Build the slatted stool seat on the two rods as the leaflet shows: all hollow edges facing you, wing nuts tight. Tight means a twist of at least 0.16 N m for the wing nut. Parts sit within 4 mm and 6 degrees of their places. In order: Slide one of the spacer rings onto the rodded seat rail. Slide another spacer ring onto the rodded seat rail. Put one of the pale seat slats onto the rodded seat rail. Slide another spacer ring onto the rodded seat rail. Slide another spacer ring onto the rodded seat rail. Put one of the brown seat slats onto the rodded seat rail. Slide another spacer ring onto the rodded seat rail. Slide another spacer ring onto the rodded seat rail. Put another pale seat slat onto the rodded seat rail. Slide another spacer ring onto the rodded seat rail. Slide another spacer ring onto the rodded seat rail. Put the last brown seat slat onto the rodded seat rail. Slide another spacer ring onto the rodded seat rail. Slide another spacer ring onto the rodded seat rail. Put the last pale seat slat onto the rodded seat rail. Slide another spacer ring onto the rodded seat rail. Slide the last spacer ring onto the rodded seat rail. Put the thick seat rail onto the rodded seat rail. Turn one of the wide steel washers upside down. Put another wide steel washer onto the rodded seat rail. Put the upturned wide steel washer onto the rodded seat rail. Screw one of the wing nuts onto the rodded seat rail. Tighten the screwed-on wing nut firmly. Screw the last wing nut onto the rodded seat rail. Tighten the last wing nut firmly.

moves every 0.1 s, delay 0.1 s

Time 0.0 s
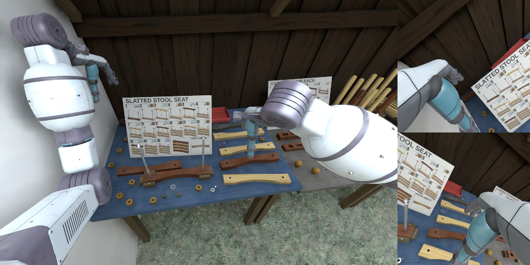C544 R547607359499600500510500599119t521486652i530630654m506630655e643589283 L408582404499600500490500401119t521513652i530370654m506370654e417618316 E506544

hold
L501500501 B500500501
L503500503500501500500 B500498503
L506500506 B499497506
L509500508500502500500 B499495510
L512500510500503500500 B498493513
L513499512500503500500 B498491515
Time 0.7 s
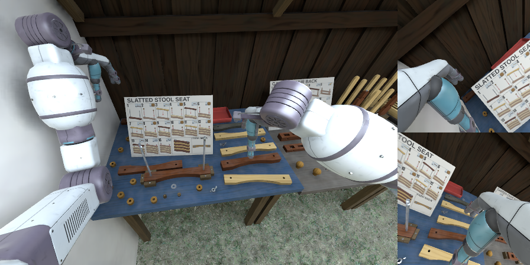C544 R547607359499600500510500599119t521486652i530630654m506630655e643589284 L410582407499600500488500401119t521513652i530370654m506370654e419617317 E506544

L516500515500504500500 B498490518
L518500516501504500500 B498490520
L520500518501505500500 B497489522
L520500518500505500500 B497488523
L521499518500505500500 B497487524
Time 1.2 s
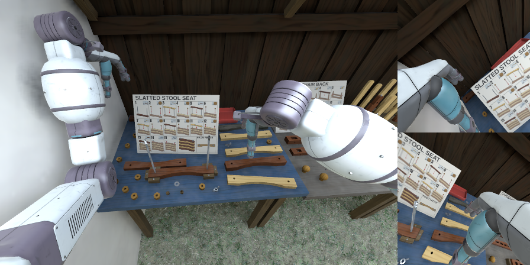C544 R547607359499600500510500599119t521486652i530630654m506630655e643589283 L418582414499600500481500402119t521513652i530370654m506370654e422615321 E506544

L523500517501505500500 B498487525
L524500517501505500500 B497487525
L523500517500505500500 B497487524
L521500516500504499500 B497487523
L520499514501504499500 B498488521
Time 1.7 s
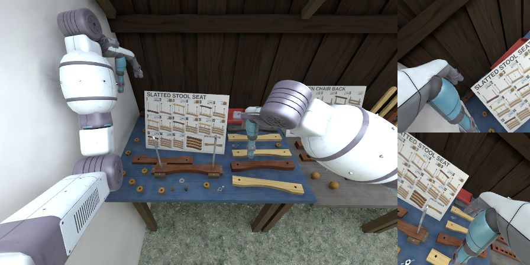C544 R547607359499600500510500599119t521486652i530630654m506630655e643589284 L430582424499600499472499404119t521513652i530370654m506370654e428610325 E506544

L519500513501504500500 B498490520
L518501512500504500500 B498491518
L514500510500503500500 B498492515
L511500507 B499493512
L509500505501502500500 B499495509
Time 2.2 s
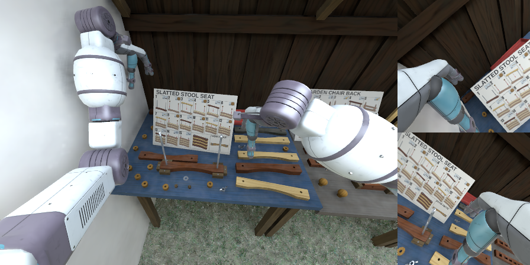C544 R547607359499600500510500599119t521486652i530630654m506630655e643589284 L439582430499600499466499406119t521513652i530370654m506370654e432607329 E506544

L506500503 B499497506
L503501502
hold
hold
hold
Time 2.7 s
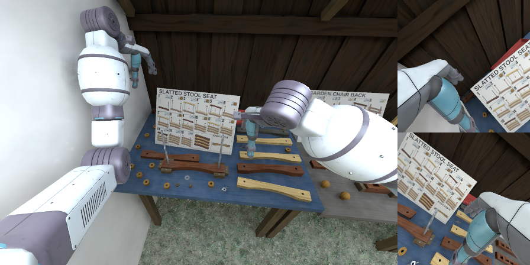C544 R547607359499600500510500599119t521486652i530630654m506630655e643589283 L441582431499600500465500406119t521513652i530370654m506370654e433607329 E506544

L500500500
hold
hold
hold
Rm500499500
Ri498500500m500485501
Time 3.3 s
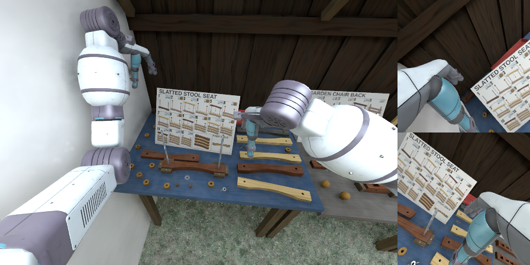C544 R547607359499600500510500599119t521486652i530630654m506630655e643589283 L441582431499600500465500406119t521513652i530370654m506370654e433607329 E506544

Ri495500500m500447484
Ri493500499m502430455
Ri494500499m503445446
Rm502476459
hold
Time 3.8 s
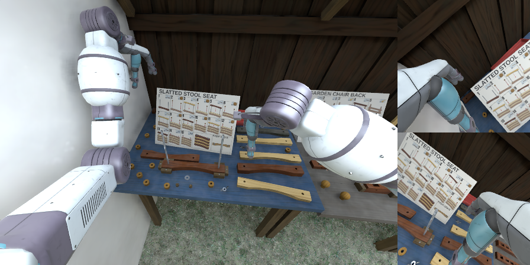C544 R547607359499600500510500599085t521486652i522629653m508556603e643589283 L441582431499600500465500406119t521513652i530370654m506370654e433607329 E506544

Rm500498492
Rm500500494
Ri500498501
R495499502t500504501i499489502 L500505496
R487499505500501502500t500507502i499486502 L500512490
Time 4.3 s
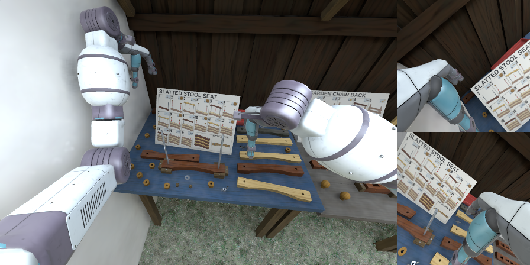C544 R547607359499600500510500599083t521487652i522626654m508555593e643590284 L441582430499600500465500406119t521513652i530370654m506370654e432607329 E506544

R486499505t500510501i500485501 L500526479
R491499503t500511501i500489500 L499539468
Rt500511500i500489500 L498549458e484547457
Rt500510500i500489495 L498551452499500500500e478548450
R487498504501501502500t500509500i501489489 L497549447
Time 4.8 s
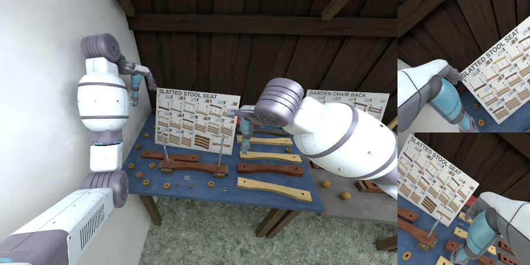C544 R543606361498600500511500599055t522503654i521604654m508555593e640591287 L440601414499600501465500406119t521513652i530370654m506370654e427626312 E506544

R465497513501503505500t500509499i503490484 L496548444498501500500
R446495521501504507500t500509494i503491485e457512538 L495545443497501500500
R438494525501504507500t501510489i502492491e449510541 L493542442496501500500
R436494525501504507500t502510484i501497496e447509539 L492539439496501500500
R436493524502504508500t502509485i500497500e445509535 L493535436496501501500
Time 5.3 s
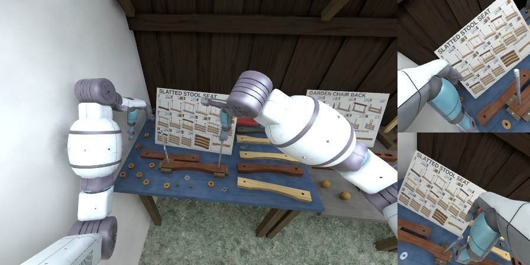C544 R521604369488599501516501599034t523517646i525589635m508555593e625595299 L438621388498600499464498407119t521513652i530370654m506370654e424643289 E506544

R437493523503505508500t501510490e445508531 L492533434496501501500e485523437
R438492524503505509500t499501502i500496499e445506528 L491529434496501501500e458512431
R437493525503505509500t500505502i501492497m501500497e446504524 L490528433495501501500e449505428
R436495525503505508500t500499498i500501500m501500500e446504521 L489526432495502501500
R436502524503504508500t501501496i500503501m500500501e447506516 L489525432495502500500
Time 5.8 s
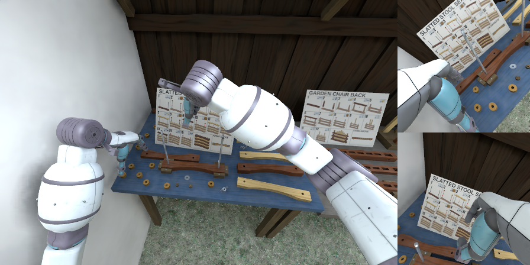C544 R486600383473596506525501597021t524527637i526583634m509555591e592598317 L434638352495600493462492408119t521514652i530370654m506370654e408653248 E506544

R439513521503504508500t500500497e450510510 L490526433495502501500
R443527518503504507500t500502499e454515503 L490529434494501502500
R445536515503504506500e457519498 L490531435494502502500
R447543512503503505500e461521494 L489534437493502502500
R449548509503503505500e464522492 L490538440492503503500
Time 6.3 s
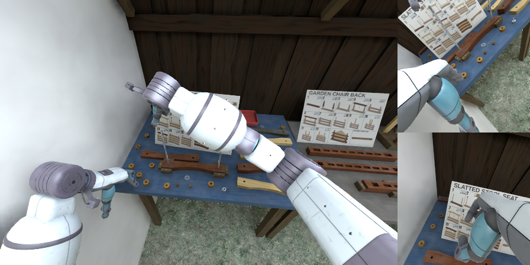C544 R456612392464593510531501595022t524529633i525588635m508555593e568605320 L428652318492599485459483410119t521514652i530370654m506370654e407652210 E506544

R453552508503502504500e466521489 L491542442492503503500
R457554507503502504500e467521487 L491545445492503503500
R458556506502502504500e470514490 L491547447492503504500
R459558504502502504500e477497502 L492550449491503504500
R461557504502502503500e482481512 L492553452491504505500
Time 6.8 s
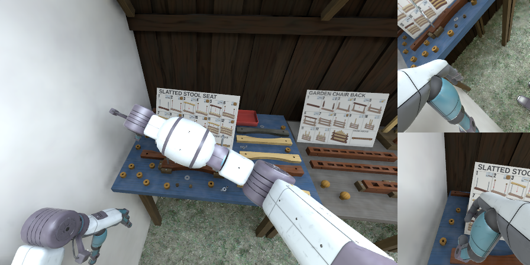C544 R432639395458590514534501594022t524529633i525588635m508555593e552611317 L424675290485595472456468416119t521514652i530370654m506370654e409642177 E506544

R466554505502501503500e481475515 L492556455491504505500
R475545504501501502500e482484509 L493558457491504505500
R486532502e487496502 L493559459491504505500
R494518501e493503498 L494560461491504506500
R499508501501500501500e498503498 L494561464491505506500
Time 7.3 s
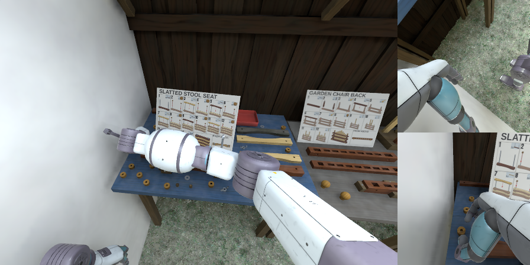C544 R421658396457589516535500594022t524529633i525588635m508555593e543604320 L419704268474587458454451426119t521514652i530370654m506370654e411633162 E506544

L494561466491505506500
L494559468491504506500
L496549473493503505500
L497535481495503503500
L499519490498502502500
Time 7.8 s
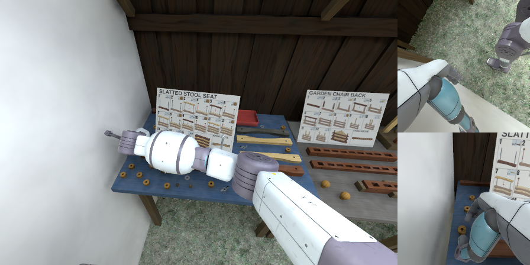C544 R421659396456588517535500594022t524529633i525588635m508555593e544605320 L416730253463577448455436437119t521514652i530370654m506370654e412633162 E506544

hold
L500501499500500500500
hold
L500500500
R500499500
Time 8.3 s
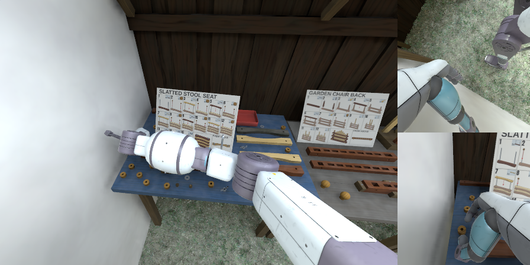C544 R421659397456588517535500594022t524529633i525588635m508555593e544605320 L416732252462576448455436438119t521514652i530370654m506370654e412633162 E506544

R500494500
R500490499
R500492498
R501498497
R501501500
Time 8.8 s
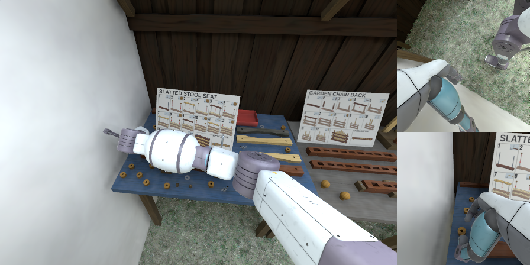C544 R421656396456588517535500594022t524529633i525588635m508555593e544604320 L416732252462577448455436438119t521514652i530370654m506370654e412634162 E506544

R501502503
R500505504
R500509502
hold
R500503500
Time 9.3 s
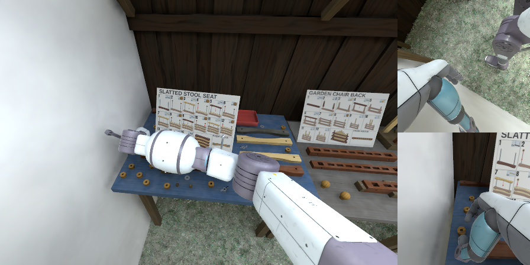C544 R421659397456588517535500594022t524529633i525588635m508555593e544605320 L416732252462577448455436438119t521514652i530370654m506370654e412633162 E506544

hold
hold
hold
Re499505497
R500500499e496515490
Re493524483
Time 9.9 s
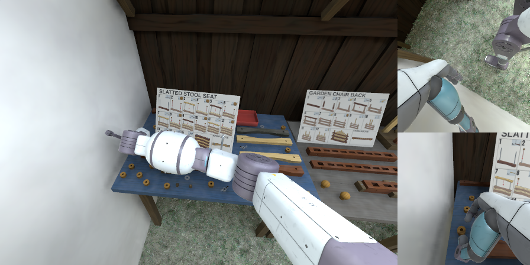C544 R421659397456588517535500594022t524529633i525588635m508555593e543608318 L416732252462577448455436438119t521514652i530370654m506370654e412634162 E506544

Re491527480
R500501500e489527479
Re488526478
Re486525477
R500501500e487521479
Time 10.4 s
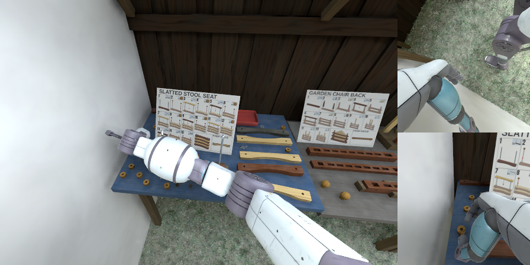C544 R421659397456588516535500594022t524529633i525588635m508555593e538620307 L416732252462577448455436438119t521514652i530370654m506370654e412634162 E506544

R501501500500501500500e492512487
R500500500e496504495
hold
hold
hold
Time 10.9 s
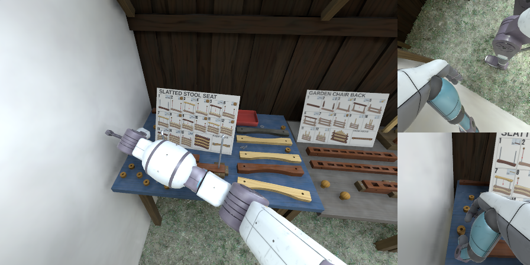C544 R421659397456588516535500593022t524529633i525588635m508555593e536624304 L416732252462577448455436438119t521514652i530370654m506370654e412634162 E506544

hold
R498506507e500492508
R496513514e498484515
R495522517e498479518
R496527514e497480516
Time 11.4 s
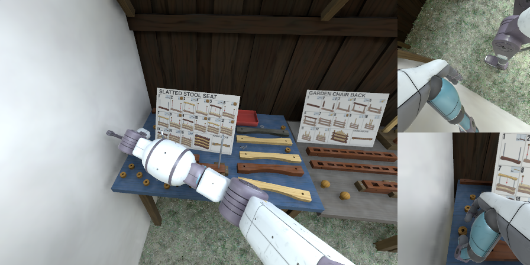C544 R420663401456588517536500593022t524529633i525588635m508555593e535618309 L416732252462577448455436438119t521514652i530370654m506370654e412633162 E506544

R498523509e499485512
R500514503e501491508
hold
hold
R501504500i499500500
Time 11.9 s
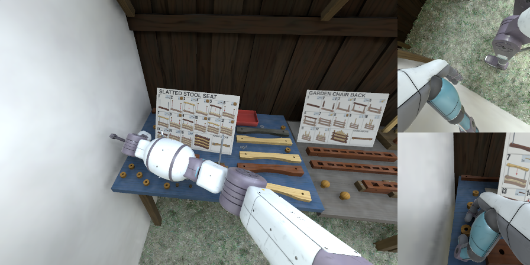C544 R419669403456588517535500593021t525529633i526588635m508555593e535614312 L416732252462577448455436438119t521514652i530370654m506370654e412633162 E506544

hold
Ri499500501
Rt499502501i500497501
Rt499506501i500494501
Rt499510500i501491500
Rt499511500i501489500
Ri501495500
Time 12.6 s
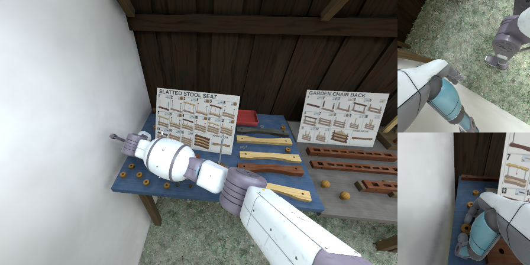C544 R419669403456588516535501594010t525537633i526579635m508555593e535614313 L416732252462577448455436438119t521514652i530370654m506370654e412633162 E506544

Rt499499500i500501500
Rt500498498i501496497m500500498
Rt500503496i502491495m500499496
Rt500508496i502487494
Ri501491496m500500496
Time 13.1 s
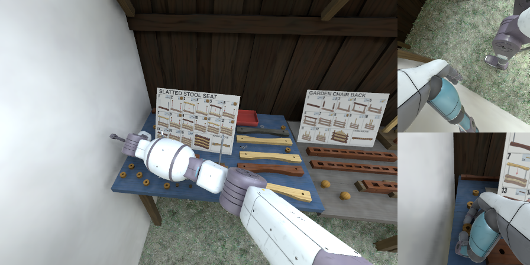C544 R419670403456588516535501593006t526537631i527573632m508554589e535614312 L416732252462577448455436438119t521514652i530370654m506370654e412633162 E506544

R501499500t500511497i502490497m501500496
R501494500t500511497m501500496e504493505
R503480498500499500500t500510498i501491498m500500496e514481516
R506462495500497500500i500498501m500500496e526465528
R512447489500495500500t499495504i498510505m499501508e538453534
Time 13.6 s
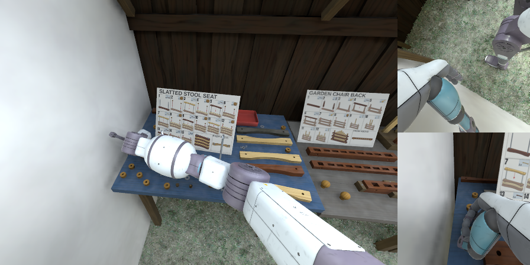C544 R420662402456588516534500594000t525547629i529564631m509554583e540607318 L416732252462577448455436438119t521514652i530370654m506370654e412633161 E506544

R518440484500493500500t499495504m500500505e544456529
R514458487499494500500m500501508
R506484493m500500504
hold
R498500500
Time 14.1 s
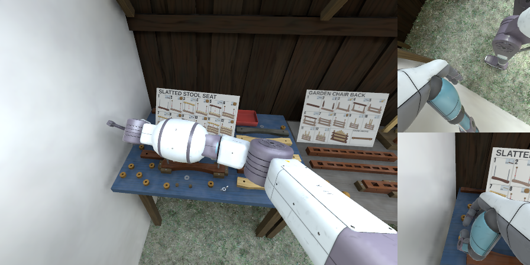C544 R425647397455588513528500596001t525542633i527574635m509554592e552596325 L416732252462577448455436438119t521514652i530370654m506370654e412633162 E506544

hold
hold
R501494499500501500500
R500491499500504500500t500496500i499504500
R498501498500511500500t500492500i499507500
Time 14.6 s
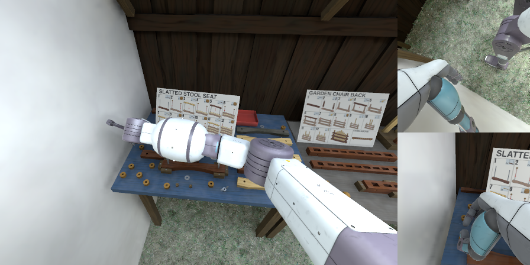C544 R425644397455588514530500595002t524542633i527575635m508554593e551596325 L416732252462577448455436438119t521514652i530370654m506370654e412633162 E506544

R497517497500519500500t500490500i499510500
R497529495500525500500t500490500i499510500e464518488
R497529495500527499500i499507500e459516487
R497527495500520499500t500496500e466512488
R497522497500511499500 L500500500
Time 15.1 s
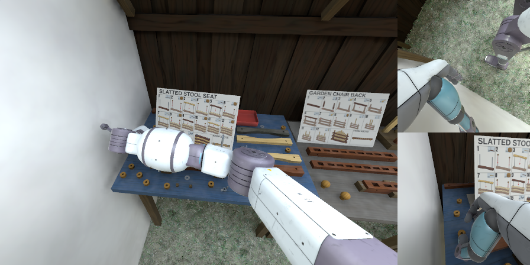C544 R425655396462588528562501579021t524530633i525587635m508554593e537603320 L416732252462577448455436438119t521514652i530370654m506370654e412633161 E506544

R500512499501505499500
hold
hold
hold
R499501500
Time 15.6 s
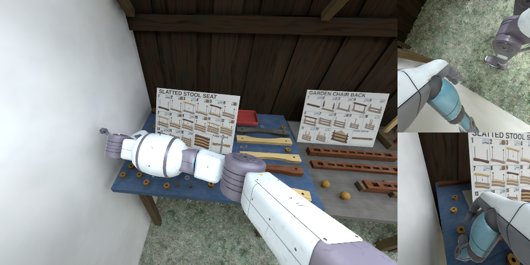C544 R424658396464588531565500576021t524529633i525588635m508554593e534604319 L416732252462577448455436438119t521514652i530370654m506370654e412634162 E506544

R500504504500498500500
R501509512500496500500
R503517517500494500500
R503525516500494501500
R503526511500495501500e501504498
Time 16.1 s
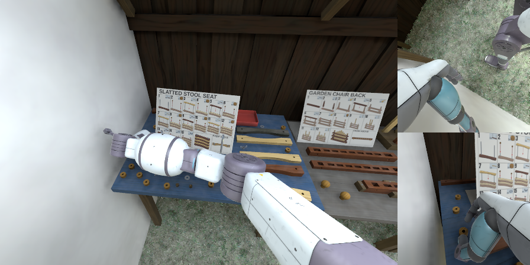C544 R425664401462588528560500580021t524529633i525588635m508554593e534605318 L416732252462577448455436438119t521514652i530370654m506370654e412634162 E506544

R501519505e500503498
R500508502
R500504499500500500500
hold
hold
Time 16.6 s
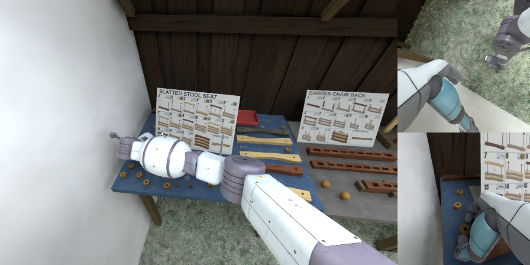C544 R425669403462588527558500581021t525529633i525587635m508554593e534606318 L416732252462577448455436438119t521514652i530370654m506370654e412634162 E506544

Rt499501500i500499500
Rt499505500i500495500
Rt500508500i501492500
Rt499511500i501490500
Ri501494500
Rt499506500i500496500
Rt500495499
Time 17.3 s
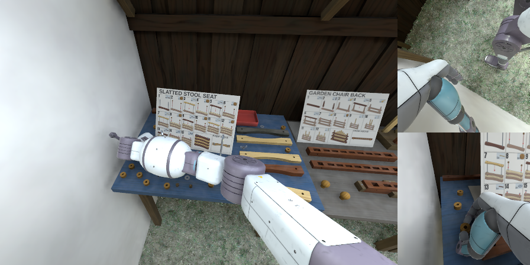C544 R425669403461588527558500581008t525538633i526579636m508554593e534606318 L416732252462577448455436438119t521514652i530370654m506370654e412634162 E506544

Rt500500497i501493496m500500497
Rt501506496i502488494m500499496
R500501500i502491495
Rt500506499i501493498m500500496
Rt500504499i501495499m500500496
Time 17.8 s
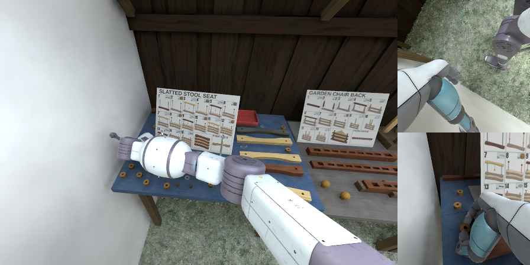C544 R425670403462588527558500581007t525537632i527576634m508553588e534606318 L416732252462577448455436438119t521514652i530370654m506370654e412634162 E506544

Rm500500496
Ri501494498m500500496
Rm500500496
Rt500505498i501493497m500500496
R500498500t500507497i501491496m500501497
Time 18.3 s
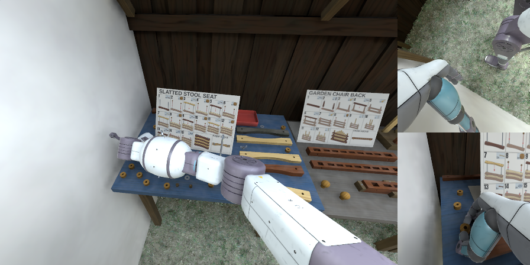C544 R425670403462588527558500581008t525537632i527576635m509554582e534606318 L416732252462577448455436438119t521514652i530370654m506370654e412634162 E506544

R500493500t500509497i501490495m500501498
R502482498t500507498i501491496m500501498
R505468494t500503499i501494498m500501498e513490509
R510455487e522487512
R515445480t500505498i501493497e528486512
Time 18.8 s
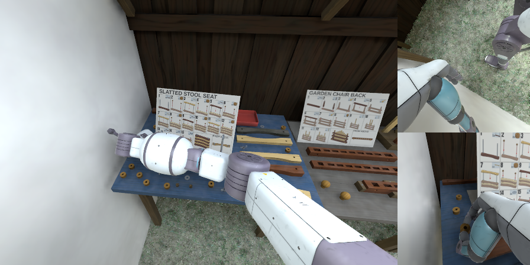C544 R427658400462588528558500581008t525537632i526576635m509555578e540603321 L416732252462577448455436438119t521514652i530370654m506370654e412633162 E506544

R519441475t501506498i502492496e533475517
R521440473t501508497i502490495e534467520
R522441472t501509497i502489495e532469517
R522443470498498499500t501511496i502488494e529477511
R523443471499497499500i502487494e529479508
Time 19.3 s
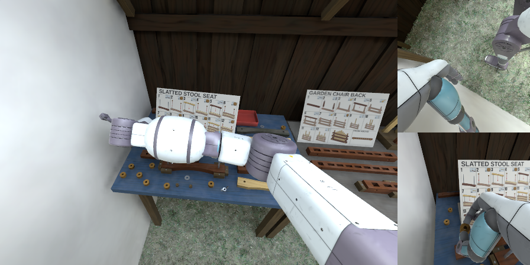C544 R438629386461588528558500582008t525537632i527576635m509556578e556591328 L416732252462577448455436438119t521514652i530370654m506370654e412633161 E506544

R524443471499496499500t501513495i502486493e529479507
R523452473499493500500e530481505
R522463477499489500500e534484503
R529475483499484499500e548487498
R542483486499478499500e566497488
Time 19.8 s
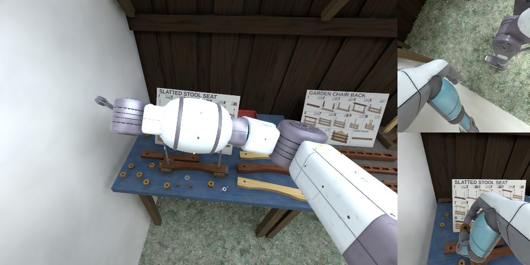C544 R450607374458588522544499590008t525537632i526576635m509556578e574582330 L416732252462577448455436438119t521514652i530370654m506370654e412633162 E506544

R553487490499475500500
R558493492499476500500
R549498495499481501500
R530506496499488501500
R513509498499494501500e522500489
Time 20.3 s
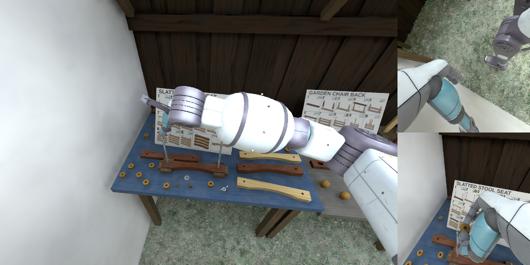C544 R472605369453588506512499599008t525537632i526576635m509556578e606582319 L415732252462577448455436438119t521514652i530370654m506370654e411633162 E506544

Re508498496
Rt501509497i502489495
Rt501505499i501493497
hold
R499501501
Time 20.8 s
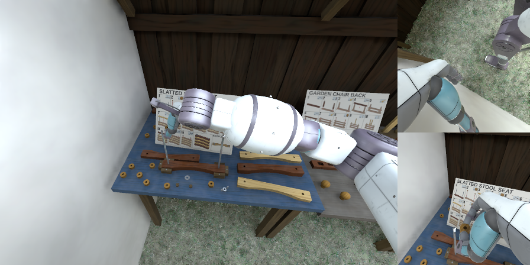C544 R473606369453588505510500599009t525536633i526576635m509556578e609581318 L416732252462577448455436438119t521514652i530370654m506370654e412634162 E506544

R493501503
R487502505
R481503506
R481505507
R487505505
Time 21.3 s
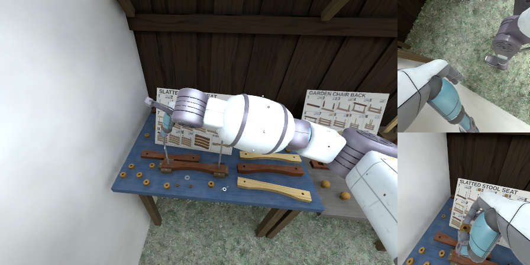C544 R467607371453588504510500600009t525536633i526576635m509556578e602583320 L416732252462577448455436438119t521514652i530370654m506370654e412634162 E506544

R495505503
R500503500
hold
hold
hold
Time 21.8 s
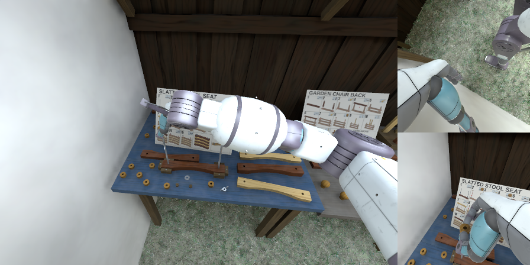C544 R466609372453588505510500599009t525536633i526576635m509556578e601584321 L416732252462577448455436438119t521514652i530370654m506370654e412634162 E506544

hold
R500501501
R500502501
R500504500
R500505499
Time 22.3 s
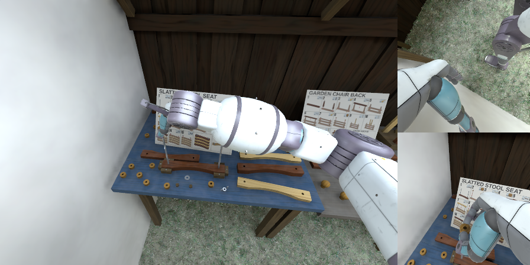C544 R466609372453588505510500599009t525536633i526576635m509556578e601584320 L416732252462577448455436438119t521514652i530370654m506370654e412634162 E506544

R500506500
R500504500
hold
R500500500
hold
hold
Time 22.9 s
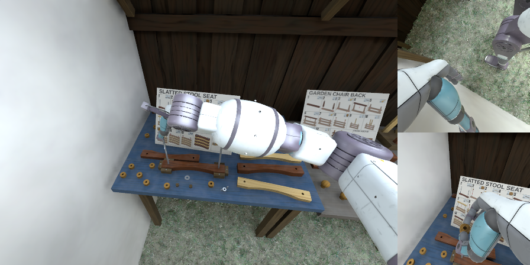C544 R466611372453588505510500599009t525536633i526576635m509556578e601585320 L416732252462577448455436438119t521514652i530370654m506370654e412634162 E506544

R500506500e501499500
R500514500
R500530500
R500544500e501522490
R500557500t500507498i501492496e501527487
R500562501e500529485
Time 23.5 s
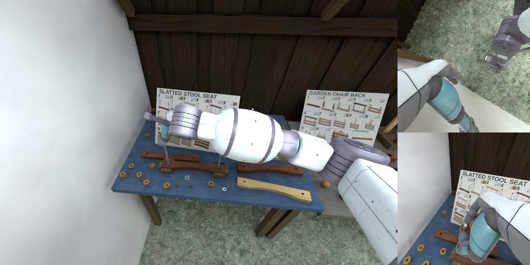C544 R466624372453588504510500599009t525536633i526576635m509556578e602592316 L416732252462577448455436438119t521514652i530370654m506370654e412633162 E506544

R500565500500500500500t501508498i502491496e498531483
R500565500t501510497i502489495e497530482
R500560499t501511496i502488494e496528484
R500552499501500500500t501512495i502487493e496524486
R500536499t502514495i503486493
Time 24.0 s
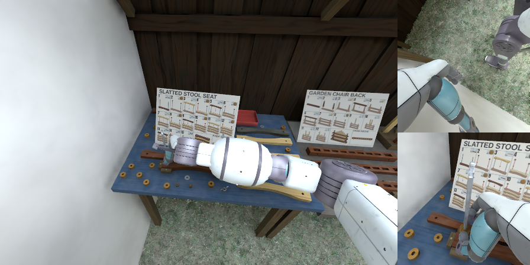C544 R465655372453588504510500600008t525536633i526575635m509556578e600606309 L416732252462577448455436438119t521514652i530370654m506370654e412633162 E506544

R500520501t501512496i502487494
R500508500t502514495i503486493
Rt501510497i502489495
Rt501511496i502488494
Rt501512496i502487493
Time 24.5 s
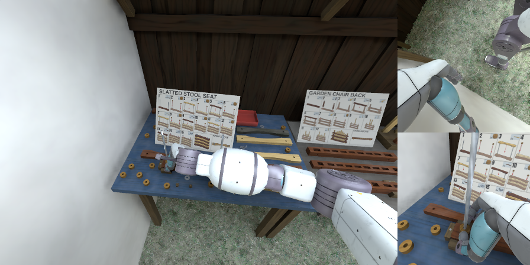C544 R465663372453588505510500600008t525537633i527575636m509556578e599609307 L416732252462577448455436438119t521514652i530370654m506370654e412634162 E506544

Rt501513495i502486493
Rt500507498i501493497
Rt500501500i501500500
Rt500499500i500501500
hold
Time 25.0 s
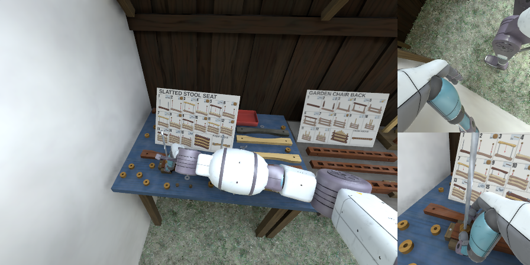C544 R465663372453588505510500600009t525536633i527576636m509556578e599609307 L416732252462577448455436438119t521514652i530370654m506370654e412633162 E506544

Rt500498500i500501500
Ri500501500
Rt500494500i499505500m500500501
Rt499490501i498512500m500499507
Rt499490501i498514500m500498509
Rt498491501i498513500m500499511
Rt497493501i499503500
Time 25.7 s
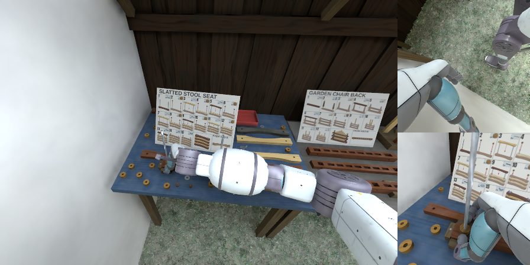C544 R465663372453588505510500600024t526527632i525589635m509554586e599609307 L416732252462577448455436438119t521514652i530370654m506370654e412633162 E506544

Ri500497500m500501505
hold
Rt497498502m500500502
Rt500503501i500499500
Rt501506500
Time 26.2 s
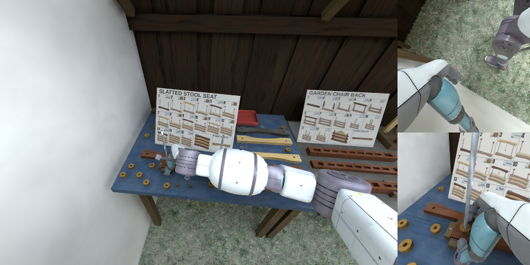C544 R465663372453588505510500600029t523522634i525588635m509554592e599609307 L416732252462577448455436438119t521514652i530370654m506370654e412633162 E506544

Rt501506499
Rt501504499
Rt501504499
Rt501505499
Rt501505499
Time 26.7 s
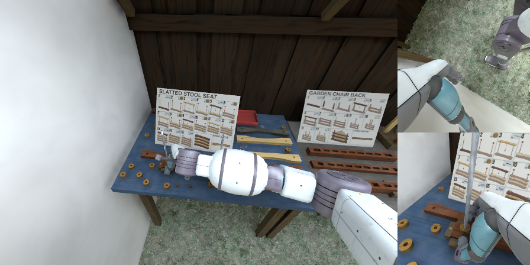C544 R465663372453588505510500600024t523526634i525588635m509554593e599609307 L416732252462577448455436438119t521514652i530370654m506370654e412633162 E506544

Rt501505499
R502498502t501506498
R504494501
R509488498t501506498
R516480491t501506498
R521480478t500502500e525490493
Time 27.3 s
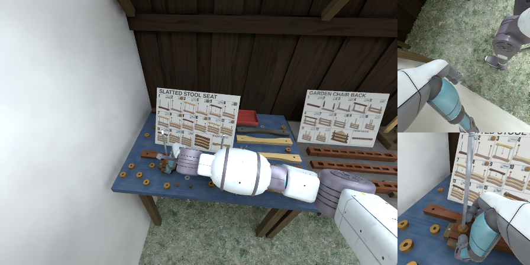C544 R469659370453588505510500599019t525532632i525588635m509554593e603608306 L416732252462577448455436438119t521514652i530370654m506370654e412633162 E506544

R523485462500499500500t500498501e530494486
R515492452499498500500t499497501e524500484
R500496450499496500500e512506488
R478497458499492500500t500498500e493507500
R458500468499488499500t500499500e476506512
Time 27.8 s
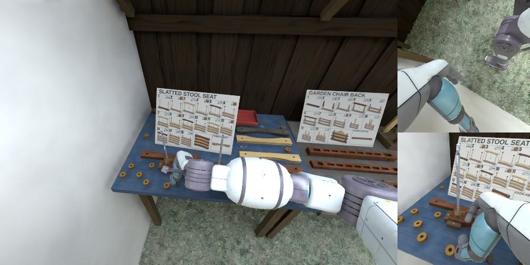C544 R472654349453588503505500600021t524529633i525588635m509554593e611608301 L415732252462577448455436438119t521514652i530370654m506370654e412633162 E506544

R445501482499483499500e465499521
R442505496500480500500e463492526
R454509504500482500500e470490523
R472513505500488500500
R488510504499494501500
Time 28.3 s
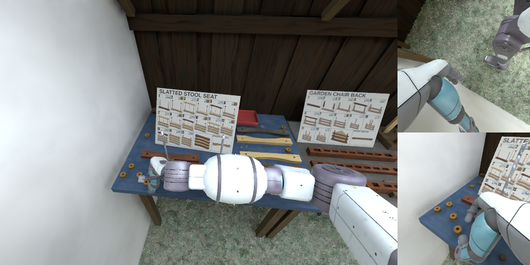C544 R449657345455589490477500597021t524529633i525588635m509554593e596606311 L416732252462576448455436438119t521514652i530370654m506370654e412633161 E506544

R497505502
R501501501500499501500
R501501500
hold
hold
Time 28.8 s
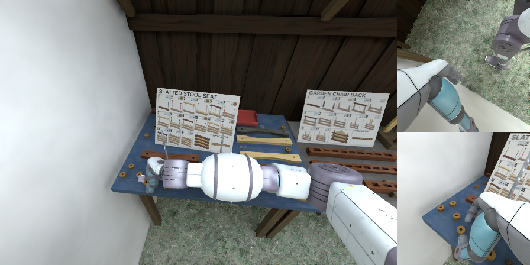C544 R448658345454588488475500597021t524529633i525588635m509554593e595606311 L416732252462577448455436438119t521514652i530370654m506370654e412633162 E506544

R500500500
R497503502
R491508506
R487517508
R488525508e485510499
R492526505e489509497
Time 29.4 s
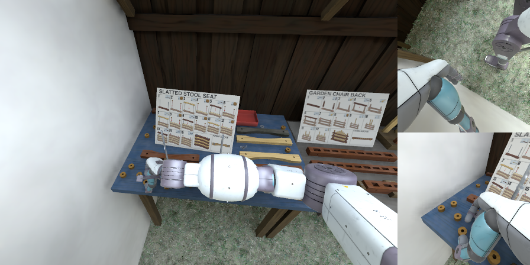C544 R444663348454588488475500597021t524529633i525588635m509554593e590609311 L416732252462577448455436438119t521514652i530370654m506370654e412633162 E506544

R497518503
R499508501
R500503500
hold
hold
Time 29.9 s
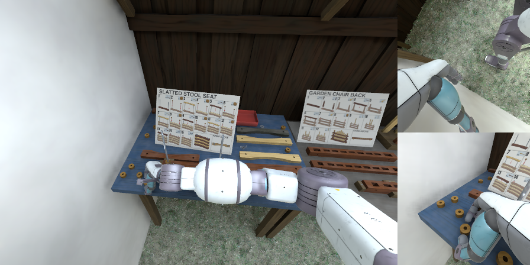C544 R443670349454588488475500597021t524529633i525588635m509554593e589611310 L416732252462577448455436438119t521514652i530370654m506370654e412634162 E506544

Rt500503500i500497500
Rt500507500i501493500
Rt500510500i501490500
Rt499510500i501489500
Ri500495500
Rt499495500i500499499
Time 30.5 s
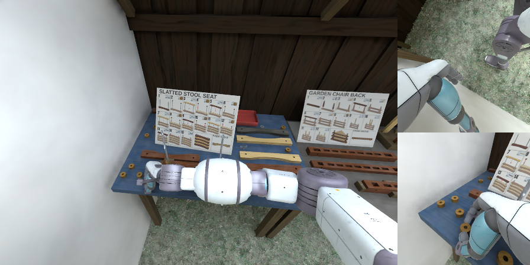C544 R443670349454588488475500597008t525537633i526578636m509554593e589611310 L416732252462577448455436438119t521514652i530370654m506370654e412634162 E506544

Rt500500498i501494497m500500497
Rt501506496i502489494m500499496
R500498500t501509496i502489495
R501493500t500509497i501491497m500500496
R505482499t500505499i501494499m500500496
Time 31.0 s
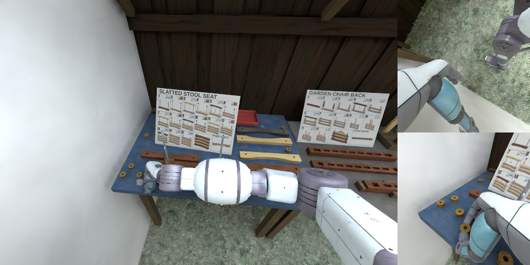C544 R443669349454588488475500597008t525536632i527576634m509553589e589611310 L416732252462577448455436438119t521514652i530370654m506370654e412634162 E506544

R513469497m500500496e516484506
R526460494m500500496e528476505
R539456491500499500500i501493497m500500496e541472500
R549456490t500507497i501492496m500500496e550469494
R554457490499498500500t501508497i502491496m500500497e554466491
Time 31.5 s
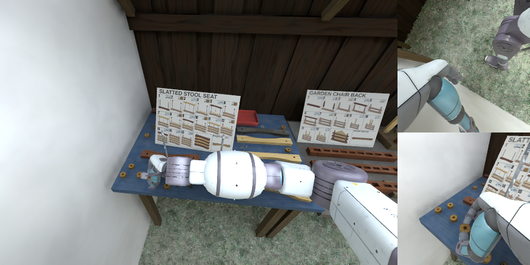C544 R455652346454588489475499597008t525536633i526576636m509554583e605600310 L416732252462577448455436438119t521514652i530370654m506370654e412633162 E506544

R555458491t501510496i502490495m500501497e555464487
R555459494499498499500t501511496i502488494e554461484
R555458497499498499500t501512495i502487493m500502499e553458481
R556459501499497500500e552455478
R556459506499497500500t501514495i503485493e549454475
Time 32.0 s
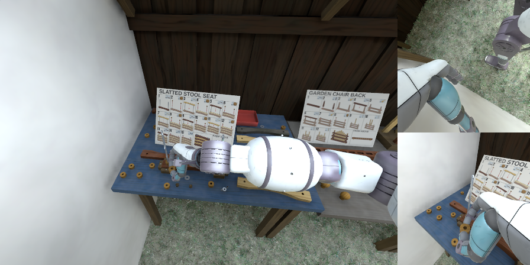C544 R482631343455588488473499596008t525537633i526576635m509555579e632581302 L416732252462577448455436438119t521514652i530370654m506370654e412634162 E506544

R555460512499497500500m500500499e545453473
R554460518499497500500e540454472
R554464524499497500500e535458471
R555467528e530463471
R556470532499498500500t501513495i502486493
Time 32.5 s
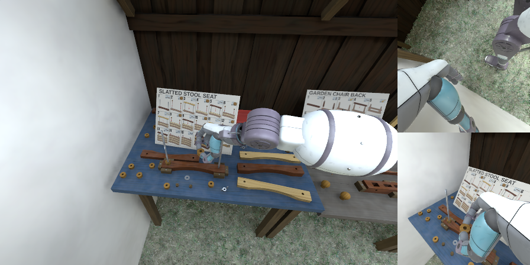C544 R509612351455588486468499595008t525537633i527575636m509556578e651560287 L416732252462577448455436438119t521514652i530370654m506370654e412633162 E506544

R554477532
R549485532
R538495526
R523505517t501512496i503487494
R510508508
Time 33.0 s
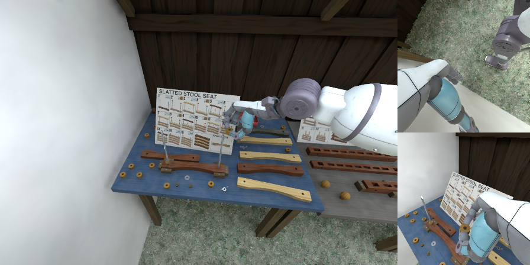C544 R532604366455588484467500594008t525537633i526575636m509556578e657554278 L416732252462577448455436438119t521514652i530370654m506370654e412633162 E506544

R502506502t501511496i502488494
Rt500507498i500492496
Rt500505499i500494497
Rt500505498
R499500500
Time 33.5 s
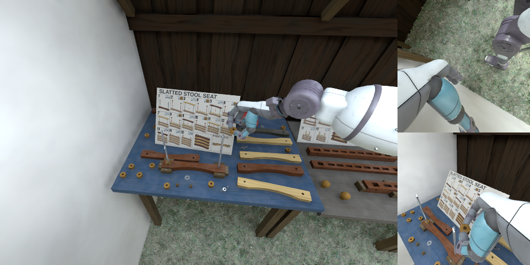C544 R534606367455588484467500594009t525536634i526575636m509556578e658555278 L416732252462577448455436438119t521514652i530370654m506370654e412633162 E506544

R493501500
R486501499e494499510
R479503499e492500514
R478504499
R484506499
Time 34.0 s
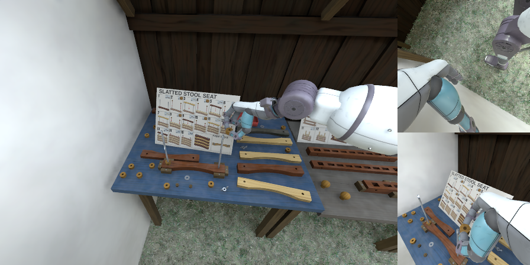C544 R528607366455588484467500594009t525536633i526575636m509556578e655555283 L416732252462577448455436438119t521514652i530370654m506370654e412633162 E506544

R494505499
R500503499501500500500
hold
hold
hold
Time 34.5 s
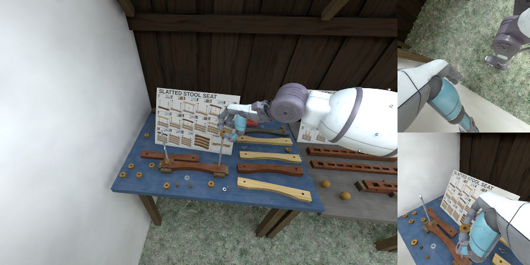C544 R525609366455588485467500594009t525536633i526575636m509556578e654556284 L416732252462577448455436438119t521514652i530370654m506370654e412633162 E506544

hold
hold
R500500500
R500502501
R500503501
R500505500
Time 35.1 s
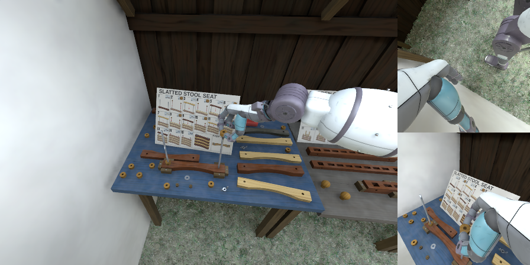C544 R525609366456588485467500594009t525536633i526575636m509556578e654556284 L416732252462577448455436438119t521514652i530370654m506370654e412633162 E506544

R500506500
hold
R500502500
hold
hold
R500506500
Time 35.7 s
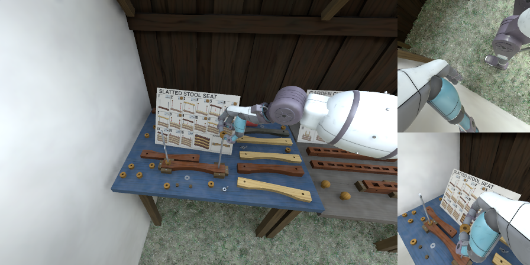C544 R525611366456588485467500594009t525536633i526575636m509556578e654557284 L416732252462577448455436438119t521514652i530370654m506370654e412633162 E506544

R500515500
R499530500
R499543500e496517501
R500556500e494522501
R500562500500500500500t501506498e493526500
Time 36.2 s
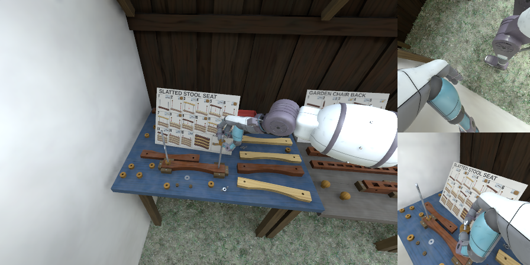C544 R525627366456588484467500594009t525536633i526575636m509556578e652564284 L416732252462577448455436438119t521514652i530370654m506370654e412633162 E506544

R500566500t501507498i501492496e492530500
R500565500t501509497i502491495e491531500
R500560500t501510497i502490495e490529500
R500552500t501511496i502489494e491525500
R500535500t501513495i502487493
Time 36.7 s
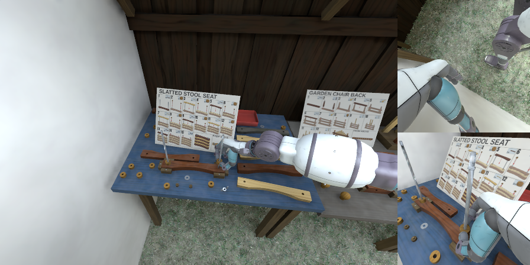C544 R525658366455588484466500594009t525536633i527575636m509556578e648578285 L416732252462577448455436438119t521514652i530370654m506370654e412634162 E506544

R500522499
R500507500
Rt501510497i502490495
Rt501508497i502492496
R500502500t501510497i502490495
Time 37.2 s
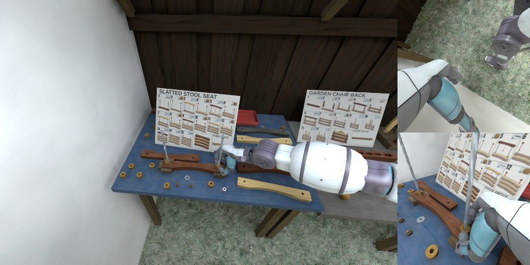C544 R525663366455588485467500594009t525536633i527575635m509556578e647581285 L416732252462577448455436438119t521514652i530370654m506370654e412633162 E506544

Rt501511496i502489494
Rt500506498i501494497
Rt499500500i500499500
Rt500499500i500501500
hold
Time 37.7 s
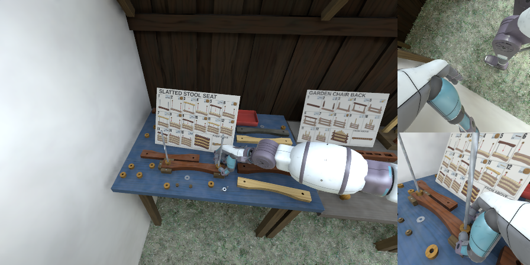C544 R525663366455588485467500594010t526536633i527576636m509556578e647581285 L416732252462577448455436438119t521514652i530370654m506370654e412633162 E506544

Rt500498500i500501500
Ri500501500
Rt500494501i499505500m500500501
Rt499491501i498512500m500499507
Rt499490502i498514500m500498509
Rt498491501i498513500m500498509
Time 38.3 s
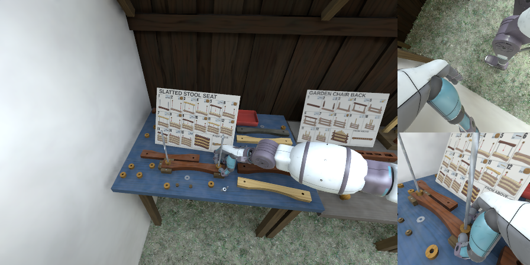C544 R524663366455588484467500594020t526529633i525584635m509555582e647581285 L416732252462577448455436438119t521514652i530370654m506370654e412633162 E506544

Rt498493501i500503500m500500507
Rt497495500i500497500m500501505
Rm500501504
Rt497499500
Ri500499500
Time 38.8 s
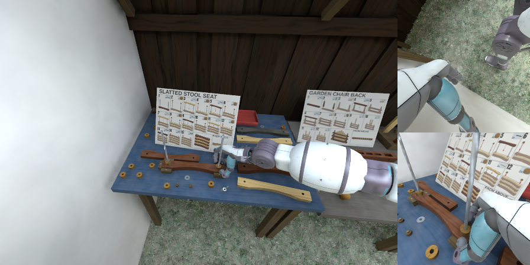C544 R524663366455588484467500594028t525523632i525588635m509554592e647581285 L416732252462577448455436438119t521514652i530370654m506370654e412633162 E506544

Rt498500500
Rt498501500
hold
Rt498502500
Rt498502501
Rt498502501
Rt498501502
Rt498501502
hold
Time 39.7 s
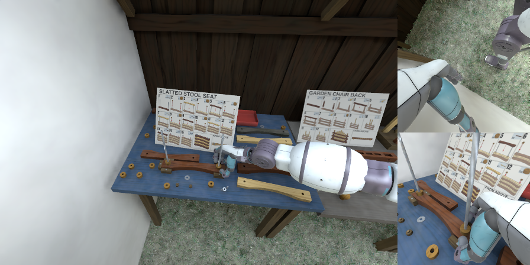C544 R524663366455588484467500594024t524526633i525588635m509554593e647581285 L416732252462577448455436438119t521514652i530370654m506370654e412633162 E506544

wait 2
R502500501
R504496502
R513488500501502499500t499500500
R525480495501504496500t501500499
R531479490502506495500t502501499
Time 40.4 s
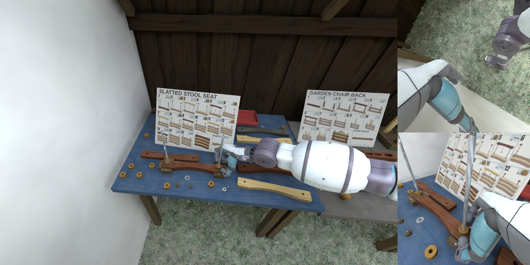C544 R528659366456589486469500595024t522527634i525588635m509554593e650578281 L416732252462577448455436438119t521514652i530370654m506370654e412633161 E506544

R528487489502507495500t501502499
R519496490501505496500t501502500
hold
hold
hold
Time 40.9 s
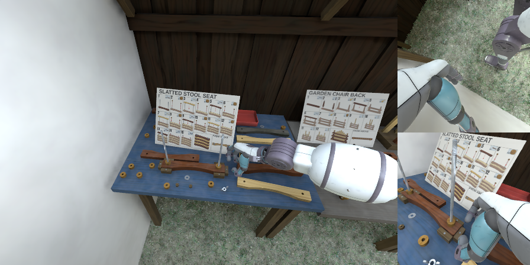C544 R538655362461592491476499597022t524528633i525588635m509554593e655576274 L416732252462577448455436438119t521514652i530370654m506370654e412633162 E506544

hold
hold
Rt500498504i500505507m500500505
Rt500487515i501518517m499504525
Rt501474520i505532519m498531551
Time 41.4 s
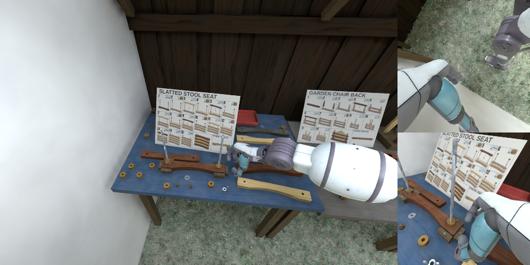C544 R538655362461592491476500597024t524527636i525591640m509554596e655576274 L416732252462577448455436438119t521514652i530370654m506370654e412633162 E506544

Rt501464514i505531511m499559553
R501500500t499470504i507521502m501569535
Rt497483498i505509499m503541513
Ri504504499m502523501
Rt498498499m501509499
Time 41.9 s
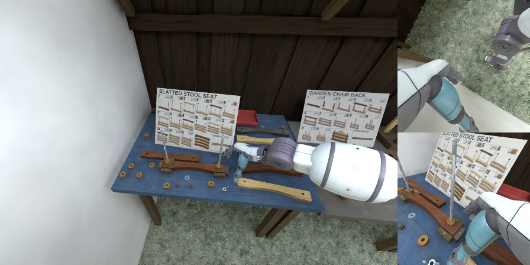C544 R538655362461592491476500597117t523488652i533628654m509622656e655576274 L416732252462577448455436438119t521514652i530370654m506370654e412633162 E506544

hold
R503499498500501499500t499508502i500494501m500496500
R509495494500503498500t499512502i500491501m500490500
R517491489501505496500t500514501i500489500m500488500e510492486
R523488486501506495500t500512500i500490500m500489500
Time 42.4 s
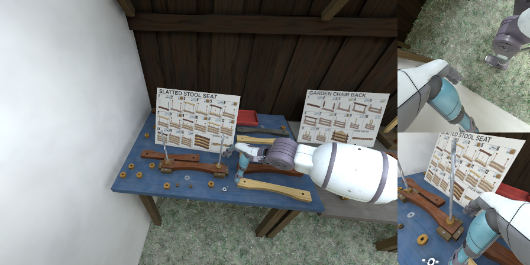C544 R540654361463592492478500598106t521495654i534622655m509622655e657575271 L416732252462577448455436438119t521514652i530370654m506370654e412633161 E506544

R527488485501508493500t500509500i500490500m500490500
R529490485501509492500t500509500i500490500m500490500
R529493486501510491500t500510500i500489500m500489500
R530495487500512490500t500510500i500489500m500489500
R530497488500513488500t500509500i500489500m500489500
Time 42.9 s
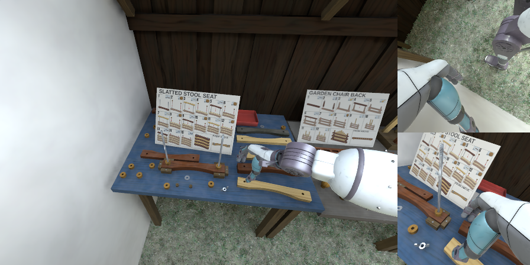C544 R555649354474597499493500600074t522511654i534605655m509606655e663571260 L416732252462577448455436438119t521514652i530370654m506370654e412633162 E506544

R530499489499513488500t500509500i500489500m500489500e504494493
R530502489499513488500t500509500i500489500m500489500e503495495
R531502489499512489500t500509500i500495500m500495500e503495495
R530503487498510490500t500502500i500495500m500495500
R530501485498508492500t500503500i500498500
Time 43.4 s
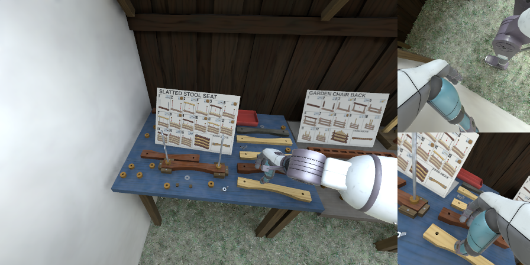C544 R571649348492600502516500599046t522524654i534591655m509591655e665569256 L416732252462577448455436438119t521514652i530370654m506370654e412633161 E506544

R529501483499506494500t500501499
R528502480499504496500t500508499i500496499m500496499
R523505482t500502500i500499500m500500499
R516509487
R508510494i500502500m500502500
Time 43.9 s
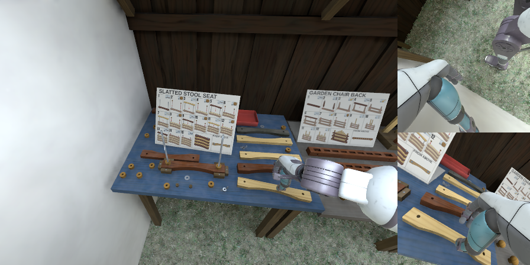C544 R585650340500600500523500597038t522529653i534587654m509588654e669565245 L416732252462577448455436438119t521514652i530370654m506370654e412633162 E506544

R503506498i500501500
R500502500
hold
hold
R501507504
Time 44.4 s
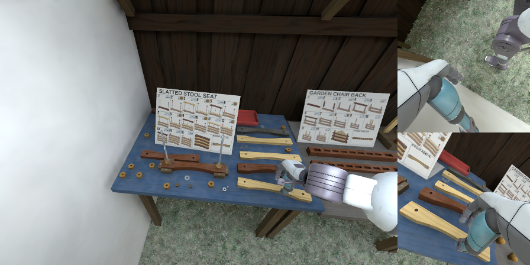C544 R586653339500600500523500597041t521528653i534589655m509589654e669565244 L416732252462577448455436438119t521514652i530370654m506370654e412633161 E506544

R501516508
R501526509500501500500
R501529508e494511510
R501524504e496507507
R500513502
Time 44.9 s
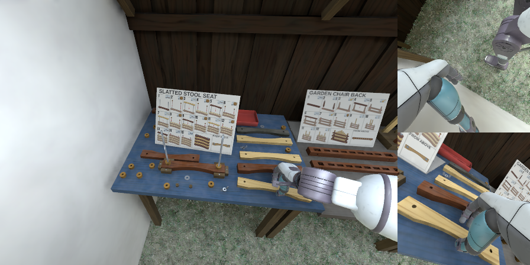C544 R586664343500600500524500597041t521528653i534589655m509589654e667570249 L416732252462577448455436438119t521514652i530370654m506370654e412634162 E506544

R500506499
hold
Rt500499500
hold
hold
Rt500503500i500497500m500498500
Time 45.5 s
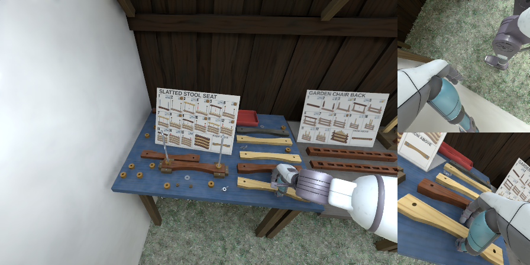C544 R586665343500600500524500597040t521528653i534588655m509589654e667570249 L416732252462577448455436438119t521514652i530370654m506370654e412634162 E506544

Rt500504500i500495500m500496500
hold
R501502500t501505500i500495500m500496501
Ri500495500m500496501
Rt501505500i500495500m500496500
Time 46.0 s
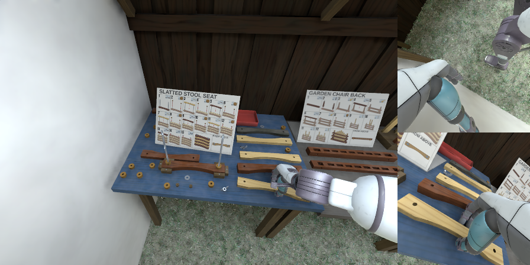C544 R586665342499600500524501597032t521530653i534582655m509584655e667570249 L416732252462577448455436438119t521514652i530370654m506370654e412634162 E506544

Rt500506500i500495500m500494500
Rt500506500i500495500m500494500
Rt500507500i500501500m500495500
Rt500503499
Rt501512497i499495498m500497498
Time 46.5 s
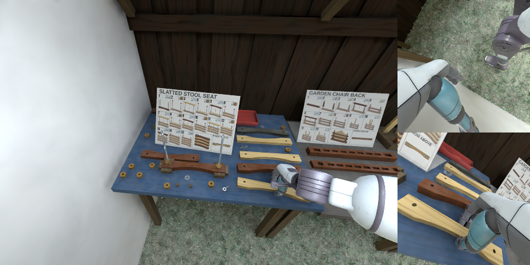C544 R586665342499600499524501597027t521531654i534579655m509578655e667570249 L416732252462577448455436438119t521514652i530370654m506370654e412634162 E506544

Rt502520495i499490498m500493497
Rt502526493i498488497m499490496
hold
R501499501m499490496
R500494501
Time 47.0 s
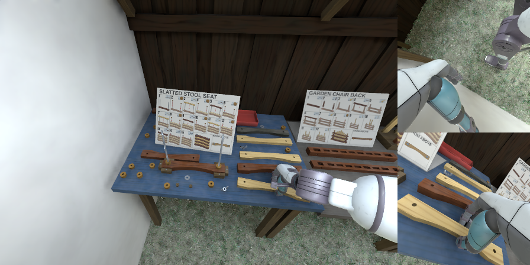C544 R586665342499600500524501597023t521533653i533577655m509577655e667570249 L416732252462577448455436438119t521514652i530370654m506370654e412634162 E506544

R496482500
R488467498
R477454496500499500500
R464448495e496493519
R455447495500498500500e492495530
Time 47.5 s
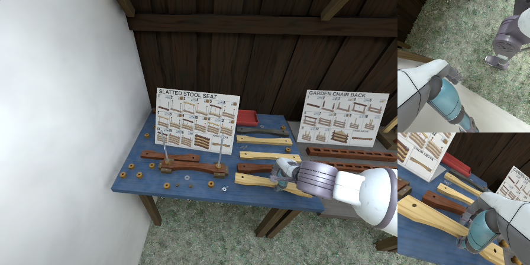C544 R578648341499600501523500597023t521533653i533577655m509577654e667567251 L416732252462577448455436438119t521514652i530370654m506370654e412634162 E506544

R451448496e487498538
R449449497499498500500e483500545
R448449499499498500500e478499551
R446453502499497500500e472499557
R445453506499497500500e466496561
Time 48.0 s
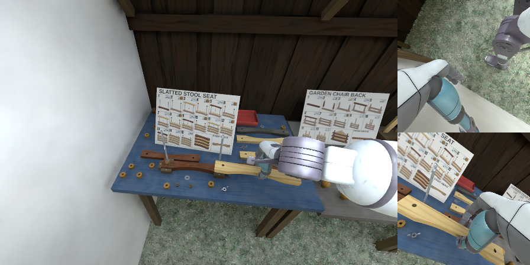C544 R553623340499600501520499598023t521533653i533577655m509577655e658567273 L416732252462577448455436438119t521514652i530370654m506370654e412634162 E506544

R444457511499496500500e461494564
R443460518499496500500e456492564
R444465527500496500500e452491561
R445470534500496500500e450490555
R447477540500497500500e450492549
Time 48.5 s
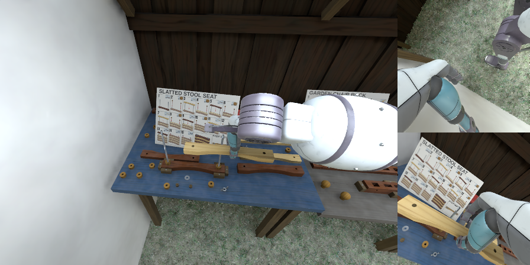C544 R526604350500600500513500599023t521533653i533577655m509577655e636563303 L416732252462576448455436438119t521514652i530370654m506370654e412633161 E506544

R449482545500497500500e450492543
R453487548e453493536
R458493549e457495529
R468500540501499501500
R480507526
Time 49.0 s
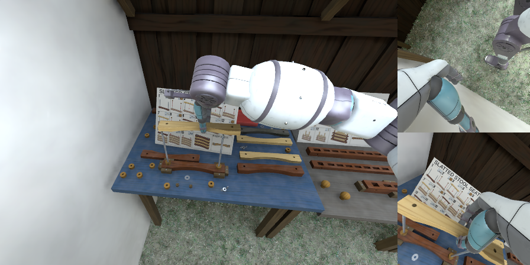C544 R504598373500600499510501599023t521533653i533577655m509577655e613560321 L416732252462577448455436438119t521514652i530370654m506370654e412634162 E506544

R491509513
hold
hold
hold
hold
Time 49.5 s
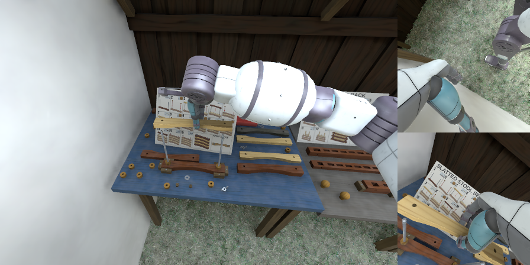C544 R501601376500600500510500600023t521533653i533577655m509577655e611561323 L416732252462577448455436438119t521514652i530370654m506370654e412634162 E506544

R499502495
R499503489501500501500
R499505484
R499506484501500502500
R498506489
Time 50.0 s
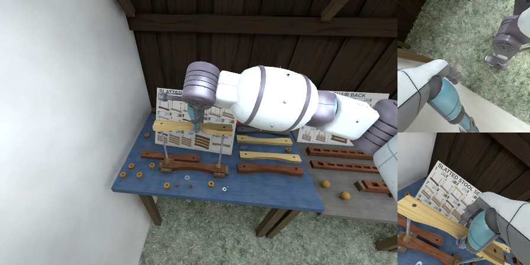C544 R500602371498600501510499600023t521533653i533577655m509577655e612564321 L416732252462577448455436438119t521514652i530370654m506370654e412634162 E506544

R499505496
hold
hold
hold
hold
hold
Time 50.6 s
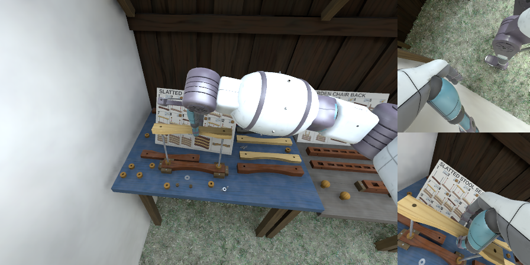C544 R500604370497600501510499600023t521533653i533577655m509577655e612565321 L416732252462577448455436438119t521514652i530370654m506370654e412634162 E506544

R500499499499501499500
hold
R500500500
R500502500
R500504500
R500505500
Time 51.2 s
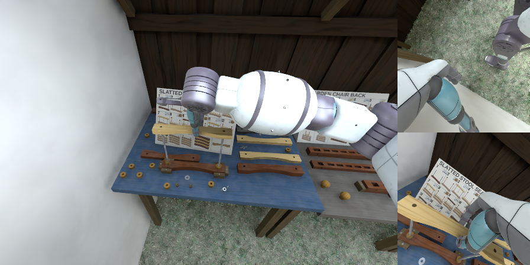C544 R500604370498600500511500599023t521533653i533577655m509577655e612565321 L416732252462577448455436438119t521514652i530370654m506370654e412634162 E506544

R500505500e502500500
R500503500
R500501500
hold
Rt503523494i499489497
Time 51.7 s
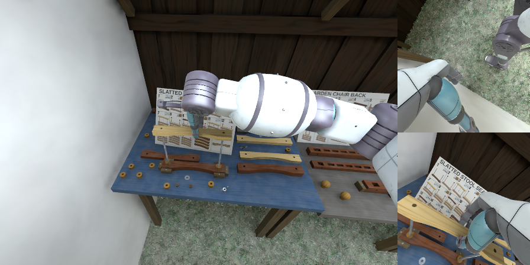C544 R500606369498600500511500599023t521533653i533577655m509577655e612565321 L416732252462577448455436438119t521514652i530370654m506370654e412633162 E506544

hold
R500501500t503528491i499486495m499488494
R500502500t503530491i498485495m499487495
R500507500
R500512500m500487495
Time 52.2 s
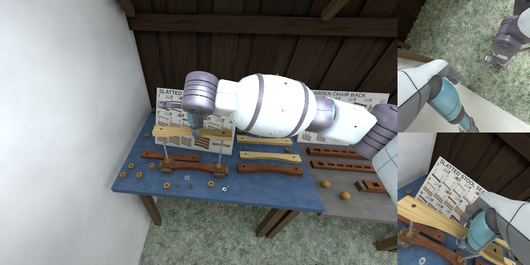C544 R500607370498600501511500599023t521533654i534576655m508577655e612565321 L416732252462577448455436438119t521514652i530370654m506370654e412633162 E506544

R500513500
R500508500
hold
hold
R499498500500499499500
R499497500500499498500
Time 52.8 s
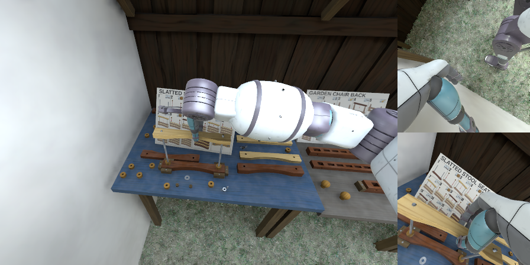C544 R500610370498600500511500599023t521533654i534576655m510577655e612567320 L416732252462577448455436438119t521514652i530370654m506370654e412633162 E506544

R499497499500499498500
R499500498500499499500
R499501499
R499501501
R499500502500501500500
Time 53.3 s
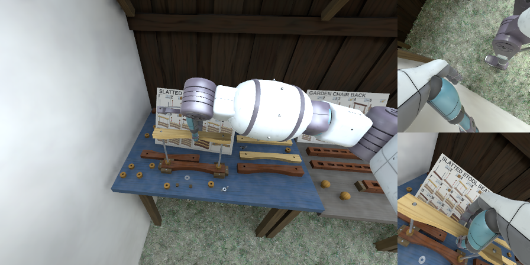C544 R500610369500600501510499600023t521533654i534576655m510577655e611567321 L416732252462577448455436438119t521514652i530370654m506370654e412633162 E506544

R500500502500502500500
R501500501
hold
R502500499500499499500
R501500499500498499500
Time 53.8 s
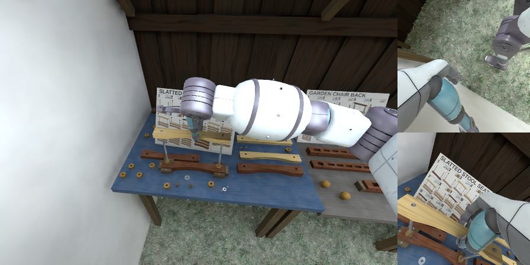C544 R500610370500600501511499599023t521533654i534576655m510577655e611567321 L416732252462577448455436438119t521514652i530370654m506370654e412633162 E506544

R500502499
R499504500500500500500
R499504500
hold
hold
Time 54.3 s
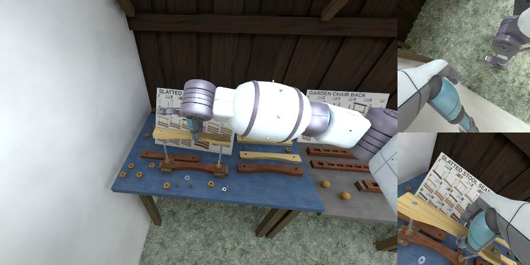C544 R500611369500600501511499599023t521533654i534576655m510577655e611568321 L416732252462577448455436438119t521514652i530370654m506370654e412633162 E506544

R499497500500500497500t504530491m498486494e496492504
R498495500499500495500
R498495501499501496500
R499501502
R501501501
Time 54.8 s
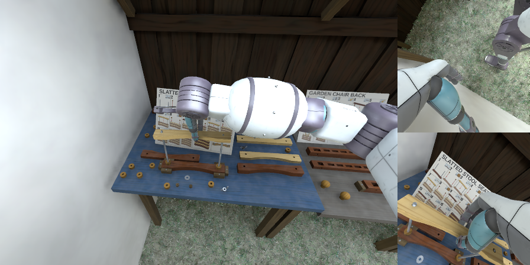C544 R500610370505600500511500599023t521533654i534576655m508577655e609565323 L416732252462577448455436438119t521514652i530370654m506370654e412634162 E506544

R502500499
R501499498500498500500
R500499498
R499499498500498500500
R498500499
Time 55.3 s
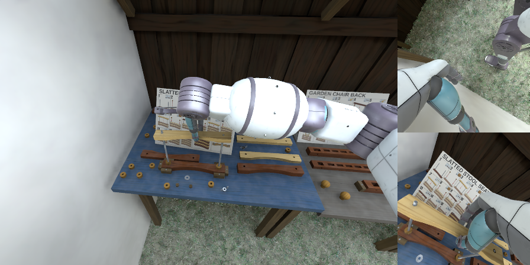C544 R500610369505600500509500600023t521533654i534577655m508577655e609565322 L416732252462577448455436438119t521514652i530370654m506370654e412634162 E506544

R498500501500501500500
R498501502500502500500
R499502501
R500504500
hold
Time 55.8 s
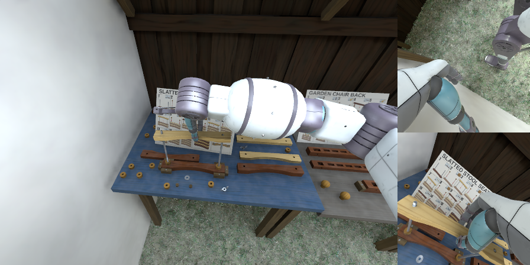C544 R500610370505600500511500599023t521533654i534577655m508577655e608566323 L416732252462577448455436438119t521514652i530370654m506370654e412634162 E506544

R500502500
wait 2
R501497500501500504500
R502495500501500506500
R502496501501499506500
R501499502500498503500
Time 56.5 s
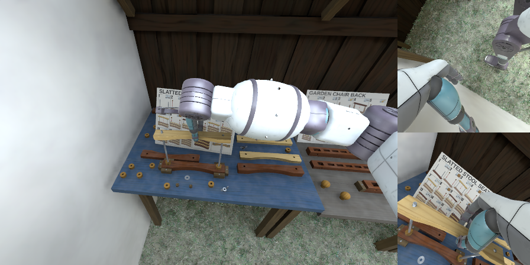C544 R500610370500600501510499599023t521533654i534577655m508577655e612567321 L416732252462577448455436438119t521514652i530370654m506370654e412633162 E506544

hold
R498500500500501500500
R498500498500502500500
R499500496500503500500
R501500497
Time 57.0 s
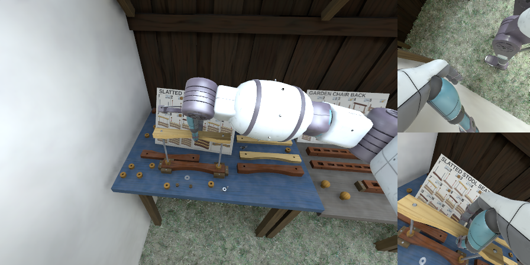C544 R500610370498600501511500599023t521533654i534577655m508577655e611568321 L416732252462577448455436438119t521514652i530370654m506370654e412634162 E506544

R502500499
R503500501500499500500
R502500502500498500500
R500502502e502497500
R499503501
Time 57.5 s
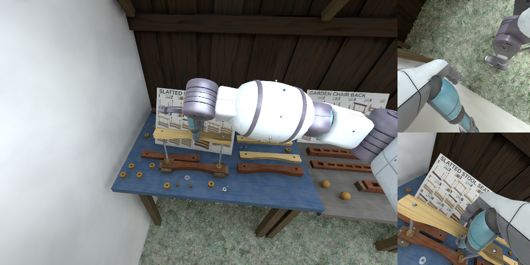C544 R500610370498600501510500599023t521533654i534577655m508577655e612567320 L416732252462577448455436438119t521514652i530370654m506370654e412634162 E506544

R498503500
hold
Rt503529491i498484494m500487494
R500499500
hold
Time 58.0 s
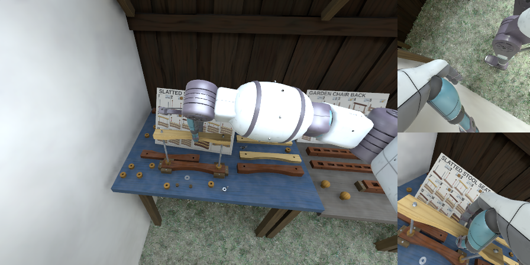C544 R500611370498600501510500599023t521533654i534576655m509577655e612567320 L416732252462577448455436438119t521514652i530370654m506370654e412633162 E506544

R500503500
R500510500
R500520500
R500527500
R500531500e499514496
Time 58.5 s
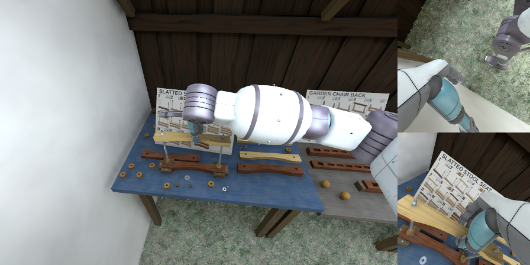C544 R500616370498600501510500599023t521533654i534576655m509577654e612571319 L416732252462577448455436438119t521514652i530370654m506370654e412633162 E506544

R500532500500500500500e499513496
R500531500e499514496
R499533499500500500500e499516495
R500532500e499516495
R500532500e498515495
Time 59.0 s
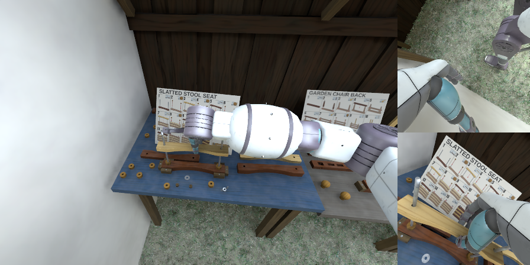C544 R500632370499600500511500599023t521533654i534576655m509577654e612578317 L416732252462577448455436438119t521514652i530370654m506370654e412633162 E506544

R500532500e498516495
R500531500e498515495
R500531499e498514495
R500530500
R499525500
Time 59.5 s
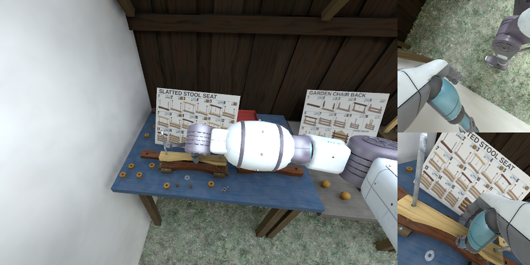C544 R500648369499600500511500599023t521533654i534576655m509577654e611586315 L416732252462577448455436438119t521514652i530370654m506370654e412633162 E506544

R500517500500500500500
R500508500
hold
hold
R500502500t503527492i497486495m499489495
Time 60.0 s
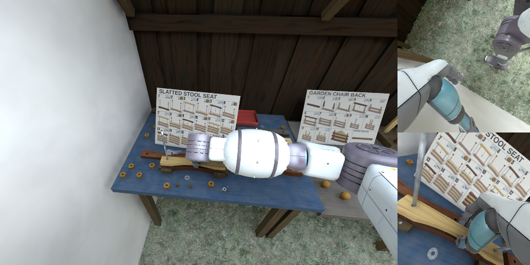C544 R500654370499600500511500599023t521533654i534576655m509577654e610588314 L416732252462577448455436438119t521514652i530370654m506370654e412633162 E506544

Rt501512497i499494498m499495498
R500501500t500499500i501500500m500500501
Ri500501500m500501500
Ri500501500
Rt500500499m500501499
Rt500499500i500502500m500502500
Rt500495500i500507500m500507500
Rt500493500i499512500m500510500
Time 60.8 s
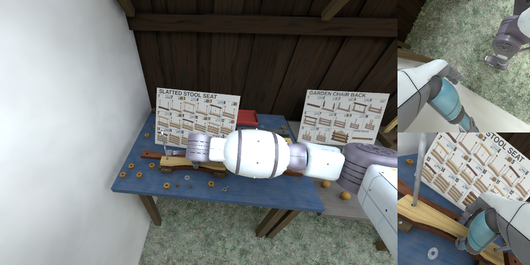C544 R500654369499600500511500599029t521530653i534579655m509580655e610589314 L416732252462577448455436438119t521514652i530370654m506370654e412633162 E506544

Rt500493500i499511500m500510500
Rt500498500
Ri500502500
hold
hold
hold
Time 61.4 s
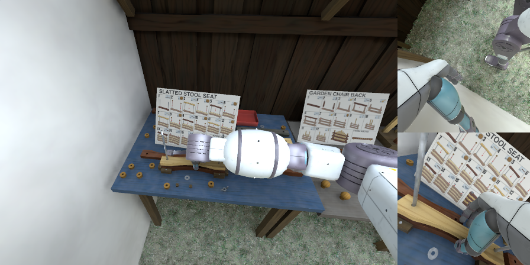C544 R500654370499600500511500599046t521524654i534591655m509591655e610589314 L416732252462577448455436438119t521514652i530370654m506370654e412633162 E506544

R499495499t500501500
R498488498
R495482495
R493481490e496491506
R493487491
R496493495
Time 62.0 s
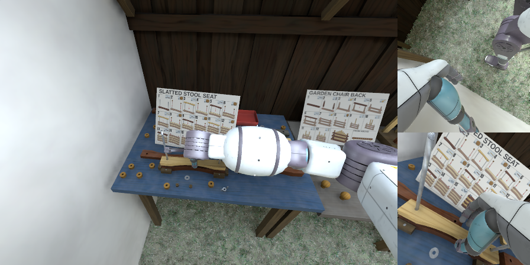C544 R498647367499600501511500599045t521525654i534591655m509591655e609586315 L416732252462577448455436438119t521514652i530370654m506370654e412633162 E506544

hold
hold
hold
Ri500501500
Rt500494501i498508502m499493496
Rt500481502i495518502m498474479
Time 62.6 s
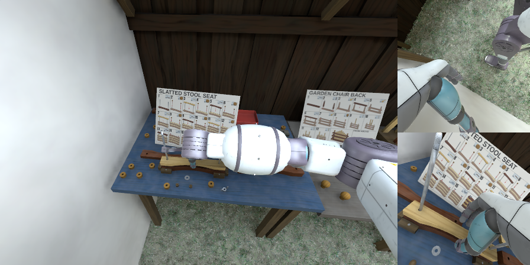C544 R497647366499600500511500599045t521525654i534591655m509591655e609586316 L416732252462577448455436438119t521514652i530370654m506370654e412633162 E506544

Rt501473501i492529500m498468460
Rt501472498i493529497m500475451
Rt501478496i493520496m501489461
Ri495509497m501497483
Rt500493498m501498492
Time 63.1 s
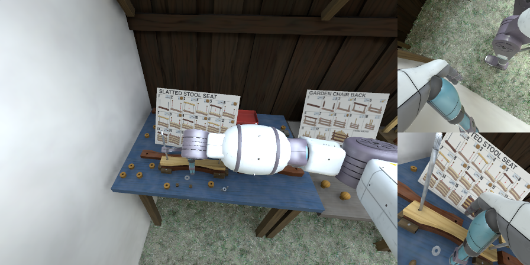C544 R497647366499600500511500599081t522491653i524628654m508556598e609586316 L416732252462577448455436438119t521514652i530370654m506370654e412633162 E506544

Rm500499496
Rt500504501i500499500
R496499495t500510501i500496501
R490498487t500513501i500493501
R482496478t500513500i500491501
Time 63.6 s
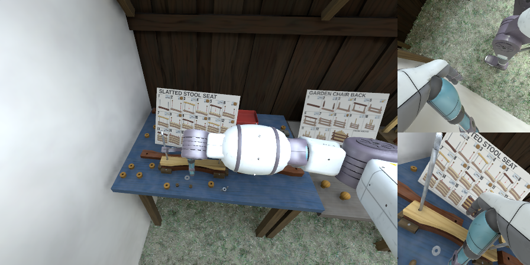C544 R496646365499600500511500599076t522493653i522626654m508554593e608586316 L416732252462577448455436438119t521514652i530370654m506370654e412633162 E506544

R476495471t500511500i500490501e481506507
R471495468t500511500i500490500e474506509
R468497469t500509499i500490500e470508510
R465500473t500510493i500489500e465511510
R462504476499499499500t502512485i500489495e461512509
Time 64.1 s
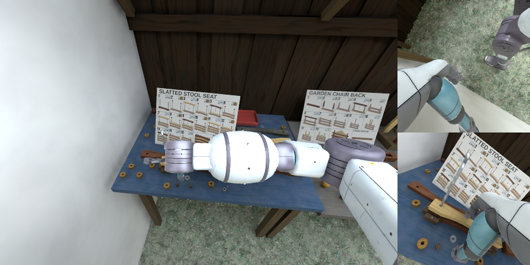C544 R483644351499600501511499599051t522511652i522610654m508554593e596591320 L416732252462577448455436438119t521514652i530370654m506370654e412634162 E506544

R460507482t502511482i501489489e459512508
R459509487i502490484e457511507
R459513495t500506494i502491486e458511506
R459513502t500505498i502492491e459509505
R463514513t500505499i500499502m500500499e464505504
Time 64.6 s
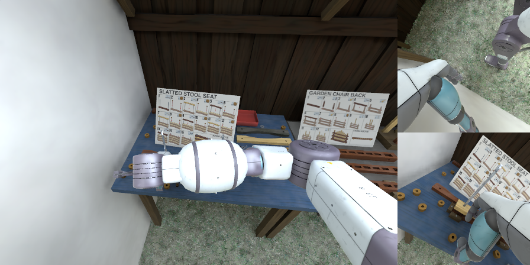C544 R463649344500600500510500599027t524525634i524592637m508554593e575596323 L416732252462577448455436438119t521514652i530370654m506370654e412634162 E506544

R468513523t500498501i499503503m501500500
R477511533t500498500i500498499
R484510538t500501500i501499496
R492511535i501498496e491497503
R496513525i500498499m499500500e495498501
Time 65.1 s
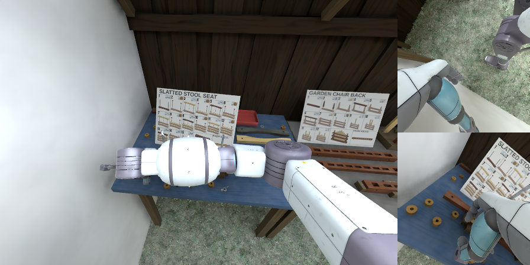C544 R450655358500600499510501599024t524527633i525590636m509554593e563596325 L416732252462577448455436438119t521514652i530370654m506370654e412634162 E506544

R499511513t500504499i501493499m499500498
R500505505t500499500i500500501m500500499
Rt500499500i500501500m500500501
Rt500499500i500502500m500500501
hold
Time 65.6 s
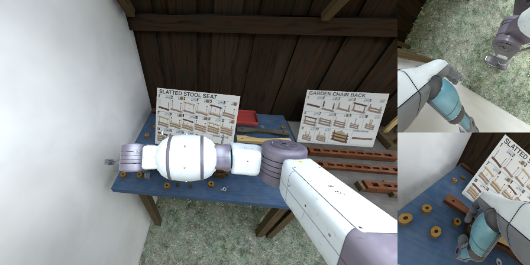C544 R449658363500600500510500600022t524528633i525588635m509554593e562596325 L416732252462577448455436438119t521514652i530370654m506370654e412634162 E506544

R499502501
R495507503
R491512505
R491518505
R494519503
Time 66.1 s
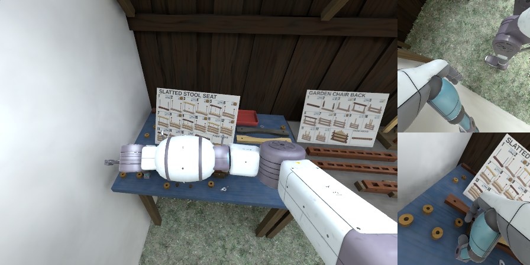C544 R447662364500600500510500600021t524529633i525588635m508554593e559598324 L416732252462577448455436438119t521514652i530370654m506370654e412634162 E506544

R498515500
R500508500
hold
hold
R500501497
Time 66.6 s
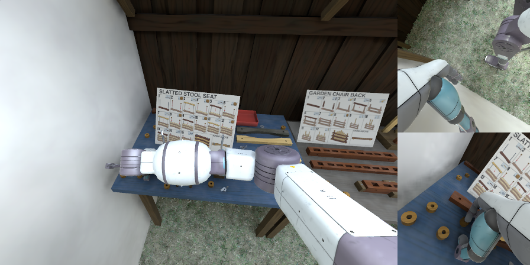C544 R446667365500600500510500600021t524529633i525587634m508554593e558600323 L416732252462577448455436438119t521514652i530370654m506370654e412634162 E506544

R500501494e501499501
R501501488i499500501e501500501
R501501485i499500501
R501501482
R500502482
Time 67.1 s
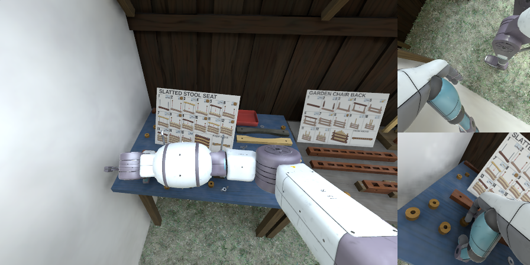C544 R446666360499600501510500600021t524529633i525588635m508554593e559601323 L416732252462577448455436438119t521514652i530370654m506370654e412633162 E506544

R501502482
R500502481
R501502481e500502498
R500502481
R500502482
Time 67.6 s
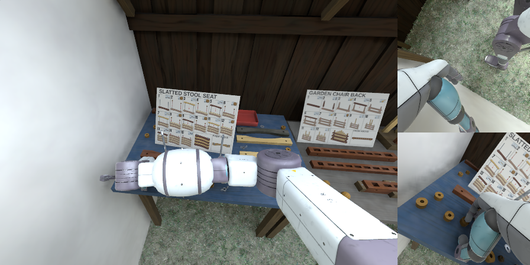C544 R446666351499600501510499599022t524529633i525588635m508554593e560603321 L416732252462577448455436438119t521514652i530370654m506370654e412634162 E506544

R500502481i500499501
R501502481
R501502481
R500502481e499503499
R500502482
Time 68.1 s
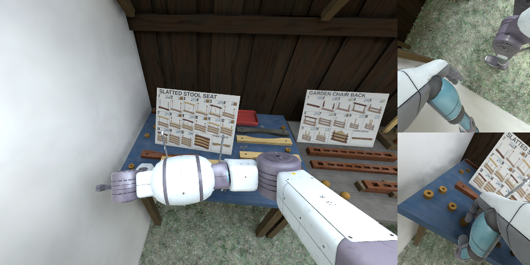C544 R447666343499600501510499599021t524529633i525588635m508554593e560605320 L416732252462577448455436438119t521514652i530370654m506370654e412634162 E506544

R500502486
R500502490
R500501494
R500499497
R500494499
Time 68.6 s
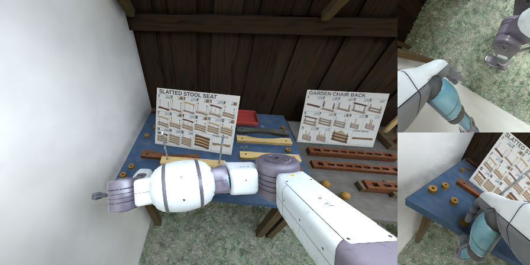C544 R447666337499600501510500599021t524529633i525587636m508554593e560606319 L416732252462577448455436438119t521514652i530370654m506370654e412633162 E506544

R499489500
R499485500i500500499
R500485499
R500490499
R500495500
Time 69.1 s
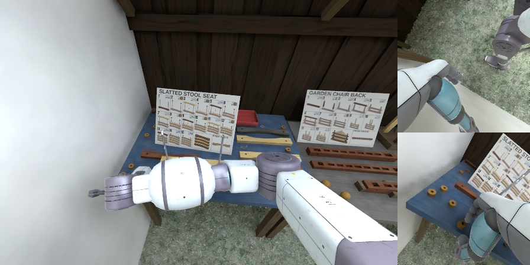C544 R447660337499600500510500600021t524529633i525587635m508554593e560605320 L416732252462577448455436438119t521514652i530370654m506370654e412633162 E506544

Re499496502
hold
hold
R500494500500499501500
R501488501501499504500
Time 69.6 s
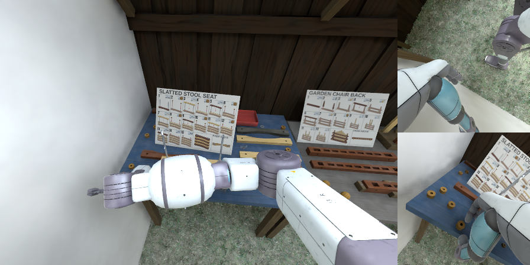C544 R447660337500600500510500600021t524529633i525587635m508554593e560604321 L416732252462577448455436438119t521514652i530370654m506370654e412634162 E506544

R505488503501498513500
R509496504501496522500e553511487
R513501505502495529500e569516478
R513502505502495531500e569518471
R509507503501496523500
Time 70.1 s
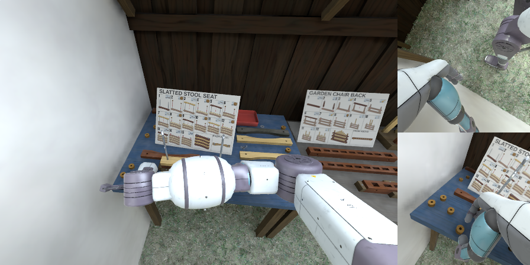C544 R448656339469595501504500600021t524529633i525587635m508554593e584608314 L416732252462577448455436438119t521514652i530370654m506370654e412633162 E506544

R504511501500497513500
R500510500500499506500
hold
hold
hold
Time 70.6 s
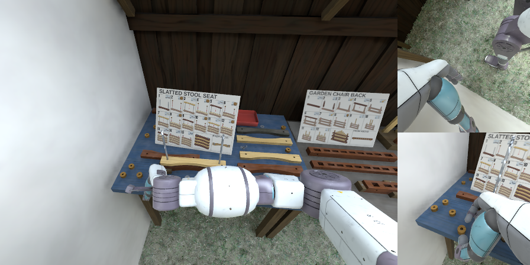C544 R450659339453588500501500600021t524529633i525587635m508554593e591612309 L416732252462577448455436438119t521514652i530370654m506370654e412633162 E506544

hold
R496506506
R492512512
R490522514e490505500
R492527511e492507497
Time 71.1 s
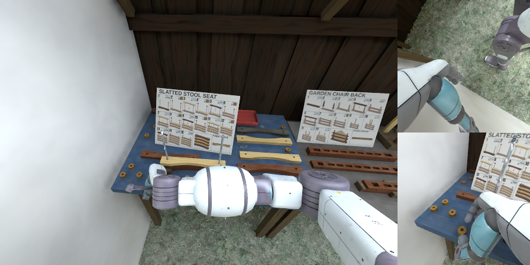C544 R448662342453588500501500600021t524529633i525587635m508554593e589613309 L416732252462577448455436438119t521514652i530370654m506370654e412633162 E506544

R496523506e495507496
R499514502
hold
hold
Ri500501500
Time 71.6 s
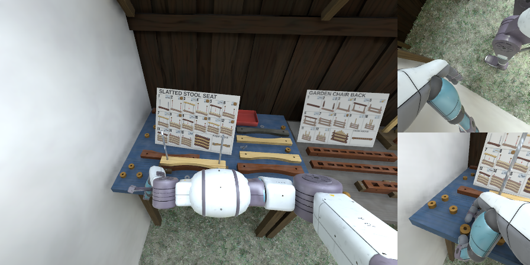C544 R446670345453588500501500600021t524529633i525587635m508554593e587615308 L416732252462577448455436438119t521514652i530370654m506370654e412634162 E506544

hold
Rt500499501
R500501500t500503501i500497501
Rt500506501i501493501
Rt500510500i501490500
Rt499510500i501489500
Rt499508500i500495500
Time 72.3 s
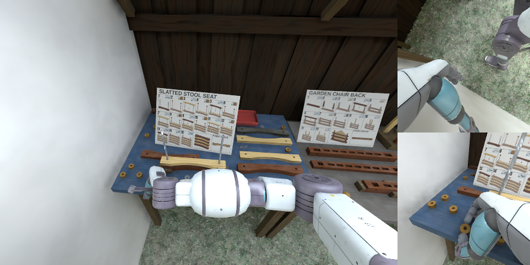C544 R446669345453588500501500600011t525536633i526580635m508554593e587615308 L416732252462577448455436438119t521514652i530370654m506370654e412634162 E506544

Rt499495500i500498499
Rt500500497i501494496m500500497
Rt501505496i502489494m500499496
R500498500t501510496i502489495
R501492500t500507498i501491497m500500496
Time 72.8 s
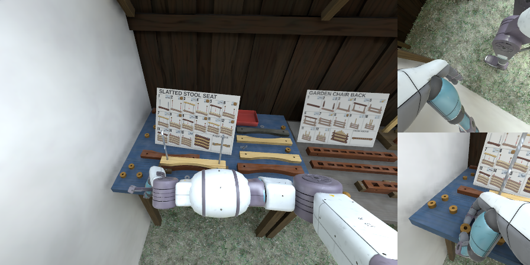C544 R446670344453588500501500600008t525536632i527576634m508554590e587615308 L416732252462577448455436438119t521514652i530370654m506370654e412633162 E506544

R503480500t500504499i501494498m500500496
R508465500i501494498m500500496e509484509
R516451500500501500500m500500496e517477511
R527443500500502500500t500505498i501493497m500500496e525472510
R533440501500502500500t500506498i501492497m500500496e530470508
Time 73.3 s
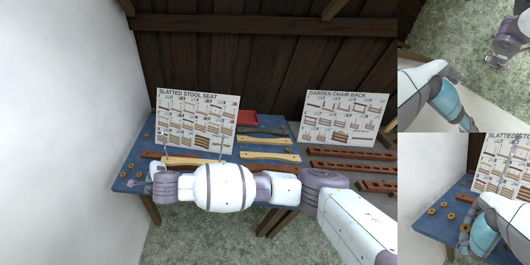C544 R449657345453588501502500600008t525536632i526576635m508554584e591610310 L416732252462577448455436438119t521514652i530370654m506370654e412633162 E506544

R535438503500502500500t501507497i502491496m500500497e530467508
R532437508499503500500t501509497i502489495m500501497e526464509
R528437513499503500500t501510496i502488494e522462510
R524438522499503500500t501511496i502487494m500502499e518461511
R521442532499502499500e514462511
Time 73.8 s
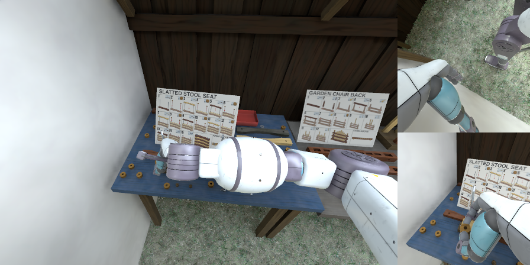C544 R466623348452588504507499600008t525537632i526576635m509555579e606590315 L416732252462577448455436438119t521514652i530370654m506370654e412634162 E506544

R518451541499502499500e510465510
R513463544t501508497i502491495m500500499e506472508
R508481537500501500500t500504499i501494497e503484505
R504496524e502495501
R502505511
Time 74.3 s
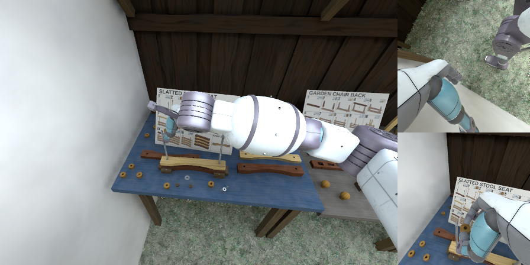C544 R473605367453588504510500600009t525536633i526576636m509556578e609578318 L416732252462577448455436438119t521514652i530370654m506370654e412633162 E506544

R501504503t501505498
Rt501504498
hold
hold
R493501503
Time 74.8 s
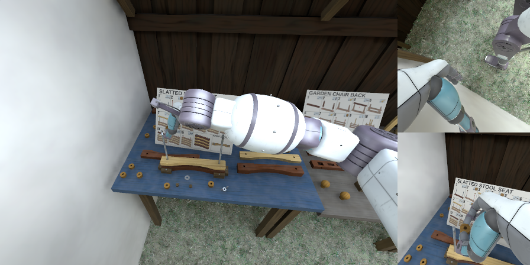C544 R474606369453588505510500600009t525536633i526576636m509556578e609579318 L416732252462577448455436438119t521514652i530370654m506370654e412634162 E506544

R486501506
R480503508
R479504508
R485506505e487501506
R494505502
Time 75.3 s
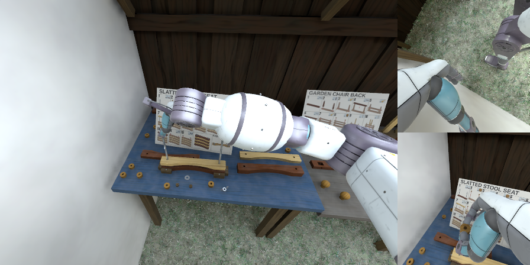C544 R466608372453588504510500600009t525536633i526576636m509556578e602580322 L416732252462577448455436438119t521514652i530370654m506370654e412634162 E506544

Rt500505498
R501501499t500504499
hold
hold
hold
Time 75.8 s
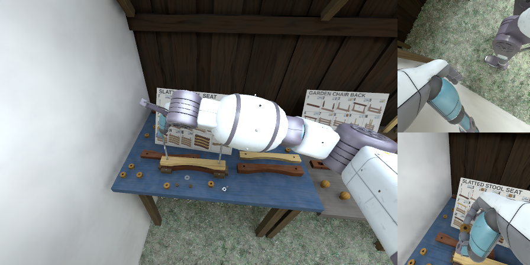C544 R465609372453588505510500600009t525536633i526576636m509556578e601580322 L416732252462577448455436438119t521514652i530370654m506370654e412634162 E506544

hold
R500501500
R500502500
R500504500
R500505500
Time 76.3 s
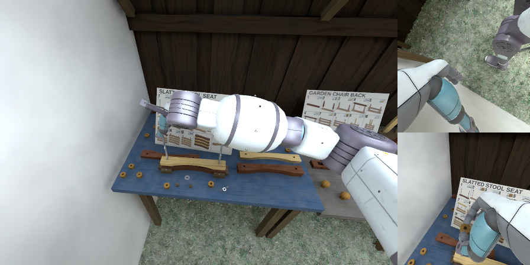C544 R465609372453588505510500600009t525536633i526576636m509556578e601581322 L416732252462577448455436438119t521514652i530370654m506370654e412634162 E506544

R500506500
R500504500
R500502500
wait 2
R500505500
R500512500
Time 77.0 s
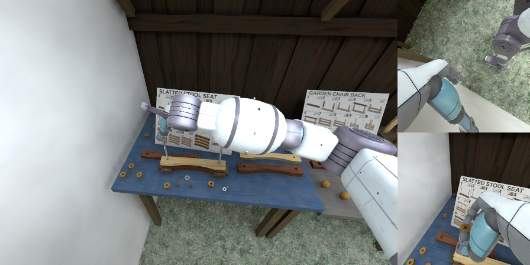C544 R465611372453588505510500600009t525536633i526576636m509556578e602582321 L416732252462577448455436438119t521514652i530370654m506370654e412634162 E506544

R500524500
R500535500e501517493
R500547500e501522490
R500554500e500526488
R500558500t501505498e499529486
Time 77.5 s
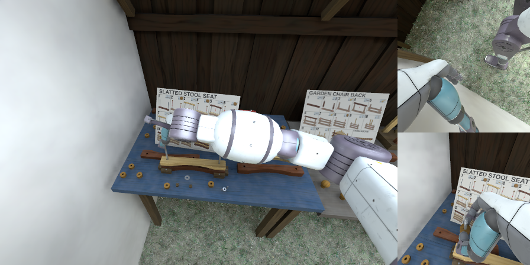C544 R465627372453588504510500600009t525536633i526576636m509556578e602591317 L416732252462577448455436438119t521514652i530370654m506370654e412633162 E506544

R500559500e498529486
R500551500t501506498i502492496e497525487
R500543499t501508497i502491495e497520488
R500528500t500506498i501492496
R500517500t500504498i500494497
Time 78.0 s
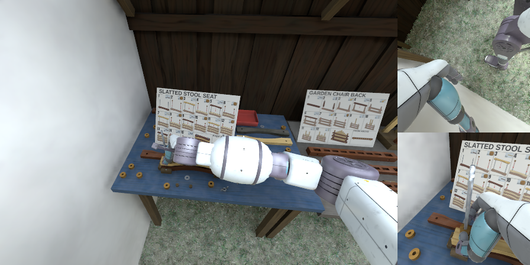C544 R465653372453588504510500600009t525536633i527575635m509556578e600602311 L416732252462577448455436438119t521514652i530370654m506370654e412634162 E506544

Ri501494497
Rt500504499
R500502500t500505499i501493497
Rt500507498i501491496
Rt501508497i502490495
Rt500504499i501495498
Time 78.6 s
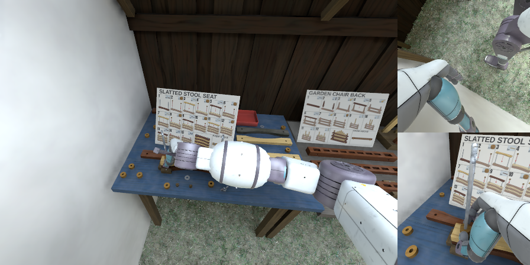C544 R465655372453588505510500600009t526536633i527576635m509556578e600603311 L416732252462577448455436438119t521514652i530370654m506370654e412634162 E506544

Rt500499500i500499500
Ri500501500
Rt500499500
Rt500499500i500501500
Rt500498500i500502500
Rt500494500i499506500m500500501
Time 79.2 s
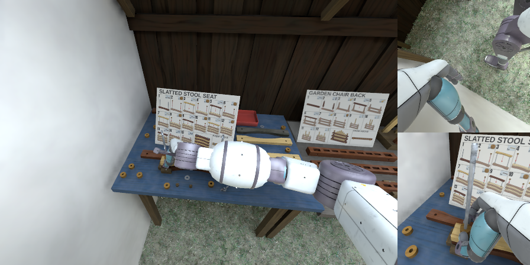C544 R465655372453588505510500600011t526535632i527577635m509556578e600603311 L416732252462577448455436438119t521514652i530370654m506370654e412634162 E506544

Rt499492500i498513500m500499507
Rt498490501i498514500
Rt498491502m500500507
Rt498493502i500501500m500500507
Rt497496502i500497501m500500507
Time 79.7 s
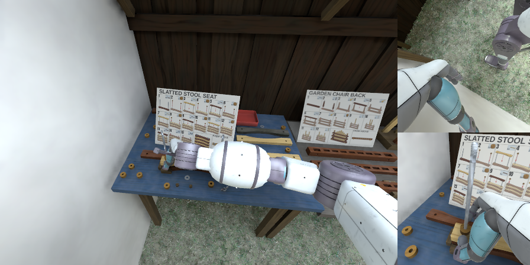C544 R465655372453588505510500600028t525525632i525591635m509555586e600603311 L416732252462577448455436438119t521514652i530370654m506370654e412634162 E506544

R501499499
R503495498m500500503
R511486494t498499501i500499500
R521474486t500502500e524486496
R528468474t501505500e532483492
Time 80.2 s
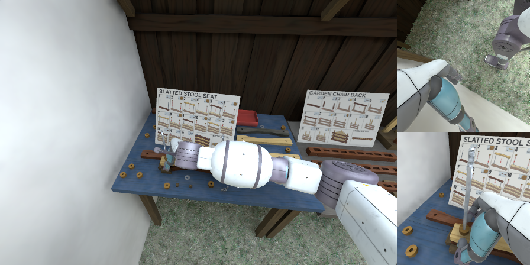C544 R468651370453588505510500600028t523522634i525588635m508554593e605601309 L416732252462577448455436438119t521514652i530370654m506370654e412633162 E506544

R527468459500499500500t501505499e534487488
R511474450499498500500t501504500e520495491
R487477451499496500500e497501502
R460484459499495499500t501501500e471505515
R442493470499493499500e452509522
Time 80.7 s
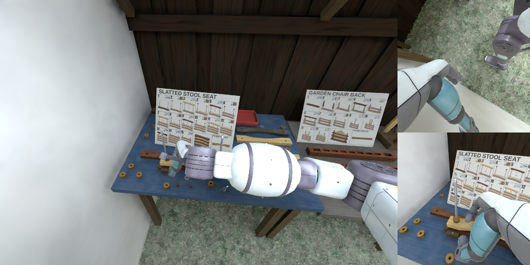C544 R472637350452588504507500600022t524528634i525588635m509555593e609599309 L415732252462577448455436438119t521514652i530370654m506370654e411633162 E506544

R435507485500492499500e445510522
R438524503500490500500e450511516
R448537517500489500500e460510510
R460546527499489500500e469508506
R473543527500491501500e479507502
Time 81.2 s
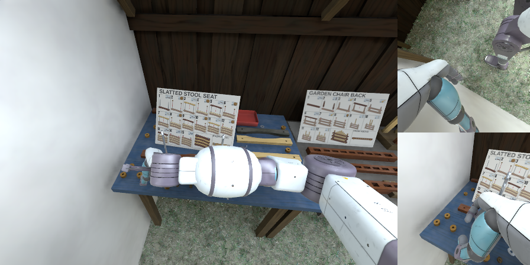C544 R444647348454589496491500600022t524529633i525588635m508555593e586603316 L416732252462577448455436438119t521514652i530370654m506370654e412634162 E506544

R485534519500494501500e488507499
R494520509e496507497
R499509503e499505497
R500502501501500501500e501502498
hold
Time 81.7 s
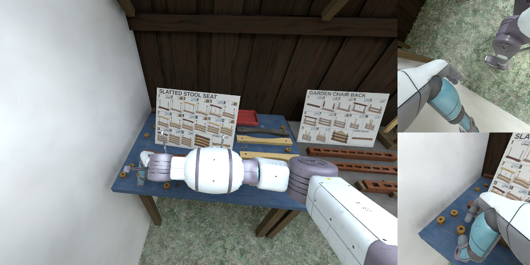C544 R438659354454588492484500599022t524529633i525588635m508555593e582605316 L416732252462577448455436438119t521514652i530370654m506370654e412634162 E506544

hold
hold
hold
R495506505
R490513509
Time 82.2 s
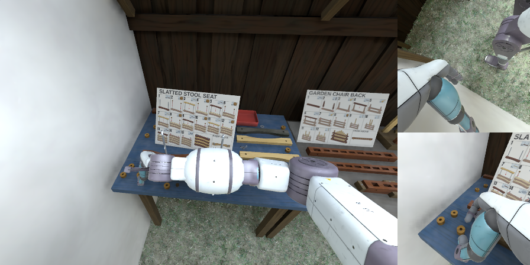C544 R437659355454588492484500599022t524529633i525588635m508555593e582606316 L416732252462577448455436438119t521514652i530370654m506370654e412634162 E506544

R487523510
R489528509e486511497
R494524505e491509497
R499514502e497505497
R501505501
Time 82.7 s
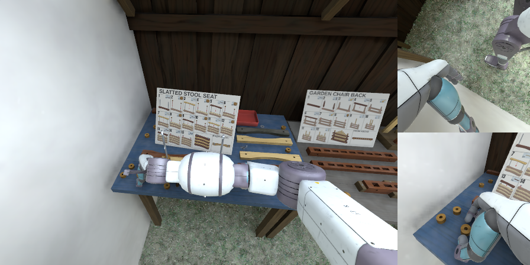C544 R432669358454588492483500599022t525528633i525587635m508555593e576610315 L416732252462577448455436438119t521514652i530370654m506370654e412633162 E506544

hold
Rt499500500
hold
hold
Rt499503500i500497500
Rt499507500i501493500
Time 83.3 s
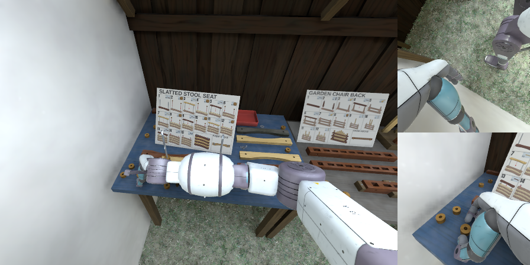C544 R432670359454588492483500599022t525528633i525587635m508555593e576610315 L416732252462577448455436438119t521514652i530370654m506370654e412634162 E506544

Rt499510500i501490500
Rt499511500i501489500
Ri501496500
Rt499497501i500501500
Rt499498499i501496498m500500498
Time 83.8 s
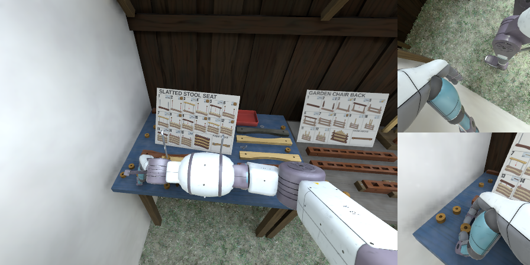C544 R432670359454588492483500599009t525537633i526578636m509555593e576610315 L416732252462577448455436438119t521514652i530370654m506370654e412634162 E506544

Rt500503497i502490495m500499496
Rt500508496i502487494
Ri502490495m500500496
R501499499t500512496i502487495m500500496
R501494499m500500496
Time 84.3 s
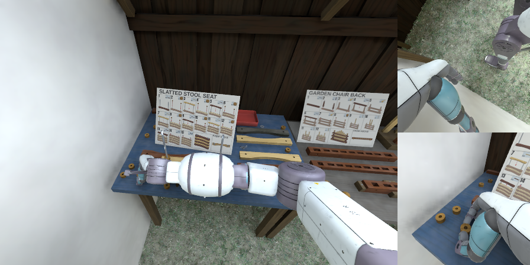C544 R433670359454588492484500599008t526537632i527576635m509554587e576610315 L416732252462577448455436438119t521514652i530370654m506370654e412634162 E506544

R504483497t500510497i502488495m500500496
R509469494t499506498i501492496m500500496e513487506
R518458488t500504498i501494497m500500496e523481507
R528452481t500505498i501493497m500500496e532479505
R537451476t500506498i501491496m500501497e540478501
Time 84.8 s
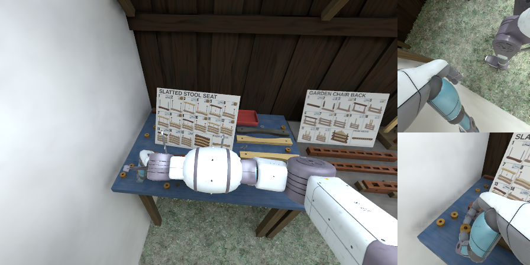C544 R440654354454588493484499599008t525537633i527576635m509554581e585604316 L416732252462577448455436438119t521514652i530370654m506370654e412633162 E506544

R541451474t500507497i501490495e544476498
R544453476499499500500t500509497i502489495m500502499e545474496
R546455479499498500500t500510496i502488494e548471494
R549457484499497499500t501512495i503486493e551468491
R553457490499496499500e553464487
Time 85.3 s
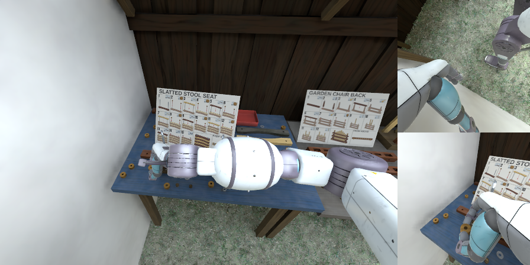C544 R462631343453588493482499598009t525537633i526575635m509556579e608591314 L416732252462577448455436438119t521514652i530370654m506370654e412633162 E506544

R556461497499496500500e557461481
R559465505499495500500e558460476
R560469512499494500500e557459471
R561473518499494500500e554460466
R561477522499495500500e549462463
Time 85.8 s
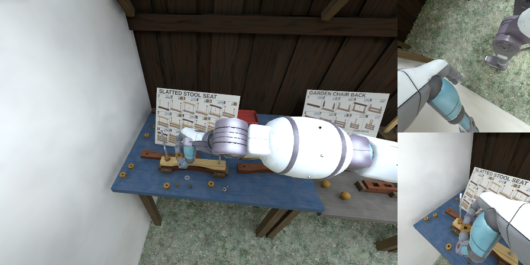C544 R490614346454588489475499597009t525537633i527575635m509556579e636572301 L416732252462577448455436438119t521514652i530370654m506370654e412633161 E506544

R562479525499495500500e543465463
R562482527499496500500e538469464
R562484529499497500500e532474466
R559486529500497500500e525479469
R554491528e518485474
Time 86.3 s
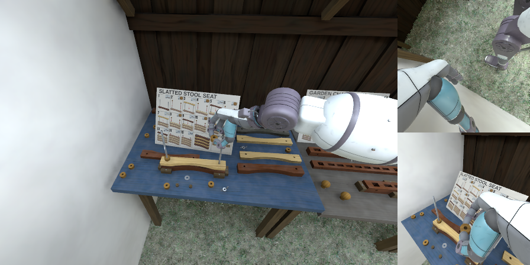C544 R521605359455588485468500595009t525537633i527575636m509556579e654557283 L416732252462577448455436438119t521514652i530370654m506370654e412633161 E506544

R543498523500498500500
R528505516
R514508508
hold
Rt501508497i501490495
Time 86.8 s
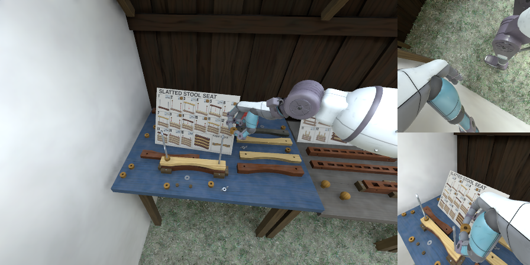C544 R534606366455588484467500594009t525537633i527575636m509556579e658556277 L416732252462577448455436438119t521514652i530370654m506370654e412633162 E506544

Rt501504499i500494497m500500499
hold
R499501500
R492501500
R485502499
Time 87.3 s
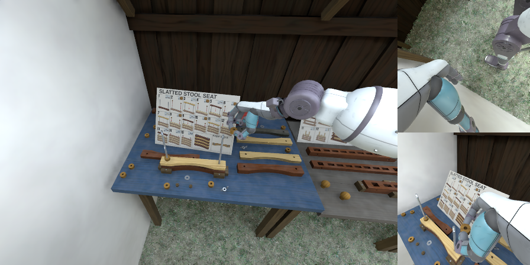C544 R533606366455588485467500594009t526536633i526575636m509556578e657557278 L416732252462577448455436438119t521514652i530370654m506370654e412633162 E506544

R478503499
R477504499
R483505499
R493506499
hold
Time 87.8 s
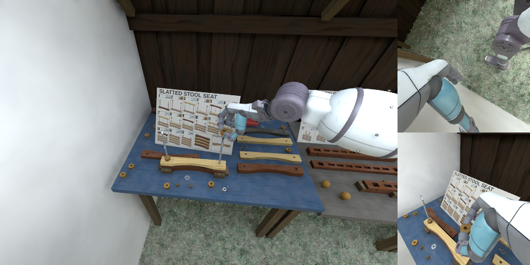C544 R525608366456588485467500594009t526536633i526575636m509556578e654559283 L416732252462577448455436438119t521514652i530370654m506370654e412633162 E506544

hold
hold
hold
R499501501
hold
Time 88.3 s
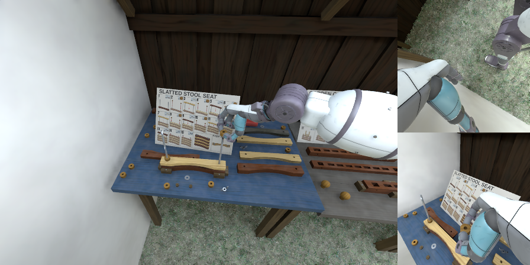C544 R525609366455588485467500594009t526536633i526575636m509556578e654559284 L416732252462577448455436438119t521514652i530370654m506370654e412633162 E506544

R500502500
R500504500
R500506500
R500506500
hold
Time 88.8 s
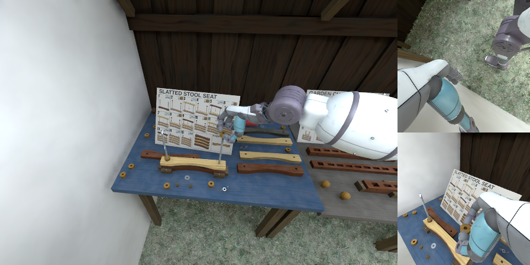C544 R524611366455588485467500594009t526536633i526575636m509556578e653560284 L416732252462577448455436438119t521514652i530370654m506370654e412633162 E506544

hold
R500500500
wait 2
R500505500e500498501
R500512500
R500524500
R500535500
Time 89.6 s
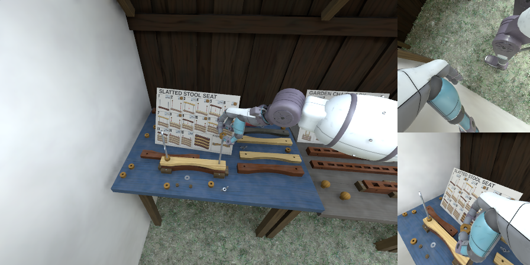C544 R525614366455588485467500594009t526536633i526575636m509556578e653561284 L416732252462577448455436438119t521514652i530370654m506370654e412633162 E506544

R500547500
R500555501e494523500
R499559500e493524500
R499558500t500506498i501492496m500500501e492525500
R499552499t501507497i502491495
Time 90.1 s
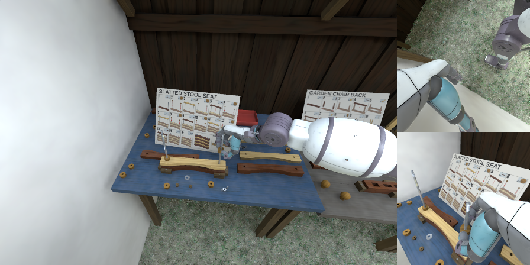C544 R524639366455588484467500594009t526536633i526575635m509556578e650573283 L416732252462577448455436438119t521514652i530370654m506370654e412633162 E506544

R500543500t501509497i502490495
R500529500t501510496i502489494
R500517500t501511496i502487494
Rt501510496i502489494
Rt500508497i502490495
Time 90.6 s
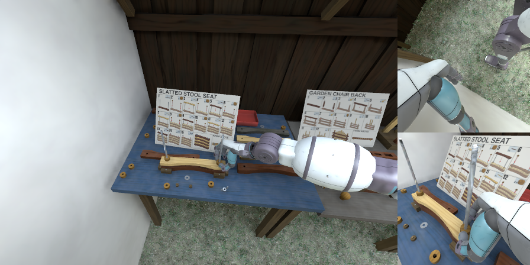C544 R524655366455588485467499594009t526536633i527575635m509556579e648580283 L416732252462577448455436438119t521514652i530370654m506370654e412633162 E506544

Rt500510497i502489495
Rt500511496i502487494
Rt500512496
Rt500506498i501493497
Rt500500499i500499500
Rt500499500i500501500
hold
Rt500499500i500501500
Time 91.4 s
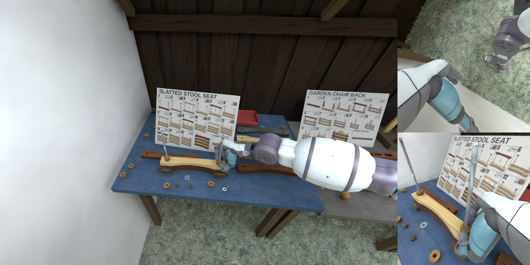C544 R524655366455588485467499594010t527535632i527576635m509556579e648580283 L416732252462577448455436438119t521514652i530370654m506370654e412633162 E506544

Rt500498500i500502500
Rt500494500i499506500m500500501
Rt498492500i498513500m500499506
Rt498490501i498514500m500500507
Rt497491502i498513501m500500507
Rt497493502i500503501m500500507
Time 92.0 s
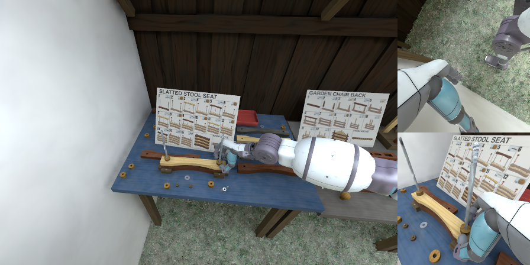C544 R524655366455588485467499594025t526527632i525589634m509556585e648580283 L416732252462577448455436438119t521514652i530370654m506370654e412633162 E506544

Ri500497501m500499506
Rt497497501m500499505
Rt497499501i500497500m500499503
Rt497500500
hold
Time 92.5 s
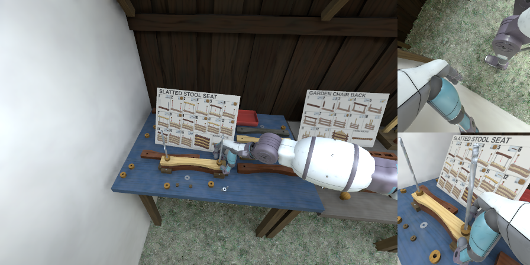C544 R524655366455588485467500594027t524524633i525588635m509554593e648580283 L416732252462577448455436438119t521514652i530370654m506370654e412633162 E506544

Rt497501501
Rt497501501
hold
Rt497501501
hold
Rt498501501
Rt498501501
Rt498501501
R501500502t498501501
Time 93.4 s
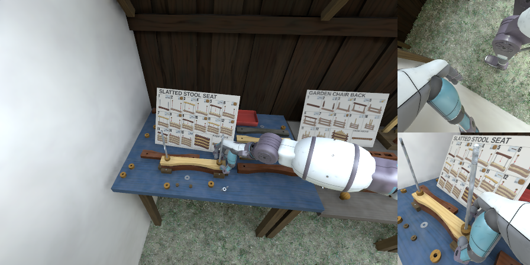C544 R524655366455588485467500594025t524526633i525588635m509554593e648580283 L416732252462577448455436438119t521514652i530370654m506370654e412633162 E506544

R503497502
R507486504
R511471505500500500500t498501500e509479498
R514453507t501501499
R514441507t502502499
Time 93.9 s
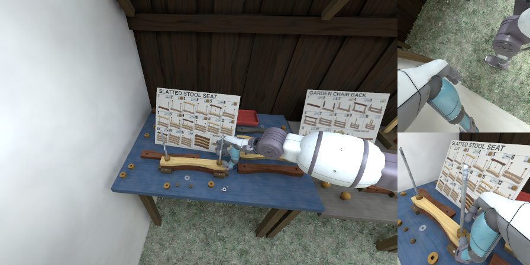C544 R528644368455588485467500594023t522527634i525588635m509554593e651573282 L416732252462577448455436438119t521514652i530370654m506370654e412633161 E506544

R512433506
R509430506e509466498
R504431504e506466501
R498431501e504469503
R490437495e501475505
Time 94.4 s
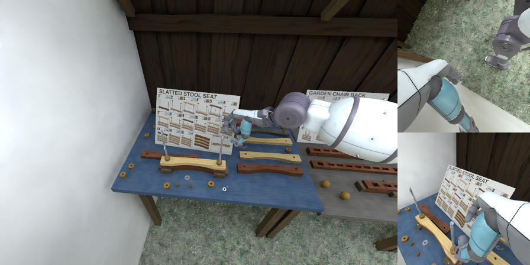C544 R532610370455588485467499594022t524528633i525588635m509554593e655557281 L416732252462577448455436438119t521514652i530370654m506370654e412633162 E506544

R481445489e497479509
R479457489e495484510
R484471493e495488509
R493483497
R498492499
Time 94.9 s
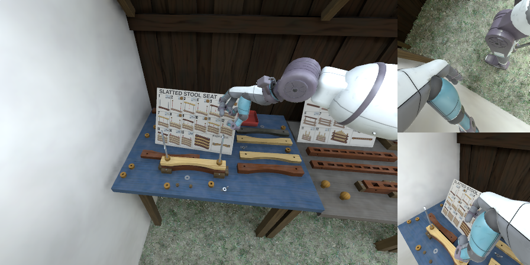C544 R525591366456588485467500594022t524528633i525588635m509554593e654549285 L416732252462577448455436438119t521514652i530370654m506370654e412634162 E506544

hold
hold
hold
B500500501
B500498508
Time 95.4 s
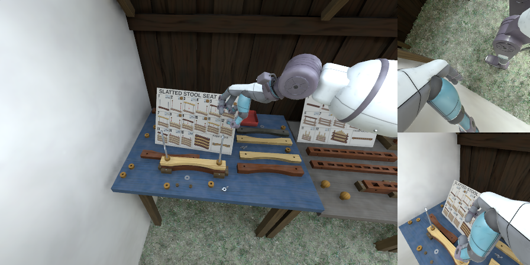C544 R524590366456588485467500594022t524528633i525588635m509554593e654549285 L416732252462577448455436438119t521514652i530370654m506370654e412633162 E506544

B500494520
B500490536
B500486550
B500483562
B501480571
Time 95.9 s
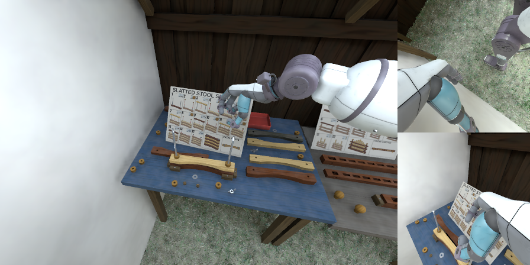C544 R524590366456588484467500594022t524528633i525588635m509554593e654549285 L416732252462577448455436438119t521514652i530370654m506370654e412634162 E506544

B501478577
B501477579
B500478577
B501480573
B501482566
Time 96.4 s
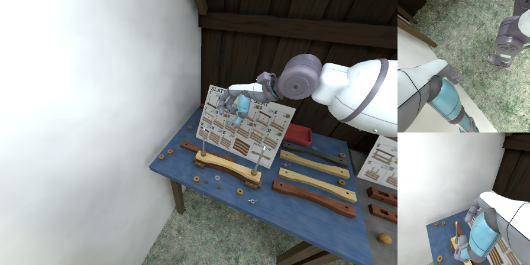C544 R524590366456588484467500594022t524528633i525588635m509554593e654549281 L415732252462577448455436438119t521514652i530370654m506370654e409633164 E506544

B500485555
B500488542
B500492527
B500496513
hold
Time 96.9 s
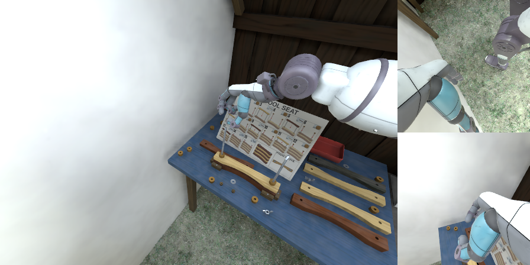C544 R524590366456588484467500594022t524528633i525588635m509554593e654549285 L415732252462577448455436438119t521514652i530370654m506370654e412633162 E506544

hold
B500500500 E498500
E481504
E452510
E417517
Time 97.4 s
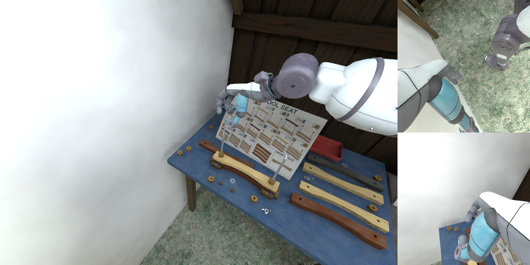C544 R517590367457588482461500592022t524528633i525588635m509554593e651549294 L415732247465577446459436436119t521514652i530370654m506370654e416633157 E503544

E391522
E382523
E394521
E425515
hold
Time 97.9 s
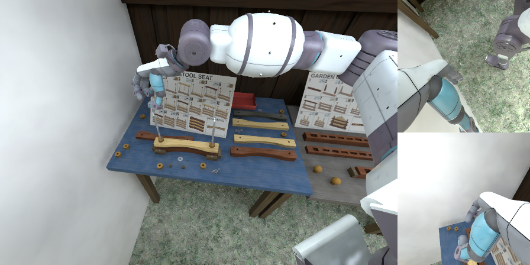C550 R448588357472588463420500560022t524528633i525588635m509554593e600547361 L420730202497577436497436424119t521514652i530370654m506370654e467632125 E472550

hold
hold
hold
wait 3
Rt500499502i500502503m500500502
Rt501491512i500513514m499502518
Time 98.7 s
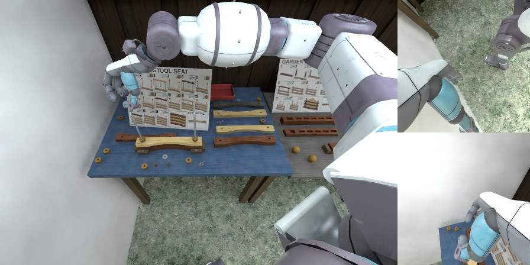C551 R440588354474588461417500555022t524528634i525588636m509554593e592547367 L422730197501577436501436423119t521514652i530370654m506370654e474631123 E469551

Rt500478520i503528519m498524547
Rt499466517i505534514m499553557
Rt500468507i508526504m501564541
Rt498481499i507512499m502548515
Rt498491498i504504499m502528501
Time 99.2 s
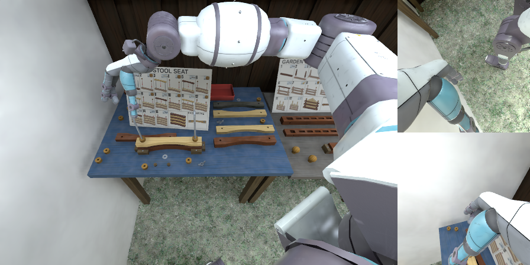C551 R440588353474588461417500555110t524490653i532626655m508616655e592547367 L422730197501577436501436423119t521514652i530370654m506370654e474631123 E469551

Rm501515500
Rm501508500
R499500501500498499500t499506501i500498500m500495500
R495501505502491499500t500510502i500493501m500489500
R490502509503483498500t500512501i500490501m500489500
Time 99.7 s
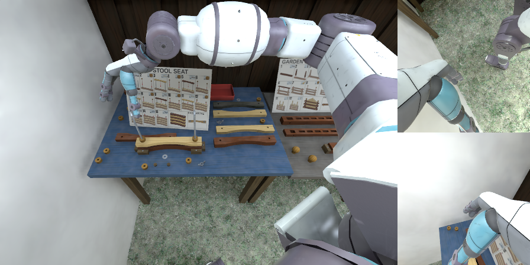C551 R439588354477589461414500551112t522492653i533625655m509623655e591547368 L422730197501577436502436423119t521514652i530370654m506370654e473631123 E469551

R486504514505475498500t500512500i500490500m500490500
R483505517506470498500t500510500i500490500m500490500
R482507519507467498500t499510500i500490500m500489500
R482509519508465499500t500510500i500490500m500489500
R483512520508464500500t500511500i500490500m500489500e449510507
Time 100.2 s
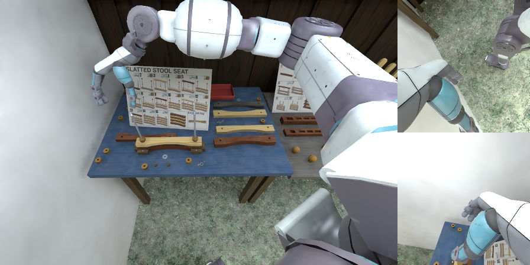C551 R433591362499593464400500502079t521509654i533609655m509607655e572551372 L422730197501576436501436424119t521514652i530370654m506370654e474631123 E469551

R484516520508464501500t500510500i500490500m500489500e448509504
R486522521508464502500t500509500i500490500m500489500e448511502
R487529521508464503500t500509500i500489500m500489500e449514499
R488540519508464503500t500509500i500489500m500495500e450517497
R488545516508464504500t500502500i500495500m500496500e450517494
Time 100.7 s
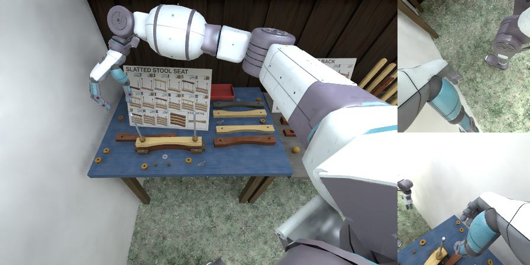C551 R426604373512597481418499443048t521523654i533592655m509591655e547558372 L422730197501576436501436424119t521514652i530370654m506370654e474631123 E469551

R488550513507464505500t500503500i500496500e451518491
R488554511506464506500t500500499i500498499e451519489
R488558510506464506500t500506499i500495499m500496499e451520486
R489559509505465506500t500502500i501500500m500499500e451519484
R490559509504466506500t500503500i500499500m500498499e451518481
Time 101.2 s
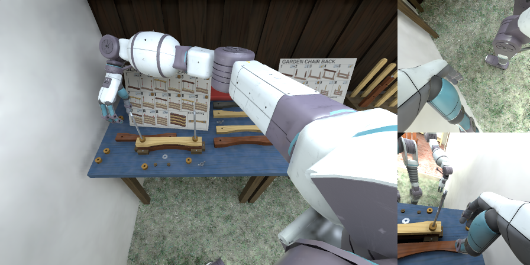C551 R420631380507600496467498406039t521528653i533587654m509587654e522568366 L422730197501577436501436424119t521514652i530370654m506370654e474631123 E469551

R491557508503469506500t500499500i500502500m500502500e453517480
R493545506503477504500
R496530504503487502500t500499500
R499514502502495501500
hold
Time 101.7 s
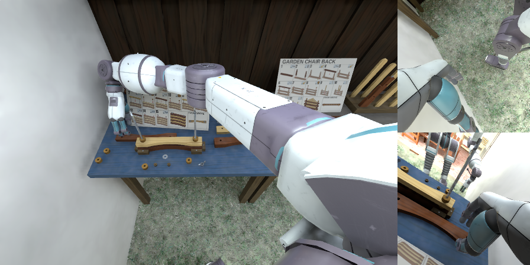C551 R417650382500600499500499400041t521527653i533589654m509589654e507575359 L422730197501577436501436423119t521514652i530370654m506370654e474631123 E469551

hold
hold
hold
R500503494
R500505486
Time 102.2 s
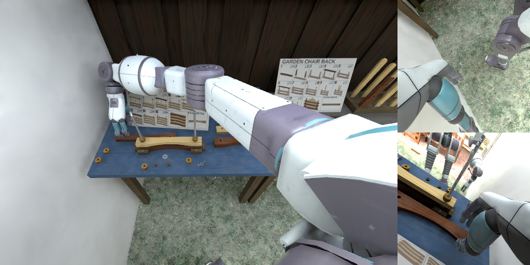C551 R417651382500600500500500400041t521527653i533589654m509589654e508575359 L422730197501577436501436423119t521514652i530370654m506370654e474631123 E469551

R501509475
R501511469
R501515474500500500500e511509501
R500516486
R500512496
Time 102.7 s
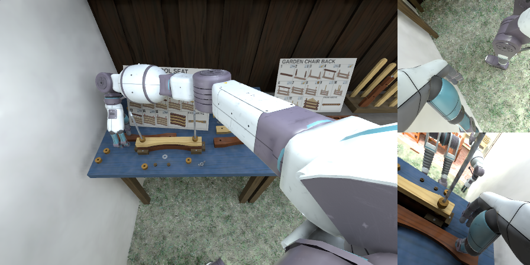C551 R417657370500600501500501400041t521527653i533589654m509589654e513580360 L422730197501577436502436423119t521514652i530370654m506370654e474631123 E469551

R499509498
hold
hold
hold
Rt499501500
hold
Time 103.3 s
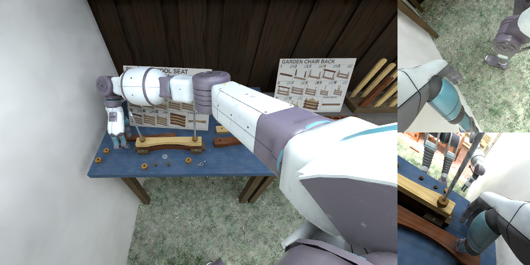C551 R417658370500600501500501400042t522526653i533589654m509589654e513580360 L422730197501577436501436423119t521514652i530370654m506370654e474631123 E469551

R499504501
R497503501t499502501
R493502501
R488502501
R484503501t496500500
R482503500
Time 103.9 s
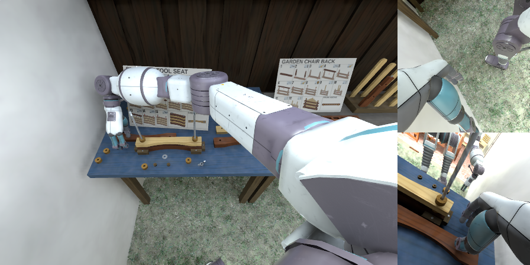C551 R413658370500600501500501400039t524529654i533589654m509589654e508580358 L422730197501577436502436423119t521514652i530370654m506370654e473631123 E469551

R482503501t495499500
R482503501t495498500
R483503502
R483503501t495498499
R485503501
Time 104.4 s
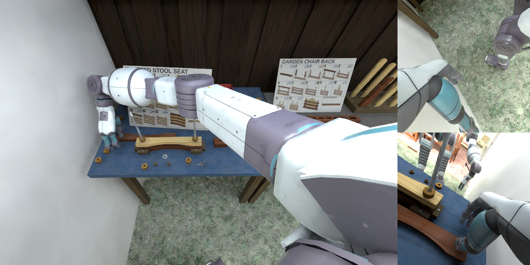C551 R405658371500600500500500400040t521528653i533589654m509589654e497579353 L422730197501577436501436423119t521514652i530370654m506370654e473631123 E469551

R489503501t497498500
R494499501t498498500
R497492501
R505486505t500499500
R515484511t502500500e518491514
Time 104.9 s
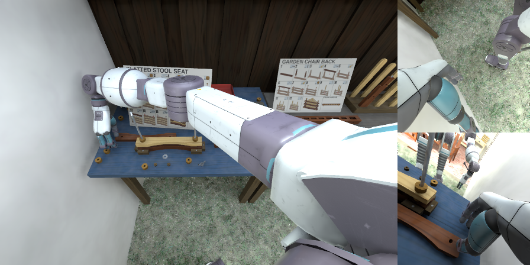C551 R402656371500600500500500400042t519526653i533589654m509589654e494577351 L422730197501577436501436423119t521514652i530370654m506370654e474631123 E469551

R526488517e526493517
R533491522t502501500e531495518
R532494521e529497515
R525497517
R514499509
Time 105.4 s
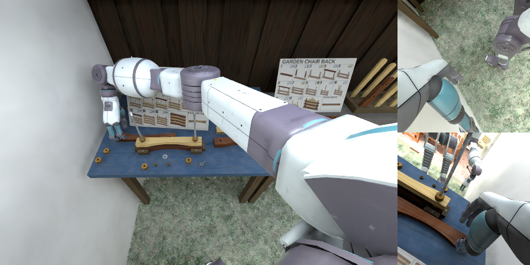C551 R415651380500600500500500400041t521527653i533589654m509589654e507575359 L422730197501577436502436423119t521514652i530370654m506370654e473631123 E469551

R505499503
R501500500
hold
hold
R500507495t500498500i500503500m500502500
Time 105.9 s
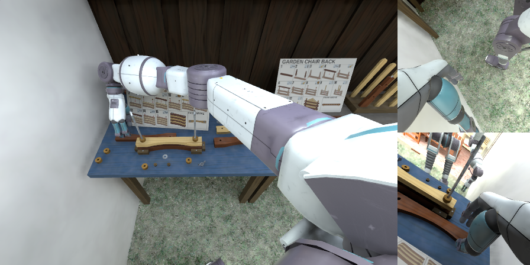C551 R417650381500600500500500400041t521527653i533589654m509589654e509575360 L422730197501577436501436423119t521514652i530370654m506370654e474631123 E469551

R500515491t500496500i500505500m500504500
R500525489i500504500
R500528492
R500523495
R500514499
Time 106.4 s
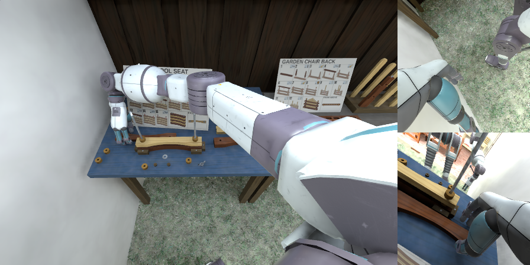C551 R417661377500600500500500400049t521523653i533593654m509593654e508581358 L422730197501577436501436423119t521514652i530370654m506370654e474631123 E469551

R500505500
hold
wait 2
Rt500504500i500497500m500497500
Rt500506500i500496500m500495500
Ri500496500
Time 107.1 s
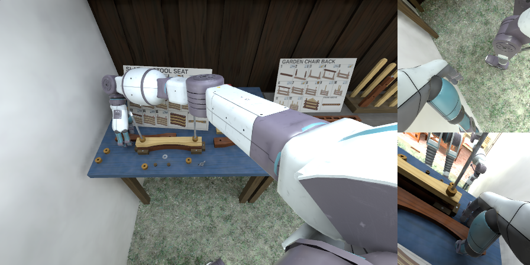C551 R417662377500600500500500400046t521525653i533592654m509591654e508581357 L422730197501577436501436423119t521514652i530370654m506370654e474631123 E469551

Rt500499500i500496500m500495500
Ri500496500m500496500
Ri500496500m500496500
Ri500496500m500496500
Ri500496500m500496500
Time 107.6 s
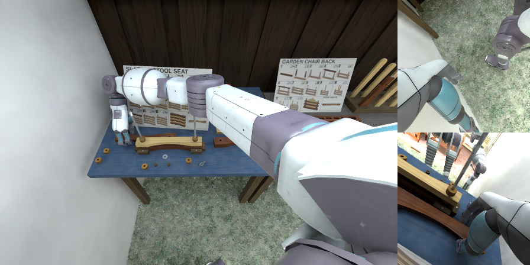C551 R417662377500600500500500400039t521525653i533585654m509584654e508581357 L422730197501577436501436423119t521514652i530370654m506370654e474631123 E469551

Ri500496500m500496500
Ri500496500m500495500
Ri500496500m500501500
Ri500496500
Rt501502500i500501500m500499500
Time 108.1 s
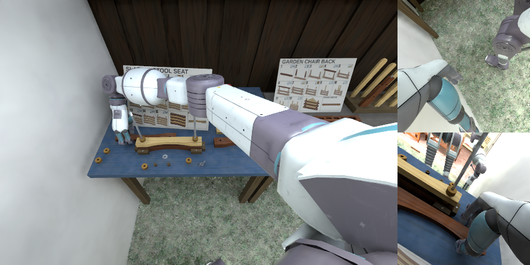C551 R417662377500600500500500400036t521524653i533580655m509581654e508581357 L422730197501577436501436423119t521514652i530370654m506370654e474631123 E469551

Rt501510499i500497499m500494499
Rt502518497i499494498m500491497
Rt502523495i499490497m499490496
R498500500m499490496
R495499500t501522495i499489497m499489496
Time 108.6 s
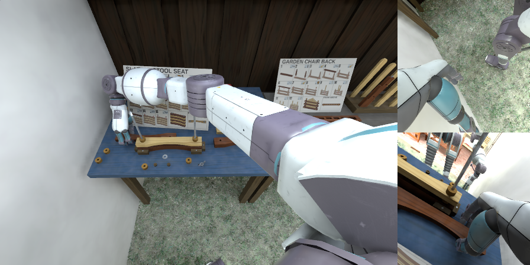C551 R417662377500600500500500400032t521527653i534579654m509580654e508581357 L422730197501577436501436423119t521514652i530370654m506370654e474631123 E469551

R491499500
R486499500
R482500500
R480500500
R480500500
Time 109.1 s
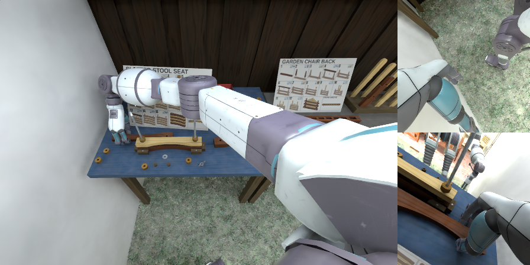C551 R411662378500600500500500400031t521527653i534579654m509579654e498580352 L422730197501577436501436423119t521514652i530370654m506370654e474631123 E469551

R481500501
R484500501
R488500500
R493500500
hold
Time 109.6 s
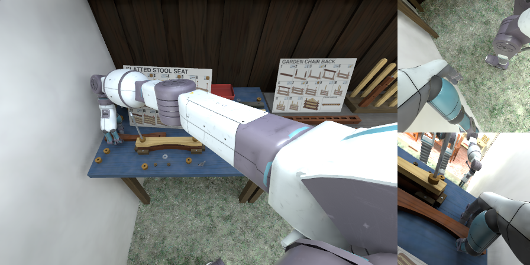C551 R404662378500600500500500400031t521527653i534579654m509579654e487579346 L422730197501577436501436423119t521514652i530370654m506370654e474631123 E469551

hold
hold
hold
Rt501511498i499495499m500494498
R499499500t500501500i500499500m500499500
Rt500499500i500501500m500501500
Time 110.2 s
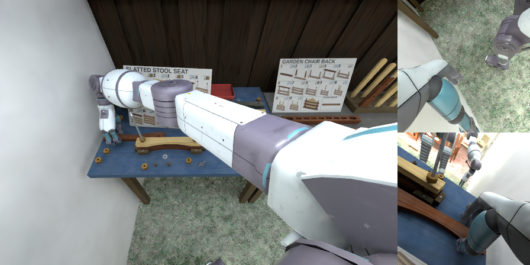C551 R403662378500600500500500400032t521527653i534579654m509580654e485578345 L422730197501577436501436423119t521514652i530370654m506370654e474631123 E469551

hold
R500500500t500500499i500501500m500501500
Rt500499500i500501500m500501500
Rt500496500i500506500m500505500
Ri500510500m500510500
Rt500498500i500508500m500508500
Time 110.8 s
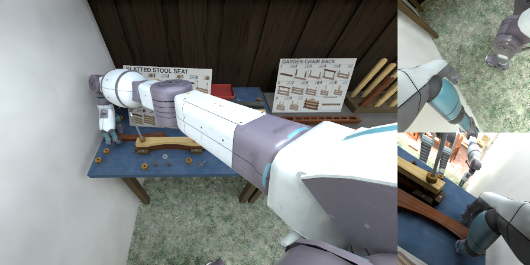C551 R403662378500600500500500400043t521522653i534586655m509586655e485578345 L422730197501577436501436423119t521514652i530370654m506370654e474631123 E469551

Rt501501500
Rt501503500
hold
R503500500t500503500
R509499500
R518499500e533502521
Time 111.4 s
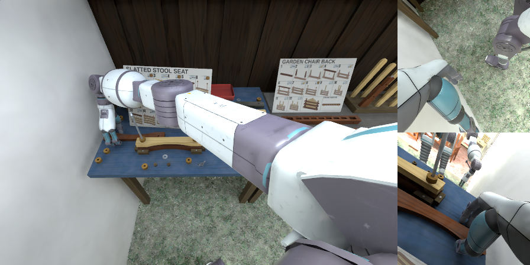C551 R404662378500600500500500400045t521525653i534590655m509590655e488579347 L422730197502577436501436423119t521514652i530370654m506370654e474631123 E469551

R526498499500499500500
R529499499
R528501498
R521502499
R511504499
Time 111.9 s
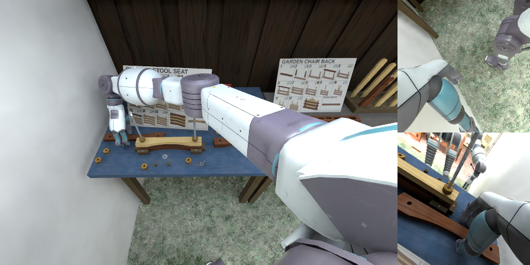C551 R416662377500600501501501400044t521525653i534590655m509590655e507581357 L422730197501577436501436423119t521514652i530370654m506370654e473631123 E469551

R504505500499499500500
hold
hold
Ri499501500
hold
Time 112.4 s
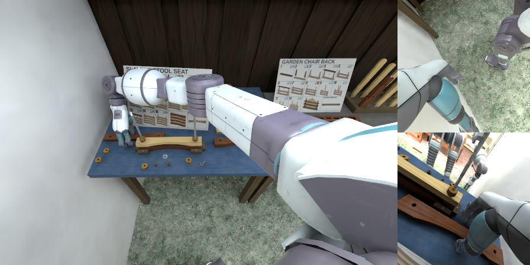C551 R417663377500600500502500400044t521526653i534590654m509590654e508581357 L422730197501577436501436423119t521514652i530370654m506370654e474632123 E469551

Rt500501500i500499500m500498500
Rt500504500i500496500m500495500
hold
Rt500505500i500496500m500495500
Rt500505500i500496500m500495500
Ri500496500m500495500
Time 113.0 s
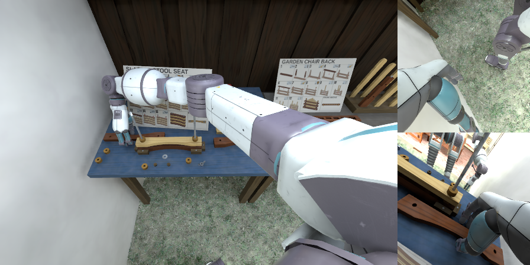C551 R417663377500600501502501400037t521527653i533586654m509584654e508581357 L422730197501577436501436423119t521514652i530370654m506370654e474631123 E469551

Rt500505500i500495500m500495500
Rt500506500i500495500m500495500
Ri500495500m500495500
R500503499t500507500i500495500m500495500
Rt500503500i500495500m500500499
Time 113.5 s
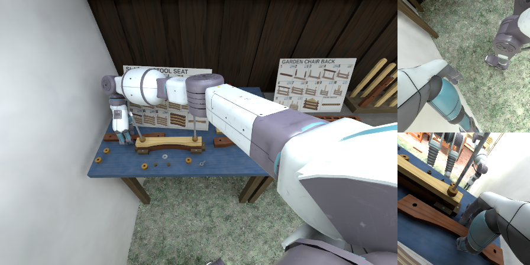C551 R417662378500600501502501400028t521530654i534579655m509578655e508581358 L422730197501577436501436423119t521514652i530370654m506370654e474631123 E469551

Rt500503499i500495500m500501499
Rt500506499i500499500m500498499
Rt501514497i499497499m500494499
Rt502522495i499494497m499490497
Rt503527493i498490497m499489496
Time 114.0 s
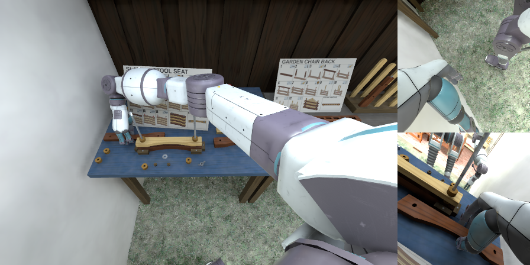C551 R418662378500600501502501400025t521531654i533577655m509576654e508581357 L422730197501577436501436423119t521514652i530370654m506370654e474631123 E469551

R500502499
R500498499499501500500t502525493i499491497
R500491500499502500500
R502474504500506500500e515488511
R506458508500511500500e526481517
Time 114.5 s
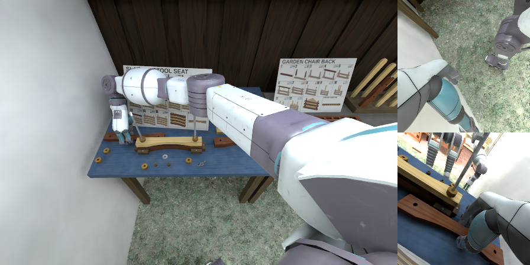C551 R418660377500600500500500400023t521533654i534577654m509576655e511580359 L422730197501577436501436423119t521514652i530370654m506370654e474631123 E469551

R512445513500520500500e540478521
R515439517499528501500e551478521
R518435521499533501500e558477521
R519436521499535501500e559477518
R521439520499536500500e560477514
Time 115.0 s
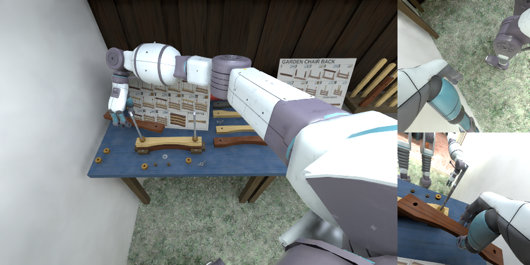C551 R424632385501600501459501409023t521533653i534577654m509576655e535568369 L422730197501577436501436423119t521514652i530370654m506370654e474631123 E469551

R521438518499537501500e559475511
R523441515499537501500e560474507
R525445511500536501500e560475504
R529451506500536501500e561475500
R532460498500535501500e562477496
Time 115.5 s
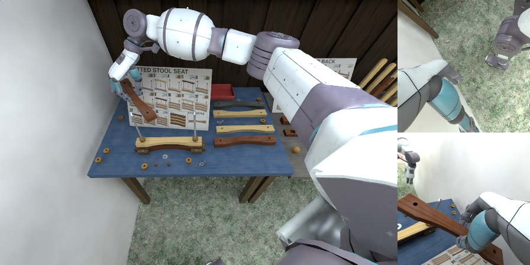C551 R435603392501600501413501451023t521533653i534577654m509576655e564555373 L422730197501577436501436423119t521514652i530370654m506370654e474631123 E469551

R534474489500534501500e562480492
R535488481500532501500t502523494i498490497m499488495e559485489
R532497479499533501500e552489487
R528498481499534501500e544490487
R523499484499536501500
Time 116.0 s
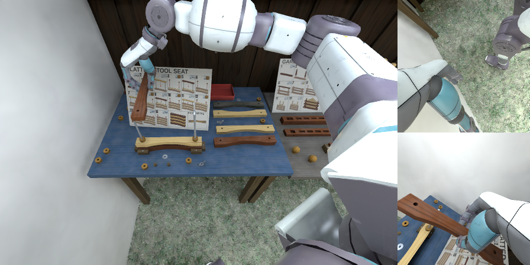C551 R452594386500600500400500508023t521533654i533577655m509576655e591547368 L422730197501577436502436423119t521514652i530370654m506370654e473631123 E469551

R521501485500536500500
R519501487500536500500
R518500488500536500500
R517501489500536500500e498498501
R515501490500537499500e491497504
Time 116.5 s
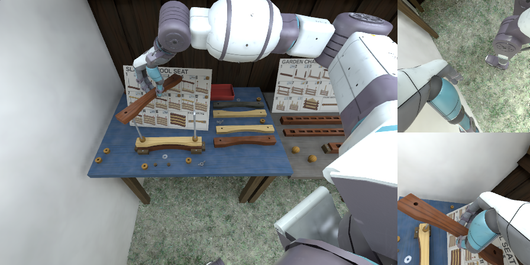C551 R462594379499600500424499565023t521533654i533577655m509576655e599546365 L422730197501577436501436423119t521514652i530370654m506370654e474632123 E469551

R515501491500537499500e484499506
R514500491500536499500e479500507
R515505490500536498500e476502509
R514506491500534498500e473503509
R510508493500527498500e477505508
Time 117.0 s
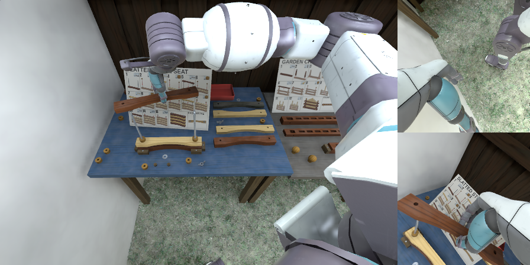C551 R470595374499600500477499597023t521533654i533577655m509576655e591547368 L422730197501577436501436423119t521514652i530370654m506370654e474632123 E469551

R506510496500518498500e482506506
R503508498499509498500
hold
hold
Rt501523494
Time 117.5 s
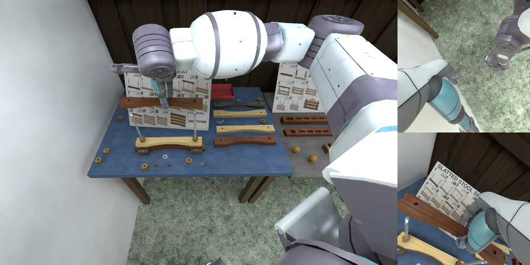C551 R473598372500600500499500600023t521533654i533577655m509576655e587548369 L422730197501577436501436423119t521514652i530370654m506370654e474631123 E469551

hold
R500501495501499500500
R500504487501498500500
R500507483
R500508488500498500500
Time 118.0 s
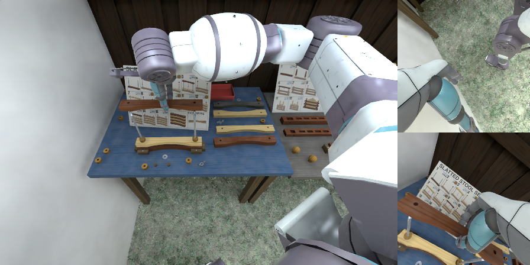C551 R473600368500600501497499600023t521533654i533577655m509576655e586549369 L422730197501577436501436423119t521514652i530370654m506370654e474631123 E469551

R500506495
hold
hold
hold
R500500500
Rt500523494i499490497m499487494
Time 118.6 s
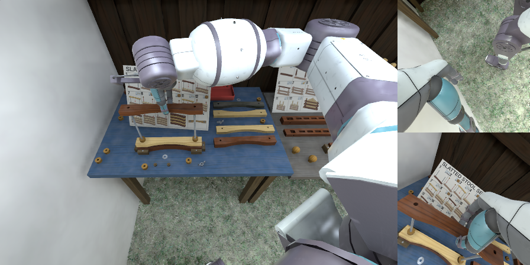C551 R473601367500600501495499600023t521533654i533577655m509576655e586550369 L422730197501577436501436423119t521514652i530370654m506370654e474631123 E469551

R500500500499501500500
hold
R500502500
R500504500
R500505500
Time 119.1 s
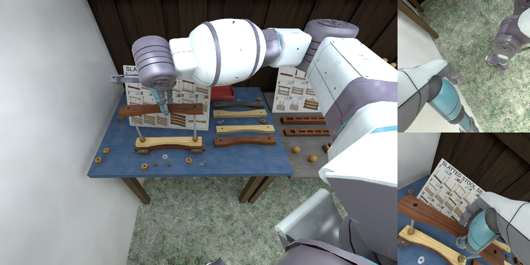C551 R473602367500600500496500600023t521532654i533576654m509576654e586551369 L422730197501577436501436423119t521514652i530370654m506370654e474631123 E469551

R500505500
hold
hold
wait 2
R500500501500501500500
R500500502500502500500
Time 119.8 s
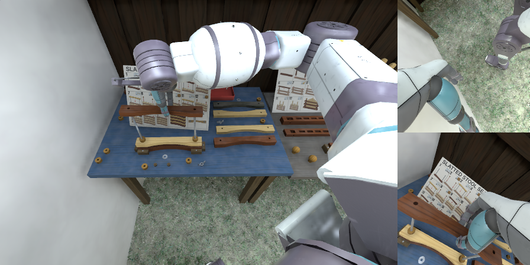C551 R473604367500600500496500600023t521532654i533576654m509576654e586551369 L422730197501577436501436423119t521514652i530370654m506370654e474631123 E469551

hold
R500501500
hold
hold
R500500500
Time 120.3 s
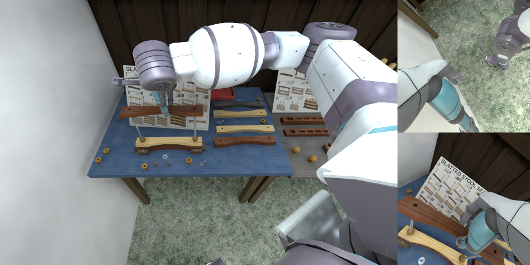C551 R473604368500600500498500600023t520532654i533576654m508576654e586552369 L422730197501577436501436423119t521514652i530370654m506370654e474631123 E469551

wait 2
R500501500t502528492i499488496m499485493
R500503500t502530491m499484492
R500508500e501501499
R500512500i498488496e501502499
R500510500
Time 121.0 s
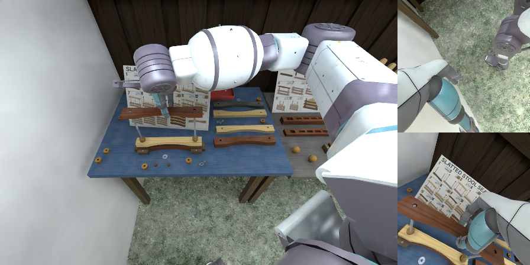C551 R472607368500600500498500600023t520532654i534576654m508576654e586553369 L422730198501577436502436423119t521514652i530370654m506370654e474632123 E469551

hold
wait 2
R501502500
R501501500
R500501501500499500500
R500502502501498500500
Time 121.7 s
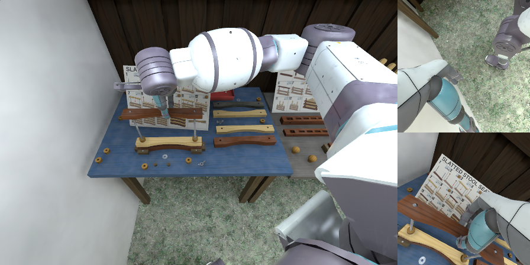C551 R472607368499600500498500600023t520532654i533576654m508576654e586553369 L422730197501577436501436423119t521514652i530370654m506370654e474632123 E469551

R500502501501499500500
R499502499
R499502498500502500500
R500502498
R501502499
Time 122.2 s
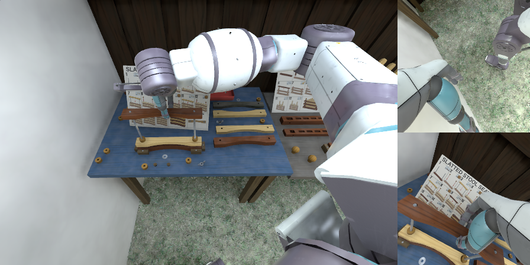C551 R472607368499600500499500600023t520532654i533576654m508576654e585553369 L422730197501577436501436423119t521514652i530370654m506370654e474632123 E469551

R502502499
R502502500
R502502501500499500500
R501502502
R500503501
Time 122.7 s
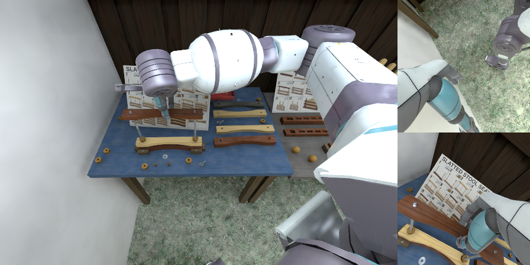C551 R473608368499600501498499600023t520532654i533576654m508576654e586553369 L422730197501577436501436423119t521514652i530370654m506370654e474632123 E469551

R500503500
hold
R500500500
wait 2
R500509500
R500518500
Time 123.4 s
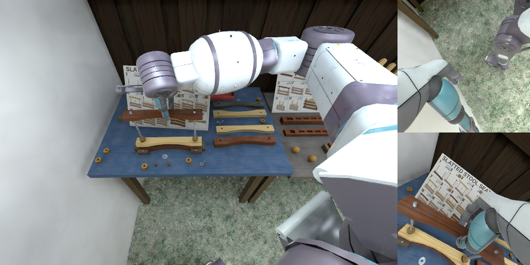C551 R472610368499600501498499600023t520532654i533576654m508576654e586554369 L422730198501577436501436423119t521514652i530370654m506370654e474632123 E469551

R500529499e499511499
R500533500e499512499
R500536500e500515498
R500535500e500517497
R500535500e500516497
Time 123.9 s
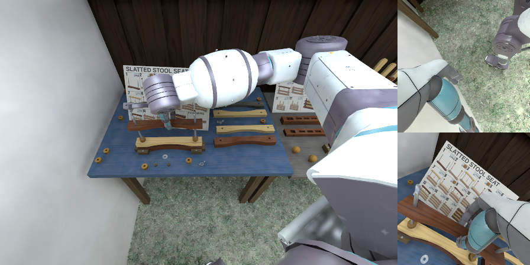C551 R473626368499600500498500600023t520532654i533576654m508576654e586561368 L422730197501577436501436423119t521514652i530370654m506370654e474631123 E469551

R500536499e500516497
R500535500e500516496
R501533500500500501500e500514496
R501526500
R501517500
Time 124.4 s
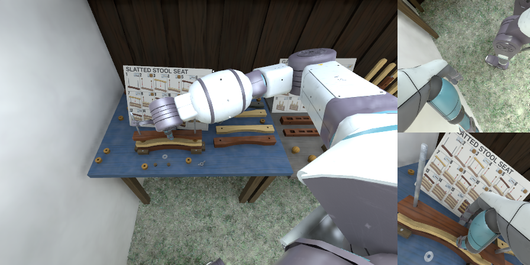C551 R473643367499600500498500600023t520532654i533576654m508576654e585569366 L422730197501576436501436424119t521514652i530370654m506370654e474631123 E469551

R500506500
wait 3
Rt502523494i498490497m500488495
Rt501508498i499497499m500496498
Rt500499500i500501500m499500500
Rm499501500
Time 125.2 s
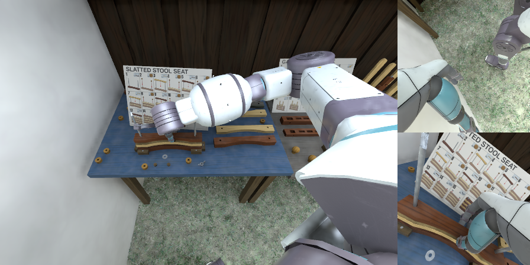C551 R472644368498600500498500600026t520530654i533577654m508577654e585569366 L422730197501577436501436423119t521514652i530370654m506370654e474631123 E469551

Ri500501500
Rt500499500i500501500m500501500
Rt500498500i500503500m500503500
Rt500495500i500509500m501509500
Rt501493499i500511500m501512500
Rt501495499i500510500m501510500
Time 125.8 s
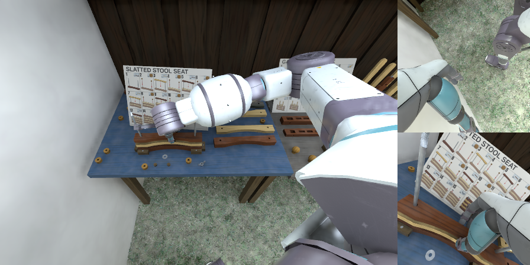C551 R473645367498600500498500600039t520526654i533586655m508586654e585569366 L422730197501577436501436423119t521514652i530370654m506370654e474631123 E469551

Rt501499500i500505500
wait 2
Rt500501500
R500499500
R500495500
R500490500
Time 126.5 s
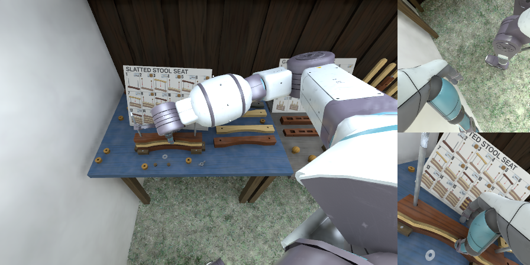C551 R473644367498600500498500600045t521525653i533591655m509591654e585569366 L422730197501577436501436423119t521514652i530370654m506370654e474631123 E469551

R500484500
R500482500
R500487500
R500495500
hold
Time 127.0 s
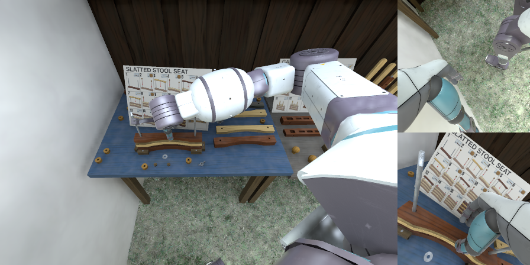C551 R473638367498600500498500600045t521525653i533591655m509591654e586567366 L422730197501577436501436423119t521514652i530370654m506370654e474632123 E469551

hold
hold
Re497492503
Re495483505
Re493477506
R499499500e493475506
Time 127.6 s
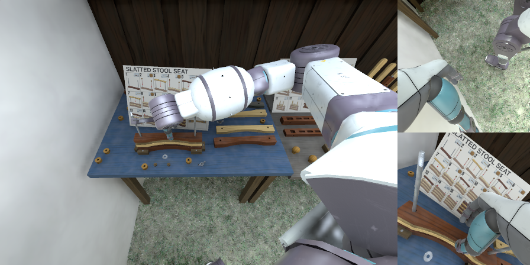C551 R473638367499600500498500600045t521525653i533591655m509591654e585561368 L422730197501577436501436423119t521514652i530370654m506370654e474631123 E469551

Re492475506
Re491475506
Re491474505
Re490474505
R499499500e489474504
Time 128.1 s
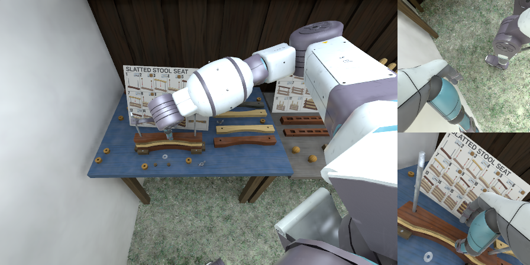C551 R473638367499600500498500600045t521525653i533591655m509591654e580549371 L422730197501577436501436423119t521514652i530370654m506370654e474631123 E469551

Re491481503
hold
hold
hold
hold
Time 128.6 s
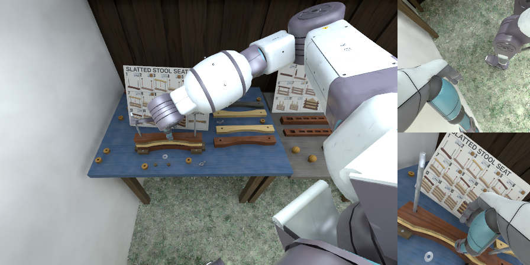C551 R473638367499600500498500600045t521525653i533591655m509591654e578544371 L422730197501577436501436423119t521514652i530370654m506370654e474631123 E469551

R500498500
R500497500
R500497500
hold
hold
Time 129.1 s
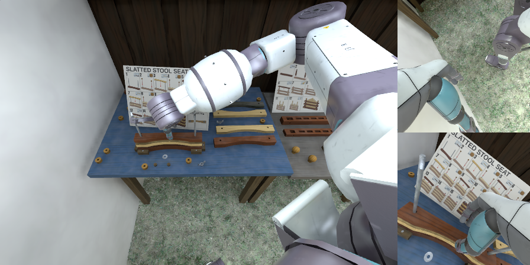C551 R473637367499600500498500600045t521525653i533591655m509591654e578544371 L422730197501577436501436423119t521514652i530370654m506370654e474631123 E469551

hold
Rt500499500i500502501m500499500
Rt500491501i498512502m499490496
Rt500477502i495521502m498474476
Rt500469500i491531499m499466452
Rt501475499i493526497m501476446
Rt500482497i493517496m501490465
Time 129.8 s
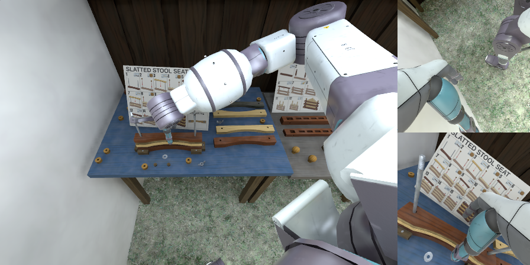C551 R473637367499600500498500600074t521495654i525623655m508556608e578544371 L422730197501577436501436423119t521514652i530370654m506370654e474631123 E469551

Rm501497488
Rm500500496
hold
R499500498t500505501i499498500
R495499493500500501500t500509501i499495501
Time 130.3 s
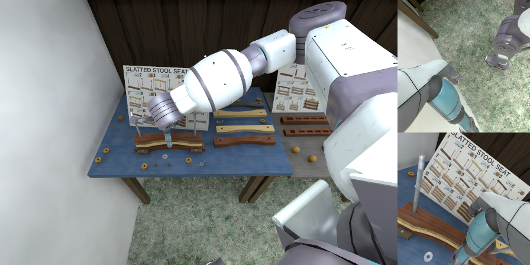C551 R473637367499600500498500600084t521487652i522627653m508555593e578544371 L422730197501577436501436423119t521514652i530370654m506370654e474631123 E469551

R488498485500500502500t500511501i500492501
R478496471500499503500t500511500i500493499e475503505
R469495459500499505500t500511500i500494499e462505506
R461494451500499506500t500511500i500496498e453509505
R457496450500499507500t500510499i500496499e448514503
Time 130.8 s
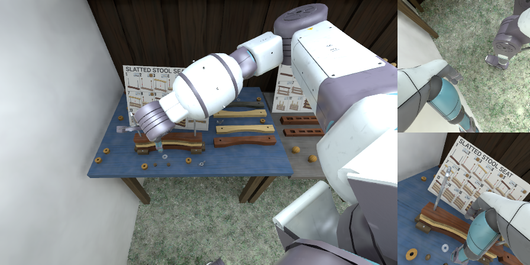C551 R461635352492600500497500600057t521505653i521612655m508555593e564546373 L422730197501576436501436424119t521514652i530370654m506370654e474631123 E469551

R452498454499498509500t500510495i500493500e447516501
R448503460499498511500t502511487i500491496e450520499
R444508475499498514500t503511482i501489490e459522496
R442512491499497516500t502507486i502490485e470522495
R443520508499497515500t501507492i503491485e480524495
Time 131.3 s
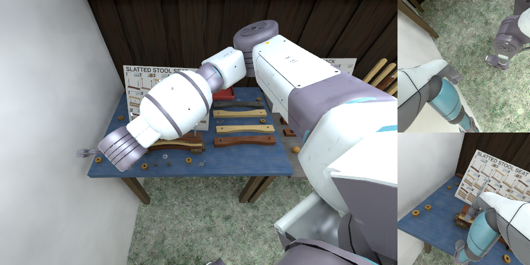C551 R433637336472596498493500600033t524523636i523597645m508555593e541556373 L422730198501577436501436423119t521514652i530370654m506370654e474632123 E469551

R444524519499498514500t500506497i502491490e485525495
R445526528499498513500t500504498i500500501e486522493
R448528533499498510500t500509498i500495500m500500497e484521493
R453529534500499507500t500498500i500500498m500499500e483519493
R459527532500500505500t500500501m500500501e482518493
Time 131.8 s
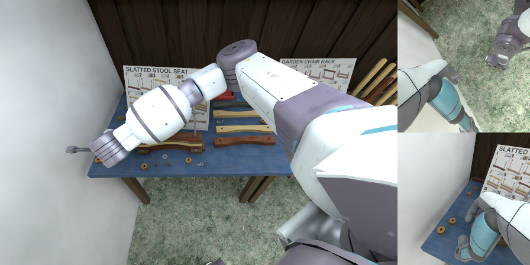C551 R405649347457590495490501599020t524531633i525589637m508555591e531566369 L422730197501576436501436424119t521514652i530370654m506370654e474631123 E469551

R472523524501500504500i500500498e487514494
R486519515t500501499i501495499m501500500
R496511507t501506498i502490498m500500496
R500503504500500501500t500500499i500500501m500500499
Rt500498501i499503501m500500501
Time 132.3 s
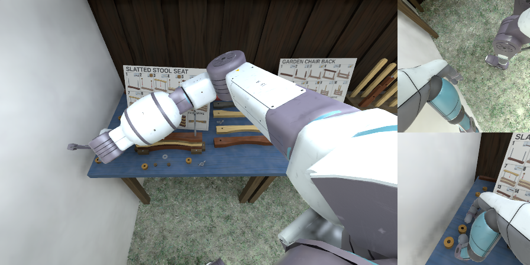C551 R397657354454589495490500599016t525532632i526583634m508554591e527571367 L422730197501577436501436423119t521514652i530370654m506370654e474631123 E469551

hold
Rt500498501
R498504504
R494509510
R491518513e493507496
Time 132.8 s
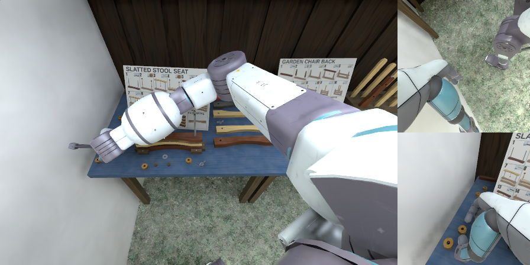C551 R396658356454588495490500599022t524529633i525588635m509554593e527572367 L422730197501577436501436423119t521514652i530370654m506370654e474631123 E469551

R491526514e491511494
R493527510e493513494
R497520505
R500509501
hold
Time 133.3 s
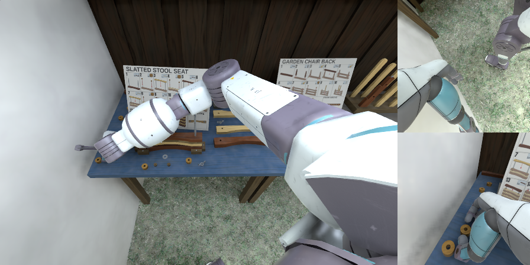C551 R393668360453588495490500599022t525529633i525588635m509554593e524577364 L422730197501577436501436423119t521514652i530370654m506370654e474631123 E469551

R501503500
Rt499500500
hold
Rt499502500i500499500
Rt499505500i500495500
Rt499509500i501492500
Rt499511500i501489500
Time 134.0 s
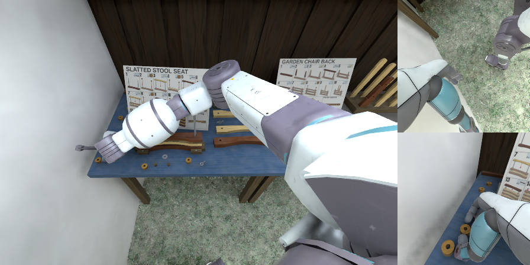C551 R393668360453588495490500599016t525532633i526583635m509554593e524577365 L422730197501577436501436423119t521514652i530370654m506370654e474631123 E469551

Ri501494500
Rt499501500i500501500
Rt500498499i501496498m500500498
Rt500503497i502491496m500499496
R501501500t500508496i502487494
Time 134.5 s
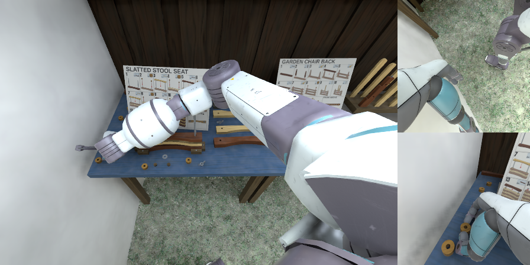C551 R393668360453588495490500599010t525536632i527578634m509554591e524577364 L422730197501577436501436423119t521514652i530370654m506370654e474631123 E469551

R501496500m500500496
R501488501t500512496i502487495m500500496
R503472504t500508498i502490497m500500496e506482507
R506458507t500504499i501494498m500500496e511472511
R511444513t500505498i501493497m500500496e519463514
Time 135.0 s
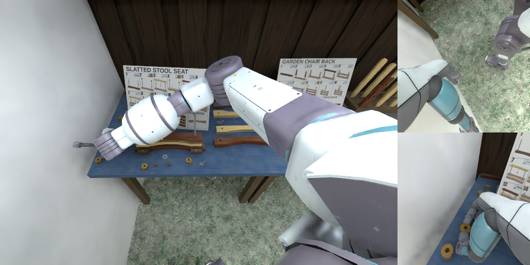C551 R394658361453588495490500599009t525536633i527577635m509554585e527571367 L422730197501577436501436423119t521514652i530370654m506370654e474631123 E469551

R517439516t500507498i501492497m500500496e526460514
R521435519500499500500t500508497i501490496m500500496e532457514
R525436520500498500500t501509496i502489495m500501497e536457512
R530438519499497499500t501511496i502488494e541459510
R535439517499497499500t501512495i502487493m500502499e547460507
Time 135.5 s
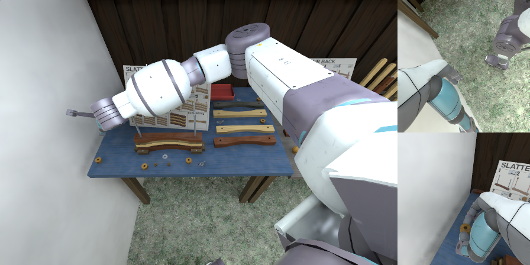C551 R405627370453588495488500599009t525536633i526577635m509555579e543551373 L422730197501577436501436423119t521514652i530370654m506370654e474631123 E469551

R542444514500496500500m500501499e554463504
R549450511500495500500e561467500
R557459507500493499500e569474495
R563468502499492499500e575480490
R568478498499492500500e579486484
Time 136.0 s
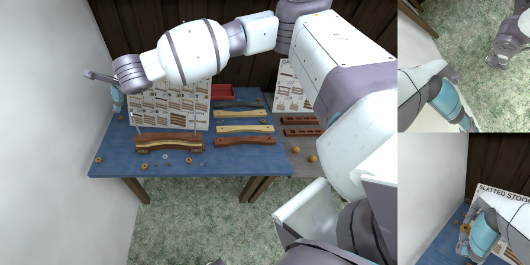C551 R431604374454588491479499598009t525536633i526577635m509556579e574536372 L422730197501577436501436423119t521514652i530370654m506370654e474631123 E469551

R570485496499492500500e581492478
R571489495499492500500e581495471
R571493494499493499500e580499466
R572497493499493499500e579503460
R572499493499493500500e577506453
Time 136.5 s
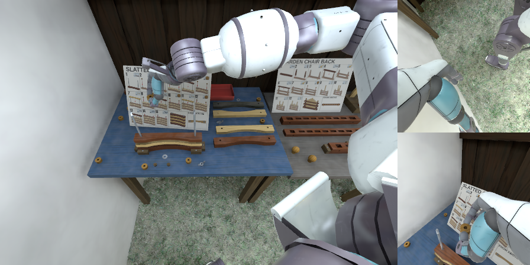C551 R465599371456589485467500594009t525536633i526577635m509556579e613535358 L422730197502577436501436423119t521514652i530370654m506370654e474631123 E469551

R572501493499494500500e576509446
R571503492500494500500e570510441
R568506492500494499500
R561510493499495499500
R544511496499497500500
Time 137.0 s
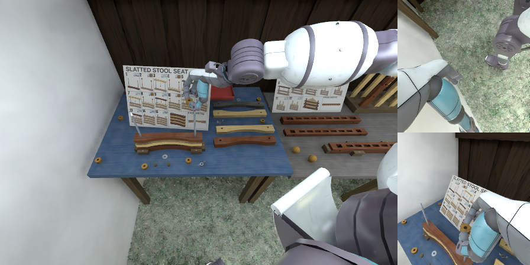C551 R499601368457589481458499591009t525536633i526577635m509556579e647540329 L422730197501577436501436423119t521514652i530370654m506370654e474631123 E469551

R526513498499498500500
R510509499
R503504500t501508497i502490495
Rt501504499i501494497
hold
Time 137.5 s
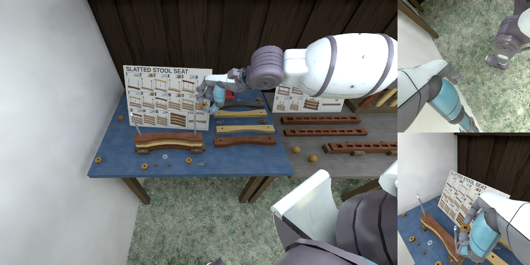C551 R507604367458588480456500590010t525536633i526577635m509556579e652542322 L422730197501577436501436423119t521514652i530370654m506370654e474631123 E469551

hold
R493501500
R485502499
R479504498
R479504499
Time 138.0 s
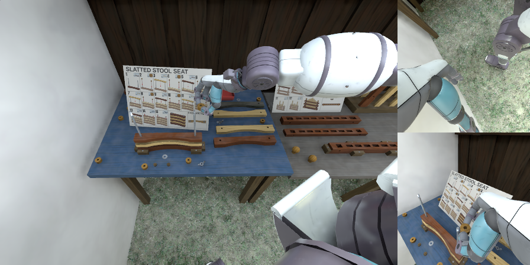C551 R502605366458588480457500590010t526536633i526577635m509556579e648541327 L422730197501577436501436423119t521514652i530370654m506370654e474631123 E469551

R486505499
R495505499
hold
R501501500
hold
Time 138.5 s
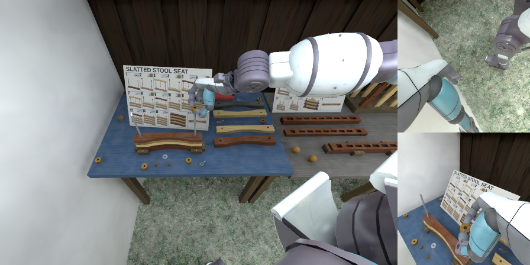C551 R498607366458588480456500590010t526536633i526577635m509556579e645541331 L422730197501577436501436423119t521514652i530370654m506370654e474631123 E469551

hold
hold
hold
R500501500
R500502501
R499504501
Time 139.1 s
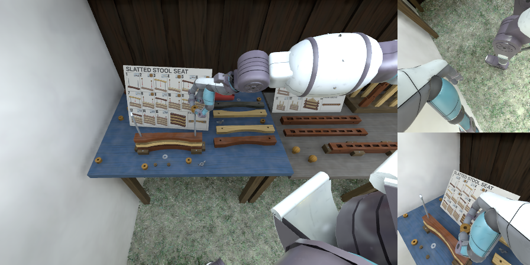C551 R498607366458588480457500590010t526536633i526577635m509556579e645541331 L422730197501577436501436423119t521514652i530370654m506370654e474631123 E469551

R500505500
R500506500
R500504500
R500502500
hold
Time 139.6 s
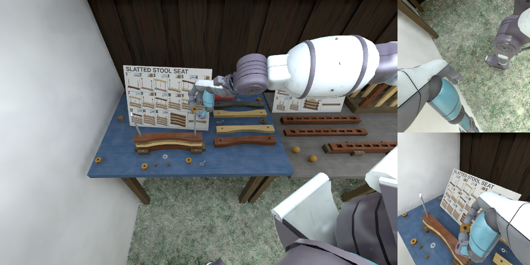C551 R498609366458588480457500590010t526536633i526577635m509556579e645541331 L422730197501577436501436423119t521514652i530370654m506370654e474631123 E469551

hold
R500506500
R500513500
R500527500
R500539500
R500553500t499507498i501492498e488506513
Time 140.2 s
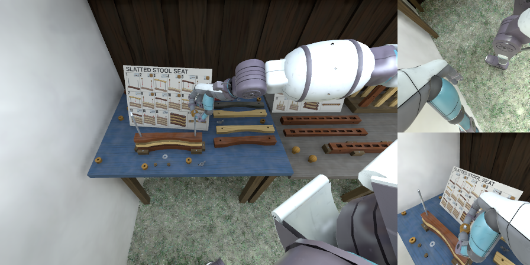C551 R498616366458588480456500590010t526536633i526576635m509556579e643543333 L422730197501577436501436423119t521514652i530370654m506370654e474631123 E469551

R500558500
R499555500t500508497i502491497
R500548499t501510496i502490495
R500533500t502511496i502490495
R501519500t502513495i502488494
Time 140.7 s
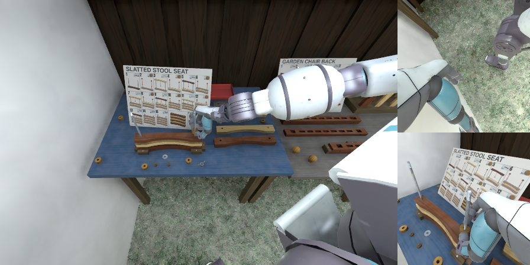C551 R498642366458588479456500590009t525536633i527575635m509556579e637548339 L422730197501577436501436423119t521514652i530370654m506370654e474631123 E469551

R500507500t502511496i502490495
Rt500509497i501491495
Rt500511496i501490495
Rt501512495i502488494
Rt501513495i503487493
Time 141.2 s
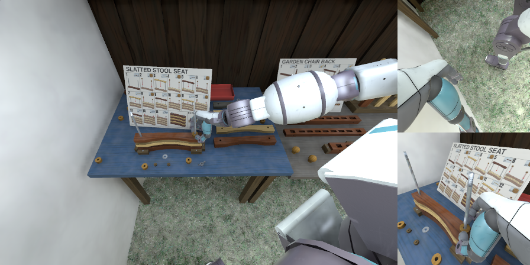C551 R498645366458588479456500590009t525536633i527575635m509556579e636548340 L422730197501577436501436423119t521514652i530370654m506370654e474631123 E469551

Rt500507498i501493497
Rt499500500i499500500
R500501500t499499500
Rt500499500i500501500
Rt500498500i500501500
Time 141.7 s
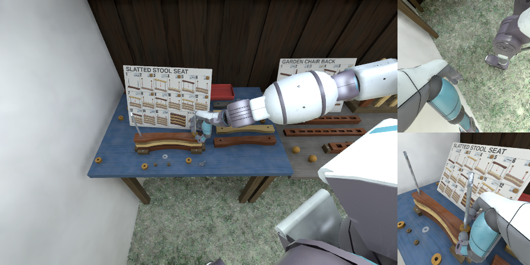C551 R498645366458588479457500590010t526535633i526576635m509556579e637548340 L422730197501577436501436423119t521514652i530370654m506370654e474631123 E469551

Rt500498500
Rt500494500i499506500m500500501
Rt499490502i498513500m500499506
Rt498490501i498514500m500498509
Rt498492501i499512500m500498509
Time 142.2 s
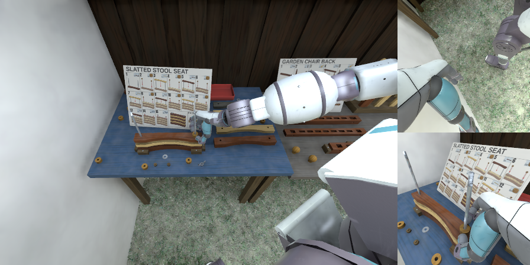C551 R498645366458588479457500590023t526527633i525588635m509554584e636548340 L422730197501577436501436423119t521514652i530370654m506370654e474631123 E469551

Ri500502500m500500507
Rt497496501i500497500m500501505
Rt497498501m500501504
Rt498499500
Rt498500500
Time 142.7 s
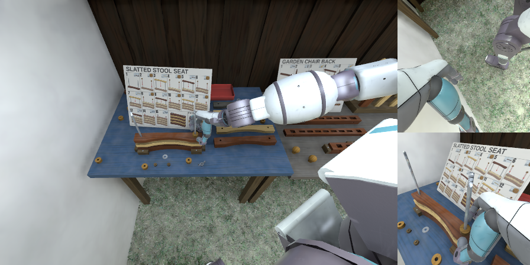C551 R498645366458588479457500590027t524524633i525588635m509554593e636548340 L422730197501577436501436423119t521514652i530370654m506370654e474631123 E469551

hold
Rt498501500
hold
Rt498502501
hold
hold
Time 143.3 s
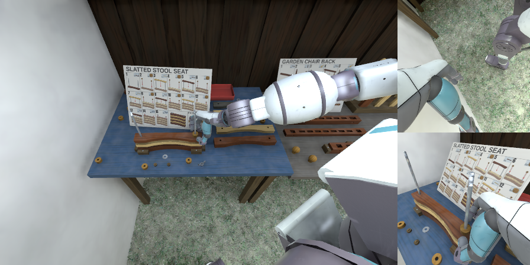C551 R498645366458588479457500590025t524526633i525588635m509554593e636548340 L422730197501577436501436423119t521514652i530370654m506370654e474631123 E469551

Rt499501501
hold
Rt499501501
hold
hold
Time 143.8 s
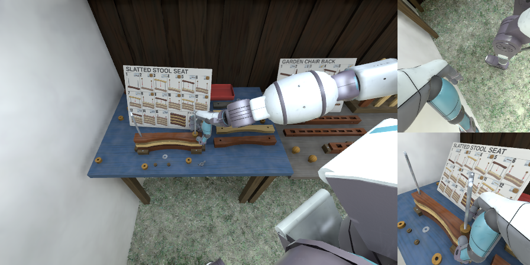C551 R498645366458588479457500590024t524527633i525588635m509554593e636548340 L422730197501577436501436423119t521514652i530370654m506370654e474631123 E469551

R501499501t499500501
R503496502
R506484503
R509467504
R510450503t501501499
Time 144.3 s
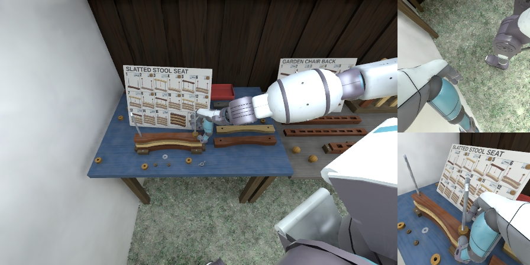C551 R500638367458588480457500590024t523527634i525588635m509554593e640546336 L422730197501577436501436423119t521514652i530370654m506370654e474631122 E469551

R509438501
R505431499
R501429498t500501500
R493430496500501500500
R484431494
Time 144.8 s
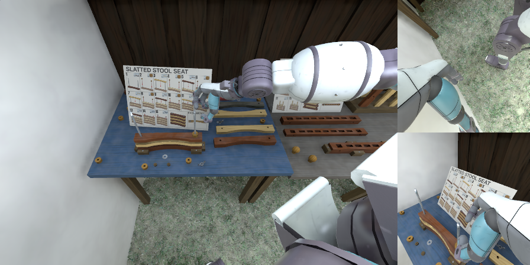C551 R502605367457588481458499591022t524528633i525588635m509554593e648541327 L422730197501577436502436423119t521514652i530370654m506370654e474631123 E469551

R472437491499502500500e481482522
R458446488499503499500e469477537
R444456486499505500500e449473551
R433469483500506500500e436471558
R431491483500506500500e427477557
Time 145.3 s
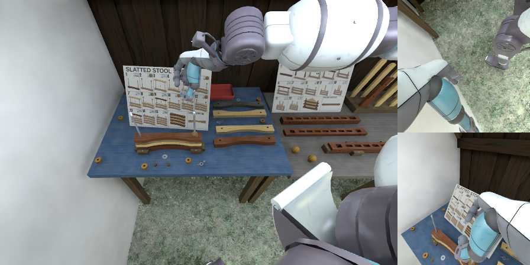C551 R481581361456588483464500593022t524529633i525588635m509554593e631531345 L422730197501576436501436424119t521514652i530370654m506370654e474631123 E469551

R430501482501506500500e418480554
R432514483500506500500e413489548
R434522484500506500500e413496541
R437533486500507500500e414507534
R441539486501507500500e416515527
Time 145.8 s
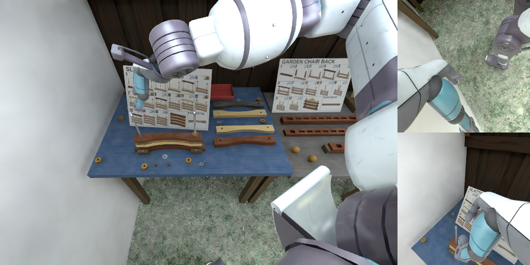C551 R447589353455589487474501597022t524529633i525588635m509554593e589527368 L422730197501576435501435424119t521514652i530370654m506370654e474631123 E469551

R444543487501507501500e421521520
R448549488500506501500e425528513
R451551490500506501500e430533508
R454553491501506500500e434536503
R456557492501506500500e438539498
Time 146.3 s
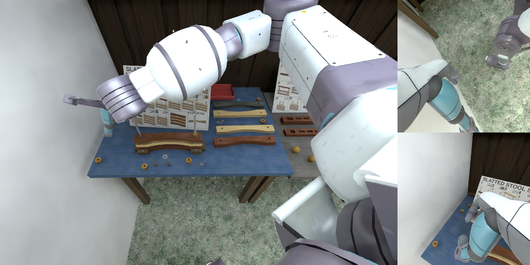C551 R421612347454589492484501599022t524529633i525588635m509554593e552540374 L422730197501576436501436424119t521514652i530370654m506370654e474631123 E469551

R457556492501506500500e442540493
R459559492500506500500e446541490
R461561493500506500500e449543487
R464560494501506501500e454543484
R467557495501505501500e459541482
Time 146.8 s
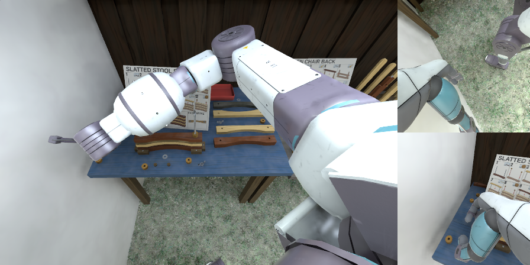C551 R400641344454589497494501600022t524529633i525588635m509554593e524560369 L422730197501576436501436424119t521514652i530370654m506370654e474631123 E469551

R474549496501504500500e468534483
R484537498e479525487
R492520500501502501500e490514493
R499510501500501501500
hold
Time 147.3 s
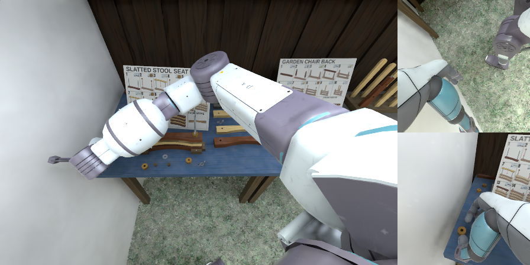C551 R392657342453588499499500600022t524529633i525588635m509554593e514571363 L422730197501577436501436424119t521514652i530370654m506370654e474631123 E469551

R501500501
hold
R499502501
R496506506
R493513511
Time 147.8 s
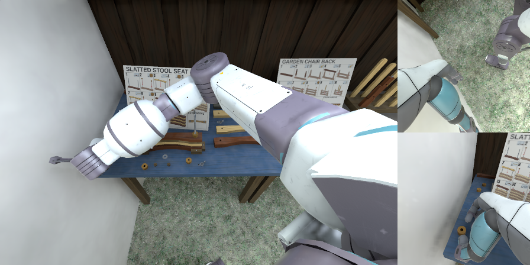C551 R391658343453588499499500600022t524529633i525588635m509554593e514571363 L422730197501577436501436423119t521514652i530370654m506370654e474631123 E469551

R491522512e494510494
R492528510e493513493
R495523506
R499515502
R500504501
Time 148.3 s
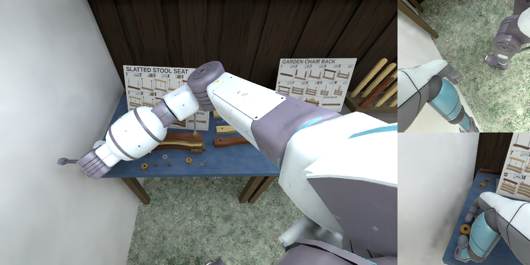C551 R388668347453588499499500600022t524529633i525588635m509554593e512577361 L422730197501577436501436423119t521514652i530370654m506370654e474631123 E469551

hold
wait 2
Rt499501500i500499500
Rt499505500i500495500
Rt499508501i501492501
Rt499511501i501490501
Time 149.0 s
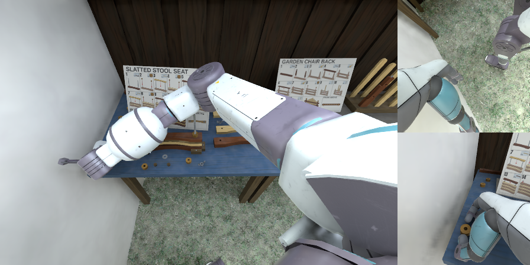C551 R388668347453588499499500600017t525532633i526584635m509554593e512577361 L422730197501577436501436423119t521514652i530370654m506370654e474631123 E469551

Rt499509500i501490500
Ri501495500
Rt499496499i500498499
Rt499501497i501494496m500500497
Rt500507496i502489494m500499496
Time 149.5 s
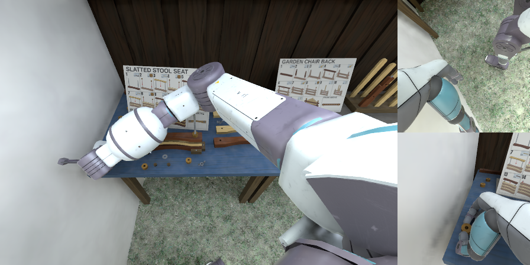C551 R388668347453588499499500600010t525535632i526577635m509554592e512577361 L422730197501577436501436423119t521514652i530370654m506370654e474631123 E469551

Rt500509496
R501501500t500512496i502487495m500500496
R501497500m500500496
R502489501t500512496m500500496
R505474502t500510496i502488494m500500496e506483508
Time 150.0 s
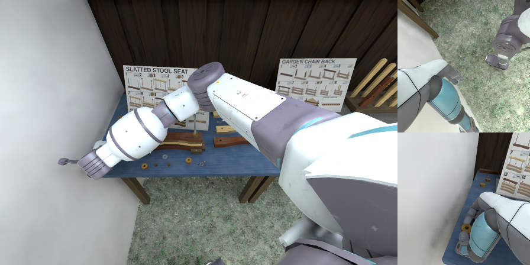C551 R389667347453588499499500600008t525537632i526576635m509554586e513576361 L422730197501577436501436423119t521514652i530370654m506370654e474631123 E469551

R511459504t500506498i501492497m500500496e512473512
R521448507t500505498i501493497m500500496e523465517
R530444510t500506498i501492496m500500496e534463519
R536443512t501508497i502490495m500501497e540462518
R537441511t501509497i502489495e542462516
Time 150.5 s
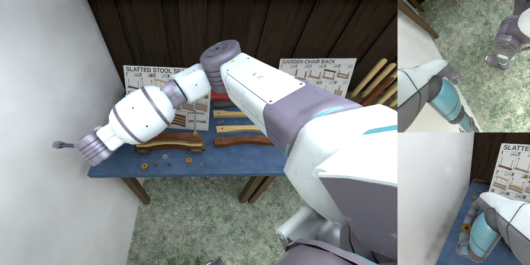C551 R400642351453588500499500600008t525536633i526576636m509554580e525560369 L422730197501577436501436423119t521514652i530370654m506370654e474631123 E469551

R537441510t501511496i502488494m500502499e542461513
R536442507t501512495i503487493e542462511
R538442506e544462508
R542445506t501514495i503485493e548465505
R549453510e556470502
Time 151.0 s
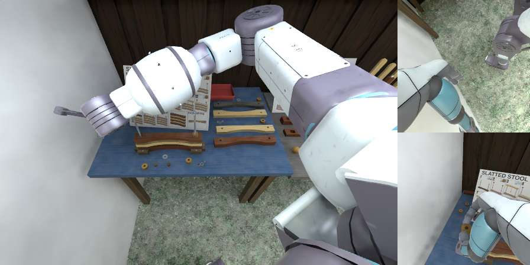C551 R419613355452588500499500600009t525537633i528576636m509556579e548542374 L422730197502577436501436423119t521514652i530370654m506370654e474631123 E469551

R556464513e564476498
R558478515e568485495
R553487515e563492492
R538500512t501512496i502486493e545499493
R521507507
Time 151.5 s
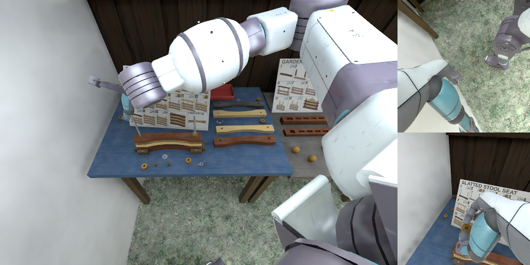C551 R444602362453588500499500600009t525537633i527575636m509556579e577535372 L422730197501577436502436423119t521514652i530370654m506370654e473631123 E469551

R507507503
R501504501t501508497i501490495
Rt500505499i500493497
hold
hold
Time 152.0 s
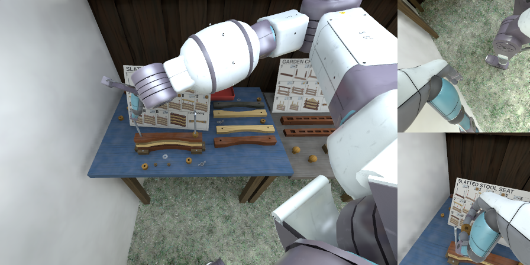C551 R446604362453588499499500600009t525536634i526575636m509556579e580536371 L422730197501577436501436423119t521514652i530370654m506370654e474631123 E469551

R494501502
R486502505
R479503507
R479504507
R486505504
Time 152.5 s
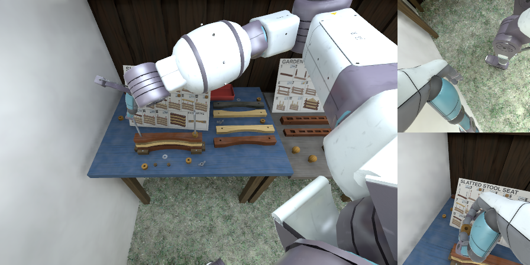C551 R441605364453588499499500600010t525536634i526575636m509556579e576537372 L422730197501577436501436423119t521514652i530370654m506370654e474631123 E469551

R495505501
R500503500
hold
hold
hold
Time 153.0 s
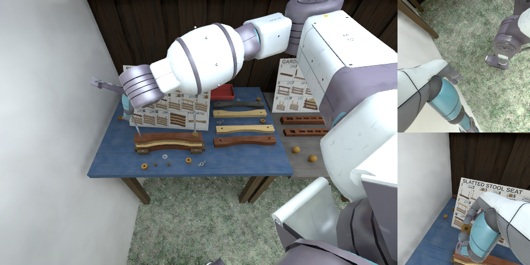C551 R438607365453588499499500600010t525536634i526575636m509556579e572538373 L422730197501577436501436423119t521514652i530370654m506370654e474631123 E469551

hold
R499501501e499497500
R500502501
R500503501
R500506500
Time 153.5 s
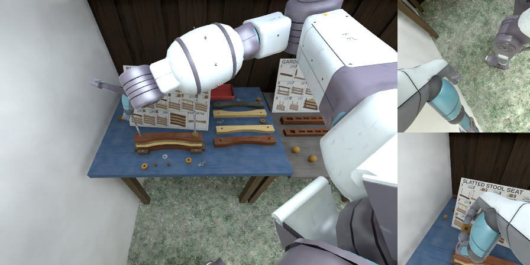C551 R438608366453588499499500600010t525536634i526575636m509556579e572538373 L422730197501577436501436423119t521514652i530370654m506370654e474631123 E469551

R500506500
R500504500
R500502500
hold
hold
R500505500
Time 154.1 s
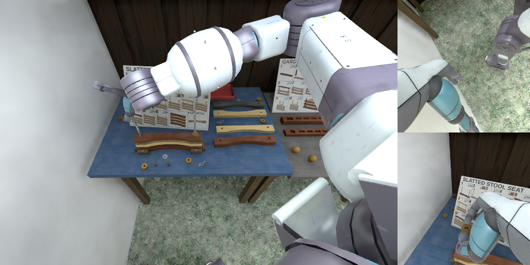C551 R438609366453588499499500600010t525536634i526575636m509556579e571539373 L422730197501577436501436423119t521514652i530370654m506370654e474631123 E469551

R500513500
R500528500e496513500
R500540501e495520500
R500552501t501506498e493527500
R501559500i501494497e493533499
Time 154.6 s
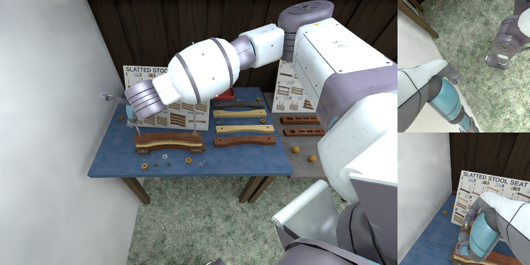C551 R438622366453588499499500600010t525536634i526575636m509556579e569547373 L422730197501577436501436423119t521514652i530370654m506370654e474632123 E469551

R501556500t501507497i501493496e493532498
R501547500t501508497i502492496e494527497
R500532500t501510496i502490495e495519498
R500518500t501512496i502489495e497511499
R500507500t501513495i502487493
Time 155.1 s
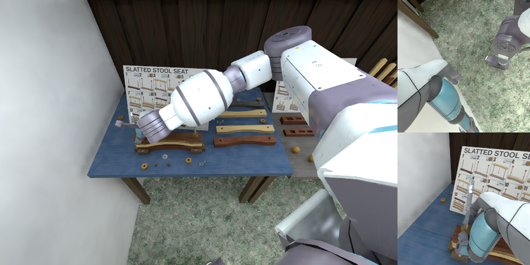C551 R438644365453588499499500600009t526536633i527575636m509556579e567558372 L422730197501577436501436423119t521514652i530370654m506370654e474631123 E469551

Rt500509497i501491495
Rt500510497i502490495
Rt500512496i502488494
Rt501514495i503487493
Rt500507498i501493497
Rt499500500i500499500
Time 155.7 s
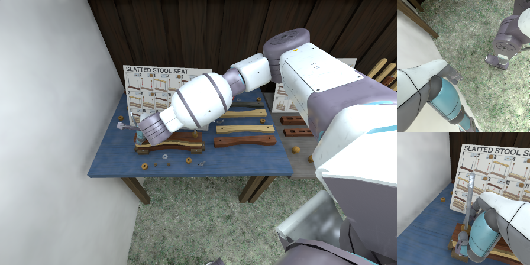C551 R438645366453588499499500600009t526536633i527575635m509556579e567559372 L422730197501577436501436423119t521514652i530370654m506370654e474631123 E469551

Rt499499500i499501500
Rt500499500
Rt500498500i500501500
Ri500502500
Rt499494500i499506500m500500501
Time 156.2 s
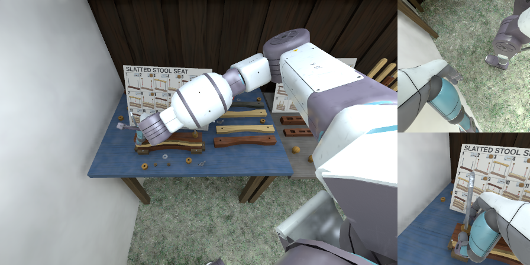C551 R438645366453588499499500600011t527534633i526576635m509556579e567559372 L422730197501577436501436423119t521514652i530370654m506370654e474631123 E469551

R500501500t498492500i498513500m500499506
Rt497490501i498515500m500500507
Rt497491501i498513500m500500507
Ri499502500m500500507
Ri500497500m500499506
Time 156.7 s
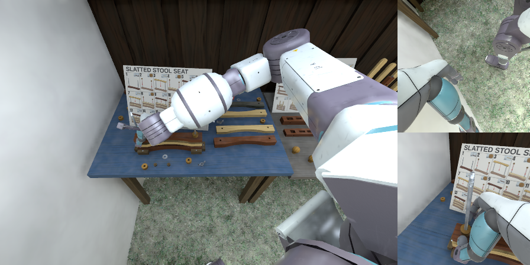C551 R438645366453588499499500600029t525524633i524592635m509556586e567558372 L422730197501577436501436423119t521514652i530370654m506370654e474631123 E469551

Rt498498500m500499505
Rt498499501i500497500
Rt498500501
Rt498501501m500500501
hold
Rt499501500
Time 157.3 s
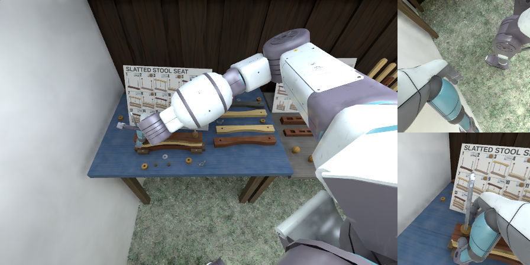C551 R438645365453588499499500600026t524524633i525587635m509555593e567558372 L422730197501577436501436423119t521514652i530370654m506370654e474631123 E469551

Rt499501501
Rt499502501
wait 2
Rt499501500
hold
R501500501
R503496501
R509489503
R517479505501500499500
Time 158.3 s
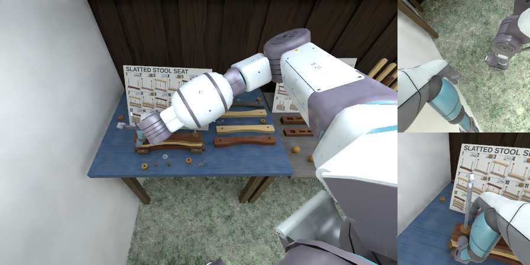C551 R439644365453588499499500600024t523526633i525587635m509555593e569558372 L422730197501577436501436423119t521514652i530370654m506370654e474631123 E469551

R522476507t501501500e524480498
R520480506500500498500
R513489505t501502500
hold
hold
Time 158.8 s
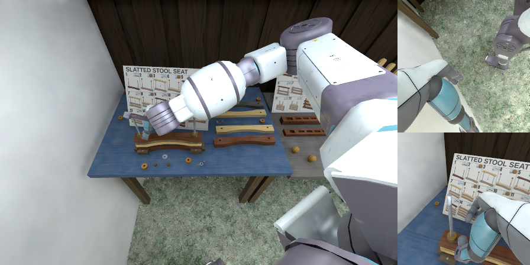C551 R447636369455589500499500600023t524528633i525587635m509555593e577552371 L422730197501577436501436423119t521514652i530370654m506370654e473632123 E469551

hold
hold
Ri500500501
Rt500498504i500505507m499500505
R500500500t500487515i501518517m499502524
Rt501473519i505532518m498527550
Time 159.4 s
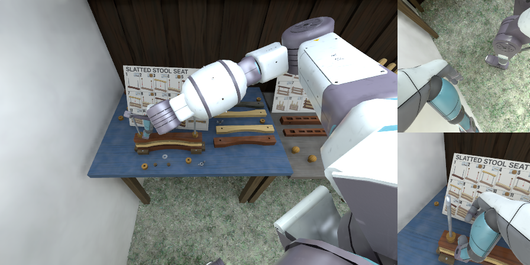C551 R447636369455589500499500600028t524525639i525594644m508554601e577551371 L422730197501577436501436423119t521514652i530370654m506370654e474632123 E469551

Rt501464514i507534510m500566554
Rt499471505i507519503m501564536
Rt497484499m503544511
Rt497494498i502503499m502522500
Ri501503499
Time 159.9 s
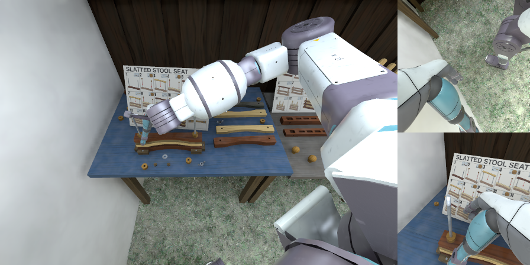C551 R447636369455589500499500600117t522487652i533627655m509624655e577551371 L422730197501577436501436423119t521514652i530370654m506370654e474632123 E469551

Rt499500500i501501500m500501500
R504497502t499504501i501498500m500492500
R511492505t500508501i500494500m500488500
R524482511t500511501i500491500m500489500
R538472517t500511500i500491499m500489500e547479488
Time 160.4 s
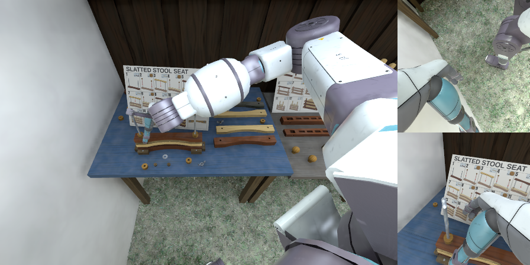C551 R452632371455589500499500600104t522494653i533620655m509618655e583550370 L422730197502577436501436423119t521514652i530370654m506370654e474631123 E469551

R548465522t500511500i500490500m500489500e560474482
R553463523t500511500i500490500m500489500e565475476
R556464524500499498500t500511500i500489500m500489500e565480471
R557465524500499497500t500511500i500489500m500489500e563482467
R558469524500500495500t500511500i500489500m500489500e558486465
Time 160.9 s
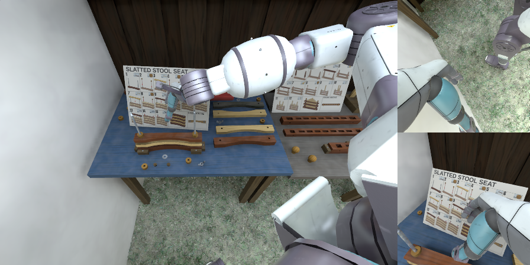C551 R478614382457590500498499600070t522511653i533604655m509600655e614538357 L422730197501577436501436423119t521514652i530370654m506370654e474631123 E469551

R560474523499500493500t500511500i500489500m500489500e554492463
R561485522500500490500t500510500i500489500m500495500e545496466
R562499520500500486500t500509500i500495500m500495500
R560515519500500485500t500502500i500495500
R558524521500500486500t500503500m500498500
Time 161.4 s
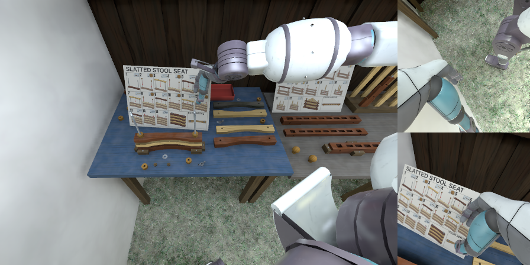C551 R509609393473596500498500600045t522525653i533591655m509589655e636537341 L422730197501577436501436423119t521514652i530370654m506370654e474631123 E469551

R557533522500500488500t500501500i500498500m500499500
R556535523500500490500t500508499i500496499m500496499
R555536523500500492500t500502500i501500500m500500499
R554537524501500493500m500501500
R554539524501500493500i500502500
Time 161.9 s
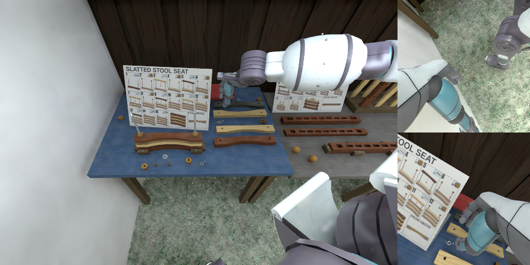C551 R537627404489599500497500600039t522528653i534588655m509588654e646542330 L422730197501577436501436423119t521514652i530370654m506370654e474631123 E469551

R553540523500500493500
R550539523500500494500
R547539522501500495500
R537533517501500496500
R524525510
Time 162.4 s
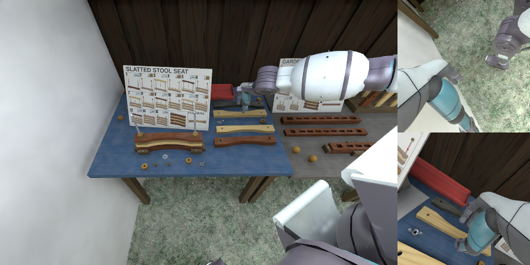C551 R562647415499600499497501600041t522527653i534589654m509589654e649544326 L422730197501577436501436423119t521514652i530370654m506370654e474631123 E469551

R510514505501500499500
R503506502
hold
hold
R499508504
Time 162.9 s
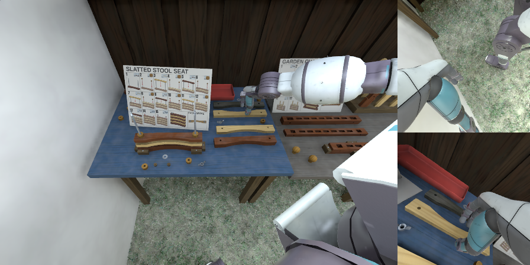C551 R565650417500600500497500600041t522527653i534589654m509589654e649544327 L422730197501577436501436423119t521514652i530370654m506370654e474631123 E469551

R499517508
R499527510
R499530509
R499524504
R499513501
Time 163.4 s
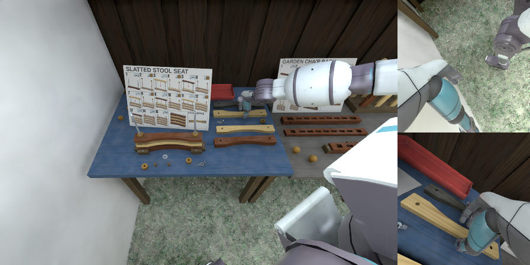C551 R564662420500600500497500600041t522527653i534589654m509589654e643546333 L422730197501576436501436424119t521514652i530370654m506370654e474631122 E469551

R500504500
hold
hold
hold
Rt500501500m500498500
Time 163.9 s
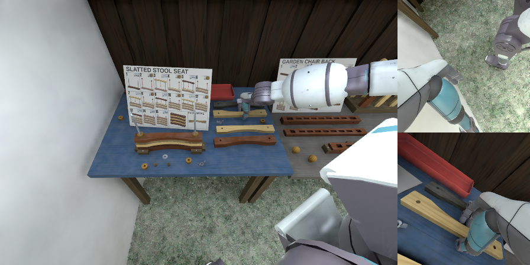C551 R564663420500600500497500600041t522528653i534589654m509589654e643547333 L422730197501577436501436423119t521514652i530370654m506370654e474631123 E469551

Rt500505500i500496500m500495500
hold
Rm500495500
Rt500505500i500496500m500495500
Rt500505500m500495500
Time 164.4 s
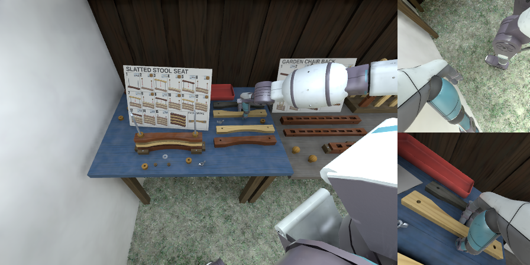C551 R564663420500600500497500600033t521530653i534585654m509583655e643547334 L422730197501577436501436423119t521514652i530370654m506370654e474631123 E469551

Rt500506500i500496501m500501500
Rt500507500i500496501
Rt500507499i500495500
R501503501t500508499i500493499
Rt500504499i500498499
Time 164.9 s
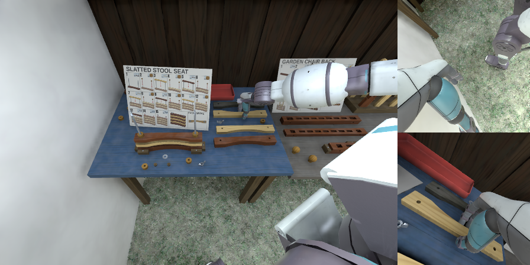C551 R564662420500600500497500600028t521533654i534579655m509583655e643547334 L422730197501577436501436423119t521514652i530370654m506370654e474631123 E469551

Rt501511498i499495499m500496499
Rt502519495i499492497m500492497
Rt502525493i498489497m499490497
R501502501
R501498501
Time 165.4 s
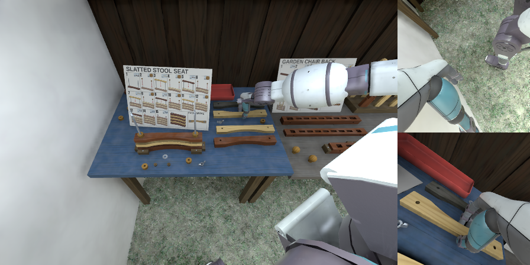C551 R564663420500600500497500600024t521535653i533578655m509580654e643547333 L422730197501577436501436423119t521514652i530370654m506370654e474631123 E469551

R500490500501498500500i499488496m500492497
R499475495500493500500
R498460489500486500500
R497453482500478500500
R496453477500471500500
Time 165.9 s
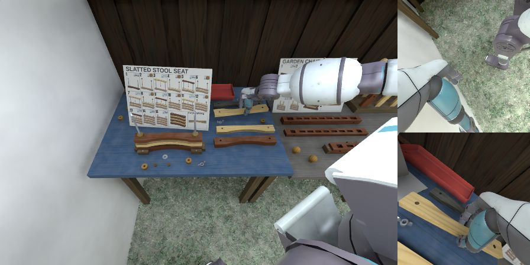C551 R563649416500600500479500598023t520535653i534578655m509581654e650544324 L422730197501577436501436423119t521514652i530370654m506370654e474631123 E469551

R495456475500468500500
R494459476499468500500
R492461477499468501500e514499477
R490462477499468501500e511502482
R488461476499468501500
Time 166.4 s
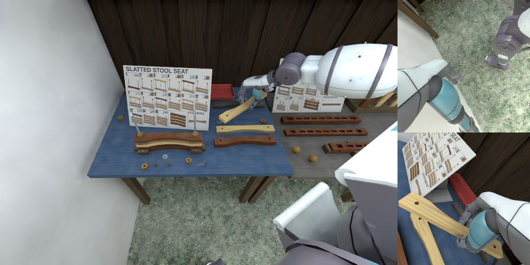C551 R560629404501600501431500573023t520535653i534578655m509581654e659543310 L422730197502577436501436423119t521514652i530370654m506370654e474631122 E469551

R484458475499467501500
R479459474498465500500t504522494
R472458474498463500500
R463459475498464500500
R453464477498466500500
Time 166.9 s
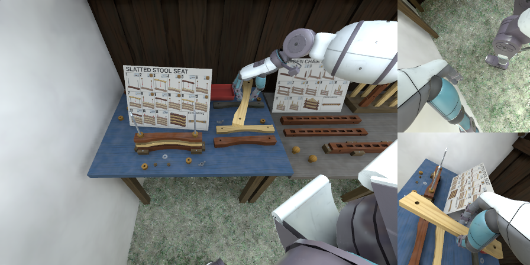C551 R549608392500600502402500522023t521535653i534578655m509581654e658542313 L422730197501577436502436423119t521514652i530370654m506370654e474631123 E469551

R444470479498467500500
R437476479498467500500
R434482479498467500500e456488556
R434487479499466500500
R436490479499464500500
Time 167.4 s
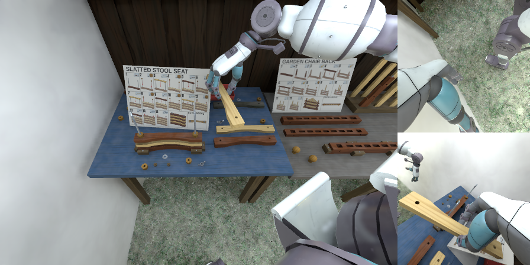C551 R519597381500600501406500465023t521535653i534578655m509581654e639537337 L422730197501576436501436424119t521514652i530370654m506370654e474631123 E469551

R439495477499464499500
R441496478499464500500e435490549
R442498478500464500500e430490545
R443498478500464500500e428493540
R444499478500465500500e425496535
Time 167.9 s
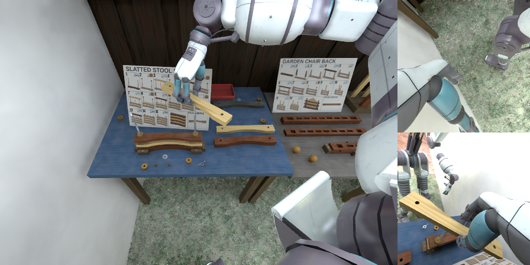C551 R490595370500600501446500416023t521535653i534578655m509581654e606533361 L422730197501577436502436423119t521514652i530370654m506370654e474631123 E469551

R446501478499465499500e423498530
R447503479500466499500e421499525
R453506480500469500500e428501518
R466509486500478500500e448503511
R481508492500487500500e469503505
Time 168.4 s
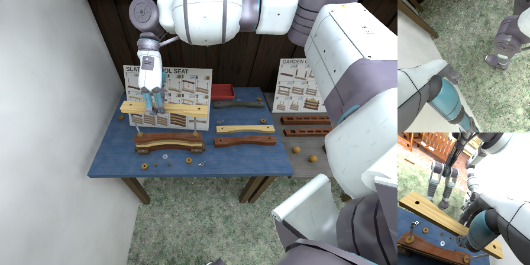C551 R466597360500600500497500400023t521535653i534578655m509581654e572533372 L423730197501576436501436424119t521514652i530370654m506370654e474631123 E469551

R494506497
hold
hold
hold
hold
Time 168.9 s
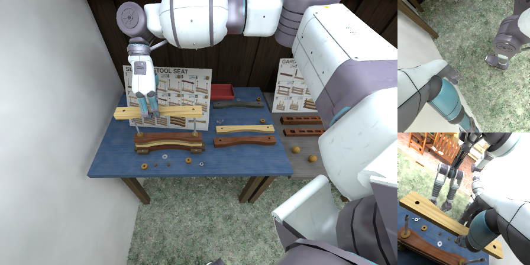C551 R464599359500600500501500400023t521535653i534578655m509581654e568534373 L422730197501577436501436423119t521514652i530370654m506370654e474631123 E469551

hold
R501501506t505522494
R502502512
R502504517500501499500
R501505517
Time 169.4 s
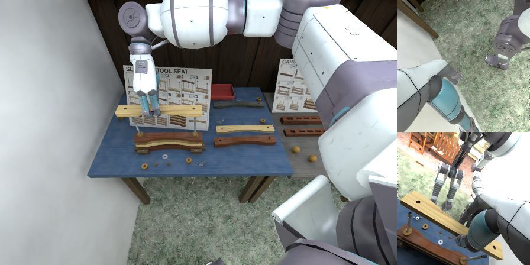C551 R464599363500600500501500400023t522535653i534578655m509580654e568534373 L422730197501577436501436423119t521514652i530370654m506370654e474631123 E469551

R500506511
R500505504500500500500
hold
hold
hold
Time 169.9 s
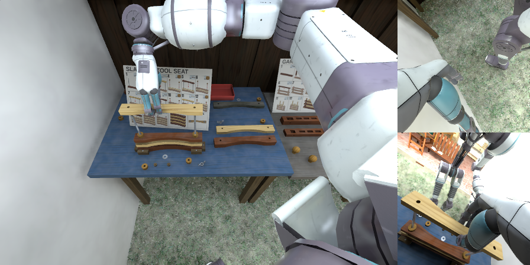C551 R464601366501600499500499400023t522535654i534578655m509580654e567536373 L422730197501577436501436423119t521514652i530370654m506370654e474631123 E469551

R500500500500499500500
R500500500500497500500
hold
R500500500
R500501500
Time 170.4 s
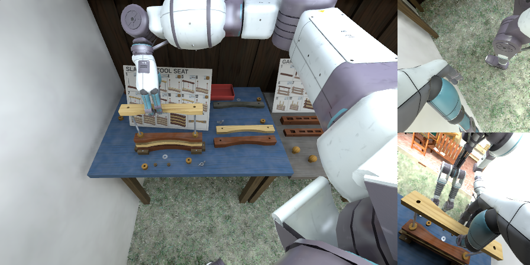C551 R465601366501600499503499400023t522535654i534578655m509580654e567536373 L422730197501577436501436423119t521514652i530370654m506370654e474631123 E469551

R500503500
R500505500e498498500
R500506500
hold
Rt503522493i497487496
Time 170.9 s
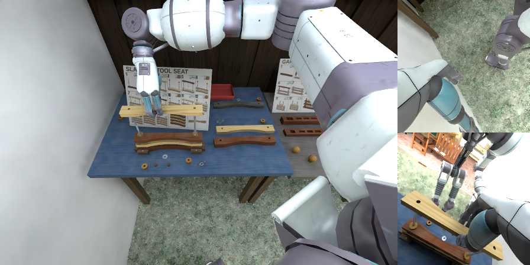C551 R464604366501600499503499400023t522535654i534578655m509580654e566536373 L422730197501577436501436423119t521514652i530370654m506370654e474631123 E469551

hold
hold
hold
R500502500t503527491i498485495m499489495
R500505500t503528491i498484495
R500510500
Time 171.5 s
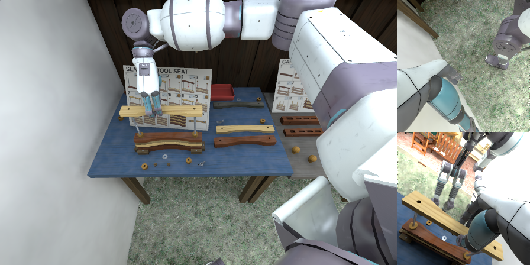C551 R464604366501600500503500400023t522536653i533579655m509580654e566536373 L422730197501577436501436423119t521514652i530370654m506370654e474631123 E469551

R500513500
R500511500
hold
hold
hold
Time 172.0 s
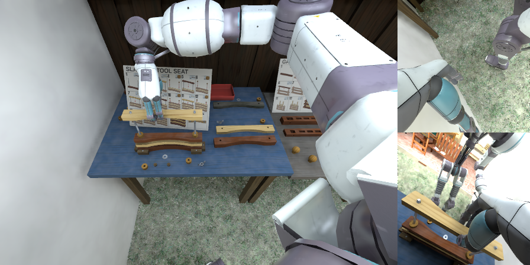C551 R464608366501600499503499400023t522536653i534578655m509580653e566539373 L422730197501577436501436423119t521514652i530370654m506370654e474631123 E469551

hold
R500508500
R500518500500500499500
R500529500e496510501
R500533500e496511501
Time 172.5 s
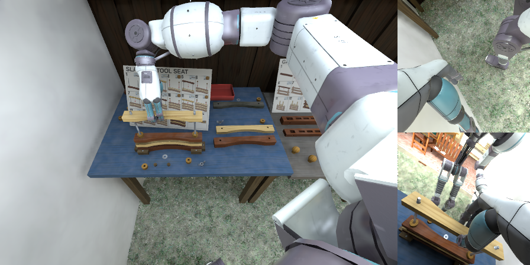C551 R465613366501600499503499400023t522536653i534578655m509580653e565541374 L422730197501577436501436423119t521514652i530370654m506370654e474631123 E469551

R500535500e496514500
R501534500e496516500
R501534500e496515499
R501533500e495515500
R500524501501500500500
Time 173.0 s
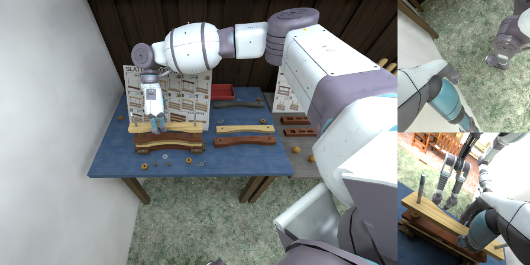C551 R465631366502600499503499400023t522536653i534578655m509580653e563548373 L422730197501577436501436423119t521514652i530370654m506370654e474631123 E469551

R500516500
R500507500
R500502500500500500500
hold
hold
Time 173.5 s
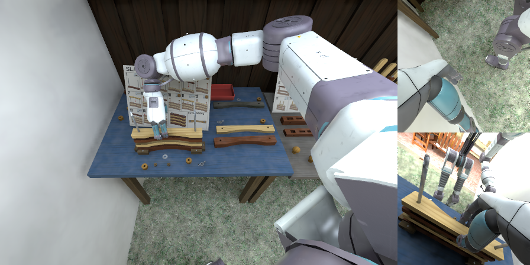C551 R465636366502600500503500400023t522536653i534578655m509580653e562551373 L422730197501577436501436423119t521514652i530370654m506370654e474631123 E469551

hold
Rt501514496i499492497m500494498
Rt500499500i500499500m500499500
Ri500501500m500501500
hold
Rt500501500i500501500m500501500
R500500500t500499500i500501500m500501500
Rt500495500i500505500m500505500
Rt500491499i499511499m500511500
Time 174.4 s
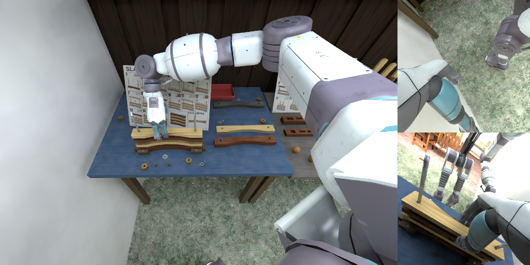C551 R465636366502600500503500400028t521533654i534581655m509582654e562551373 L422730197501577436501436423119t521514652i530370654m506370654e474631123 E469551

Ri500510500m500510501
Ri500506500m500505501
Rt500499500
Rm500498500
hold
Rm500499500
R500497500
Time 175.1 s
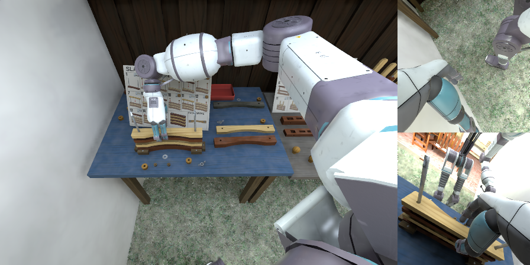C551 R465636366502600500503500400045t521525653i534591655m509591654e562550373 L422730197501577436501436423119t521514652i530370654m506370654e474631123 E469551

R499491499500501500500
R498484499500503500500
R496480498500505500500
R497483498500505500500
R498491499
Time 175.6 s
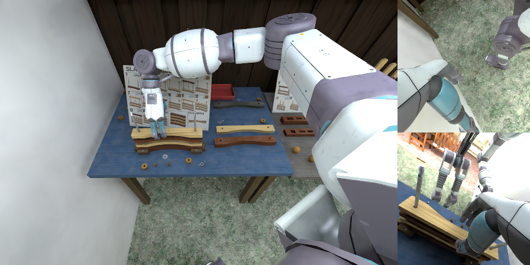C551 R464629365502600500498500400045t521525653i534591655m509591654e564548373 L422730197501577436501436423119t521514652i530370654m506370654e474631123 E469551

Re500496500
R500500500500501500500
hold
hold
R500500500
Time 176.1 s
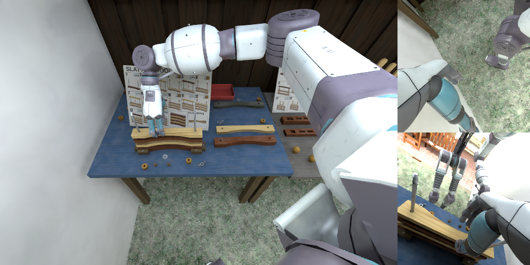C551 R464628365502600500496500400045t521525653i534591655m509591654e564547373 L422730197501577436501436423119t521514652i530370654m506370654e474631123 E469551

hold
hold
R499500500
hold
hold
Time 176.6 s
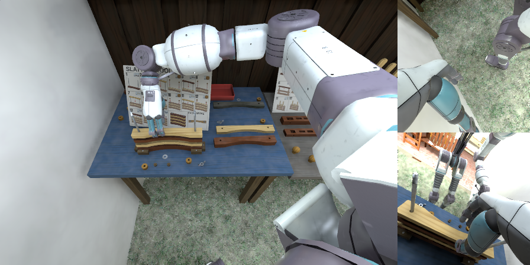C551 R463628365502600500496500400045t521525653i534591655m509591654e564547373 L422730197501577436501436423119t521514652i530370654m506370654e474631123 E469551

hold
Rt500499501i500502501m500499500
Rt500491502i498511502m499490496
Rt500479502i495521502m498474475
Rt500468499i491531498m499466452
Rt501474498i493527496m500476446
Rt501481497i493517496m501490465
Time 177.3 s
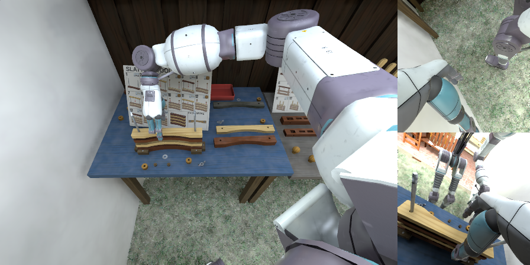C551 R463628365502600500496500400073t521496654i526623655m508556608e564547373 L422730197501577436501436423119t521514652i530370654m506370654e474631123 E469551

Rt500491498m501498489
Rm501500496
hold
R497496499500502500500t500507501i499497501
R492490498500506500500t500511501i499493502
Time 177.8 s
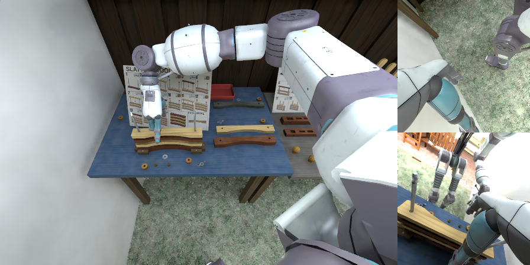C551 R463628365502600500495500400083t522488652i522629653m509554593e564547373 L422730197501577436501436423119t521514652i530370654m506370654e474631123 E469551

R482477495500514501500t500513501i500491502
R471465491500523501500t500511500i500489501e502484500
R462454489500530501500t500511500i500490500e502477500
R457449489500534502500t500511500i500490500e501473500
R454451490500536502500t500510497i500490500e499473500
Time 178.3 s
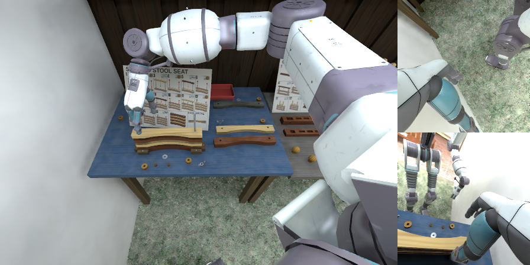C551 R448610361501600500456501410056t522507653i521613655m509554593e564539374 L422730197501577436501436423119t521514652i530370654m506370654e474631123 E469551

R452454495501537502500t501511491i500489497e495470500
R450460501501537503500t502511484i500490492e489468499
R448469508501537503500t502509483i502491487e483467498
R448482519501535503500t501507488i503492484e476471497
R449500531502533502500t500507495i502491488e469479497
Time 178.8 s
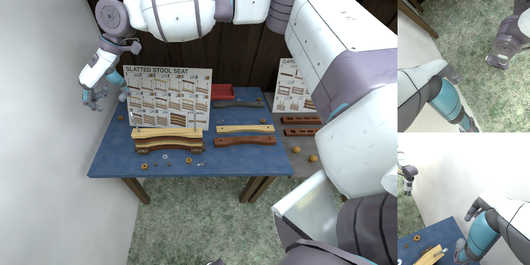C551 R423593363500600501412501453031t524524635i523595642m509554593e556522373 L422730197501577436502436423119t521514652i530370654m506370654e474631123 E469551

R455519541502531502500t500503498i499500501e467487497
R463534545502531502500t500509498i500496501m500500497e467491497
R472544545502532501500t500499500i500499498m499500500e468493497
R480549541503532501500t500499501i501498495m500500501e467490495
R486551537504532501500t500498501i500500497e468495495
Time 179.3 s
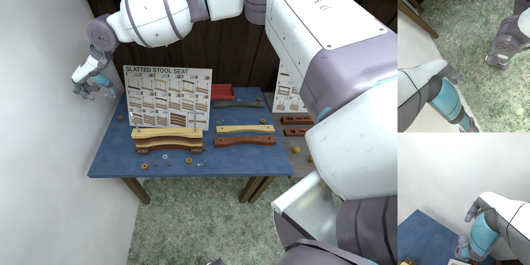C551 R406609383502600502400502506023t524528633i525590636m508554592e539518371 L422730197501576436501435424119t521514652i530370654m506370654e474631122 E469551

R491550534504531501500i500497499e476513498
R494552532503530501500t501504498i501493498m500500498e481534502
R497558533503532500500t501500500i500499500m499500500
R498560534503534500500i500500501
R498561531503533500500t500499501i500502501m500500501
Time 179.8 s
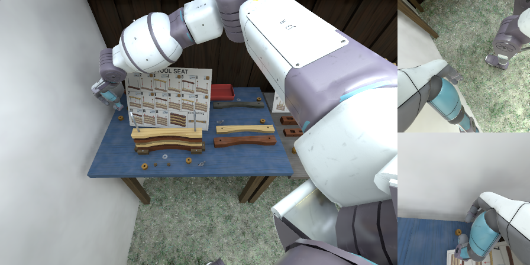C551 R403636400504600503418502557021t525529633i525587635m508554593e526532371 L422730197501577436502436423119t521514652i530370654m506370654e473631123 E469551

R499559527503530499500e470541493
R500546519503522499500e474531493
R500531511503513499500
R501515505
R501506502502502500500
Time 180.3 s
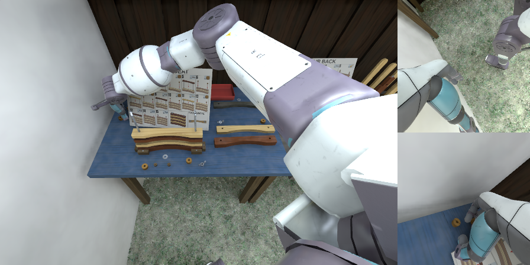C551 R403655408506600503441501581021t525529634i525588635m509555593e517546368 L422730197501577436501436423119t521514652i530370654m506370654e474631123 E469551

hold
hold
hold
R500501500
hold
R501501499
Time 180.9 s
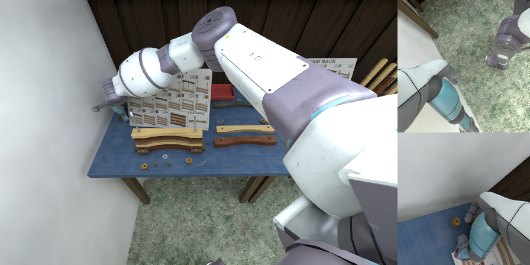C551 R403656409506600504442500581021t525529634i525588635m509555593e516546368 L422730197501577436501436423119t521514652i530370654m506370654e474631123 E469551

R501501499
hold
hold
hold
R495506500
R490513499
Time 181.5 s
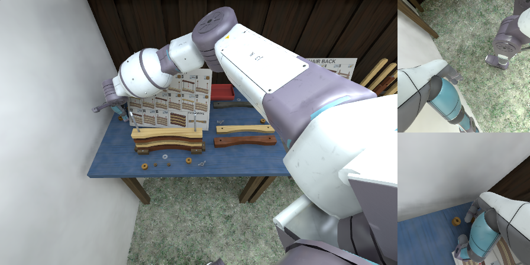C551 R402657409506600504442500581021t525529634i525588635m509555593e516547368 L422730197501577436502436423119t521514652i530370654m506370654e474631123 E469551

R489520498
R492520500e488513494
R497516501
R499510500
hold
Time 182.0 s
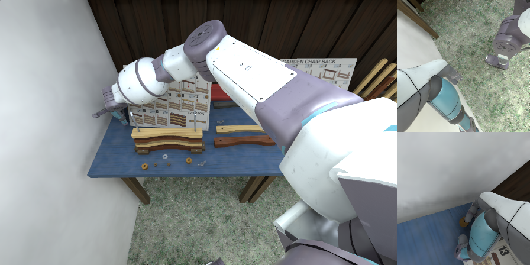C551 R399664409506600504442500581021t525529634i525587634m509555593e511553366 L422730197501577436501436423119t521514652i530370654m506370654e474631123 E469551

hold
Ri499501501
hold
hold
R501503496498498500500
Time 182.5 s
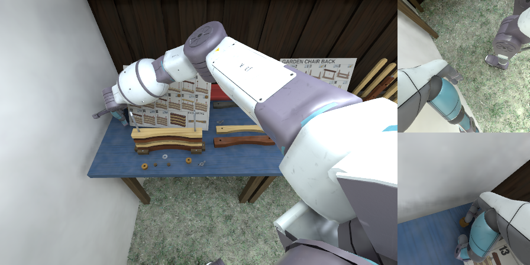C551 R399665409505600505442499581021t525529634i525587634m509555593e511553366 L422730197501577436501436423119t521514652i530370654m506370654e474631123 E469551

R501502493498496501500i499501502
R501502488497493503500
R501503484496491504500
R502503482495490504500
R502503481495490504500
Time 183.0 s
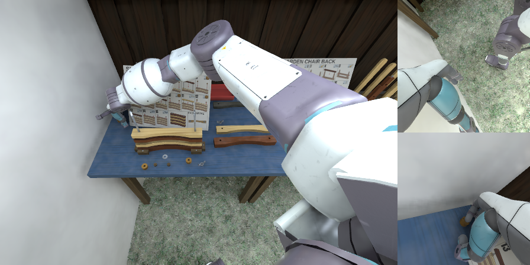C551 R399664403500600501433499574022t525529634i525588635m509555593e517553368 L422730197501577436501436423119t521514652i530370654m506370654e474631123 E469551

R502504481494490504500e513499504
R501504481494490504500e511498504
R501504481494490504500e510498503
R502504481494490504500
R502503482494490504500
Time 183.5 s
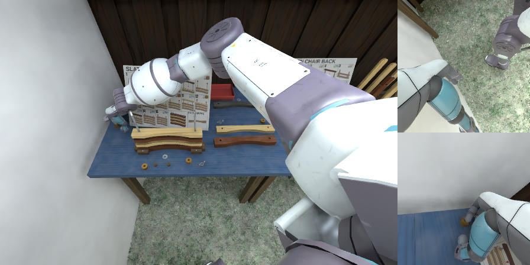C551 R399664394493599492421499562021t525529634i525588635m509555593e523552370 L422730197501577436501436423119t521514652i530370654m506370654e474631123 E469551

R501504482494490503500
R501504485495492502500
R501504488496494501500
R501502493i500500501
R501500496498498500500i500500501
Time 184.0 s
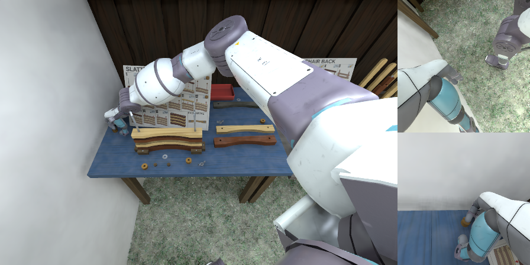C551 R400664387490598485415499552021t525529634i525587635m509555593e525551370 L422730197501577436501436423119t521514652i530370654m506370654e474631123 E469551

R501495499
R501490500
R500485500e501487501
R500484499i500500499e501486501
R499489499
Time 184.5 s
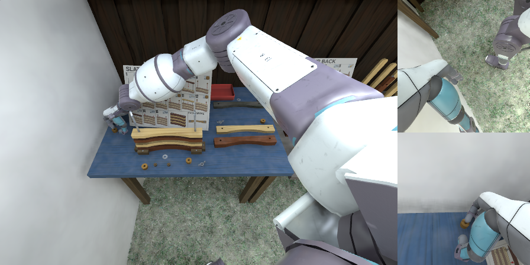C551 R400659387490598484414500551021t524529634i525588636m509555593e526547371 L422730197501577436502436423119t521514652i530370654m506370654e474631123 E469551

hold
hold
hold
hold
R501494500499501500500
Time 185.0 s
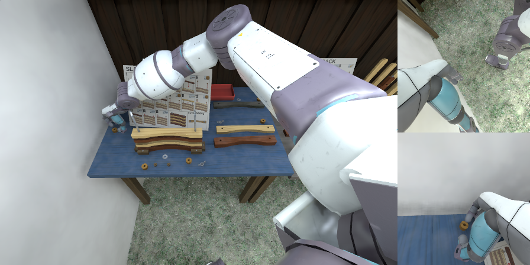C551 R400658387490598484414500551021t524529634i525588635m509555593e526546371 L422730197501577436501436423119t521514652i530370654m506370654e474631123 E469551

R501488500498503501500
R500488503494509505500
R501495504489514508500
R502501505486519511500
R502502505486519513500
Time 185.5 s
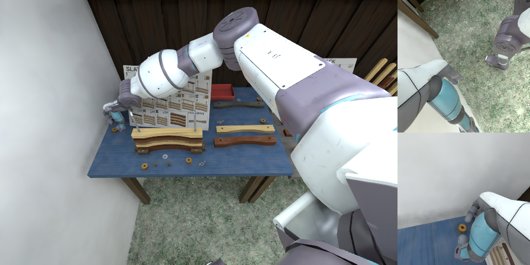C551 R399654388478594474425500566021t525529634i525588635m509555593e533550372 L422730197501577436501436423119t521514652i530370654m506370654e474631123 E469551

R502506504490514510500
R502510502495508506500e511522498
R499508500e503511498
hold
hold
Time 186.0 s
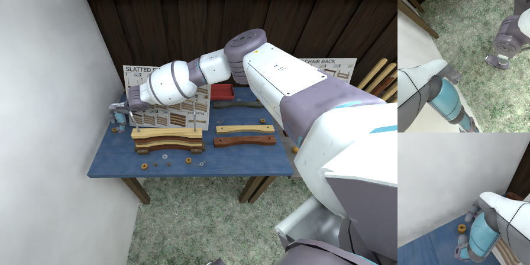C551 R399657389465588469435500576021t524529634i525588635m509555593e539559372 L422730197501577436501436423119t521514652i530370654m506370654e474631123 E469551

R501501500
hold
hold
R492506503
R484513505
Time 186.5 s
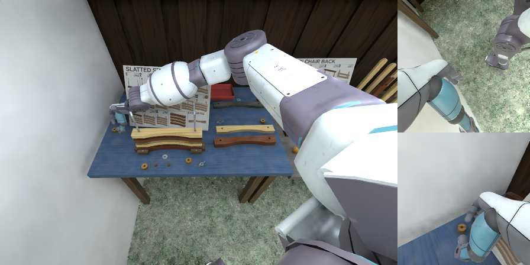C551 R398657389465588470435500576021t524529634i525588635m509555593e538560371 L422730197501577436502436423119t521514652i530370654m506370654e473631123 E469551

R481523506
R484527506
R491524503e483513494
R497515501
R500505501
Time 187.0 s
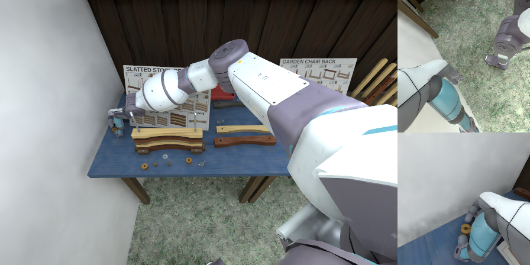C551 R392668391465588469434500575021t525529633i525587635m509555593e528565369 L422730197501577436501436423119t521514652i530370654m506370654e474631123 E469551

hold
Rt499499500
Rt498499500
hold
Rt498503501i500497501
Rt499507501i501494501
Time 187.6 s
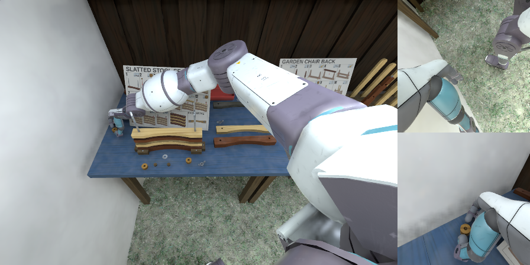C551 R392668391465589470435500576021t525529633i525587635m509555593e527565369 L422730197501577436501436423119t521514652i530370654m506370654e474631123 E469551

Rt499510501i501491501
Rt499510500i501489500
Rt498508500i500495500
Rt498499500i500500499
Rt499498498i501496497m500500498
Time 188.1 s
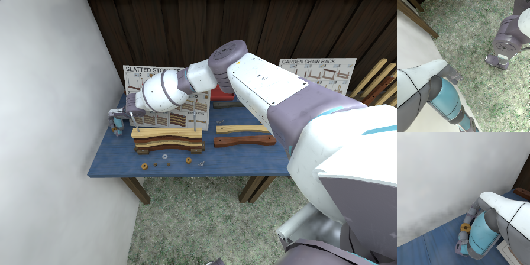C551 R392668391465589469435500576008t525537634i526579636m509555593e527565369 L422730197501577436501436423119t521514652i530370654m506370654e474631123 E469551

Rt500503496i502490495m500499496
Rt500508496i502487494
Ri502490496m500500496
R501499500t499511497i502487496m500500496
R501495500i502487495m500500496
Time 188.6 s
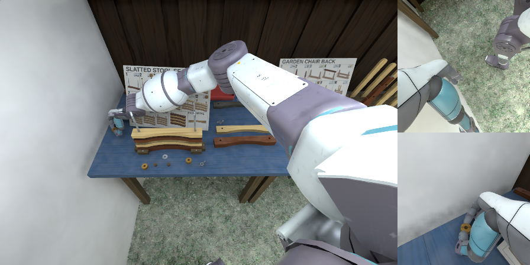C551 R392668391465589470435500576008t526537632i527576635m509554587e528565369 L422730197501577436501436423119t521514652i530370654m506370654e474631123 E469551

R503483499t500512496i502486494m500500496
R507468498500501500500t501508497i502489495m500500496
R515453497500502500500t500504499i501493497m500500496e529474510
R523445493499503500500t501505499m500500496e537469510
R529441492499503500500t501507498i502491496m500501497e543467509
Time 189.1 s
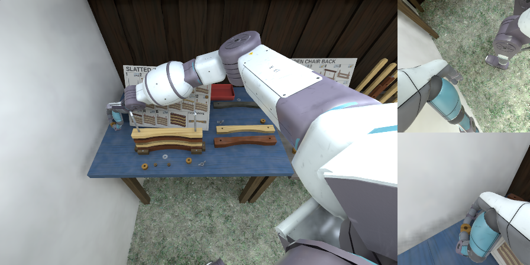C551 R398651390464589471437500577008t525536633i526576636m509554581e539557372 L422730197501577436501436423119t521514652i530370654m506370654e474631123 E469551

R532440490499503500500t501508497i502490495m500501498e545466507
R534442489499503500500t501510496i502489495m500502498e545467504
R535442488499504500500t501511496i502488494m500501499e544467502
R535441488500504500500t501512495i502486493e544466499
R537445486499503499500e543468497
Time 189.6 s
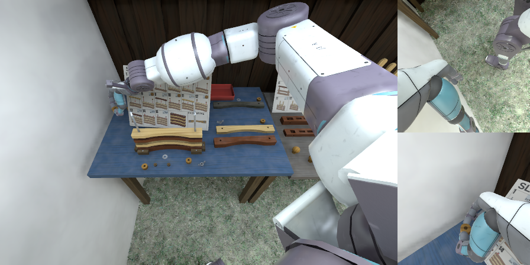C551 R414621385461588474443499582008t525537633i526575635m509556578e562541374 L422730197502577436501436423119t521514652i530370654m506370654e474631123 E469551

R537449485499503499500e542472494
R536459484499503499500e539477493
R535473480499503499500e537486492
R538485474499504499500e537494492
R540491471499506499500e538499490
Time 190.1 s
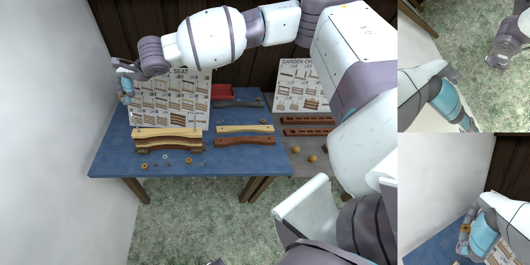C551 R433602376459588476448499586008t525537633i527575635m509556578e583532370 L422730197501577436501436423119t521514652i530370654m506370654e474631123 E469551

R541497470499507499500e537503489
R533500476499506500500e528504490
R521510485499504499500
R509513493499502499500
Rt502510496i502489494
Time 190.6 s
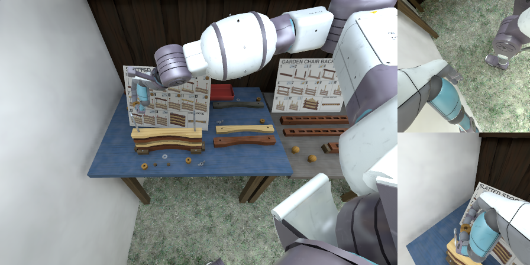C551 R446604366457588480456500590008t525537633i526575635m509556578e594535367 L422730197501577436501436423119t521514652i530370654m506370654e473631123 E469551

Rt501506498i501493496
Rt501504499i501494498
Ri501494497
hold
R500501500t501505498
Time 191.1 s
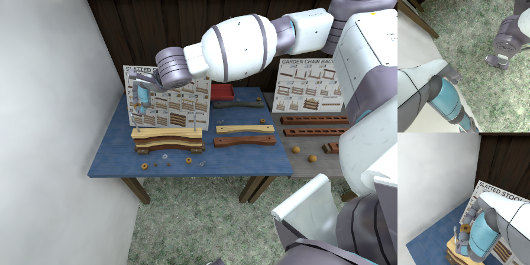C551 R446604366458588479456500590009t525536633i526575636m509556578e595535367 L422730197501577436501436423119t521514652i530370654m506370654e474631123 E469551

R496502500
R489502499
R483502498
R479504497
R482506496
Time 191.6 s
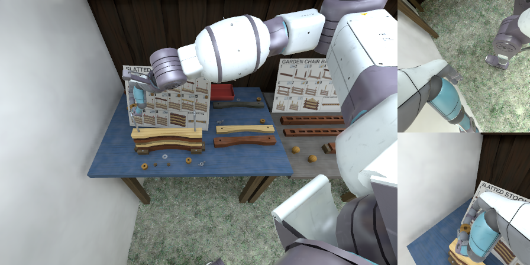C551 R441605366458588479456500590009t526536633i526575636m509556578e588536369 L422730197501577436501436423119t521514652i530370654m506370654e474631123 E469551

R490506498e488501504
R498504500
hold
hold
hold
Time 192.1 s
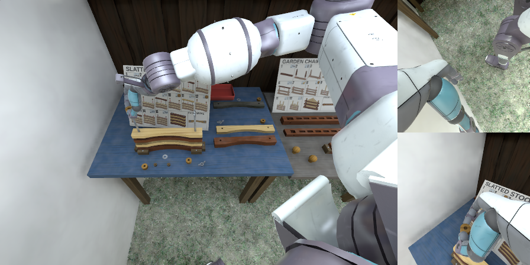C551 R438607365458588479456500590009t526536633i526575636m509556578e585536370 L422730197501577436502436423119t521514652i530370654m506370654e474631123 E469551

hold
hold
R500500501
R500501501
R500503500
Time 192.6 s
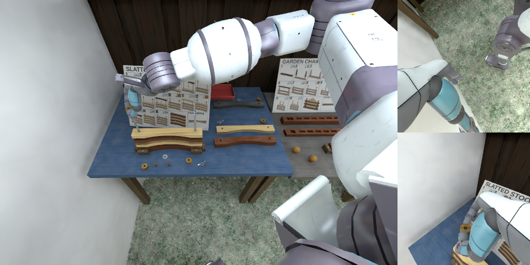C551 R438607365458588479456500590009t526536633i526575636m509556578e586537369 L422730197501577436501436423119t521514652i530370654m506370654e474631123 E469551

R500506500
R500506500
R500504500
hold
hold
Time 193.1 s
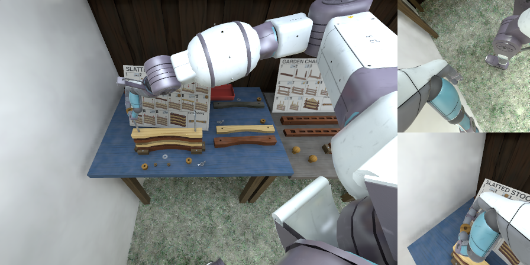C551 R438609365458588479456500590009t526536633i526575636m509556578e586538370 L422730197501577436501436423119t521514652i530370654m506370654e474631123 E469551

hold
R500507500
R500516500
R500533500e495517501
R500546501e494523501
R500555501i501493496e493530501
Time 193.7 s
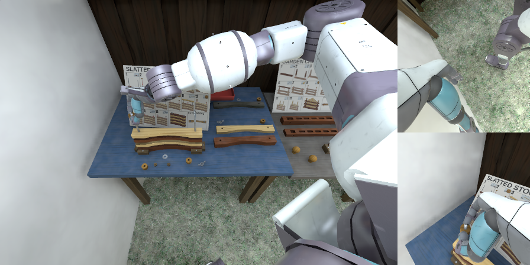C551 R438621365458588479456500590009t526536633i526575635m509556578e584544370 L422730197501577436501436423119t521514652i530370654m506370654e474631123 E469551

R500553500t501507498i502491496e494532500
R501539500t500506498i501492496e495524499
R501522500t500505499i501494497
R500508500t500506498i501492496
Rt500505498i501494497
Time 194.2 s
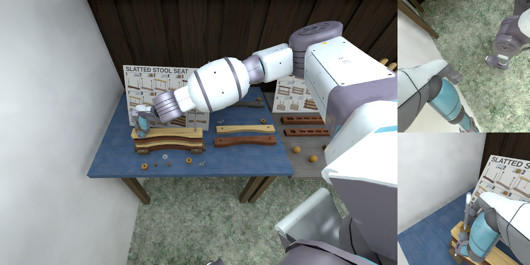C551 R438637365457588479456500590009t526536633i527575635m509556578e582553370 L422730197501577436502436423119t521514652i530370654m506370654e474631123 E469551

Rt500506498i501493497
Rt500507498i501492496
Rt501508497i502490495
Rt500504499i501495498
Rt499500500i500500501
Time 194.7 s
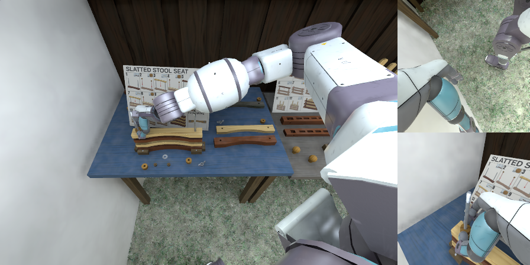C551 R438637365457588479456500590009t526536633i527575635m509556578e582554370 L422730197501577436501436423119t521514652i530370654m506370654e474631123 E469551

Rt500499500i500501500
hold
Rt500498500i500501500
Ri500502500
Rt500494500i499506500m500500501
Rt499490501i498513500m500499506
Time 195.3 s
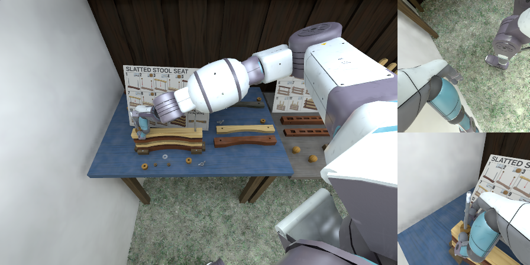C551 R438637365458588479456500590013t527533632i527578634m509556579e582554370 L422730197501577436501436423119t521514652i530370654m506370654e474631123 E469551

Rt498490501i498514501m500500507
Rt497492501i498512500m500500507
Rt496495501i499503500m500500507
Ri500497500m500499506
Rm500499505
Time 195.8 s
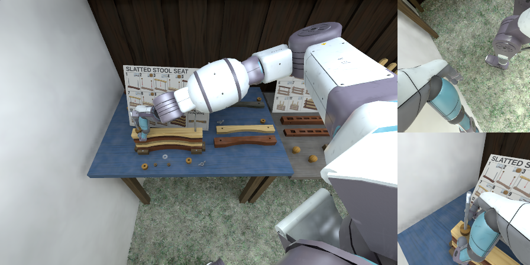C551 R438637365458588479456500590029t525524633i525592635m509555589e582554370 L422730197501577436501436423119t521514652i530370654m506370654e474631123 E469551

Rt497499501
Ri500499500m500500502
Rt497500501
hold
Rt498501501
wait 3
Rt498501501
hold
hold
R501500502
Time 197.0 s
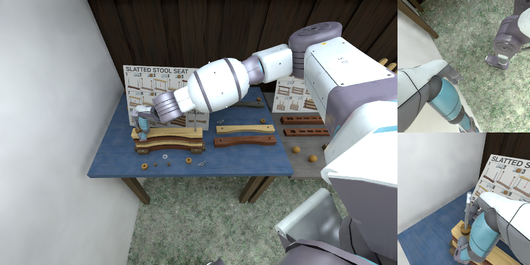C551 R438637365458588479456500590024t524526633i525588635m509554593e582553370 L422730197501577436501436423119t521514652i530370654m506370654e474631123 E469551

R503497503
R505491510
R507483519
R502483534t501501499e504482500
R493493548501500499500t502502499e491483503
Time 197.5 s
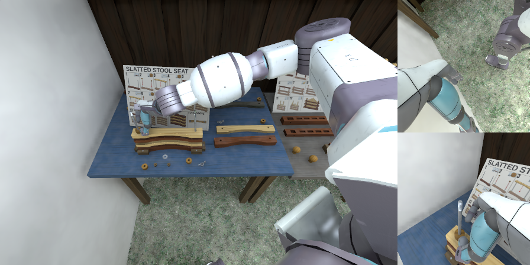C551 R440631372457588480457500590024t522527634i525588635m509554593e585549369 L422730197501577436502436423119t521514652i530370654m506370654e474631123 E469551

R477503554501501496500e469487508
R460507552501502494500e449491511
R446509541502503492500e430492511
R437509530503503490500e418493508
R435509523504504487500e411498502
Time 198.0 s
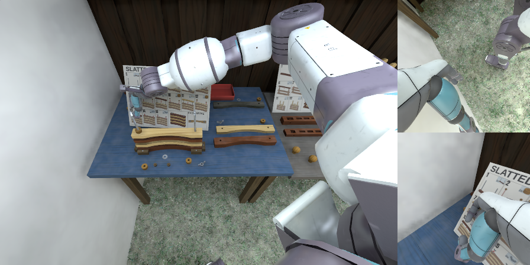C551 R420635395467593482459503591022t524528633i525588635m509554593e558544374 L422730197501577436502436424119t521514652i530370654m506370654e474631123 E469551

R437514523505506483500e410517495
R448518528506507478500e412526487
R467527534505508473500
R485528540505508472500
R500529542505507473500
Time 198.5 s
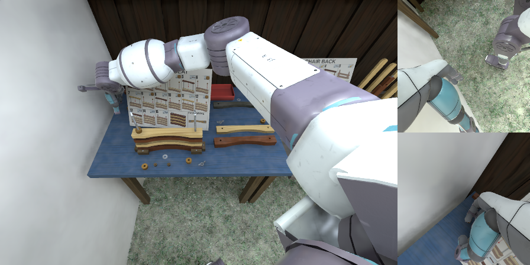C551 R401645412502599490471510595022t524528633i525588635m509554593e515552367 L422730197501577436501436424119t521514652i530370654m506370654e474631123 E469551

R508529539504505477500
R508523530503503486500
R504515519502501493500
R502508509
hold
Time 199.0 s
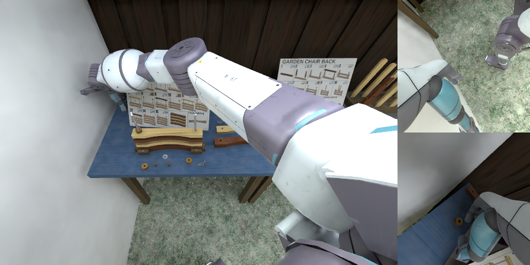C551 R403654425524597492478513597022t524528633i525588635m509554593e496560358 L422730197501577436501436423119t521514652i530370654m506370654e474631123 E469551

hold
hold
R501508502
R500515503
R500522502
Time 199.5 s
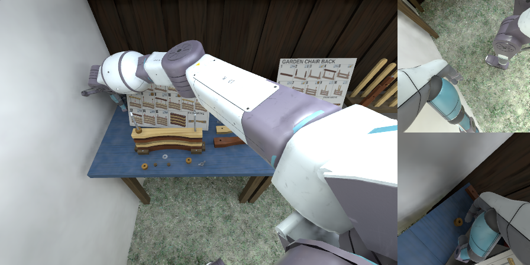C551 R404658426524597493479513597022t524528633i525588635m509554593e495562357 L422730197501577436501436423119t521514652i530370654m506370654e474631123 E469551

R499520502
R500516501
R500510500
Re498499499
hold
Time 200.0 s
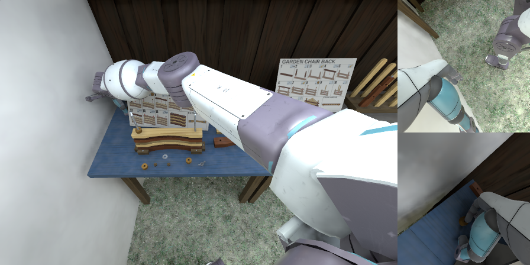C551 R403663427524597493479512597022t524528633i525587634m509554593e493566355 L422730197501577436502436423119t521514652i530370654m506370654e473631123 E469551

hold
Ri500501502
hold
R500503498
R499503495498498501500
R497503489498496502500i500502502
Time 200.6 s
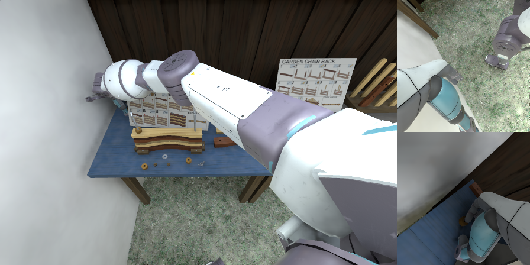C551 R403663427523597494478511597022t524529633i525587635m509554593e494565356 L422730197501577436501436423119t521514652i530370654m506370654e474631123 E469551

R495503484497494502500
R493503479496492502500i500501502
R493503477495491503500
R494503476495489503500i500499501
R495504476495488503500
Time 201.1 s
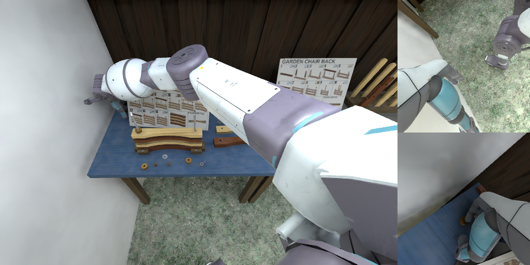C551 R400663418519598493466513593023t524528633i525589636m509554593e501563360 L422730197501577436501436423119t521514652i530370654m506370654e474631123 E469551

R496504476495486503500
R497503476495485502500i500498500e516497508
R498503475495483501500e515497507
R498503475495482501500e515498506
R499503476496480501500e516500506
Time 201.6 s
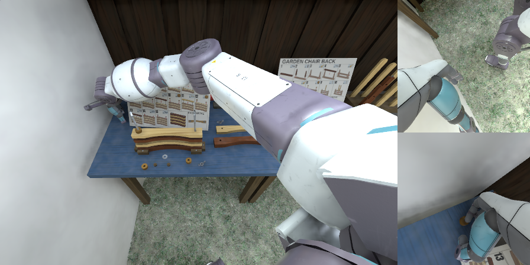C551 R399663407518598492444517581022t524529633i525587635m509554593e510561364 L422730197501577436501436423119t521514652i530370654m506370654e474631123 E469551

R501503476496478501500e516501506
R503503476496476500500e516502505
R504503475496474500500e515502505
R504503478497475500500
R504503481498477500500
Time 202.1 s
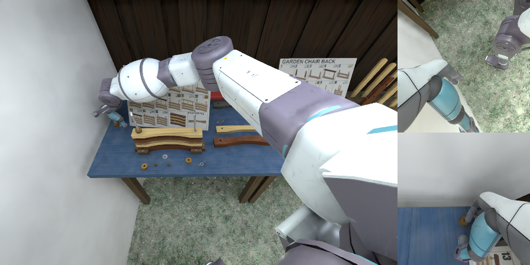C551 R399663396519598495416518552022t524528633i525587635m509554593e517561367 L422730197501577436501436423119t521514652i530370654m506370654e474631123 E469551

R503503485498481499500i500501500
R502503489498487499500
R502502493499492499500
R502501496
R501497498
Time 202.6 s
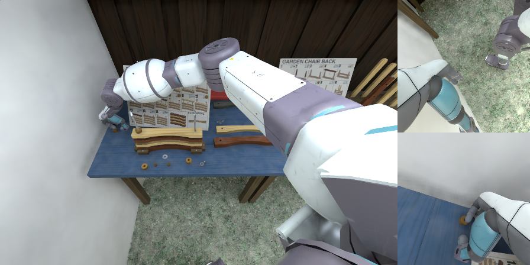C551 R401663390519598499406519530022t524528633i525587635m509554593e520562367 L422730197501577436501436423119t521514652i530370654m506370654e474631123 E469551

R500492499i500501501
R500486500
R500484500e502489502
R500487500i500500499e501490502
R500493500
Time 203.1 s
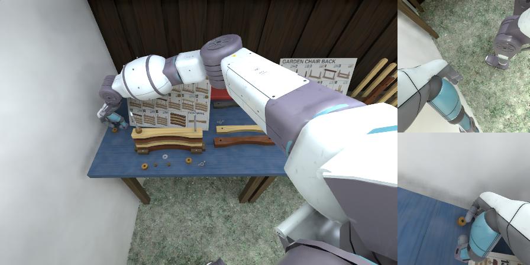C551 R401657390520598499406519530022t524528633i525588636m509554593e521558368 L422730197501577436502436423119t521514652i530370654m506370654e474631123 E469551

hold
hold
hold
R504493500499501500500
R511485500499502500500
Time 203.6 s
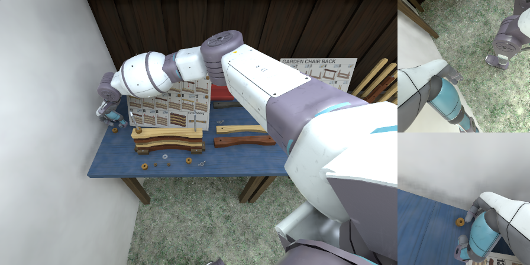C551 R401656390520598499407520530022t524529633i525588635m509554593e522558368 L422730197501577436501436423119t521514652i530370654m506370654e474631123 E469551

R528474503499506501500
R544469504498509502500e550477513
R557465505497512503500e564474512
R562465505496513503500e569476508
R565465505496514503500e572479504
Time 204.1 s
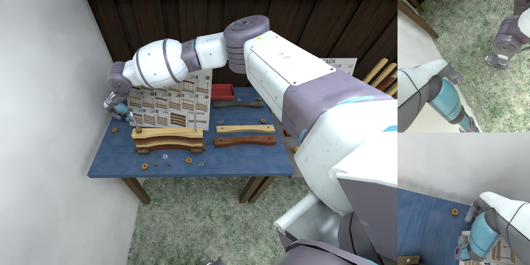C551 R416644391517598495410518540022t524529633i525588635m509554593e540549373 L422730197502577436501436423119t521514652i530370654m506370654e474631123 E469551

R565466505496514503500e572481499
R564466505496514503500e571482495
R564465505496514503500e570483490
R565467504496514503500e569486486
R565465505497514503500e569487481
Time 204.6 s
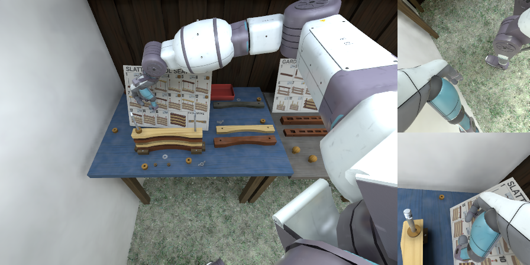C551 R451625394507599486422515561022t524528633i525588635m509554593e583539370 L422730197502577436501436423119t521514652i530370654m506370654e474631123 E469551

R565465505497514503500e567489477
R565465505497513503500e566491473
R565466504498513503500e564493469
R565465504498513503500e563495465
R565465504498514503500e560497462
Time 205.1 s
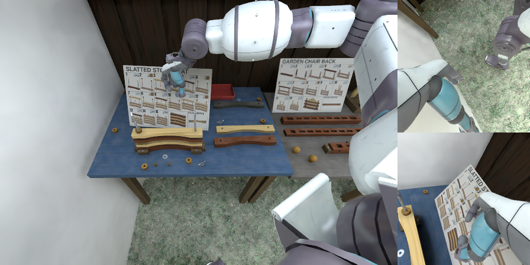C551 R483607396496598482438511578022t524528633i525588635m509554593e616535356 L422730197502577436501436423119t521514652i530370654m506370654e474631123 E469551

R565466504498514503500e555500460
R562467504498513503500
R558469504498512503500
R545479503499509502500
R529485502499506502500
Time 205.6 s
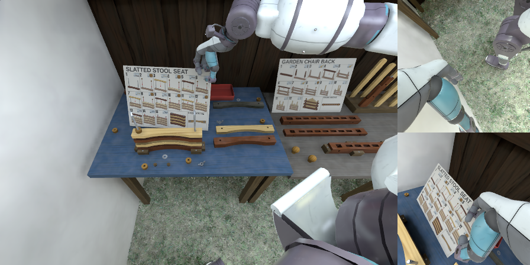C551 R512591398486597482456510589022t524528633i525588635m509554593e640536337 L422730197502577436501436423119t521514652i530370654m506370654e473631123 E469551

R513492501
R504497502
R500500501
hold
hold
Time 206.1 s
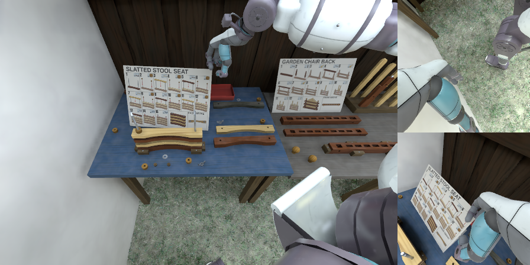C551 R518588398484597482459510591022t524528633i525588635m509554593e643537334 L422730197501577436501436423119t521514652i530370654m506370654e474631123 E469551

hold
hold
R500500500
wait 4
Re499494501
hold
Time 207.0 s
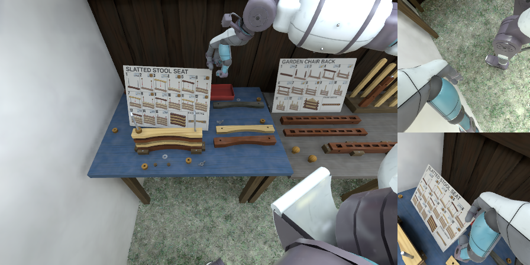C551 R518588398484597482459510591022t524528633i525588635m509554593e643537334 L422730197501577436501436423119t521514652i530370654m506370654e474631123 E469551

Re500492500
hold
Re500492500
hold
Re500492500
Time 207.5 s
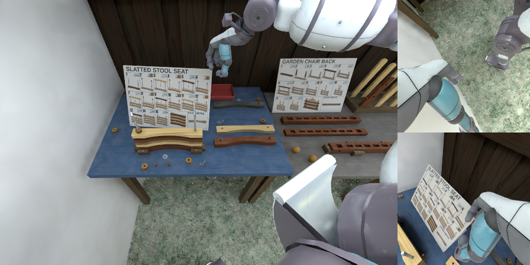C551 R518588398484597482459510591022t524528633i525588635m509554593e643532334 L422730197501577436501436423119t521514652i530370654m506370654e474631123 E469551

hold
R499499500e499492501
Re500491500
hold
R500500500e500492500
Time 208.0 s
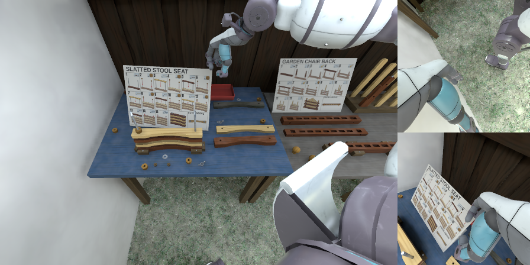C551 R518588398484597482459510591022t524528633i525588635m509554593e643529333 L422730197501577436501436423119t521514652i530370654m506370654e474631123 E469551

Re499490501
Re500488500
Re499490501
hold
hold
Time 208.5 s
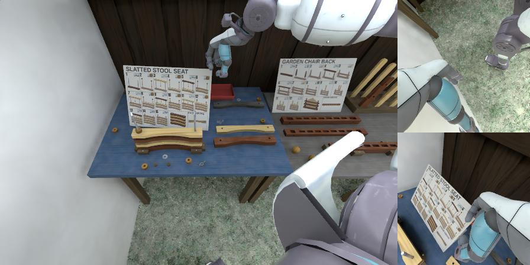C551 R518588399484597482459510591022t524528633i525588635m509554593e642525334 L422730197501577436502436423119t521514652i530370654m506370654e474632123 E469551

R500501500
hold
hold
R495497500
R489497499500499501500
R476504499500498502500
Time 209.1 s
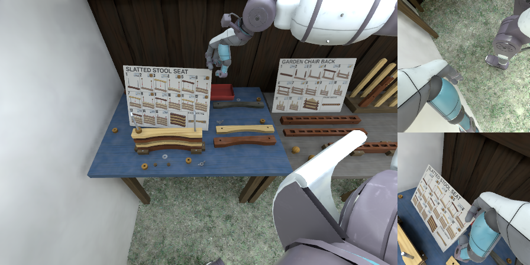C551 R517588399484597482459510591022t524528633i525588635m509554593e641524334 L422730197501577436501436423119t521514652i530370654m506370654e473632123 E469551

R464515499500498502500
R452524498500497503500
R445530498500496504500
R442534497500496505500
R441535497500496505500e449489534
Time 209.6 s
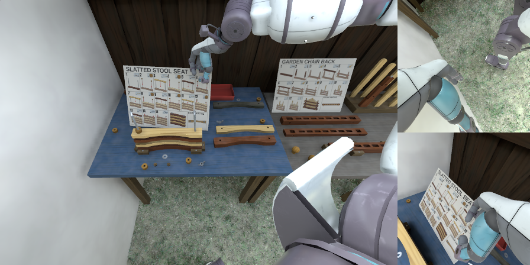C551 R496597398481596481454509588022t524528633i525588635m509554593e622514349 L422730197501576436501436424119t521514652i530370654m506370654e474632123 E469551

R441535496500496505500e446494533
R441535496500497505500e443502532
R441534496500497505500e445510529
R441535496500497505500e444516527
R441534496500496505500e445521524
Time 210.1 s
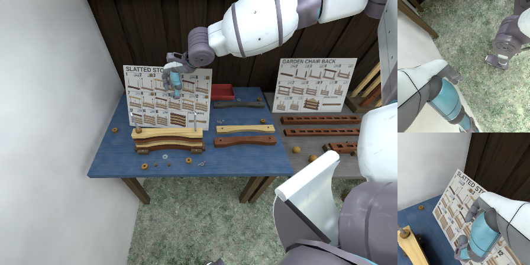C551 R466614395475594478448506585022t524528633i525588635m509554593e594515364 L422730197501576436501436424119t521514652i530370654m506370654e474631123 E469551

R442536496499496505500e446526521
R442534496499497505500e448529518
R441534496500497505500e448532515
R441536495500497505500e448535512
R441534496500496505500
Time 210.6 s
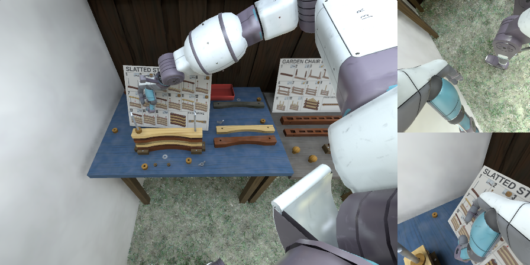C551 R437632392471592474442504581022t524528633i525588635m509554593e566527373 L422730197501576435501435424119t521514652i530370654m506370654e474631123 E469551

R441535496499496505500
R442537496499496505500e448538502
R445535496500497505500e450537498
R450533497500497504500
R463527498500498504500
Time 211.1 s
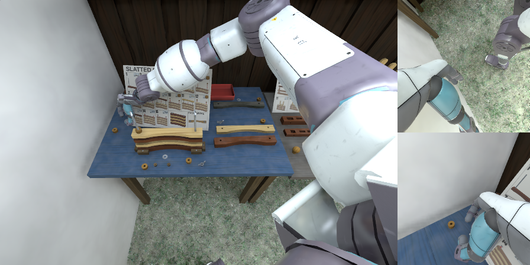C551 R408649390467589470436502577022t524528633i525588635m509554593e538542373 L422730197501576436501436424119t521514652i530370654m506370654e474631123 E469551

R478522499
R491513501
hold
hold
hold
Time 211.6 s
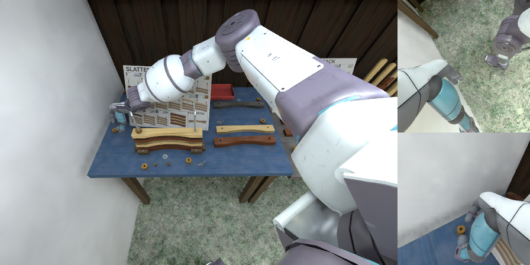C551 R399657390465588469435500576022t524528633i525588635m509554593e532549372 L422730197501577436502436423119t521514652i530370654m506370654e474631123 E469551

hold
R500501500
hold
hold
R500501500
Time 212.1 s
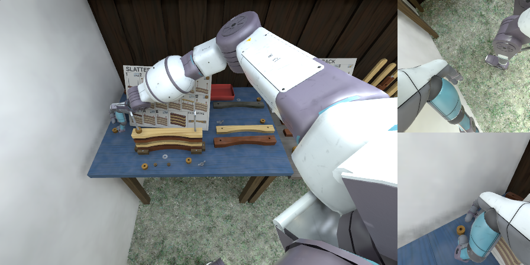C551 R399657390464588469435500576022t524528633i525588635m509554593e533550372 L422730197501577436501436423119t521514652i530370654m506370654e474631123 E469551

hold
hold
hold
hold
R493505501
R485512502
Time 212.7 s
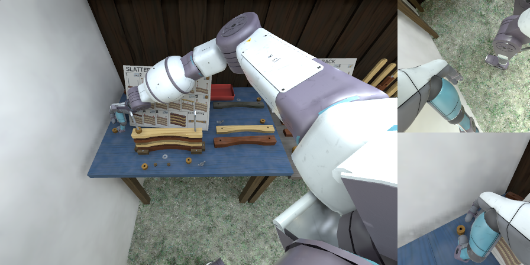C551 R399657390464588469435500576022t524528633i525588635m509554593e532550372 L422730197501577436501436423119t521514652i530370654m506370654e474631123 E469551

R482523502
R484528503
R491524502
R497514501
hold
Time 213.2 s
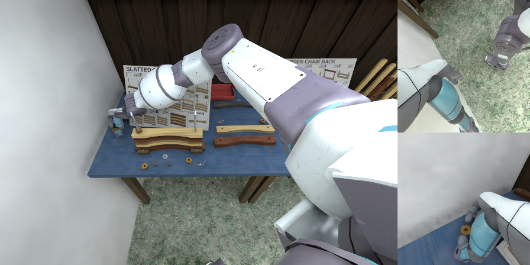C551 R392668390465588469435500576022t525528633i525588635m509554593e523557369 L422730197502577436501436424119t521514652i530370654m506370654e474631123 E469551

R501503500
hold
Rt499500501i500499501
hold
Rt499503501i500497501
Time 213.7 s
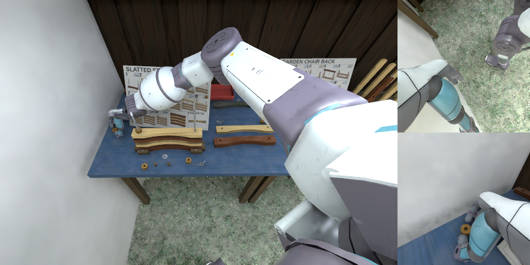C551 R392668391464588469435500576022t525529633i525588635m509554593e523558369 L422730197501577436501436423119t521514652i530370654m506370654e474631123 E469551

Rt499506500i500494500
Rt499510500i501491500
Rt499510500i501490500
Rt499508500i501495500
Rt499501500i500499500
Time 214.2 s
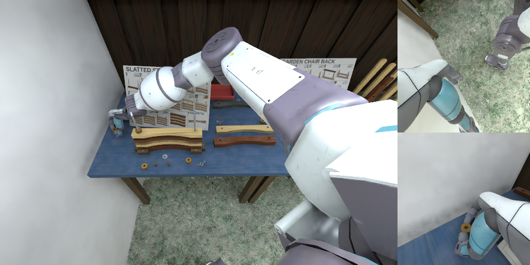C551 R392668391464588469435500576008t525537633i526578636m509554593e523558369 L422730197501577436501436423119t521514652i530370654m506370654e474631123 E469551

Rt499498499i501496498m500500498
Rt500503497i502491495m500499496
Rt500507496i502487494
Rt500508497i502490495m500500496
R501499500t500512496i502487495m500500496
R501494500m500500496e500492502
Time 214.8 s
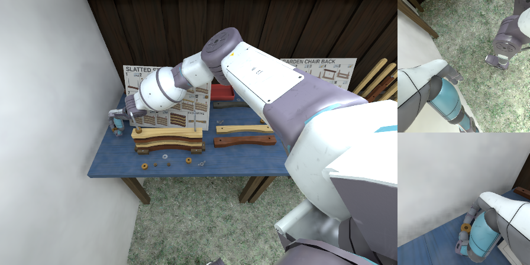C551 R392668391464588469435500576008t526537632i527576634m509554588e523558369 L422730197501577436501436423119t521514652i530370654m506370654e474631123 E469551

R507483500t500510497i502488496m500500496e509484505
R516469500t500506498i501492497m500500496e523477508
R530459499t500504499i501494498m500500496e541472511
R543454498500501500500t500505498i501492496m500500496e553469511
R553456497t500507498i501491496m500501497e561468509
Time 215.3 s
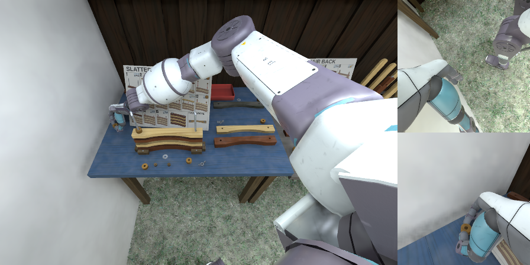C551 R401655390464588470435499576008t525537633i527576636m509554582e539548373 L422730197502577436501436423119t521514652i530370654m506370654e474631123 E469551

R556456497499501500500t501508497i502490495e563466505
R558460495499501500500t500510496i502488494m500502499e562466500
R558461494499502499500t501511495i503487493m500501499
R558460494499502499500t501512495
R559461493498502499500
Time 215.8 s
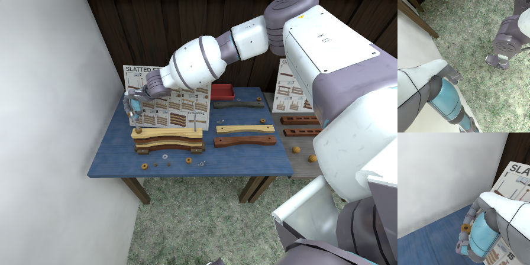C551 R428634389463589472438499579008t525537632i527576636m509556579e571534373 L422730197501577436502436423119t521514652i530370654m506370654e474631123 E469551

R560462492498502500500e562470484
R560462491499502500500e566481479
R560464489499503499500e568490475
R560465486499504499500e569493470
R561469482499506499500e566496466
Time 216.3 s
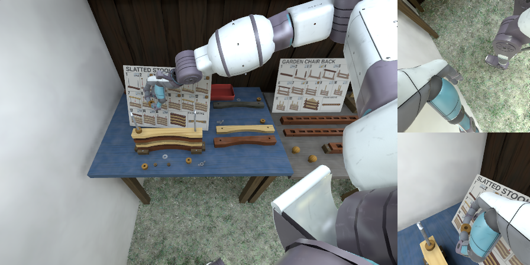C551 R458614385461588474443499582008t525537632i528576636m509556579e605526361 L422730197502577436501436423119t521514652i530370654m506370654e474631123 E469551

R561472477499507499500e568503460
R563479474499507499500e569512454
R564483473499506499500e568520448
R563491474499505499500e564528444
R560496476499504499500e557533441
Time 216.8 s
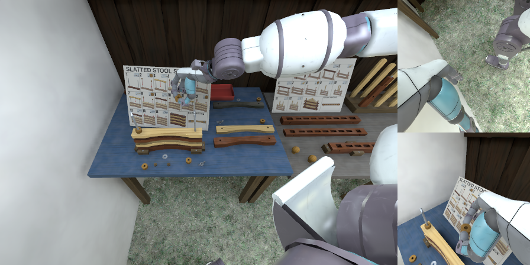C551 R486603375458588479452499588008t525537632i528576636m509556579e633531343 L422730197502577436501436423119t521514652i530370654m506370654e474632123 E469551

R548501482
R531508489499501499500
R513510495
R504507499t502510497i501488494
R500503500t501505499i500492496
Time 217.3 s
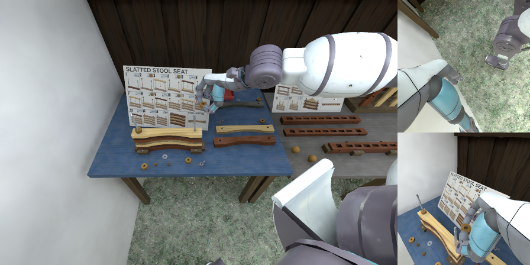C551 R506604367458588480456499590008t525537632i528576636m509556579e652542323 L422730197501577436501436423119t521514652i530370654m506370654e474631123 E469551

Rt501504499i500494497
hold
hold
hold
hold
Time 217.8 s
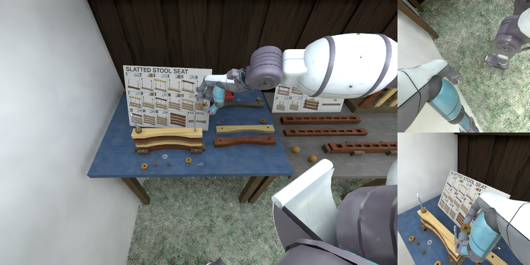C551 R506605367458588480456500590009t526536633i526576636m509556579e652542322 L422730197501577436501436423119t521514652i530370654m506370654e474631123 E469551

hold
R500499500
hold
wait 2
R493501499
R485501499
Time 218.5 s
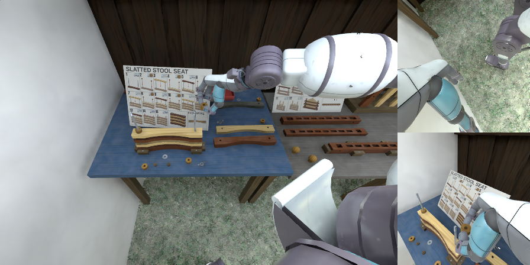C551 R505604367458588480456500590009t526536633i526576636m509556579e651542323 L422730197501577436501436423119t521514652i530370654m506370654e474631123 E469551

R479502498
R479504498
R485505498
R494505499
hold
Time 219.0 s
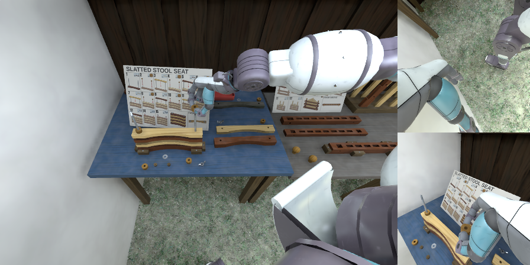C551 R498606366458589479456500590009t526536633i526576636m509556579e645539331 L422730197501577436501436424119t521514652i530370654m506370654e474631123 E469551

hold
hold
hold
hold
R500501500
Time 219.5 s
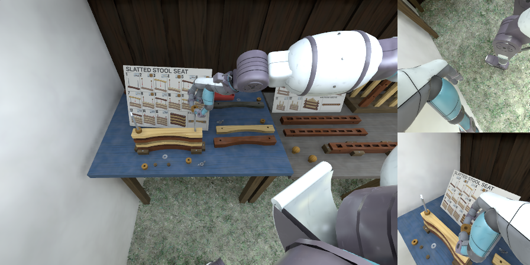C551 R498607366458588480456500590009t526536633i526576636m509556579e645539331 L422730197501577436501436423119t521514652i530370654m506370654e474631123 E469551

R500502500
R500504500
R500506500
R500506500
R500504500
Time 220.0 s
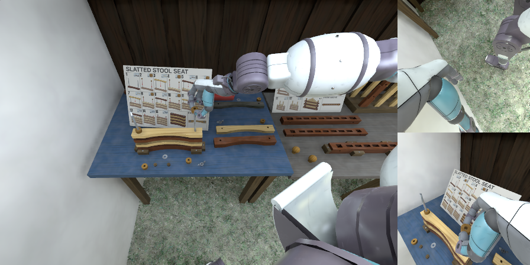C551 R498609366458589480456500590009t526536633i526576636m509556579e645539332 L422730197501577436501436423119t521514652i530370654m506370654e474631123 E469551

hold
hold
hold
R500507500
R500516500
R500532500
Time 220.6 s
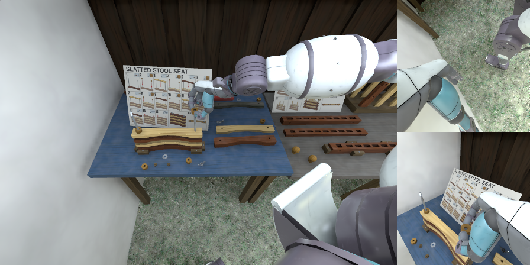C551 R498612366458588480456500590009t526536633i526576636m509556579e644539333 L422730197501577436501436423119t521514652i530370654m506370654e474631123 E469551

R500545501
R500555500i501493496
R500553501t501506498i501492496
R500539500t501508497i502490495
R500522500t501509497i502489495
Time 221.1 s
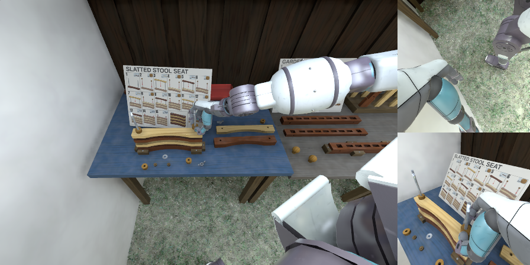C551 R498635366458588479456500590009t526536633i527575635m509556579e638544338 L422730197501576436501436424119t521514652i530370654m506370654e474631123 E469551

R501508500t501511496i502488494
Rt501507498i502492496
Rt500505499i501494497
Rt500506498i501492496
Rt500508497i501491495
Rt500504499i501495498
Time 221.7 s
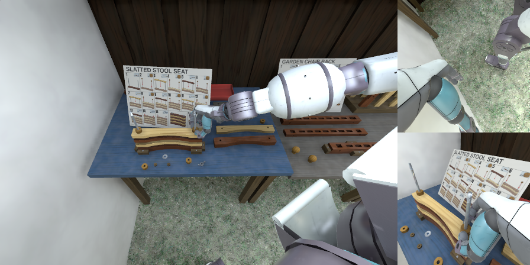C551 R498637366458588480456500590009t527536633i527575635m509556579e638544339 L422730197501577436501436423119t521514652i530370654m506370654e474631123 E469551

R500501500t500500501i501500500
Rt500499500i500501500
hold
Rt500498500i500501500
Rt500498500i500501500
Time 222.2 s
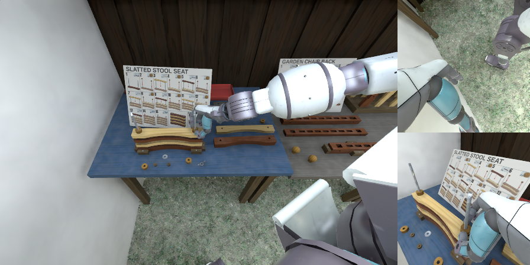C551 R498637366458588480456500590011t527534633i527577635m509556579e638544339 L422730197501577436501436423119t521514652i530370654m506370654e474631123 E469551

Rt500494500i499505500m500500501
Rt498492500i498512500m500499506
Rt498490501i498514500m500498509
Rt497492501i498513500m500498509
Rt497495501i499504500m500500507
Ri500498501m500501505
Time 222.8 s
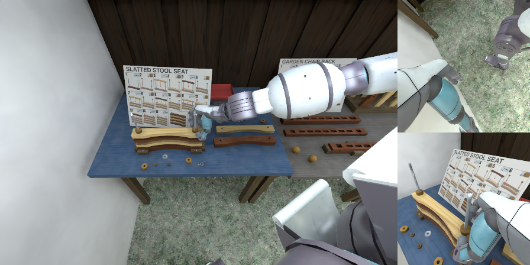C551 R498637366458588479456500590028t525524633i525592635m509554588e638544339 L422730197501577436501436423119t521514652i530370654m506370654e474631123 E469551

Rt497499500i500495500m500501504
hold
Rt497500500i500498500
Rt498501501
hold
Rt499502500
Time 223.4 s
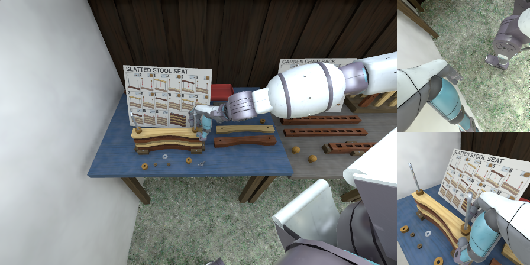C551 R498637366458588479456500590026t524524633i525587635m509555593e638544339 L422730197501577436501436423119t521514652i530370654m506370654e474631123 E469551

Rt499502501
hold
Rt499501501
hold
R501499502
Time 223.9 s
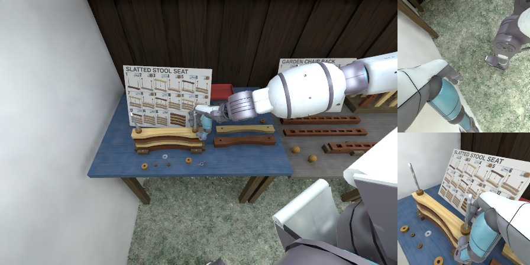C551 R498637366458588479456500590024t524526633i525587635m509555593e638544339 L422730197501577436501436423119t521514652i530370654m506370654e474631123 E469551

R503495502
R507482503
R512465504t501501500
R513446505500500499500
R510435503499500497500t501502500
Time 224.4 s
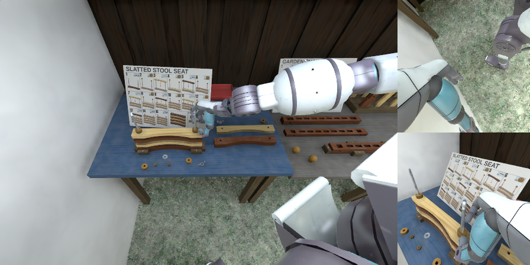C551 R501627367458588480456500590024t523527634i525587635m509555593e645542331 L422730197501577436501436423119t521514652i530370654m506370654e474631123 E469551

R497429503499500496500
R481431504499500495500
R465437504499499493500e470476534
R453445503499499489500e450466550
R454456500499499487500e443461550
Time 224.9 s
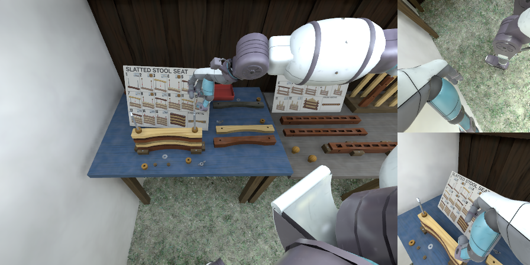C551 R495595369465591479457505590022t524528634i525587635m509555593e636533340 L422730197501577436502436423119t521514652i530370654m506370654e473631123 E469551

R464469496498499485500
R479481495498498488500
R492490496
hold
hold
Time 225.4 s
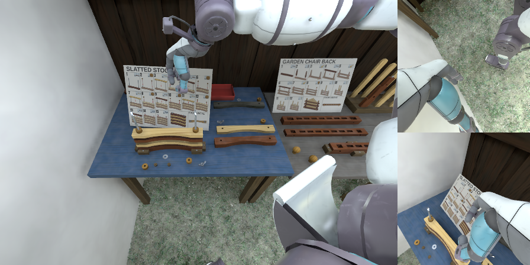C551 R483583368483596476457514589022t524528634i525587635m509555593e622522351 L423730197501577436501436423119t521514652i530370654m506370654e474631123 E469551

R500500501
hold
hold
R499500500
R499500500
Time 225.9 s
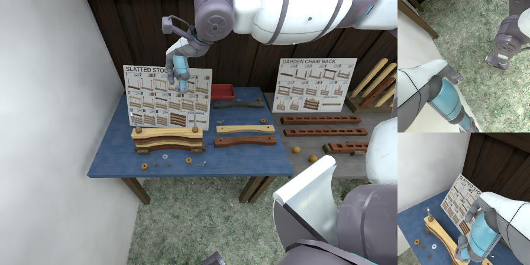C551 R483583368482596476457514589022t524528634i525587635m509555593e621522351 L422730197501577436501436423119t521514652i530370654m506370654e474631123 E469551

hold
hold
hold
B504501505
B515502518
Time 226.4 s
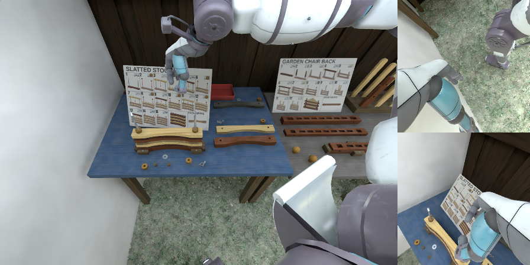C551 R483583368482596476457514589022t524528634i525587635m509555593e620522352 L422730197501577436502436423119t521514652i530370654m506370654e474631123 E469551

B529505537
R496503504500500499500 B543508554
B551511564
B552511565
B545510557
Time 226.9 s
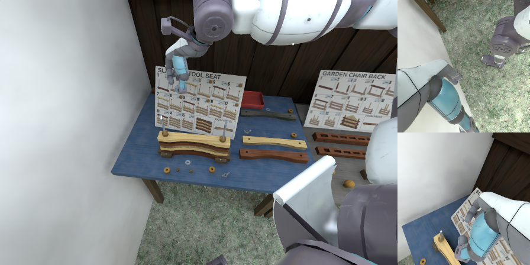C551 R483584367483596476457514589022t524528634i525587635m509555593e621522350 L423730196502576436501435424119t521514652i530370654m506370654e474631121 E469551

B533507543
B517504523
hold
hold
hold
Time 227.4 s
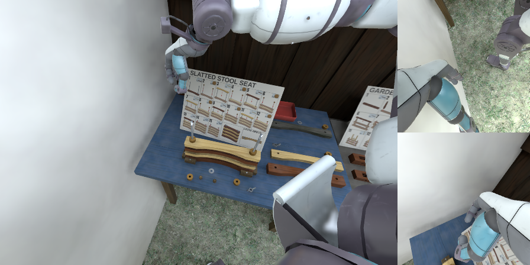C551 R483583368483596477457514589022t524528634i525587635m509555593e620522352 L422730197502577436501436423119t521514652i530370654m506370654e474631123 E469551

hold
hold
hold
hold
hold
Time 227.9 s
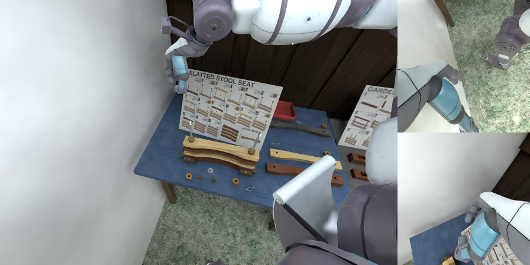C551 R483583368483596477457514589022t524528634i525587635m509555593e621522351 L422730197501577436501436424119t521514652i530370654m506370654e474631122 E469551

hold
hold
Rt502501500i500502501
Rt522512503i499517507m499500512
Rt549535498i501550507m497521546
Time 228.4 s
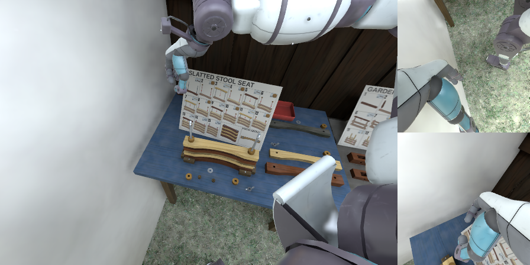C551 R483583368483596477457514589022t529531635i525592638m508554595e621522352 L422730197501577436501436423119t521514652i530370654m506370654e474631123 E469551

Rt559558483i504574492m497580560
Rt540572465i512567479m498622528
Rt503570457i511540477m500613486
Ri508513490
Rt488520485i504505496m501513490
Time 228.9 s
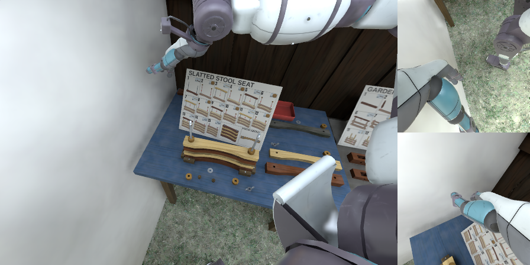C551 R483583368483596477457514589036t582622593i536674622m506684632e621522352 L422730197501577436501436423119t521514652i530370654m506370654e474631123 E469551

Rt491501503i503495506m501481514
Rt493489515i503484515m501417526
Rt485480522i503471523m501375485
Rt475475520i502474518m501391441
Rt475481513m501446427
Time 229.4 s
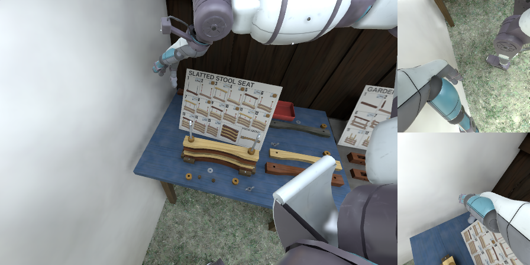C551 R483583368483596477457514589000t561608613i540650643m507560625e621522352 L422730197501577436501436423119t521514652i530370654m506370654e474631123 E469551

Rt483491503i500486506
Rt493497499
Rt499496501m500500496
R500501503t500496501
R498505510499500498500
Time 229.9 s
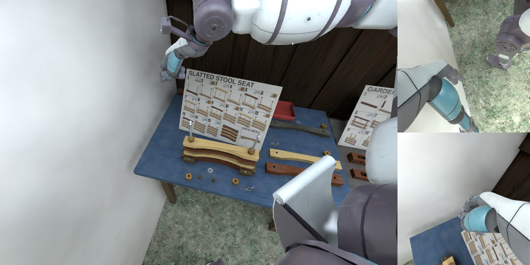C551 R483583368483596477457514589000t545597617i540636649m508550581e621522352 L422730197501577436501436423119t521514652i530370654m506370654e474631123 E469551

R496511521498499495500
R493518536497498492500
R492524549497498490500e469496518
R492527556497497488500e463495520
R493528558496496487500e457496521
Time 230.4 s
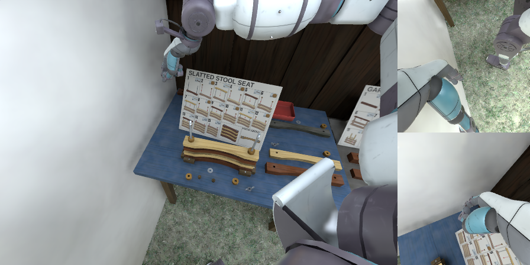C551 R481592386497596471456525587000t544595617i540636649m508550581e608521359 L422730197501576436501436424119t521514652i530370654m506370654e474631122 E469551

R495528558496496486500e455497520
R496528558496496486500e451500520
R498529557496495485500e448504519
R501529557496494485500e447508517
R505529557497494486500e450511514
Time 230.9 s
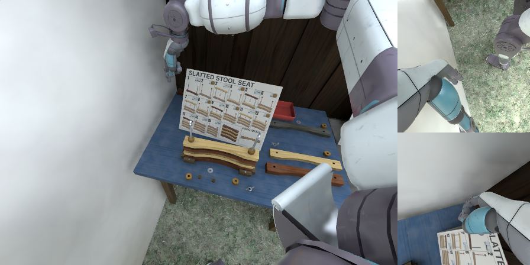C551 R480607415524590464458543580000t544595617i540636649m508550581e583522369 L422730197501577436501436423119t521514652i530370654m506370654e474631123 E469551

R510531556497495488500e455515511
R516532553498496491500e462519509
R521531551499496494500e470520506
R526531549500497496500
R528535545
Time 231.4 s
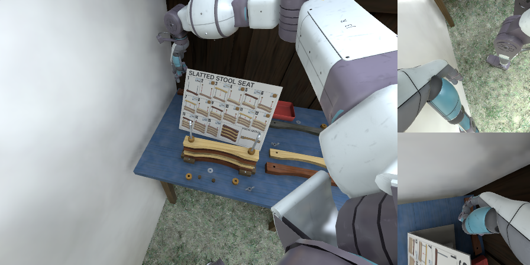C551 R489622442539584461459553574000t544595617i540636649m508550580e564532373 L422730197501577436501436423119t521514652i530370654m506370654e474631123 E469551

R526540537
R520542528
R512536515e490520501
R505525506e494510500
R500510501e498503500
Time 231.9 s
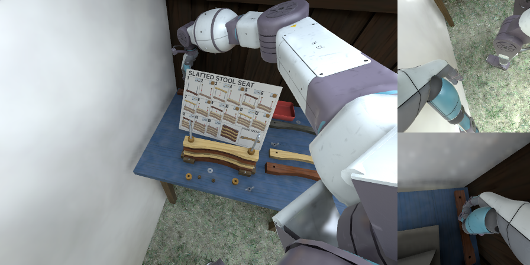C551 R497639454539583461459554574000t544595617i540636649m508550580e557544374 L422730197501577436501436423119t521514652i530370654m506370654e474631123 E469551

R501504500e501502500
Re502500500
R501501500
hold
R500500500500500499500
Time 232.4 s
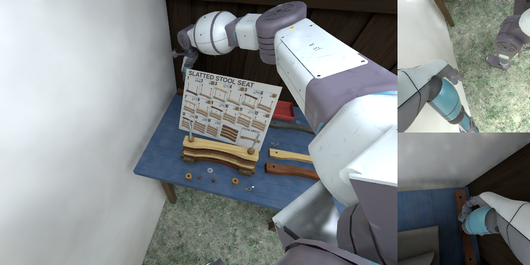C551 R497641454539584462459553574000t544595617i540636649m508550580e557544374 L422730197501577436501436423119t521514652i530370654m506370654e474631123 E469551

R498500501
R493503503
R487508505
R478514509
R475517511
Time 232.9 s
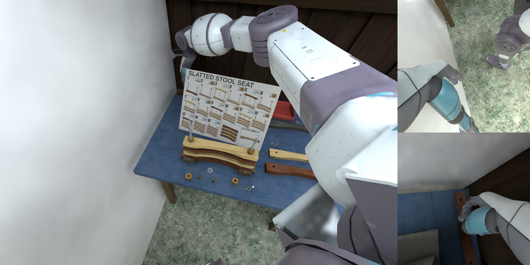C551 R492643456540583462460553574000t544595617i540636649m508550580e549548374 L422730197501577436501436423119t521514652i530370654m506370654e473631123 E469551

R480518508
R491516504
R498511501
R501506500
R501506499
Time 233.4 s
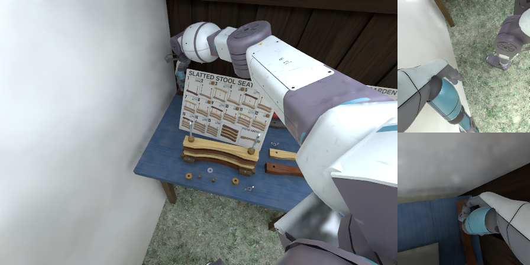C551 R487649459539584463459552575000t544595617i540634650m508550581e540554373 L422730198501577436502436423119t521514652i530370654m506370654e473632123 E469551

hold
Ri499501500
hold
Ri500503500
R500504498i500504499
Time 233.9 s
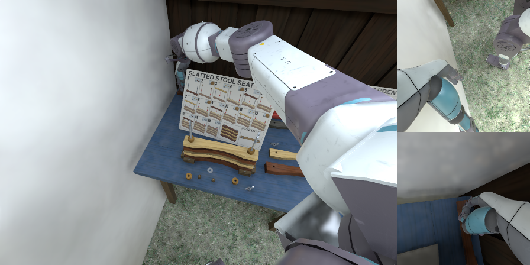C551 R486649459538585463459551575000t544595617i540633651m508550581e541554373 L422730197501577436501436423119t521514652i530370654m506370654e474631123 E469551

R498503496i500505498
R496502493i501506498
R493502490i502506498
R492502487i504505498
R492503486498500499500
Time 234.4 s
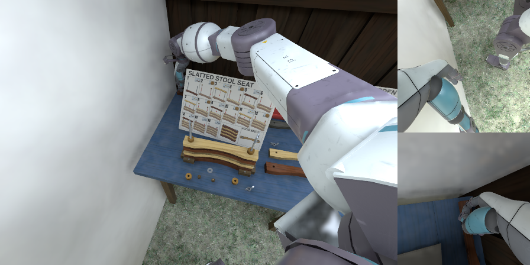C551 R484649456539585463459551576000t544595617i538638649m508550581e543552373 L422730197501577436501436423119t521514652i530370654m506370654e474631123 E469551

R493503486i504502499e503494501
R493503486i504500500
R494503485
R495502485i503499500
R496501487i500498501
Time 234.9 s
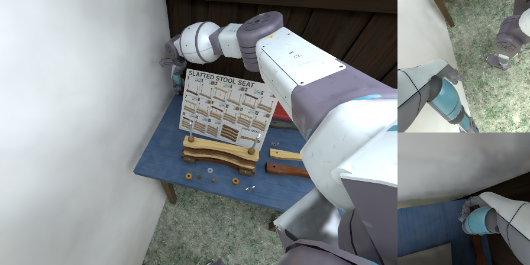C551 R481649448539584463460552575000t544595617i542639649m508550581e547549373 L422730197501577436501436423119t521514652i530370654m506370654e474631123 E469551

R496499487i498498501
R497500488
R497500491
R498501495
Ri500499500
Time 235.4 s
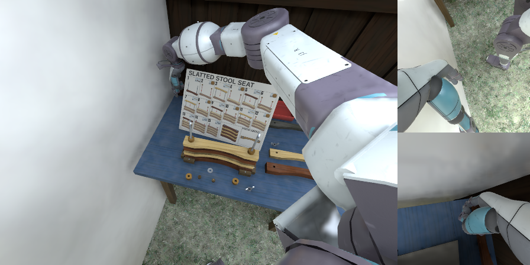C551 R480649444540584462460553575000t544595617i540637650m508550580e549548374 L422730197501577436501436423119t521514652i530370654m506370654e474631123 E469551

R500501499
hold
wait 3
R501501500
R502501500
hold
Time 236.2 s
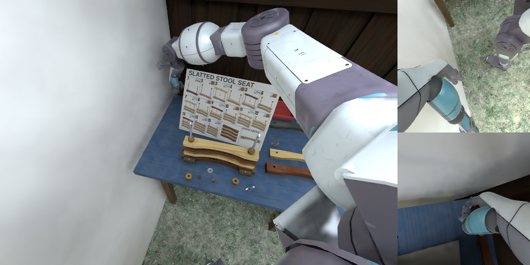C551 R480649443540584462460553575000t544595617i540636650m508550580e549548374 L422730197501577436501436423119t521514652i530370654m506370654e474631123 E469551

hold
hold
R501493499502500499500
R502487499505499498500
R504486499513499496500e515475501
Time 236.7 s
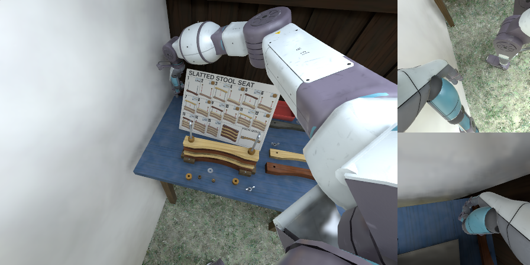C551 R481647443541584465460551576000t544595617i540636650m508550581e552545374 L422730197501577436501436423119t521514652i530370654m506370654e474631122 E469551

R506494497520500494500e515473500
R509501495525500491500e512479500
R510504496526501489500e509492499
R512508496526503488500e502504500
R515509498525504487500e499513500
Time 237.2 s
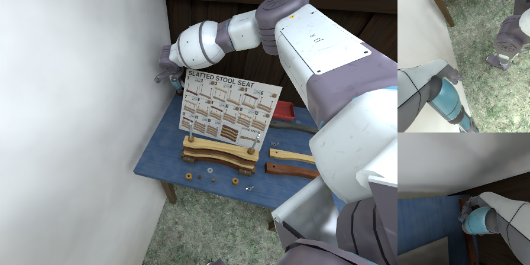C551 R486647443553585498467523592000t544595617i540636650m508550580e557538374 L422730197501577436501436423119t521514652i530370654m506370654e474631123 E469551

R516509499522504488500e494515500
R514511499518504489500e493518500
R509508499511503493500e494514500
hold
hold
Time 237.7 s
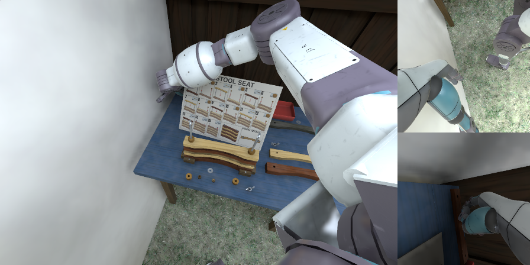C551 R492649443564575515474502597000t544595617i540636650m508550580e555544374 L422730197501577436501436423119t521514652i530370654m506370654e474631123 E469551

hold
hold
hold
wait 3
Ri492512495
Ri493514493
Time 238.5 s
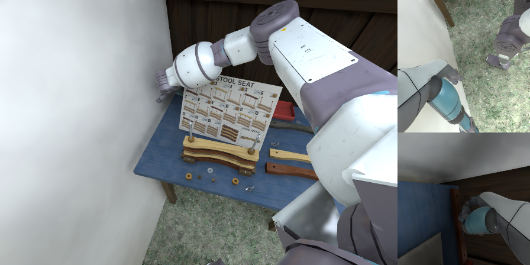C551 R492650443565575515474503597000t544595617i540636650m508550580e555545374 L422730197501577436501436423119t521514652i530370654m506370654e474631123 E469551

Ri495514493
Ri500513492
Ri501512492
Ri501510493
Ri500507495
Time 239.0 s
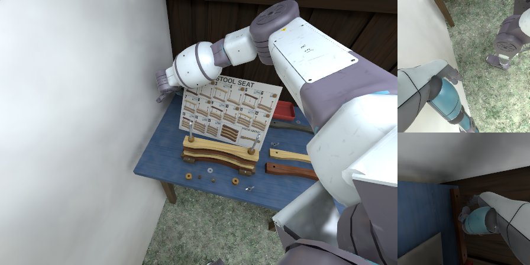C551 R492650443565575515474503597000t544595617i535659637m508550580e555545374 L422730197501577436501436423119t521514652i530370654m506370654e474631123 E469551

hold
hold
R495508501501499500500
R491517502501498499500
R489527502501498499500
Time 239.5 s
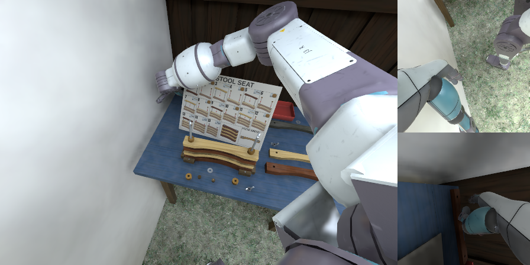C551 R490653444565574517473502596000t544595617i534664634m508550580e552547374 L422730197501577436501436423119t521514652i530370654m506370654e474631123 E469551

R490529503502498500500
R494523501
R498513500e493506499
R500504500500500500500
Ri503499501
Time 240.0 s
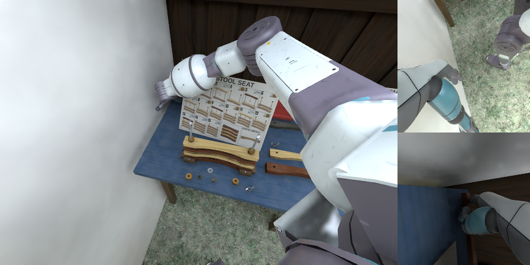C551 R487661445565574519472500596000t544595617i533664633m508550580e547553373 L422730197501577436502436423119t521514652i530370654m506370654e474631123 E469551

Ri504499501
Ri506497502
Ri507497502
R500501499498499500500i507498501
R498501497497499501500i507497502
R497500495495499501500
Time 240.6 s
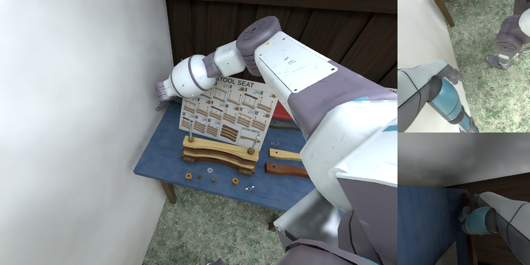C551 R487661445564574519471499596000t544595617i536664633m508550580e548552373 L422730197501577436501436423119t521514652i530370654m506370654e474631123 E469551

R495500493494499502500i505497503
R494499491493498503500i503495505
R493499490493498503500i501495505
R495499489493498503500i500494505
R496500488493499502500i500501499
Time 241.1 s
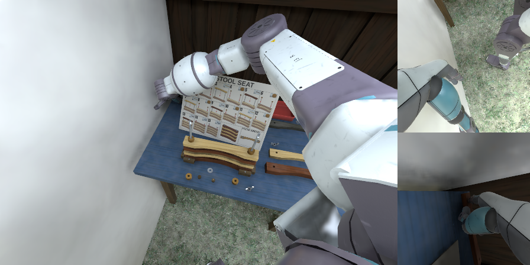C551 R484660441559579515470504595000t544595617i535662635m508550580e551551374 L422730197501577436501436423119t521514652i530370654m506370654e474631123 E469551

R496499488494499502500i502505496
R496499488495499502500i503505496
R496500488495499501500i505505496
R496499489496499501500i507504496
R496499490i507504496e500496501
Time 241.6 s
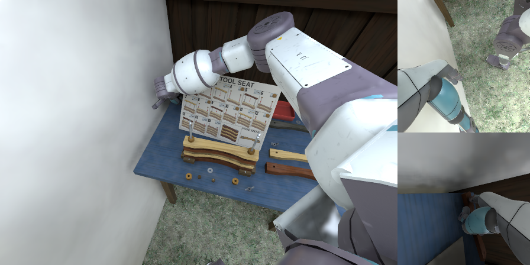C551 R482660435556582510468510594000t544595617i535668630m508550580e554550374 L422730197501577436501436423119t521514652i530370654m506370654e474631123 E469551

R498500492498500500500i506504495e500496501
R498501495498500500500e499498500
R500500498i503502498
hold
Ri503503497
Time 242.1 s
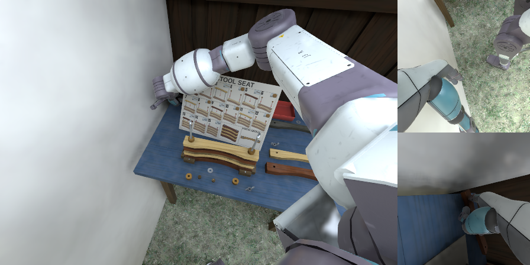C551 R481659432555583509468511594000t544595617i540671627m508550580e555549374 L422730197501577436502436423119t521514652i530370654m506370654e474631123 E469551

R500501500i504502498
hold
R499501498499501500500i504501498
R498501495498502501500
R497500489497503503500
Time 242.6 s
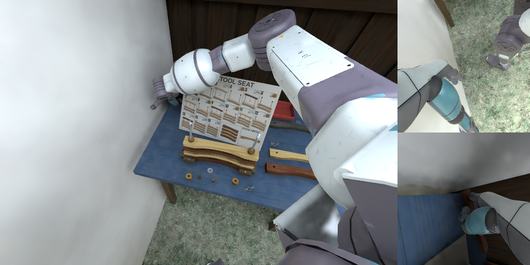C551 R481660431554584507470511595000t544595617i542673625m508550580e555549374 L422730197501577436501436423119t521514652i530370654m506370654e474631123 E469551

R497500485496504504500
R496500482496505504500i503502497
R496501481496505503500
R496501480497504503500
R496501480497503502500e501498500
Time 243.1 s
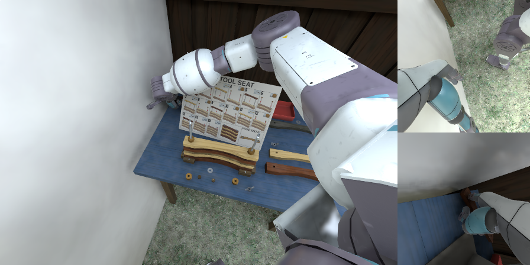C551 R479659422549587500476513596000t544595617i543673625m508550580e558550374 L422730197501577436501436423119t521514652i530370654m506370654e474631123 E469551

R496500480497503501500
R496500480
R496501480i503502497
R496501480498500500500i503503497
R495501480
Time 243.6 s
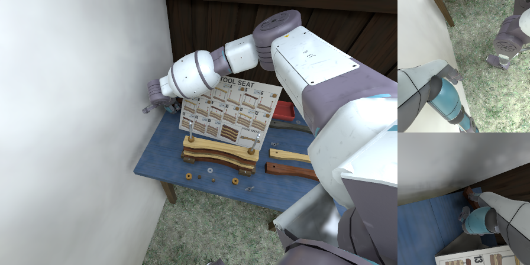C551 R477659412547588497479515597000t544595617i545672625m508550580e558549374 L422730197501577436501436423119t521514652i530370654m506370654e474631123 E469551

R495500480i502503496
R495499480
R496500480499501499500e495498501
R496500480e494498501
R495500480e495499500
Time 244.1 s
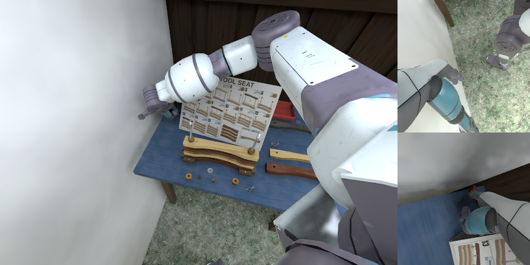C551 R475659402547588495480516597000t544595617i547675621m508550580e556549374 L422730197501577436501436423119t521514652i530370654m506370654e474631123 E469551

R495499481e497500499
R496500483499500500500e497500500
R497502486
R498501490
hold
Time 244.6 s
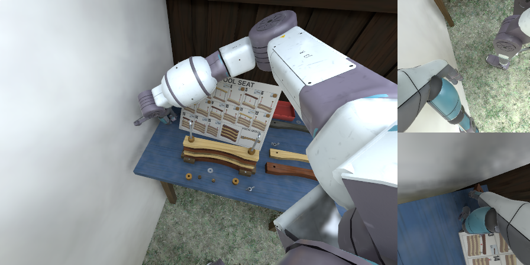C551 R473659394547588495480517596000t544595617i547675621m508550580e555549374 L422729197501577436501436423119t521514652i530370654m506370654e474631123 E469551

R500500498
hold
hold
hold
R502495508
R504489517
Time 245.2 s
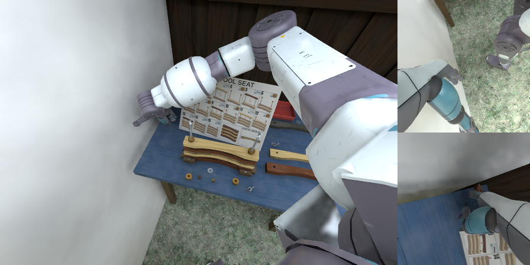C551 R474658394547588495480517596000t544595617i547675621m508550580e555549374 L422730197501577436501436423119t521514652i530370654m506370654e474631123 E469551

R508484529499500501500
R510485536e514489500
R513488543497500502500e514491500
R512492543497500502500e512495499
R511497537497500502500e510499499
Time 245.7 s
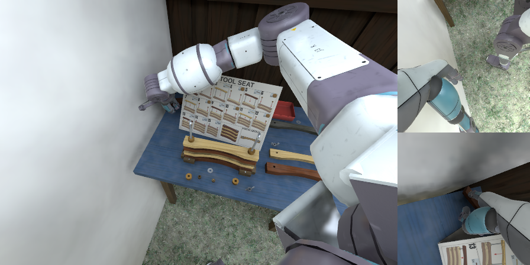C551 R478652412546588491479520596000t544595617i547675621m508550580e561545374 L422730197501577436501436423119t521514652i530370654m506370654e474631123 E469551

R507498527498500502500
R504500515
hold
R500499500
hold
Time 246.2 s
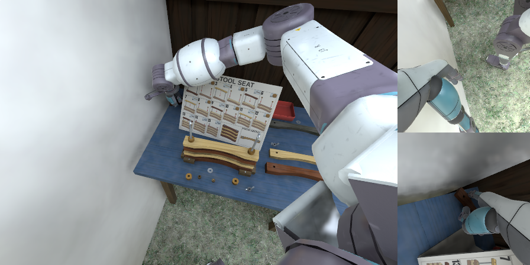C551 R480652419545589489479522595000t544595617i547675621m508550580e563545374 L422730197501577436501436423119t521514652i530370654m506370654e474631123 E469551

hold
R500506500
R500512500
R500516500
R500514501
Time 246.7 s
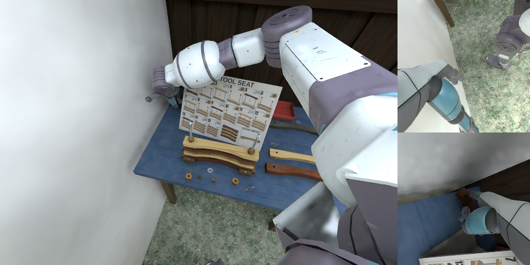C551 R480656419545589489479522595000t544595617i547675621m508550580e562548373 L422730197501577436501436423119t521514652i530370654m506370654e474631123 E469551

R500510501
R501507500
Ri501500500
R501502499499500500500
R500502500
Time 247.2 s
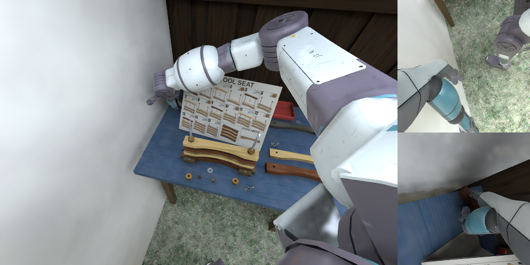C551 R480658420544589490479521595000t544595617i546676620m508550580e562549374 L422730197501577436501436423119t521514652i530370654m506370654e474631123 E469551

hold
hold
R500502498
R498502495498501499500
R497502490e495498501
R495501486498501499500e495497501
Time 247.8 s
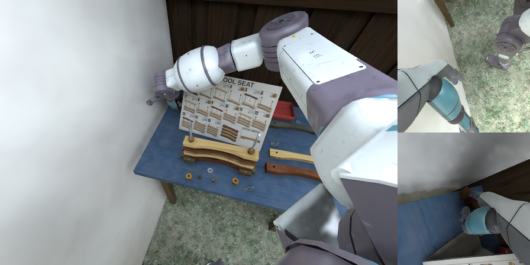C551 R479659418544589490480521596000t544595617i546677619m508550580e561549374 L422730197501577436501436423119t521514652i530370654m506370654e474631123 E469551

R495500483498501500500e496498500
R494500481
R494500480498501499500
R494502480498501499500i502500500
R495501480i503500500
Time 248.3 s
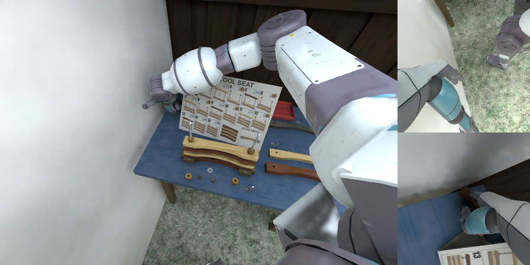C551 R477659410544589488482522596000t544595617i546678619m508550580e559549374 L422730197501577436501436423119t521514652i530370654m506370654e474631123 E469551

R495501481
R495500480
R495501480
R496501480
R496501480e495498501
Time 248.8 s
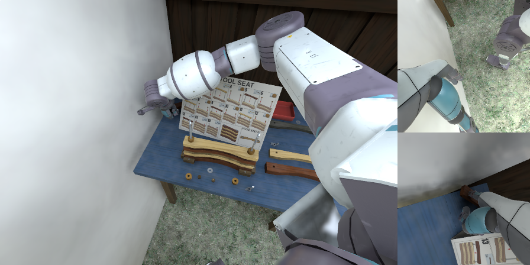C551 R474659400543589488482522596000t544595617i547678618m508550580e559550374 L422730197501577436501436423119t521514652i530370654m506370654e474631123 E469551

R496501480
R495501480
R496501481
R497501483
R498501487
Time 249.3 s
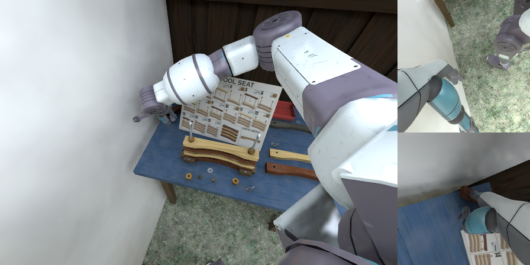C551 R473658391543589488482522596000t544595617i547678618m508550580e557550374 L422730197501577436501436423119t521514652i530370654m506370654e474631123 E469551

R499501491
R500501495
R500501498
hold
hold
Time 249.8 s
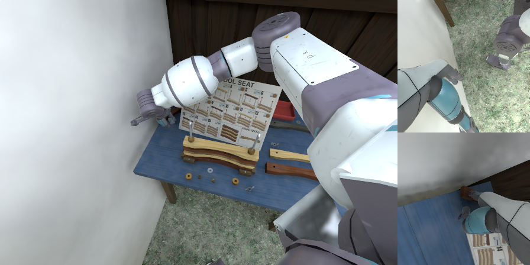C551 R472658388543589488482522596000t544595617i547678618m508550580e557550374 L422730197501577436501436423119t521514652i530370654m506370654e474631123 E469551

R501501496499499499500
R502501492499498499500
R502501487498496499500
R501501483498496499500e499497500
R500501478
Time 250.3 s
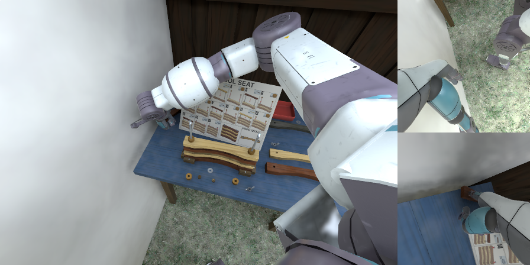C551 R472658383544589489479522595000t544595617i547678618m508550580e557550374 L422730197501577436501436423119t521514652i530370654m506370654e474631123 E469551

R498501475
R497502475498499499500
R497501475
R497501475
R497501474e489501500
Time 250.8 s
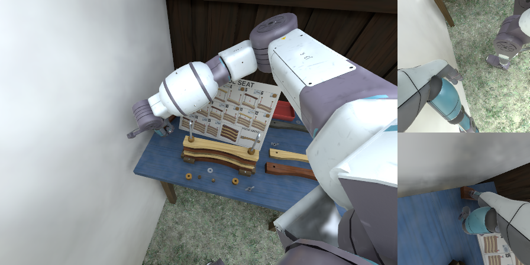C551 R471658371544589490478522595000t544595617i547678618m508550580e555551374 L422730197501577436501436423119t521514652i530370654m506370654e474631123 E469551

R496501474
R496501475
R496501475
R497501475
R496501474
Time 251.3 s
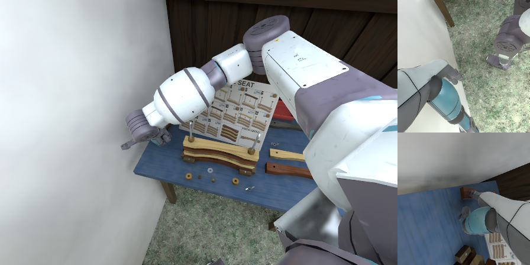C551 R470658359544589490478522595000t544595617i547678618m508550580e550552373 L422730197501577436501436423119t521514652i530370654m506370654e474631123 E469551

R496501475
R496501475499499498500e485502499
R496501475e484502499
R496501475e485503499
R496502475e487506498
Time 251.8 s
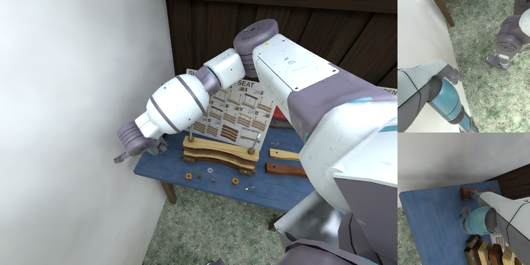C551 R468658347545589490477522595000t544595617i547678618m508550580e544554373 L422730197501577436501436423119t521514652i530370654m506370654e474631123 E469551

R497501476e488505498
R497501479e489505498
R498502483e491505499
R498501488
R499499494
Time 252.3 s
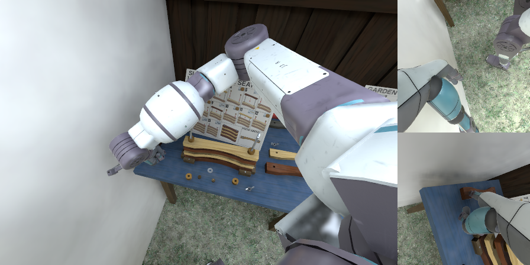C551 R466658338545589490477522595000t544595617i547678618m508550580e539557372 L422730197501577436501436423119t521514652i530370654m506370654e474631123 E469551

R500496498
R501490500
R500484500i502501499
R500476500i502502497
R500472500e503482502
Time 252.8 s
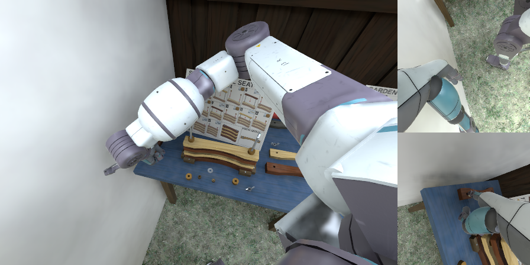C551 R466652337545588489477523595000t544595617i550678618m508550580e540554372 L422730197501577436501436423119t521514652i530370654m506370654e474631123 E469551

R500474501e503482502
R500480500e502486501
R500489500
hold
hold
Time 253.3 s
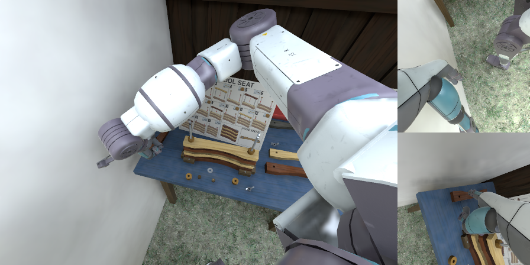C551 R466643337545588489477523595000t544595617i551679617m508550580e541548373 L422730197501577436501436423119t521514652i530370654m506370654e474631123 E469551

hold
hold
Rt500498503i499498503
Rt498482518i495488514m500498514
Rt492447537i489472527m499513549
Rt484415535i486462530m500552569
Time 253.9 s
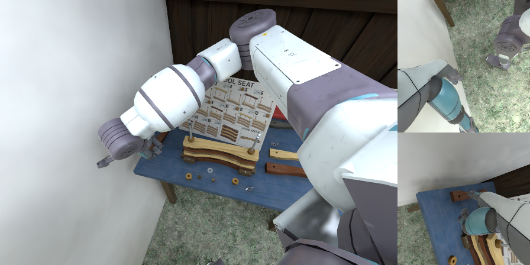C551 R466644337546588489477523595008t543578636i546667631m508547598e541548373 L422730197501577436501436423119t521514652i530370654m506370654e474631123 E469551

Rt484419519i488464523m501579556
Rt484443501m502567526
Rt490467494i497489505m502536504
Rm501513499
hold
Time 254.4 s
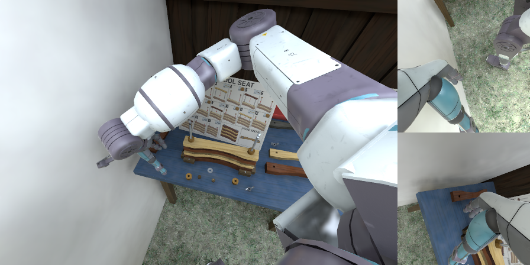C551 R466644337546588489477523595119t522489653i533629654m509628655e541548373 L422730197501577436501436423119t521514652i530370654m506370654e474631123 E469551

R500500501t499503501i500499501m500498500
R500500508500496502500t500508501i500497500m500493500
R501501517501492504500t500511501i500493500m500490500
R502501527501488506500t500510500i500491500m500489500
R503502533501486508500t500510500i500490500m500489500
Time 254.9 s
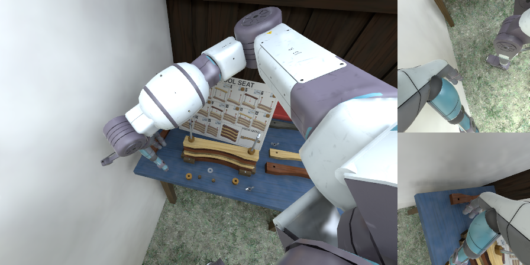C551 R466644343543590494467521592102t522498653i533621655m509620654e547547374 L422730197501577436501436423119t521514652i530370654m506370654e474631123 E469551

R503502536501484509500t500510500i500490500m500489500e543490501
R503502536501484510500t500511500i500490500m500489500e545491499
R502501535500484510500t500511500i500490500m500489500e547493498
R503502536499484510500t500511500i500489500m500489500e548496496
R503502536498483510500t500510500i500489500m500489500e547497494
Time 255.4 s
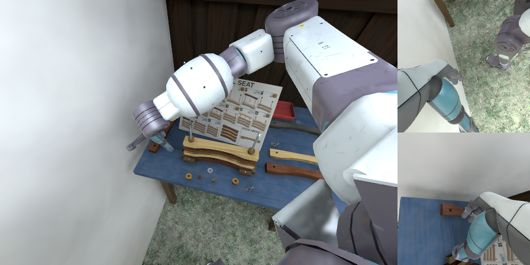C551 R467645361529596504441515579069t522514653i533605655m509602654e568542373 L422730197502577436501436423119t521514652i530370654m506370654e474631123 E469551

R503502537498483510500t500509500i500489500m500489500e545498492
R503502538498483510500t500509500i500489500m500490500e542498491
R503503537497483509500t500508500i500495500m500495500
R503502538496483509500t500502500i500495500m500497500
R502502537496483509500t500503500
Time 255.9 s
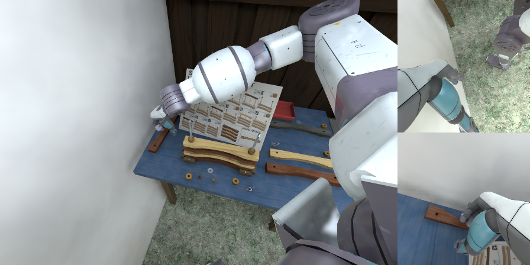C551 R467646379513599506418508557045t522526653i533592655m509590654e586541369 L422729197501577436501436423119t521514652i530370654m506370654e474631122 E469551

R503503538495483509500t500503499m500497499e515491495
R502505536495484508500t500501500m500499500
R501507530496488507500t500502500i500499500m500499500e501495499
R500511520497492505500t500499500m500501500e501507500
R500508510498496503500e503509499
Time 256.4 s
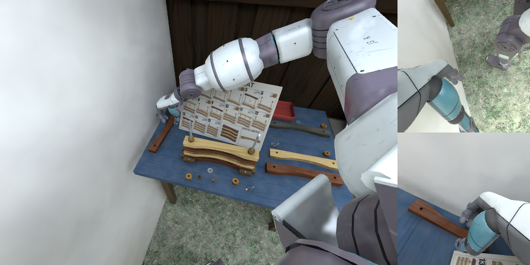C551 R467650395501600501407501536040t522528653i533589655m509588654e590539368 L422730197501577436501436423119t521514652i530370654m506370654e474631123 E469551

hold
hold
hold
R500501500
R497504502
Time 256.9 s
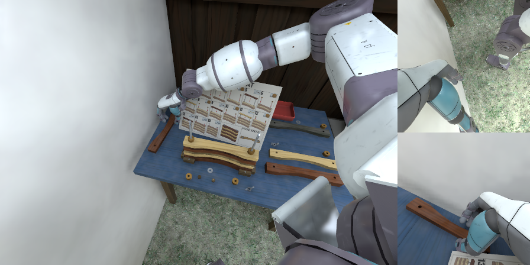C551 R467651396500600500406500535041t522527653i533589655m509589654e590540368 L422730197501577436501436423119t521514652i530370654m506370654e474631123 E469551

R492510503
R488520503
R487528503
R491528502
R496519501
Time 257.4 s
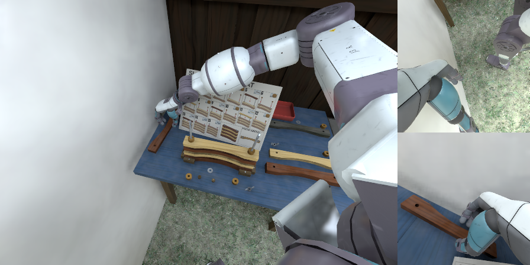C551 R462661397500600499406500535041t522527653i533589655m509589654e583546370 L422730197501576436501436424119t521514652i530370654m506370654e474631123 E469551

R500508501
R501503499
hold
hold
Ri501500500
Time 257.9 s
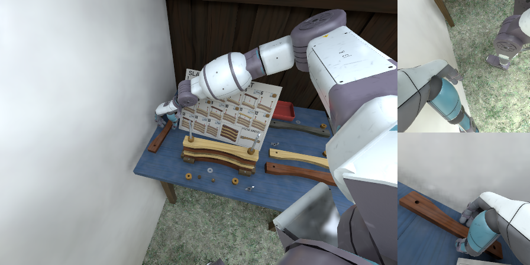C551 R462663397500600500406500535041t521527653i533588655m509589654e583548370 L422730197501577436501436423119t521514652i530370654m506370654e474631123 E469551

Rt500501500i501499500
Rt500504500i500495500m500496500
hold
Ri500495500
Rt500504500i500495500m500496500
Ri500495500
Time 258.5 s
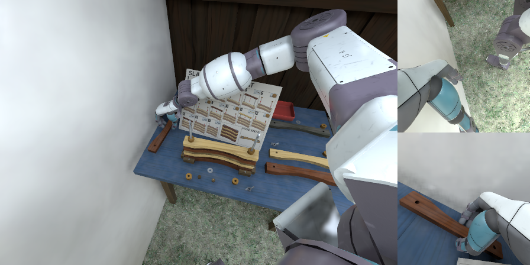C551 R462662397500600500406500535035t521529653i534583655m509585654e583548370 L422730197501577436501436423119t521514652i530370654m506370654e474631123 E469551

Rt500504500i500495500m500496500
Rt500505500i500495500m500496500
Rt500505500i500499500m500496501
Rt500505500i500501500m500496501
Rt501505499i500497499m500499499
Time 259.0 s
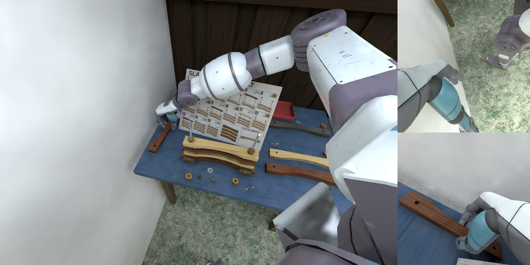C551 R462662397500600500406500535027t521532654i534579655m509580655e583548370 L422730197501577436501436423119t521514652i530370654m506370654e474631123 E469551

Rt501513497i499493498m500496497
Rt502520494i498489497m499492496
Rt502522494i498489497m499491496
R499501501m499491497
R500496500i499489497
R500489499500498500500e502490500
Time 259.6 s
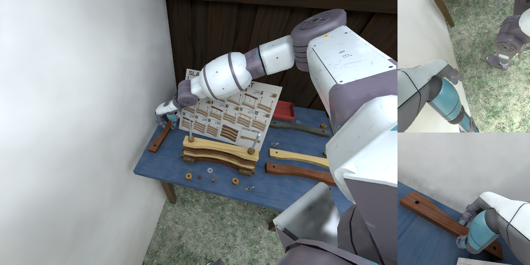C551 R462662397500600500406500535024t521534653i533577655m508579654e583548370 L422730197501577436501436423119t521514652i530370654m506370654e474631123 E469551

R502474493500494500500e505477500
R504460486500490500500e514475497
R507451476500484500500e524478493
R510448469500478500500
R512446464500473500500
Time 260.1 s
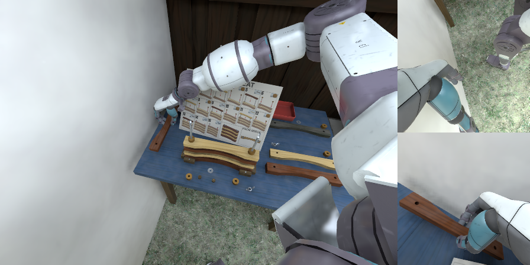C551 R465646390500600501402500519024t521534653i534577655m508579654e591537368 L422730197501577436501436423119t521514652i530370654m506370654e474631123 E469551

R513446460499470500500
R514445458498468499500
R515445458498468499500e520493492
R518446457498467499500e516491493
R521448457498467499500e514490493
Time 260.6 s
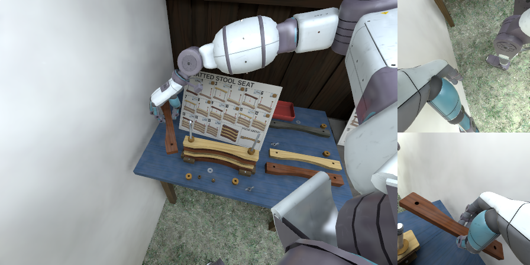C551 R472619370499600502405500467024t521534653i534577655m508579654e603532363 L422730197501577436501436423119t521514652i530370654m506370654e474631122 E469551

R524448457499466499500e511490494
R529453457499465499500e510491494
R536465461498466499500e513495493
R543475468498469499500e518497490
R553488475498472498500e524502487
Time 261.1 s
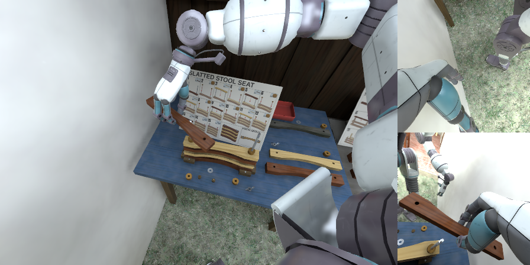C551 R484598352498600502435500424024t521534653i534577655m508579654e609529360 L422730197501577436501436423119t521514652i530370654m506370654e474631123 E469551

R561495479499474498500e531506482
R563499485499478498500e535508478
R559501490499483498500e534508476
R542506495499489498500e524507482
R524511498499494498500e511505491
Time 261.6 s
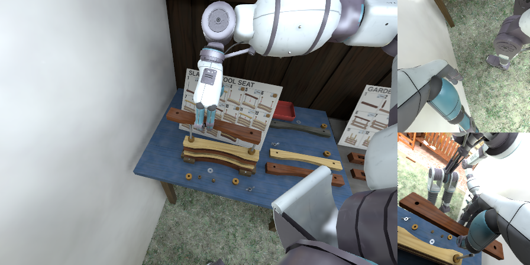C551 R515595342498600501472500404024t521534653i534577655m508579654e628533347 L422730197501577436502436423119t521514652i530370654m506370654e473631123 E469551

R509511500
hold
hold
hold
hold
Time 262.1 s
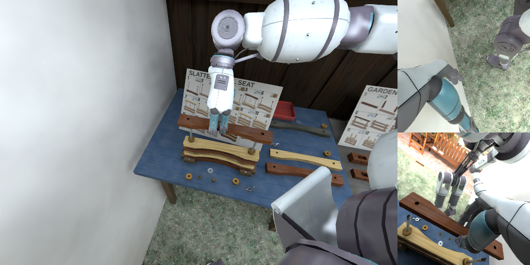C551 R519598341500600500476500403024t521534653i534577655m508579654e629533347 L422730197501577436501436423119t521514652i530370654m506370654e474631123 E469551

hold
R500501506499500499500
R501502511499500498500
R502504515499500498500
R503506514499500498500
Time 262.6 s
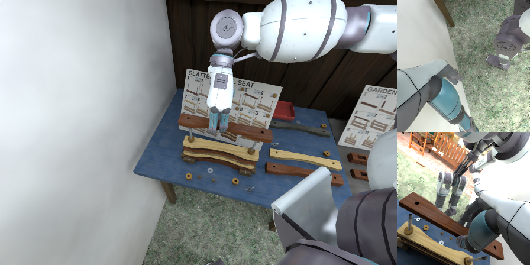C551 R519599344501600499475499403024t521534653i534577655m508579654e628534348 L422730197501577436501436423119t521514652i530370654m506370654e474631123 E469551

R502506509
R501504503
hold
R500500500
R500500500
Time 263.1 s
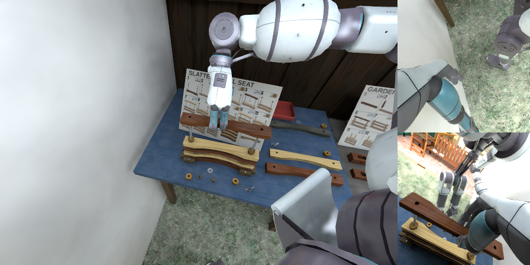C551 R520601347503600498475499403024t521534653i534577655m508579654e627534348 L422730197501577436501436423119t521514652i530370654m506370654e474631123 E469551

hold
hold
hold
R500500500500501501500
R500502500
R500503500
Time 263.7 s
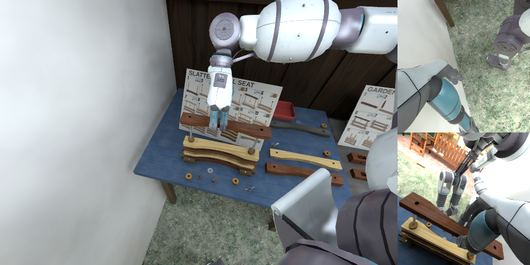C551 R520602347502600498475499403024t521534653i534577655m508579654e628534348 L422730197501577436501436423119t521514652i530370654m506370654e474631123 E469551

R500505500
R499505500
hold
R500501500
hold
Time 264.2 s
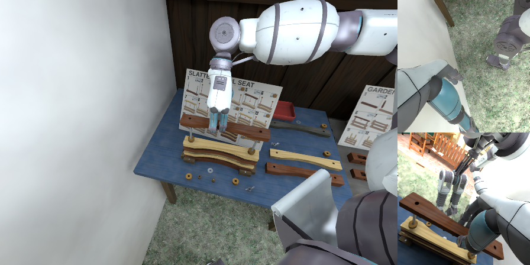C551 R520603347502600498475499403024t521534653i534577655m508579654e627535348 L422730197501577436501436423119t521514652i530370654m506370654e474631123 E469551

hold
hold
R500501500t503524493i498487496m500489496
R500504500t503527492i497486495m500488495
R500510500t503528491i497485495m500487495
R500513500
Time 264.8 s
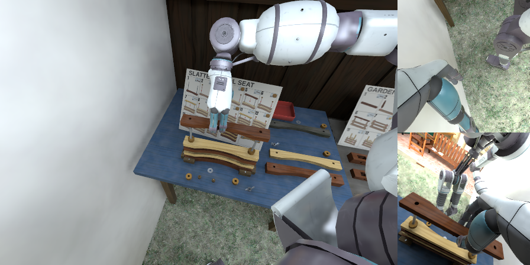C551 R520605347502600498475499403023t521534653i533577655m509579654e627536348 L422730197501577436501436423119t521514652i530370654m506370654e474631123 E469551

R500510500
hold
hold
hold
hold
hold
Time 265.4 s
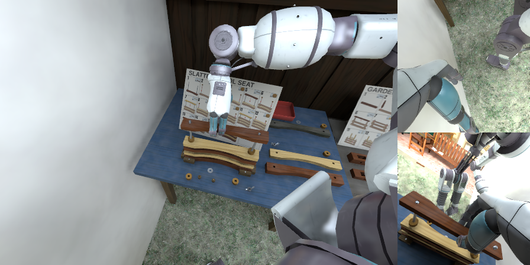C551 R520608347502600498475499403023t521534653i533577655m510579654e627536348 L422730197501577436501436423119t521514652i530370654m506370654e474631123 E469551

R500500499
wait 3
R501498500500500502500
R501496500500500504500
R501497500501499503500
R501499500
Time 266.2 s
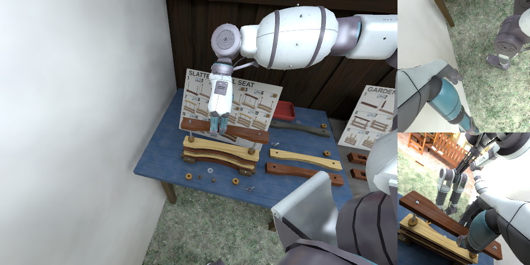C551 R520607347499600499475498403023t521534653i533577655m510579654e629536347 L422730197501577436501436423119t521514652i530370654m506370654e474631123 E469551

R499501501500499500500
R499501500
R499500499500501501500
R500499498500502501500
R501499498500502500500
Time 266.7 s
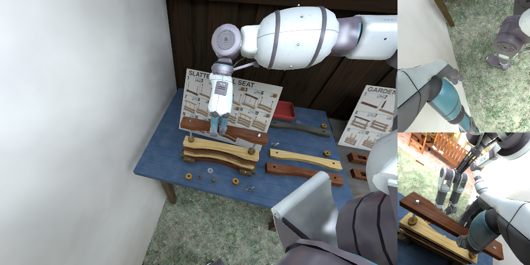C551 R520607347498600499475498403023t521534653i533577655m510579654e629537347 L422730197501577436501436423119t521514652i530370654m506370654e474631123 E469551

hold
R501500500
R502500501500499500500
R501502501
R500503500
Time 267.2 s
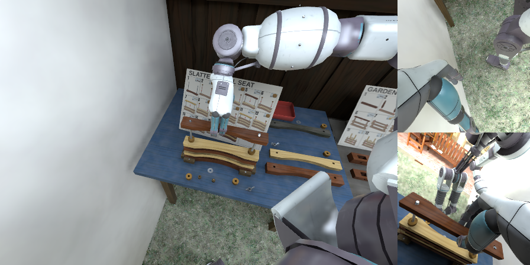C551 R520608347498600499475498403023t520534653i533577655m510579654e629537347 L422730197501577436501436423119t521514652i530370654m506370654e474631123 E469551

R499503500
hold
hold
hold
R499497500499500496500e494494505
R498495500498500494500
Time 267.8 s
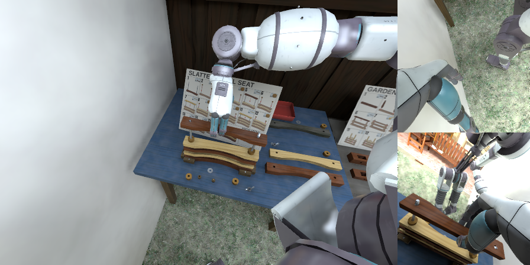C551 R520608347499600498475498403023t520534653i533577655m510579654e628536348 L422730197501577436501436423119t521514652i530370654m506370654e474631123 E469551

R498496501499501495500
R500500502499502497500
R502500501500501499500
R502500498500499500500t505528491i499485495
R500499497500498500500
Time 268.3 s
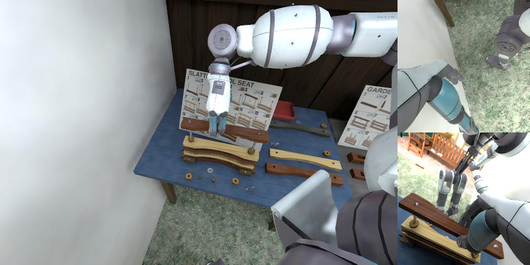C551 R520607348504600497474498404023t520534653i533577655m510579654e626536349 L422730197501577436501436423119t521514652i530370654m506370654e474631123 E469551

R499500497500498500500
R499500498500498500500
R498499499
R498499501500501500500
R499500502500502500500
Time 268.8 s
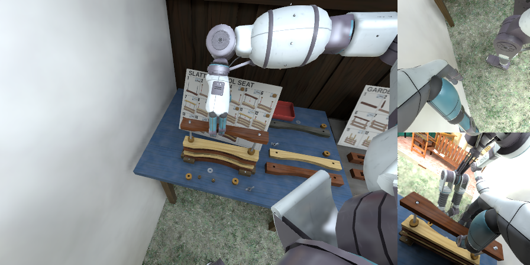C551 R519607347504600497475499403023t522534653i535577655m510579654e625535350 L422730197501577436501436423119t521514652i530370654m506370654e474631123 E469551

R501502501
R501504500
R501503499
hold
hold
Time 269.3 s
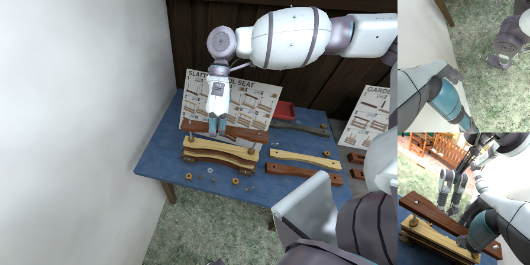C551 R520609347504600497474498403023t522534653i535576655m510579654e626536349 L422730197501577436501436423119t521514652i530370654m506370654e474631123 E469551

R501497499500500502500
R502494499501499504500
R502495501501499504500
R501499501501498502500
R500501501500499500500
R498500500500501500500
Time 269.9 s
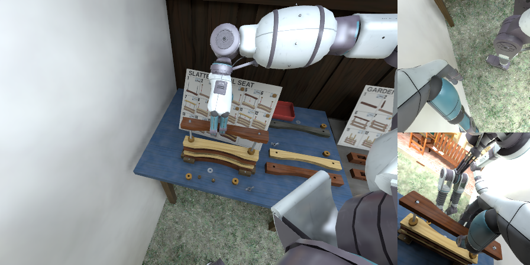C551 R520607348500600499476499403023t522534653i535577655m510579654e627536348 L422730197501577436501436423119t521514652i530370654m506370654e474631123 E469551

R498500499500503500500
R500500497500503500500
R501499497
R502499498
R502499501500499500500
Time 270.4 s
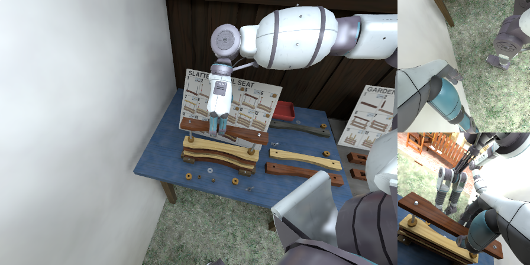C551 R520607347500600498473499404023t521534653i535576655m510579654e628536347 L422730197501577436501436423119t521514652i530370654m506370654e474631123 E469551

R503500502500498500500
R501502501
R500504500
hold
hold
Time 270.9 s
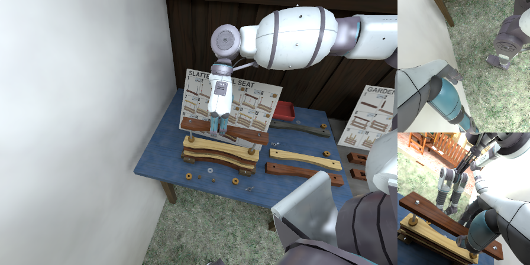C551 R520608347500600498475499403023t521534653i535576655m510579654e628537348 L422730197501577436501436423119t521514652i530370654m506370654e474631123 E469551

hold
R500509500
R500518500
R500527500e497504503
R501530500e496504503
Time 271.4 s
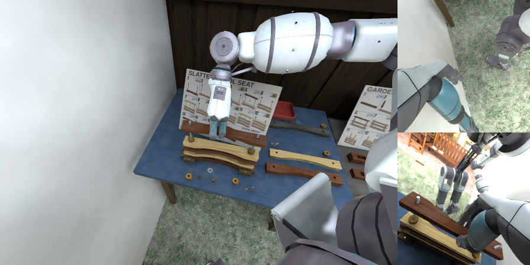C551 R520615347500600498475498403023t521534653i535577655m510579654e627538348 L422730197501577436501436423119t521514652i530370654m506370654e474631123 E469551

R501533500e495506504
R501531500e494507504
R501524500
R501514500
R501507500
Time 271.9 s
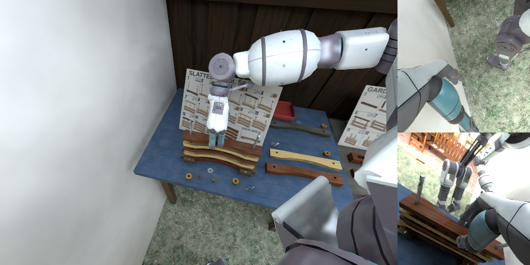C551 R520628347500600498475498403023t521534653i535576655m510579654e625541350 L422730197501577436501436423119t521514652i530370654m506370654e474631123 E469551

Rt505528491m498487494
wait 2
Rt504522494i498489497m499490496
Rt501507499i499496499m500497499
Rt500499500i500501500m501500500
Rm500501500
Ri500501500m500501500
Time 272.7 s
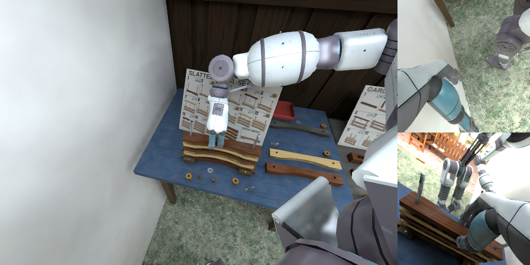C551 R520628347500600499475499403026t521532653i535578655m510579654e625541350 L422730197501577436501436423119t521514652i530370654m506370654e474631123 E469551

Rt501500500i500501500m500501500
Rt501498500i500503500m500503500
Rt501494500i500509500m500507500
Rt500491500i499512500m500510500
Rt500494500
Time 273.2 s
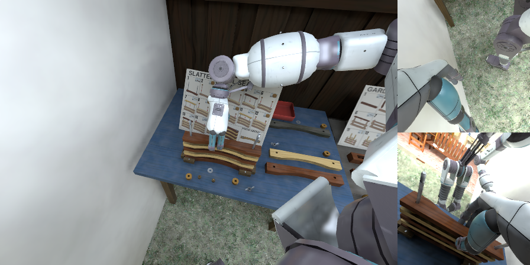C551 R520628347500600499475499403039t522527653i534586655m509587654e625541350 L422730197501577436501436423119t521514652i530370654m506370654e474631123 E469551

Rt500498500
Rt500501500i500501500
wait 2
R500499500
R500495500
R500489500
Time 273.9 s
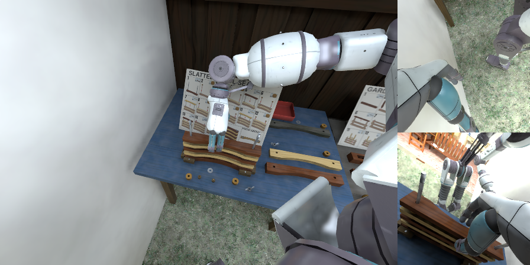C551 R520628347500600498475499403045t522525653i534591655m510591654e625541350 L422730197501577436501436423119t521514652i530370654m506370654e474631123 E469551

R500476500
R500462500
R499447500e506486495
R500440499e505483495
R499438500
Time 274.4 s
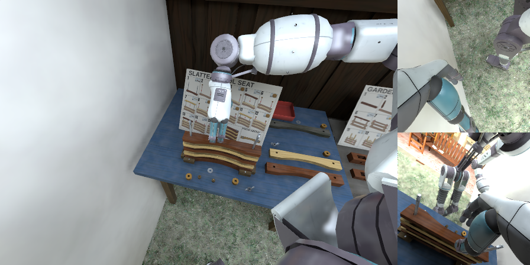C551 R520607347500600499475499403045t522525653i534591655m509591654e628536347 L422730197501577436501436423119t521514652i530370654m506370654e474631123 E469551

R500443500
R500458500
R500473500
R500487501
hold
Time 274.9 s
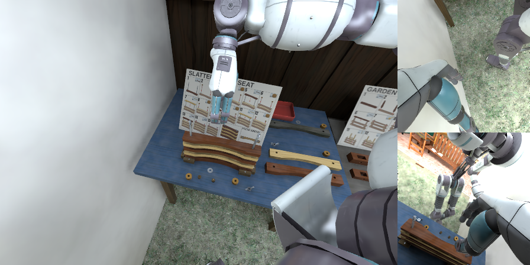C551 R520588347500600499475499403045t522525653i534591655m509591654e629532347 L422730197501577436501436423119t521514652i530370654m506370654e474631123 E469551

R500500500
hold
hold
B500500497
B498498489
B496496478
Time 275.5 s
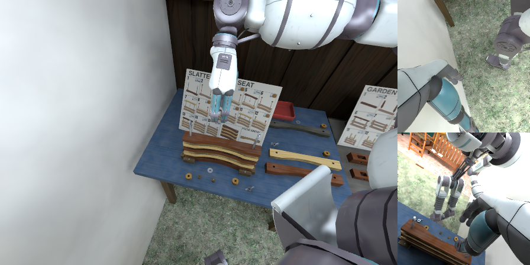C551 R520588347500600499475499403045t522525653i534591655m509591654e630532346 L422730197501577436501436423119t521514652i530370654m506370654e474631123 E469551

B494494465
B493493453
B491491442
B489490434
B488489427
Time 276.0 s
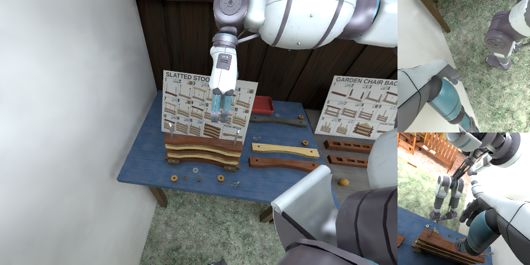C551 R520588347500600499475499403045t522525653i534591655m509591654e633532343 L422730197501577436501436423119t521514652i530370654m506370654e472631123 E469551

B487488421
B486488417
B486487415
B486488416
B487488418
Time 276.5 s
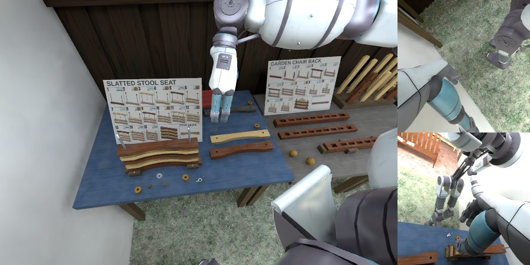C551 R520588347500600498475499403045t522525653i534591655m509591654e634532343 L422730197501576436501436424119t521514652i530370654m506370654e472631124 E469551

B487489423
B489489429
B490490437
B491491445
B493493456
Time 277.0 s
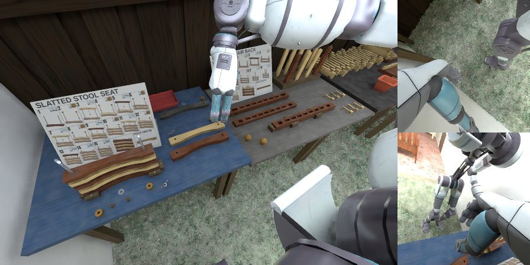C551 R520588347500600499475499403045t522525653i534591655m509591654e632532344 L422730197501576436501436424119t521514652i530370654m506370654e472631124 E469551

B495495468
B497497481
hold
hold
hold
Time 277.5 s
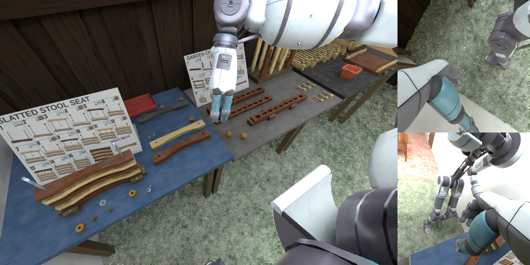C551 R520588347500600499475499403045t522525653i534591655m509591654e629532347 L422730197501576436501436424119t521514652i530370654m506370654e474631123 E469551

hold
hold
hold
E512500
E537501
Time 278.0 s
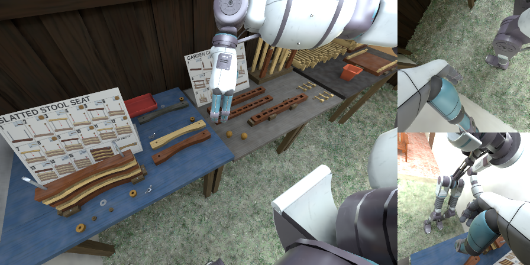C551 R520588347500600499475499403045t522525653i534591655m509591654e629532347 L422730197501577436501436423119t521514652i530370654m506370654e474631123 E469551

E572503
E605505
E627506
E634506
E624505
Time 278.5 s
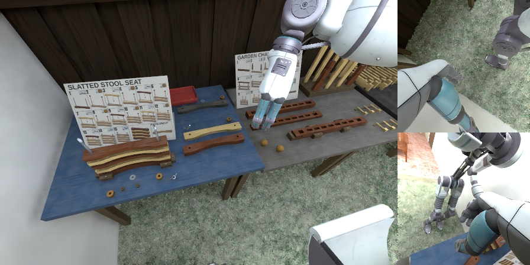C552 R565588331499600499437499422045t522525653i534591655m509591654e664532285 L414730234475577441470436430119t521514652i530370654m506370654e430631145 E493552

E597504
E560502
hold
hold
hold
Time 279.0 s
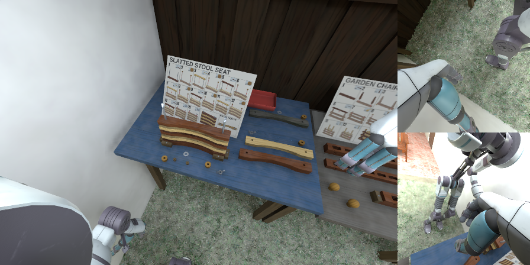C553 R598587298499600499412499453045t522525653i534591655m509591654e670531217 L421729270453577456444436447119t521514652i530370654m506370654e400631182 E517553

hold
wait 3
Rt500495501i499507501m499493497
Rt499483502i495519502m498476482
Rt500474501i494530500m498468462
Rt501472499i493529498m500472447
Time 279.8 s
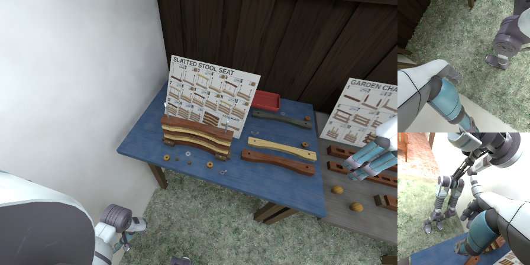C553 R598587298499600499411499454058t521510655i530610657m507567635e670531216 L421729270453577456444436448119t521514652i530370654m506370654e400631182 E517553

Rt501477497i493518497m501486462
Rt500486497i494509497
Rm500499493
Ri498502499m500501495
Rt500501500i499499500m500501496
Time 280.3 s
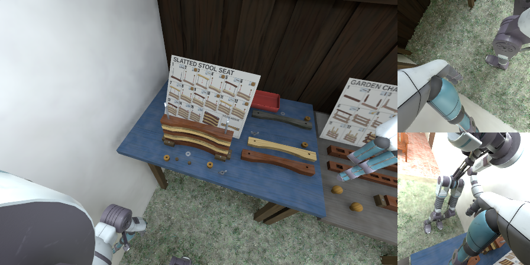C553 R598587298499600499411499454082t521487652i522625654m508554595e670531216 L421729270453577456444436448119t521514652i530370654m506370654e400631182 E517553

R502503504500503500500t500504501i499496500
R505507511501508500500t500507501i500493500
R511516523502516499500t500510501i500493500
R518524536503525498500t500511500i500493499
R522531546504531497500t500511500i500492499
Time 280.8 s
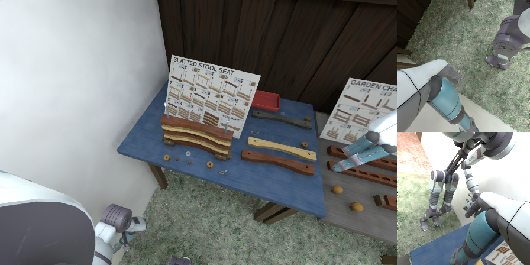C553 R602593306500600501404501473066t522498653i522614655m508555593e670533216 L421729270453577456444436448119t521514652i530370654m506370654e400631182 E517553

R524534551505535497500t500511500i500491500e500504502
R524535553505536496500t500510500i500490496
R525536554505536496500t500510496i501490490
R524536555504536495500t501510489i502490485
R524537555504536495500t502510484i503491484e498502521
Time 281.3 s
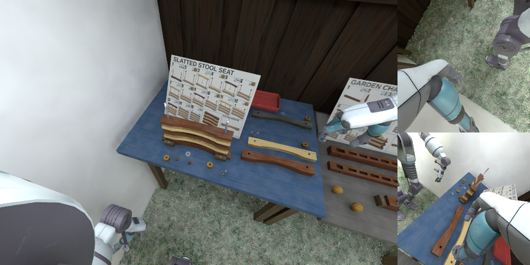C553 R614611333508600502406507533040t522515650i523597645m508555593e670536222 L421729270453577456444436448119t521514652i530370654m506370654e400631182 E517553

R523536556503535494500t501507486i502491490e496500529
R523536556503535494500t501507490i501496496e495499533
R523536556502535494500t500506495i500497499e492499540
R524536554502535494500i500498500e490500543
R525532553501535494500t500502499e487500547
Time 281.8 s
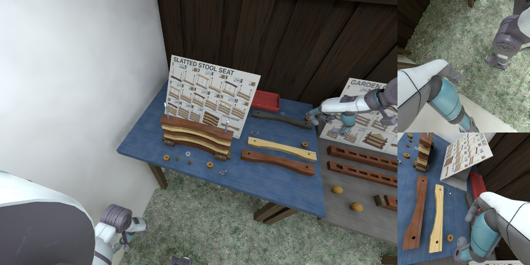C553 R627629360517598494443514581025t524526634i525589635m508555593e667536241 L421730271453577456444436448119t521514652i530370654m506370654e400631183 E517553

R526532550500536494500e485504549
R528531549500536494500t500502500e482507550
R529528547499535494500t500502499i500498499m500500499e479509551
R529528545498535495500t500501500i500499500m500499500e475512552
R528529543498534495500t500501500m500499500e471516553
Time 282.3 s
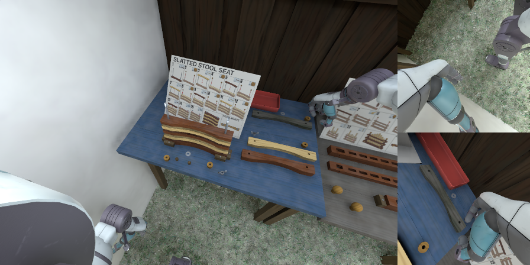C553 R640645383516596479501521598021t524529633i525587635m508554592e657539267 L421729270453576456444436448119t521514652i530370654m506370654e400631182 E517553

R523526535499527496500i500501500m500500501e473515544
R515521523499517497500
R507515510500509497500
hold
hold
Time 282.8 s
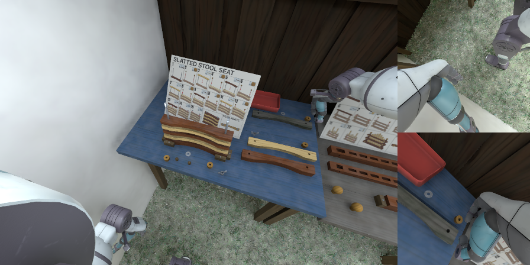C553 R647654393513595472530523593021t524529633i525588635m508554593e648545280 L421729270453577456444436448119t521514652i530370654m506370654e400631182 E517553

hold
hold
hold
hold
R501500501
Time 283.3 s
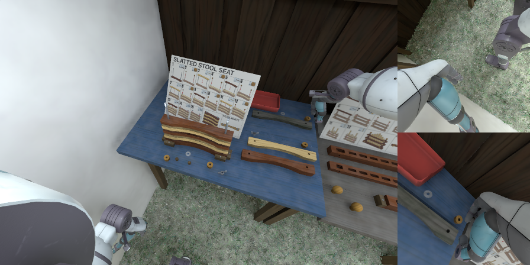C553 R647654393513595473530522593021t524529633i525588635m508554593e648545280 L421729270453577456444436448119t521514652i530370654m506370654e400631182 E517553

hold
R500500501
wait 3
R499507502
R498514503
R498520503
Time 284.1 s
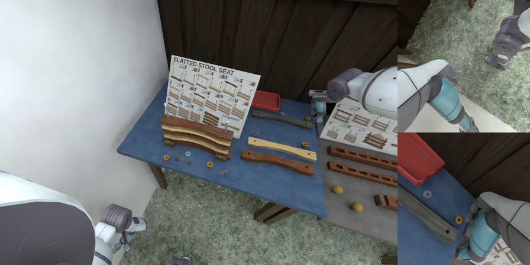C553 R647655394513595473530522593021t524529633i525588635m508554593e647547282 L421729270453577456444436448119t521514652i530370654m506370654e400631182 E517553

R499519503
R500515502
R499509500
R500503500
R500503499i500501501
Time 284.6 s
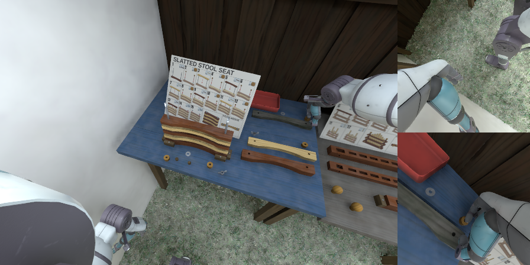C553 R646662395513595473530522593021t524529633i525587634m508554593e646551284 L421729270453577456444436448119t521514652i530370654m506370654e400631182 E517553

hold
hold
R498503501500501501500
R496502503500503502500
R492502506501506502500i499502502
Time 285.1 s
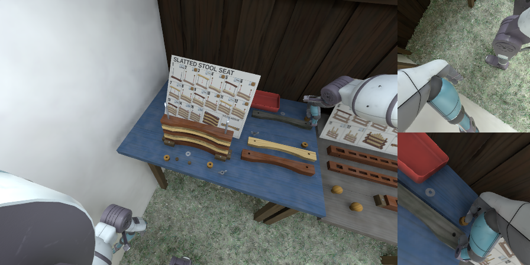C553 R646662396512596474531521593021t524529633i525586634m508554593e645551284 L421729270453577456444436448119t521514652i530370654m506370654e400631182 E517553

R490503509501509503500
R489503510502510503500e492501510
R489503510502510503500
R488502510503509502500i499503502
R488502510503510502500i500502501
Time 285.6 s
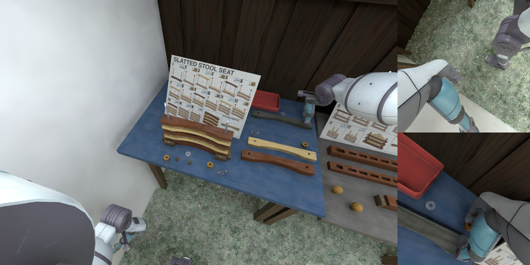C553 R640663400503597477545520587022t524529633i525588636m508554593e642552287 L421729270453577456444436448119t521514652i530370654m506370654e400631182 E517553

R489501510503510502500i500501500
R489500511503510503500i500499499
R489500511504509502500
R489500511504509502500i500499499
R488501510504509502500i500499499
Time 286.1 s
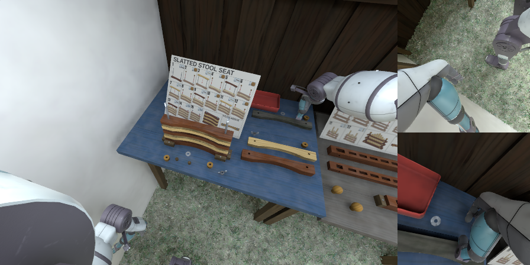C553 R634663406496598483558517580022t524529633i525588636m508554593e639554291 L421729270453577456444436448119t521514652i530370654m506370654e400631182 E517553

R489501511503510502500e491501509
R489502510503510502500e491501510
R490501510503509501500
R492501508503507501500
R494500506502504501500
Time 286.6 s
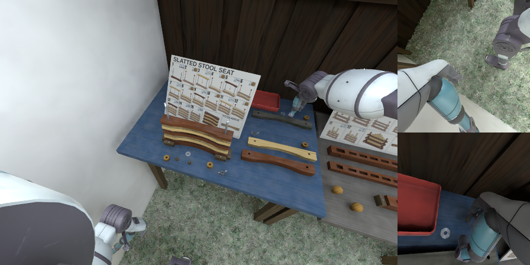C553 R629663411490599489570515570022t524529633i525588635m508554593e635555295 L421729270453577456444436448119t521514652i530370654m506370654e400631182 E517553

R498499503501502500500
R499497501
R500492500
R500488499
R500485499
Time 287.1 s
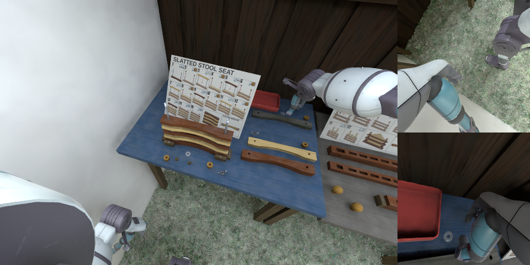C553 R628660412490599490571514569022t524529633i525588635m508554593e635554295 L421729270453577456444436448119t521514652i530370654m506370654e400631182 E517553

R500485500
R500489501
hold
hold
hold
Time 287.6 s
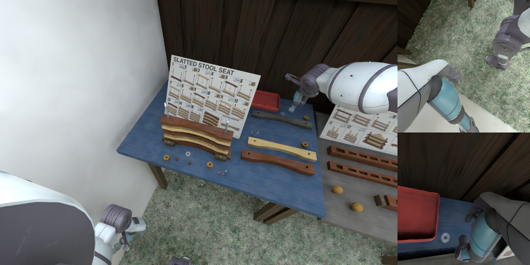C553 R628656412490599490571514569022t524529633i525588635m508554593e636552294 L421729270453577456444436448119t521514652i530370654m506370654e400631182 E517553

hold
R500494500501501501500
R500490499503501501500
R502489499507503503500e511493488
R504495498512504506500e517498481
R507499497519507509500e524506470
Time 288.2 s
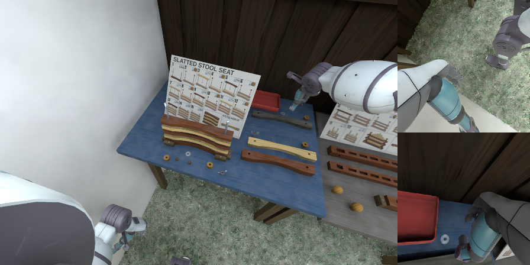C553 R628653412487599497572512568022t524529633i525588635m508554593e640550290 L421729270453577456444436448119t521514652i530370654m506370654e400631182 E517553

R508503496524508512500e529515462
R507503496524508512500
R506504497521506510500
R503507498514504506500
R501511499508502503500
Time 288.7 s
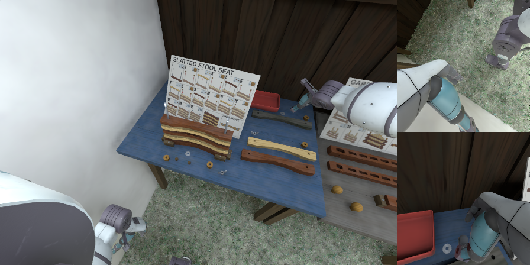C553 R631653412473590533579501561022t524529633i525588635m508554593e650558275 L421729270453577456444436448119t521514652i530370654m506370654e400631182 E517553

R499509500
hold
hold
hold
R500501500
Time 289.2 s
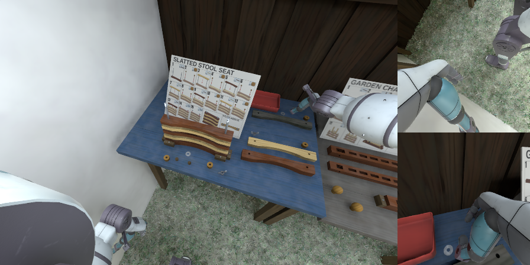C553 R631656412472588537580500561022t524529633i525588635m508554593e651561273 L421729270453577456444436448119t521514652i530370654m506370654e400631182 E517553

R499497499
R498491496500501500500
R496485486500504500500e508492488
R491484471500508500500e513492480
R489489460500513500500e514496476
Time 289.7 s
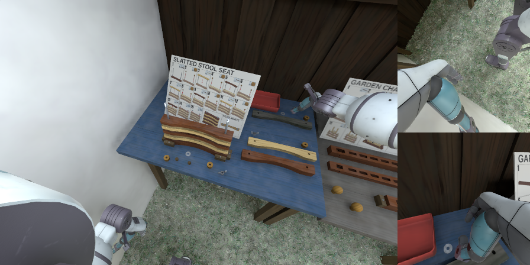C553 R629651407474588539583500556022t524529633i525588635m508554593e654559269 L421729270453577456444436448119t521514652i530370654m506370654e400631182 E517553

R493498456500518500500e511503479
R498504463500520500500e506506485
R501508473500517500500e502507493
R502507485499511500500
R501505493499506500500
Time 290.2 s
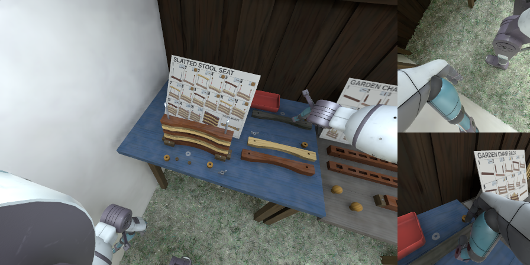C553 R629652391486588545595499531022t524529633i525588635m508554593e657561262 L421729270453577456444436448119t521514652i530370654m506370654e400631182 E517553

hold
hold
hold
R500495501498499500500t501498500i500502500
R499490502494497500500t500494501i499505501
R498490504487492499500t500493503i499506503
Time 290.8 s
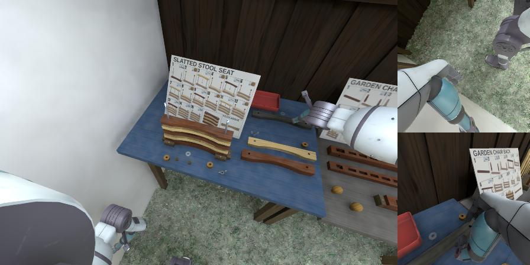C553 R628651390486589544595500530023t524528633i525589635m508554593e657560263 L421729270453577456444436448119t521514652i530370654m506370654e400631182 E517553

R497496506479488498500i499505503
R498499509474484496500e486479532
R501501510472483494500e481479538
R509501510474484493500
R517502509478486493500
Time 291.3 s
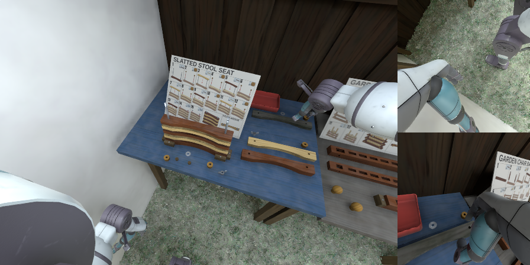C553 R628651392487599504586509550032t524522636i524594638m508554593e650551277 L421729270453577456444436448119t521514652i530370654m506370654e400631182 E517553

R524501508483489495500
R527502506488492496500
R520506503493495497500
R511510501
R503509500
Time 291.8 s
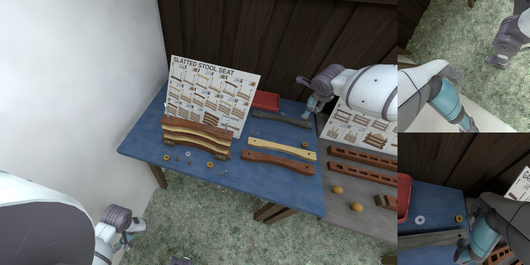C553 R639652394495598479579516559032t524522636i524594638m508554593e645552284 L421729270453577456444436448119t521514652i530370654m506370654e400631182 E517553

hold
hold
hold
hold
R500507504500500499500
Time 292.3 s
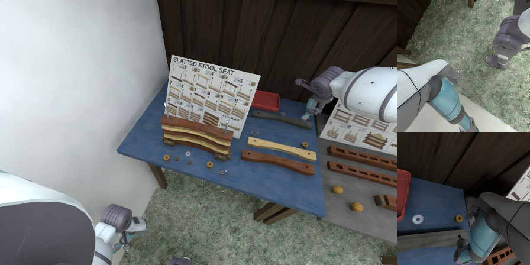C553 R640654394496598480579516560032t524522636i524594638m508554593e645552284 L421729270453577456444436448119t521514652i530370654m506370654e400631182 E517553

R499513507
R498519508501500499500e491508510
R500519506
R500514503
R501509500
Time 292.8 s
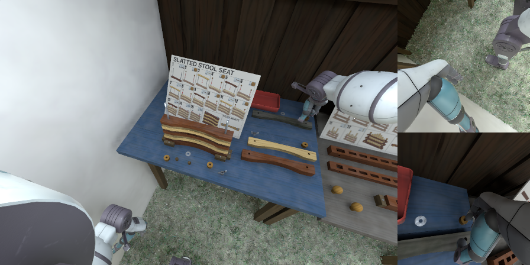C553 R639660397497598480579515560032t524522636i524594638m508554593e642555287 L421729270453577456444436448119t521514652i530370654m506370654e400631182 E517553

R500504500
hold
hold
hold
R497503500500501500500
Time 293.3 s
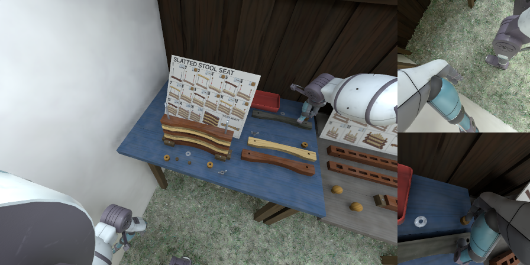C553 R640662398497598481579513560031t524522636i524593637m508554593e641556288 L421729270453577456444436448119t521514652i530370654m506370654e400631182 E517553

R494503502500504501500i500502501
R489503506501507502500i500502502
R486503509502510503500
R485503510502511503500i500502502
R486504510502511502500i500501501
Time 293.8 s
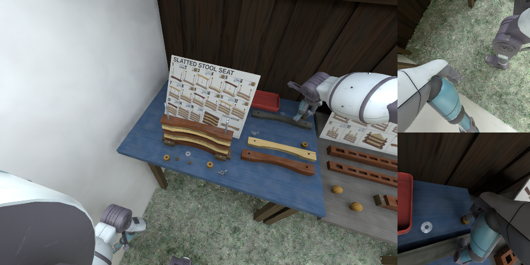C553 R635662401493599485586513549032t524522636i524595638m508554593e638558291 L421729270453577456444436448119t521514652i530370654m506370654e400631183 E517553

R486504511502510502500
R486504512502510502500e486503513
R488504513502510502500
R487504514503510502500
R489504514503510502500i500500501
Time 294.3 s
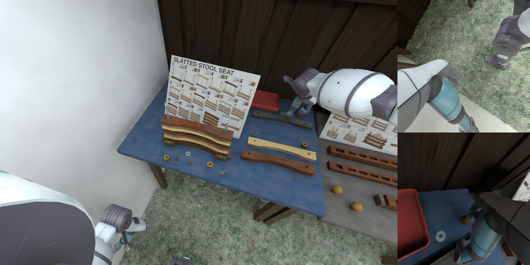C553 R630662407489599492593513533032t524522636i524595638m508554593e632560297 L421729270453577456444436448119t521514652i530370654m506370654e400631183 E517553

R489504514502509502500
R492504512501507502500
R493503508501505502500
R496504504i500500501
R498504502500501501500
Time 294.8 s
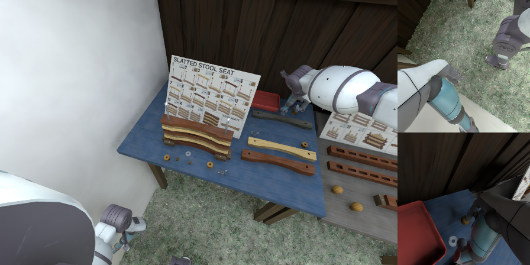C553 R626662412487599497596513523032t524522636i524595638m508554593e627562301 L421729270453577456444436448119t521514652i530370654m506370654e400631182 E517553

hold
hold
R499503500
Rt500501499
R499502500t500504497i500501500
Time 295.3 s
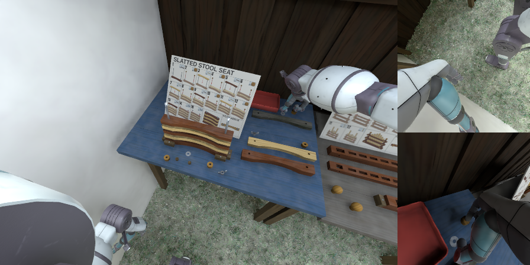C553 R626662412487599497597513523030t524523635i524594638m508554593e627562301 L421729270453577456444436448119t521514652i530370654m506370654e400631182 E517553

R499500500t500505497
R500493500501500501500
R501485499502500500500
R504483497509500500500t500501500e521487484
R507489494518499499500t500499500e533490470
R511495491527498500500t501501499i501495496m500500499e542498457
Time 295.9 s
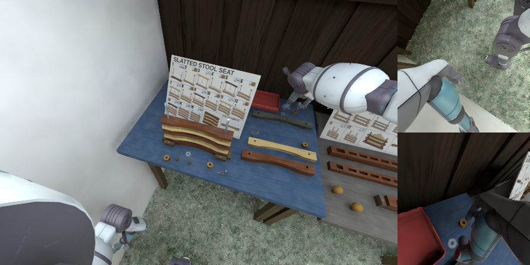C553 R627656411488599509596510524027t524527633i524594638m508554593e635558294 L421729270453577456444436448119t521514652i530370654m506370654e400631182 E517553

R513495490532497500500t500499500i500499499e542505450
R511499491527498501500t500502500i501497498e532509458
R506505494518498501500i501497499
R501507498509499501500
Ri500497499
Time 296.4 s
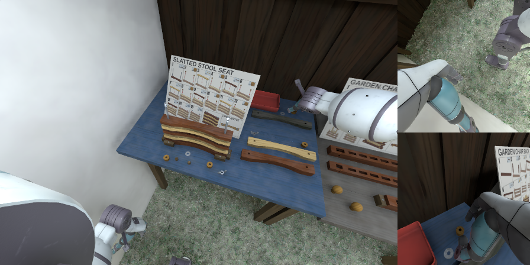C553 R631656410486589544596500529023t524528633i525589635m508554593e647561278 L421729270453577456444436448119t521514652i530370654m506370654e400631182 E517553

Rt501504499i501495499m500500499
R500503499t500499500i499500500
Rt500499500i500501500m500500501
Rt500499501i500502501m500500501
hold
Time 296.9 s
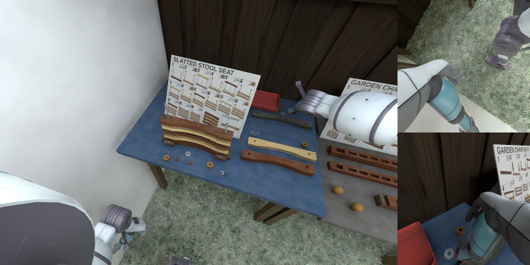C553 R631656410486588545596500529022t524529633i525588635m508554593e647562278 L421729270453577456444436448119t521514652i530370654m506370654e400631182 E517553

R502505505
R506510510
R508520513
R508527512e487514512
R505526508e488513510
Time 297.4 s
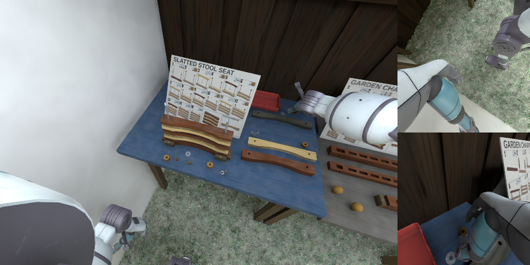C553 R634663414486588544596500530021t524529634i526588635m508554593e644566282 L421729270453577456444436448119t521514652i530370654m506370654e400631182 E517553

R502517504
R501507500
hold
Rt500499500
Rt499499500i499499500
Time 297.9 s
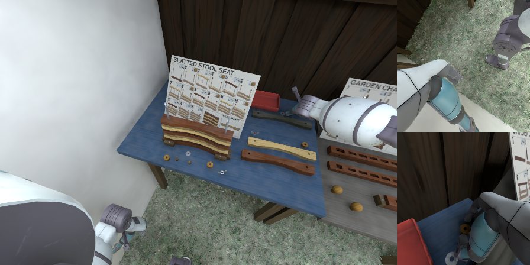C553 R634667415486588545596500529021t525530633i526588635m508554593e642568283 L421729270453577456444436448119t521514652i530370654m506370654e400631183 E517553

hold
R500502500t499502500i499497500
Rt500506500i501494500
Rt500510500i501492500
Rt499511500i501490500
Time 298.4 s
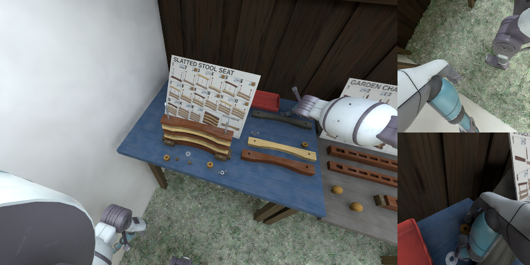C553 R634667415486588545596500529014t525534633i526582635m508554593e642568283 L421729270453577456444436448119t521514652i530370654m506370654e400631182 E517553

Rt499508500i500495500
Rt499501500i500499500
Rt500498498i501495497m500500498
Rt500503497i502490495m500499496
R500500500t501507496i503487494
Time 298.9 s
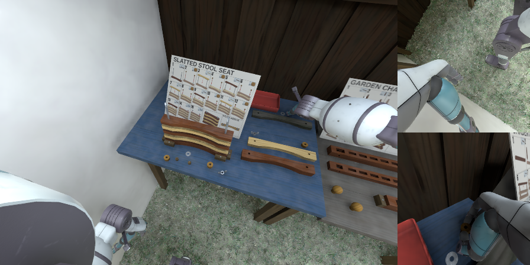C553 R634668415486588545596500529008t525537632i526577634m508554591e642568283 L421729270453577456444436448119t521514652i530370654m506370654e400631182 E517553

R499495499m500500496
R496486498500499500500t501512496i502487495m500500496
R486473493500498500500t500507498i500491497m500500496e510484493
R474465487500497500500t500504499i500494498m500500496e513479490
R460464479500496500500m500500496e514479487
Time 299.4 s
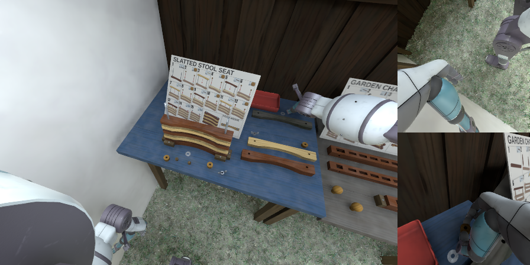C553 R629658412485588545595500532008t525537632i526576635m508554585e645563280 L421729270453577456444436448119t521514652i530370654m506370654e400631182 E517553

R449468472500495500500t500506498i501492497m501500496e513483487
R444470469500494500500t501508497i502491496m501500496e511485489
R443472469499494500500t501509497i502490495m500501497e508487492
R444472469499493501500t501511496i502488494e506487494
R443471469499492501500t501512496i502487494m500502499e505488495
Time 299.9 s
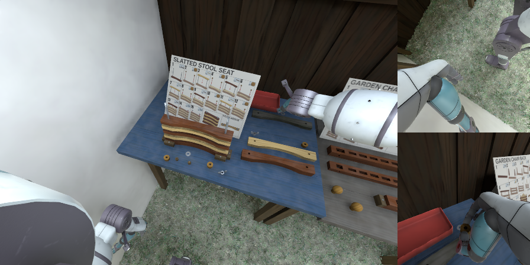C553 R602643397481588544592499540008t525537632i526576635m509555579e651556275 L421729270453577456444436448119t521514652i530370654m506370654e400631182 E517553

R445470468499492500500e504488496
R445470466499491500500e503488498
R447470466499490501500t502512495e503486498
R448469465499488501500e503486498
R449467464499486500500e504484497
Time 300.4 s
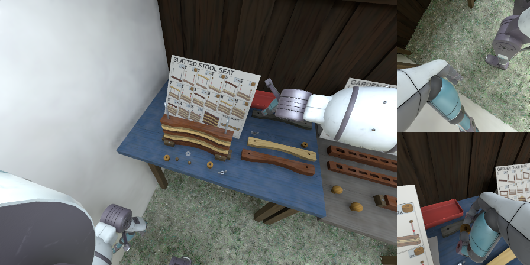C553 R576628380475588540584500554008t525537633i526576636m509556579e652550274 L421729270453577456444436448119t521514652i530370654m506370654e400631182 E517553

R450467463499483500500e504484495
R451468462499480501500e506483493
R452467462500477501500e506481491
R452469461499475501500e506481491
R453467462500474500500e505479491
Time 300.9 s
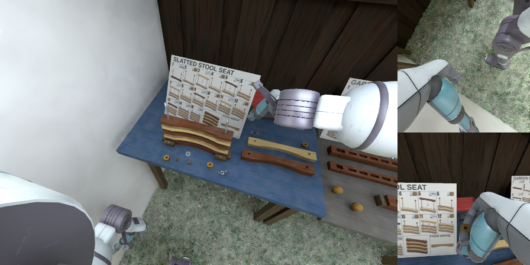C553 R551611360463588529561499579008t525537633i526576636m509556579e655541271 L421729270453577456444436448119t521514652i530370654m506370654e400631182 E517553

R456472464499474500500e505481492
R462479468499477501500e503485494
R474491478499483501500e502492496
R486500488500490501500
R494503496t501511496
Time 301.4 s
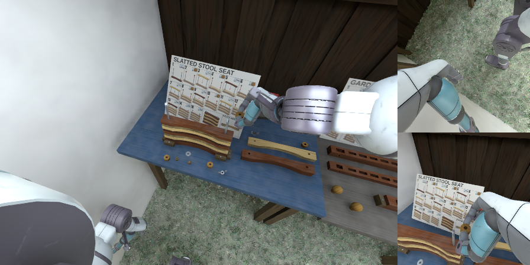C553 R535603347456589516532499595008t525537633i526576636m509556579e656535269 L421730270453577456444436448119t521514652i530370654m506370654e400631182 E517553

Rt501507498i502491496m500500499
R500500500499499501500t501504499i501494497
R500500500
hold
hold
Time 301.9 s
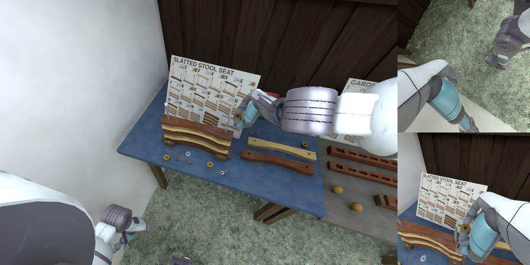C553 R534604346455588514530500595009t525536633i526576636m509556578e656536269 L421729270453577456444436448119t521514652i530370654m506370654e400631182 E517553

R496501503
R491501506
R486503509
R484504511
R487506508e490502517
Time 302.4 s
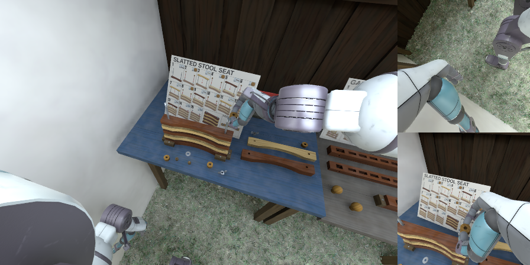C553 R529605349455588514530500595009t525536633i526576636m509556578e652537275 L421729270453577456444436448119t521514652i530370654m506370654e400631182 E517553

R494506504
R499504500
hold
hold
hold
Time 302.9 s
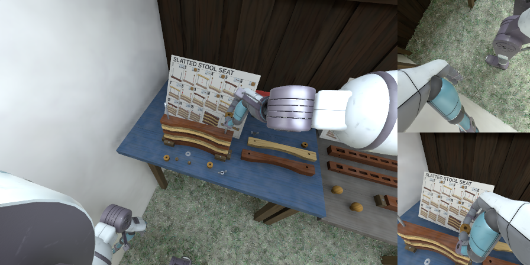C553 R528606350455588514530500595009t525536633i526576636m509556578e651537277 L421729270453577456444436448119t521514652i530370654m506370654e400631182 E517553

hold
R500501501
R501502501
R501504500
R500506500
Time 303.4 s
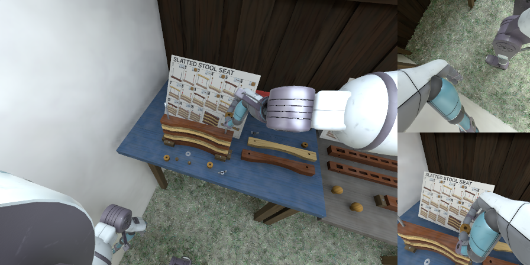C553 R528607350455588514530500595009t525536633i526576636m509556578e651538277 L421729270453577456444436448119t521514652i530370654m506370654e400631182 E517553

R500506500
R500504500
hold
hold
hold
R500505500
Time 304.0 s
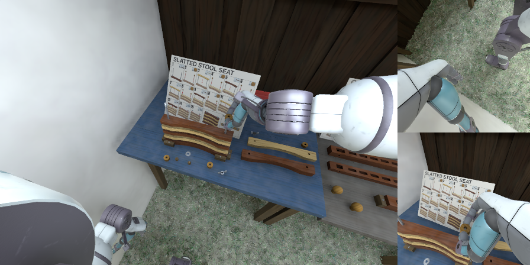C553 R528609350455588514530500595009t525536633i526576636m509556578e651539277 L421729270453577456444436448119t521514652i530370654m506370654e400631182 E517553

R500512500
R500524500e498514502
R500533500e497520503
R500539500e496525503
R500538500e497526501
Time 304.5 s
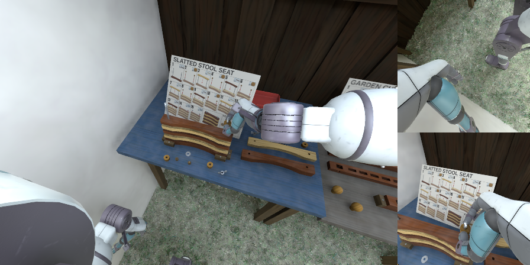C553 R528619350455588514530501595009t525536633i526576636m509556578e650544278 L421729270453577456444436448119t521514652i530370654m506370654e400631182 E517553

R500527500e497519501
R500516500e498511500
hold
R500502500t500505499i501493497m500500501
Rt501507498i502492496
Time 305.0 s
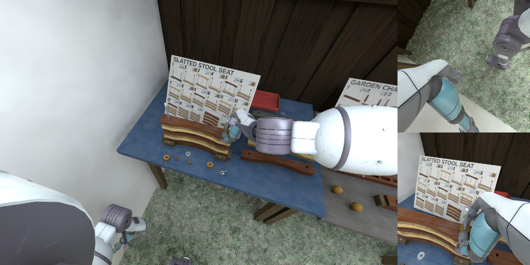C553 R528629350455588514530500595009t526536633i526576635m509556578e649552278 L421729270453577456444436448119t521514652i530370654m506370654e400631182 E517553

Rt501508497i502491495
Rt501510497i502490495
Rt500505499i500495498
Rt499500500i499500500
Rt500499500i500501500
Ri500501500
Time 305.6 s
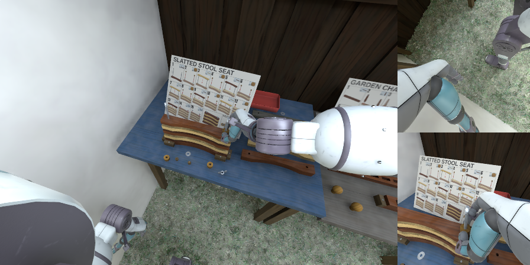C553 R528629350455588514530500595009t526536633i526576635m509556579e649552278 L421729270453577456444436448119t521514652i530370654m506370654e400631182 E517553

Rt500498500i500501500
Ri500501500
Rt499494502i499506501
Rt499490502i498513501m500499506
Rt498490502i498514501m500500507
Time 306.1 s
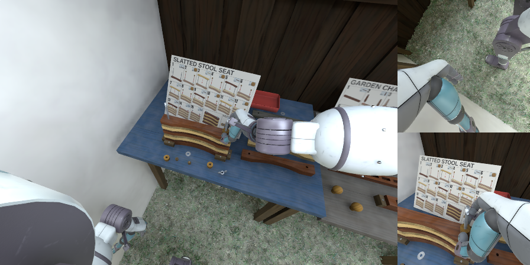C553 R528629350455588514530500595017t526531633i526582635m509556580e649552278 L421729270453577456444436448119t521514652i530370654m506370654e400631182 E517553

Rt497490501m499500507
Ri500501500m499500507
Ri500497500m500499506
Rt497497500m500499505
Rt497498500m500499503
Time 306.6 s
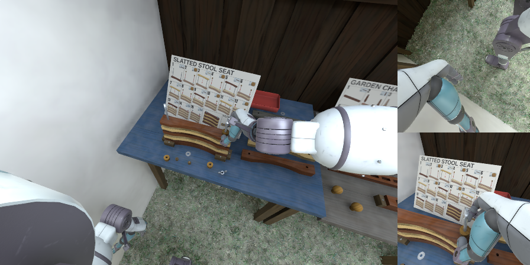C553 R528629350455588514530501595027t525524633i525588635m509555591e649552278 L421729270453577456444436448119t521514652i530370654m506370654e400631182 E517553

Rt497499500
Rt497500500
hold
Rt498500501
hold
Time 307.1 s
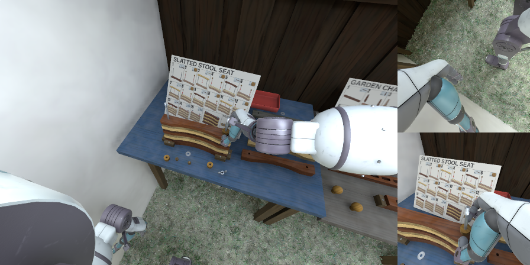C553 R528629350455588514530501595025t523525632i525588635m508554593e649552278 L421729270453577456444436448119t521514652i530370654m506370654e400631182 E517553

Rt498500501
hold
Rt499500502
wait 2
Rt499499502
hold
R501500500t499499502
R503497500
R506486499
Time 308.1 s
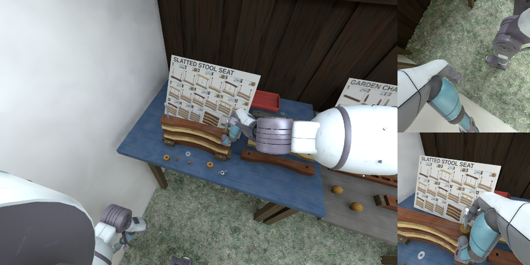C553 R528628350455588514530501595024t524527634i525588635m508554593e650552278 L421729270453577456444436448119t521514652i530370654m506370654e400631182 E517553

R510470497e508479490
R509453496501501500500t501501499e509467490
R505441496500502500500t501502499e506460492
R492439496500503500500t501503499e497461504
R476443494500504499500e485465521
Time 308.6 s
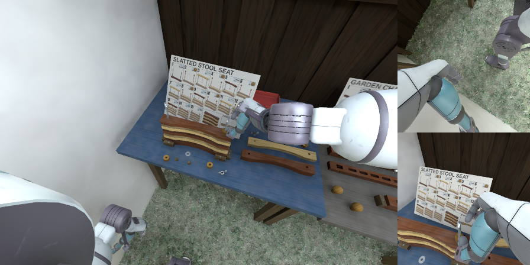C553 R531608349455588516532500595023t524527634i525588635m508554593e652537274 L421729270453577456444436448119t521514652i530370654m506370654e400631182 E517553

R458460490499505499500e470475541
R443474487499506500500e455484557
R435491486499507500500e441494567
R431505484500507500500e430504570
R433516485500506499500e425513565
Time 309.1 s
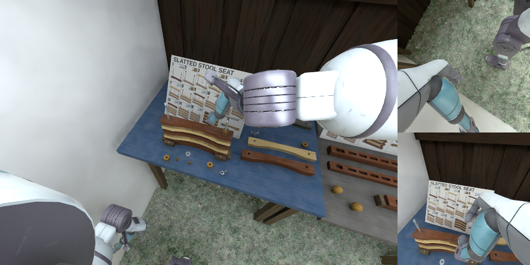C553 R508594343457588520542500591021t524529634i525588635m508554593e630530300 L421729270453576456444436448119t521514652i530370654m506370654e400631182 E517553

R437527486500506499500e424523556
R444539488500505500500e428533545
R452548490500505500500e436539534
R461557493500504500500e446544524
R469560496500503500500e455545515
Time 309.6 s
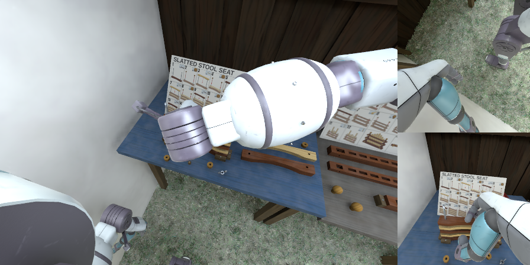C553 R480611337460588523550500586021t524529634i525588635m508554593e596547322 L421729270453576456444436448119t521514652i530370654m506370654e400631182 E517553

R475564497500503500500e464545508
R481566498e471545503
R485564499501502500500e481554494
R488563500e493573482
R492552500500501500500e501575475
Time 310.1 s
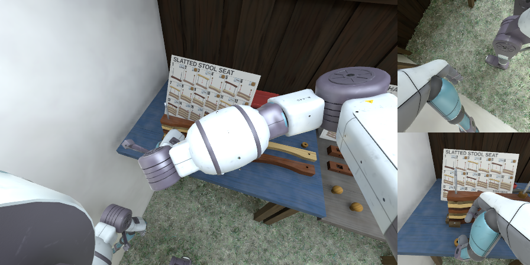C553 R469643336461588525554500584021t524529634i525588635m508554593e583574321 L421729270453577456444436448119t521514652i530370654m506370654e400631182 E517553

R497538500e505561475
R499520500e505537482
R500509500
hold
hold
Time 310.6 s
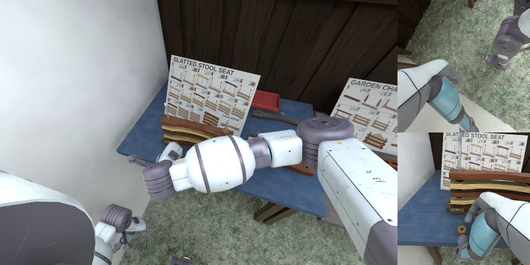C553 R466656337461588525554500584021t524529634i525588635m508554593e584591314 L421729270453577456444436448119t521514652i530370654m506370654e400631182 E517553

R501500500
hold
hold
hold
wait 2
R500505507e503511493
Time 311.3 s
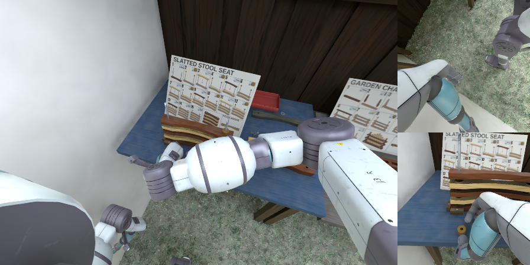C553 R467656337461588525554500584021t524529634i525588635m508554593e585591314 L421729270453577456444436448119t521514652i530370654m506370654e400631182 E517553

R500512514e505523486
R500523516500501500500e506536478
R500527514e503533479
R501523508
R500514504
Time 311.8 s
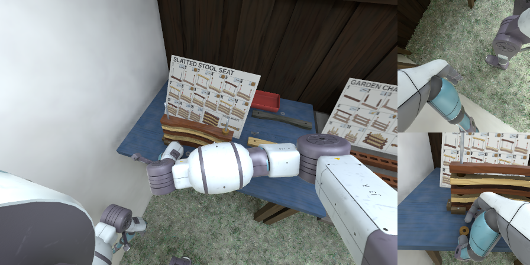C553 R466665343461589525555500584021t524529634i525588635m508554593e586603306 L421729270453577456444436448119t521514652i530370654m506370654e400631182 E517553

R500506500
hold
Rt500499500
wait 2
Rt499502500i500496500
Rt500506500i501493500
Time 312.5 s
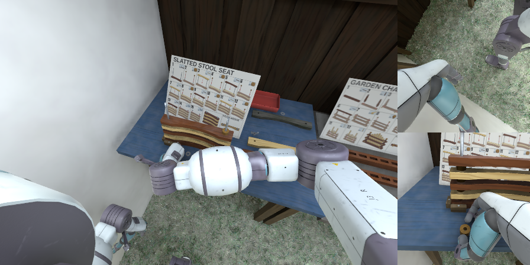C553 R466667343461588526555500584021t525529633i525587635m508554593e586604305 L421730270453577456444436448119t521514652i530370654m506370654e400631182 E517553

Rt499509500i501490500
R500502500t499511500i501490500
Ri501495500
Rt499497500i500500499
Rt500498498i501495497m500500498
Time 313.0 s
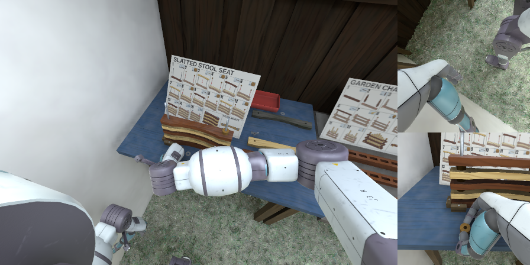C553 R466667343461588526555500584008t525537634i526578636m508554593e586604305 L421729270453577456444436448119t521514652i530370654m506370654e400631183 E517553

Rt500504497i502490495m500499496
Rt500509496i502487494
Ri502490495m500500496
R500498500t500512496i502487495m500500496
R500493500m500500496
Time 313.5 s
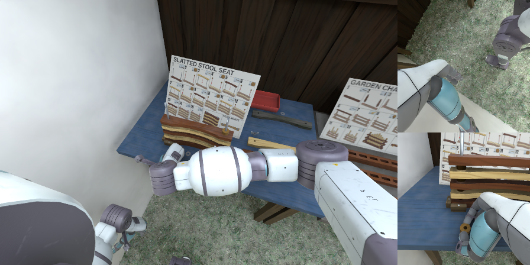C553 R466667343461588526555500584008t525536632i527576634m508554588e586604305 L421729270453577456444436448119t521514652i530370654m506370654e400631182 E517553

R499484496t501510497i502488495m500500496e501494504
R498473489t501506498i502492496m500500496e500491506
R497468478t501504499i501494497m500500496e499493506
R497469468500499500500t501505498i501492497m500500497e497497503
R498469470500498500500t501507498i501491496m500501497e498495504
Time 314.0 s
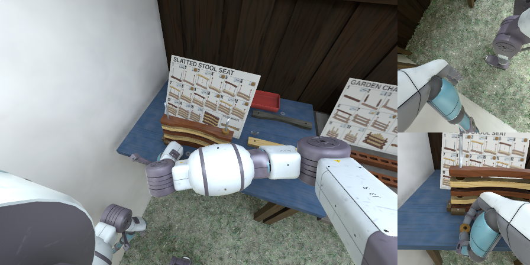C553 R466656337460588526555500584008t525536633i527576636m508554581e586602307 L421729270453577456444436448119t521514652i530370654m506370654e400631182 E517553

R501461485500497500500t501508497i502489495e503486508
R506453507499495499500t501510496i502488494m500502499e512473511
R511448526499494499500t501511495i502487493e520463512
R513445538500493500500t501512495e526457512
R515446542500493500500t501510496i502488494m500500499e529456509
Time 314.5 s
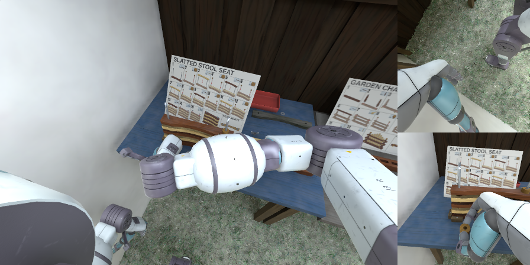C553 R468635337459588523548499588008t525537633i526575636m508556579e593588312 L421729271453577456444436448119t521514652i530370654m506370654e400631182 E517553

R515446543500492500500t501509497i502489495e529456506
R516445543500491500500t501507497i502490495e529455503
R515450540500492501500t501506498i502492496e527461501
R514457535500493501500t501508497i502490495e523468499
R511471527500494501500t501509496i502489494
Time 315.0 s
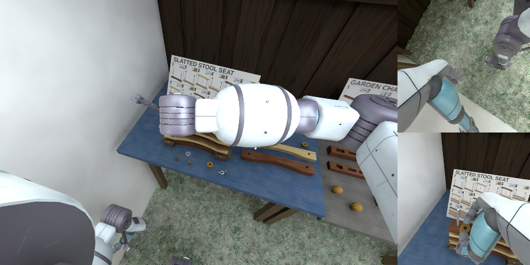C553 R475608357456588517536500593008t525536633i527575636m508555578e605567314 L421729270453577456444436448119t521514652i530370654m506370654e400631182 E517553

R507487518500496500500t501508497i502490495
R504499509500498500500t501509497i502489495
Rt501508497i502490495
Rt500504499i500494497
hold
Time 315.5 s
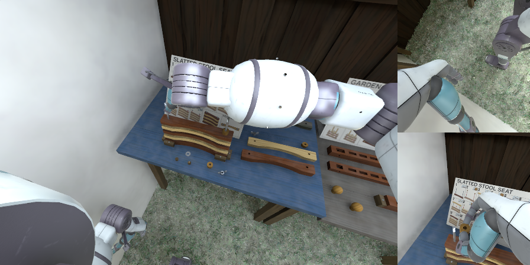C553 R478603364456588514531500595008t525537633i527575636m508555578e608565313 L421729270453577456444436448119t521514652i530370654m506370654e400631182 E517553

Rt501504499
R500501500
hold
R499501500
R499501500
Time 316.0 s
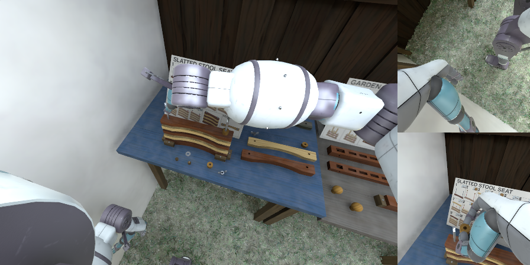C553 R478604364456588515531500595009t525536633i526576636m508555578e608565313 L421729270453577456444436448119t521514652i530370654m506370654e400631182 E517553

hold
hold
hold
R494501504
R488501508
R483503512e484500508
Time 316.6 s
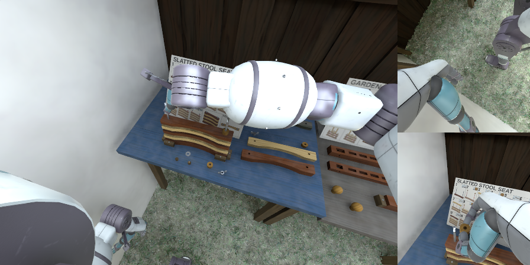C553 R476604365455588515531500595009t525536633i526576636m508555578e605566314 L421729270453577456444436448119t521514652i530370654m506370654e400631182 E517553

R483504513e484499508
R488505508
R496506503
hold
hold
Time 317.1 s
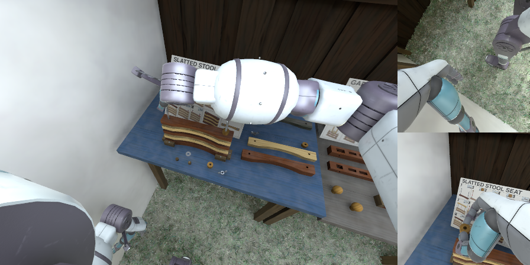C553 R471606369456588515531500595009t525536633i526576636m508555578e601566316 L421730270453577456444436448119t521514652i530370654m506370654e400631182 E517553

hold
hold
R499501500
hold
R500503500
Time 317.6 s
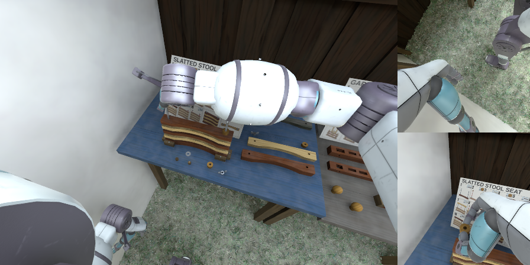C553 R471607369456588515531500595009t525536633i526576636m508555578e601567316 L421729270453577456444436448119t521514652i530370654m506370654e400631182 E517553

R500504500
R500506500
R500505500
R500504500
hold
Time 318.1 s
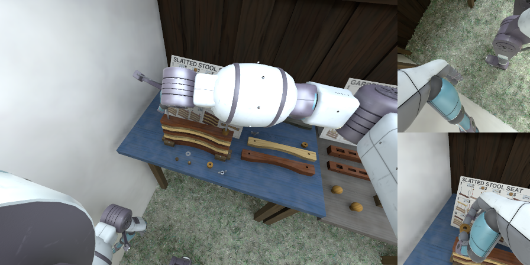C553 R471609369456588515531500595009t525536633i526576636m508555578e601568316 L421729270453577456444436448119t521514652i530370654m506370654e400631182 E517553

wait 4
R500499500
hold
R500499500
hold
hold
R500505500
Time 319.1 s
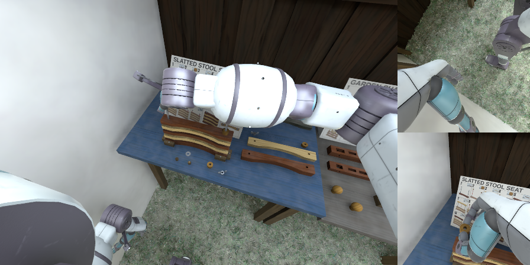C553 R471609369456588515531500595009t525536633i526576636m508555578e601568316 L421729270453577456444436448119t521514652i530370654m506370654e400631182 E517553

R500512500
R500524500e501511497
R500533500e501515495
R501539500e500520494
R500538500e500521493
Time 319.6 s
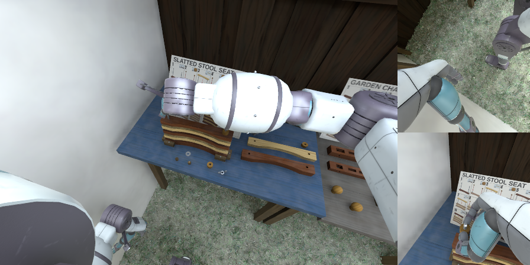C553 R471617369456588515531500595009t525536633i526576636m508555578e601572315 L421729270453577456444436448119t521514652i530370654m506370654e400631182 E517553

R501528500
R500515500
R500506500t500505498i501493496
Rt500504498i501493497
R500502500t500505498
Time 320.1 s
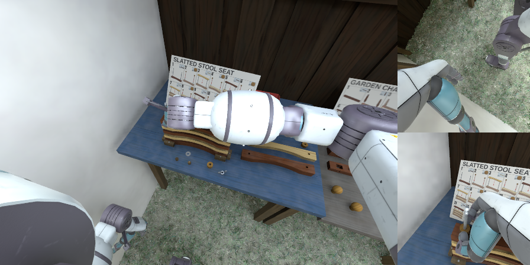C553 R471628369455588515531500595009t525536633i526576635m508555578e601579313 L421729270453577456444436448119t521514652i530370654m506370654e400631183 E517553

Rt500506498i501491496
Rt500508497i502490495
Rt500504499i501495498
Rt500499500i500500501
Ri500501500
Rt500499500
Rt500499500i500501500
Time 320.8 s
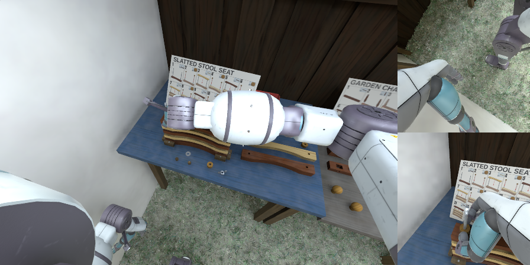C553 R471628369455588515531500595010t526535633i527577635m508555578e601579313 L421729270453577456444436448119t521514652i530370654m506370654e400631182 E517553

R500501500t500498500i500502500
Rt500494500i499506500m500500501
Rt499492500i498513500m500499507
Rt499490501i498514500m500498509
Rt498492501i498511500m500498509
Rt498494501i500501500m500500507
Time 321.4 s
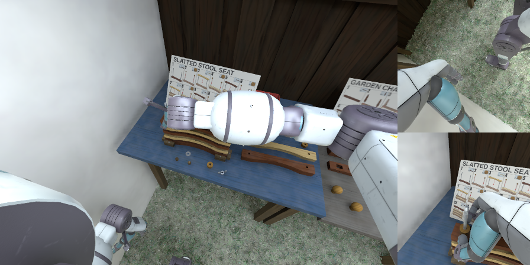C553 R471629369455588515531500595025t525526632i525590635m508554586e601579313 L421729270453577456444436448119t521514652i530370654m506370654e400631182 E517553

Ri500497500m500501505
Rt498499500m500501504
Rt499502501i500498500
Rt500505500
Rt501506500
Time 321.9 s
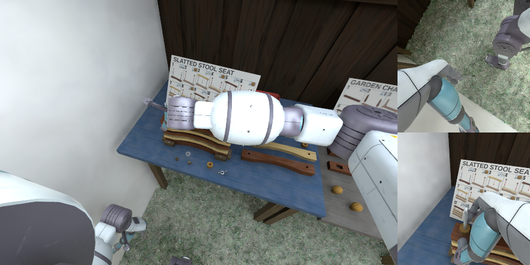C553 R471629369455588515531500595027t523523633i525588635m508554593e601579312 L421729270453577456444436448119t521514652i530370654m506370654e400631182 E517553

hold
Rt501504500
hold
hold
R501498500t501502499
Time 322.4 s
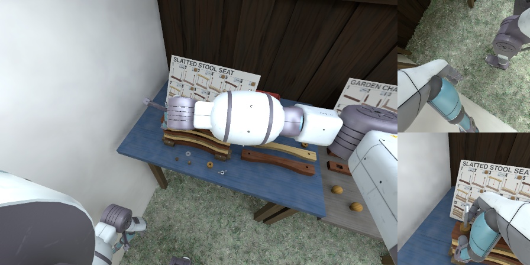C553 R471629369455588515531500595022t524528634i525588635m508554593e601579313 L421729270453577456444436448119t521514652i530370654m506370654e400631182 E517553

R504495500
R512488501500500499500t500502499
R523480503499500496500e516478500
R528479505498500495500t499500500e518474500
R525484507498499495500e515477500
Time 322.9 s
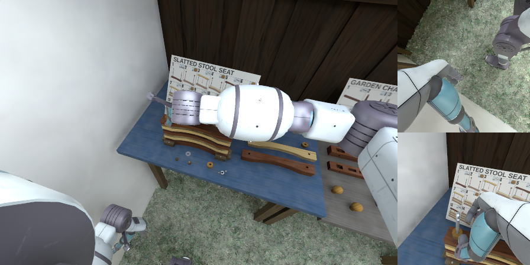C553 R479622370459590514531499595020t524530633i525588635m508554593e606572312 L421729270453577456444436448119t521514652i530370654m506370654e400631182 E517553

R516493505498499496500t500499500e509487499
R507497503
R501499501
hold
hold
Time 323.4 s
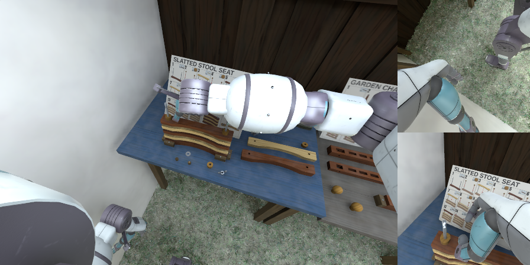C553 R483620371462592512530500595021t524529633i525588635m508554593e609569312 L421729270453577456444436448119t521514652i530370654m506370654e400631182 E517553

Rt500499501
Rt500497505i500504507m500500505
Rt500486515i501517517m499504525
Rt502471520i505532519m498531551
Rt501464514i505531511m500559553
Rt499471504i507522502m502569535
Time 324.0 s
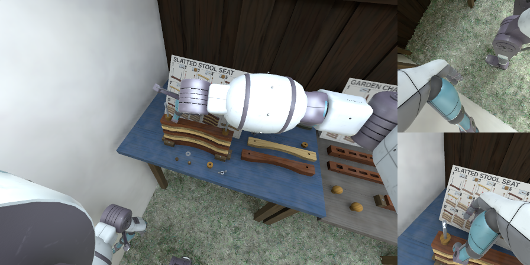C553 R483620371462592512530500595078t525502654i528619655m506580643e608569312 L421729270453577456444436448119t521514652i530370654m506370654e400631182 E517553

Rt496485498i505509499m502541513
Ri504505499m501523501
Rm500509499
Rt499502501i501500500m500503499
R506498501499500499500t500509502i500496501m500495500
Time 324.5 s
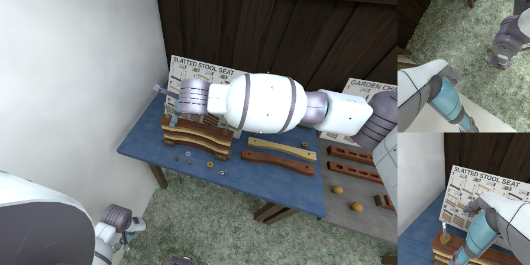C553 R483620371462592512530500595119t521487652i534630654m509629655e608569312 L421729270453577456444436448119t521514652i530370654m506370654e400631182 E517553

R514495502499500498500t500512501i500493501m500490500
R530489504499500496500t500511501i500491501m500489500
R546485506498500494500t500509500i500490500m500489500e530476487
R559481507497500492500i500490500m500489500e537469482
R565480506497500492500t500502498i500491499m500489500e540468477
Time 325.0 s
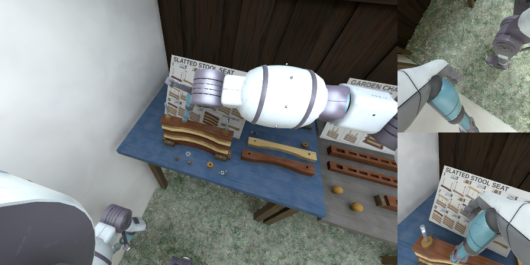C553 R500615373470595510531500595091t521502654i534615655m509613655e620560307 L421729270453577456444436448119t521514652i530370654m506370654e400631182 E517553

R568484503497500492500t500505499i500491499m500489499e542474472
R569487501497499492500t500508500i500490500m500489500e542477468
R569493497497499493500t500510500i500489500m500489500e541482463
R570499492498500494500t500511500i500489500m500489500e541487458
R568510486498500495500t500511500i500489500m500494500e540494454
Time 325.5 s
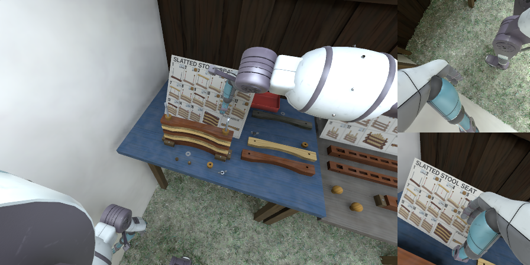C553 R535610373482598506530500595064t521513653i534599655m509595655e641550289 L421729270453577456444436448119t521514652i530370654m506370654e400631182 E517553

R566519483498500496500t500511500i500490500m500495500e537501452
R563524481499500496500t500510500i500495500m501496500e533503451
R561530480499500495500t500498500i500499500m501499500e529505452
R559535480498500495500t500505499i500496499m500495499e525507454
R557536480498500495500t500501500i500498500m500499500e522507456
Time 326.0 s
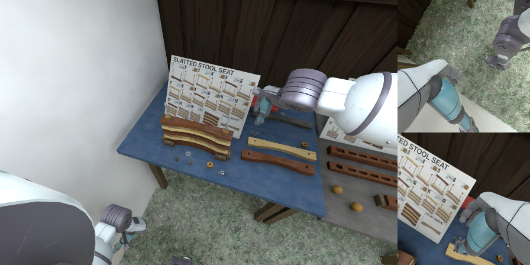C553 R567623363489599504529500596048t521522653i534590654m509590654e657552265 L421729270453577456444436448119t521514652i530370654m506370654e400631182 E517553

R556538480498500495500t500505500e518507457
R555540480498500495500t500504500i500499500m500498500e515507459
R553540481499500495500t501513498i499494499m500494498e512507463
R549542482499500495500t500501500i500499500m499500500e510508468
R537536486499500496500i500502501m500503501
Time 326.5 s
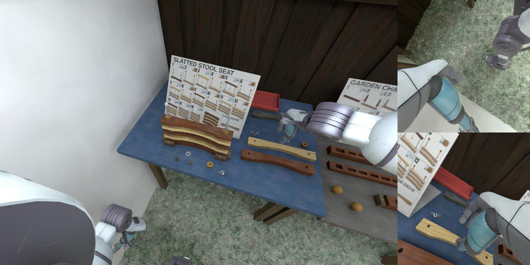C553 R594643354497600501529500596031t522533652i533585654m509584653e664555245 L421729270453576456444436448119t521514652i530370654m506370654e400631182 E517553

R523526492499500497500
R511516496i500502500
hold
hold
hold
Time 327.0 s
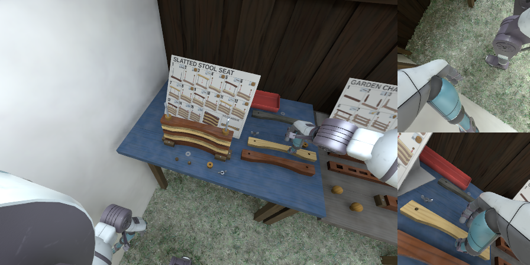C553 R601650351500600500529500596041t521528653i533589654m509589655e665557242 L421729270453577456444436448119t521514652i530370654m506370654e400631182 E517553

hold
R500507506
R501515511
R501526512
R501530509e494512512
R500525504
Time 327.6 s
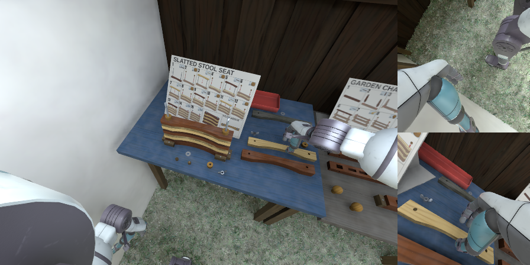C553 R601657355500600499529501596041t521528653i533589654m509589655e663562246 L421729270453577456444436448119t521514652i530370654m506370654e400631182 E517553

R501513502
R500505500
hold
hold
hold
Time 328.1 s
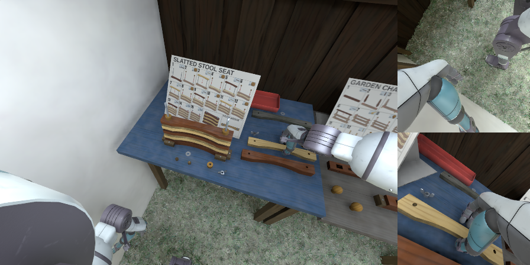C553 R601662356500600500529500596041t521528653i533589654m509589655e663563247 L421729270453577456444436448119t521514652i530370654m506370654e400631182 E517553

Rt500502500i500499500m500498500
Rt500505500i500496500m500495500
hold
Ri500496500m500495500
Rt501505500i500496500m500495500
Ri500496500m500495500
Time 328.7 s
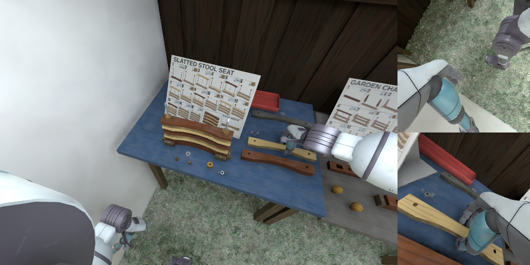C553 R601662356500600500529501596034t521530653i533584654m509583655e663563248 L421729270453577456444436448119t521514652i530370654m506370654e400631182 E517553

Rt500505500i500496500m500494500
Rt500506500i500496500m500494500
Rt500507500i500496501m500494500
Rt500502499i500496500m500500499
Ri500495500
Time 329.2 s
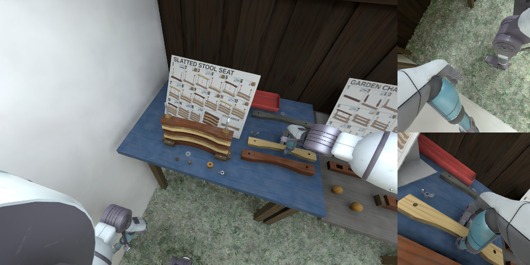C553 R601662356500600500529501596026t521531654i533578655m509577656e663563247 L421729270453577456444436448119t521514652i530370654m506370654e400631182 E517553

Rt501506499i500498500m500497499
Rt501514497i500496498m500493498
Rt502523495i499493497m499490497
R500501500t503527493i498489496m499488495
R500497500
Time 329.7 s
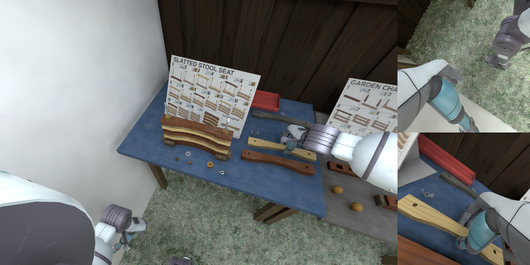C553 R601662356500600500529500596024t521532654i534576654m509576655e663563247 L421729270453577456444436448119t521514652i530370654m506370654e400631182 E517553

R498491501
R492477503t502525493
R482464505m499488495e499487509
R468456509500501500500e495486520
R457455514e491487531
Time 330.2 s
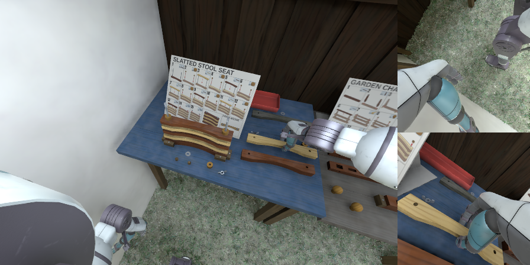C553 R597652357500600500529500596023t521533654i533577654m509576655e662559250 L421729270453577456444436448119t521514652i530370654m506370654e400631182 E517553

R449457516e486490539
R447459516e483490543
R446458514e480489544
R446459513e478488545
R446459511e475486544
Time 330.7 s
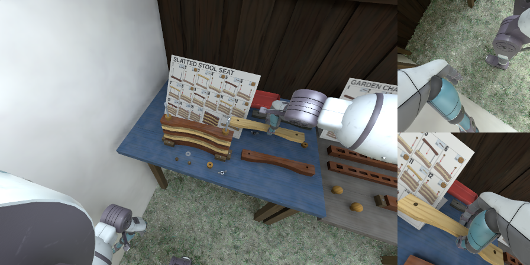C553 R571630364500600500530500595023t521533654i533577654m509576655e654553271 L421729270453576456444436448119t521514652i530370654m506370654e400631182 E517553

R445460509e473485544
R444460505500500500500e471484543
R443463501e469486542
R442464498e465486542
R440466497e461485542
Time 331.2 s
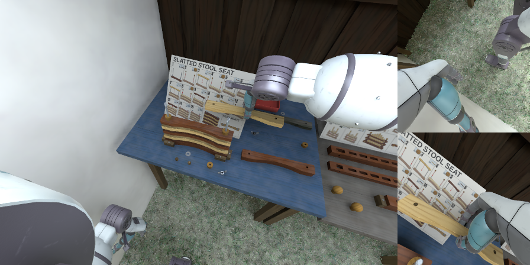C553 R544611366500600500530500595023t521533654i533577654m509576655e639546292 L421729270453576456444436448119t521514652i530370654m506370654e400631182 E517553

R438471497e456487542
R438474498e453488541
R441479498e453490537
R448485498500501500500e457493531
R464494499e468497521
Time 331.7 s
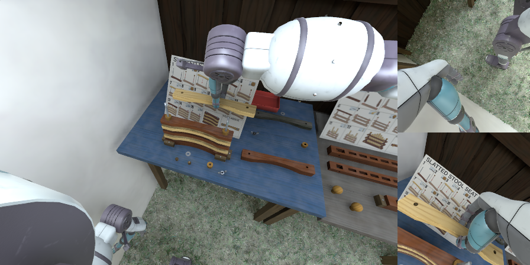C553 R514598365500600500530500595023t521533654i533577654m509576655e616540311 L421729270453576456444436448119t521514652i530370654m506370654e400631182 E517553

R480503499
R493507499
hold
hold
hold
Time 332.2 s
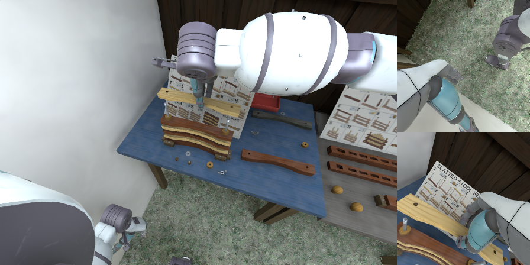C553 R506598365500600501531499595023t521533654i533577654m509576655e611541314 L421729270453577456444436448119t521514652i530370654m506370654e400631182 E517553

hold
R498500495499499501500t501525493m499487494
R496502491
R495504487499499501500
R495506487499498500500
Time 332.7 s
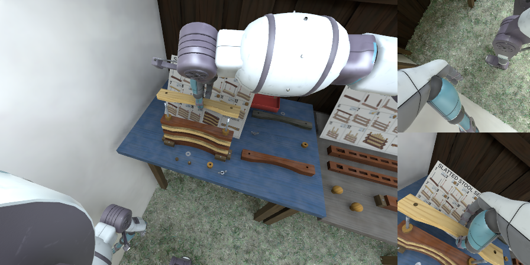C553 R505598363500600500530500595023t521533654i533577654m509576655e611542314 L421729270453577456444436448119t521514652i530370654m506370654e400631182 E517553

R496506491
R498504497
R500502500
hold
R500500500
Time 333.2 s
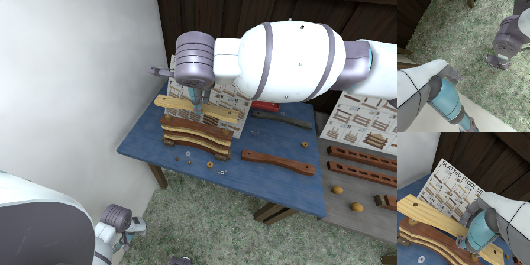C553 R504601359500600499529501596023t521533654i533577654m509576655e611544314 L421729270453577456444436448119t521514652i530370654m506370654e400631182 E517553

hold
hold
R500500500500501501500
R500500500500502501500
hold
R500500500
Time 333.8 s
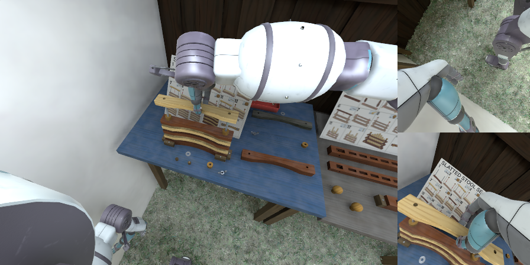C553 R504601359499600499530501595023t521533654i533577654m509576655e611544315 L421729270453577456444436448119t521514652i530370654m506370654e400631182 E517553

R500502500
R500504500
R500505500e500499500
R500505500
R500503500
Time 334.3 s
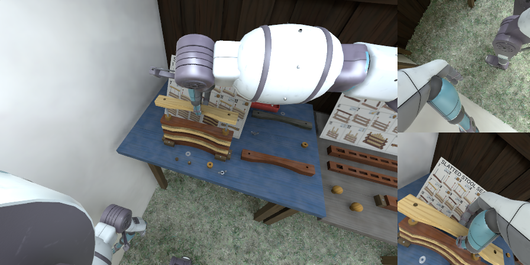C553 R504602359499600499530502595023t521533654i533577654m509576655e611545315 L421729270453577456444436448119t521514652i530370654m506370654e400631182 E517553

hold
Ri499490497m499486494
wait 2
R500502500t502530491i498488496m499484493
R500505500t502531490i498487496m499483492
R500510500
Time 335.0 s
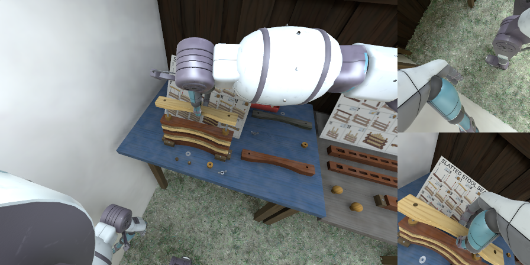C553 R504604360499600499530501595023t521533654i533577654m509576655e611545315 L421729270453577456444436448119t521514652i530370654m506370654e400631182 E517553

R500513500
R500511500
hold
hold
hold
hold
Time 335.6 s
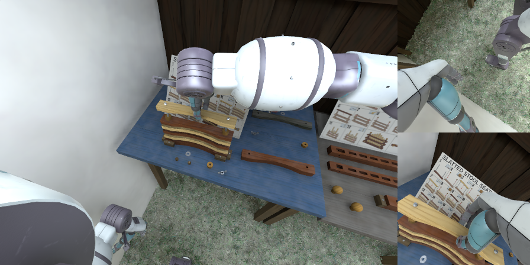C553 R504608360499600499530502595023t521533654i533576655m509576655e611548314 L421729270453577456444436448119t521514652i530370654m506370654e400631182 E517553

R500507500
R500516500
R500525500e499512499
R501527500e499512499
R501521500
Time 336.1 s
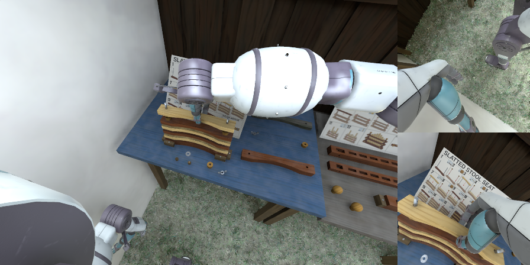C553 R504616360499600499530502595023t521533654i533576655m509576654e610552314 L421729270453577456444436448119t521514652i530370654m506370654e400631182 E517553

R500514499
R500506500
hold
hold
Rt502524494i499490497m499487494
Rt500508498i500497499m500495498
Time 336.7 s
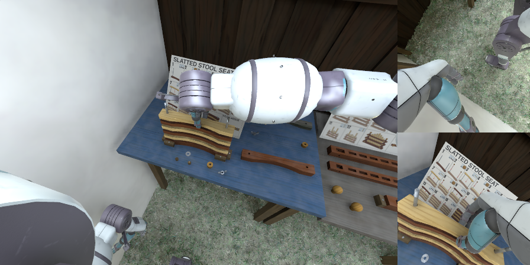C553 R504620360499600499530501595023t521532654i534576655m510576654e610554314 L421729270453577456444436448119t521514652i530370654m506370654e400631182 E517553

Rt500499500i500501500m500501500
hold
Ri500501500m500501500
Rt500500499i500501500m500501500
Rt500498500i500503500m500503500
Rt500495500i499509500m500509500
Rt500492500i500511500m500512500
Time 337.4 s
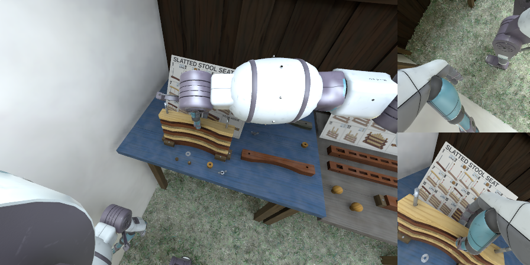C553 R504620359499600499530502595032t521529654i534581655m510581655e610554314 L421729270453577456444436448119t521514652i530370654m506370654e400631182 E517553

Rt500494500i500509500
Rt500498500
Rt501501500
hold
R500499500
R500498500t500501500
R501493500
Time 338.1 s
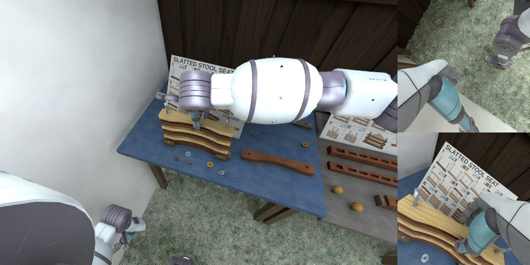C553 R504620360499600499530502595046t522524653i534590655m510591655e610554314 L421729270453577456444436448119t521514652i530370654m506370654e400631182 E517553

R503487501
R508482502500501500500
R512482503
R510488502500501501500e508491496
hold
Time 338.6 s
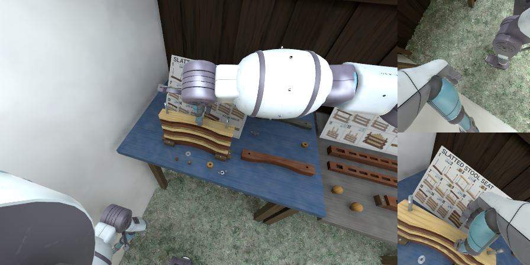C553 R507613360498600499531501595045t521525653i534590655m510591655e614550312 L421729270453577456444436448119t521514652i530370654m506370654e400631182 E517553

hold
hold
hold
Rt500499500i500502500m499499499
Rt500491501i498512502m498488493
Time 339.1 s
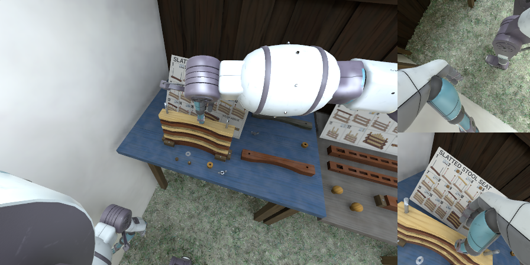C553 R508612360498600499532502595045t521525653i534590655m510591655e614550312 L421729270453577456444436448119t521514652i530370654m506370654e400631182 E517553

Rt499477502i495521502m498469472
Rt500469500i492532499m499468455
Rt501475498i493527496m499478451
Rt501482496i496516497m500493468
Ri495507497
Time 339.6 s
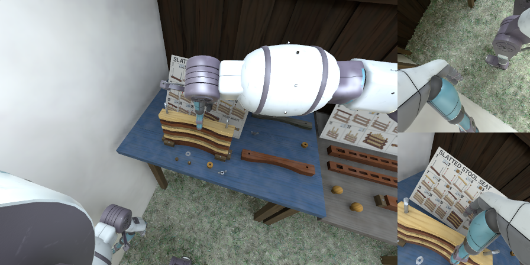C553 R508612360498600499532502595076t522494654i526625654m507555603e614550312 L421729270453577456444436448119t521514652i530370654m506370654e400631182 E517553

Rm501500494
hold
R500499500t500507501i499499500
R498492498t500511501i499497500
R496483494t499513501i499494500
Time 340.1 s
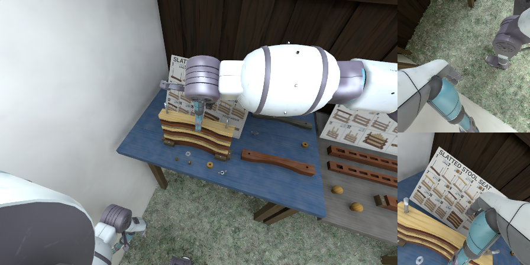C553 R508612360498600499532502595078t522490652i522623655m509555593e614549312 L421729270453577456444436448119t521514652i530370654m506370654e400631182 E517553

R492474484500501500500t499511500i499493499
R489471471500502501500t500511500i500495498e494486504
R489481455501503502500t500511500i500497498e494486504
R491498441501505503500t500510499i500496499e492476505
R495521437501508504500t501510492i500493500e492491505
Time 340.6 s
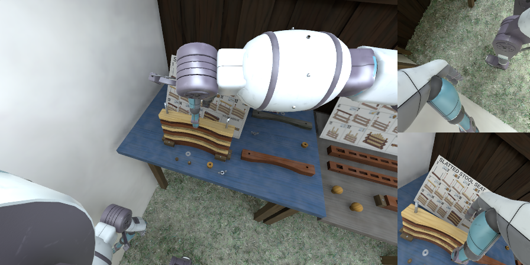C553 R504602347495600501535501594054t521508653i521612655m509555593e612542314 L421729270453577456444436448119t521514652i530370654m506370654e400631182 E517553

R500535443501510505500t502512484i500490496e494515503
R507553456502513507500t503510482i501490490e500543497
R513563469503515508500i502490486e506555491
R517567482504516509500t501506495i503491485e511557484
R518569489504515508500t500505499i503491490e513556479
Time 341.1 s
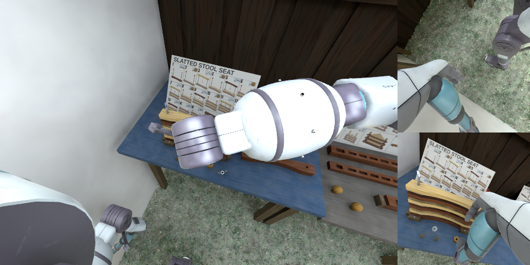C553 R506624324484598507553502585031t525524634i523596643m509555593e613560311 L421730270453577456444436448119t521514652i530370654m506370654e400631182 E517553

R518568495505515507500t500503499i500500501e513552477
R516563499505513507500t500506498i499497504m500499497e511545477
R511549500504510505500t500497499i500498498m500499500e507533483
R507532500503506503500t500500501i501499495e503521489
R502514501t500499501i501501496m500500501
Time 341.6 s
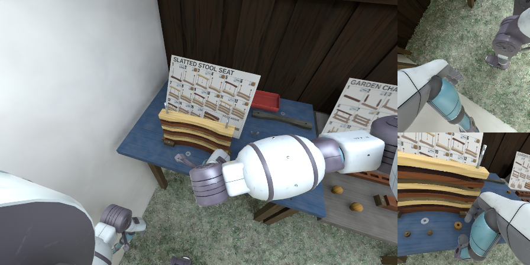C553 R512653323476595519570504571022t524528632i525589637m509554592e617580302 L421729270453577456444436448119t521514652i530370654m506370654e400631182 E517553

Ri500499499
R500501500t500503499i501493499m500500499
Rt500500499i500499500m500501500
Rt499500500i500500501
R498502504t500499500i500502500m500500501
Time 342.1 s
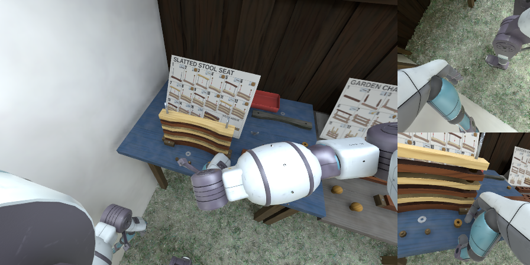C553 R513656323476595520571503570020t524529633i525587635m509554592e617581301 L421729270453577456444436448119t521514652i530370654m506370654e400631182 E517553

R495506510
R492512514
R492518513
R495520508e493507502
R498515503
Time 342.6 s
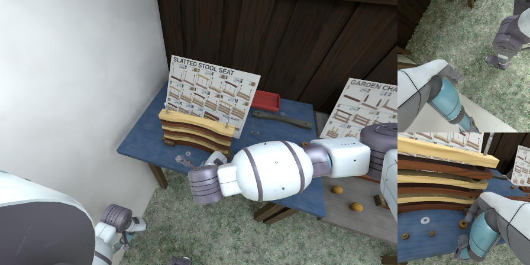C553 R510661328476595520571504570022t524529633i525588635m509554593e614584302 L421729270453577456444436448119t521514652i530370654m506370654e400631182 E517553

R500507501
hold
Ri499500501
hold
Ri499501502
hold
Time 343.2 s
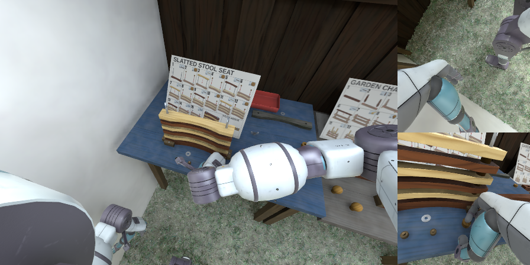C553 R510664329476595520571503571021t524529633i525587634m509554593e614584302 L421729270453577456444436448119t521514652i530370654m506370654e400631182 E517553

R498502497500499501500
R495502494501498501500i499502502
R491502491502496502500
R488503488502495503500
R487503487502494504500
R487503487503494505500e502512493
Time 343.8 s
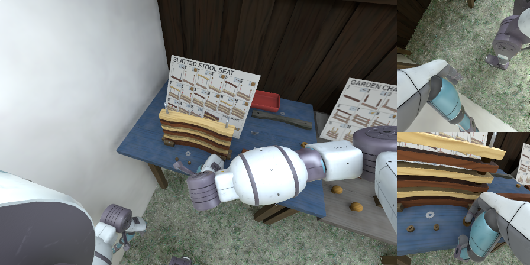C553 R506664325472594522567503574022t524529633i525588635m509554593e613586302 L421729270453577456444436448119t521514652i530370654m506370654e400631182 E517553

R489503489502495504500e504516489
R492502491501497503500e504516488
R496498496501498502500i500499499e503508492
R498497498
R500493500
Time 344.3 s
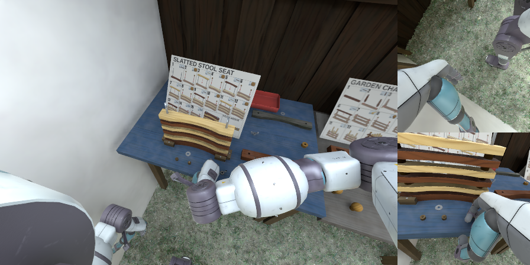C553 R502664321466591522562503579022t524529633i525588636m509554593e614592298 L421729270453577456444436448119t521514652i530370654m506370654e400631182 E517553

R500489500
R500486500
R500485500e501492504
R500489500
hold
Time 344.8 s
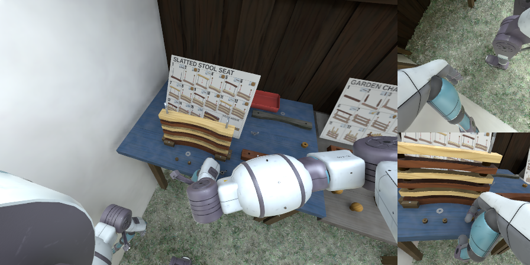C553 R502658321466591523562504579022t524529633i525588636m509554593e615589299 L421729270453577456444436448119t521514652i530370654m506370654e400631182 E517553

hold
hold
R500494500
R501489500501501500500
R503489500502502501500
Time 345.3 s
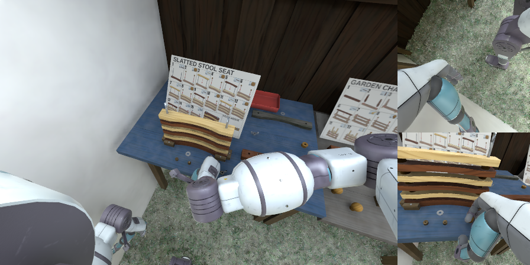C553 R502655321466591523562503578022t524529633i525588636m509554593e615588299 L421729270453577456444436448119t521514652i530370654m506370654e400631182 E517553

R505494499503504502500
R508498498504505502500e503504495
R508501498505506502500
R506506499504504501500
R503510499e502515489
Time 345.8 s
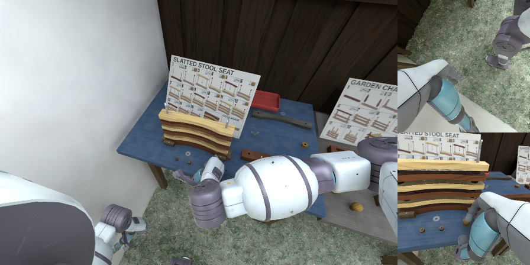C553 R505654321465588531568500574022t524529633i525588636m509554593e616591297 L421729270453577456444436448119t521514652i530370654m506370654e400631182 E517553

R501508500501501500500
hold
R500500501
hold
hold
R503495498
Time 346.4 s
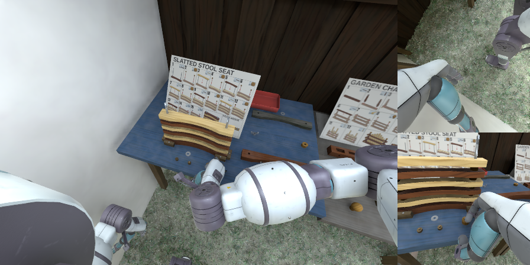C553 R505656321466588532568500573022t524529633i525588636m509554593e617594295 L421729270453577456444436448119t521514652i530370654m506370654e400631182 E517553

R509490495
R522490489e522489488
R534494483e535493473
R536497483e538501462
R528499486
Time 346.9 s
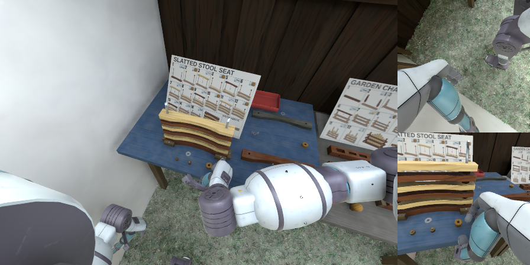C553 R515653316466588532568500573022t524529633i525588635m509554593e629592285 L421729270453577456444436448119t521514652i530370654m506370654e400631182 E517553

R515499493
R505500497
hold
hold
hold
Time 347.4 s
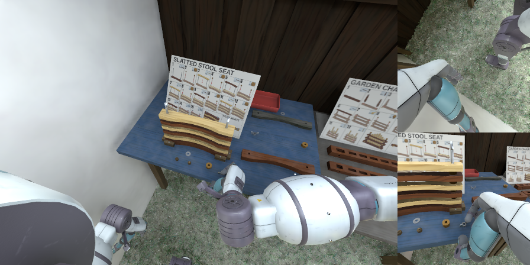C553 R521652313466588532568500573022t524529633i525588635m509554593e633592280 L421729270453577456444436448119t521514652i530370654m506370654e400631182 E517553

hold
hold
hold
R500501501
hold
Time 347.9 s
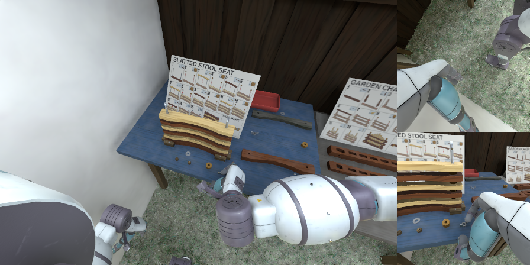C553 R521652313466588532568500573022t524529633i525588635m509554593e633592280 L421729270453577456444436448119t521514652i530370654m506370654e400631182 E517553

R501500500
hold
hold
Re501506495
Re502516485
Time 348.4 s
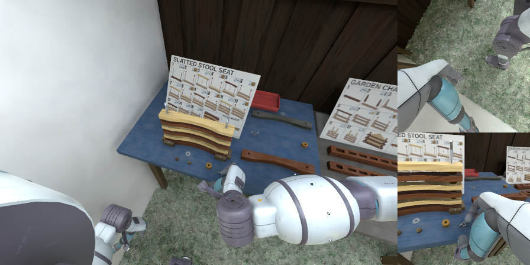C553 R521652313466588532568500573022t524529633i525588635m509554593e633592280 L421729270453577456444436448119t521514652i530370654m506370654e400631182 E517553

Re503524476
Re503526472
Re502526471
Re500526471
R500501499e499525471
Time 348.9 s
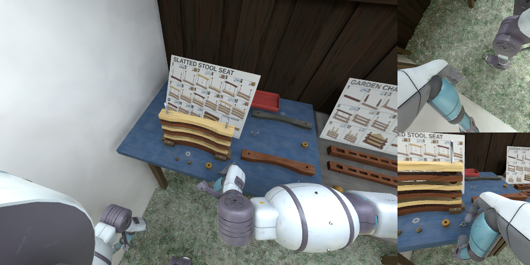C553 R521652313466588532568500573022t524529633i525588635m509554593e634604267 L421729270453577456444436448119t521514652i530370654m506370654e400631182 E517553

Re498524471
Re497524471
Re495524471
R501501500500500500500e494524471
Re493522471
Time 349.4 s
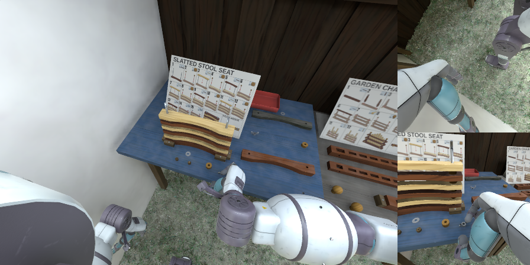C553 R521652313466588532568500573022t524529633i525588635m509554593e633616253 L421729270453577456444436448119t521514652i530370654m506370654e400631182 E517553

Re491522471
Re490522471
Re489522471
Re488521471
R500500499e486520471
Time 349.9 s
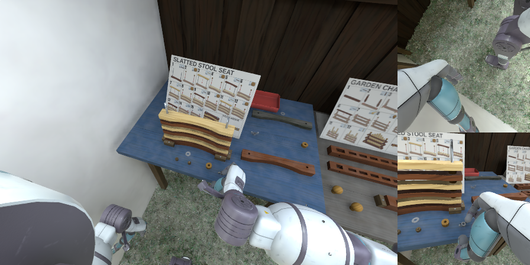C553 R521652313465588531568501573022t524529633i525588635m509554593e628627239 L421729270453577456444436448119t521514652i530370654m506370654e400631182 E517553

Re485520471
Re484519471
R500501500e483519471
Re481518471
Re480518471
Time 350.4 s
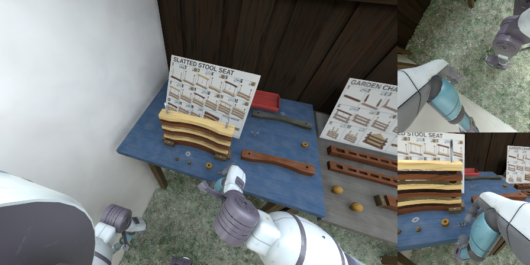C553 R521652313465588531568501573022t524529633i525588635m509554593e620637224 L421729270453577456444436448119t521514652i530370654m506370654e400631182 E517553

Re479516472
Re484512479
hold
hold
R500500500
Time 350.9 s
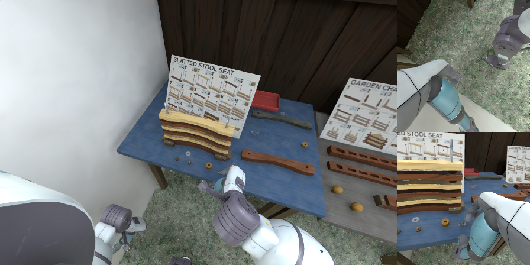C553 R521652313465588532568500573022t524529633i525588635m509554593e614641216 L421729270453577456444436448119t521514652i530370654m506370654e400631182 E517553

hold
hold
hold
Rt500498504i499503505
Rt500488514i497515515
Rt500476520i497531518
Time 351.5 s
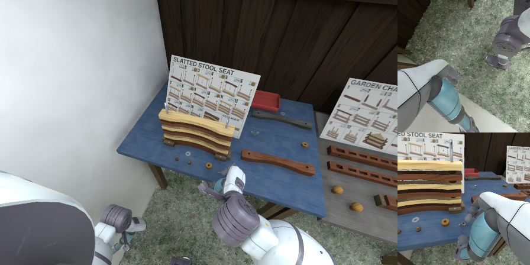C553 R521652313465588532568500573028t524525638i523593642m509554593e614641216 L421729270453577456444436448119t521514652i530370654m506370654e400631182 E517553

Rt499468516i498535511
Rt499471506i500522503
Rt498482499i501509499
Rt498491497i500503499
hold
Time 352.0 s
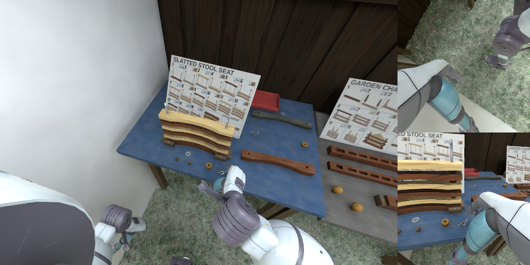C553 R521652313465588532568500573082t523488653i522628653m509554593e614641216 L421729270453577456444436448119t521514652i530370654m506370654e400631182 E517553

Rt499498499
R497500500500501500500t500507501i500497501
R490501500500503500500t500511502i500494502
R484501502499507500500t500513501i500491501
R481500506499510500500t500512500i500489500
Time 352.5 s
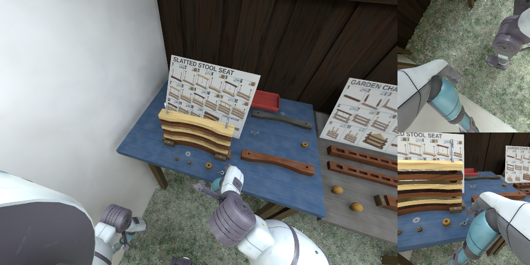C553 R517653314467588533571501570071t522497653i522622655m509554593e608645217 L421729270453577456444436448119t521514652i530370654m506370654e400631182 E517553

R483498511499512500500t500512500i500490500
R487496515499513500500t500511500i500491500e461515519
R492493519500513501500t500511500i500490500e460513519
R494491522500513501500t500511500i500489500e454514512
R495495519499512500500t500511500i500490500e453515504
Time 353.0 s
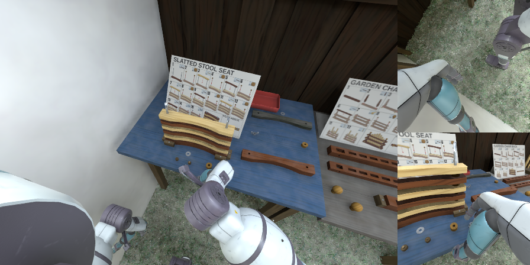C553 R512650322473588539585503553045t522514653i522605655m509554593e587653225 L421729270453576456444436448119t521514652i530370654m506370654e400631182 E517553

R496500515500509500500t500510500i500490500e463510498
R498506509500505500500t499509500i500490500e478506494
R501505504t499508500i500489500
Rt499500500i500497500m500500499
R501500500t501509498i502489498m500500497
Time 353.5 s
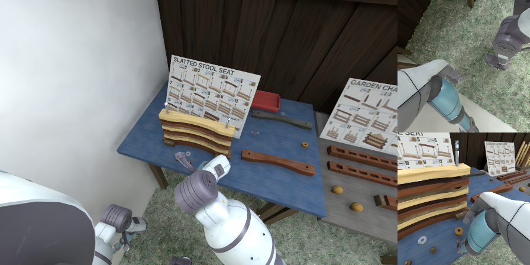C553 R511651326476588540589503546026t521526653i522591655m509554593e576656224 L421729270453577456444436448119t521514652i530370654m506370654e400631182 E517553

Rt500499500i500497500m499500500
Rt500502500i500498500m500500501
Rt501506499i501493499m500500499
R501502503t500501500i500501500m500500501e496501498
R504507511t500503500i500496500m500500499e489503492
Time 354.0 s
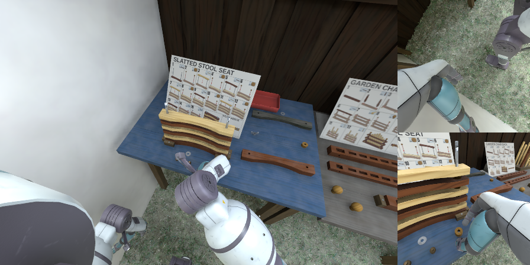C553 R512651327476588541589503546016t522532652i523583654m509554591e576656223 L421729270453577456444436448119t521514652i530370654m506370654e400631182 E517553

R506515515t499497501i499505501m500500501e488504489
R506523515t500498501e496502490
R505525511e503500492
R503519506i500501500e504499495
R501511501e503499496
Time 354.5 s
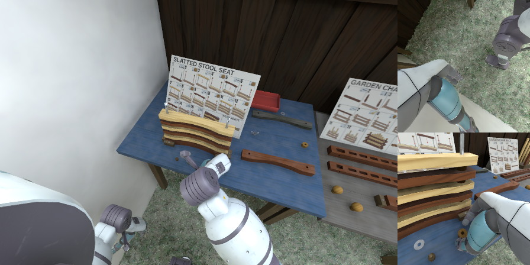C553 R514661333476588540589503546021t521529653i522587655m509554592e574657219 L421729270453577456444436448119t521514652i530370654m506370654e400631182 E517553

R500504499
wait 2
Ri499500500
Rt499502500i499499500
Rt500506500i500496500
Rt500509500i501492500
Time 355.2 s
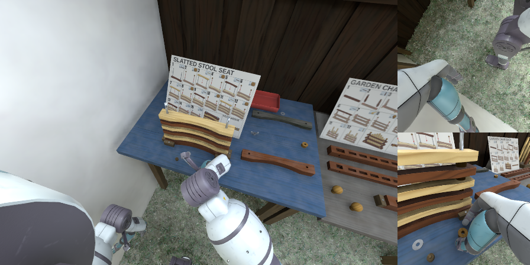C553 R514661333476588541589503546019t522530654i523587655m509554592e575657219 L421729270453577456444436448119t521514652i530370654m506370654e400631182 E517553

Rt500511500i501489500
Rt499500500i500493500
Rt500510498i501492498m500500499
Rt500518494i502485495m500500496
Rt502526492i504479493
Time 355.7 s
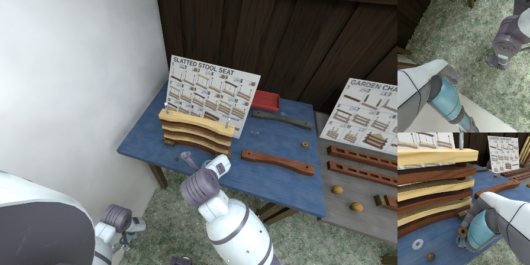C553 R514661333476588541589503546008t522537653i524577654m509554591e575657219 L421729270453577456444436448119t521514652i530370654m506370654e400631182 E517553

Rt501524492m500500496
R500497500i503479493m500500496
R499491498m500500496
R493484492500496499500t503520494i503480493m500500496
R484481483500492499500t503513497i502487496m500500496
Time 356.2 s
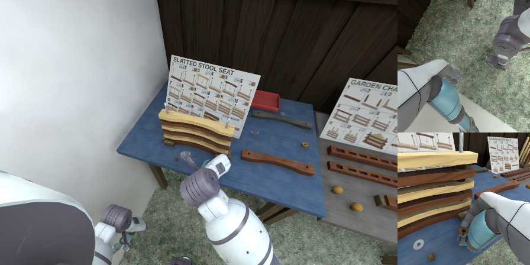C553 R513658331476588540588503547006t520540653i523578655m509554585e574657219 L421729270453577456444436448119t521514652i530370654m506370654e400631182 E517553

R472488470500485500500t503509498i502491497m500500496e509498491
R462498461500479500500i501491497m500500496e516497485
R459499461500474500500t502512497i501489497m500501497e523495489
R462490470499471501500t502515496i502486496e524494501
R472474490499469501500t502517495i502484495m500501499e525492523
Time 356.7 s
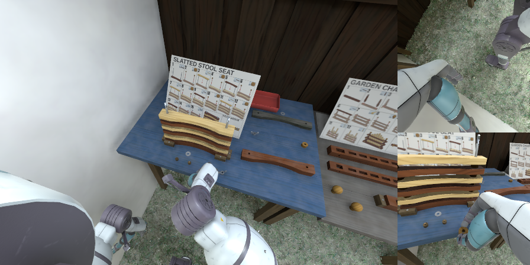C553 R495654315464588530566502575007t522539653i523578655m509555579e581655216 L421729270453577456444436448119t521514652i530370654m506370654e400631183 E517553

R483461509499469501500t503519494i503481494e525489543
R494450528499472501500t503521493i503479493e522485560
R499445539499475501500t503522493i504478493e517481570
R499444547499478502500e510477574
R496446550499481502500i504478492e504475573
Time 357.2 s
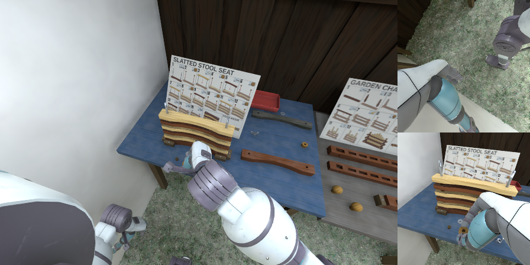C553 R490631326455589510526502597006t522540653i524578655m509556579e590647245 L421729270453576456444436448119t521514652i530370654m506370654e400631182 E517553

R494448553500483501500
R491450554500484501500
R489452555500486501500
R487454556500487501500e489464562
R486459553501488501500e504453560
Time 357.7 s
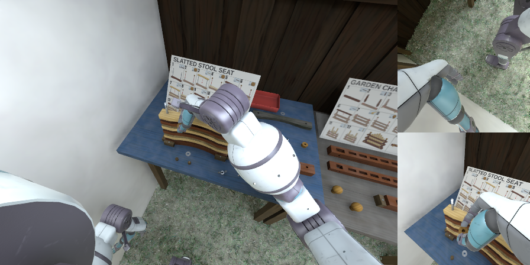C553 R485607352454589497499503600006t521540653i524578654m509556579e586632278 L421729270453577456444436448119t521514652i530370654m506370654e400631182 E517553

R487466548501490501500e519444555
R492480536500494501500e518456537
R496493523500496501500e508479517
R498501510e501497503
Rt504520494i502481494e500501500
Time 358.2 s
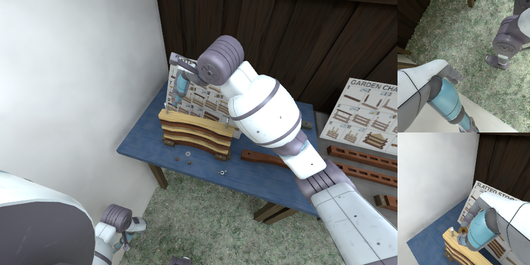C553 R481599367454589491487503599006t521540653i524578654m509556579e591615294 L421729270453576456444436448119t521514652i530370654m506370654e400631182 E517553

Rt504513496i501488496m500500499
R500500500t503509498i500491498
hold
hold
Ri501490497
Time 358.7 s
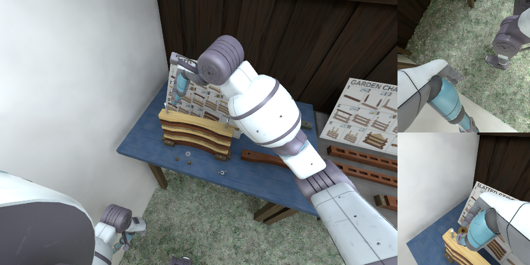C553 R481598367454588492488503599007t523539653i523579655m509556578e591615294 L421729270453577456444436448119t521514652i530370654m506370654e400631182 E517553

R499500500
hold
R499500501
hold
hold
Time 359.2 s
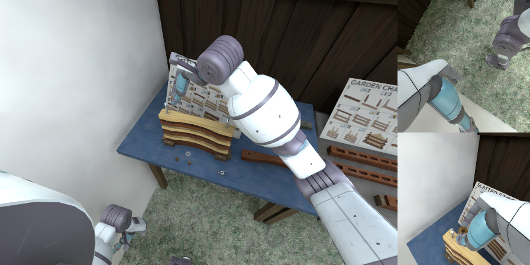C553 R481598368454588492488503599008t523539653i523578655m509556578e591615295 L421729270453577456444436448119t521514652i530370654m506370654e400631182 E517553

hold
R493500500
R485501501
R478502502
R477503503
R484504502
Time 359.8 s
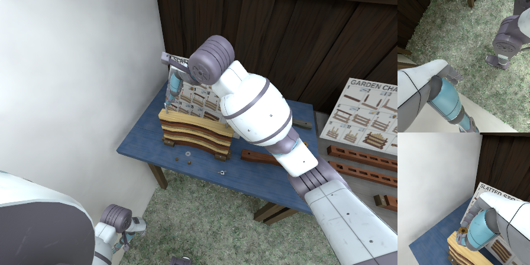C553 R473599368454588492488503599008t523539653i523578655m509556578e585615297 L421729270453577456444436448119t521514652i530370654m506370654e400631182 E517553

R493505501
hold
hold
hold
hold
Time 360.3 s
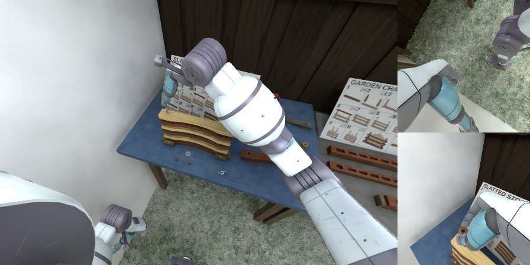C553 R472600369454588492488503599008t523539653i523578655m509556578e584616297 L421729270453577456444436448119t521514652i530370654m506370654e400631182 E517553

R499501500
R500502500t500510497m500500501
R500503500
R500504500
R500505500
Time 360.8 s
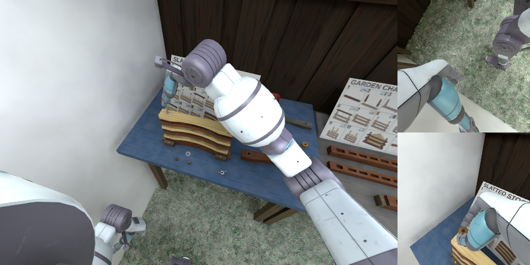C553 R471601369454588492488503599007t522539653i523578655m509555579e584616297 L421729270453577456444436448119t521514652i530370654m506370654e400631182 E517553

R500506500
hold
hold
R500500500
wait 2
R500505500
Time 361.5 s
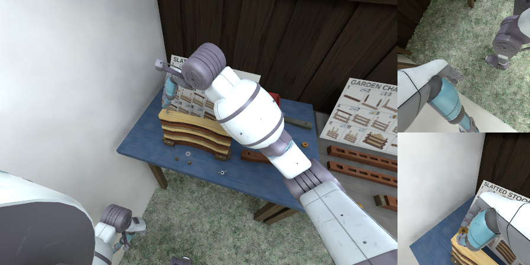C553 R471603368454588492488503599007t522539653i523578655m509556579e584617296 L421729270453577456444436448119t521514652i530370654m506370654e400631182 E517553

R500512500
R500524500
R500529500
R500526500e505510488
R500516500
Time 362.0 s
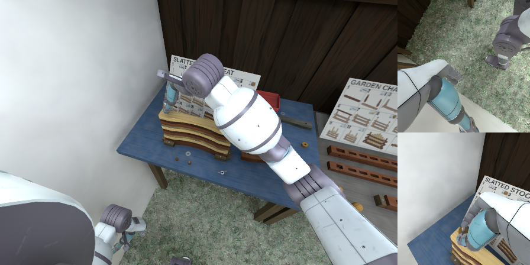C553 R471612368454588492488503599007t522539653i523578655m509556579e585622291 L421729270453577456444436448119t521514652i530370654m506370654e400631182 E517553

hold
R500504500
Rt501512497i502488496
Rt501514496i502486495
Rt502517495i503484495
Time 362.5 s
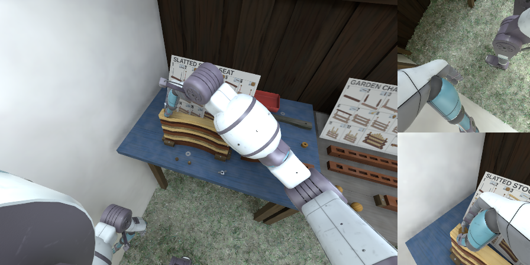C553 R471615369454588492488502599007t522539653i523578654m509556579e585622291 L421729270453577456444436448119t521514652i530370654m506370654e400631182 E517553

Rt501509498i501492498
R500502500t499500500i500500501
Rt499499500i499501500
Ri500501500
Rt500499500i500501500
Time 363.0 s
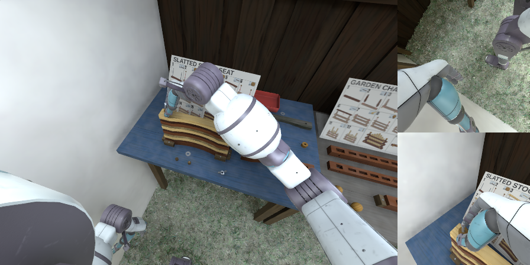C553 R471615369454588492488503599010t523537653i523579655m509556579e585622290 L421729270453577456444436448119t521514652i530370654m506370654e400631182 E517553

Ri500501500
Rt499495500i499505500m500500501
Rt498491500i498509500m500499506
Rt498489500i499508500m500500507
Rt498490500i500503500m500500507
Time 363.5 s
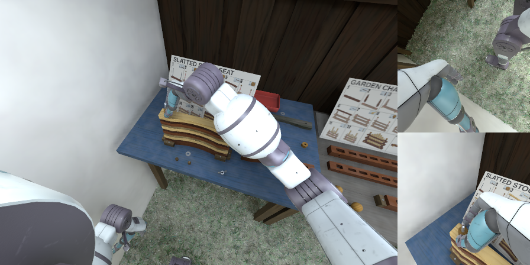C553 R471615369454588492488503599018t523532653i522586655m509555582e585622290 L421729270453577456444436448119t521514652i530370654m506370654e400631182 E517553

Rt499497500m500500507
Rt500501500i500499500m500499506
Rt500503500
R500499500m500500503
R501498500
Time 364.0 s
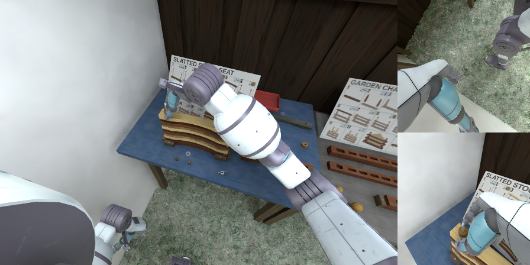C553 R471615368454588492488503599023t522528653i522588655m509554591e585622290 L421729270453577456444436448119t521514652i530370654m506370654e400631182 E517553

R502496501
R508493502
R515488502
R519487503
R518490502
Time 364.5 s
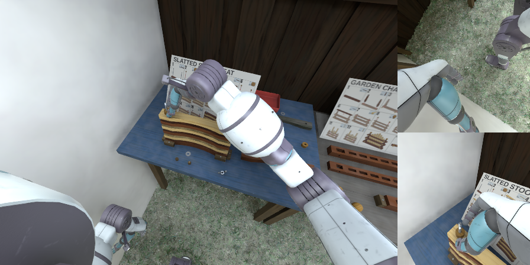C553 R476611369454588492488502599022t522528653i522588655m509554593e589620291 L421729270453577456444436448119t521514652i530370654m506370654e400631182 E517553

R513496502
R506499501
hold
hold
hold
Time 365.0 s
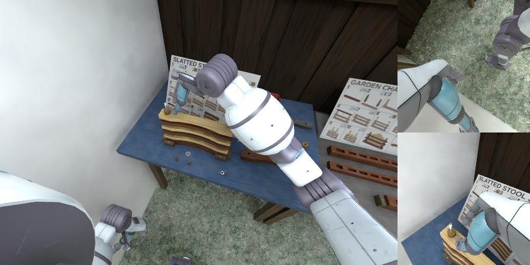C553 R480610370454588492488503599022t521528653i522588655m509554593e591620290 L421729270453577456444436448119t521514652i530370654m506370654e400631182 E517553

hold
Rt500496501i500506501
Rt499483502i499517502
Rt500473502i499531501
Rt500464498i499531498
Ri501524496
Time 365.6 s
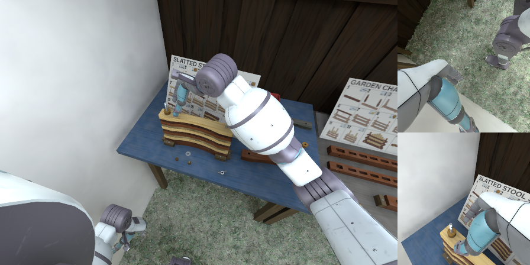C553 R480610370454588492488503599055t521508656i521612657m509554593e591620290 L421729270453577456444436448119t521514652i530370654m506370654e400631182 E517553

Rt500484497
Ri500507498
hold
hold
R509499501t500509501i500496501
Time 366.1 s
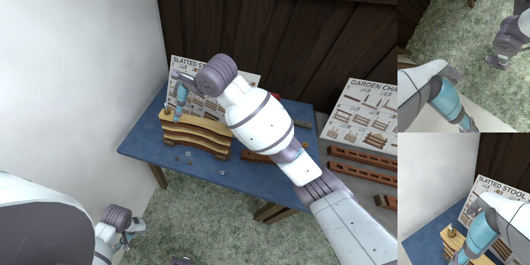C553 R480610370454588492488503599085t521487652i521629653m509554593e591620290 L421729270453577456444436448119t521514652i530370654m506370654e400631182 E517553

R522498503t500512502i500492502
R542497506501499500500t500514501i500490501
R557497507t500512500i500490500
R568497508500498501500t500512500i500490500e547490478
R571497508500498501500t500510500i500490500
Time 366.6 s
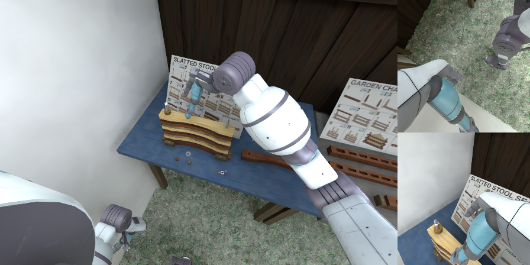C553 R497608372454589492487502599061t521504653i522616654m509554593e606617284 L421729270453577456444436448119t521514652i530370654m506370654e400631182 E517553

R573498507500498500500t500510495i499489500
R573499504t501511488i500489494
R573501502500499500500t502510484i501489488
R573504500500499500500i503490484
R572507496500499500500t502506491i503491487
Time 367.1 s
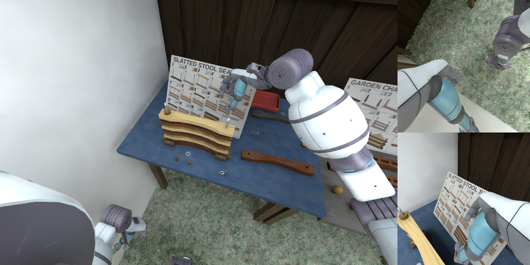C553 R534608375454588492484501599034t523521640i522597646m509554593e627612269 L421729270453577456444436448119t521514652i530370654m506370654e400631182 E517553

R572509493500499500500t501507495i502495492
R570514490i501497497
R569519488500499500500t499502499i500498499
R567525486i500497500
R566528486500499500500
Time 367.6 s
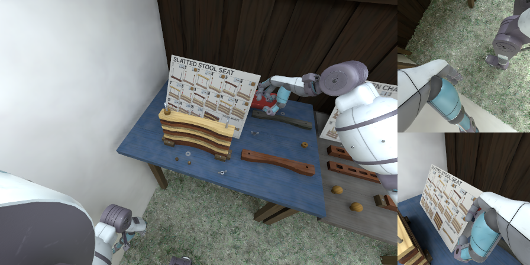C553 R569615371454588491483501598024t524528633i525590635m509554593e641608248 L421729270453577456444436448119t521514652i530370654m506370654e400631182 E517553

R564531486t500501500i500499500
R562534486500499500500t501504499i501497499m500500498
R561537485t501501500i500500499m499500500
R560538485500499500500i500501500
R559539486500499500500m500500501
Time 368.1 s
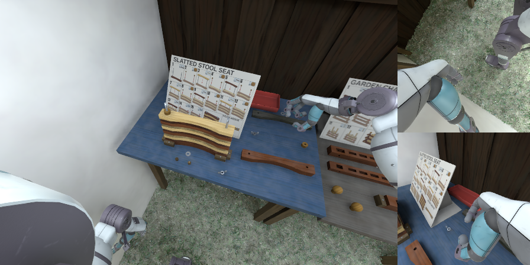C553 R601632363454588491481500598020t524530633i525587634m508554592e648607231 L421729270453577456444436448119t521514652i530370654m506370654e400631182 E517553

R558540486i500500501
R555541486
R550539487500499499500
R535532491
R520523495
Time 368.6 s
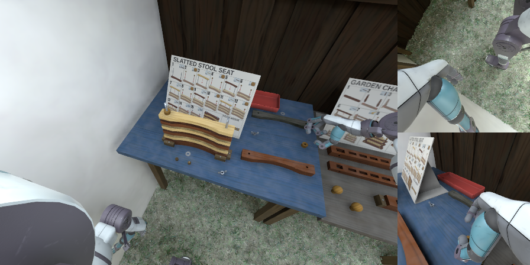C553 R626650357453588491480500598022t524529633i525587635m509554593e648608225 L421729270453577456444436448119t521514652i530370654m506370654e400631182 E517553

R507512498
R502504500
hold
hold
R500500500
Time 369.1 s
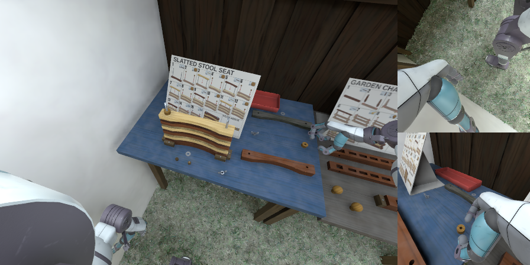C553 R632656356454588490479500598022t524529633i525587635m509554593e648609225 L421729270453577456444436448119t521514652i530370654m506370654e400631182 E517553

R497503503
R490508508e497503507
R485517512e493507511
R485526512
R489528509
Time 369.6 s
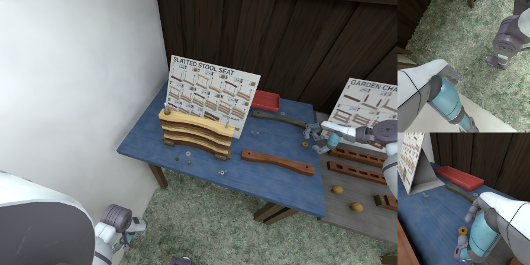C553 R627662360454588490479500598022t524529633i525587635m509554593e645611229 L421729270453577456444436448119t521514652i530370654m506370654e400631182 E517553

R495520504
R500509501
hold
R500502499
Rt499500500
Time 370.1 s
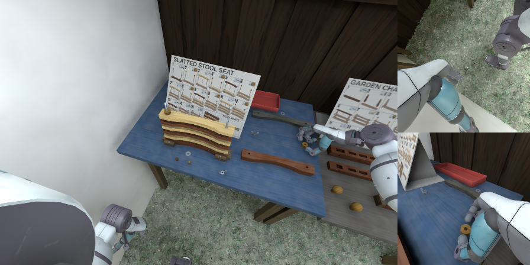C553 R626667361454588491479500598021t525529633i525587635m509554593e643614230 L421729270453577456444436448119t521514652i530370654m506370654e400631182 E517553

hold
Rt499502500i500498500
Rt499505500i500495500
Rt500509500i501492500
Rt499511500i501490500
Ri500495500
Rt499504500
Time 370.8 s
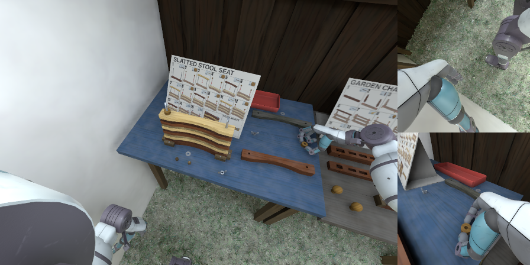C553 R626667361454588490480500598009t525537633i526579635m509554593e643613230 L421729270453577456444436448119t521514652i530370654m506370654e400631182 E517553

Rt500498499i501496498m500500499
Rt500503496i502490495m500499496
R500501500t501507495i503487493
R500495499i502489495m500500496
R498487499t500508498i501490497m500500496
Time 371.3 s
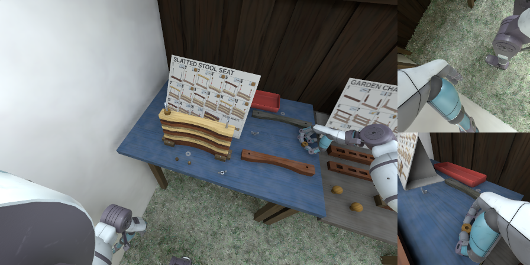C553 R626667361454588490479500598008t525537632i527576634m509554589e643613229 L421729270453577456444436448119t521514652i530370654m506370654e400631182 E517553

R489473499t499504499i500494498m500500496
R478463498m500500496
R462457495500501500500m500500496
R449459493t500505498i501492497m500500496
R441460492500502501500t501507498i502491496m500500496
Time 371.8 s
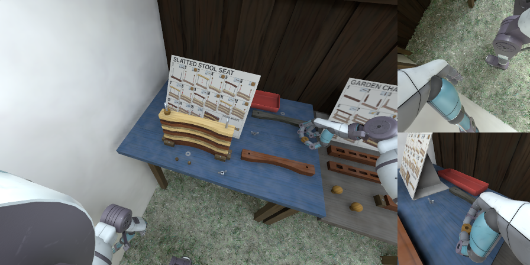C553 R615652359455589491480500598008t525537632i526576635m509554583e647610226 L421729270453577456444436448119t521514652i530370654m506370654e400631182 E517553

R439461493500502501500t501508497i502490495m500501497
R440461492t501510497i502488495
R440462492500501501500t501511496i502487494m500502499
R441461493500502501500t501512495
R440461493
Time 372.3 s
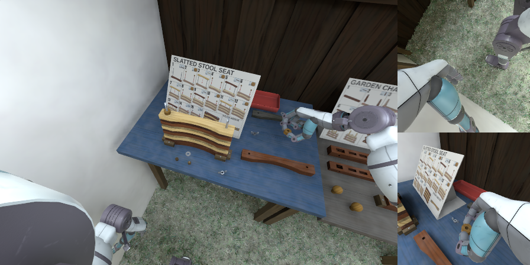C553 R585632355454589493483500599009t525537633i526576636m509556579e646610227 L421729270453577456444436448119t521514652i530370654m506370654e400631182 E517553

R440461492500501501500i503487493
R440461492500501501500
R440461493500502500500
R441462493
R444465493500501501500
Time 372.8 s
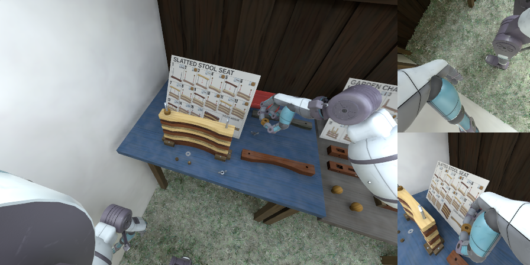C553 R555612351454589494487500599009t525537632i528576636m509556579e640612243 L421729270453577456444436448119t521514652i530370654m506370654e400631182 E517553

R451472494
R466485496
R480497497499500500500
R492502498
Rt501508497i501490495m500500499
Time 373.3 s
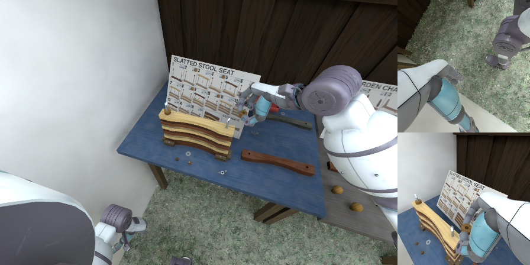C553 R536603349453588494488500599009t525537632i528576636m509556579e634614253 L421729270453577456444436448119t521514652i530370654m506370654e400631182 E517553

Rt501504499i500494497
hold
hold
R492501502
R484502503
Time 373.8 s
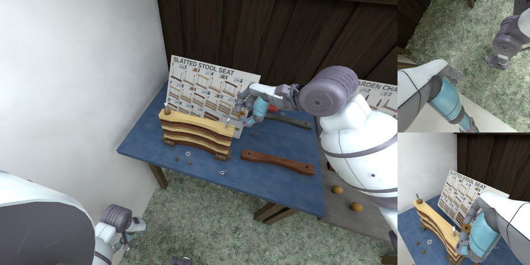C553 R536603349453588494488500599009t526536633i527576636m509556578e634614254 L421729270453577456444436448119t521514652i530370654m506370654e400631182 E517553

R476503503
R475503503
R483505502
R493505501
R500504500501501500500
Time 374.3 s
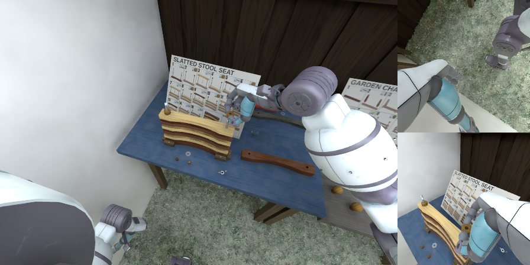C553 R527605350453588494488500599009t526536633i527576636m509556578e628617259 L421729270453577456444436448119t521514652i530370654m506370654e400631182 E517553

hold
hold
hold
hold
hold
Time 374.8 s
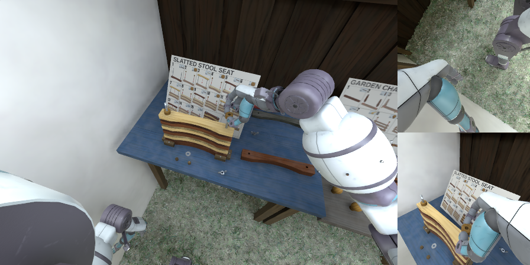C553 R527606350453588495488500599009t526536633i527576636m509556578e628618258 L421729270453577456444436448119t521514652i530370654m506370654e400631182 E517553

R500500500
R500501500
R500503500
R500506500
R500506500
R500504500
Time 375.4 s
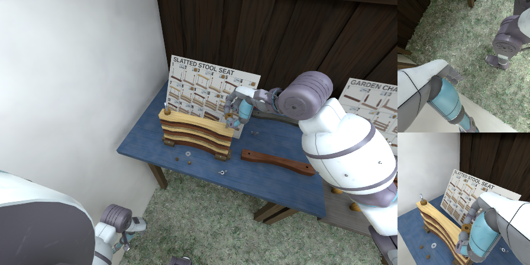C553 R526608350453588495488500599009t526536633i527576636m509556578e628619257 L421729270453577456444436448119t521514652i530370654m506370654e400631182 E517553

hold
hold
hold
R500506500
R500513500
R500523500
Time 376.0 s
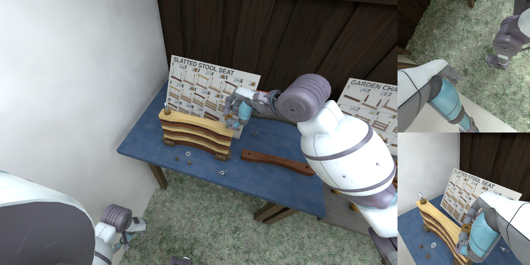C553 R526610350453588495488500599009t526536633i527576636m509556578e628620256 L421729270453577456444436448119t521514652i530370654m506370654e400631182 E517553

R500528500
R500526500
R500517500500500500500
R500508500
hold
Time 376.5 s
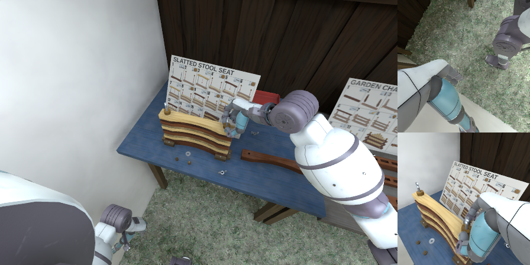C553 R526620350453588495488500599009t526536633i527576635m509556578e627623251 L421729270453577456444436448119t521514652i530370654m506370654e400631182 E517553

R500501500i501493497
Rt500506498i502492496m500500501
Rt500508497i502490495
Rt500504499i501495498
Rt500500501i499500500m500500499
Rt500499500i499501500m500500499
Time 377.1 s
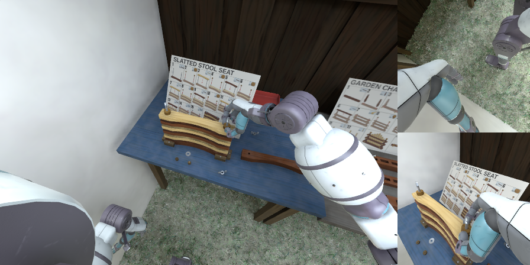C553 R526620350453588495488500599009t526536633i527576635m509556579e627623251 L421729270453577456444436448119t521514652i530370654m506370654e400631182 E517553

Rt500499500
Rt500499500i500501500
Rt500498500i500501500
Rt500494500i500506500m500500501
Rt499490500i499512500m500499506
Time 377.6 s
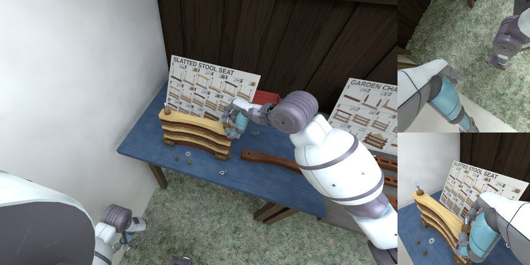C553 R526620350453588495488500599013t526533633i526578635m509556578e627623251 L421729270453577456444436448119t521514652i530370654m506370654e400631182 E517553

Rt498490501i498514500m500497509
Rt497493501i498511500m500499510
Ri499504500m500500508
Ri500497500m500501506
Rt498499500
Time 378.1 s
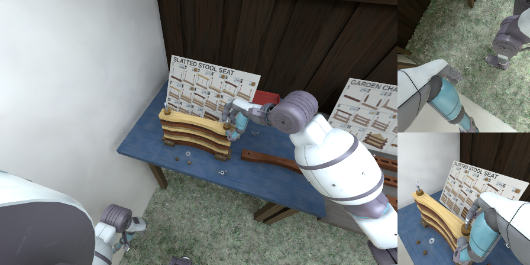C553 R526620350453588495488500599028t524524633i525591635m509554591e627623251 L421729270453577456444436448119t521514652i530370654m506370654e400631182 E517553

Rt498500500
hold
Rt498501500
hold
Rt499502500
Rt499502501
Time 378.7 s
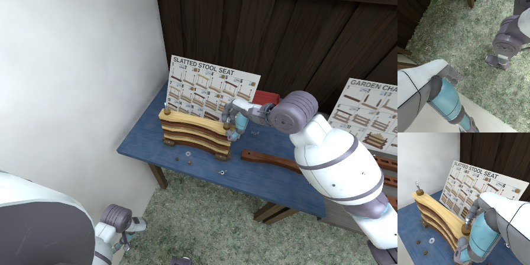C553 R526620350453588495488500599026t524525633i525588635m509555592e627623251 L421729270453577456444436448119t521514652i530370654m506370654e400631182 E517553

hold
hold
hold
hold
hold
R501499501
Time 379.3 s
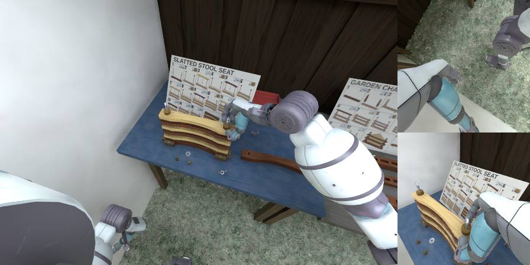C553 R526620350453588494488500599024t524526633i525588635m509555592e627623251 L421729270453577456444436448119t521514652i530370654m506370654e400631182 E517553

R503496501t499501500
R510491500500501499500t500501500
R520487498500502497500
R530492496501503495500t501501500
R537506494501505493500t501501500
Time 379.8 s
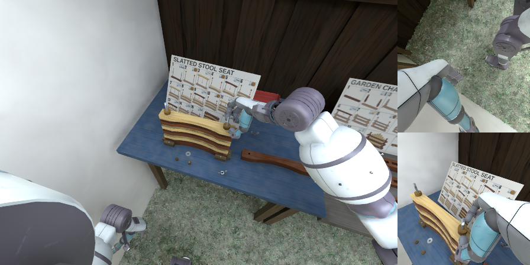C553 R532616350455589495490500600023t523528633i525588635m509555592e631619250 L421729270453577456444436448119t521514652i530370654m506370654e400631182 E517553

R535515492500506493500e520490477
R526513493500505494500
R516507496500503496500
R506504499
hold
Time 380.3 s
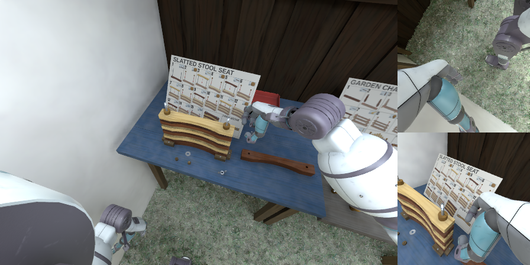C553 R545621347464593499498500600023t524528633i525588635m509555592e638616242 L421729270453577456444436448119t521514652i530370654m506370654e400631182 E517553

hold
hold
Ri500500501
Rt500498504i500504507m499500505
Rt500487515i501517517m498506528
Rt501473519i505532518m498534553
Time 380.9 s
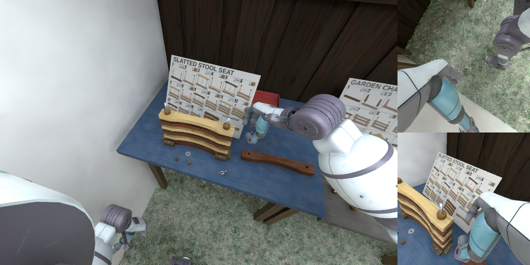C553 R545621347464593499498500600025t524527636i525591640m508554596e637616242 L421729270453577456444436448119t521514652i530370654m506370654e400631182 E517553

Rt500464514i507534511m501565554
Rt499471505i506518503m503562533
Rt497484499i504505500m501543510
Rt497494498i503503499m501520500
hold
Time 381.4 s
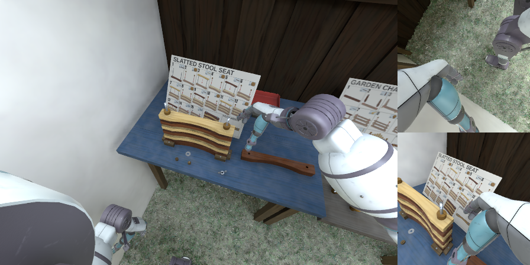C553 R545621347464593499498500600116t523487652i533626655m509623655e637616242 L421729270453577456444436448119t521514652i530370654m506370654e400631182 E517553

Rt499501500i501502499m500502499
R505503498500501499500t500504501i500494501m500495500
R512507496500503497500t500508501i500490501m500491500
R520511493500504495500t500510501i500488501m500489500
R526514491500505493500t500511501i500489500m500489500
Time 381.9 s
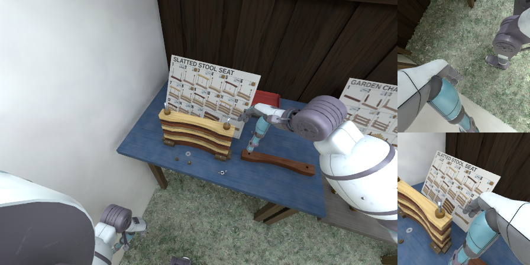C553 R549623346466594500500500600108t522492653i534621655m509622655e639615238 L421729270453577456444436448119t521514652i530370654m506370654e400631182 E517553

R530516490500506492500t500511500i500490500m500489500
R531517489500506492500t500511500i500489500m500489500
R531517490499506492500t500511500i500489500m500489500
R531517490499506492500t500511500i500489500m500489500
R530517491499506492500t500511500i500489500m500489500
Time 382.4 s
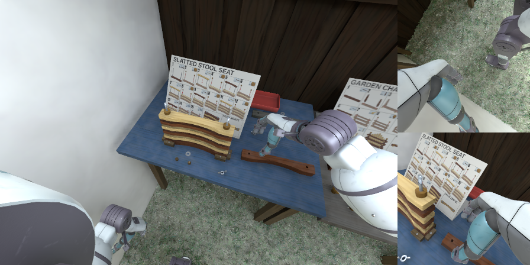C553 R564631342479598502510500599075t522509653i534603655m509605655e645612228 L421729270453577456444436448119t521514652i530370654m506370654e400631182 E517553

R531517490499506492500t500510500i500489500m500489500
R530517490499506492500t500509500i500495500m500489500
R531517490499507492500t500509500i500495500m500495500
R530517491498506493500t500498500i500499500m500499500
R530517491498506493500t500505499i500493499m500496499e508490486
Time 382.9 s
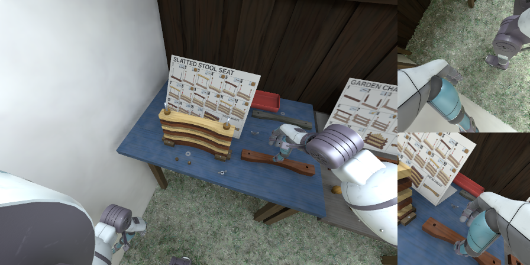C553 R580640337492600502521500598047t522524653i534592655m509591655e649608218 L421729270453577456444436448119t521514652i530370654m506370654e400631182 E517553

R525518492498505494500t500501500i500498500m500498500
R518519494499504495500t500505500
R509515497499502497500t500505500i500498500m500498500
Rt501514498i499493499m500493498
Rt500501500i500499500m500499500
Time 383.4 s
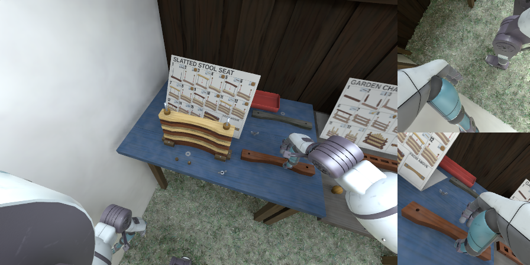C553 R590648334500600500527500596039t522528653i534587655m509588654e650607214 L421729270453577456444436448119t521514652i530370654m506370654e400631182 E517553

Ri500503500m500502500
hold
hold
Re507488504
Re513478507
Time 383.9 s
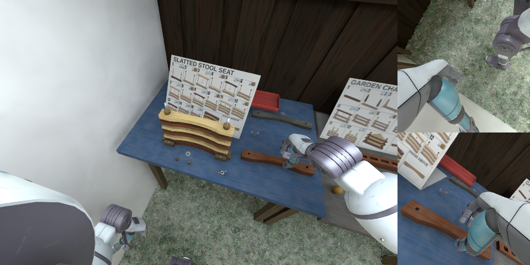C553 R590648334500600500527500596040t522528653i534589654m509588654e651605214 L421729270453577456444436448119t521514652i530370654m506370654e400631182 E517553

Re516473508
Re514475508
R500500500e513476508
Re512476509
Re511477509
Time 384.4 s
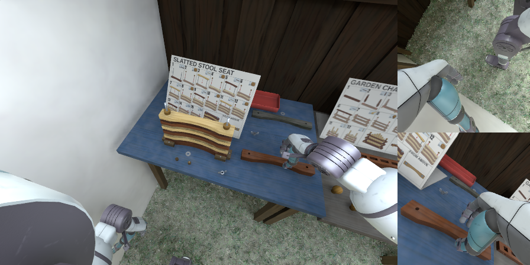C553 R590649334500600500527500596040t522528653i534589654m509588654e658593219 L421729270453577456444436448119t521514652i530370654m506370654e400631182 E517553

Re510478508
Re509478508
Re508479508
Re508479508
Re507480508
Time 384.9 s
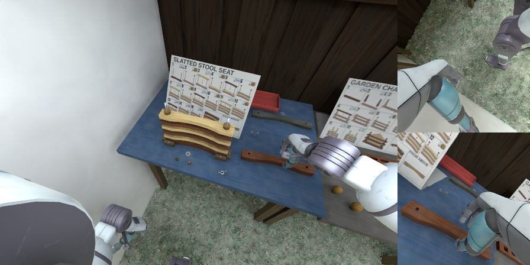C553 R590649334500600500527500596040t522528653i534589654m509588654e662582223 L421729270453577456444436448119t521514652i530370654m506370654e400631182 E517553

R500500501e506480509
Re506481509
Re506481508
Re505482508
R500498500e504481508
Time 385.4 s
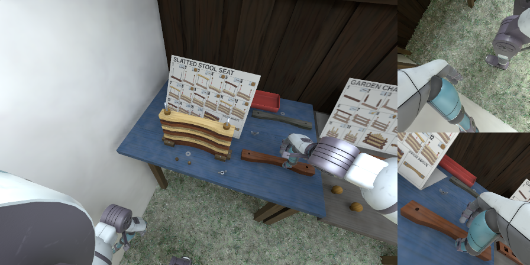C553 R590649334500600500527500596040t522528653i534589654m509588654e665573228 L421729270453576456444436448119t521514652i530370654m506370654e400631182 E517553

Re504481509
Re503482509
Re503482509
Re503481509
Re502482510
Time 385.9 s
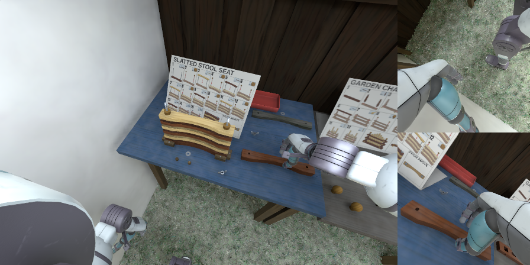C553 R590649334500600500527500596040t522528653i534589654m509588654e666564232 L421730270453577456444436448119t521514652i530370654m506370654e400631182 E517553

R499500501500500500500e502482510
Re502482510
Re501482511
Re501480511
Re500479511
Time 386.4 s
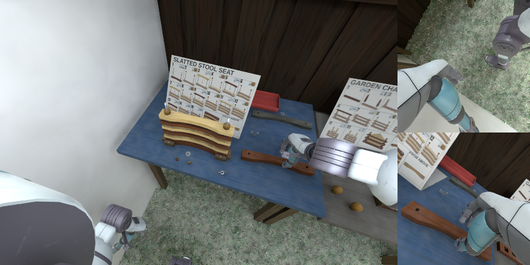C553 R590649334500600500527500596040t522528653i534589654m509588654e667555237 L421729270453577456444436448119t521514652i530370654m506370654e400631182 E517553

R500499500e500480511
Re500486508
R500500500500500500500
hold
hold
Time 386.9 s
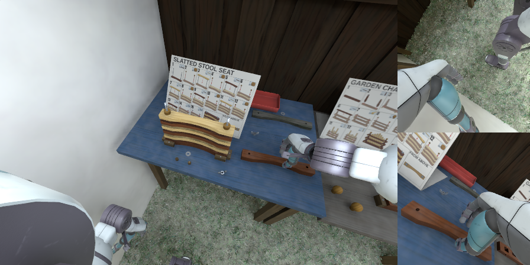C553 R590649334500600500527500596040t522528653i534589654m509588654e667549240 L421729270453577456444436448119t521514652i530370654m506370654e400631182 E517553

R502507505
R503515510
R503526511e496510512
R502530508e495512512
R502525503e497510508
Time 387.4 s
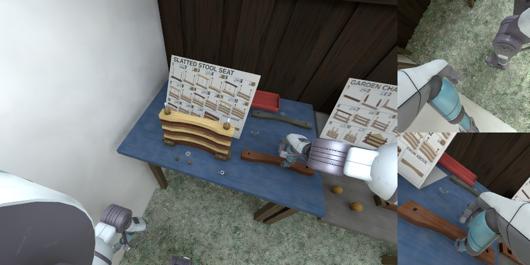C553 R591656337500600500527500596040t522528653i534589654m509588654e665553245 L421729270453577456444436448119t521514652i530370654m506370654e400631182 E517553

R501515500
hold
hold
hold
hold
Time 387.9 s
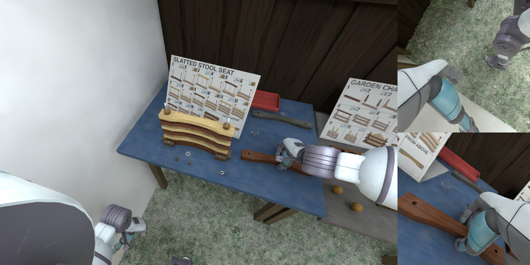C553 R591661338500600500527500596040t522528653i534589654m509588654e665554246 L421729270453577456444436448119t521514652i530370654m506370654e400631182 E517553

Rt500502500i500499500m500499500
Rt500505500i500496500m500496500
R500500500t500505500
Rt500505500i500496500m500496500
Rt500499500i500496500m500496500
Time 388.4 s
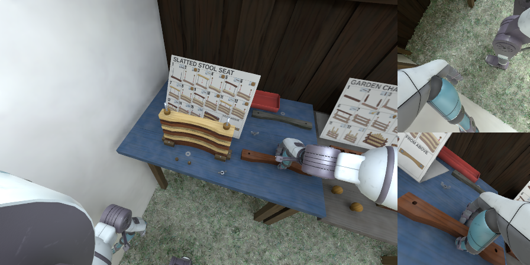C553 R591661338500600500527500596032t522532653i534585654m509584654e665554246 L421729270453577456444436448119t521514652i530370654m506370654e400631182 E517553

Ri500496500m500496500
Ri500496501m500496501
Ri500496500m500496500
Ri500495500m500495500
Ri500494500m500499500
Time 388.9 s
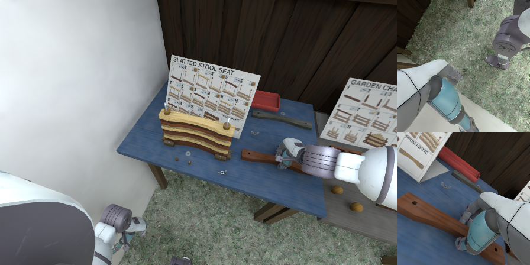C553 R591661338500600500527500596028t521530653i534579655m509579655e664554246 L421729270453577456444436448119t521514652i530370654m506370654e400631182 E517553

Ri500495500
Rt500506499i500498499m500498499
Rt501516496i499495497m500493497
Rt502525493i498490496m499489495
Rt502527493i498488496m499488496
R499495501t502525493m499488495
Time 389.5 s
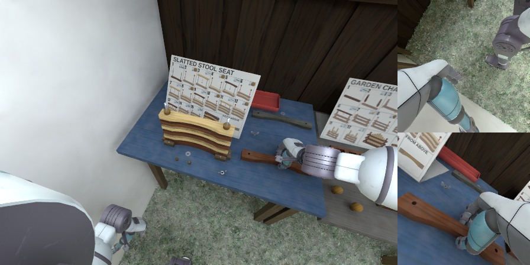C553 R591661337500600500527500596024t521533653i534577654m509577654e664554245 L421729270453577456444436448119t521514652i530370654m506370654e400631182 E517553

R498488502i498487496
R494475508
R489465516e497484512
R479461530e491482530
R470462541500501500500e485483545
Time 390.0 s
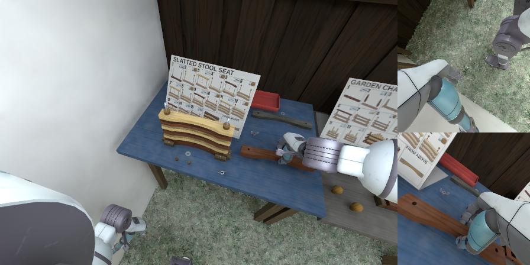C553 R588651342500600501527499596023t521533653i533577654m509577654e663549251 L421729271453577456444436448119t521514652i530370654m506370654e400631183 E517553

R463465546e479487553
R459463545e476485552
R457462539500501500500e473484550
R453462532e472484548
R450461525e471484545
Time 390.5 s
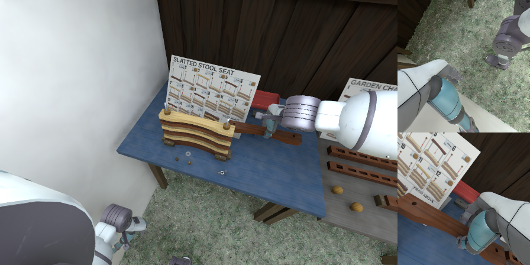C553 R571635361500600500529500596023t521533653i533577654m509577654e654544271 L421729270453576456444436448119t521514652i530370654m506370654e400631182 E517553

R447461519e469483543
R445461513e467482540
R443462507500501500500e465482539
R442463501e464481537
R441464497e462482536
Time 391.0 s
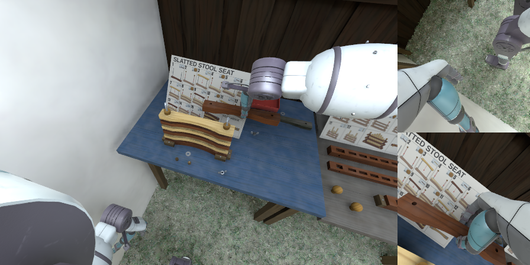C553 R542614370500600500530500595023t521533653i533577654m509577654e634533296 L421730270453577456444436448119t521514652i530370654m506370654e400631182 E517553

R441464494e460481533
R442466492e458481531
R445470491500501501500e459483528
R452478491e463488524
R466488493
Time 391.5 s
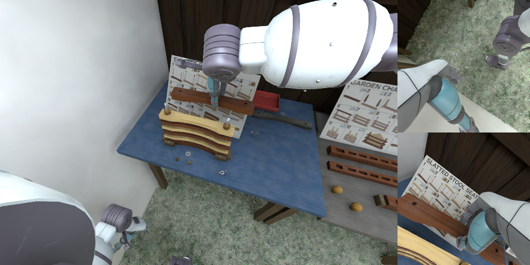C553 R513598367500600500531500595023t521533653i533577654m509577654e615525311 L421730270453576456444436448119t521514652i530370654m506370654e400631182 E517553

R481498496
R493504498
R499502500500500500500
hold
hold
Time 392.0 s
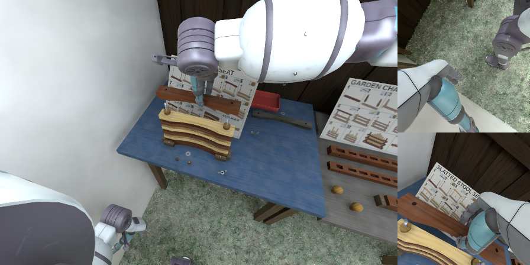C553 R506596365500600500531500595023t521533653i533576654m509577654e610525314 L421729270453577456444436448119t521514652i530370654m506370654e400631182 E517553

hold
R498501495500500501500
R497503490
R496506486500500501500
R496507486500500501500
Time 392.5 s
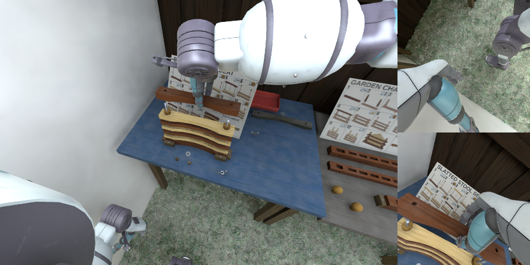C553 R505597363499600500531500595023t521533653i533576654m509577654e610526314 L421729270453577456444436448119t521514652i530370654m506370654e400631182 E517553

R497507490
R499505496
hold
hold
hold
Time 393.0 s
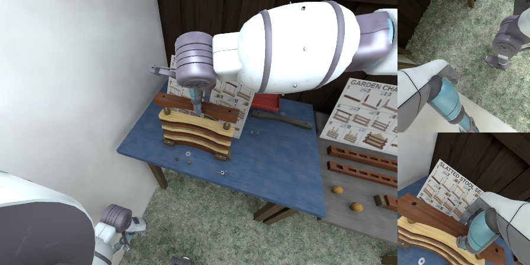C553 R504600359499600500531500595023t521533653i533576654m509577654e610528314 L421729270453577456444436448119t521514652i530370654m506370654e400631182 E517553

hold
R500500500499500500500
R500502500e499498500
R500503500e499499500
R500504500e500501500
R500505500e500503500
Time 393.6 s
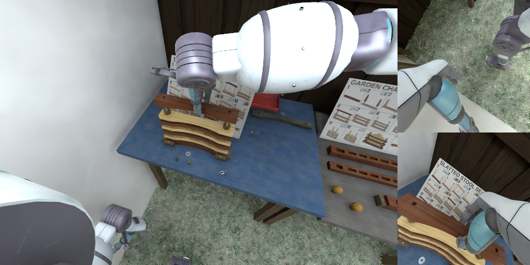C553 R504601360499600499531501595023t521533653i533577654m509577654e610528315 L421729270453577456444436448119t521514652i530370654m506370654e400631182 E517553

R500504500e500502500
hold
hold
hold
hold
R500501500t503526492m499488495
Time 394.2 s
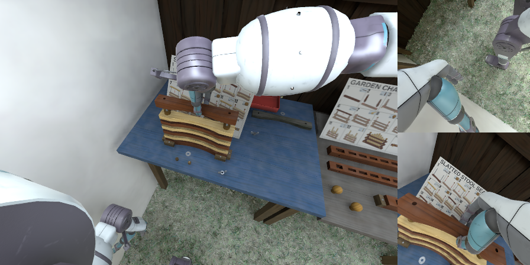C553 R504603360499600499531501595023t521533653i533577654m509577654e610529315 L421730270453577456444436448119t521514652i530370654m506370654e400631182 E517553

R500504500
R500510500
R500513500
R500510500
hold
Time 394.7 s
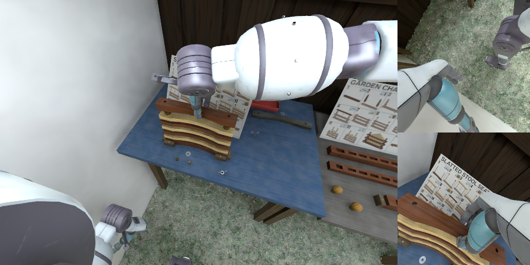C553 R504607360499600499531501595023t521533653i533577654m509577654e609532315 L421730270453577456444436448119t521514652i530370654m506370654e400631182 E517553

hold
hold
R501504500
R501509500
R500511500
R500508500e499503501
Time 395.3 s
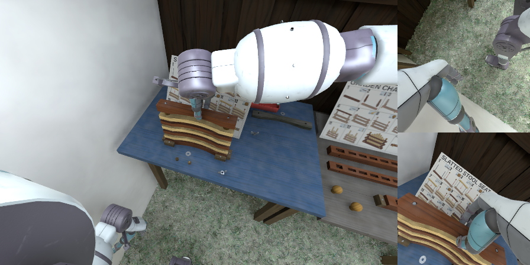C553 R505610360499600499531501595023t522533653i533577654m509577654e609534315 L421730270453577456444436448119t521514652i530370654m506370654e400631182 E517553

R500504500e499500501
Re500499500
hold
hold
hold
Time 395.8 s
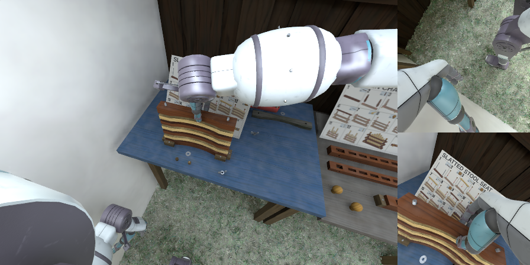C553 R504611360499600500531501595023t522533653i533577654m509577654e609534316 L421730270453577456444436448119t521514652i530370654m506370654e400631182 E517553

R500501500t502524493m499489496
Rt501511497i499494498m500495498
Rt500499500i500501500m501500500
Rm500501500
Ri500501500
Rt500500499i500501500m499501500
Rt500499500i500502500m500502500
Rt500495500i500507500m500507500
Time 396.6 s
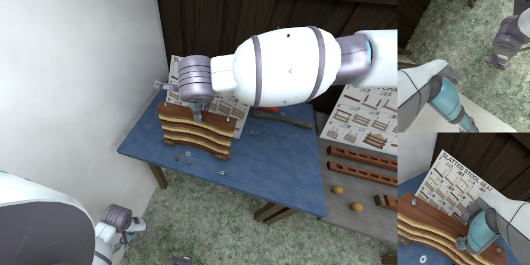C553 R504611359499600499531501595027t521531653i533578655m509579654e609534315 L421730270453577456444436448119t521514652i530370654m506370654e400631182 E517553

Rt500491500i500512500m500512500
Rt500493500
Rt500498500i500506500
Rt500502500
hold
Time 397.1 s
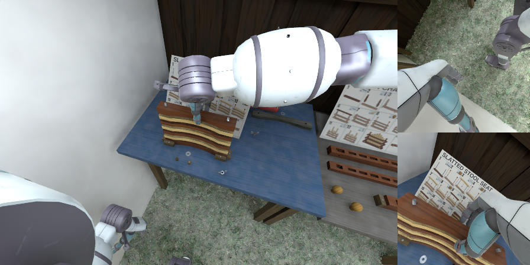C553 R504611359499600499531501595046t521524653i533591655m509591654e609534315 L421730270453577456444436448119t521514652i530370654m506370654e400631182 E517553

hold
R500499500
R500495500
R500490500
R501483502501500501500
R502478503e505487496
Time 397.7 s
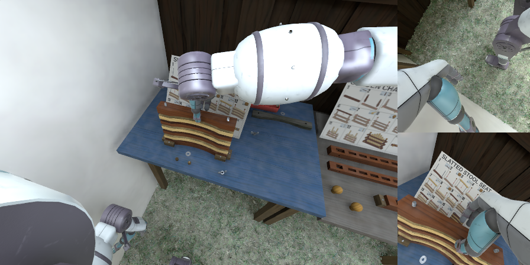C553 R504608360498600500531501595045t521525653i533591655m509591654e610532315 L421730270453577456444436448119t521514652i530370654m506370654e400631182 E517553

R499478496503497503500e509488494
R494482485505495505500e512494493
R486490468506493508500e513504493
R479495455507491510500e510509495
R475511449507491510500e504521499
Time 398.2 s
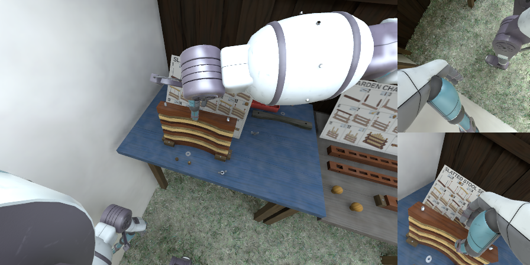C553 R499600350488599508523495597045t521525653i533591655m509591654e615530312 L421729270453577456444436448119t521514652i530370654m506370654e400631182 E517553

R474531449506491509500e497535504
R475547454504493507500e490546507
R479557460503495506500e486552507
R482562466502496505500e484555504
R483565468502496504500e483556502
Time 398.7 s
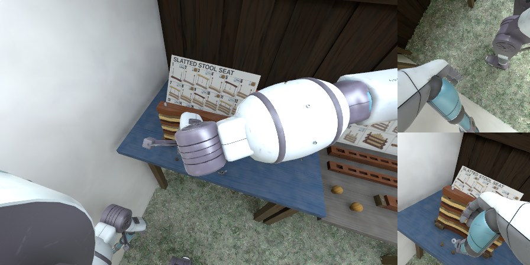C553 R488622327475596513512490599045t521525653i533591655m509591654e610552314 L421729270453577456444436448119t521514652i530370654m506370654e400631182 E517553

R485563471502497503500e483554499
R486561474501498502500e483552496
R489550480501499502500e487541495
R492536486e491528496
R496519492500499501500
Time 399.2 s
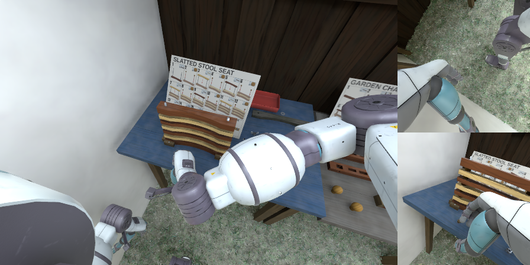C553 R481648316471594515510487599045t521525653i533591655m509591654e602575313 L421729270453577456444436448119t521514652i530370654m506370654e400631182 E517553

hold
hold
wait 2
Rt501501501i500502500
Rt524508501i501514501m500509503
Rt554536489i503551492m500539504
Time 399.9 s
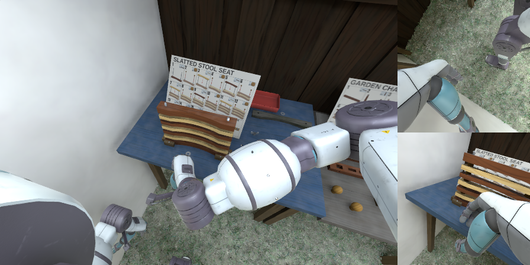C553 R481650315470594514509488599045t522526653i534592655m509591654e602576313 L421730270453577456444436448119t521514652i530370654m506370654e400631182 E517553

Rt564561469i504572476m499567494
Rt541578450i502560472m498580473
Rt497574446i501533477m497559469
Rt482547465i500513489
Rt484520486i500510490m499511489
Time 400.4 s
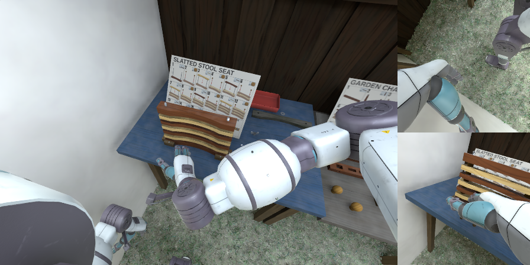C553 R481650315470594514509488599039t585616600i537669628m507683632e602576313 L421730270453577456444436448119t521514652i530370654m506370654e400631182 E517553

Rt493506496m500504496
R501503500500500501500t497502500i500504495
R502510501500499503500
R504521503501498506500t499500500e516510488
R507534505501496510500t502500500e524516480
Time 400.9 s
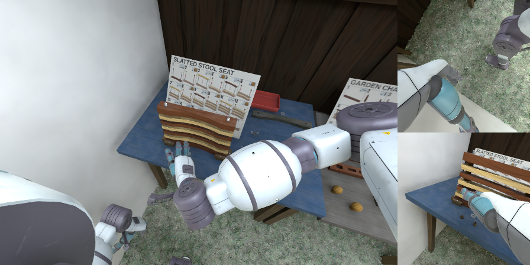C553 R481653316468594514508488599035t573628592i537677619m506690626e605578311 L421730270453577456444436448119t521514652i530370654m506370654e400631182 E517553

R507541505501496512500t500500499e526521476
R506540503500497509500e519522479
R503530501t499501500e508517487
R500518500e502511493
R500509500e500506496
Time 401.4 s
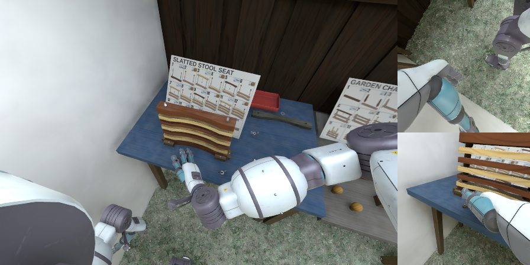C553 R482669317455589513505488599035t573628592i537677619m506690626e611586303 L421729270453577456444436448119t521514652i530370654m506370654e400631182 E517553

R500503500e500502498
Rt501500500e500501500
hold
Rt499500500
Rt496501500
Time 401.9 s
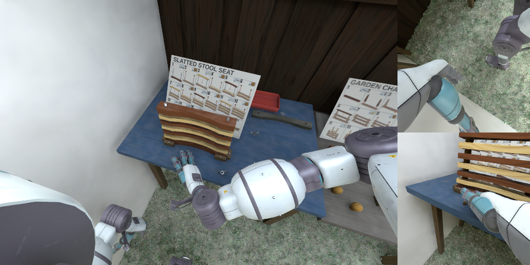C553 R482671317455589513505488599036t576627591i537677619m506690626e612587302 L421729270453577456444436448119t521514652i530370654m506370654e400631182 E517553

R499502499
R498504498t494503500
R498504498t497502500
Rt497501500
Rt501499500
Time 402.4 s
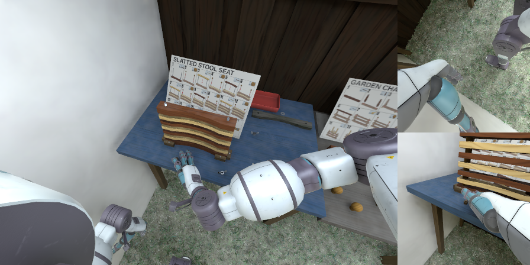C553 R482672317455588514505488599035t572628591i537677619m506691624e611588302 L421729270453577456444436448119t521514652i530370654m506370654e400631182 E517553

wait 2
R500502500t497501500m500498502
R500503499
R498503497t501500500m499497503
R496502494t501500500
R493501490t499501500m499496505e493505501
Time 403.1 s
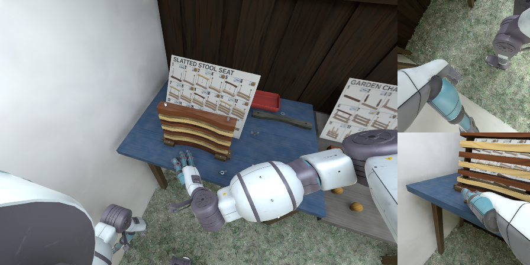C553 R482672316455588514506487599036t573628592i537677619m507692623e610590302 L421729270453577456444436448119t521514652i530370654m506370654e400631182 E517553

R492501486t499500500m499495505e492507502
R491501484m499495506e491508501
R491501483e492510499
R492501483m498495506e492509499
R493502483e493510498
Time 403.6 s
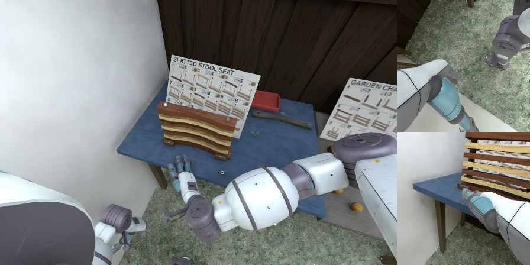C553 R478672309455588514505487599035t572628591i537677619m507691624e606594302 L421729270453577456444436448119t521514652i530370654m506370654e400631182 E517553

R495502486m498495506e497512495
R496501490e501512491
R498501494m498494506
Rm498493507
hold
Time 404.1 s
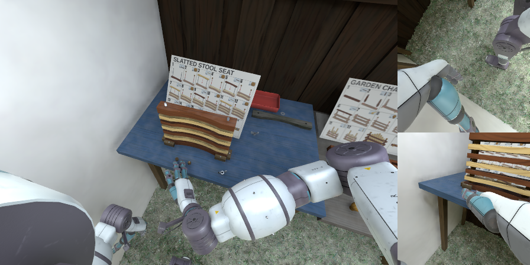C553 R476672304456588515505486599035t572628591i537677619m507690625e606599299 L421729270453577456444436448119t521514652i530370654m506370654e400631182 E517553

Rm497495506
Rm497494507
R500499499m497494506
R500494500
R500484502498501499500e500491506
R500471507497503496500m498497503e495483514
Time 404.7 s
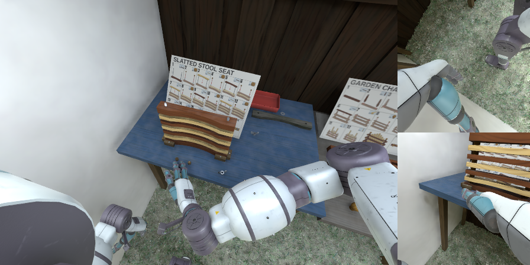C553 R476671304456588514505487599033t572628591i537677619m505686629e606598300 L421729270453577456444436448119t521514652i530370654m506370654e400631182 E517553

R501461517494506488500m501502499e486485518
R503459531489511477500m502505496e471487524
R503464533487512474500m502505495e461486528
R502471528489510478500e463482526
R502483517493506485500
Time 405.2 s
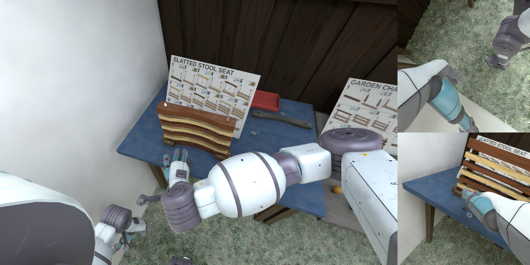C553 R478655313480598507516496599035t572628591i537677619m506689627e597592308 L421729270453577456444436448119t521514652i530370654m506370654e400631182 E517553

R501492508
R501497502
hold
hold
Rt501500500
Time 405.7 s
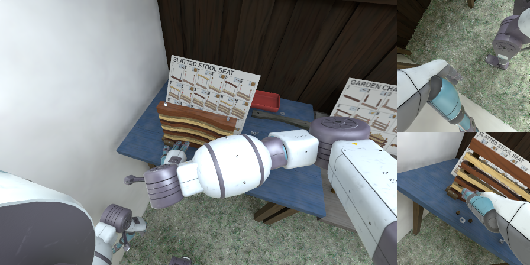C553 R479651318493600502521500598035t572628591i537677619m506690626e590589313 L421729270453577456444436448119t521514652i530370654m506370654e400631182 E517553

Rt513491505i497494507m500491509
Rt528462525i492485516m499445529
Rt517425546i487465527m500388512
Rt477396556i489464524m502381465
Rt430395539i492473515m504422440
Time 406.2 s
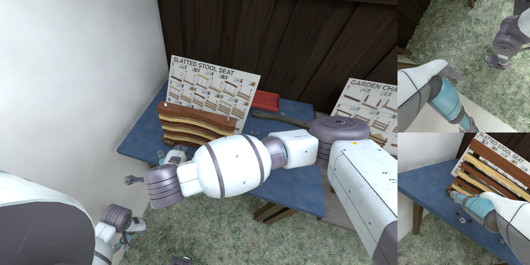C553 R479651318493600502521500598030t598578625i527652642m505604652e590589313 L421729270453577456444436448119t521514652i530370654m506370654e400631182 E517553

Rt431428516i497486506
Rt461466501
Rt487485497m500500495
R500499500t493500500i500498501m500500498
R500494501t493505500i499495502
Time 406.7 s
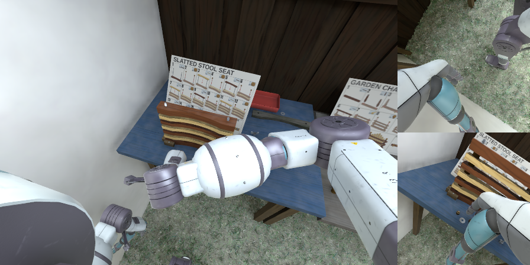C553 R479651318493600502521500598083t527489653i522629653m509554594e590589313 L421729270453577456444436448119t521514652i530370654m506370654e400631182 E517553

R500490504500501499500t495510501i499492502
R500494511499505498500t498511500i499490501
R500504519499509497500t500510500i500491500e489502503
R499512527499512496500t500509499i500492499e485505503
R499514531499512496500t500509499i500493499e484506503
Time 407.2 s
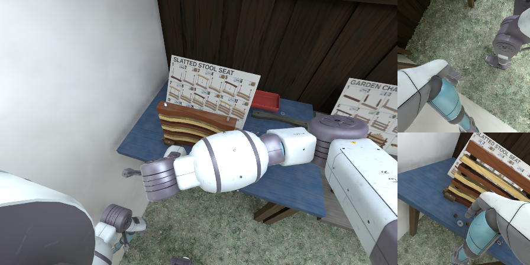C553 R480650323496600501529500596061t521503654i521615655m509554593e587589314 L421729270453577456444436448119t521514652i530370654m506370654e400631182 E517553

R500516523499509497500t500508499i500491500e488507501
R501516511499505498500t501509493i500490496
R500509503t502511485i501489491
R500504501t502510483i502490485
Ri503491484
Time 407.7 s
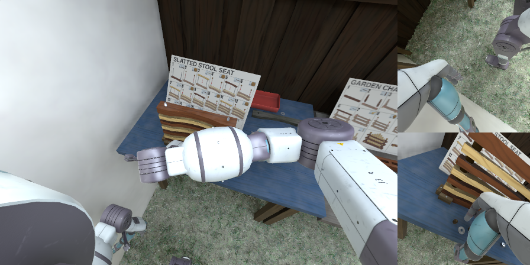C553 R479656331500600499539501592036t523519643i522599648m509554593e583591314 L421729270453577456444436448119t521514652i530370654m506370654e400631182 E517553

Rt501505493i503491489
Rt500507497i501495495
Rt500505498i500497499
R502502501t500502499i500496500
R507508506
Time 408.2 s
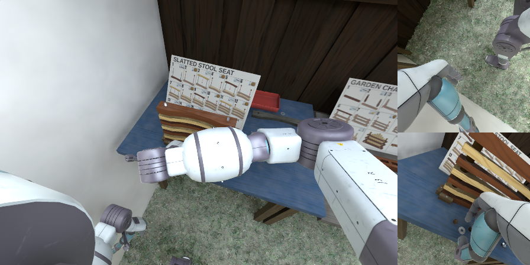C553 R480656331500600500539500592023t524528633i525589635m509554593e584591314 L421729270453577456444436448119t521514652i530370654m506370654e400631182 E517553

R512516509t500502500
R512525510t500501500e511504494
R510527508t500504499i500497499m500500498e507506494
R505521505t500501500i500500501m499500500e504505496
R501512501t500501500i500499500m500500499
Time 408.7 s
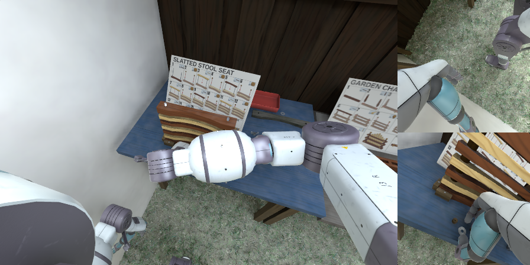C553 R484666335500600499539500592018t524530632i526584634m509554592e587594311 L421729270453577456444436448119t521514652i530370654m506370654e400631182 E517553

Rt500500501i500502501m500500501
hold
hold
R500502500i499502501
Rt500501500i500501501
Rt500504500i500497501
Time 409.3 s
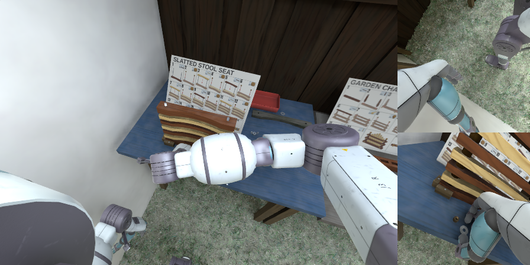C553 R484667335500600500539500592018t524531633i526584634m508554593e588594311 L421729270453577456444436448119t521514652i530370654m506370654e400631182 E517553

Rt500505500i500496501
hold
Rt500503500i500496501
Ri500496501
Ri500496501
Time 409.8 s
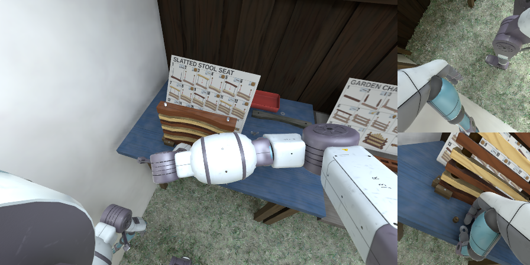C553 R484667335500600500539500592010t524536633i526579634m509554593e588594311 L421729270453577456444436448119t521514652i530370654m506370654e400631182 E517553

Rt500502500i500496501
Rt500503500i500496501
Rt500503500i500496501
Rt500499500i500501501
Rt500501499i500499500m500500499
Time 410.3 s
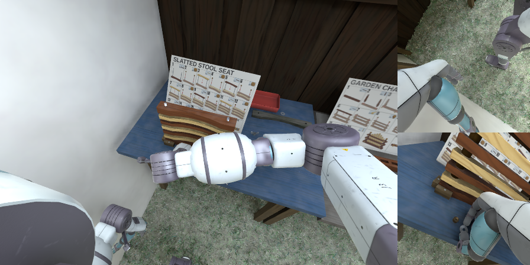C553 R484667336500600500539500592006t524538634i527575635m509554593e588594311 L421729270453577456444436448119t521514652i530370654m506370654e400631182 E517553

Rt500502498i500498499m500499496
R499499499t500504498i500496499
R499496499t500504499m500500496
R500489498m500500496
R503483497t501503499i501497499m500500496
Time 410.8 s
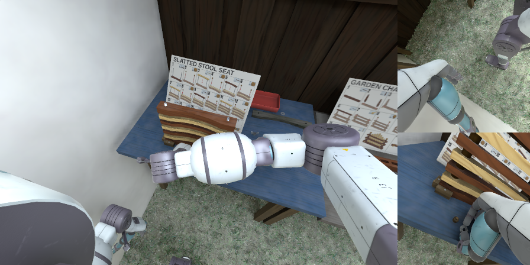C553 R484666335500600500539500592006t524538633i527575635m509554588e588593311 L421729270453577456444436448119t521514652i530370654m506370654e400631182 E517553

R512476490500499500500t501502499i500498499m500500496e513488501
R522470481500498500500m500501498e524483499
R532462475500497500500e534479496
R536455472500497500500e538476493
R529444482500497499500e531470497
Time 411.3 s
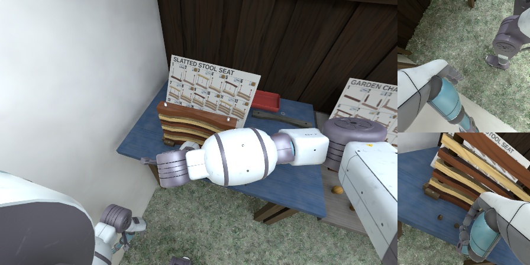C553 R496649326499600501536500593007t524538633i527575635m509555584e601585310 L421729270453577456444436448119t521514652i530370654m506370654e400631182 E517553

R517435495499497499500t500503499i500497499e519464504
R502432511499497499500t500504499m500500499e505462512
R492435523i501496499m500500498e495462516
R482440534499498499500i501496498e484464519
R475448543m500500498e478465520
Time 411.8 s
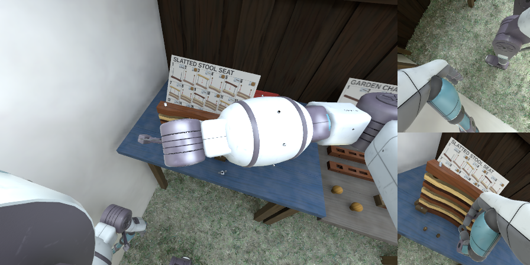C553 R497617332500600501532499595002t524541633i527572634m509555583e603567315 L421729270453577456444436448119t521514652i530370654m506370654e400631182 E517553

R469460549499499500500t500502500i500498500e472450523
R465468554t500499501i499502502m500500506e469434523
R464476555t500502501i500498502m500500511e467447518
R465485553t500504501i500496501e467474513
R474496539t500505500e475495509
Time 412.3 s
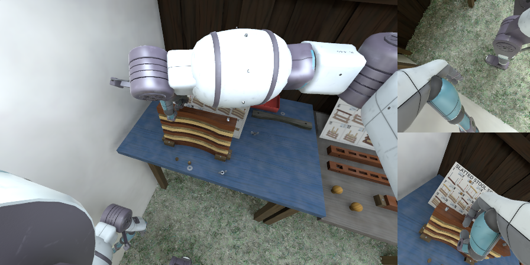C553 R480602358501600499531501595000t524543633i527570636m509554591e587544325 L421730270453577456444436448119t521514652i530370654m506370654e400631183 E517553

R487502521t500505500i501495500m500500502e488501504
Rt500505500
hold
Rt500504500
Rt500501499i500497499m500500499
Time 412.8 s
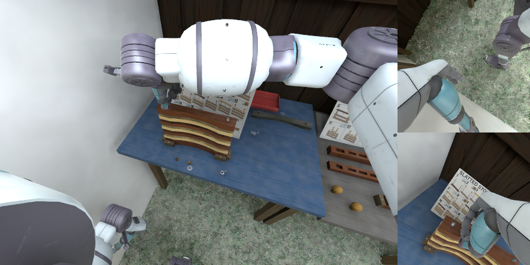C553 R477603363500600500531500595000t524549634i528566636m509554593e584544326 L421729270453577456444436448119t521514652i530370654m506370654e400631183 E517553

Rt500501498i500497498m500500496
R501499501m500500497
R506494502t500496500i499504499
R515489504500501500500t500488502i498514500m500500502
R533488509500503500500t500485501i498518500m500500503
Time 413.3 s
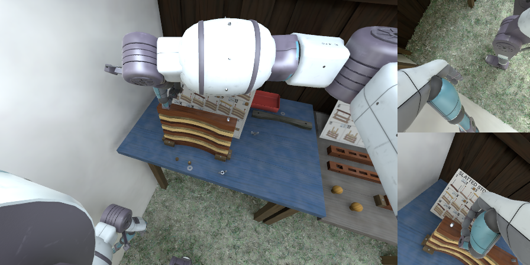C553 R479601364500600500532500595000t524545633i527570635m509554590e586543325 L421730270453577456444436448119t521514652i530370654m506370654e400631182 E517553

R550491515500504500500t500486501i498515500e542493485
R563494518500505500500i499509500e551493480
R567496519500506500500t500496499e552495477
R568497519499507500500t500499499e550498474
R567497519500508500500e547498473
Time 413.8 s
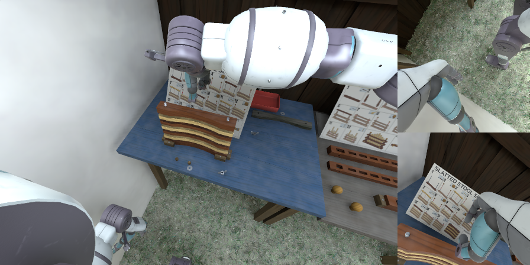C553 R508597372500600500540500592018t524531633i525586635m509554593e609541315 L421729270453577456444436448119t521514652i530370654m506370654e400631182 E517553

R567498518500509500500e544497472
R568501516500510500500e540500473
R569500516500511499500e536499473
R569502515500513499500e532500474
R567507515500516500500e527503476
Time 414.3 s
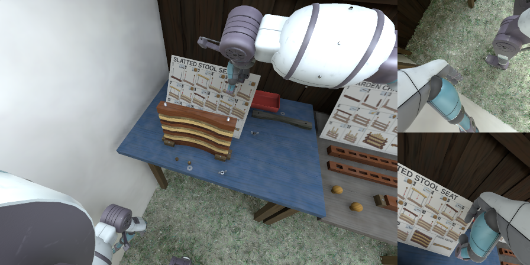C553 R543597381500600500556500583018t524531633i525586635m509554593e629540302 L421729270453577456444436448119t521514652i530370654m506370654e400631182 E517553

R565514516500518500500e522507480
R562523518500519499500e516511485
R560531519500519499500e510515489
R556536521500519499500e506517493
R553539522501519499500e501518496
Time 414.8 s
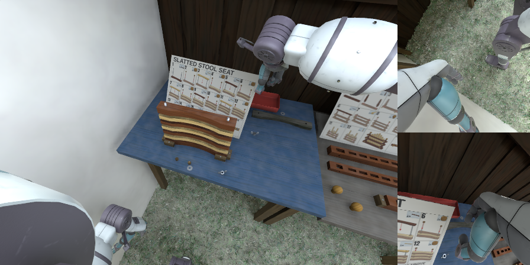C553 R574609390499600499579501561018t524531633i525586635m509554593e637546294 L421729270453577456444436448119t521514652i530370654m506370654e400631182 E517553

R551543522501519499500e498521500
R549544522501519499500e495521502
R548547522501519499500e491523506
R546547523501518499500e487524508
R544548523501518499500e483524511
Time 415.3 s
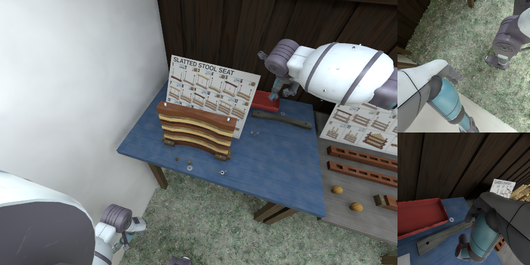C553 R599631401499600499595501532018t524531633i525586635m509554593e634557296 L421729270453577456444436448119t521514652i530370654m506370654e400631182 E517553

R543549522501518499500e479525513
R539549521501517499500e476525515
R534544518501515499500e475523515
R523535513501510499500
R513523508501506499500
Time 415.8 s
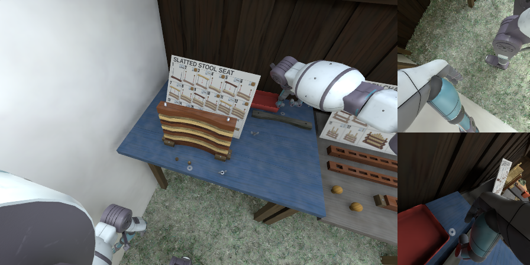C553 R618654410499600499600501505018t524531633i525586635m509554593e623569302 L421729270453576456444436448119t521514652i530370654m506370654e400631182 E517553

hold
R499504501
hold
R499500500
hold
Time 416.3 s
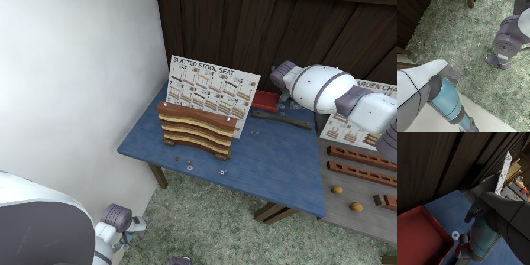C553 R619657412500600500600500503018t524531633i525586635m509554593e621570303 L421730270453577456444436448119t521514652i530370654m506370654e400631182 E517553

R499496498501497500500
R498492495502494500500
R497489489505486500500
R494491481508476500500e545490462
R493494474509469501500e553489450
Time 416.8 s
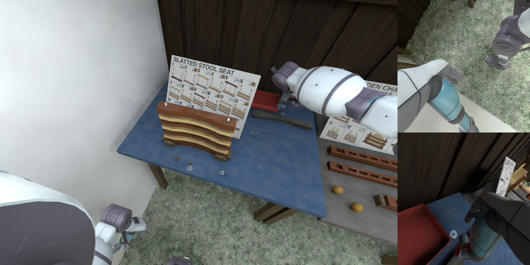C553 R618653408500600506598499522018t524531633i525586635m509554593e632568294 L421730270453577456444436448119t521514652i530370654m506370654e400631182 E517553

R492495471510466503500e552490444
R492494472510466505500e547492441
R492494472509466507500e542492441
R492495473509465508500e537492443
R492496473508465508500e531492446
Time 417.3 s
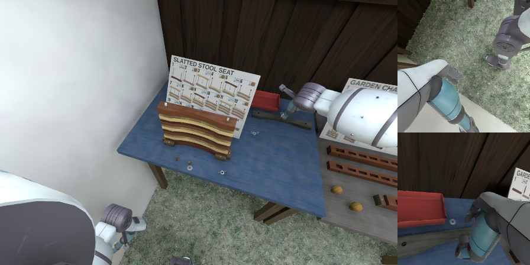C553 R613650395486597518569497572018t524531633i525586635m509554593e654563267 L421730270453577456444436448119t521514652i530370654m506370654e400631182 E517553

R493496473507465509500e525488452
R493494475506465511500e520482461
R494496478505469511500e514479475
R495496484504476509500e508477488
R497496491503485506500
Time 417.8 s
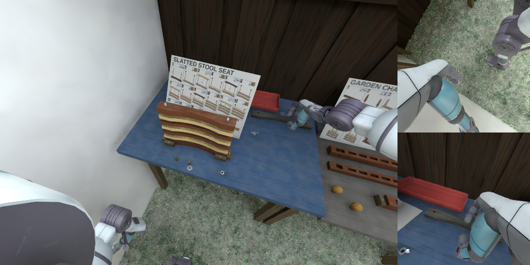C553 R608648383464592513523495597018t524531633i525586635m509554593e662555251 L421729270453577456444436448119t521514652i530370654m506370654e400631182 E517553

hold
hold
hold
hold
hold
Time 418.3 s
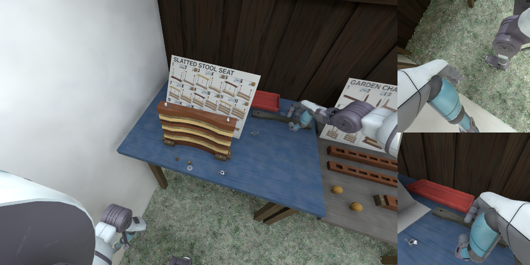C553 R608648382461591512518494598018t524531633i525586635m509554593e663553251 L421730270453577456444436448119t521514652i530370654m506370654e400631183 E517553

Rt501500500i500501501
Rt519510503i499513505m499500510
Rt547531499i500539511m498517542
Rt559554485i503568499m496573561
Rt543570466i508575479m498626527
Rt506571456i510546479m500612495
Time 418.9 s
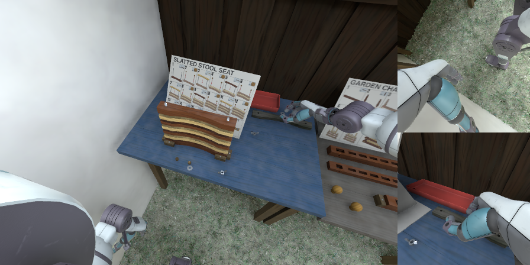C553 R608648382461591512518495598037t587580623i527653638m505622657e663553251 L421730270453577456444436448119t521514652i530370654m506370654e400631183 E517553

Rt487548468i509517488
Rt487521485i506508492m501515488
Rt490506498m500509491
R500501500t495502501
R500507500
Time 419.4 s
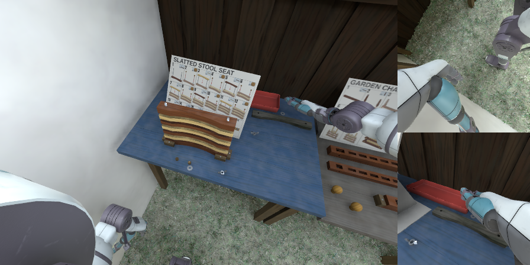C553 R608648382461591512518495598035t574627592i537677620m506688628e663553251 L421730270453577456444436448119t521514652i530370654m506370654e400631183 E517553

R499516500m500501498
R499527501
R499534501t500500499
R499539501
R499537501500500500500
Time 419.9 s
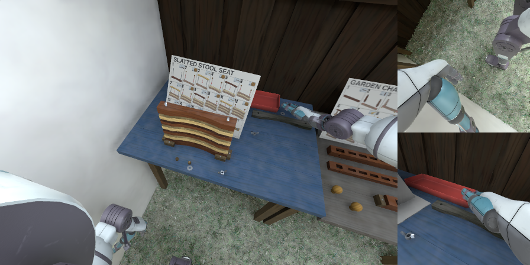C553 R607661382461591512518495598035t573628592i537677619m506689626e661560254 L421730270453577456444436448119t521514652i530370654m506370654e400631182 E517553

R500529500
R500519500e496509505
R501512500t499500500
R500509500
hold
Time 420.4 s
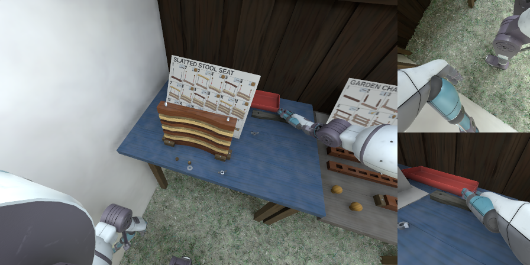C553 R607670383461591513518493598037t572628591i539680616m506689626e659566256 L421730271453577456444436448119t521514652i530370654m506370654e400631183 E517553

Ri498497504
Ri498496505
R499503499t500501500i497496505
Ri497494507
Ri497495506
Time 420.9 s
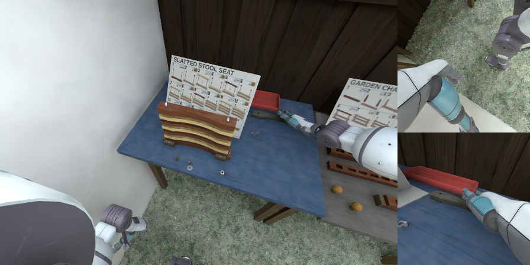C553 R607670383461591514518492598036t573628591i539680616m506690625e659567256 L421730270453577456444436448119t521514652i530370654m506370654e400631183 E517553

R499503499497502500500i496494507
R498504499497505500500t501499500i496494507
R498504501497510500500i496493507
R498502505498515500500t499500500i500499501
R500501509498521500500t499500500i502503497
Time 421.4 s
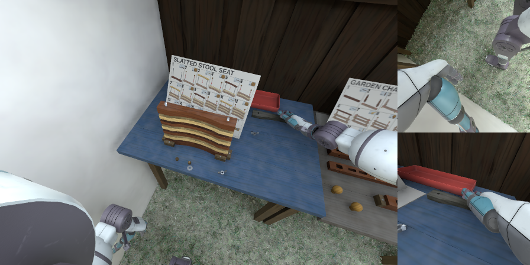C553 R607671383463591517529494595034t573628591i535673623m509691624e658574252 L421730270453577456444436448119t521514652i530370654m506370654e400631183 E517553

R500501513499524500500m497498503
R502501515499523500500i501502498m496497504
R502501515500519500500m496497504
R502501511500513500500m496497504
R501502507499508500500m496497504e495504508
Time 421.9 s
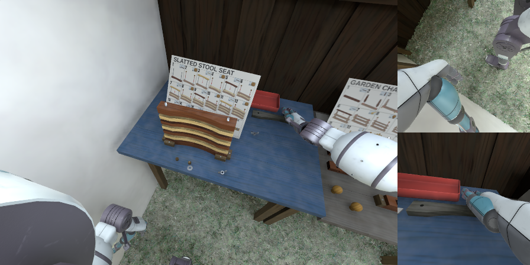C553 R608670390470591529559493581035t572628591i537677620m507691625e653587252 L421730270453577456444436448119t521514652i530370654m506370654e400631182 E517553

Rm496497503
R501502501499502501500m496498502
hold
Rm496497503
hold
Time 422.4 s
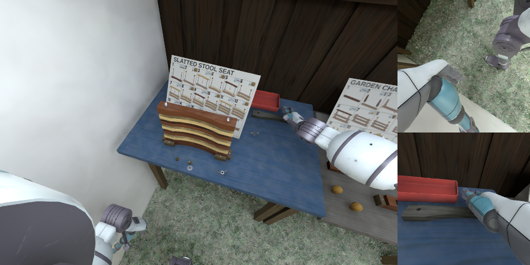C553 R608671391472591530561493579035t572628591i537677620m507691625e652587253 L421730270453577456444436448119t521514652i530370654m506370654e400631183 E517553

R500499500
R500496500
R500489500498501501500m497497504
R500480500
R500468504496504498500m500499501
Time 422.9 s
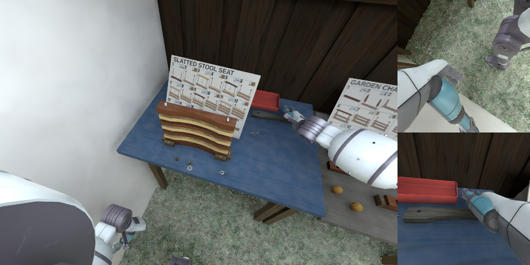C553 R607666391471591529562494578034t572628591i537677620m503688628e653585253 L421729270453577456444436448119t521514652i530370654m506370654e400631182 E517553

R501461508492509495500m502501498e499480520
R499464509491511494500m503502497e496481526
R499474507492509495500
R499488503494505497500
hold
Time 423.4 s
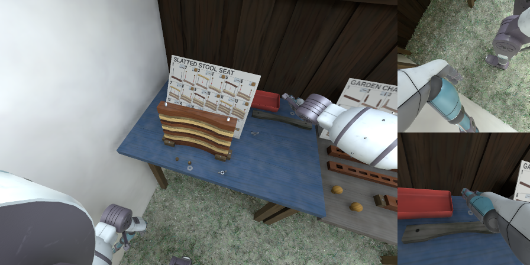C553 R608652394482596522572498569035t572628591i537677620m506689626e652578262 L421730270453577456444436448119t521514652i530370654m506370654e400631182 E517553

R501499500
Rm500501500
hold
Rt501500500
Rt515489507i497493508m500488511
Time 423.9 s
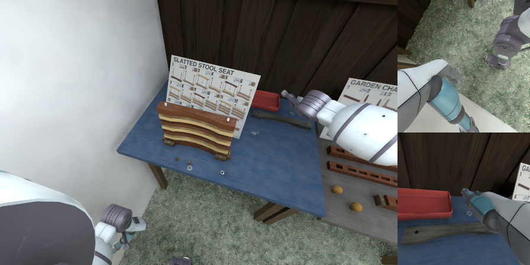C553 R608652394482596521572498569035t572628591i537677620m506690626e652578262 L421730270453577456444436448119t521514652i530370654m506370654e400631182 E517553

Rt528458527i491484516m499439530
Rt515422549i487466527m500385508
Rt472395555i489465523m502383459
Rt430402538i493475514m503427443
Rt438432515i497483508
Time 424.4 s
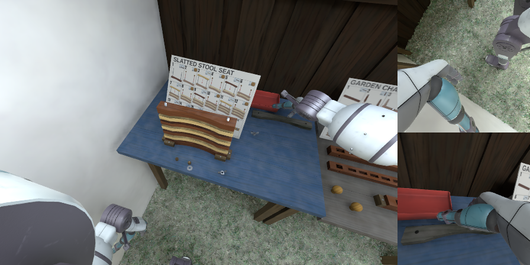C553 R608652394482596521572498569043t580538648i524642648m507563621e652578262 L421730270453577456444436448119t521514652i530370654m506370654e400631182 E517553

Rt463465499m501496488
Rt488484496m501499493
Rt490493498
hold
hold
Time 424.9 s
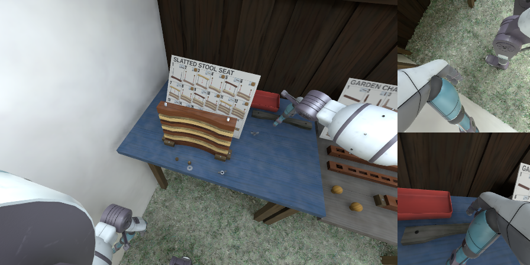C553 R608652394482596521572498569085t523486652i522630653m509554594e652578262 L421730270453577456444436448119t521514652i530370654m506370654e400631182 E517553

hold
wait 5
R501494502499502500500t500508502i499490502
R504489505498505499500t500512502i499486502
R510491514496513497500t500514501i500485501
R517501523493522495500t500512500i500488500
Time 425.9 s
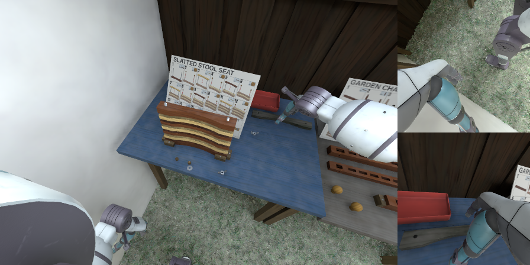C553 R611649397485597520578499563067t522497654i521616655m509554593e650577266 L421729271453577456444436448119t521514652i530370654m506370654e400631183 E517553

R522508531490529495500t500509500i500490500e463503555
R524509535488533495500t500509500i500490497e454500563
R524507534488532495500t500509499i501489491
R522509529488530496500t500510493i502490486
R518509521491523497500t501510487i503491484
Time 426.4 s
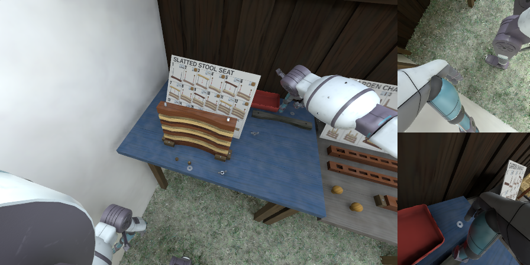C553 R623653411498600505599501517042t522513652i523597646m509554593e628578293 L421729270453576456444436448119t521514652i530370654m506370654e400631182 E517553

R511512513494514498500t502510483i502491489
R505511505497507498500i502491495
R502506501t501506492i500497499
Rt500505496i500497500
hold
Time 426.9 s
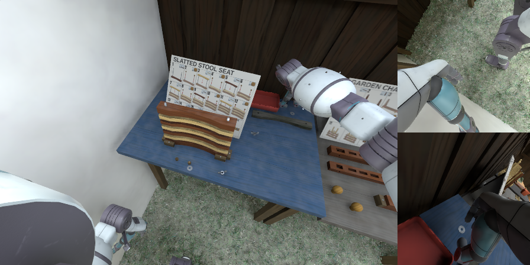C553 R626656415500600500600500503025t524525634i525588635m509554593e618579302 L421729270453577456444436448119t521514652i530370654m506370654e400631182 E517553

Ri500498500
Rt500502500
Rt500501500
R501500500t501503500i501497499m500500498
R502500501t500502500i500500499m500501500
Ri500499500
Rt500501500i500502501
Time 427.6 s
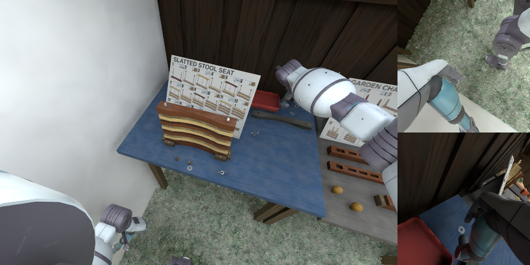C553 R626656415500600500600500503019t524530633i526584634m509554593e618579302 L421729270453577456444436448119t521514652i530370654m506370654e400631182 E517553

Rt500501500
Ri500501500
R502502499
R508508496
R514516493
R516526493
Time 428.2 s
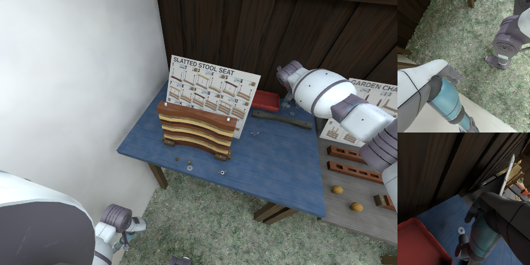C553 R629659414500600500600500503019t524531633i525586635m509555593e619581301 L421729270453577456444436448119t521514652i530370654m506370654e400631182 E517553

R512529494e498509496
R506524497
R502511500
R500506500
hold
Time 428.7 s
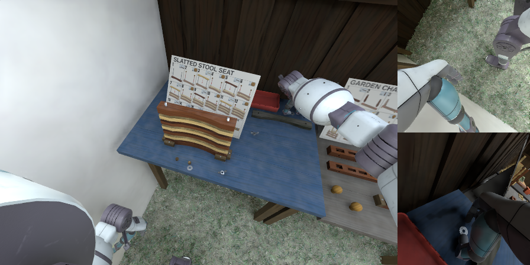C553 R633668413501600500600499503018t524531633i526585634m509555593e618584301 L421730271453577456444436448119t521514652i530370654m506370654e400631183 E517553

hold
Ri499501502
hold
Rt500504501i500497502
Rt500505500
Ri500496501
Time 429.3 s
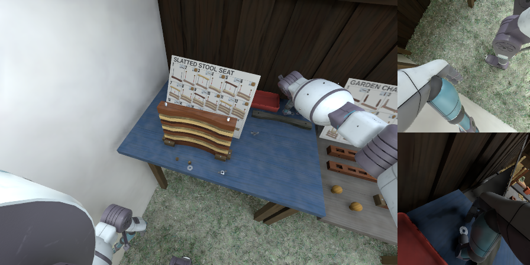C553 R633668413501600500600499503017t524532633i526584634m509555593e618584300 L421730270453577456444436448119t521514652i530370654m506370654e400631183 E517553

Ri500496501
Ri500496501
Rt500501500i500496501
Rt500502500i500496501
hold
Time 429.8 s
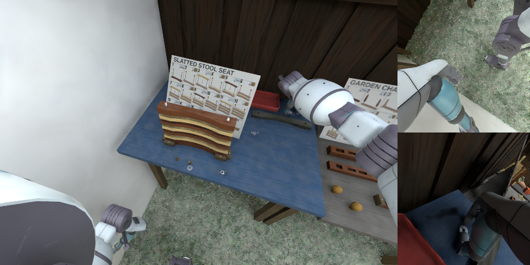C553 R633668413501600500600499503010t524536633i526579634m509555593e618584300 L421730270453577456444436448119t521514652i530370654m506370654e400631183 E517553

Rt500503501i500497502
Ri500497502
Ri500497501
Rt500499500i500501501
Rt500501499i500499500m500499499
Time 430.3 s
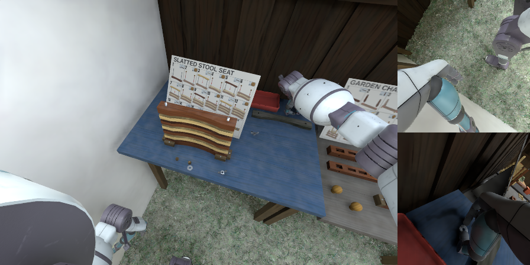C553 R633668413501600500600499503006t524538633i527576634m509555593e618584300 L421730271453577456444436448119t521514652i530370654m506370654e400631183 E517553

Rt500502498i500498499m500499496
Rt500502499
Rt500503499i500497500m500500496
Rm500500496
hold
Rm500500496
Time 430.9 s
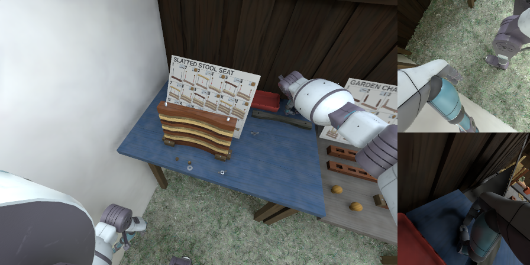C553 R633668413501600500600499503006t524538633i527575634m509554587e618584300 L421730271453577456444436448119t521514652i530370654m506370654e400631183 E517553

R498504500
R498500500m500500496
R498496500
R499493500
R500490500m500501498
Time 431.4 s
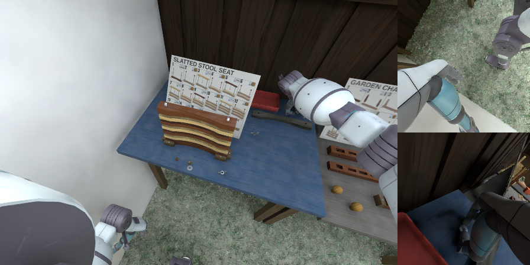C553 R632666412500600500600500503006t524539633i527575635m509554582e619583299 L421729270453577456444436448119t521514652i530370654m506370654e400631182 E517553

R500490499t500502500m500501500
R500491500m500500502
hold
R500499500m500500503
Ri500498499
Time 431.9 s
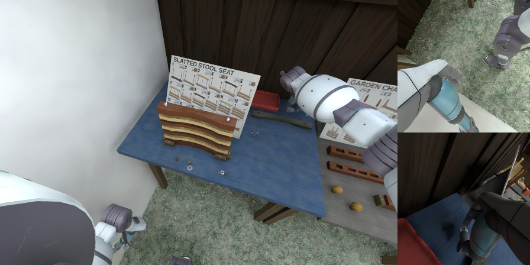C553 R632663413500600500600500503006t524538633i527575635m509554584e620582299 L421730271453577456444436448119t521514652i530370654m506370654e400631183 E517553

hold
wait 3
R500502499
hold
hold
R500500500
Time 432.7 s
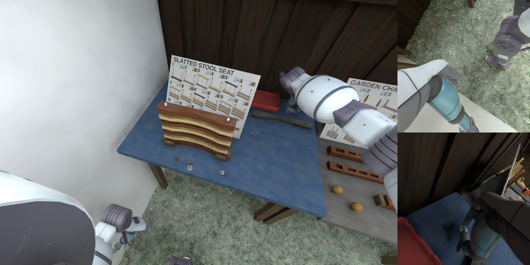C553 R632663412500600500600500503006t524538633i527575635m509555585e620582299 L421730270453577456444436448119t521514652i530370654m506370654e400631183 E517553

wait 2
R500498500
R499495500
R498489499500499500500
R497485497500498500500
R488475491500494500500e521489488
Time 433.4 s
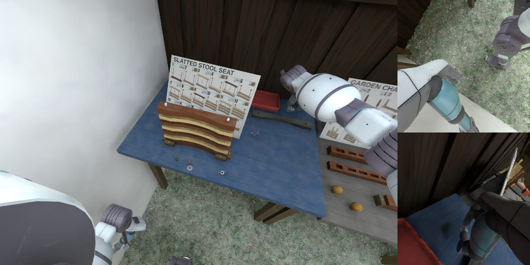C553 R632659412501600500600499504006t524538633i527575635m509555585e622581298 L421730270453577456444436448119t521514652i530370654m506370654e400631182 E517553

R476466483500488501500e531485479
R463461473500481501500e538484471
R454461466499477501500e537486468
R448466462499475500500t501503499e533488470
R446468462499474501500i501497499e528487473
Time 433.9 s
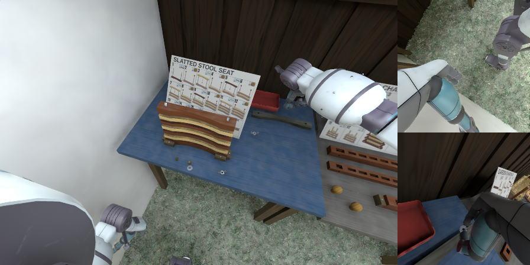C553 R613641398501600501594499535006t524538633i527575635m509555585e639574285 L421730270453577456444436448119t521514652i530370654m506370654e400631182 E517553

R445468463499474501500t501504499m500500499e523486477
R445469463498474501500m500500498e518486481
R444472462498474501500i500496498m500500497e514488485
R443472462498475501500e511489488
R442473462499477501500m500500498e507490494
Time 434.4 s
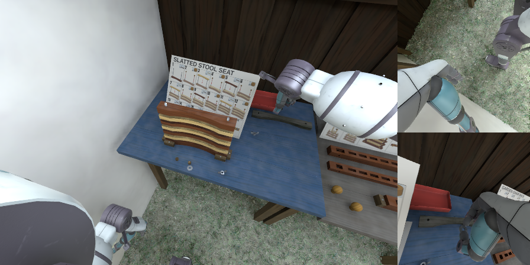C553 R586626379501600501569499572006t524538634i527575635m509555582e648567276 L421730271453577456444436448119t521514652i530370654m506370654e400631183 E517553

R442473463499479501500e503491500
R441473464499482501500e499492506
R441473464498484501500e493493512
R441472464498486501500e489492518
R441473465499488501500e485493523
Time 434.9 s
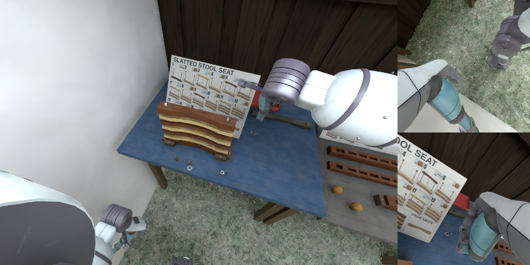C553 R557612361501600501544499590006t524538634i527575635m509555581e646563279 L421730271453577456444436448119t521514652i530370654m506370654e400631183 E517553

R442475466499490501500e481494528
R446477468499491501500e477495530
R458486475499493500500e480497524
R472498484499495500500
R486503493
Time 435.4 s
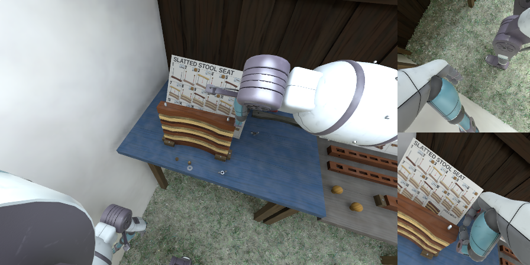C553 R535604347501600501532499595006t524538634i527575635m509555581e638561291 L421730271453577456444436448119t521514652i530370654m506370654e400631183 E517553

Rt500503499i501498499m500500501
Rm500500502
Rm500500503
R500500500499500500500
Ri500497499m500500502
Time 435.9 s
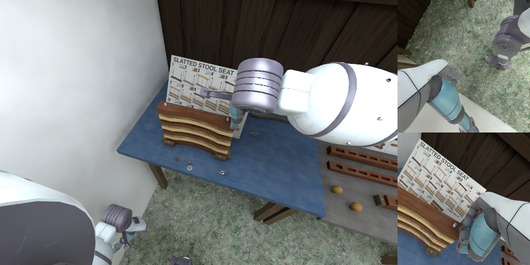C553 R533604346500600500531500595006t524539634i527575635m509555584e637562291 L421730270453577456444436448119t521514652i530370654m506370654e400631183 E517553

hold
hold
hold
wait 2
R496500504
R492500508
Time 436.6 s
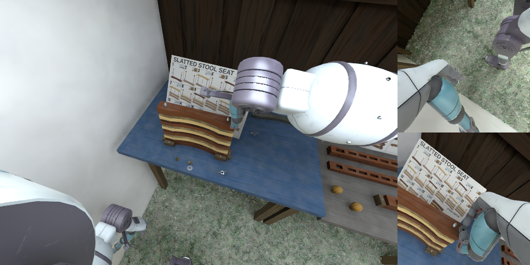C553 R533604346500600500531500595006t524538634i527575635m509555585e636562292 L421730270453577456444436448119t521514652i530370654m506370654e400631183 E517553

R490502511
R490504510
R493505506
R498504502
R500502500
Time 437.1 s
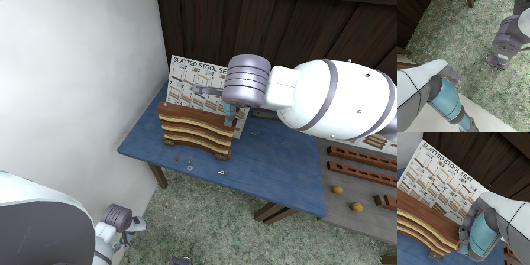C553 R529606350500600499531500595006t524538634i527575635m509555585e632563295 L421730270453577456444436448119t521514652i530370654m506370654e400631182 E517553

hold
hold
hold
R500501500
R500501500
R500503500
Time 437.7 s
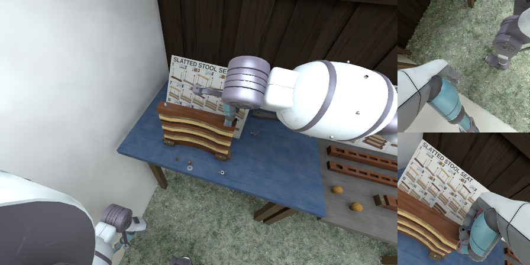C553 R529606350500600500531500595006t524538634i527575635m509555585e632564295 L421730270453577456444436448119t521514652i530370654m506370654e400631182 E517553

R500504500
R500505500
R500504500
R500503500
hold
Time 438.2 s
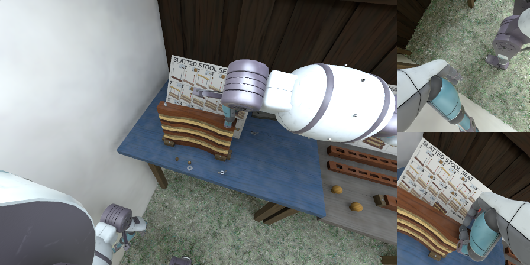C553 R529608350500600500531500595006t524538634i527575635m509555585e632565295 L421730270453577456444436448119t521514652i530370654m506370654e400631182 E517553

hold
hold
R500503500
R500506500
R500506500
hold
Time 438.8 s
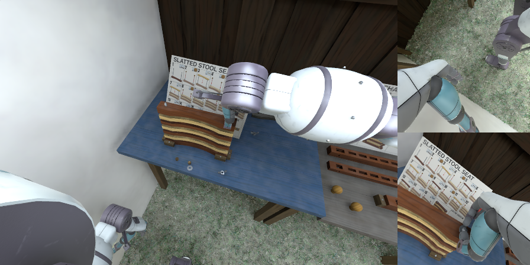C553 R529610350500600500531500595006t524538634i527575635m509555585e632566295 L421730270453577456444436448119t521514652i530370654m506370654e400631182 E517553

hold
Rt500502499i500498499
Rt500501500i500499500
R500500500t500499500i500501500
hold
Rt500498500i500502500
hold
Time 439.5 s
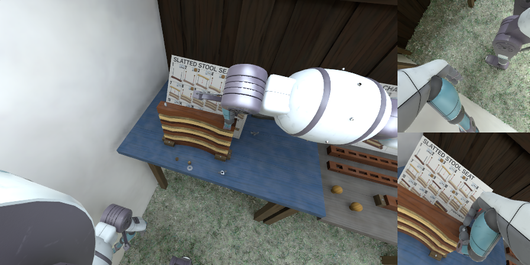C553 R529610350500600500531500595008t524537634i527576635m509555585e632566295 L421730270453577456444436448119t521514652i530370654m506370654e400631182 E517553

Rt500496500i499504500
Rt500492501i499509500m500500502
Rt500492500i499509500m500500505
Rt500495500i499508500m500500506
Rt500498499i499503500m500500505
Rt500501499m500500503
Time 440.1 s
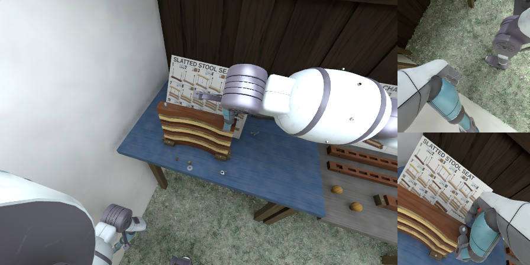C553 R529610350500600500531500595021t524529634i525587635m509555591e632566295 L421730270453577456444436448119t521514652i530370654m506370654e400631182 E517553

Ri500499500
Rm500500501
R500499500
R500495500e501494502
R500490500e501491502
R500484500
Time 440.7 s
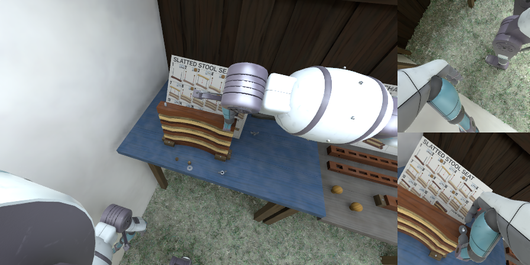C553 R529608350500600500531500595019t524530633i525586635m509555593e633564295 L421729270453577456444436448119t521514652i530370654m506370654e400631182 E517553

R500481500
R500488500
R500495500
hold
hold
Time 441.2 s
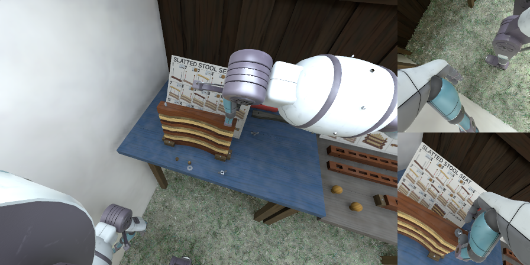C553 R529603350500600500531500595019t524530633i525586635m509555593e632562296 L421730270453577456444436448119t521514652i530370654m506370654e400631182 E517553

Re501491501
R499500500e503478503
Re504467504
Re503464503
Re502463502
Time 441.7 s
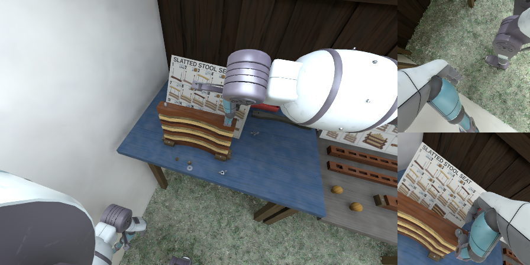C553 R529603350500600500531500595019t524530633i525586635m509555593e633551297 L421730270453577456444436448119t521514652i530370654m506370654e400631182 E517553

Re501463502
R500500500e500464502
Re498463502
Re497462502
Re495463502
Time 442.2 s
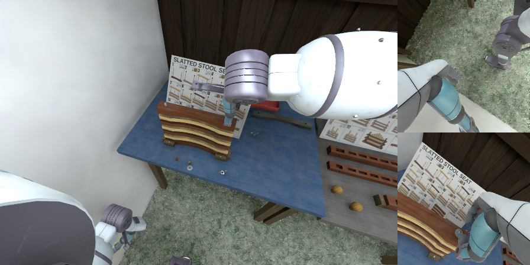C553 R529603350500600500531500595019t524530633i525586635m509555593e632532298 L421730271453577456444436448119t521514652i530370654m506370654e400631183 E517553

R499499500e494463501
Re492462500
Re491462500
R500501500500500500500e489464501
Re492473500
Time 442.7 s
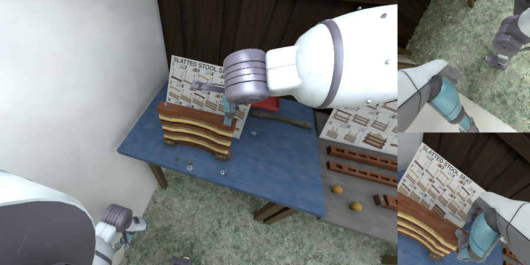C553 R529603350501600500531500595019t524530633i525586635m509555593e628514299 L421730270453576456444436448119t521514652i530370654m506370654e400631182 E517553

hold
hold
hold
R498495495
R494492488
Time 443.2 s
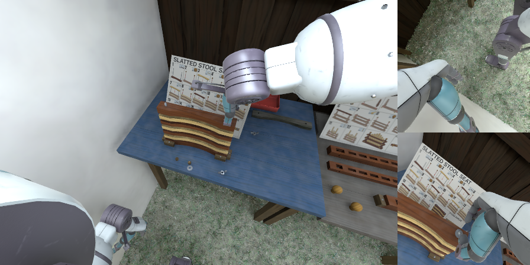C553 R529603350500600500531500595019t524530633i525586635m509555593e627510299 L421730270453577456444436448119t521514652i530370654m506370654e400631182 E517553

R487497472e492495505
R479508457e485500513
R472520448500501500500e474509524
R467528449500504500500e460519535
R462540458499506500500e447532543
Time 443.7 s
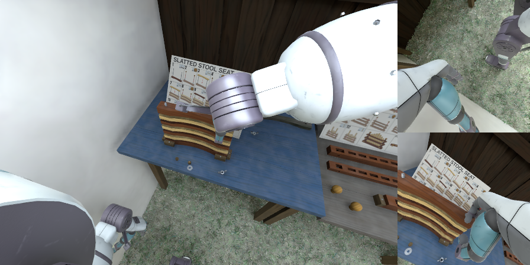C553 R518608330500600501533499594019t524530633i525586635m509555593e617513307 L421730271453576456444436448119t521514652i530370654m506370654e400631183 E517553

R459548470499509500500e438544545
R459556485499514500500e433555541
R460559497499520500500e434562534
R462558508500527499500e437566525
R465556514500532499500e443567515
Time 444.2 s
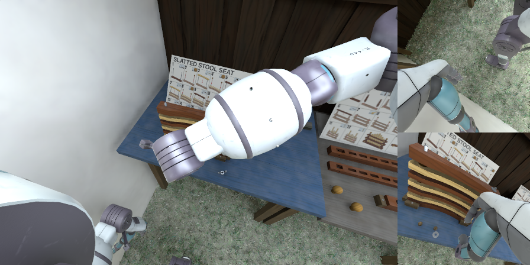C553 R499634323500600500559500581019t524530633i525586635m509555593e586540325 L421729270453576456444436448119t521514652i530370654m506370654e400631182 E517553

R471549517500533500500e454562507
R476542518500531500500e468567498
R483535514501524500500e482568491
R490528509501515500500e492560487
R496517505501507500500e498537489
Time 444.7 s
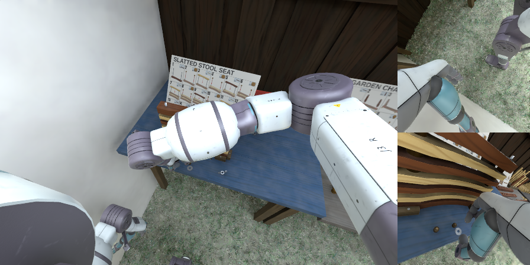C553 R487654330500600499589500546019t524530633i525586635m509555593e571573324 L421729270453577456444436448119t521514652i530370654m506370654e400631182 E517553

R500508502501503500500
hold
hold
hold
R508506500
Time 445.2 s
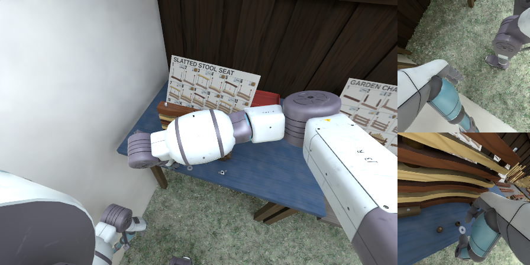C553 R487657331500600500590500543019t524530633i525586635m509555593e571577323 L421730270453577456444436448119t521514652i530370654m506370654e400631183 E517553

R515514499
R518525499
R516530499
R510525499e506508496
R503515499
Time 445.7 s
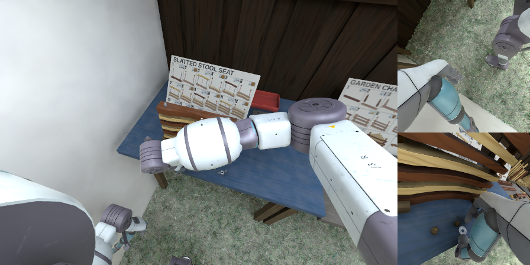C553 R494668330500600500590500543019t524530633i525585634m509555593e576581320 L421730270453577456444436448119t521514652i530370654m506370654e400631182 E517553

R499506500
hold
Rt500502500i500498501m500500499
Rt500504499i500496500m500499496
Rt501506499i501495500
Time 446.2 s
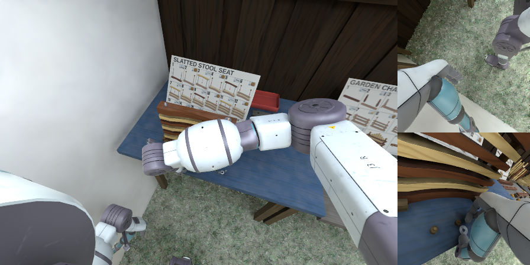C553 R494668331500600501590500543017t524531632i526585633m509554591e576581321 L421730270453577456444436448119t521514652i530370654m506370654e400631183 E517553

Rt501504500m500500496
Ri500498501m500500496
Rm500500496
R500504500t500501501m500500496
Rt500501501m500500496
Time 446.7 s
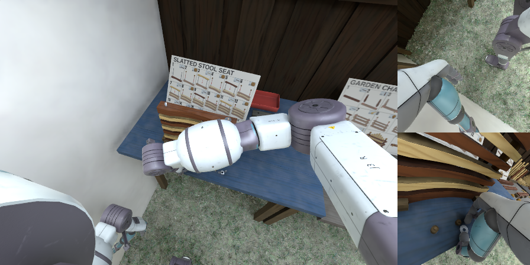C553 R494668330500600501590500543011t524535631i526581633m509554585e576581321 L421730270453577456444436448119t521514652i530370654m506370654e400631183 E517553

Rt500502501i500499502m500500496
hold
Ri500498501m500501498
hold
R500504500
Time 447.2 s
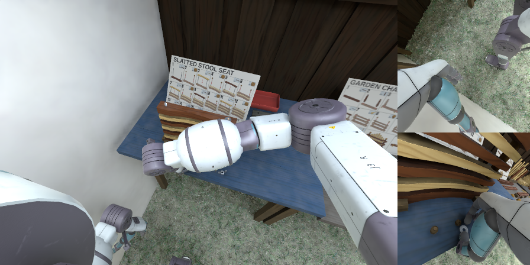C553 R494668331500600501590500543010t524537632i526579633m509555580e577581321 L421730270453577456444436448119t521514652i530370654m506370654e400631183 E517553

hold
hold
hold
hold
hold
R500503500
R500502500
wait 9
Rt500504499i500497500
R500503500t501505499i501496500
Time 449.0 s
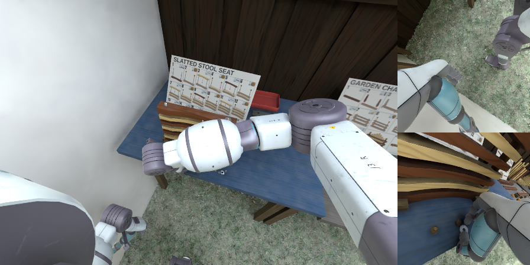C553 R494668330500600500590500543009t524537632i526578633m509555580e577581320 L421730270453577456444436448119t521514652i530370654m506370654e400631183 E517553

Rt501505499m500501499
R499503499t500504499i500496500
hold
Rt500505499m500500499
Ri501495499
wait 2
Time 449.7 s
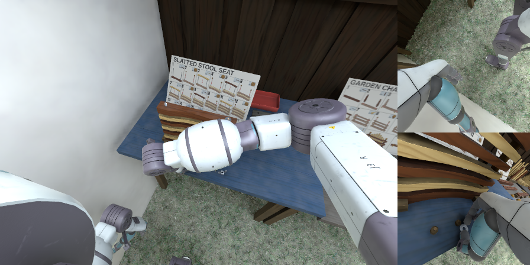C553 R494668331500600501590500543006t524540632i527577634m509556579e576581320 L421730270453577456444436448119t521514652i530370654m506370654e400631183 E517553

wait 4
R499502500t500504499i500496500
hold
hold
R499502499
hold
hold
R499501499
hold
R499500499
R500498500
R500496500
R500494500t501504499
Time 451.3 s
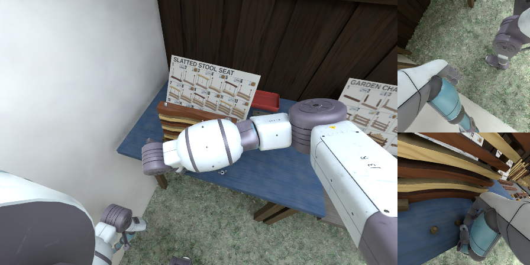C553 R494667330500600500590500543006t524540632i526577635m509556579e577581320 L421730270453577456444436448119t521514652i530370654m506370654e400631182 E517553

R499492500t500502500i500497499m500500501
R500492500t500501500i500498499m500499503
R500495500m500499504
Rm500499504
Rt500502499m500500503
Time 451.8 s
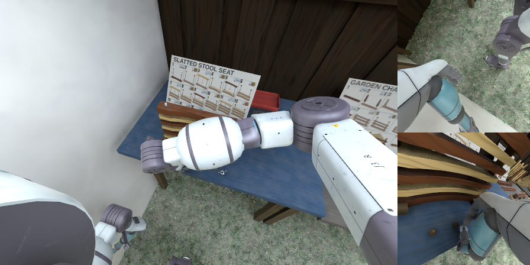C553 R494664330500600500590500543005t524540633i526576635m509555582e577580321 L421730270453577456444436448119t521514652i530370654m506370654e400631182 E517553

hold
hold
R500496500500499500500
R499492500500498500500
R497487502500494500500e500486505
R494483504500489500500e499478507
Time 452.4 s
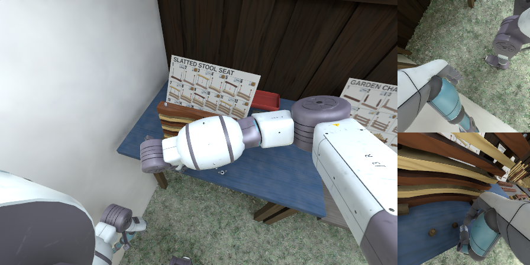C553 R494662330500600500589500545005t524540633i526576635m509555584e577577321 L421730270453577456444436448119t521514652i530370654m506370654e400631182 E517553

R490470508500480500500e501464511
R486459509499472500500e503454512
R484451508500471500500e505449511
R484448506500474500500i500498499m500500501e505450507
R485447505500477501500t500503499i500497499m500499500e506453504
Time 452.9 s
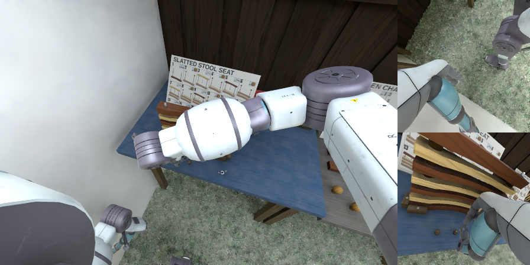C553 R488644334501600500565499576005t524540633i526576635m509555584e578555326 L421729270453577456444436448119t521514652i530370654m506370654e400631182 E517553

R485447505499480501500m500500499e508456502
R486448505499484501500t501504499m500500497e506460501
R486447507500487500500i501496499e504462500
R487448511500491500500m500500497e502466499
R487451516500493500500m500501497e501469498
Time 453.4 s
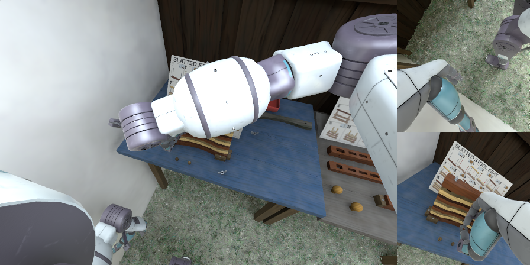C553 R480617337501600500539500592005t524540633i527576635m509555582e580535327 L421729270453577456444436448119t521514652i530370654m506370654e400631182 E517553

R489461528500495501500t500502499i500498499m500500499e502476498
R492474540500496501500m500500502e503483498
R497487550m500499504e504493499
R499495552500498500500e502497499
R500504542t500503499i500497499e501503500
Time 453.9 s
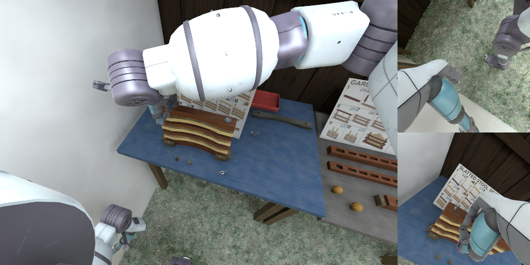C553 R476602354500600500533500595005t524540633i526576635m509555583e581527326 L421729270453577456444436448119t521514652i530370654m506370654e400631182 E517553

R500507528t500504498m500500499
R500506513m500501498
Ri501496498m500501497
Rt501503499i501497498
Rt500502500i500498499m500500501
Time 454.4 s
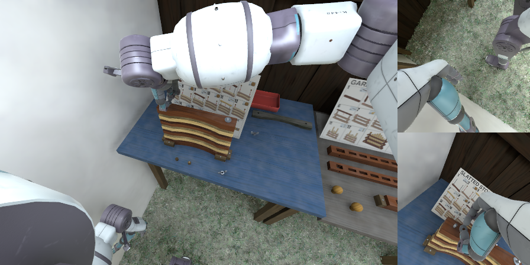C553 R476604364500600500532500595005t524540633i526576635m509555581e581528326 L421729270453577456444436448119t521514652i530370654m506370654e400631182 E517553

Rt500502499i500498499m500499503
R500501501
R499501501500499500500m500500502
R496501504
R493501507
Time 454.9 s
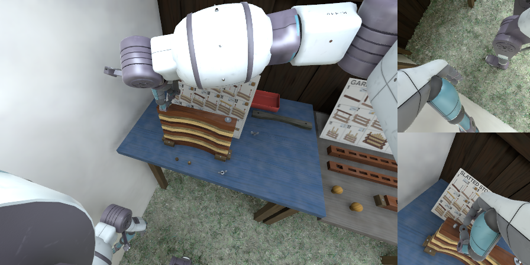C553 R476604365500600500531500595005t524540633i526576635m509555584e581529327 L421729270453577456444436448119t521514652i530370654m506370654e400631182 E517553

R491503509
R491504509
R494505506
R498504502
R500503500
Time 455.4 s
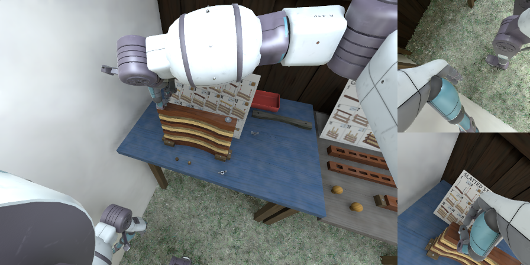C553 R472606368500600500531500595005t524540633i526576635m509555584e577531327 L421729270453577456444436448119t521514652i530370654m506370654e400631182 E517553

hold
hold
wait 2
R500502500
R500504500
R500505500
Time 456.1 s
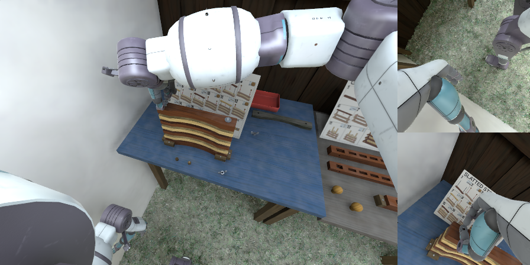C553 R472607368500600500531500595005t524540633i526576635m509555584e577531328 L421729270453577456444436448119t521514652i530370654m506370654e400631182 E517553

R500505500
hold
hold
hold
R500503500
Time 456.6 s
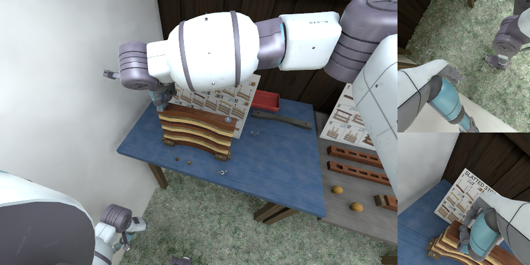C553 R472608368500600500531500595005t524540633i526576635m509555584e577532328 L421729270453577456444436448119t521514652i530370654m506370654e400631182 E517553

R500506500e499500500
hold
R500501500
hold
hold
hold
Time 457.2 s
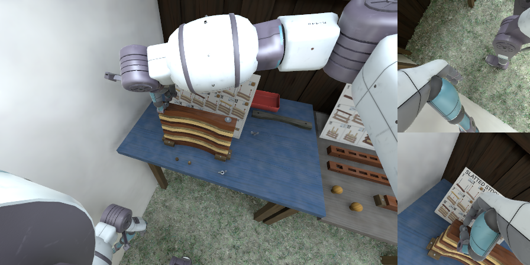C553 R472610368500600500531500595005t524540633i526576635m509555584e577532328 L421730270453577456444436448119t521514652i530370654m506370654e400631182 E517553

Rt500501500i500499500
Rt500499500i500499500
Ri500501500
hold
Rt500498500i500503500m500500502
Rt500494500i499506500m500499505
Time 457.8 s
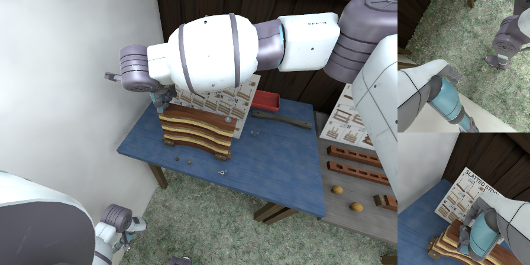C553 R472610368500600500531500595007t524538633i526577635m509555585e577532328 L421730270453577456444436448119t521514652i530370654m506370654e400631182 E517553

Rt500492500i499508500m500499506
Rm500500505
Rm500500504
hold
hold
hold
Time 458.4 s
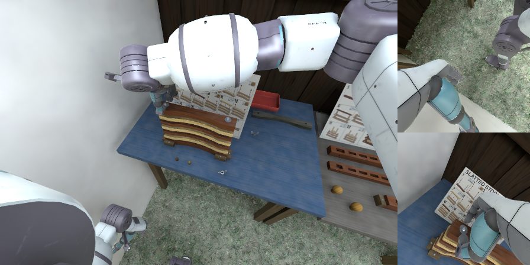C553 R472610368500600500531500595018t524531633i525585635m509554593e577532328 L421730270453577456444436448119t521514652i530370654m506370654e400631182 E517553

R501496500
R503490500
R515484502
R534481504e533487490
R544484505500499500500e542487487
R540490504e537491487
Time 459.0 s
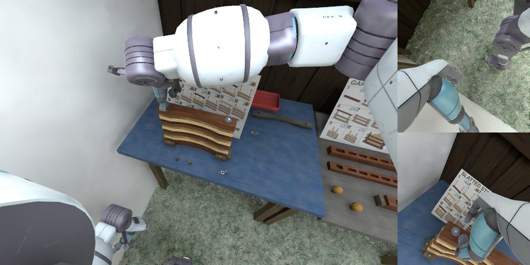C553 R481604369500600500531500595018t524531633i525585635m509554593e588527324 L421730270453577456444436448119t521514652i530370654m506370654e401631182 E517553

R525497502e523497491
R510499502
hold
hold
hold
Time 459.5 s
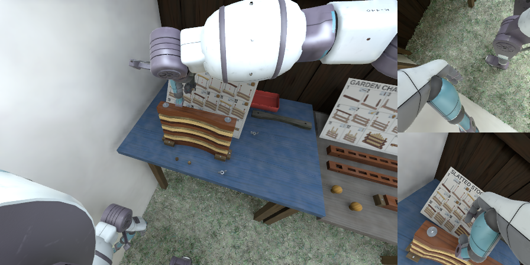C553 R490603371500600500530500595018t524531633i525585635m509554593e594527322 L421730270453577456444436448119t521514652i530370654m506370654e400631183 E517553

hold
hold
Rt500499501i499502502
Rt501493509i498511512
Rt501479519i496527519
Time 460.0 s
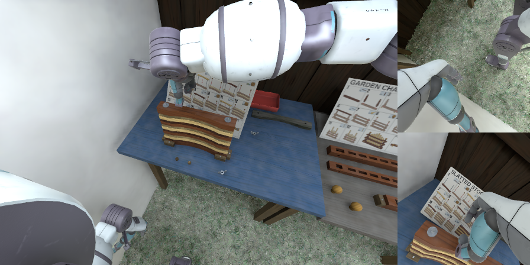C553 R490603371500600500530500595019t524530634i525586637m509554593e594527322 L421730271453577456444436448119t521514652i530370654m506370654e400631183 E517553

Rt499466518i497535515
Rt501467510i499530505
Rt498476501i501514500
Rt498489498i501506498
Rt497495498i500503499
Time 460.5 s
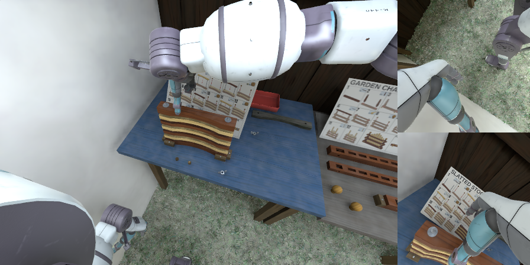C553 R490603371500600500530500595079t524491653i522627654m509554593e593527322 L421730271453577456444436448119t521514652i530370654m506370654e400631183 E517553

hold
R501499500t499505501i499493502
R508497499t500509501i500487502
R517495498501499500500t500512501
R534491497501498500500t500511501i500492500e534492485
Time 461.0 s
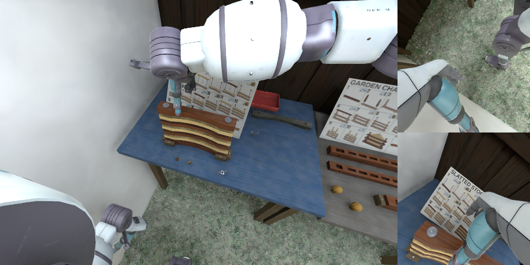C553 R492602370500600500530500595072t522493653i522619655m509554593e597527321 L421730270453577456444436448119t521514652i530370654m506370654e400631183 E517553

R549487496501496500500t500511500i500493500e548489476
R562485495501496500500t500511500i500491500e559489467
R567488495501496500500t500512500i500489500e562493460
R568495495501496500500t500511500i500489500e561498456
R567502497501496499500t500511500i500489500e557502454
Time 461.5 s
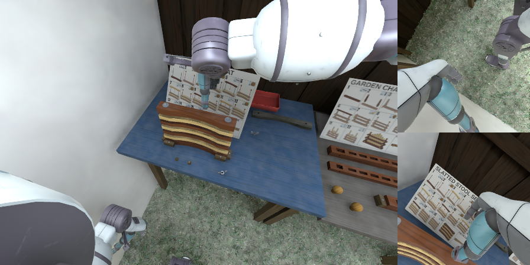C553 R518596368500600503524497597049t522511653i522606655m509554593e624522304 L421729270453577456444436448119t521514652i530370654m506370654e400631182 E517553

R564516498501496499500t500510500i500489500e551511456
R560529500500496500500t499509500i500489500e544518458
R554542501500497500500t500509500i501489500e536525463
R549547503501497500500t500509500i501489500e529526468
R543554503501497500500t500509500i501489500e523529473
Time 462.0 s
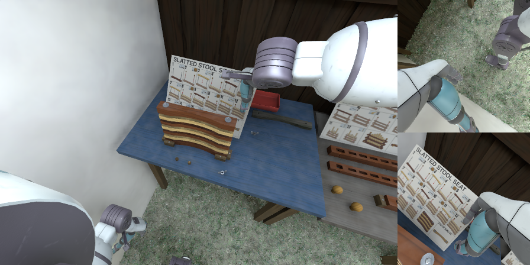C553 R548608368501600504517496598026t521525653i522589655m509554593e645531284 L421730271453577456444436448119t521514652i530370654m506370654e400631183 E517553

R540557504501498500500t500510500i500495500e519531476
R538555505502498500500t500500499i500498500e514529479
R537558504t501508498i502489498m500500498e512529481
R533558503501498500500t500501500i500498500m500501500e509530485
R529553504t500502501m500500501e506527488
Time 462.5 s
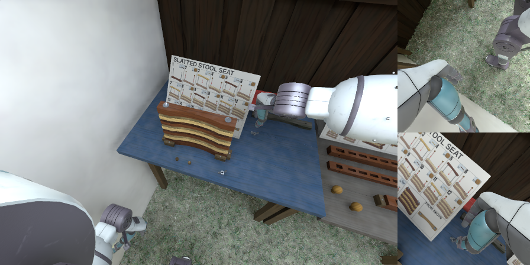C553 R568637370501600505513495599010t522535652i524576654m509554592e652546274 L421730270453577456444436448119t521514652i530370654m506370654e400631182 E517553

R520541503501499500500t500498501i500502501e502521493
R511528502t500508498i501492498m500500498
R504514501t500502500i500501500m499500500
hold
Rm500500501
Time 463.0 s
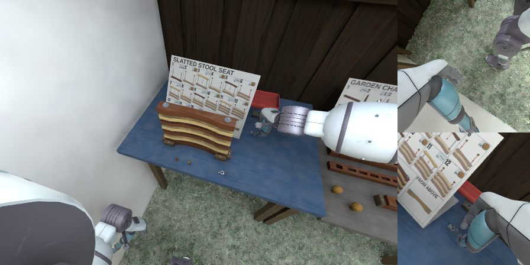C553 R575652371500600506512494599005t522539652i524575654m508554592e653552272 L421730270453577456444436448119t521514652i530370654m506370654e400631182 E517553

hold
hold
R500504508500501500500
R499510514500502500500
R499519516500503500500
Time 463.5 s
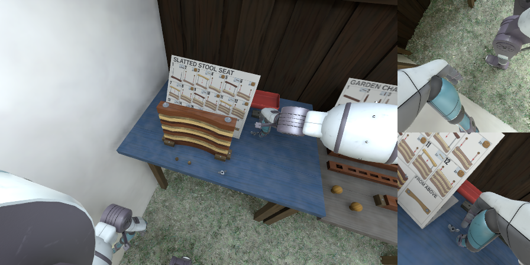C553 R575654374500600506513494599009t521537653i523579655m509554593e652554274 L421730270453577456444436448119t521514652i530370654m506370654e400631183 E517553

R499524512e490513512
R501521506
R500512502
R500504500
hold
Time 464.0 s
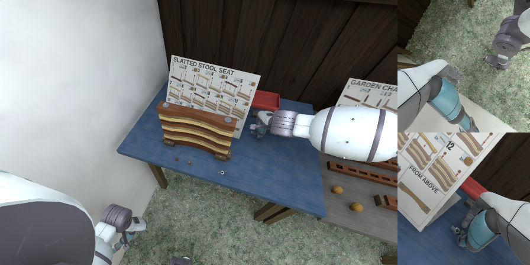C553 R575662377501600506515494599009t521537653i523579655m509554593e649558277 L421730270453577456444436448119t521514652i530370654m506370654e400631182 E517553

R500501500
hold
hold
Rt500505500i500497500
Rt500506500i500495500
Rt500506500
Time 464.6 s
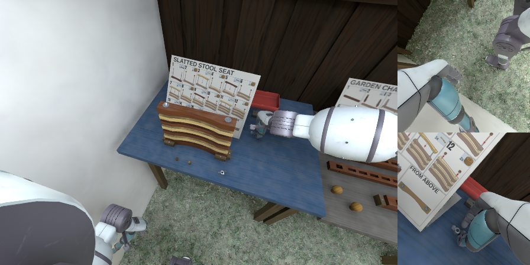C553 R575662377501600506515494599006t521539654i523577655m509554593e649558277 L421730270453577456444436448119t521514652i530370654m506370654e400631183 E517553

Rt500506500i501495500
Rt500505500i501495500
Rt500505500i501495500
Rt500506500i500495500
Rt500506499i500495500
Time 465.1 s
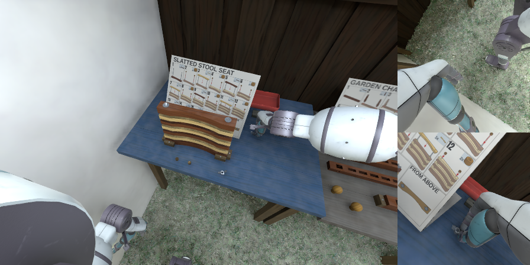C553 R575662377501600506515494599000t521546654i525570655m509554593e649558277 L421730270453577456444436448119t521514652i530370654m506370654e400631182 E517553

R500498500t500506499i500495500
R500493499t500504498i500497498
R497480497500499500500t501506498i501493497m500500496
R493464492500496500500t501508497i501492496e507477495
R487450486500492500500m500500496e510467491
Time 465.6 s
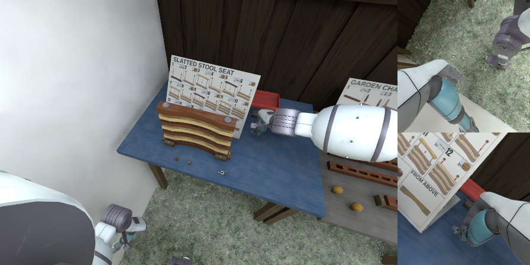C553 R574654375500600506513494599000t521549653i525568655m509554590e650554275 L421729270453577456444436448119t521514652i530370654m506370654e400631182 E517553

R481443478500488500500m500500496e512463487
R476439473500485500500m500500496e512462484
R473439470499483500500m500500496e510461484
R472439470499482500500m500500496e508460484
R471441470499481500500e506460486
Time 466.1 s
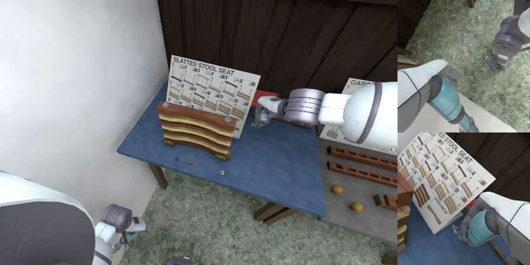C553 R562625363500600507487493599000t521549653i525568655m509555584e656536268 L421730271453577456444436448119t521514652i530370654m506370654e400631183 E517553

R471444472499482500500m500500496e504462488
R470447475498482500500e501465492
R470455481498484500500e497469498
R469469488499485501500m500501498e492476506
R469479493499487501500
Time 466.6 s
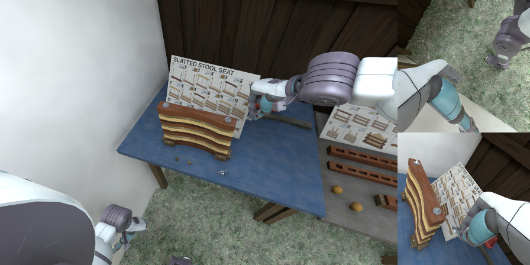C553 R548601351498600506460493591000t521549653i525568655m509555580e656520266 L421730270453577456444436448119t521514652i530370654m506370654e400631183 E517553

R467482492499488501500
R472489491499490500500
R482499493
R493506497500497501500
R498506499500499501500
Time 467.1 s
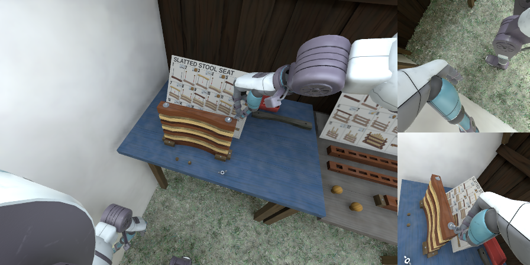C553 R537598348497600505447494585000t521549653i525568655m509556579e652517271 L421730270453577456444436448119t521514652i530370654m506370654e400631183 E517553

hold
R500500500
hold
R499500501
R496500504
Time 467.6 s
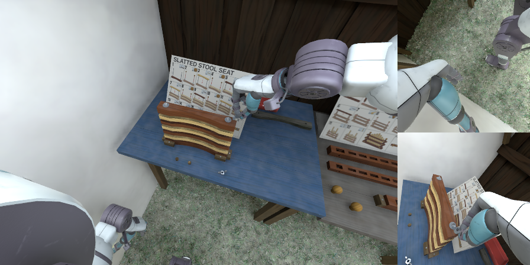C553 R536598348497600505447494585000t521549653i525568655m509556579e652517271 L421730270453577456444436448119t521514652i530370654m506370654e400631183 E517553

R491501507
R487503510e490497516
R487505510
R491505507
R497504503
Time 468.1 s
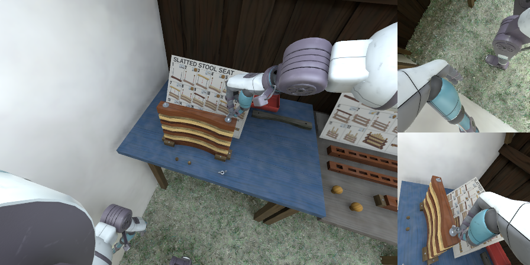C553 R531600352497600505447494585000t521549653i525568655m509556579e648517277 L421730270453577456444436448119t521514652i530370654m506370654e400631182 E517553

hold
R501501499
hold
hold
hold
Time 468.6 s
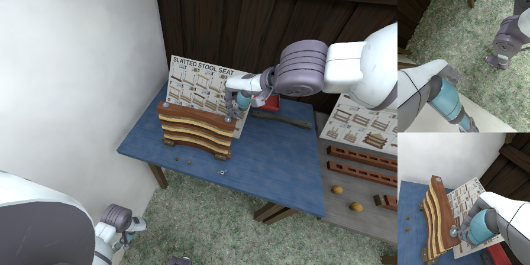C553 R531600352497600505447494585000t521549653i525568655m509556579e648518278 L421729270453577456444436448119t521514652i530370654m506370654e400631182 E517553

hold
R500501499
R500502499
R500504500
R500505500
R500505500
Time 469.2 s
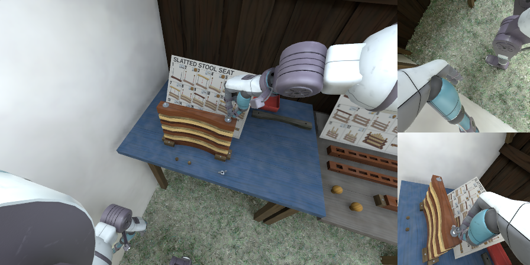C553 R531602352497600505447494585000t521549653i525568655m509556579e648519278 L421729270453577456444436448119t521514652i530370654m506370654e400631182 E517553

R500503500
hold
hold
R500502500t502509498i502490497
R500503500500502500500t503514495i503484494m500500501
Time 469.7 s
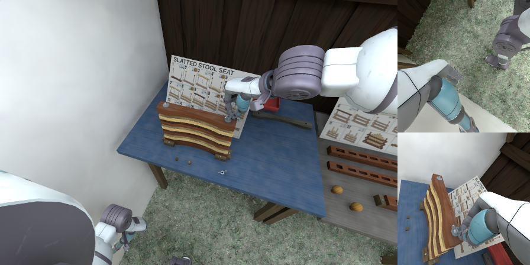C553 R531603352497600505447494585000t521549653i525568655m509556579e648519278 L421729270453577456444436448119t521514652i530370654m506370654e400631182 E517553

R500503499499510500500t503516494i503482493
R501502497499521500500
R500502495500534500500t503515495m500500499e488509519
R500502494500543500500e477506531
R498502493500550499500e464504544
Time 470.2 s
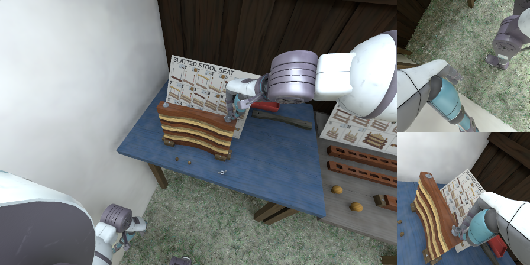C553 R531603351498600506479494598000t521550653i525568655m509556579e644523285 L421730270453577456444436448119t521514652i530370654m506370654e400631183 E517553

R497502492500555499500e451505553
R495501493500553498500e446506553
R494502495500547498500e448503547
R495502497500531498500e460496532
R496501498500515498500
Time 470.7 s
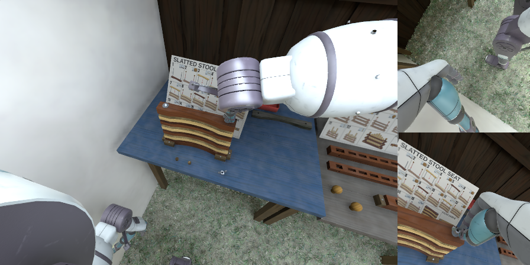C553 R531603348502600505559495580000t520550653i525568655m509556578e623524305 L421730270453576456444436448119t521514652i530370654m506370654e400631182 E517553

hold
hold
hold
Rt504512496i502486495e497494501 L502492504502500498500
Rt502504499i501495499e496489501 L506482508504500495500
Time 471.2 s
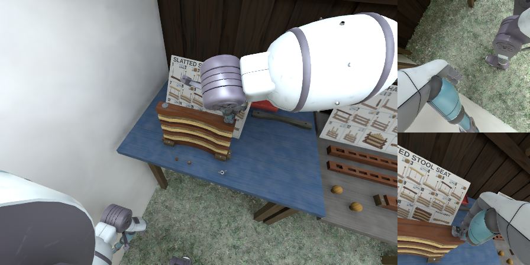C553 R530603347504600505565494576000t520550653i525568655m509556578e621523307 L421729270453577456444436448119t521514652i530370654m506370654e400631182 E517553

Rt500499500i500501500e495485501 L512466514508501491500
R498500500e495486501 L516454519511501488500
R499496500t500498500i500500499e498488499 L520445524514501485500
R499493500499498500500i500499499 L521441526515501484500
R500491500500492500500t501497500i500501499 L521440527515502483500
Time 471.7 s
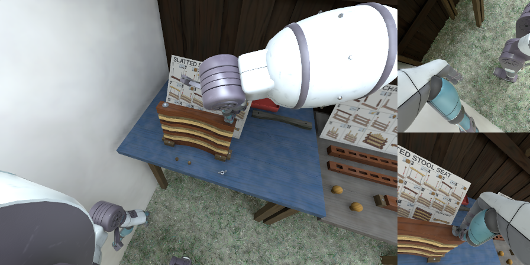C553 R530602347504600505564494576000t520549653i524571655m509556578e619517307 L429709280469591472433458439119t521514652i530370654m506370654e395624176 E517553

R500490500500484500500t501493500i499505499m500500502 L520441527514502483500e489488494
R501491500500472500500t501489501i499510500m500496505 L520442529514501484500
R501492502500461500500t501487500i499513500m500500507e541502465 L520442529514501484500
R502495504500453501500t501488500i499510500m500500505e549507455 L519442530514501484500
R502497505500451501500i499505500m500503506e548507452 L518443531513501484500
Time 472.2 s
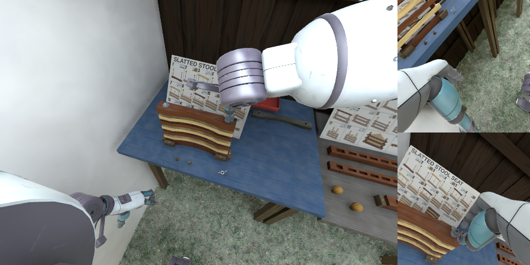C553 R530598348503600505526494596011t521537653i523582654m509554584e634515294 L441680295495600496424494436119t521514652i530370654m506370654e390619175 E517553

R502499505500452501500m500500507e541504455 L517446531512501484500
R501499505500454502500e532500461 L515450531512501485500
R500500505499458502500m500499504e522497471 L512457529510501487500
R500499505500464502500e512493480 L510463526509501489500
R500499505500469502500 L509467523508501490500
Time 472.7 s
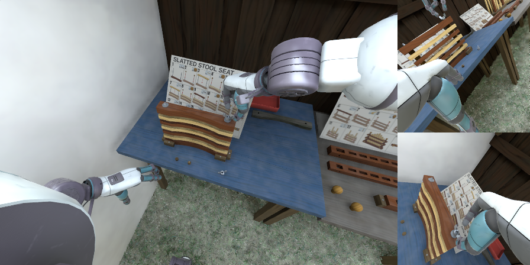C553 R530597350499600505450496586018t522531653i523585654m509554592e646514278 L450654310519597515425525439119t521514652i530370654m506370654e386622182 E517553

R500500504499471502500 L508470522507500491500
R500501504499472501500 L508472521506500492500e500512517
R500500505500474501500e501509502 L507473521506501492500e502514518
R500500504499475501500e506532504 L507474520506501493500e502513518
R501500503499474501500e506547506 L508473521506500493500
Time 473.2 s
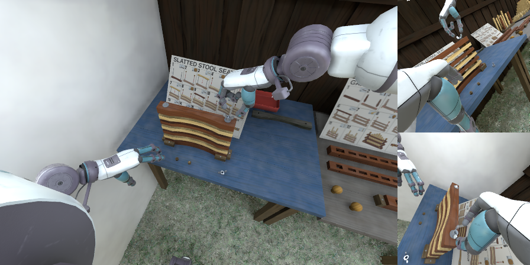C553 R530597352496600504415495553018t522531653i523585654m509554592e647516278 L454639321533591526429542444119t521514652i530370654m506370654e387628191 E517553

R501500503499470501500 L512471523506500492500
R500500504499467500500 L513468525507501491500
R499501505499464500500 L517466528508501490500
R498501506499459500500e477527531 L524462531509501489500
R498501506499458500500e473520534 L536461531509501489500
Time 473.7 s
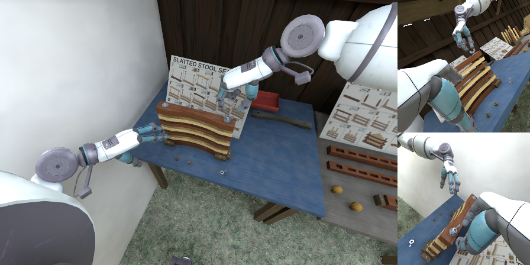C553 R530597354495600501400495500018t522531653i523585654m509554592e644535287 L462623334546581535435558450119t521514652i530370654m506370654e388636207 E517553

R499500505499466500500e474511530 L549466526507501490500e528530546
R499502502498479499500 L555479520505500493500e535529540
R501499500499490499500 L553493516e537524532
L543505513e532518522
L527511513e522511515
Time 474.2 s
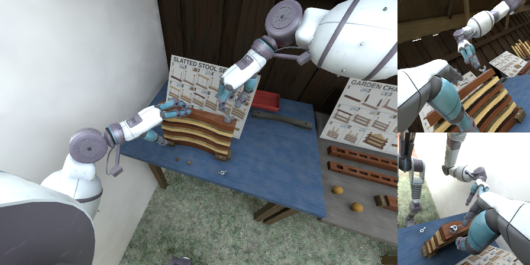C553 R530597355494600498409494459018t522531653i523585654m509554592e636537295 L486611346555572542442569456119t521514652i530370654m506370654e403649226 E517553

R499501500 L513511512e512506508
L503508507e504502503
L500503502e501501500
Le500500499
hold
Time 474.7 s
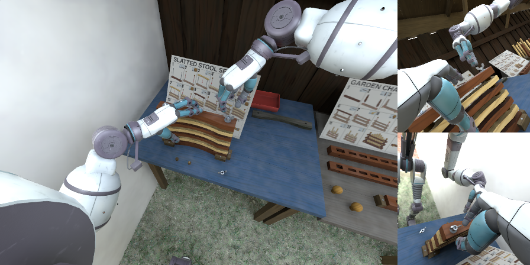C553 R529597355495600498409494459018t522531653i523585654m509554592e636537295 L491615350555572542443569457119t521514652i530370654m506370654e406650228 E517553

hold
hold
L500501501
R500501500 L500501500
R500501500 L500501500
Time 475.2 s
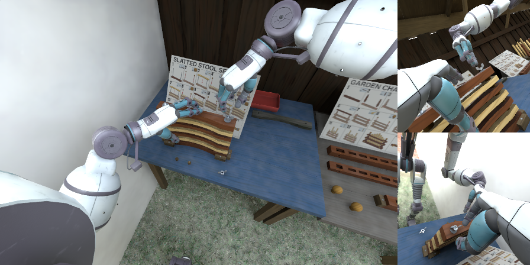C553 R529597355495600498409494459018t522531653i523585654m509554592e636537295 L491615350555572542443569457119t521514652i530370654m506370654e406650228 E517553

hold
hold
R505499502 L501503502
R511499503 L502507503
R516502504 L502509502
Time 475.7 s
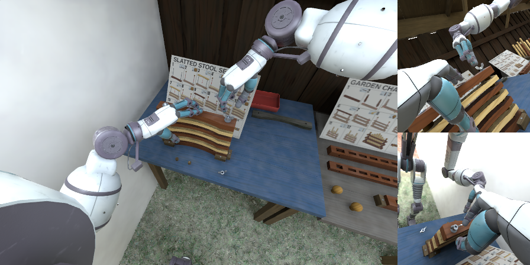C553 R531597356495600498409494459018t522531653i523585654m509554592e637538295 L492616351555572542443569457119t521514652i530370654m506370654e407650228 E517553

R516507504 L502510500
R511511503 L501508500
R504512502 L500507500
R500509501500500499500 L500507500
L500507500
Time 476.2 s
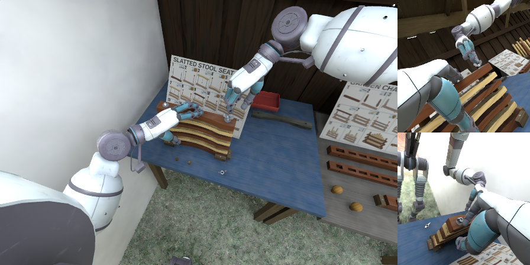C553 R536602357495600498409495459018t522531653i523585654m509554592e638541293 L492620351556571542443570457119t521514652i530368653m506367654e406650226 E517553

Li500503501m500504501
Li500504502m500505502
Li500506502m500507502
hold
Li500506502m501508501
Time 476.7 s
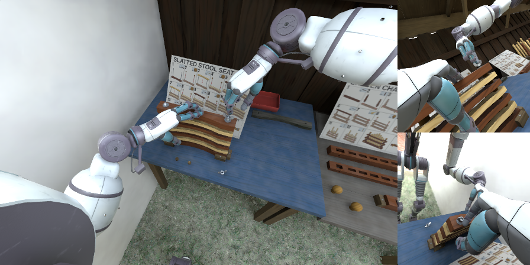C553 R536602357495600498409495459018t522531653i523585654m509554592e638541294 L492620351556571543444571458119t521514652i530369653m506367654e406650226 E517553

hold
Li500505502m500508501
R500499501 Li500505502
Lm500508502
Li500506502
Lm500509502
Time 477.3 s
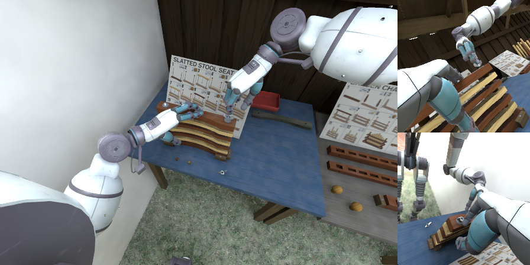C553 R536602357495600498409495459018t522531653i523585654m509554592e638541294 L492619351557570543444571458119t521514652i530369653m506368654e406650226 E517553

Li500506502
hold
R503500497 Li500506502m501509501
R508501490e509497490 Li500507502m501510501
R509501484e512497486
R503500481e511497488
R494501482e506499494
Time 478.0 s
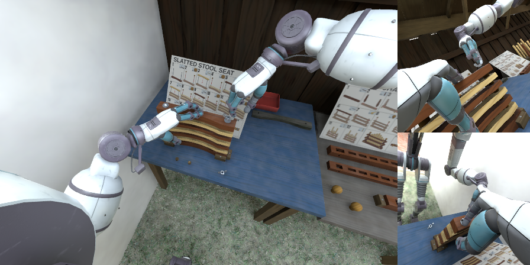C553 R538602352495600498409495460017t522531653i523584654m509554592e641540290 L492619351557570543444571458119t521514652i530372654m506370654e406650226 E517553

R487502486i500502501
R482500494 Li500504501
R480500502 Lm500508502
R482501508i499504501
R486501515i499504500
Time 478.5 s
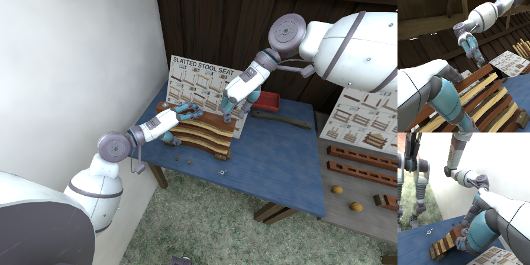C553 R530602349496600498409495459018t522531653i523584655m509554592e639540292 L492619351557570543444571458119t521514652i530372654m506370655e406650226 E517553

R494500519i499504500e489498511 Li500503501m500508501
R501500520i499503500e492498508
R510500518e497499502
R515501513i499499500e502502498
R519500506i500497499e507500493
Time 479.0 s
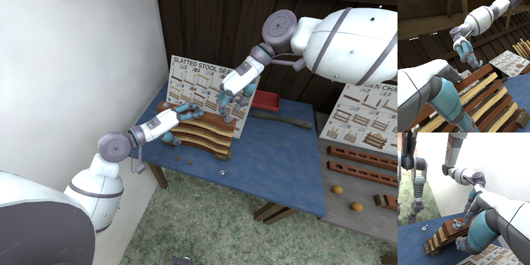C553 R532602357495600498409495459021t522531653i522590656m509554593e636540296 L492619351557570543444571458119t521514652i530371654m506370654e406650226 E517553

R519501498i500495499e511500489 Li500503500
R516501490i500494499e513499486 Li500503500
R512501484i501493499e513499485 Li500502500
R505501480i501493499e511499488 Li500501500m499508501
R496501480i500495499e507499492
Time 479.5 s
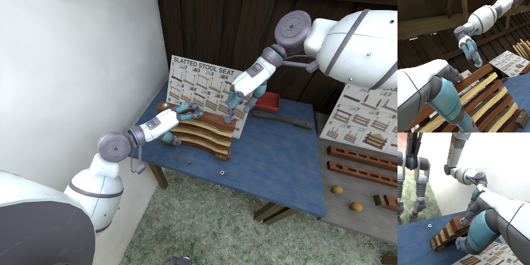C553 R538602352495600498409495460018t522531653i523584654m509554593e642540289 L492619351557570543444571458119t521514652i530371654m506370654e406650226 E517553

R488501484e501500499 Li500500499
R482500492e496499505 Li500499499
R480501500i499503501e492500510
R481501507i499505501e488500513 Li501498499
R486500514e487500513 Li501498499
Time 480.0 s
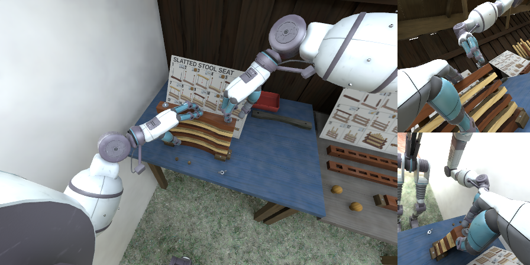C553 R531602349496600498409495459016t522531653i523581654m509554593e639540292 L492619351557570543444571458119t521514652i529370653m505369654e406650226 E517553

R492500519i499505501e488500512
R500502520i499505501e492502509 Li501497498m501509502
R508501519i499503501e497502504 Li501497498
R514501514e502501499 Li501497498
R518500507e506500494 Li501497498m500511502
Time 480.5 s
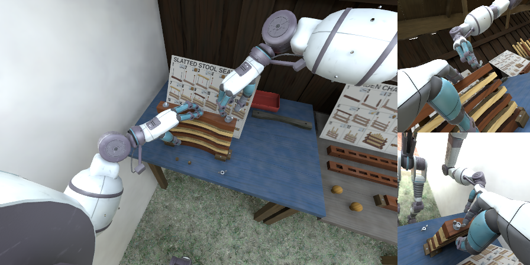C553 R531602357495600498409495459020t522531653i522590656m509554593e636540296 L492619351557570543444571458119t521514652i530369653m506368654e406650225 E517553

R520501499i500496499e510500489 Li501497498
R518501491e513500486 Li501497498
R513502485i501493499e513500486 Lm500511502
R506502480i501492499e511500487 Lm500512502
R498501480e507499491 Li500496498
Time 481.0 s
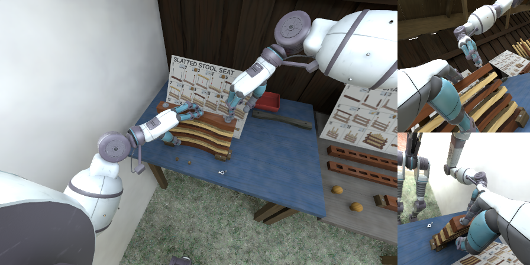C553 R538602353495600498409495460018t522531653i522585655m509554593e641540290 L492619351557570543444571458119t521514652i531369653m506369654e406650225 E517553

R490501483i500497499e503499497
R483502489e497500504 L500506501
R480501497i499503500e492500509
R481500506i499505501e489499512 Li500496498m500512502
R484501513i499506501e487501514
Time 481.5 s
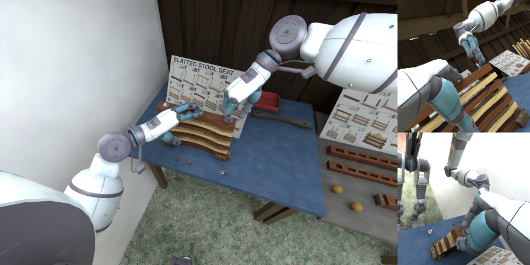C553 R531603349496600498409495459016t522531653i523580654m509554593e639540292 L492620351556570543444571458119t521514652i530368653m506369654e406650226 E517553

R491501517i499507501e488502513
R498500520i499506501e491501510 Li500495498m500513502
R507501519i499504501e496501505
R513501515e500501500
R518500509i499499500e505500494 Li500501500
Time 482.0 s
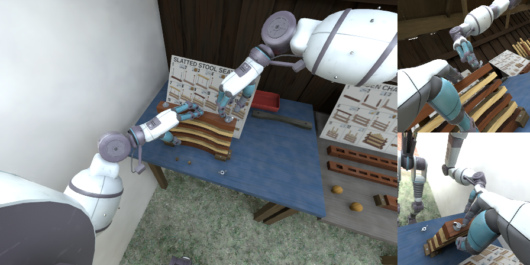C553 R531603356495600498409495459021t522531653i522590656m509554593e636541296 L492619351556570543444571458119t521514652i530366652m505368654e406650226 E517553

R520501501i500496500e509500490 Li500503501m500514501
R518502493i500494499e512500487 Li500503501
R514502486i500492499 Lm501514501
R507501482i501491498
R500502479i501492499 Li500501500
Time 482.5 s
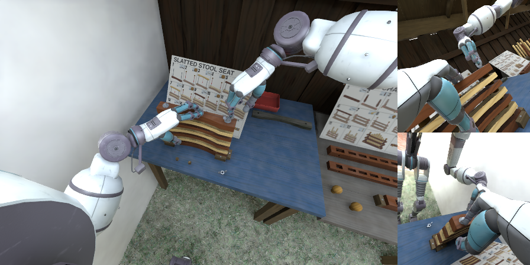C553 R538603353495600498409495460019t522531653i522585655m509554593e641541290 L492619351557570543444571458119t521514652i530370653m506371654e406650226 E517553

R491501482i500496499 Lm500512502
R484502487
R480501496i499503500e493498509 Lm500511502
R480501504i499505501e490497513
R484501511i498506501e488498514 Lm500511502
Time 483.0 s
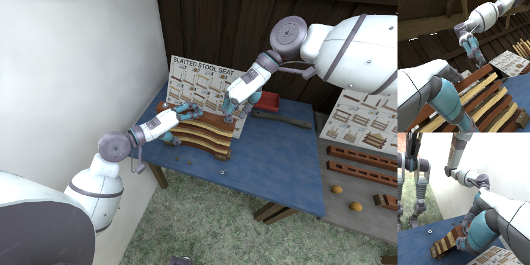C553 R531603348496600498409495459015t522531653i523579653m509554593e640540292 L492619351557570543444571458119t521514652i530371654m506370654e406650226 E517553

R490500517i498507502 Lm500511502
R495498516i498506501 Lm500511502
R497498509 Li500499500
R499497500i499502500
R501498493i499500500
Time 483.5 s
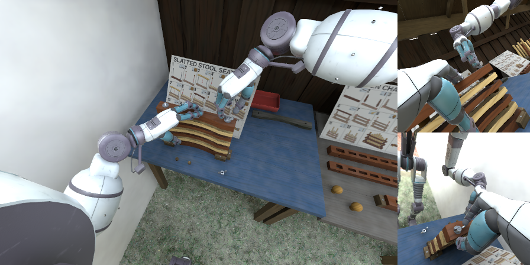C553 R528602353495600498409495459019t522531653i522588655m509554593e636540295 L492619351557570543444571458119t521514652i530369653m506370655e406650226 E517553

R502499491i500499500 Li500501500m500511502
Ri500498500
hold
hold
Ri500499499 Lm501510501
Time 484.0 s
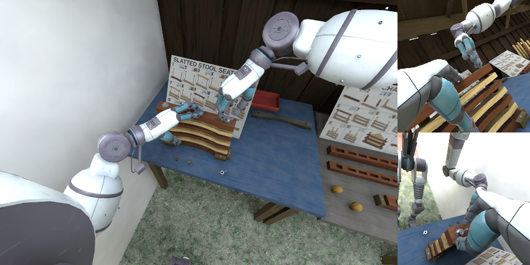C553 R529602350495600498409495459019t522531653i522586655m509554593e638540294 L492619351557570543444571458119t521514652i530371654m506370655e406650226 E517553

R499501500500499500500i501496500 L500506501
R499502500500494500500t500504501i501493500 L500504501
R499502500500488500500t500507500i501495500e490501510 L499500500
R498503501500483500500t500504501i501494500 L496494495e499499501
R497503501500481500500t500504500i500496500 L490491487i501498498e493496492
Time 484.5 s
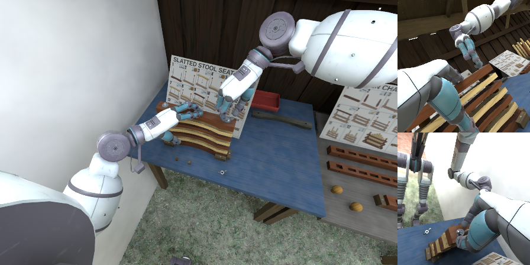C553 R528602350495600498415495447010t522536653i524580655m509554593e634541297 L491618350556571543443570457119t521514652i530374655m506374655e406650226 E517553

R496503500499480500500t500504500 L475498476i501495498m500505501e481486471
R497503499499481499500t500506499i500494499 L460509467i500495498m499500500e470476450
R497501499500484499500t500501500i500499500 L451522464499500501500m499496500e469467436
Rt500501500 L449533463498500502500i500496499m500493499e475464433
R500501500500514499500 L453539464497500503500m500493499e483463437
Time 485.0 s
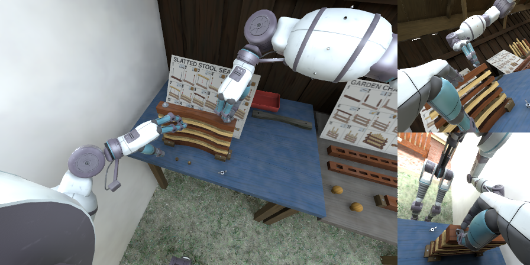C553 R527603350496600496434495425004t522540653i524575655m509554593e628542303 L473624335555573542442569456119t521514652i530374655m506375656e395638202 E517553

R502503500500536499500 L457543462495500505500m500495499e491465440
R504501500500549500500i500501500 L462544460494499508500
R503500498500552501500e539488459 L466546459493499510500
R501501498501549502500 L472546461492499510500m500499500
R499499500502545502500e526475467 L476542464492499510500
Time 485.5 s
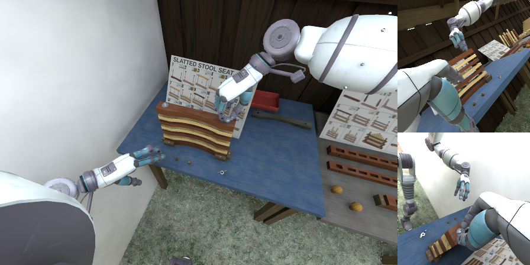C553 R528604351497600499401497490005t521540653i524577655m509554593e642537289 L454646316545582535435557450119t521514652i530371654m506370655e392622176 E517553

R499500501501540502500 L481539468492499510500
R500499501501534502500 L486533473493500509500
R500500500501530501500e506472488 L490529476493500508500
R500500500501528501500 L491527477493499508500
R499500499501528500500e502485494 L491528478493499508500
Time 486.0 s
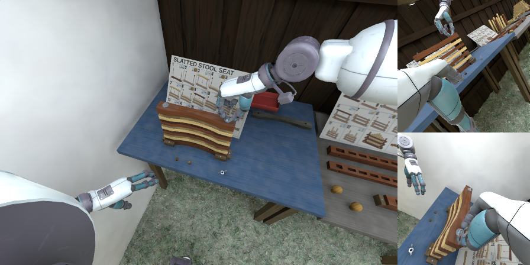C553 R528604350496600502412496547006t521539653i524577655m509554593e647523280 L446663301532591525428540443119t521514652i530371654m506370655e393612165 E517553

R500501499501528500500 L491528478493500509500
R500501500501528500500 L491529479493500509500e504493491
R500501500501528501500 L491531478492499510500e507495491
R499500500501531500500i500499499 L489540474489498513500e503494492
R499502500500534500500t501502499 L485551468485498517500e492492499
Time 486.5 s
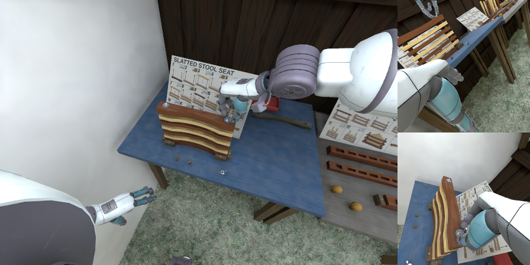C553 R528604350497600503445495583006t521539653i524577655m509554593e648526280 L441679289515598512424519438119t521514652i530371654m506370655e394607160 E517553

R499498501501535499500 L483557469483499520500
R498499500501535499500i499499500 L482560472482499521500
R498502499500535499500i499501500e477509530 L482563475480498523500e504525519
R499501499500536499500t502505499i500497499m500500499 L482563480478498525500e504533528
R498501500500536499500t503509498i501493498m500500496 L481563486477498526500e512543536
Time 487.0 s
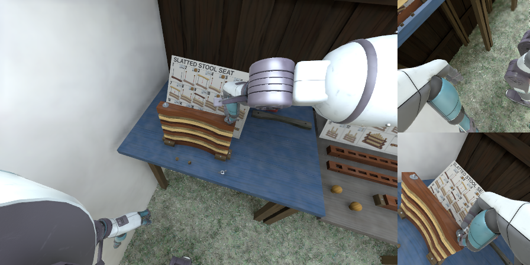C553 R528604350499600505503495600005t519540653i524576654m509554592e639530292 L429710274478595480428470437119t521514652i530371654m506370655e394615167 E517553

R498501500500535498500t503511497i501490497 L482560490478498524500e522547538
R498501500500535498500m500500496e463504534 L487546493482499519500
R498501500500533498500i501492498m500500496 L492530496488499513500
R499500500500522498500m500500496 L496514499494500507500
R499501499499510498500t508509498i501493498m500500496
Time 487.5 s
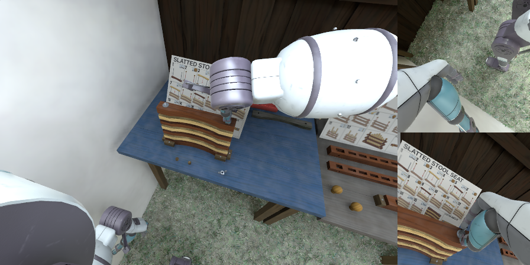C553 R528604350502600505553495584001t514542651i524573654m509554586e625533305 L422730269453577456444436448119t521514652i530371654m506370655e402631181 E517553

R500500499499503499500i501495498m500500496
Rt508507500i500496499m500500496
Rt508506500m500500496
Rm500501497
Rt508504500i500497500e497496502
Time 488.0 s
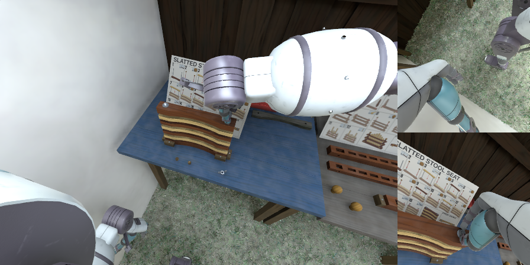C553 R528604350503600505555495583002t514542652i525574654m509555580e624533306 L422730269453577456444436448119t521514652i530371654m506370655e402631181 E517553

R500501500500506500500t508503500i500498500m500501501e492488506
R500501500500510500500t508502500i499500500m500500503e487482509
Rt508501501m500499505
R499501500499504499500i499501500m500499505
Rt509501501m500499505
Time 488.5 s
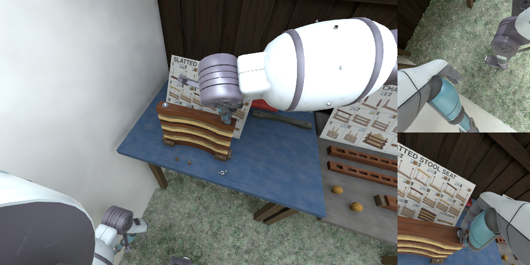C553 R528604350503600504561495579003t513541652i525574655m509554584e620527308 L422729269453577456444436448119t521514652i530371654m506370655e402631181 E517553

Rt509500500i499501500m500500504
Rm500500504
R501501500500493500500t509499501i499502500
R501500500500478500500t509497501i499504500m500500503e521492483
R501500500500466500500t508494501i498507500m499500503
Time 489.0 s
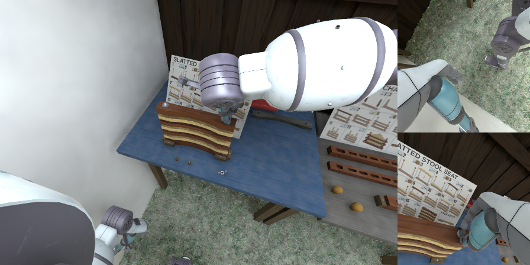C553 R528604350503600504551495586004t515540652i524575654m509554590e624526305 L422729269453577456444436448119t521514652i530371654m506370655e402631181 E517553

R501500500501461500500t506494501i498507501m499500503e536492467 L501500500
R501499500500463501500t505495501
R501496501500469501500t502497500i500502500m500500501
R501494501500477502500t501499500e523497475
R500491500501486502500
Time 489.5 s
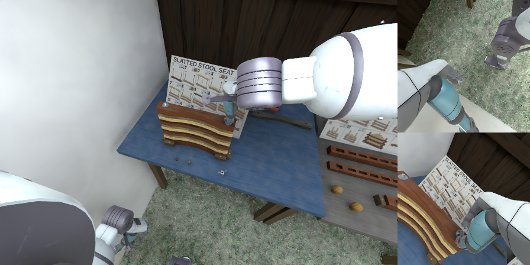C553 R528603350501600505496495600014t522533653i523582655m508554593e638523292 L422730269453577456444436448119t521514652i530371654m506370655e402631181 E517553

R500487500
R500485500500498501500t499500500
R500487501
hold
R500499500
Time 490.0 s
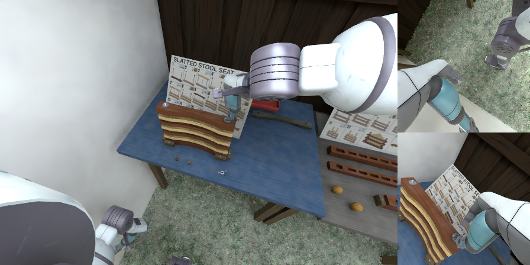C553 R528597350500600506491494599014t521533653i523582655m508554593e640520288 L422730269453577456444436448119t521514652i530371654m506370655e402631181 E517553

hold
hold
R496494496t500503500i500498500
R490488490t500506499i500496499m500500499e494489504
R476488477t500501500i499500500m500500501e485487513
R463495464500501500500t500502500i500499500m500500501e474491525
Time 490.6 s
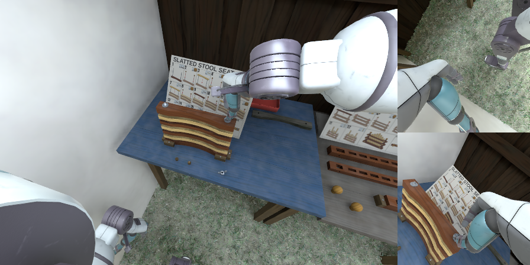C553 R525594348499600506491494599009t521537653i523579654m508554592e638517290 L422729269453577456444436448119t521514652i530371654m506370655e402631181 E517553

R457510457t501508498i501492498m500500498e466502534
R460526458t500500501i500500501m500500499e462514538
R472546467t500501500i500499500e468530533
R487561477499501500500t499496501i499504501m500500501e478544524
R504568484t500498500m500500501e494550510
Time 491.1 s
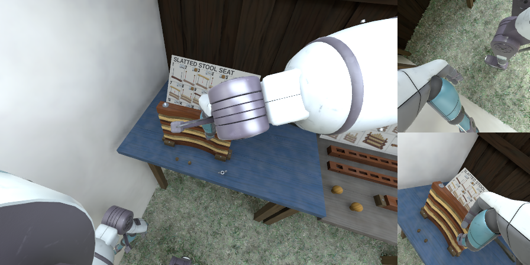C553 R508606329500600506492494600007t521539653i523578654m508554592e623527306 L423730269453577456444436448119t521514652i530371654m506370655e402631181 E517553

R518568486500502500500e508550497
R530564486501503500500e520546485
R538558487501504500500e528539475
R543554487500504500500e533534469
R542547489501504500500e532528467
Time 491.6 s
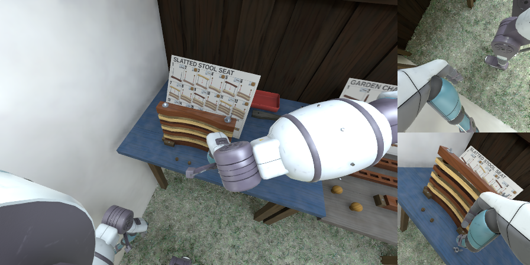C553 R520638322500600506497494600009t521537653i523579655m508554593e632549298 L422730269453577456444436448119t521514652i530371654m506370655e402631181 E517553

R531537492e522521475
R518526496e511514485
R507514498
hold
hold
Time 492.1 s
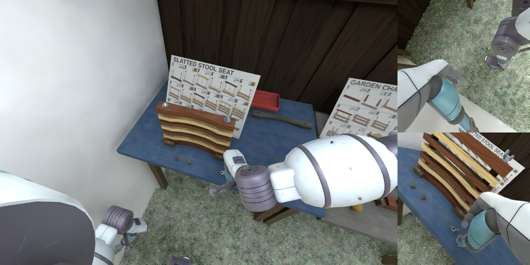C553 R531652319500600506500494600009t521537653i523579655m508554593e639555291 L422730269453577456444436448119t521514652i530371654m506370655e402631181 E517553

hold
R500500500500501500500
hold
hold
R499504508
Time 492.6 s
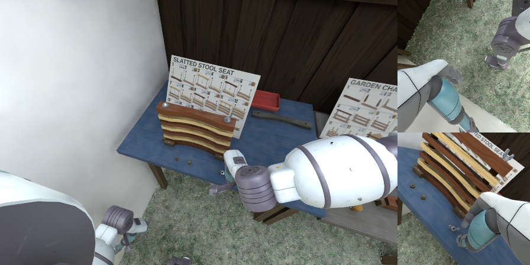C553 R531652319500600506500494600009t521537653i523579655m508554593e639555291 L422730269453577456444436448119t521514652i530371654m506370655e402631181 E517553

R499510515
R499519516e494507505
R500524512e494510504
R500521507500500500500
R500513502
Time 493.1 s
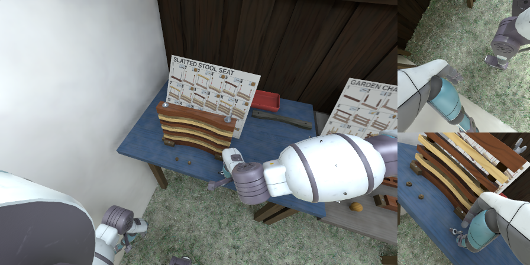C553 R531660325500600506500494600009t521537653i523579655m508554593e636559293 L422730269453577456444436448119t521514652i530371654m506370655e402631181 E517553

hold
hold
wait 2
Rt500500501i500499500
Rt500504500i500496500
hold
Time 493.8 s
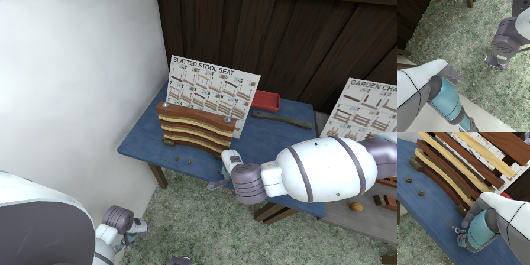C553 R531662325500600506500494600008t521538653i523579655m508554593e636560293 L422730269453577456444436448119t521514652i530371654m506370655e402631181 E517553

Rt500505500i500496500
Rt500505500i500496500
Ri500496500
Rt500505500i500496500
Rt500505500i500496500
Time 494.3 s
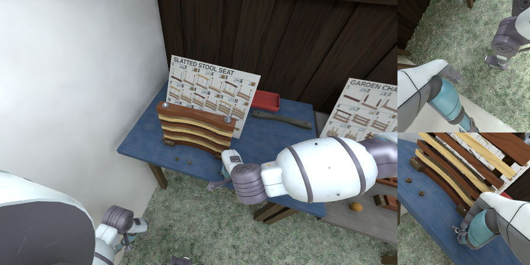C553 R531662325500600506500494600000t521543653i524572655m508554593e636560293 L422730269453577456444436448119t521514652i530371654m506370655e402631181 E517553

Rt500505500i500496500
Rt500506499i500495500
Rt500506499i500495500
Rt500504499i500498499
Rt501506498i501494498m500500497
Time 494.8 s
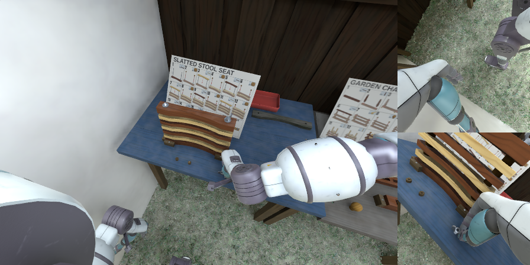C553 R531662325500600506500494600000t521548654i524568656m508554593e636560293 L422730269453577456444436448119t521514652i530371654m506370655e402631181 E517553

Rt501508497i501492496m500499496
hold
Rt501509497i501492497m500500496
R500498500m500500496
R500493500t501508498m500500496
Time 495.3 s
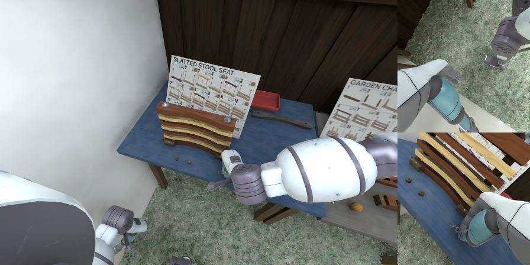C553 R531662325500600506500494600000t521549653i525568655m508554588e636560293 L422730269453577456444436448119t521514652i530371654m506370655e402631181 E517553

R497485496500497500500m500500496
R493478489500494500500e503484501
R485478480500489500500m500500496e500483504
R476484471500482500500e497490505
R467484474499479500500i501491497m500501497e496502503
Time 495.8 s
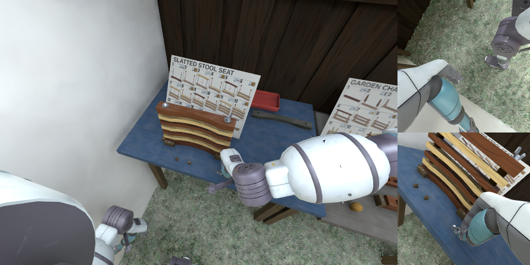C553 R527654320499600506489493599000t521549653i525568655m509554582e636554294 L422730269453577456444436448119t521514652i530371654m506370655e402631181 E517553

R460475487499479500500
R457462505500482500500
R457454519500486501500m500501499e474459528
R460451529499490501500e473452526
R463450535499493501500e473450522
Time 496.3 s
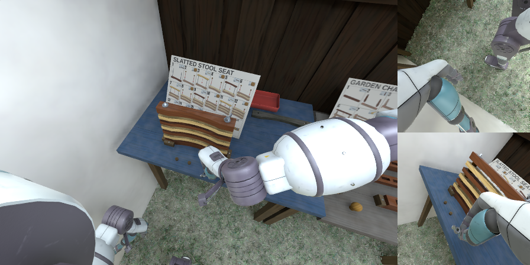C553 R507638319498600506460494591000t521549653i525568655m509555579e626542304 L422730269453577456444436448119t521514652i530371654m506370655e402631181 E517553

R466451538500495500500e473452519
R468451539500496501500e475454514
R470452540500496501500e477457510
R471452542500496501500e477459508
R472455545500496500500e477463507
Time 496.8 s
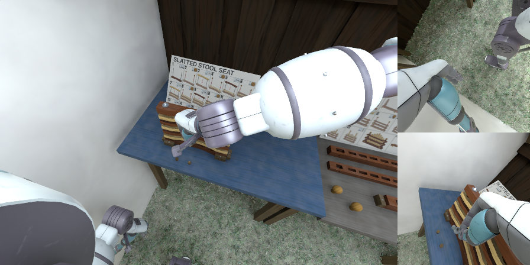C553 R491613338498600505452494588000t521549653i525568655m509556579e613519311 L422730269453577456444436448119t521514652i530371654m506370655e402631181 E517553

R473458549500497501500e476467506
R478465550501497501500
R486476549
R493490540500499500500
R498502526e493502504
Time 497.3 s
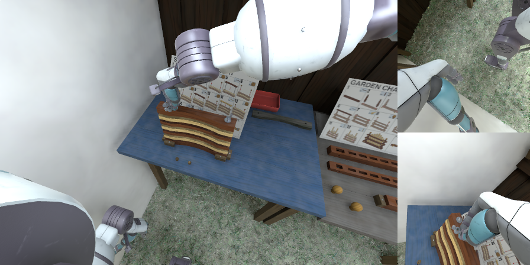C553 R480597360497600505448494585000t521549653i525568655m509556579e605508314 L422730269453577456444436448119t521514652i530371654m506370655e402631181 E517553

R499508512e497505503
R501506504501500501500e501505501
hold
hold
hold
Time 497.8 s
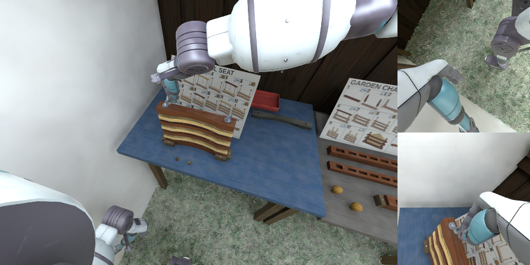C553 R479598367497600505447494585000t521549653i525568655m509556579e603509315 L422730269453577456444436448119t521514652i530371654m506370655e402631181 E517553

R500501500
hold
hold
R500501499
hold
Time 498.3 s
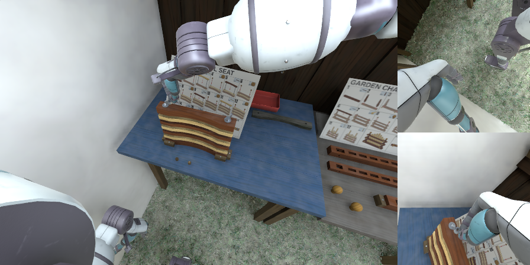C553 R479599367497600505448494585000t521549653i525568655m509556579e603510315 L422730269453577456444436448119t521514652i530371654m506370655e402631181 E517553

hold
hold
R495500504
R490501507
R486503509
R486505509
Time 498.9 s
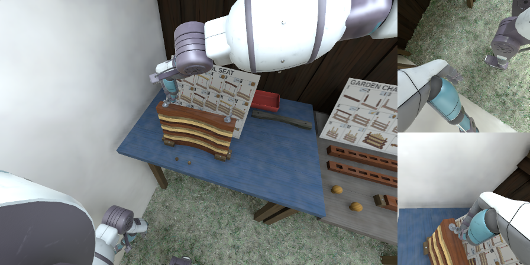C553 R477599368497600505448494585000t521549653i525568655m509556579e599511317 L422730269453577456444436448119t521514652i530371654m506370655e402631181 E517553

R491505507
R497504503
hold
hold
R500500500
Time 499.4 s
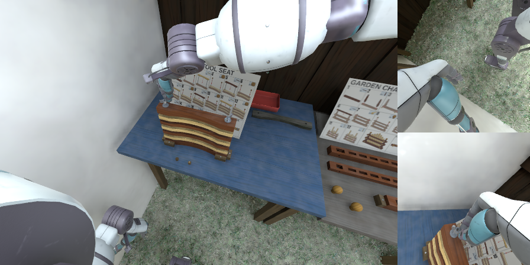C553 R474601370497600505448494585000t521549653i525568655m509556579e597512318 L422730269453577456444436448119t521514652i530371654m506370655e402631181 E517553

hold
hold
hold
hold
R501499500
hold
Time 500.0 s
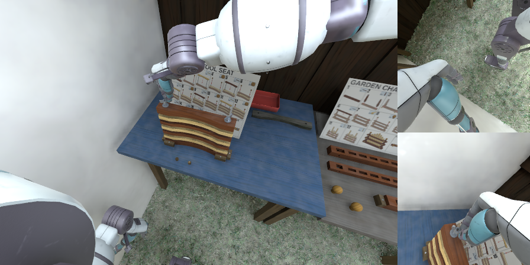C553 R474601371497600505448494585000t521549653i525568655m509556579e597512318 L422730269453577456444436448119t521514652i530371654m506370655e402631181 E517553

R500499500t502507498
hold
hold
hold
R500501499
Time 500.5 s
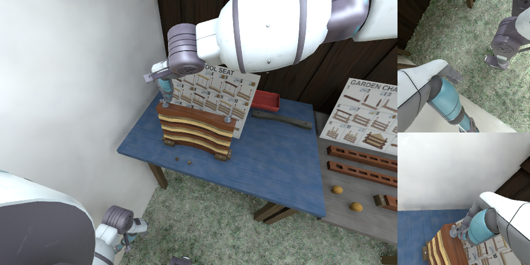C553 R474601370497600505448494585000t521549653i525568655m509556579e597512318 L422730269453577456444436448119t521514652i530371654m506370655e402631181 E517553

R500503499
R500504500e498499501
R500505500
R500505500
hold
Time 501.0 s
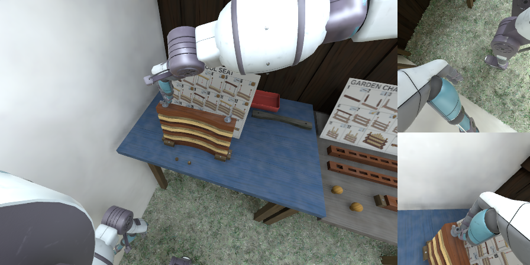C553 R474602370497600505447494585000t521549653i525568655m509556579e597512318 L422729269453577456444436448119t521514652i530371654m506370655e402631181 E517553

hold
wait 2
R500501500t502512496i502486495
R500502500500501500500t503516494i503482493
R500502498500510500500t503517494
R501502496500522500500
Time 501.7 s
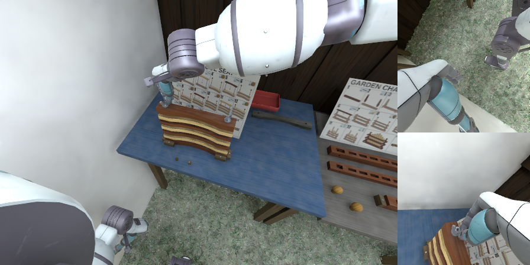C553 R474603370497600505452494587000t521550653i525568655m509556579e596513319 L422729269453577456444436448119t521514652i530371654m506370655e402631181 E517553

R500502495500536500500e472502511
R499502493500547499500e456499515
R498502492500552499500e445500517
R497502492500551499500e444509517
R496502493500548498500e451533517
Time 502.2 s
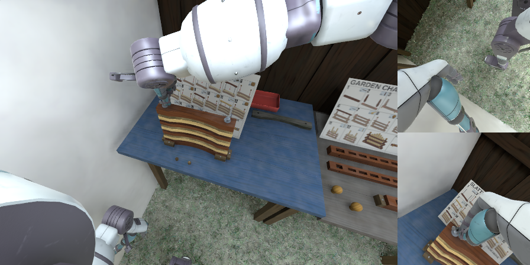C553 R474603368500600506525494597000t520550653i525568655m509556579e578515325 L422730269453577456444436448119t521514652i530371654m506370655e402631181 E517553

R495502494500544498500e458553516
R496502496499532498500e469544510
R497503498500516498500
R498502499
R498502499500500499500
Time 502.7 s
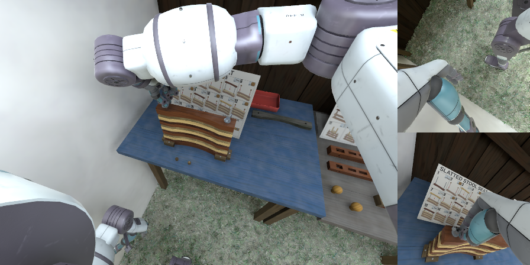C553 R474603366504600505565494576000t520550653i525568655m509556579e566531330 L422730269453577456444436448119t521514652i530371654m506370655e402631181 E517553

hold
hold
Rt503511497i502487496 L501492504502500498500
Rt501503499i501496499 L504482509504500496500
Rt500499500i500500499 L507466517507500492500
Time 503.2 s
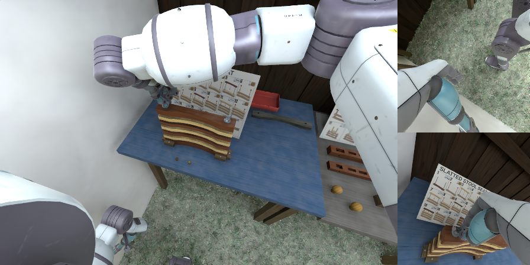C553 R473603366504600505564494576000t520550653i524568655m509556579e566530330 L423727271455579458442439446119t521514652i530371654m506370655e401630180 E517553

R499501499i500500499 L510454524509501489500
R499497500t501499500i500500499 L511444528511501487500e487488493
R499493500500499500500t501499500i500501500 L512441530512501487500e488489494
R499491500500493500500t501496500i500502500 L513439530513501486500e489490496
R500489500500484500500t500492500i499506500m500500502e517497497 L513439531513501486500e488491499
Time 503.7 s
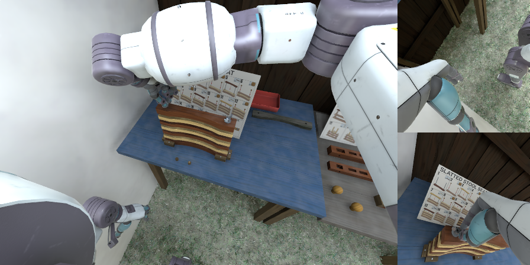C553 R473602366504600505563494577000t520549653i524571655m509556579e566530329 L429703283470592474432460439119t521514652i530371654m506370655e396625177 E517553

R501491501500472500500t501489500i499511499m500501505e532496494 L513440531513501485500e489494502
R502492502500461501500t501487500i498514499m500499505e545497490 L514440531513501485500e489496505
R502495504500453501500t501489500i499510500m500499509e555502487 L514440531513501485500e490498506
R502498505500450501500i499504501m500499506e558506484 L515441531513501484500e492501509
R502499506500449501500m500501505e555505482 L515442532513501484500e494504511
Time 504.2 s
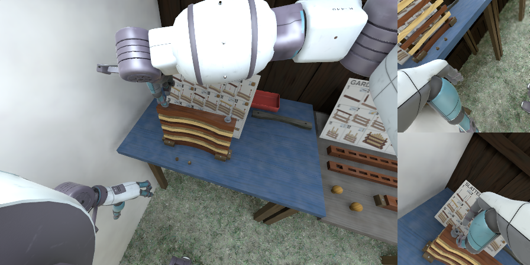C553 R473598367501600506500494600018t521532653i523586655m509554588e587528325 L438670301497600498424497435119t521514652i530371654m506370655e390622179 E517553

R501499507499449501500i500499500m500500503e550504481 L515443531513502484500e496506513
R500499506499454502500m500500503e540504483 L514449529512502485500e497509514
R500500506499459502500e530503487 L513455526512501485500e501510513
R501501505499462502500m500500502e521502491 L513461524511501486500e504511512
R501500505499465502500 L513464523511501487500e506512512
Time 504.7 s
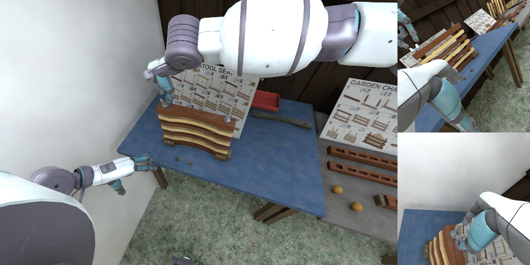C553 R473598369498600504430496571018t521531653i523585655m509555592e603528318 L447645315523596518425529440119t521514652i530371654m506370655e389626186 E517553

R501498505500468502500 L513467522510501487500e509514513
R500500505499469501500 L514471521510501487500
R500501504499469501500 L518475520510501486500
R499500504499469501500e493550505 L523478520510501487500
R500501504499468501500e487560506 L526479520510500487500
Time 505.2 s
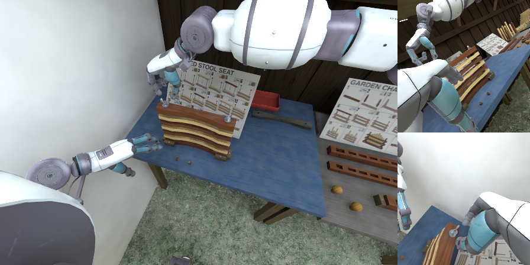C553 R473597371495600503403495525018t521531653i523585655m509555593e604538319 L456630327543584533433554449119t521514652i530371654m506370655e395634193 E517553

R501502505498465500500e476551509 L533477521509500489500
R501500506499461500500e466530512 L541475522507501490500
R498500504499463500500e463517513 L548473523505501493500
R498501503499471500500e468508511 L554474523503501495500e528528547
R499501502499482499500 L555477524502500497500e533527551
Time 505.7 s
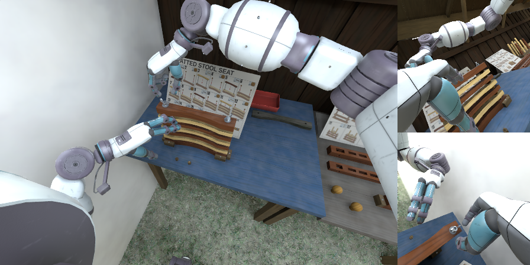C553 R472597373494600499406494466018t521531653i523585655m509555593e591554323 L478618338555573541442568456119t521514652i530371654m506370655e407646210 E517553

L553483526e531523551
L541493524e510512544
L525503520e495503530
L510508514
R498500499500499500500
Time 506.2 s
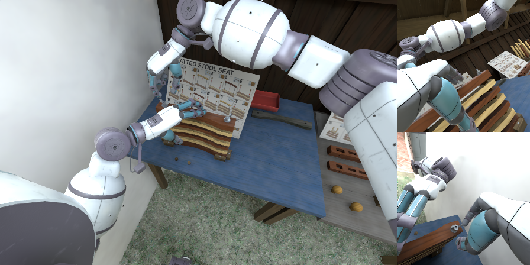C553 R472597373495600498408495460018t521531653i523585655m509555593e588554324 L495614349556572541442569457119t521514652i530371654m506370655e412652228 E517553

R499499499
R501500499500500500500
R501500500
hold
hold
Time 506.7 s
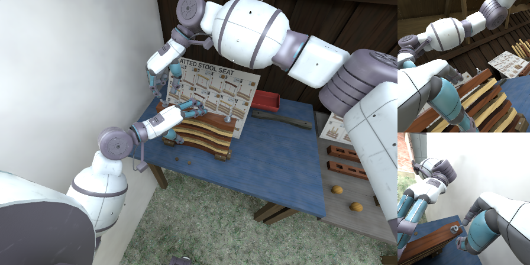C553 R472597373495600498409495460018t521531653i523585655m509555593e587554324 L495615349556572542443570457119t521514652i530371654m506370655e412652228 E517553

R499500501
R499500501 L499500500
hold
hold
hold
R506499501 L501503502
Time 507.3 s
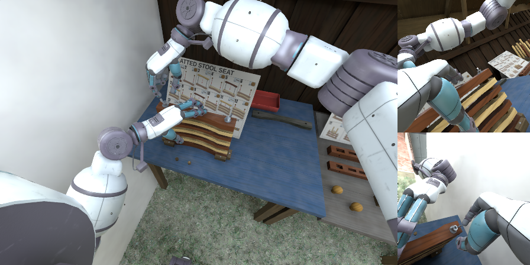C553 R472597374495600498409495460018t521531653i523585655m509555593e587554324 L495615349556572542443570457119t521514652i530371654m506370655e412652228 E517553

R512499503 L502506503
R517501505 L503508502
R517505504 L502509501
R512510503 L500509500
R505513501 L500507500
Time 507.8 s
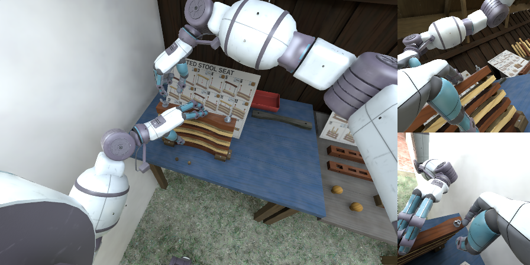C553 R479599375495600498409494460018t521531653i523585655m509555593e591555323 L496618350556572542443570457119t521514652i530371654m506369655e412652227 E517553

R499510500 L500506500
R499504500 L500505500m500502500
L500504500
Lm500504501
Li500503501m500505501
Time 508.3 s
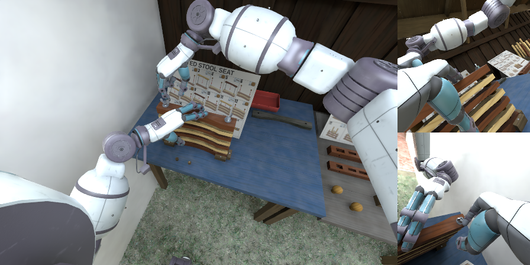C553 R479601375495600498409495460018t521531653i523585655m509555593e591557323 L496620350556571542443571457119t521514652i530368653m506366654e412652226 E517553

Li500504501m500506501
hold
Lm501507501
Li500503501
Lm501507501
hold
Li499503501m500507502
hold
Lm500507502
hold
R503500497
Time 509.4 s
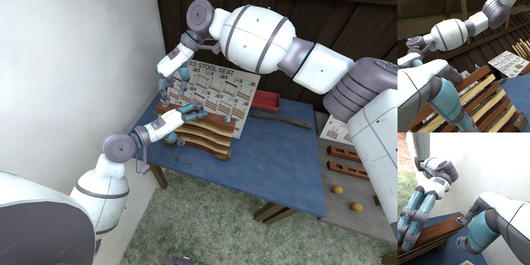C553 R479601375495600498409495460018t521531653i523585655m509555593e591557323 L496619350557570543444571458119t521514652i529370653m506369654e412652226 E517553

R508501490e513498495 Li500504501m500508501
R509501484
R504500481
R494501482
R487501486 Li500502500
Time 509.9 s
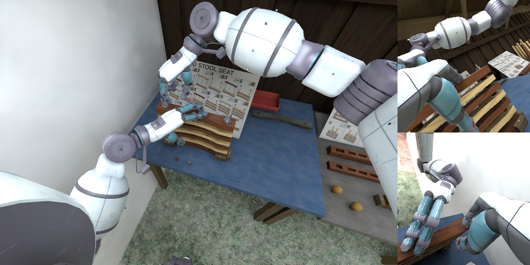C553 R480602368495600498409495460017t521531653i523584654m509555593e597557321 L496619350557570543444571458119t521514652i529372654m506370654e411652226 E517553

R482501493
R480501500i499503501e485497507
R482501508i499504501 Li501501500
R486500515i499504501
R494500520i499503500 Li501500499
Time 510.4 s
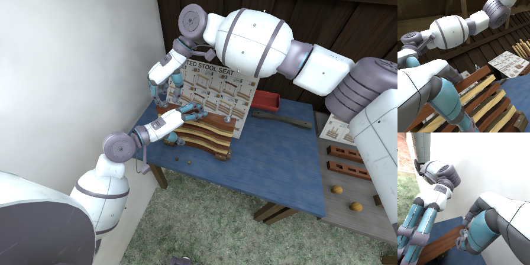C553 R473602369495600497409495459018t521531653i523585655m509555593e590557323 L496619350557570543444571458119t521514652i530371654m506370654e412652226 E517553

R501500520i499503500
R509500518 Li501499499
R515500513 Li500498499
R519500506i500498500
R520501498i500496500e517497494 Li500497498
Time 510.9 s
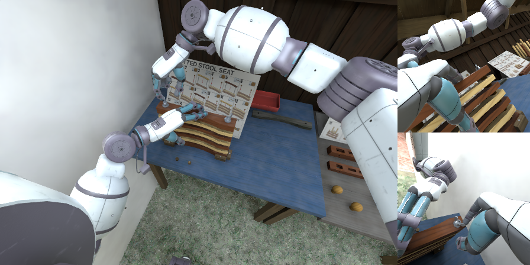C553 R477602375495600498409494459021t521531653i522591655m509555593e590557323 L496619350557570543444571458119t521514652i530370653m506369654e412652226 E517553

R517501490i501493499
R512501484i501491499 Li501497498
R505502480i501491499
R496501480i501495499 Li500496498
R488501485
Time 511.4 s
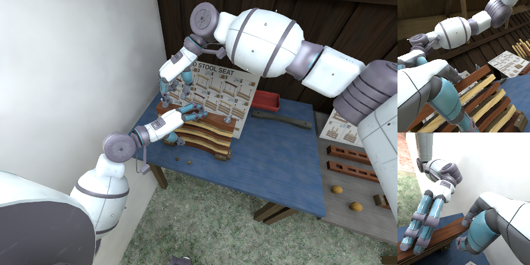C553 R481602369495600498409495460016t521531653i523581654m509555593e597557320 L496619350557570543444571458119t521514652i530370653m506369654e411652226 E517553

R482501491i500502500
R480501499i499504501 Li501495497
R481501506i499506501e483496508
R485501513i498507501
R492500518i499507501 Lm500509502
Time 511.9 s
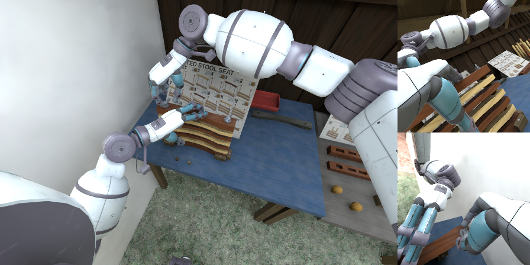C553 R473602368495600498409495459017t521531653i523582654m509555593e590557323 L496619350557571543444571458119t521514652i530368653m506368654e412652226 E517553

R500500520i499506501
R509501519
R515501514 Li500495497m500510501
R519501507i499498500 Lm501511501
R519501499i500496499
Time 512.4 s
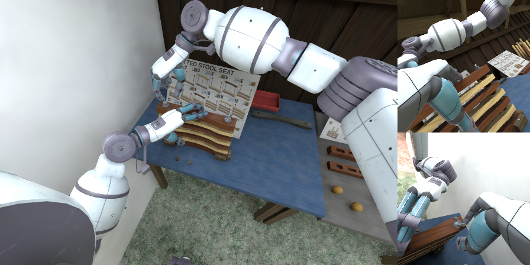C553 R476602375495600498409494459022t521531653i522592656m509555593e589557323 L496619350557571543443571458119t521514652i530368652m506368654e412652226 E517553

R518501491i500493499e519498493
R513501485i501491499 Lm500511502
R507501480i501490499
R498502480 Li500501500
R489501483i500498499 Li500502501m499511502
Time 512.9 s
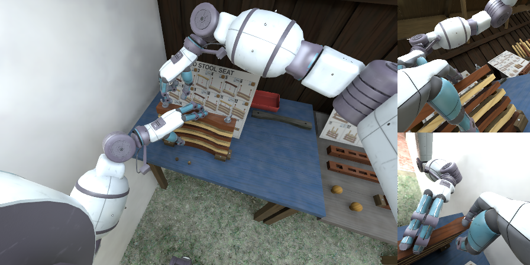C553 R481602369495600498409495460017t521531653i523581654m509555593e597557320 L496619350557571543444571458119t521514652i530368653m506369654e411652226 E517553

R483501490
R480501497i499503500
R481501505i498506501e483497507 Li500501500
R484501512i498507502
R490500517i498507502 Li500502501
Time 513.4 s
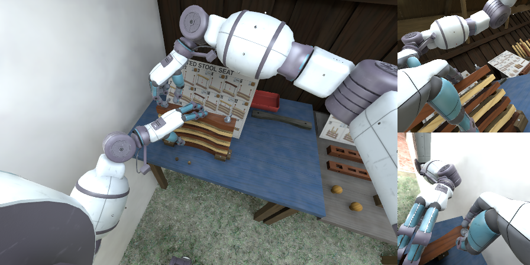C553 R473602368495600498409495459016t521531653i523582654m509555593e591557323 L496619350557571543444571458119t521514652i530369653m505370654e412652226 E517553

R498501520i498506501
R507501519i499504500 Lm501511502
R514501515 Li500503501
R517501508
R519500501i500497500e515497495
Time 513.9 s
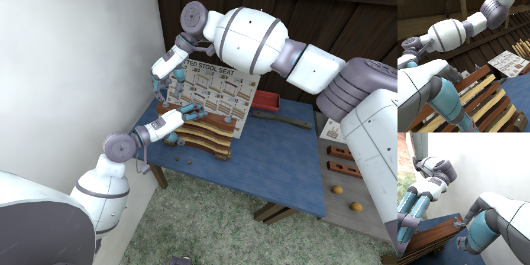C553 R476602375495600498409494459021t521531653i522592655m509555593e589558323 L496619350557571543444571458119t521514652i530369653m506369655e412652226 E517553

R518501493i500494500
R515501487i501492499
R508502481i501489499 Li499503501
R500501479i501491498 L501505501m499511501
R491501482i500495499
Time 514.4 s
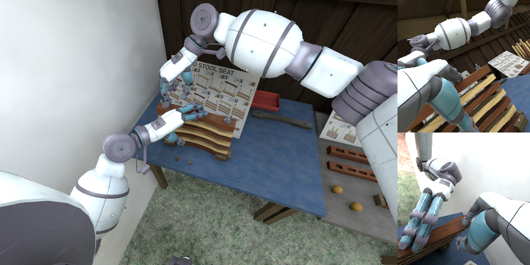C553 R481602370495600498408495460017t521531653i523582654m509555593e597558320 L496619350557570543444571458119t521514652i529370653m506370655e411652226 E517553

R484501488i500499500
R480502495i499503501e488497506 Li501502501m500508501
R480501503i499505501 Lm500507501
R484501511i498507501
R490500517i498508501
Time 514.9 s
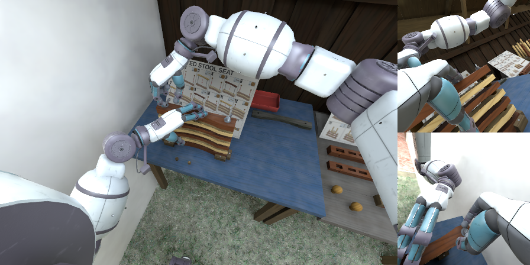C553 R473603368495600498409495459016t521531653i523581654m509555593e591557323 L496619350557570543444571458119t521514652i530370653m506371654e412652226 E517553

R495499515i498507501 Lm500507501
R498497509i499505501
R500497500i499502500
R501498493 Lm499507502
R501499491i500499499
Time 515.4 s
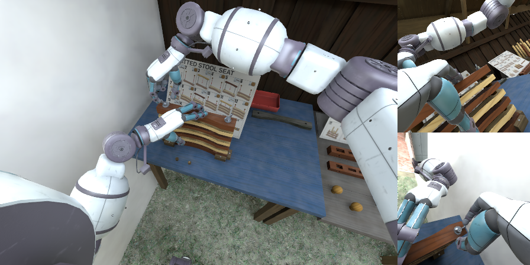C553 R472602370495600498409495460020t521531653i522588655m509555593e589557323 L496619350557570543444571458119t521514652i530370653m506370654e412652226 E517553

R501500495i500498500 Li500503501
Ri500498500
Ri500498500
Li501503501m500508501
hold
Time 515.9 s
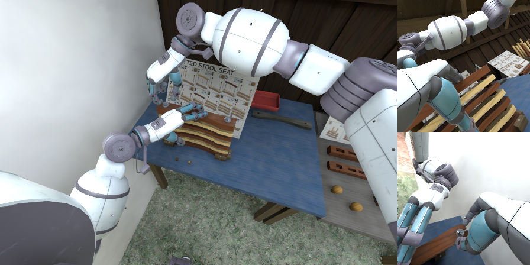C553 R472602369495600498409495460019t521531653i522586655m509555593e590557323 L496619350557570543444571458119t521514652i530370653m505369655e412652226 E517553

hold
R499501500500495500500t500502501i500496500 L500502501
R498503500500490500500t500505500i501495500 L500499500m500507501
R497504501500486500500t500504500i501495500 L497493495
R496504501500485499500t500505500i501495500e481498506 L490489489e494497495
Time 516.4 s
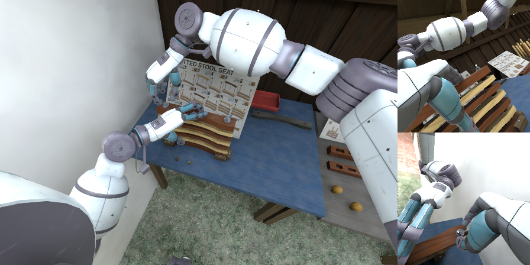C553 R472602369495600497414494450013t521534653i523581655m509555593e586558324 L495618349556571542443570457119t521514652i530374655m505373655e411652226 E517553

R496504499500485499500i500495500e480497506 L475492480i500499500m501503500e481489478
R496503498500485499500t500503500e480498505 L460501472i499496498m500496499e469480460
R497503498500488500500e483501504 L450515468499500501500i499495498m500494499e462471445
R497502499t500508498i501492498m500500497 L446524469498500502500m500494499e466466441
R500501500500514499500t500502500i500499500m500499500 L448532470497500505500i500498500e473465442
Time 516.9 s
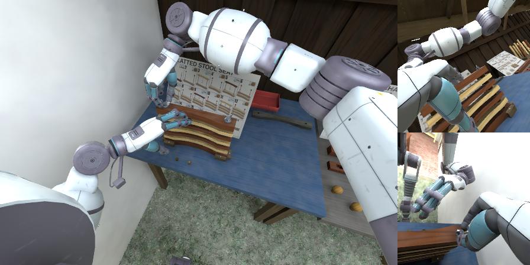C553 R470603368496600497427495432005t522539653i524575655m509555592e579558326 L477620336555573541442569456119t521514652i530371653m506371655e398641206 E517553

R501502500500535499500t500503499i500496499m500500499 L453536468495499507500
R503502500500546500500t500499501i500504501m500500502e551496485 L462537467494499508500
R503500499500547501500i500503501 L468534469493499508500
R501499499500543502500e542473487 L477526477494500507500
R499500499501539502500i499502500 L485517486496500505500
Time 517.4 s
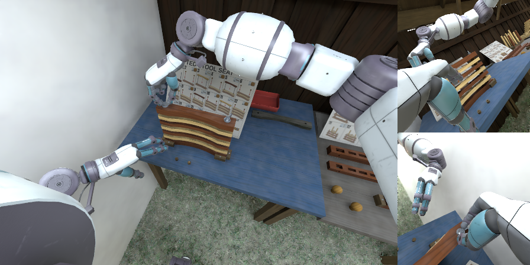C553 R470604369496600499400496494006t521539654i524576655m509554593e597552321 L457637322546582535435558450119t521514652i530370653m506370654e391626184 E517553

R499500500501536502500t501501500 L492511492498500503500
R499501500501533502500e515470494 L496507495498500502500
R500499500501531501500t502503499e507462497
R500499499501530501500
R499500499500532501500i500499500e499480500
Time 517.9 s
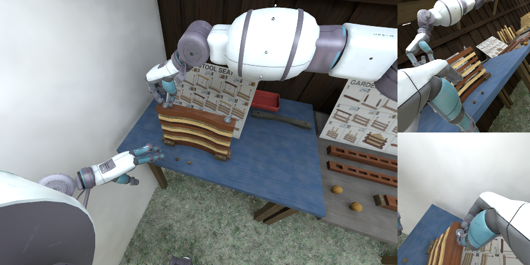C553 R471604369496600502413496549007t521539653i523578655m509555593e603535319 L455640319543584533434555449119t521514652i530370653m506370654e390624182 E517553

R500501499500533501500
R499500500501534500500
R499500500501535500500t502502500
R498500499501535500500i500499500e478502510
R498500499501535500500
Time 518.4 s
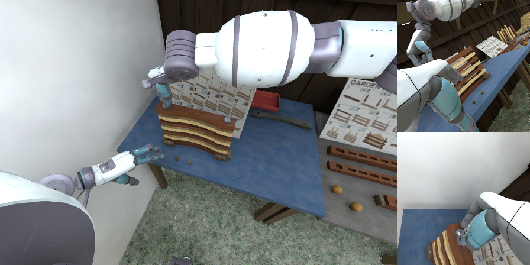C553 R471604369497600504454495589006t521539653i523577655m509555593e598535321 L455640319543584533433554449119t521514652i530370653m506370654e390624182 E517553

R498500499501536499500
R498500499501536499500e464501513
R498500499500536499500t502503500
R497500500500535499500e459501512
R497501500500535499500t504503499
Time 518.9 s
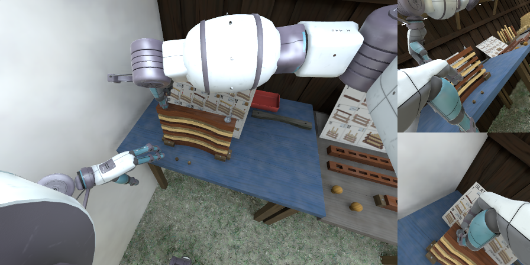C553 R471604368499600504514496599006t519539654i524577655m509555593e582537327 L455640319543584533433554449119t521514652i530370653m506370654e390624182 E517553

R498500500500536498500
R498501500500535498500t507503499e459508508
R498501499500524498500t508504499
R498500499t509504499
Rt511504500
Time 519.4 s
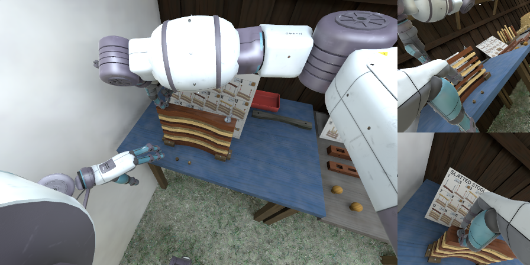C553 R471604368503600504555495584006t516540652i524578655m509555593e568540329 L455640319543584533433554449119t521514652i530370653m506370654e390624182 E517553

Rt512504500i499497499
Rt513504500
R499500500500504500500t514504500
R499500500500508500500t515504500i499497499
R499500500500510500500t516504500
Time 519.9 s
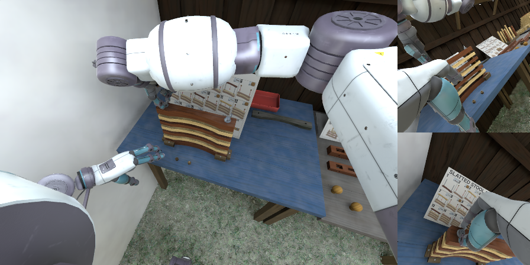C553 R471604368503600504557495582007t516539653i524577655m509555593e567540330 L455640319543584533433554449119t521514652i530370653m506370654e390624182 E517553

Rt517505500i499497499
Rt519506500
R499500499500503500500t520506499i498497499
Rt521506499
R499501500t523507499i498496499
R499501500500501500500t524506499i498498499
R500500500500489500500t525502498i497501498
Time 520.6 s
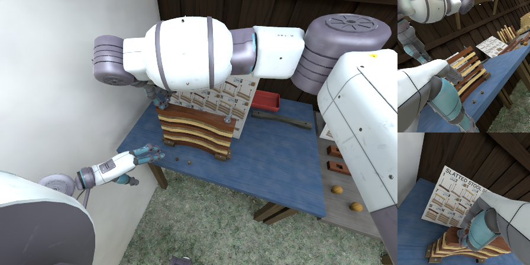C553 R471604369503600504560495580007t515538653i524577655m509555593e566541330 L455640319543584533433554449119t521514652i530370653m506370654e390624182 E517553

R500500500500474500500t526497498i496506498e526489496
R500500501500465500500t526492498i495510498
R499499501500463500500t523486498i495516499e539488491
R499498501500467501500t505487500i495514500
R500495500500472501500t487491502i498506501
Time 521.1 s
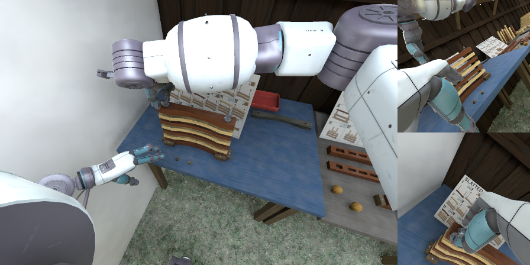C553 R470604369502600505514495599023t542529651i522591653m509555593e582535327 L455640319543584533434554449119t521514652i530370653m506370654e390624182 E517553

R501493500500481501500t484496502i500500501
R501489500500490501500t484500501
R501486500500496501500e507491497
R499484500500497501500e505489498
R500477500500489501500e513486495
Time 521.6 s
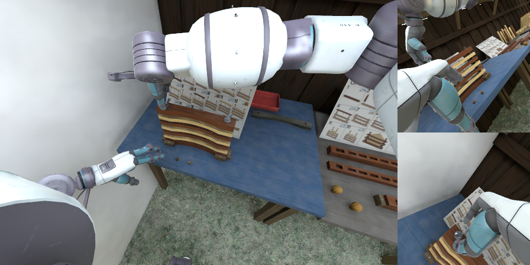C553 R471599369500600506491494599031t522523653i522593654m509555593e588532325 L455640319543584533434554449119t521514652i530370653m506370654e390624182 E517553

R501471500499479500500e522485491
R502464501500475500500e525483489
R501462501500476501500e522483489
R501467501500479501500
R500472501499483501500
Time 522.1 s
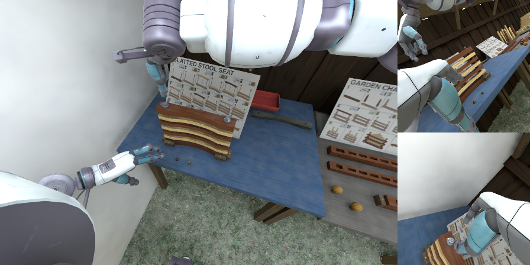C553 R470586369499600505461495592030t522523653i522593654m509555593e596525321 L455640319543584533433554449119t521514652i530370653m506370654e390624182 E517553

R500483501499490500500
hold
R500500500500499501500
hold
hold
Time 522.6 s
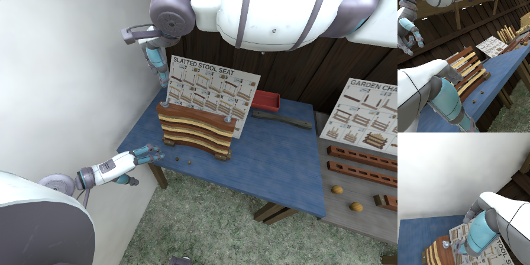C553 R471578369497600505447495584030t522523653i522593654m509555593e601523319 L455640319543584533434554449119t521514652i530370653m506370654e390624182 E517553

hold
hold
R500500500
hold
hold
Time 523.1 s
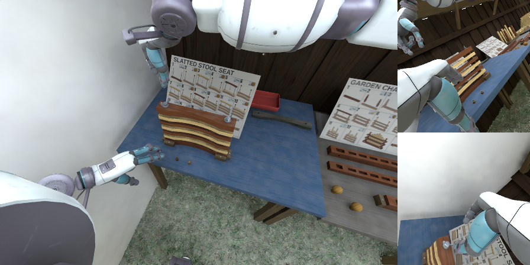C553 R471578369497600505447494584030t522523653i522593654m509555593e601523319 L455640319543584533434554449119t521514652i530370653m506370654e390624182 E517553

hold
hold
hold
hold
hold
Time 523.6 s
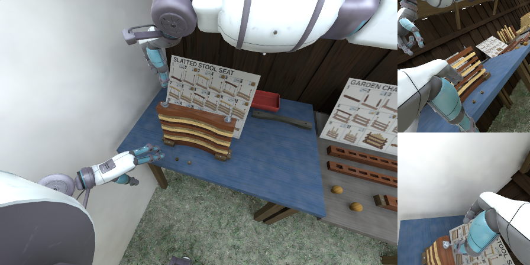C553 R471578369497600505447494584030t522523653i522593654m509555593e601523319 L455640319543584533433554449119t521514652i530370653m506370654e390624182 E517553

done
